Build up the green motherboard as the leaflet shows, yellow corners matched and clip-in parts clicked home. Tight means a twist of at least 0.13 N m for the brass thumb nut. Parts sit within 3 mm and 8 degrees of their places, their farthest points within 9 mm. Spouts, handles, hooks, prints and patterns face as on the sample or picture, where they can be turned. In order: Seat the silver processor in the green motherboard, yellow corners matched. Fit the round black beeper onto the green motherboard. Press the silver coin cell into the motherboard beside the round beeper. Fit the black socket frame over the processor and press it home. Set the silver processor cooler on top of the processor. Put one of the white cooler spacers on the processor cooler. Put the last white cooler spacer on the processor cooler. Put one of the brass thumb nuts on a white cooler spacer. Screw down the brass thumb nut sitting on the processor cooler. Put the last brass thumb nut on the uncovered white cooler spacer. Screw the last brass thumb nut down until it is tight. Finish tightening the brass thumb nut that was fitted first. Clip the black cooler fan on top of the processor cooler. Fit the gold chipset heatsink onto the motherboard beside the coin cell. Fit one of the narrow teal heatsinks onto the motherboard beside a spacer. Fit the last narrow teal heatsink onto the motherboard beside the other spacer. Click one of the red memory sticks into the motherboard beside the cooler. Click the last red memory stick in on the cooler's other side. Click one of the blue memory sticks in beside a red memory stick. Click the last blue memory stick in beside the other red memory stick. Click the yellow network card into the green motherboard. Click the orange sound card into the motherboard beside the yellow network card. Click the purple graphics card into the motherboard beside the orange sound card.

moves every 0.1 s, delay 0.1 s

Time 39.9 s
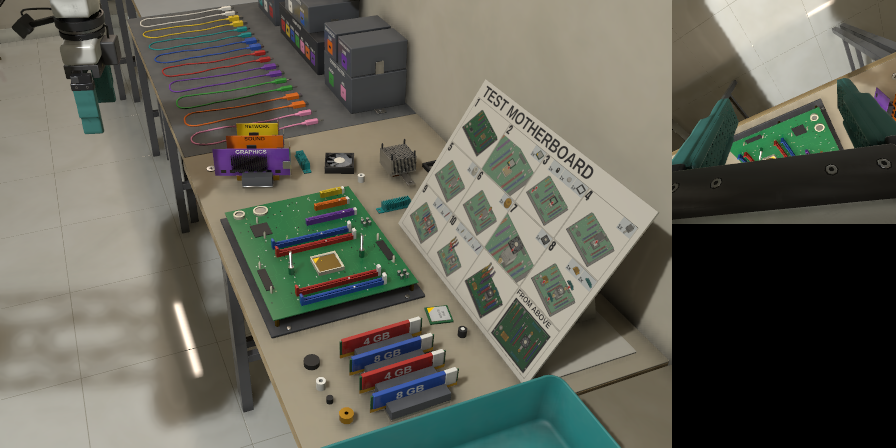C536 R403629504500600500492500600094e321582509

hold
R500497500
R500490500e500491500
R500483500e500483500
R500481500e500480500
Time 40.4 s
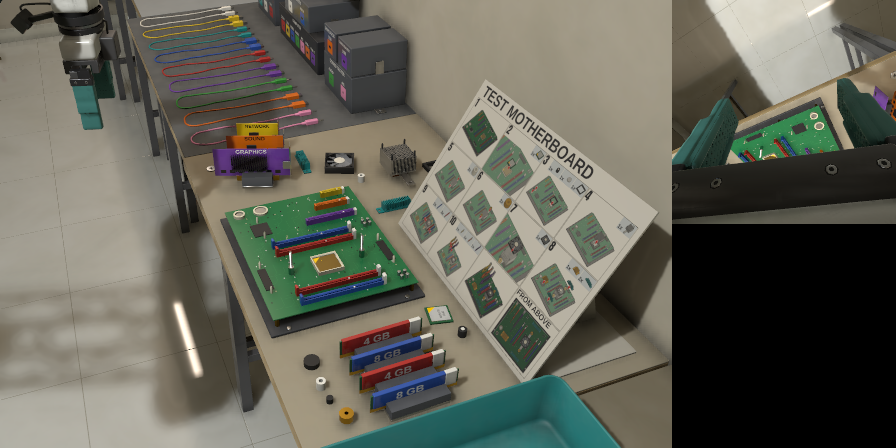C536 R403626504500600500492500600094e321581509

R499485500e500484500
hold
R500498500
hold
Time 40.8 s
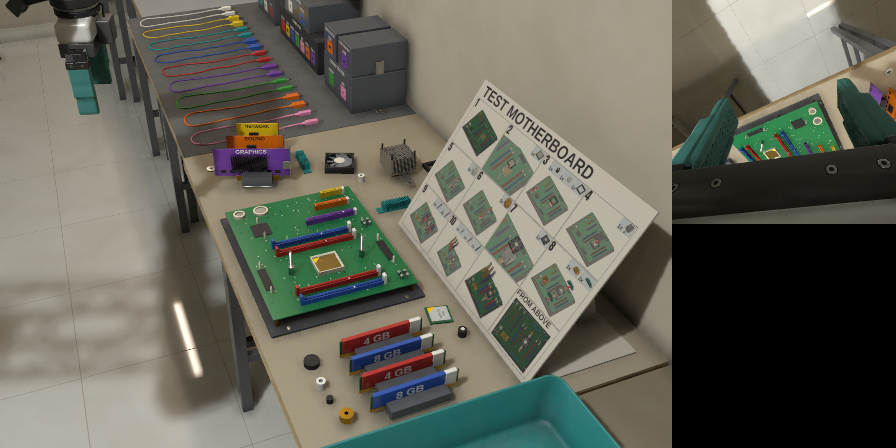C536 R403621504500600500492500600094e321574509

hold
hold
hold
B503503500
B509508500
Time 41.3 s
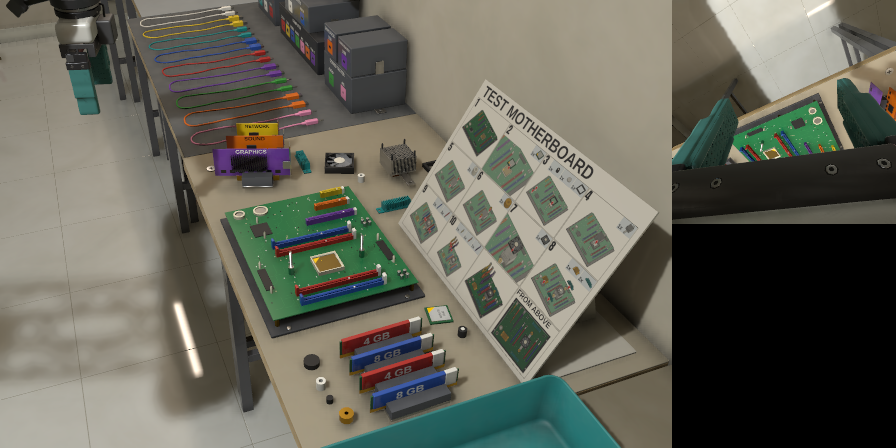C536 R403621504500600500492500600094e321574509

B515514500
R500500500 B521520500
B526526500
B531531501
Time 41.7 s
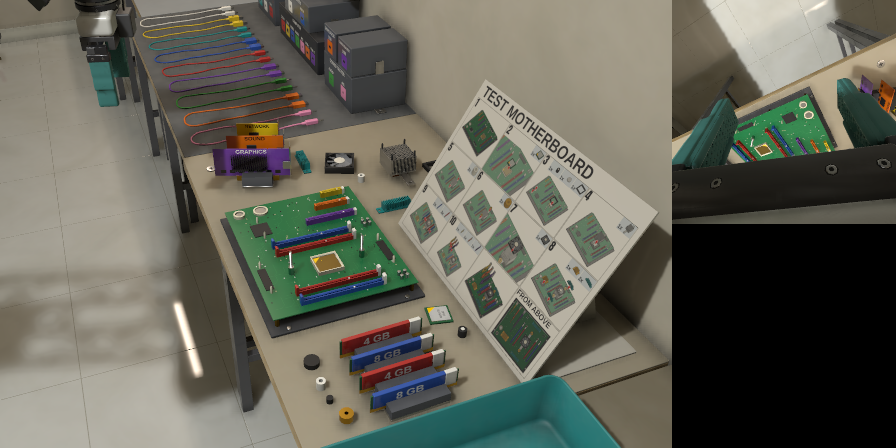C536 R410621512500600500492500600094e327574516

B535534501
B539537500
B541539500
B541540501
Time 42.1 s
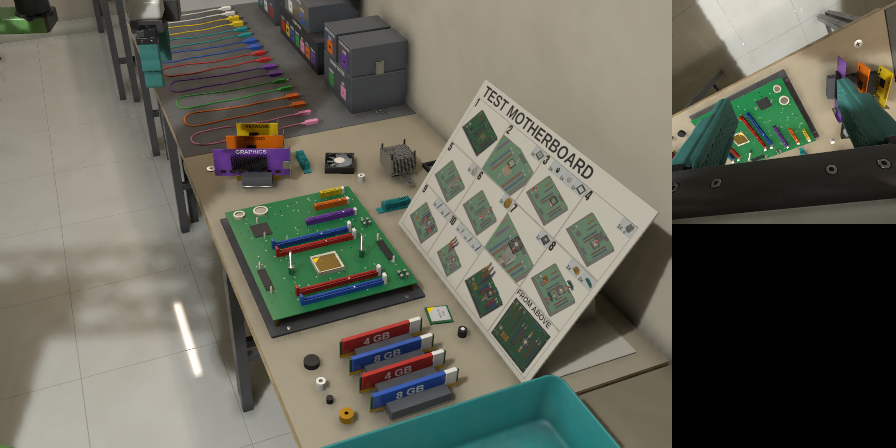C536 R424621529500600500492500600094e341574532

B541539501
B540538500
B538536500
B534533500
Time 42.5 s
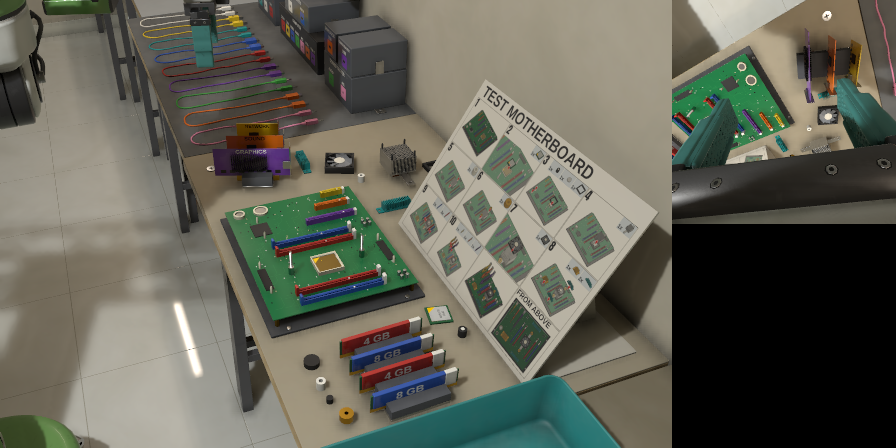C536 R441621548500600500492500600094e357574551

B530530500
B526525500
B520519501
B514513501
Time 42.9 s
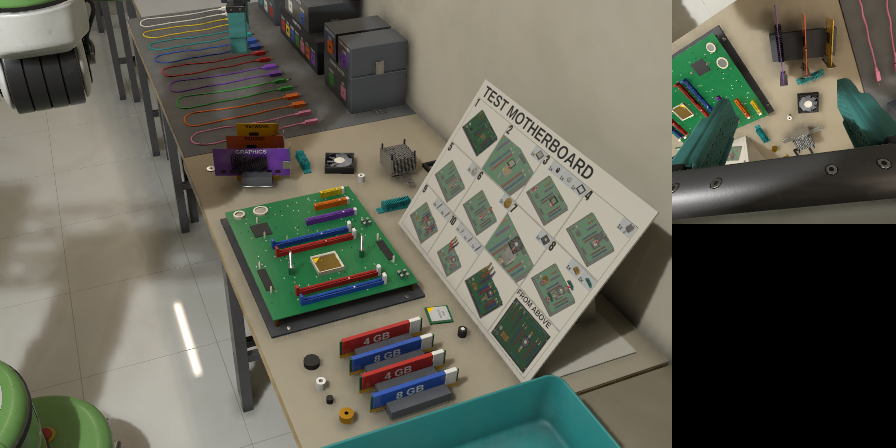C536 R453621562500600500492500600094e370574565

B507507500
hold
hold
hold
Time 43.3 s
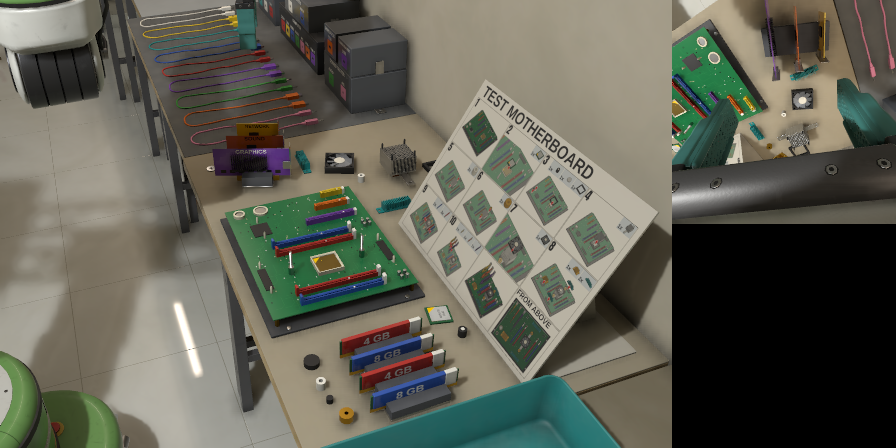C536 R455621564500600500492500600094e373574569

hold
Re502507502
Re505521506
Re508530508
Re510533508
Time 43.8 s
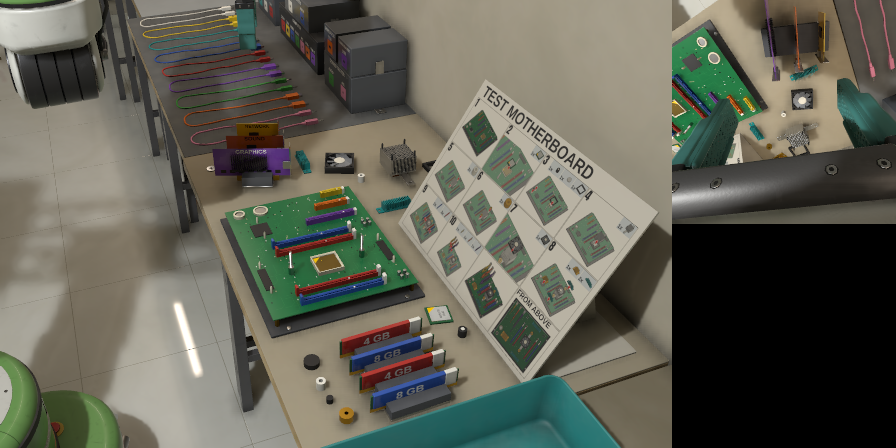C536 R455621564500600500492500600094e374578570

Re511534507
Re513536506
Re515532505
hold
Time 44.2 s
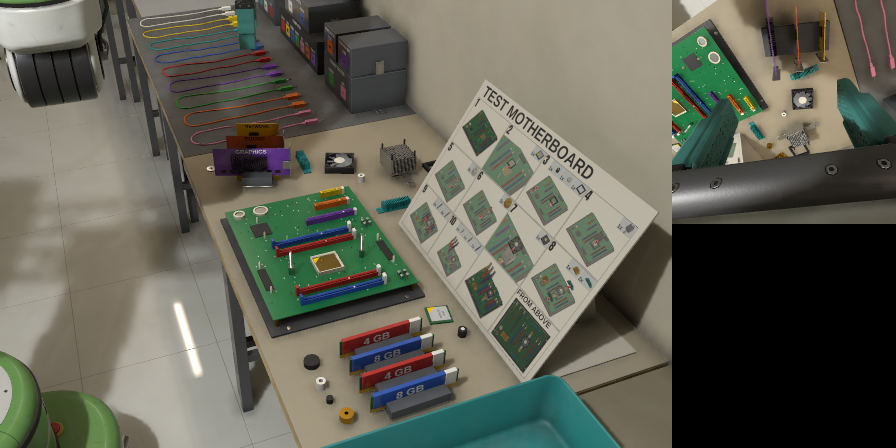C536 R455621564500600500492500600094e379593573

hold
hold
hold
R506507498e503499501
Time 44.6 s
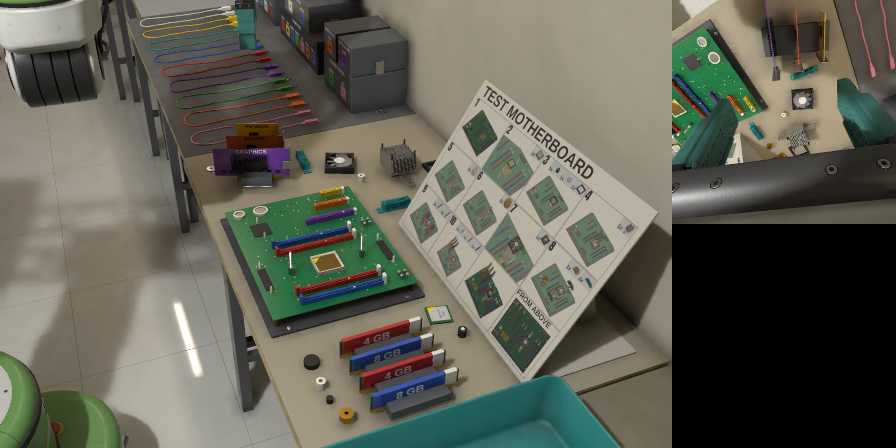C536 R455621564500600500492500600094e381597574

R513514496e506499502
R521517494500502500500
R528516490500503500500
R538514482500506500500e541516504
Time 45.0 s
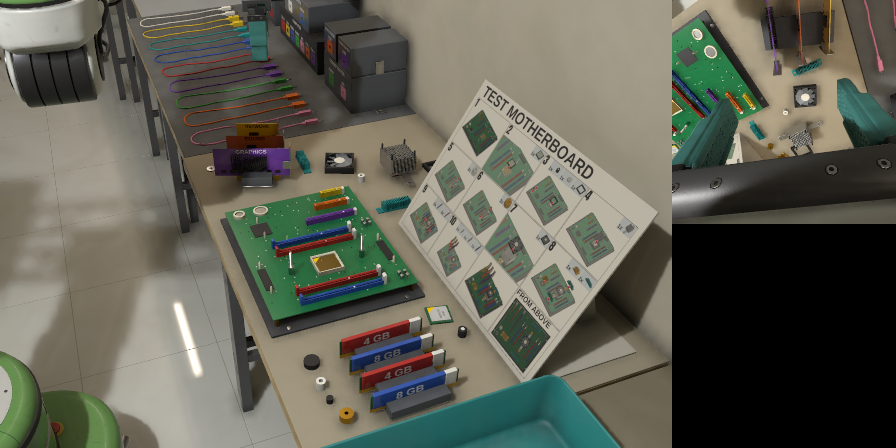C536 R461627563500600500493500600094e384597575

R544511475500509500500e556525501
R542509466500511500500e559526497
R536510460500512500500
R528512455500513500500
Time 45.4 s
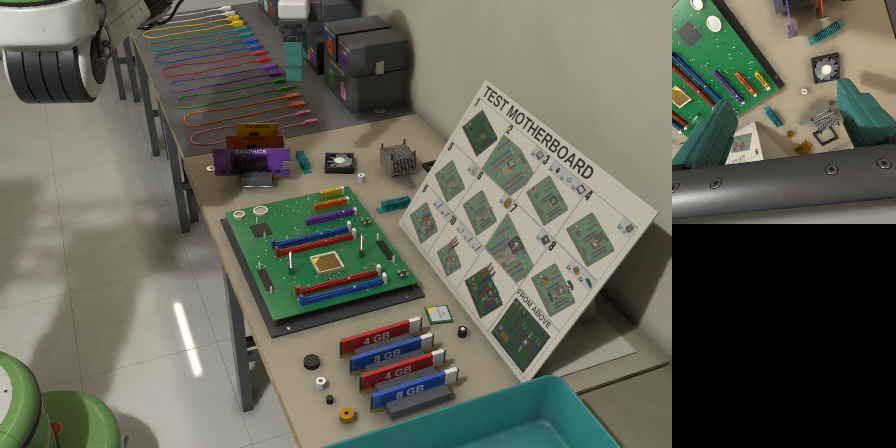C536 R479632551499600500507500600094e405606575

R520514451500514499500e535505493
R510518448500514499500e528504493
R503522449500513500500e521501495
R496528453500512500500e515500496
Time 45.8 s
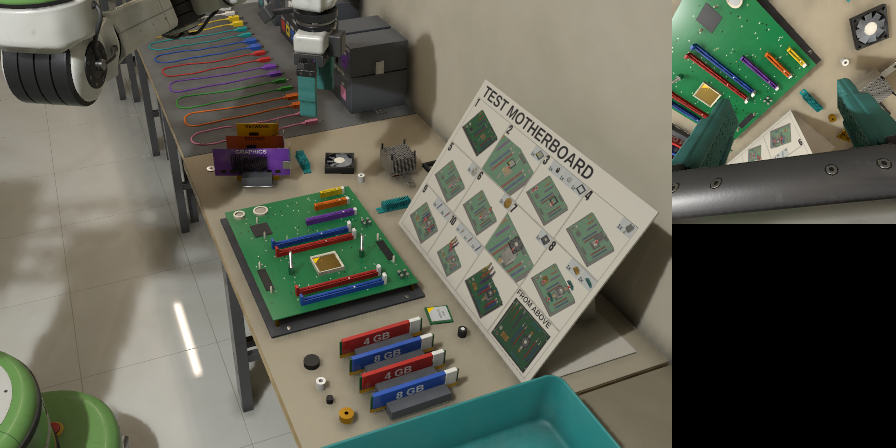C536 R486638530500600500527500596094e421609573

R492533459500511500500e509501498
R492535470499508500500e505503498
R494533481499505500500e501505499
R496526491499503500500e497502501
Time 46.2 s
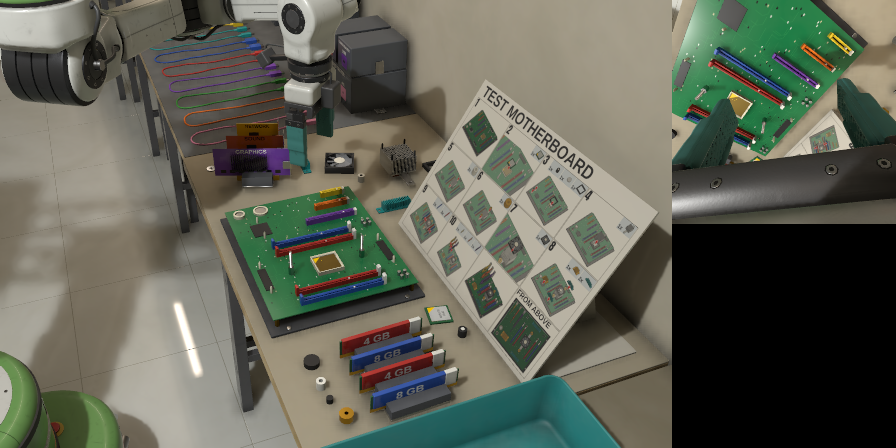C536 R484653515500600500540500592094e426609571

R498518497e498500500
R499509500
hold
R500499500
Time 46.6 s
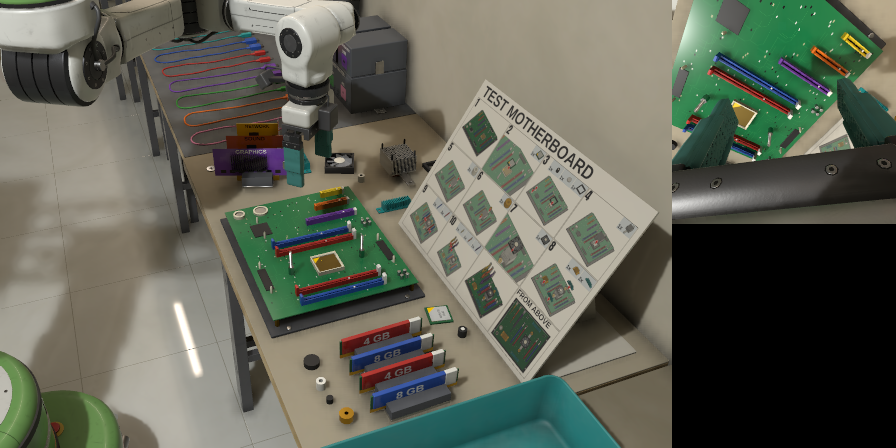C536 R483659513500600500541500591094e425610571

hold
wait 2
R504495496500499500460
R509491491500498500460
R519491480500496500460
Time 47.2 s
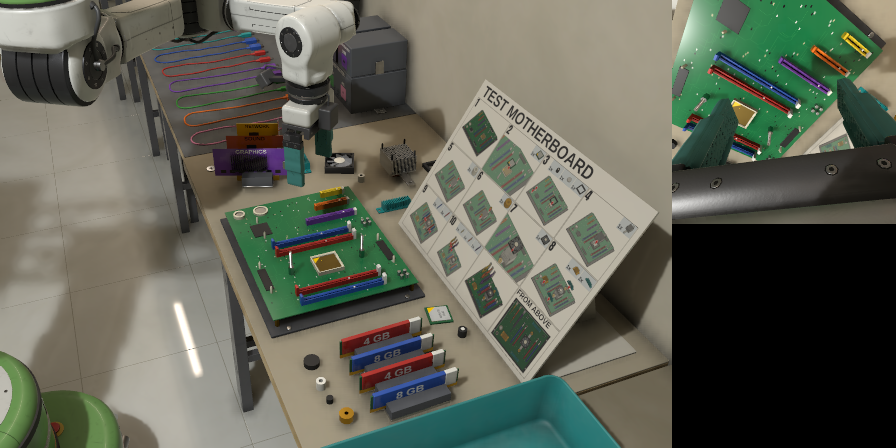C536 R484659513500600500541500591094e426609571

R528495470500494500500
R535500463500492500500
R537504461500490499460
R537507461500488499460e546500470
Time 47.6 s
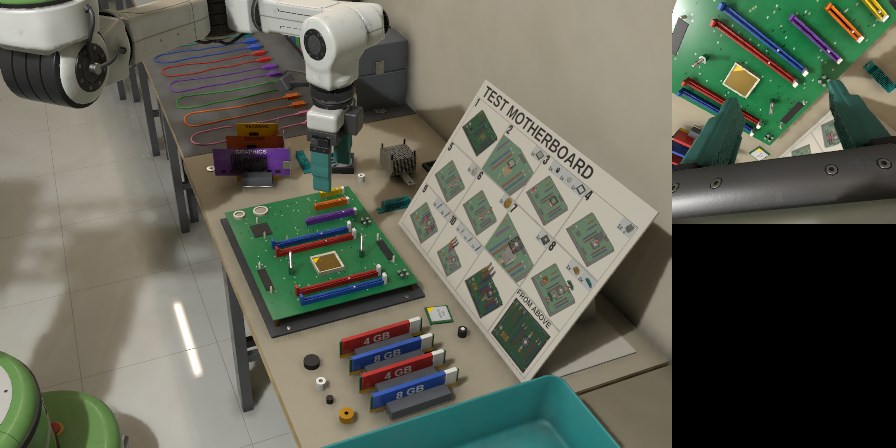C536 R495656501499600500533500594075e443608564

R537509461500487499468
R537511461500487499500
R537514461500487499500
R537516462500487499500
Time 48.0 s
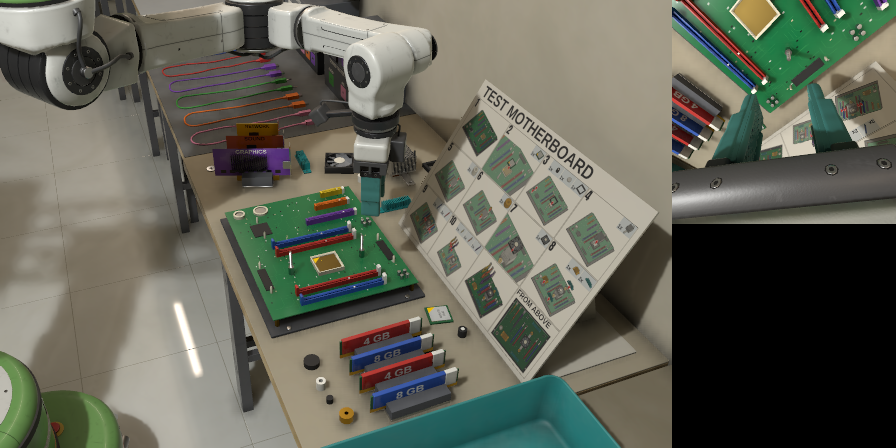C536 R511660485500600500515500599039e462610551

R535519463500488500500e531506461
R534524465500489500500
R532527468500491499500
R525529474500493499500
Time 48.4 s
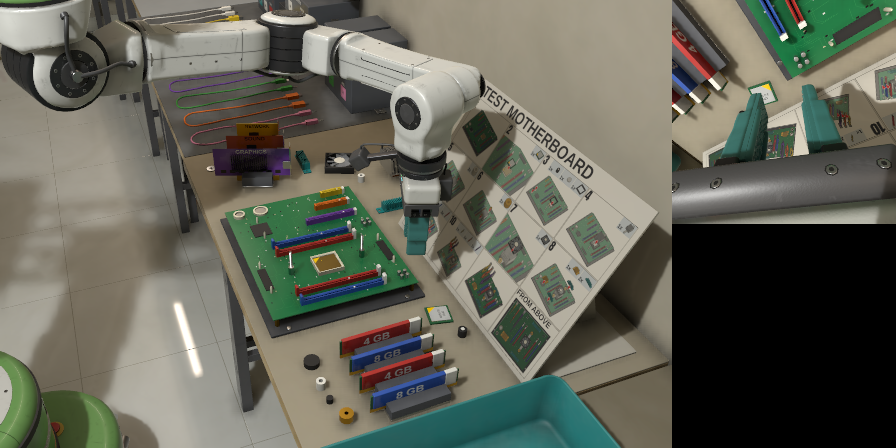C536 R526668469499600500497500600034e475613534

R517529482500495499500
R510524491
R504517497
R501509500
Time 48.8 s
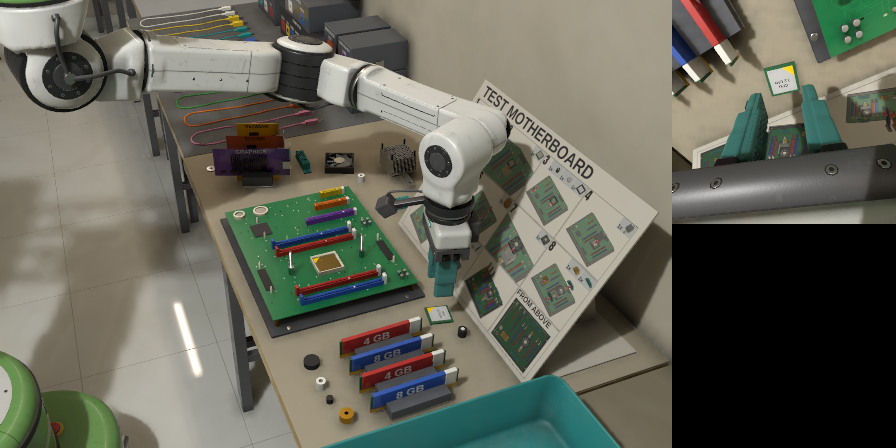C536 R534680461500600501490499599034e480619523

hold
hold
hold
hold
R500506500500499500500e500500500
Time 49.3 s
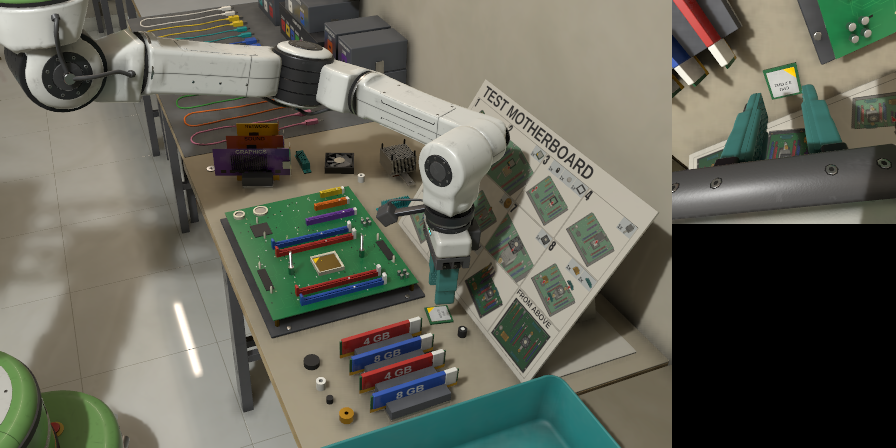C536 R534683461500600500490500599034e480620523

R500513499500497500500
R500518499499496500500
R500519499499496500500
R500517501
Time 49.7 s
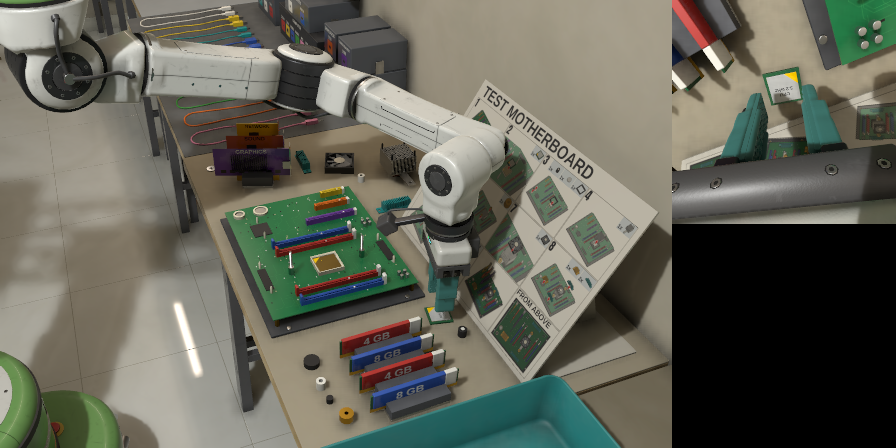C536 R535687461500600500486500599034e480622522

R500514500500499500500
R500509500
R499505500
hold
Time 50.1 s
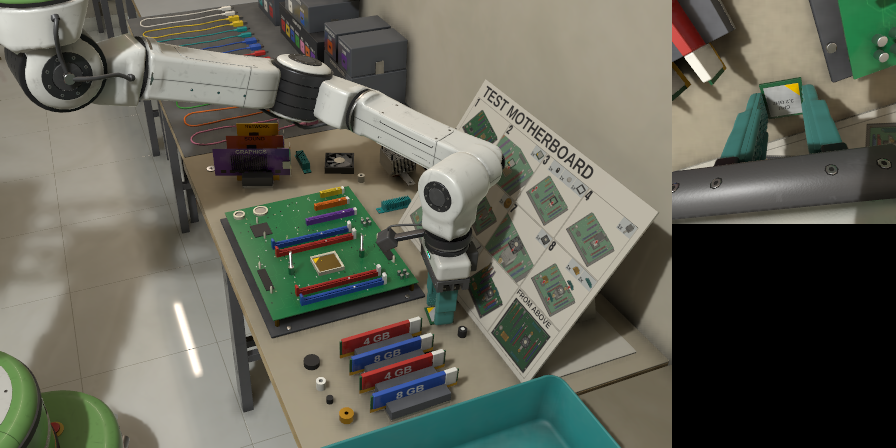C536 R535693461500600500484500599034e479626522

hold
R500500500500500500466
hold
hold
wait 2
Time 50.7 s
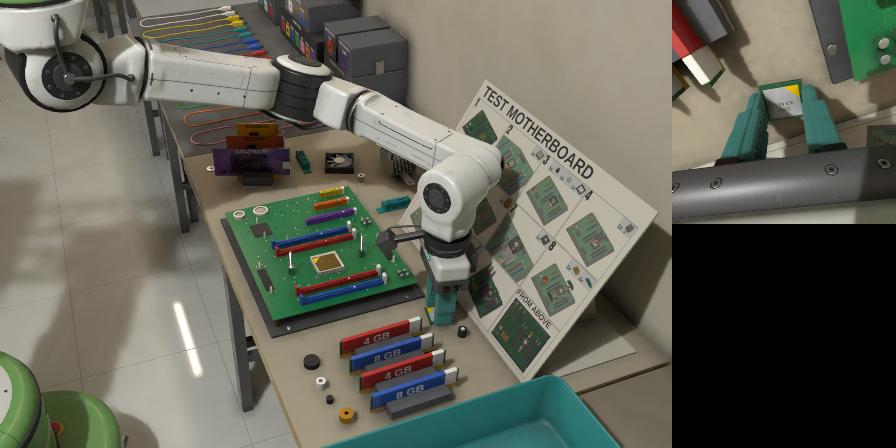C536 R535694461500600500484500599031e479626522

hold
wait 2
R500492499
R499482500
R497475501e502485506
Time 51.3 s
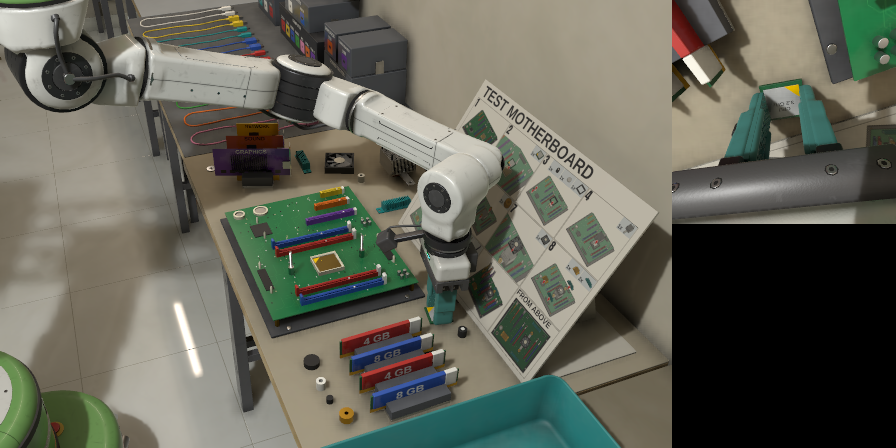C536 R535693461500600500484500599030e479626522

R494473503500499500500
R483474509500497500500
R471478517500496500500
R462483522500495501500
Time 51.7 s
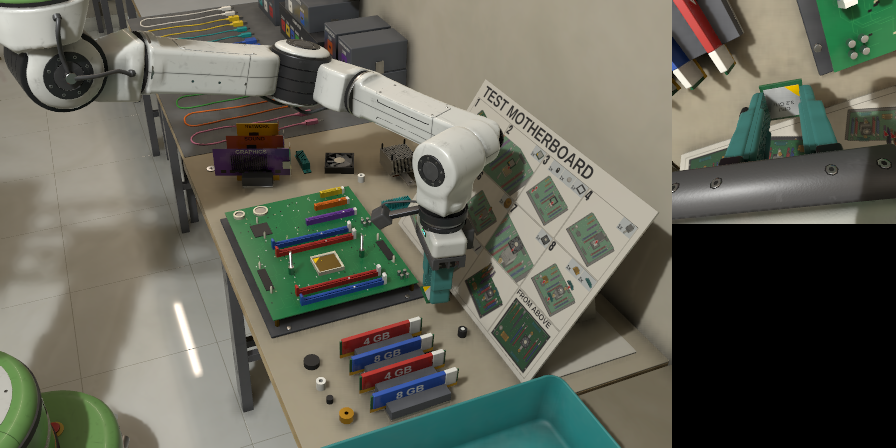C536 R531682463500600500482500598030e478620526

R457488523500493501500e476499536
R455493524500492501500e473500536
R454496525500493501500
R454500525500493501500
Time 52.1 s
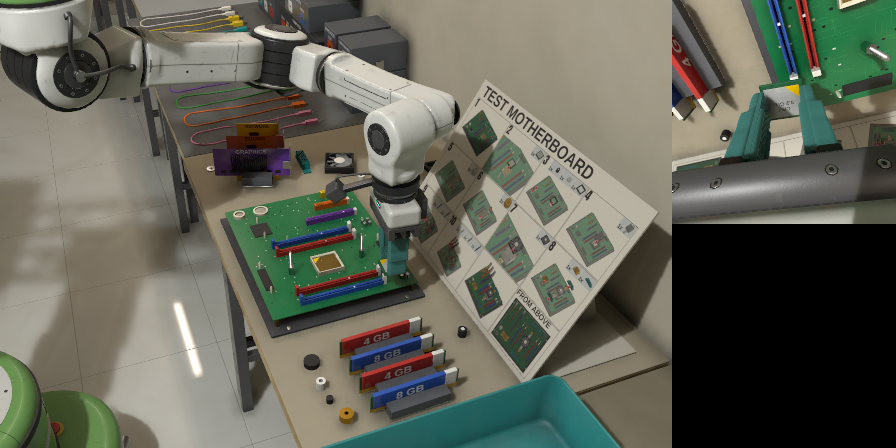C536 R514677472501600500473501596030e468620541

R456504524500493501500
R462508521500495501500
R469511517500497501500e474506518
R481513510
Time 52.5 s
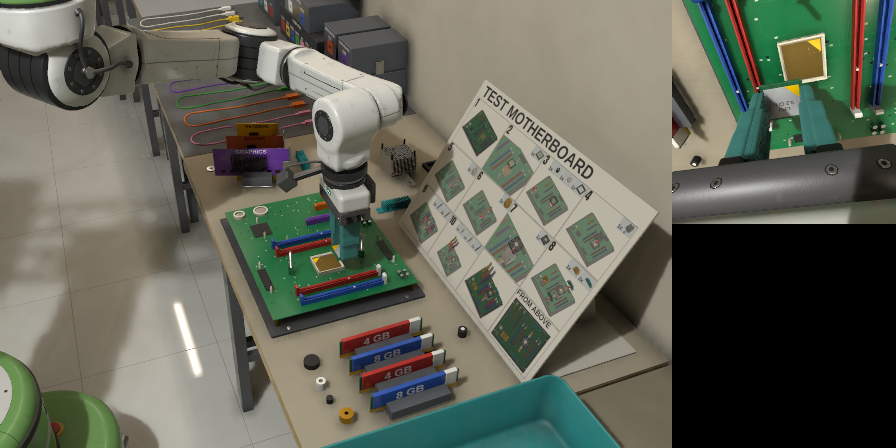C536 R496678482500600499465501593030e454624553

R492512504
R498508501
hold
R500500500
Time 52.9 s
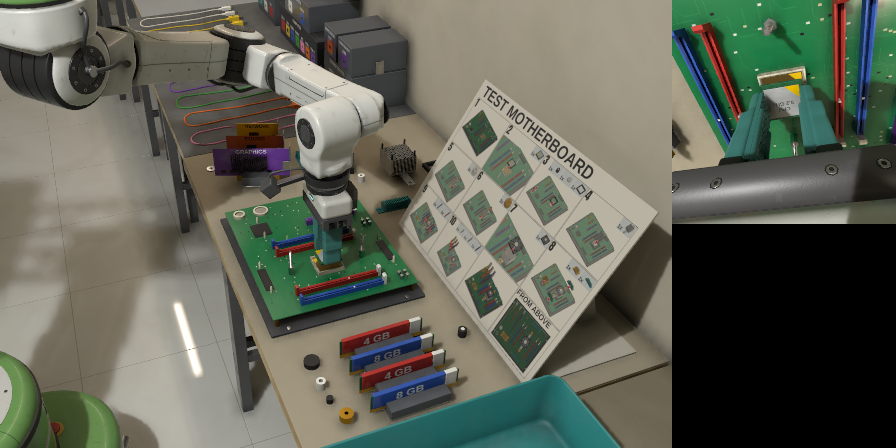C536 R491683484500600499463500593030e449626556

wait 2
R500501500501500499500
R500503500
R500504500
R500504500
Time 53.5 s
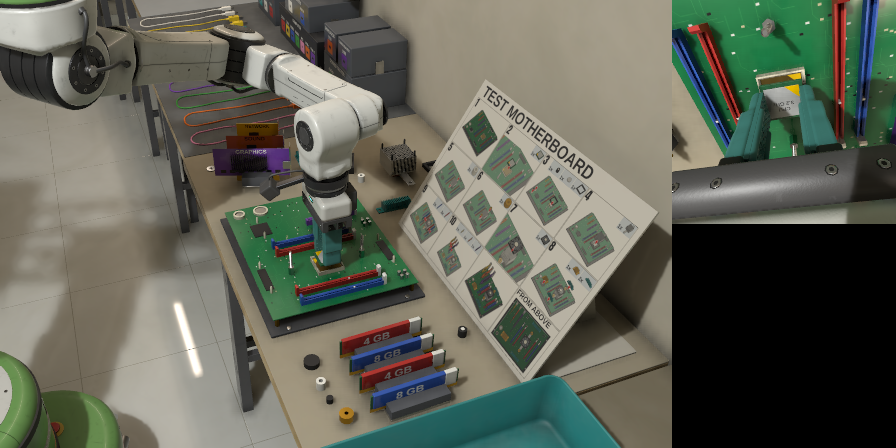C536 R491683484500600500463500593030e449626556

R499505500
R499506500
R500504500
hold
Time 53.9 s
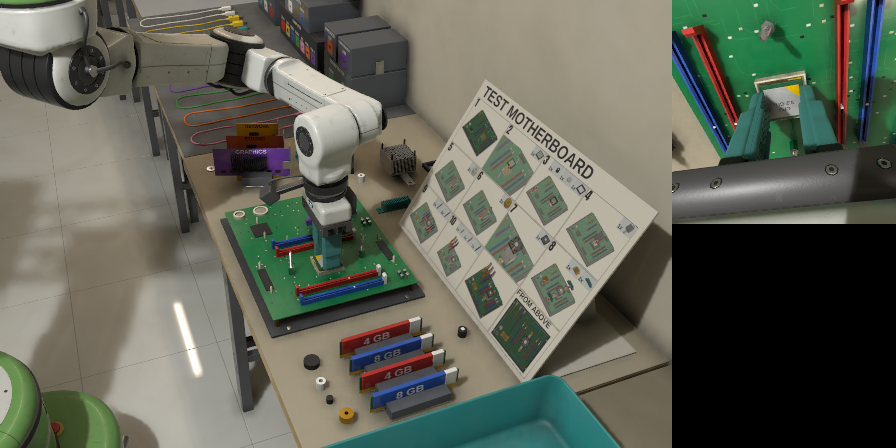C536 R490686485500600500463500593030e449627556

hold
hold
R500500500500500500510
R500500500500500500508
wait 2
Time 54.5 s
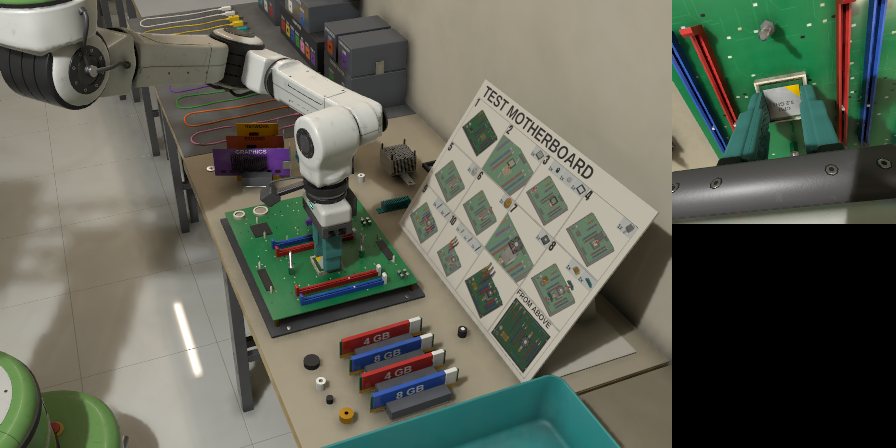C536 R491686485500600500463500593036e449628556

hold
hold
hold
hold
R501492499
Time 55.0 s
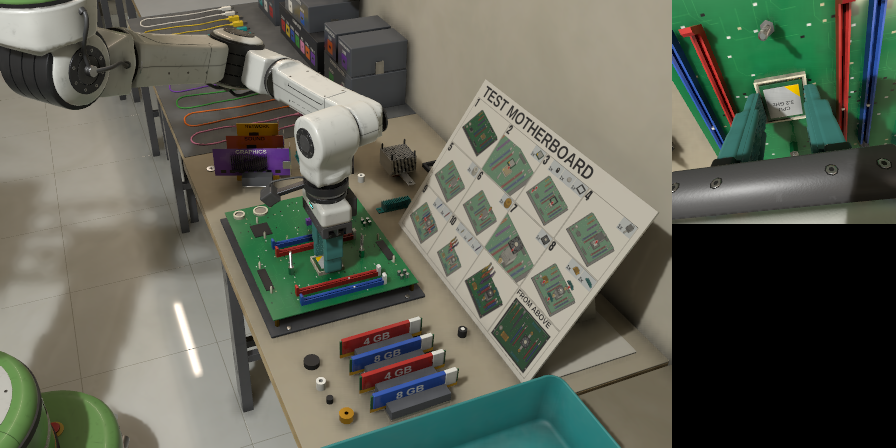C536 R491686485500600500463500593038e449628556

R504485497500500500496
R514481490
R526482482
R535484475e535487475
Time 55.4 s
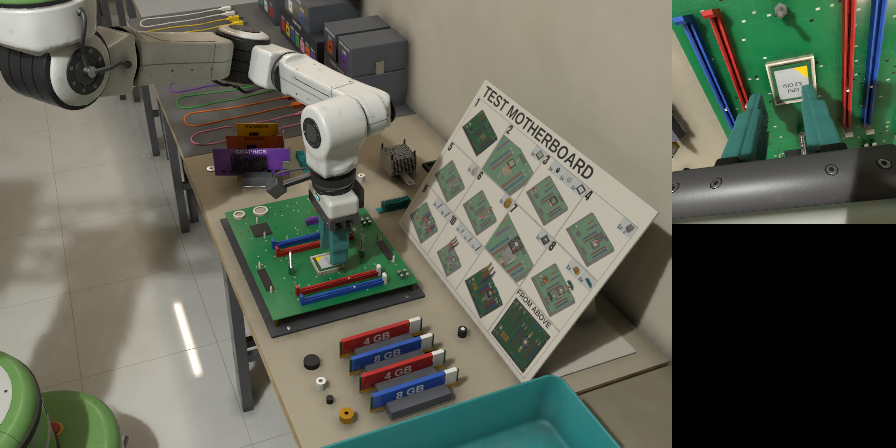C536 R495680482500600500463500593034e452625554

R540488472e537487470
R543491471
R544494470
R544497470
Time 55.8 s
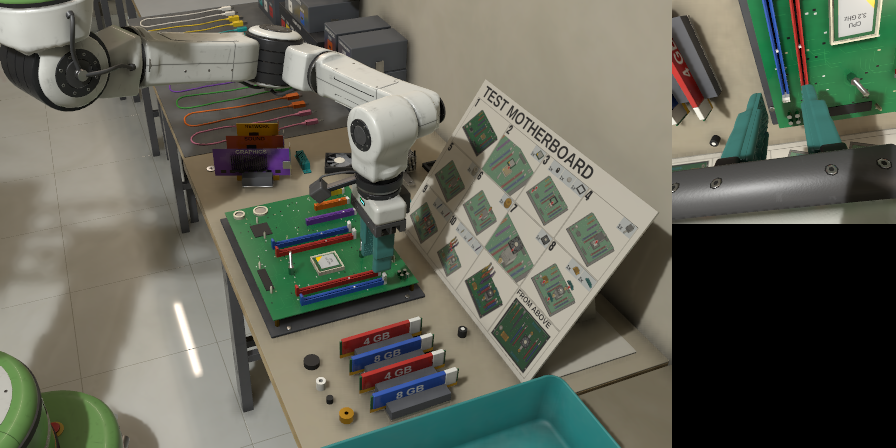C536 R512675470500600500463500593034e467621542

R544499470
R544502470e526492459
R543505471
R538508475
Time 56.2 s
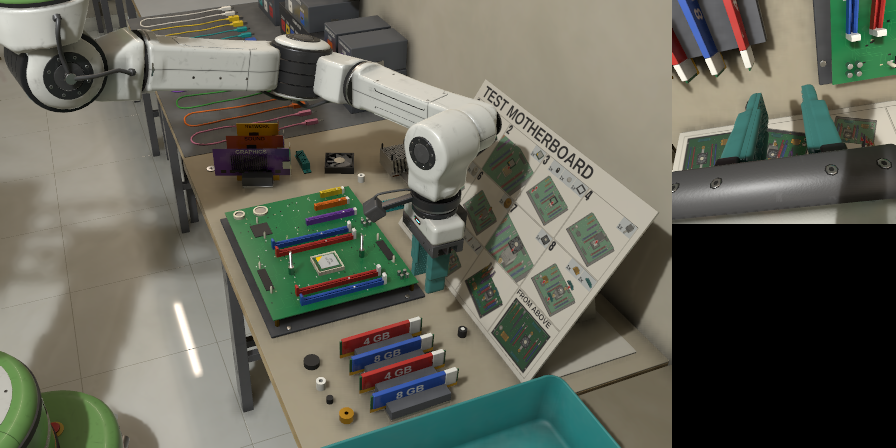C536 R531675458499600500463500593034e480618525

R530511480
R519513488
R509512495
R503507500
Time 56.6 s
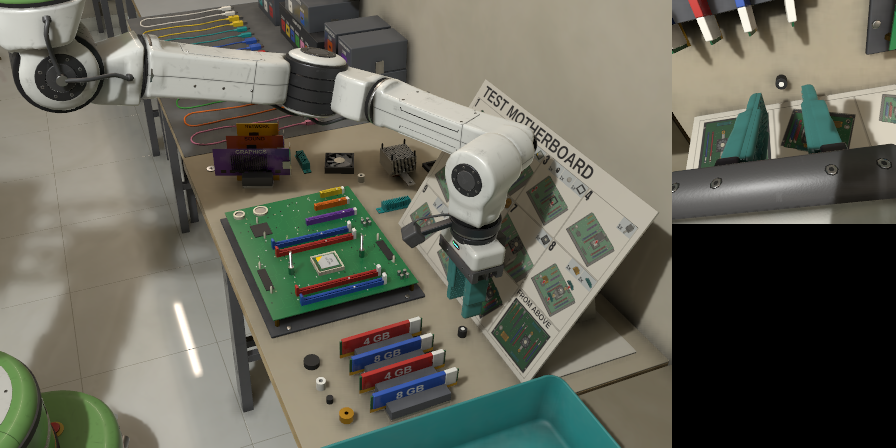C536 R542680450500600500463500593034e486618511

R500503500
hold
hold
R500507500
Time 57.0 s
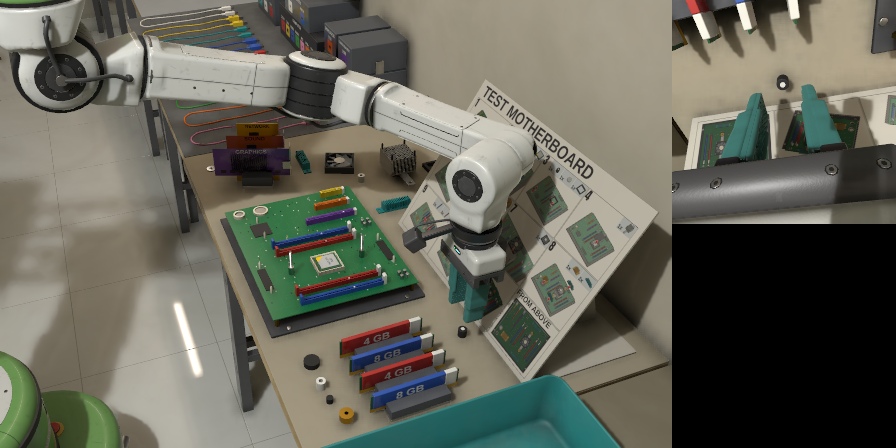C536 R542681450500600500463500593034e486619510

R500514499
R500519499
R500518499
R500517499e498507498
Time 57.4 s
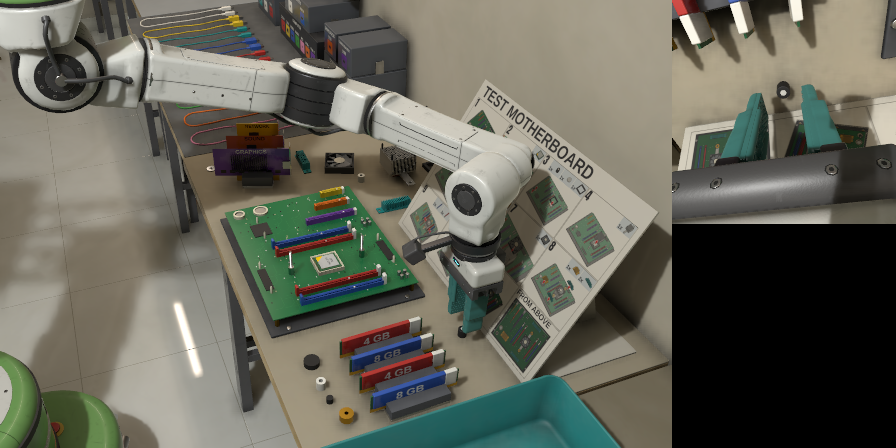C536 R542688450500600500463500593034e485622509

R500513500e499503499
R500508501
R500503500
R500501500
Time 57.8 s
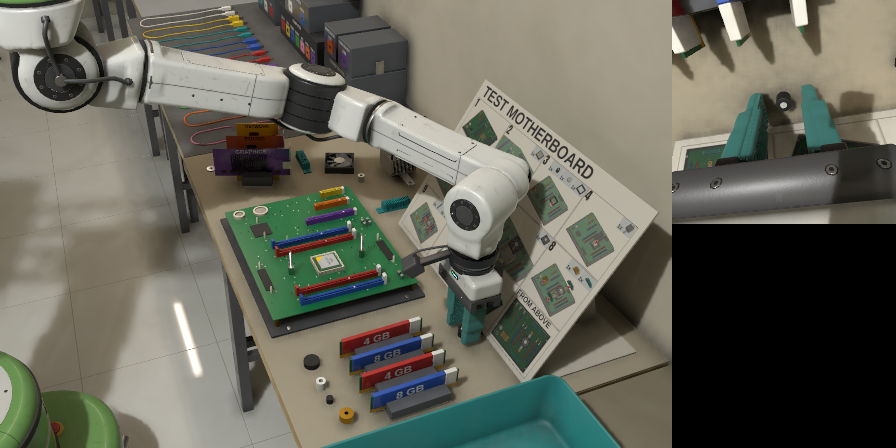C536 R542693450500600500463500593034e485624508

hold
R500500500500500500466
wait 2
R499499500
hold
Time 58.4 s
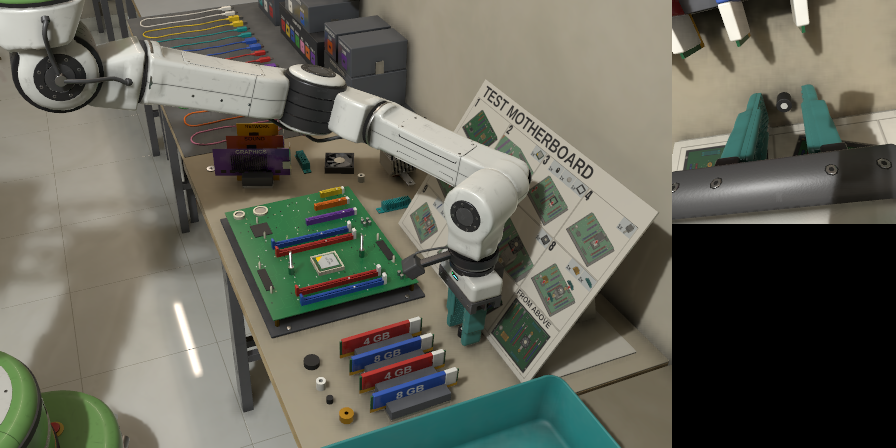C536 R542693450500600500463500593030e485624508

hold
hold
hold
hold
hold
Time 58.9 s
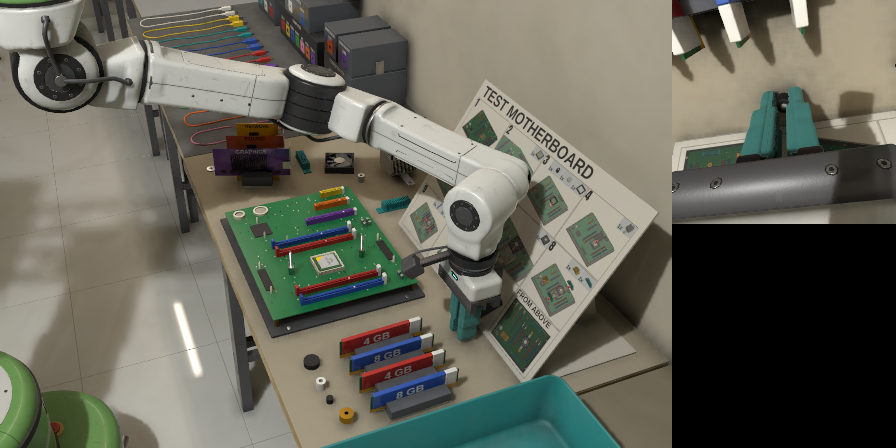C536 R542693450500600500463500593012e485624508

R500491500
R500483500
R497476503
R492475506500501500500
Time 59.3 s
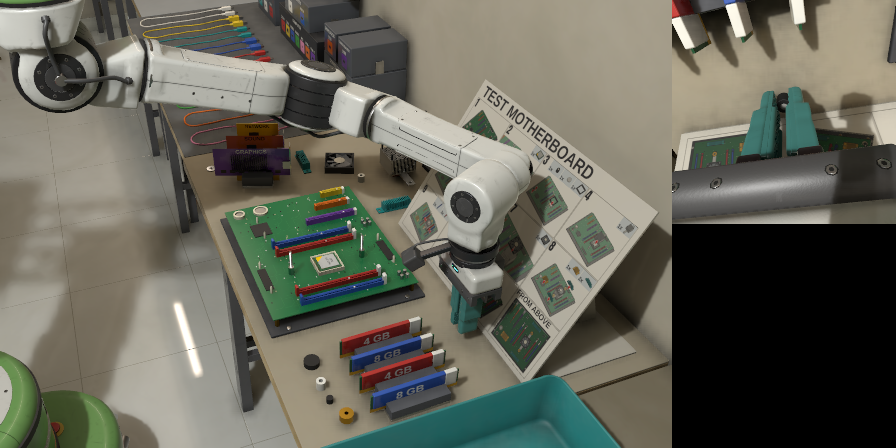C536 R542688450500600500463500593011e485623509

R480478515500503500500
R469484524500504500500e486495539
R461488531500505501500e480498545
R457491533500506501500e476499546
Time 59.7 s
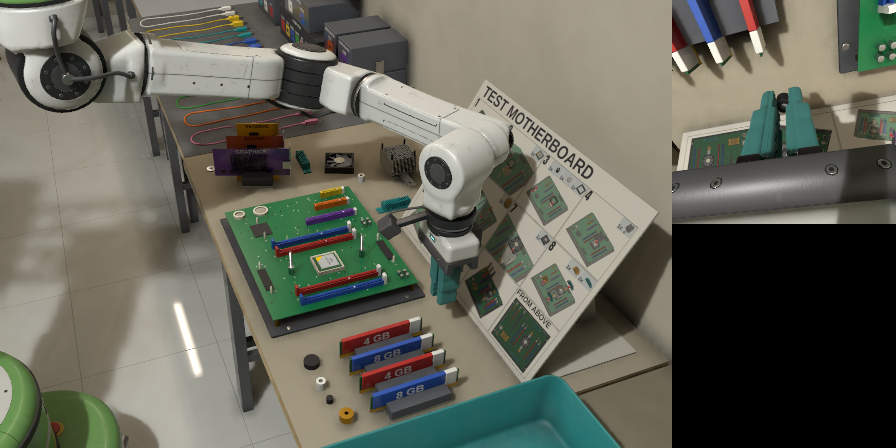C536 R532680458501600500467500595011e482620520

R455493534500507501500
R454494534500508501500
R455495534500509501500
R455497534500509501500e465500539
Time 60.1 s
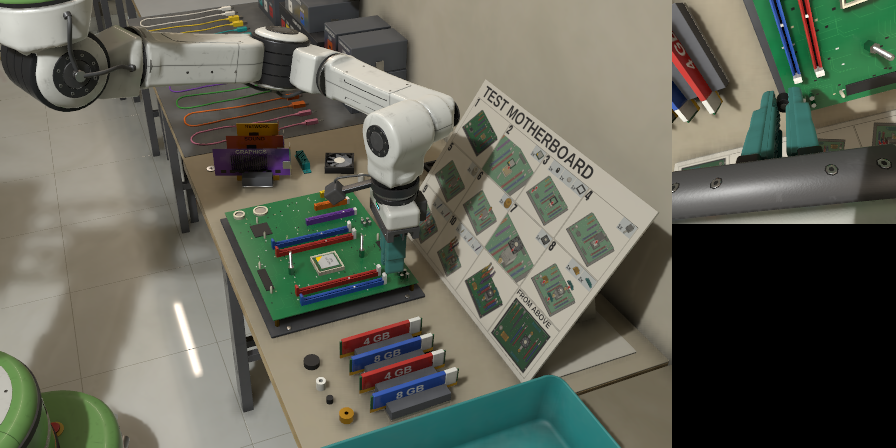C536 R514677471501600500478501598011e470620539

R454498534500509501500e462498538
R454498535500509501500e459497536
R455499535501509501500
R455499535501510500500
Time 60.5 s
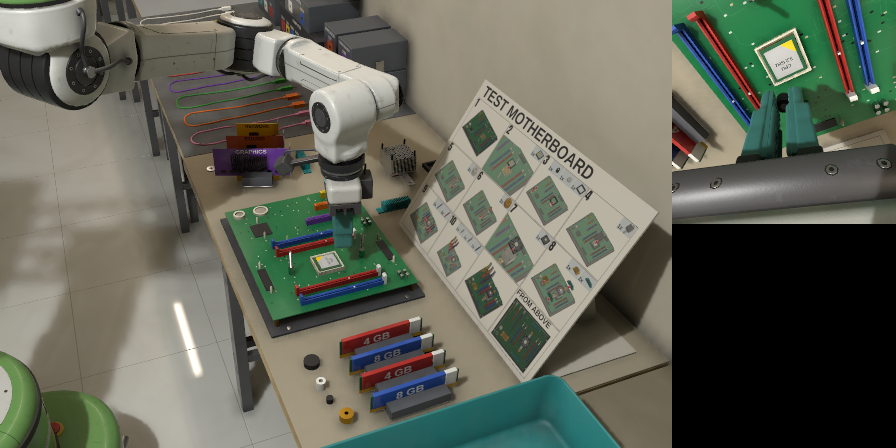C536 R494676486501600500491500600011e454620555

R455500534500510500500
R455501535500509501500
R455502535500508501500e441493523
R455502534500507501500e437490521
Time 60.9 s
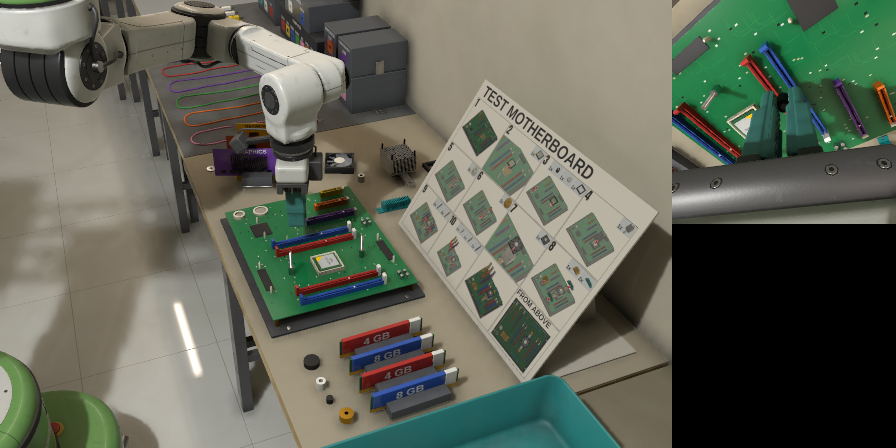C536 R475676500501600500504500600011e431619567

R455504534500506500500e433489515
R457506533500506500500e430491510
R463507528500505501500
R470509522500503501500
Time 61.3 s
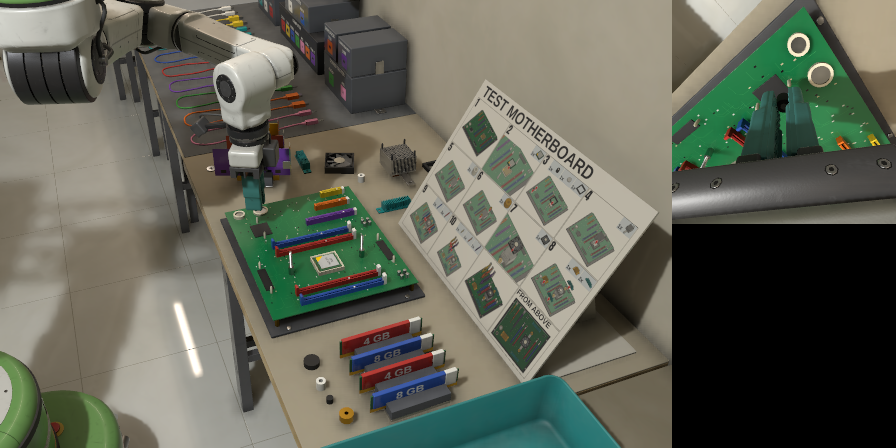C536 R457678514501600499514500599011e403615574

R482510514
R492510507
R498506502
hold
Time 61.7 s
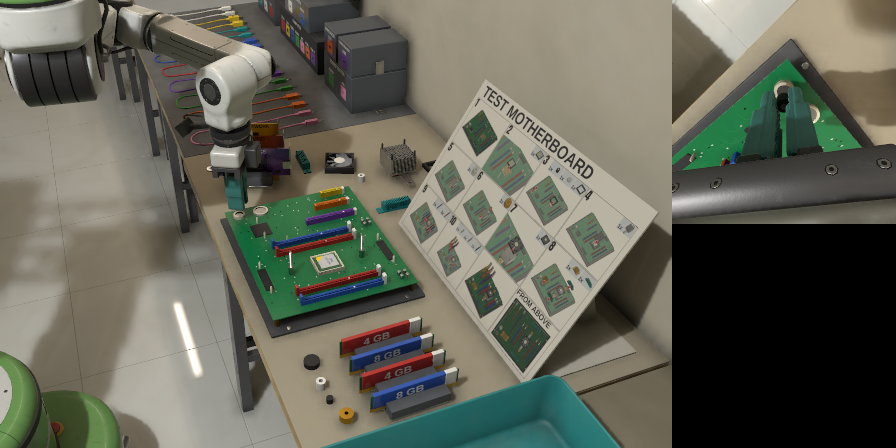C536 R450682519500600499515500599011e388614573

hold
R500501500
R500503500501500500500
R500504500
R500504499
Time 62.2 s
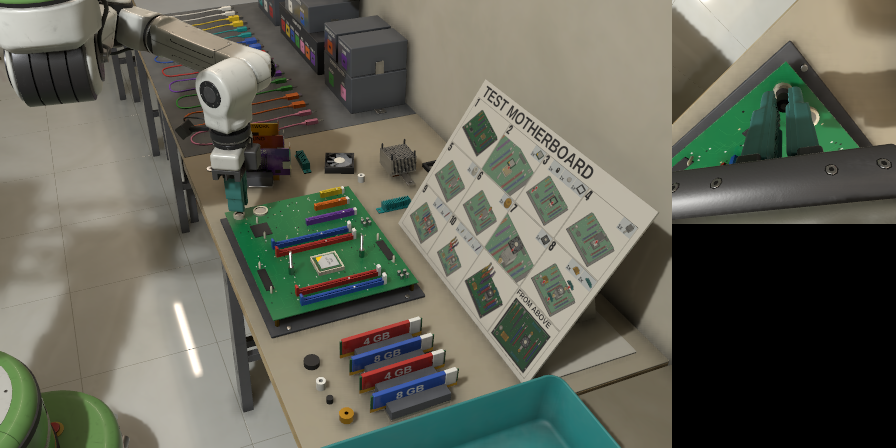C536 R450683519501600500515500599011e388615573

R500505500
R500505500
R500504500
hold
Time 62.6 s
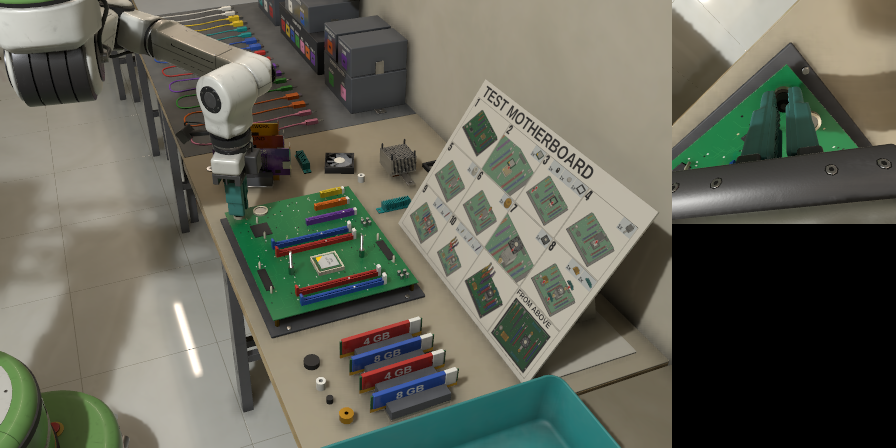C536 R450685519500600500515500599011e388616573

R500502500
R500503500
R500505500
R500508500
R500510500
R500511500
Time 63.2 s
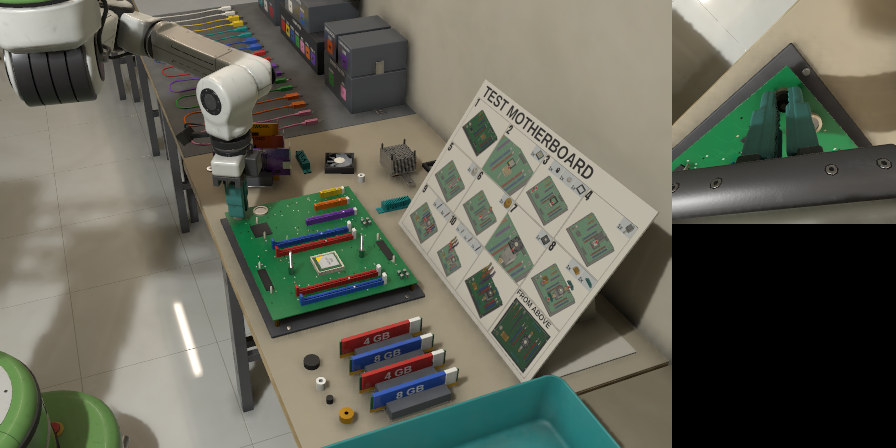C536 R450686519501600500515500599011e388617573

hold
hold
R500508500
R500505500
R500502500
R500499500
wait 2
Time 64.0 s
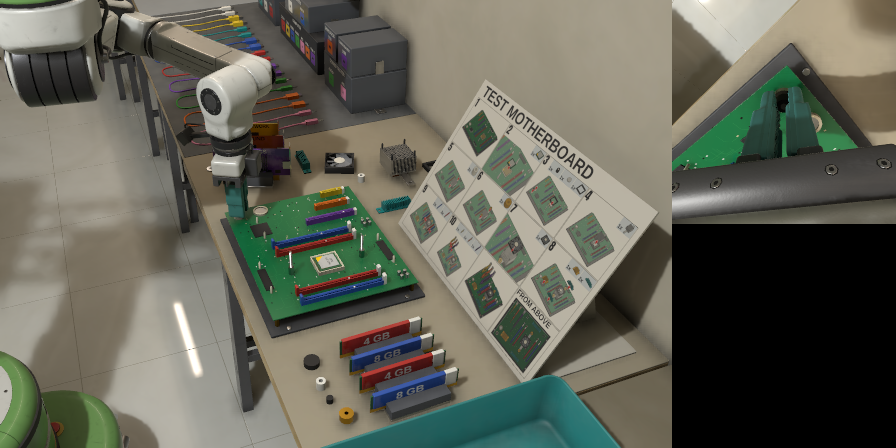C536 R450686519500600500515500599011e388617573

R500498500500500500512
hold
hold
hold
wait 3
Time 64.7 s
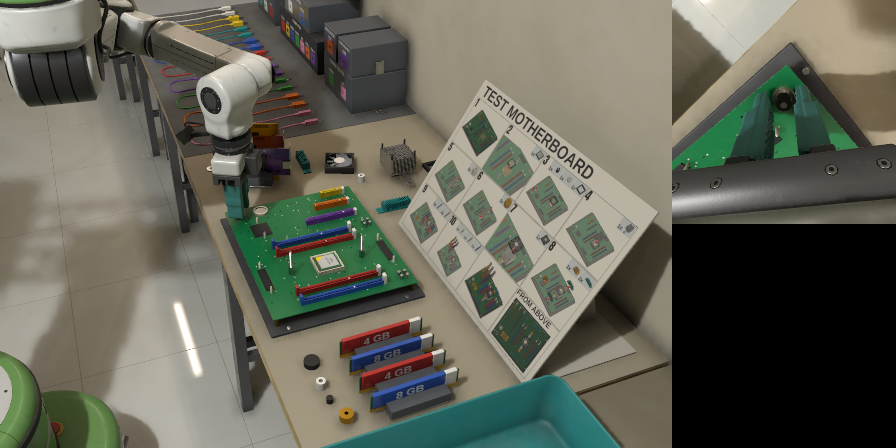C536 R450685519500600500515500599023e388617573

hold
Re497507498
Re492521494
Re488532490
Re488536487
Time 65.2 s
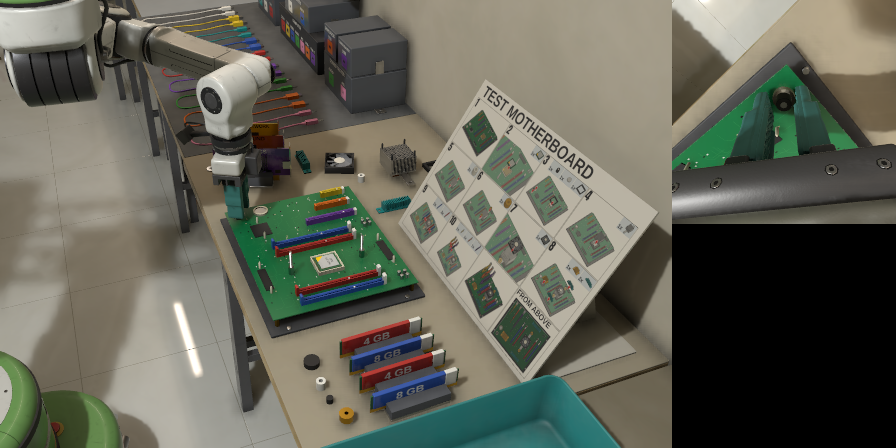C536 R450685519500600500515500599023e386620572

Re490536485
Re491534485
Re492533484
Re494528485
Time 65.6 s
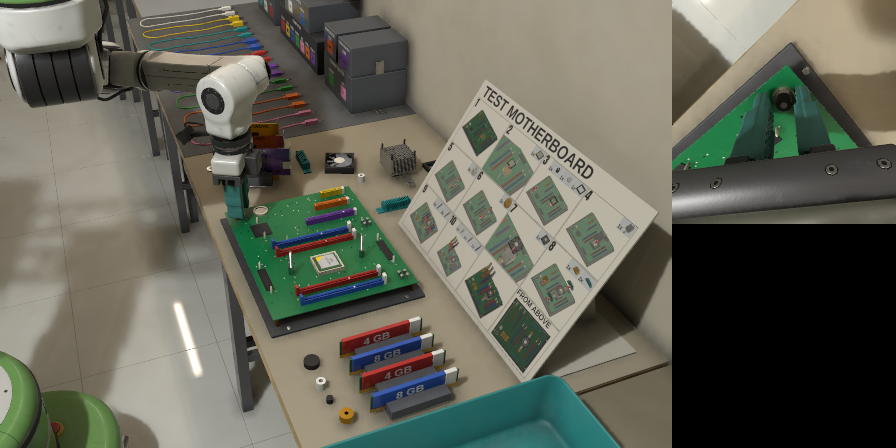C536 R450685519501600500515500599023e382635566

hold
hold
R499499500
R499491500e504489507
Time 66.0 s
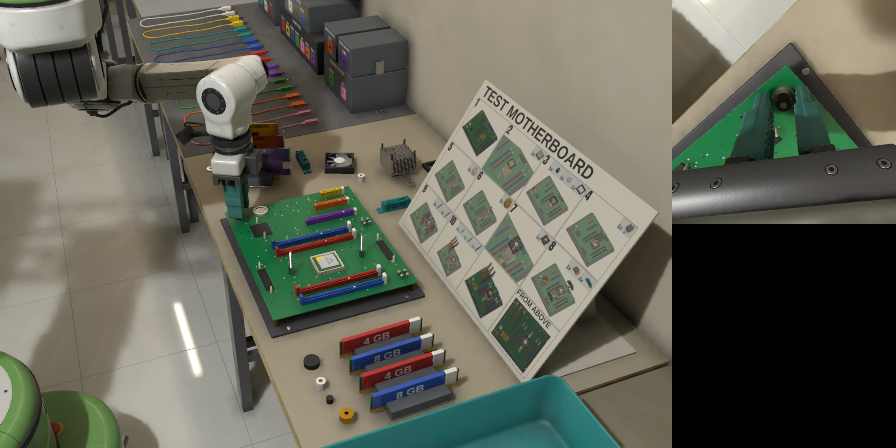C536 R450685519501600500515500599023e381642562

R500481500e509475515
R500474501e510461521
R498472505500500500517e505455520
R493476518500502500500e485461512
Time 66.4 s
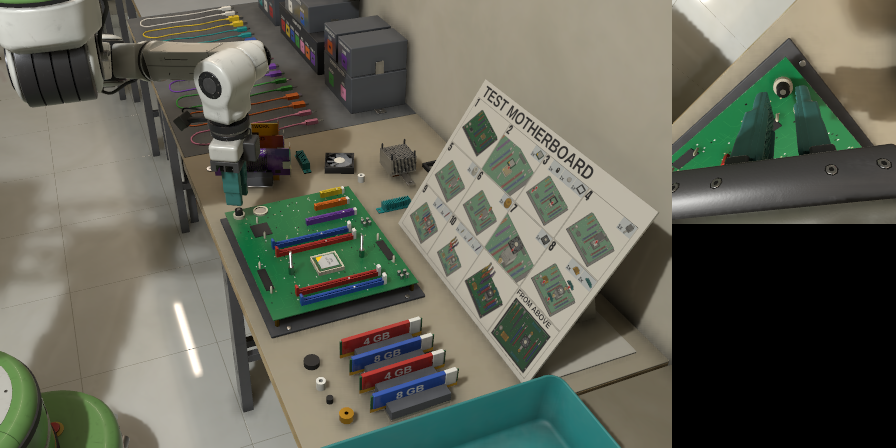C536 R450677520500600501515499599023e384633567

R488482531499504500500
R483489543499506500500
R480493549500508500500
R479497552500509500500
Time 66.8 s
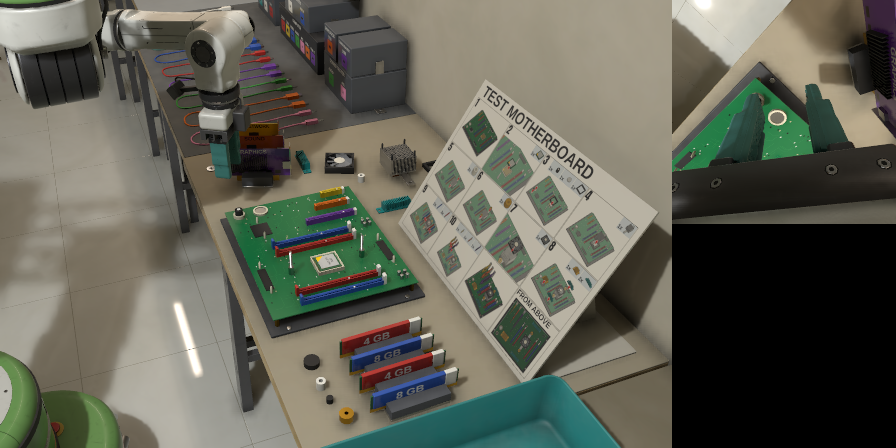C536 R444670534501600500522500598040e372620569

R479500552500509500500
R479503552501508501500
R480506551501508501500
R482510546500507500500e479495489
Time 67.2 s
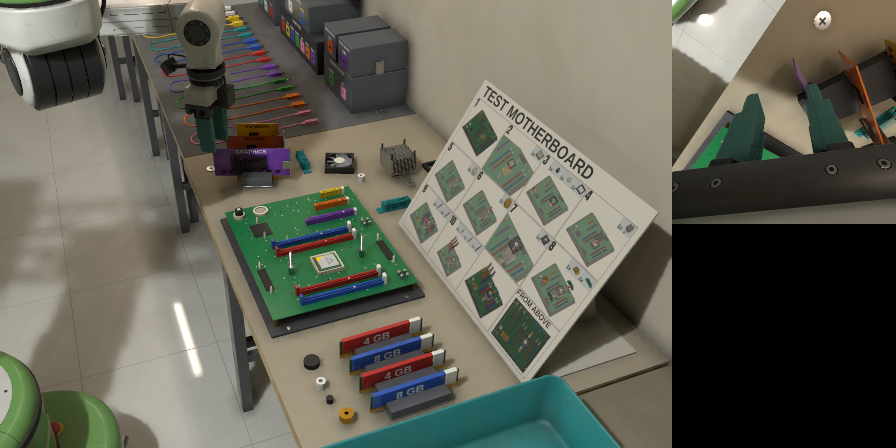C536 R435670556500600500534500594040e354614562

R484514539500505500500e484499491
R489519526501503500500e492504494
R495522513
R498520504
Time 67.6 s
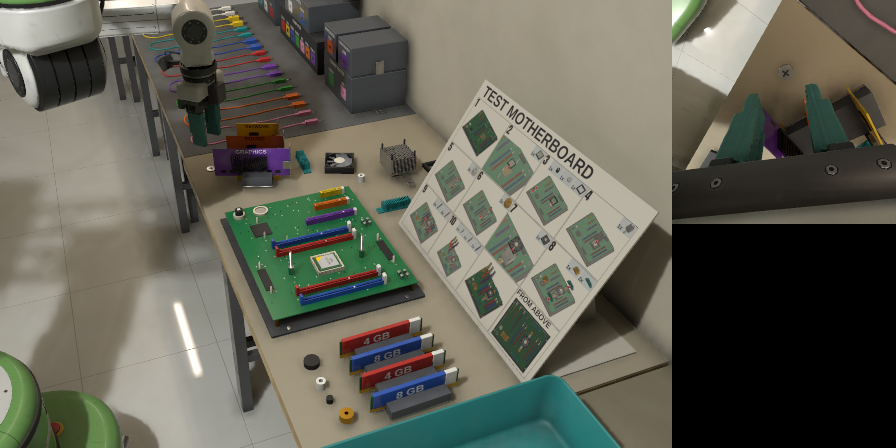C536 R429677570500600500540500592040e348614558

R500516501
R500509499
hold
R500500500
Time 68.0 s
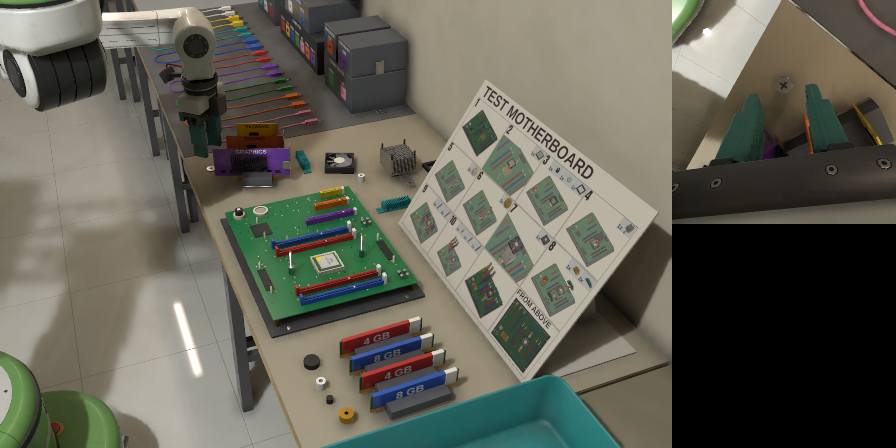C536 R429683571500600500540500592040e348618557

hold
R500501500
R501506499
R501513499
R501518499
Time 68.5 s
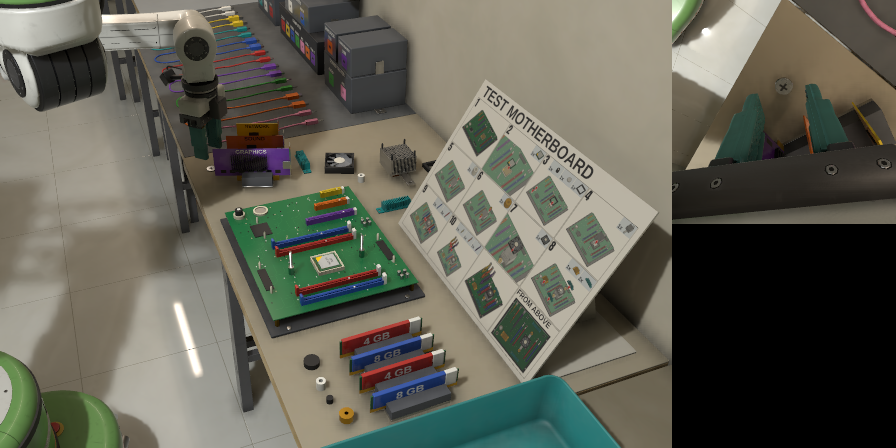C536 R429685570500600500540500592040e348619557

R501520499
R501517499
R500513499
R500508500
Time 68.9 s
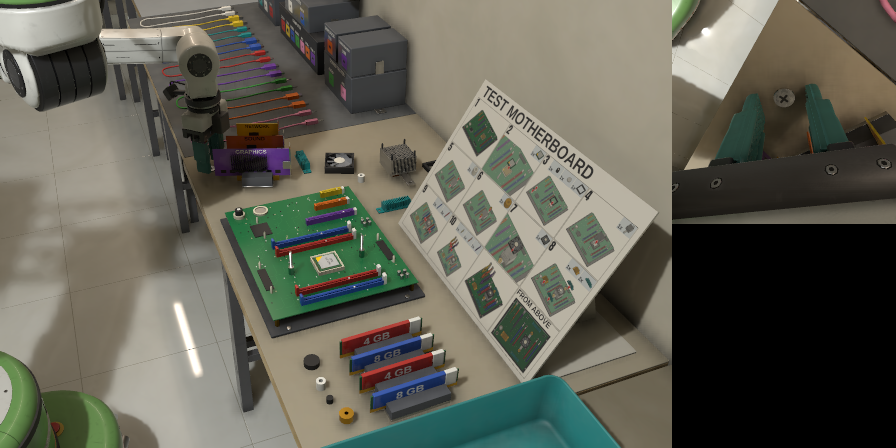C536 R429693570500600500540500592040e349623556

R500505500
hold
hold
R500500500500500500460
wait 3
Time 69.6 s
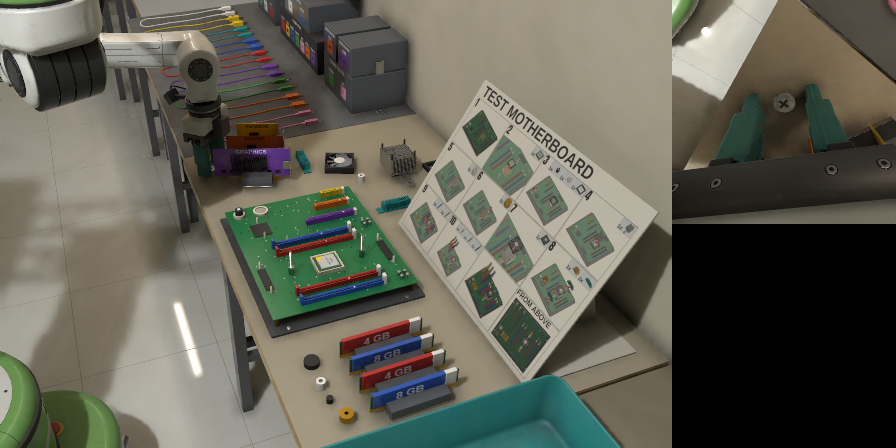C536 R429694570500600500540500592040e349624556

hold
hold
hold
hold
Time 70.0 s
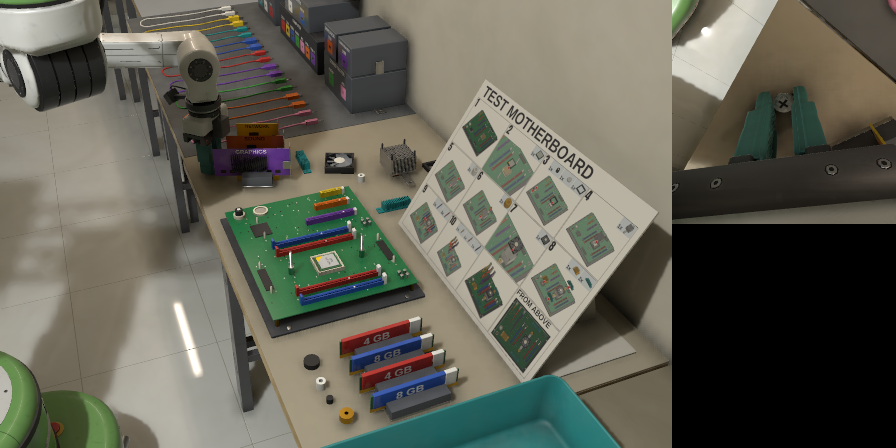C536 R429694570500600500540500592019e349624556

hold
hold
R500491500
R500479499
R501463497
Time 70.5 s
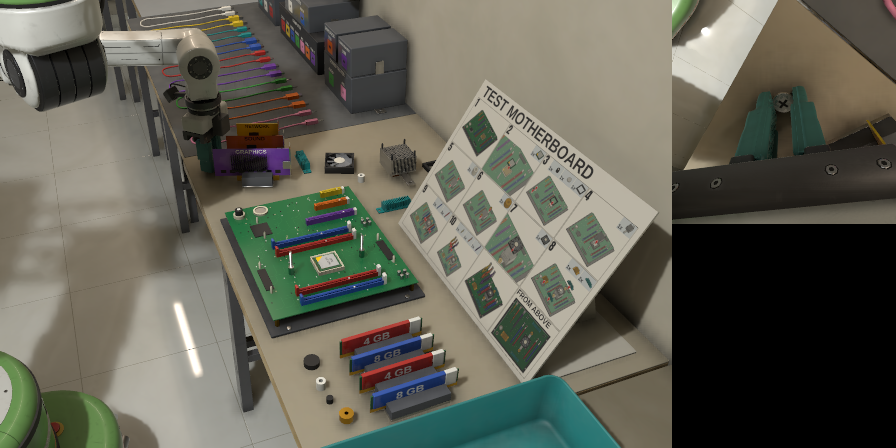C536 R429692570500600500540500592018e349624556

R504452493e501474508
R510450484e507474511
R516454474499499500500e515476514
R522463464
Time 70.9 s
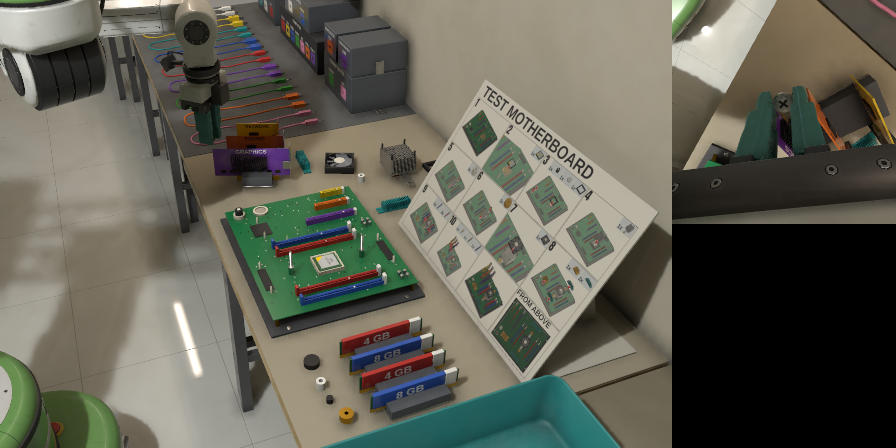C536 R432673565500600500540500592018e349614559

R526472458
R529483454
R530492452
R529502451500499500500
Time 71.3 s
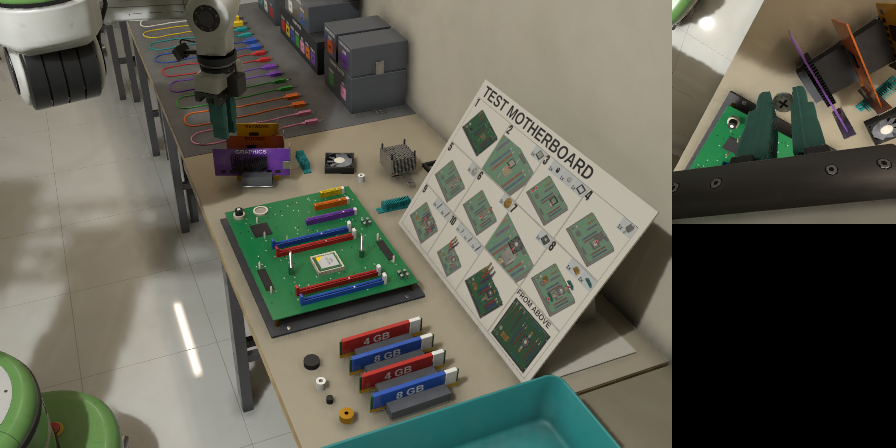C536 R444662548500600500539500592018e361610567

R529511453
R526523457e552517508
R523533463e545521503
R516537474
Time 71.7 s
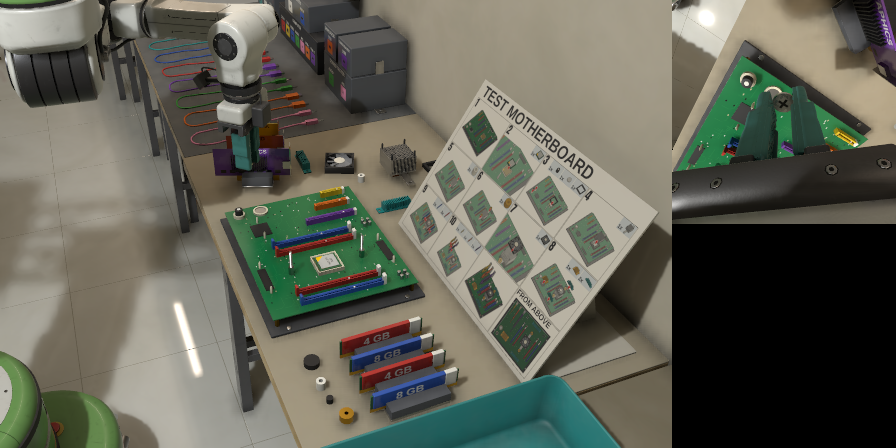C536 R455669529500600500538500592018e384615573

R509536484
R504528493
R502519498
R500509500
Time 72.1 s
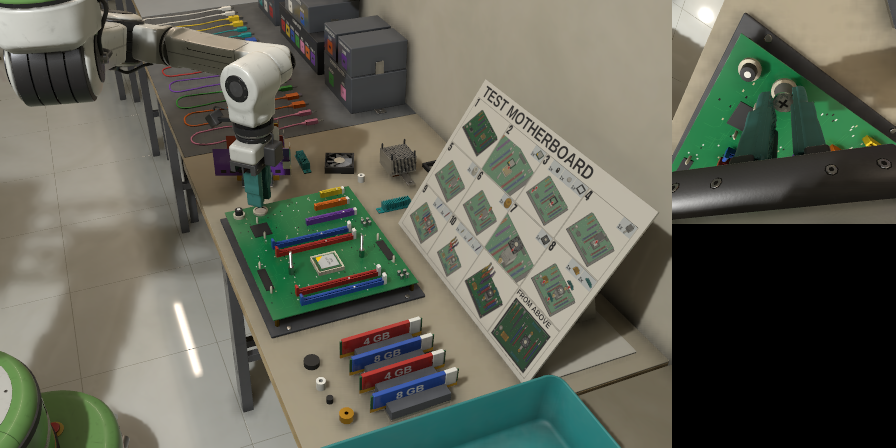C536 R459683523500600500538500592018e393624572

hold
hold
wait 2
R500502500
R501503500
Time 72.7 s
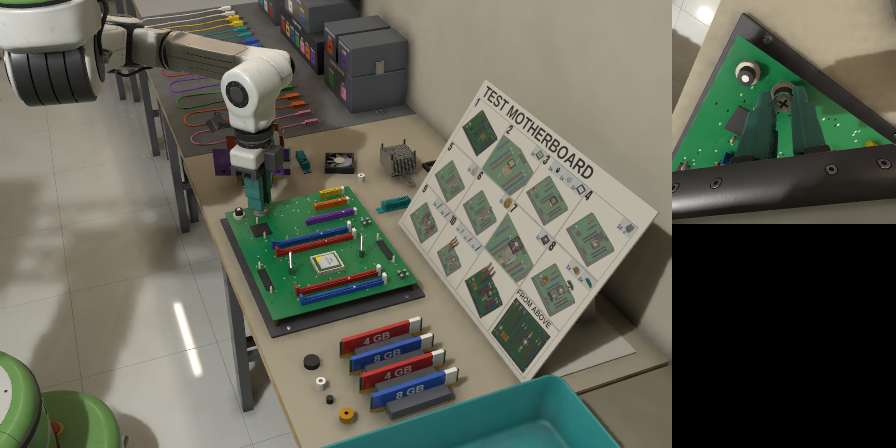C536 R459684523500600500538500592018e392625571

R501504500499499500500
R500504500
R499504500500500500500
R500504500
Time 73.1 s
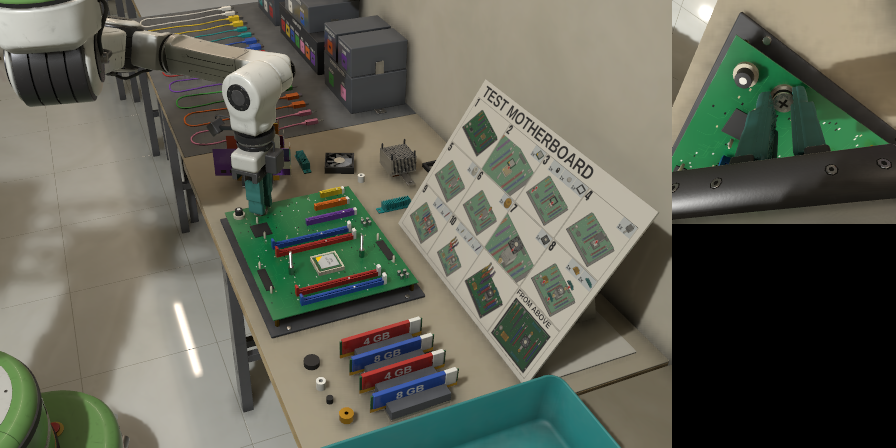C536 R459686523500600499538501593018e392626571

hold
hold
hold
R500500500500500500510
R500500500500500500507
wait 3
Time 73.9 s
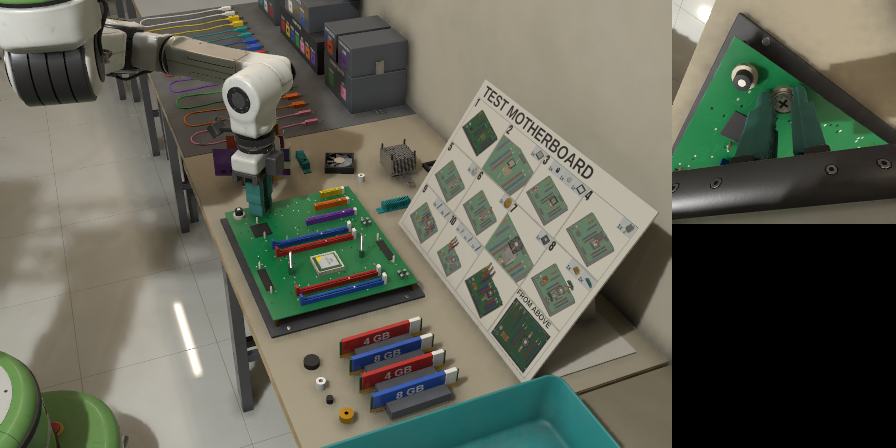C536 R459687523500600500538500593018e392627571

hold
R500499500
R499495500
R499494500500500500483
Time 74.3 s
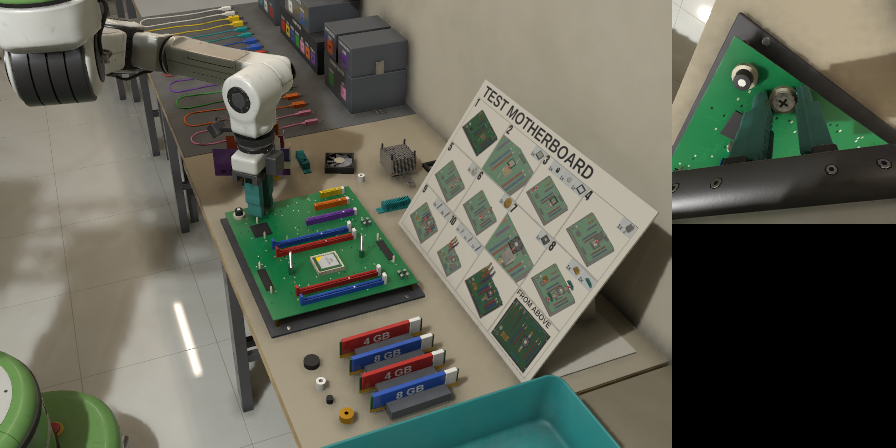C536 R459687523500600500538500593025e392627571

hold
R500499500
R500499500
R500501500
R500504500
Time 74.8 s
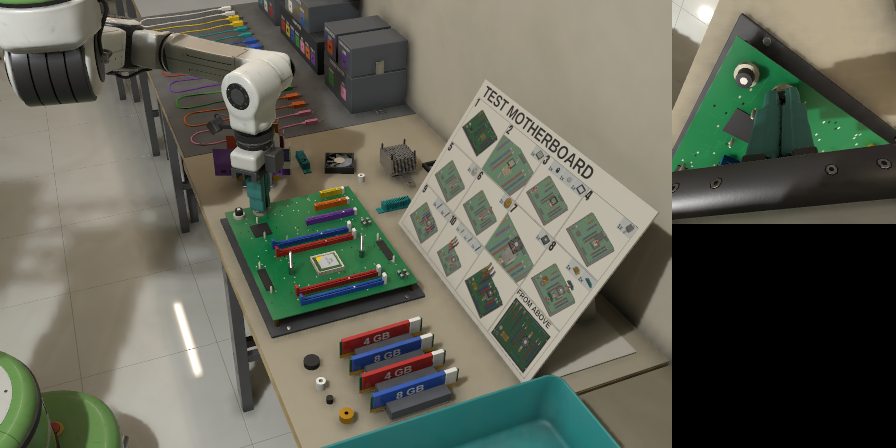C536 R459685523500600500538500593006e392626571

R500506500
R500508500
R500510500
R500512500
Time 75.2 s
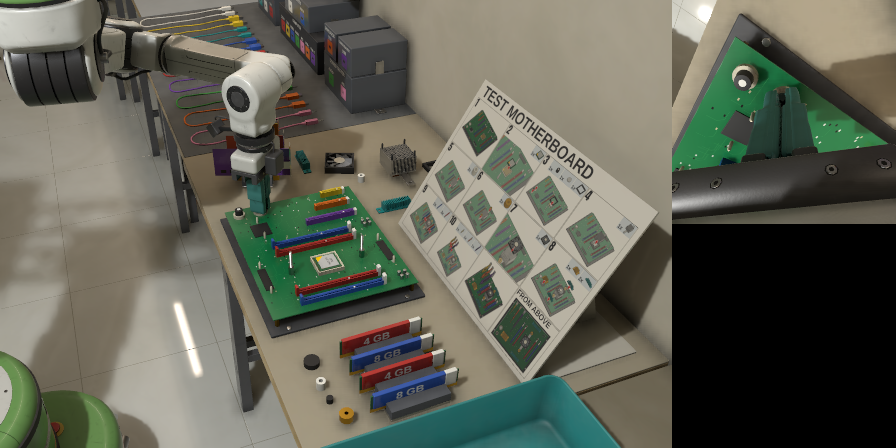C536 R459687523500600500538500593006e392627571

R500514500
hold
R500512500
R500508500
R500504500
R500502500
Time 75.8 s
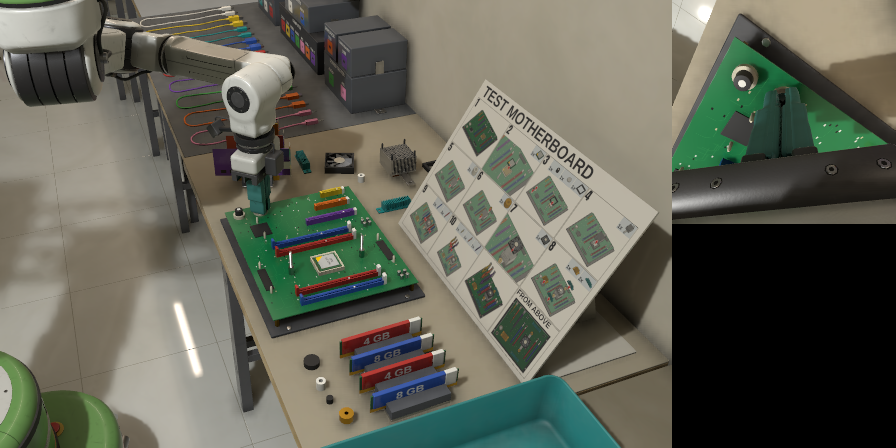C536 R459687523500600500538500593006e392627571

R500500500
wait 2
R502494501
R505487503500498500540
R516484508500496499540
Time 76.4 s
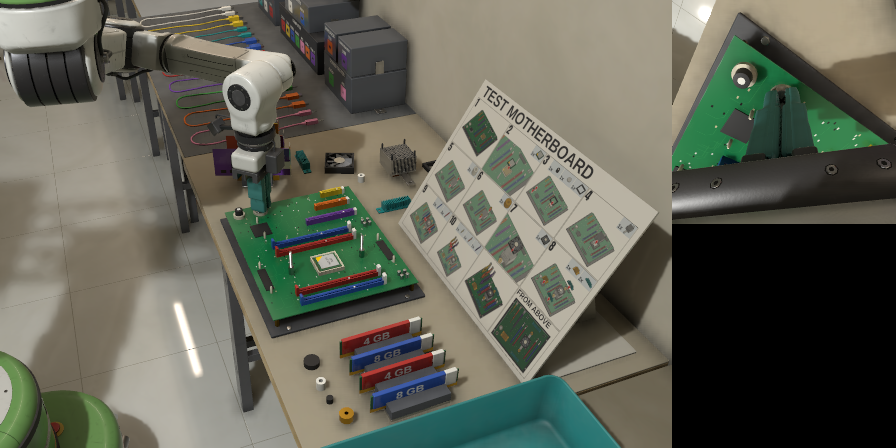C536 R460685523500600500538500593006e392626571

R529485514500494499540
R539487519499491499540
R545489522499489498540e527495501
R547492523499487497540e528494500
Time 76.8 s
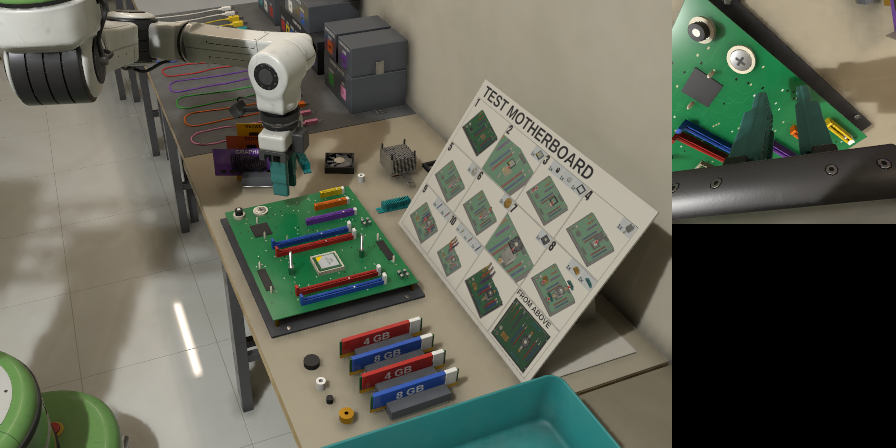C536 R473679530501600499527501596030e399624572

R548494524500486496533
R549495525500484496500
R549496525500484496500
R549498524500483496500
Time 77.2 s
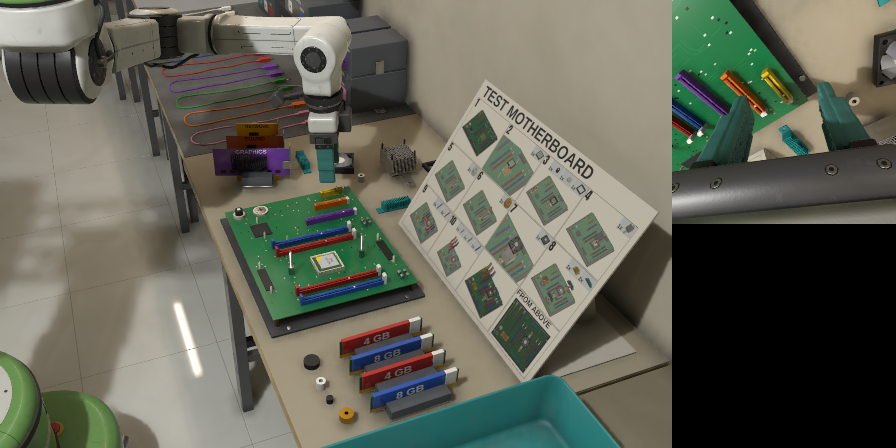C536 R493676540506600499506501600066e411622571

R549499524501483496500e532496494
R549499525501483496500e532494493
R549499526501484496500e534493491
R549501525501485496500
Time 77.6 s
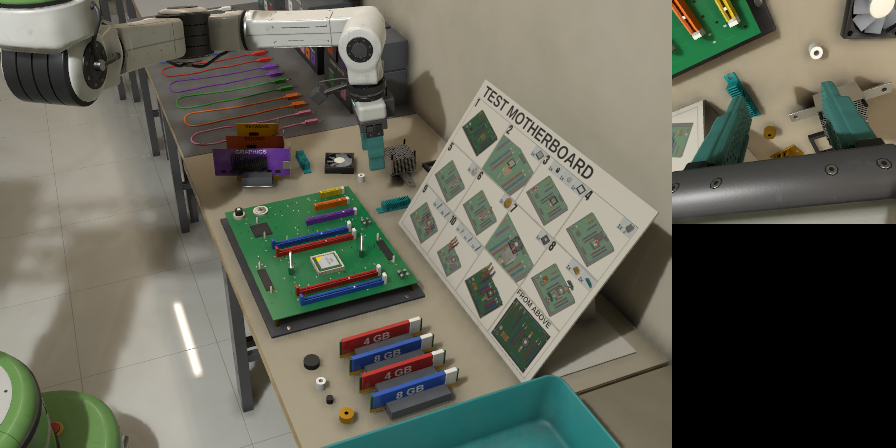C536 R514676551511599501482501598067e425621569

R549502525502486496500
R548504525502487497500
R546506524502489497500
R540508521502492498500
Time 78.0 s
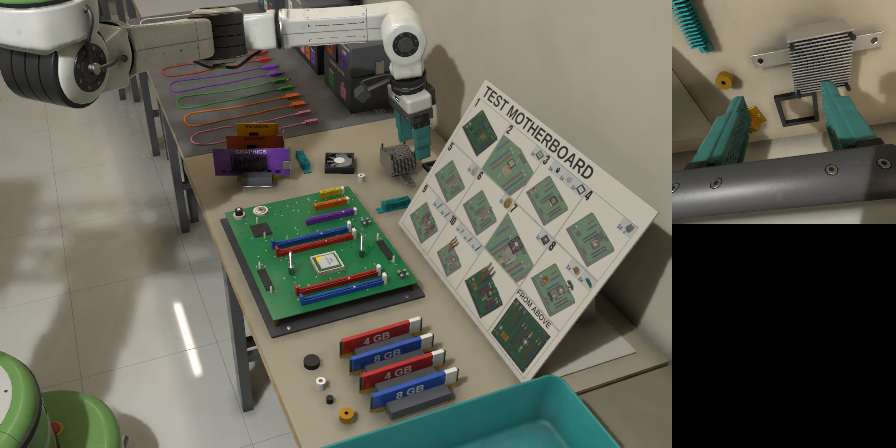C536 R534677562514599505463501593067e441619563

R532510517501495499500
R521510511501497499500
R510510506
R503506503
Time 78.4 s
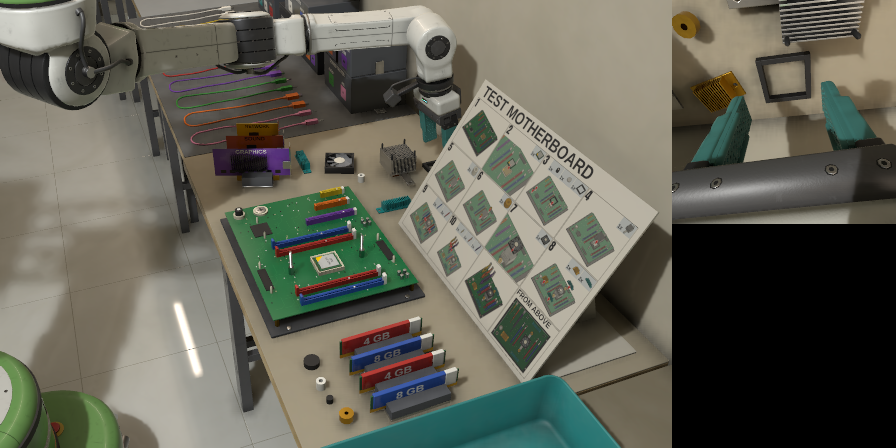C536 R546681568515599507456500590067e455618554

hold
hold
hold
R501507500500502499500
R502514501500503499500
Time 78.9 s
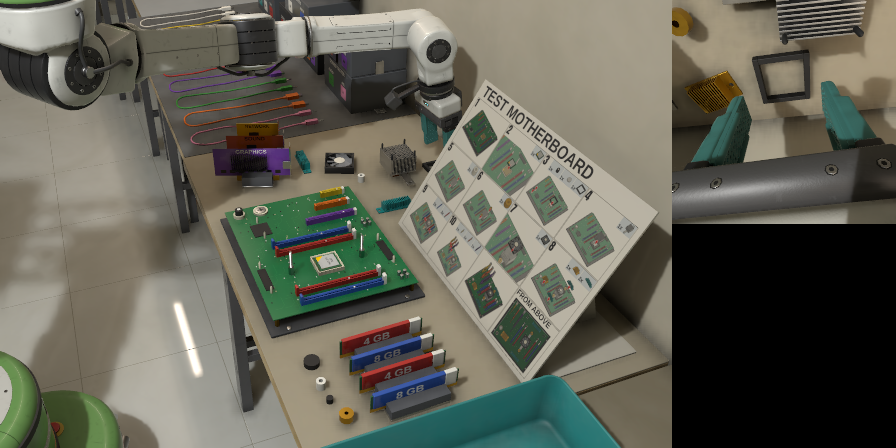C536 R546682568515599507456500590067e456619554

R502519502500504500500e504505495
R502519501500504500500
R502516501
R502513500
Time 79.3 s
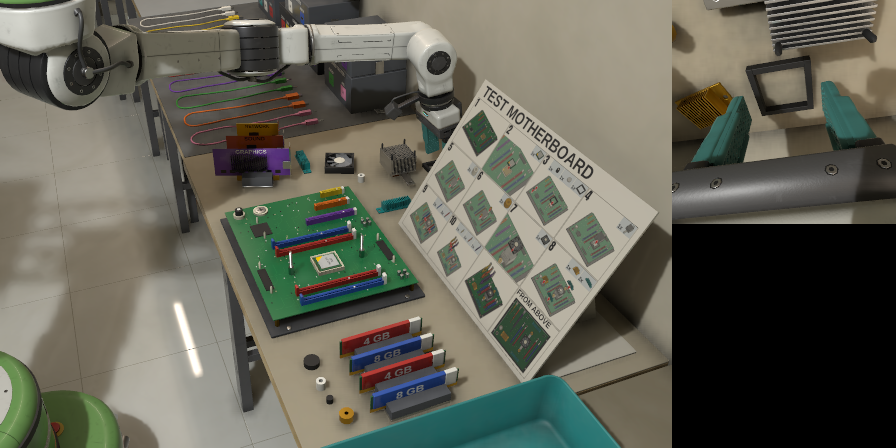C536 R547689569516599506461500592067e457621552

R502507501
R501504501
hold
hold
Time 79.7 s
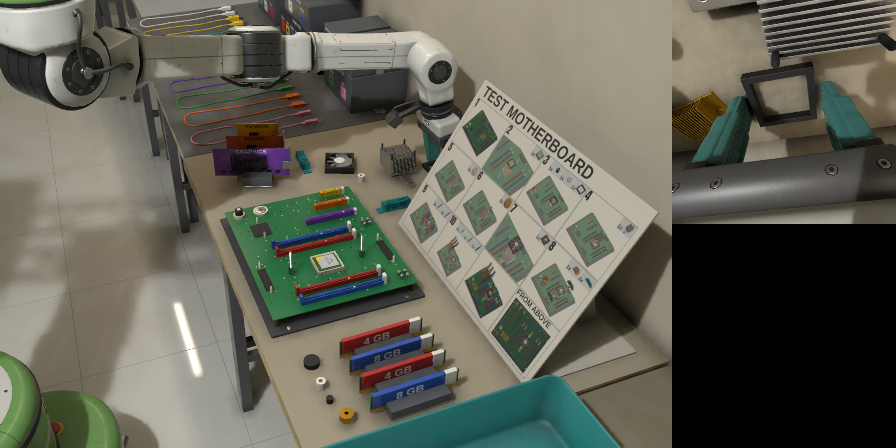C536 R548693569516598506462500592067e458623550

R499499500500500500460
R499499500500500500460
R500500500500500500460
hold
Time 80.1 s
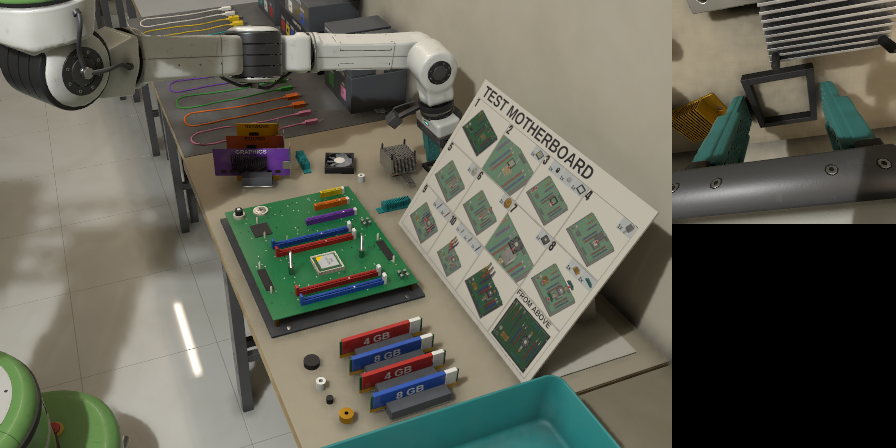C536 R548693569516598506462500592062e458623550

R500499500500500500460
R500499500500500500490
R500500500500500500490
R500500500500500500490
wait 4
R500492500
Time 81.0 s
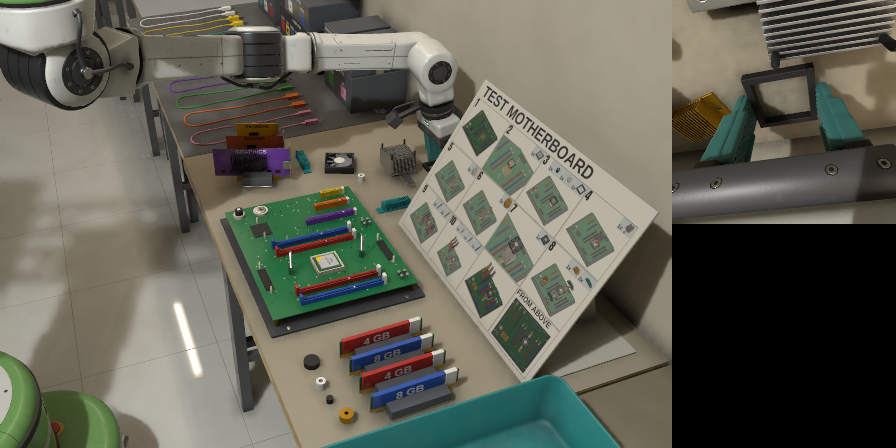C536 R548693569516598506462500592057e458623550

R499482499
R498467497500503499500
R495458493500506500500
R489456484500510500500e484482518
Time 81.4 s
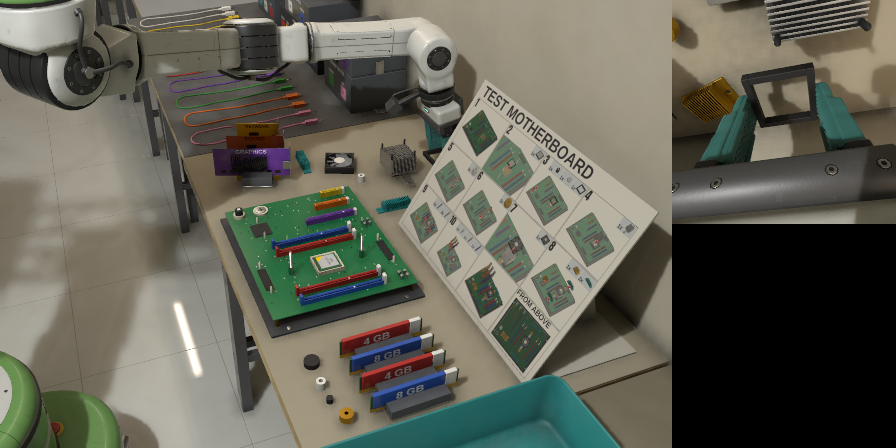C536 R548684568517598506464500593057e457620552

R483460474500514500500
R476467466500518501500
R473473459500521501500
R471479456500523501500
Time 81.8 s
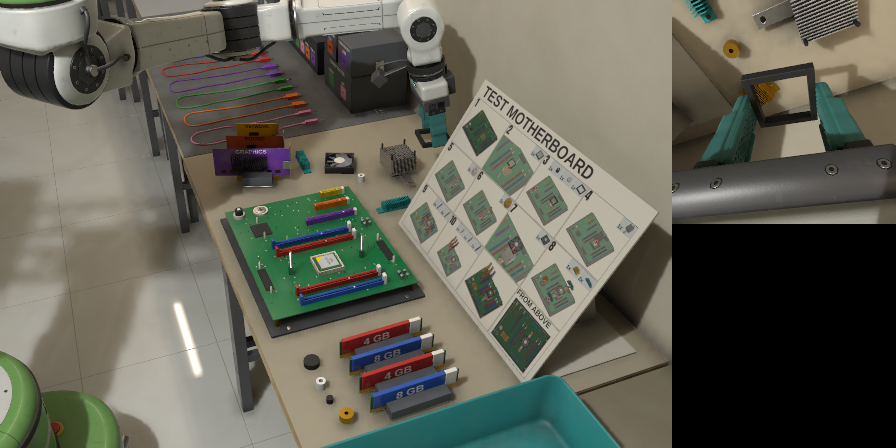C536 R540668557518598503486500599057e448614560

R469483455499524500500e481499511
R469488454499525500500e483500509
R468491454499526501500e486500507
R468495453500527501500
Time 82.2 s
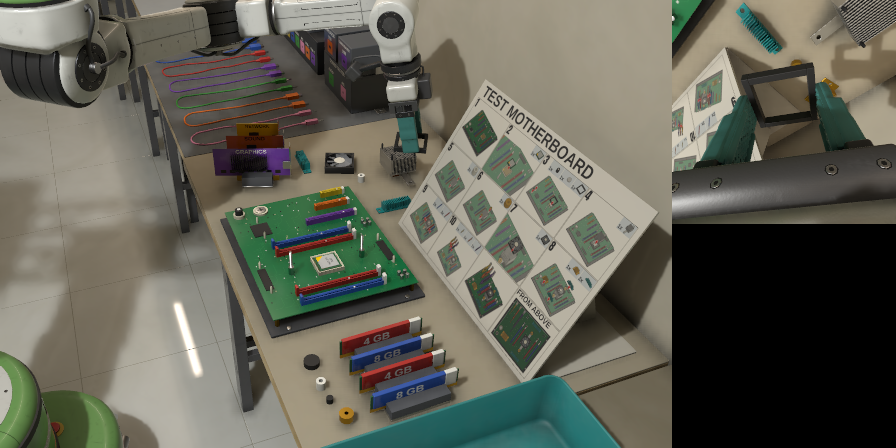C536 R527661538518598497521499598057e440614565

R468497453500528501500
R468500452499528501500
R468502452499527500500
R468506453500526500500e500505499
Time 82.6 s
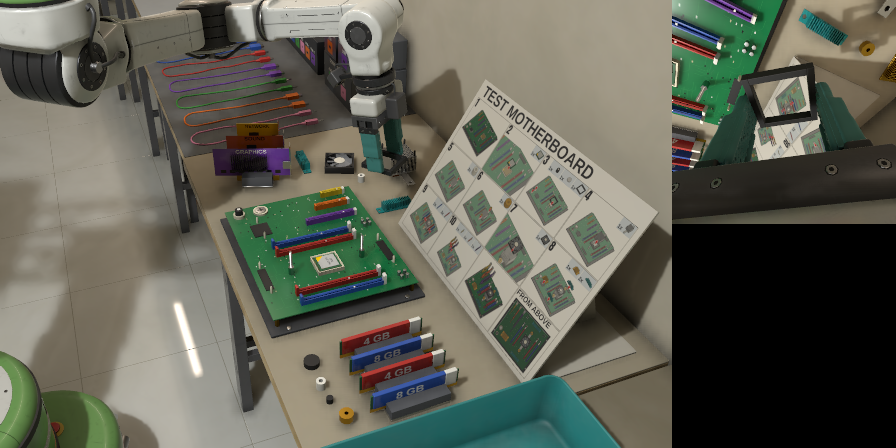C536 R514660518515598490557500582057e436616566

R468508454500525501500
R469512455500523501500
R470517456499521500500
R472523459499519500500
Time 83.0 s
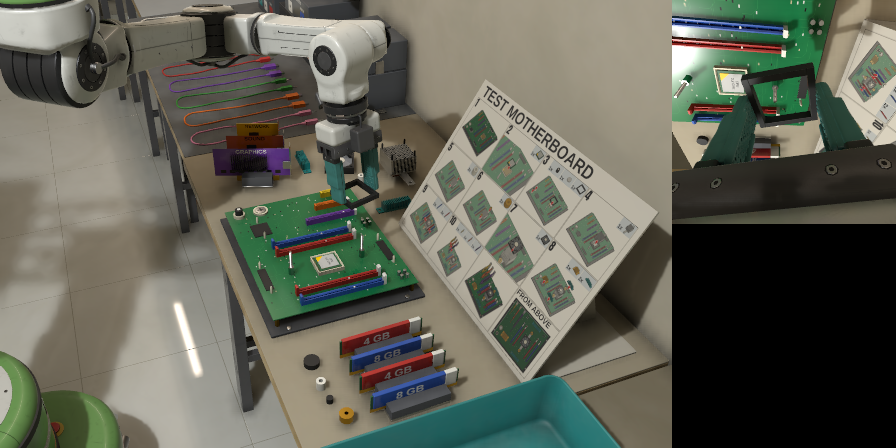C536 R501665498510599486582499557057e437619565

R474528464500516500500e507516491
R482531474500512500500e504516492
R489530485500508500500e500516494
R495523492e498513496
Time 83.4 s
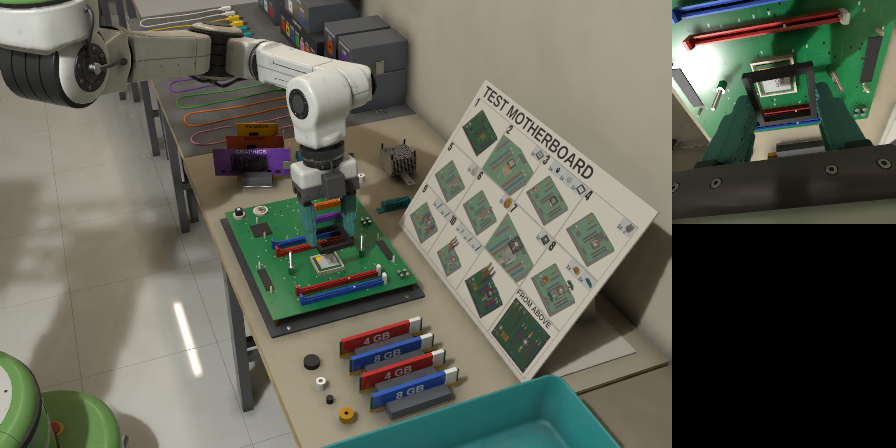C536 R492677485507598484592499538057e440626561

R498515497
R499507500
hold
hold
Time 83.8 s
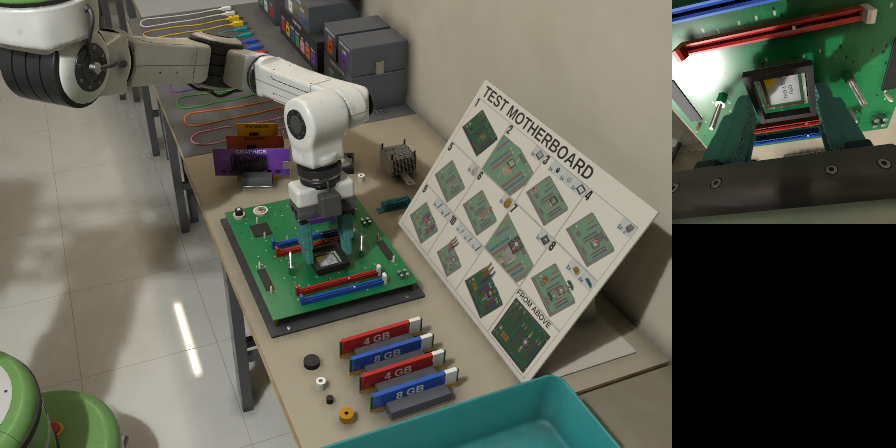C536 R491682484507598484593499537057e439630560

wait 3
R501499500
hold
R500499500
hold
hold
R500499501
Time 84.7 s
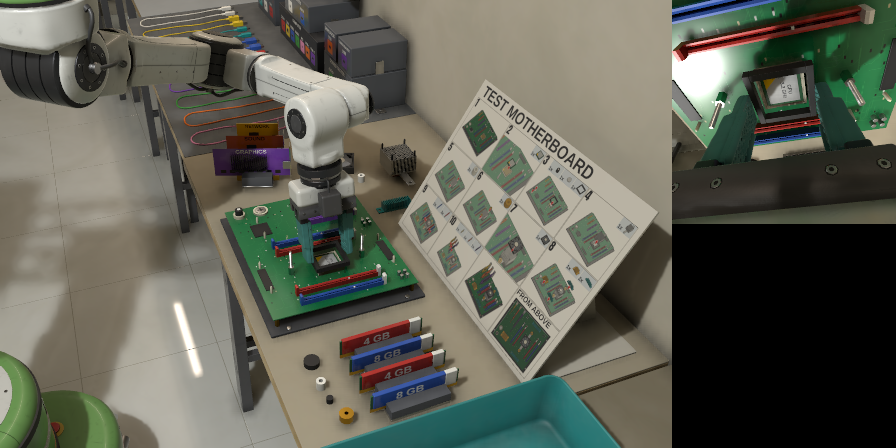C536 R491682484507598484593499537057e439630560

R499498501499500501500
R499500501
R500503500
R500505500
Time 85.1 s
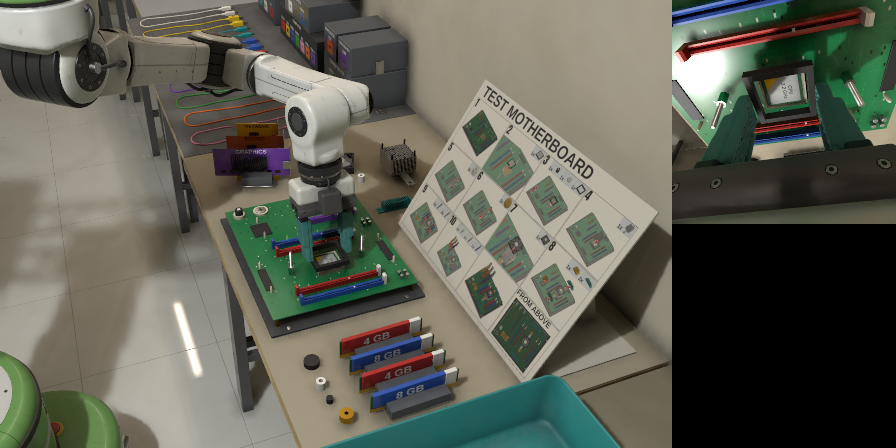C536 R490682484506598483593500537057e438630560

R500505500
R500505500
R500505500
R500505500
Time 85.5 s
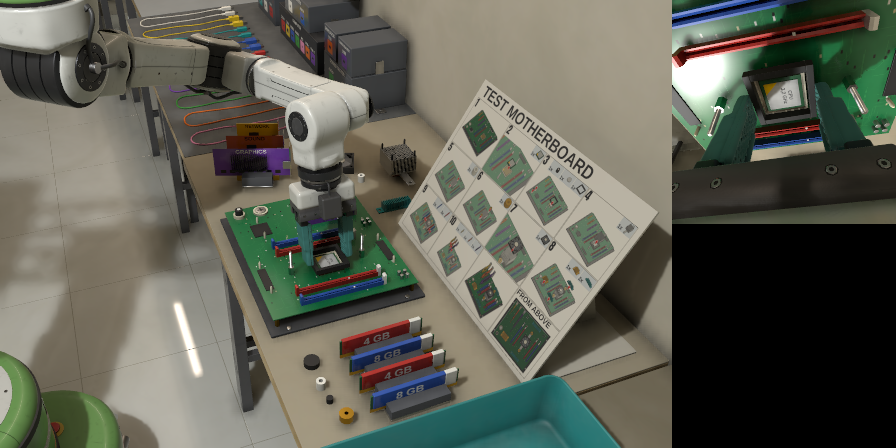C536 R491684484506598483593500537057e438631560

R500505499
R500507499
R500509499
R500511499
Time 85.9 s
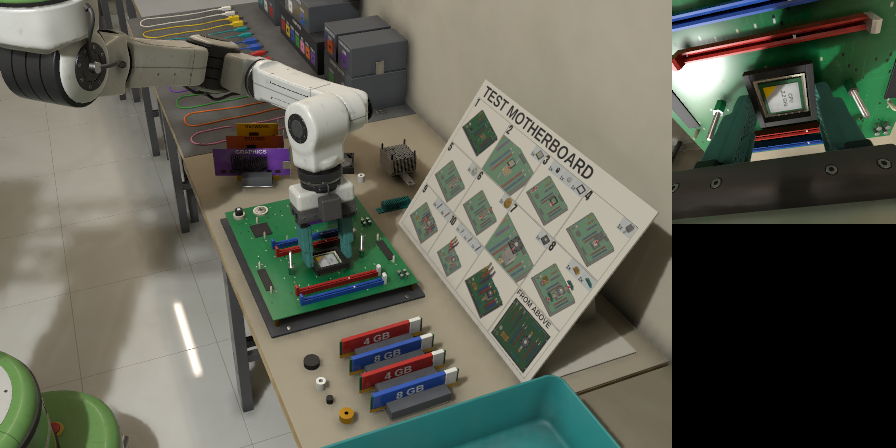C536 R491685484507598483593500537057e437632560

R500513499
R500514499
R500513499
R500510499
R500506499
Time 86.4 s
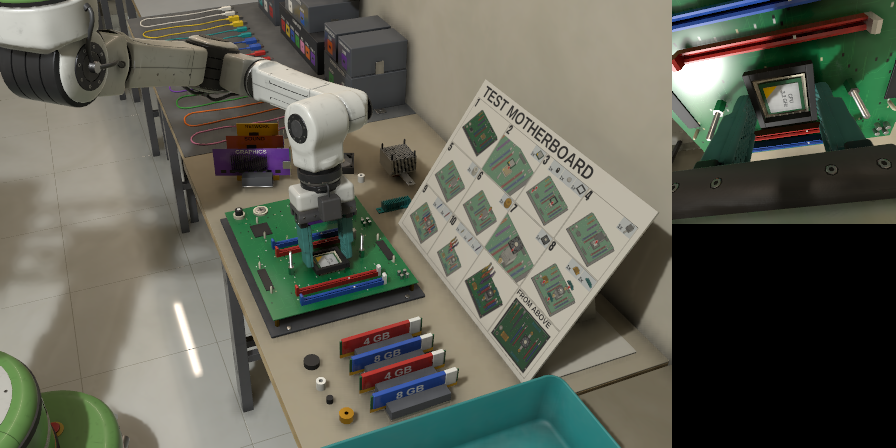C536 R491685484507598482593500537057e437632560

R500502499
R500499499
hold
hold
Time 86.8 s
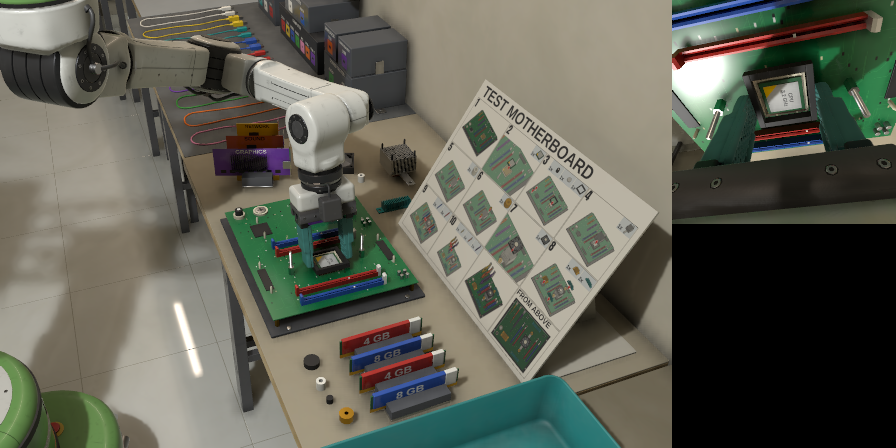C536 R491685484506598483593500537057e438632560

hold
R500499500500501500510
hold
hold
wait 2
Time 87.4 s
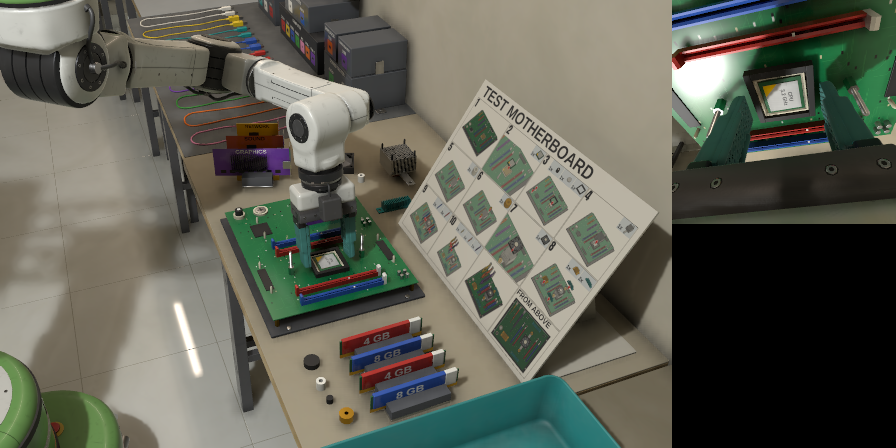C536 R491684484506598483593500536067e438632560

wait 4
R499500500501500500500
R499499500505500501500
R500498501509500503500
R500498501511499504500
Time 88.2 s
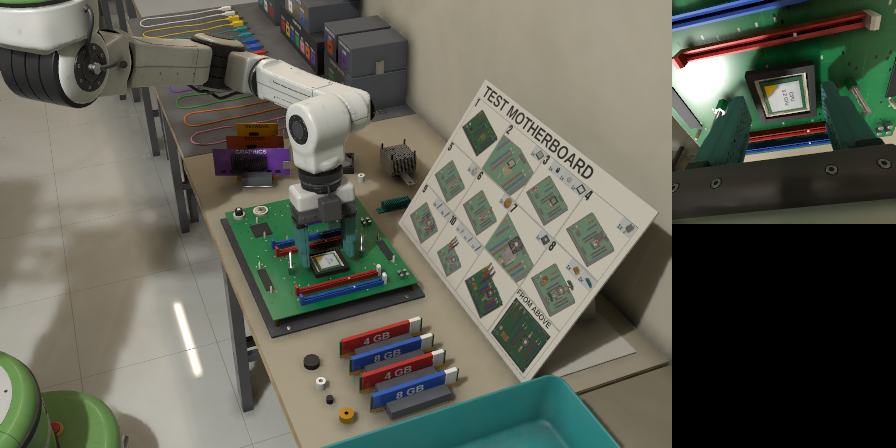C536 R490684484505599488593500536067e439631560

R500499501511499504500
R500500500507500503500
hold
R499500501
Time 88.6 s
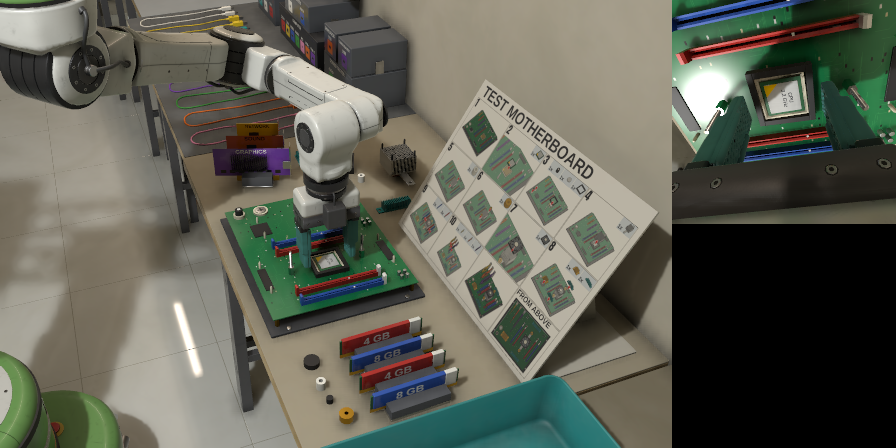C536 R491684484500600500593500536067e449626556

R499499500500500500475
hold
R500500500
hold
hold
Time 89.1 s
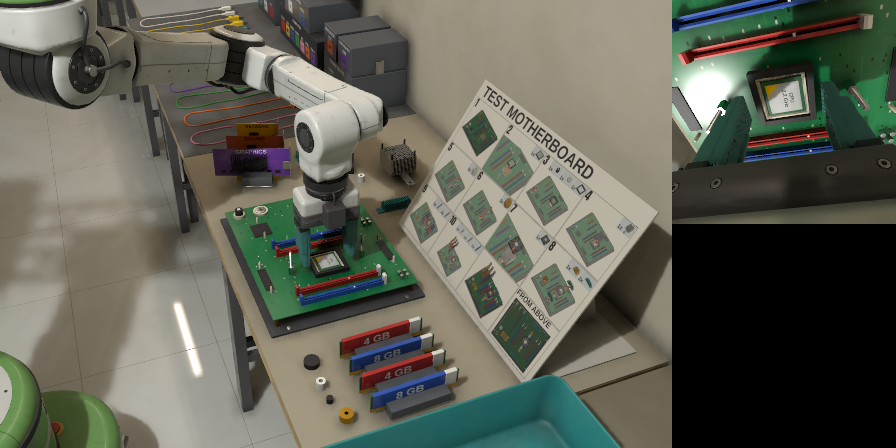C536 R490684485500600500593500536067e449626556

hold
hold
hold
hold
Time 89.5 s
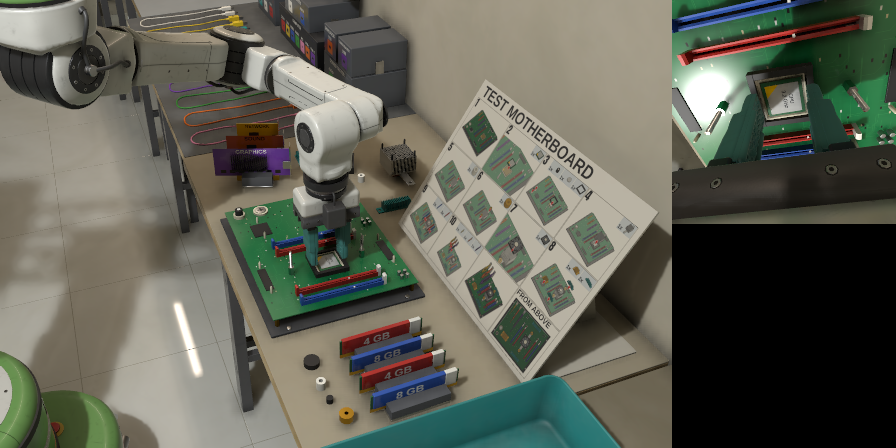C536 R490684485500600500593500536042e449626556

R500502500
R500505500
R500508500
R499509500
R499511500e500502499
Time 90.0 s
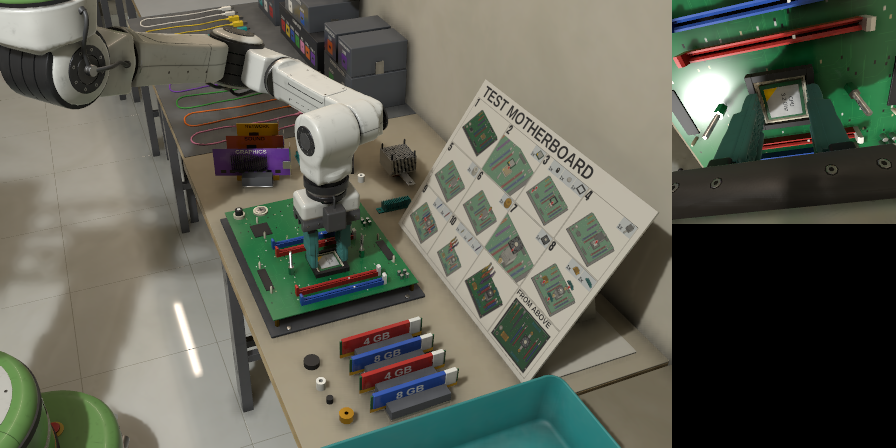C536 R490685485500600500593500536042e448627556

R499513500
R500513500
hold
R500509500
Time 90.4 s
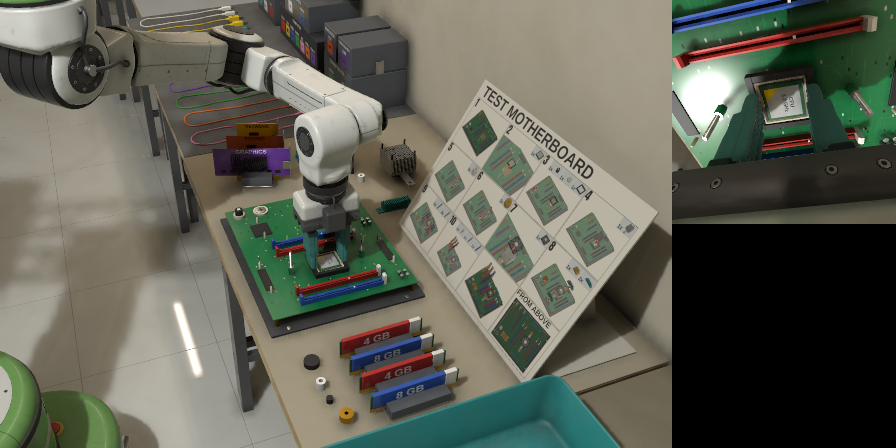C536 R490686485500600500593500536042e449627556

R500505500
R500502500
R500500500
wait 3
R499492501500499500500
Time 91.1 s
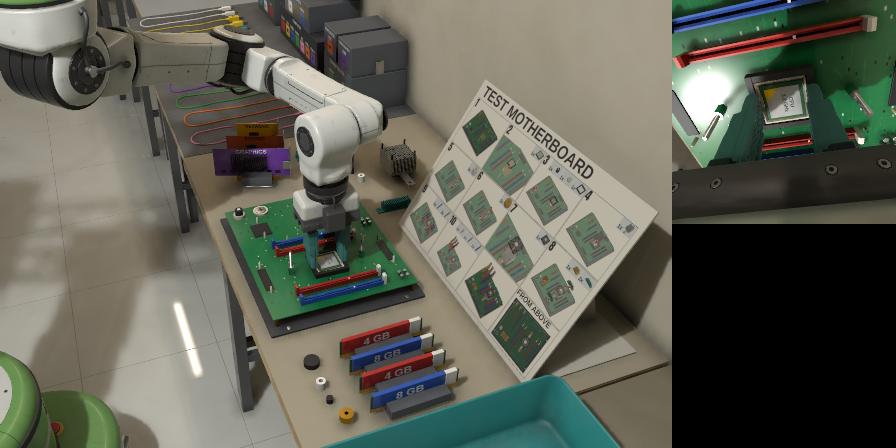C536 R490686485500600500593500536042e449627556

R499485505500497500534
R498480517500493500500
R497479530500489500500
R498479541500484500500
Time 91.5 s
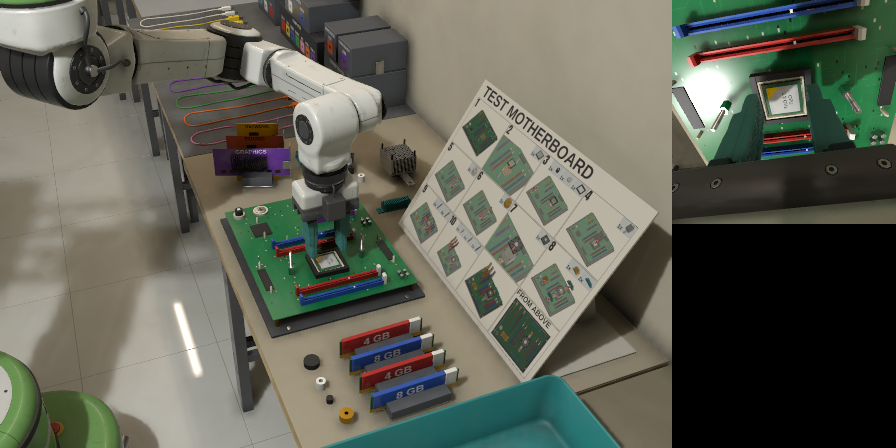C536 R490680488500600500591500541042e447624558

R501483548500479500500e466488521
R504486552500475500500
R507488552500473500500
R510490551500471501500
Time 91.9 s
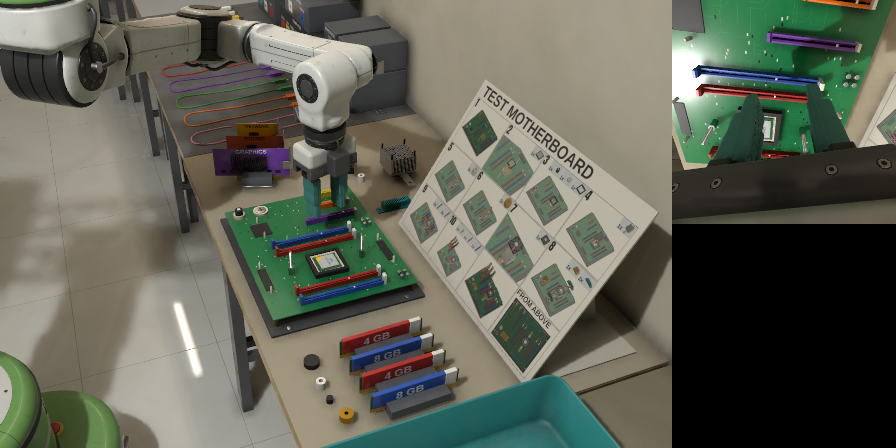C536 R490673507500600500575500566044e433620567

R514492551501470501500
R517493550501470500500e487493506
R520494549501469500500e493493504
R523495548500470500500e501494501
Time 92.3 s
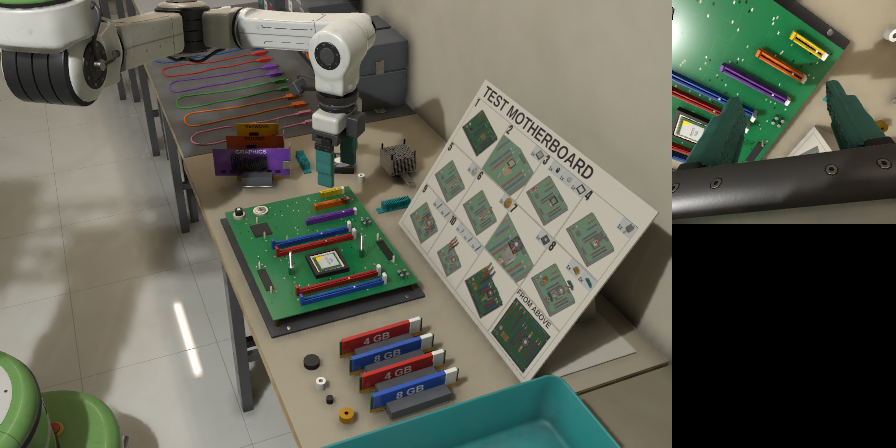C536 R495669529500600500541501591076e424618570

R526497546500471500500e507495499
R528498544501472500500
R531499542501474499500
R535501540501477499500
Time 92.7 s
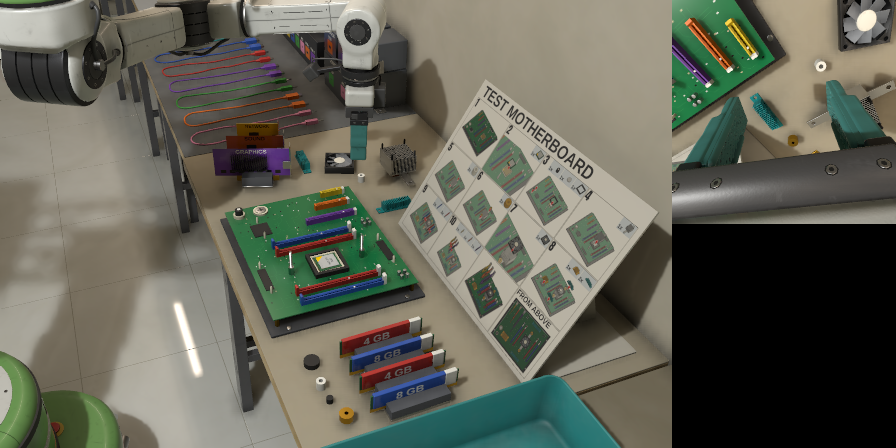C536 R506668549499600499498501600076e427616570

R536503536501481500500
R533506529501486500500
R528508521501491499500
R518509512501495499500
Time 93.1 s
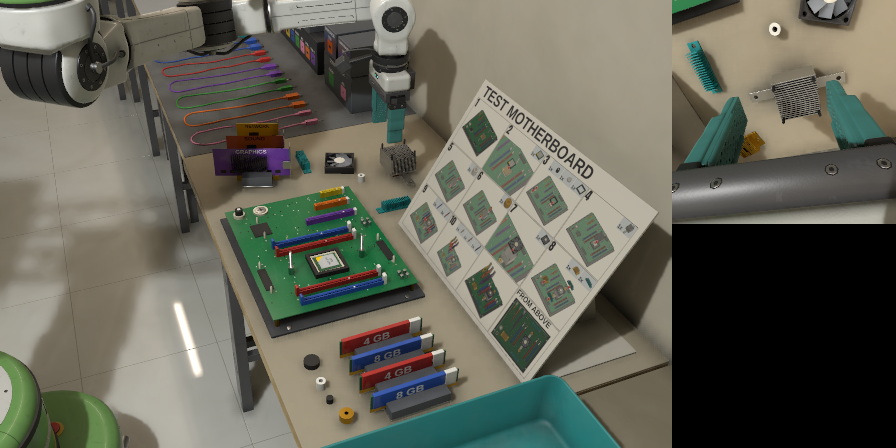C536 R520669565499600499469500595076e438614566

R509510505
hold
R501502500
hold
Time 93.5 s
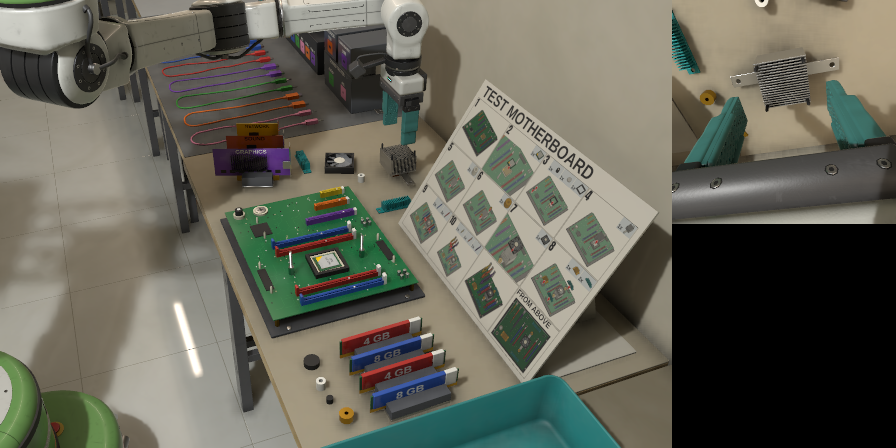C536 R525672568499600500465500594076e443615563

hold
R500508500e500500500
R500516500
R501519500
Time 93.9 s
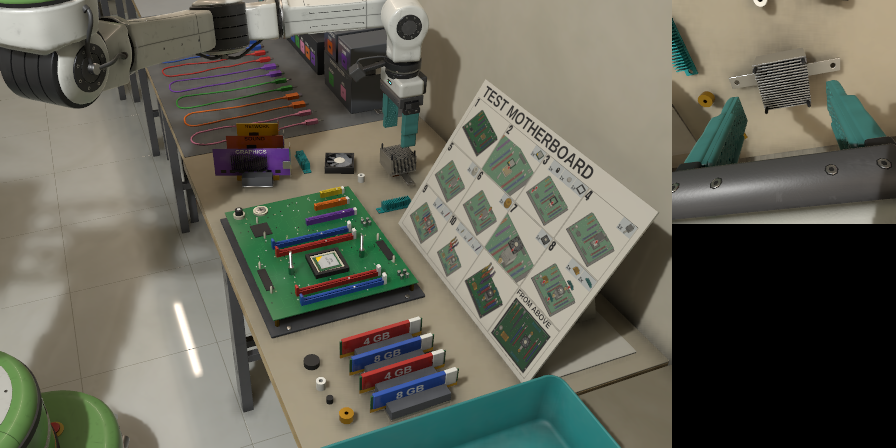C536 R525675568500600500465500594076e443615563

R500518499
R500518499
R500517500
R500516500
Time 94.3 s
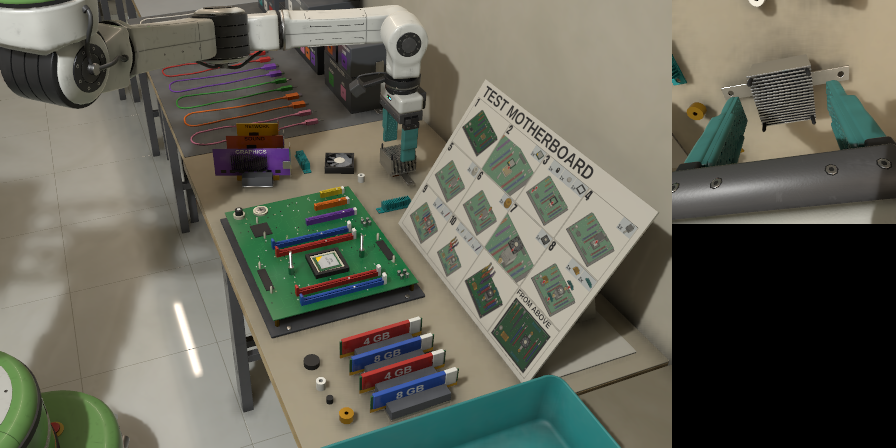C536 R525683568500600500465500594076e443619562

R500513500
R500508500
R500504500
hold
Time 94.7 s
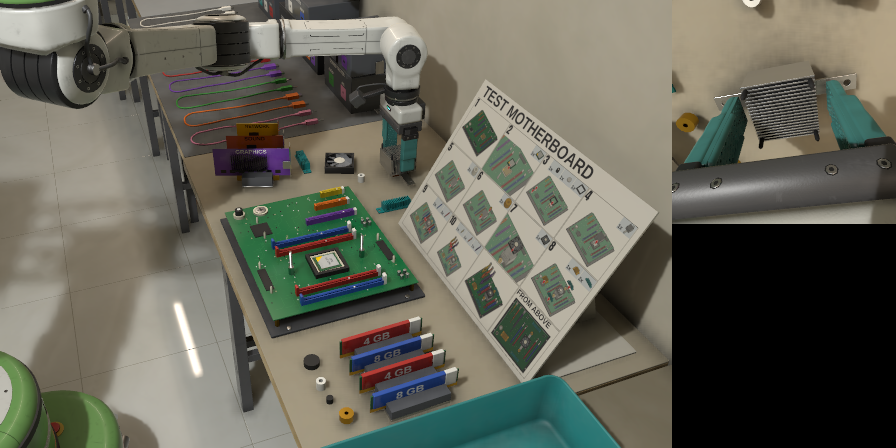C536 R525688568500600500465500594076e443622561

hold
R500499500500500500460
R500499500500500500460
R500499500500500500460
hold
R499500500500500500460
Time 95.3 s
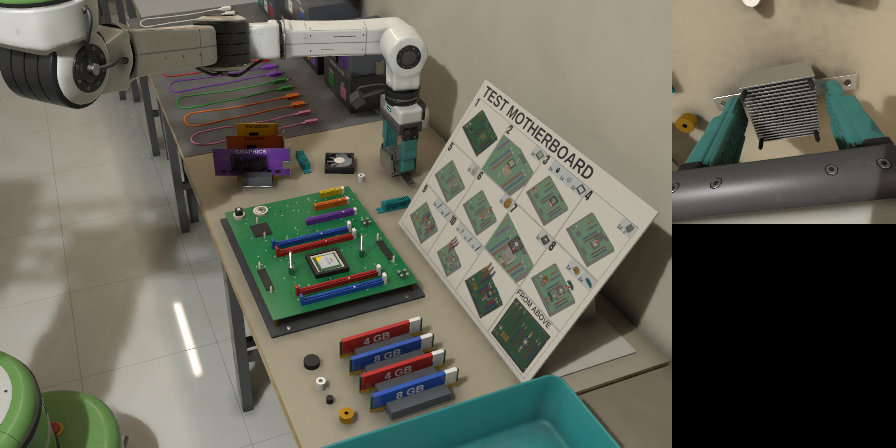C536 R525688568500600500465500594070e443622561

R499500500500500500460
R499500500500500500490
R500500499500500500490
R500500499500500500490
hold
R500500500
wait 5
R499491498500502500500
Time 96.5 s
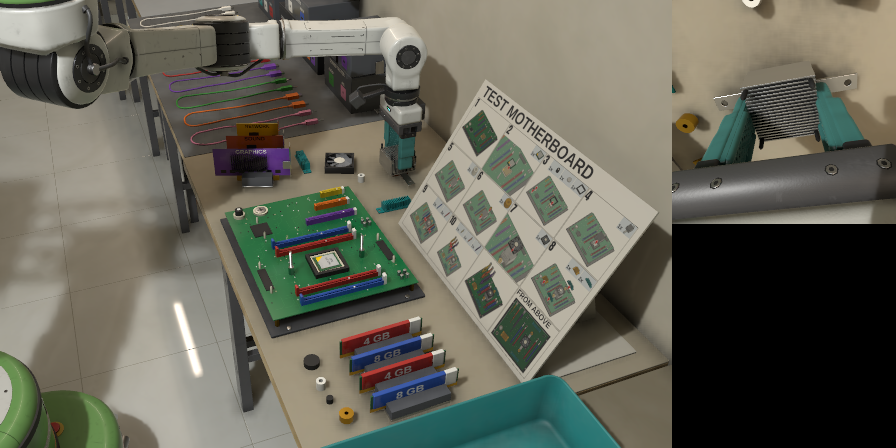C536 R525688568500600500465500594055e443622561

R497482494500504500500
R493473482500509499500e490488509
R487471469500515500500
R482472459500521500500
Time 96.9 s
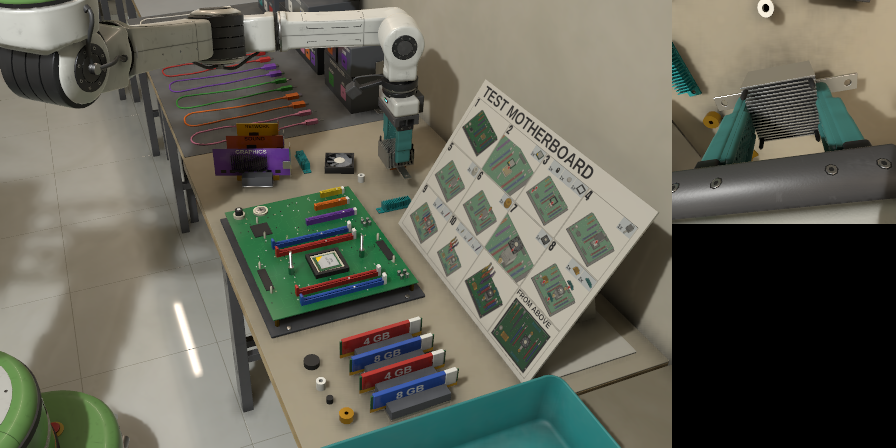C536 R523680563501600500474500597055e441620563

R480477453499526500500
R478481449499529501500e492494505
R478484448500531501500e497493503
R478487448500533500500e498495502
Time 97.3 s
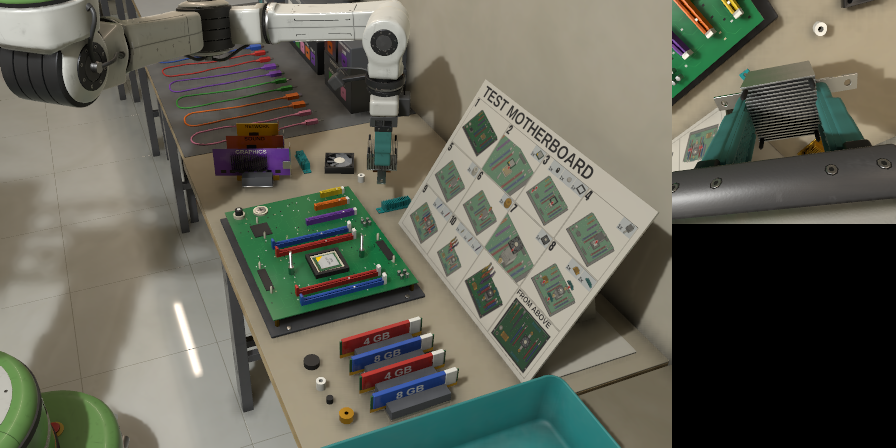C536 R515671543500600500512500599055e436617566

R477489447499534500500e502496500
R477490447500534501500
R477492447500534501500
R478493447500533500500
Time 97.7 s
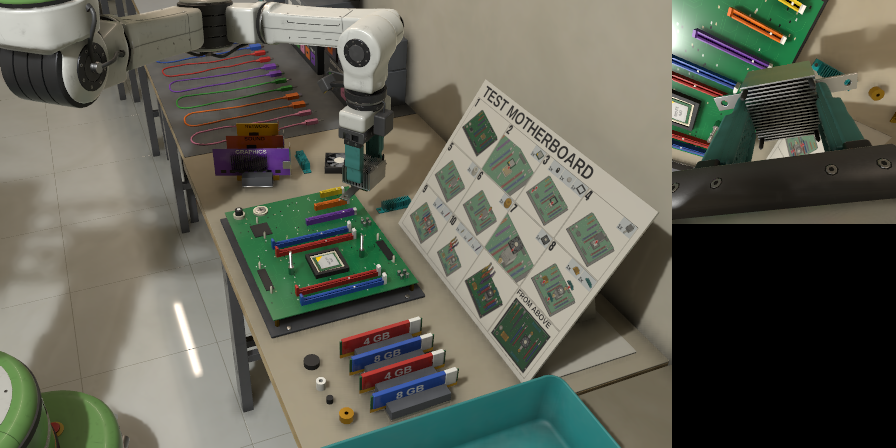C536 R505667521500600501558499582055e436615566

R478495447499531500500
R477497446500527501500e522498489
R478499448500523501500e525498486
R481502454500518500500e523502486
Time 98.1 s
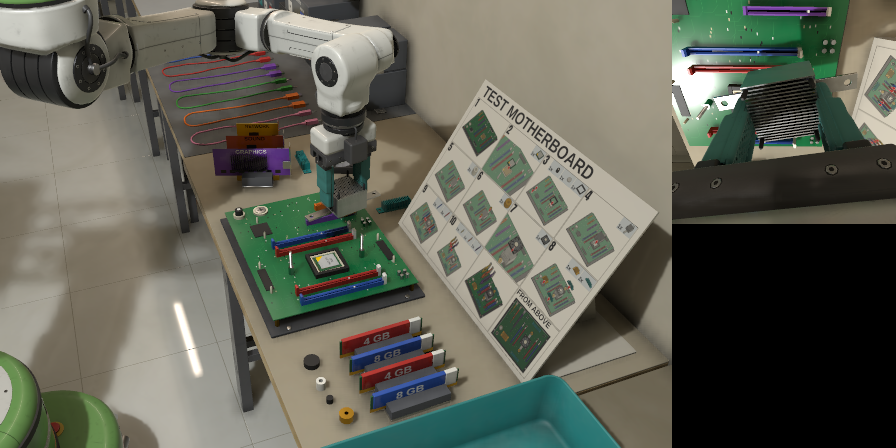C536 R496665498500600501587500550055e443615563

R484506463499512500500e519506486
R490509477499506500500
R495509489
R498506496
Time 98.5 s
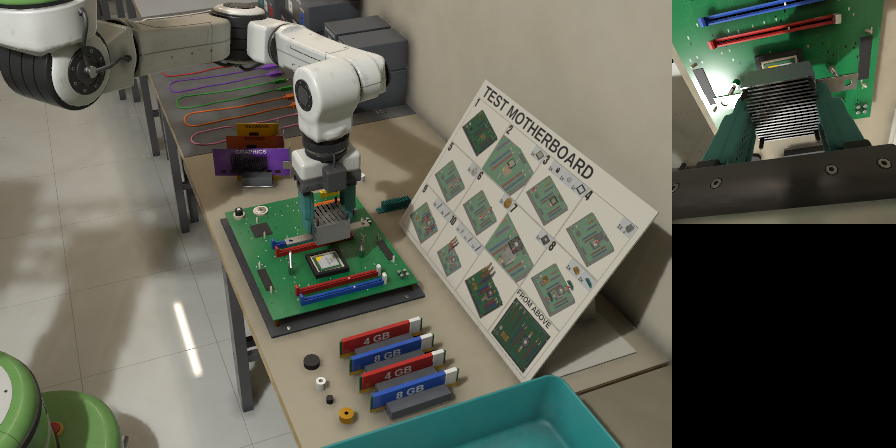C536 R491668485500600500593500536055e451616558

R499502499500500500500
R500499500
hold
hold
R500501500
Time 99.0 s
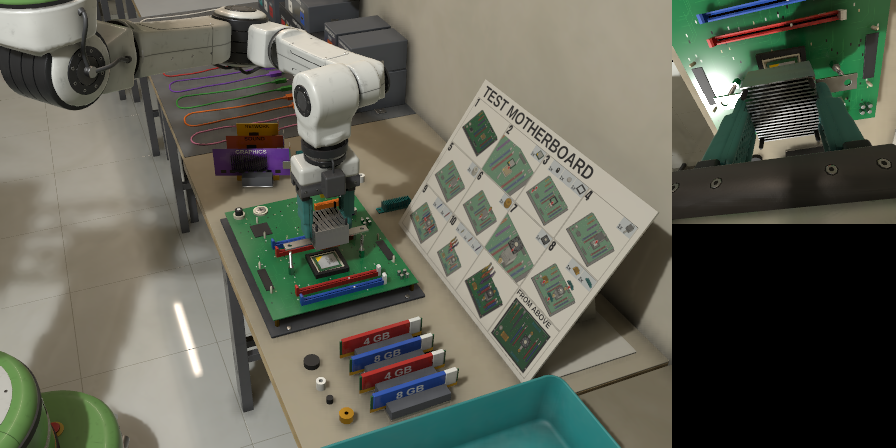C536 R490669484500600500593500536055e452618557

R500503500501500500500
R500504500
R500504499
R500504500
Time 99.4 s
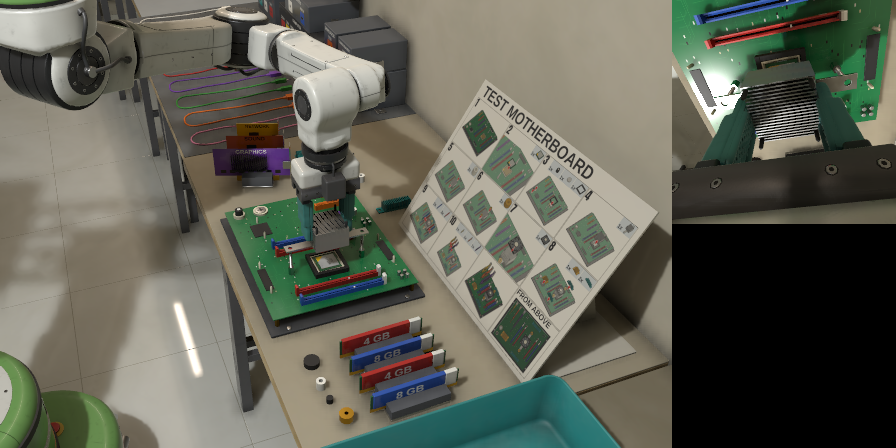C536 R490671484500600501593500536055e452618557

R500505500
R500506500
R500508500
R500508500
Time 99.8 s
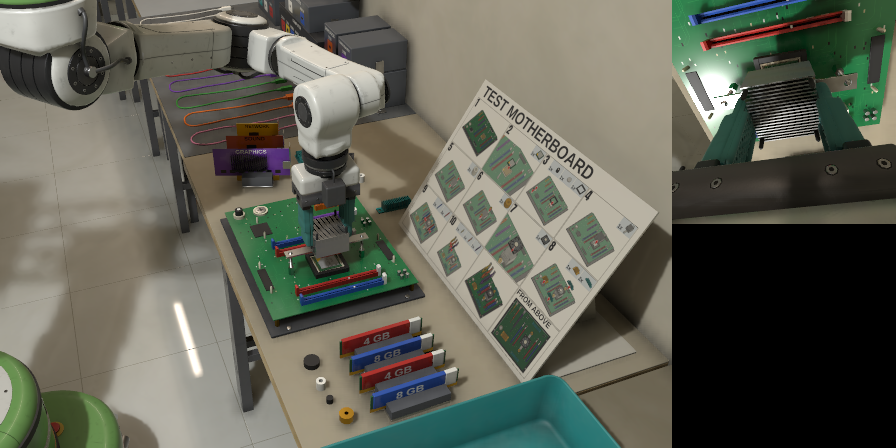C536 R490674484500600501593500536055e452620556

R500508500
R500509500
R500508500
R500505500
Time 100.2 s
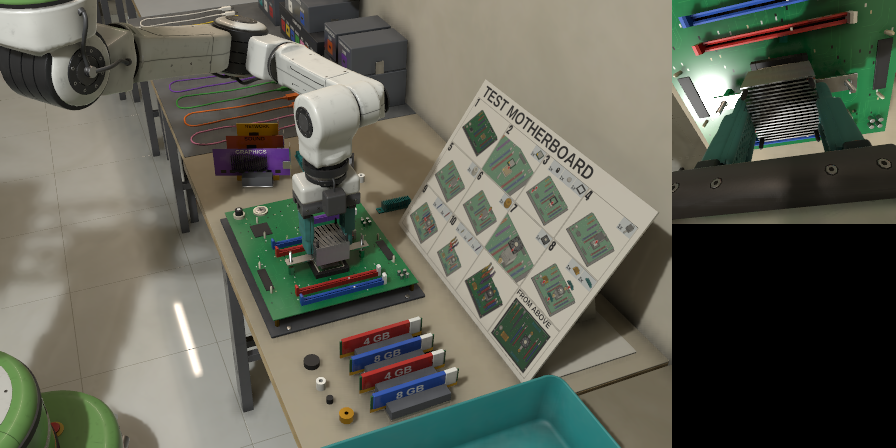C536 R490678484500600501593500536055e451622556

R500503500
hold
hold
R499501500500500500513
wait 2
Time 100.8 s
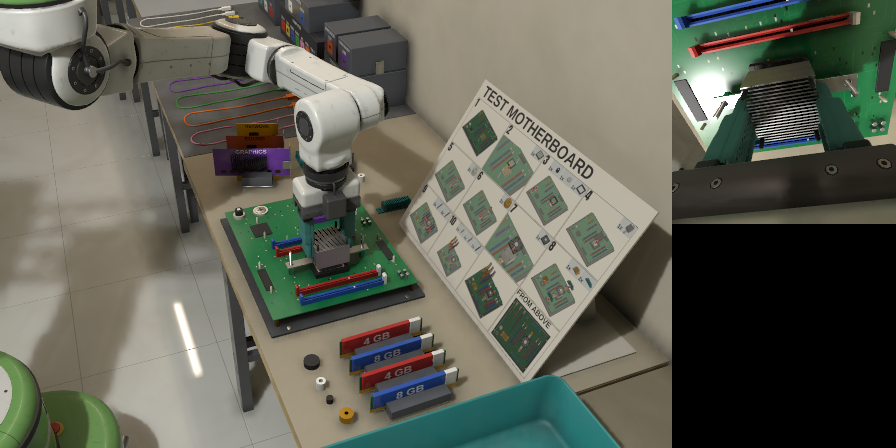C536 R491679484500600501593500536055e450623556

hold
hold
hold
hold
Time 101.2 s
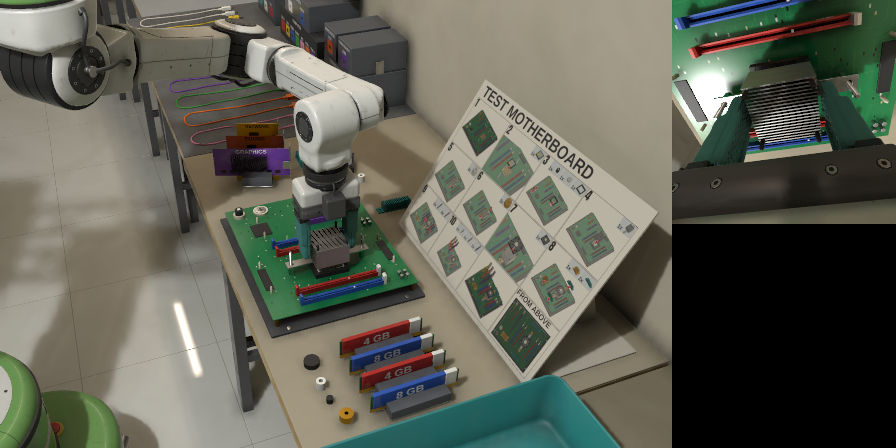C536 R490679484500600501593500536068e450623556

hold
R500490500
R500480500
R500474502
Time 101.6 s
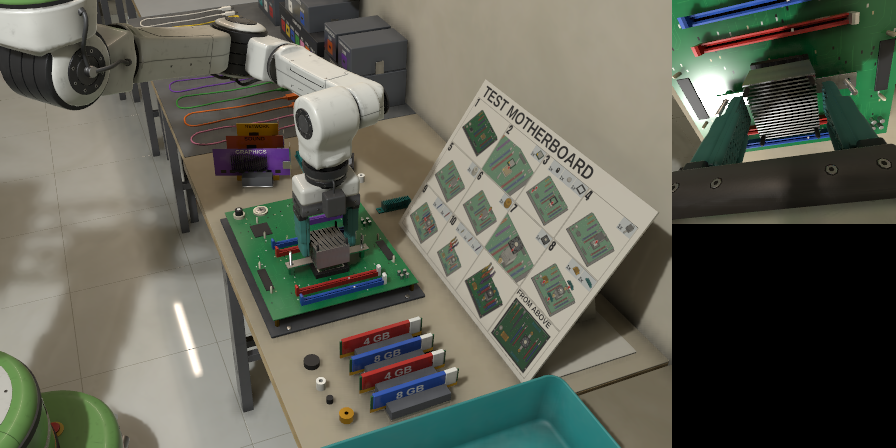C536 R490677484500600501593500536068e451622556

R501474506500500500466
R505479519500498500500e491485510
R508486534500497501500e480486517
R510492546500496501500e471489521
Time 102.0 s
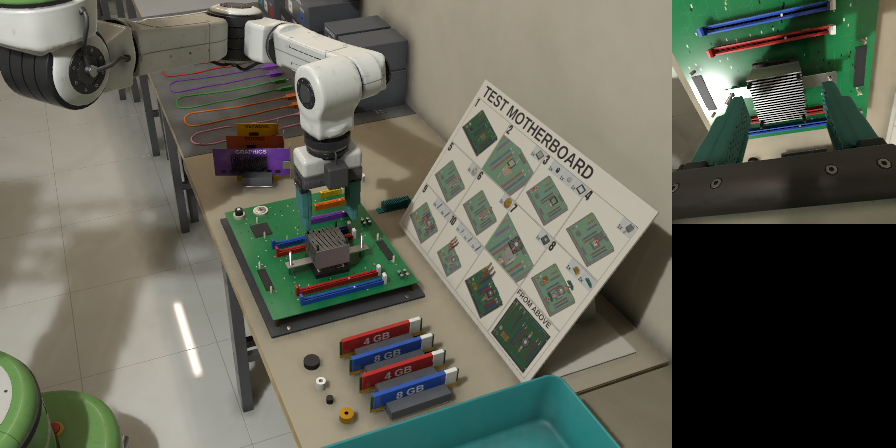C536 R492667490500600501593500538068e450617559

R511496552500495500500
R512500555500494499500
R512503556500494500500
R512504556500494500500
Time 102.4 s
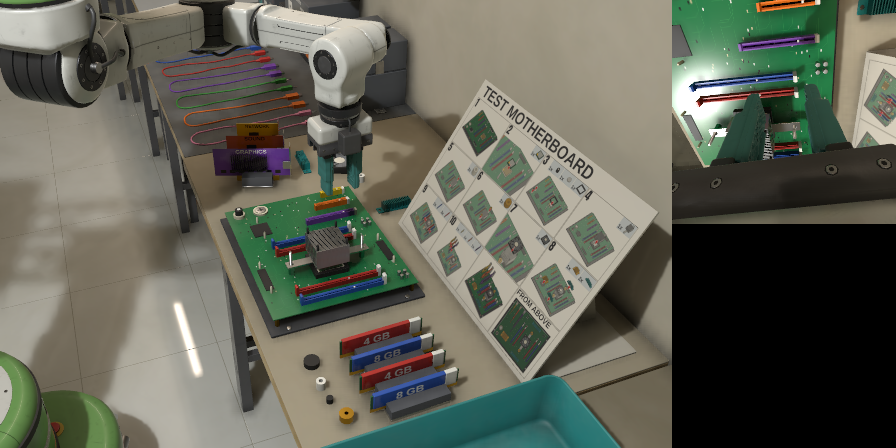C536 R496666512500600500590500544035e437614566

R512505555500493500500e478497509
R512508554501493500500e482497507
R512510554501494500500e486499505
R512513553500494499500e489503503
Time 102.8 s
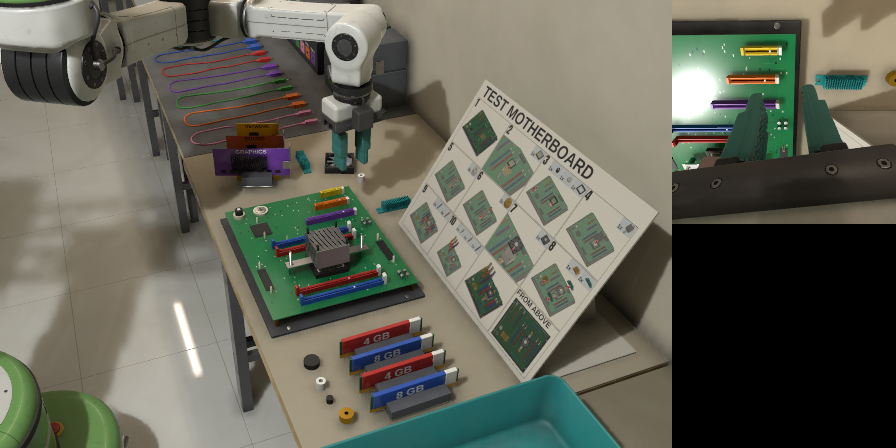C536 R501669536499600500585501553034e427613570

R511515552500495499500e492503502
R509519544501496500500
R507521533501497500500
R504520519
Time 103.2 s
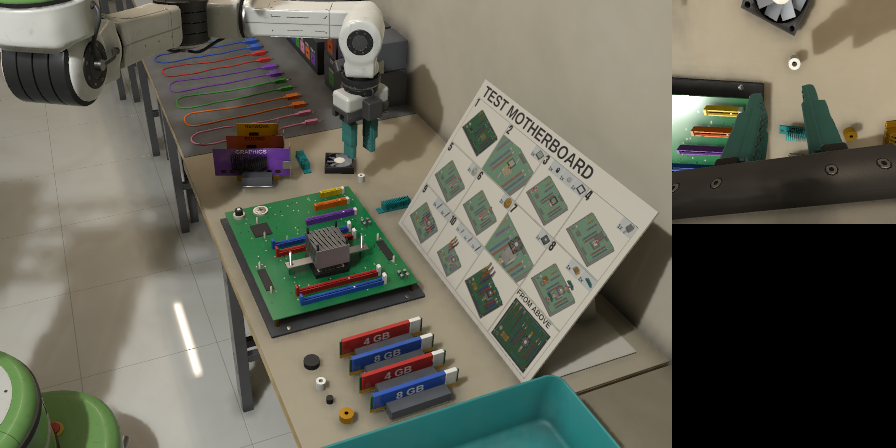C536 R505676556499600500581501559034e424615571

R502515508
R501508501
hold
hold
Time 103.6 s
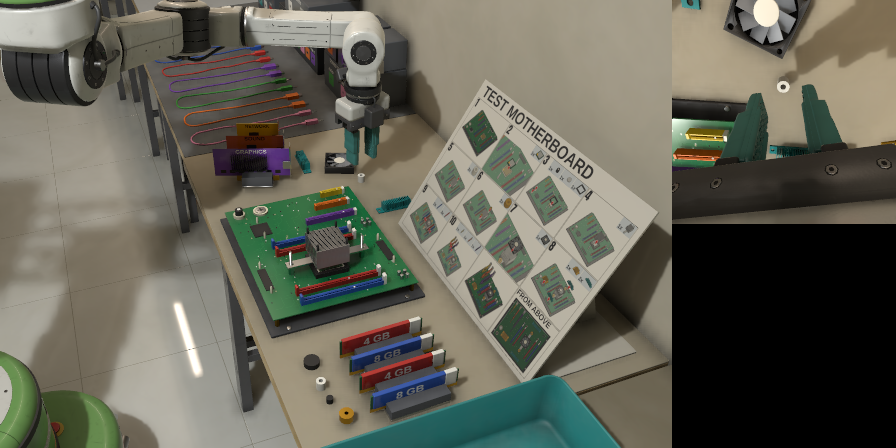C536 R506682559500600500581500559034e425618570

hold
R500507500
R500515499
R500519499
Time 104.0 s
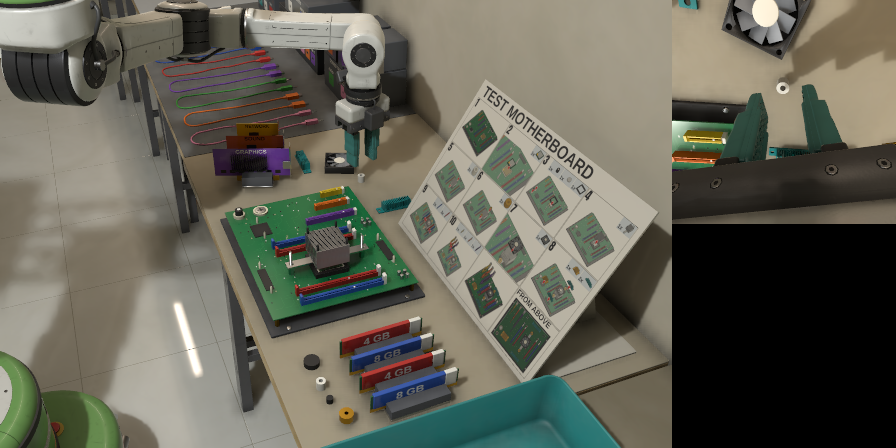C536 R506684559500600500581500559034e425619570

R499518499
R499516499
R500513500
R500508500
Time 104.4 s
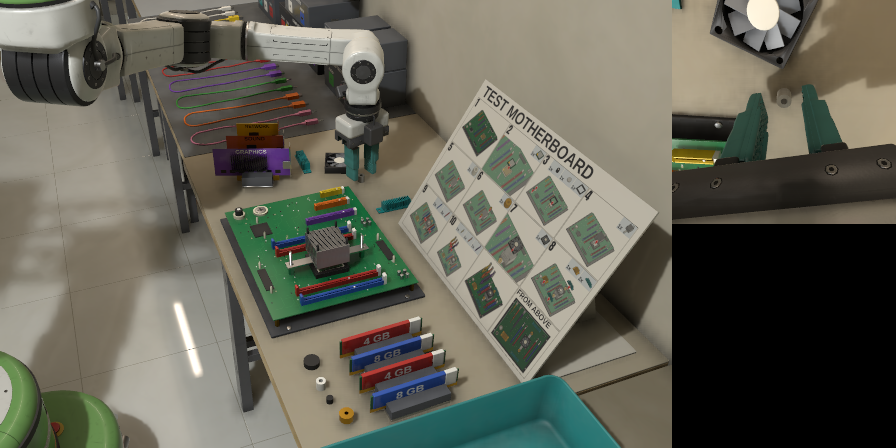C536 R506691559500600500581500559034e425623568

R500504500
hold
hold
R500500500500500499466
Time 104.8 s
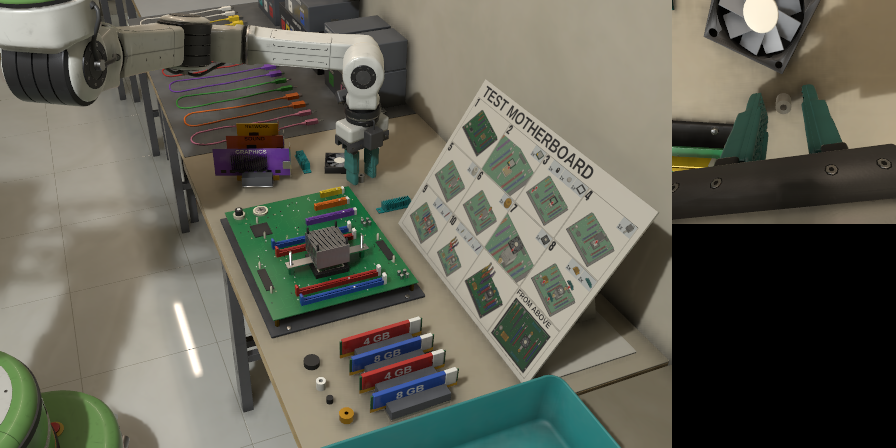C536 R506693559500600500581500559034e425624568

hold
hold
R500499499
hold
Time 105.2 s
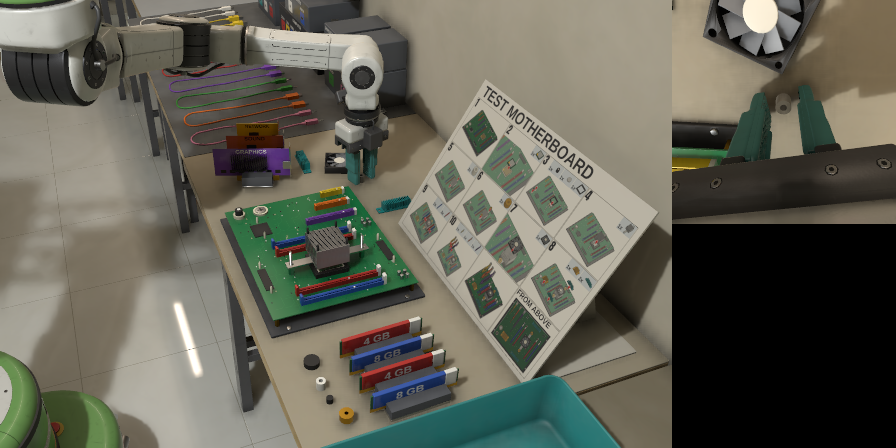C536 R506693559501600500581499559024e424625568

hold
hold
hold
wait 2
R500490499500503500500
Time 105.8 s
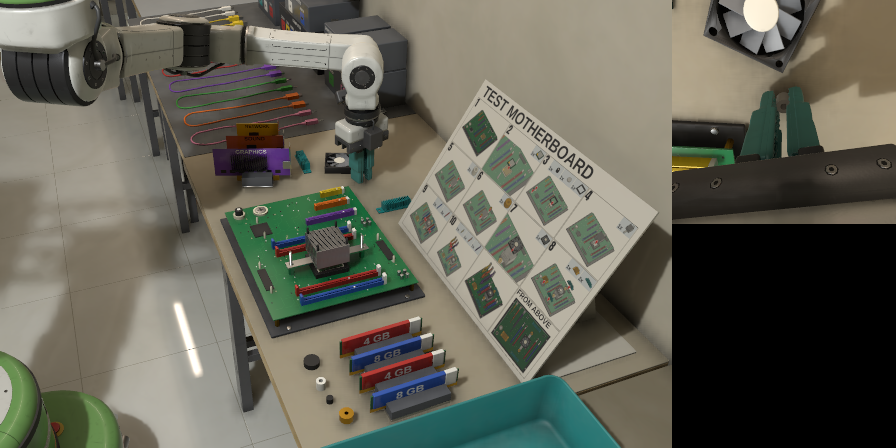C536 R506693559501600500581499559012e424625568

R500480495500507500500e501486504
R499471482500516500500
R498468468499525501500
R499470459500533501500
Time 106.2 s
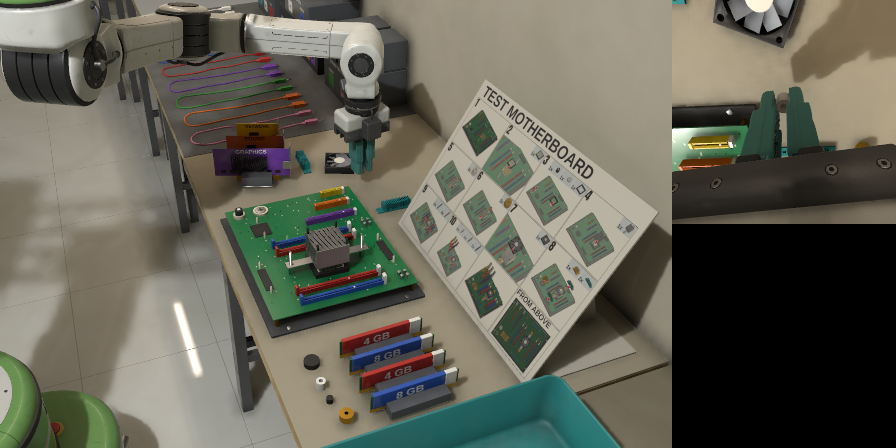C536 R506684554501600500589499545012e425620569

R499475455500537500500
R498481454500540500500e514486498
R498484455500540501500e518487496
R499487455500540501500e520490494
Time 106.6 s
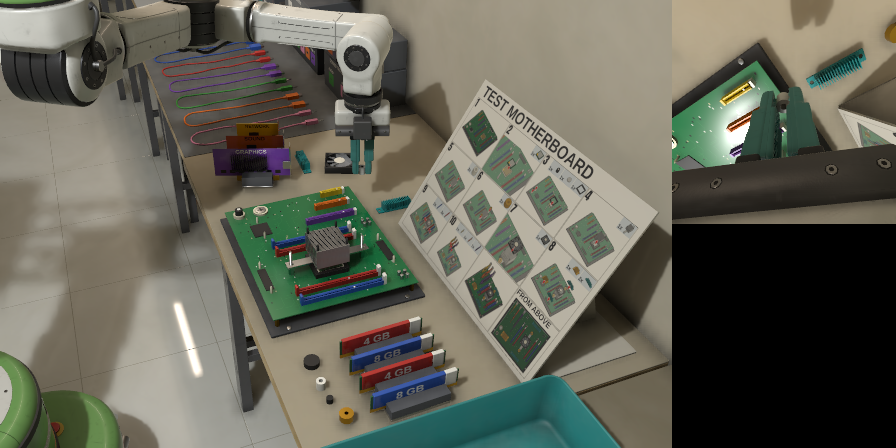C536 R506674535500600501600500491012e429614569

R499489455499540500500e520492493
R498491454499540500500e521492492
R498493452500539500500
R498494449500538500500
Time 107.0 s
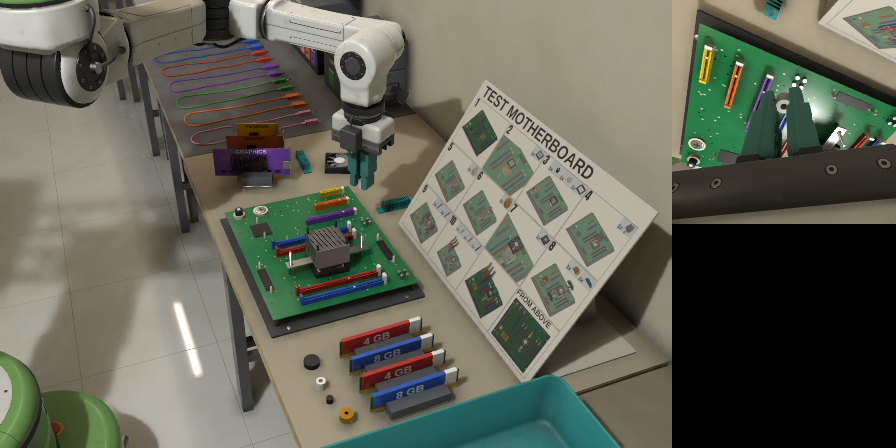C536 R505670516500600500578500437012e438610566

R498496448499535500500
R499501452499528500500
R499505461500519500500e525500483
R499509475500510500500
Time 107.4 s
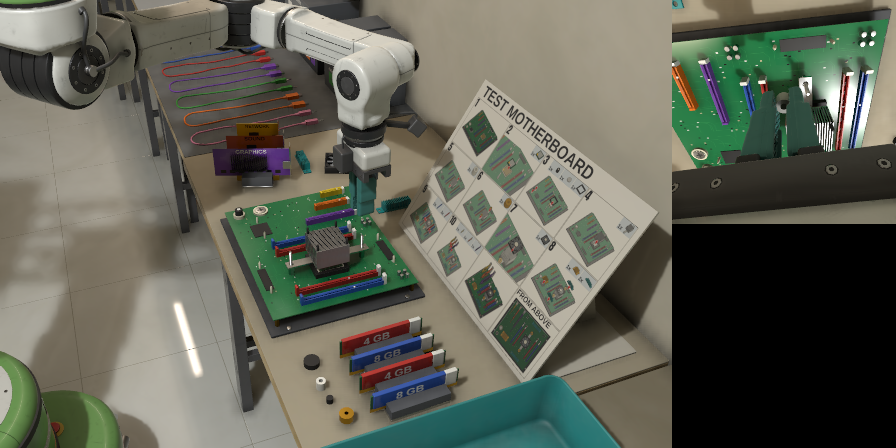C536 R505669495500600500541500409012e451610559

R499510488
R499507496
hold
R500500500
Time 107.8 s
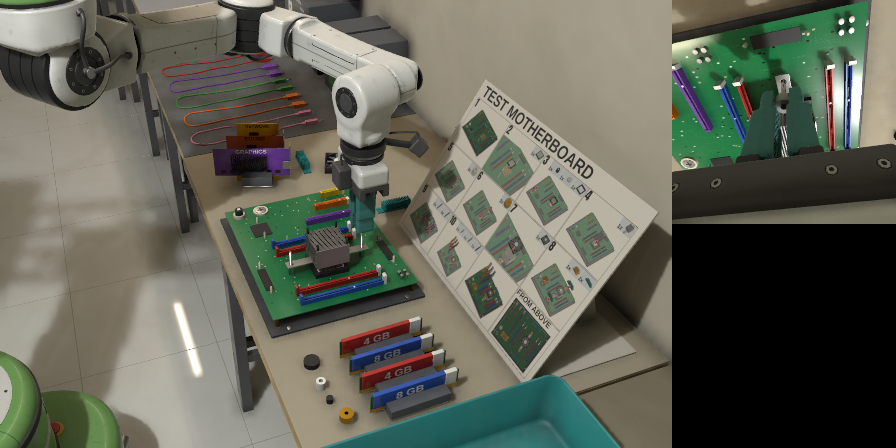C536 R505673490500600500536500407012e455611556

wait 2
R500501501
R500503501500499500500
R500504500
R500505500
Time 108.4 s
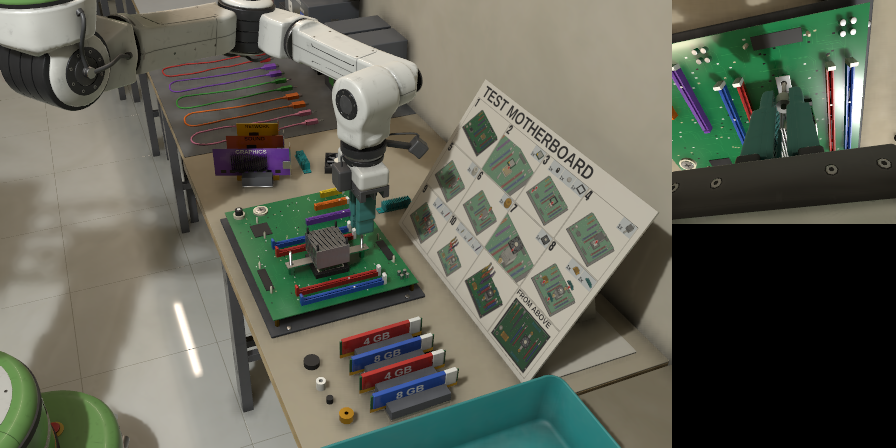C536 R505674490500600500537500407012e455611556

R500505500
R500506500
R500508500
R499511500
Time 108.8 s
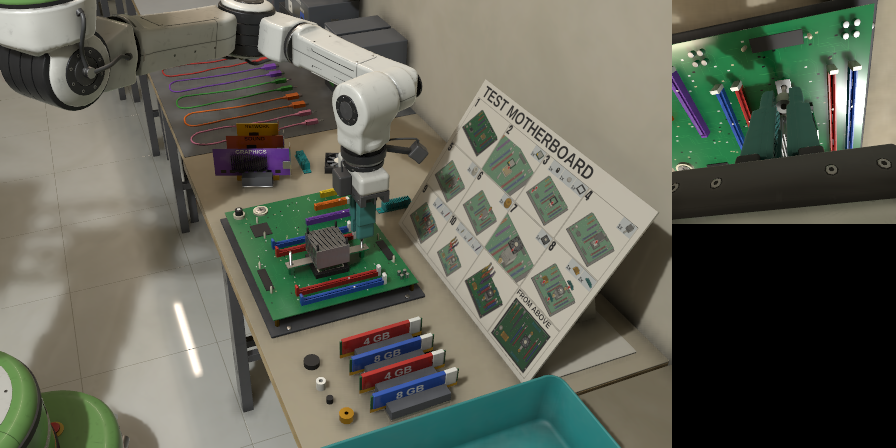C536 R505676490500600500537500407012e455613556

R499512500
R500511500
R500508500
R500504500
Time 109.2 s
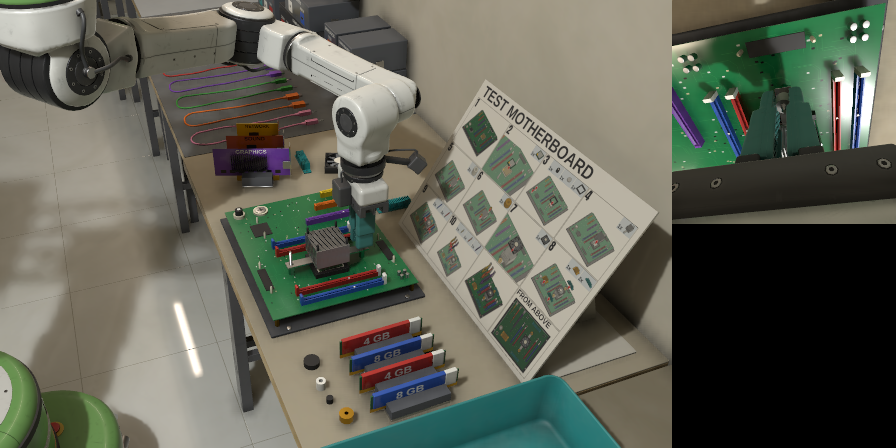C536 R505681490500600500537500407012e454616556

R500501500
R500500500
hold
hold
R500500500500500500511
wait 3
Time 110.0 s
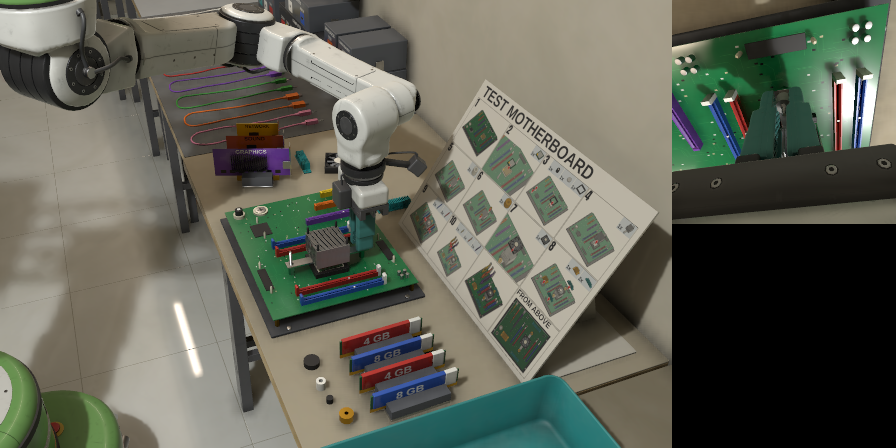C536 R505682490500600500537500407012e454616555

hold
hold
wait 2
R500491500
R500482500
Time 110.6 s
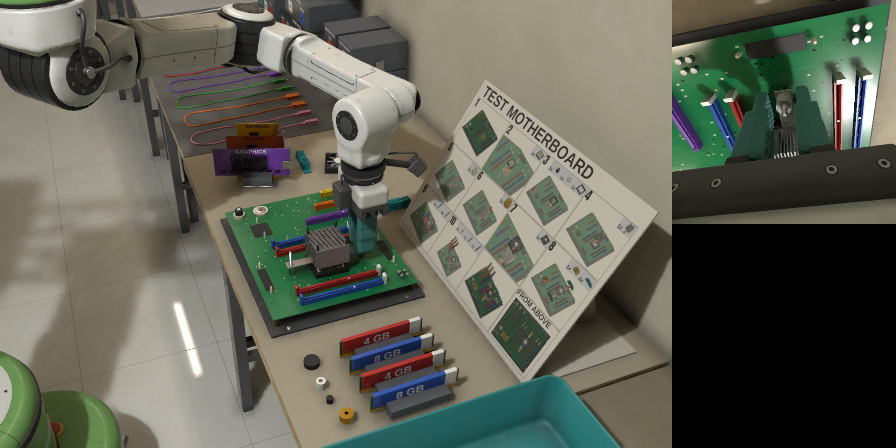C536 R505682490500600500537500407023e454616555

R499475499500501500500
R499472496500502500511
R497477487500505500500e509484496
R494485475500510500500
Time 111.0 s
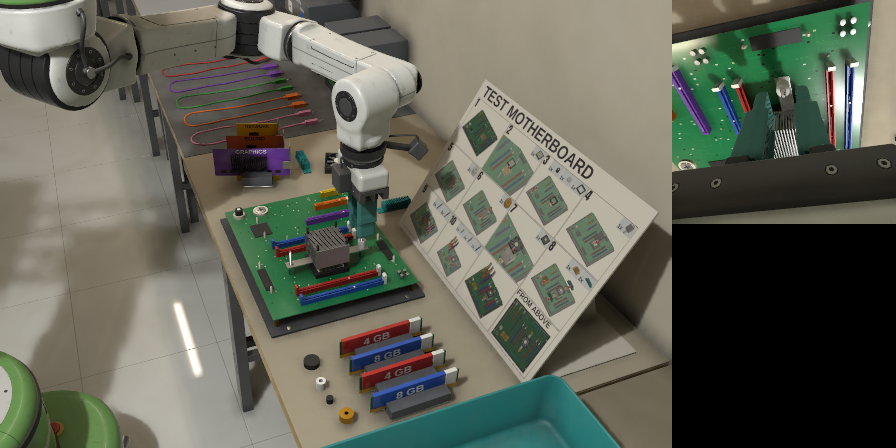C536 R505672490500600500536500407023e455612556

R490491463500518500500
R488494454500524500500
R487498449500529500500
R487501448500532500500
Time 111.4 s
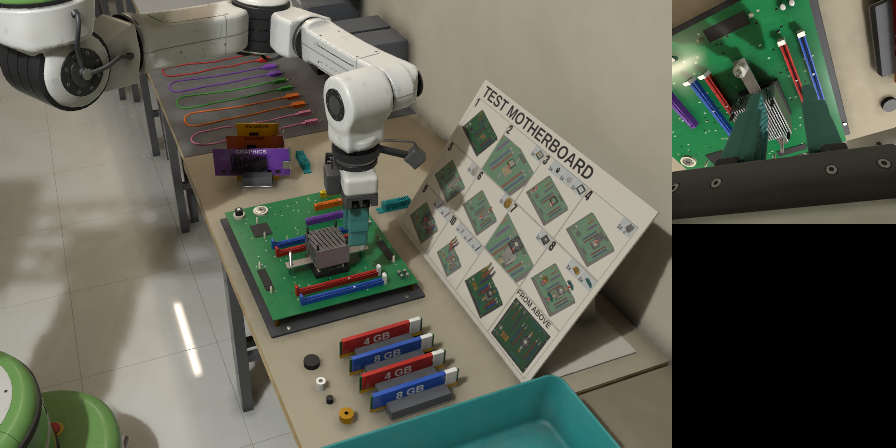C536 R501668475500600500512500401034e464609549

R487503449500534500500e530498462
R487504449500535500500e528497462
R487507449500535500500e526501459
R488509450500533500500e524503455
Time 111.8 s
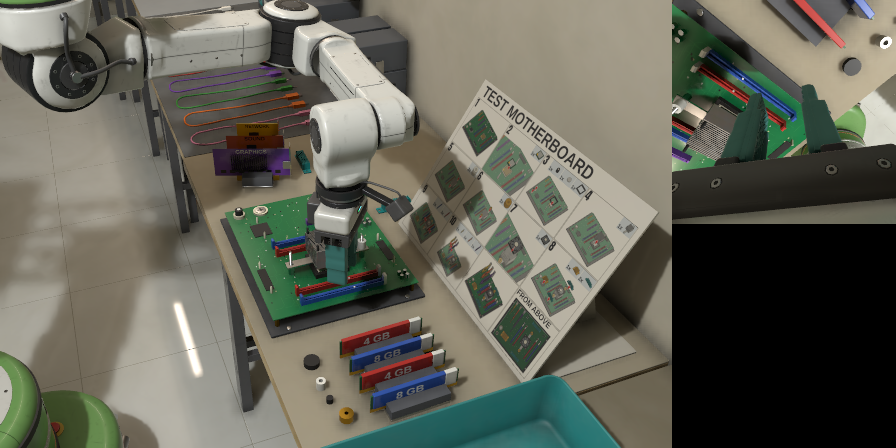C536 R496669453500600500464500407034e477608533

R488512451500529500500
R488514454500525500500
R490518462499519500500
R493519472499513500500
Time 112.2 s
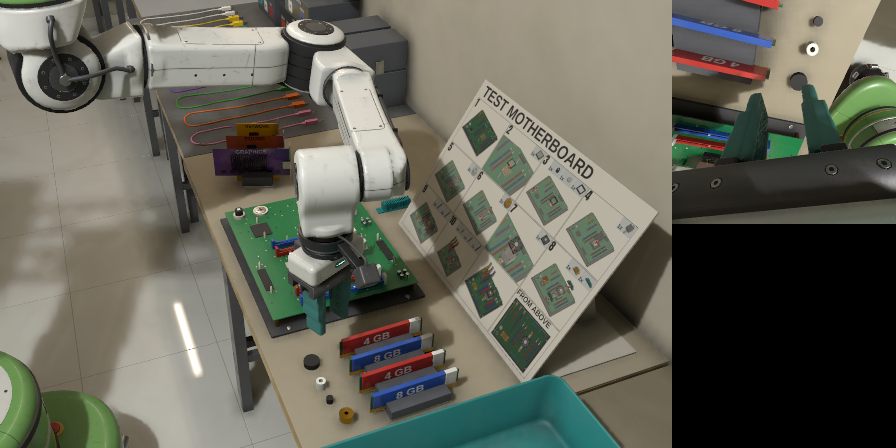C536 R491674433500600501427501431034e486610514

R495517484
R498514493
hold
R500502500500500500500
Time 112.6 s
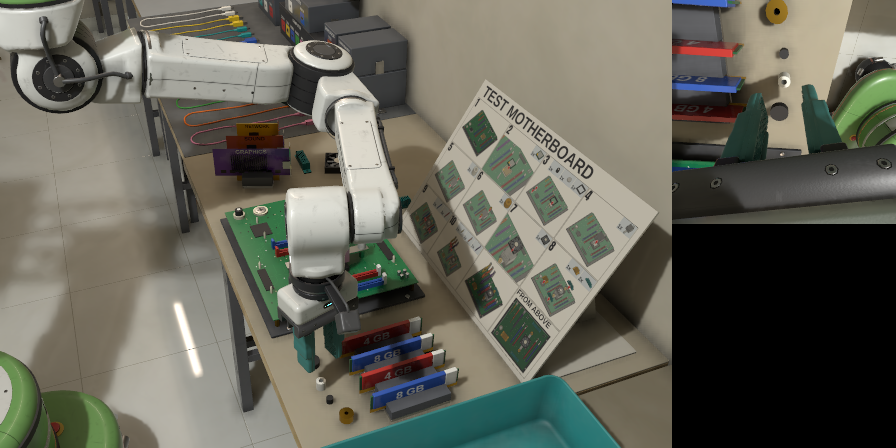C536 R489681424500600500420500440034e488615507

hold
hold
R500507500
R500514500
R500519500
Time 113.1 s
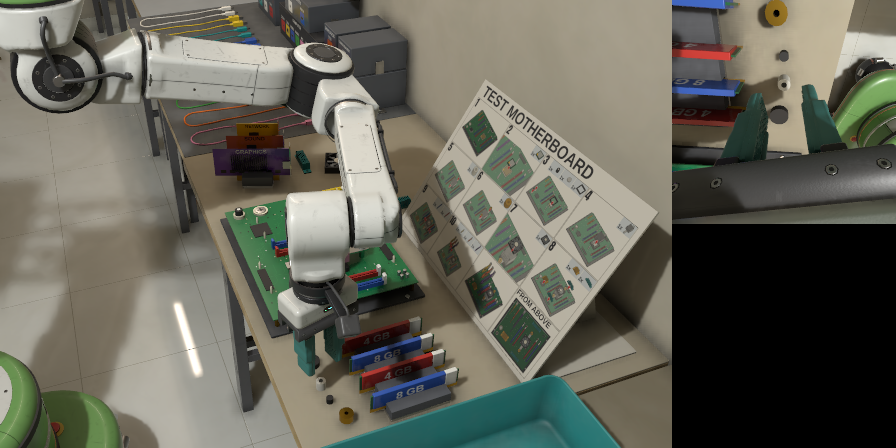C536 R489683424500600500420500440034e487616506

R500519500e499506498
R500516499e499506499
R500512500e498507501
R500508500e499504500
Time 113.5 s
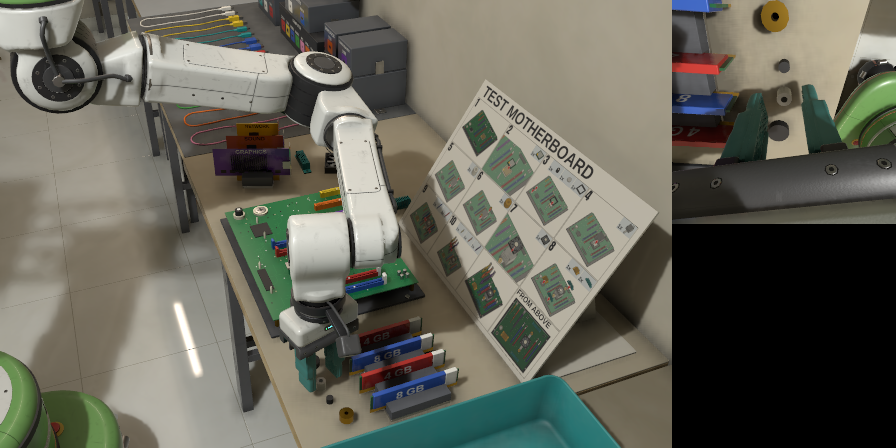C536 R489691424500600500420500440034e487619506

R500504500
hold
hold
R500500500500500499466
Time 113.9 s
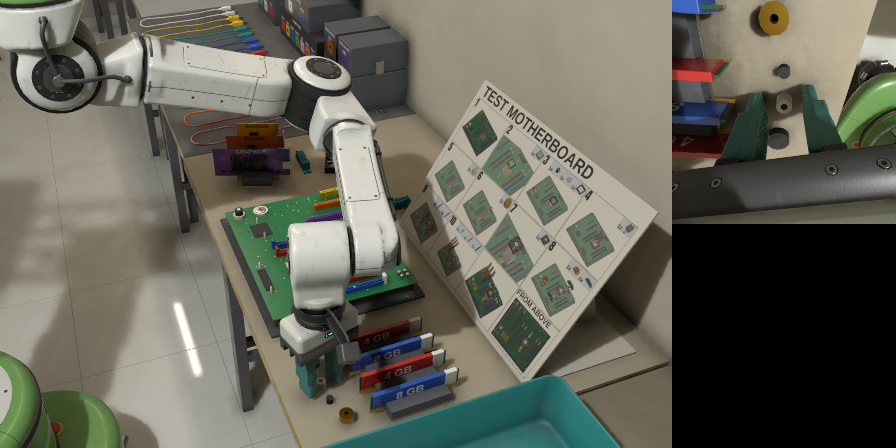C536 R489693424500600500420500440034e487621506

hold
hold
R500499500
hold
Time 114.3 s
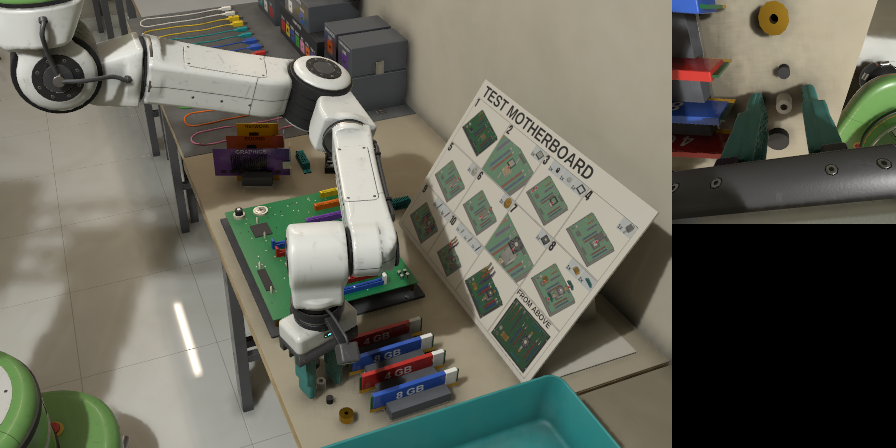C536 R489693424501600500420501440034e487621506

hold
hold
hold
hold
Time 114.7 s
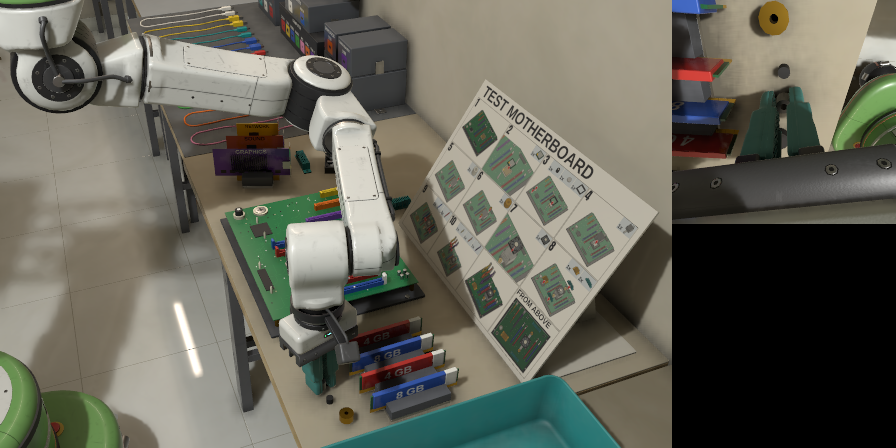C536 R489693424501600500420501440012e487620506

hold
R500491501500499500500
R499482504500497500500
R497472513499493500500
R494467524499488501500
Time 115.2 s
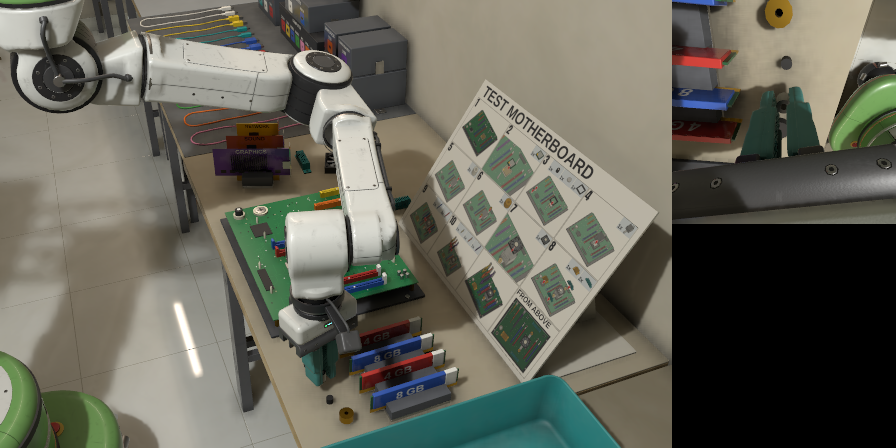C536 R489688425501600500422501438012e487619507

R492468535500484501500
R490473541501481501500
R489477545500479500500e482486543
R489481548500477500500e477487547
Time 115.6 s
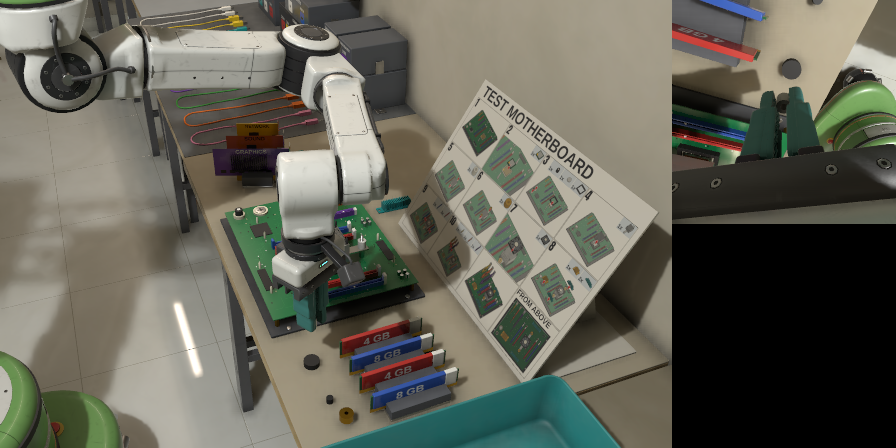C536 R485675441501600499439500420012e483614521

R489485549500477500500e472493547
R489488549500478501500e467496547
R488491549501481501500
R489495548501483500500
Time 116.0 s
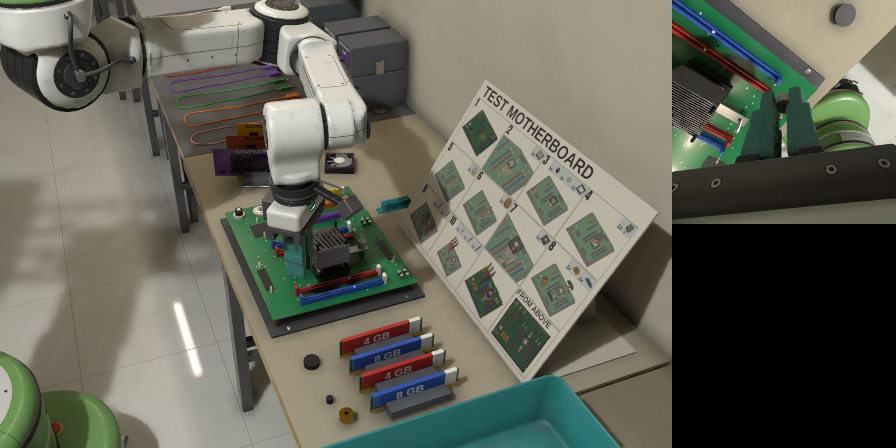C536 R480669461501600499469499405012e471610541

R490501542500487500500
R492506533500492500500
R495510520
R498510509
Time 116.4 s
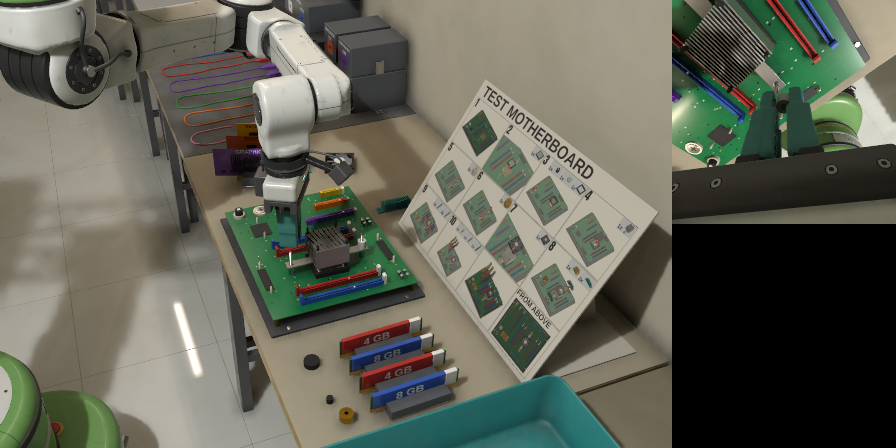C536 R476670478501600499484500401012e455610557

R499507503
hold
R500500500500499500500
hold
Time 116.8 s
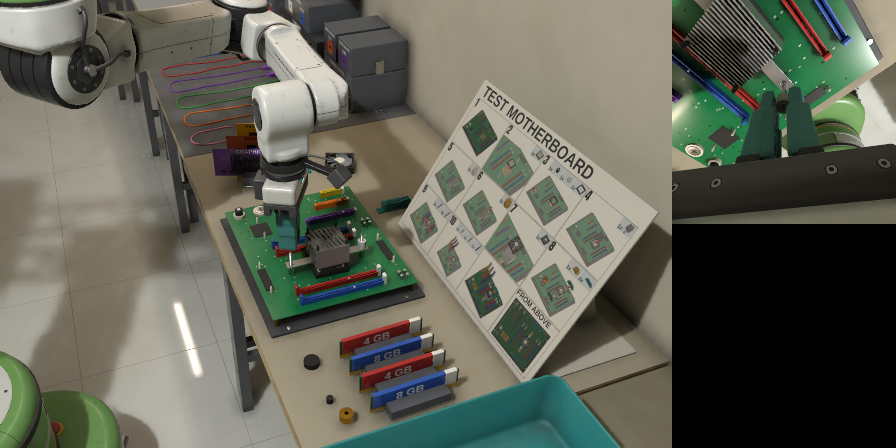C536 R476673479501600500484500401012e452611558

hold
R500501500
R500503500500500501500
R500504500
R499504499
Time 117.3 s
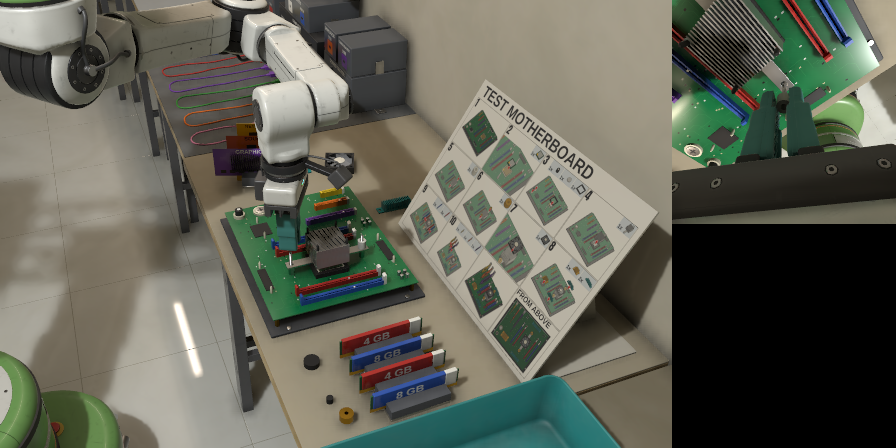C536 R476673479500600500485500401012e452612558

R499505499
R500506500
R500508500
R500510500
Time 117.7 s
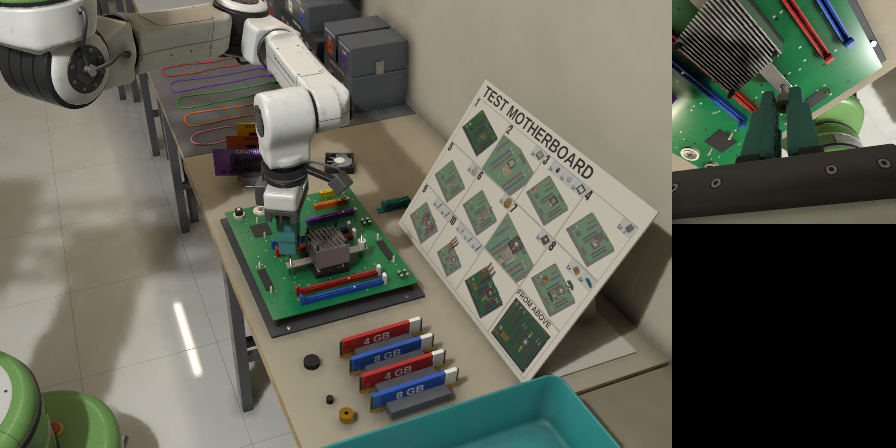C536 R476676479500600500485500401012e452613558

R500512500
R500512500
R500508500
R500504500
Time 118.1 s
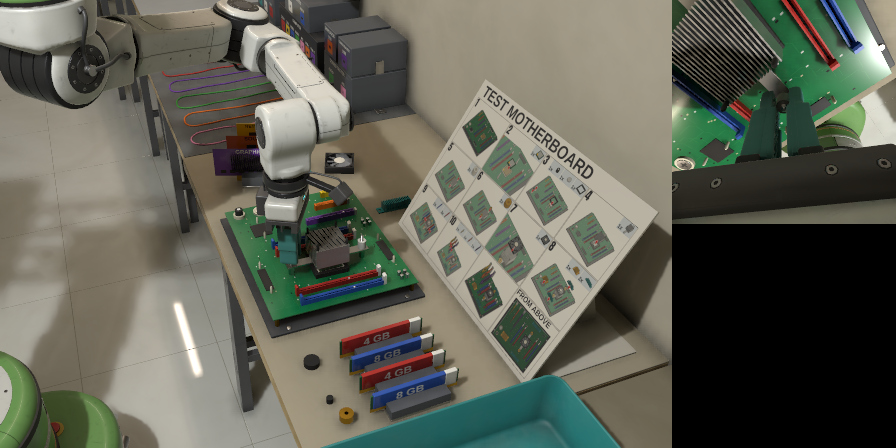C536 R476680479500600500485500401012e451616558

hold
hold
hold
R500500500500500500511
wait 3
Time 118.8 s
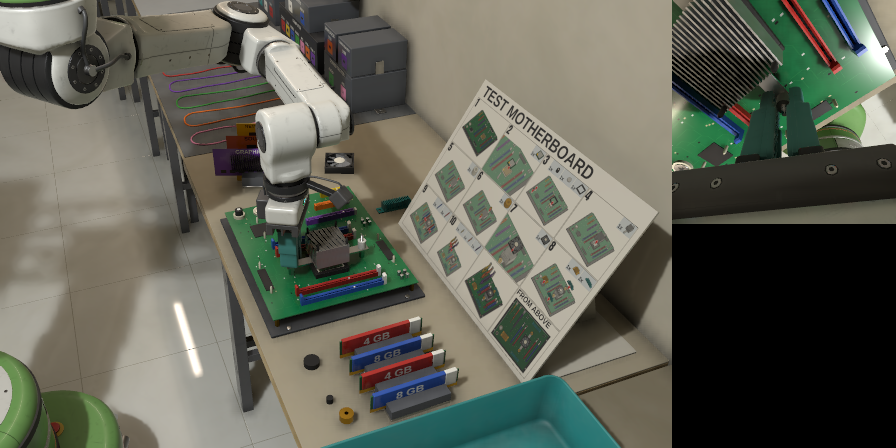C536 R476682479500600500485500401012e451617558

hold
hold
hold
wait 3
R500491500
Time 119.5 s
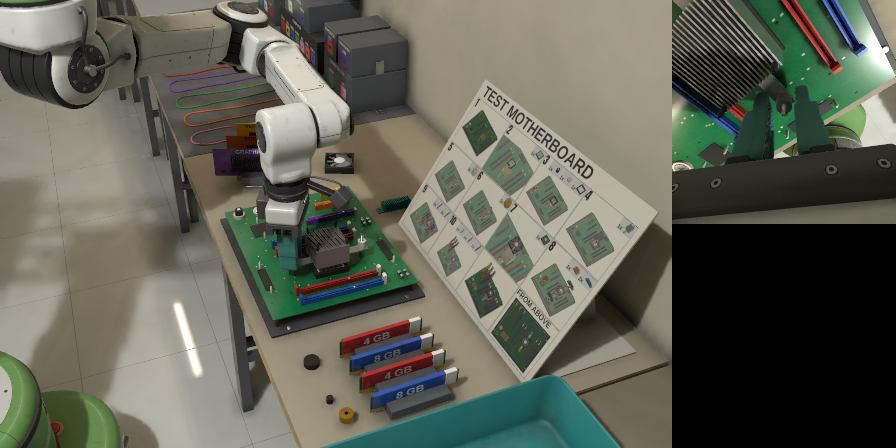C536 R476682479500600500485500401023e451617558

R500481498500497500517
R502475490500488500500
R506474481500479500500e522491485
R509478472501470500500
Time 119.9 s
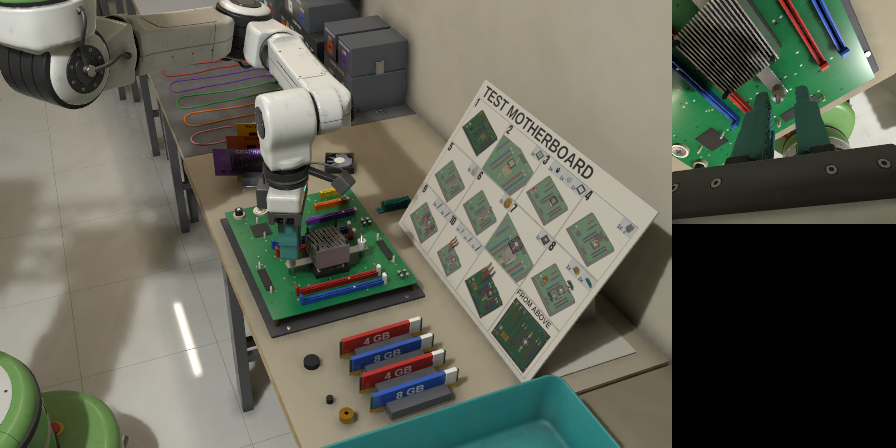C536 R477674476500600499497499400028e453614557

R510483466500464500500
R510489465500462500500
R509492468500462500500
R509495469500462500500
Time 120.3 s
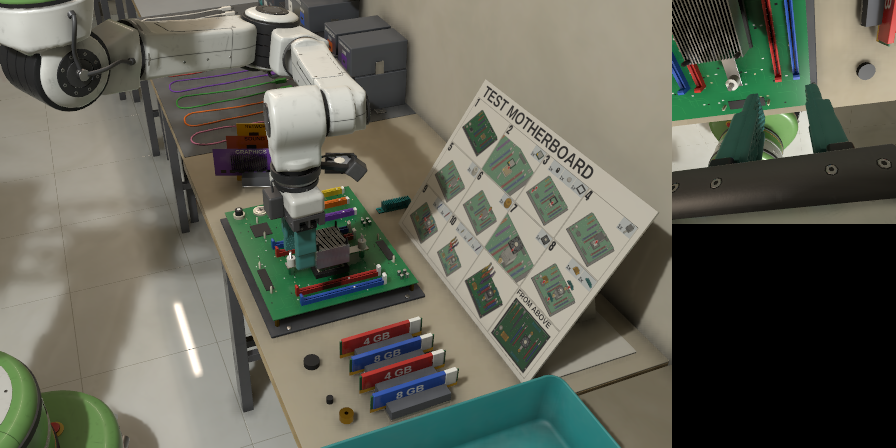C536 R481667463500600500547500411040e466614545

R509497470500461500500e521504471
R509498471500461500500e519502472
R509498472500462500500
R508499472500462500500
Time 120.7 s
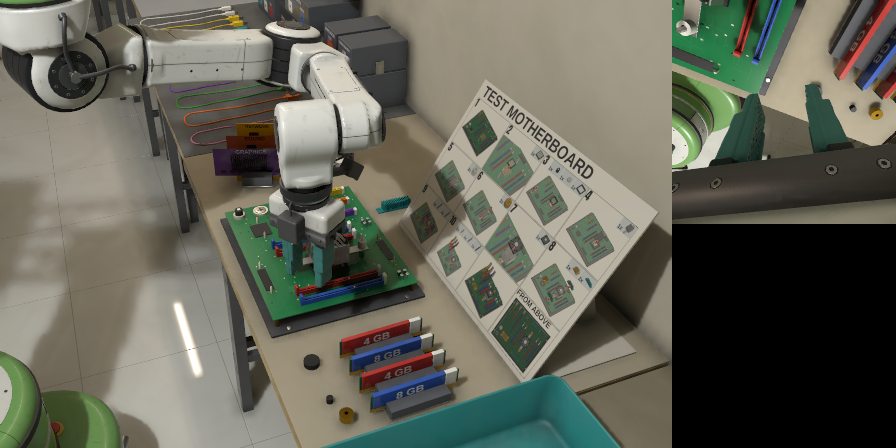C536 R485666450500600500587501450040e475616533

R508501472500461499500
R508502472500461499500
R509502472500462500500e513494475
R508503471500462500500e513490475
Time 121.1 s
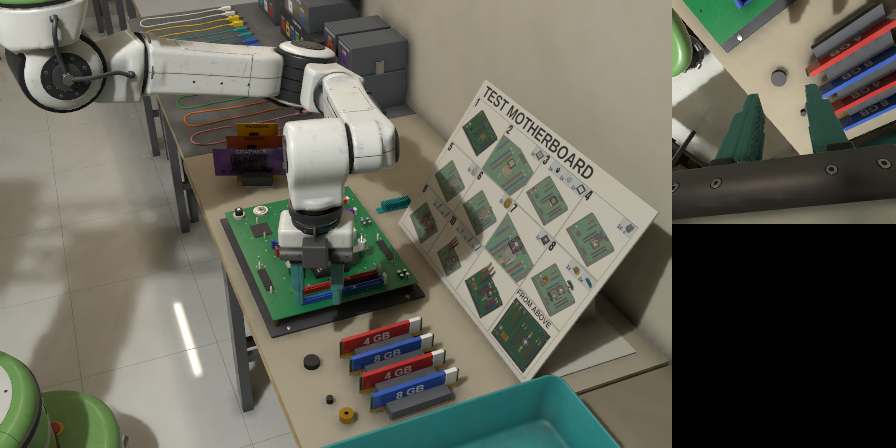C536 R489666438500600500600500504040e481619521

R509504470500461499500e511497473
R509507469500461500500e509505470
R510508468499462500500
R510512466499462500500
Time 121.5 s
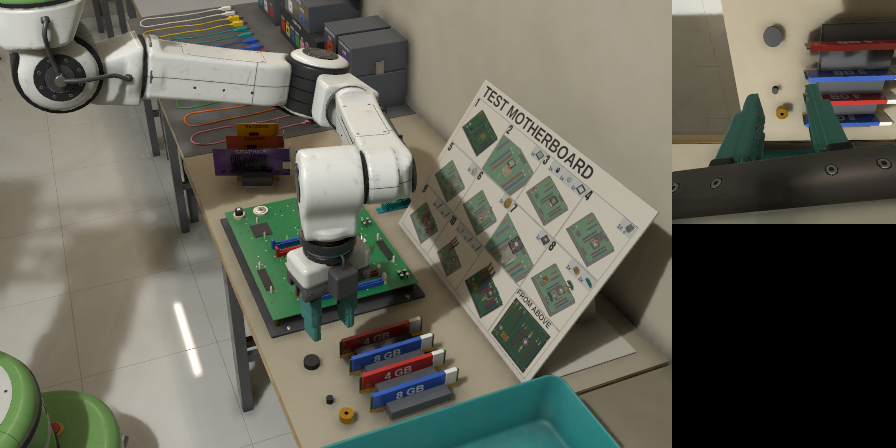C536 R493669425499600500582500557040e486618509

R510516465500464499500
R509521470500470500500
R507523478500478500500
R504521488500488499500
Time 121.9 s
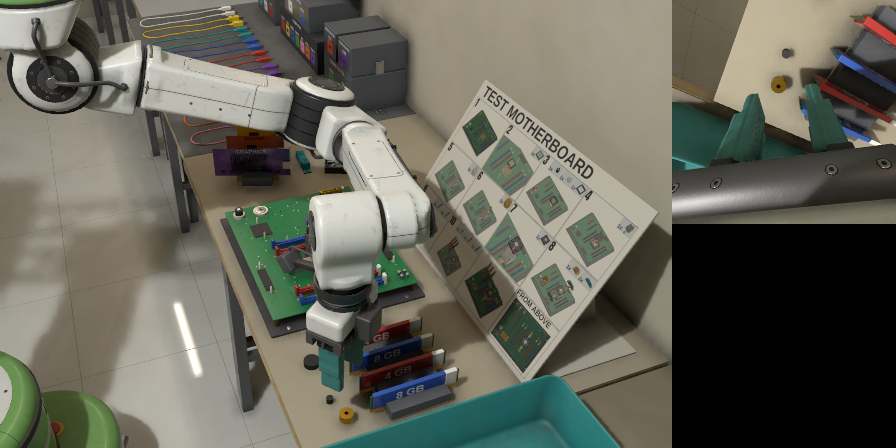C536 R497676412499600500546500589040e488623495

R501515495e498506497
R500508499e499501501
hold
hold
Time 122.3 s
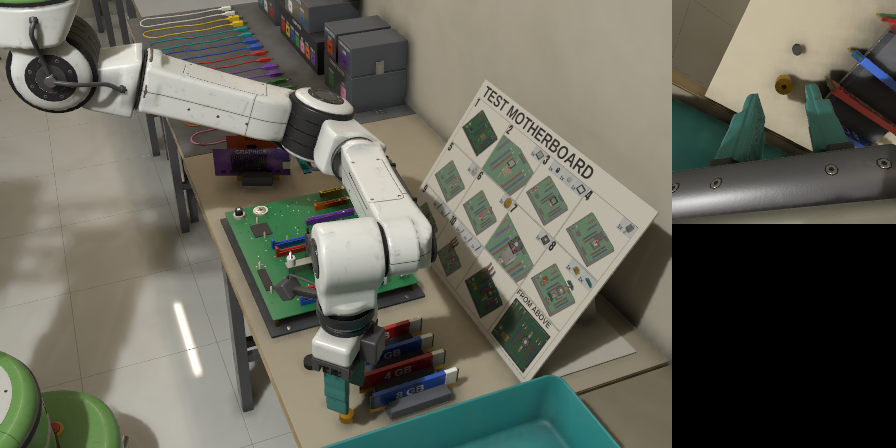C536 R498682410500600500540500592040e487626492

hold
R500507500
R501514500
R501519500499500501500
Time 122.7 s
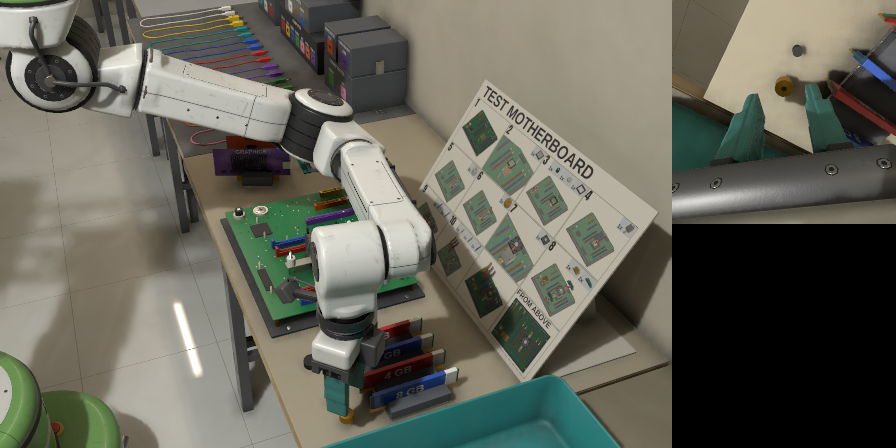C536 R498684410500600500540500592040e487627492

R500518500
R500516500
R500513499
R500508500
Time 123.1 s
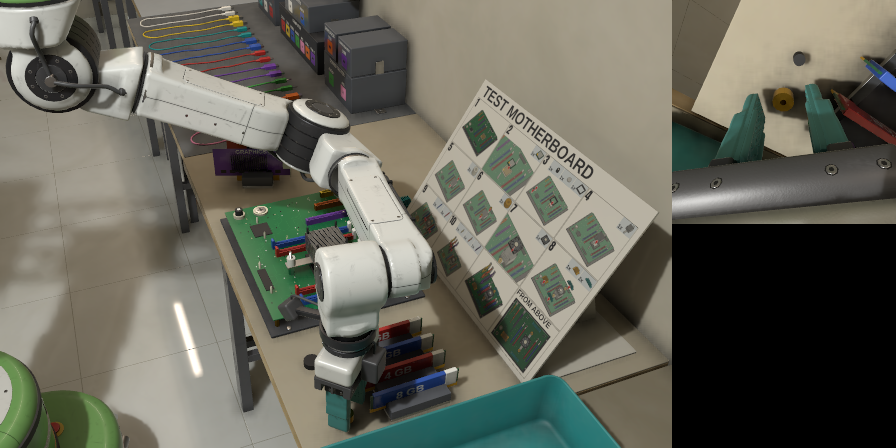C536 R498691410499600499540501592040e485631492

R499504500
hold
hold
R500499500500500500460
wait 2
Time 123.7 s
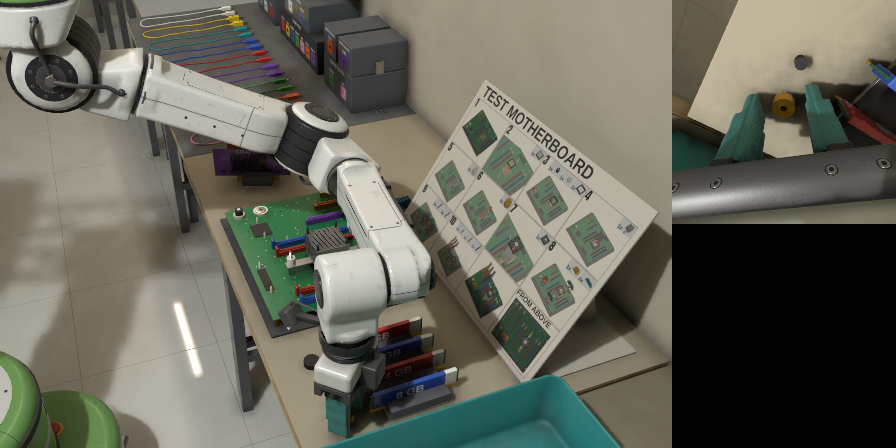C536 R498693410499600499540501592040e485633492

hold
hold
hold
hold
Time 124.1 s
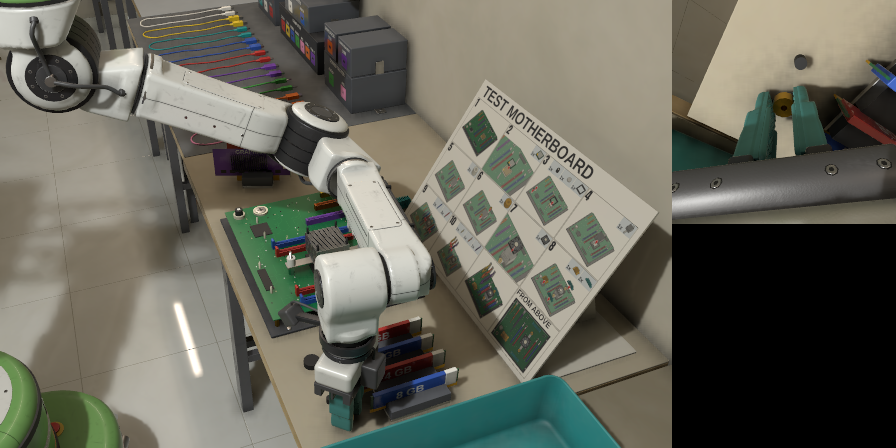C536 R498693410499600499540501592020e485633492

hold
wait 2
R500491501500498500500
R500481503500494500500e504490503
R501468512500485500500e504487512
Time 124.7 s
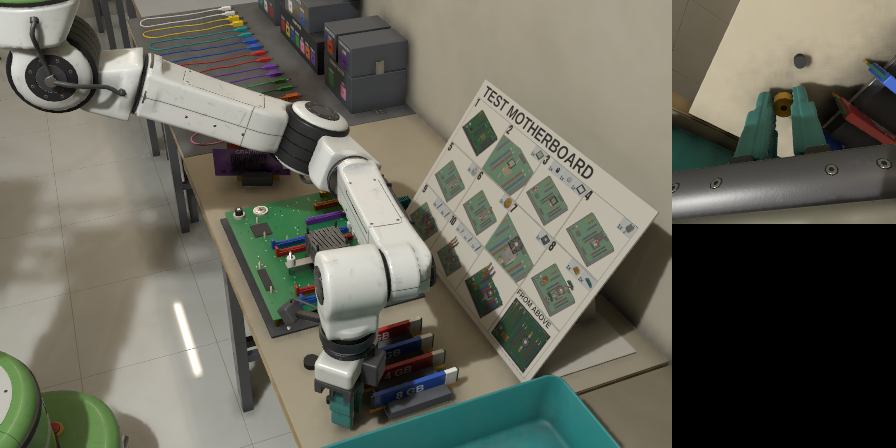C536 R498691410499600499538501592019e485632492

R502461523500476500500e503485521
R503462534500468500500
R504468541501463500500e495493536
R504475543501461501500e495485539
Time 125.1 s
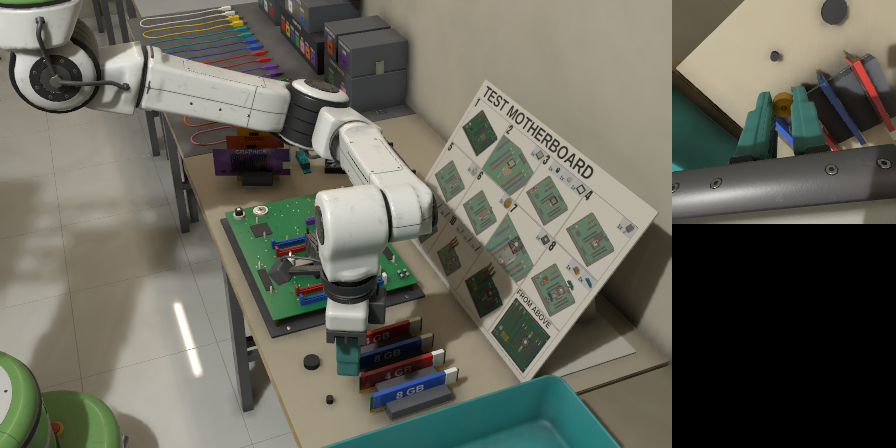C536 R499676421500600499501501600019e486627501

R504480542500461501500e494482539
R504484542500461501500e492480540
R504486542500460501500e488486538
R504488542501460500500e485493536
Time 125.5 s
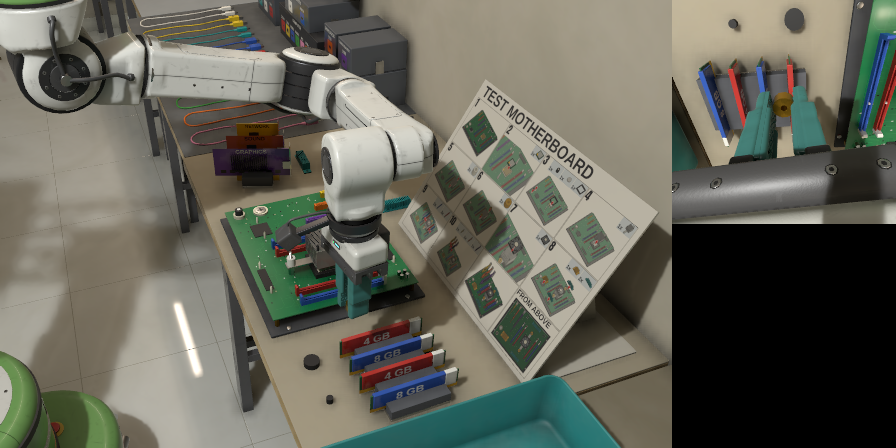C536 R501668439500600499446501584019e483620517

R504491541501461500500e484488537
R504493542500461501500e482487537
R504493544500460501500e479494535
R504496546500460500500e475503533
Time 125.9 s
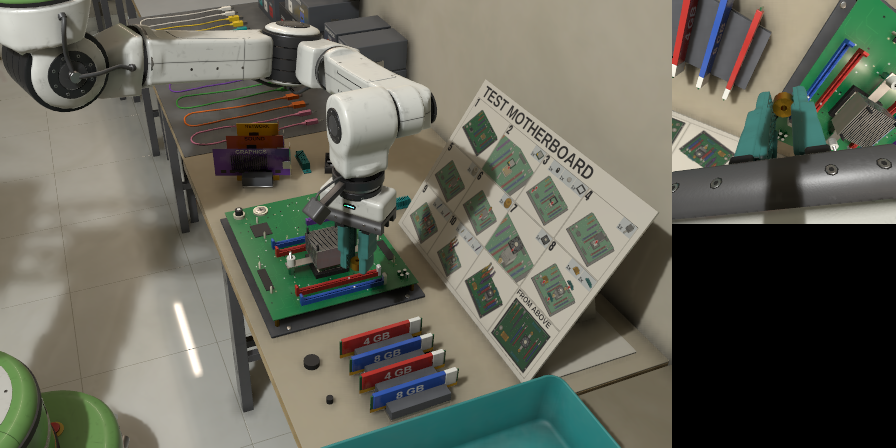C536 R502664457499600499409500541019e476615533

R504498549501461500500e472505533
R505503552500463500500e468507533
R505508551500466500500e468508529
R504514543500474500500e472510522
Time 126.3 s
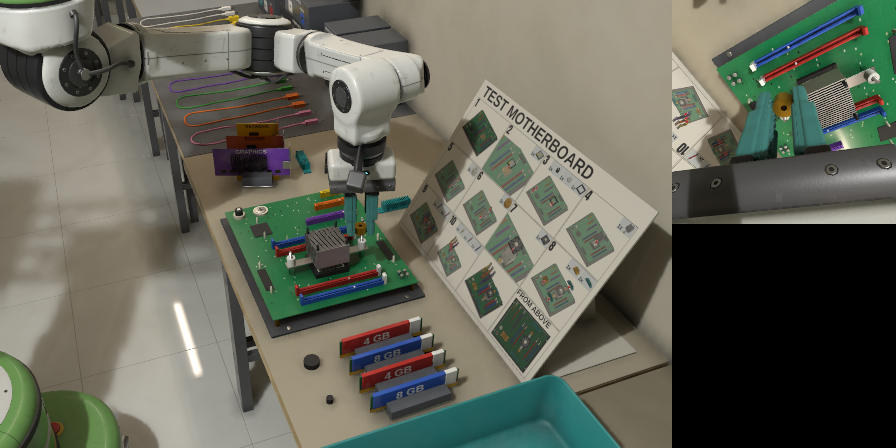C536 R504664478500600499401500485019e463618547

R503519532501482500500e478511515
R502518518501491500500e487510507
R500514507e494507502
R499508501500500500500e497505501
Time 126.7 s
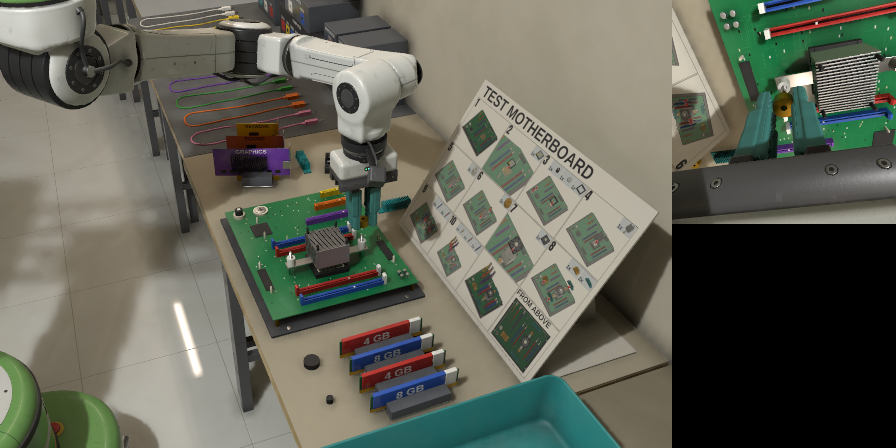C536 R505671490500600499407500463019e454622554

R500503500e499501501
hold
hold
hold
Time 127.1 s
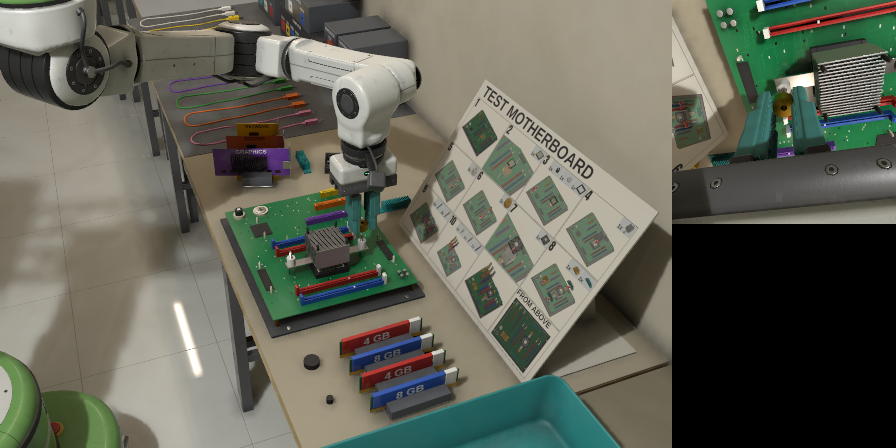C536 R505673490500600499407500464019e453623554

hold
R500500500
R500502500
R500504500
R500504500
R500505500
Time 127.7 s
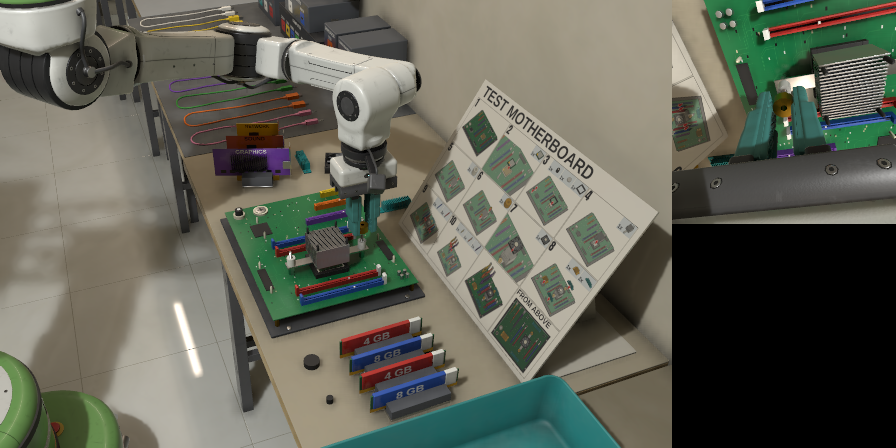C536 R505674490500600499407500464019e453623554

R499505500
R499506500
R500507500
R500506500
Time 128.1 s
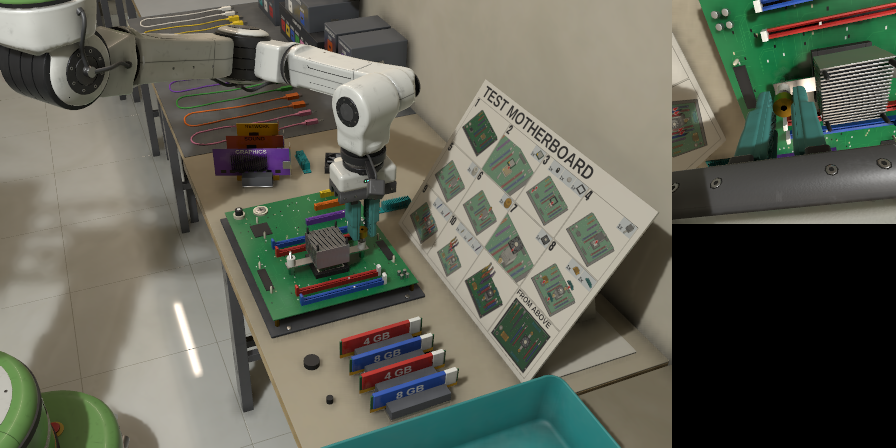C536 R505677490500600499407500464019e452625554

R500504500
hold
hold
R500502500500522500500
R500502500500545500500e502488503
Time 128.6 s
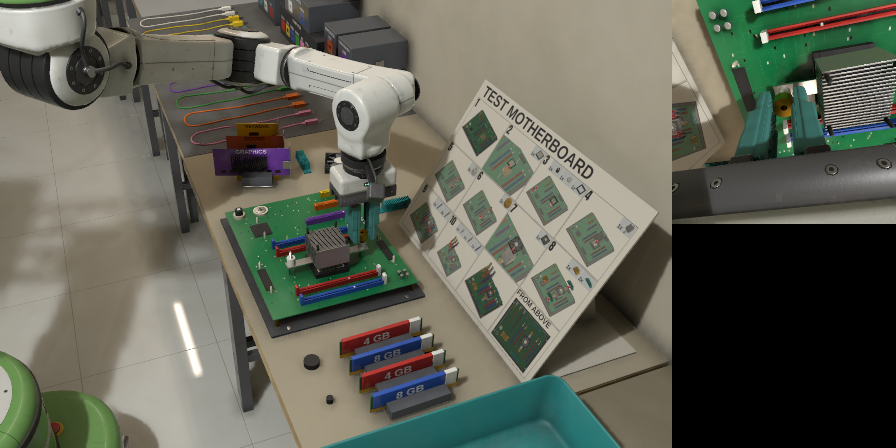C536 R505678490500600499407500464019e452626554

R500502500500555499500
R500502500500556499500
R500502500500556499500e503487502
R500501500500556500500
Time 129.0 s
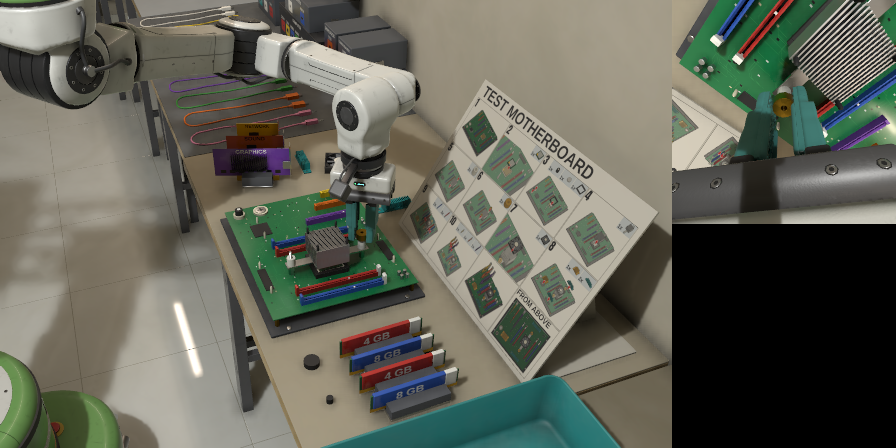C536 R505678490500600499406500533019e453621555

R500501500500555499500
R500501500500555499500e502489501
R500501500500556499500
R500501500500556500500e502487502
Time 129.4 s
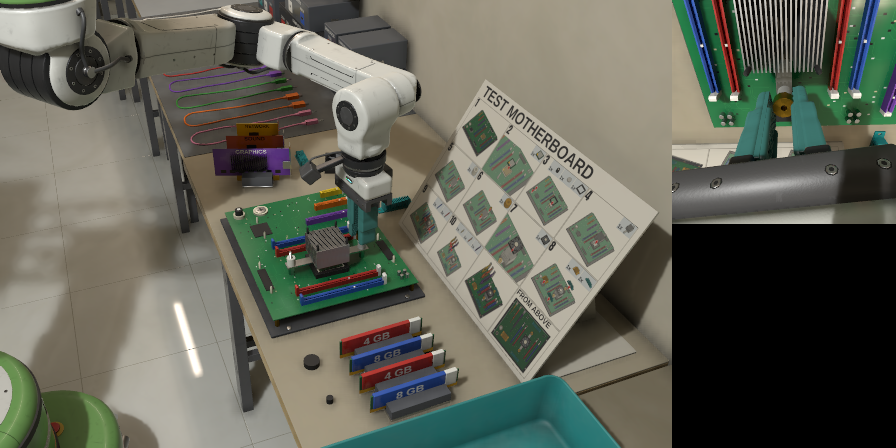C536 R505678490500600499459501591019e454616556

R500501500500556500500
R500501500500556499500
R500501500500555499500e501491501
R500501500500555499500
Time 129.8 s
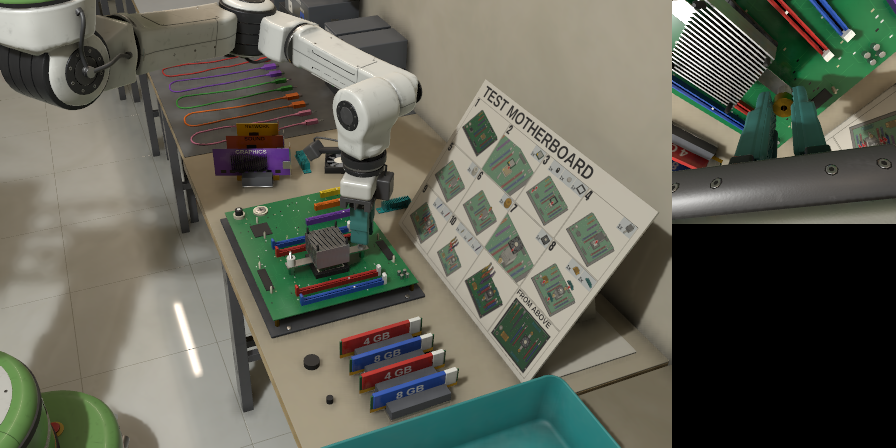C536 R505678490500600499538501592019e455612556

R500501500500555500500
R500501500500551500500e502492500
R500501500500533499500
hold
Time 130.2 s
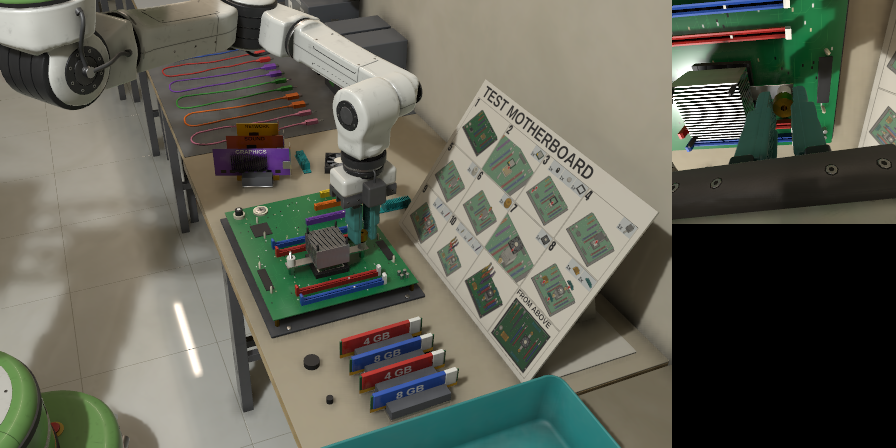C536 R505678490500600499592501539019e456608556

R500501500500502500500
hold
hold
R500501500500500500510
R500501500500500500508
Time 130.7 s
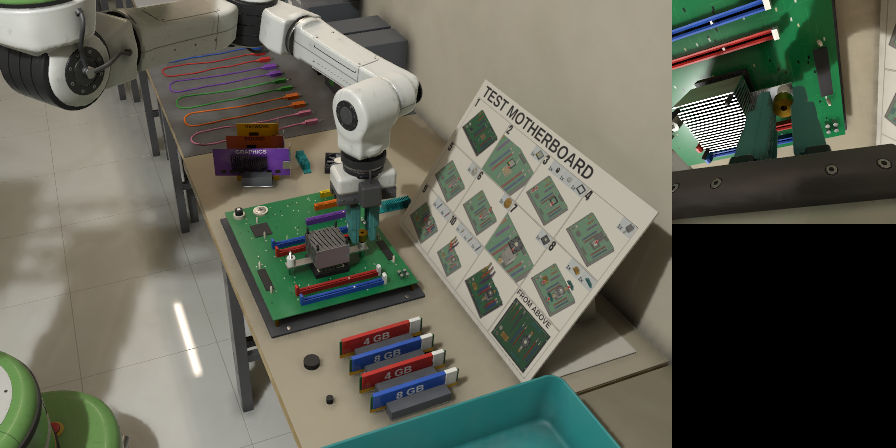C536 R505678490500600499596500528019e456607556

hold
hold
hold
hold
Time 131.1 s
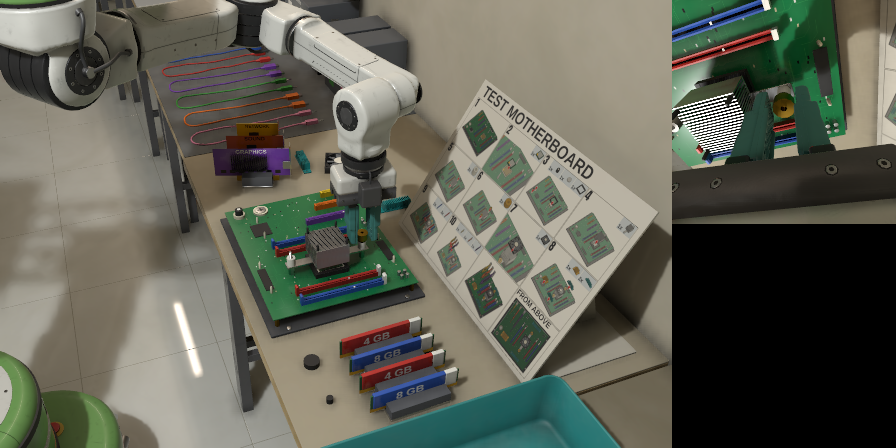C536 R505678490500600499596500527027e456607556

R500500500500496500500
R500500500500479500500
R500499500500461500500
R500499500500452500500e499504500
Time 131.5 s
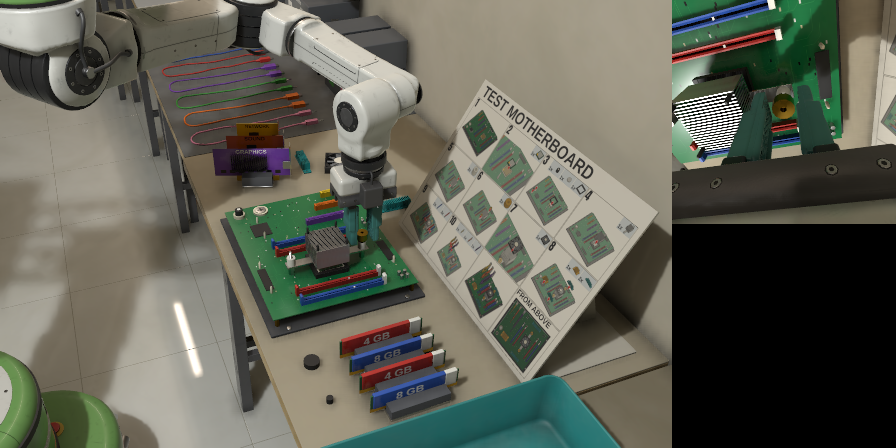C536 R505678490500600499592500539027e456608556

R500499500500450500500
R499500500500449500500
R499500500500449500500
R500500500500450501500e499508499
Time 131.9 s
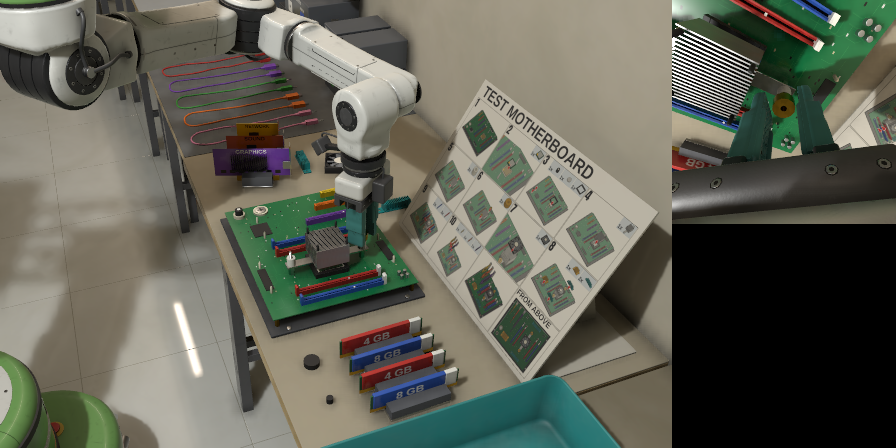C536 R505678490500600499543500590027e455611556

R500500500500450501500
R500500500500450500500e499507499
R500500500500450500500
R500499500500450500500
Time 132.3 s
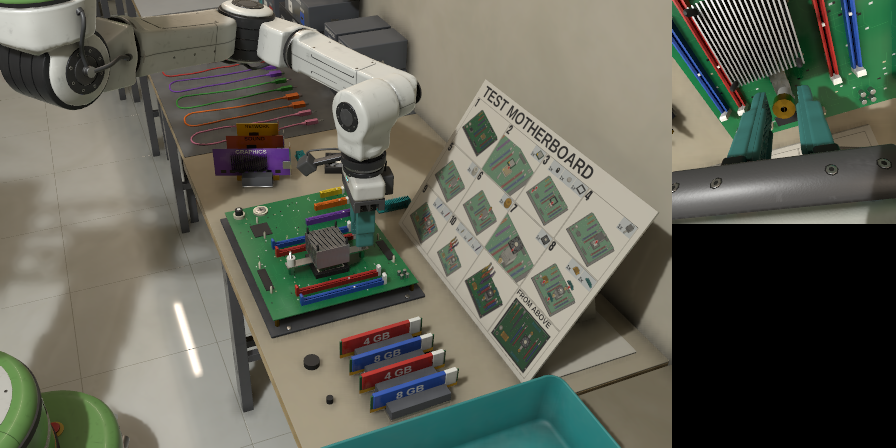C536 R505678490500600500472500596027e454615556

R500500500500449500500e498509499
R500500500500449500500
R500500499500450500500
R499499500500450501500e498510498
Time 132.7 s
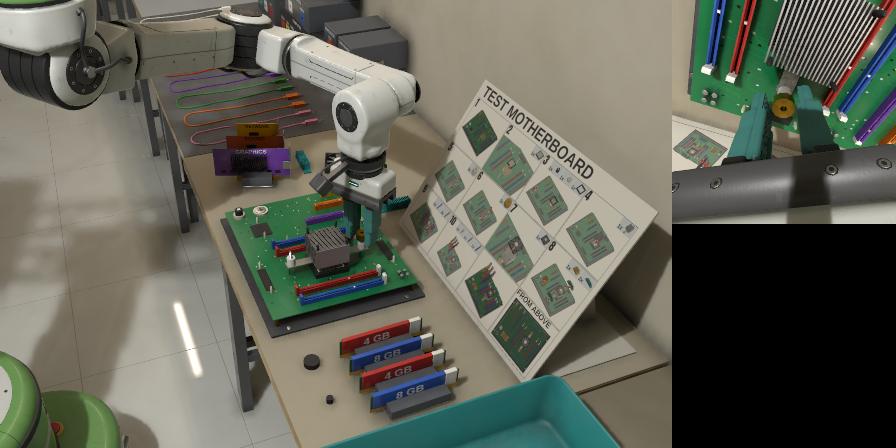C536 R505678490500600500414501552027e453619555

R500499500500450500500
R500500500500450500500e497511498
R500501499500453500500
R500499500500470500500
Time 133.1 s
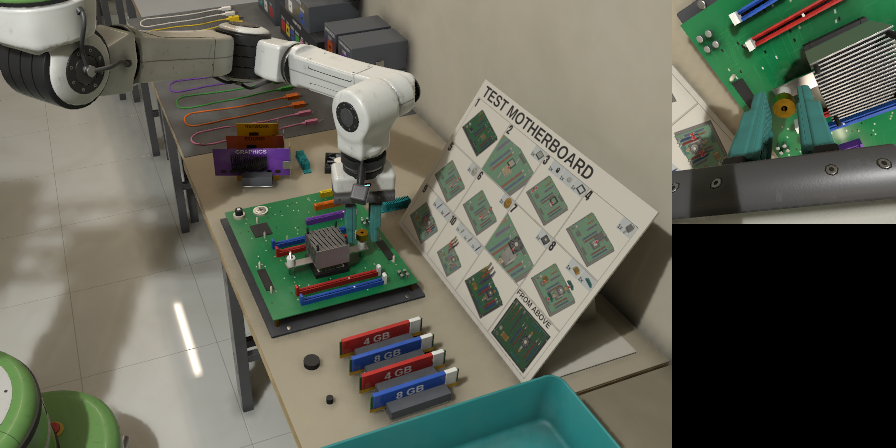C536 R505678490500600499402500481027e452624554

R499500500500489500500
hold
R500500500500500500473
hold
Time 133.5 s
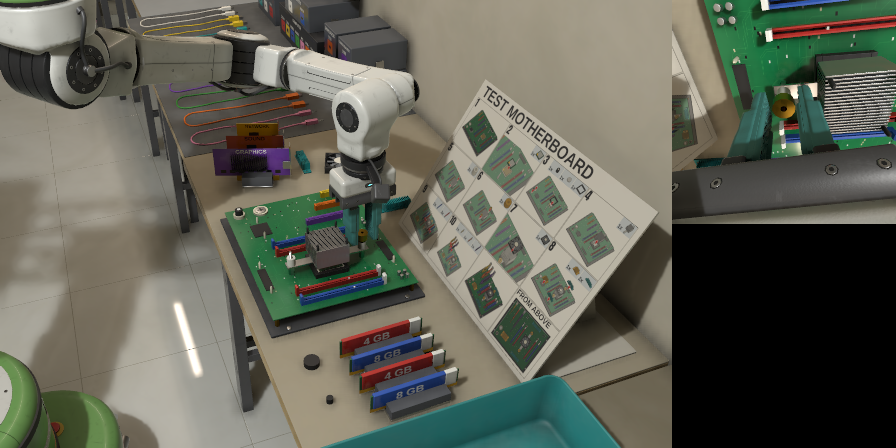C536 R505678490500600500410500456027e452627554

hold
hold
hold
R500499500
R500499500500504500500
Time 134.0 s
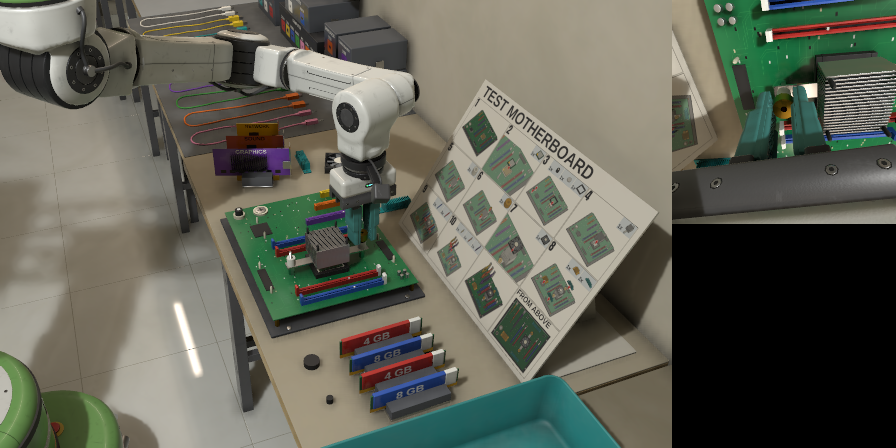C536 R505678490500600499410500456018e452627554

R500499500500521500500e502492502
R500499500500539500500
R500499500500548500500e503486503
R500499500500550499500
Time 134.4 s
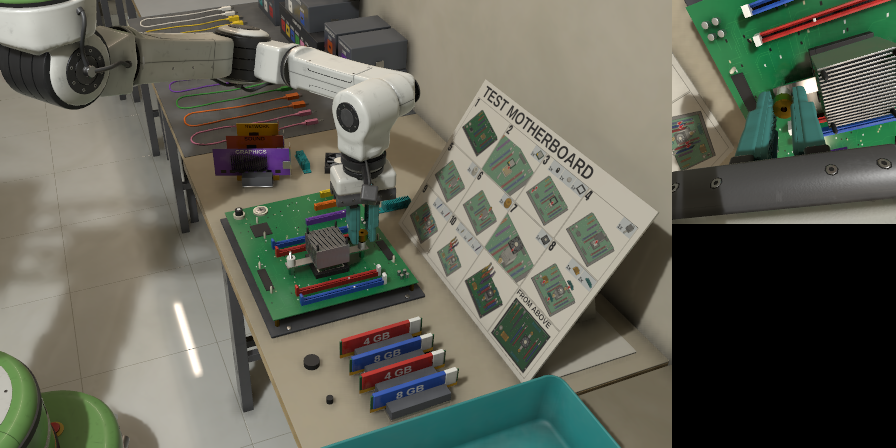C536 R505678490500600499401500483018e452624554

R500499500500550499500e503487502
R500499500500550500500
R500499500500550500500e503487502
R500499500500550499500
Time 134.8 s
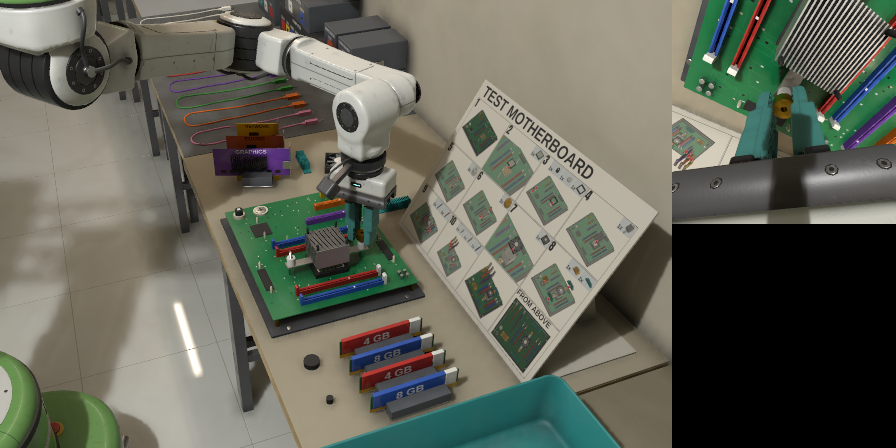C536 R505678490500600500415500553018e454619555

R500499500500551499500
R500499500500551500500e502490501
R500499500500550500500
R500499500500550500500e502489501
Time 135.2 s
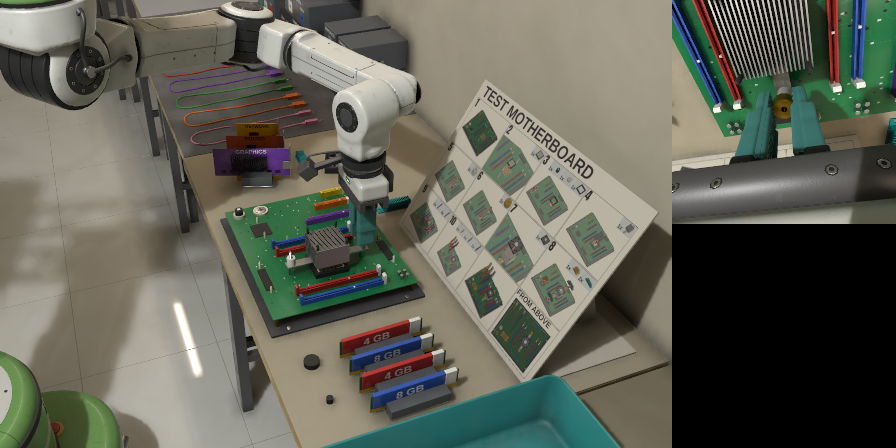C536 R505678490500600500474500596018e454615556

R500499500500550500500
R500499500500550500500
R500499500500550499500e501491501
R500499500500551499500
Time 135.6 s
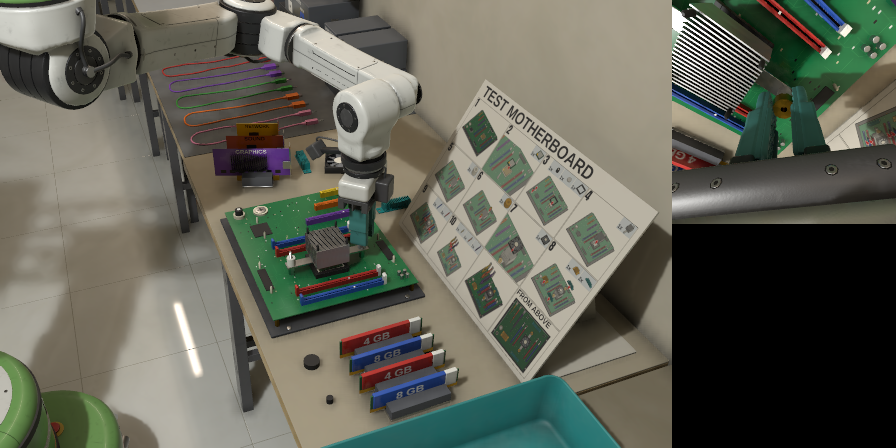C536 R505679490500600500545500589018e455611556

R500499500500551500500
R500499500500547500500e502491500
R500499500500530500500
hold
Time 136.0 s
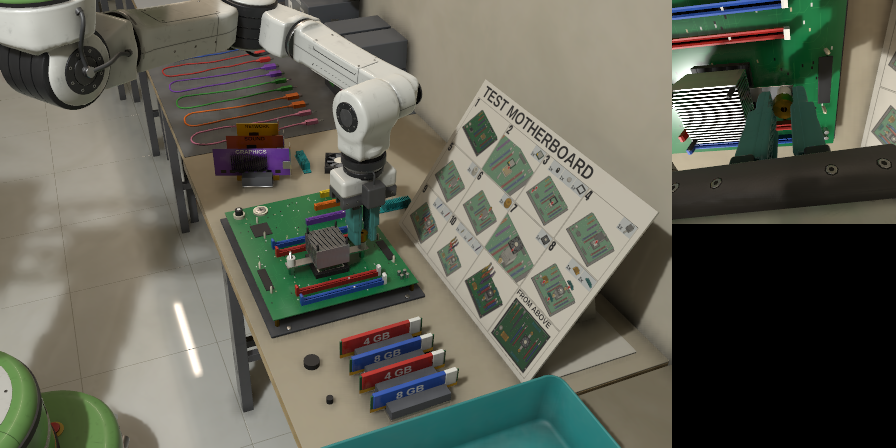C536 R505679490500600499593500537018e456608556

hold
hold
R500499500500500500510
R500499500500500500509
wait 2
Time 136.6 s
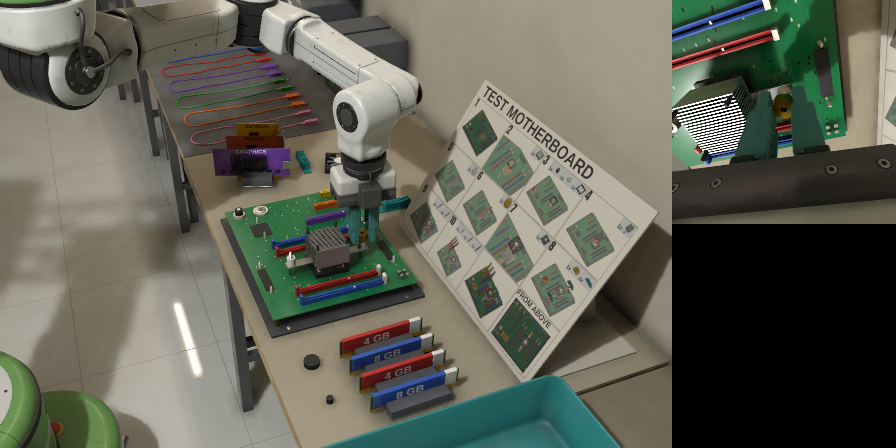C536 R505679490500600499596500528018e456607556

hold
hold
R500500500500489500500
R500499500500469500500
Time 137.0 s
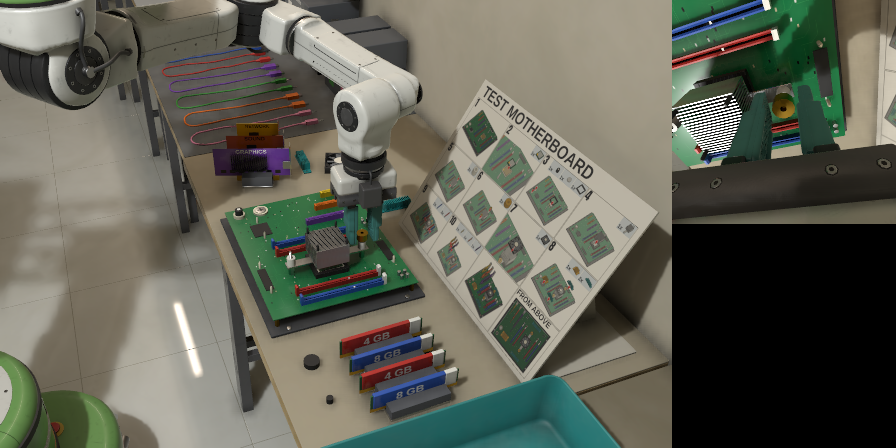C536 R505678490500600499596500528027e456607556

R499499500500455500500
R499500500500451500500e499507499
R500500500500450500500
R500500500500450500500e499505500
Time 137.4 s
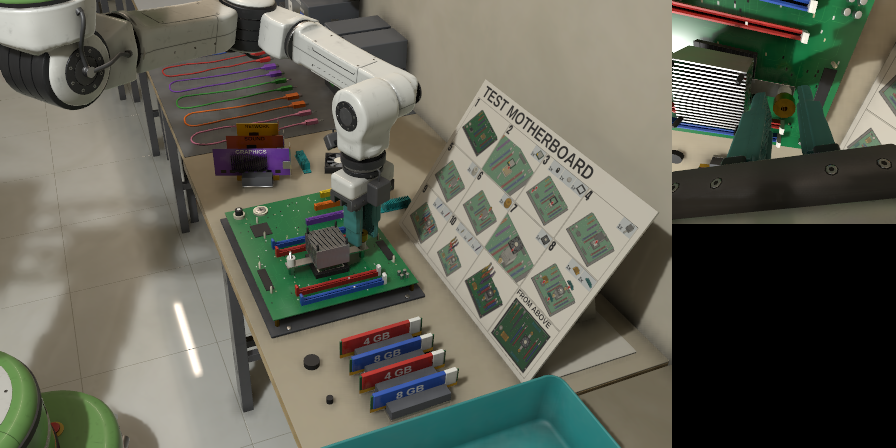C536 R505678490500600499566500575027e455610556

R500500500500450500500
R500499500500449501500
R500499500500449501500e499508499
R500500500500450500500
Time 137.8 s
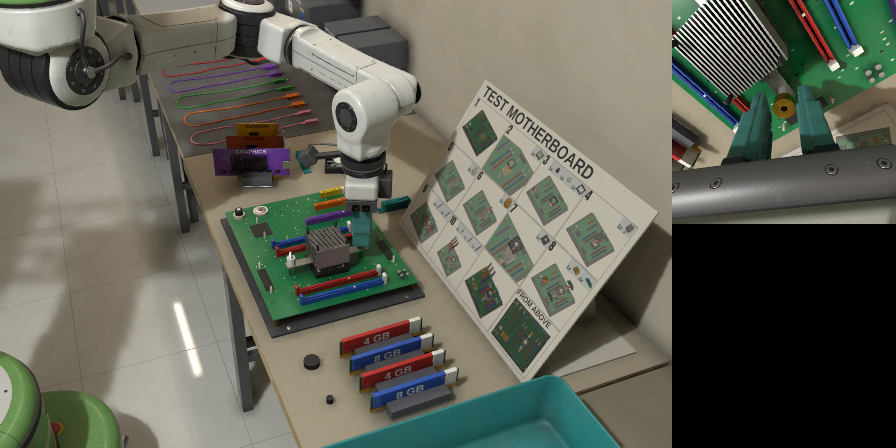C536 R505678490500600499499501600027e455613556

R500500500500450500500
R499500500500450500500e498509499
R500500500500450500500
R500499500500450500500
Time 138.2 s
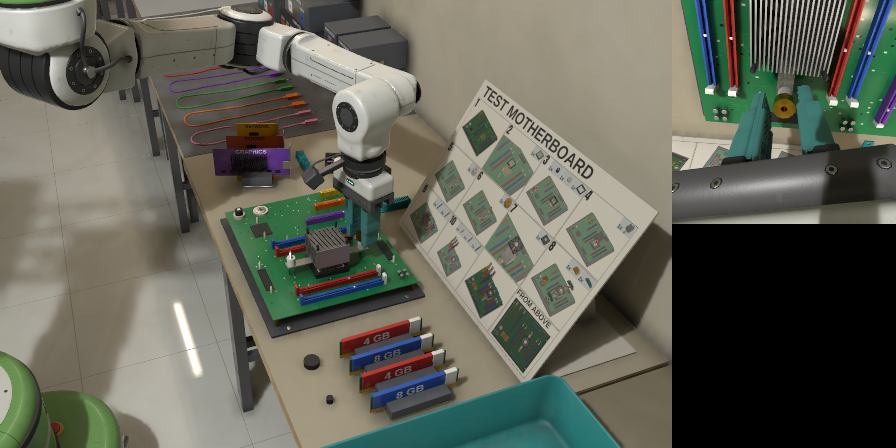C536 R505678490500600499432500573027e454617555

R500500500500449500500e498511498
R499500500500450500500
R500499499500450500500e498511498
R500499500500450500500
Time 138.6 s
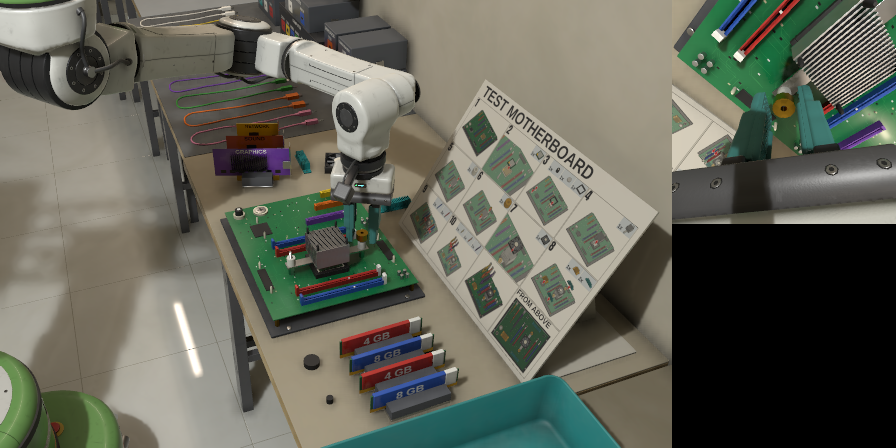C536 R505678490500600500400500509027e453622555

R500500500500461500500
R500500500500480500500
Re500498501
hold
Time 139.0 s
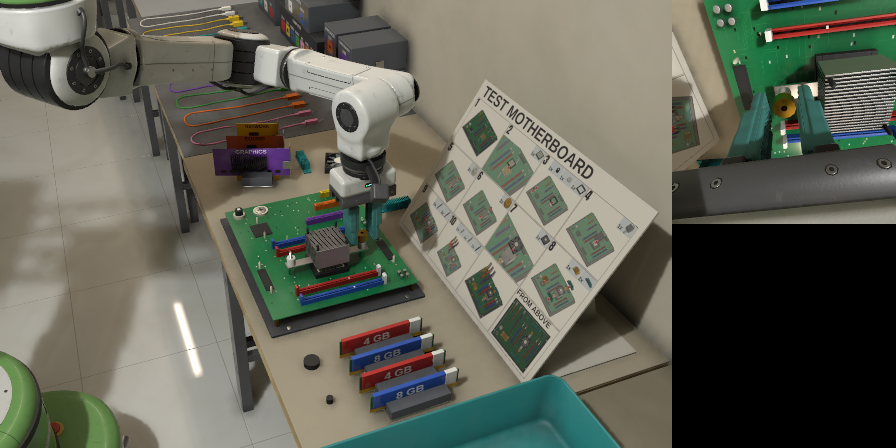C536 R505678490500600500410500456027e452627554

R499499500500500500473
hold
R500500500
hold
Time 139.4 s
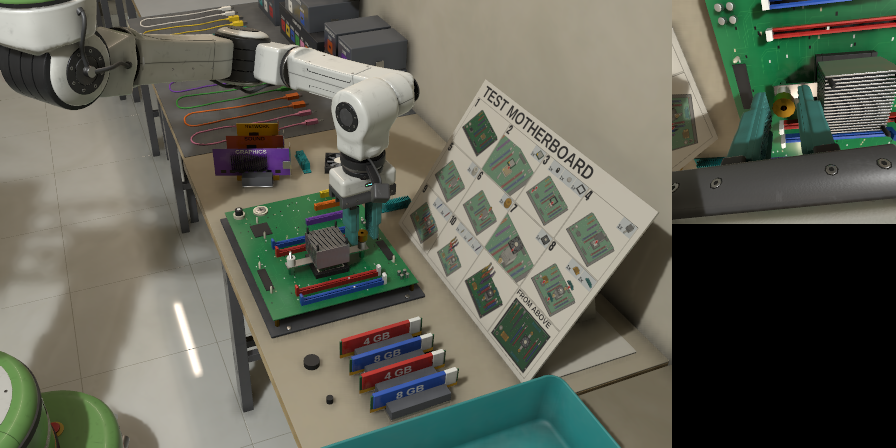C536 R505678490500600500411500455027e452625554

hold
hold
hold
hold
R500500500500511500500
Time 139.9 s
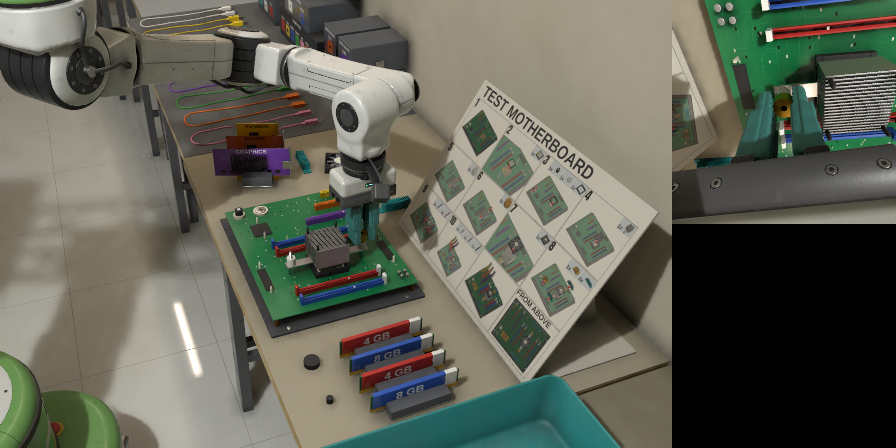C536 R505678490500600500410500456018e452626554

R500500500500531500500
R500500500500545500500e503488502
R500500500500550500500
R500500500500550500500
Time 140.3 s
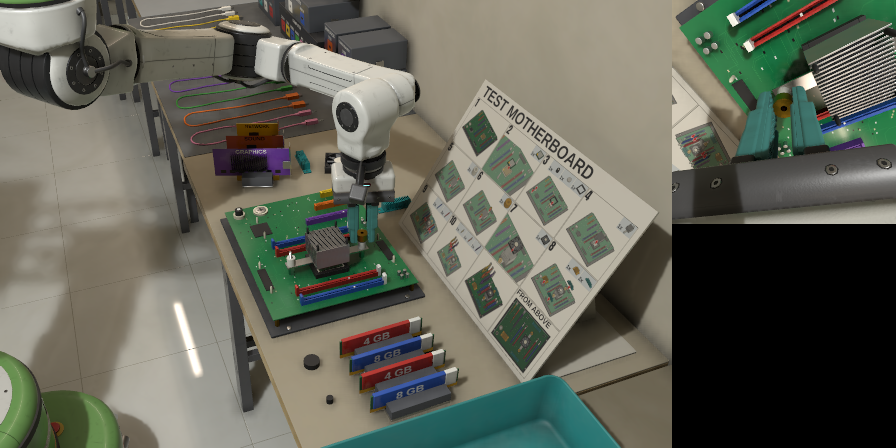C536 R505678490500600500400500501018e453623554

R500500500500550500500e503487502
R500500500500550500500
R500500500500550500500
R500499500500551499500e502489501
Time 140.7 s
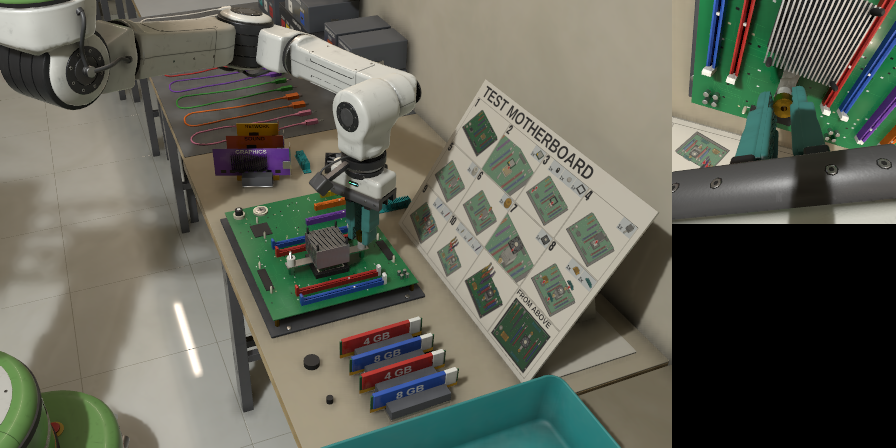C536 R505678490500600499427500568018e454618555

R500499500500551499500
R500499500500550499500
R500499500500550500500e502490501
R500499500500550499500
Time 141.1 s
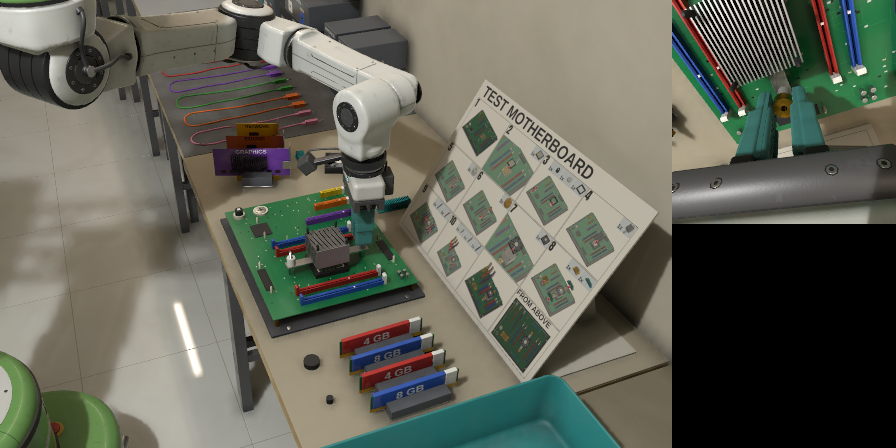C536 R505678490500600500491500600018e455614556

R500499500500550499500e502491500
R500499500500550500500
R500499500500551500500e502489501
R500499500500551499500
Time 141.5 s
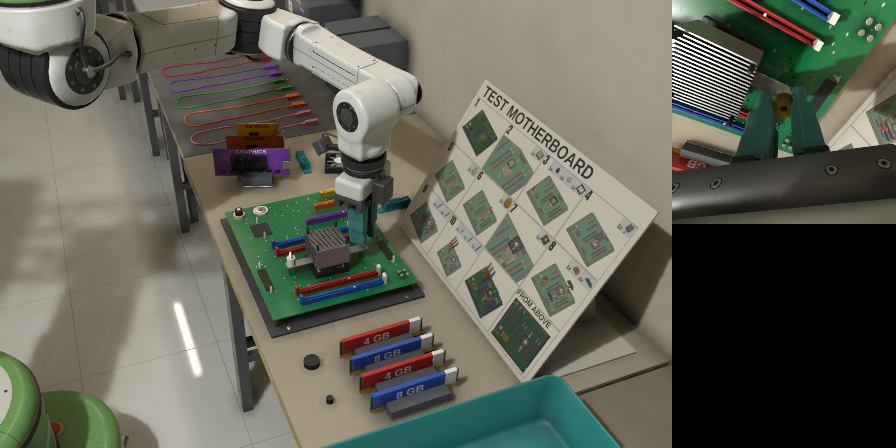C536 R505678490500600499560501580018e455611556

R500499500500550499500
R500499500500539500500
R500499500500520500500
hold
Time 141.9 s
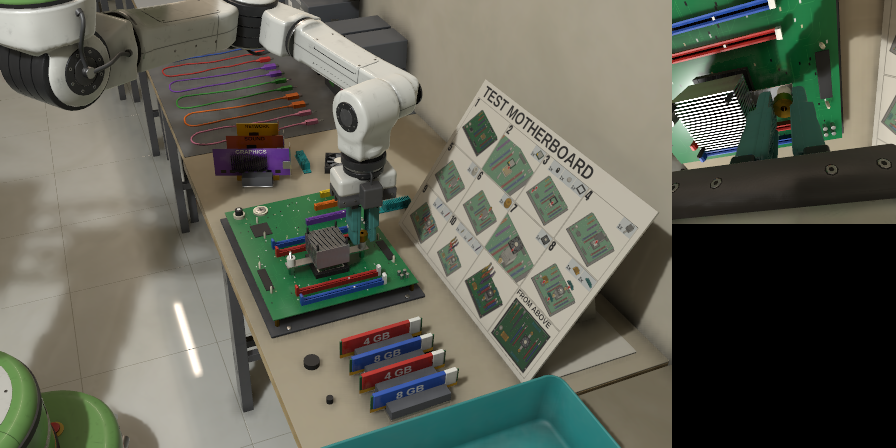C536 R505678490500600500596500529018e456608556

hold
R500499500500500500510
hold
hold
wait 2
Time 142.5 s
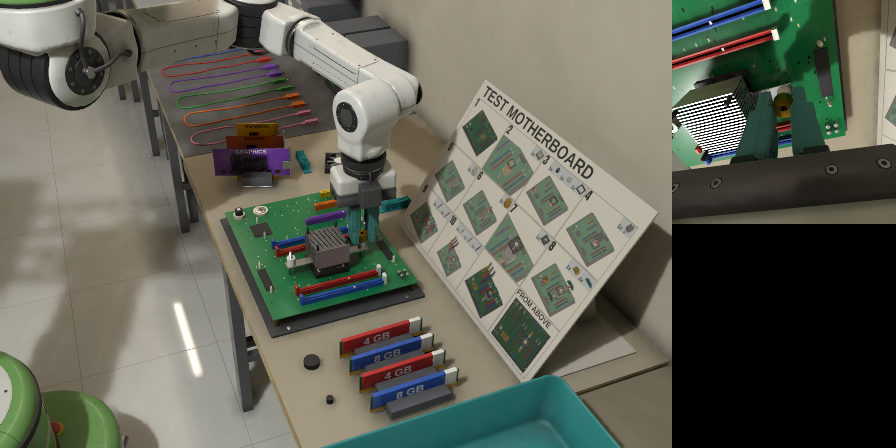C536 R505678490500600500596500528020e456608556

hold
R500500500500496500500
R500500500500479500500e499500501
R499500500500461500500
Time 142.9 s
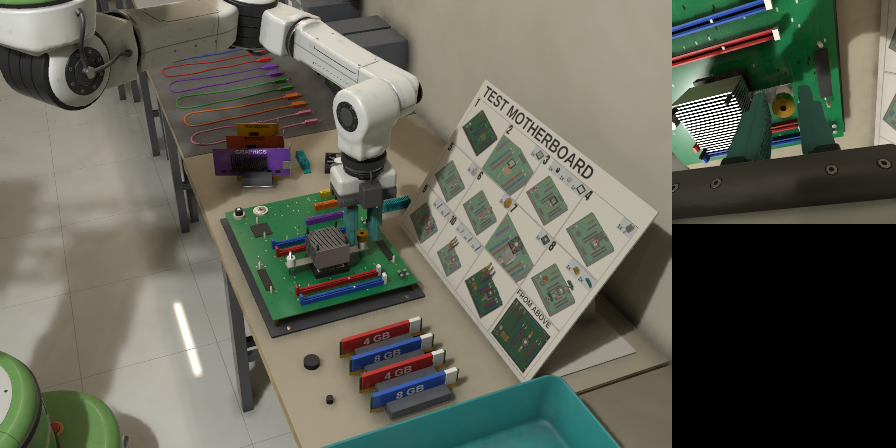C536 R505678490500600499594500533028e456608556

R499500500500452500500
R500500500500450500500e499505500
R500499500500450500500
R500499500500450500500
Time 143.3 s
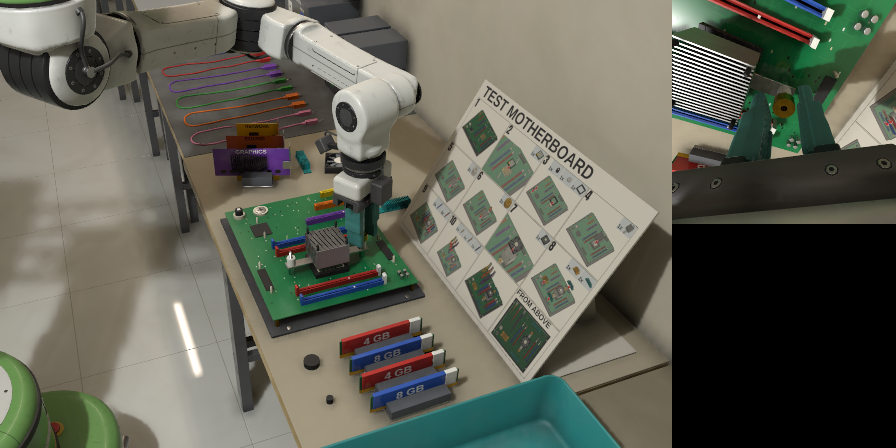C536 R505678490500600500551500586028e455610556

R500500500500450501500e498509500
R500500500500450501500
R500500500500450500500e498508500
R500500500500449500500
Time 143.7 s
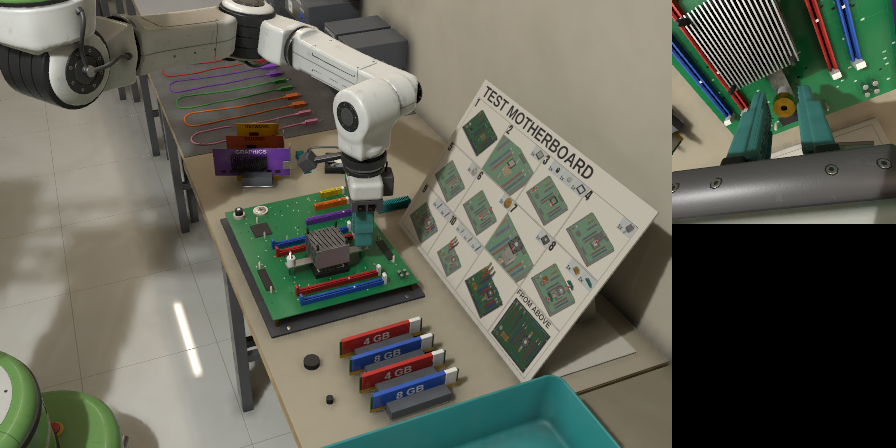C536 R505678490500600499481500598028e455614556

R499499500500449500500e498509499
R499500500500450500500
R500500500500450500500e498509499
R500500500500450500500
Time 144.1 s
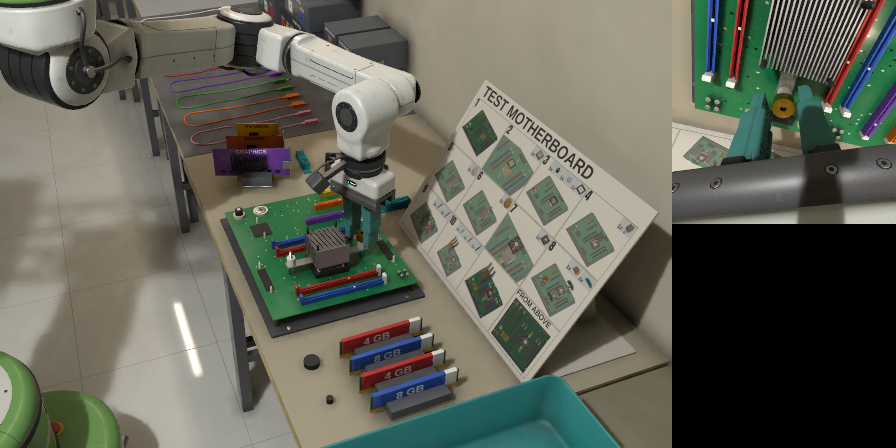C536 R505678490500600500420500560028e454618555

R500499500500450500500
R500500500500450500500e498511498
R500500499500450500500
R500500499500453500500e498510498
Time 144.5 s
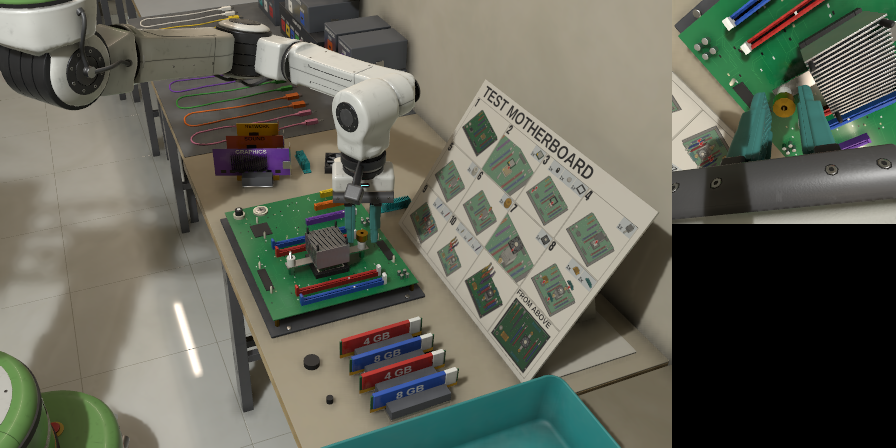C536 R505678490500600500400500490028e453622555

R500499500500470500500
R500499501500488500500
hold
R499500499500500500473
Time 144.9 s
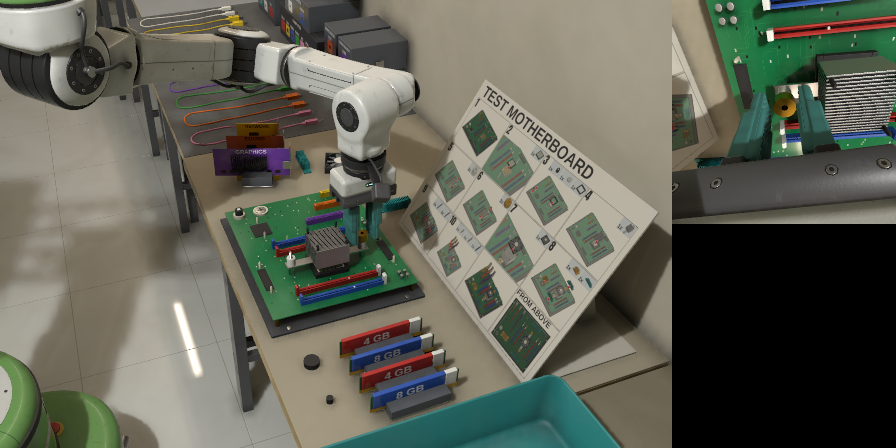C536 R505678490500600500411500455028e452625554

hold
hold
R500500500
hold
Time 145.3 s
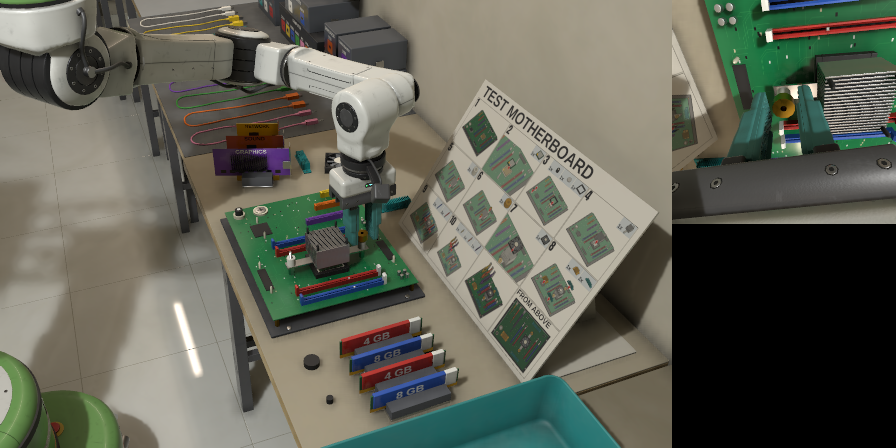C536 R505678490500600500411500455022e452625554

hold
R500500500500504500500
R500500500500521500500
R500500500500539500500e502488503
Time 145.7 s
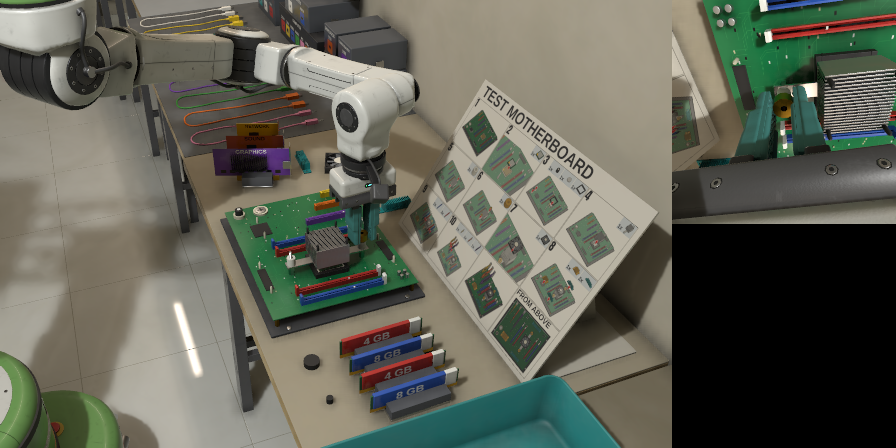C536 R505678490500600500408500461018e452625554

R500500500500548500500
R500500500500550500500
R500500500500550500500e502489502
R500500500500550500500
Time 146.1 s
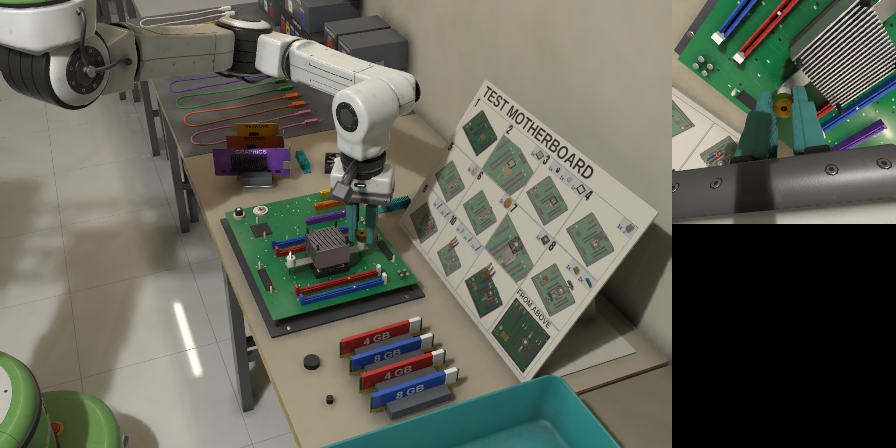C536 R505678490500600500404500528018e453621555

R500500500500550500500
R500500500500551500500e502489502
R500499500500551500500
R500499500500550499500e502489501
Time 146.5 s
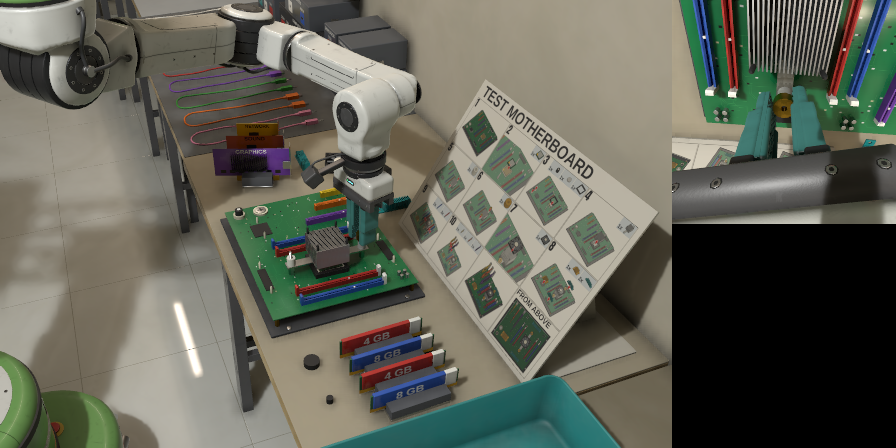C536 R505678490500600499448500586018e454616555

R500499500500550499500
R500499500500550499500
R500499500500550500500e502490501
R500499500500551500500
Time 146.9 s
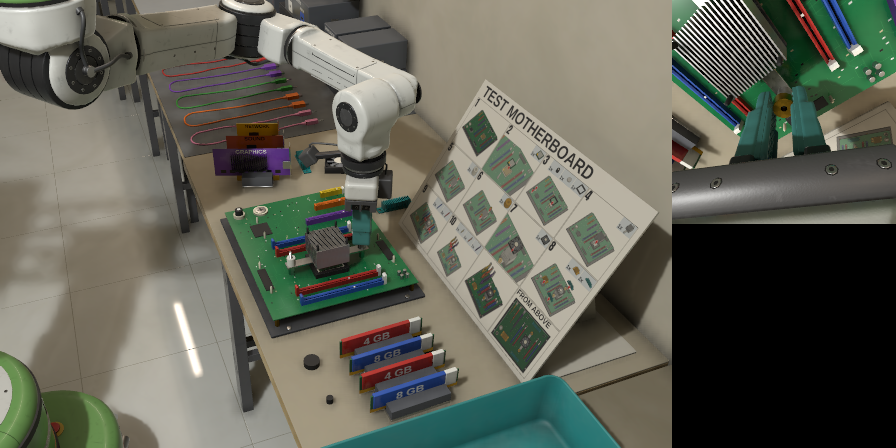C536 R505678490500600500519500598018e455613556

R500499500500551500500
R500499500500550499500e501490501
R500499500500550499500
R500499500500547500500
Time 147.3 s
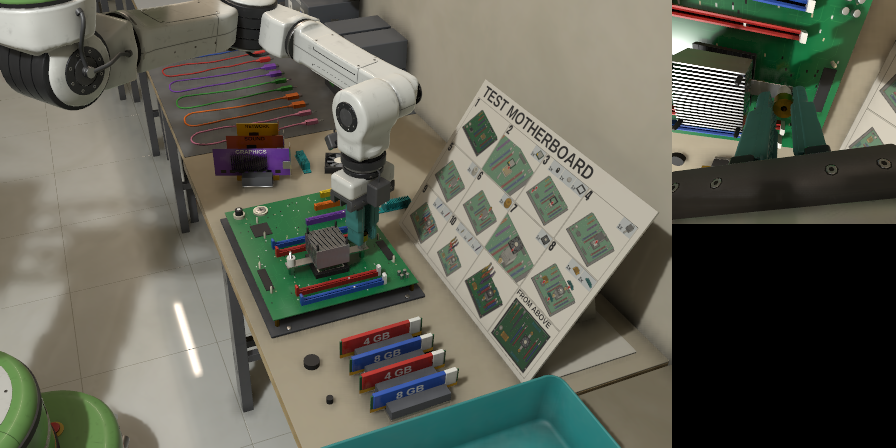C536 R505678490500600499580500560018e456609556

R500499500500530500500
hold
R500499500500502500500
hold
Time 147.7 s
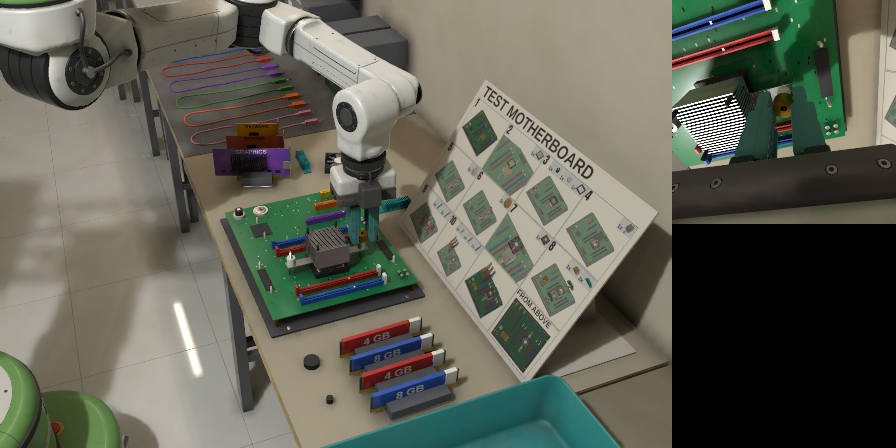C536 R505678490500600499596500528018e456608556

hold
R500499500500500500510
R500499500500500500509
hold
hold
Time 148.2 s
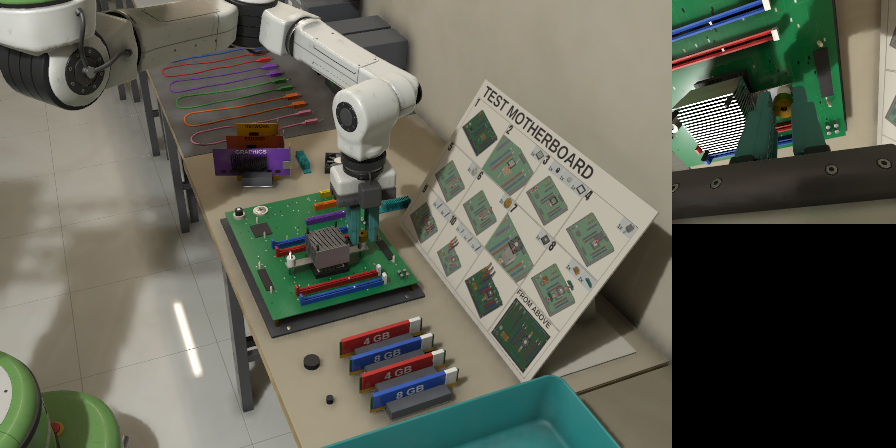C536 R505678490500600499596500528023e456608556

R500500500500496500500
R500500500500479500500e500500500
R500500500500461500500
R499500500500452500500
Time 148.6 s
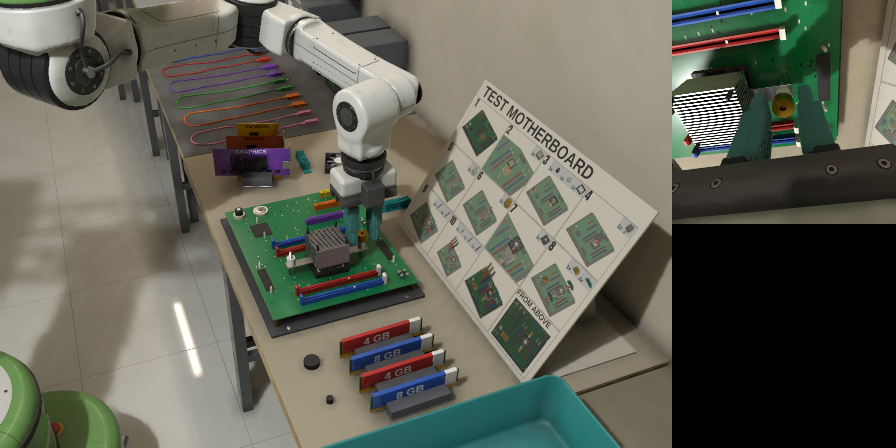C536 R505678490500600499588500547027e456608556

R499500500500450500500e498508500
R500499500500450500500
R500499500500450501500e500505499
R500500500500450501500
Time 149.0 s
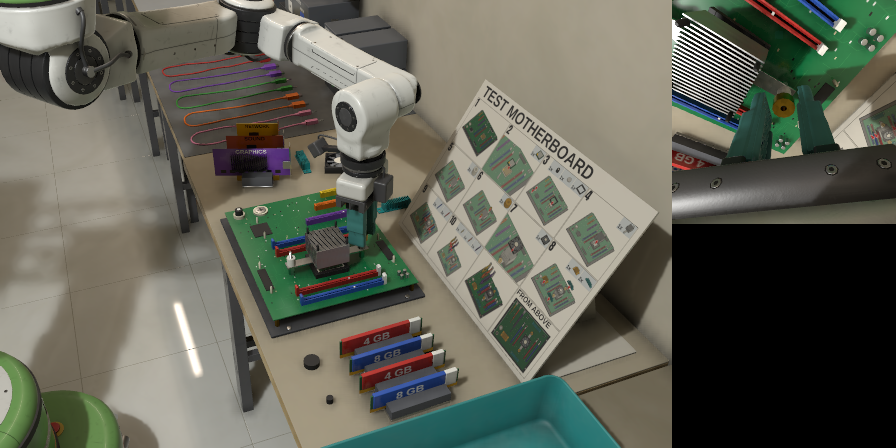C536 R505678490500600500535500594027e455611556

R500500500500449500500
R500500500500449500500e498507500
R500500500500450500500
R500499500500450500500
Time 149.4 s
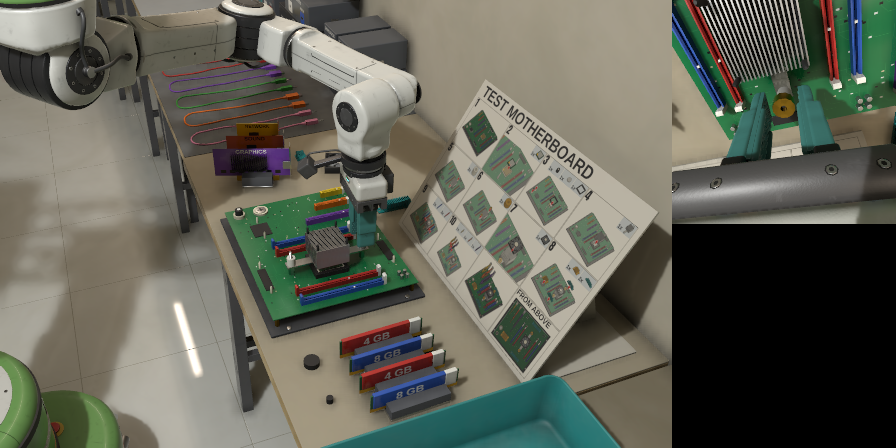C536 R505678490500600500463500593027e454614556

R499500500500450500500
R500500500500450500500e498509499
R500500499500450500500
R500499499500450500500
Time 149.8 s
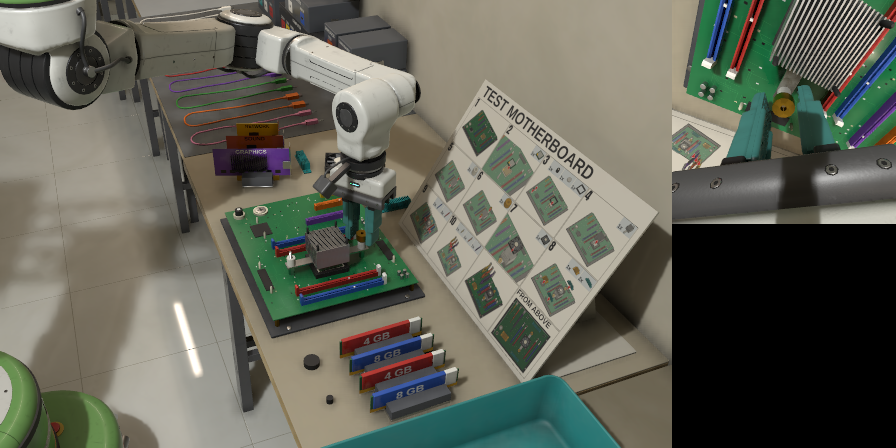C536 R505678490500600500410500544027e453619555

R499500500500450500500e498511498
R500500500500449500500
R500499500500453500500e498510498
R500499500500470500500
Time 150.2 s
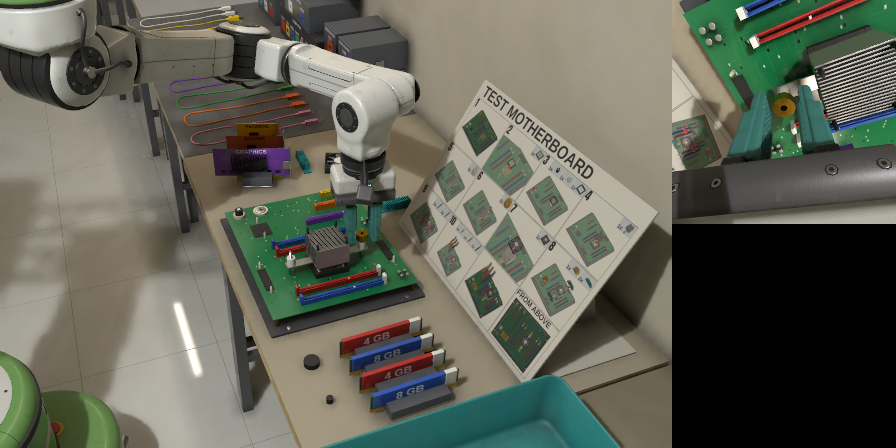C536 R505678490500600500404500472027e453623554

hold
hold
R500500499500500500473
hold
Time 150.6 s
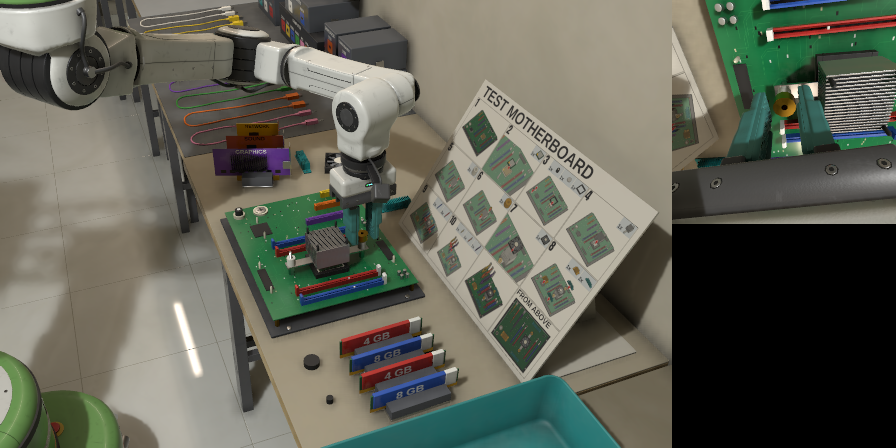C536 R505678490500600500410500456027e452625554

hold
hold
hold
hold
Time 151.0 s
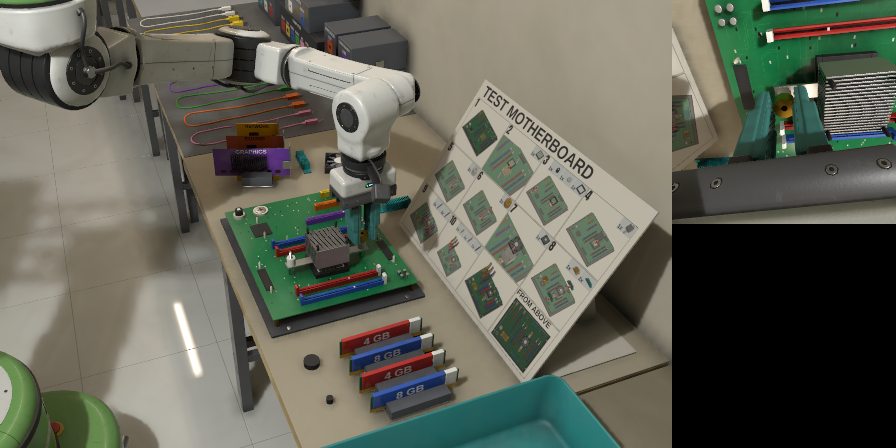C536 R505678490500600500410500456020e452625554

R500500500500504500500
R500500500500521500500
R500500500500539500500e501488504
R500500500500548500500
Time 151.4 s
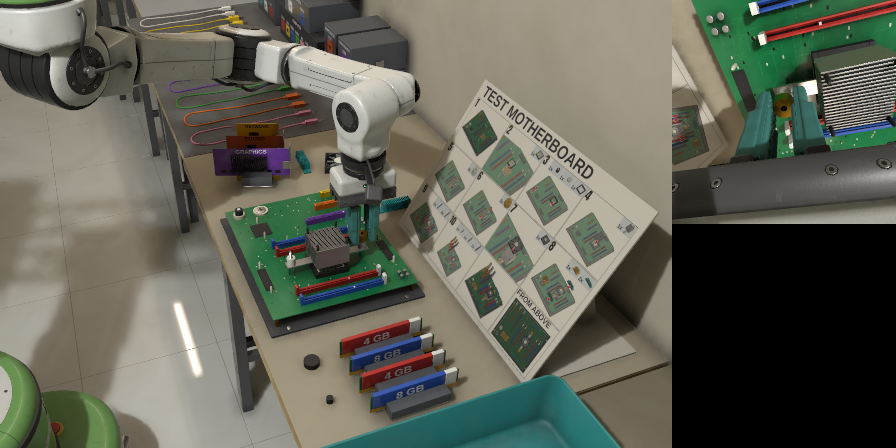C536 R505678490500600500403500475019e453625554

R500500500500550500500
R500500500500550500500e502487503
R500500500500550500500
R500500500500550500500
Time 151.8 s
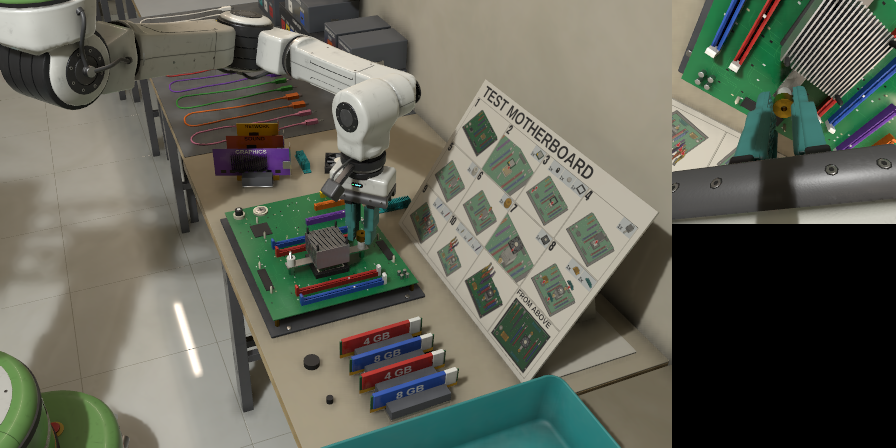C536 R505678490500600500411500546019e454619555

R500500500500550500500e501491502
R500500500500550500500
R500500500500551500500e502490501
R500500500500551500500
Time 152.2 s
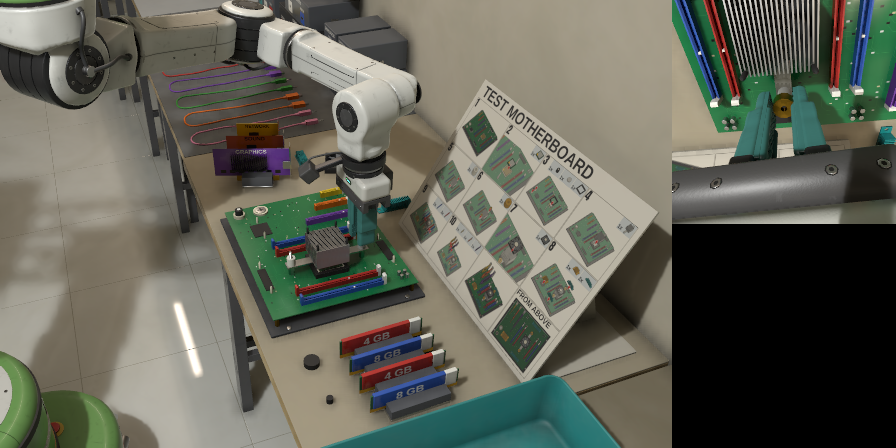C536 R505678490500600500464500593019e454615556

R500500500500550499500e501489502
R500500500500550499500
R500499500500550500500
R500499500500550500500
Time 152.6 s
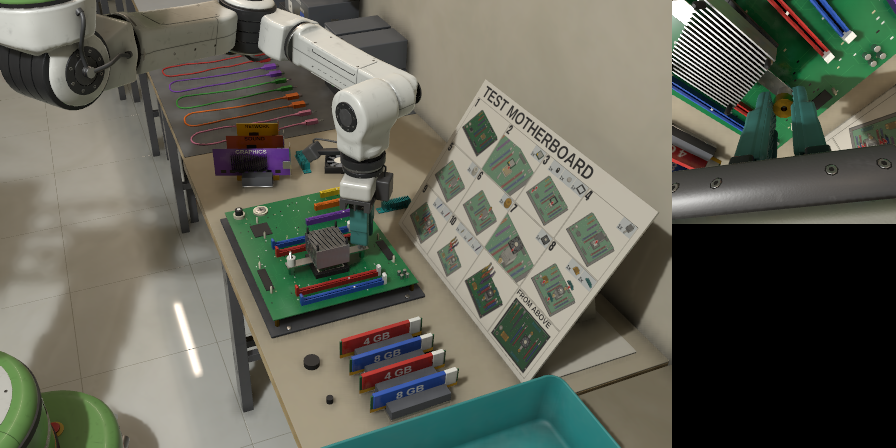C536 R505678490500600500537500593019e455611556

R500499500500551500500e502491500
R500499500500551500500
R500499500500547500500
R500499500500530500500e499504500
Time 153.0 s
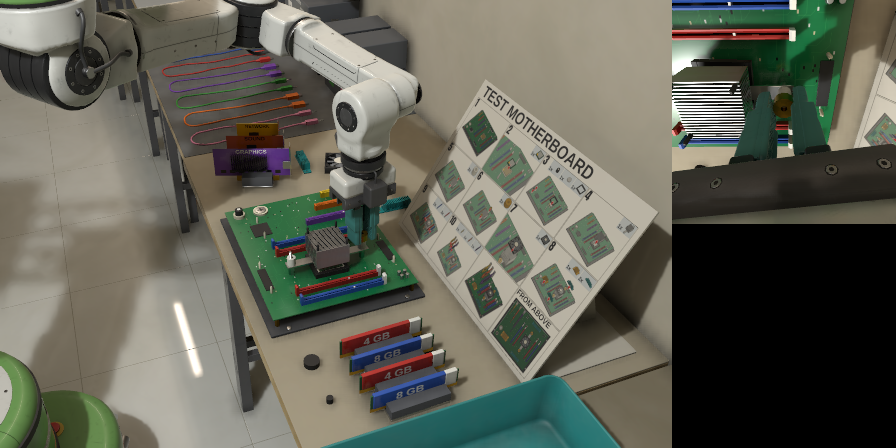C536 R505678490500600500590500545019e456608556

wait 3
R500499500500500500510
R500499500500500500508
hold
hold
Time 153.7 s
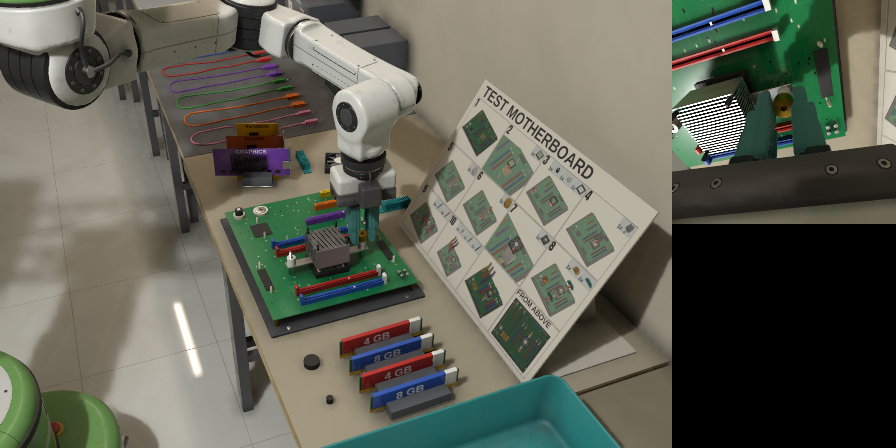C536 R505678490500600500596500528019e456609556

hold
hold
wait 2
Re498506501
Re495521500
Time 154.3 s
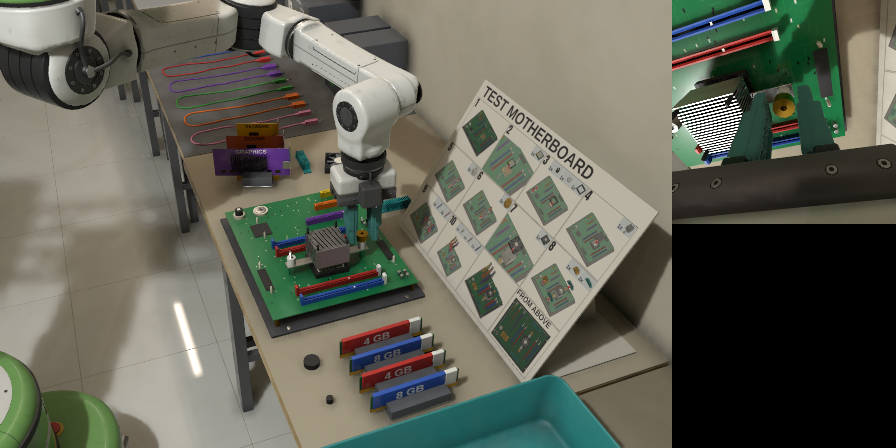C536 R505678490500600500596500528027e456609556

Re493532498
Re493534496
Re493534494
Re494532492
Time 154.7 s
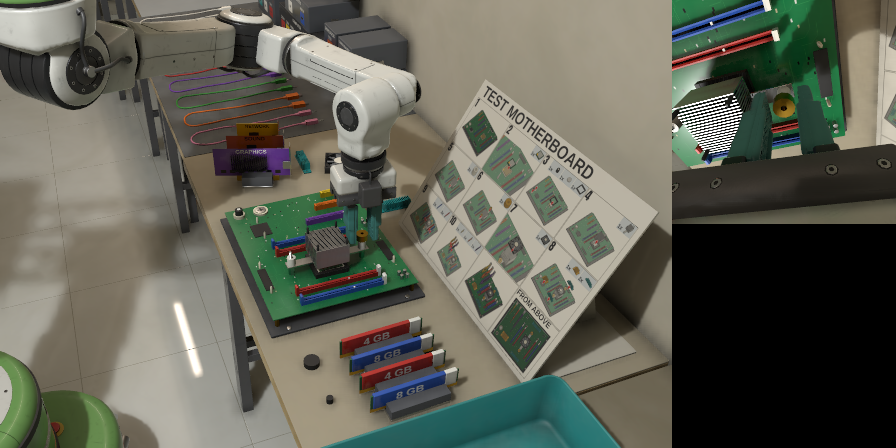C536 R505678490500600499596500528027e453620555

Re494530491
hold
Re498510497
hold
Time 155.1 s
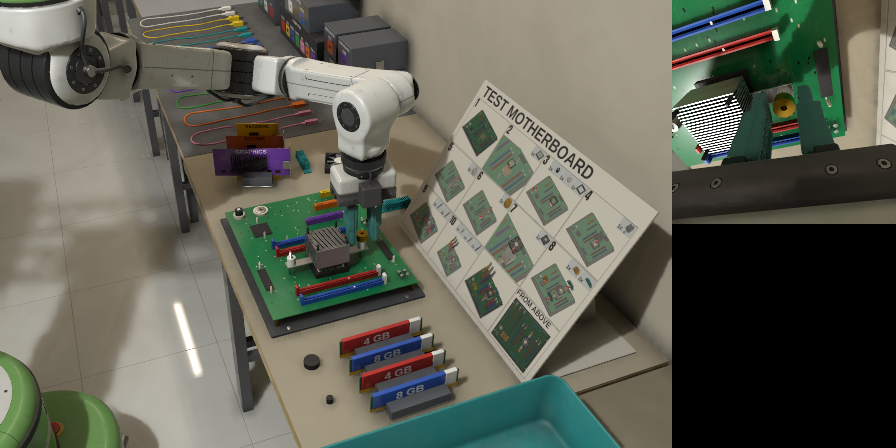C536 R505678490500600499596500528027e451631552

R500500499
hold
hold
R500494500e502490504
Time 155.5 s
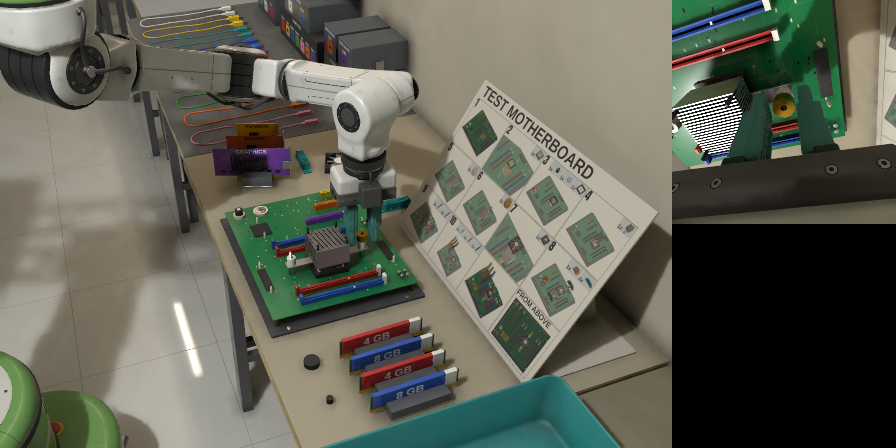C536 R505678490500600500596500528027e451633551

R500485500500499500507e505478507
R499482508500494500500e501471512
R497484518501487500500e494473515
R498487529501477501500e487481516
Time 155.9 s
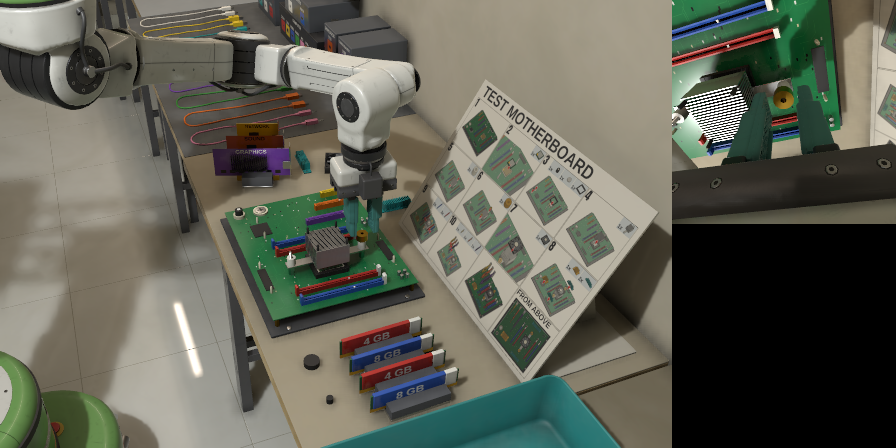C536 R505674491500600500595500531029e452625554

R500490537502468501500e482491515
R503493540502462502500e483490514
R505495537502461502500e487483513
R507496533502461502500e491488509
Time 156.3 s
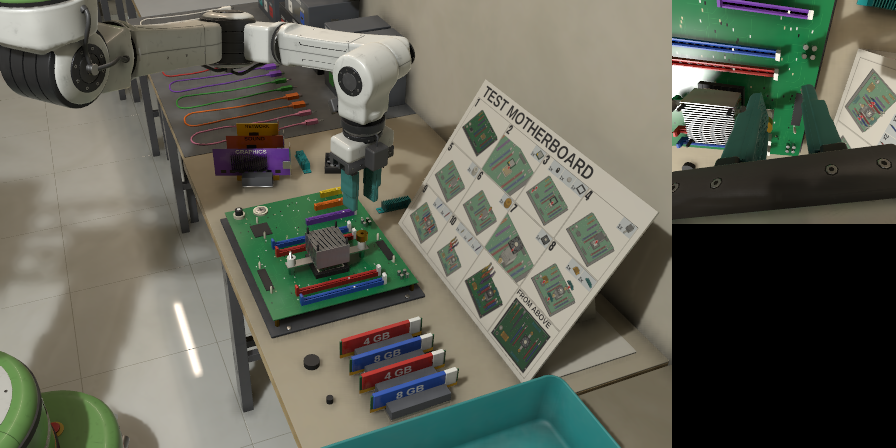C536 R504669506498600502573500568034e446619560

R508497531501461502500e493496505
R510499529501461503500
R511499528501461503500
R513500526501461502500
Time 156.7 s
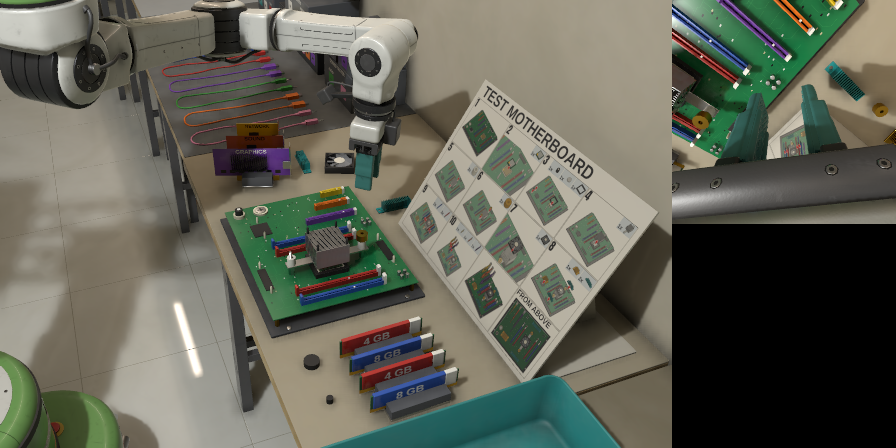C536 R508668519493600501524501597034e443616563

R515500525500461502500
R517501523499461503500e505501497
R519501522499461503500e507499496
R522501522499461502500e510501494
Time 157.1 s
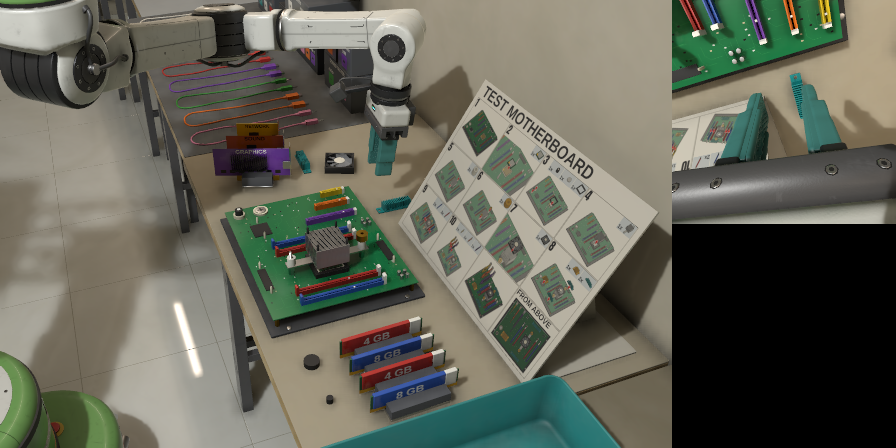C536 R514669530490599496467501594034e443618562

R525503521499461502500e510501493
R529505520499461501500
R533505520499461501500
R534508517498466501500
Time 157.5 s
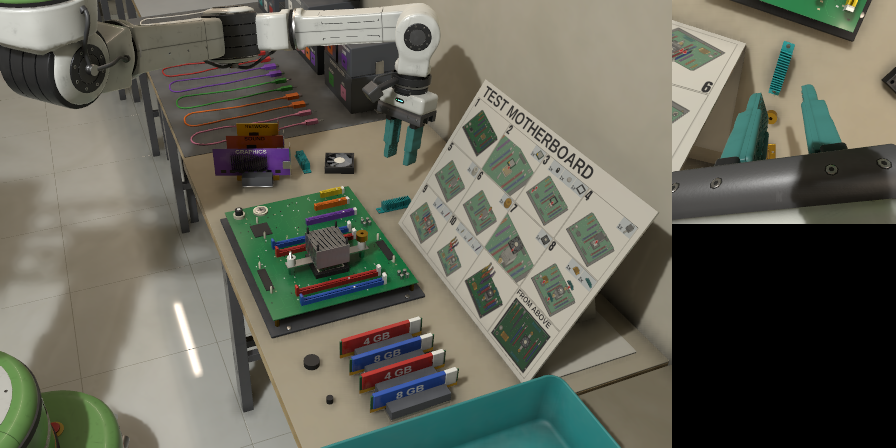C536 R525670539491599488421500561034e448618559

R533511513498473500500
R525515507500483500500
R514519502
R506520498
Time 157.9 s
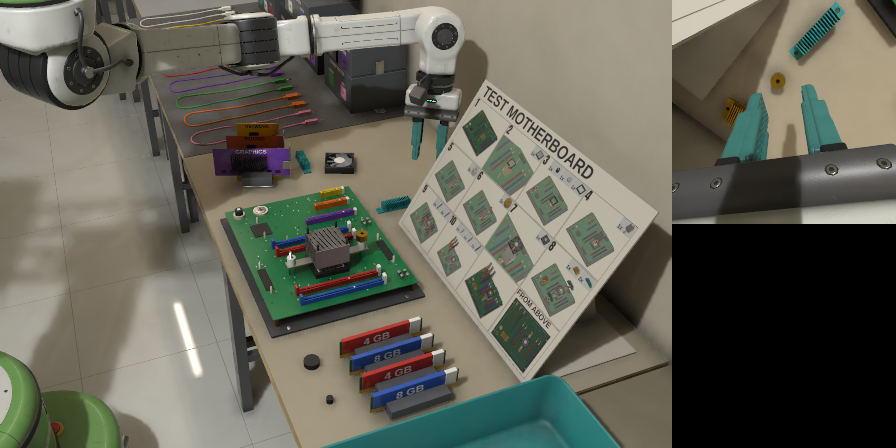C536 R537674545495598483403500524034e458618552

R502517498
R500511498
hold
hold
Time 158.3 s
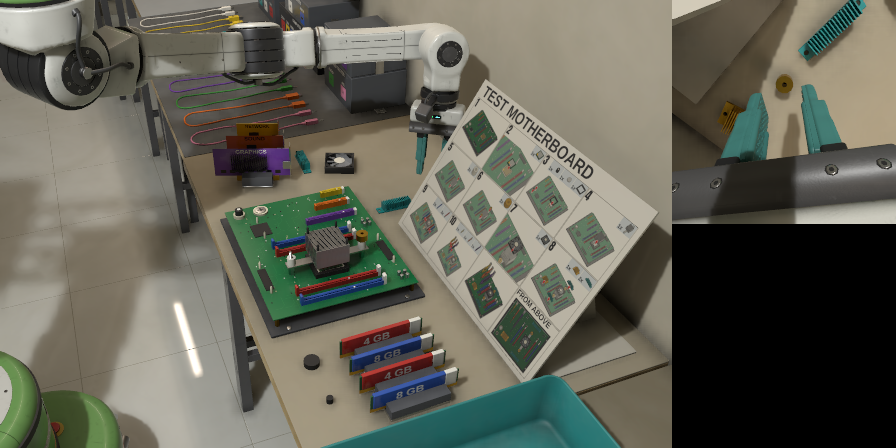C536 R539682545496599483403500524034e459622550

hold
R500507499
R499514498499500500500
R498518496e498506499
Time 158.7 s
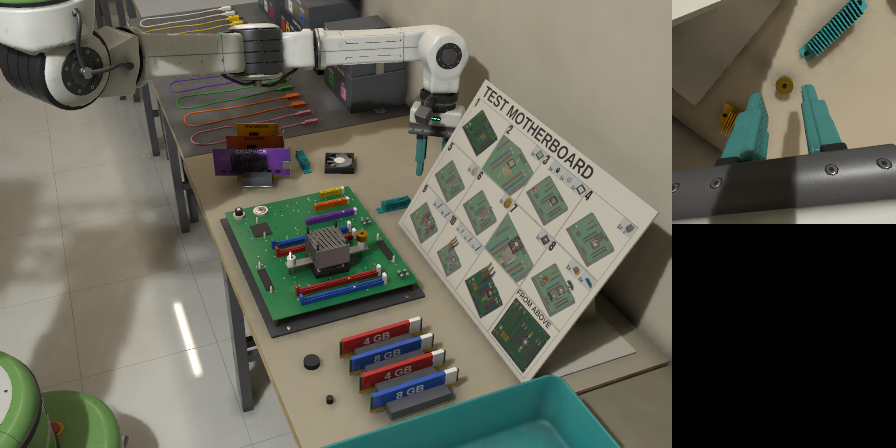C536 R539683545496599484403500524034e459622550

R499518497
R499516497
R499513497
R499508499
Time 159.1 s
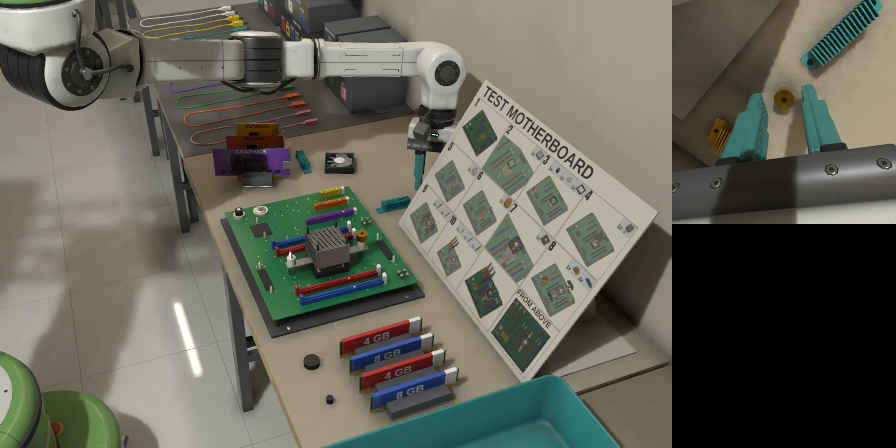C536 R539690543496598482403500524034e459625548

R500504500
hold
hold
R500499500500500499466
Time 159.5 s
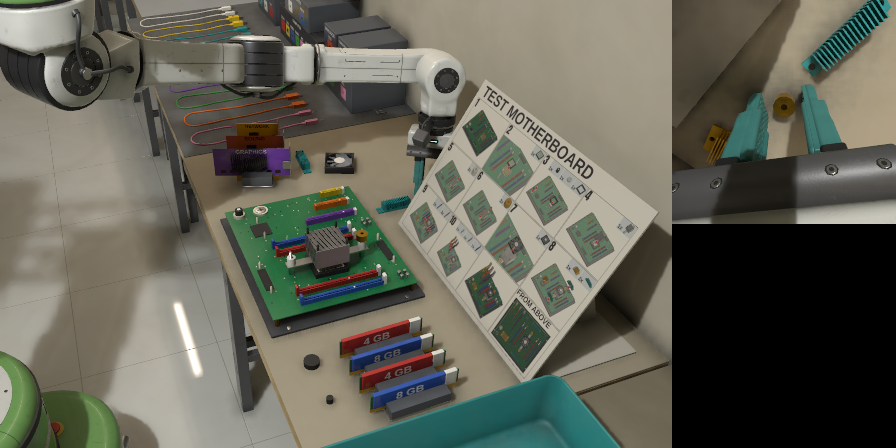C536 R538693543496598483403500524034e459626548

hold
hold
hold
hold
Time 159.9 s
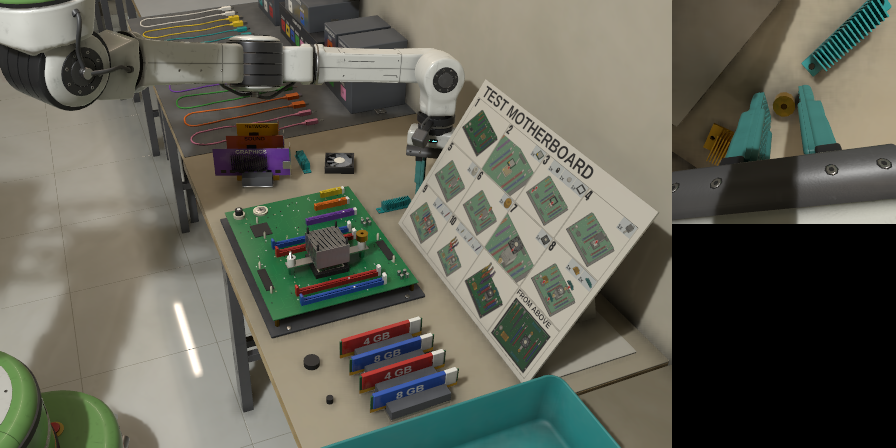C536 R538692543497598483403501524024e458627548

hold
hold
hold
R499491501
R496481502500499500500
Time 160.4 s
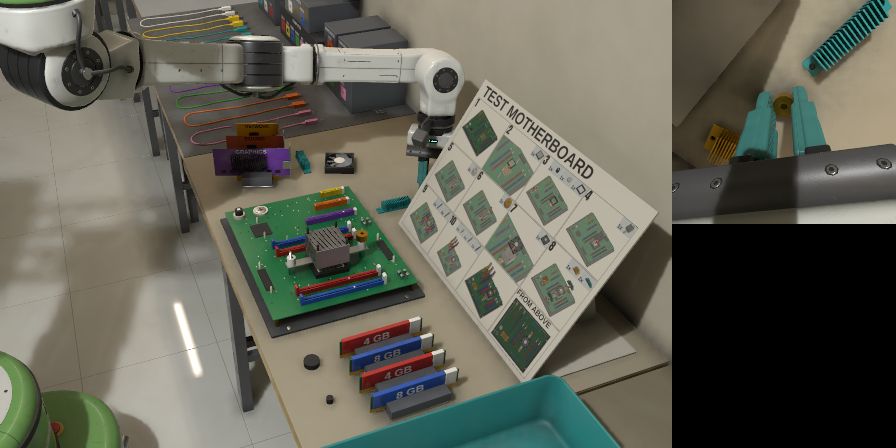C536 R538692543497598483403501524019e458627548

R486469500500498500500
R474463497500497501500
R464463491500496501500
R457469485499495501500e462499525
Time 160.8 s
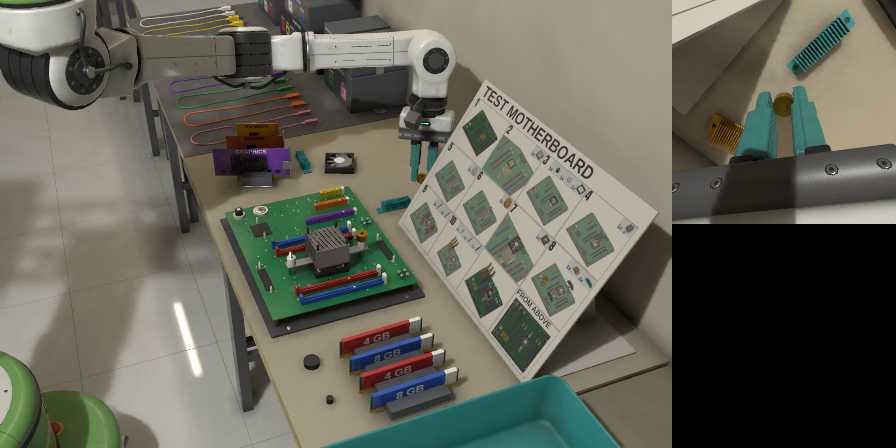C536 R533681543497599483402501521019e452624555

R453474479499494500500
R453478474499494501500
R455482470499494501500e469506512
R456484467500494501500e473495513
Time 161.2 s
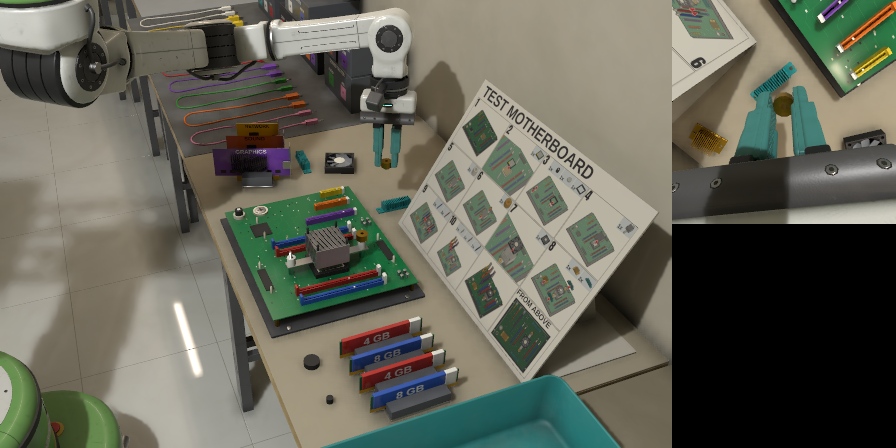C536 R514670534499598483401501513019e436626563

R457487463500493501500e477494511
R459490459499493501500e483501506
R462492456499493501500e489508501
R465494454499494501500e497499501
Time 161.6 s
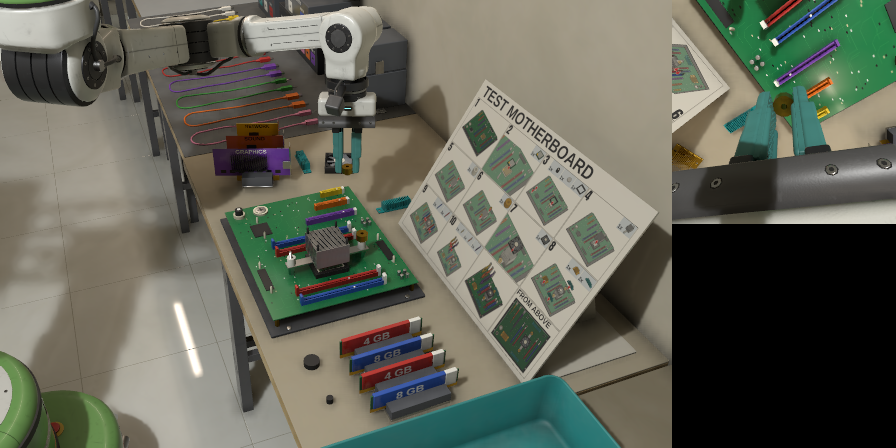C536 R497664519500598483400501503019e426625567

R468497452499494501500e503492502
R470501450499494501500e512496497
R474505448499495500500
R478509449500496500500
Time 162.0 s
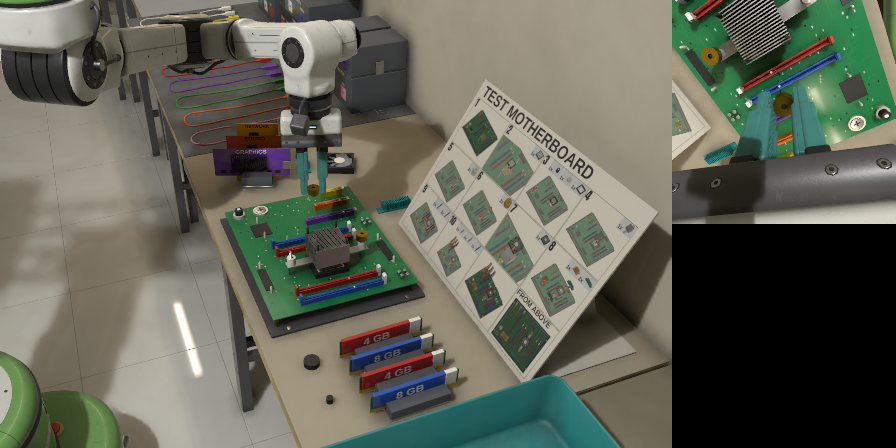C536 R483663499501598482400500494019e427624567

R484514456500497500500
R490517466499498500500
R494517480499499500500
R498513491500499500500
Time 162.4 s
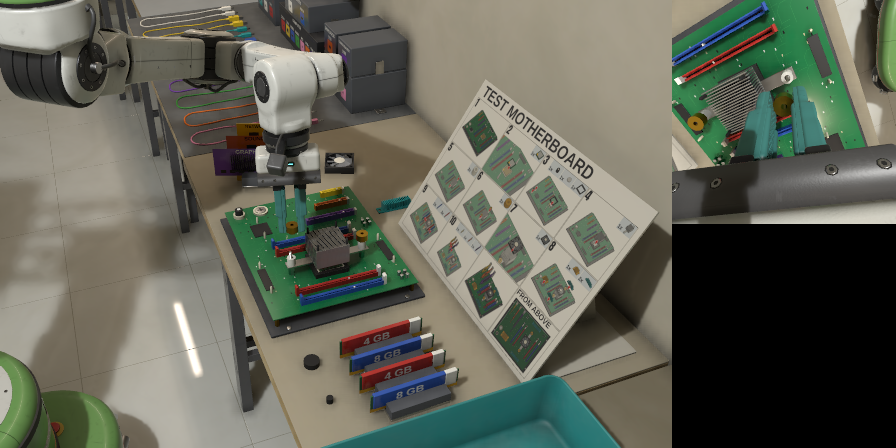C536 R476669480502598482401500490019e437630561

R499507497
R500502500
hold
hold
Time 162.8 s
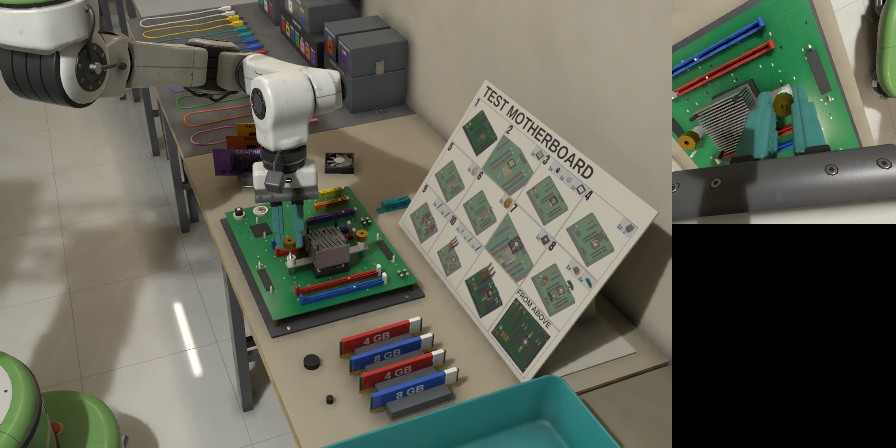C536 R476672478503598482401501489019e437633560

R500501501
R500503501
R500504501500500501500
R500505500
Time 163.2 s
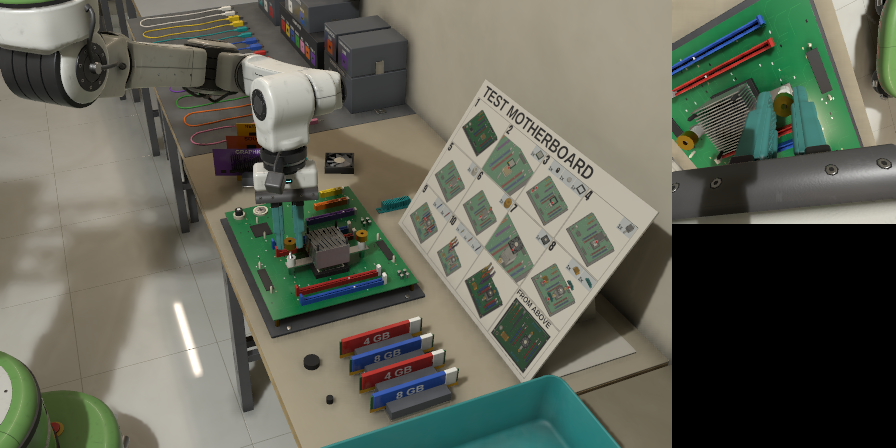C536 R476673478502598482401500489019e437633560

R500505500
R500505500e499499501
R500506500
R500507500
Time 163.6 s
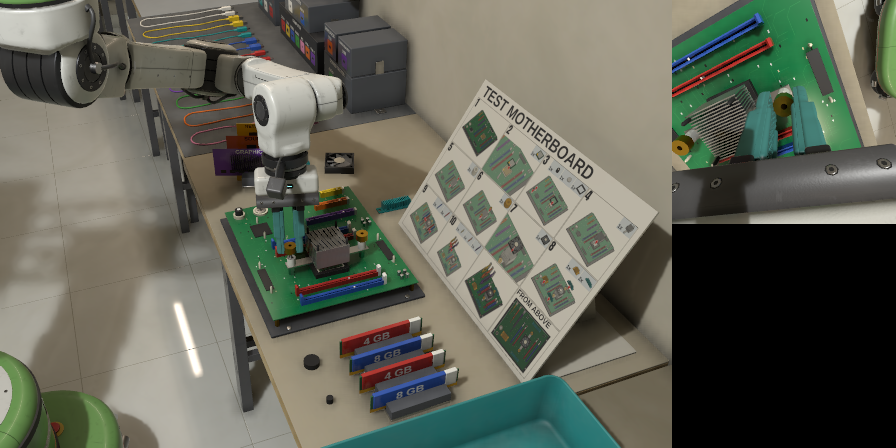C536 R476675479502598482401500489019e436634560

R500506500
R500504500
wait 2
R500503500500500500510
R500503500500500500508
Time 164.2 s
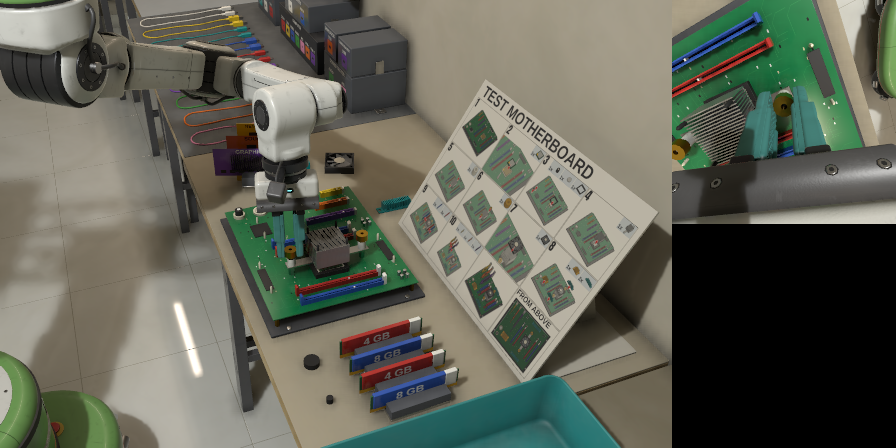C536 R476677479502598482401500489019e435634560

hold
hold
hold
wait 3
R500499500506504500500
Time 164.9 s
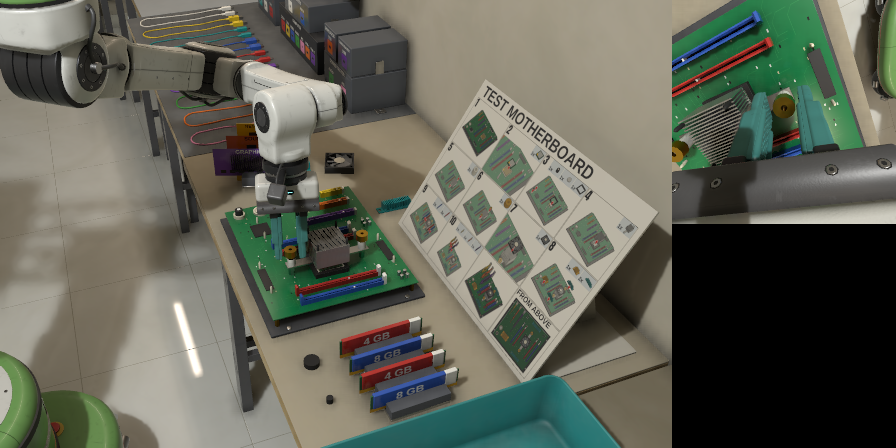C536 R476678479502598482401500489027e435635560

R500499500511507500500
R500500500512508500500
R499500501510508500500
R500500501507505500500
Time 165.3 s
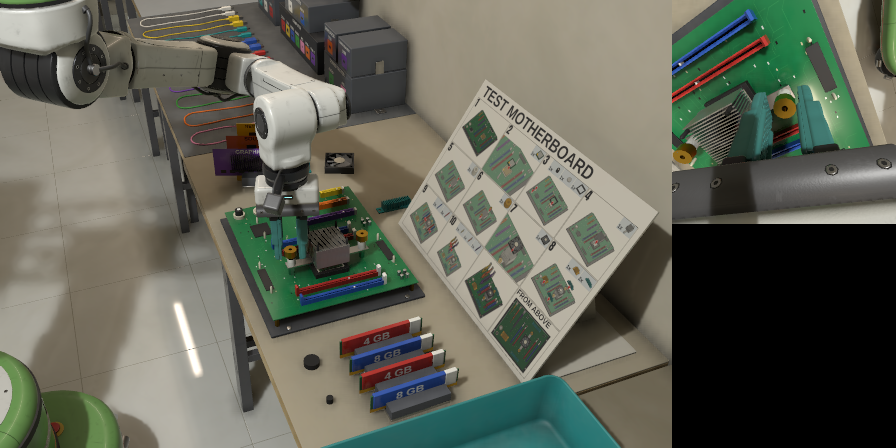C536 R476678479501600494400500497027e444631557

hold
hold
R499499500500500500473
hold
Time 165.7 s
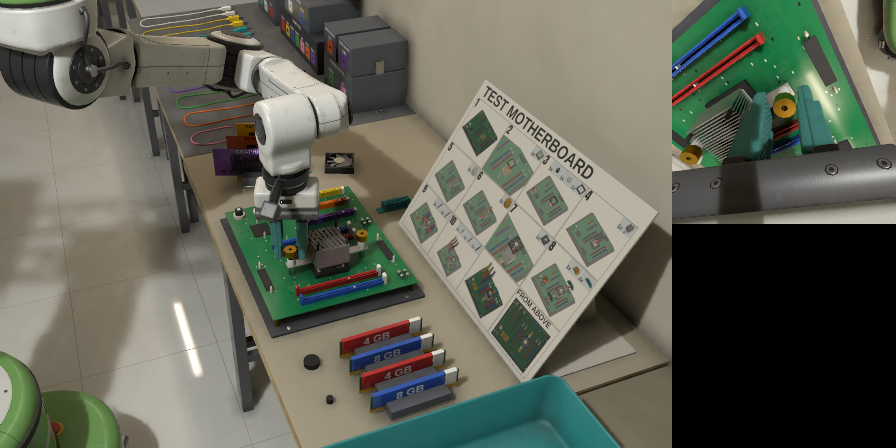C536 R476678479500600500400500501027e447629556

hold
hold
hold
hold
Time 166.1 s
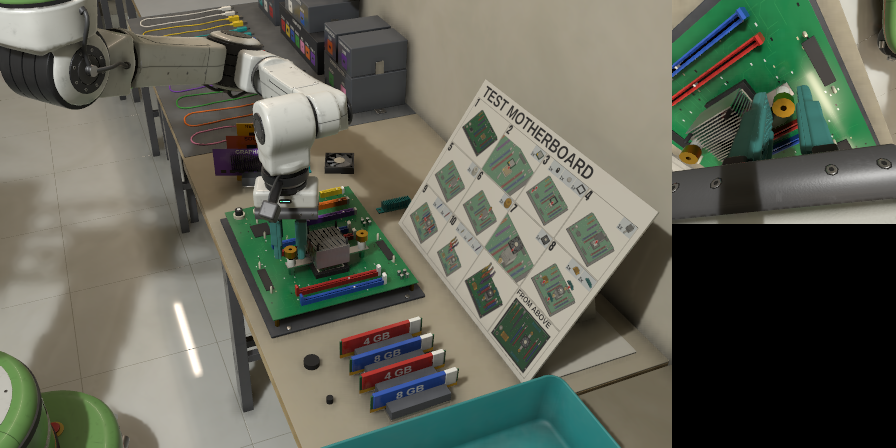C536 R476678479500600500400500501021e447628556

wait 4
R500500500
hold
R500501500
hold
hold
R499501500500522501500
R499501500500545501500e505482504
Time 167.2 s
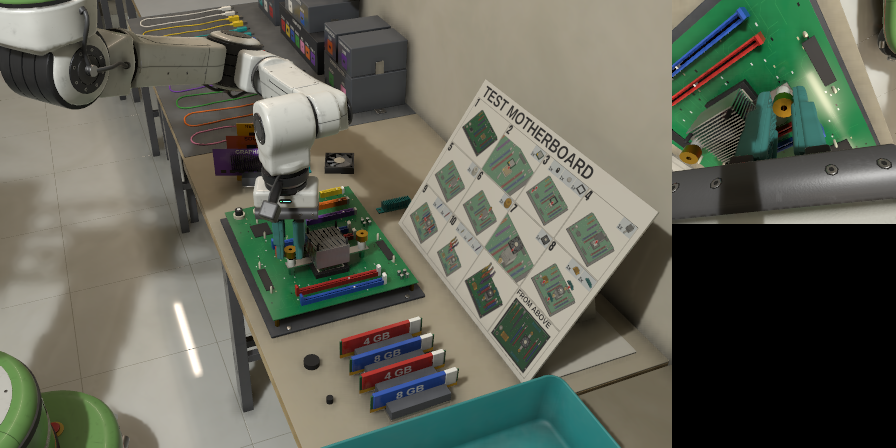C536 R476678479500600500400500504019e447628556

R500501500500554500500
R500501500500555500500e506479503
R500501500500555500500
R499501500500555500500
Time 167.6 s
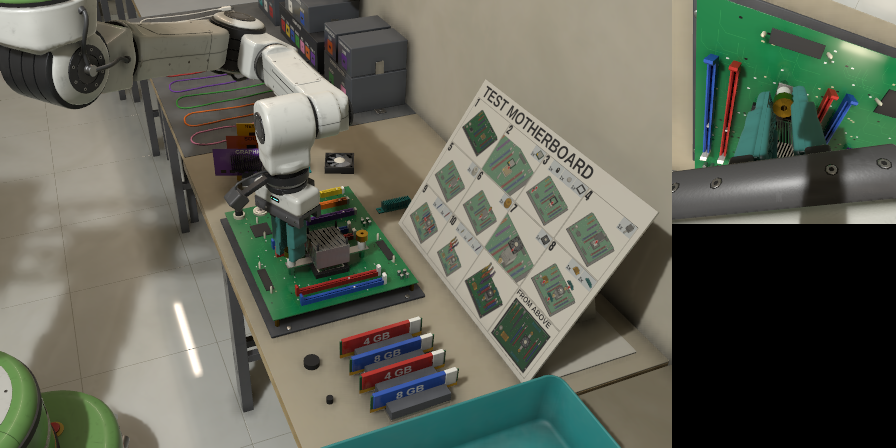C536 R476678479500600500432500573019e450621557

R499501500500555500500e506481500
R499501500500556500500
R500501500500556500500
R500501500500552500500e506483498
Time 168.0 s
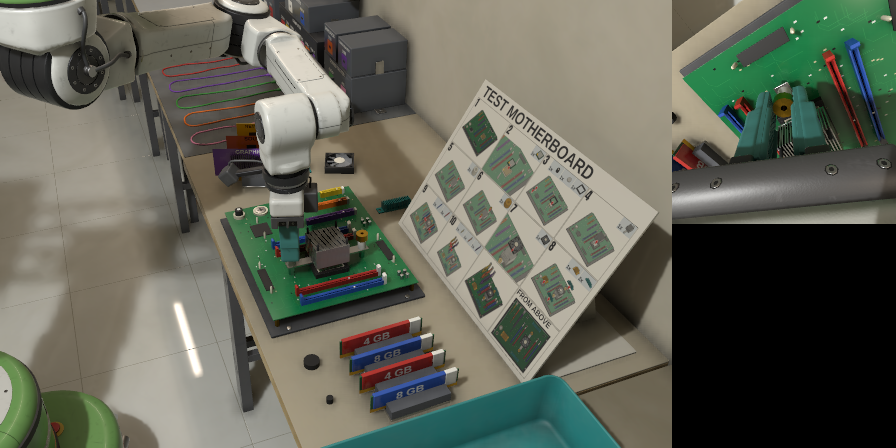C536 R476678479500600499506501600019e452613558

R500501500500533500500
hold
hold
hold
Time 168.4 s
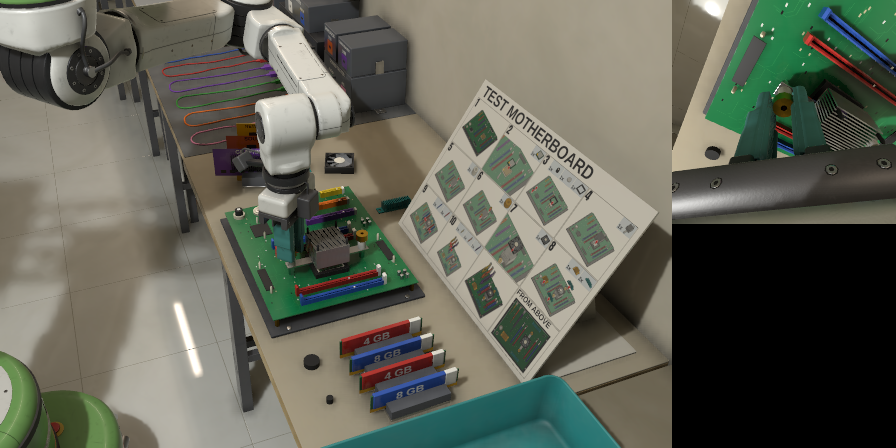C536 R476678479500600500544500590019e453608558

R499501500500500500510
R499501500500500500508
hold
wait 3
R500499500500489500500
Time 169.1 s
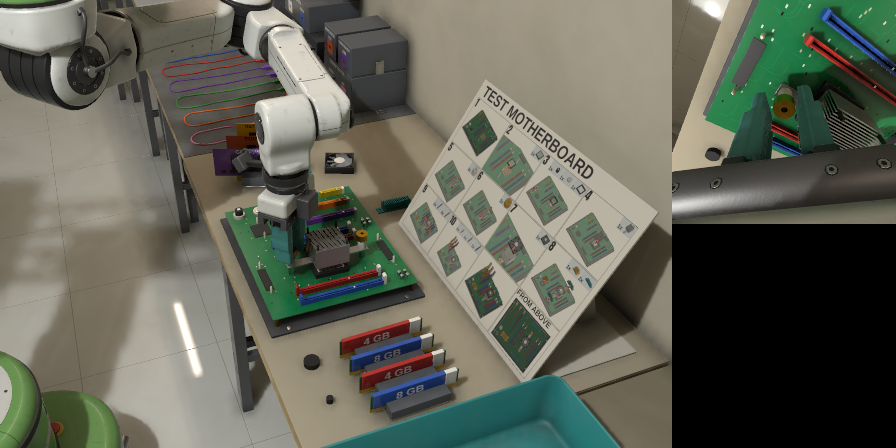C536 R476678479500600500544501590027e453608558

R500499500500471500500
R500500500500458500500
R500500499500453500500
R500500500500452500500e496514499
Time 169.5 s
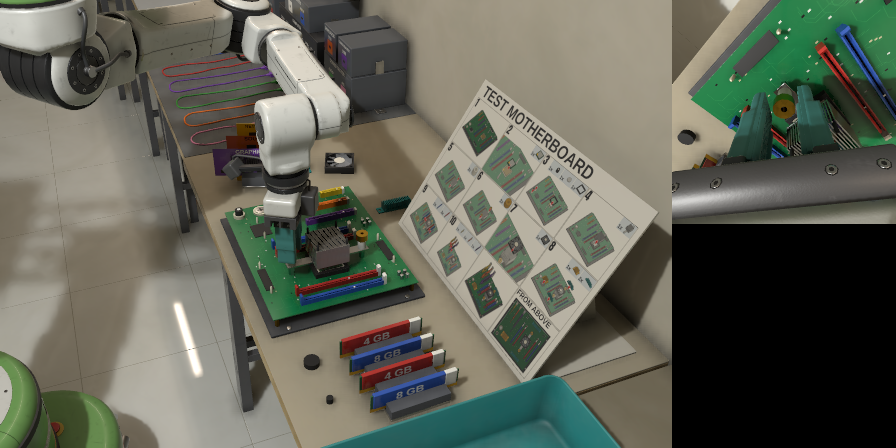C536 R476678479500600499509501600027e452612558

R500500500500452500500
R500500500500453500500
R500500500500453500500e497513497
R500499500500452500500
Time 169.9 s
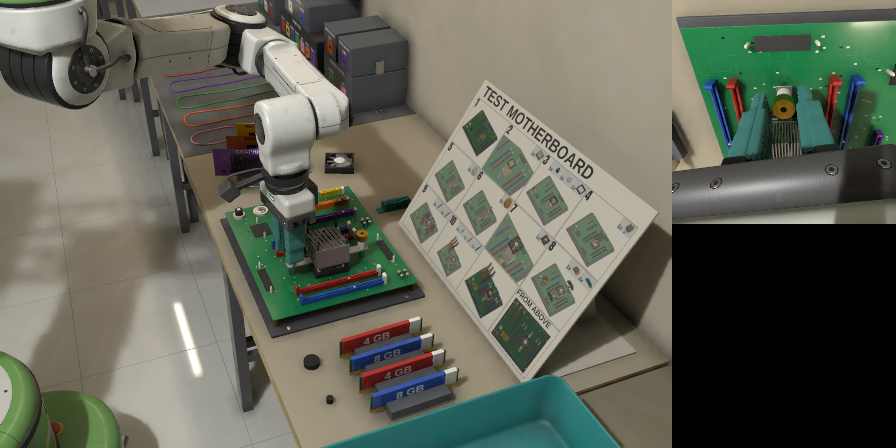C536 R476678479500600499443501582027e450619558

R500500500500452500500
R500500500500452500500
R500500500500453500500e496516496
R499500500500463501500
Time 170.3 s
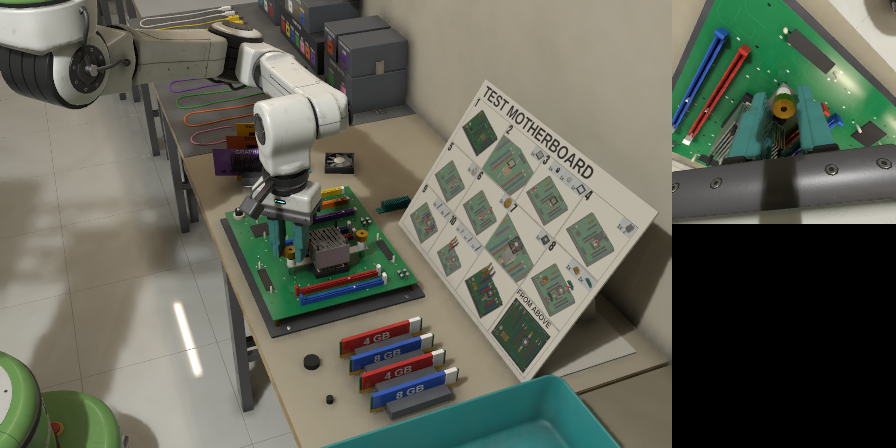C536 R476678479500600499403500526027e448626557

R500499500500481500500
hold
hold
R500500499500501500473
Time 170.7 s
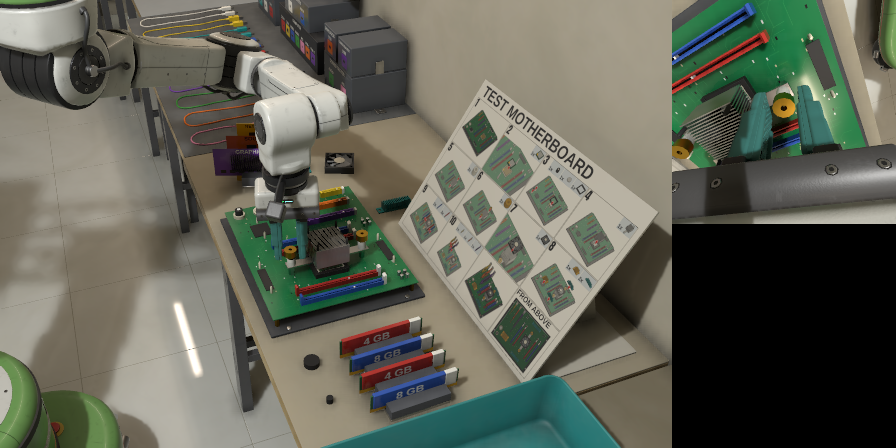C536 R476678479500600500400500492027e447629556

hold
hold
R499500500
hold
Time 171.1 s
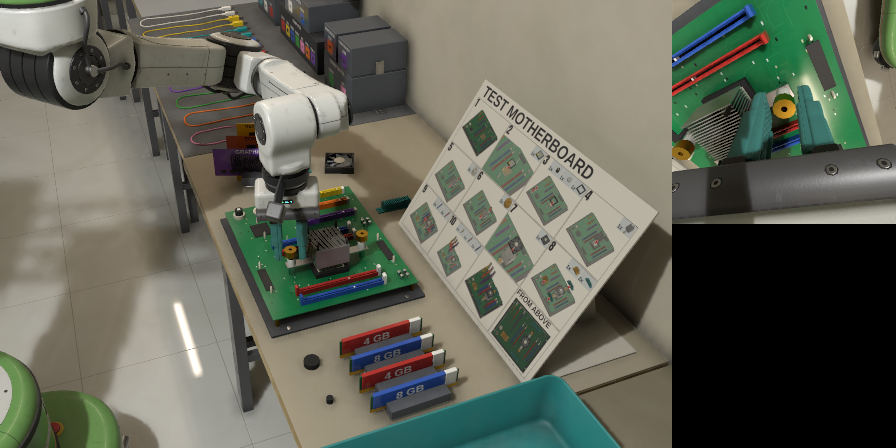C536 R476678479500600500400500493027e447629556

hold
hold
hold
R500500500500510500500
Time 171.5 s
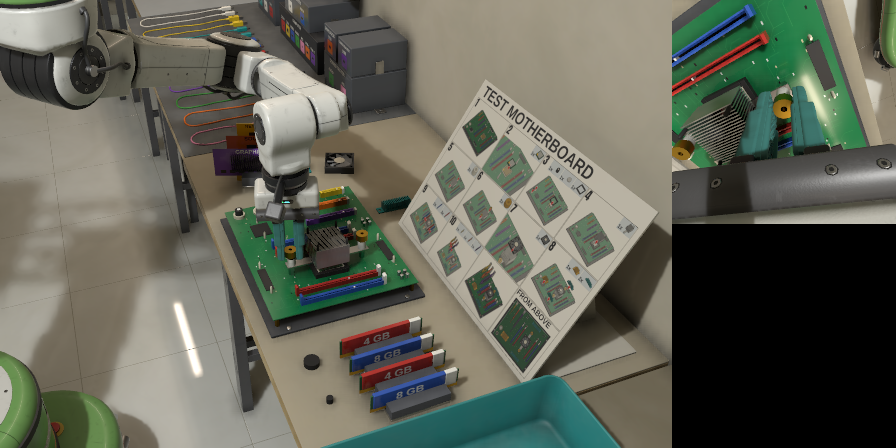C536 R476678479500600500400500493018e447629556

R500500500500529500500
R500500500500543500500e505483503
R500500500500547500500
R500500500500547500500e507480501
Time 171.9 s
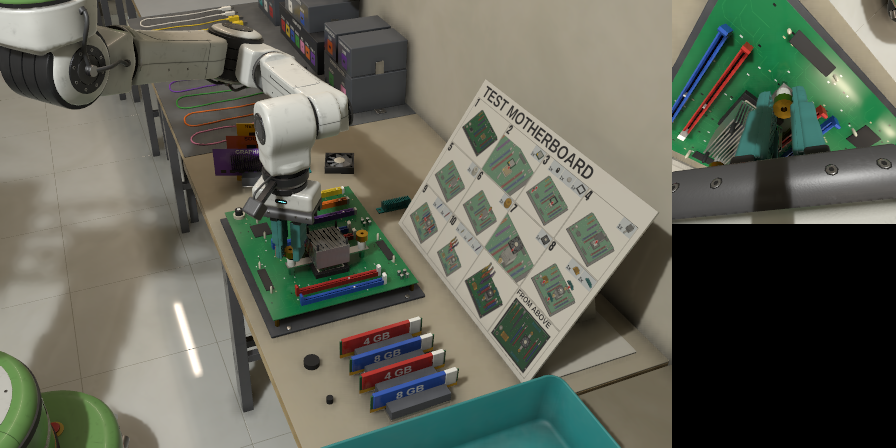C536 R476678479500600499407500537018e448625557

R500500500500547500500
R500500500500548500500
R500500500500548499500e505483501
R500500500500547499500
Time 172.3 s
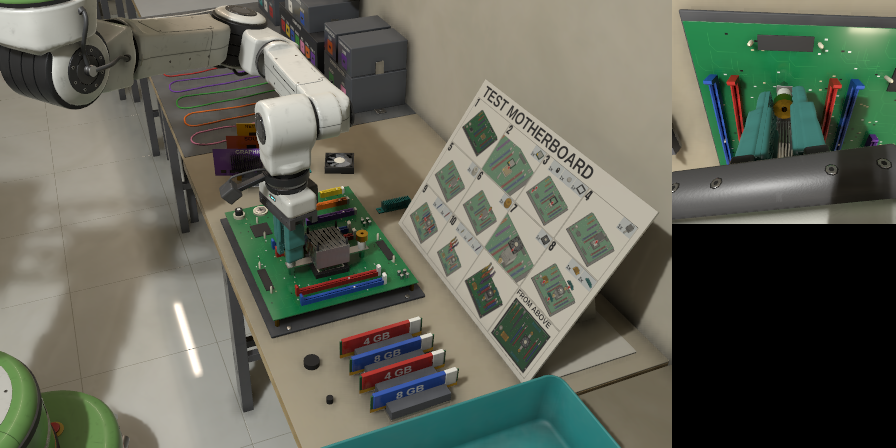C536 R476678479500600499452500588018e450618558

R500500500500547499500
R500500500500548500500
R500500500500548500500e505484499
R500500500500537500500
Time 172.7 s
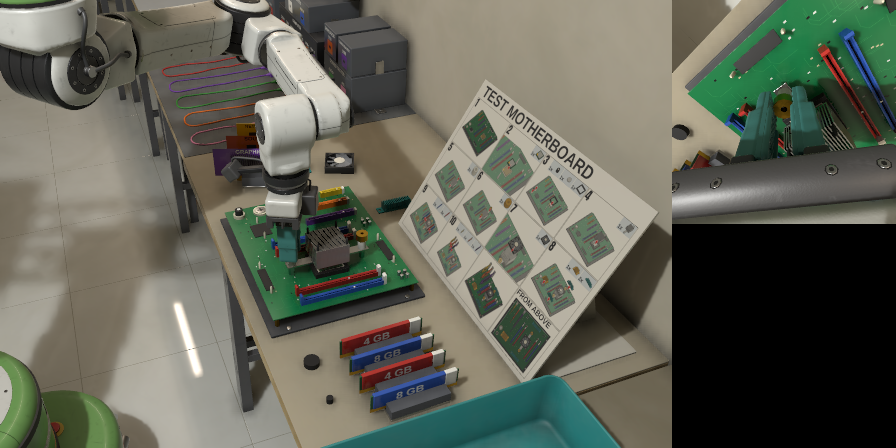C536 R476678479500600500520501598018e452612558

R500500500500519500500
hold
hold
hold
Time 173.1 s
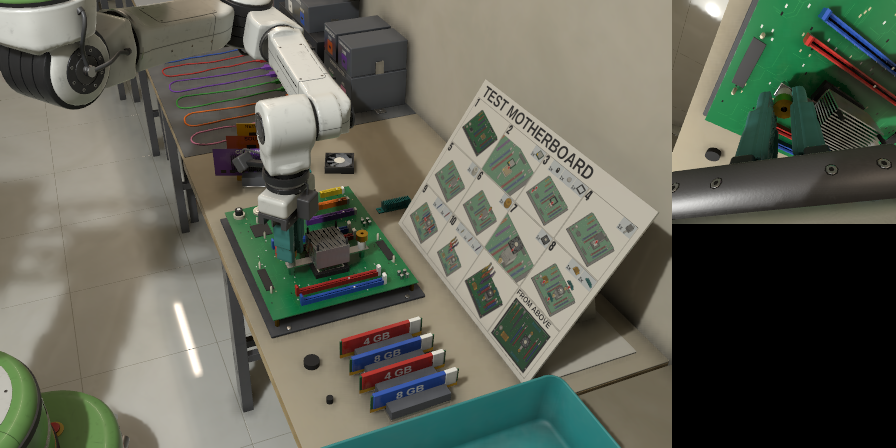C536 R476678479500600500544501590018e453608558

R500500499500499500510
hold
hold
hold
hold
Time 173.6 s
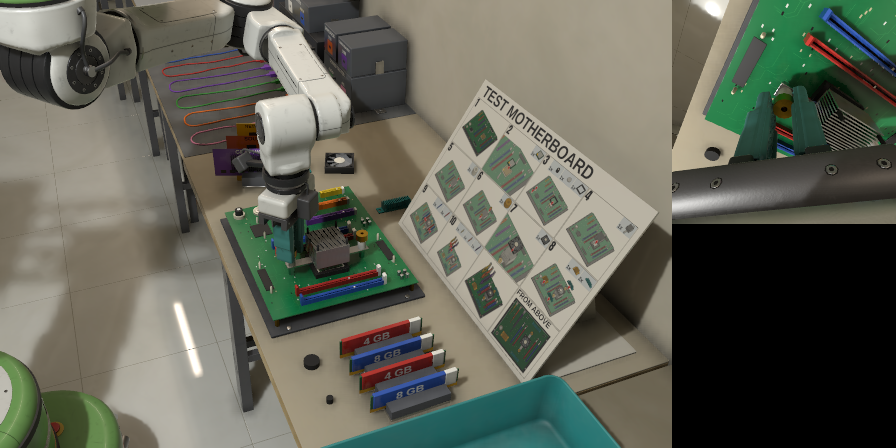C536 R476678479500600500543501590024e453609558

hold
R500499501500490500500
R500499501500471500500
R500500500500458500500
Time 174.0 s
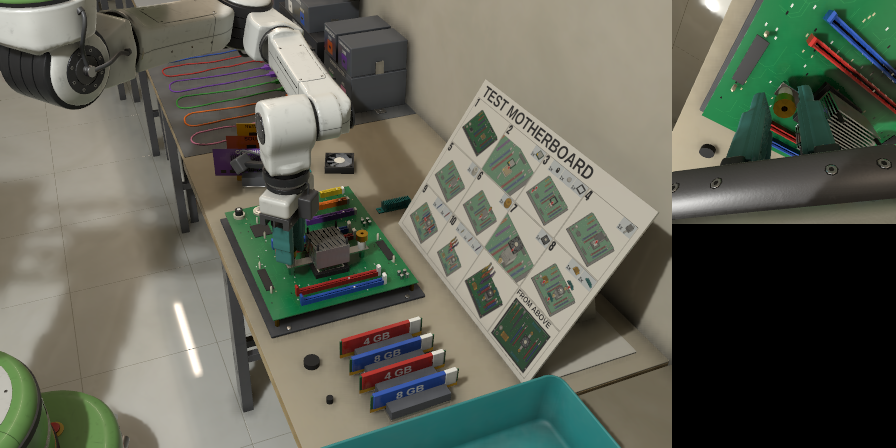C536 R476678479500600500533501594028e453609558

R500500499500453500500e497512500
R500500500501452500500
R500499500500452500500
R499500500500453500500
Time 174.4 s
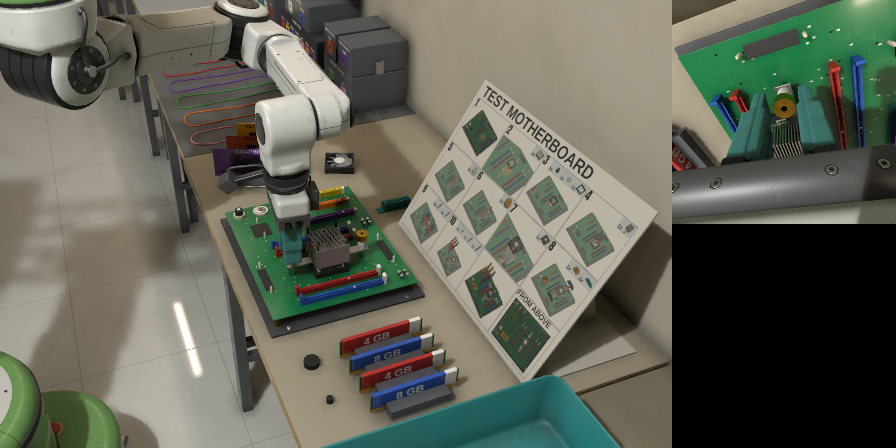C536 R476678479500600500466500594028e452615558

R499500500500453500500e495515499
R500500500500453500500
R500500500500452500500
R500500500500452500500e496516496
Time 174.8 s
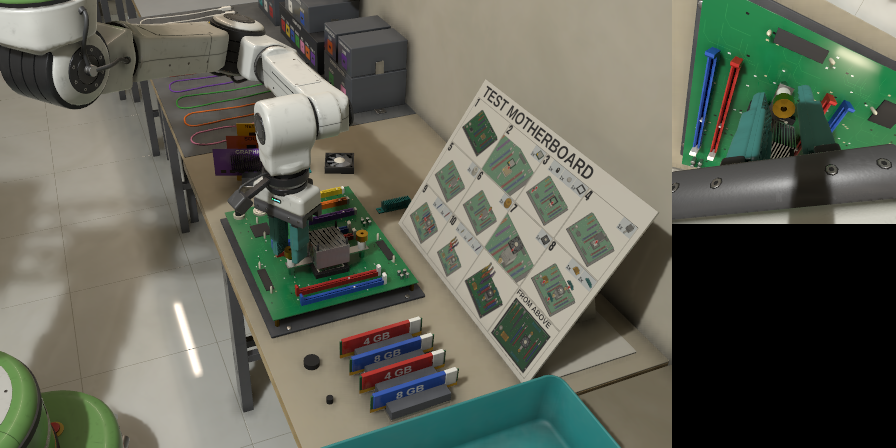C536 R476678479500600499414500550028e449622557

R500499500500452500500
R500499500500463500500
R500500499500482500500
hold
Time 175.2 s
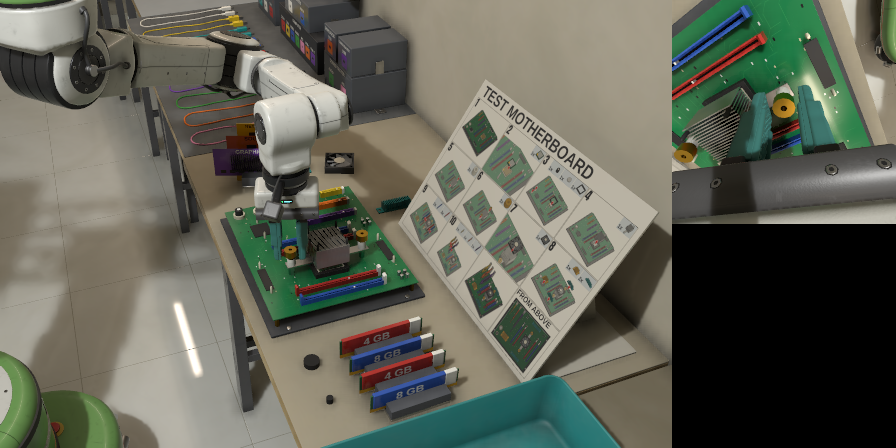C536 R476678479500600499400500494028e447629556

R499500500
R499500500500500500472
hold
hold
hold
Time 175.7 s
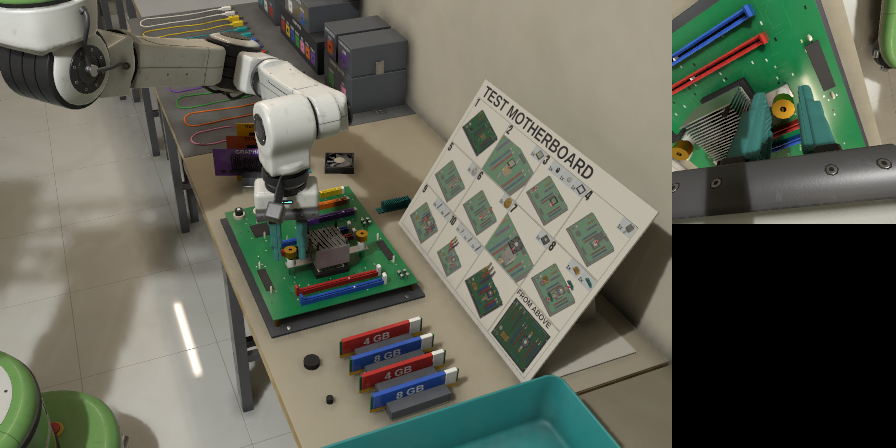C536 R476678479500600499400500492027e447629556

hold
hold
R500499500500511500500
R500499500500529500500e504486503
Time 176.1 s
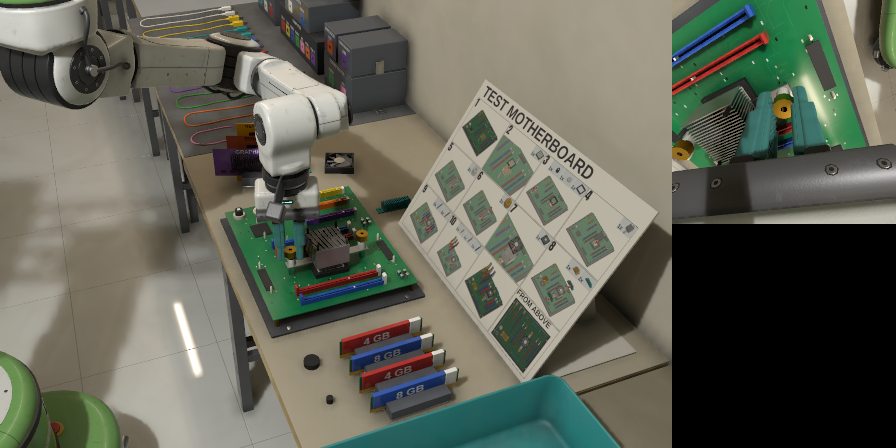C536 R476678479500600499400500494019e447629556

R500499500500542500500
R500499500500547500500
R500499500500548500500e507481501
R500499500500548500500
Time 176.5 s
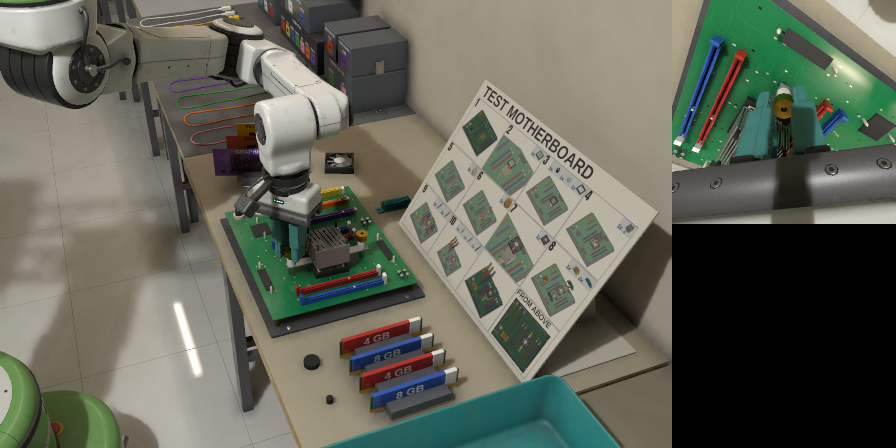C536 R476678479500600499415500552019e449623557

R500499500500547500500
R500499500500547500500e506483500
R500499500500548500500
R500499500500548499500
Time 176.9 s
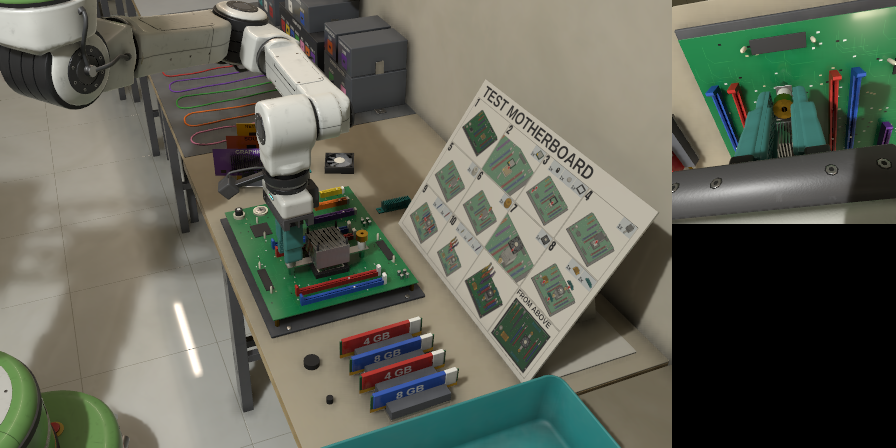C536 R476678479500600500468500595019e451616558

R500499500500548499500e504485500
R500499500500547500500
R500499500500537500500
R500499500500519500500
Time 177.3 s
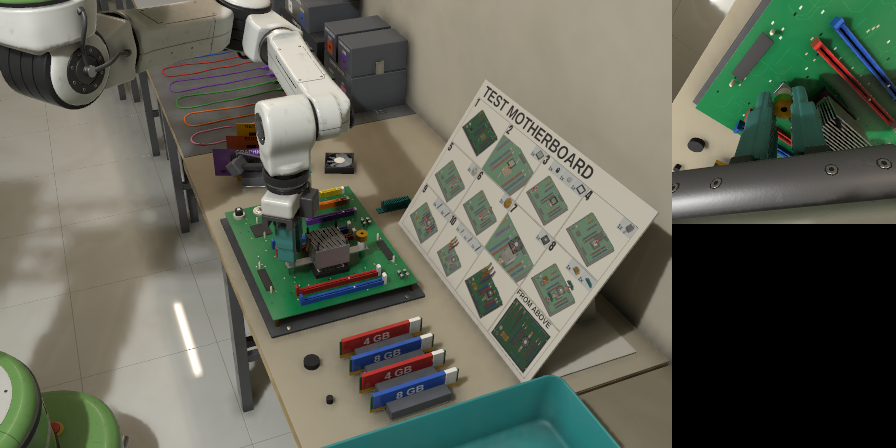C536 R476678479500600500535500594019e453610558

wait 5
R500498499
hold
hold
R500498499500500500510
R500498500500500500509
Re501495500
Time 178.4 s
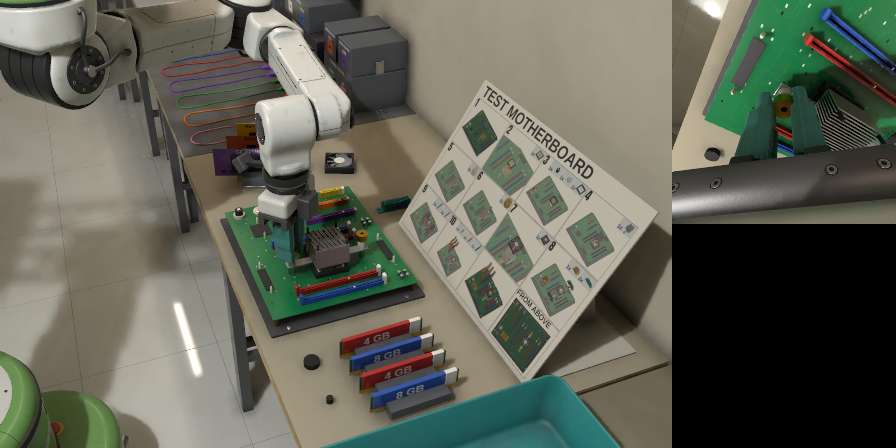C536 R476678479500600500543500590019e453609558

hold
hold
hold
R499500499500490500500
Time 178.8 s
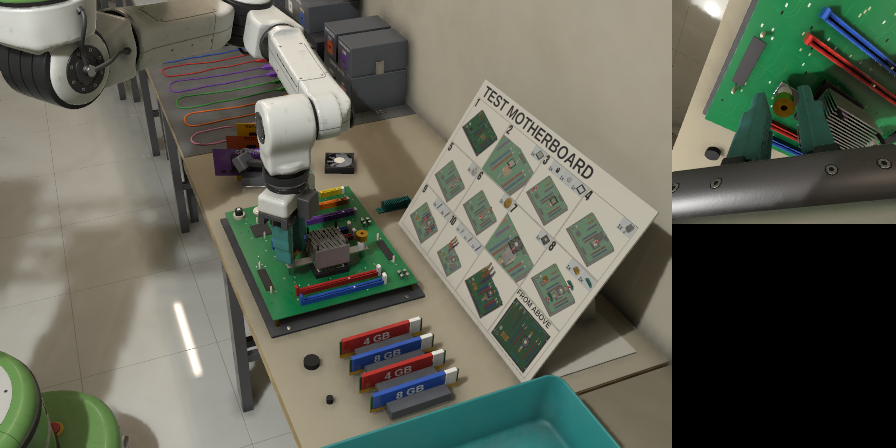C536 R476678479500600500543500590028e453608558

R499500499500471500500
R500500500500457500500
R500500500500453500500e496513501
R500500500500453500500
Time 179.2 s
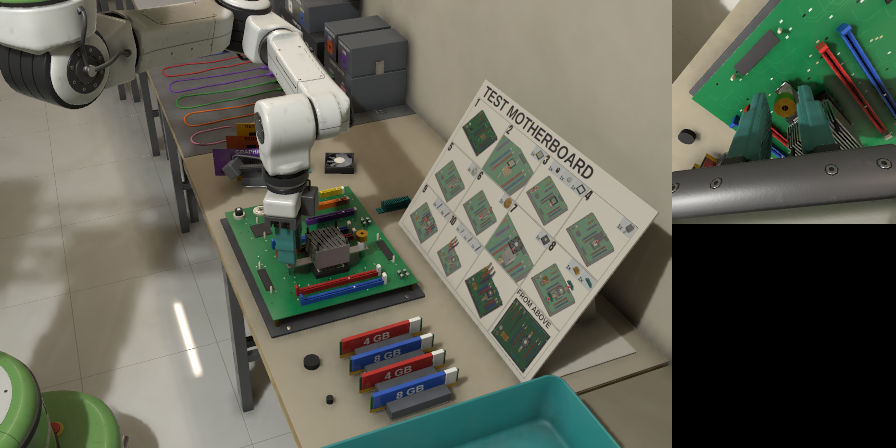C536 R476678479500600500509500600028e452612558

R500499500500452500500
R500499500500452500500e496514499
R500500500500453500500
R500500500500453500500
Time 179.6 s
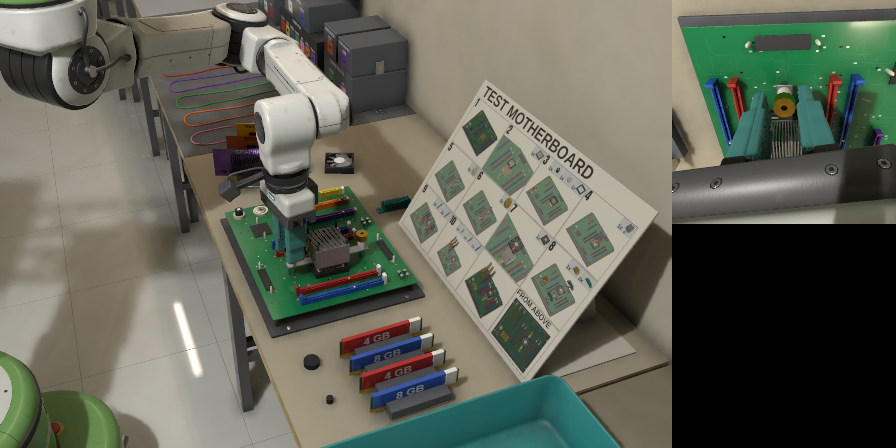C536 R476678479500600500443500582028e451618558

R499500500500452500500e495516498
R499500500500452500500
R500500500500453500500
R500500500500463501500e497513497
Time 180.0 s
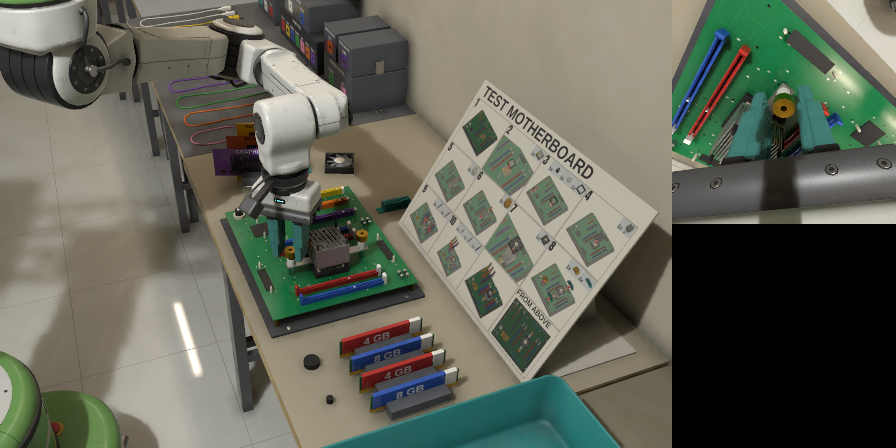C536 R476678479500600500403500526028e448625557

R500499500500481500500
hold
hold
R500500500500500500473
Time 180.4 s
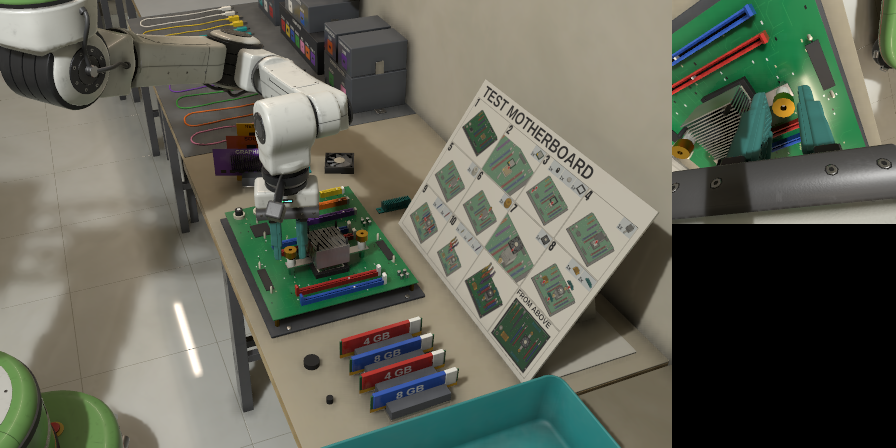C536 R476678479500600499400500492028e447628556

hold
hold
hold
hold
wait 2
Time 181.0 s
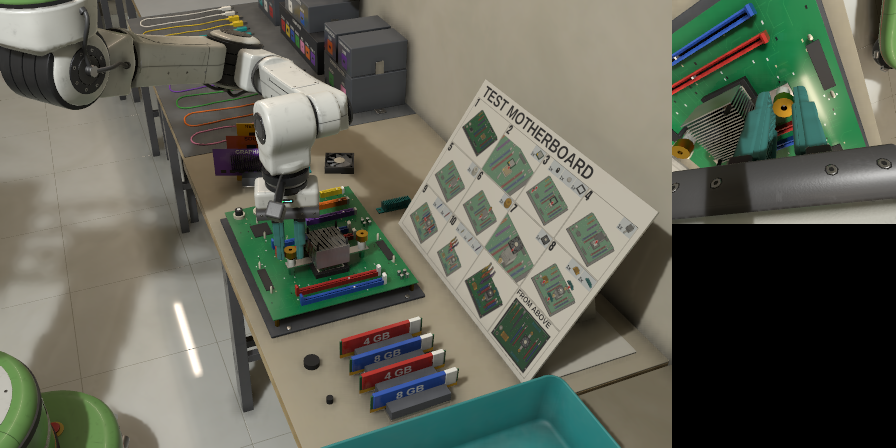C536 R476678479500600499400500492019e447628556

hold
R499500500500511500500
R499500500500530500500
R500500500500543500500
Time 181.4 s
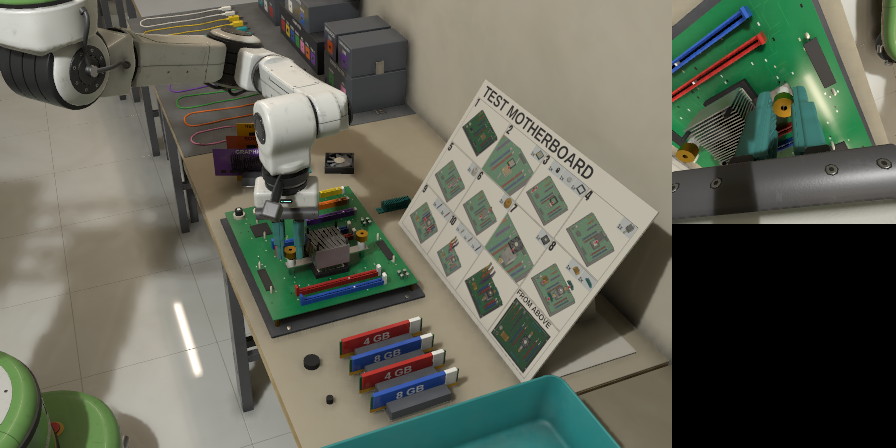C536 R476678479500600499400500504019e448628556

R500500500500547500500e506481502
R500500500500547500500
R500500500500548500500
R500500500500548500500e506482501
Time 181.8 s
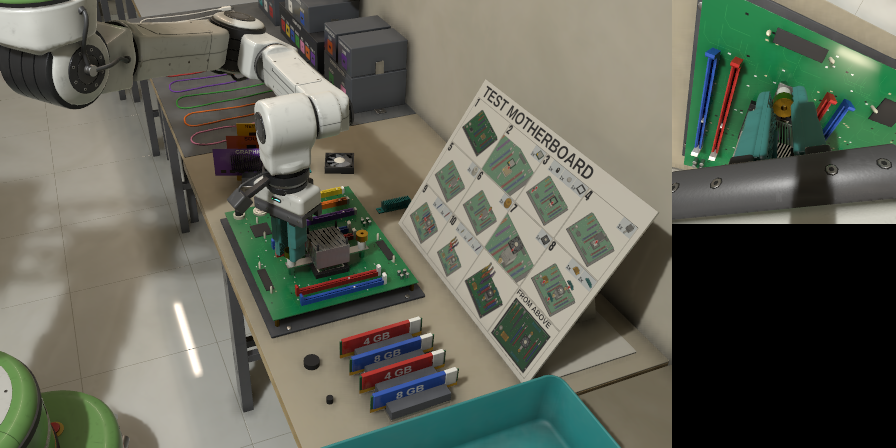C536 R476678479500600499425500566019e450621557

R500500500500547500500
R500500500500547499500
R500500500500548499500
R500500500500548500500e505484500
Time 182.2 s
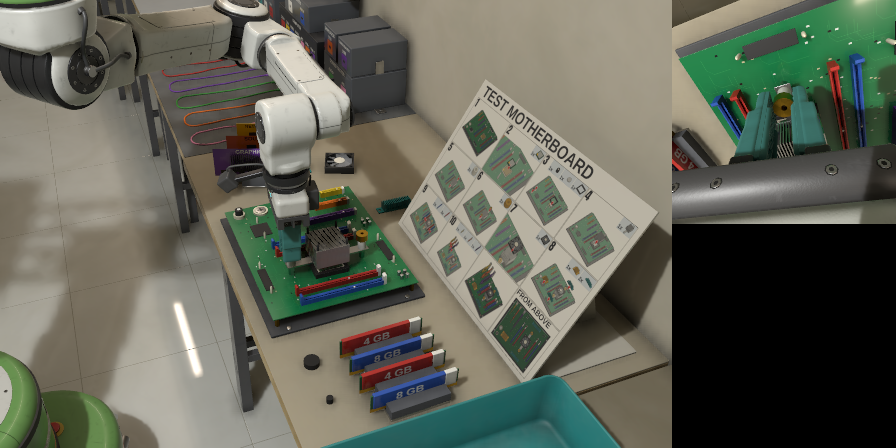C536 R476678479500600500485500599019e452614558

R500500499500548500500
R500499500500537500500
R500499500500518500500
R500499500500505500500
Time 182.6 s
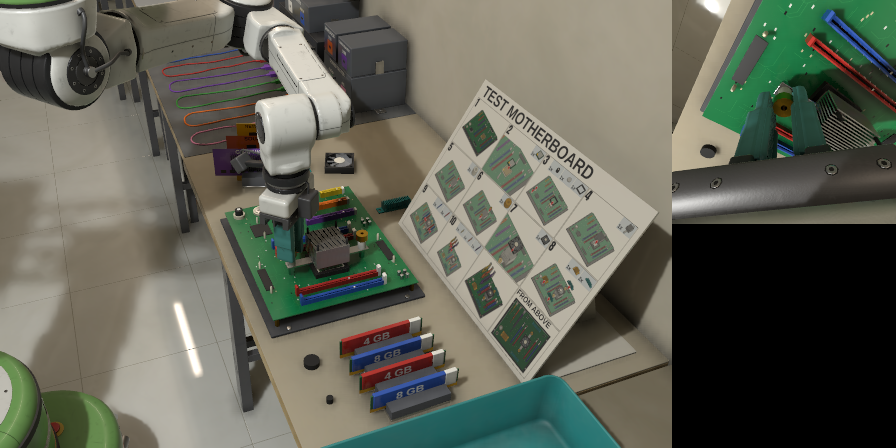C536 R476678479500600500542500591019e453609558

hold
hold
R500499499500500500510
R500499499500500500508
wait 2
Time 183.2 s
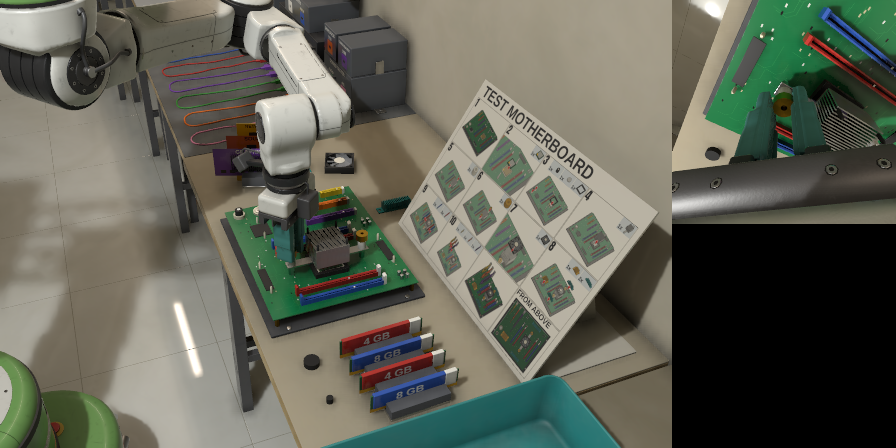C536 R476678479500600500544500590021e453608558

hold
hold
R499500500500489500500
R499500500500471500500e497506502
R500500500500458500500
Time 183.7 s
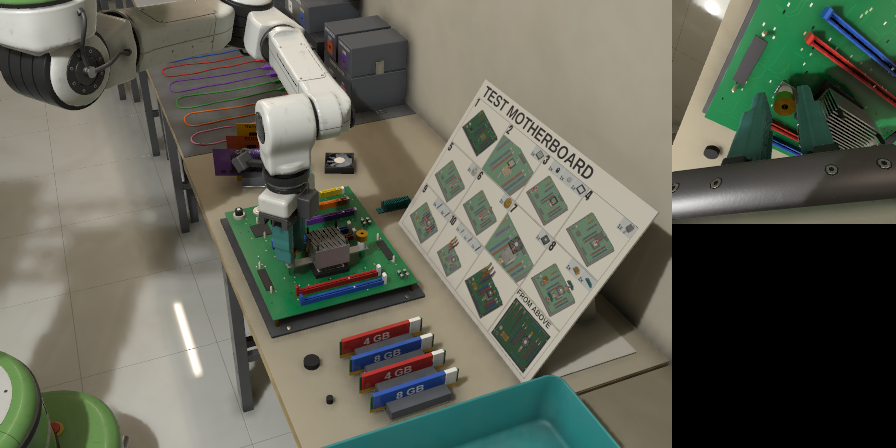C536 R476678479500600500538500592027e453609558

R500500500500453500500
R500500501500452500500e495514500
R500500500500452500500
R500500500500453500500
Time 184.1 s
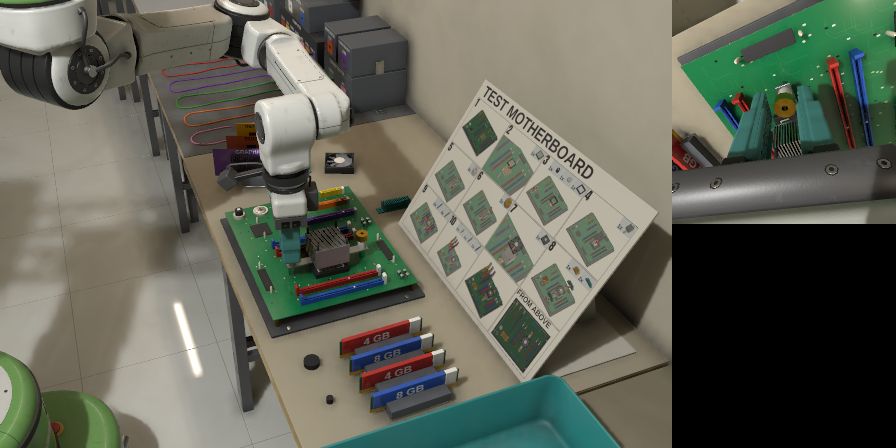C536 R476678479500600499474501597027e452614558

R500500500500453500500e496515498
R500499500500452500500
R499500500500452500500
R499500500500453500500e495517497
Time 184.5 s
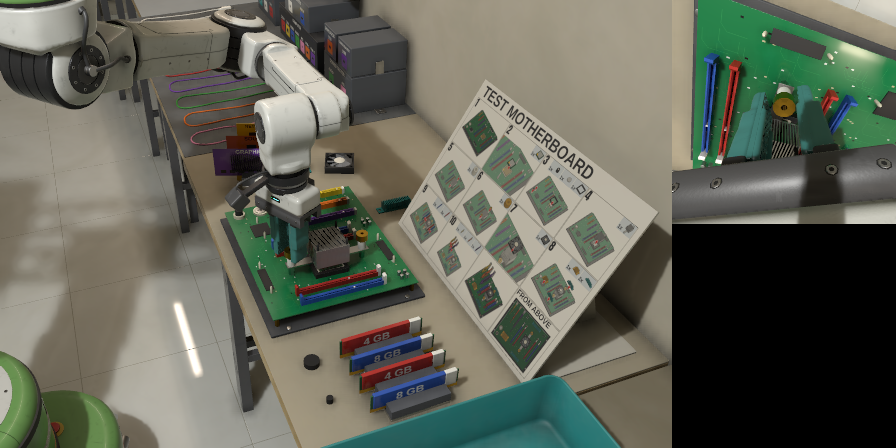C536 R476678479500600499418500558027e450621557

R500500500500453500500
R500500500500463500500e497511497
R500499500500481500500
hold
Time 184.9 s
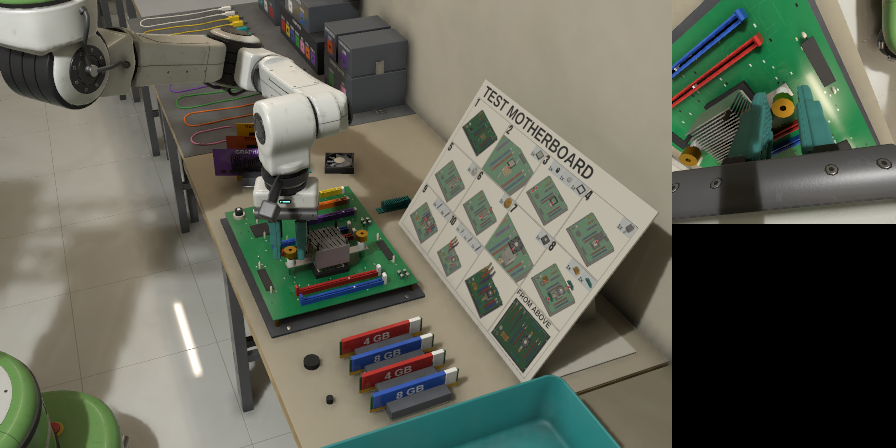C536 R476678479500600499400500497027e447628556

hold
R500500500500500500473
hold
hold
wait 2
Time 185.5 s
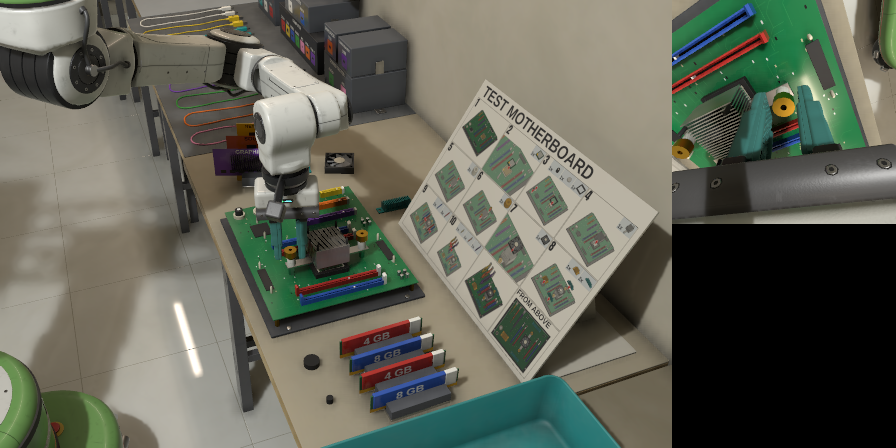C536 R476678479500600499400500492026e447628556

hold
hold
hold
R499500499500511500500
R499500499500529500500
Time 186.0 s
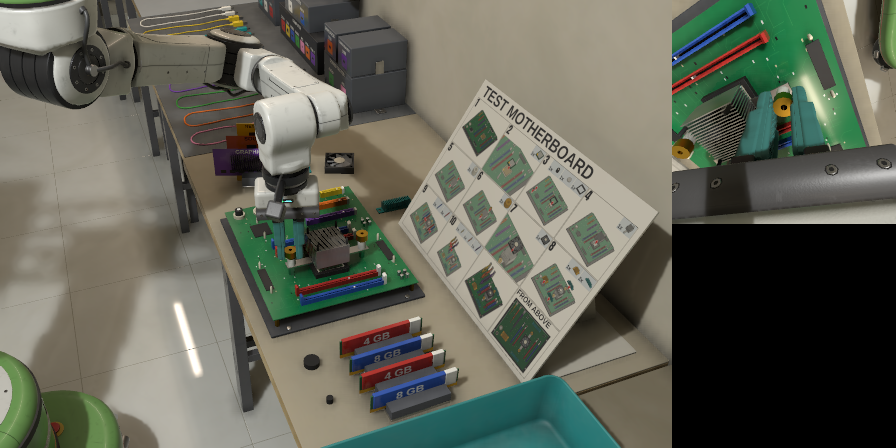C536 R476678479500600499400500492018e447628556

R500500499500543500500e506484502
R500500500500548500500
R499500500500548500500
R499500500500547500500e506482501
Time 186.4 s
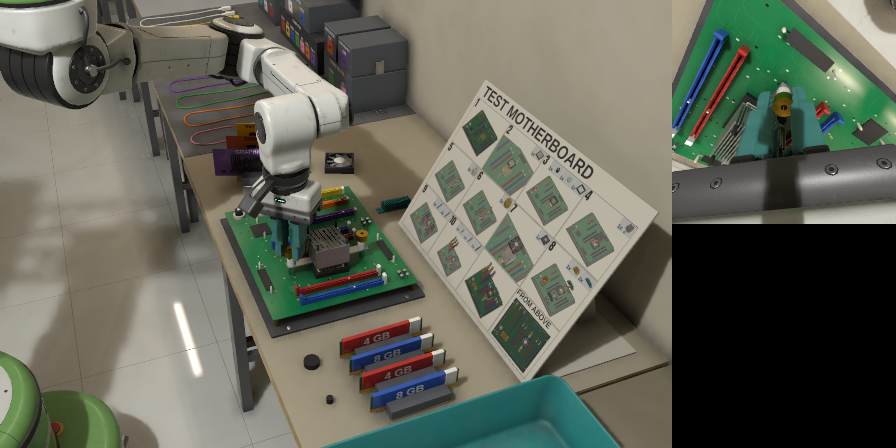C536 R476678479500600499410500545018e449622557

R499500499500547500500
R499500499500548500500
R499500499500548499500e505483500
R499500500500548499500
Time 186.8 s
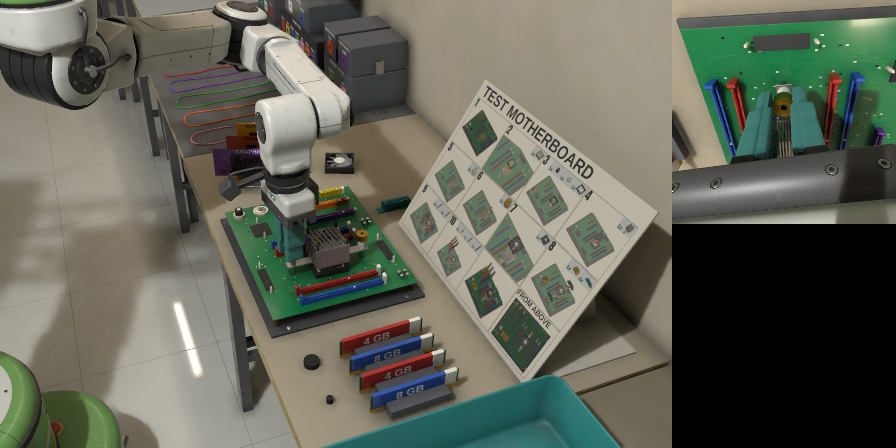C536 R476678479500600500460500592018e451616558

R499500500500548500500
R499500500500547500500
R499500499500537500500
R499500499500519500500
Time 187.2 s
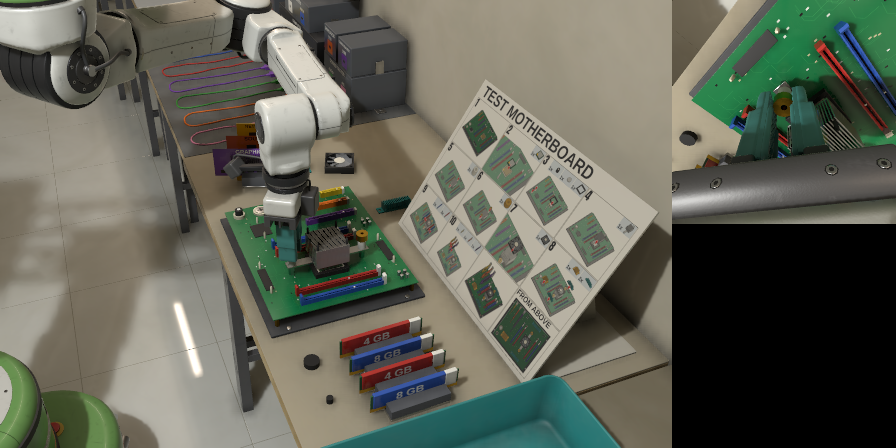C536 R476678479500600500528500596018e453609558

hold
hold
R499499500500499500510
hold
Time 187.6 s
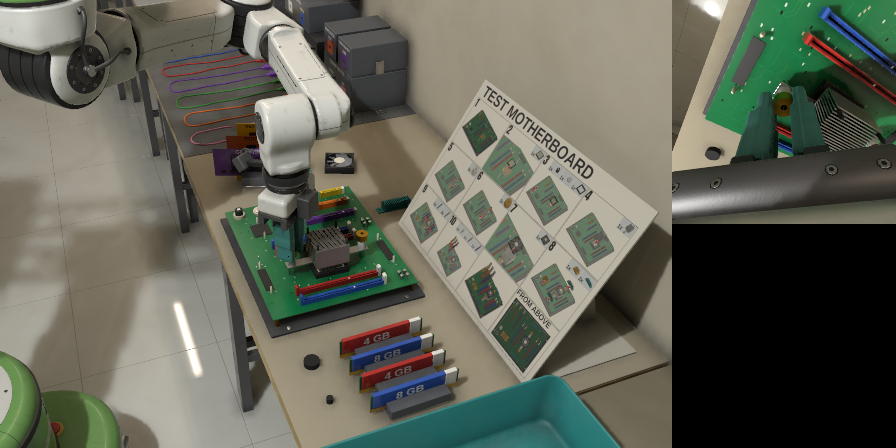C536 R476678479500600500544500590018e453608558

hold
R500500500
R501500500500497500500e501499499
R500500500500481500500e500501500
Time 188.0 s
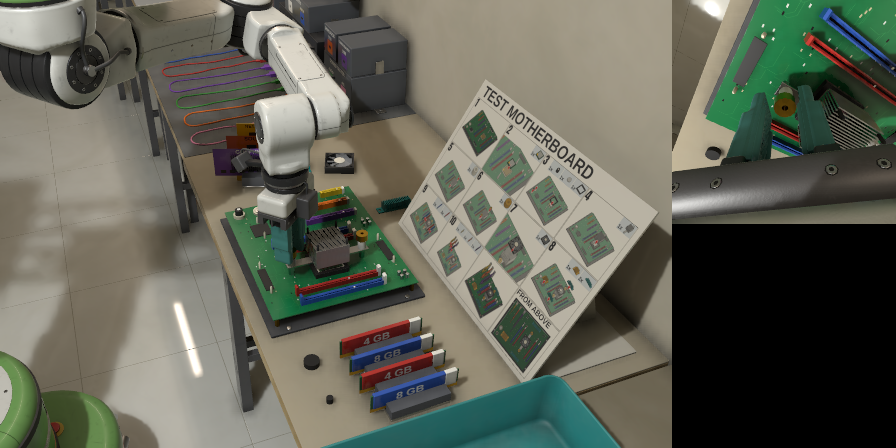C536 R476678479500600500543500590028e453608558

R500499500500463500500
R500499500500454500500
R500500500500452500500
R500500500500452500500e496514500
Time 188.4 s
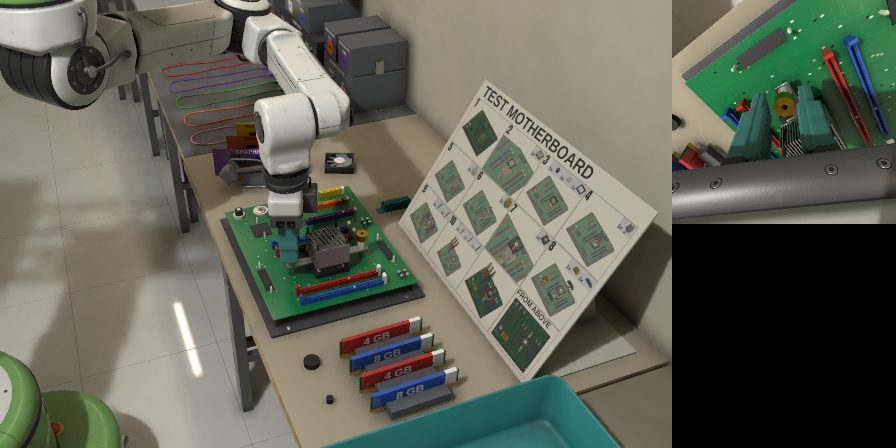C536 R476678479500600500492500600028e452611558

R500500500500453500500
R500500500500453500500
R499500500500452500500e496515497
R500499499500452500500
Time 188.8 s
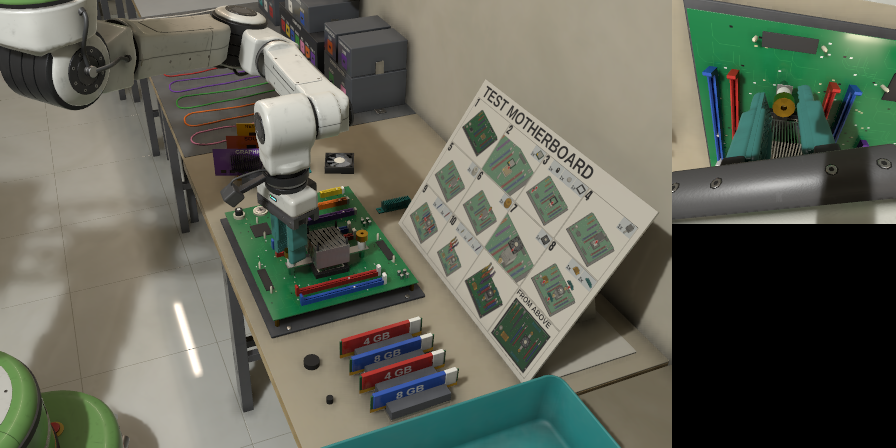C536 R476678479500600500430500571028e450618558

R500500499500453500500
R500500500500453500500e495517498
R500500501500455500500
R499500500500471500500
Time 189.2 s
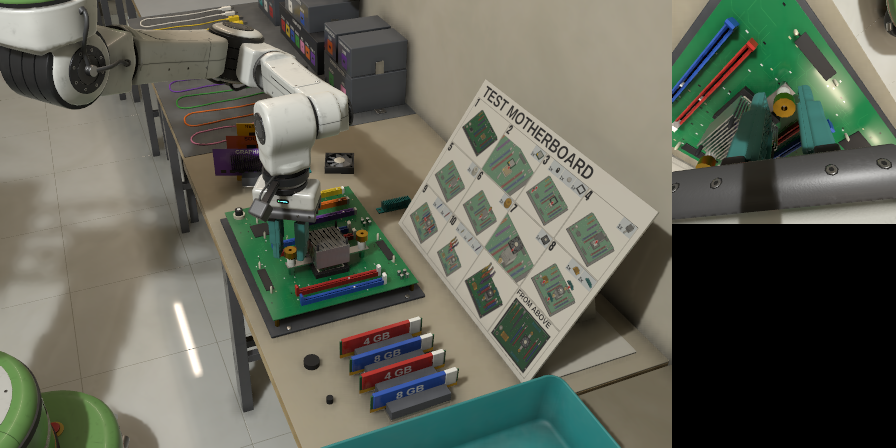C536 R476678479500600500400500510028e449625557

hold
hold
R500500500500500500473
hold
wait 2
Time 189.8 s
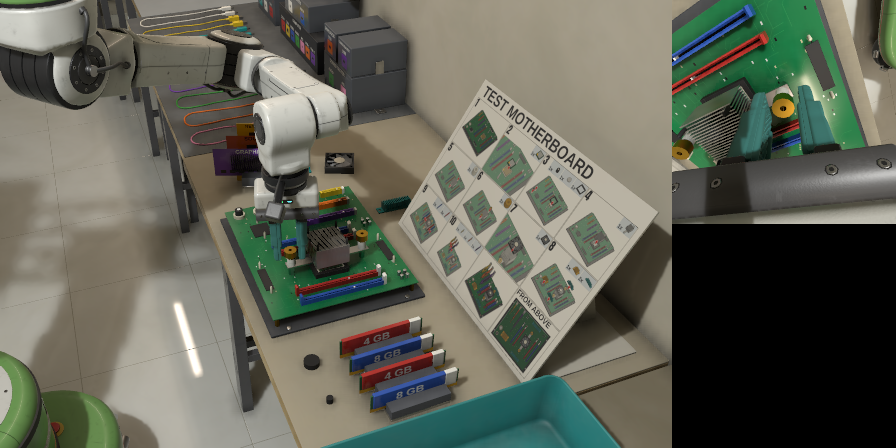C536 R476678479500600500400500492028e447628556

R500499500
hold
R499499500500504500500
R499499500500520500500e503490502
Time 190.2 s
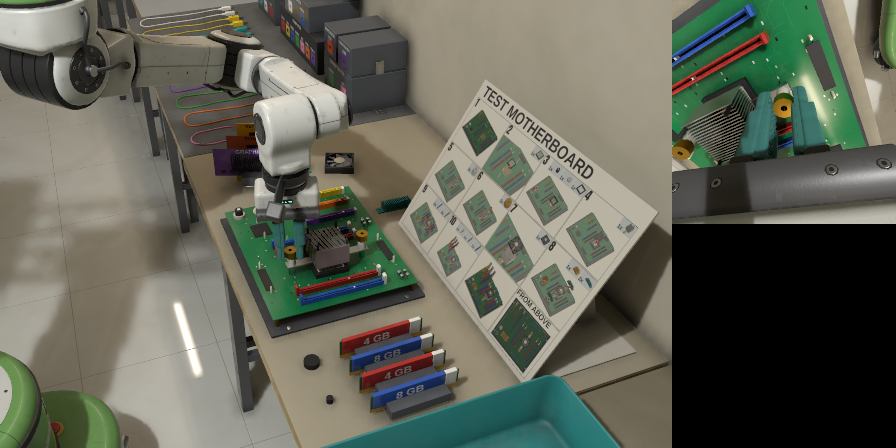C536 R476678479500600500400500493019e448628556

R499499500500537500500
R500499500500546500500
R500499500500548500500e506481502
R500499500500548500500
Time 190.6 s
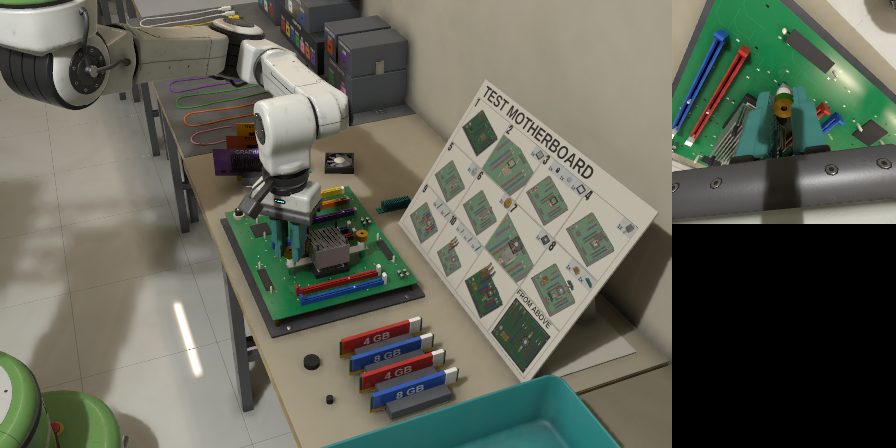C536 R476678479500600499410500544019e449623557

R500499500500547500500
R500499500500547500500e505483501
R500499500500548500500
R500499500500548500500
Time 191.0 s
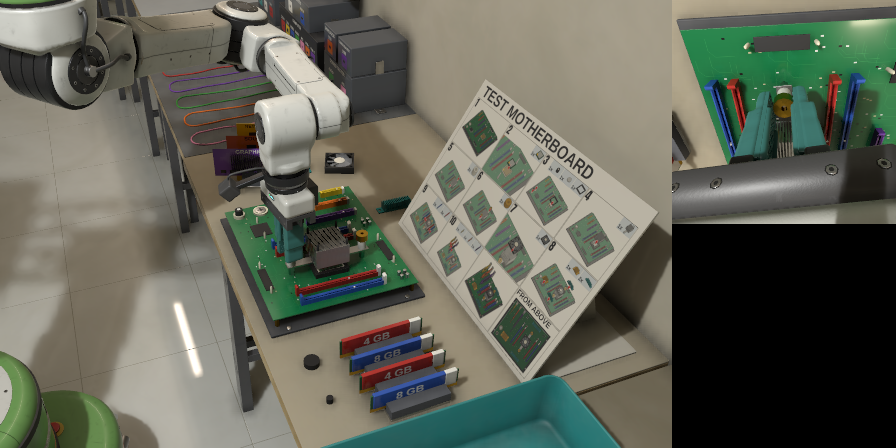C536 R476678479500600500460500591019e451616558

R500499500500548500500e505482501
R500499500500547499500
R500499500500544499500e502493499
R500499499500528500500
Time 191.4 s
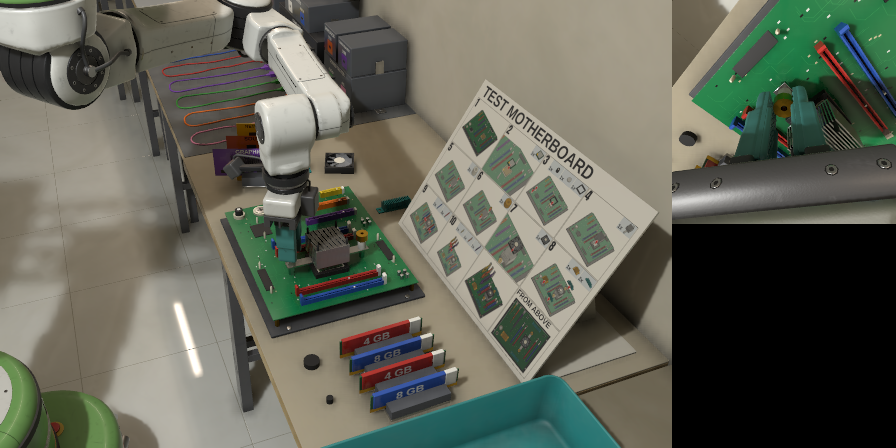C536 R476678479500600500527500596019e453609558

R500499499500511500500
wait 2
R500499499500500500510
R500499499500499500509
hold
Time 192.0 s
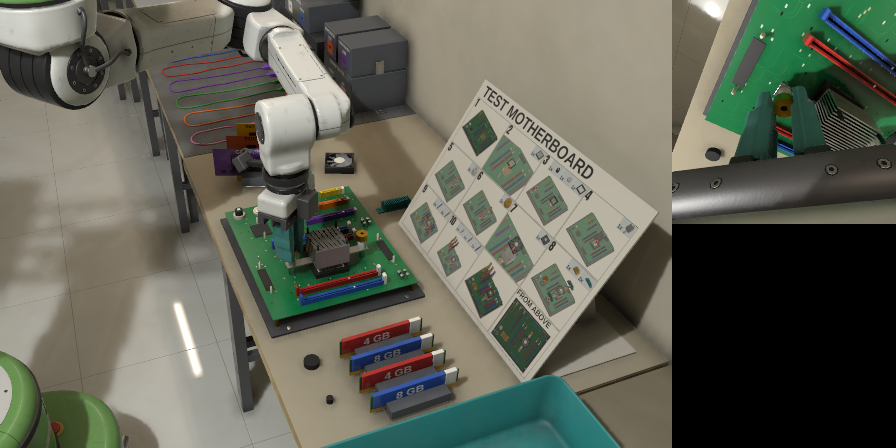C536 R476678479500600500544500590019e453609558

hold
hold
R500500500500500500500
R500500501500497500500
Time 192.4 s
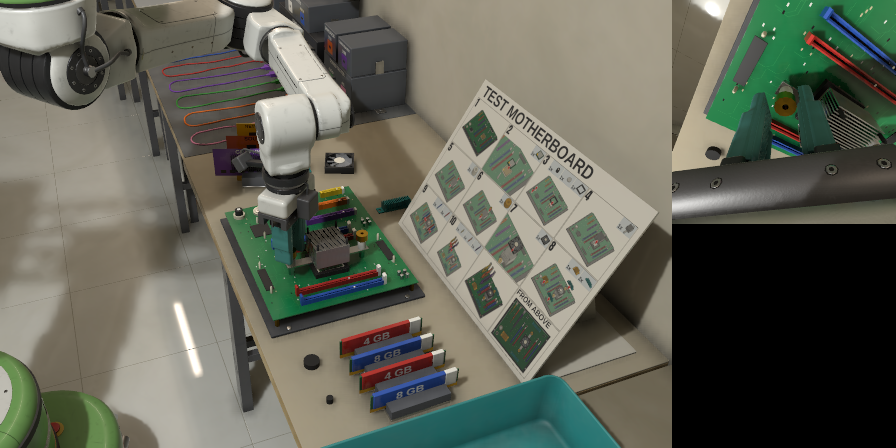C536 R476678479500600500543500590028e453609557

R500500501500481500500
R500499500500463500500
R500499499500454500500
R500500500500452500500
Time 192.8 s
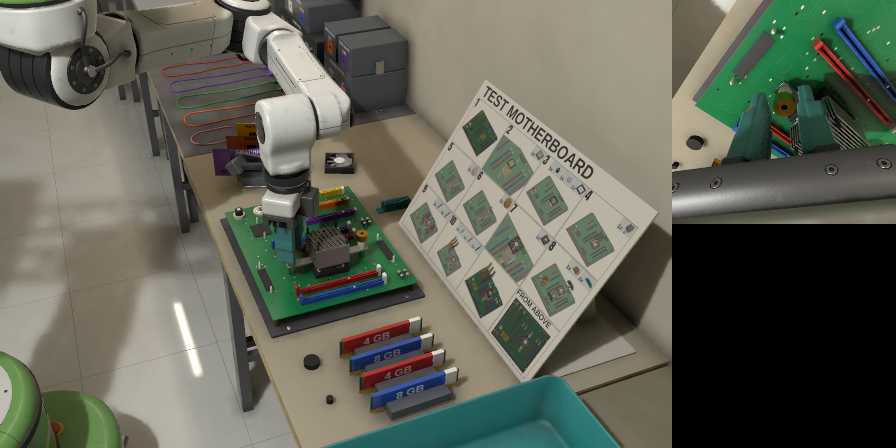C536 R476678479500600500518501598028e452612558

R499500500500452500500
R499500500500453500500e496514498
R500500500500453500500
R500500500500452500500
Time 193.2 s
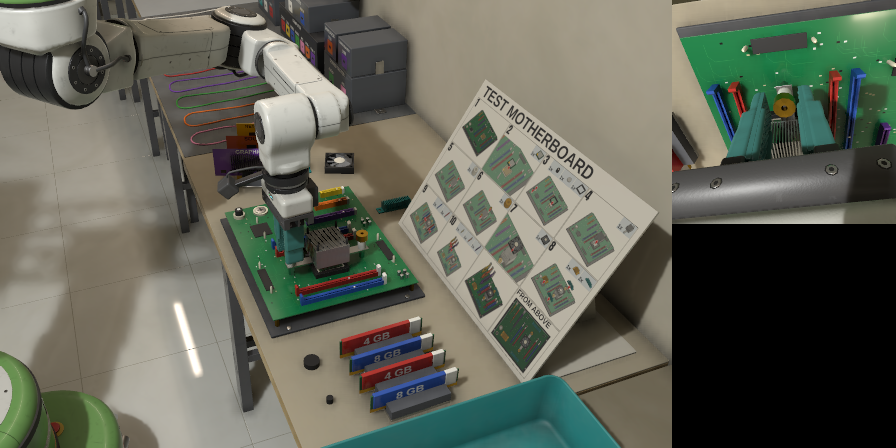C536 R476678479500600499450501587028e450619558

R500500500500452500500e496516497
R500499500500453500500
R500499500500453500500
R500500500500455500500e495516496
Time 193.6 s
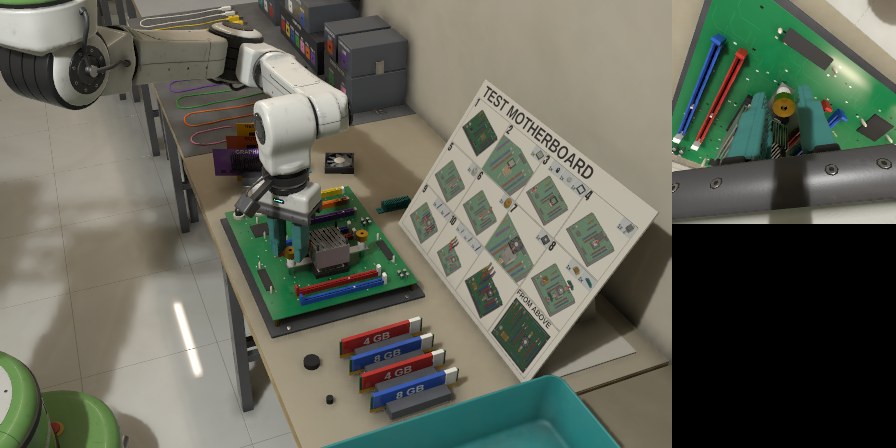C536 R476678479500600499406500535028e448626557

R500500500500471500500
hold
hold
R499500500500500500473
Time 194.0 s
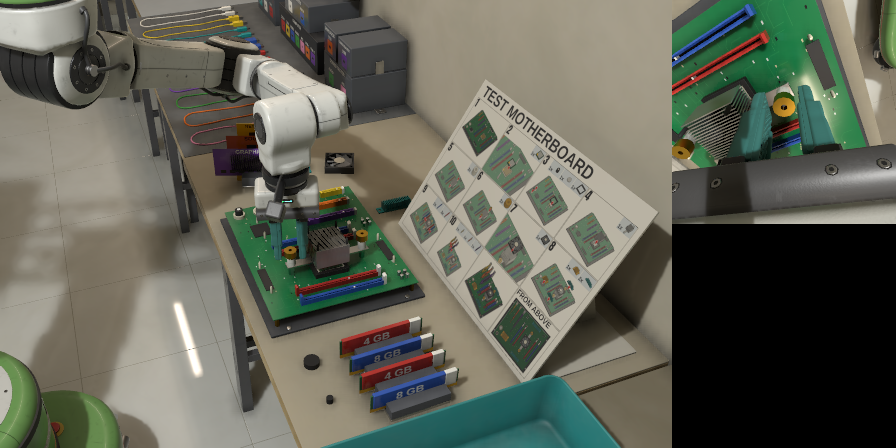C536 R476678479500600499400500492028e447631556

hold
hold
hold
hold
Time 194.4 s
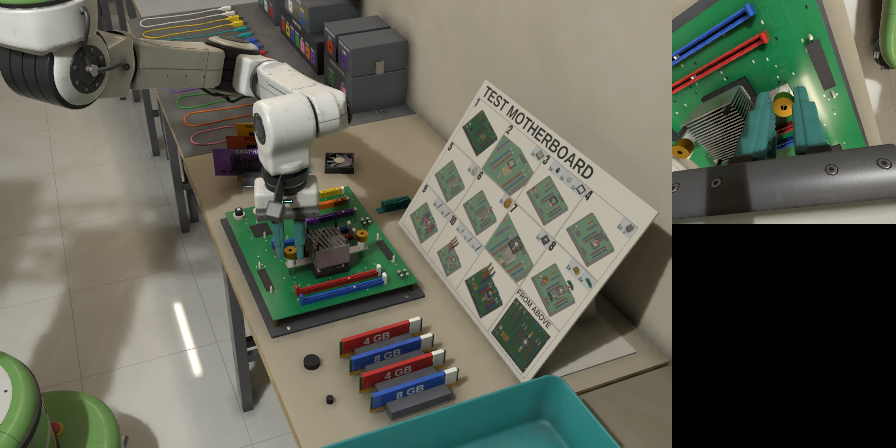C536 R476678479500600499400500492019e446631556

hold
R499499500500504501500
R499499499500521501500
R499499499500539500500
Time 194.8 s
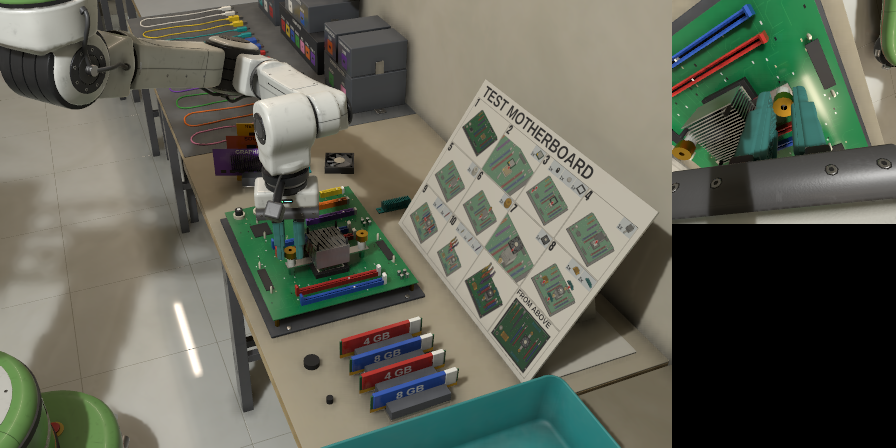C536 R476678479500600499400500498019e446631556

R499499499500548500500e507480503
R499499500500550500500
R499499500500550500500
R499499500500550500500e506481502
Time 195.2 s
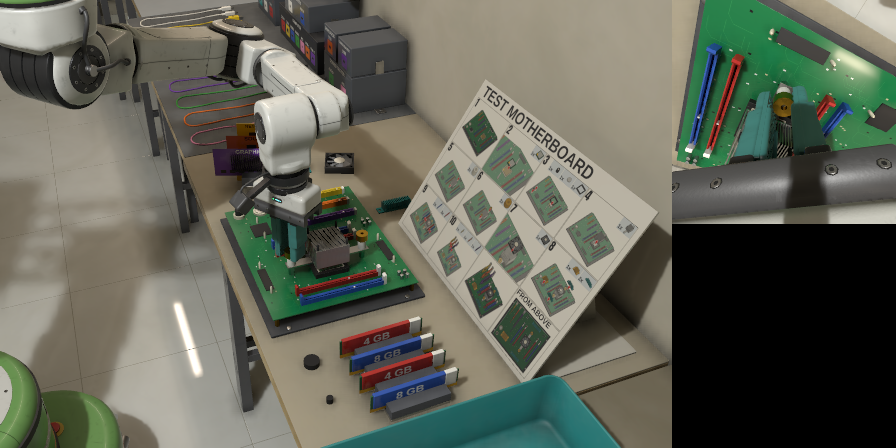C536 R476678479500600499421500561019e449624557

R500499499500550500500
R500499499500550500500
R499499499500549499500e506481500
R499499500500549499500
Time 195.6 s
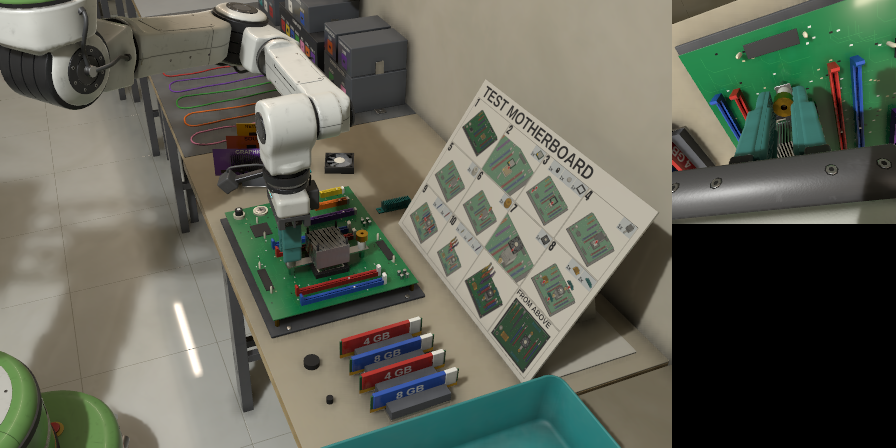C536 R476678479500600500482500598019e451617558

R499499500500550500500
R499499500500547500500
R499499499500530500500
hold
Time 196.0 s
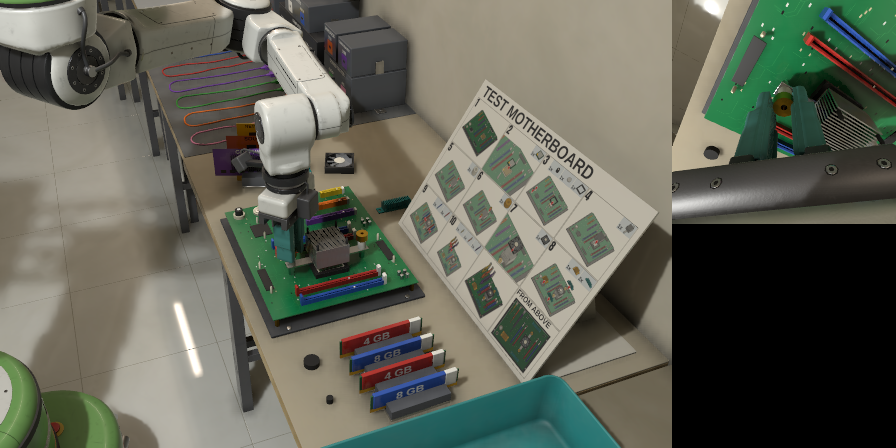C536 R476678479500600500548500588019e453610558

hold
hold
R500499500500500500510
R500499500500500500508
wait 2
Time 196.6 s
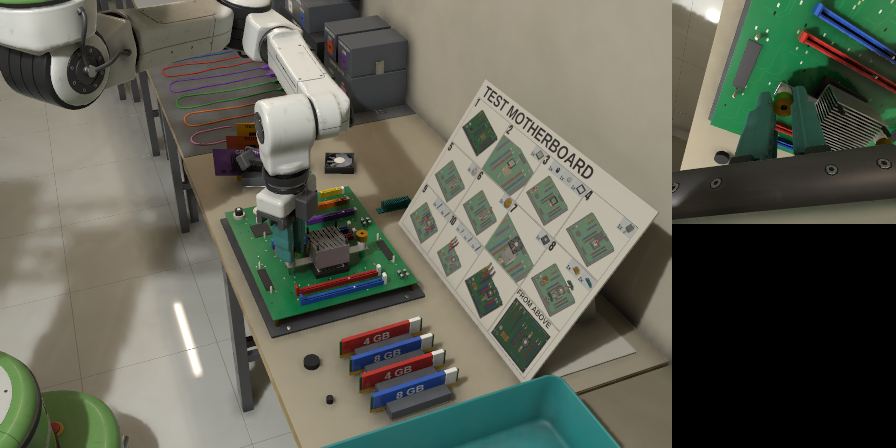C536 R476678479500600500552500586019e453610558

hold
hold
R500500500500488500500
R500500500500468500500e499506499
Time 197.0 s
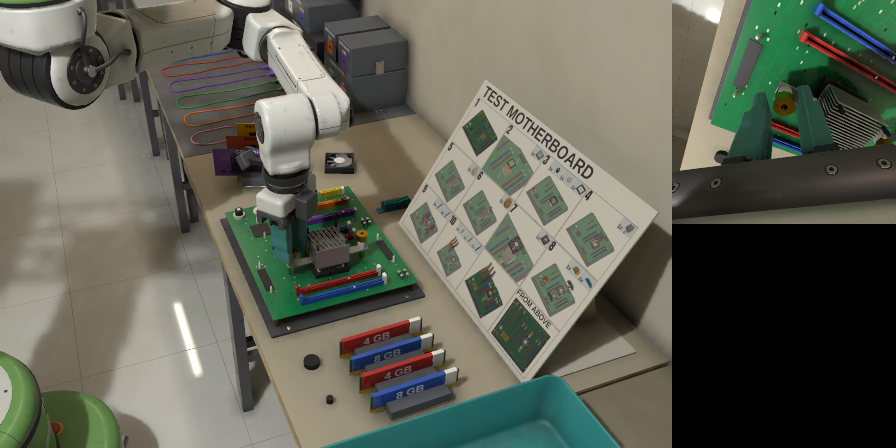C536 R476678479500600500550500587027e453610558

R499500500500454500500
R499500500500449500500
R500500500500448500500
R500499500500449501500e496515498
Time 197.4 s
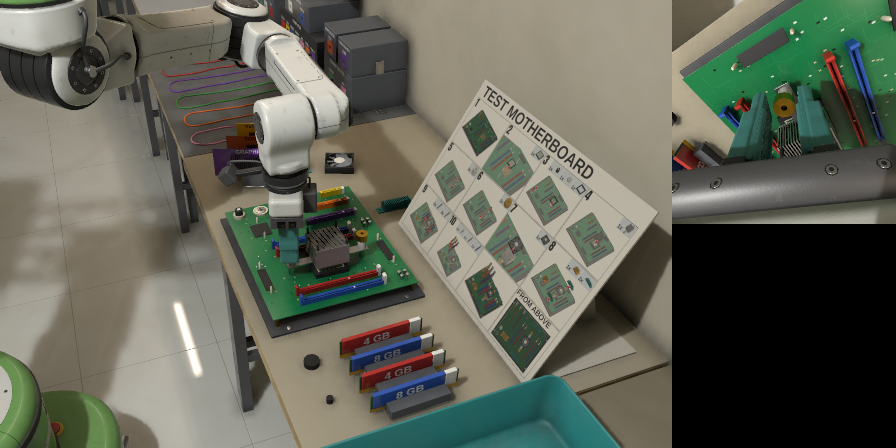C536 R476678479500600500486500599027e451614558

R500499500500449501500
R500500500500448500500
R500501499500448500500e495517499
R500500500500449500500
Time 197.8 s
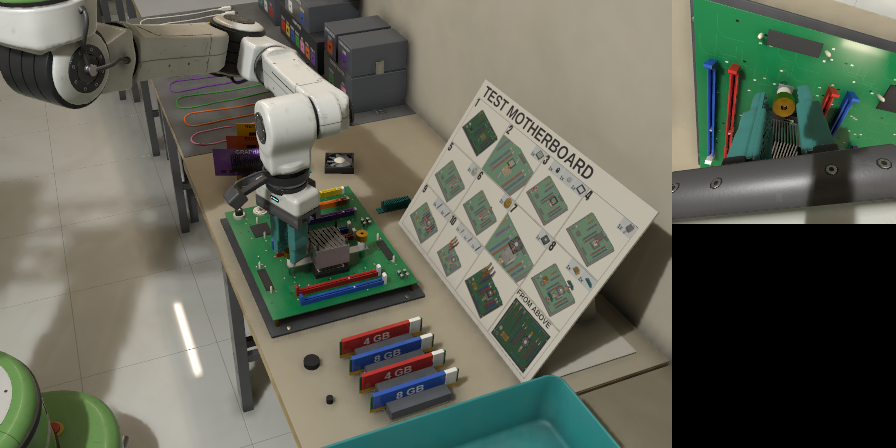C536 R476678479500600499422500563027e449622557

R500499500501449500500
R499499500500448500500
R499500499500459500500e495515497
R500500500500480500500
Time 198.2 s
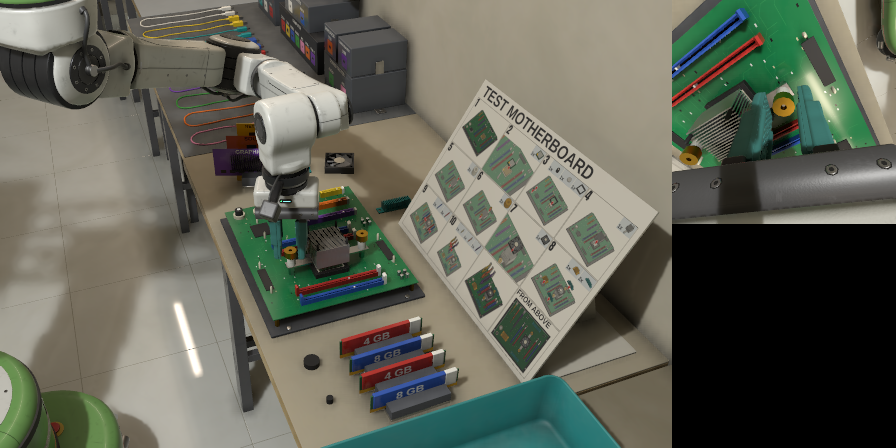C536 R476678479500600499400500494027e447630556

hold
hold
R500500500500500500473
hold
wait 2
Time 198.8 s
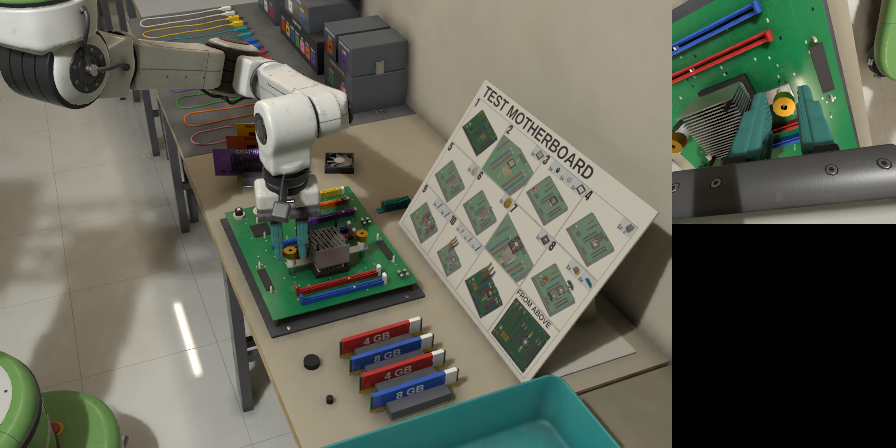C536 R476678479500600500401500484027e446631555

hold
hold
R499499499500512500500
R499499499500533500500
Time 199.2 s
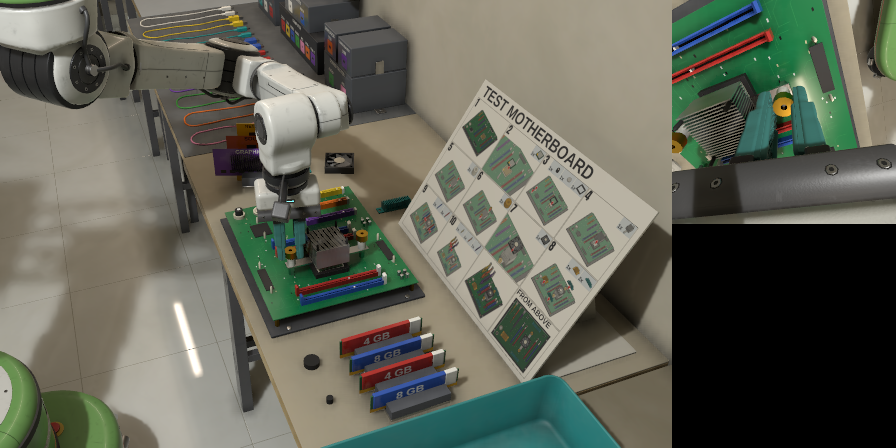C536 R476678479500600500401500485019e446631555

R499499499500548500500e507480504
R500499500500553500500
R500499500500554500500
R500499500500554500500e506479504
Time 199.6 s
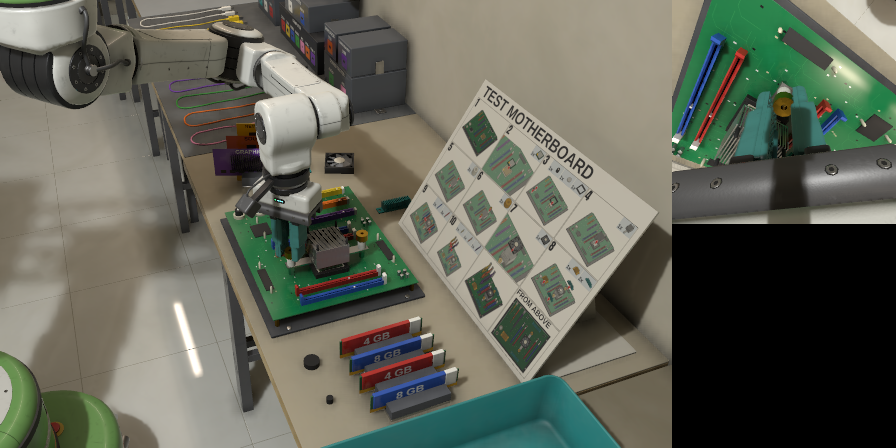C536 R476678479500600500414500551018e449625557

R499499499500554500500
R500499500500554500500
R500499500500554500500e506481501
R500499500500554499500
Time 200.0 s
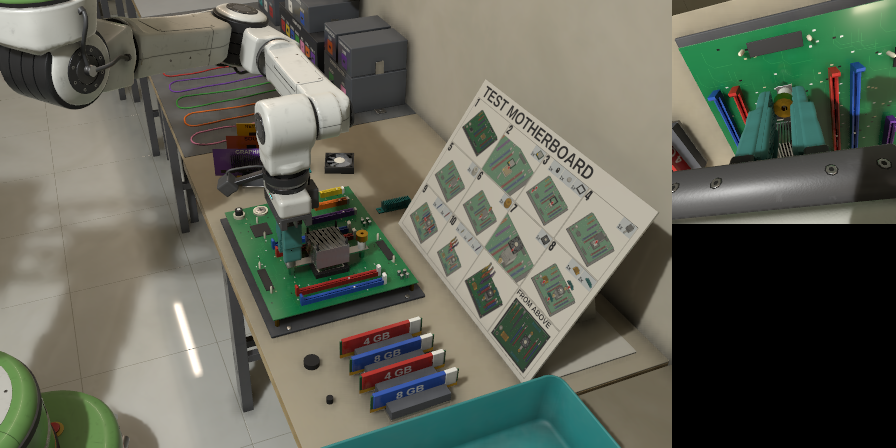C536 R476678479499600500475500597018e451617557

R500499500500554499500
R500499499500554500500e505484500
R500499499500542500500
R500499499500522500500
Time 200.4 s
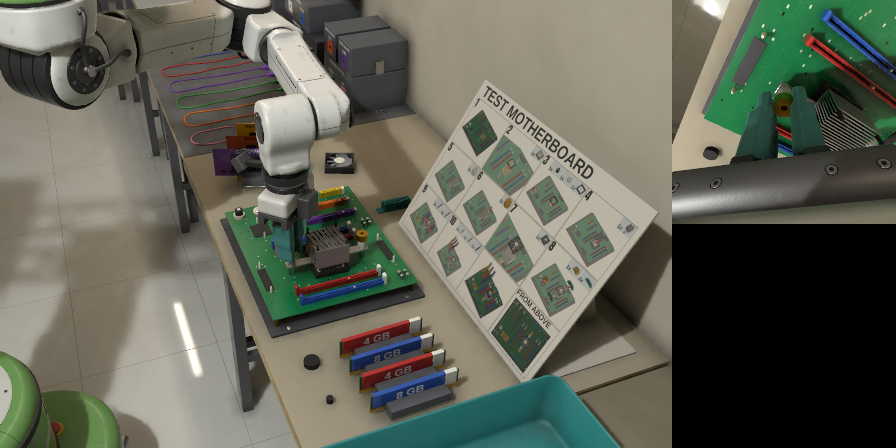C536 R476678479500600500549500587018e453610558

hold
hold
hold
R500499499500500500510
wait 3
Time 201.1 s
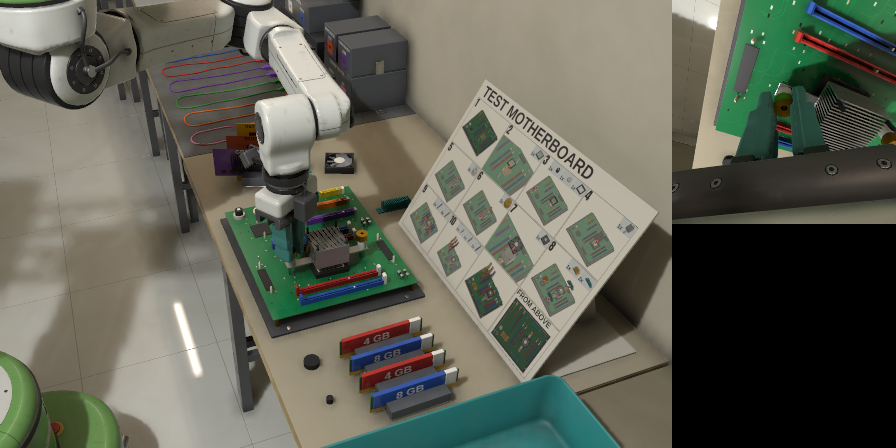C536 R476678479500600500558500581018e454608558

hold
hold
R500500500500488500500
R500500500500466500500e497509501
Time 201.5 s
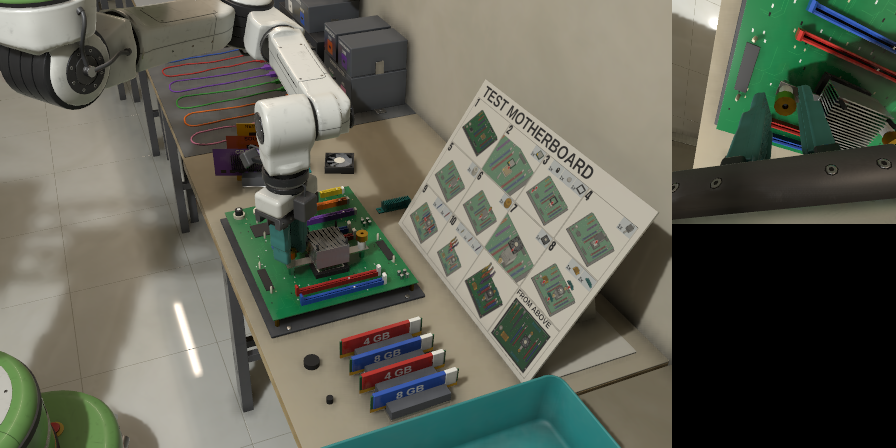C536 R476678479500600500557500582028e454608557

R500500500500450500500
R500500500500445500500e495515501
R500500500500444500500
R500499500500444500500
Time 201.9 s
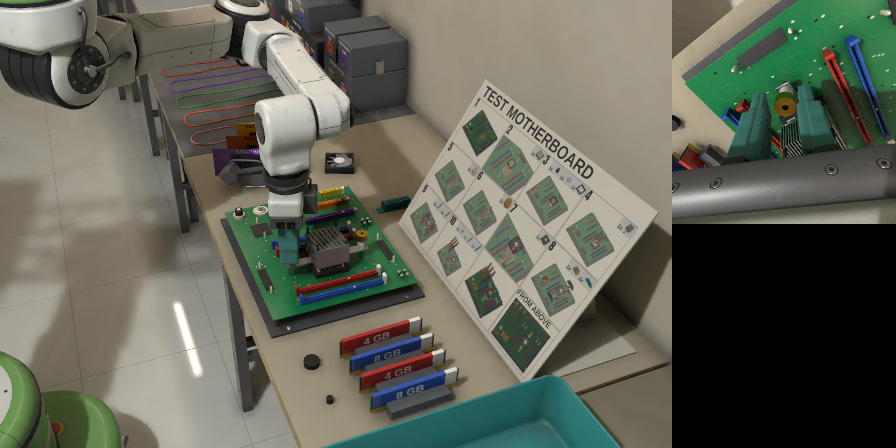C536 R476678479500600500490500600028e452614558

R500500500500457500500e495513501
R500500500500478500500
hold
hold
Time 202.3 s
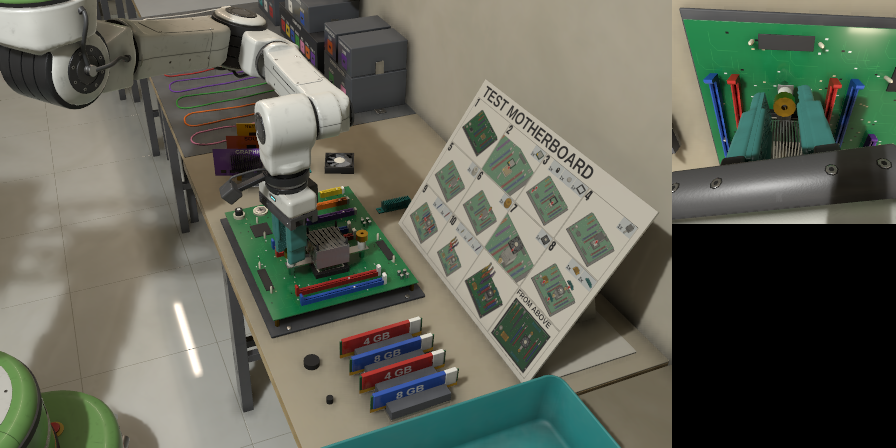C536 R476678479500600500443500582028e450619557

R500499500500501500473
hold
hold
R499500500
hold
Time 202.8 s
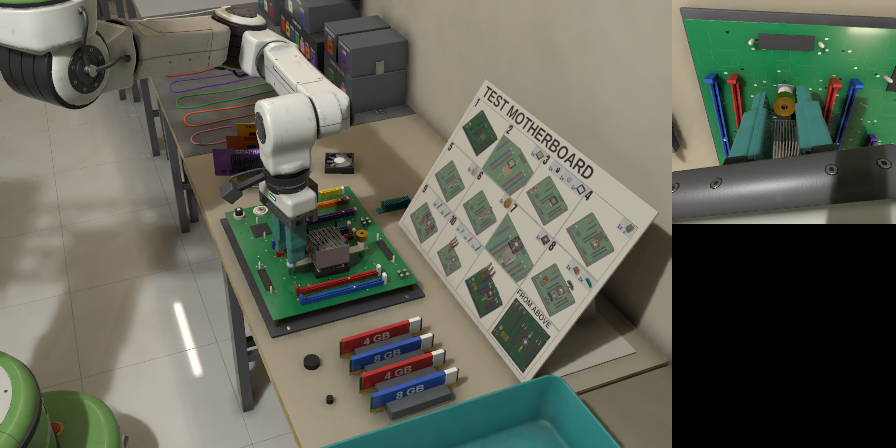C536 R476678479500600500444500583021e450619557

hold
R500500500500512500500
R500500500500534500500
R500500500500550500500e505483501
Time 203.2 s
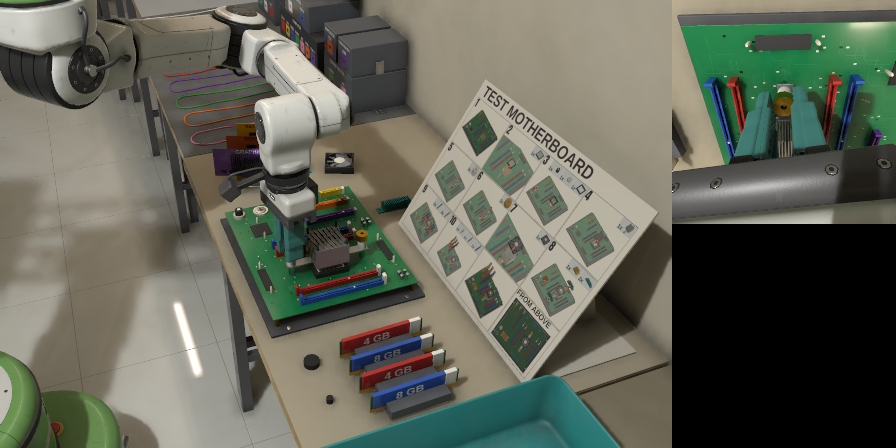C536 R476678479500600500455500589019e450618558

R500500500500555500500
R500500500500556499500
R500500500500557499500e505482500
R500500499500545500500
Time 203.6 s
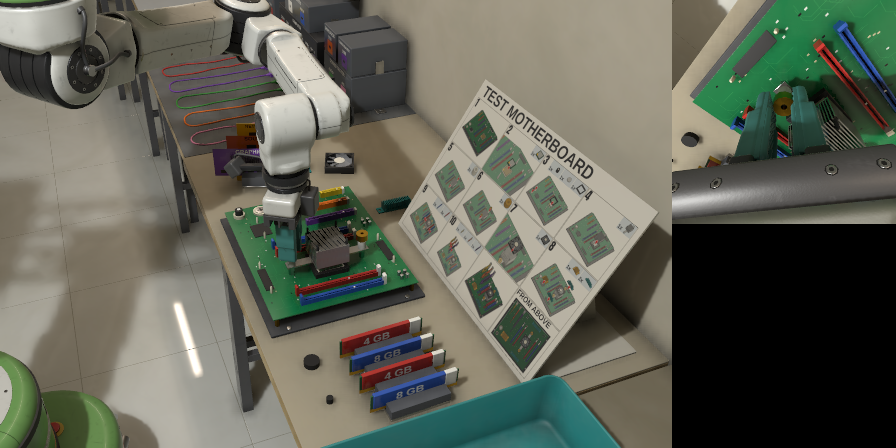C536 R476678479500600500531500595019e452612558

R500500500500523500500
hold
hold
hold
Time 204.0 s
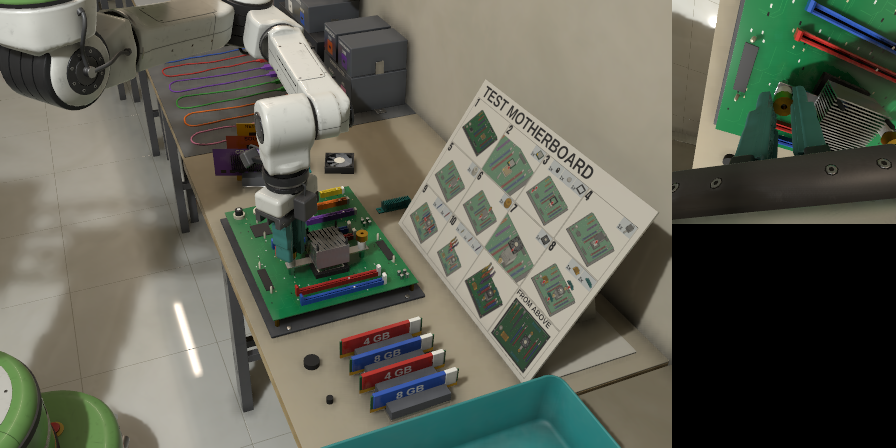C536 R476678479500600500559500581018e453608558

hold
hold
R499501500
hold
hold
R499501500500500500510
R499501500500500500509
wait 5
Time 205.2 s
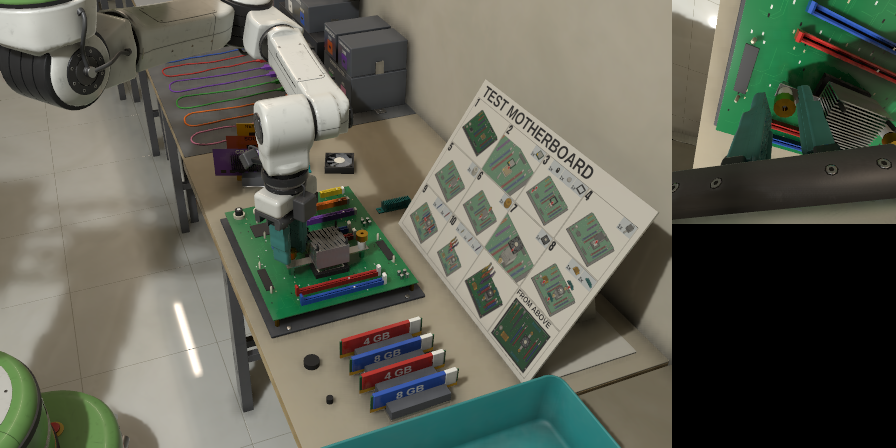C536 R476678479500600500559500581027e453608558

hold
R500499500500482500500
R500499500500464501500
R500500500500457501500e497511500
R500500500500456500500
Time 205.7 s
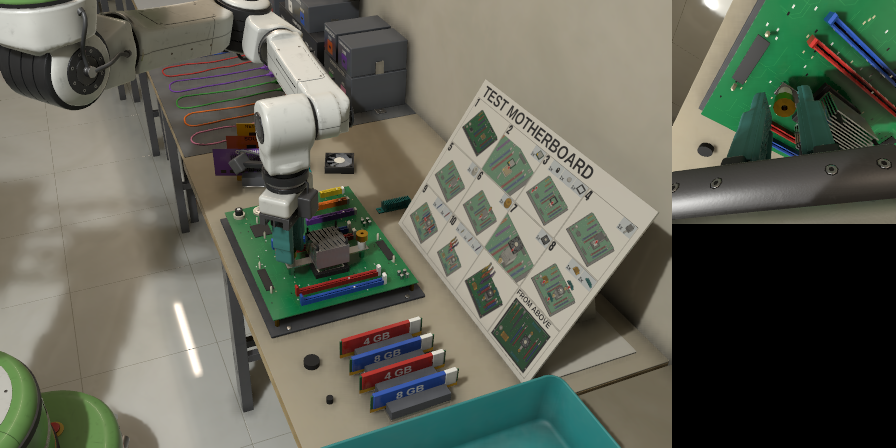C536 R476678479500600499529501596027e453611558

R500500500500456500500
R500500500500459500500
R500500500500475500500
R500500500500491500500
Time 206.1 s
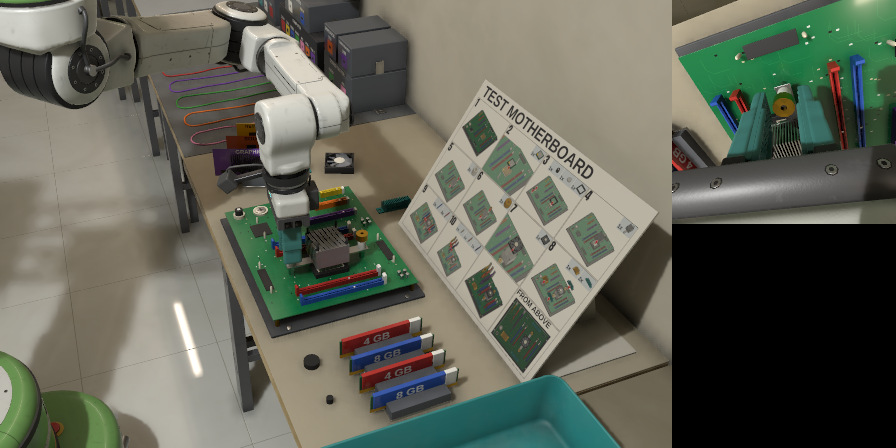C536 R476678479500600499470500595027e451616558

R500499500
R500499500500500500473
hold
hold
hold
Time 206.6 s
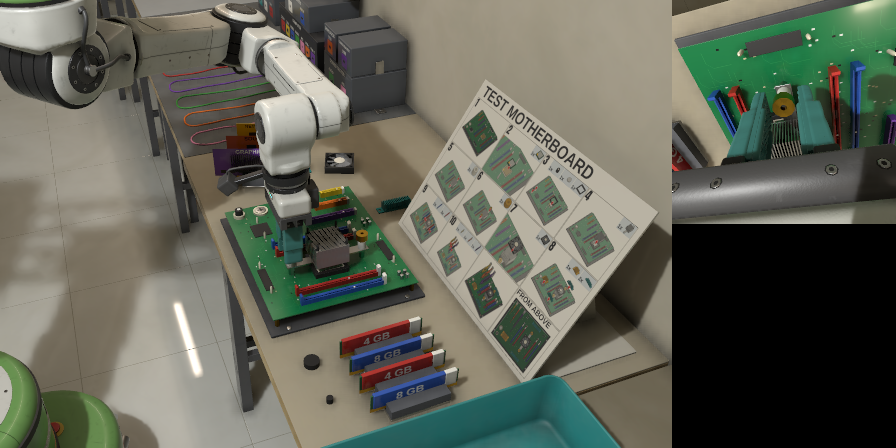C536 R476678479500600499467501594027e450617558

hold
hold
hold
hold
R500500500501503500500
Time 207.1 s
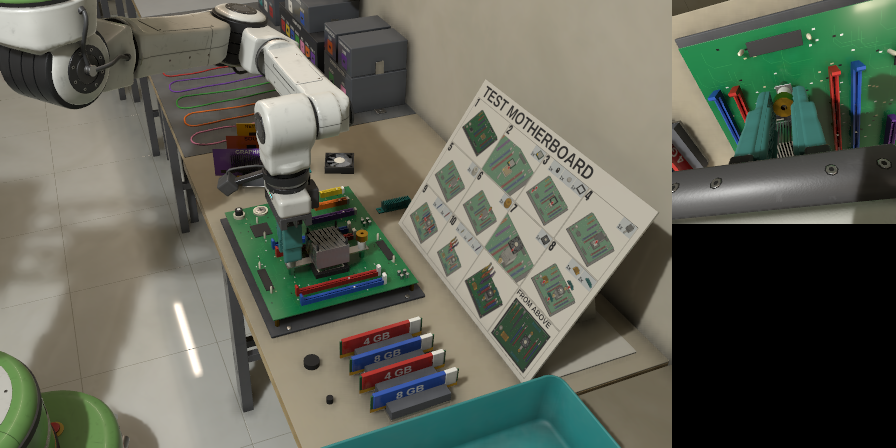C536 R476678479500600499467501594019e450617558

R500500500500518500500e504490499
R500500500500534500500
R499500500500542500500
R499500500500544500500
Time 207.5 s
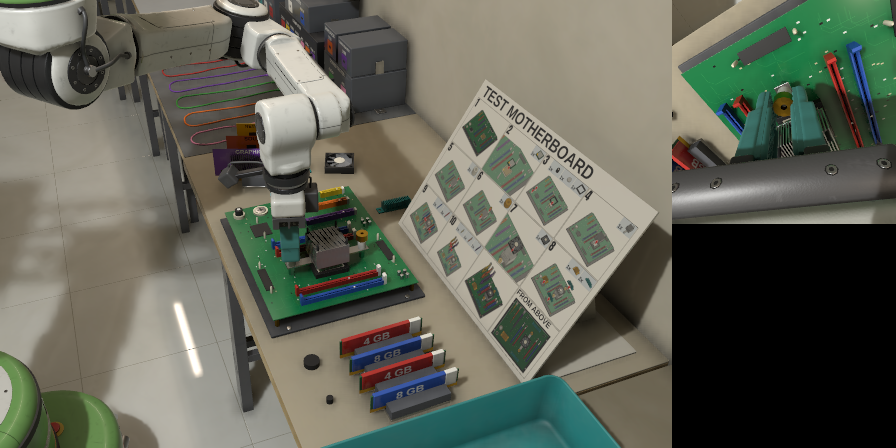C536 R476678479500600500499500600018e452614558

R499500500500545500500e505484499
R500500500500542500500
R500500500500527500500
hold
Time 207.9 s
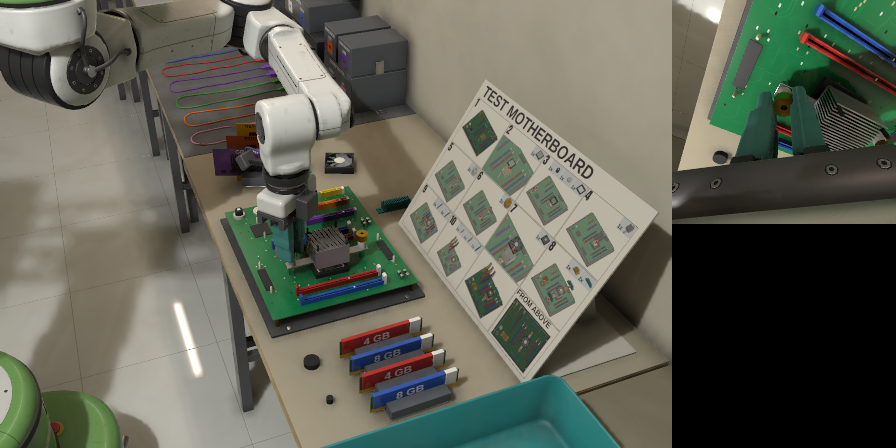C536 R476678479500600500555500584018e453608558

hold
hold
R500500500500501500510
hold
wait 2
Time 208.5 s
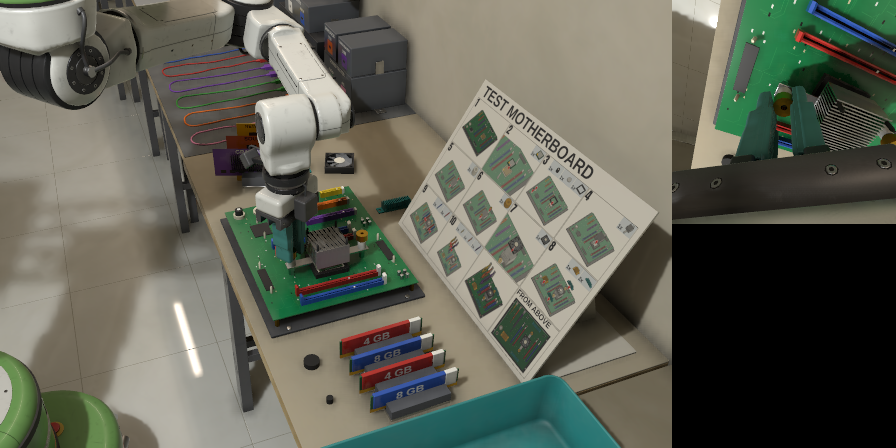C536 R476678479500600500558500582018e453608558

hold
hold
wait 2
Re498508500
Re494522500
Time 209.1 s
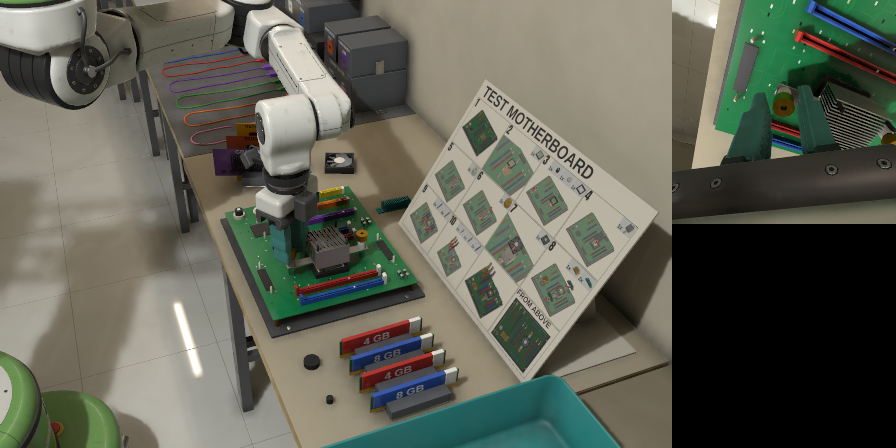C536 R476678479500600500558500581028e453608558

Re490533500
Re489536498
Re490535496
Re490534494
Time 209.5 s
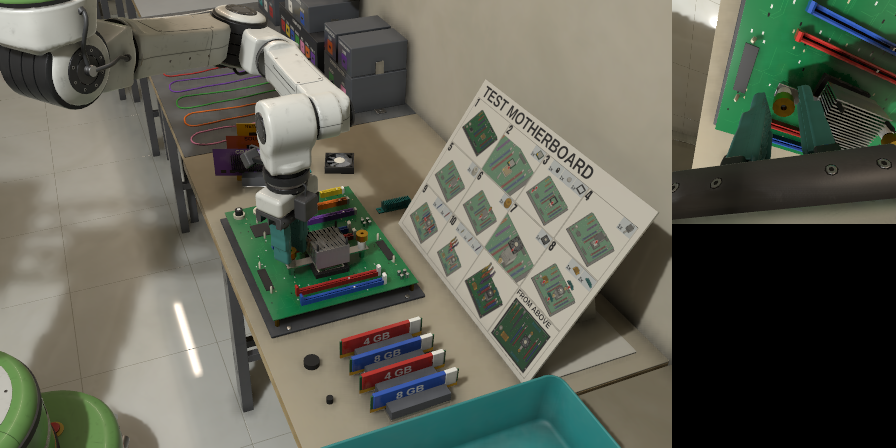C536 R476678479500600499558501581028e450620557

Re490534492
Re491529492
R499500499
hold
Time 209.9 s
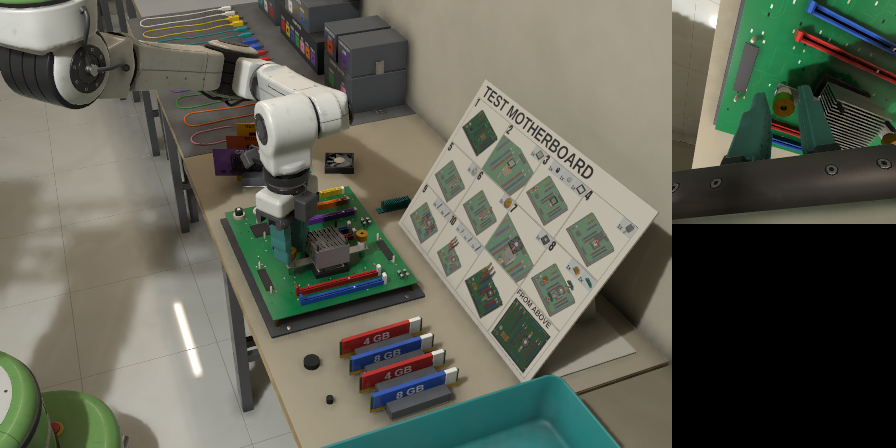C536 R476678479500600499558501581028e446634555

hold
R500498500
R500489500e506487503
R501479501e511472506
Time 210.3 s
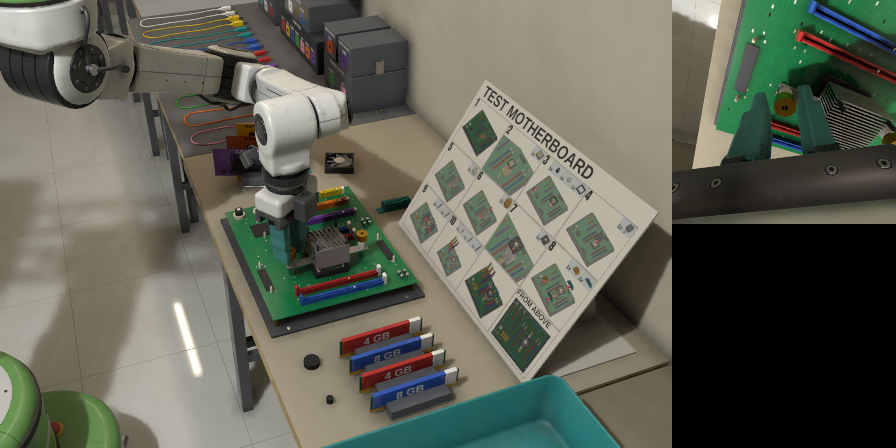C536 R476678479500600500558500581028e446634554

R508470503500497500500e515457508
R517466506500494500500e515447508
R530471511500491500500e511451506
R541479515500489500500e507469502
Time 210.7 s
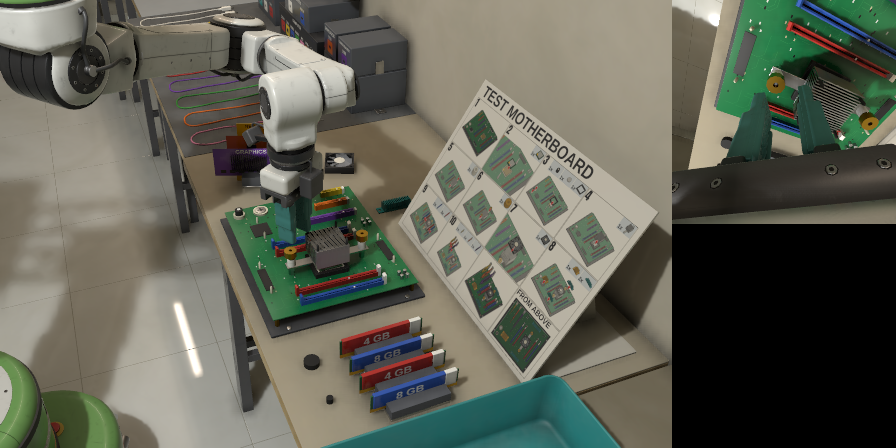C536 R479667480500600500555500584028e451618557

R546492518500488500500e505489498
R546504517500489500500e505499497
R537516514500492499500
R526524510500495499500
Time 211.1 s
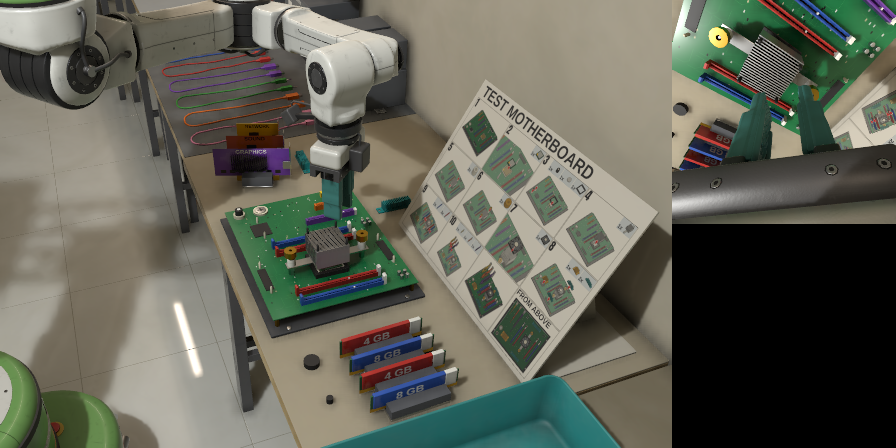C536 R497662487499600500540500591028e454610557

R514524505500497499500
R505519502
R501509501
R500503500
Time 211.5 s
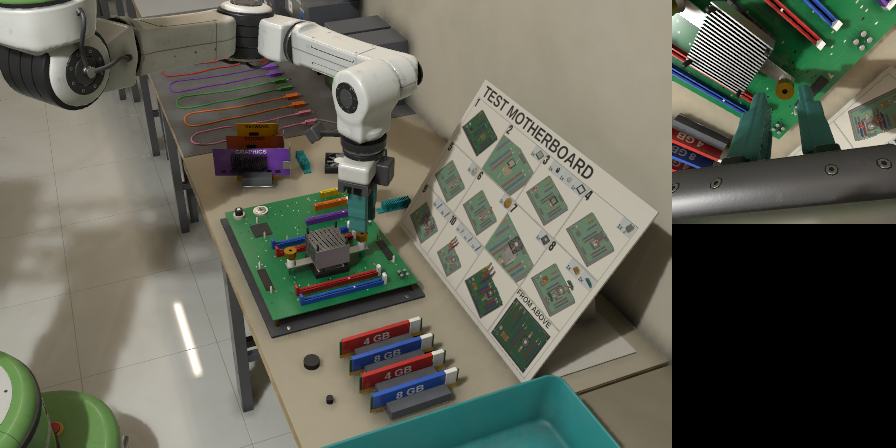C536 R505671490500600500536500593028e454615556

hold
hold
R499506500
R499512500
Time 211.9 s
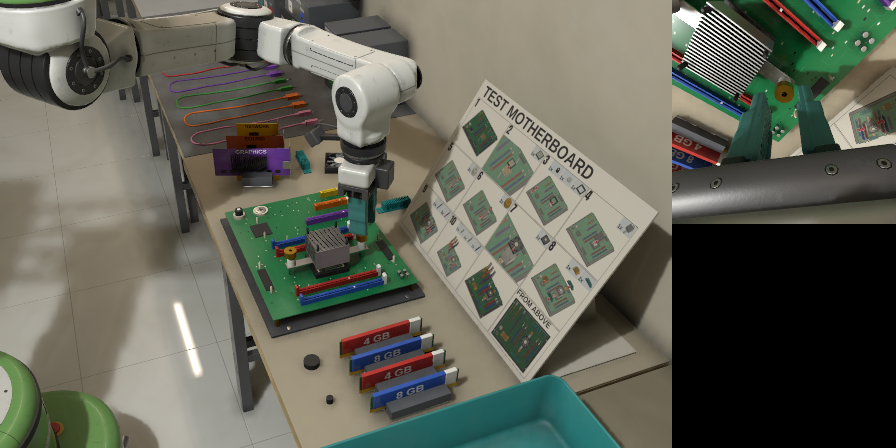C536 R505672490501600500536500593028e454615556

R500514500
R500511500
R500508500
R499504500
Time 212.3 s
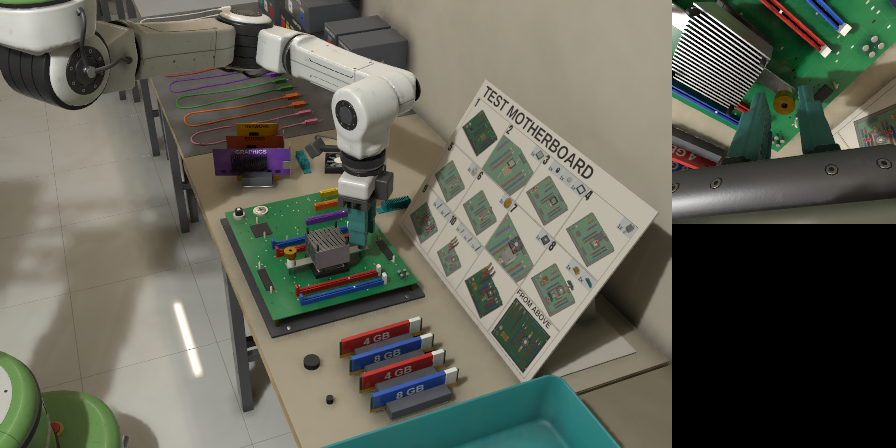C536 R505678490501600500536500593028e454618555

hold
R500500500
R500500500500500500472
hold
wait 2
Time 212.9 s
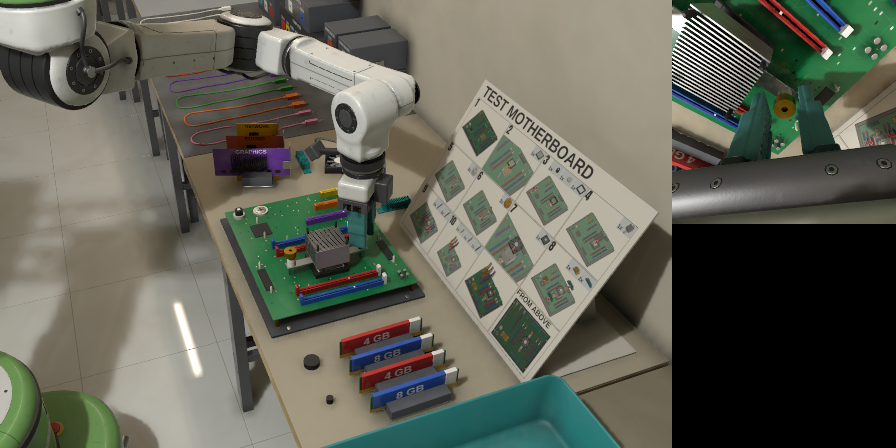C536 R505679490501600500536500593028e453619555

hold
hold
hold
hold
R500499499500519500500e503492500
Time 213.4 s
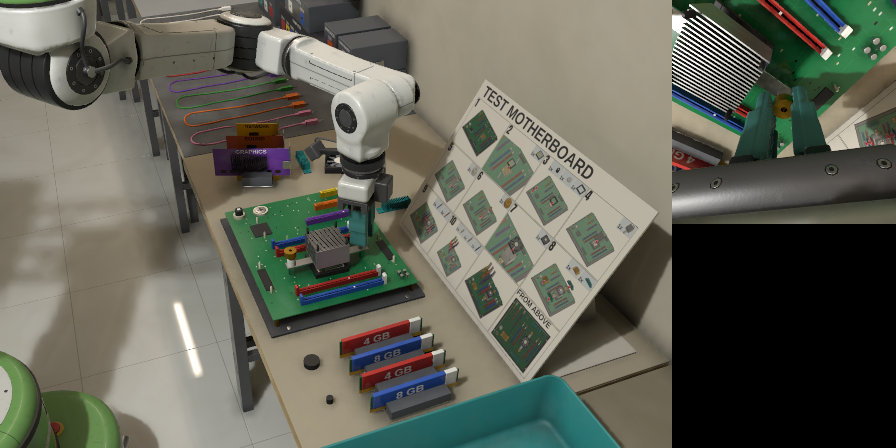C536 R505679490501600500536500593019e453619555

R500499499501539500500
R500499499500548500500
R500499500500549500500
R500499500500548500500e502489501
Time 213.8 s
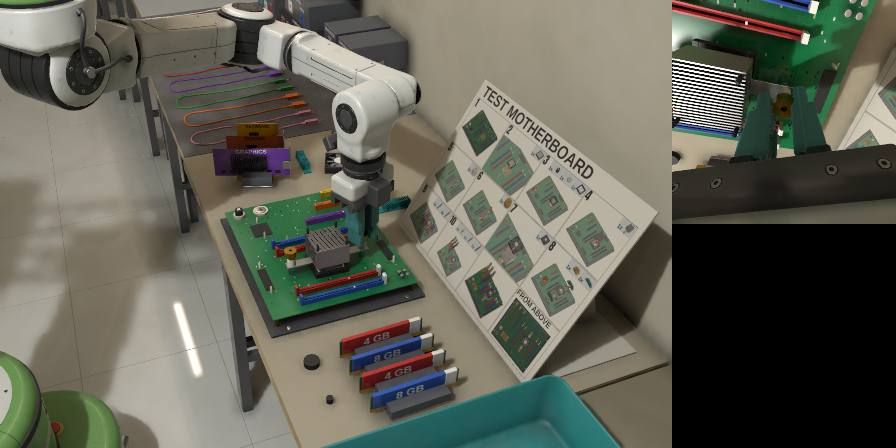C536 R505679490500600500578500563019e454616555

R500499500500548500500
R499499500500549500500
R500499500501546500500e502490501
R500499500501529500500
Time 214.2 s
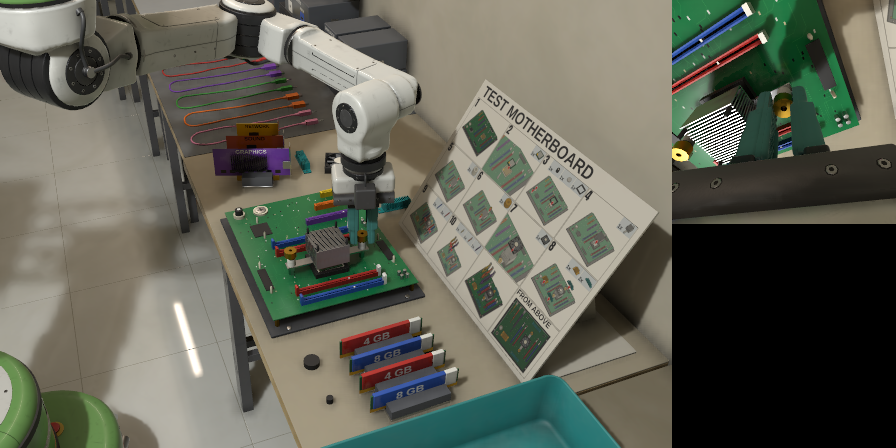C536 R505679490500600500600500499018e455613556

R500499500500512500500
hold
hold
hold
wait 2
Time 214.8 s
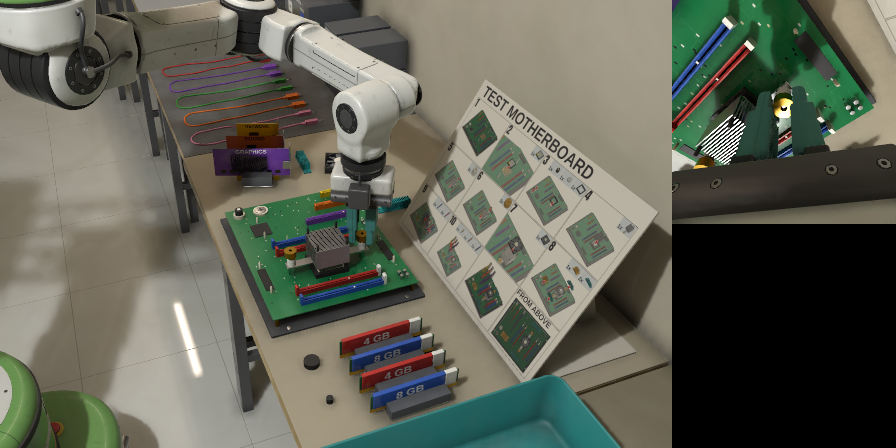C536 R505679490500600500598500482018e456611556

hold
hold
R500498500500501500510
hold
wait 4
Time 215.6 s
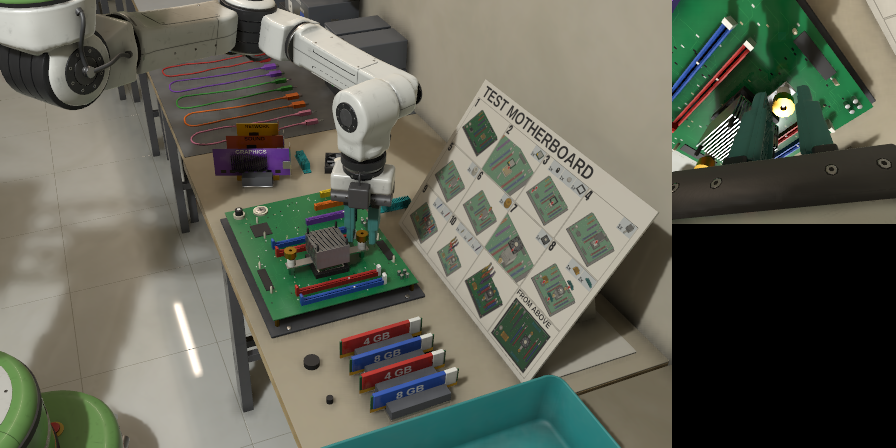C536 R505678490500600500598500481028e455611556

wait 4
R500501500
hold
hold
hold
Re498508500
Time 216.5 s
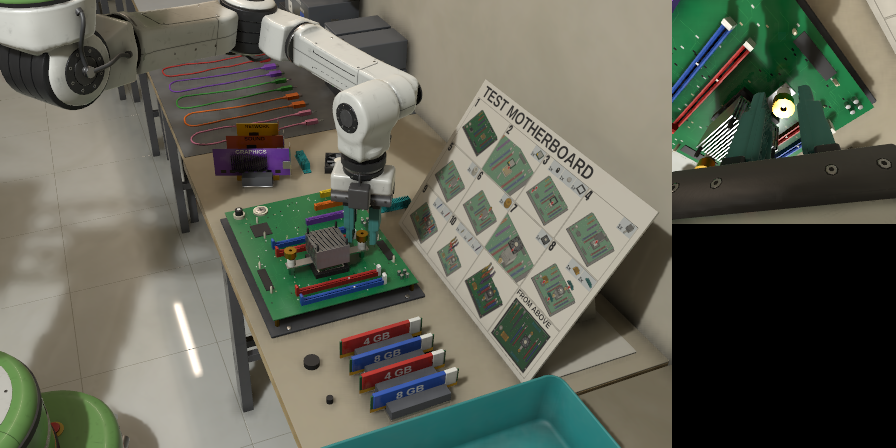C536 R505679490500600500598500481028e456611556

Re496521498
Re494529497
R499500500e493532496
Re493533494
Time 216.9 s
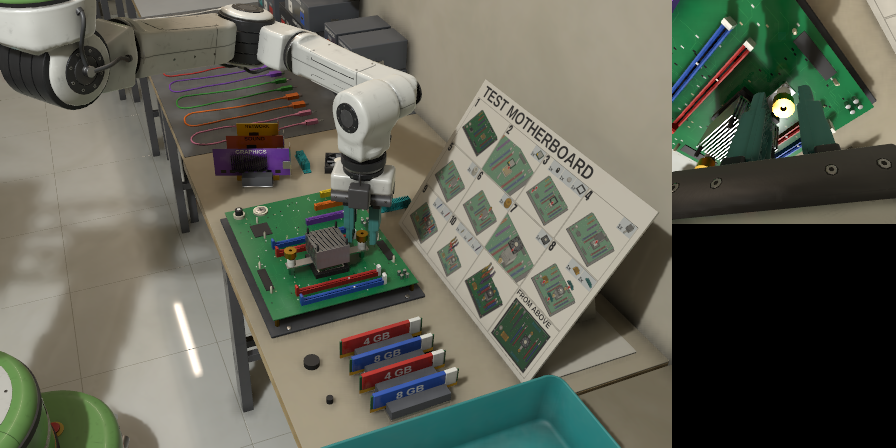C536 R505679490500600500598500481028e454618555

Re493533492
Re494531490
hold
Re499508497
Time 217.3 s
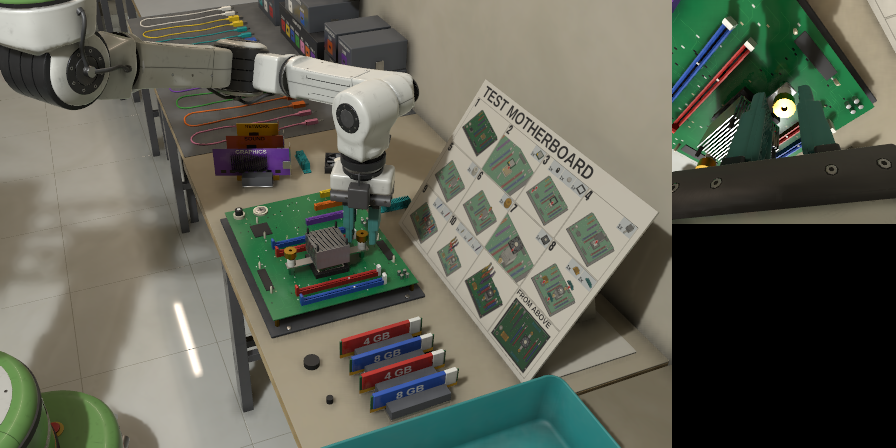C536 R505679490500600500598500481028e451632552

hold
hold
hold
R500490500e503489503
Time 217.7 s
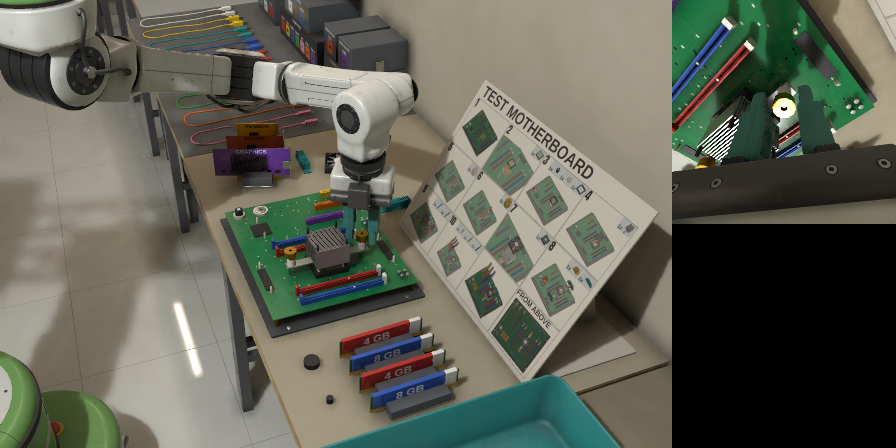C536 R505679490500600500598500481028e451634551

R500481500e507474507
R499473501500499500500e508462510
R499472504500498500540e505465510
R498477516500494500540
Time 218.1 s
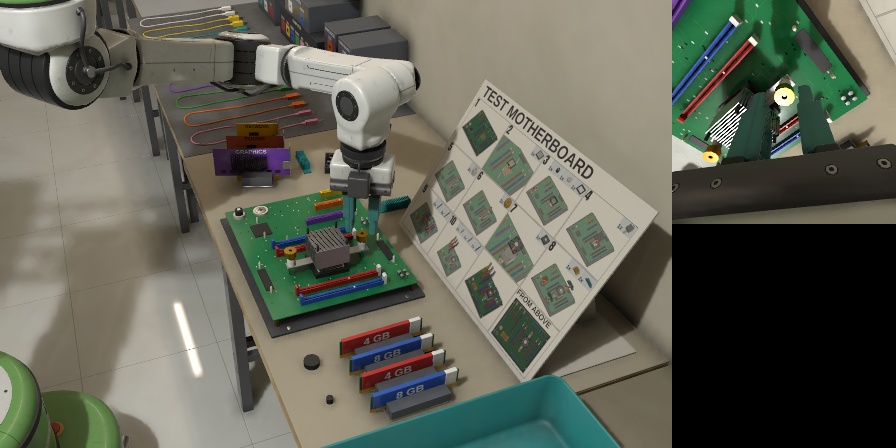C536 R505672490500600500598500482028e453625554

R497485529500488500540e483484517
R496491542500480500540e472481524
R495496551500473500540e466486524
R494500556500467500540
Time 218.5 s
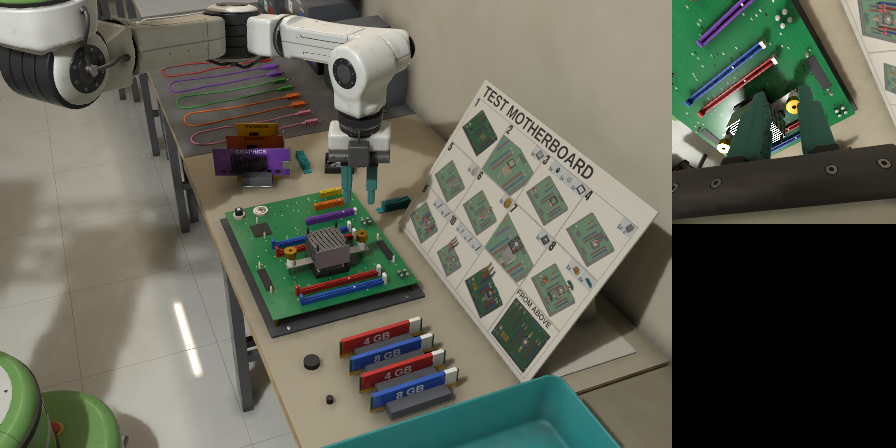C536 R503665501500600500600500499028e447615561

R494501555500464500540
R494502554500462500535
R494504554500462500500
R494506553500461500500e470504509
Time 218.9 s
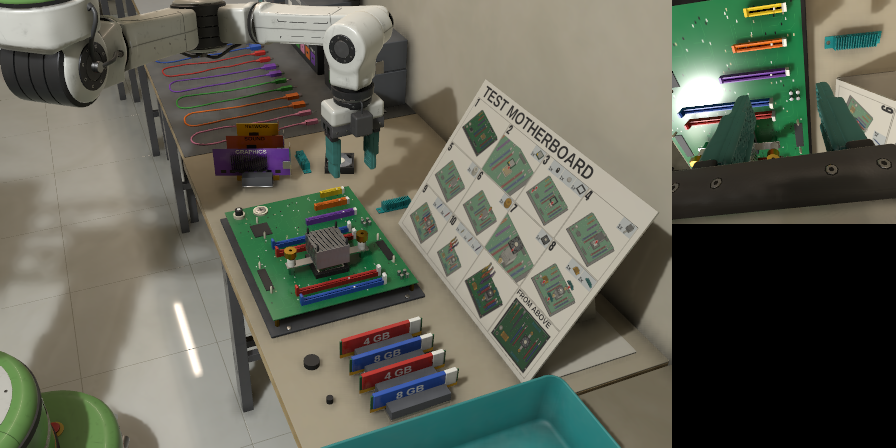C536 R501665525500600500587500548063e431616568

R494507553500461500500e473504507
R494509554501462500500e477504505
R494512554501464500500e478505504
R495514553500467500500
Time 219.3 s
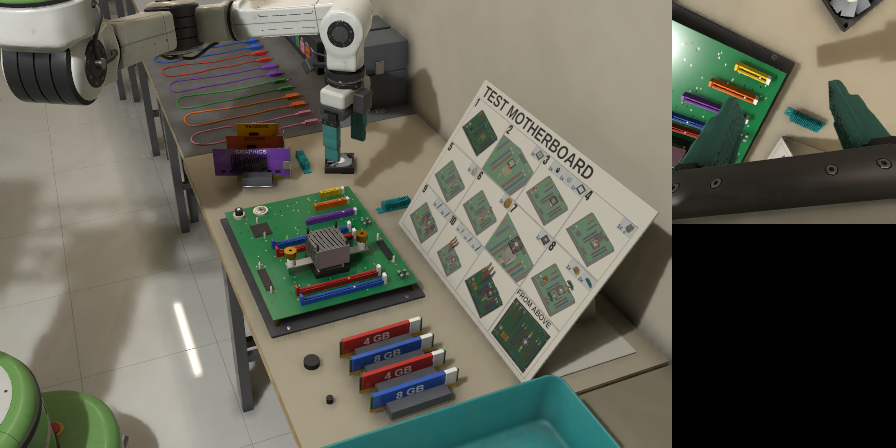C536 R498668548500600500547500588080e419618571

R495517551500472500500
R495520542500479500500
R496521531501486500500
R499519517501493500500
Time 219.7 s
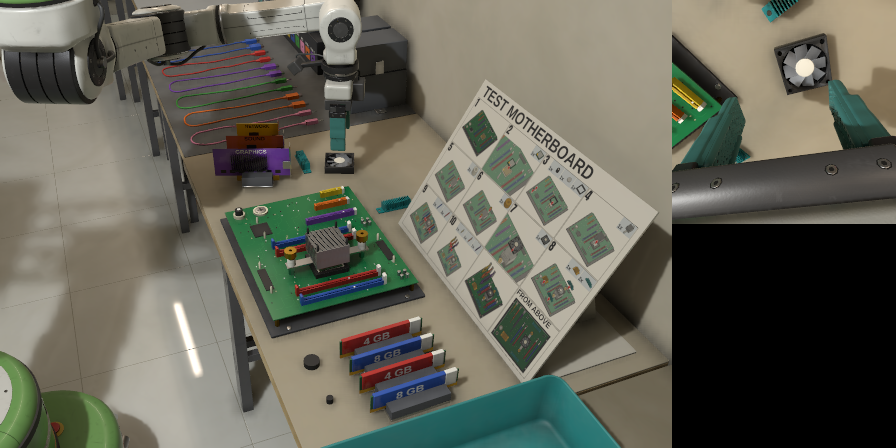C536 R495675569500600500507500600080e413622571

R500514507
R500508501
hold
hold
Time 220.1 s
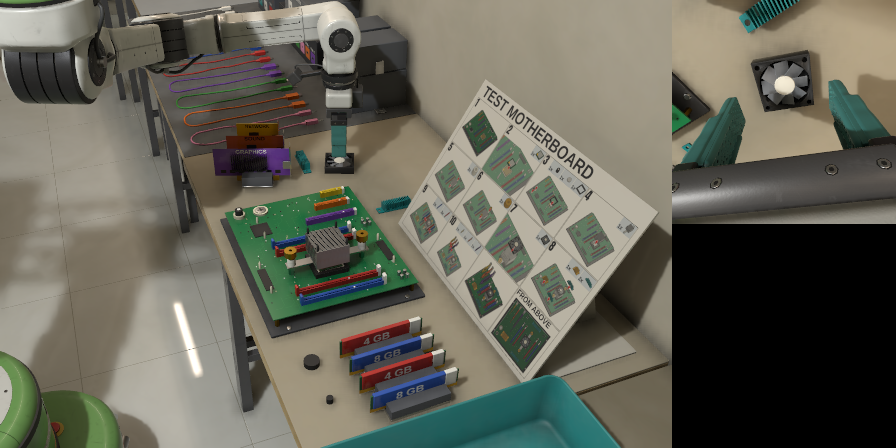C536 R495682573500600500501500600080e413625570

hold
R500507500
R500515501e499504499
R500519501
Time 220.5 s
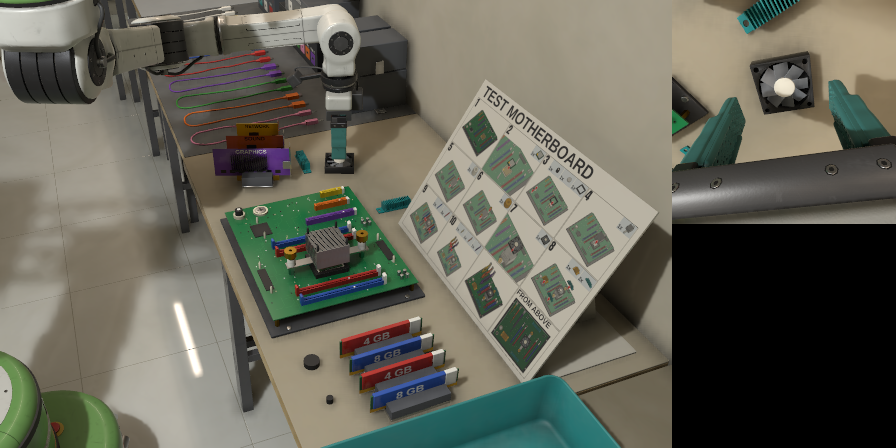C536 R495684573500600500501500600080e413626570

R500518500500500499500
R500517499
R500514500
R500508500
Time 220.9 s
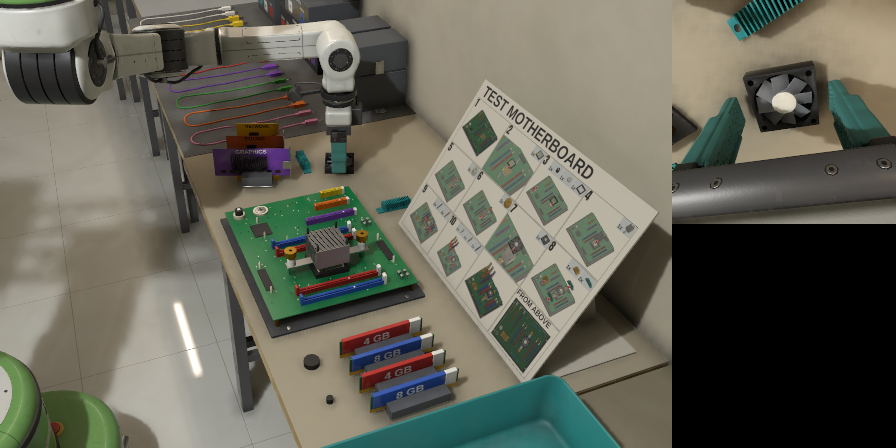C536 R495692573501600500501500600080e412629569

R500504500
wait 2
R500499500500500500460
R500499500500500500460
R500499500500500500460
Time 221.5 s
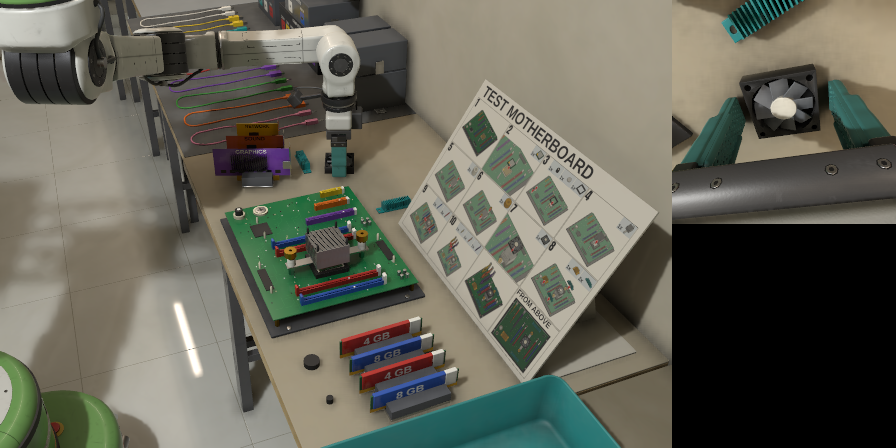C536 R495693573501600500501500600080e412630569

hold
R500500500500500500460
R500500500500500500460
R500500500500500500490
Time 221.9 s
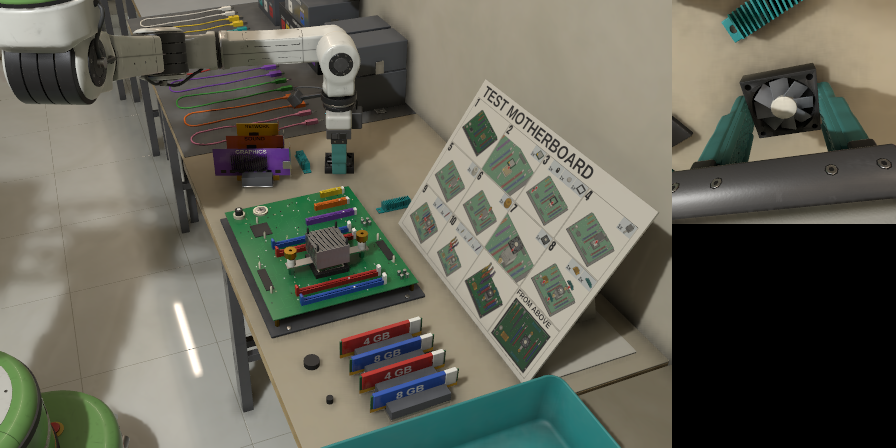C536 R495693573501600500501500600059e412630569

R500500499500500500490
R500500499500500500490
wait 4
R500492499500501500500
R499483497500503500500
R499473487500506500500
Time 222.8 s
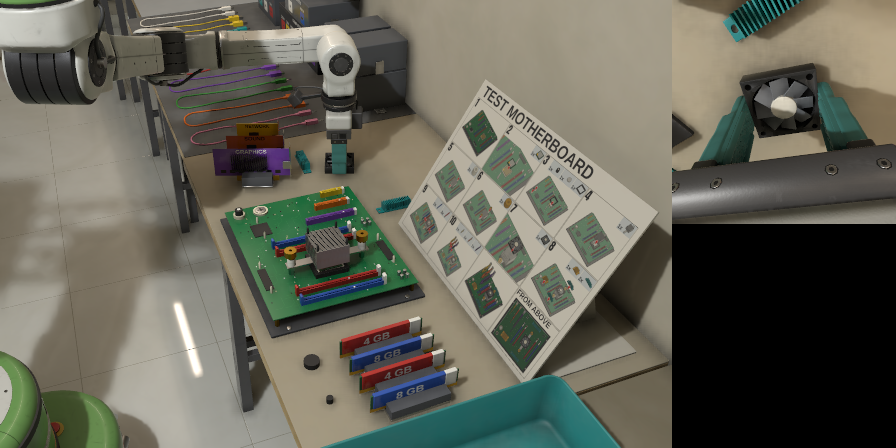C536 R495692573501600500502500600059e413630569

R498469475500510500500
R498469464500514500500e501484505
R497473458500516500500
R497477453499519501500
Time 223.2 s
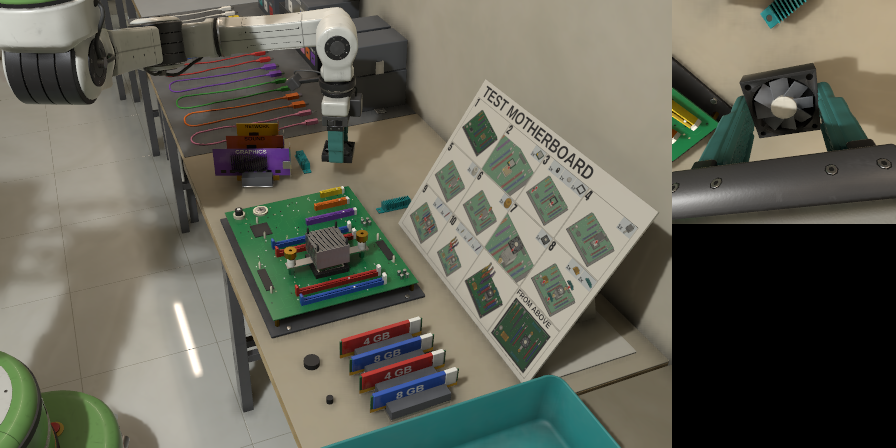C536 R495680564501600501515499599059e412625571

R496480451499521501500
R497483450500522500500
R497485449500522500500e516493499
R497487449499523500500e520493497
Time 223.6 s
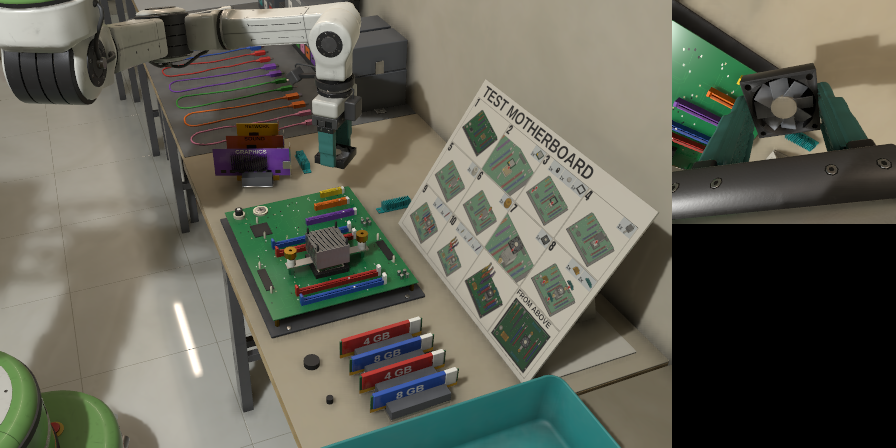C536 R494672543501600500544499590059e416622571

R496488449499523500500e523495495
R496489449500523500500e525497494
R496491449500522500500e530496491
R497492448500521500500e533487491
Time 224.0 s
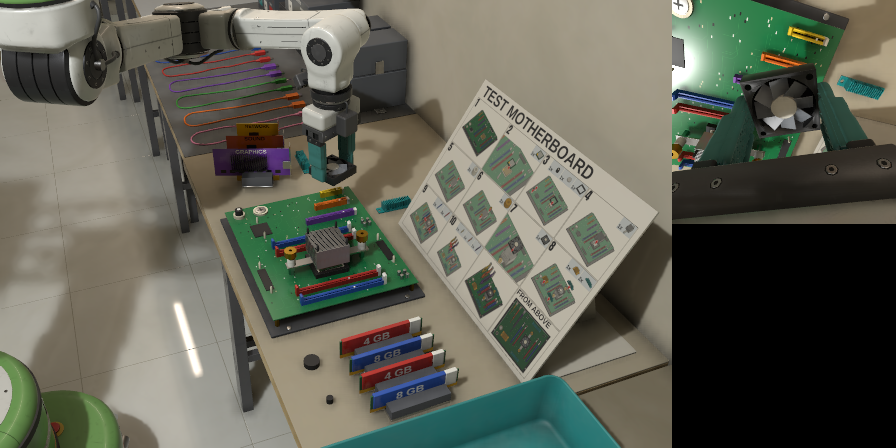C536 R492667522501600500571499570059e425619569

R497494447499519500500e536481489
R497496448499517500500e537486486
R496499450499515500500
R497502457500511500500
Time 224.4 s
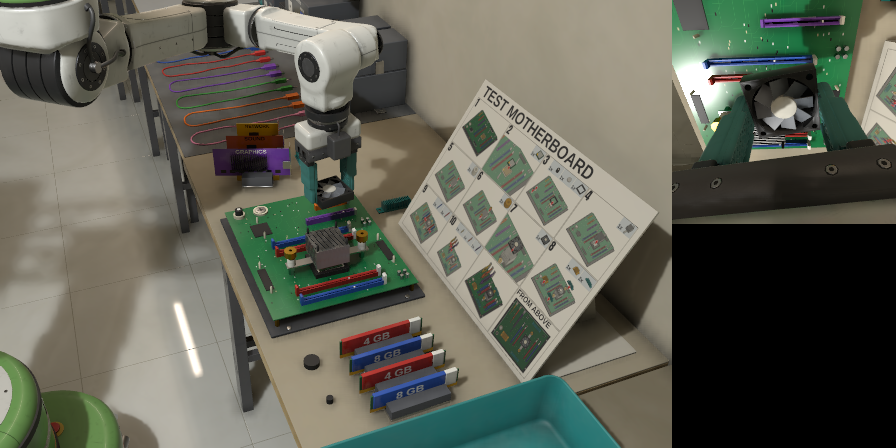C536 R491664499501600500588500547059e440614565

R498505467500506500500
R499508480500503500500
R499508491
R499505497
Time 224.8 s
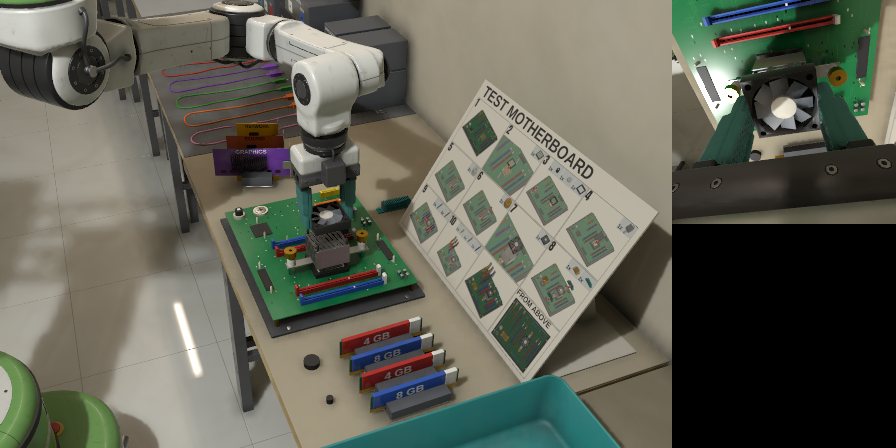C536 R490666485501600500593499537059e451616558

hold
R500500500
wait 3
R501501500
R501503500
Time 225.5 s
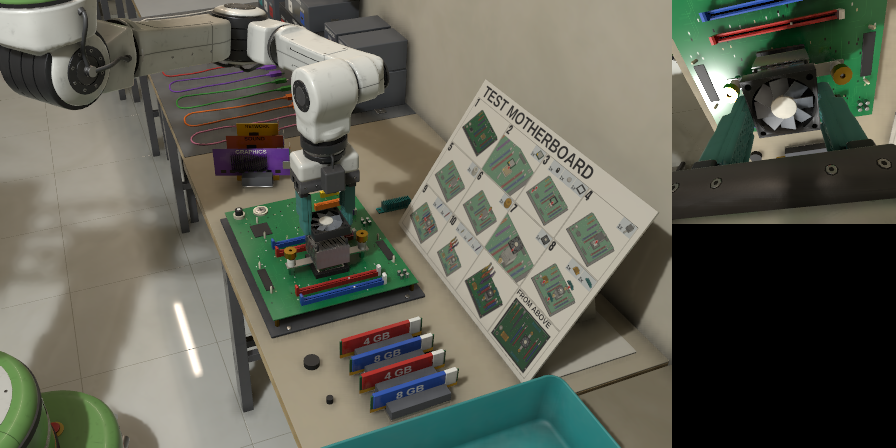C536 R490668484501600500593499537059e452617557

R500505500500501501500
R500505500
R500504500
R500505500
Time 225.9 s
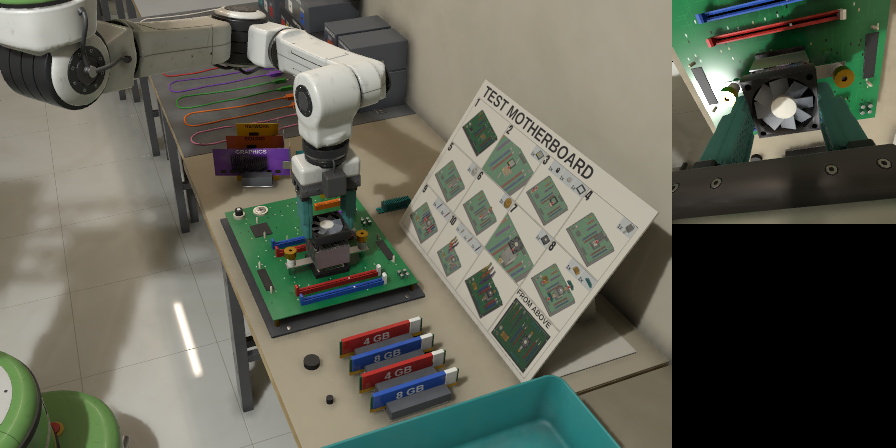C536 R491670484500600500593500536059e452618557

R500507500
R500508500
R500506500
R500504500
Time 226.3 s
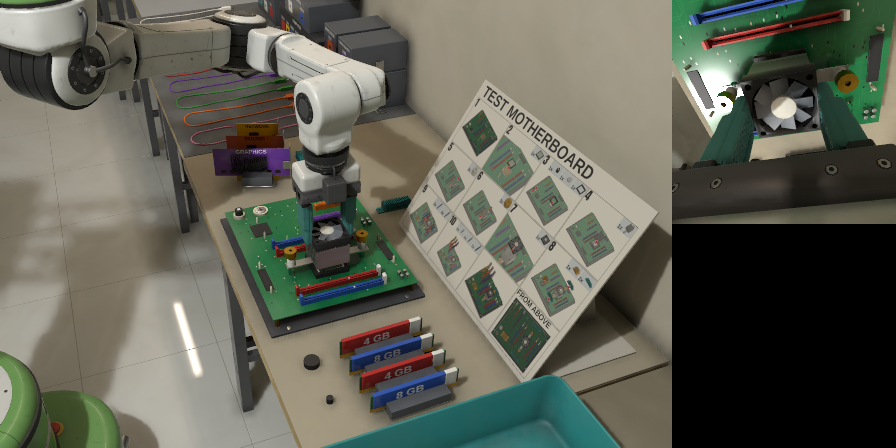C536 R491673484500600499593500536059e451619557

R500506500
R500509500
R500511500500500500500
R500513500
R500514500
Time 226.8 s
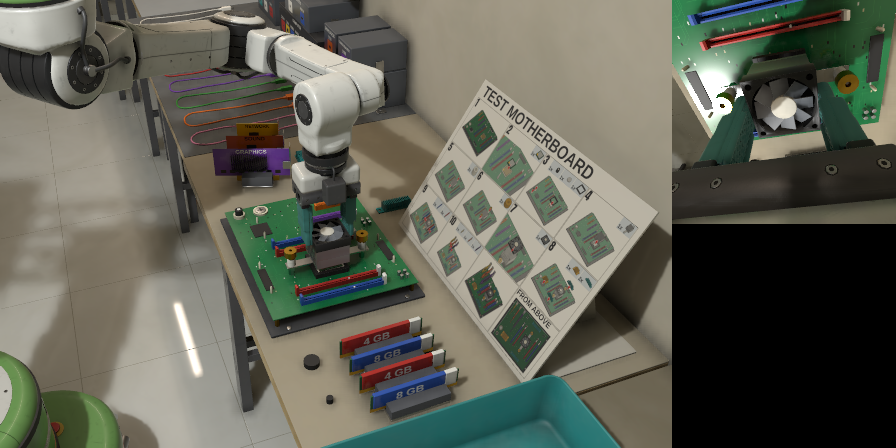C536 R491673484500600499593500536059e451620557

R500512500
R500509500
R500505500e499500501
R500502500e500498501
R500499500
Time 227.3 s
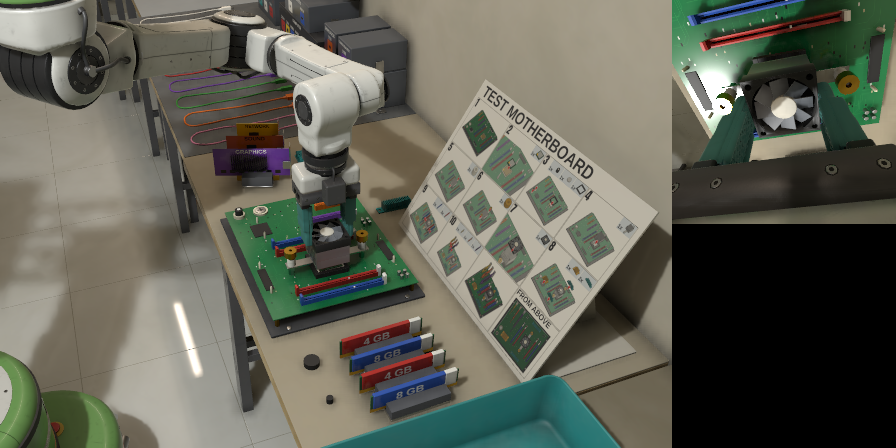C536 R490673484500600499593500536059e451620557

hold
hold
R500499500500500500511
hold
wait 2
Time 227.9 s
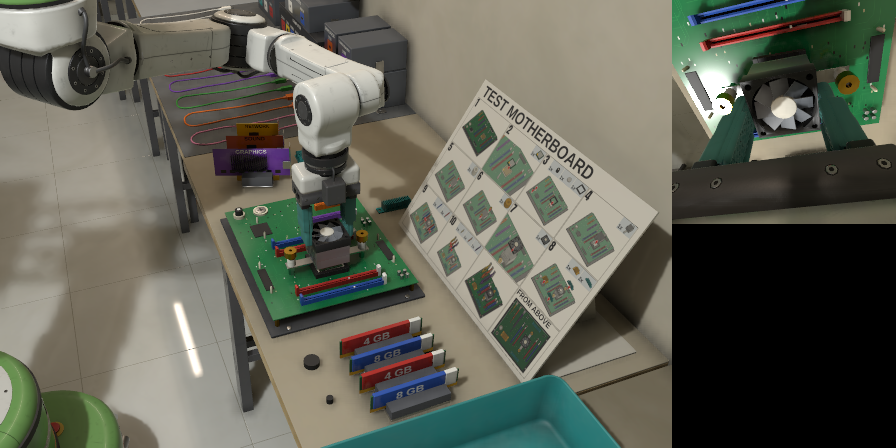C536 R491673484500600499593500536062e451619557

hold
hold
R500492500
R500485501500500500484
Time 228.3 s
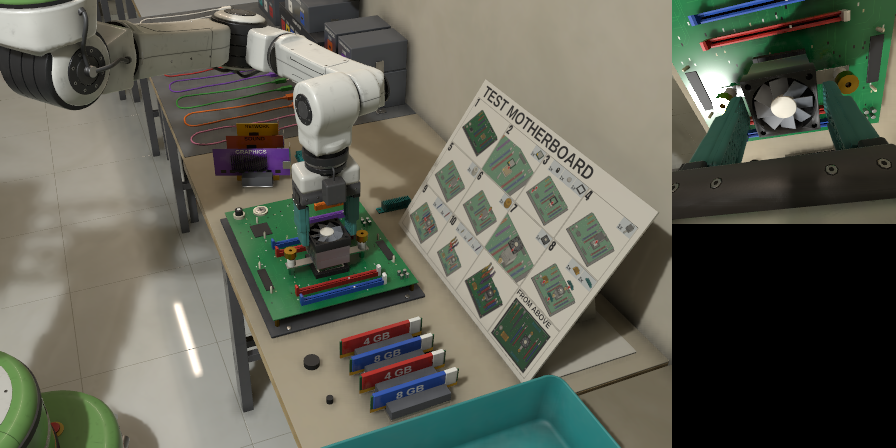C536 R491673484500600499593500536070e451619557

R501483508499499500500
R503486517
R508490531498498499500
R512493541497498499500
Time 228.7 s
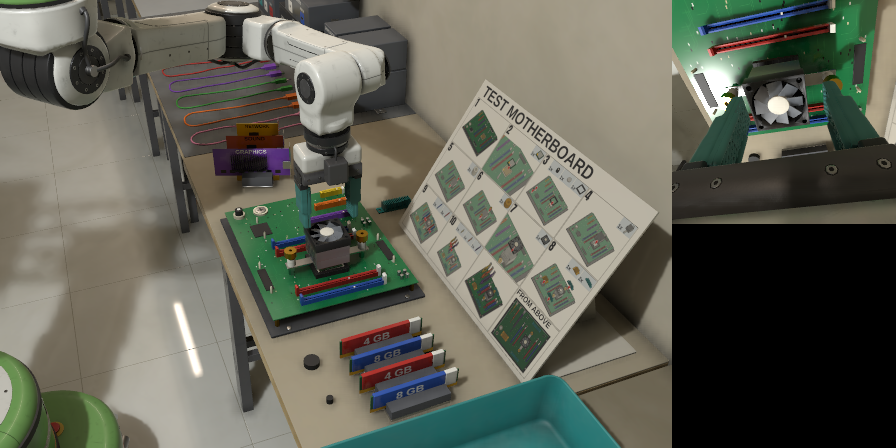C536 R492666490500600498593500537066e449616559

R517496547496497498500e467497518
R521498548496496498500e470499515
R524500548495495498500e477501510
R527502545495495497500e482504507
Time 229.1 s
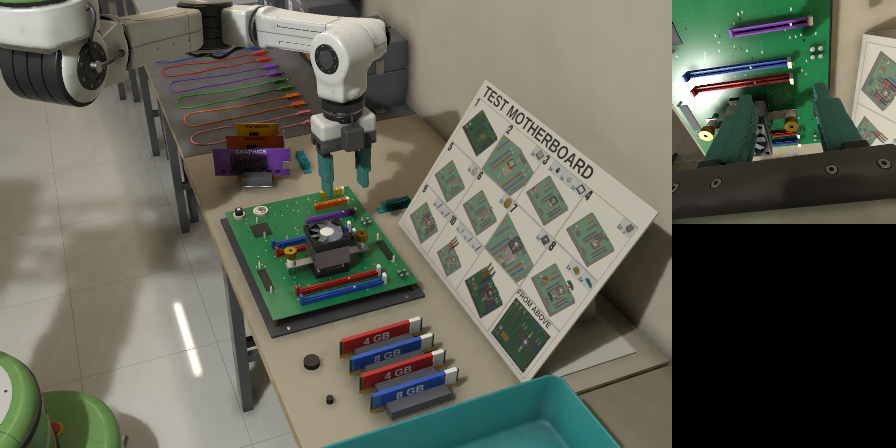C536 R499665509503600492591500542054e436615566

R530503543495495497500e490505503
R532503542494495497500e496506500
R534505540494495497500e502505498
R537506537495495496500
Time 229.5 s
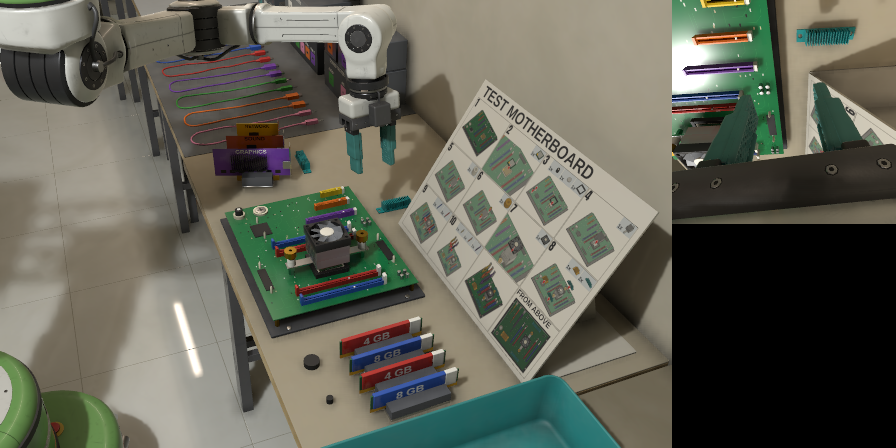C536 R512666528508598484588501548054e431617568

R540507534495495496500
R542508532495495496500
R544509528496495496500
R546511525496496497500
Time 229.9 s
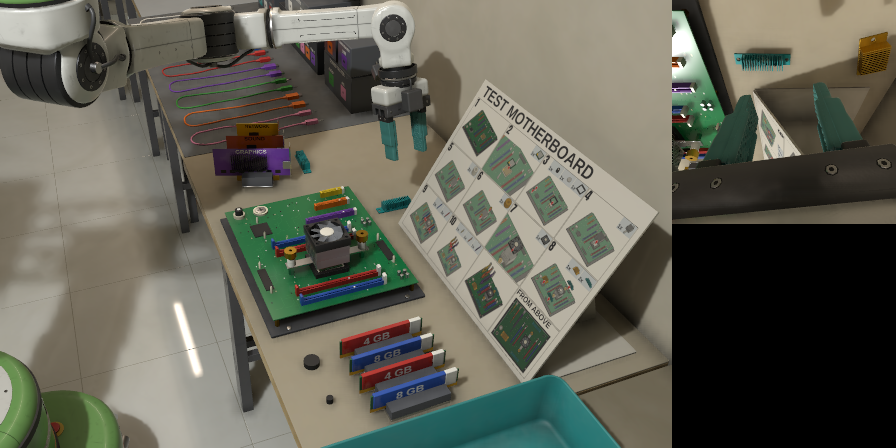C536 R529669543514596477584501554054e437619565

R547513521497497497500e539498477
R547515517497497497500e542495472
R540517510498497497500
R532518505
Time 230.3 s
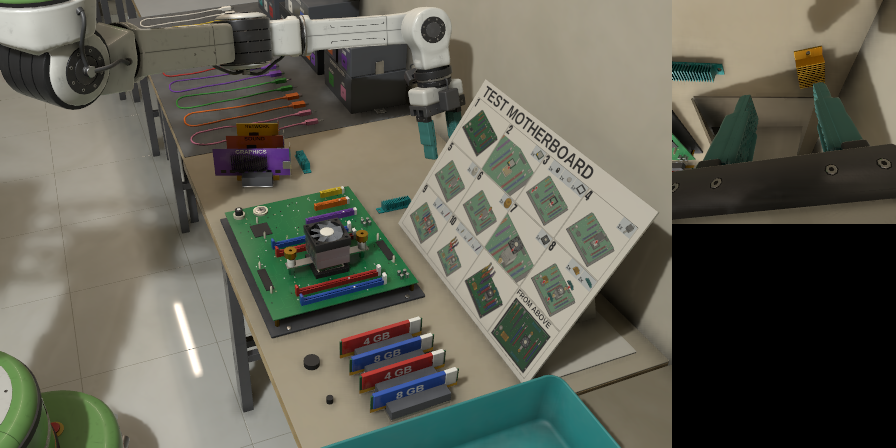C536 R548675552519594472582501558054e453619555

R520516500500499499500
R510511496
R504506497
hold
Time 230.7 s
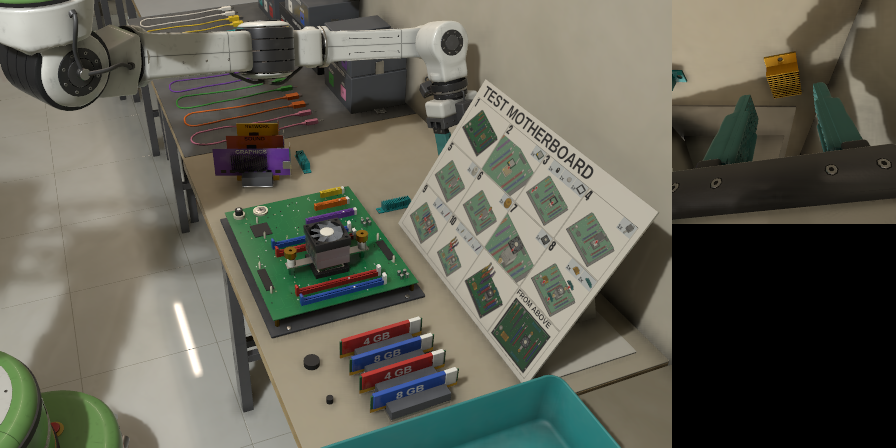C536 R555681553520594472581501559054e464619546

hold
hold
R501507497501499500500
R503515495
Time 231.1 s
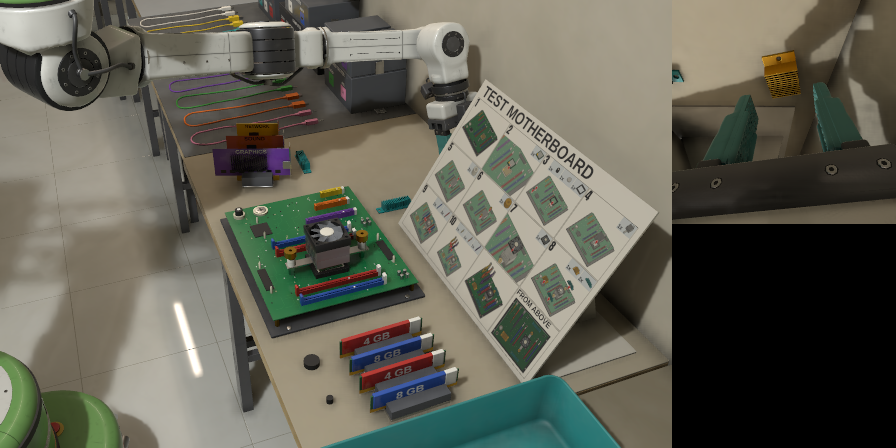C536 R555682552520594472581500559054e464619546

R504518494
R504517495
R503515495
R502512496
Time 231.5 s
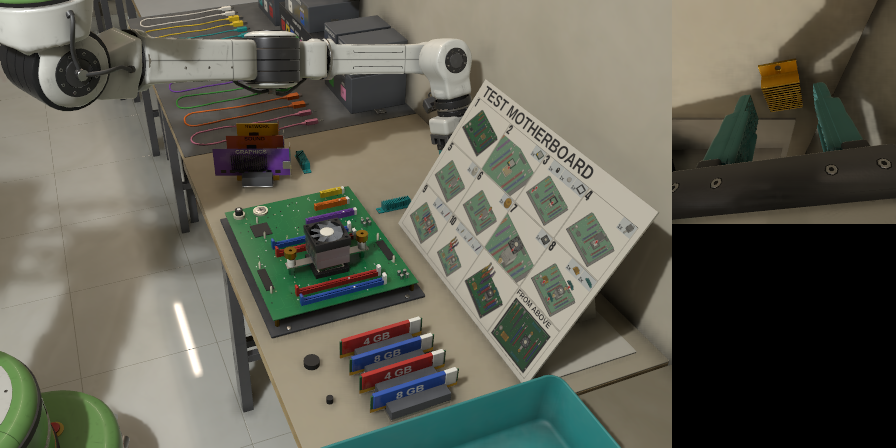C536 R557689550520594473580500560054e466622542

R502508497
R501504499500499500500
R500501500
hold
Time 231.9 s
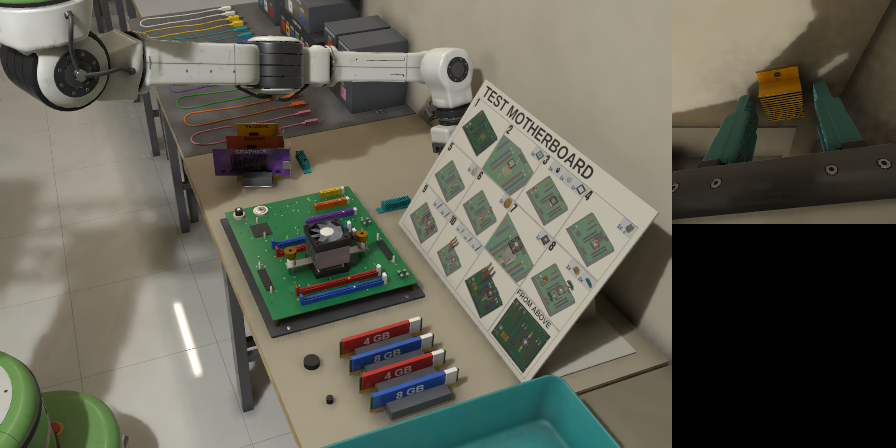C536 R557692549520594473580500560054e468624540

hold
R500500500500500500460
R500500500500500500460
R500499500500500500460
hold
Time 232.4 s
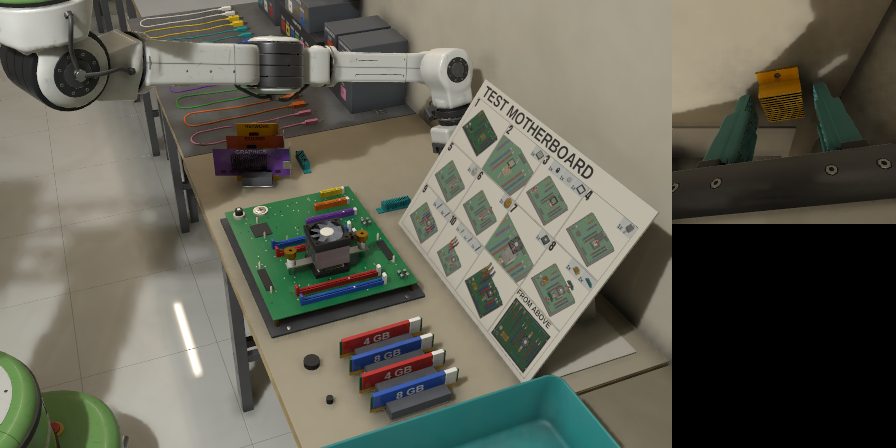C536 R557692549520594473580500560054e468624540

R500499500500500500460
R500500499500500500460
hold
hold
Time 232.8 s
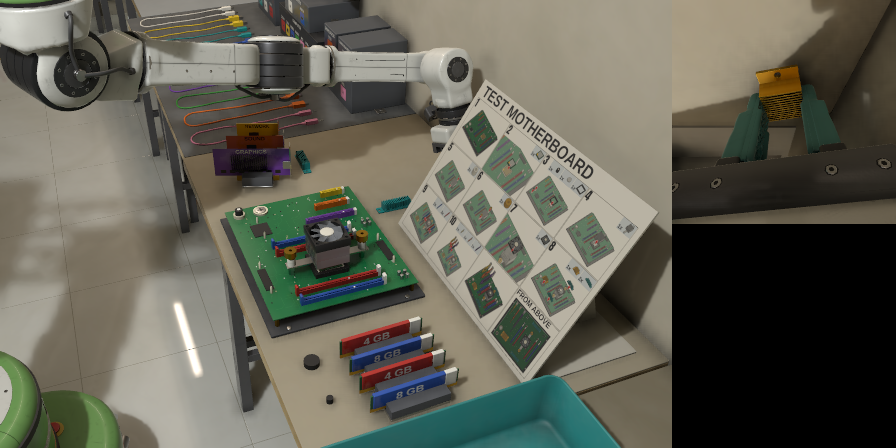C536 R557692549520594473580500560033e468624540

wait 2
R496493501
R491485502500501500500
R481481499
R471481493500502500500e462503535
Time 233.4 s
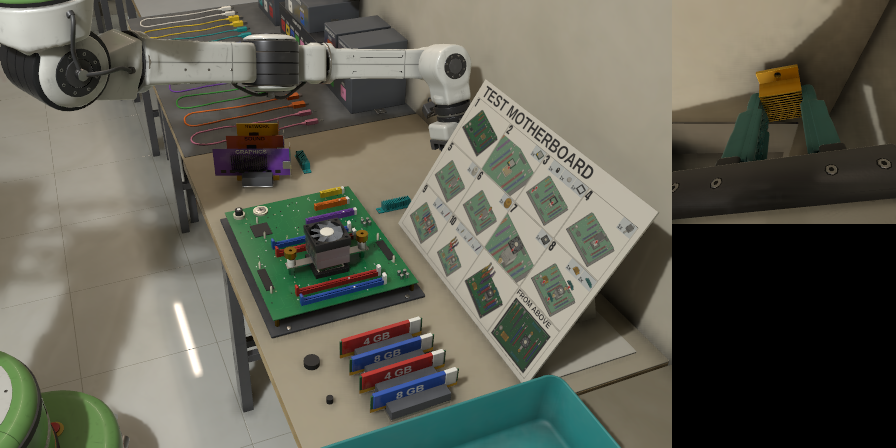C536 R556689549520594473580500560033e465623543

R461482488500503500500e455504536
R454483483499504500500e452505533
R449486479499504500500
R447488478499505501500
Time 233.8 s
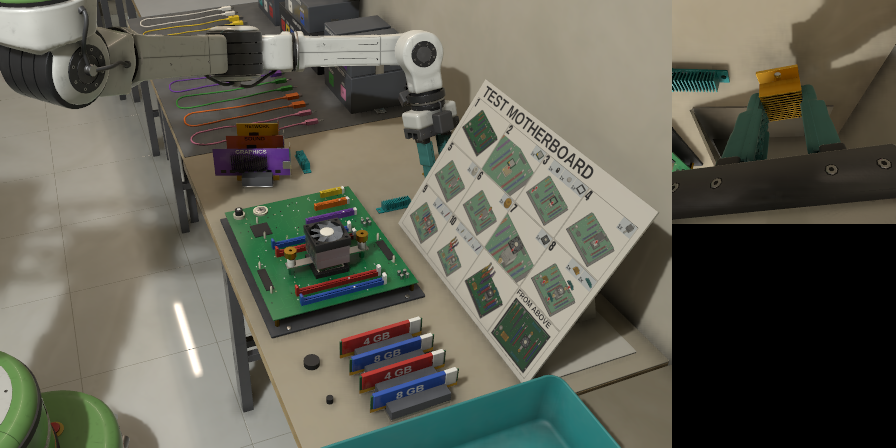C536 R541682545520594473582499557033e446625558

R447489477499505501500
R447492477499505501500e458506514
R447493477500506501500e459504512
R447493476500506501500e461505509
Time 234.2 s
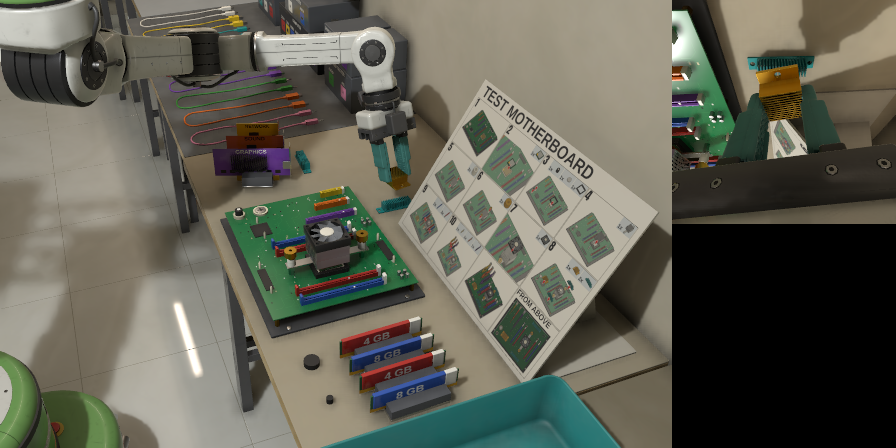C536 R519678535518594471586499552033e427629566

R448494475499506501500e462507506
R448496476499505501500e462507504
R447497476500505501500e461506503
R447498475500505501500e462506501
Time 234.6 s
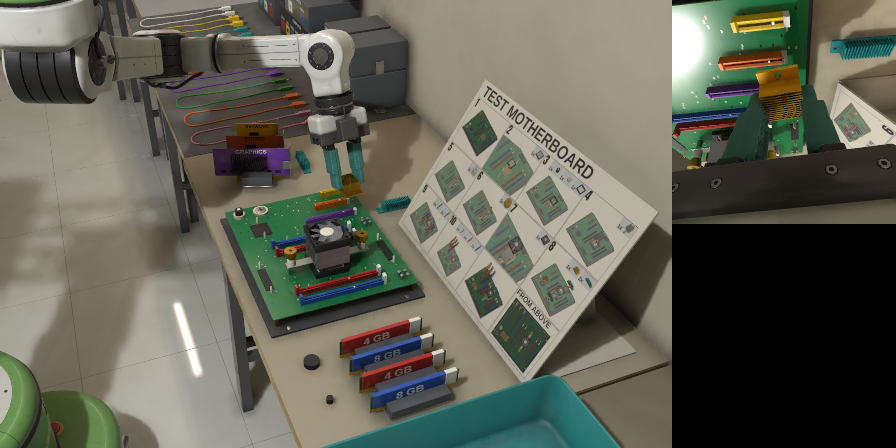C536 R497675525516594470589499545033e410632568

R448499475499505501500e461507499
R448501476499504500500e461507496
R452503477500504500500
R458506480500503501500
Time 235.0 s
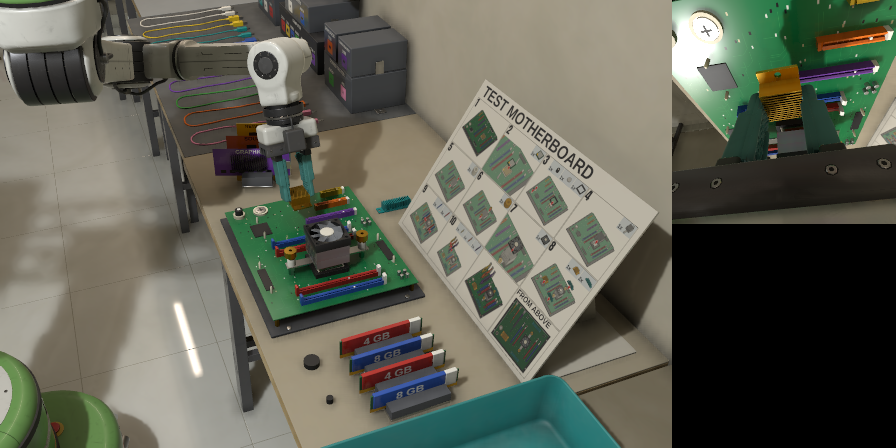C536 R475675514514594469592499539033e393634568

R470509486
R484510492
R494508497
R498504499
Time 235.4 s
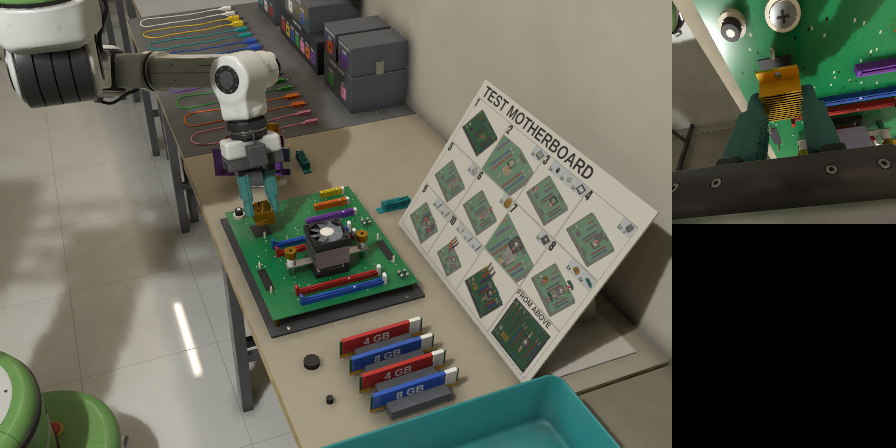C536 R462678508513594469593500537033e383637565

hold
hold
hold
R500502500
R500504501499501500500
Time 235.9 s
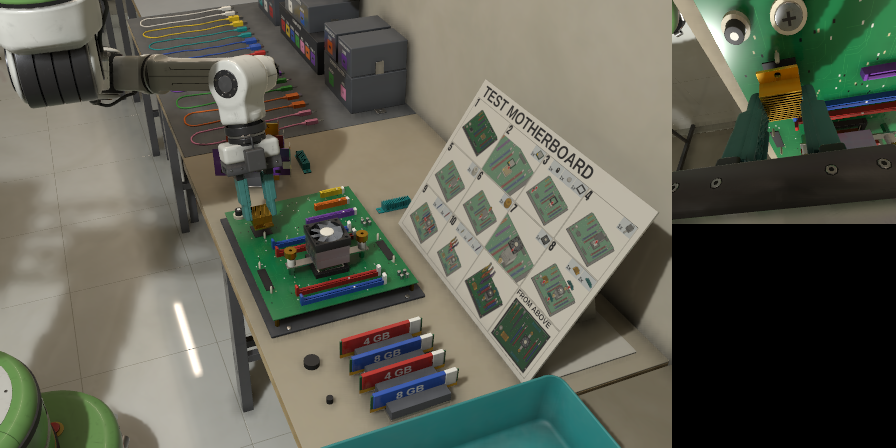C536 R461680507512594469593500537033e382638565

R500504500
R500504500
R501505500
R500505501
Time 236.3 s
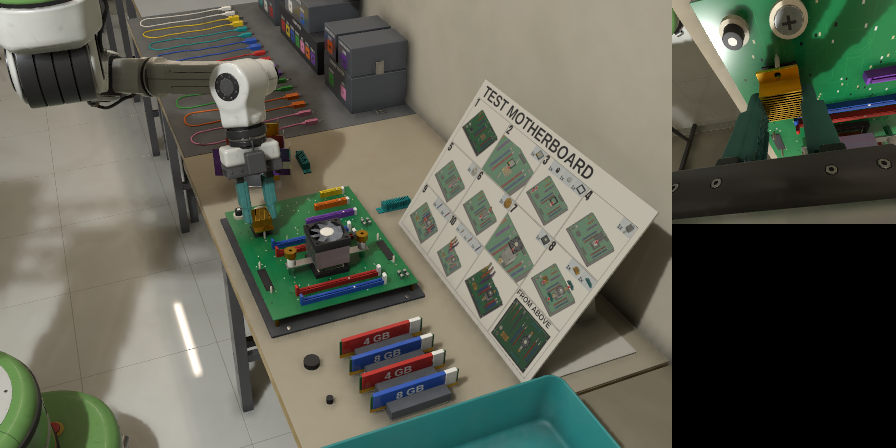C536 R461681507512594468593500536033e382639564

R500507500
R500508500
R500507500
R500504500
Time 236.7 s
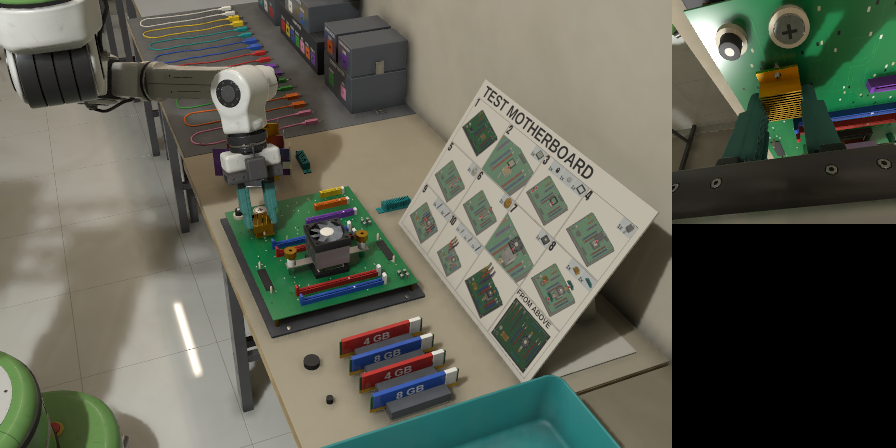C536 R461684508512594468593500536033e381640563

R500506500
R500509500
R500512500
R500514500
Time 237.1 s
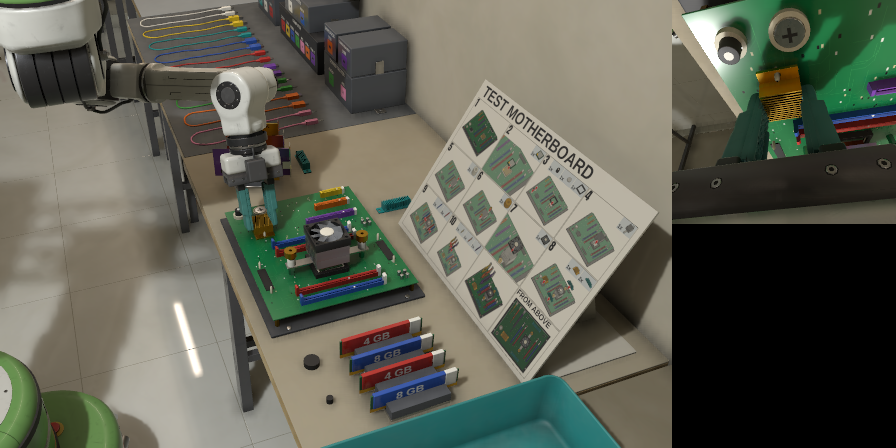C536 R461685508513594468593500536033e380640563

R500514500
hold
R500510500
R500505500
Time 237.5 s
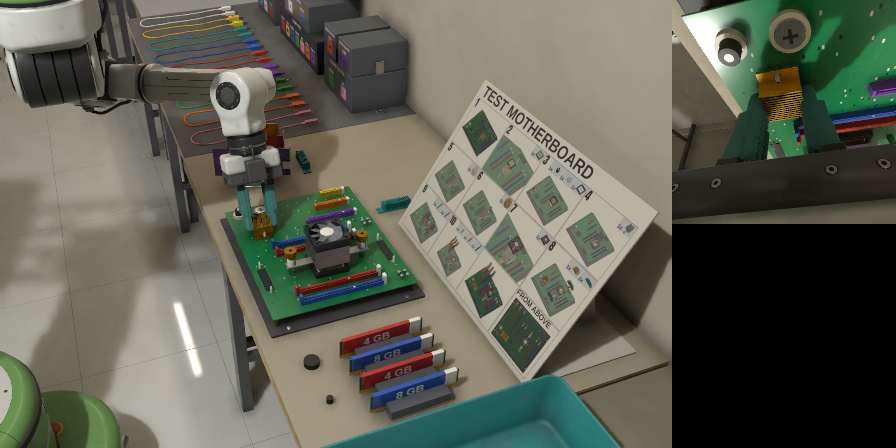C536 R461685508513593467593500536033e380641562

R500502500
R500499500
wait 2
R500499500502500501511
hold
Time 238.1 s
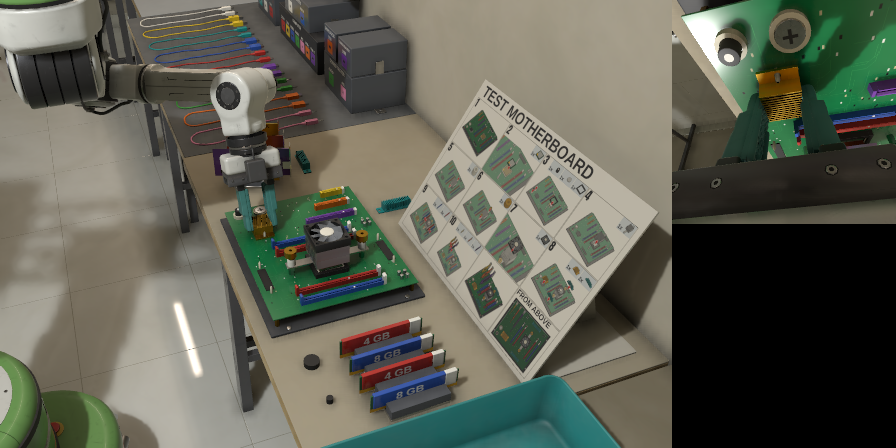C536 R461685508513594467593500536033e380641563

hold
hold
hold
hold
hold
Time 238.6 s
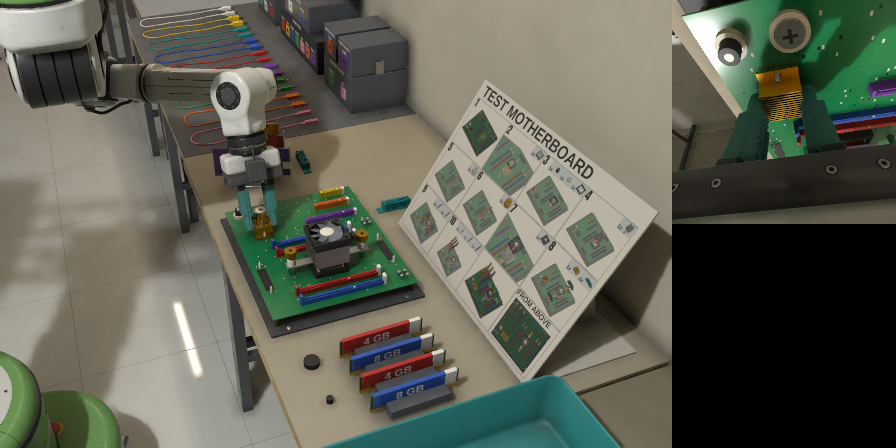C536 R461685508513594467593500536034e380641563

R500499500501500500500
hold
hold
hold
R500491500
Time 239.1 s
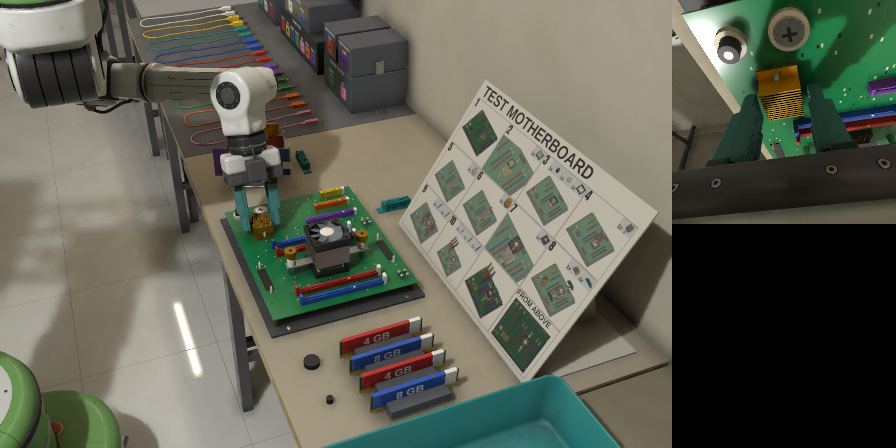C536 R461685508513594468593500536044e381640563

R501482500500499500481
R508479503500495500500
R517482507501490501500
R531486513502481502500
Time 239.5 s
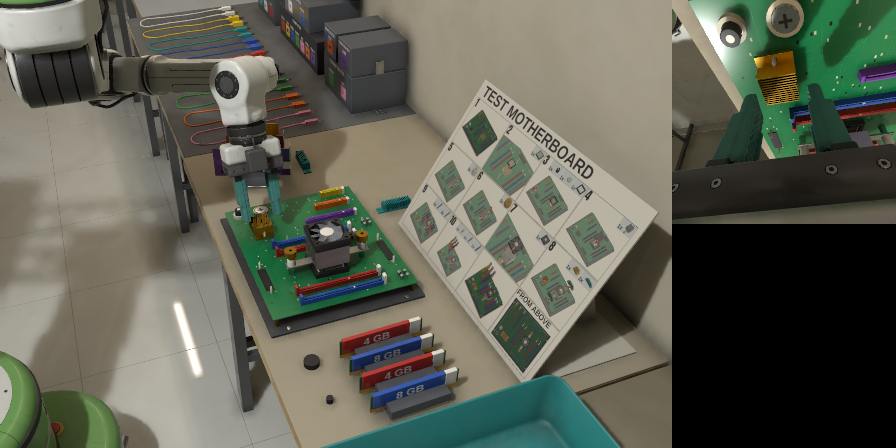C536 R463679508514594469592499539040e383638565

R542489518503472502500
R547493520503466502500
R546496520503463502500
R544498519503461503500
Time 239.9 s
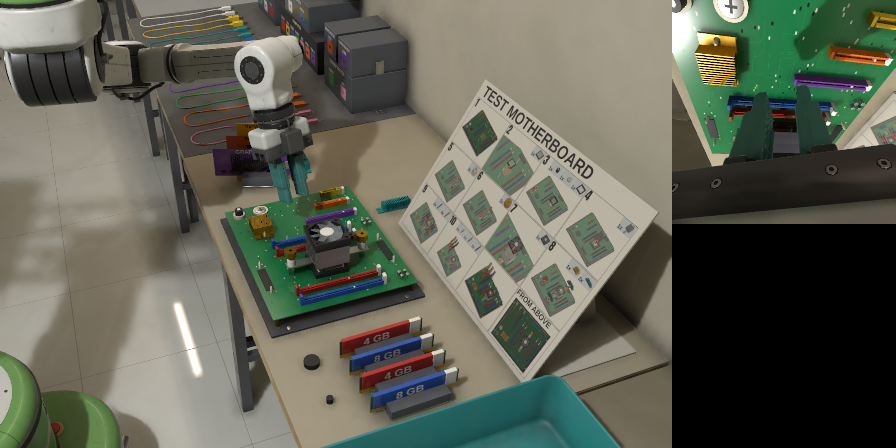C536 R478674515520596478572500569025e396636567

R542500519502461503500
R542502519502461504500e540495497
R542503519501461504500e541494495
R544504519501463504500
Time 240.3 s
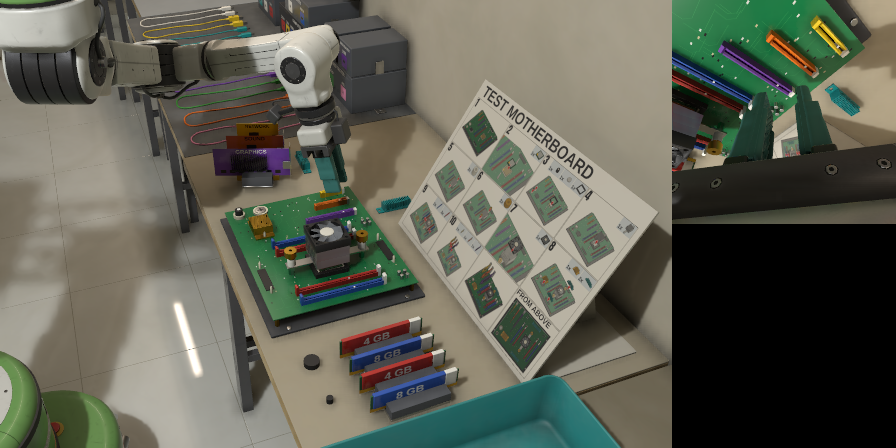C536 R496674524523597494523501597025e413635566

R544507520500465503500
R540510517500472502500
R533513514500481502500
R522513509500490501500
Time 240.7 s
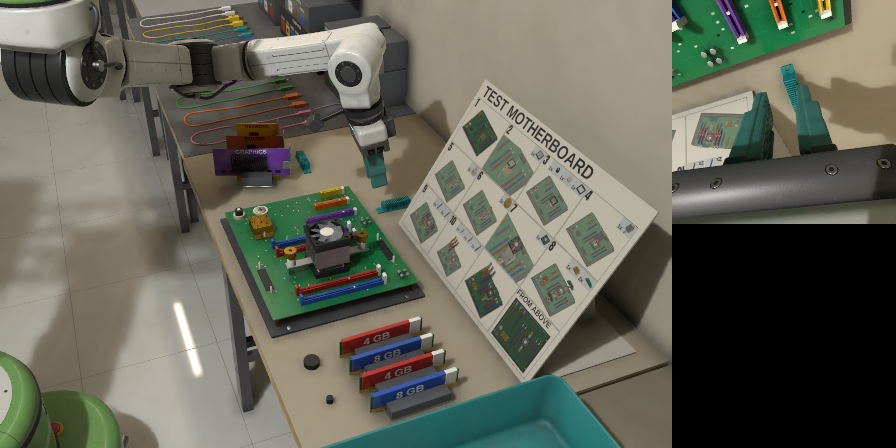C536 R515677532518598504474501597025e430634562

R511512505
R503508502
hold
R500500500
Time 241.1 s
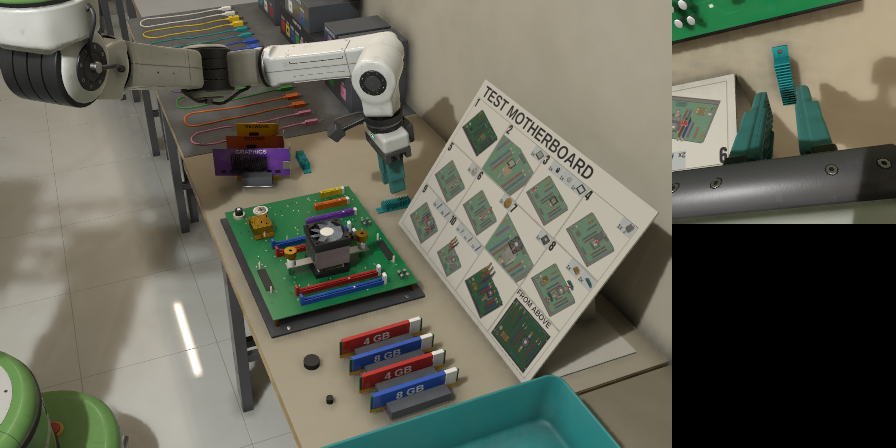C536 R521682534516599505466501594025e435636560

hold
R500501500
R501507501501501500500
R502514502e500503499
R503518502e500504498
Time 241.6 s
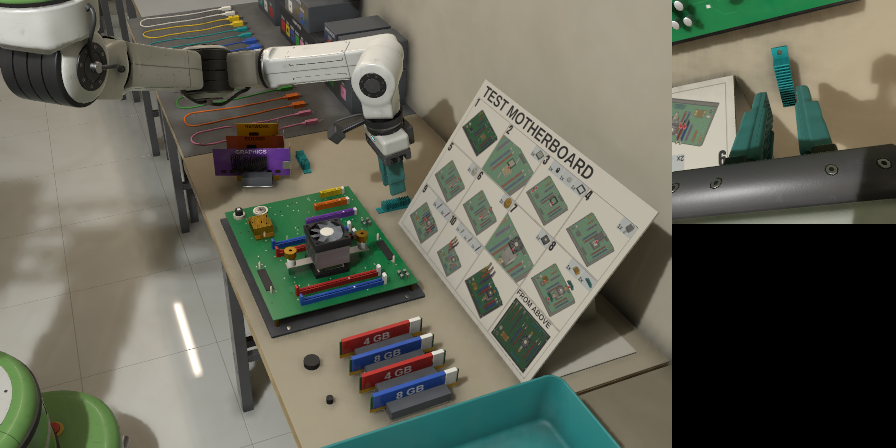C536 R521683534516598506466500594025e434636560

R503517502
R503516501
R502513501
R501508501
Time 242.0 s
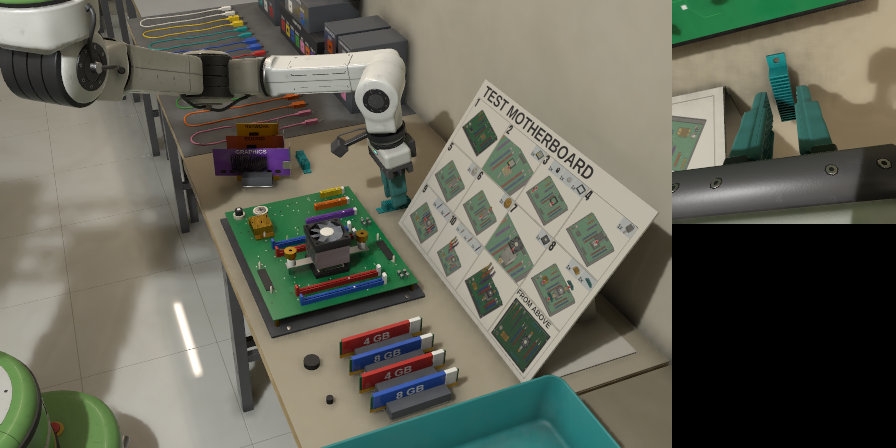C536 R522690535516598506467500594025e435638558

R500504501
R500501500
hold
R500499500500500500475
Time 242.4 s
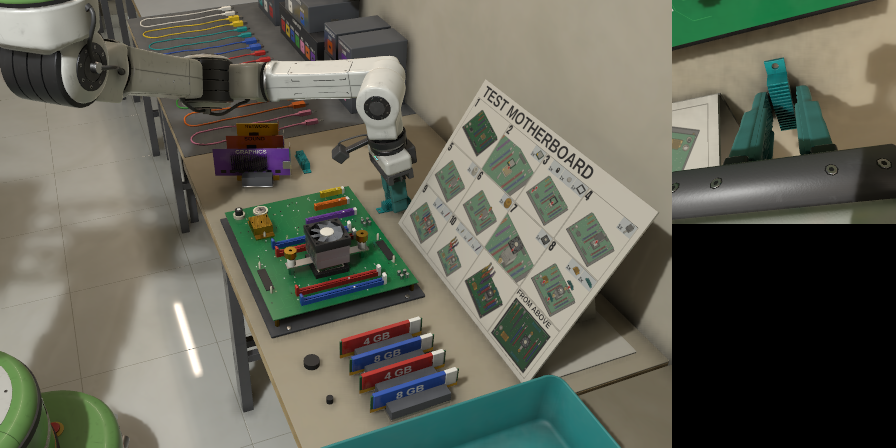C536 R523693535516598506467500594025e434639558

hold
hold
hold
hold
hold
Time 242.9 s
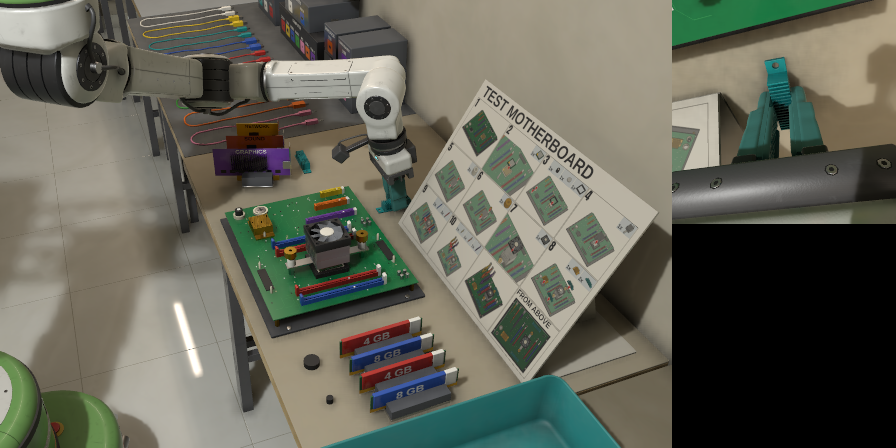C536 R523693536516598506467500594016e434639558

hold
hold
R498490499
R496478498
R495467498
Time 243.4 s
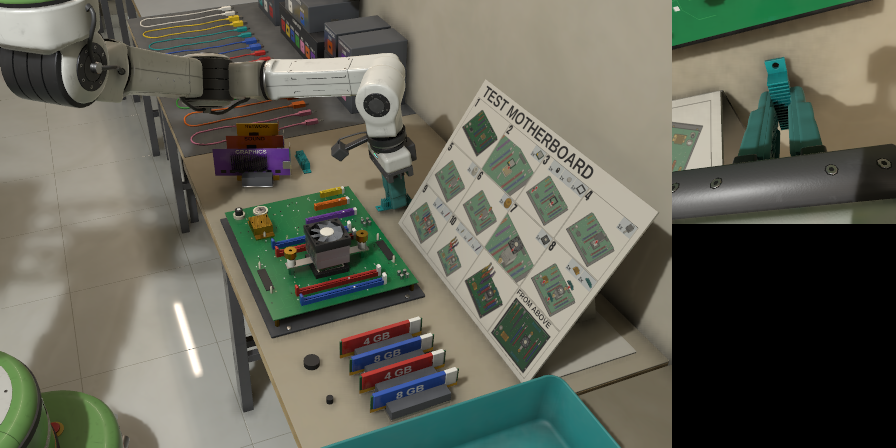C536 R522690535516598506467500594015e434639558

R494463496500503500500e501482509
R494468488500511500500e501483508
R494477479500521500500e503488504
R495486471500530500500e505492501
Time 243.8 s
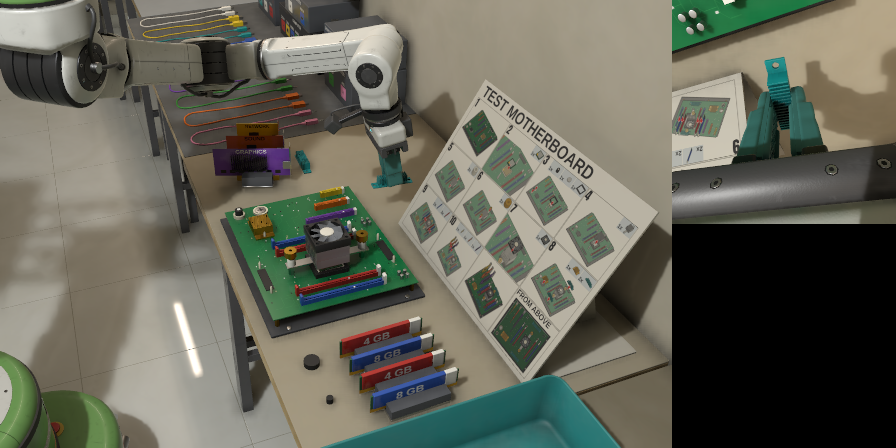C536 R520676532517598504477500597016e434633561

R495491467500536500500e506493500
R496494467500539501500
R497496468500539501500
R496499468499539500500
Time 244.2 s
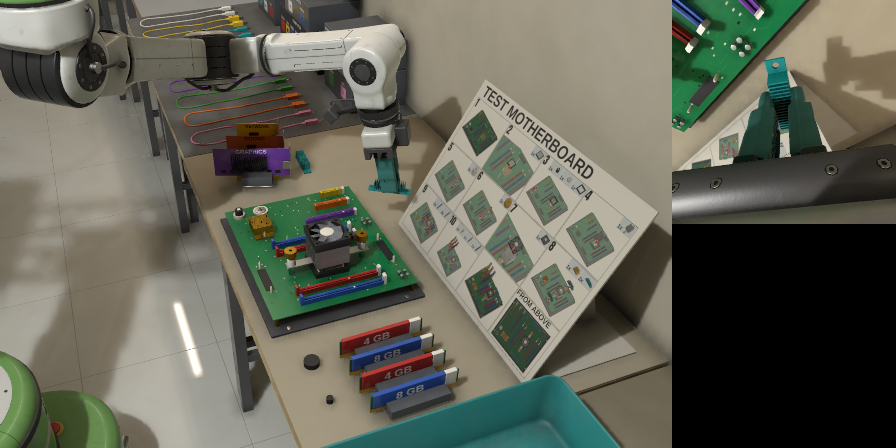C536 R518673518517599496529499596015e437629561

R496501469499539500500
R496502468500539500500e513495495
R496504466500538500500
R495508467500534500500
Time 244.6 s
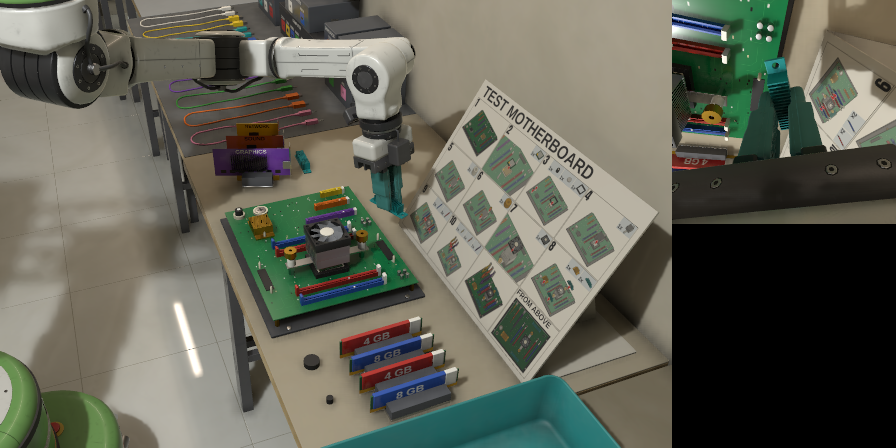C536 R517673505511599487577500564015e442628559

R496512470500527500500
R497514479500516500500
R499514490
R500509497
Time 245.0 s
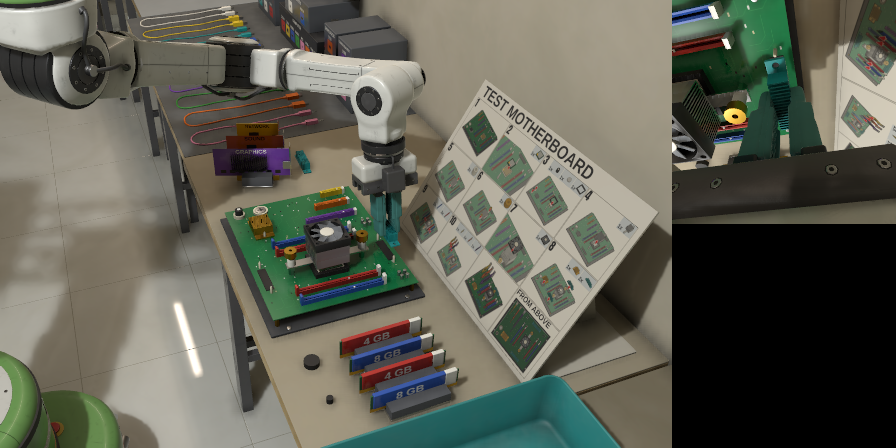C536 R515679494506599484593500536015e448630555

hold
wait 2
R500501500
R500503500
R500504500
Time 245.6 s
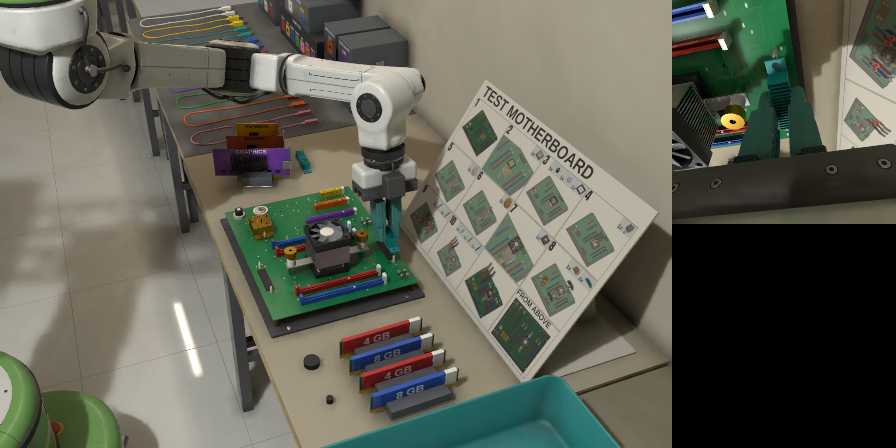C536 R515680493506599484593500536015e448631554

R500504500
R499504500
R499505500
R500507500
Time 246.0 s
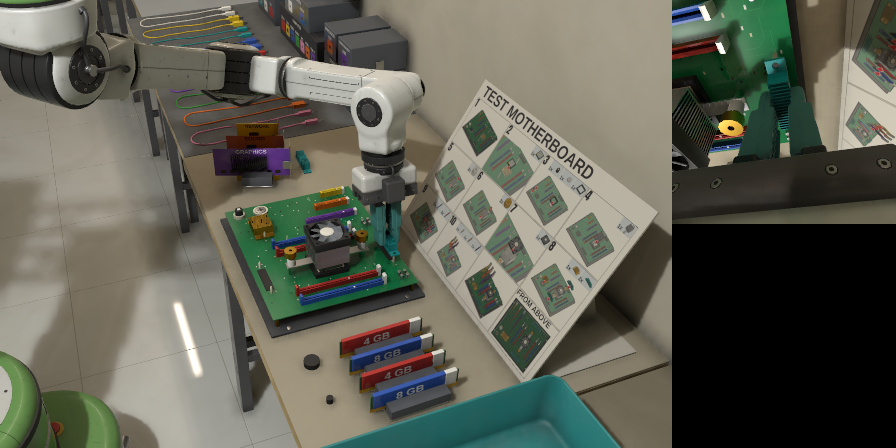C536 R515682493506599484593500536015e447632554

R500509500
R500507500
R500504500
R500505500
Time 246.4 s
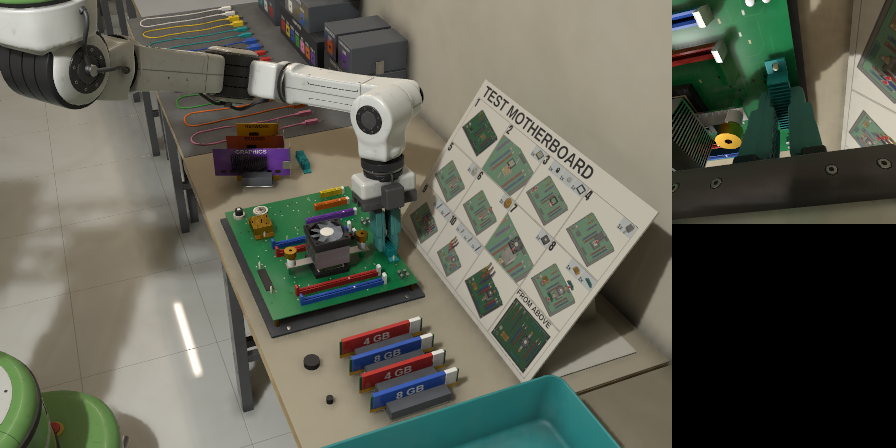C536 R515685494506598484593500536015e447634554

R500508500
R500511500e499502500
R500514500
hold
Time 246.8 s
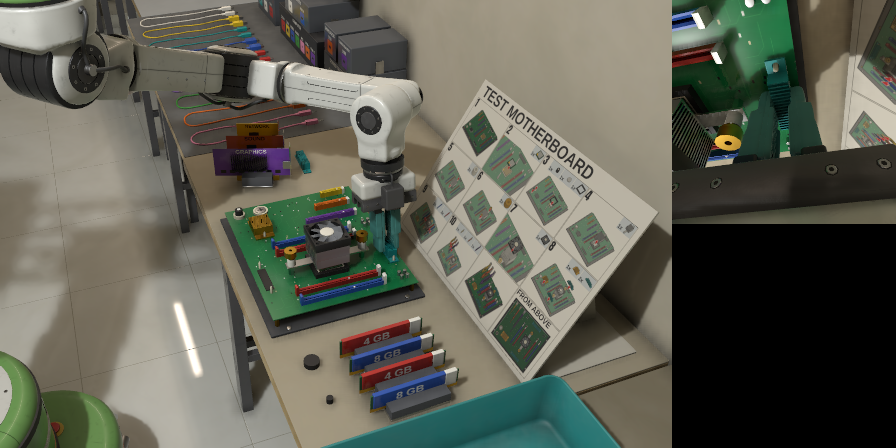C536 R515686494506598484593500536015e447634554

hold
R500509500
R500505500
R500502500
R500499500
R500498500
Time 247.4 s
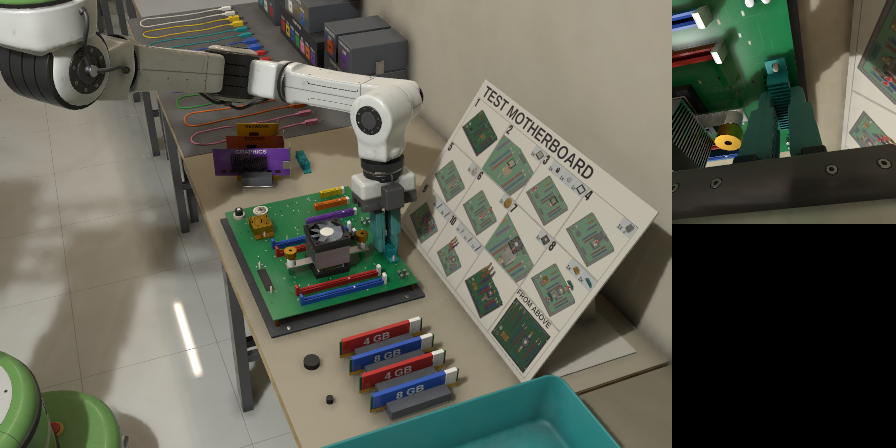C536 R515686494506598484593500536015e447634554

hold
hold
R500498500500500500511
hold
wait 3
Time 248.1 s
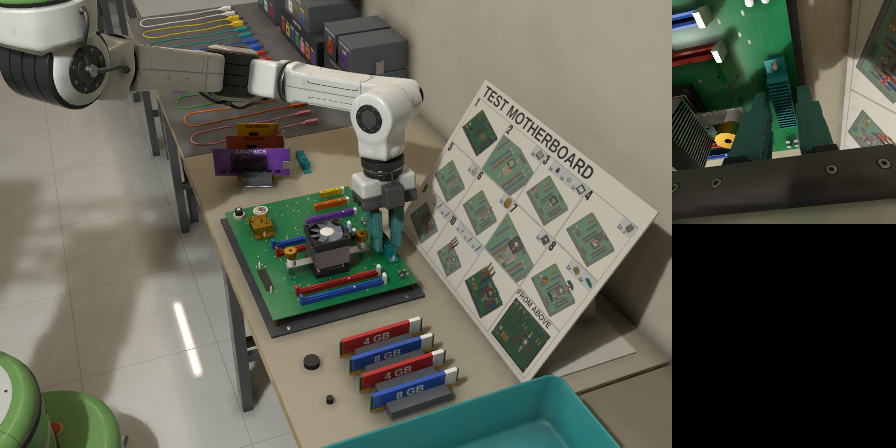C536 R515685494506598484593500536026e447633554

hold
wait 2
R500491500
R500480500
R500471500500499500500
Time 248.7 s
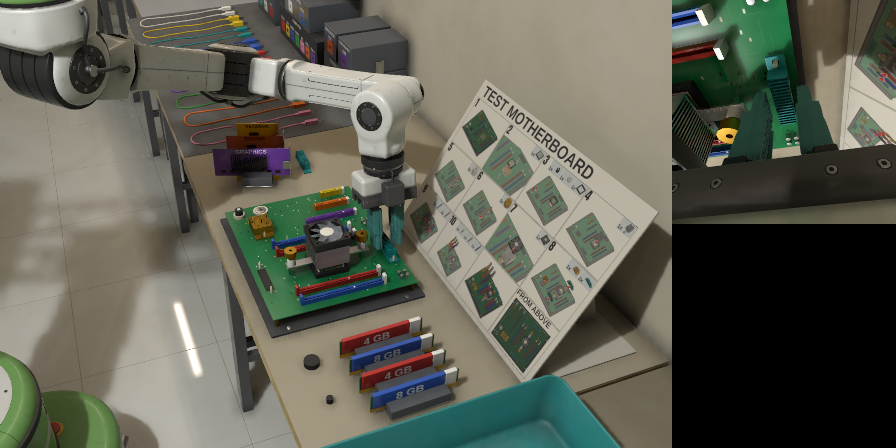C536 R515683494506598484593500536026e447633554

R499469504500498500540
R493475514501495500540e493485511
R488483527501490500540
R482489540501484501540
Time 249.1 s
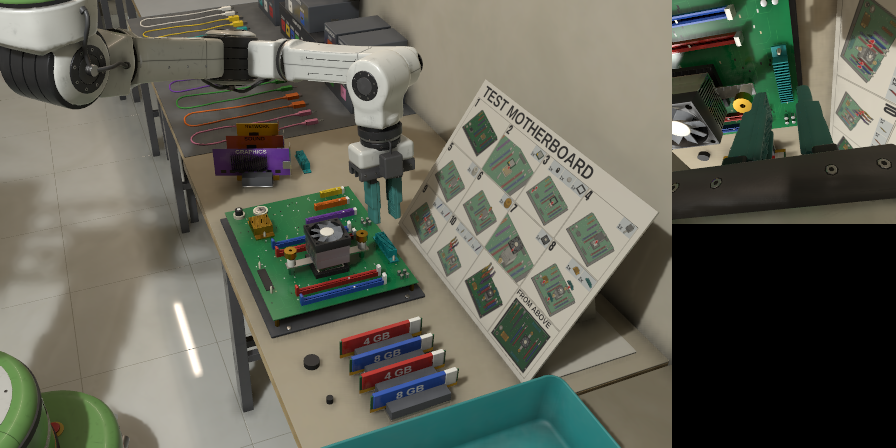C536 R513672498507599485591499541027e447627557

R478493548502478502540
R476496552503473502533e459497520
R476498553503470503500e460497517
R475499554502468503500e460498514
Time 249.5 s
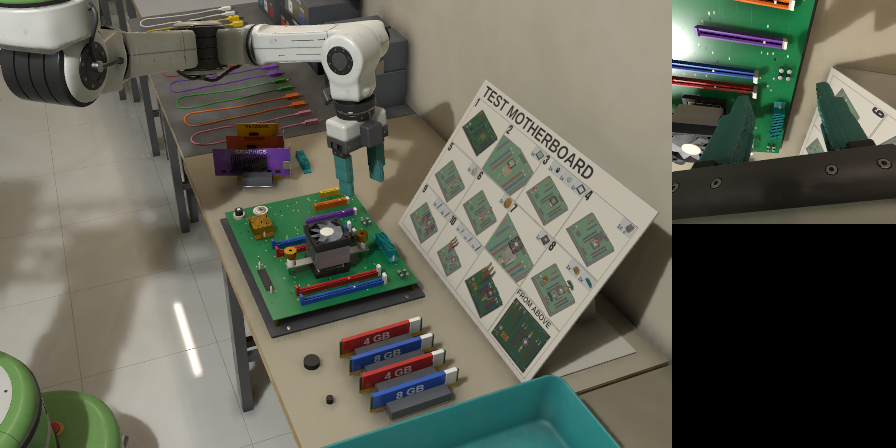C536 R504669518509599491572500570063e432626565

R475500554502467503500
R475502554502466504500
R475503553502466505500
R475505552501467504500
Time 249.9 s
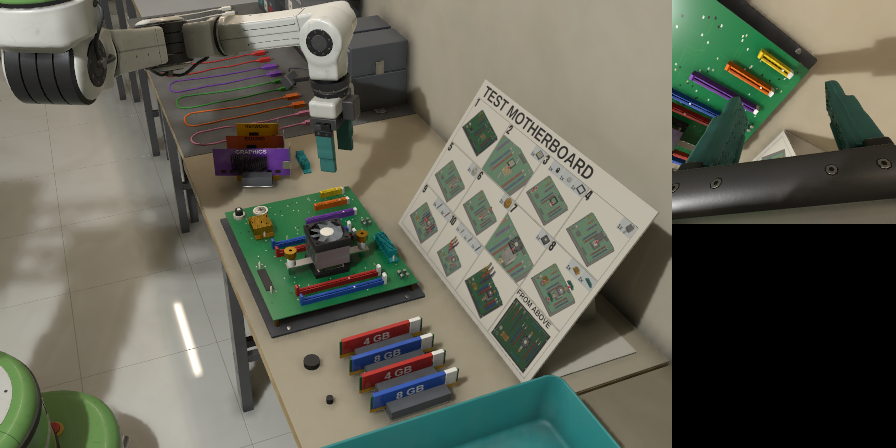C536 R493669541507600497530500595074e415626570

R475506552501469504500e470500503
R476508551500473504500e473499502
R476510550500476503500e475499501
R479513543500482502500
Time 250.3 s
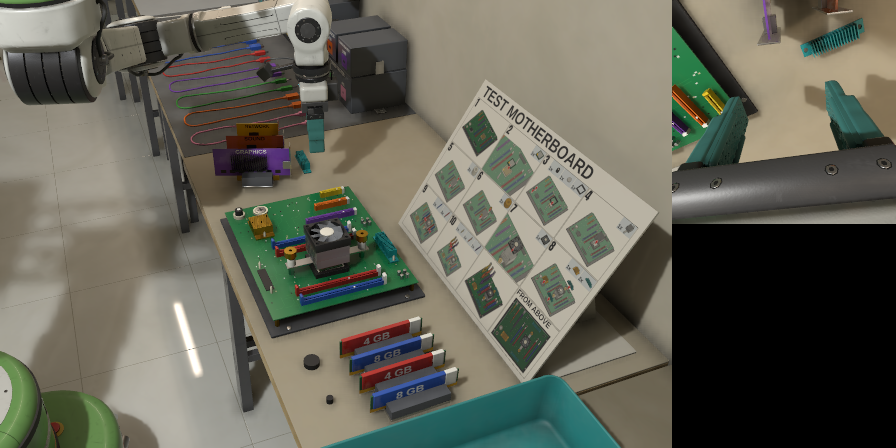C536 R483672563502600500487501599074e402627571

R484515534500488501500
R491515520500494501500
R495512509
R499507502501500500500
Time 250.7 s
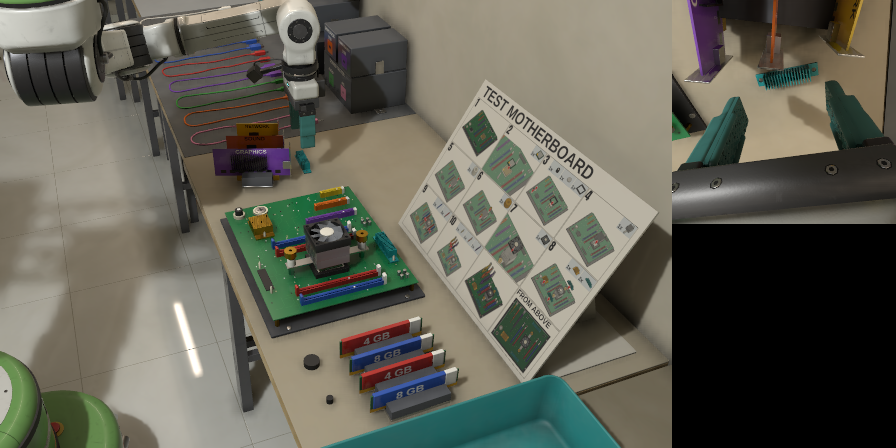C536 R476679575500600499471501596074e395629570

hold
R500500500
hold
R500501500
R500507500500499500500
R500514500
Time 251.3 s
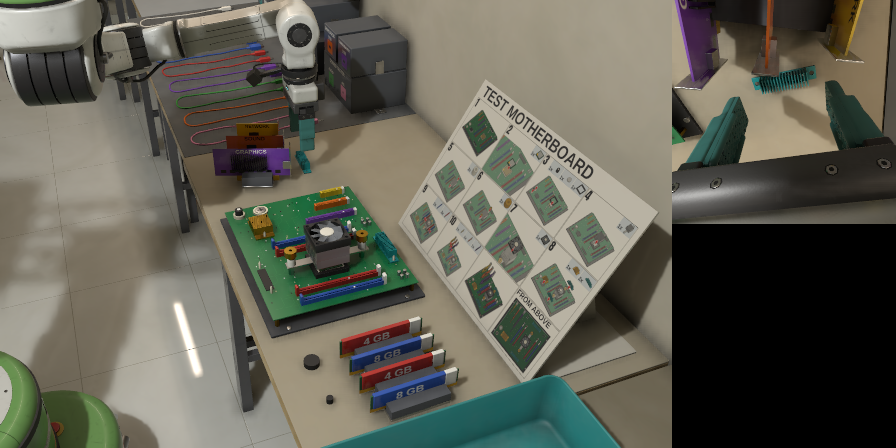C536 R476680575500600500471500596074e394630570

R500518500500499500500
R499518500500499500500
R499516500
R500513500
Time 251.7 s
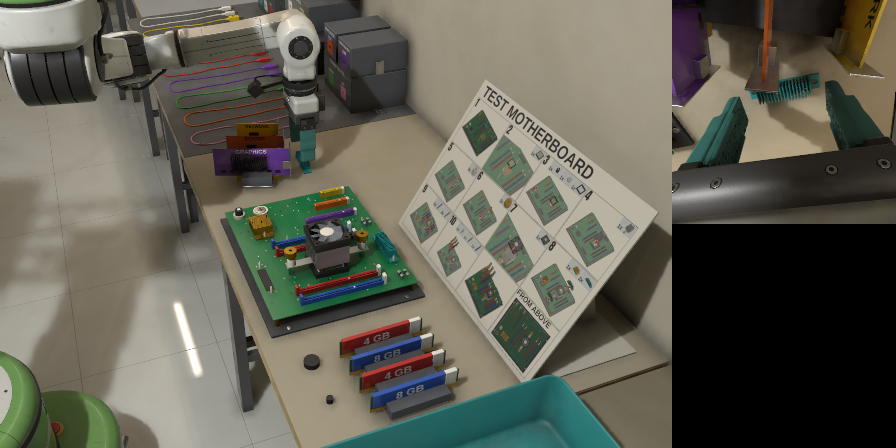C536 R476687575500600500470500595074e394633568

R500508500
R500504500
hold
hold
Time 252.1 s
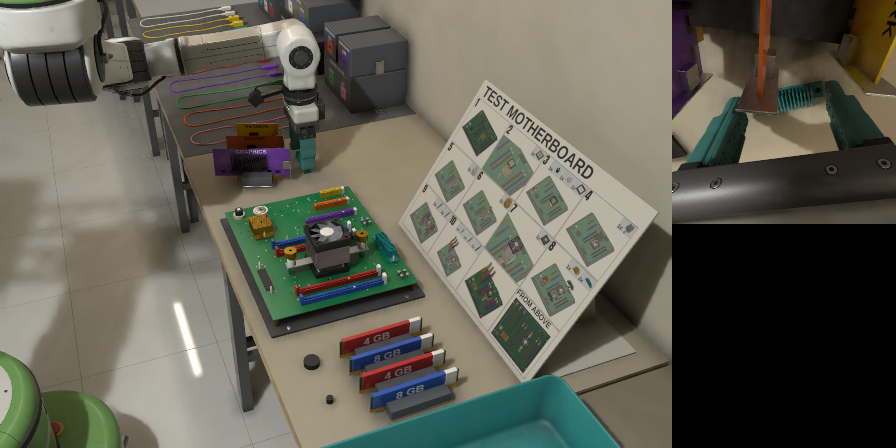C536 R476691575500600500470500595074e394635567

R500500500500500500460
R500500500500500500460
R500500500500500500460
hold
R500499499500500500460
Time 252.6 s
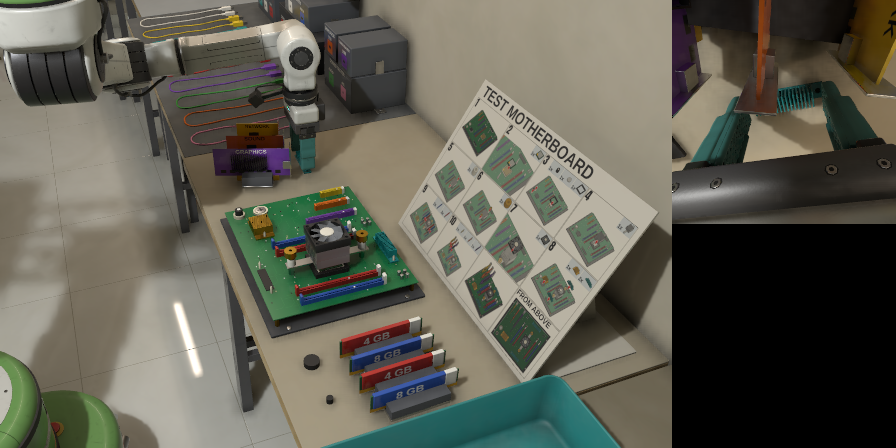C536 R476691575500600500470500595063e394635567

R500499499500500500460
R499500500500500500490
R499500500500500500490
R500500500500500500490
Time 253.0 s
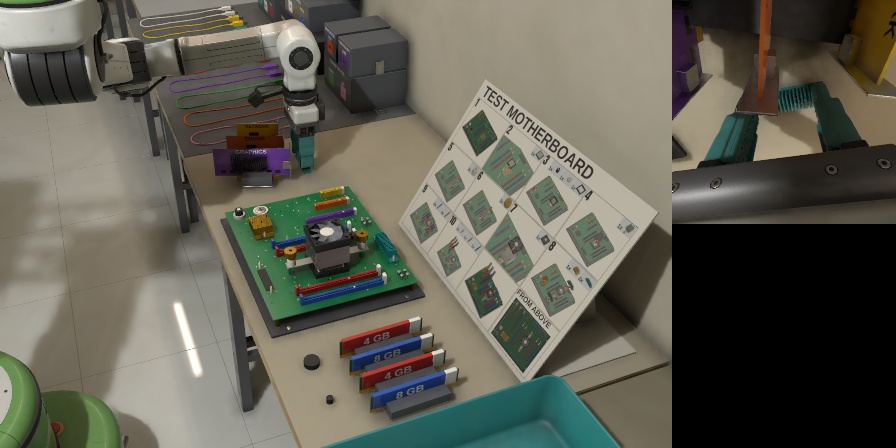C536 R476691575500600500470500595053e394635567

hold
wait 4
R500492499e501493503
R501483497
R505472487
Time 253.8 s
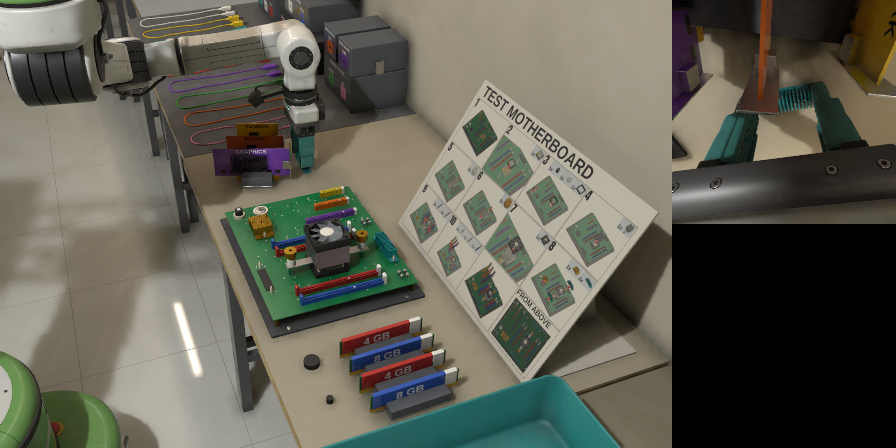C536 R476690575500600500470500595053e394635568

R509467476500499500500
R511467465e515488505
R512471457e518479508
R511476452e519479507
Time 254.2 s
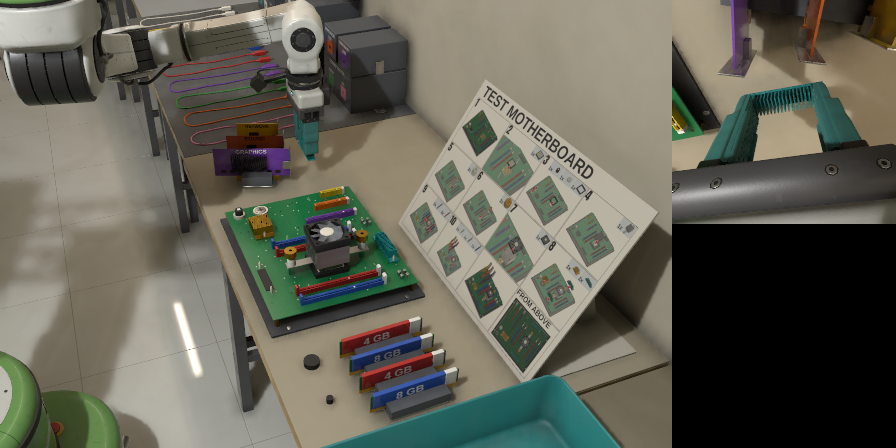C536 R479678566500600500469500595053e398630570

R508480450499499500500e521476506
R505484448e522483503
R503486447499499500500e524482502
R501489446e526482501
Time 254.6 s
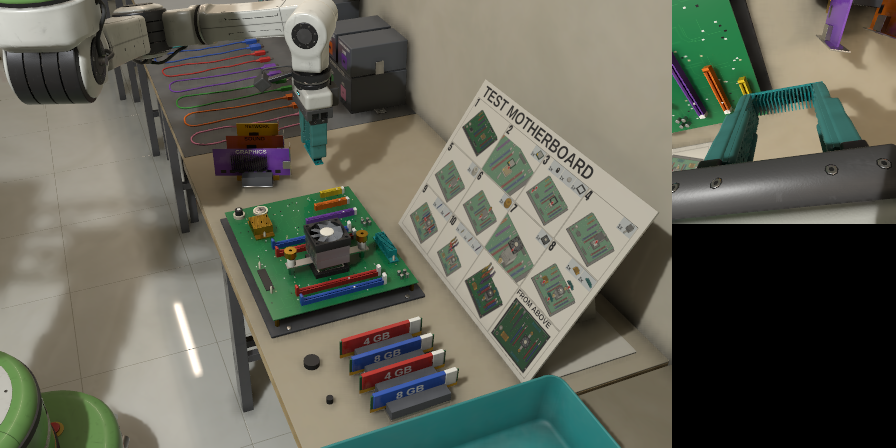C536 R483669545500600500468500595053e406621572

R498490447500499500500e528488498
R495492447500499500500e529498495
R493493446e531500493
R490495446499499500500e533489493
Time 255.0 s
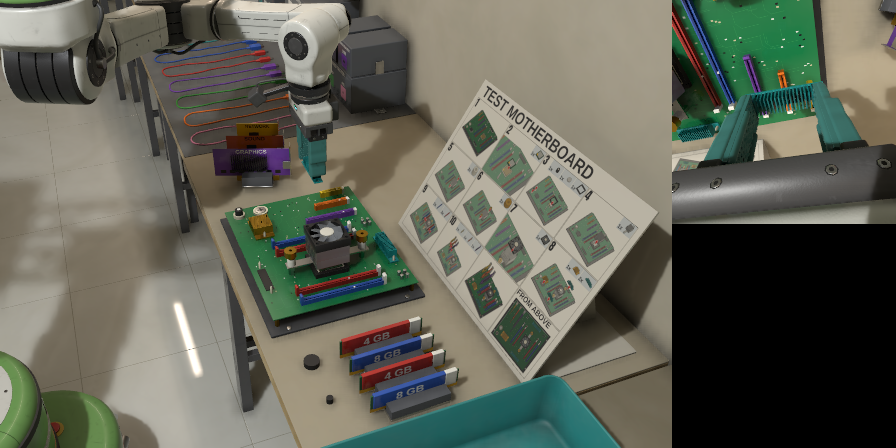C536 R483665523500600501466500594053e418616572

R487497447e534486492
R484500449500498500500
R482502449
R479505450
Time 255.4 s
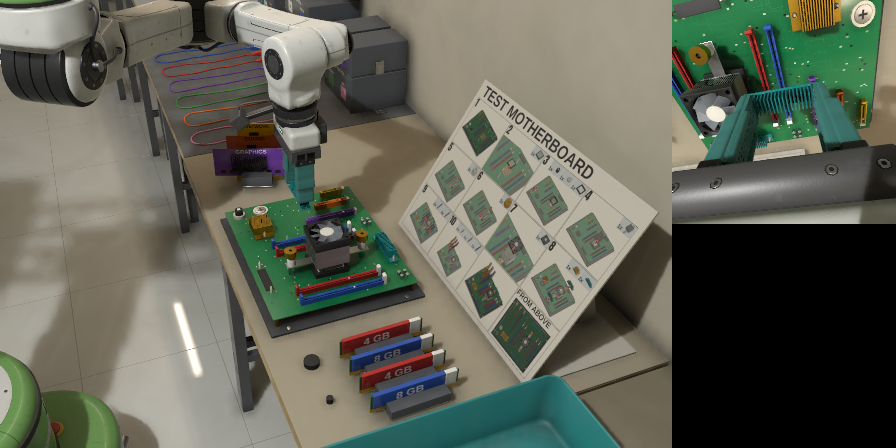C536 R478663500500600500465500594053e433613568

R478508453
R478514460499499500500e530514478
R480518468e523515480
R487523480e511517487
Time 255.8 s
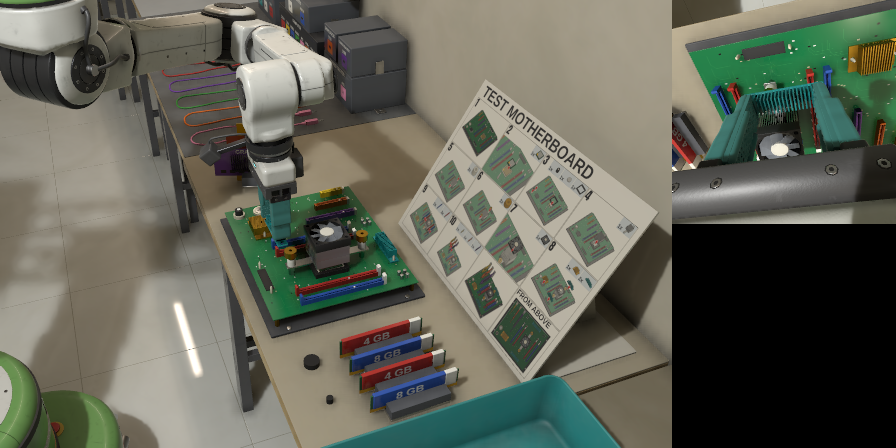C536 R469667480500600500464500593053e448618559

R494525491e501516493
R498521498
R500514500
R500507500
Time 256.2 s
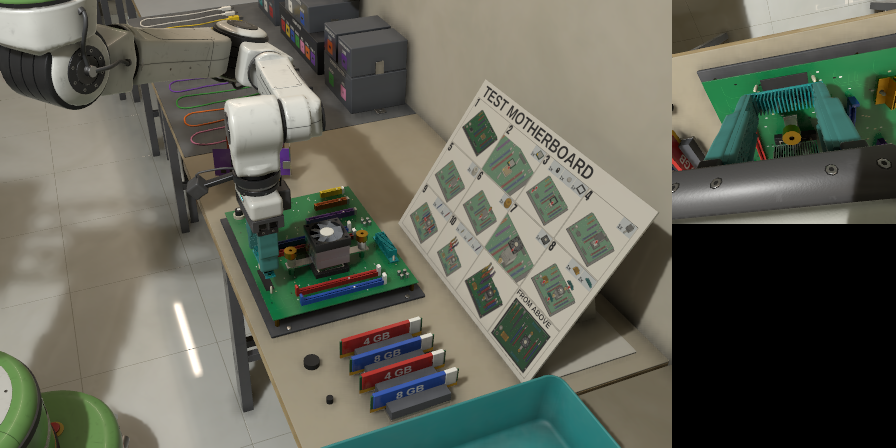C536 R466677475500600500463500593053e450624556

hold
hold
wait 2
R500501501
R500503501
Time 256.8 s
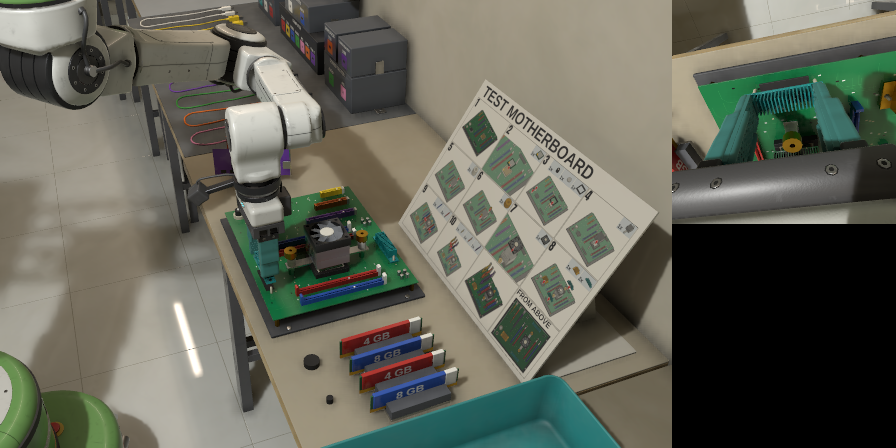C536 R466679475500600500464500593053e449626556

R500504500
R500504500
R499505500
R499506500
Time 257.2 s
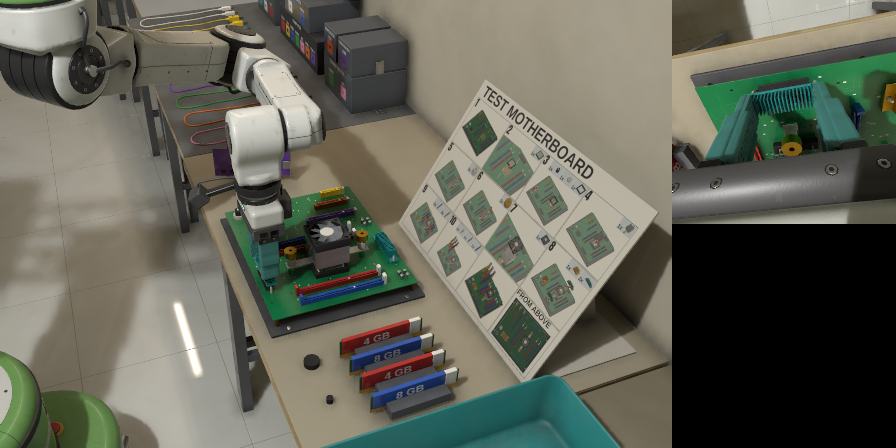C536 R466680475500600500464500593053e449626556

R500507500
R500508500
R500506500
R500504500
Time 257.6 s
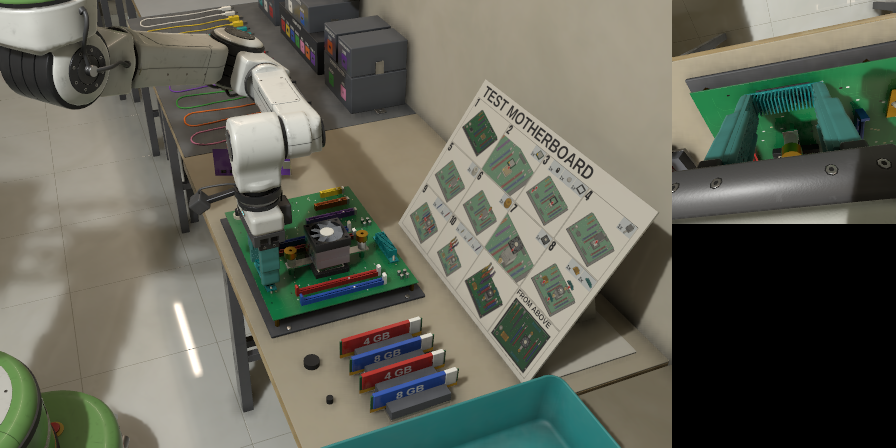C536 R466683475500600500464500593053e448628556

R500506500
R500509500
R500512500
R500513500501500501500
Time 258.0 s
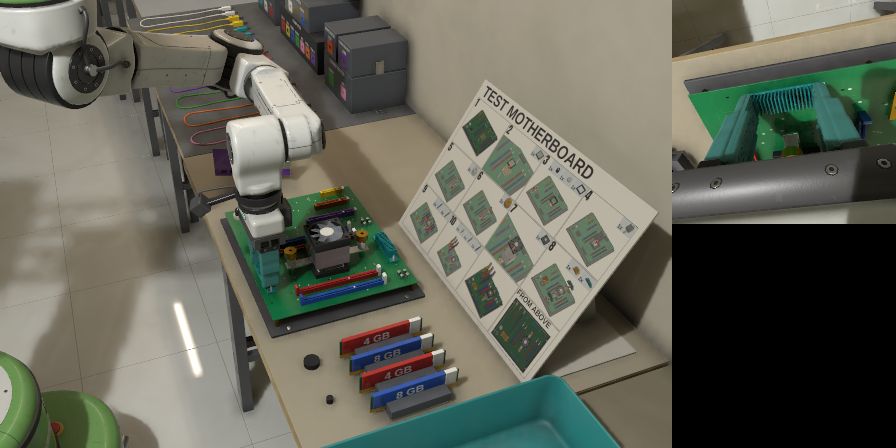C536 R466684475501600500464501593053e448628556

R500513500
hold
R500508501
R499503501
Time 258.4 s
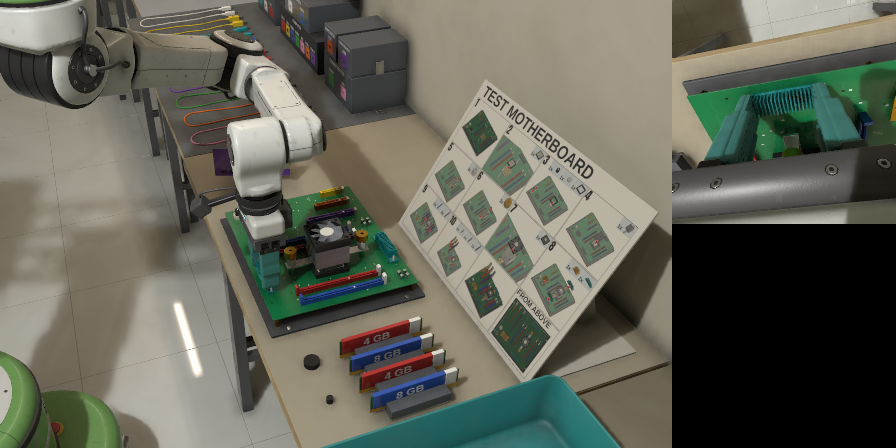C536 R466685475500600500463500593053e448629555

R499499500
R500496500
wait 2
R500496500500500500511
hold
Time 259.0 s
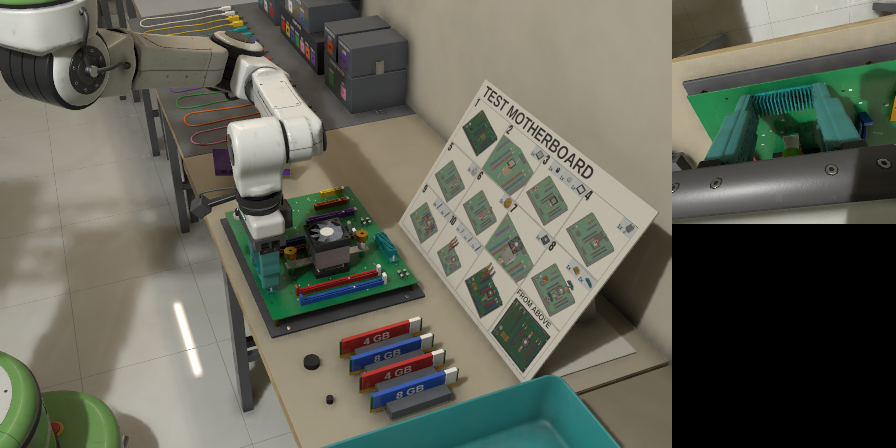C536 R466685475500600500463500593053e448629555

hold
hold
hold
R499500500
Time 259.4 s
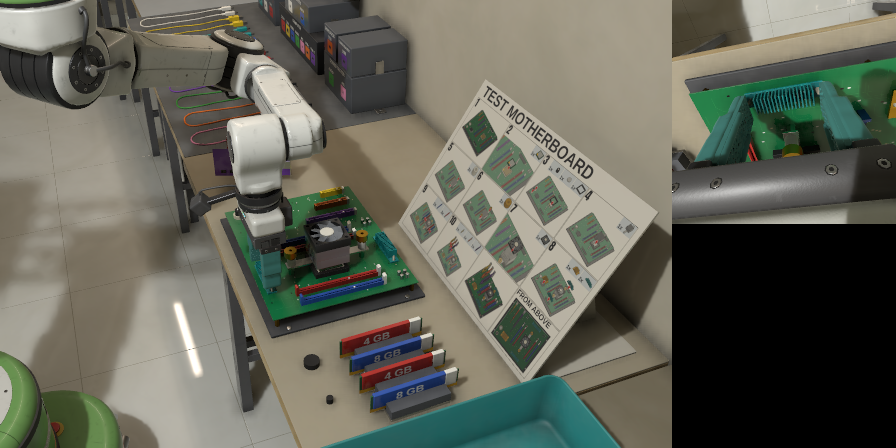C536 R466683475500600500463500593064e448628556

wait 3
R500492500
R501483500500500500460e506488501
R504478496500500500460
R510478491500500500460
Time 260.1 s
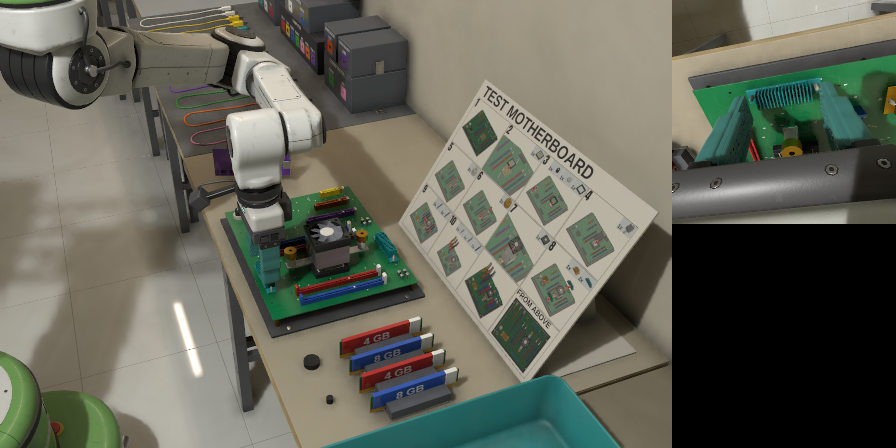C536 R466680475500600500463500593064e449626556

R521480482500500500461
R531483474
R536487469
R537491468500499500500
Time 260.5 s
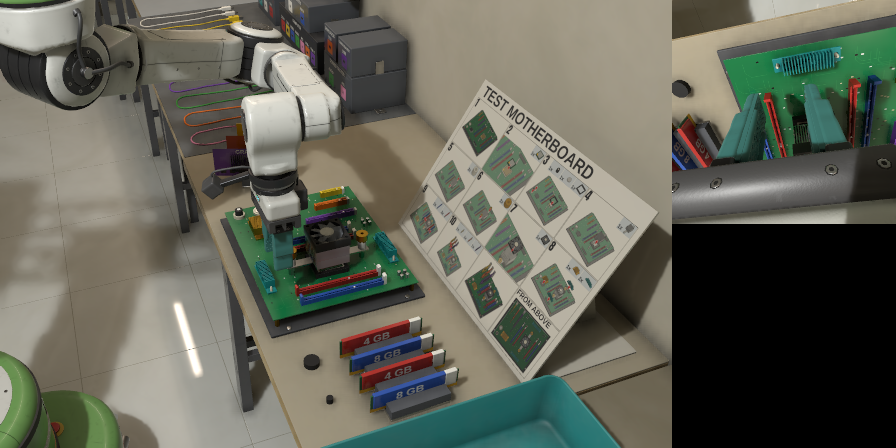C536 R474672468500600500464500593034e460622549

R538495467e531492466
R539498467e528492466
R539501467e525495465
R537504468500499499500e521498466
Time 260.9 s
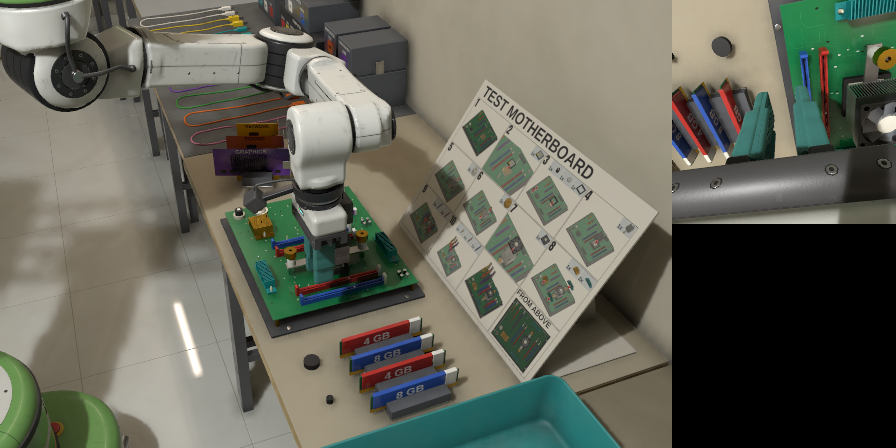C536 R490669454499600500463499593022e474619534

R532508472e516500471
R526511479
R516513488
R507512494
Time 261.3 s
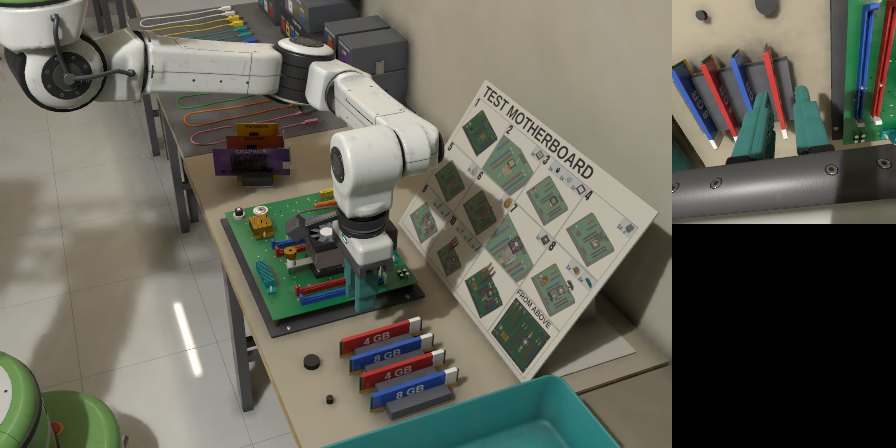C536 R504672443500600501462499592022e481619521

R501508498499500500500
hold
hold
hold
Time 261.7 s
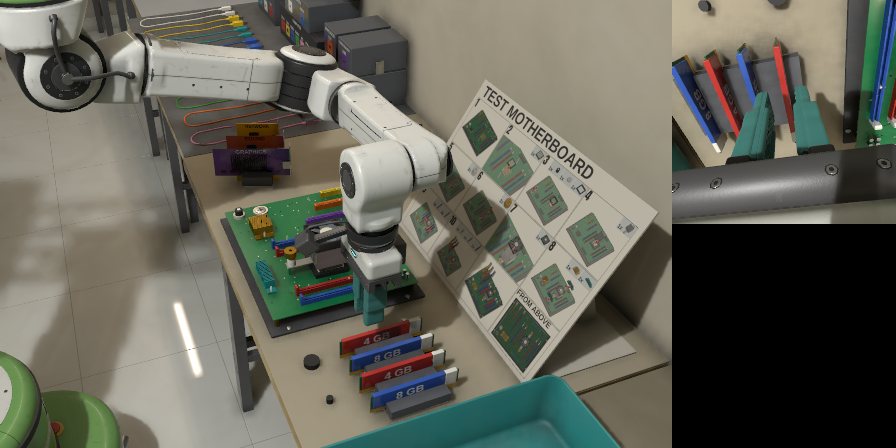C536 R506676441499600500462500592022e481621520

R506507502
R511515504
R512520505
R509520504500500499500
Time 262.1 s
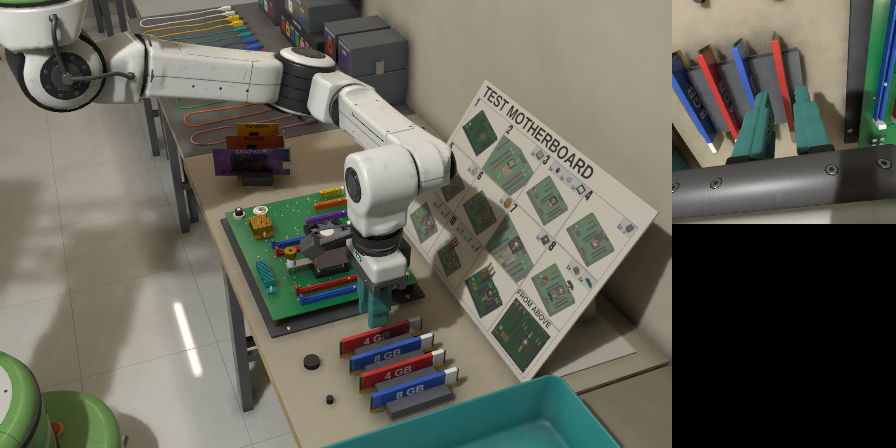C536 R508679442500600500462500592022e481622520

R506519502e498506500
R502516501
R500510500
R500505500
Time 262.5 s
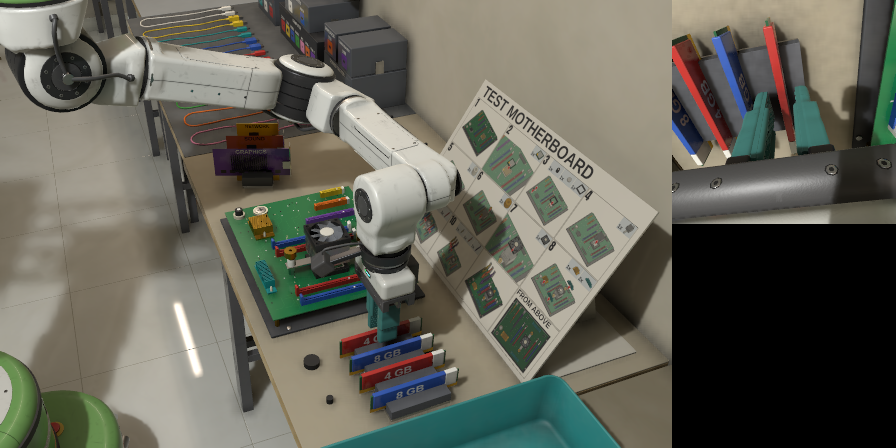C536 R511687443500600500462500592022e480625520

hold
hold
R499499500500500500478
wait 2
R500500500
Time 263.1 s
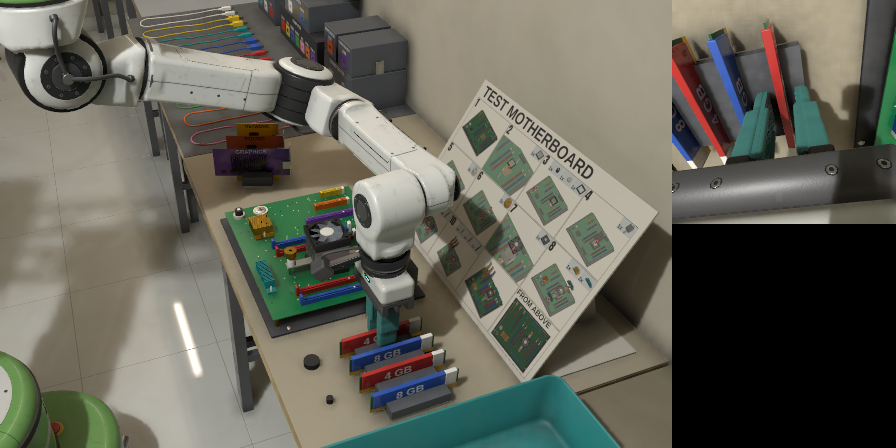C536 R511688443500600500462500592022e480626520

hold
hold
hold
hold
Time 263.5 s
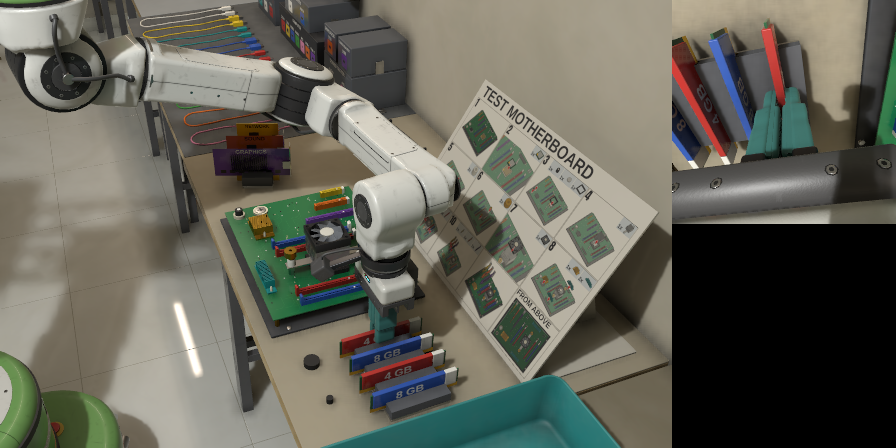C536 R511688443500600500462500592006e480626520

hold
hold
hold
hold
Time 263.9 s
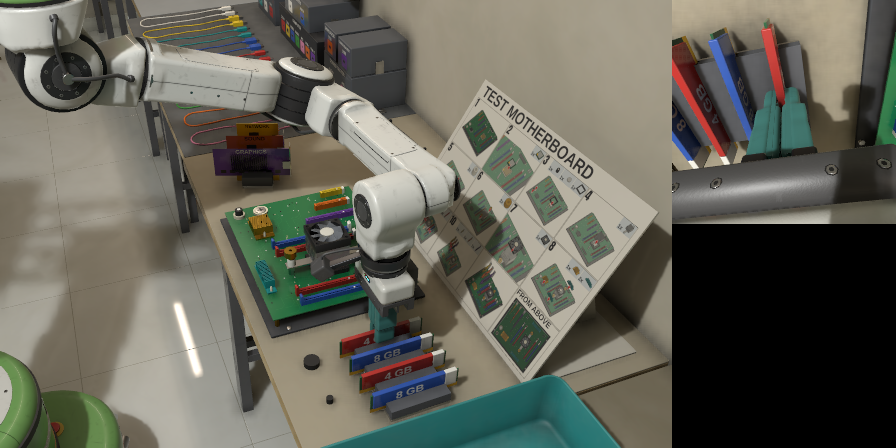C536 R511688443500600500462500592006e480626520

R500490500
R499479501
R497471505
R494470510e500484511
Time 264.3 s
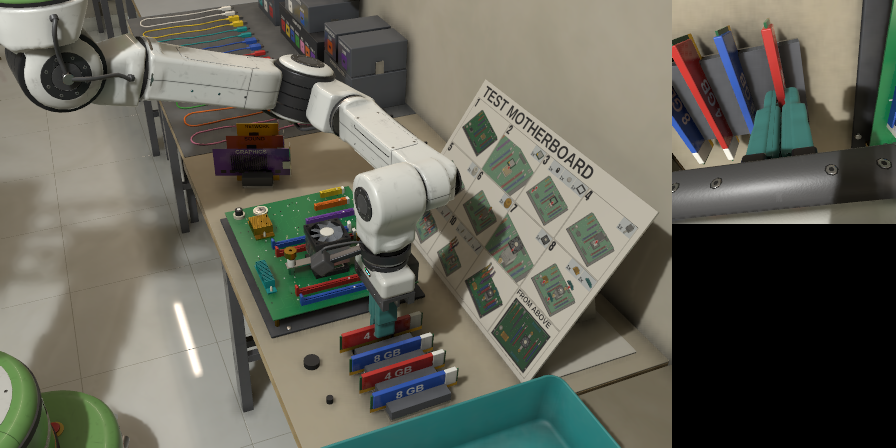C536 R511684443500600500462500592006e480625520

R488472523e493485523
R482477535500501500500e484489535
R477484544e476494542
R475492545e472497541
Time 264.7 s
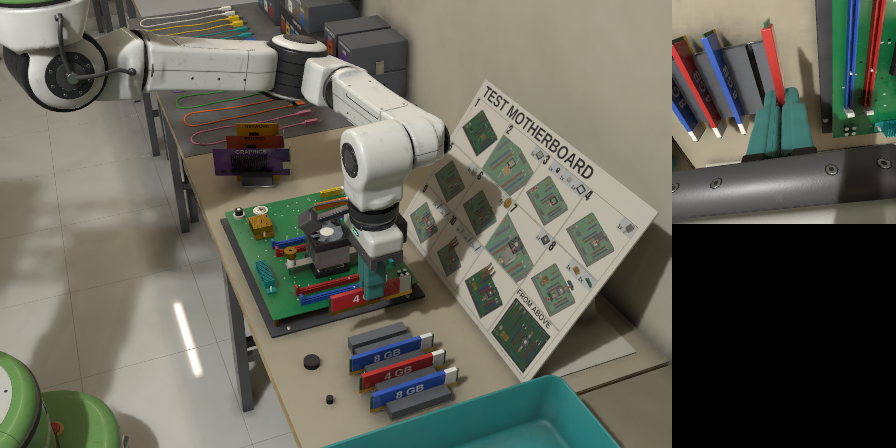C536 R506673453501600500462501593006e477619530

R477500541
R482507534501501500500
R489512522
R495513510
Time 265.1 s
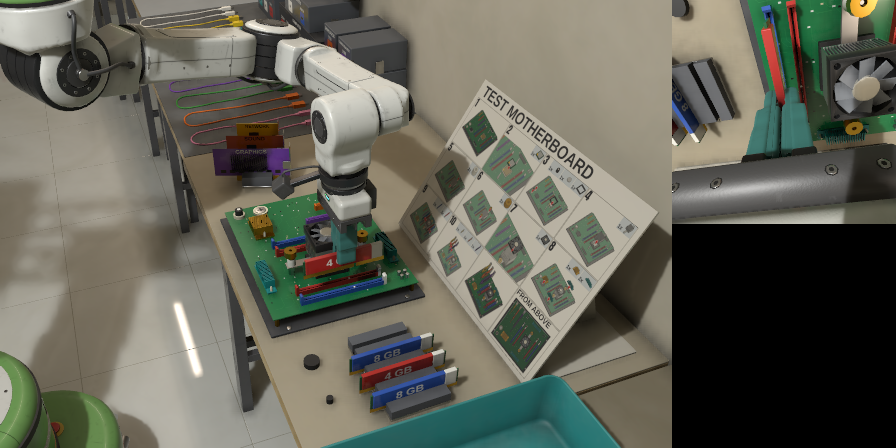C536 R497672470501600500463500593006e464619545

R498509503
hold
hold
R500499499
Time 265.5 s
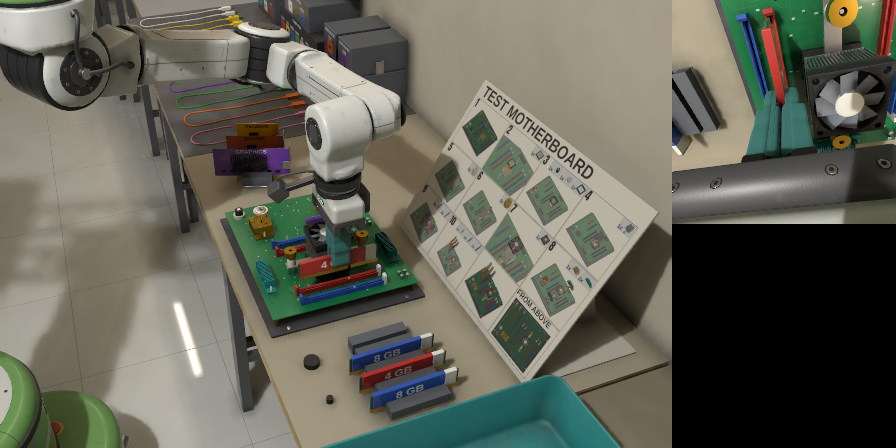C536 R495676472501600501463500593006e462621547

hold
hold
R500501500499500501500
R500503500
R500504500
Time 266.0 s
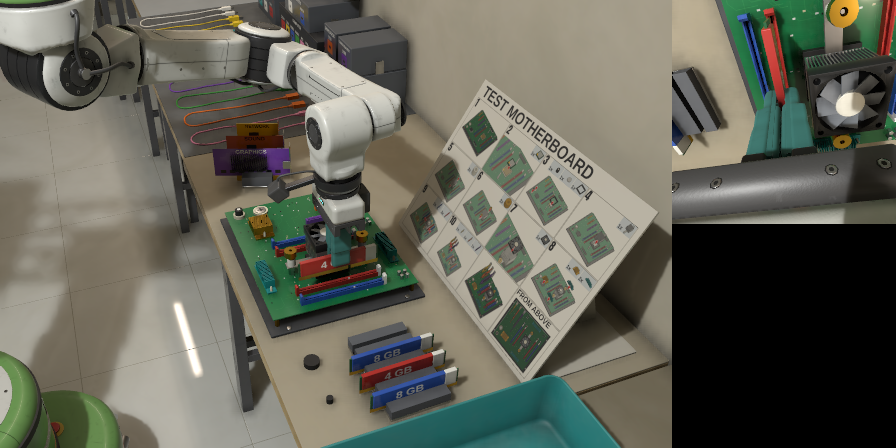C536 R495676472500600500464500593006e462622547

R500504500
R499505500
R499505500
R500506500
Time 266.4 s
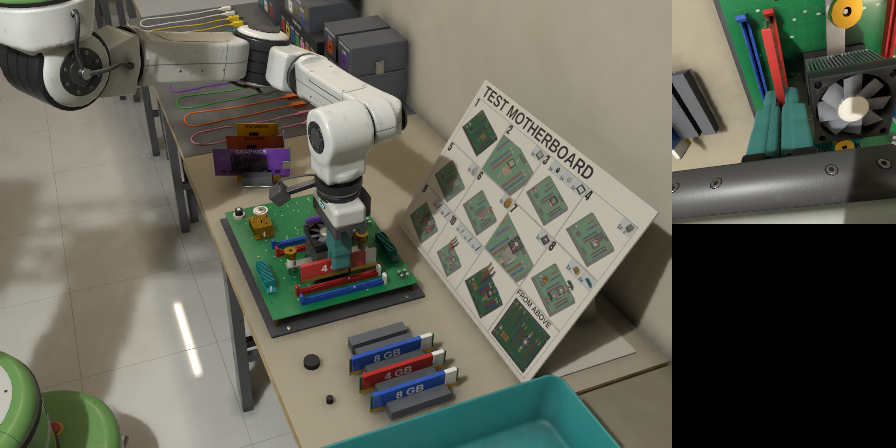C536 R495678472500600500463500593006e461623547

R500507500
R500508500
R500508500
R500506500
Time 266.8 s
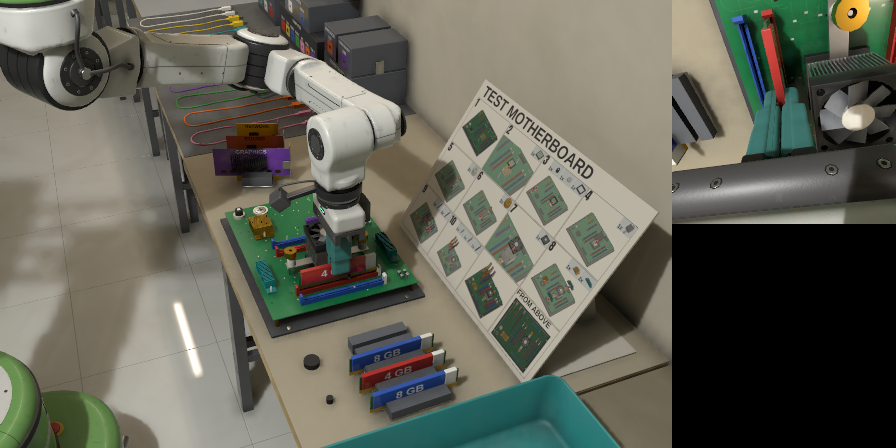C536 R495680472500600500464500593006e461625547

R500507500
R500509500e500501500
R500512500
R500514500
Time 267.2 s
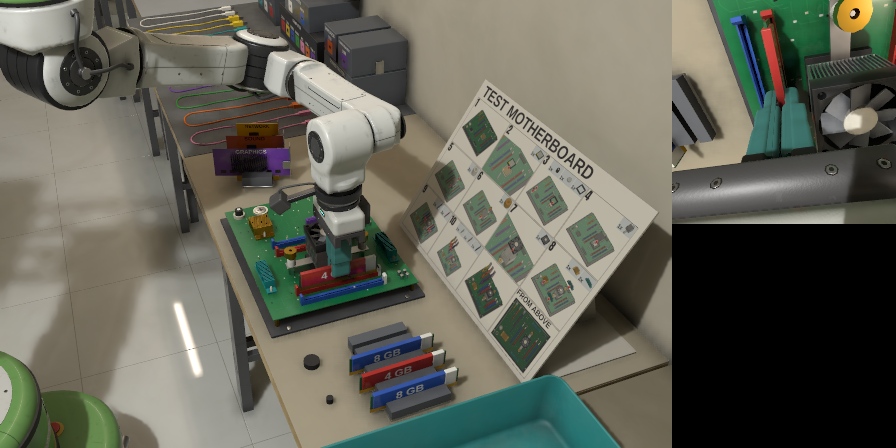C536 R495681472500600500464500593006e460625547

R500515500
hold
hold
R500510500
R500505500
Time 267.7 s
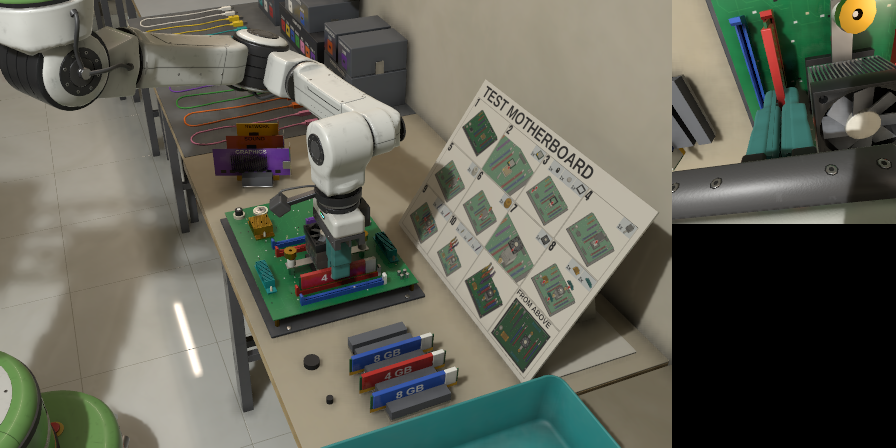C536 R495682472500600499464501593006e460625547

R500501500
R500499500
R500498500
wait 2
R500498500500500500510
R500498500500500500505
hold
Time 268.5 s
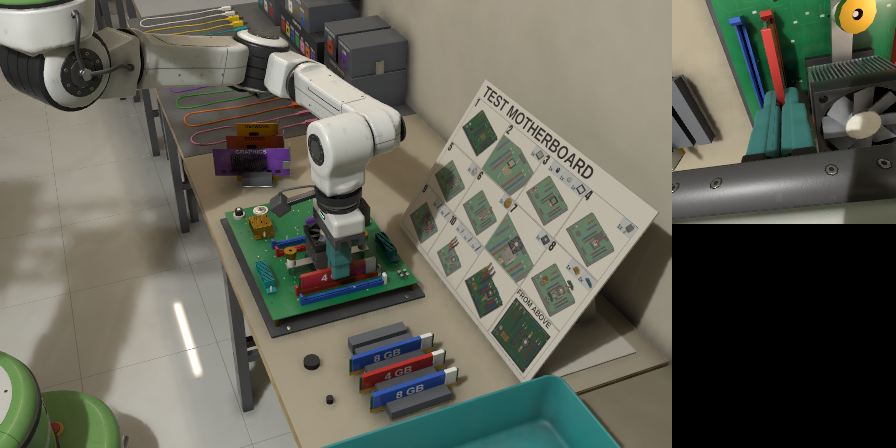C536 R495682472500600500464500593006e460625547

hold
hold
hold
hold
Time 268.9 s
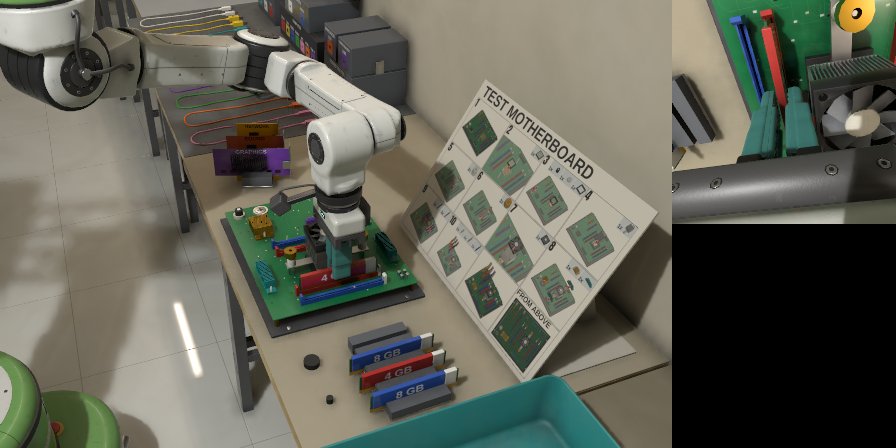C536 R495682472500600500464500593011e460625547

hold
R499490500
R500480498500500500511
R503476490
R507479480e519487485
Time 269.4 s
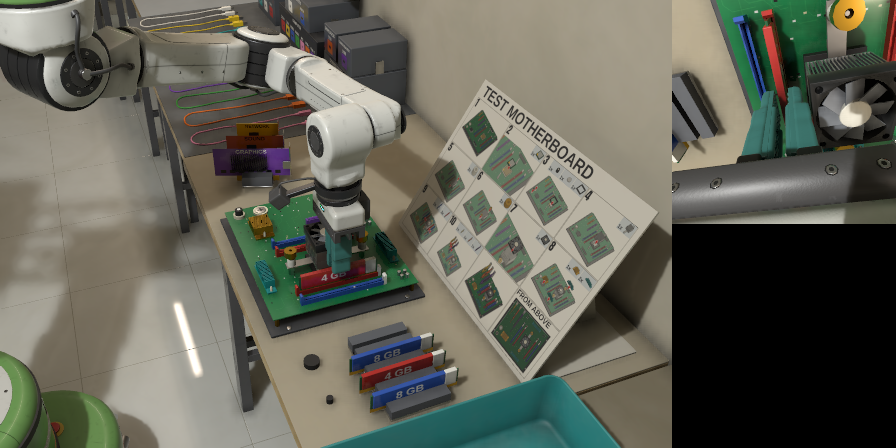C536 R495678472500600500463500593011e461623547

R512482467e528489472
R517485455500499500500e534491461
R519491447e535494453
R519495446e531495451
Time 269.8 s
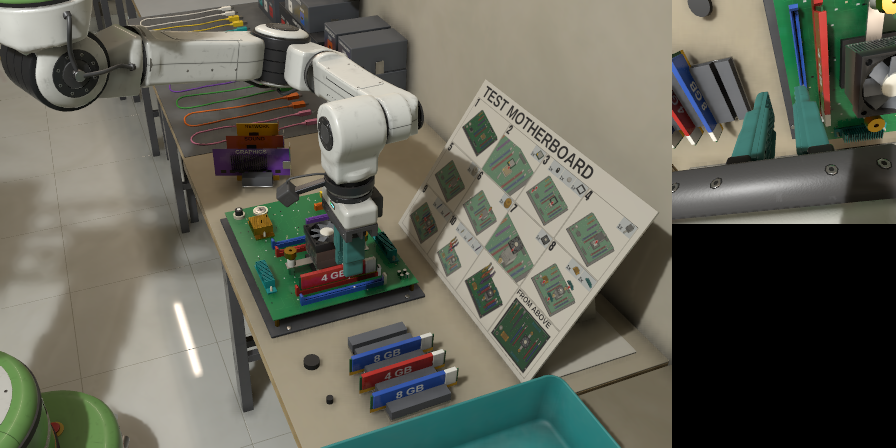C536 R500670459500600500463500593022e472618536

R519499446e527496449
R519503447500499500500e522499450
R517508453e516502455
R513512461e510504464
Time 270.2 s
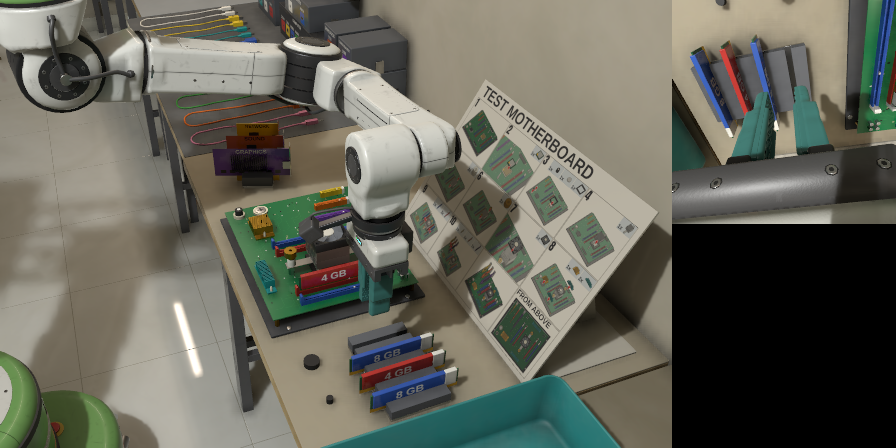C536 R509669436499600500462500593022e485617515

R509514476e505505477
R504514489
R502509497
hold
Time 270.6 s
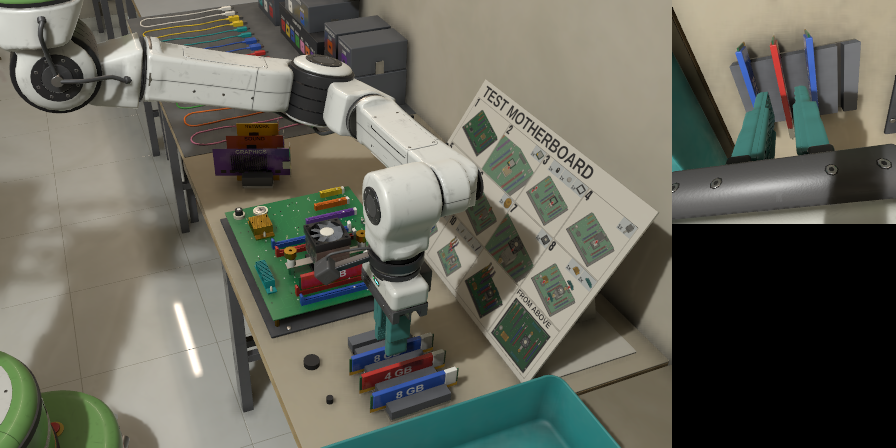C536 R513675425499600500462499592022e488618503

R500500500
hold
R501501501
R505507502
R510515504
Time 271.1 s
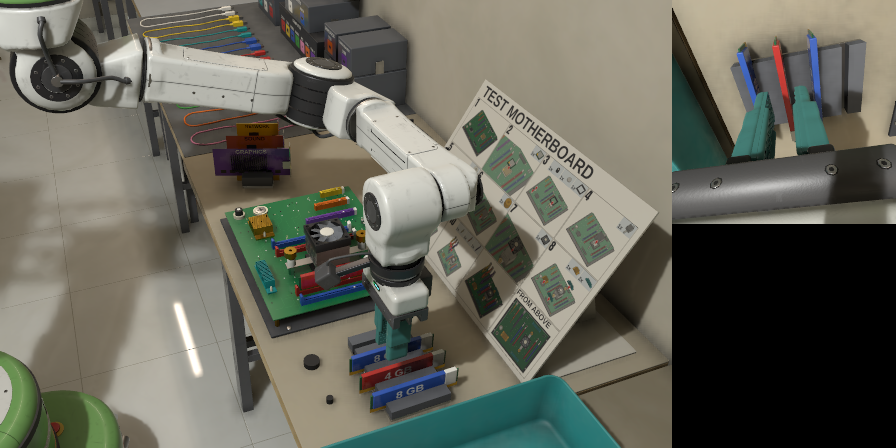C536 R513676425500600500462500592022e488619503

R511520504499500500500
R510520504
R506518502
R502516501
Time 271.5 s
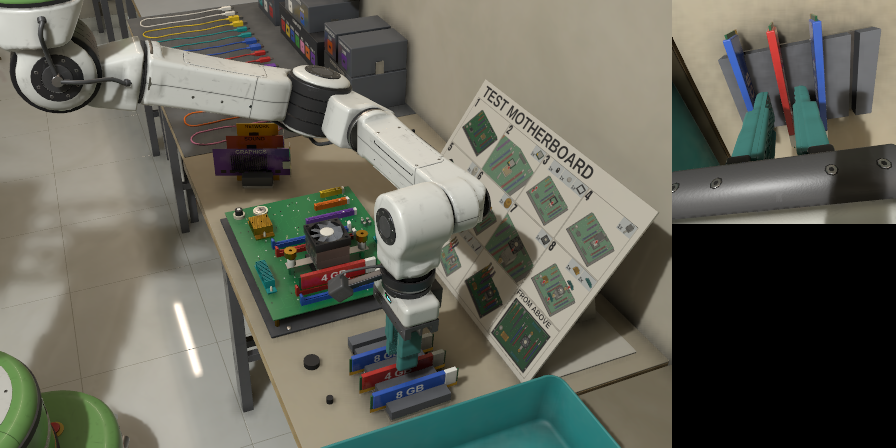C536 R517683426500600499462501592022e486623503

R500510500
R499505500
hold
R500500500
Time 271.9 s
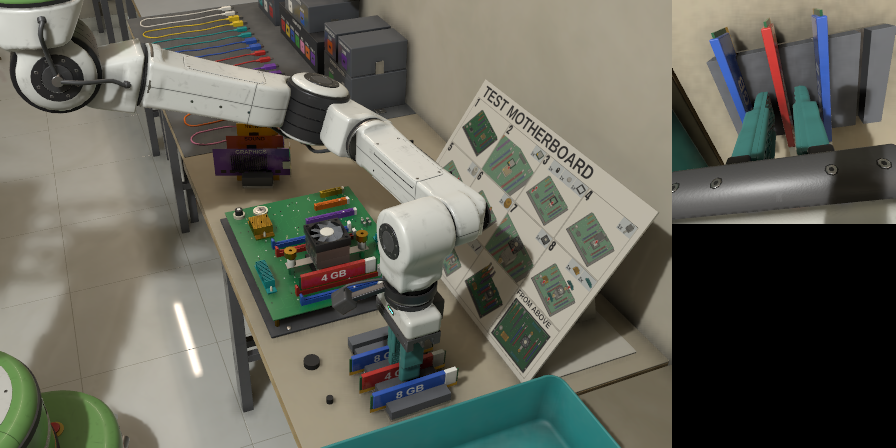C536 R518688427500600499462501592022e486626503

R500499500500500499478e501496501
hold
R500499500500500500500
R500500500
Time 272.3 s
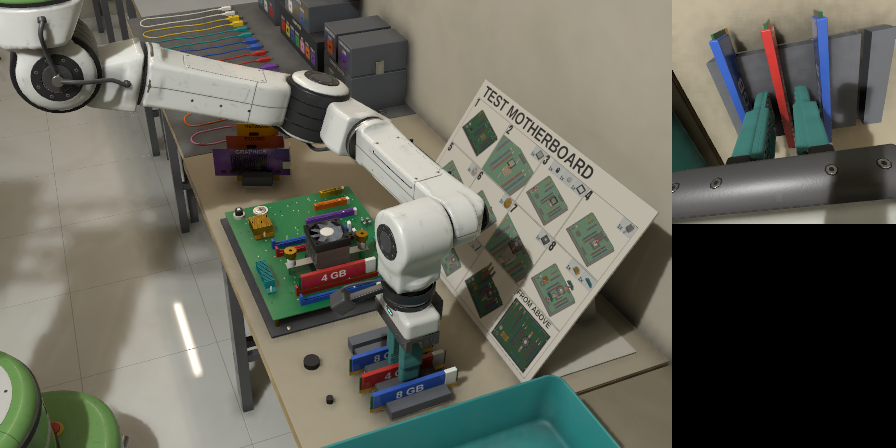C536 R518688427501600499462501592022e486625503

hold
hold
hold
hold
R500492500
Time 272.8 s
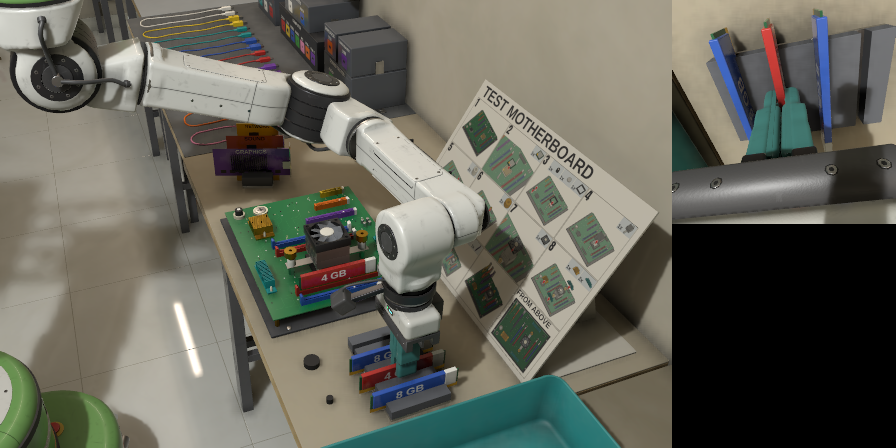C536 R518688427500600499462501592006e486625503

R500482500
R498472504
R496468509
R490467521e498484523
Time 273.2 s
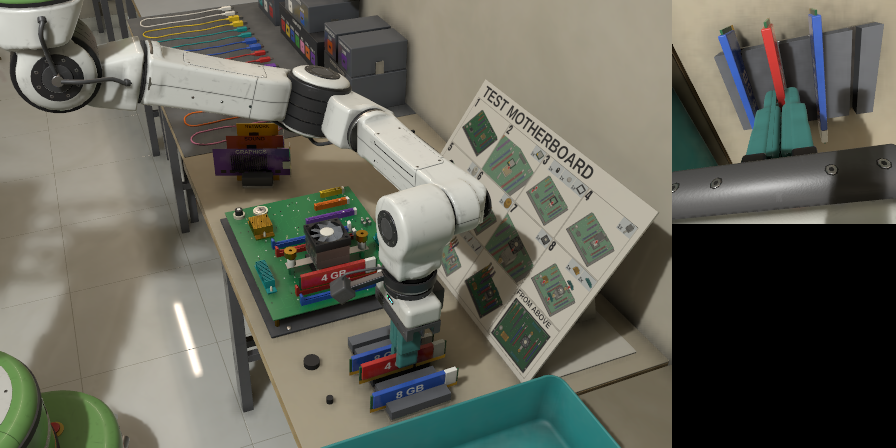C536 R518681427500600499462501592006e486622504

R485469533e494484533
R481475542e488489542
R480480545e484492543
R479483547
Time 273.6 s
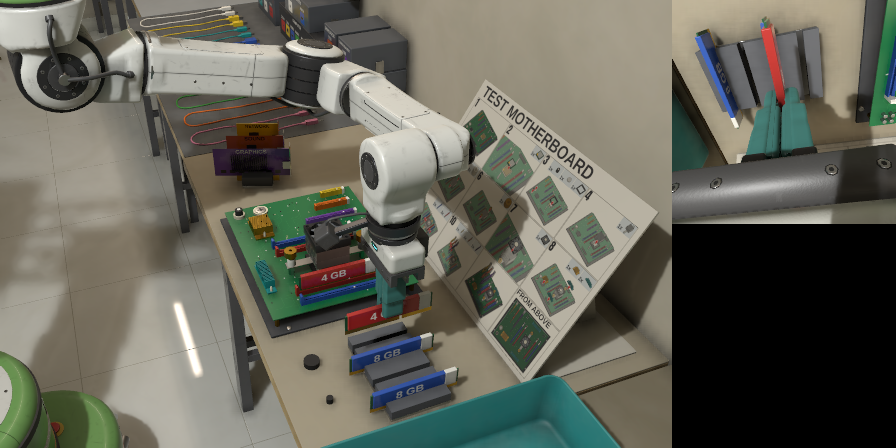C536 R512669439501600499462501592006e484616517

R479485547500501501500
R478489548
R478490549e469496544
R478492549
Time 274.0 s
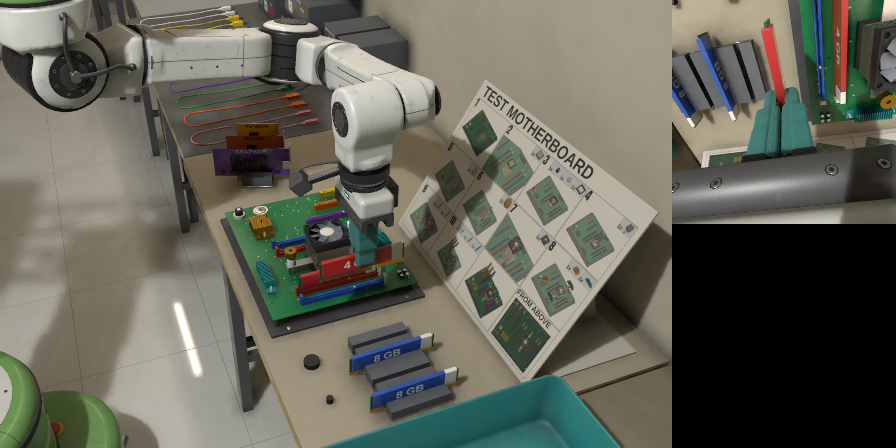C536 R503663459500600499463501593006e473615536

R478494549e463495540
R478496549e459483542
R478498549501501500500e457483538
R480501544e458492531
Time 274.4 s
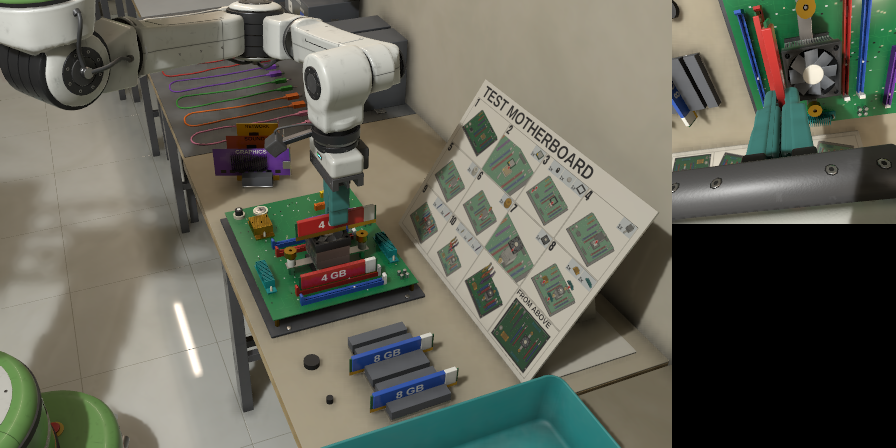C536 R493660480500600499463501593006e457611554

R483506537e462501523
R489512525e472507515
R494519513e483510508
R498526505
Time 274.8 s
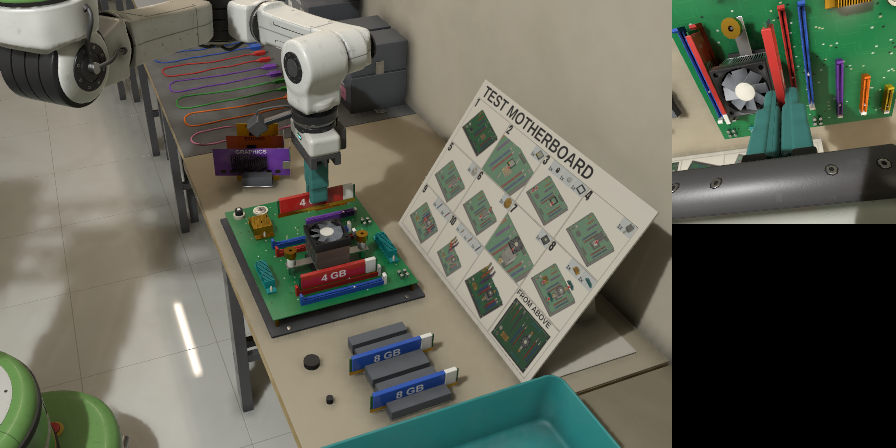C536 R486662496500600499464501593006e441611565

R500529502
R500524500
R500516499
R500507499
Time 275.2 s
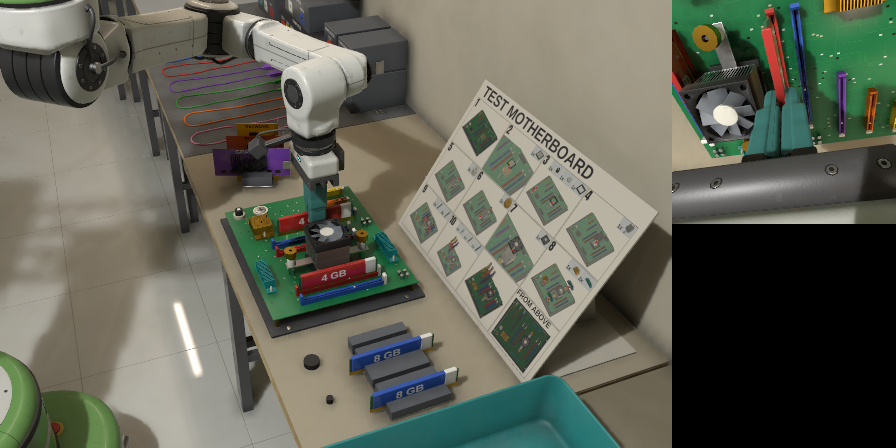C536 R485674497500600500464500593006e438617565

hold
hold
R500501500
R500503501
R500504501
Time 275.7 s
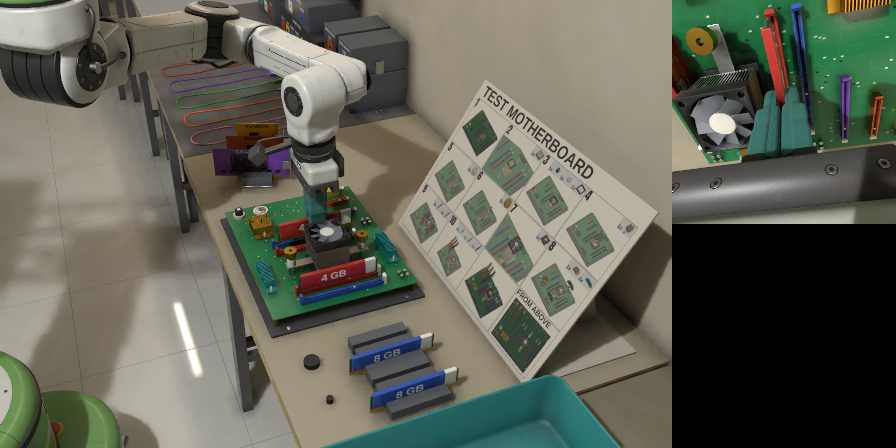C536 R486676497500600500464500593006e438618565

R500504500
R500505500
R500506500
R500506500
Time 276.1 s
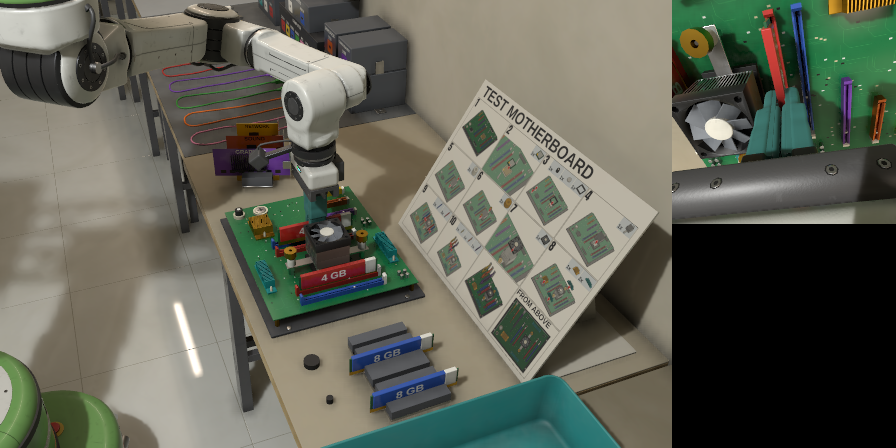C536 R486678497500600500464501593006e438619564

R500507500
R500508500
R500507500
R500506500
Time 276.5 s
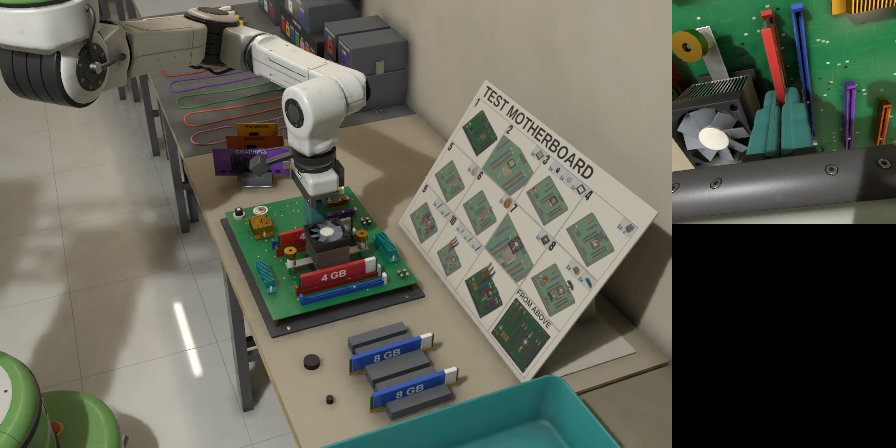C536 R486681497500600500464500593006e437621564

R500507500
R500508500
R500510500
R500512500
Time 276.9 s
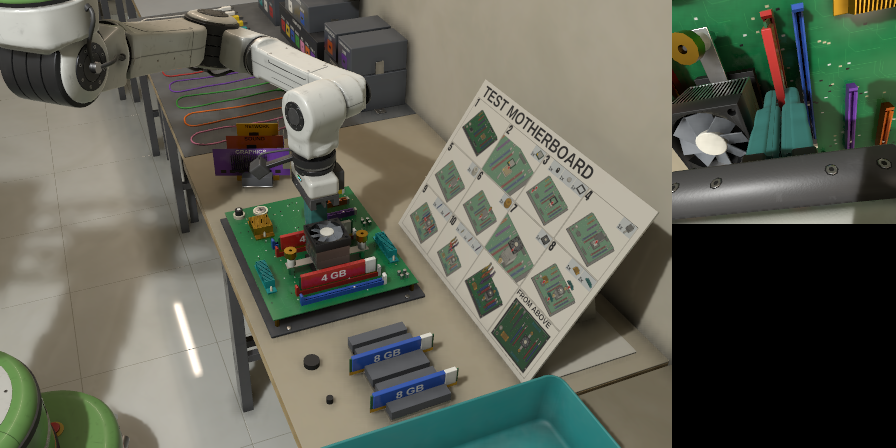C536 R486682497500600500464501593006e437622564

R500514500
R500515500
hold
R500510500e500501500
R499505500
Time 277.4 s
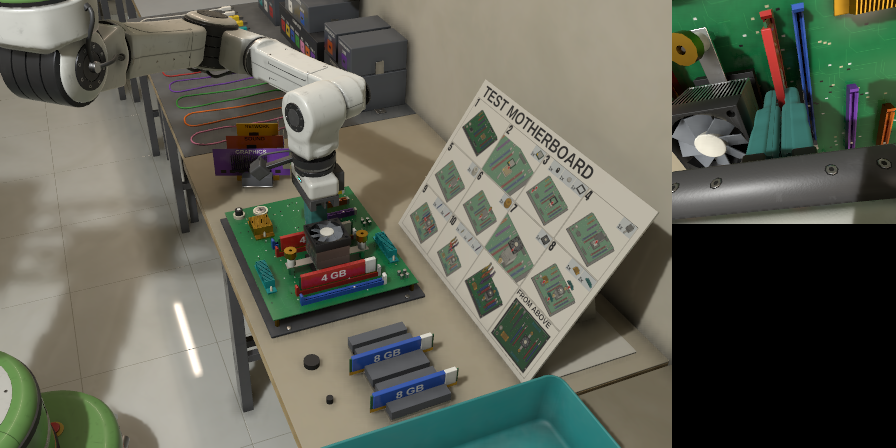C536 R486682497500600499464501593006e437622564

R499502500
R500499500
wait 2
R500499500500500500510
R500499500500500500505
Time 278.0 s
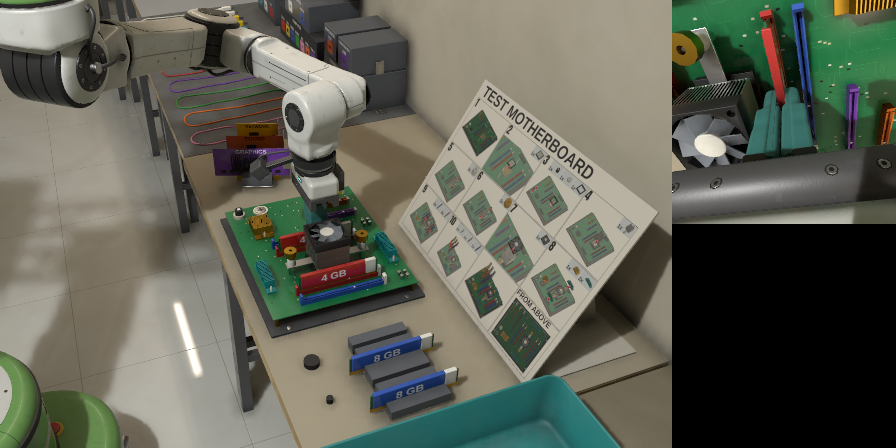C536 R486682497500600499464501593006e437621564

hold
hold
hold
hold
R499491500
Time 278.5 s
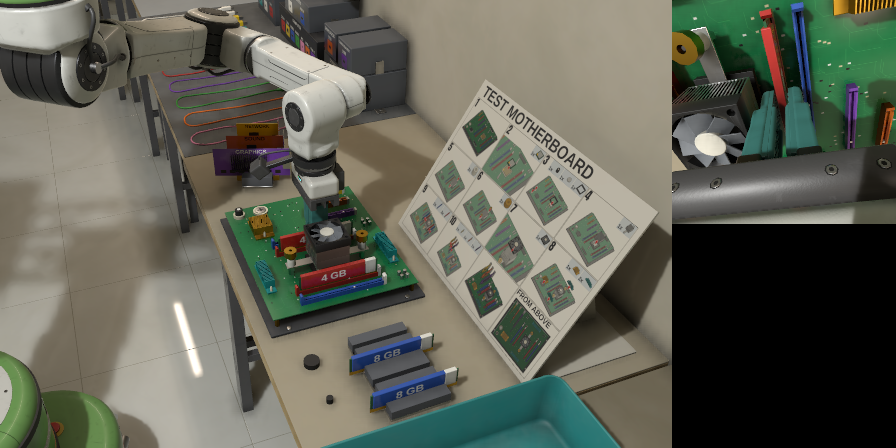C536 R486682497500600499464501593011e437621564

R499481500
R500473500
R501470498500500501511
R504474489
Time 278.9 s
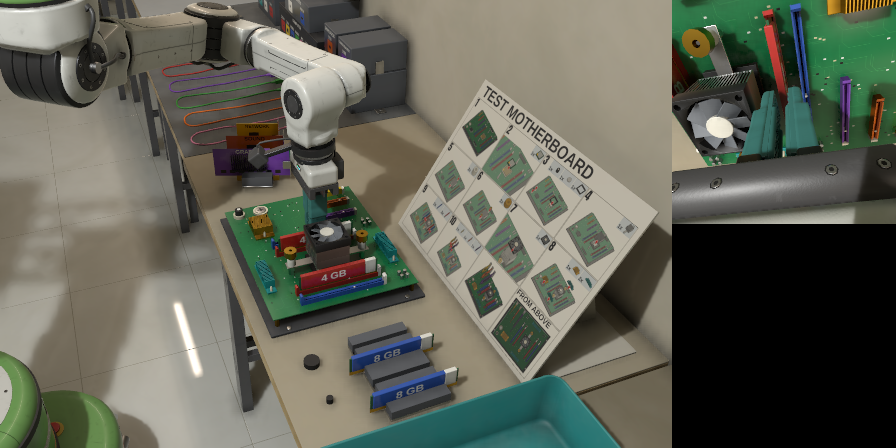C536 R486675497500600500464501593011e438618565

R507481479500500500500e524488490
R512488467
R516492457
R518496451
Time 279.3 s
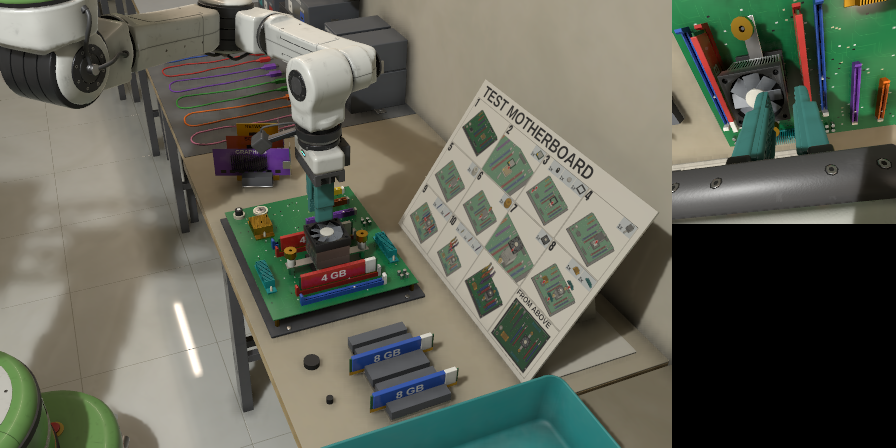C536 R489666489500600499464500593022e448613560

R518497449500499500500e545500461
R518500449e541498460
R518501450e537499458
R518503451e533501457
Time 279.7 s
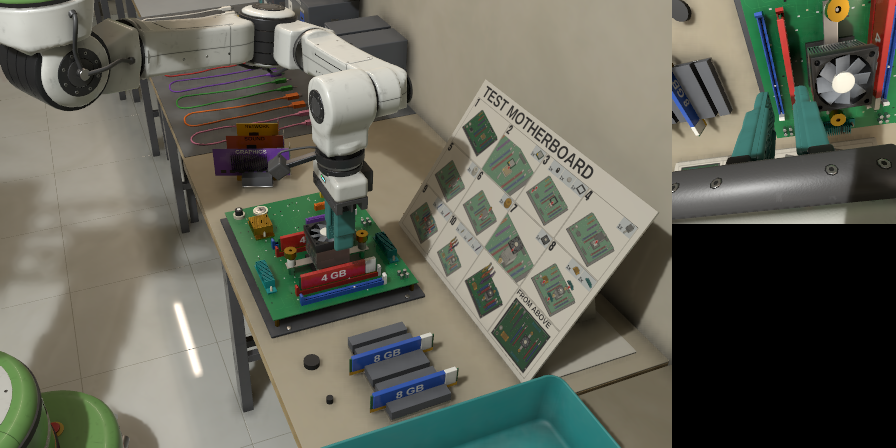C536 R497665468499600500463500593022e467613544

R518505450e529503457
R518508451500499499500e526503455
R517510453e522503455
R514513460e516505462
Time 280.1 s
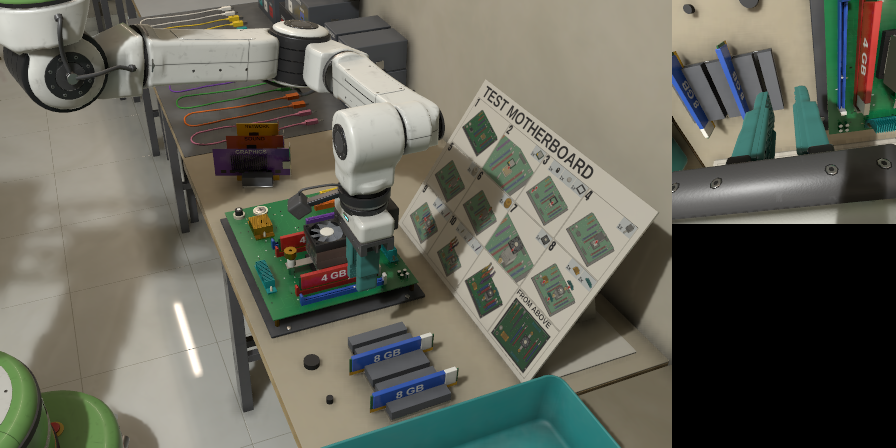C536 R505667447500600500462500593022e480614525

R511515469499500500500e510507471
R507515482
R503513493
R500507498
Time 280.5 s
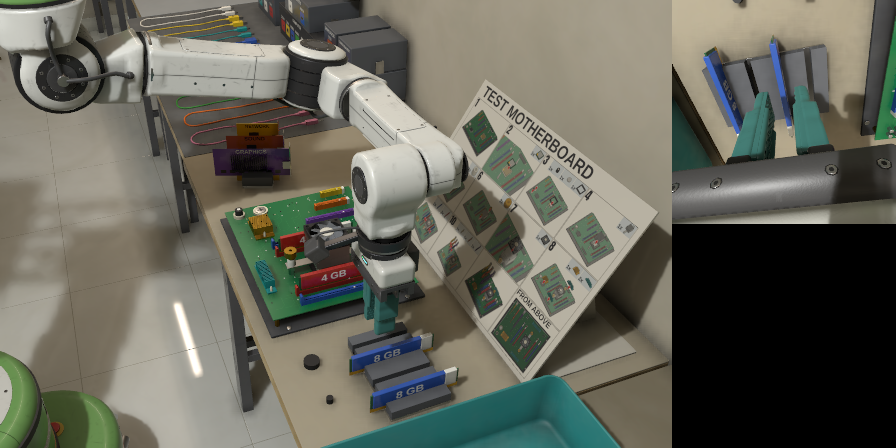C536 R510673433499600500462500592022e486616512

hold
R500500500
hold
hold
hold
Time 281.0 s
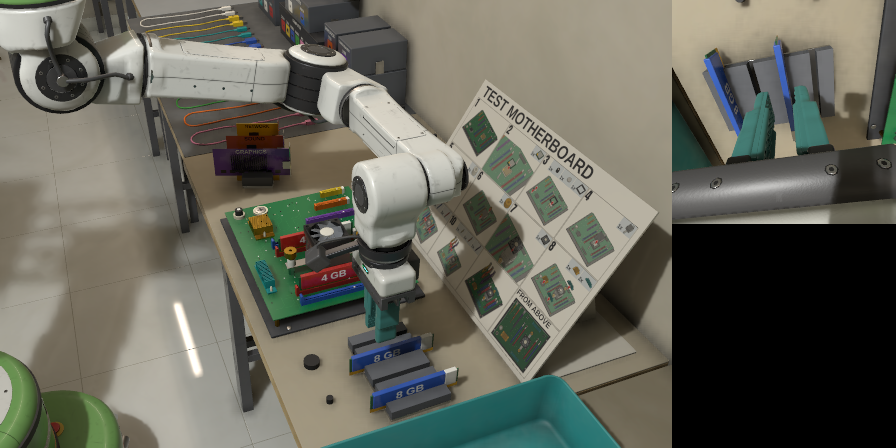C536 R510675433500600499462500592022e485617512

R505507503
R510515505
R511520505
R509520503501500499500
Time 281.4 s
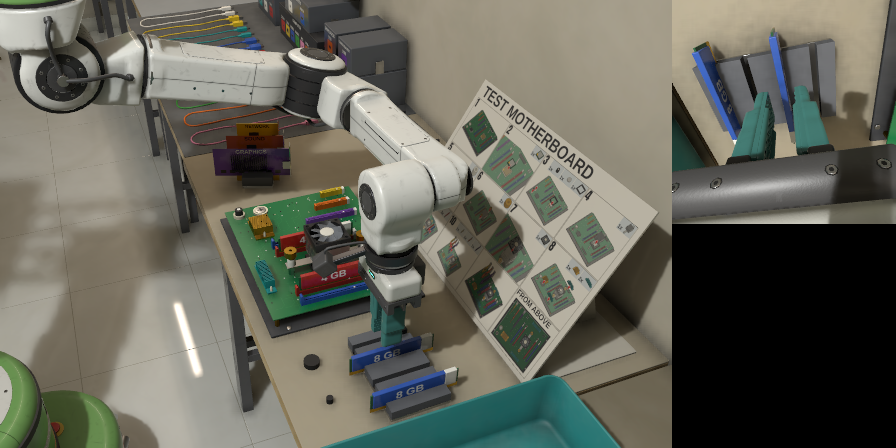C536 R513680434500600499462500592022e485619512

R505519502
R502516501
R500510501
R500505500e500499500
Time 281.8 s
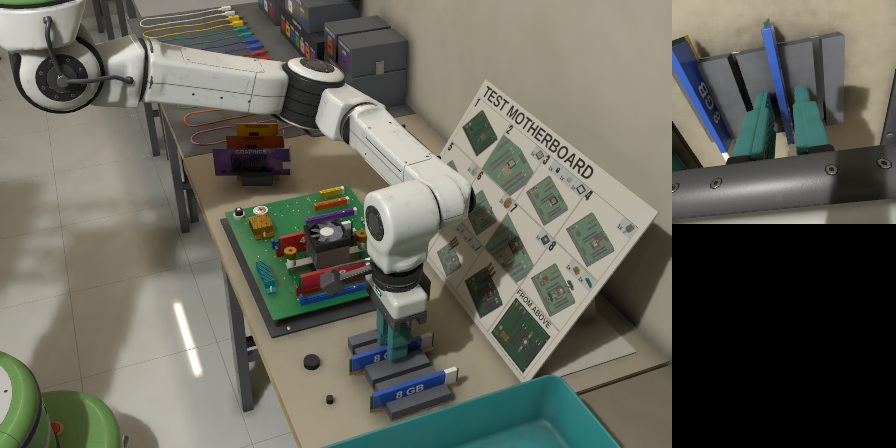C536 R514687435500600500462500592022e484623511

hold
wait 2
R500499500500500500478
hold
hold
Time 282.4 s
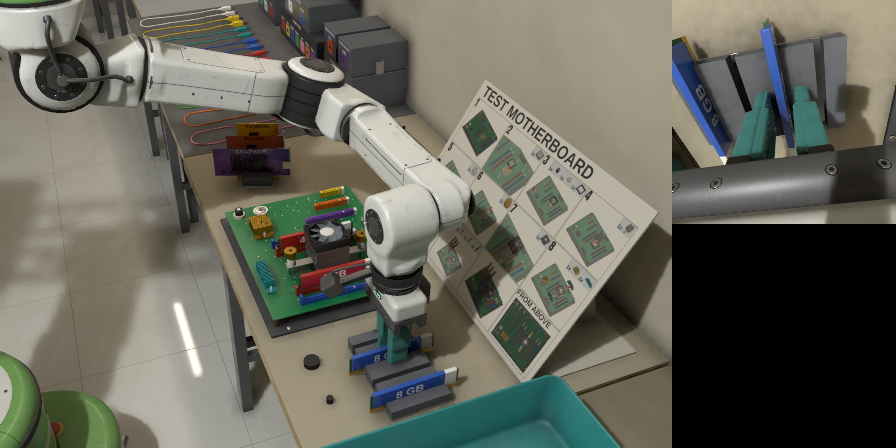C536 R515688435500600500462500592022e484623511

hold
hold
hold
hold
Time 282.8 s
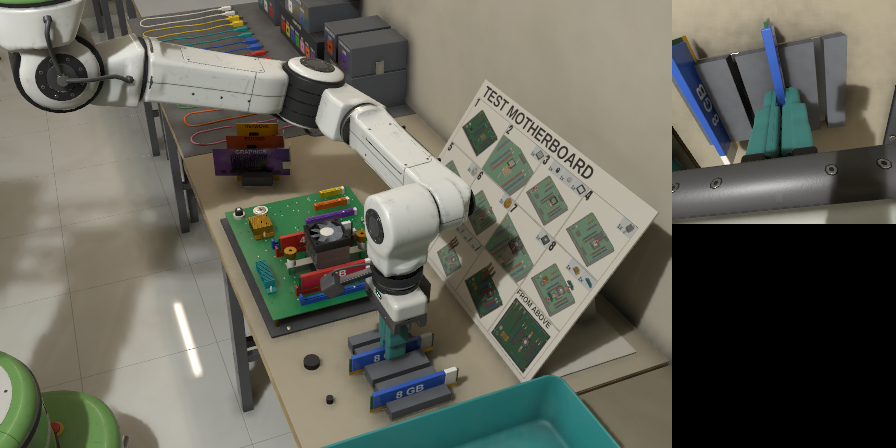C536 R515688435500600500462500592006e484623511

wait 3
R499489500
R499478501
R497470506
R493469513
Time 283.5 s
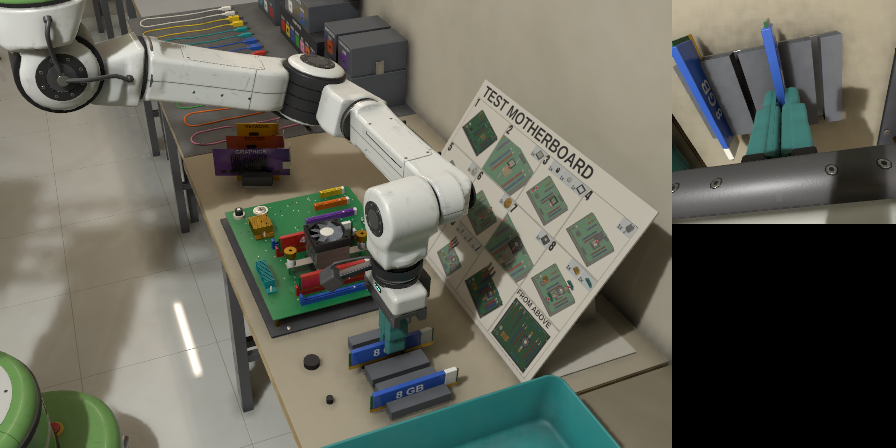C536 R514683435501600500462500592006e484621512

R486472526e493484528
R480477539500501500500
R476484547
R474492548
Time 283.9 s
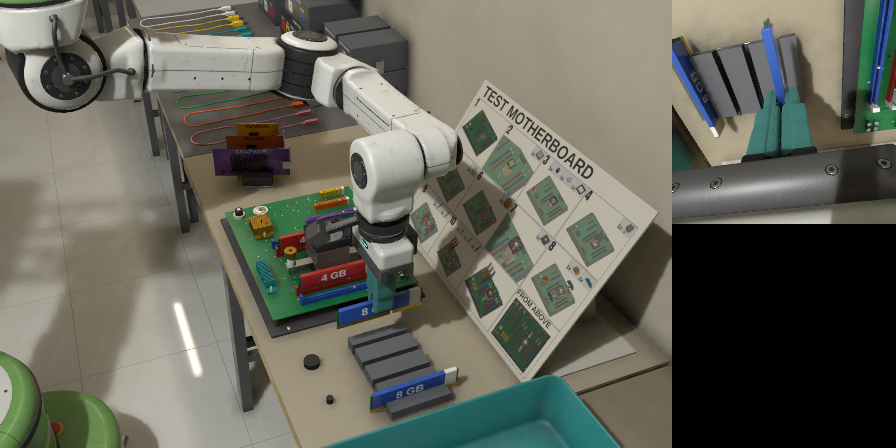C536 R509672446501600500462500593006e481615523

R476501545e472501542
R479508538500501501500
R487513524
R494514511
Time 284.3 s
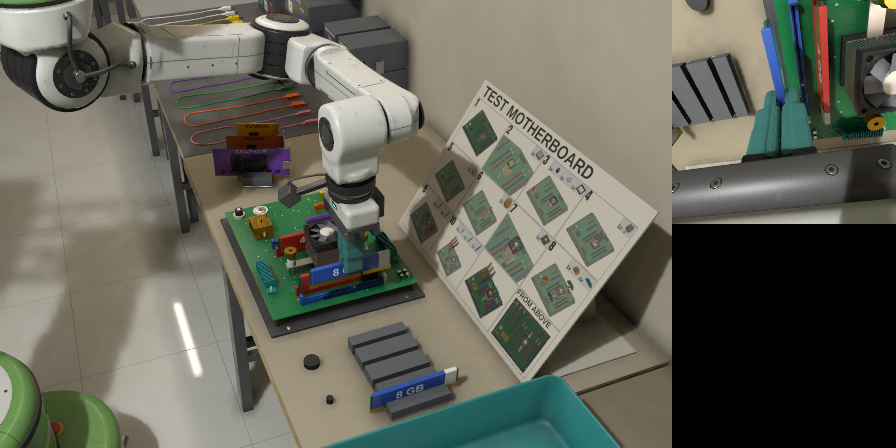C536 R499671464501600500463501593006e469616541

R498509503501500500500
hold
hold
hold
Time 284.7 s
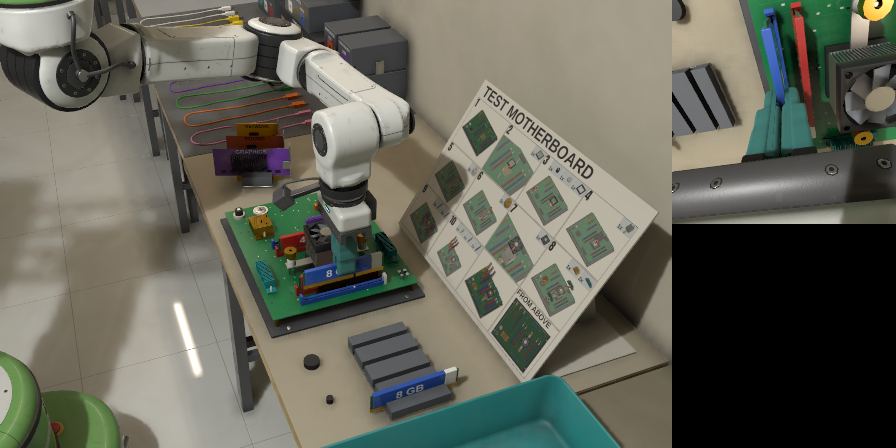C536 R497675467501600500463500593006e467618543

R500501500
R500503500
R500505501
R500505500
R500504500
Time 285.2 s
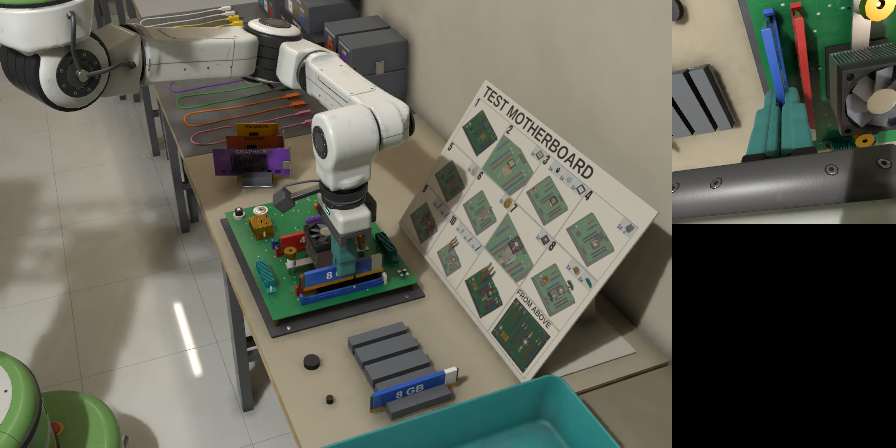C536 R497677467501600500463500593006e466619544

R500505500
R500506500
R500507500
R500508500
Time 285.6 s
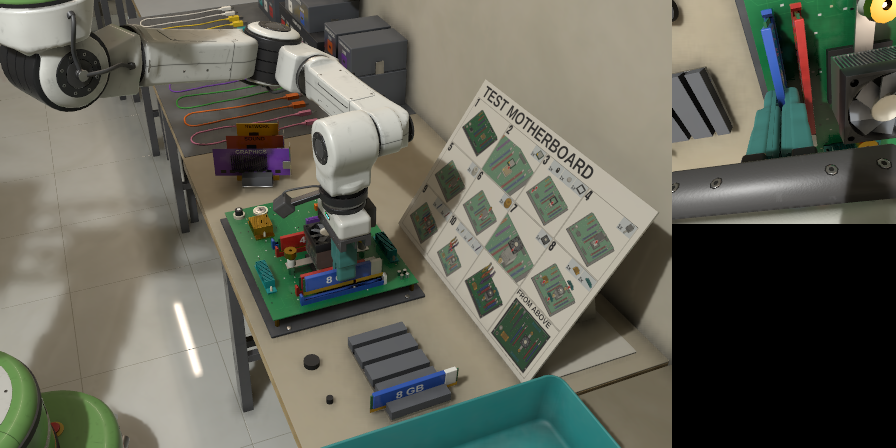C536 R497679467501600500463500593006e466620543

R500508500
R500506500
R500506500
R500508500
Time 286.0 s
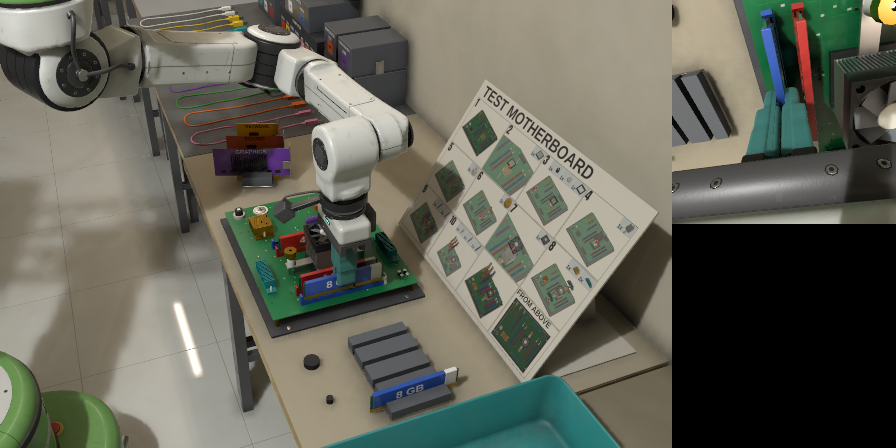C536 R497681467501600500463500593006e466622543

R500511500
R500513500e499503500
R500514500
hold
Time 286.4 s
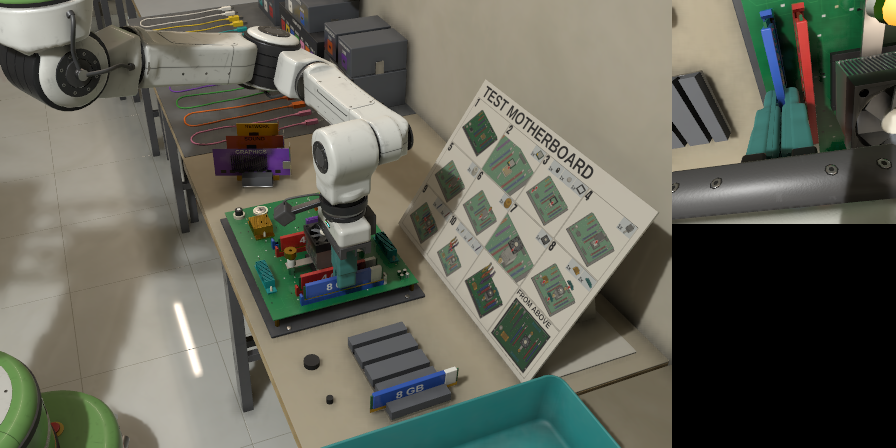C536 R497682467501600500463500593006e466622543

hold
R500510501
R500505501
R500501500
R500499500
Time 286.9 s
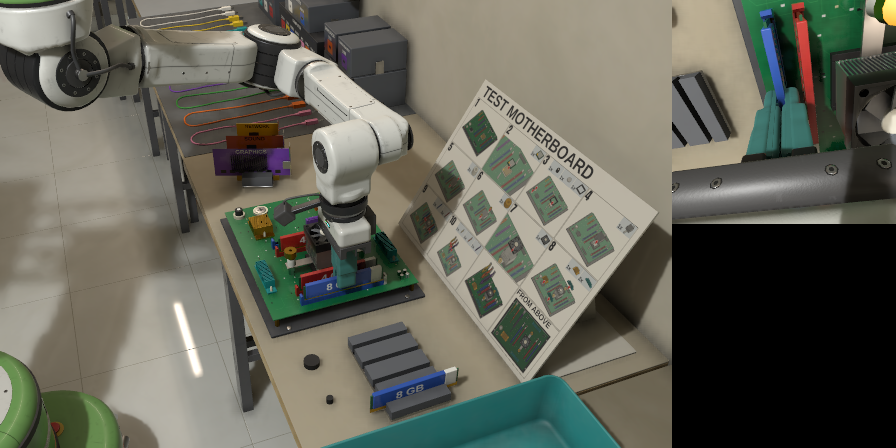C536 R497682467501600500463500593006e466621543

R500498500
hold
hold
R500498500500500500510
R500498500500500500505
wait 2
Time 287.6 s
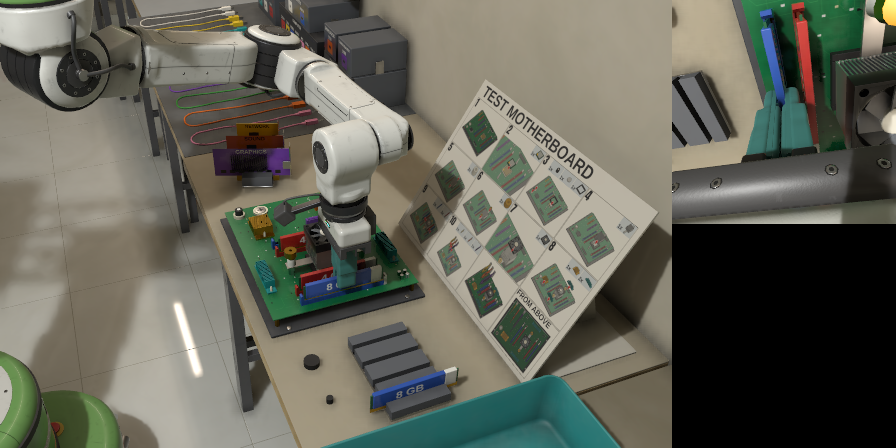C536 R497682467501600500463500593006e466622543

hold
hold
hold
hold
R500491500
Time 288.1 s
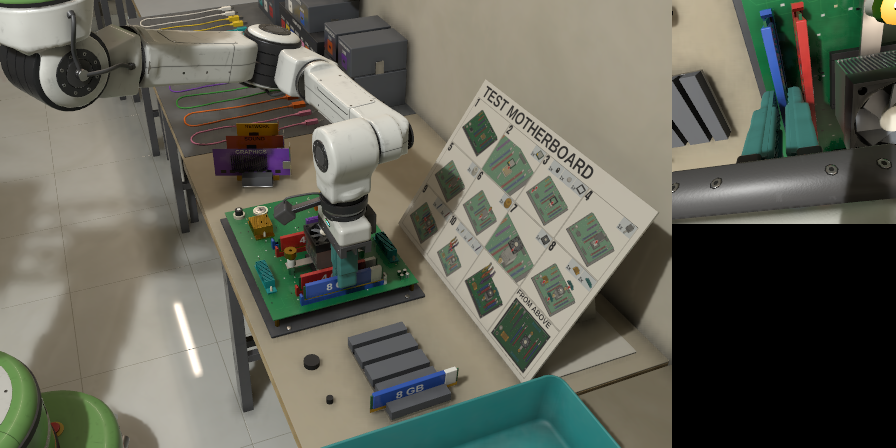C536 R497682467501600500463500593011e466621543

R500483499500500500511
R502479494
R505479486
R510481473e522487477
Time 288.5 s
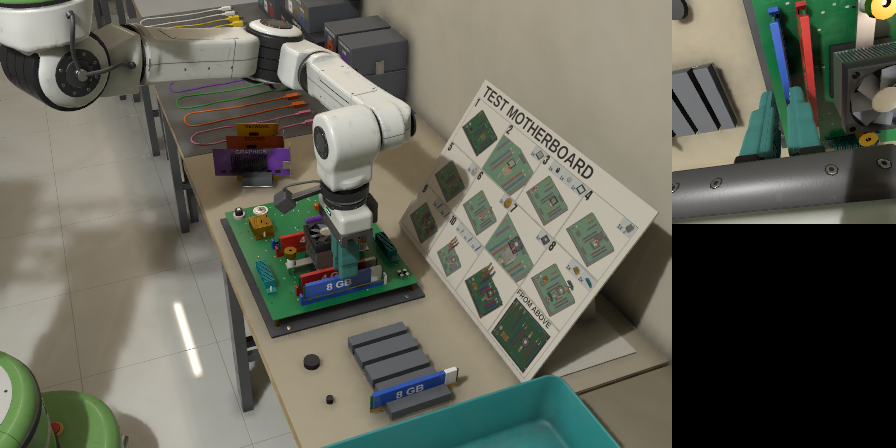C536 R498675465501600500463500593018e467619543

R514485460
R517490453
R518493451
R518496451499499500500e523497454
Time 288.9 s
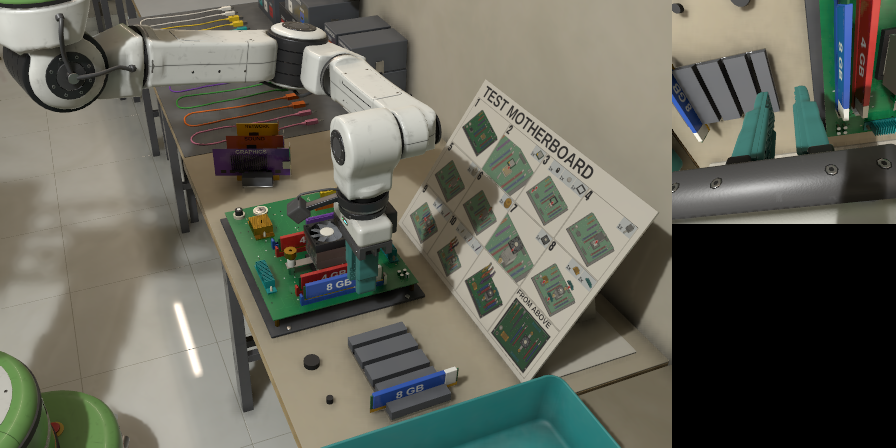C536 R505669449500600500463500593022e478615529

R518499451e520495454
R518502451e517497452
R517505452500500500500e514499451
R514509459e509503458
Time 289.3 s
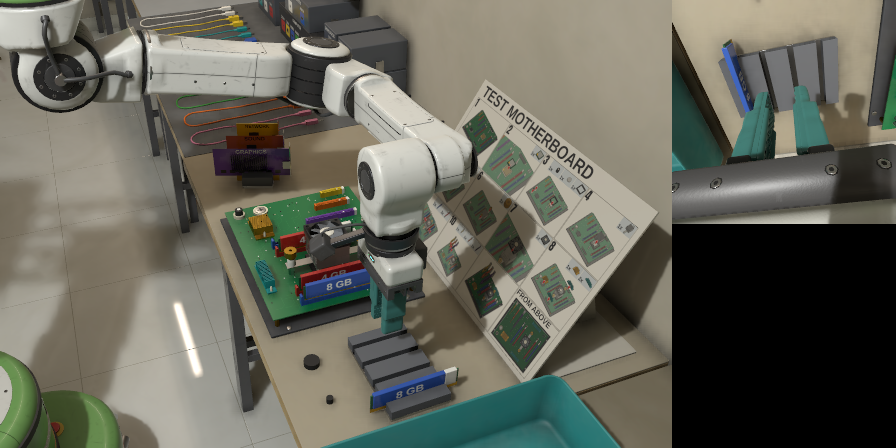C536 R512669428500600500463500593022e487613509

R512512467e505504467
R508513480
R503512491
R501508498
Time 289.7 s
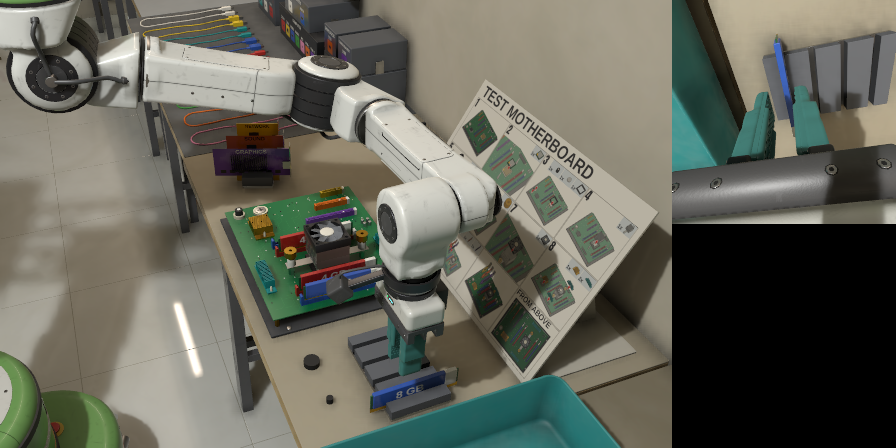C536 R517674416499600500462500593022e490615494

hold
hold
hold
R505507503500499500500
R509515506
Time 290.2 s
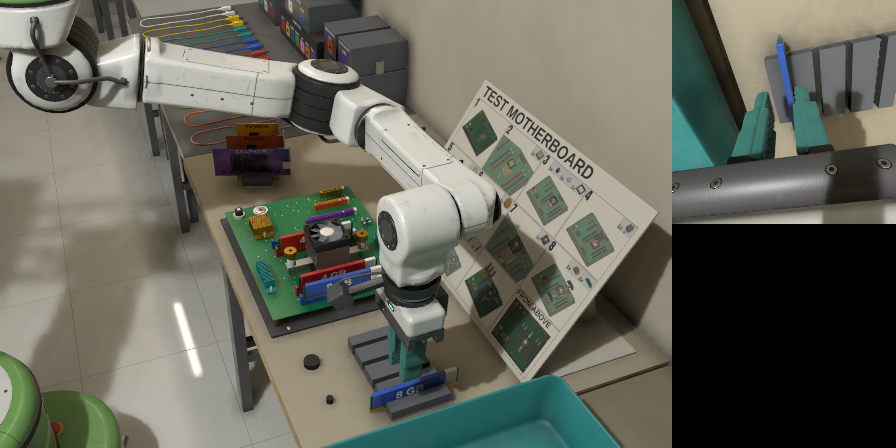C536 R517676415500600500463500593022e490616493

R510520507
R508520505
R505519503
R502516501
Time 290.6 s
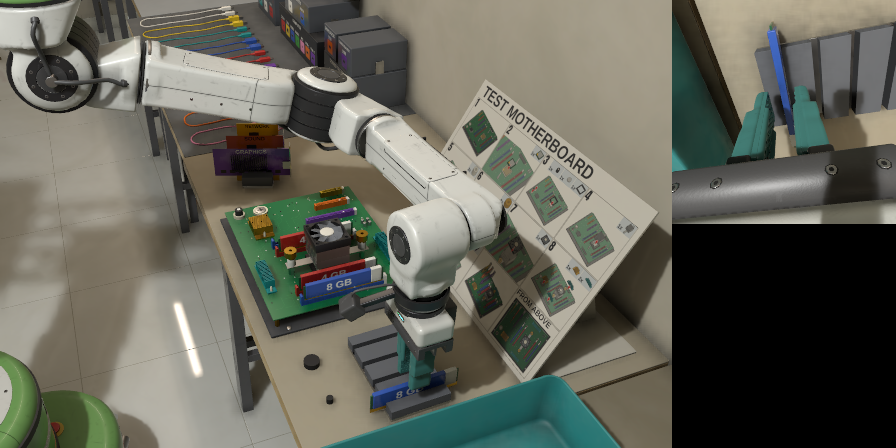C536 R521683418500600500462500592022e489620494

R500510500
R500504500
hold
hold
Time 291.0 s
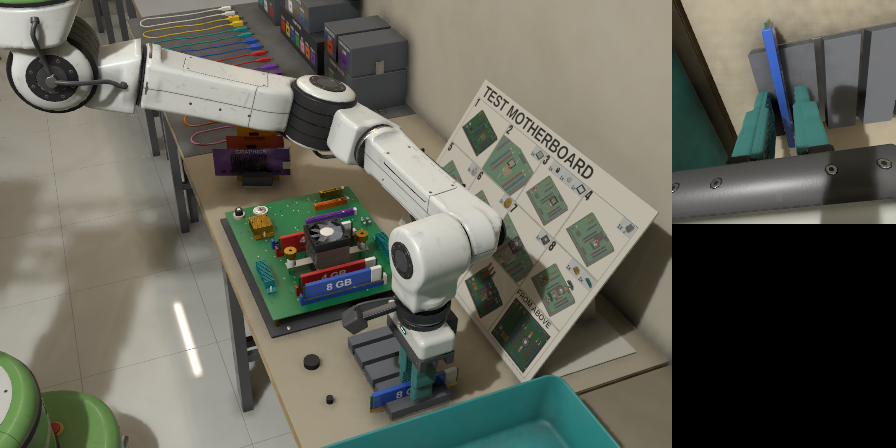C536 R521688418500600500462500592022e488622494

R500500500500500499478
hold
hold
hold
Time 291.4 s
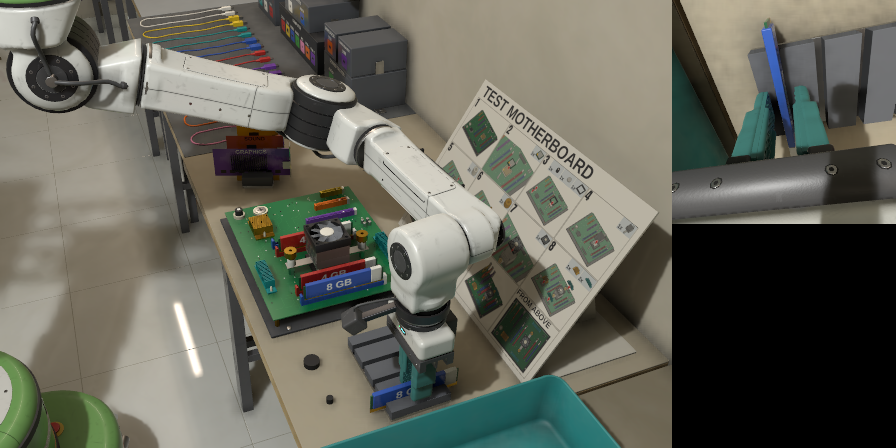C536 R521688418501600500462500592022e488622494

hold
hold
hold
hold
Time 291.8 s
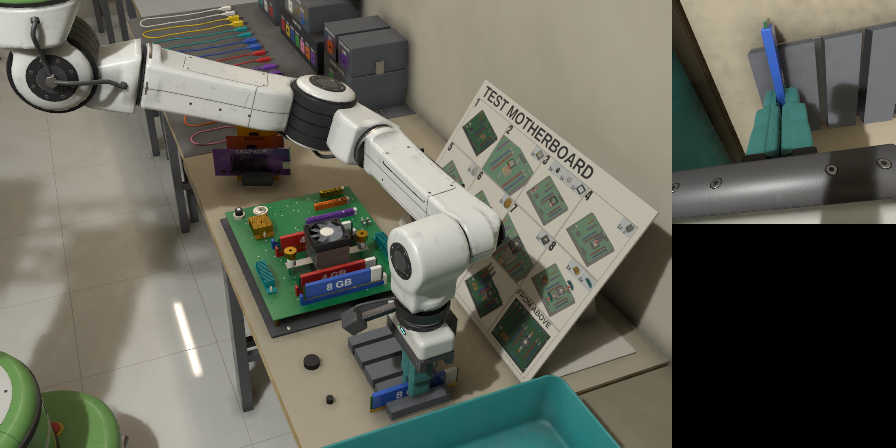C536 R522688418501600500462500592006e488622494

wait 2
R499491500e502492501
R499481501
R498469505
R495463511
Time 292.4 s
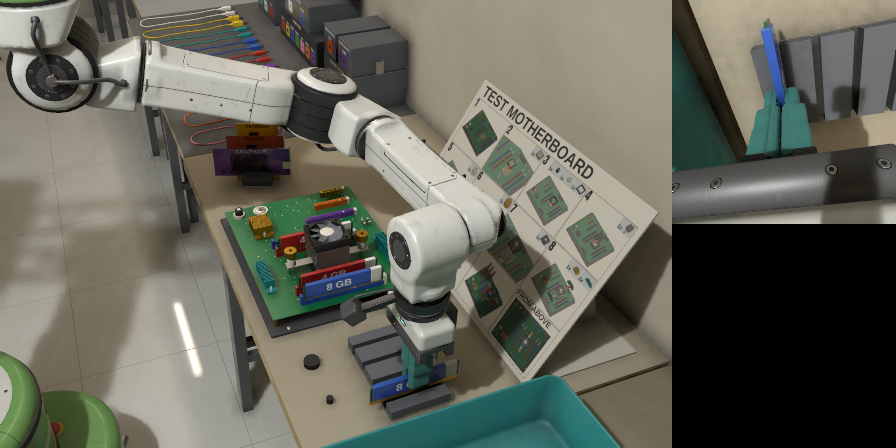C536 R521683419501600500462500592006e489620494

R490462523e500481526
R485467534
R481473543
R479479547
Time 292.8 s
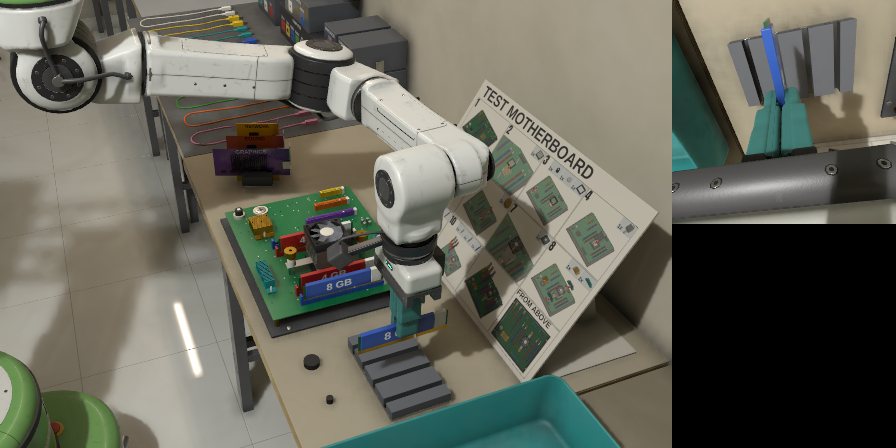C536 R516668430501600500462501592006e488613505

R478483550e482494550
R478486551e479493549
R477490551e475495549
R477493551500501501500e471498548
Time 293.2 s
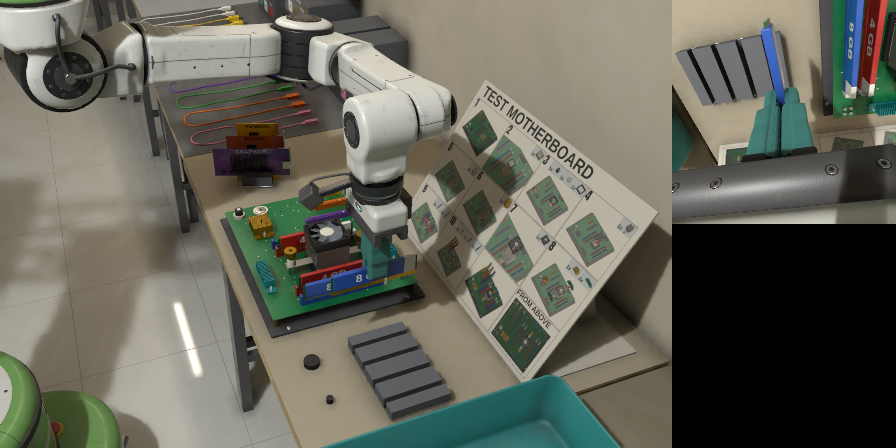C536 R507661450501600500462501592006e481610526

R477495552
R478496552
R477499552
R477501552e456501540
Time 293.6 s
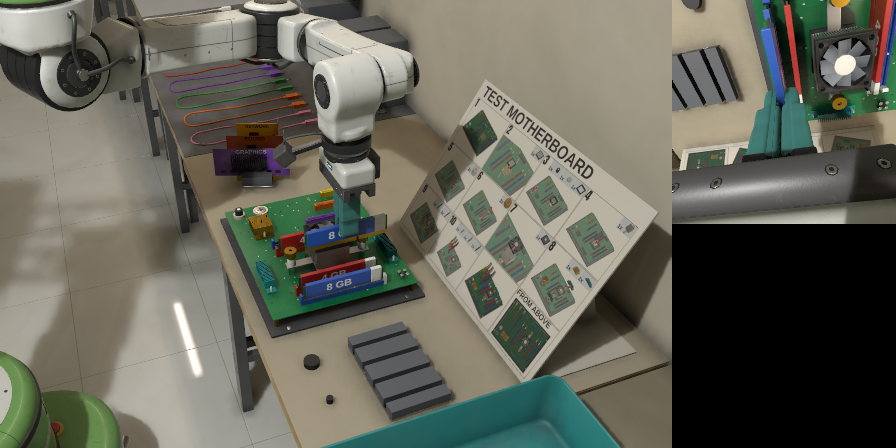C536 R497659472501600499463501593006e467610546

R477505551e453500537
R478508550501501500500e450503534
R480514545e451509528
R483520538e456511521
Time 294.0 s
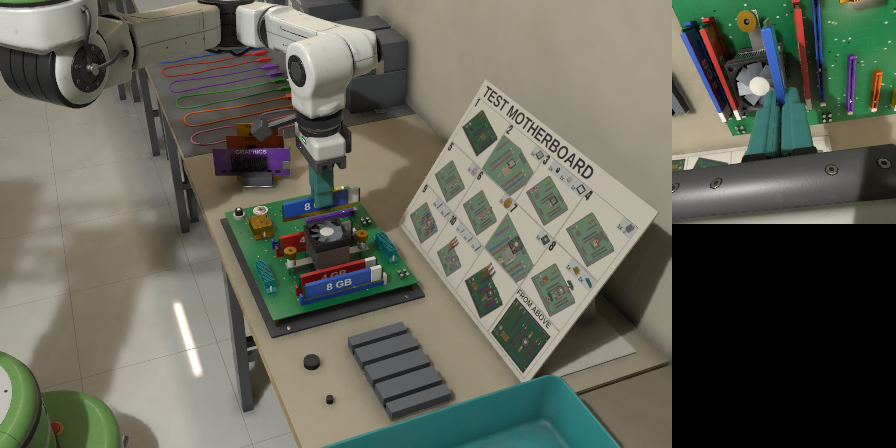C536 R487662494501600500463501593006e446612562

R490525524e471512511
R496527511e485513504
R499523503e494511500
R499515501
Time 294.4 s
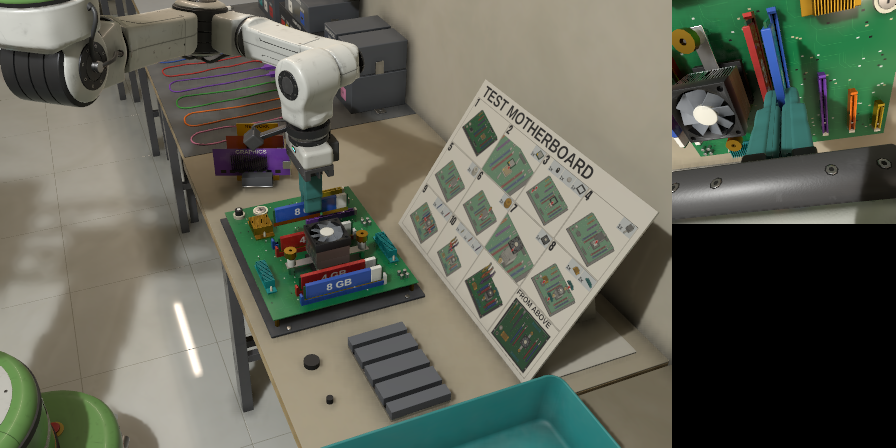C536 R484673502501600500463500593006e433617567

R500507500
hold
R500500500
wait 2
R500501500
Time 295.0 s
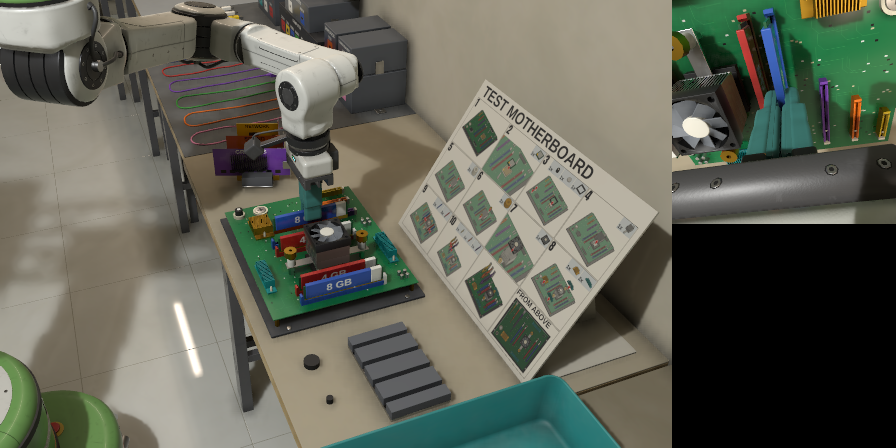C536 R483676502501600500463500593006e432619567

R500503500
R500504500
R500504500
R500504500
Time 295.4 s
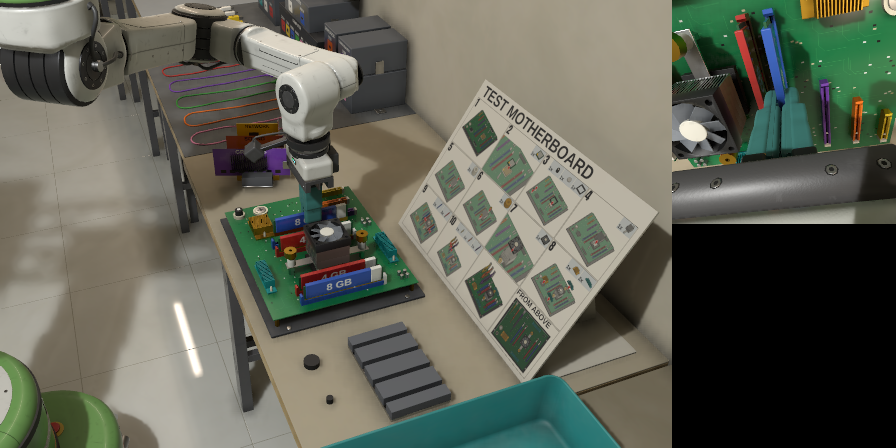C536 R484677502501600500463500593006e432620567

R500505500
R500506500
R500507500
R500508500
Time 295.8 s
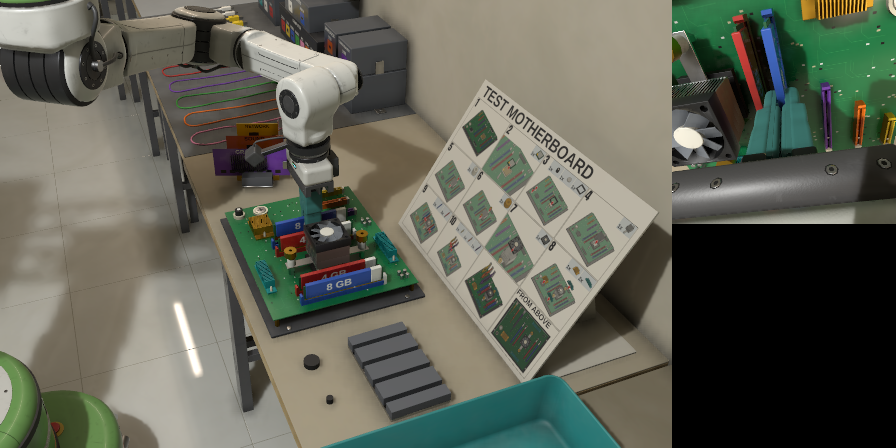C536 R483679502501600500463500593006e431621567

R500508500
R500507500
R500507500
R500509500
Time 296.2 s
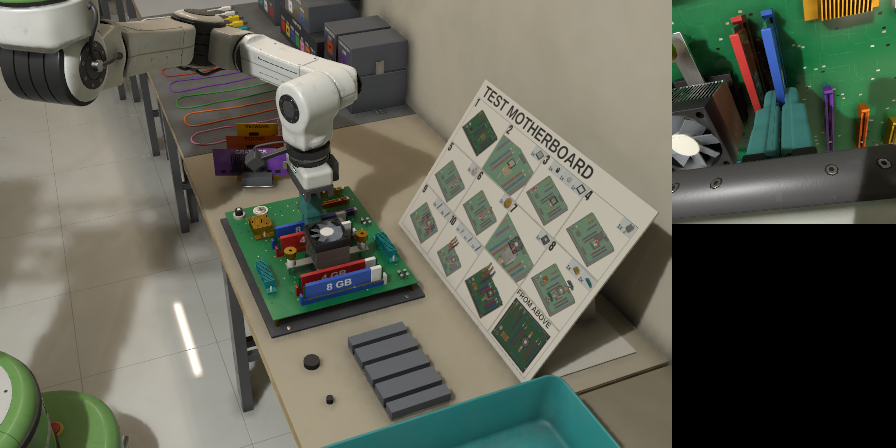C536 R484681502501600500463500593006e431622566

R500512500
R500515500
R500514500
R500515500
R500514500
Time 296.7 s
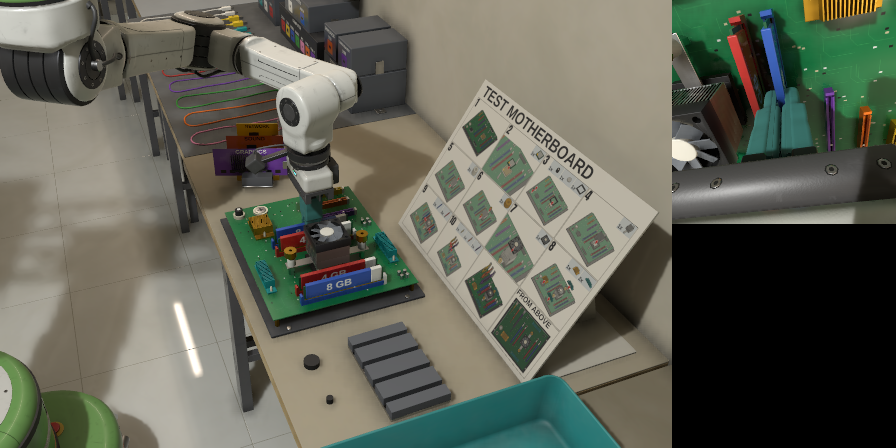C536 R484682502501600500463500593006e431623566

R500510500
R500505500
R500502500
R500499500
R500498500
hold
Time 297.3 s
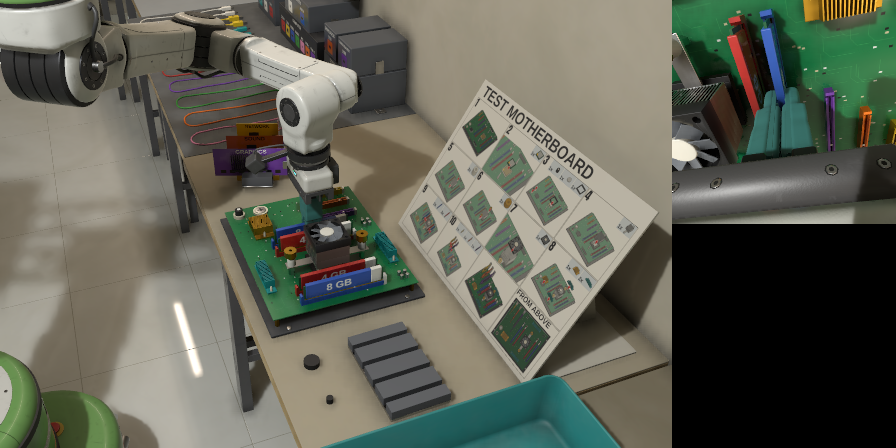C536 R484682502501600500463500593006e431623566

hold
R500498500500500500510
R500498500500500500505
hold
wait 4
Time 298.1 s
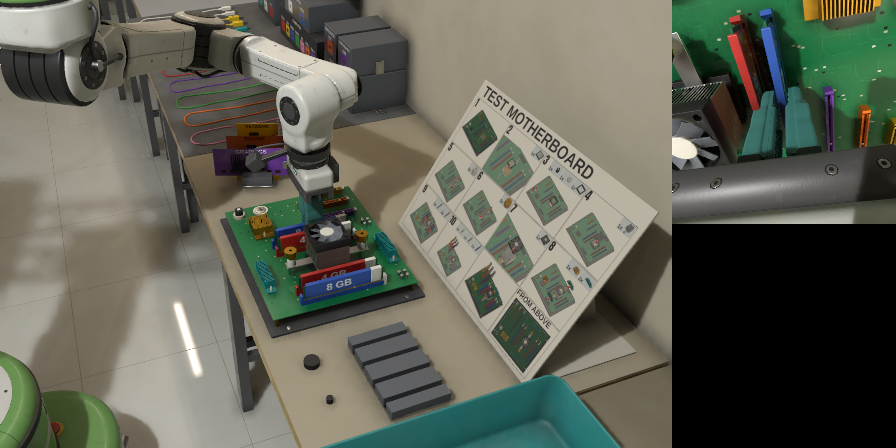C536 R484682502501600500463500593011e431623566

hold
R500492500
R499483501500500500519e502488503
R497477506500501500500e497483506
R494476514500502500500
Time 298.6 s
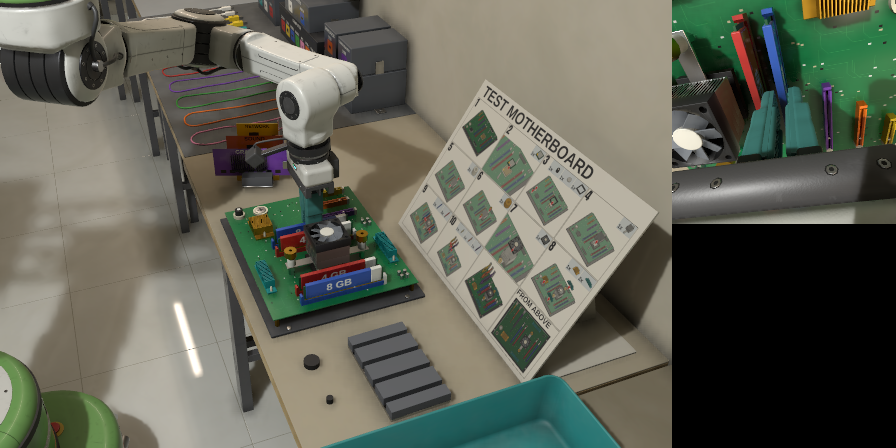C536 R484678502501600500463500593011e431621567

R490476528500503501500
R485479539500504501500
R483483546500506500500
R482487548500507500500e449487512
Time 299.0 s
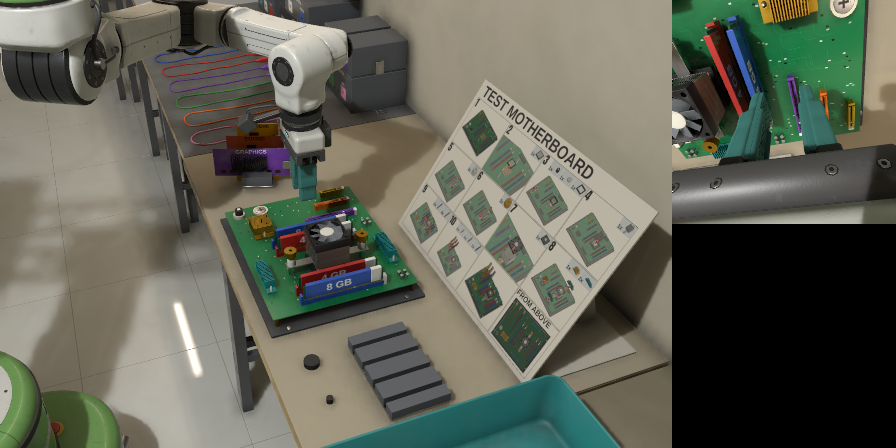C536 R479669513500600500467500595030e421614572

R482489549500507500500e451486508
R482491549500507500500e452488505
R481493550500508500500e455490501
R481494549500508501500e459493499
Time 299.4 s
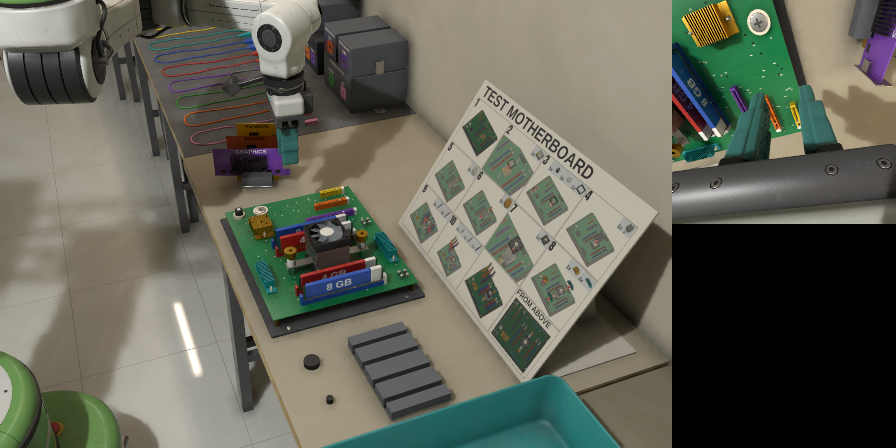C536 R472664534501600500477500597030e400609575

R481495549500508501500e461493498
R482496550501508500500e467494496
R482497550501508500500e470495495
R482499550500507500500e473494495
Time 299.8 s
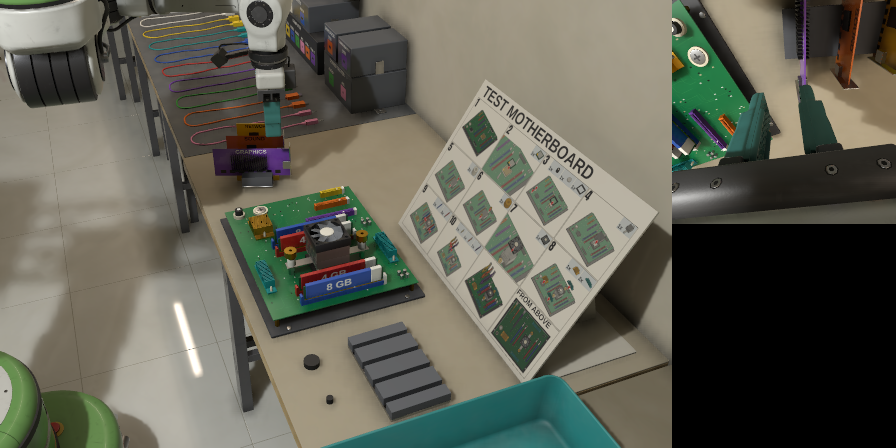C536 R463662555500600500489501599030e383606574

R481502549500506500500
R482503548500505500500
R484505541501504500500
R488508532501503500500
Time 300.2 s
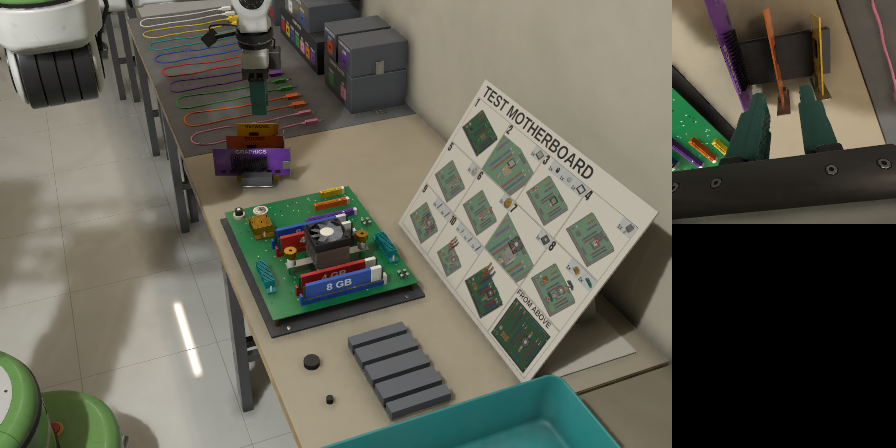C536 R455662576500600499498501600030e373605572

R493510519
R497510509
R499507503
hold
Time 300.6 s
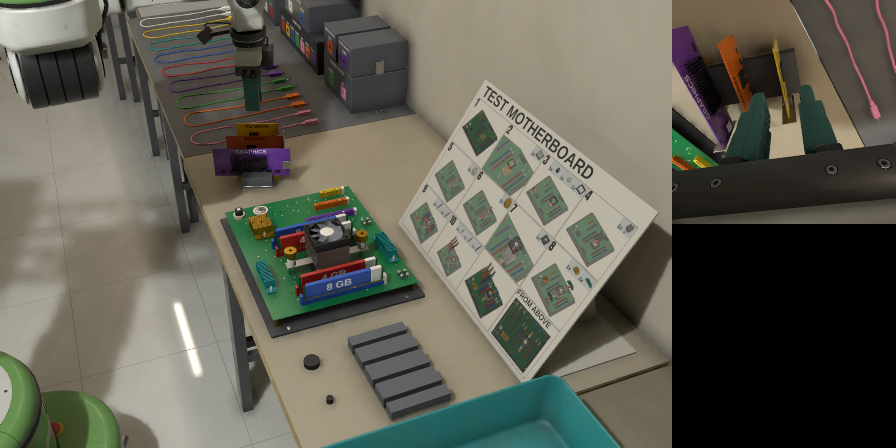C536 R452666585500600500501500600030e371607571

hold
hold
R504507498500499500500
R507516497e506507501
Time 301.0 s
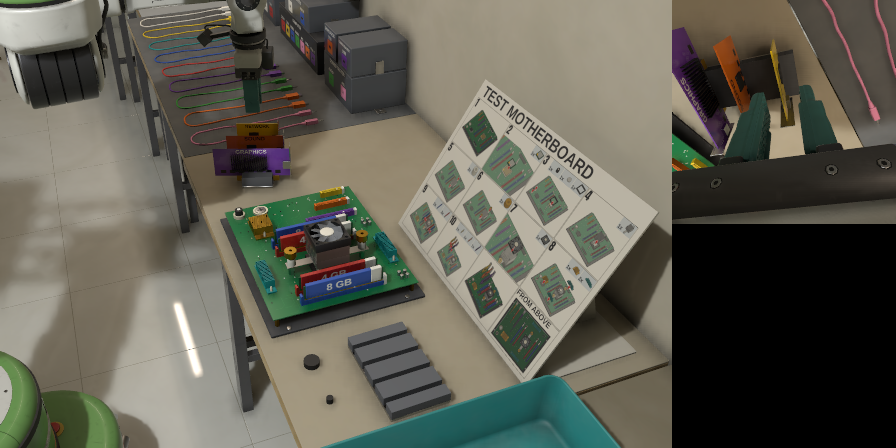C536 R452667585500600500501500600030e370607571

R507521497500499500500e507508501
R504520498
R502518498
R501515499
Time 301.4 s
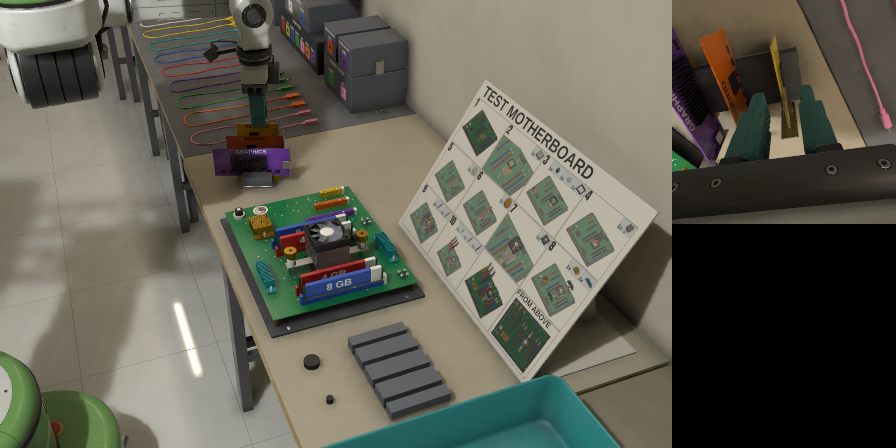C536 R454675584500600500499500600030e373611571

R500510500
hold
R500501500
R500500500500500500470
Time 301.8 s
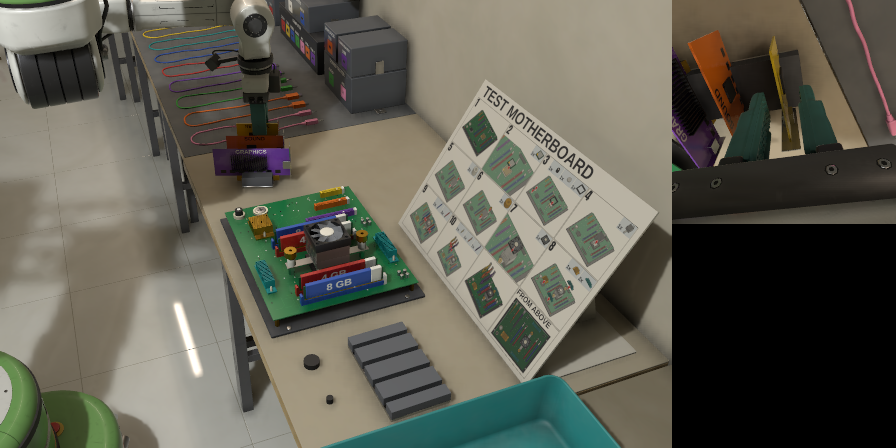C536 R454679584500600500499500600030e373614571

hold
hold
hold
hold
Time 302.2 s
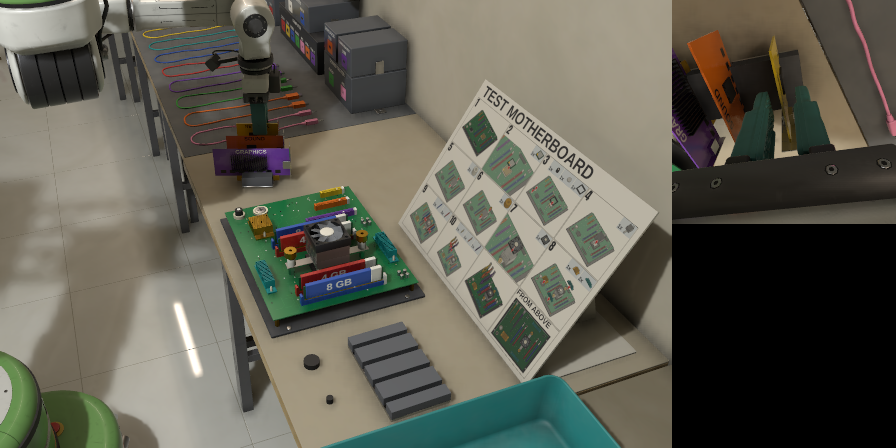C536 R454679584500600500499500600018e373614570

hold
hold
hold
hold
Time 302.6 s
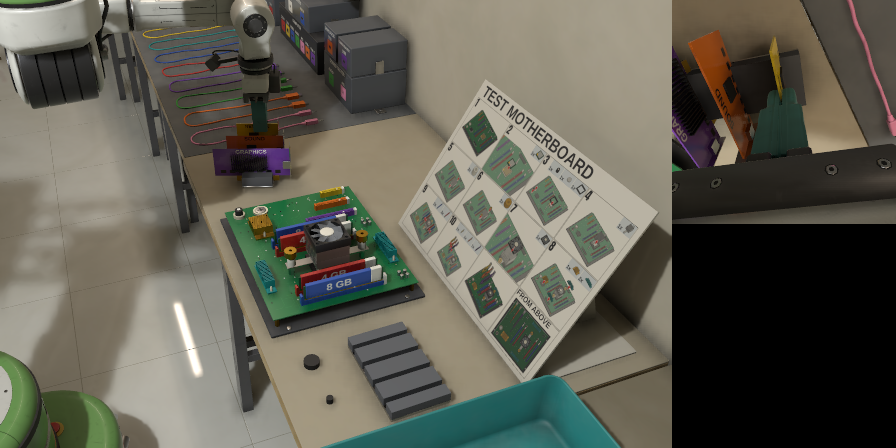C536 R454679584500600499499501600001e373614570

hold
R500491500
R500481500
R500469500
R501461499e499476503
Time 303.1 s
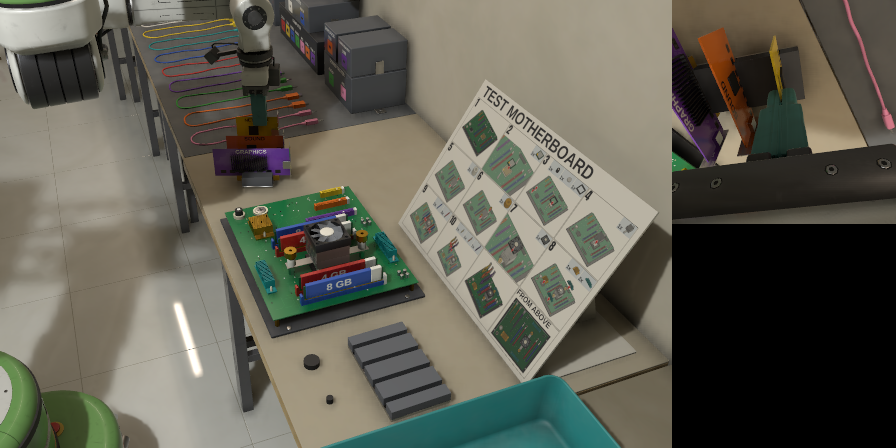C536 R454674584500600499499501600000e373612571

R504460495500498500500
R508466489500497500500
R517473478500495500500
R525478468500494500500
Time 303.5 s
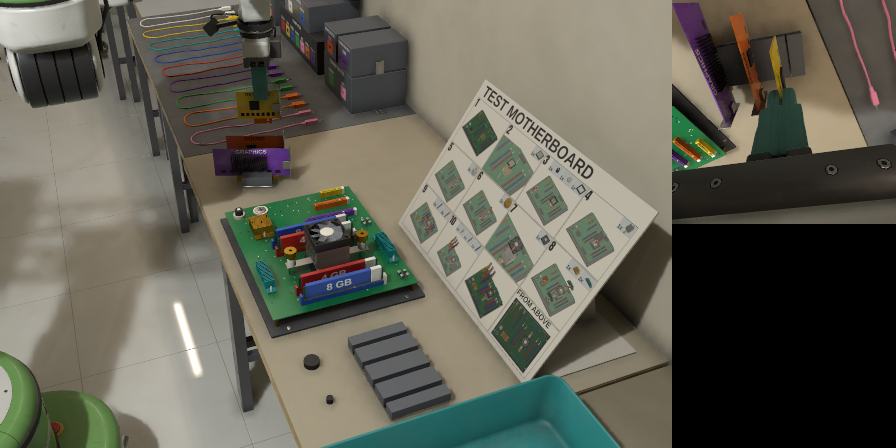C536 R457658581500600500496500600000e374603572

R529485462500492500500e530491506
R531491460500491500500e533491506
R532496459500490500500e537498505
R532501458500490500500e543517502
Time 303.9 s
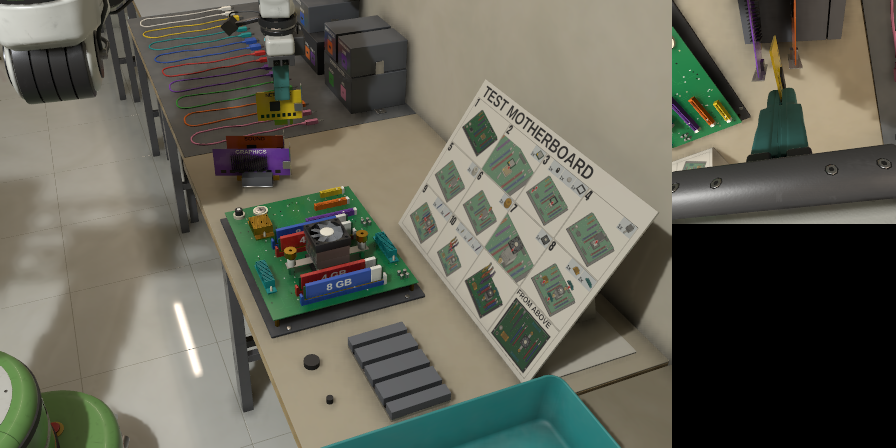C536 R470653565500600500484500599000e386599575

R532503458500490500500e543525500
R531509459499491500500e544523497
R530515461499492500500
R527519465500493500500
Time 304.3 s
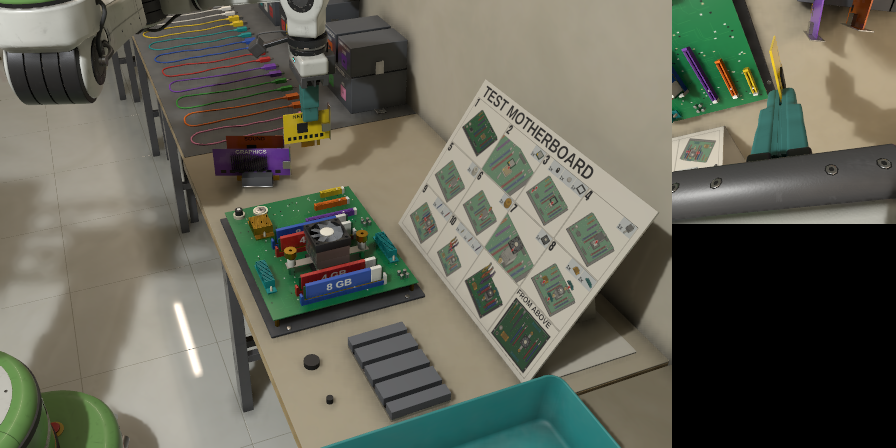C536 R483655548500600500471500596000e404607575

R521524473500494500500
R514525481
R507521490500498499500
R502515497
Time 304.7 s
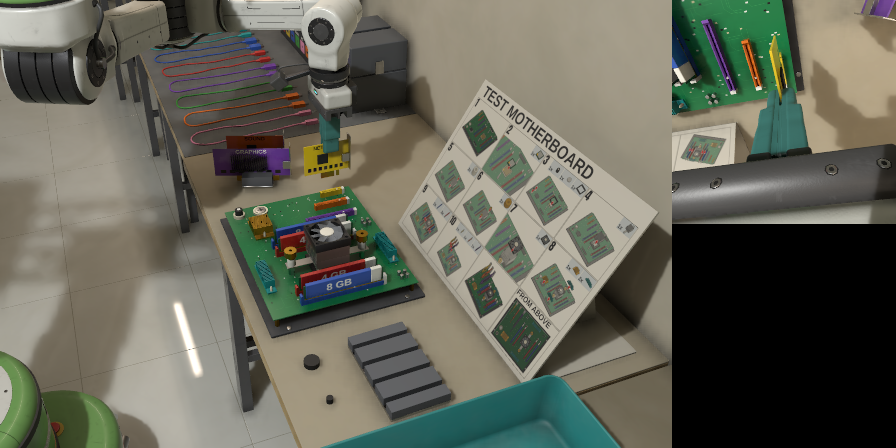C536 R491665537500600500464500593000e417613573

R500507500500500500500
hold
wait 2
R500501500
R500503500
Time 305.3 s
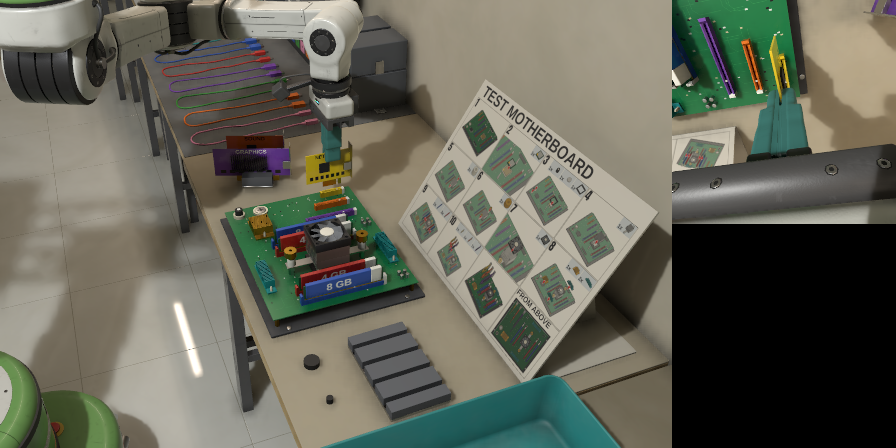C536 R492668537500600500463500593000e417616572

R500504500
R500504500
R500505500
R500506500e500500500
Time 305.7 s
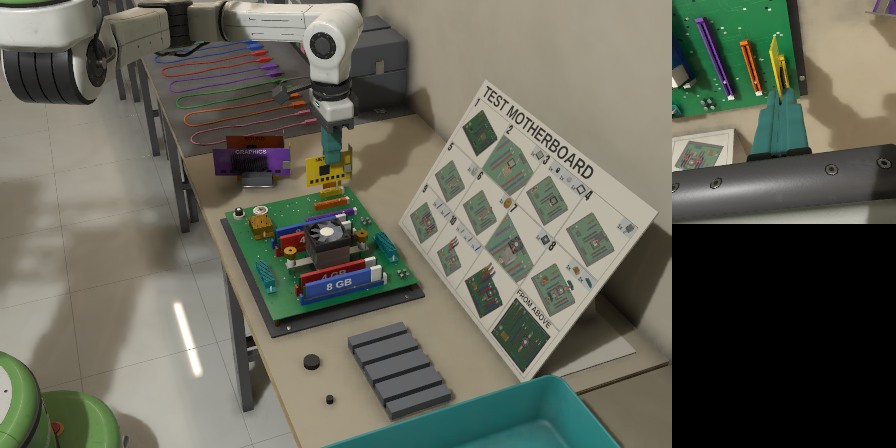C536 R492670537500600500463500593000e417617572

R500506500
R500506500
R500507500
R500507500
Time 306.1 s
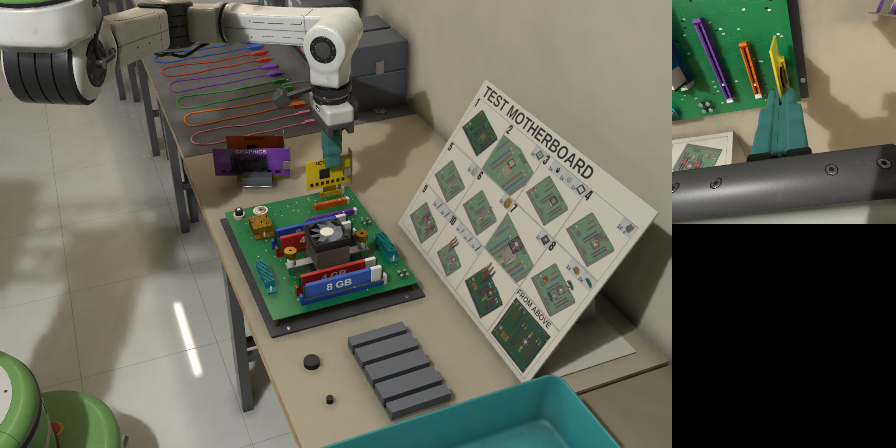C536 R492672537500600500463500593000e417617572

R500510500
R500513500
R500517500
R500520500
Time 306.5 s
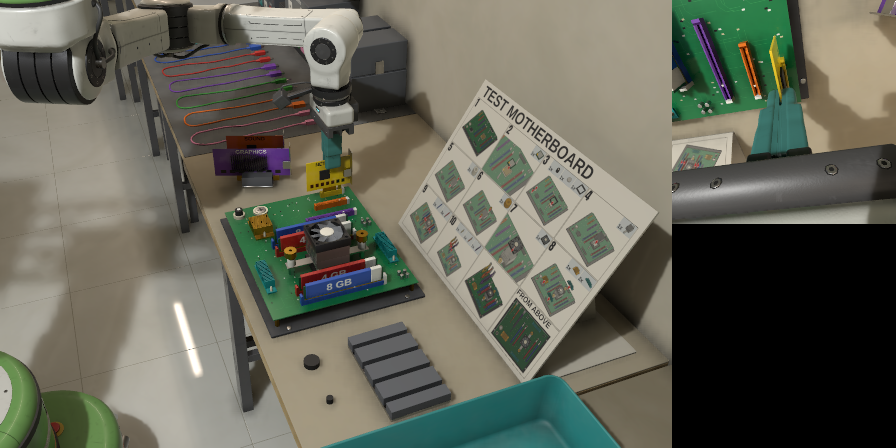C536 R492672537500600499463500593000e417618572

R499518500
hold
hold
R500516500
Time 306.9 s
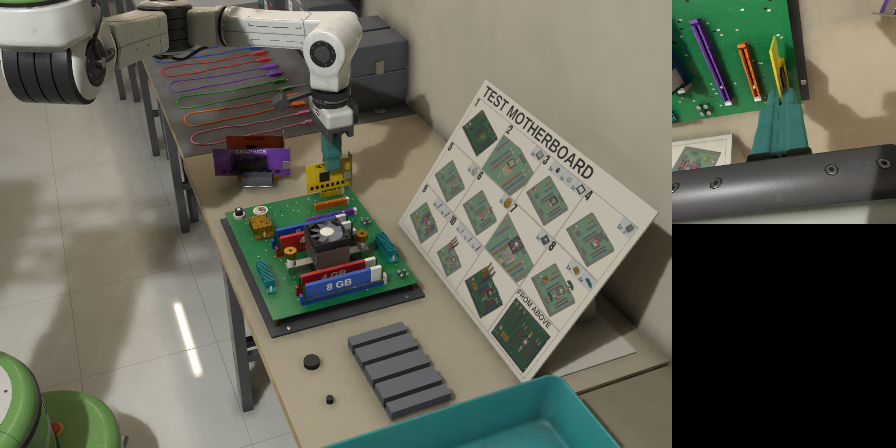C536 R492673537500600499463501593000e417618572

R500511500
R500505500
R500501500
R500498500
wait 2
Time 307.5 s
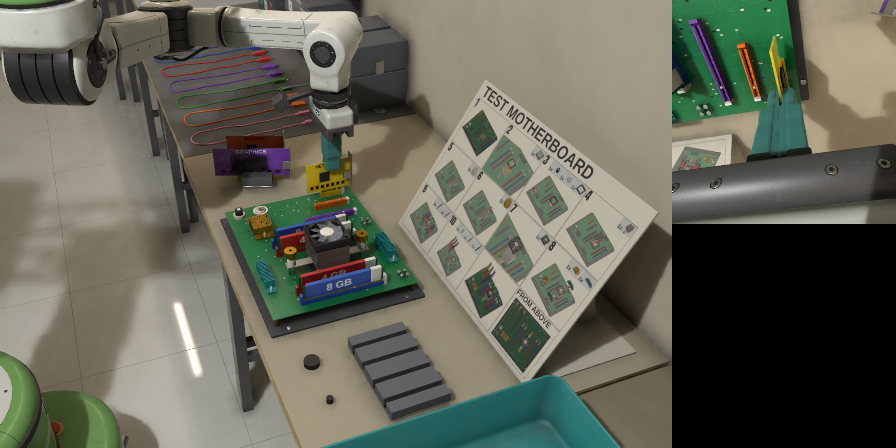C536 R492673537500600500463500593000e417619572

R500498500500500500511
hold
hold
hold
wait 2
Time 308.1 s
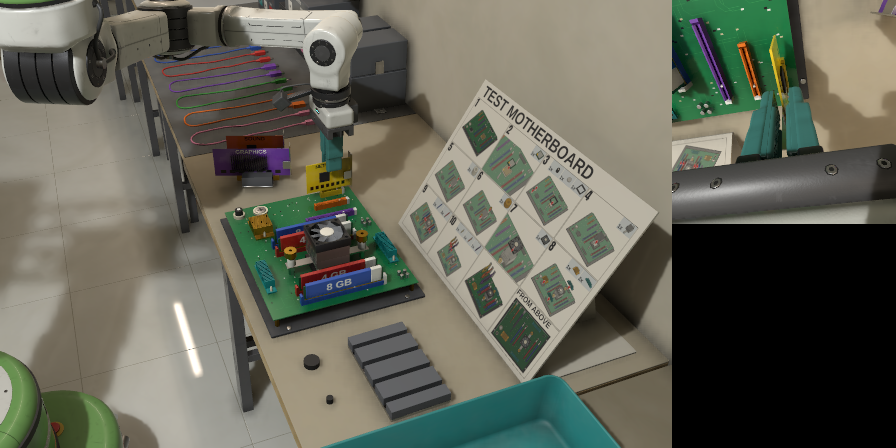C536 R492673537500600500463500593012e417618572

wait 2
R500491500
R499482501500501500518
R495478504e496485504
R489479508500502500500
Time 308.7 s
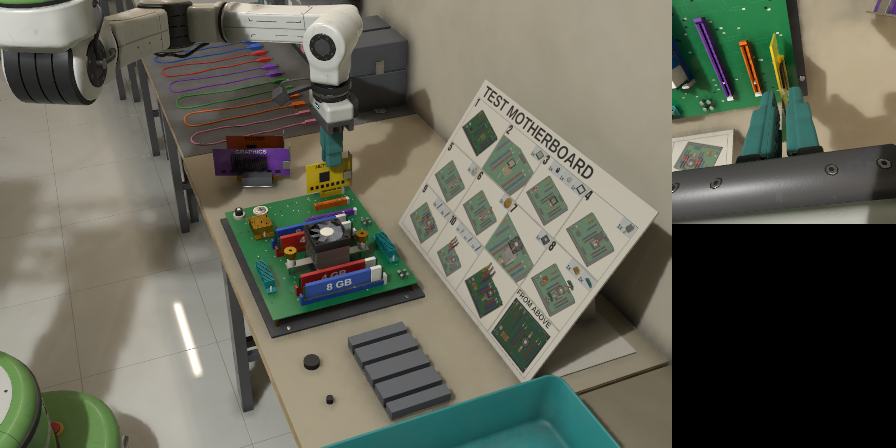C536 R492669537500600500464500593012e417617572

R478482517500505500500
R467485526500508500500
R461489531500510500500
R460493532500511500500e450493502
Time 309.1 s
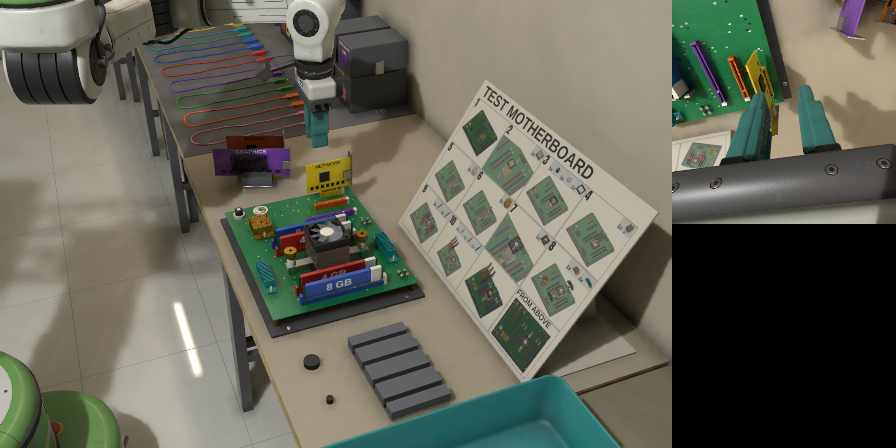C536 R483661544500600500470500595030e406612574

R460497533500512500500e449493499
R459499533500512501500
R459502532500511501500
R460505531500510500500
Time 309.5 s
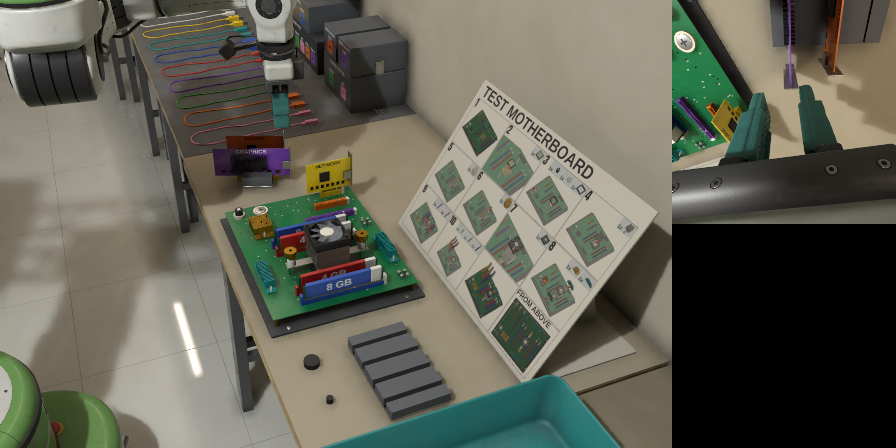C536 R466660558500600500487500599030e385609574

R466509528500508500500
R473512522500505500500
R484513513
R492512506
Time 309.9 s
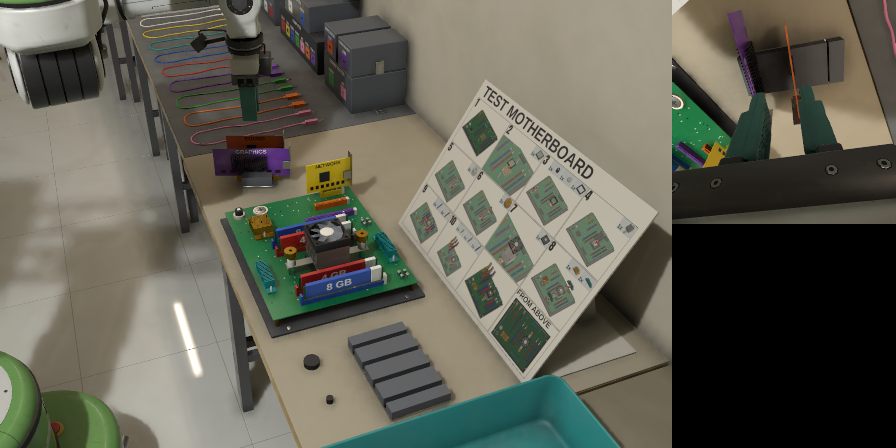C536 R451663569500600499499501600030e369611569

R498507502
hold
R500500500
hold
R501501500
R506507500501501501500e508499503
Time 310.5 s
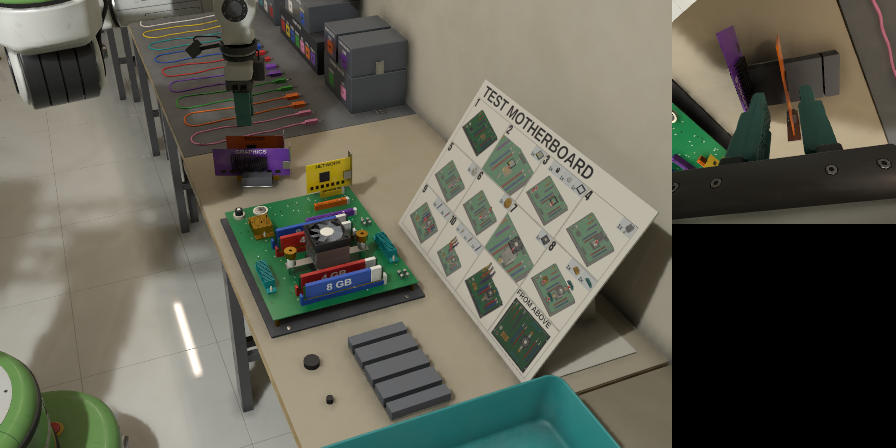C536 R449666571500600500499500600030e366613568

R512515500e513503504
R513519500
R511520500
R506519500
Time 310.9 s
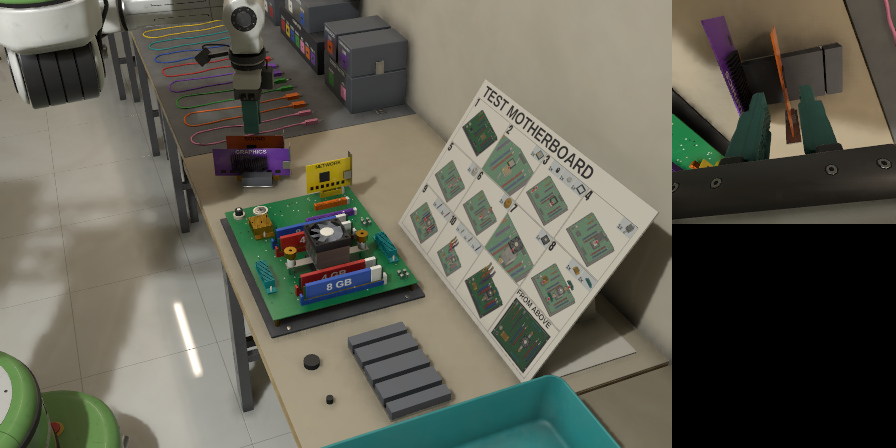C536 R453672571499600500500500600030e371615569

R503516500
R501510500
R500505500
hold
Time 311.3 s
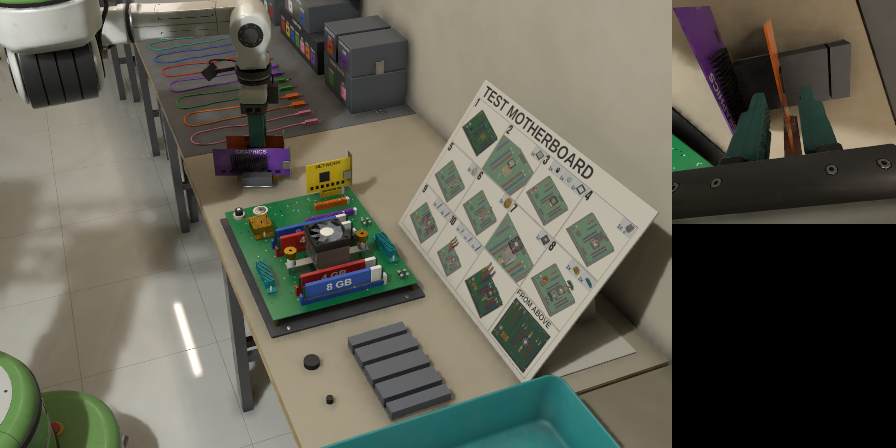C536 R455679571499600500500500600030e372619569

hold
R500500499500500500471
hold
hold
hold
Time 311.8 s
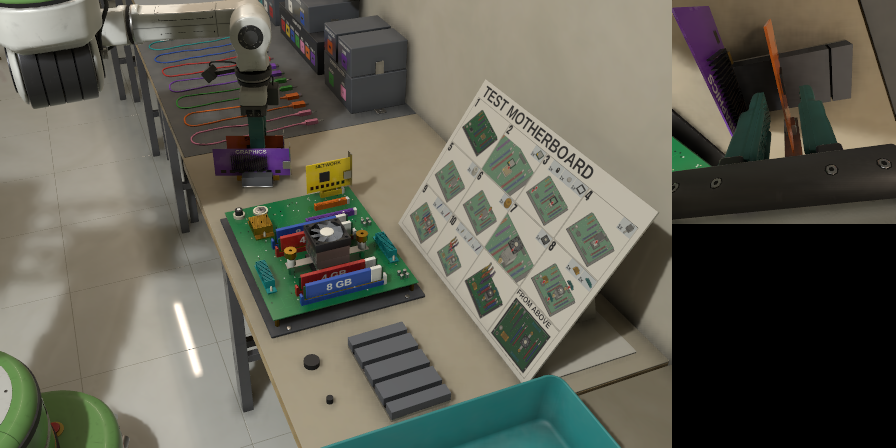C536 R455679571500600500500500600030e372619569

hold
hold
hold
hold
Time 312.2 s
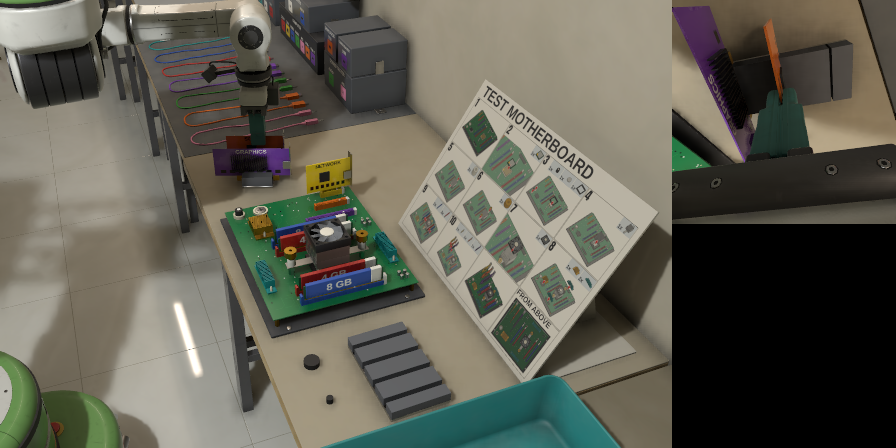C536 R455679571500600500500500600001e372619569

hold
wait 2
Re500510497
Re501518495
R500498501e499520494
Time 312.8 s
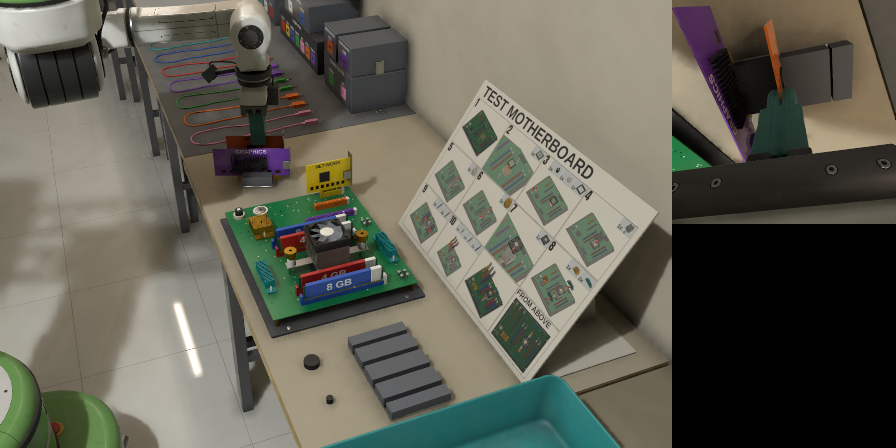C536 R455679571499600500500500600001e372621568

R500491501e500504499
R500481500e500487504
R502467498501499500500e503479507
R505456494501498500500e506468510
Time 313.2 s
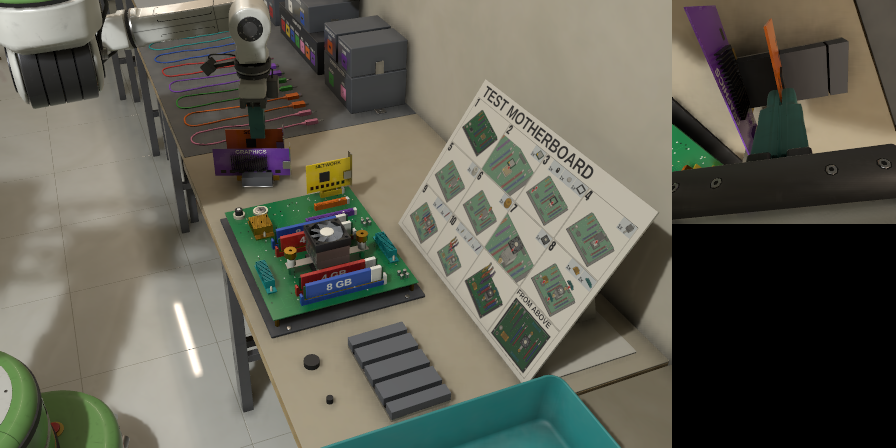C536 R455674571500600500499500600001e373623568

R512454485500495500500e514459513
R520457476500493500500e525464512
R527465468500492500500e532465511
R530472463500491500500e539466509
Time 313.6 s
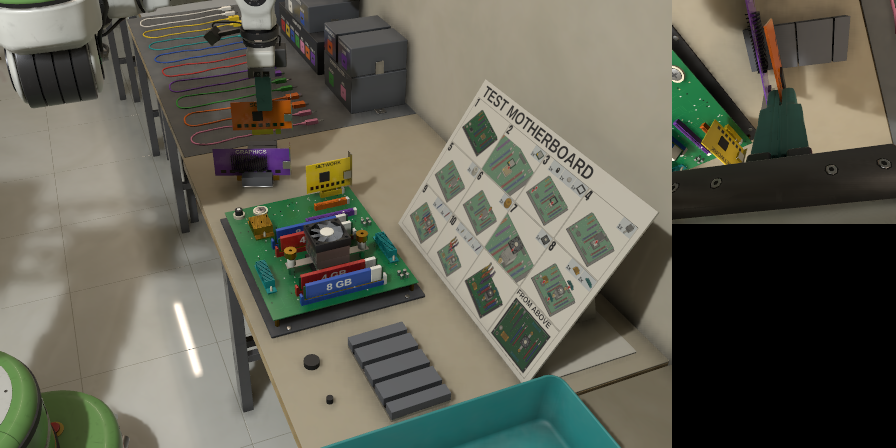C536 R461655564500600501492499600001e378609573

R532479460500490500500e546487506
R535484458499489500500e553514502
R535491457499489500500e556526498
R535497458500490500500e557523494
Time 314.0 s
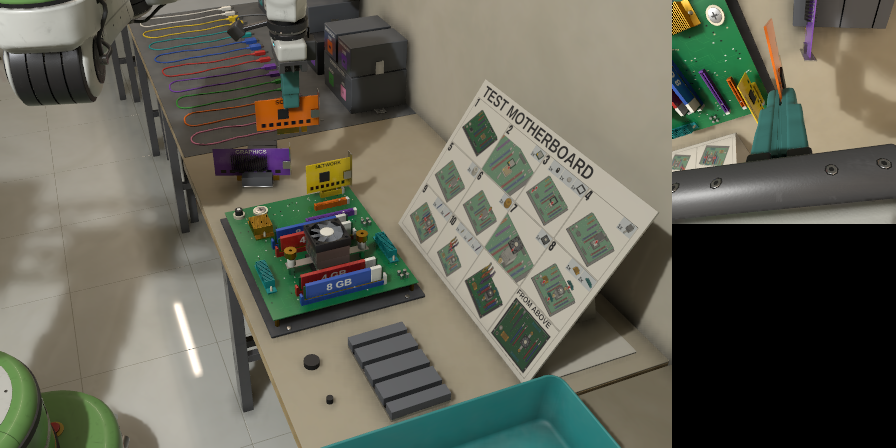C536 R475647547499600500477500597001e397603576

R534505459500492500500e552514492
R532513462500493500500e544503492
R523522472500495500500e530500493
R513529483e514504496
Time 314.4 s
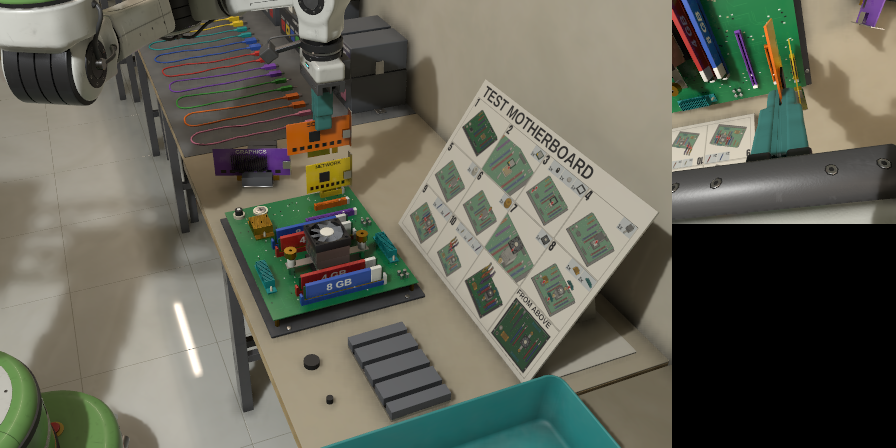C536 R489650530499600500465499594001e420609573

R506534493e502505499
R502536498e496510500
R500529500
R499519500
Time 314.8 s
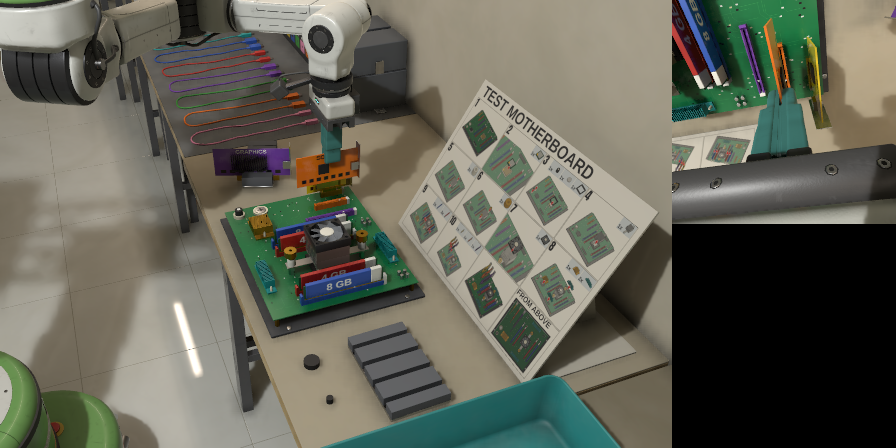C536 R492665527499600500465499594001e423612571

R500508501
R500503500500499500500
R500500500
hold
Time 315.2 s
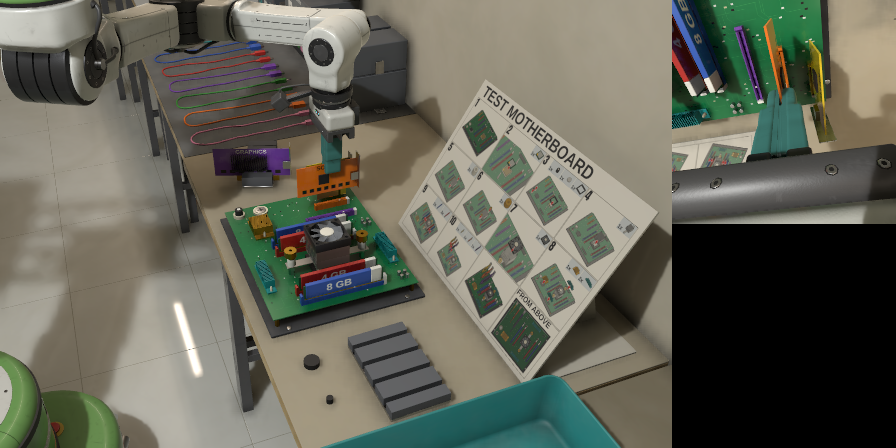C536 R492669527499600500464499593001e423615571

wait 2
R500501500500500499500
R500503500
R500504500
R500504500
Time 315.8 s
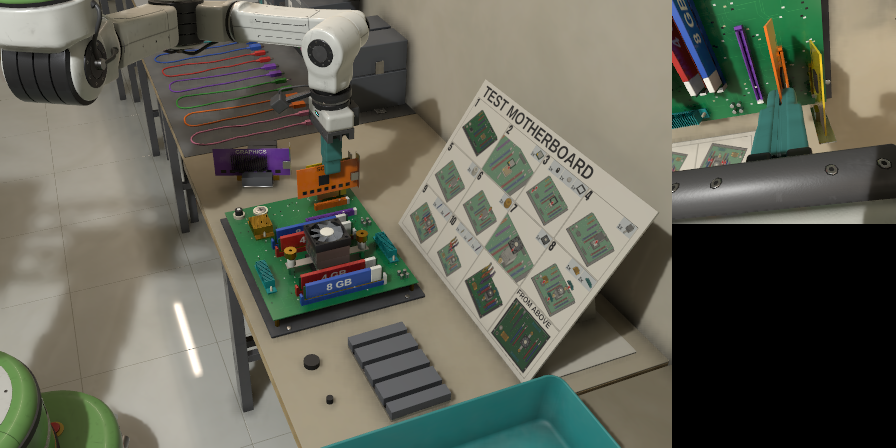C536 R492669528500600500464500593001e422615571

R499505500
R499505500499500500500
R500505500
R500506500500500500500
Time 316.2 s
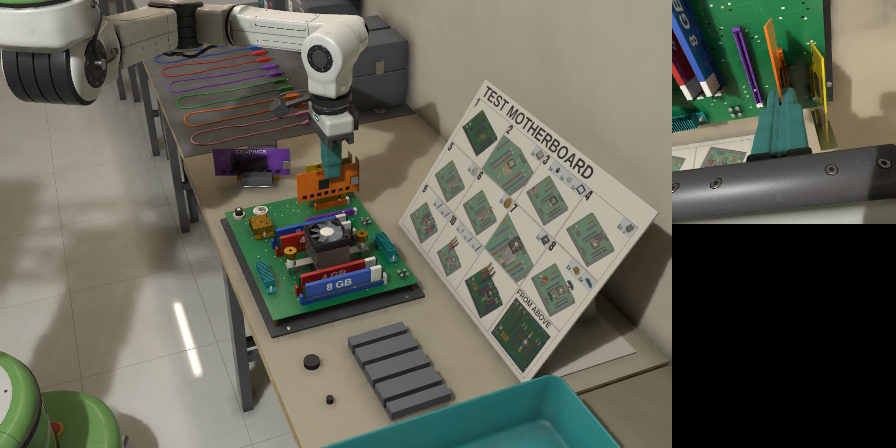C536 R492671527500600500464500593001e422617571

R500507500
R500508500
R500510500
R500513500
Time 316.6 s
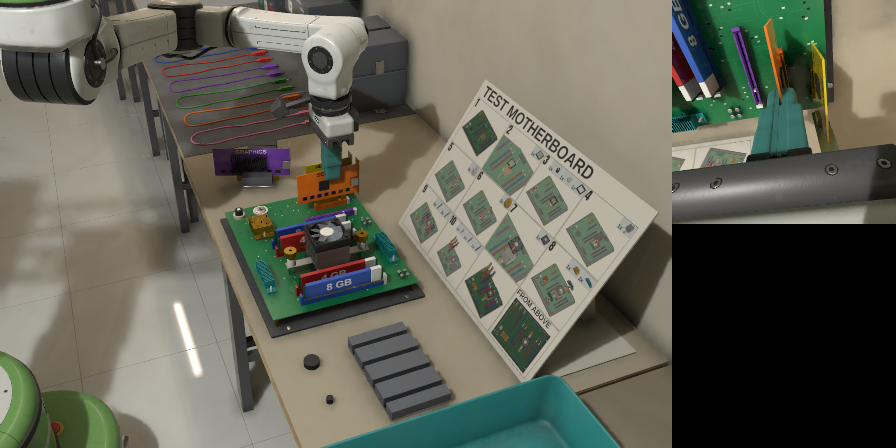C536 R492672528500600499464500593001e422617571

R500517500
R500521500
hold
R499517500
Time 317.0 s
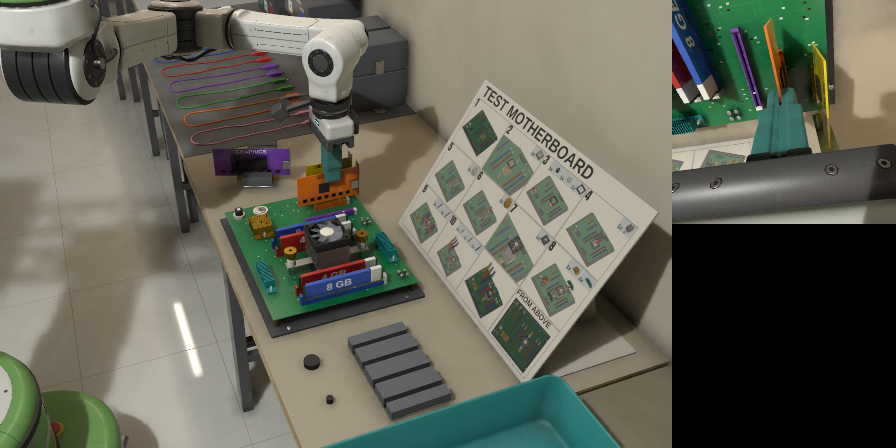C536 R492673527500600499464501593001e422618570

hold
R499516500
R500511500
R500505500e499499501
R500501500
R500498500
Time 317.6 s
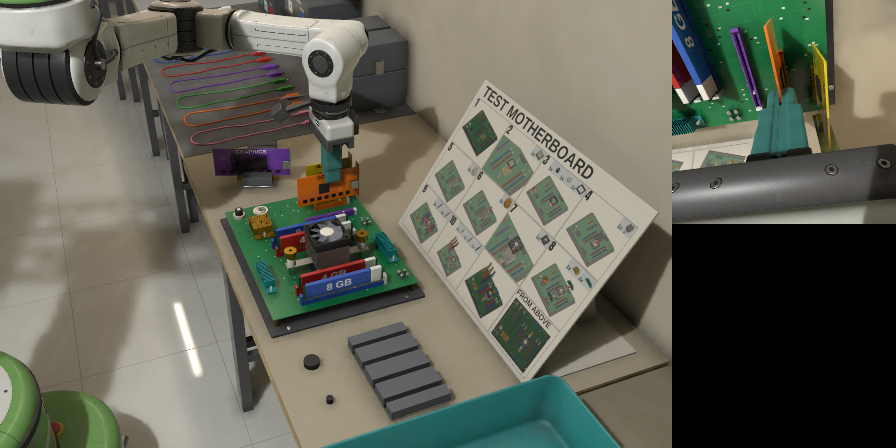C536 R492673528500600499464500593001e422618571

hold
hold
R500498500500500500511
hold
hold
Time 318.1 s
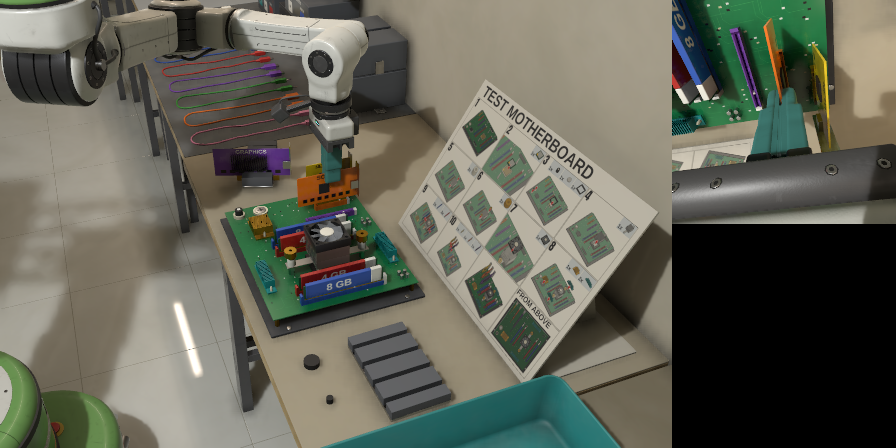C536 R492673528500600500464500593001e422618571

hold
hold
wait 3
R499491500
R499482500500500500518
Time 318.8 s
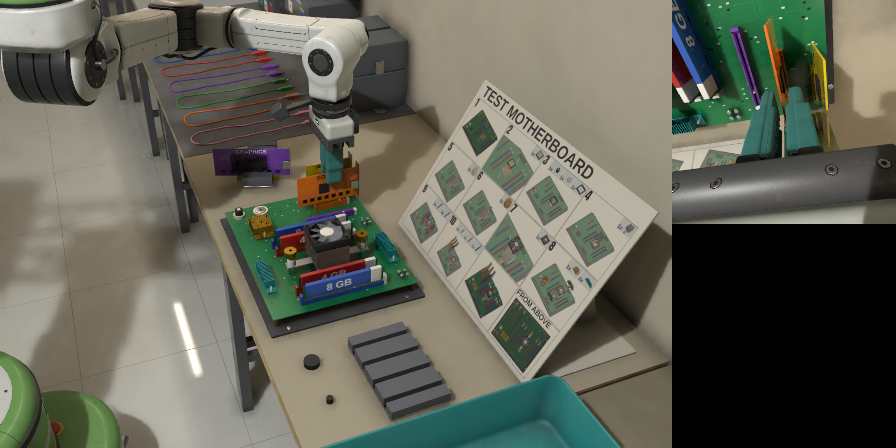C536 R492673528500600500464500593012e422617571

R494477504500501500500
R487478509500503500500
R475480517500506500500
R464483523500508500500e457488509
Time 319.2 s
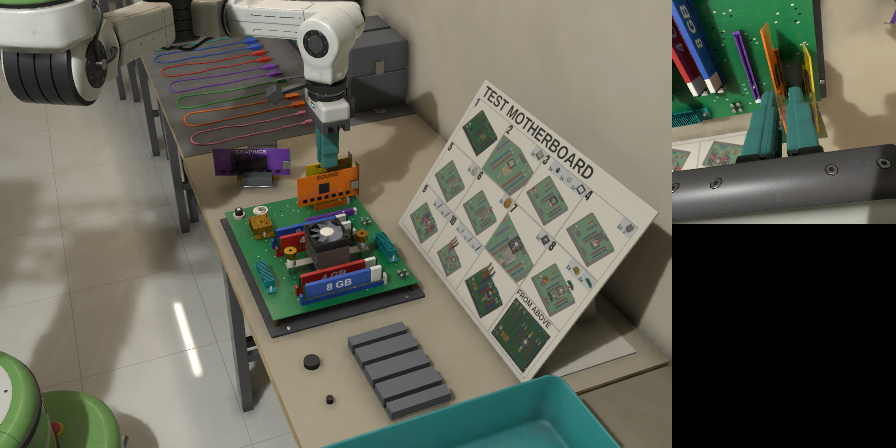C536 R489664529500600500466500594013e419613572

R457488528500510500500e446488508
R455492529500511500500
R455496529500512500500
R455498530500512500500
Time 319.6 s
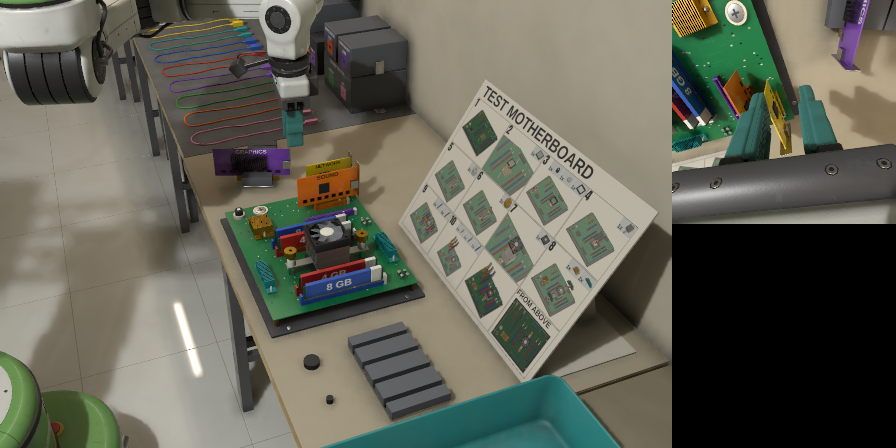C536 R472659540500600500479500598030e398609575

R455501530500511500500
R456504529500510500500
R462508525500508500500e453500486
R469511520501505501500
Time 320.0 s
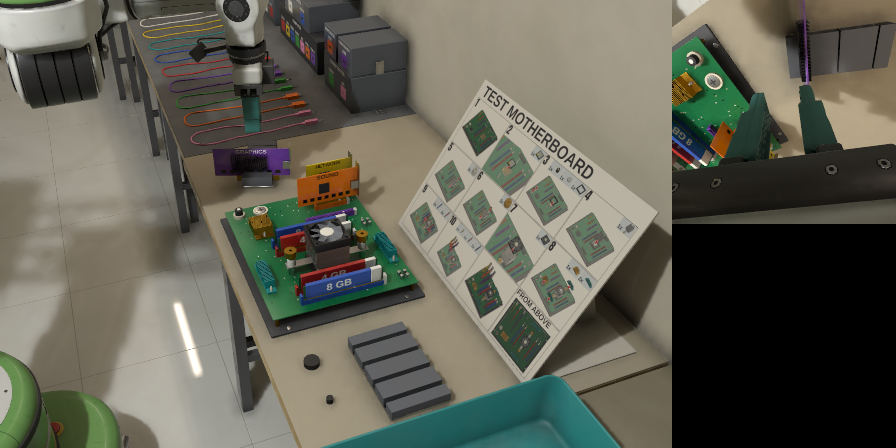C536 R453659552501600499495501600030e373610571

R481512512
R491512505
R498508502500500500500
hold
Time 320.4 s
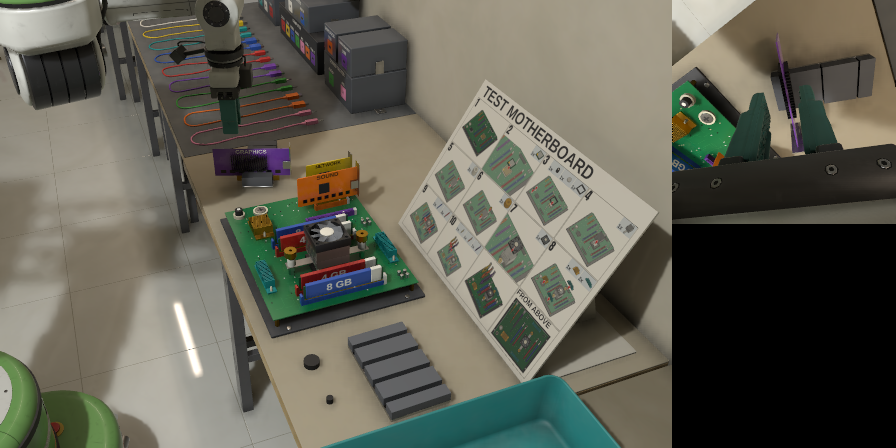C536 R444664558500600500500500600030e362611567

hold
hold
R506504499
R514509499
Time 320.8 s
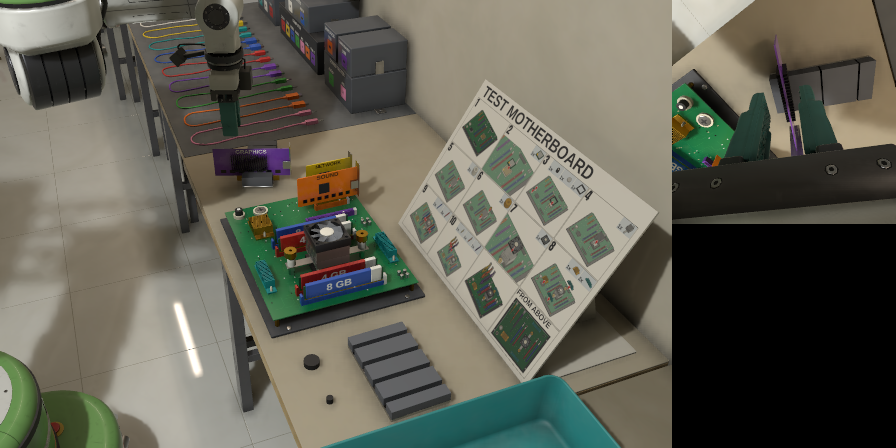C536 R444665558500600500500500600030e362612567

R520513499
R521514500
R520515499
R517516499
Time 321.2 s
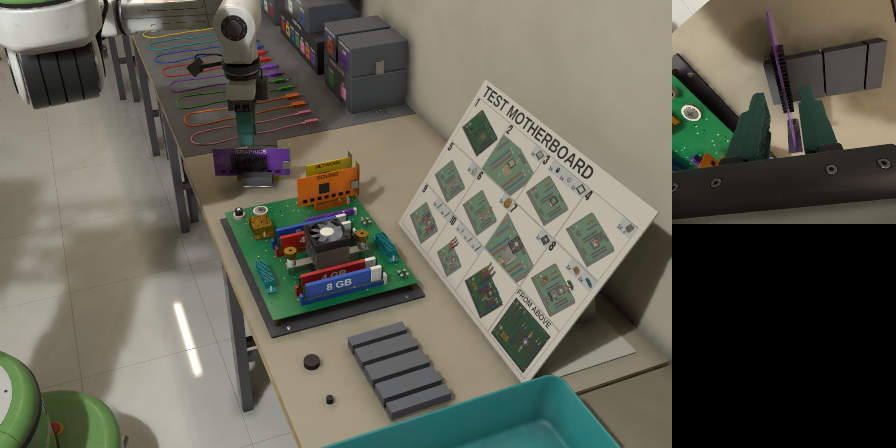C536 R452671558500600500500500600030e369615569

R510515500
R504513500
R501509500
R500504500
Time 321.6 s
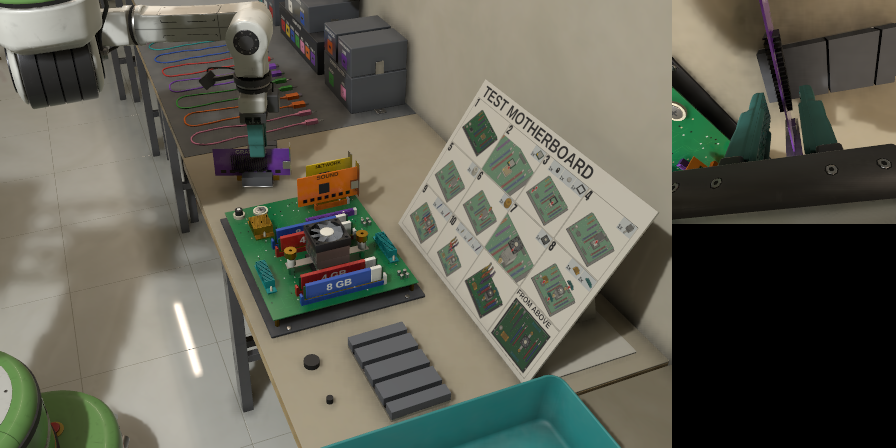C536 R456677558500600500500500600030e374619570

hold
hold
R500500500500500500470
hold
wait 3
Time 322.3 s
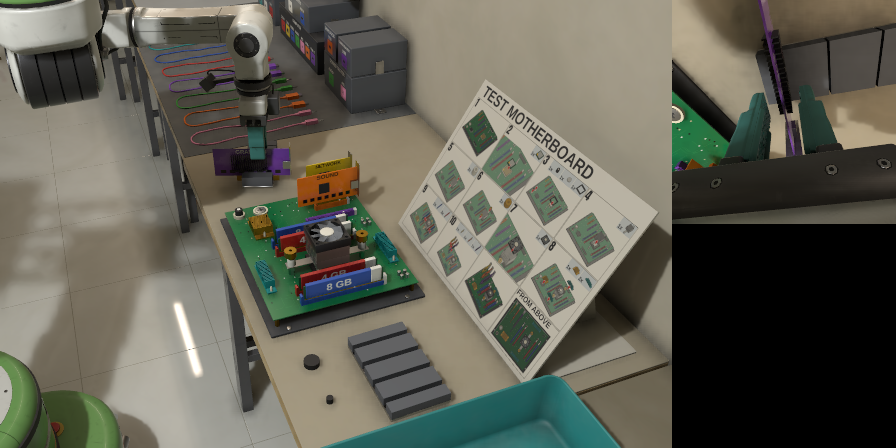C536 R456678558500600500500500600029e374620569

hold
hold
hold
hold
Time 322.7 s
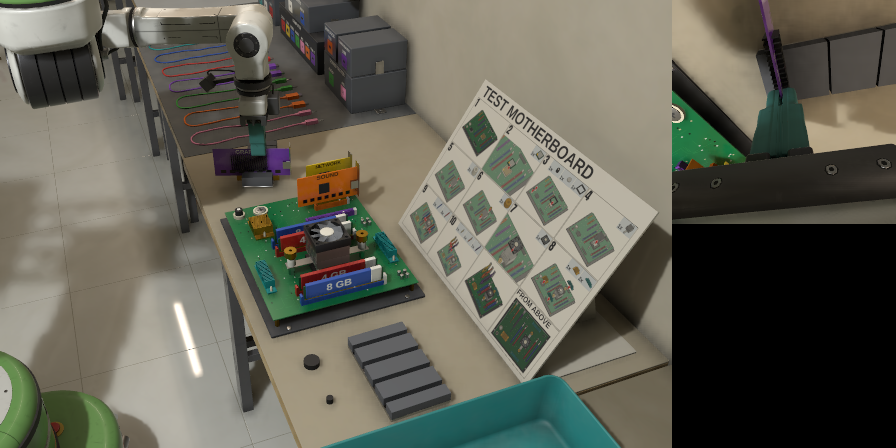C536 R456678558500600500500500600002e374620569

hold
R500491500
R500480500e501485504
R502465498500498500500
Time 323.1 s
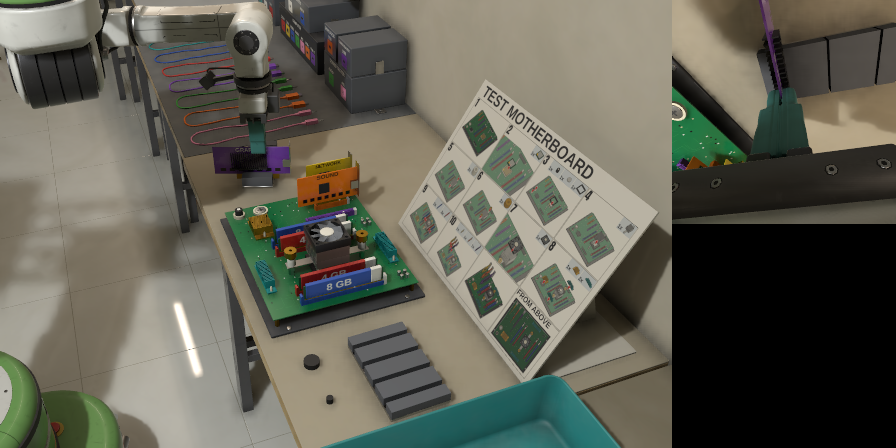C536 R456675558500600500500500600001e374619569

R505456494500497501500
R513454485500495500500
R520457477500493500500
R527464470500491500500e540476509
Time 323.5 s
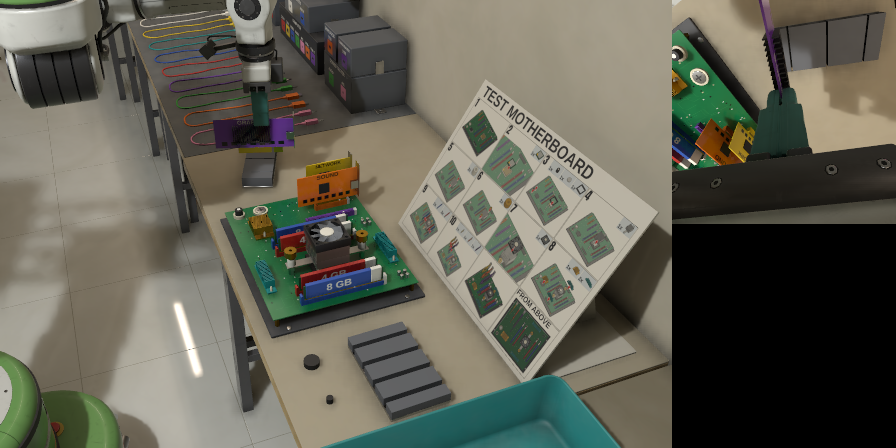C536 R460658554500600499494501600001e378610572

R531472465500490500500e547474507
R533479462500490500500e554496503
R535485461500490500500e560521498
R536492460500490500500e562527493
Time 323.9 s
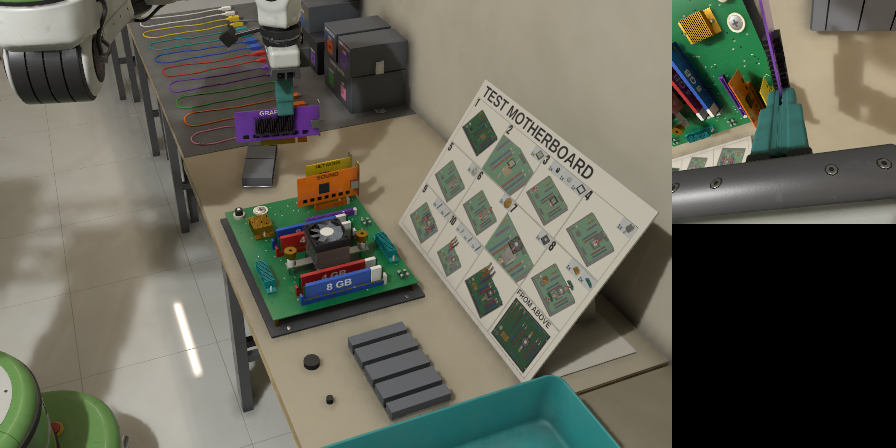C536 R473646539500600500479500598001e398603576

R536497459500490500500e559512490
R534506462500492500500e551502489
R530514466500494500500e542497489
R521523476500496500500e526500492
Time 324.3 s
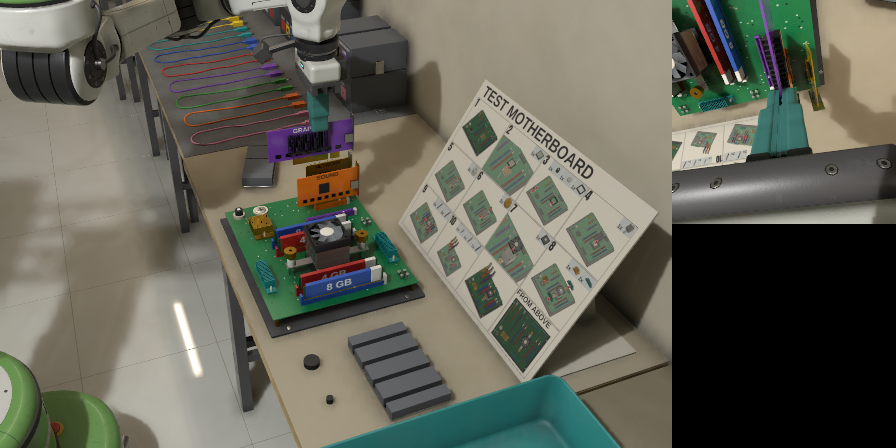C536 R488647523500600500467500594001e423609572

R512530486500497499500e512503495
R505535495e499505500
R501534499e496509500
R499526500
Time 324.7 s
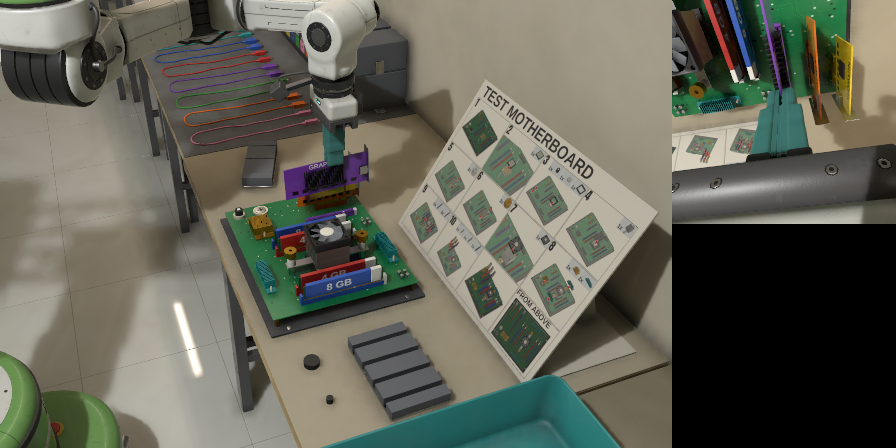C536 R493660518500600500463500593001e430610570

R499517500
R500508500
hold
hold
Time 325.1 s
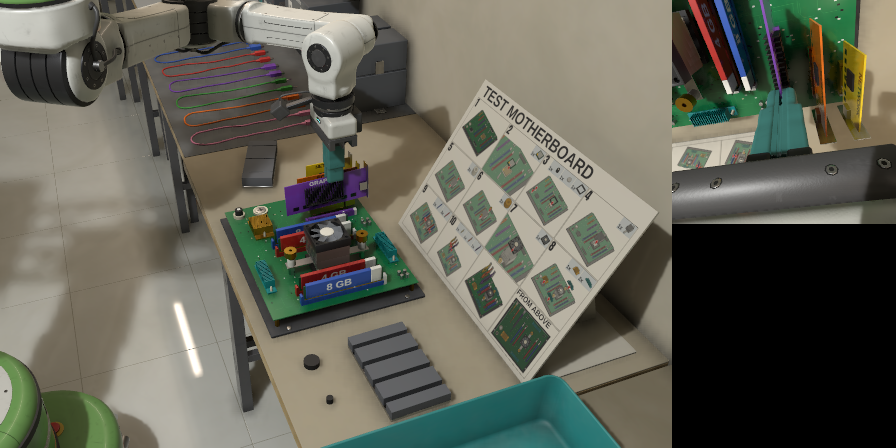C536 R493667518501600500463500593001e429614569

hold
R500500500499500503500
R500501500498500505500
R500503500
R499504500
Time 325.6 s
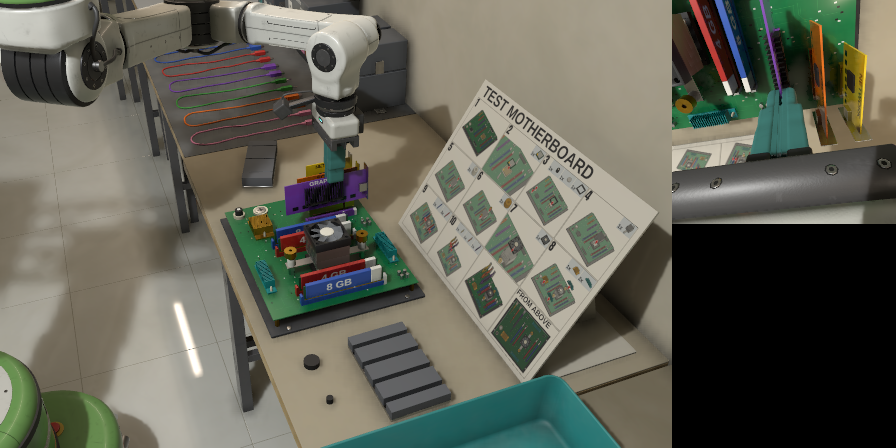C536 R493667518497600499463500593001e430614569

R500504500
R500504500
R500504500
R499504500
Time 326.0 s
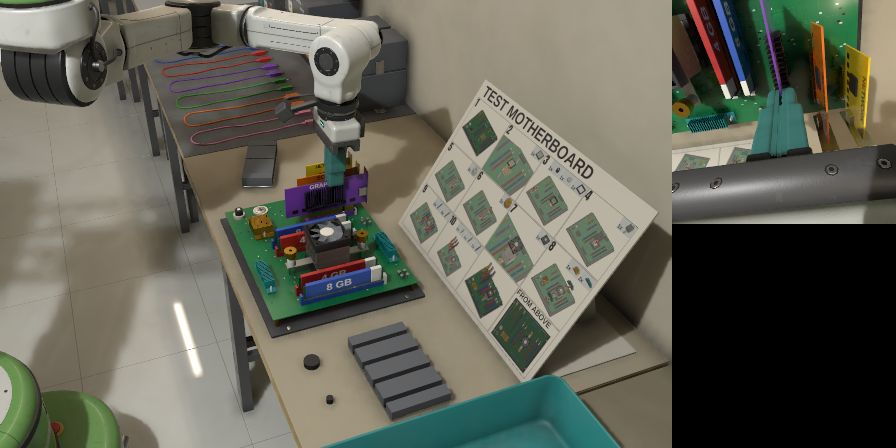C536 R493669518496600498463500593001e430616569

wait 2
R500500500
R500498500
R500499500
R500501500
R501501500
R502501501
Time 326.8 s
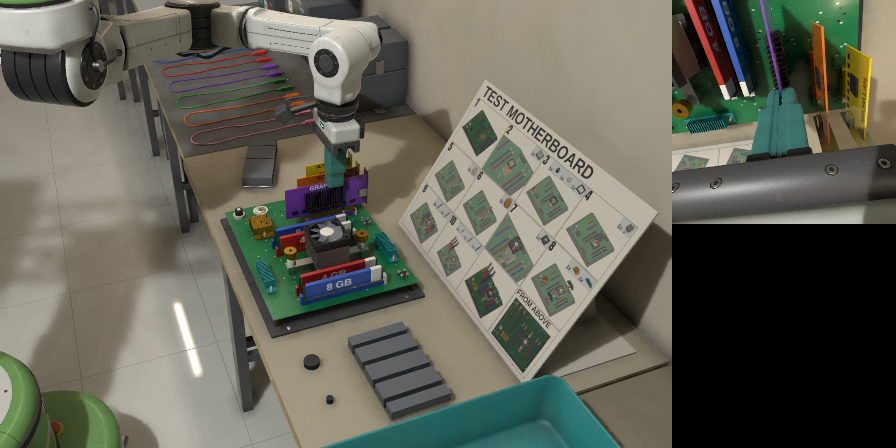C536 R493670518496600498464500593001e430616569

hold
R501501502
R500501501
R499501500
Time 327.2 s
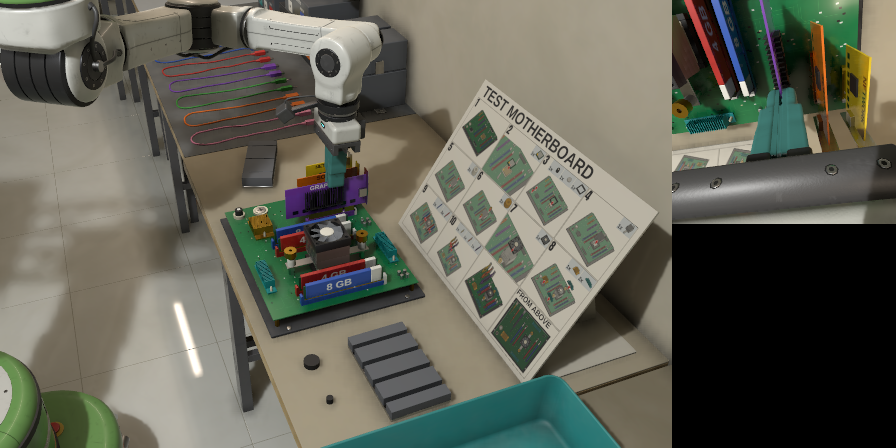C536 R493670518496600498464500593001e430616568

R498501499
R497501499
R497501498
R498501498
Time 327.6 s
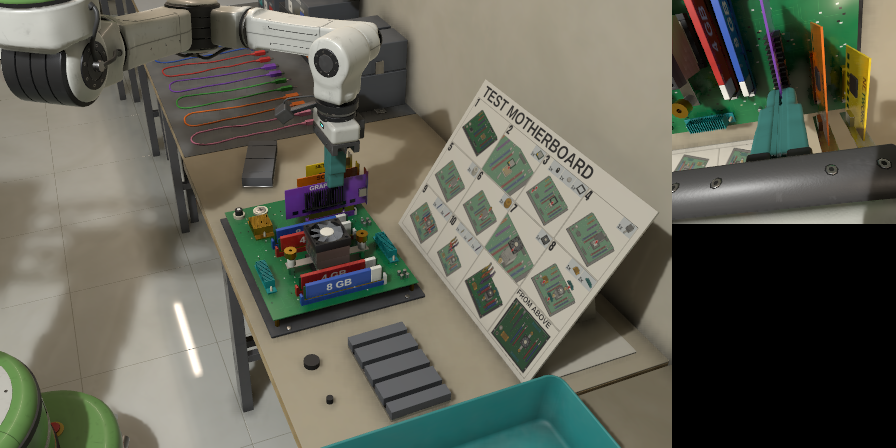C536 R493670518497600498463500593001e430616569

R499501498
R500501499
R500502500
R500503500
R500505500
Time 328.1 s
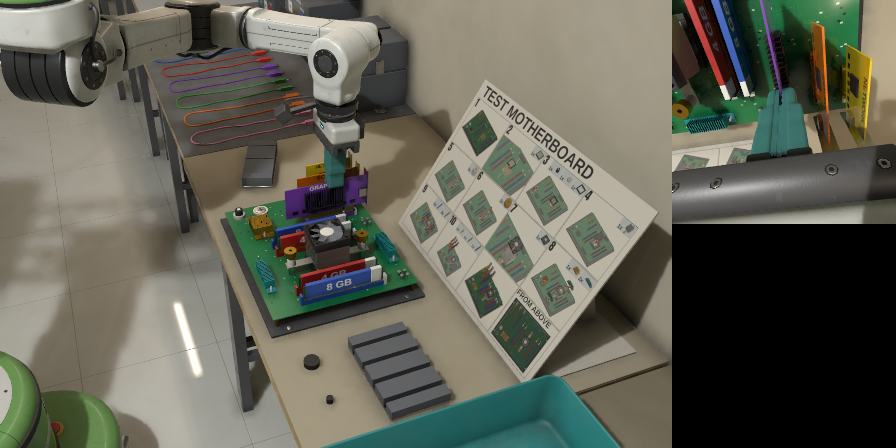C536 R493670518497600499463500593001e430616569

R500508500
R500511500
R500513500
R499517500
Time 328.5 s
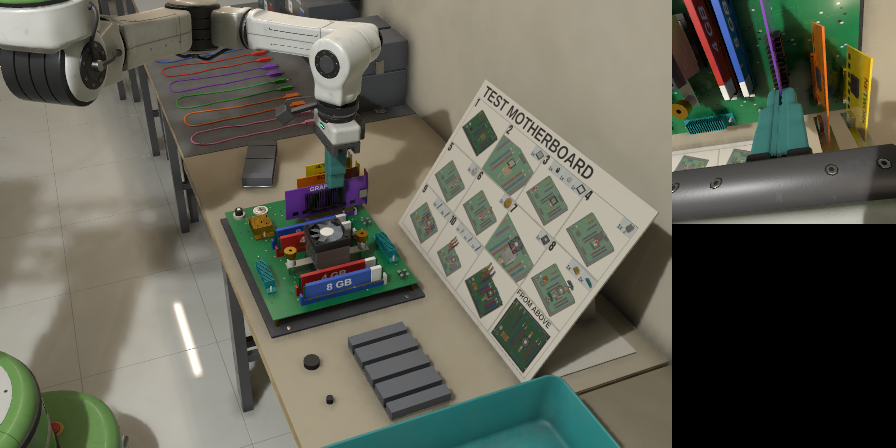C536 R493670518496600498463500593001e430617568

R499521500501500499500e496508500
R499521500
R501500500500500500500
hold
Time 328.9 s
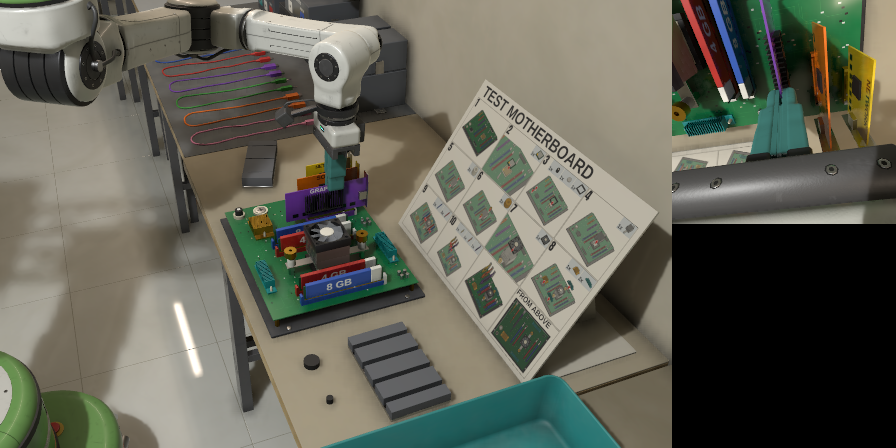C536 R493671518496600498464500593001e430617568

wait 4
R500499500
hold
R500498501
hold
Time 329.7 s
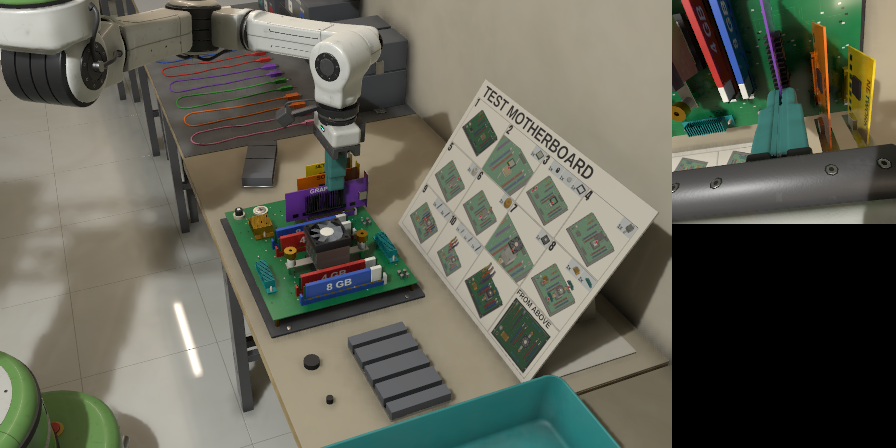C536 R493671518496600498464500593001e430617568

hold
R500499500500500499511
hold
hold
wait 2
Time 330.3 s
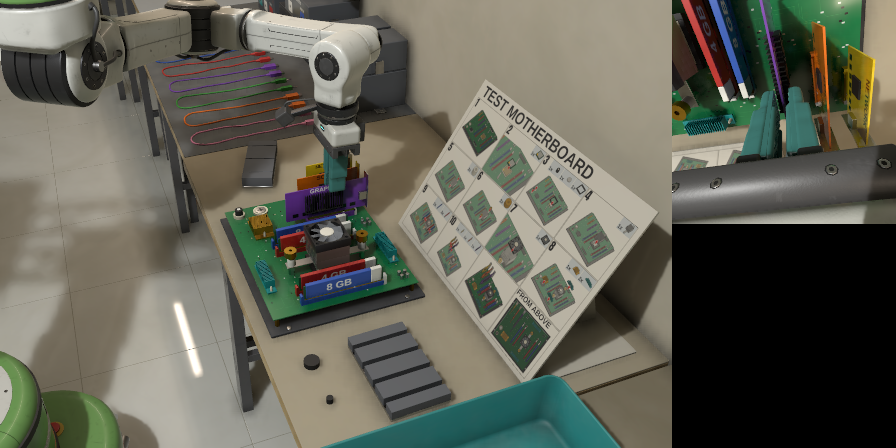C536 R493671518496600498464501593012e429617569

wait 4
R500499500
R500495500
R499491500
R497492499501500498500
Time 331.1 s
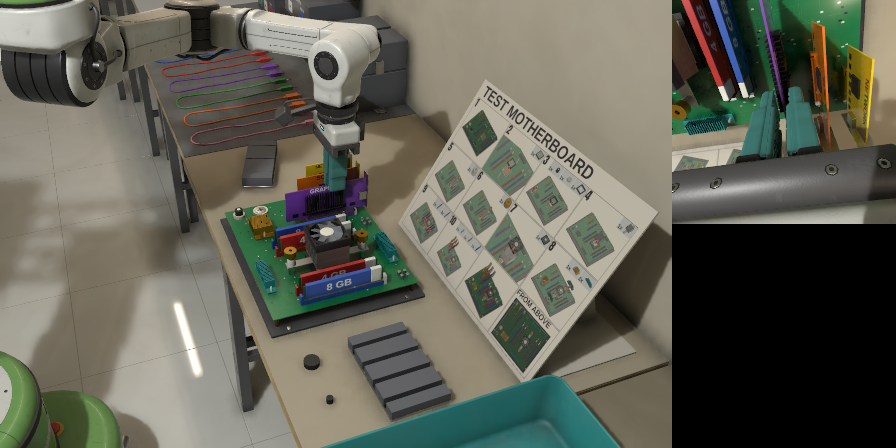C536 R493670518497600498464501593012e429617569

R496495498502500497500
R497498498501500497500
R499499499
R499500500500500500500
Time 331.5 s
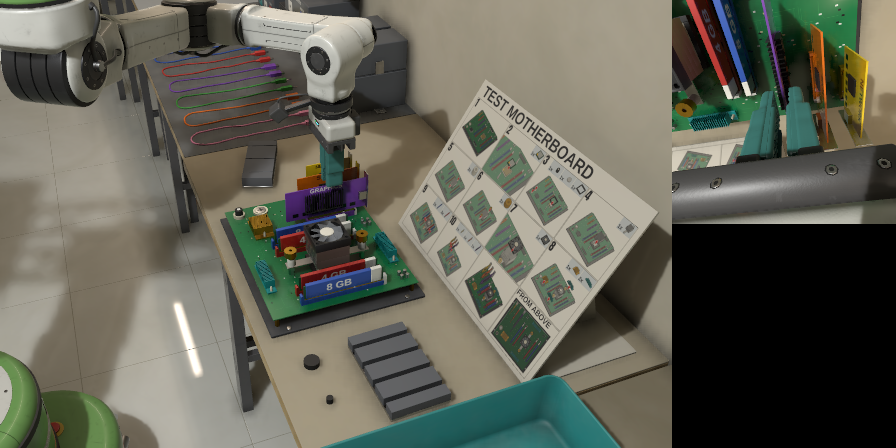C536 R492668517500600500463500593012e428615569

R500500500500500500488
hold
hold
hold
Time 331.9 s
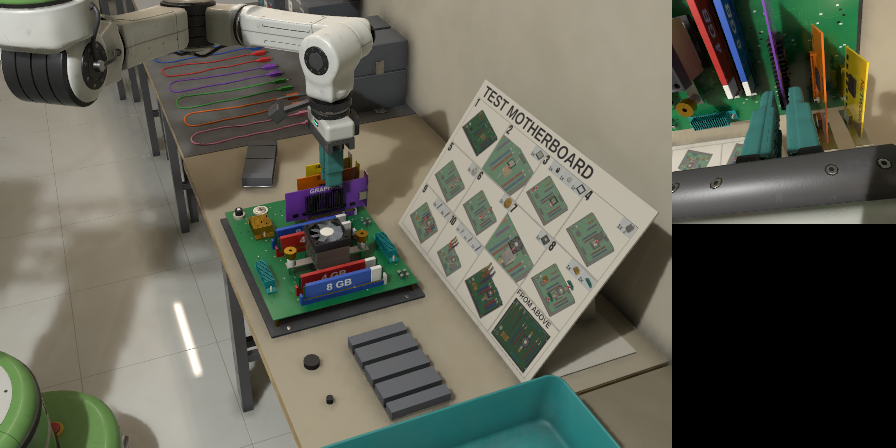C536 R492668517501600499463501593011e428616569

hold
hold
hold
R500502500
R500505500
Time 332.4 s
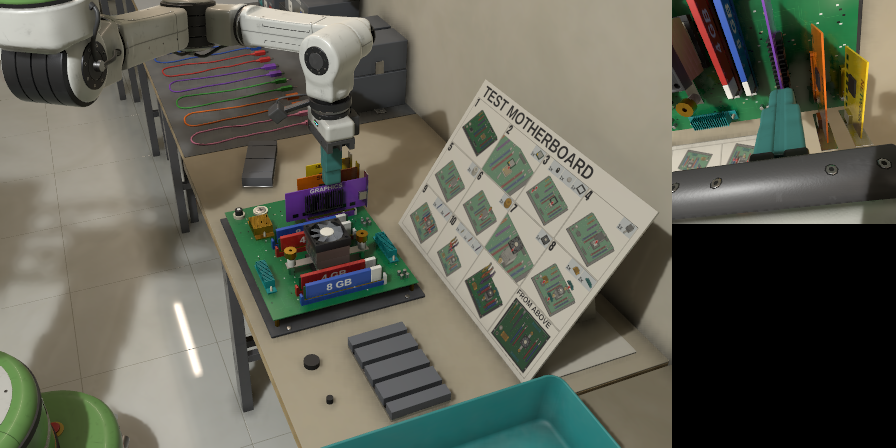C536 R492668517500600499463501593000e428616569

R500507500
R499509500
R499512500
R499516500
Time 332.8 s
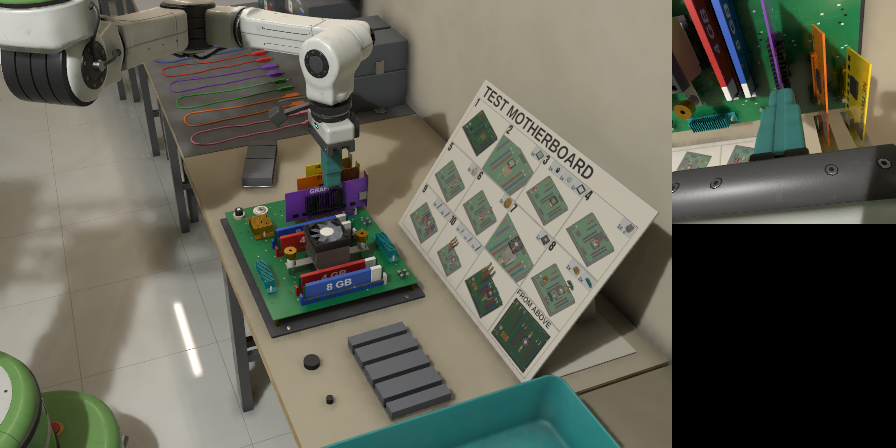C536 R492669517501600499463501593000e428617569

R499517500
R499516500
R499511500
R499506500
R499503500501500500500
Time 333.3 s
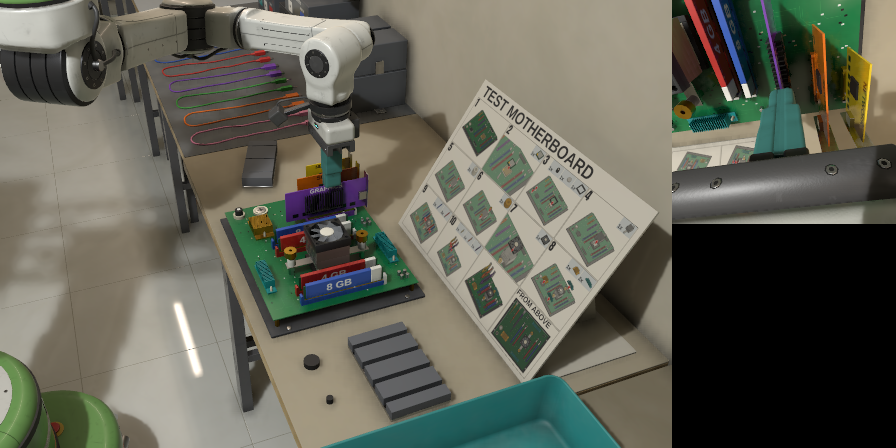C536 R492669517500600499463501593000e428617569

R499501500
hold
hold
R498491500500500500540e501491501
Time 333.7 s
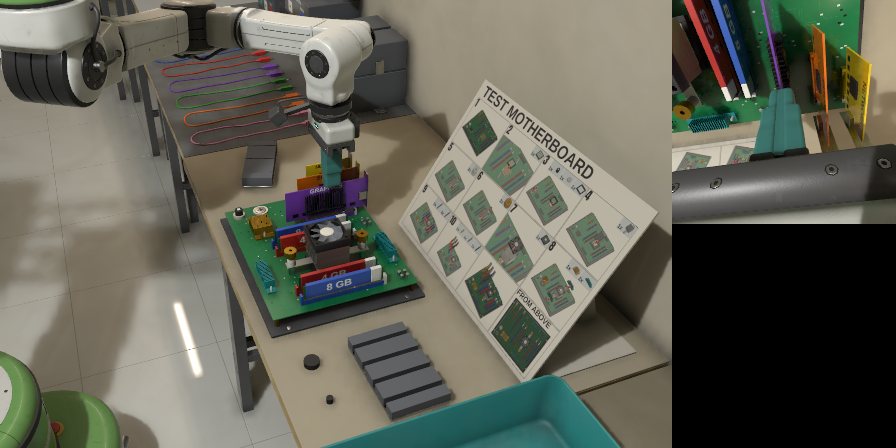C536 R492669517500600500463501593000e428617569

R496480499500500500540
R488469496500500500540
R480465492500500500540
R476470491500500500540e493492503
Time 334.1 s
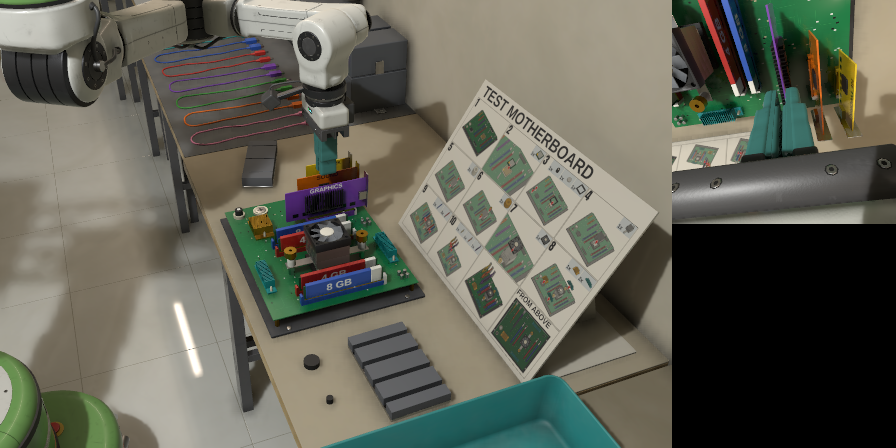C536 R488660516500600500463500593011e427612570

R478480492500500500540e493498502
R485493494500500501535e494498503
R492503497e495495503
R497505499
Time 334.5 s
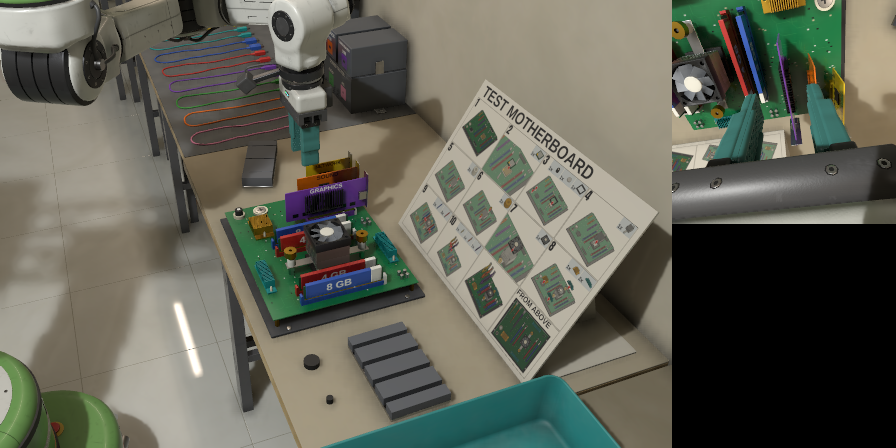C536 R481653513500600500463500593047e424610571

hold
hold
hold
hold
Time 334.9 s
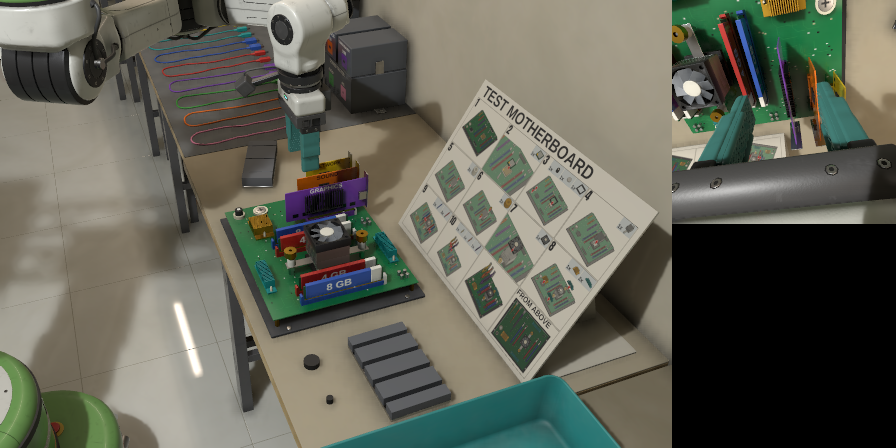C536 R480654513500600500463500593060e424609572

hold
hold
hold
R499500500
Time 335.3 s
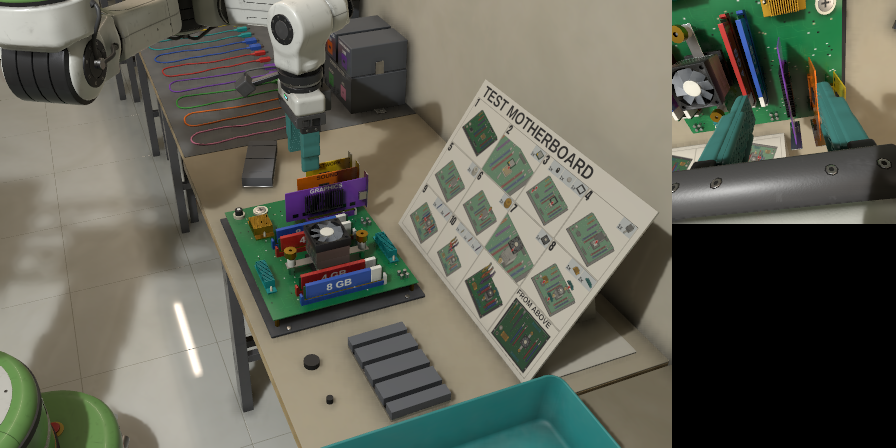C536 R480654513500600500463500593060e424609572

hold
hold
hold
hold
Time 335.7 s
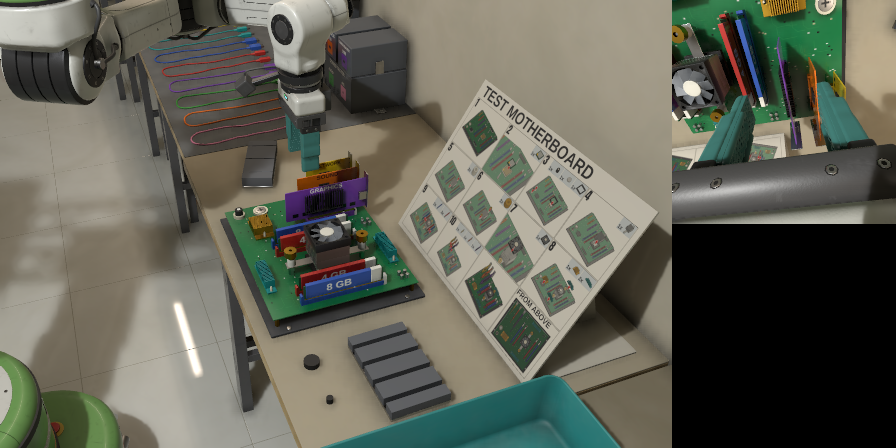C536 R480654513500600500463500593060e424609572

done
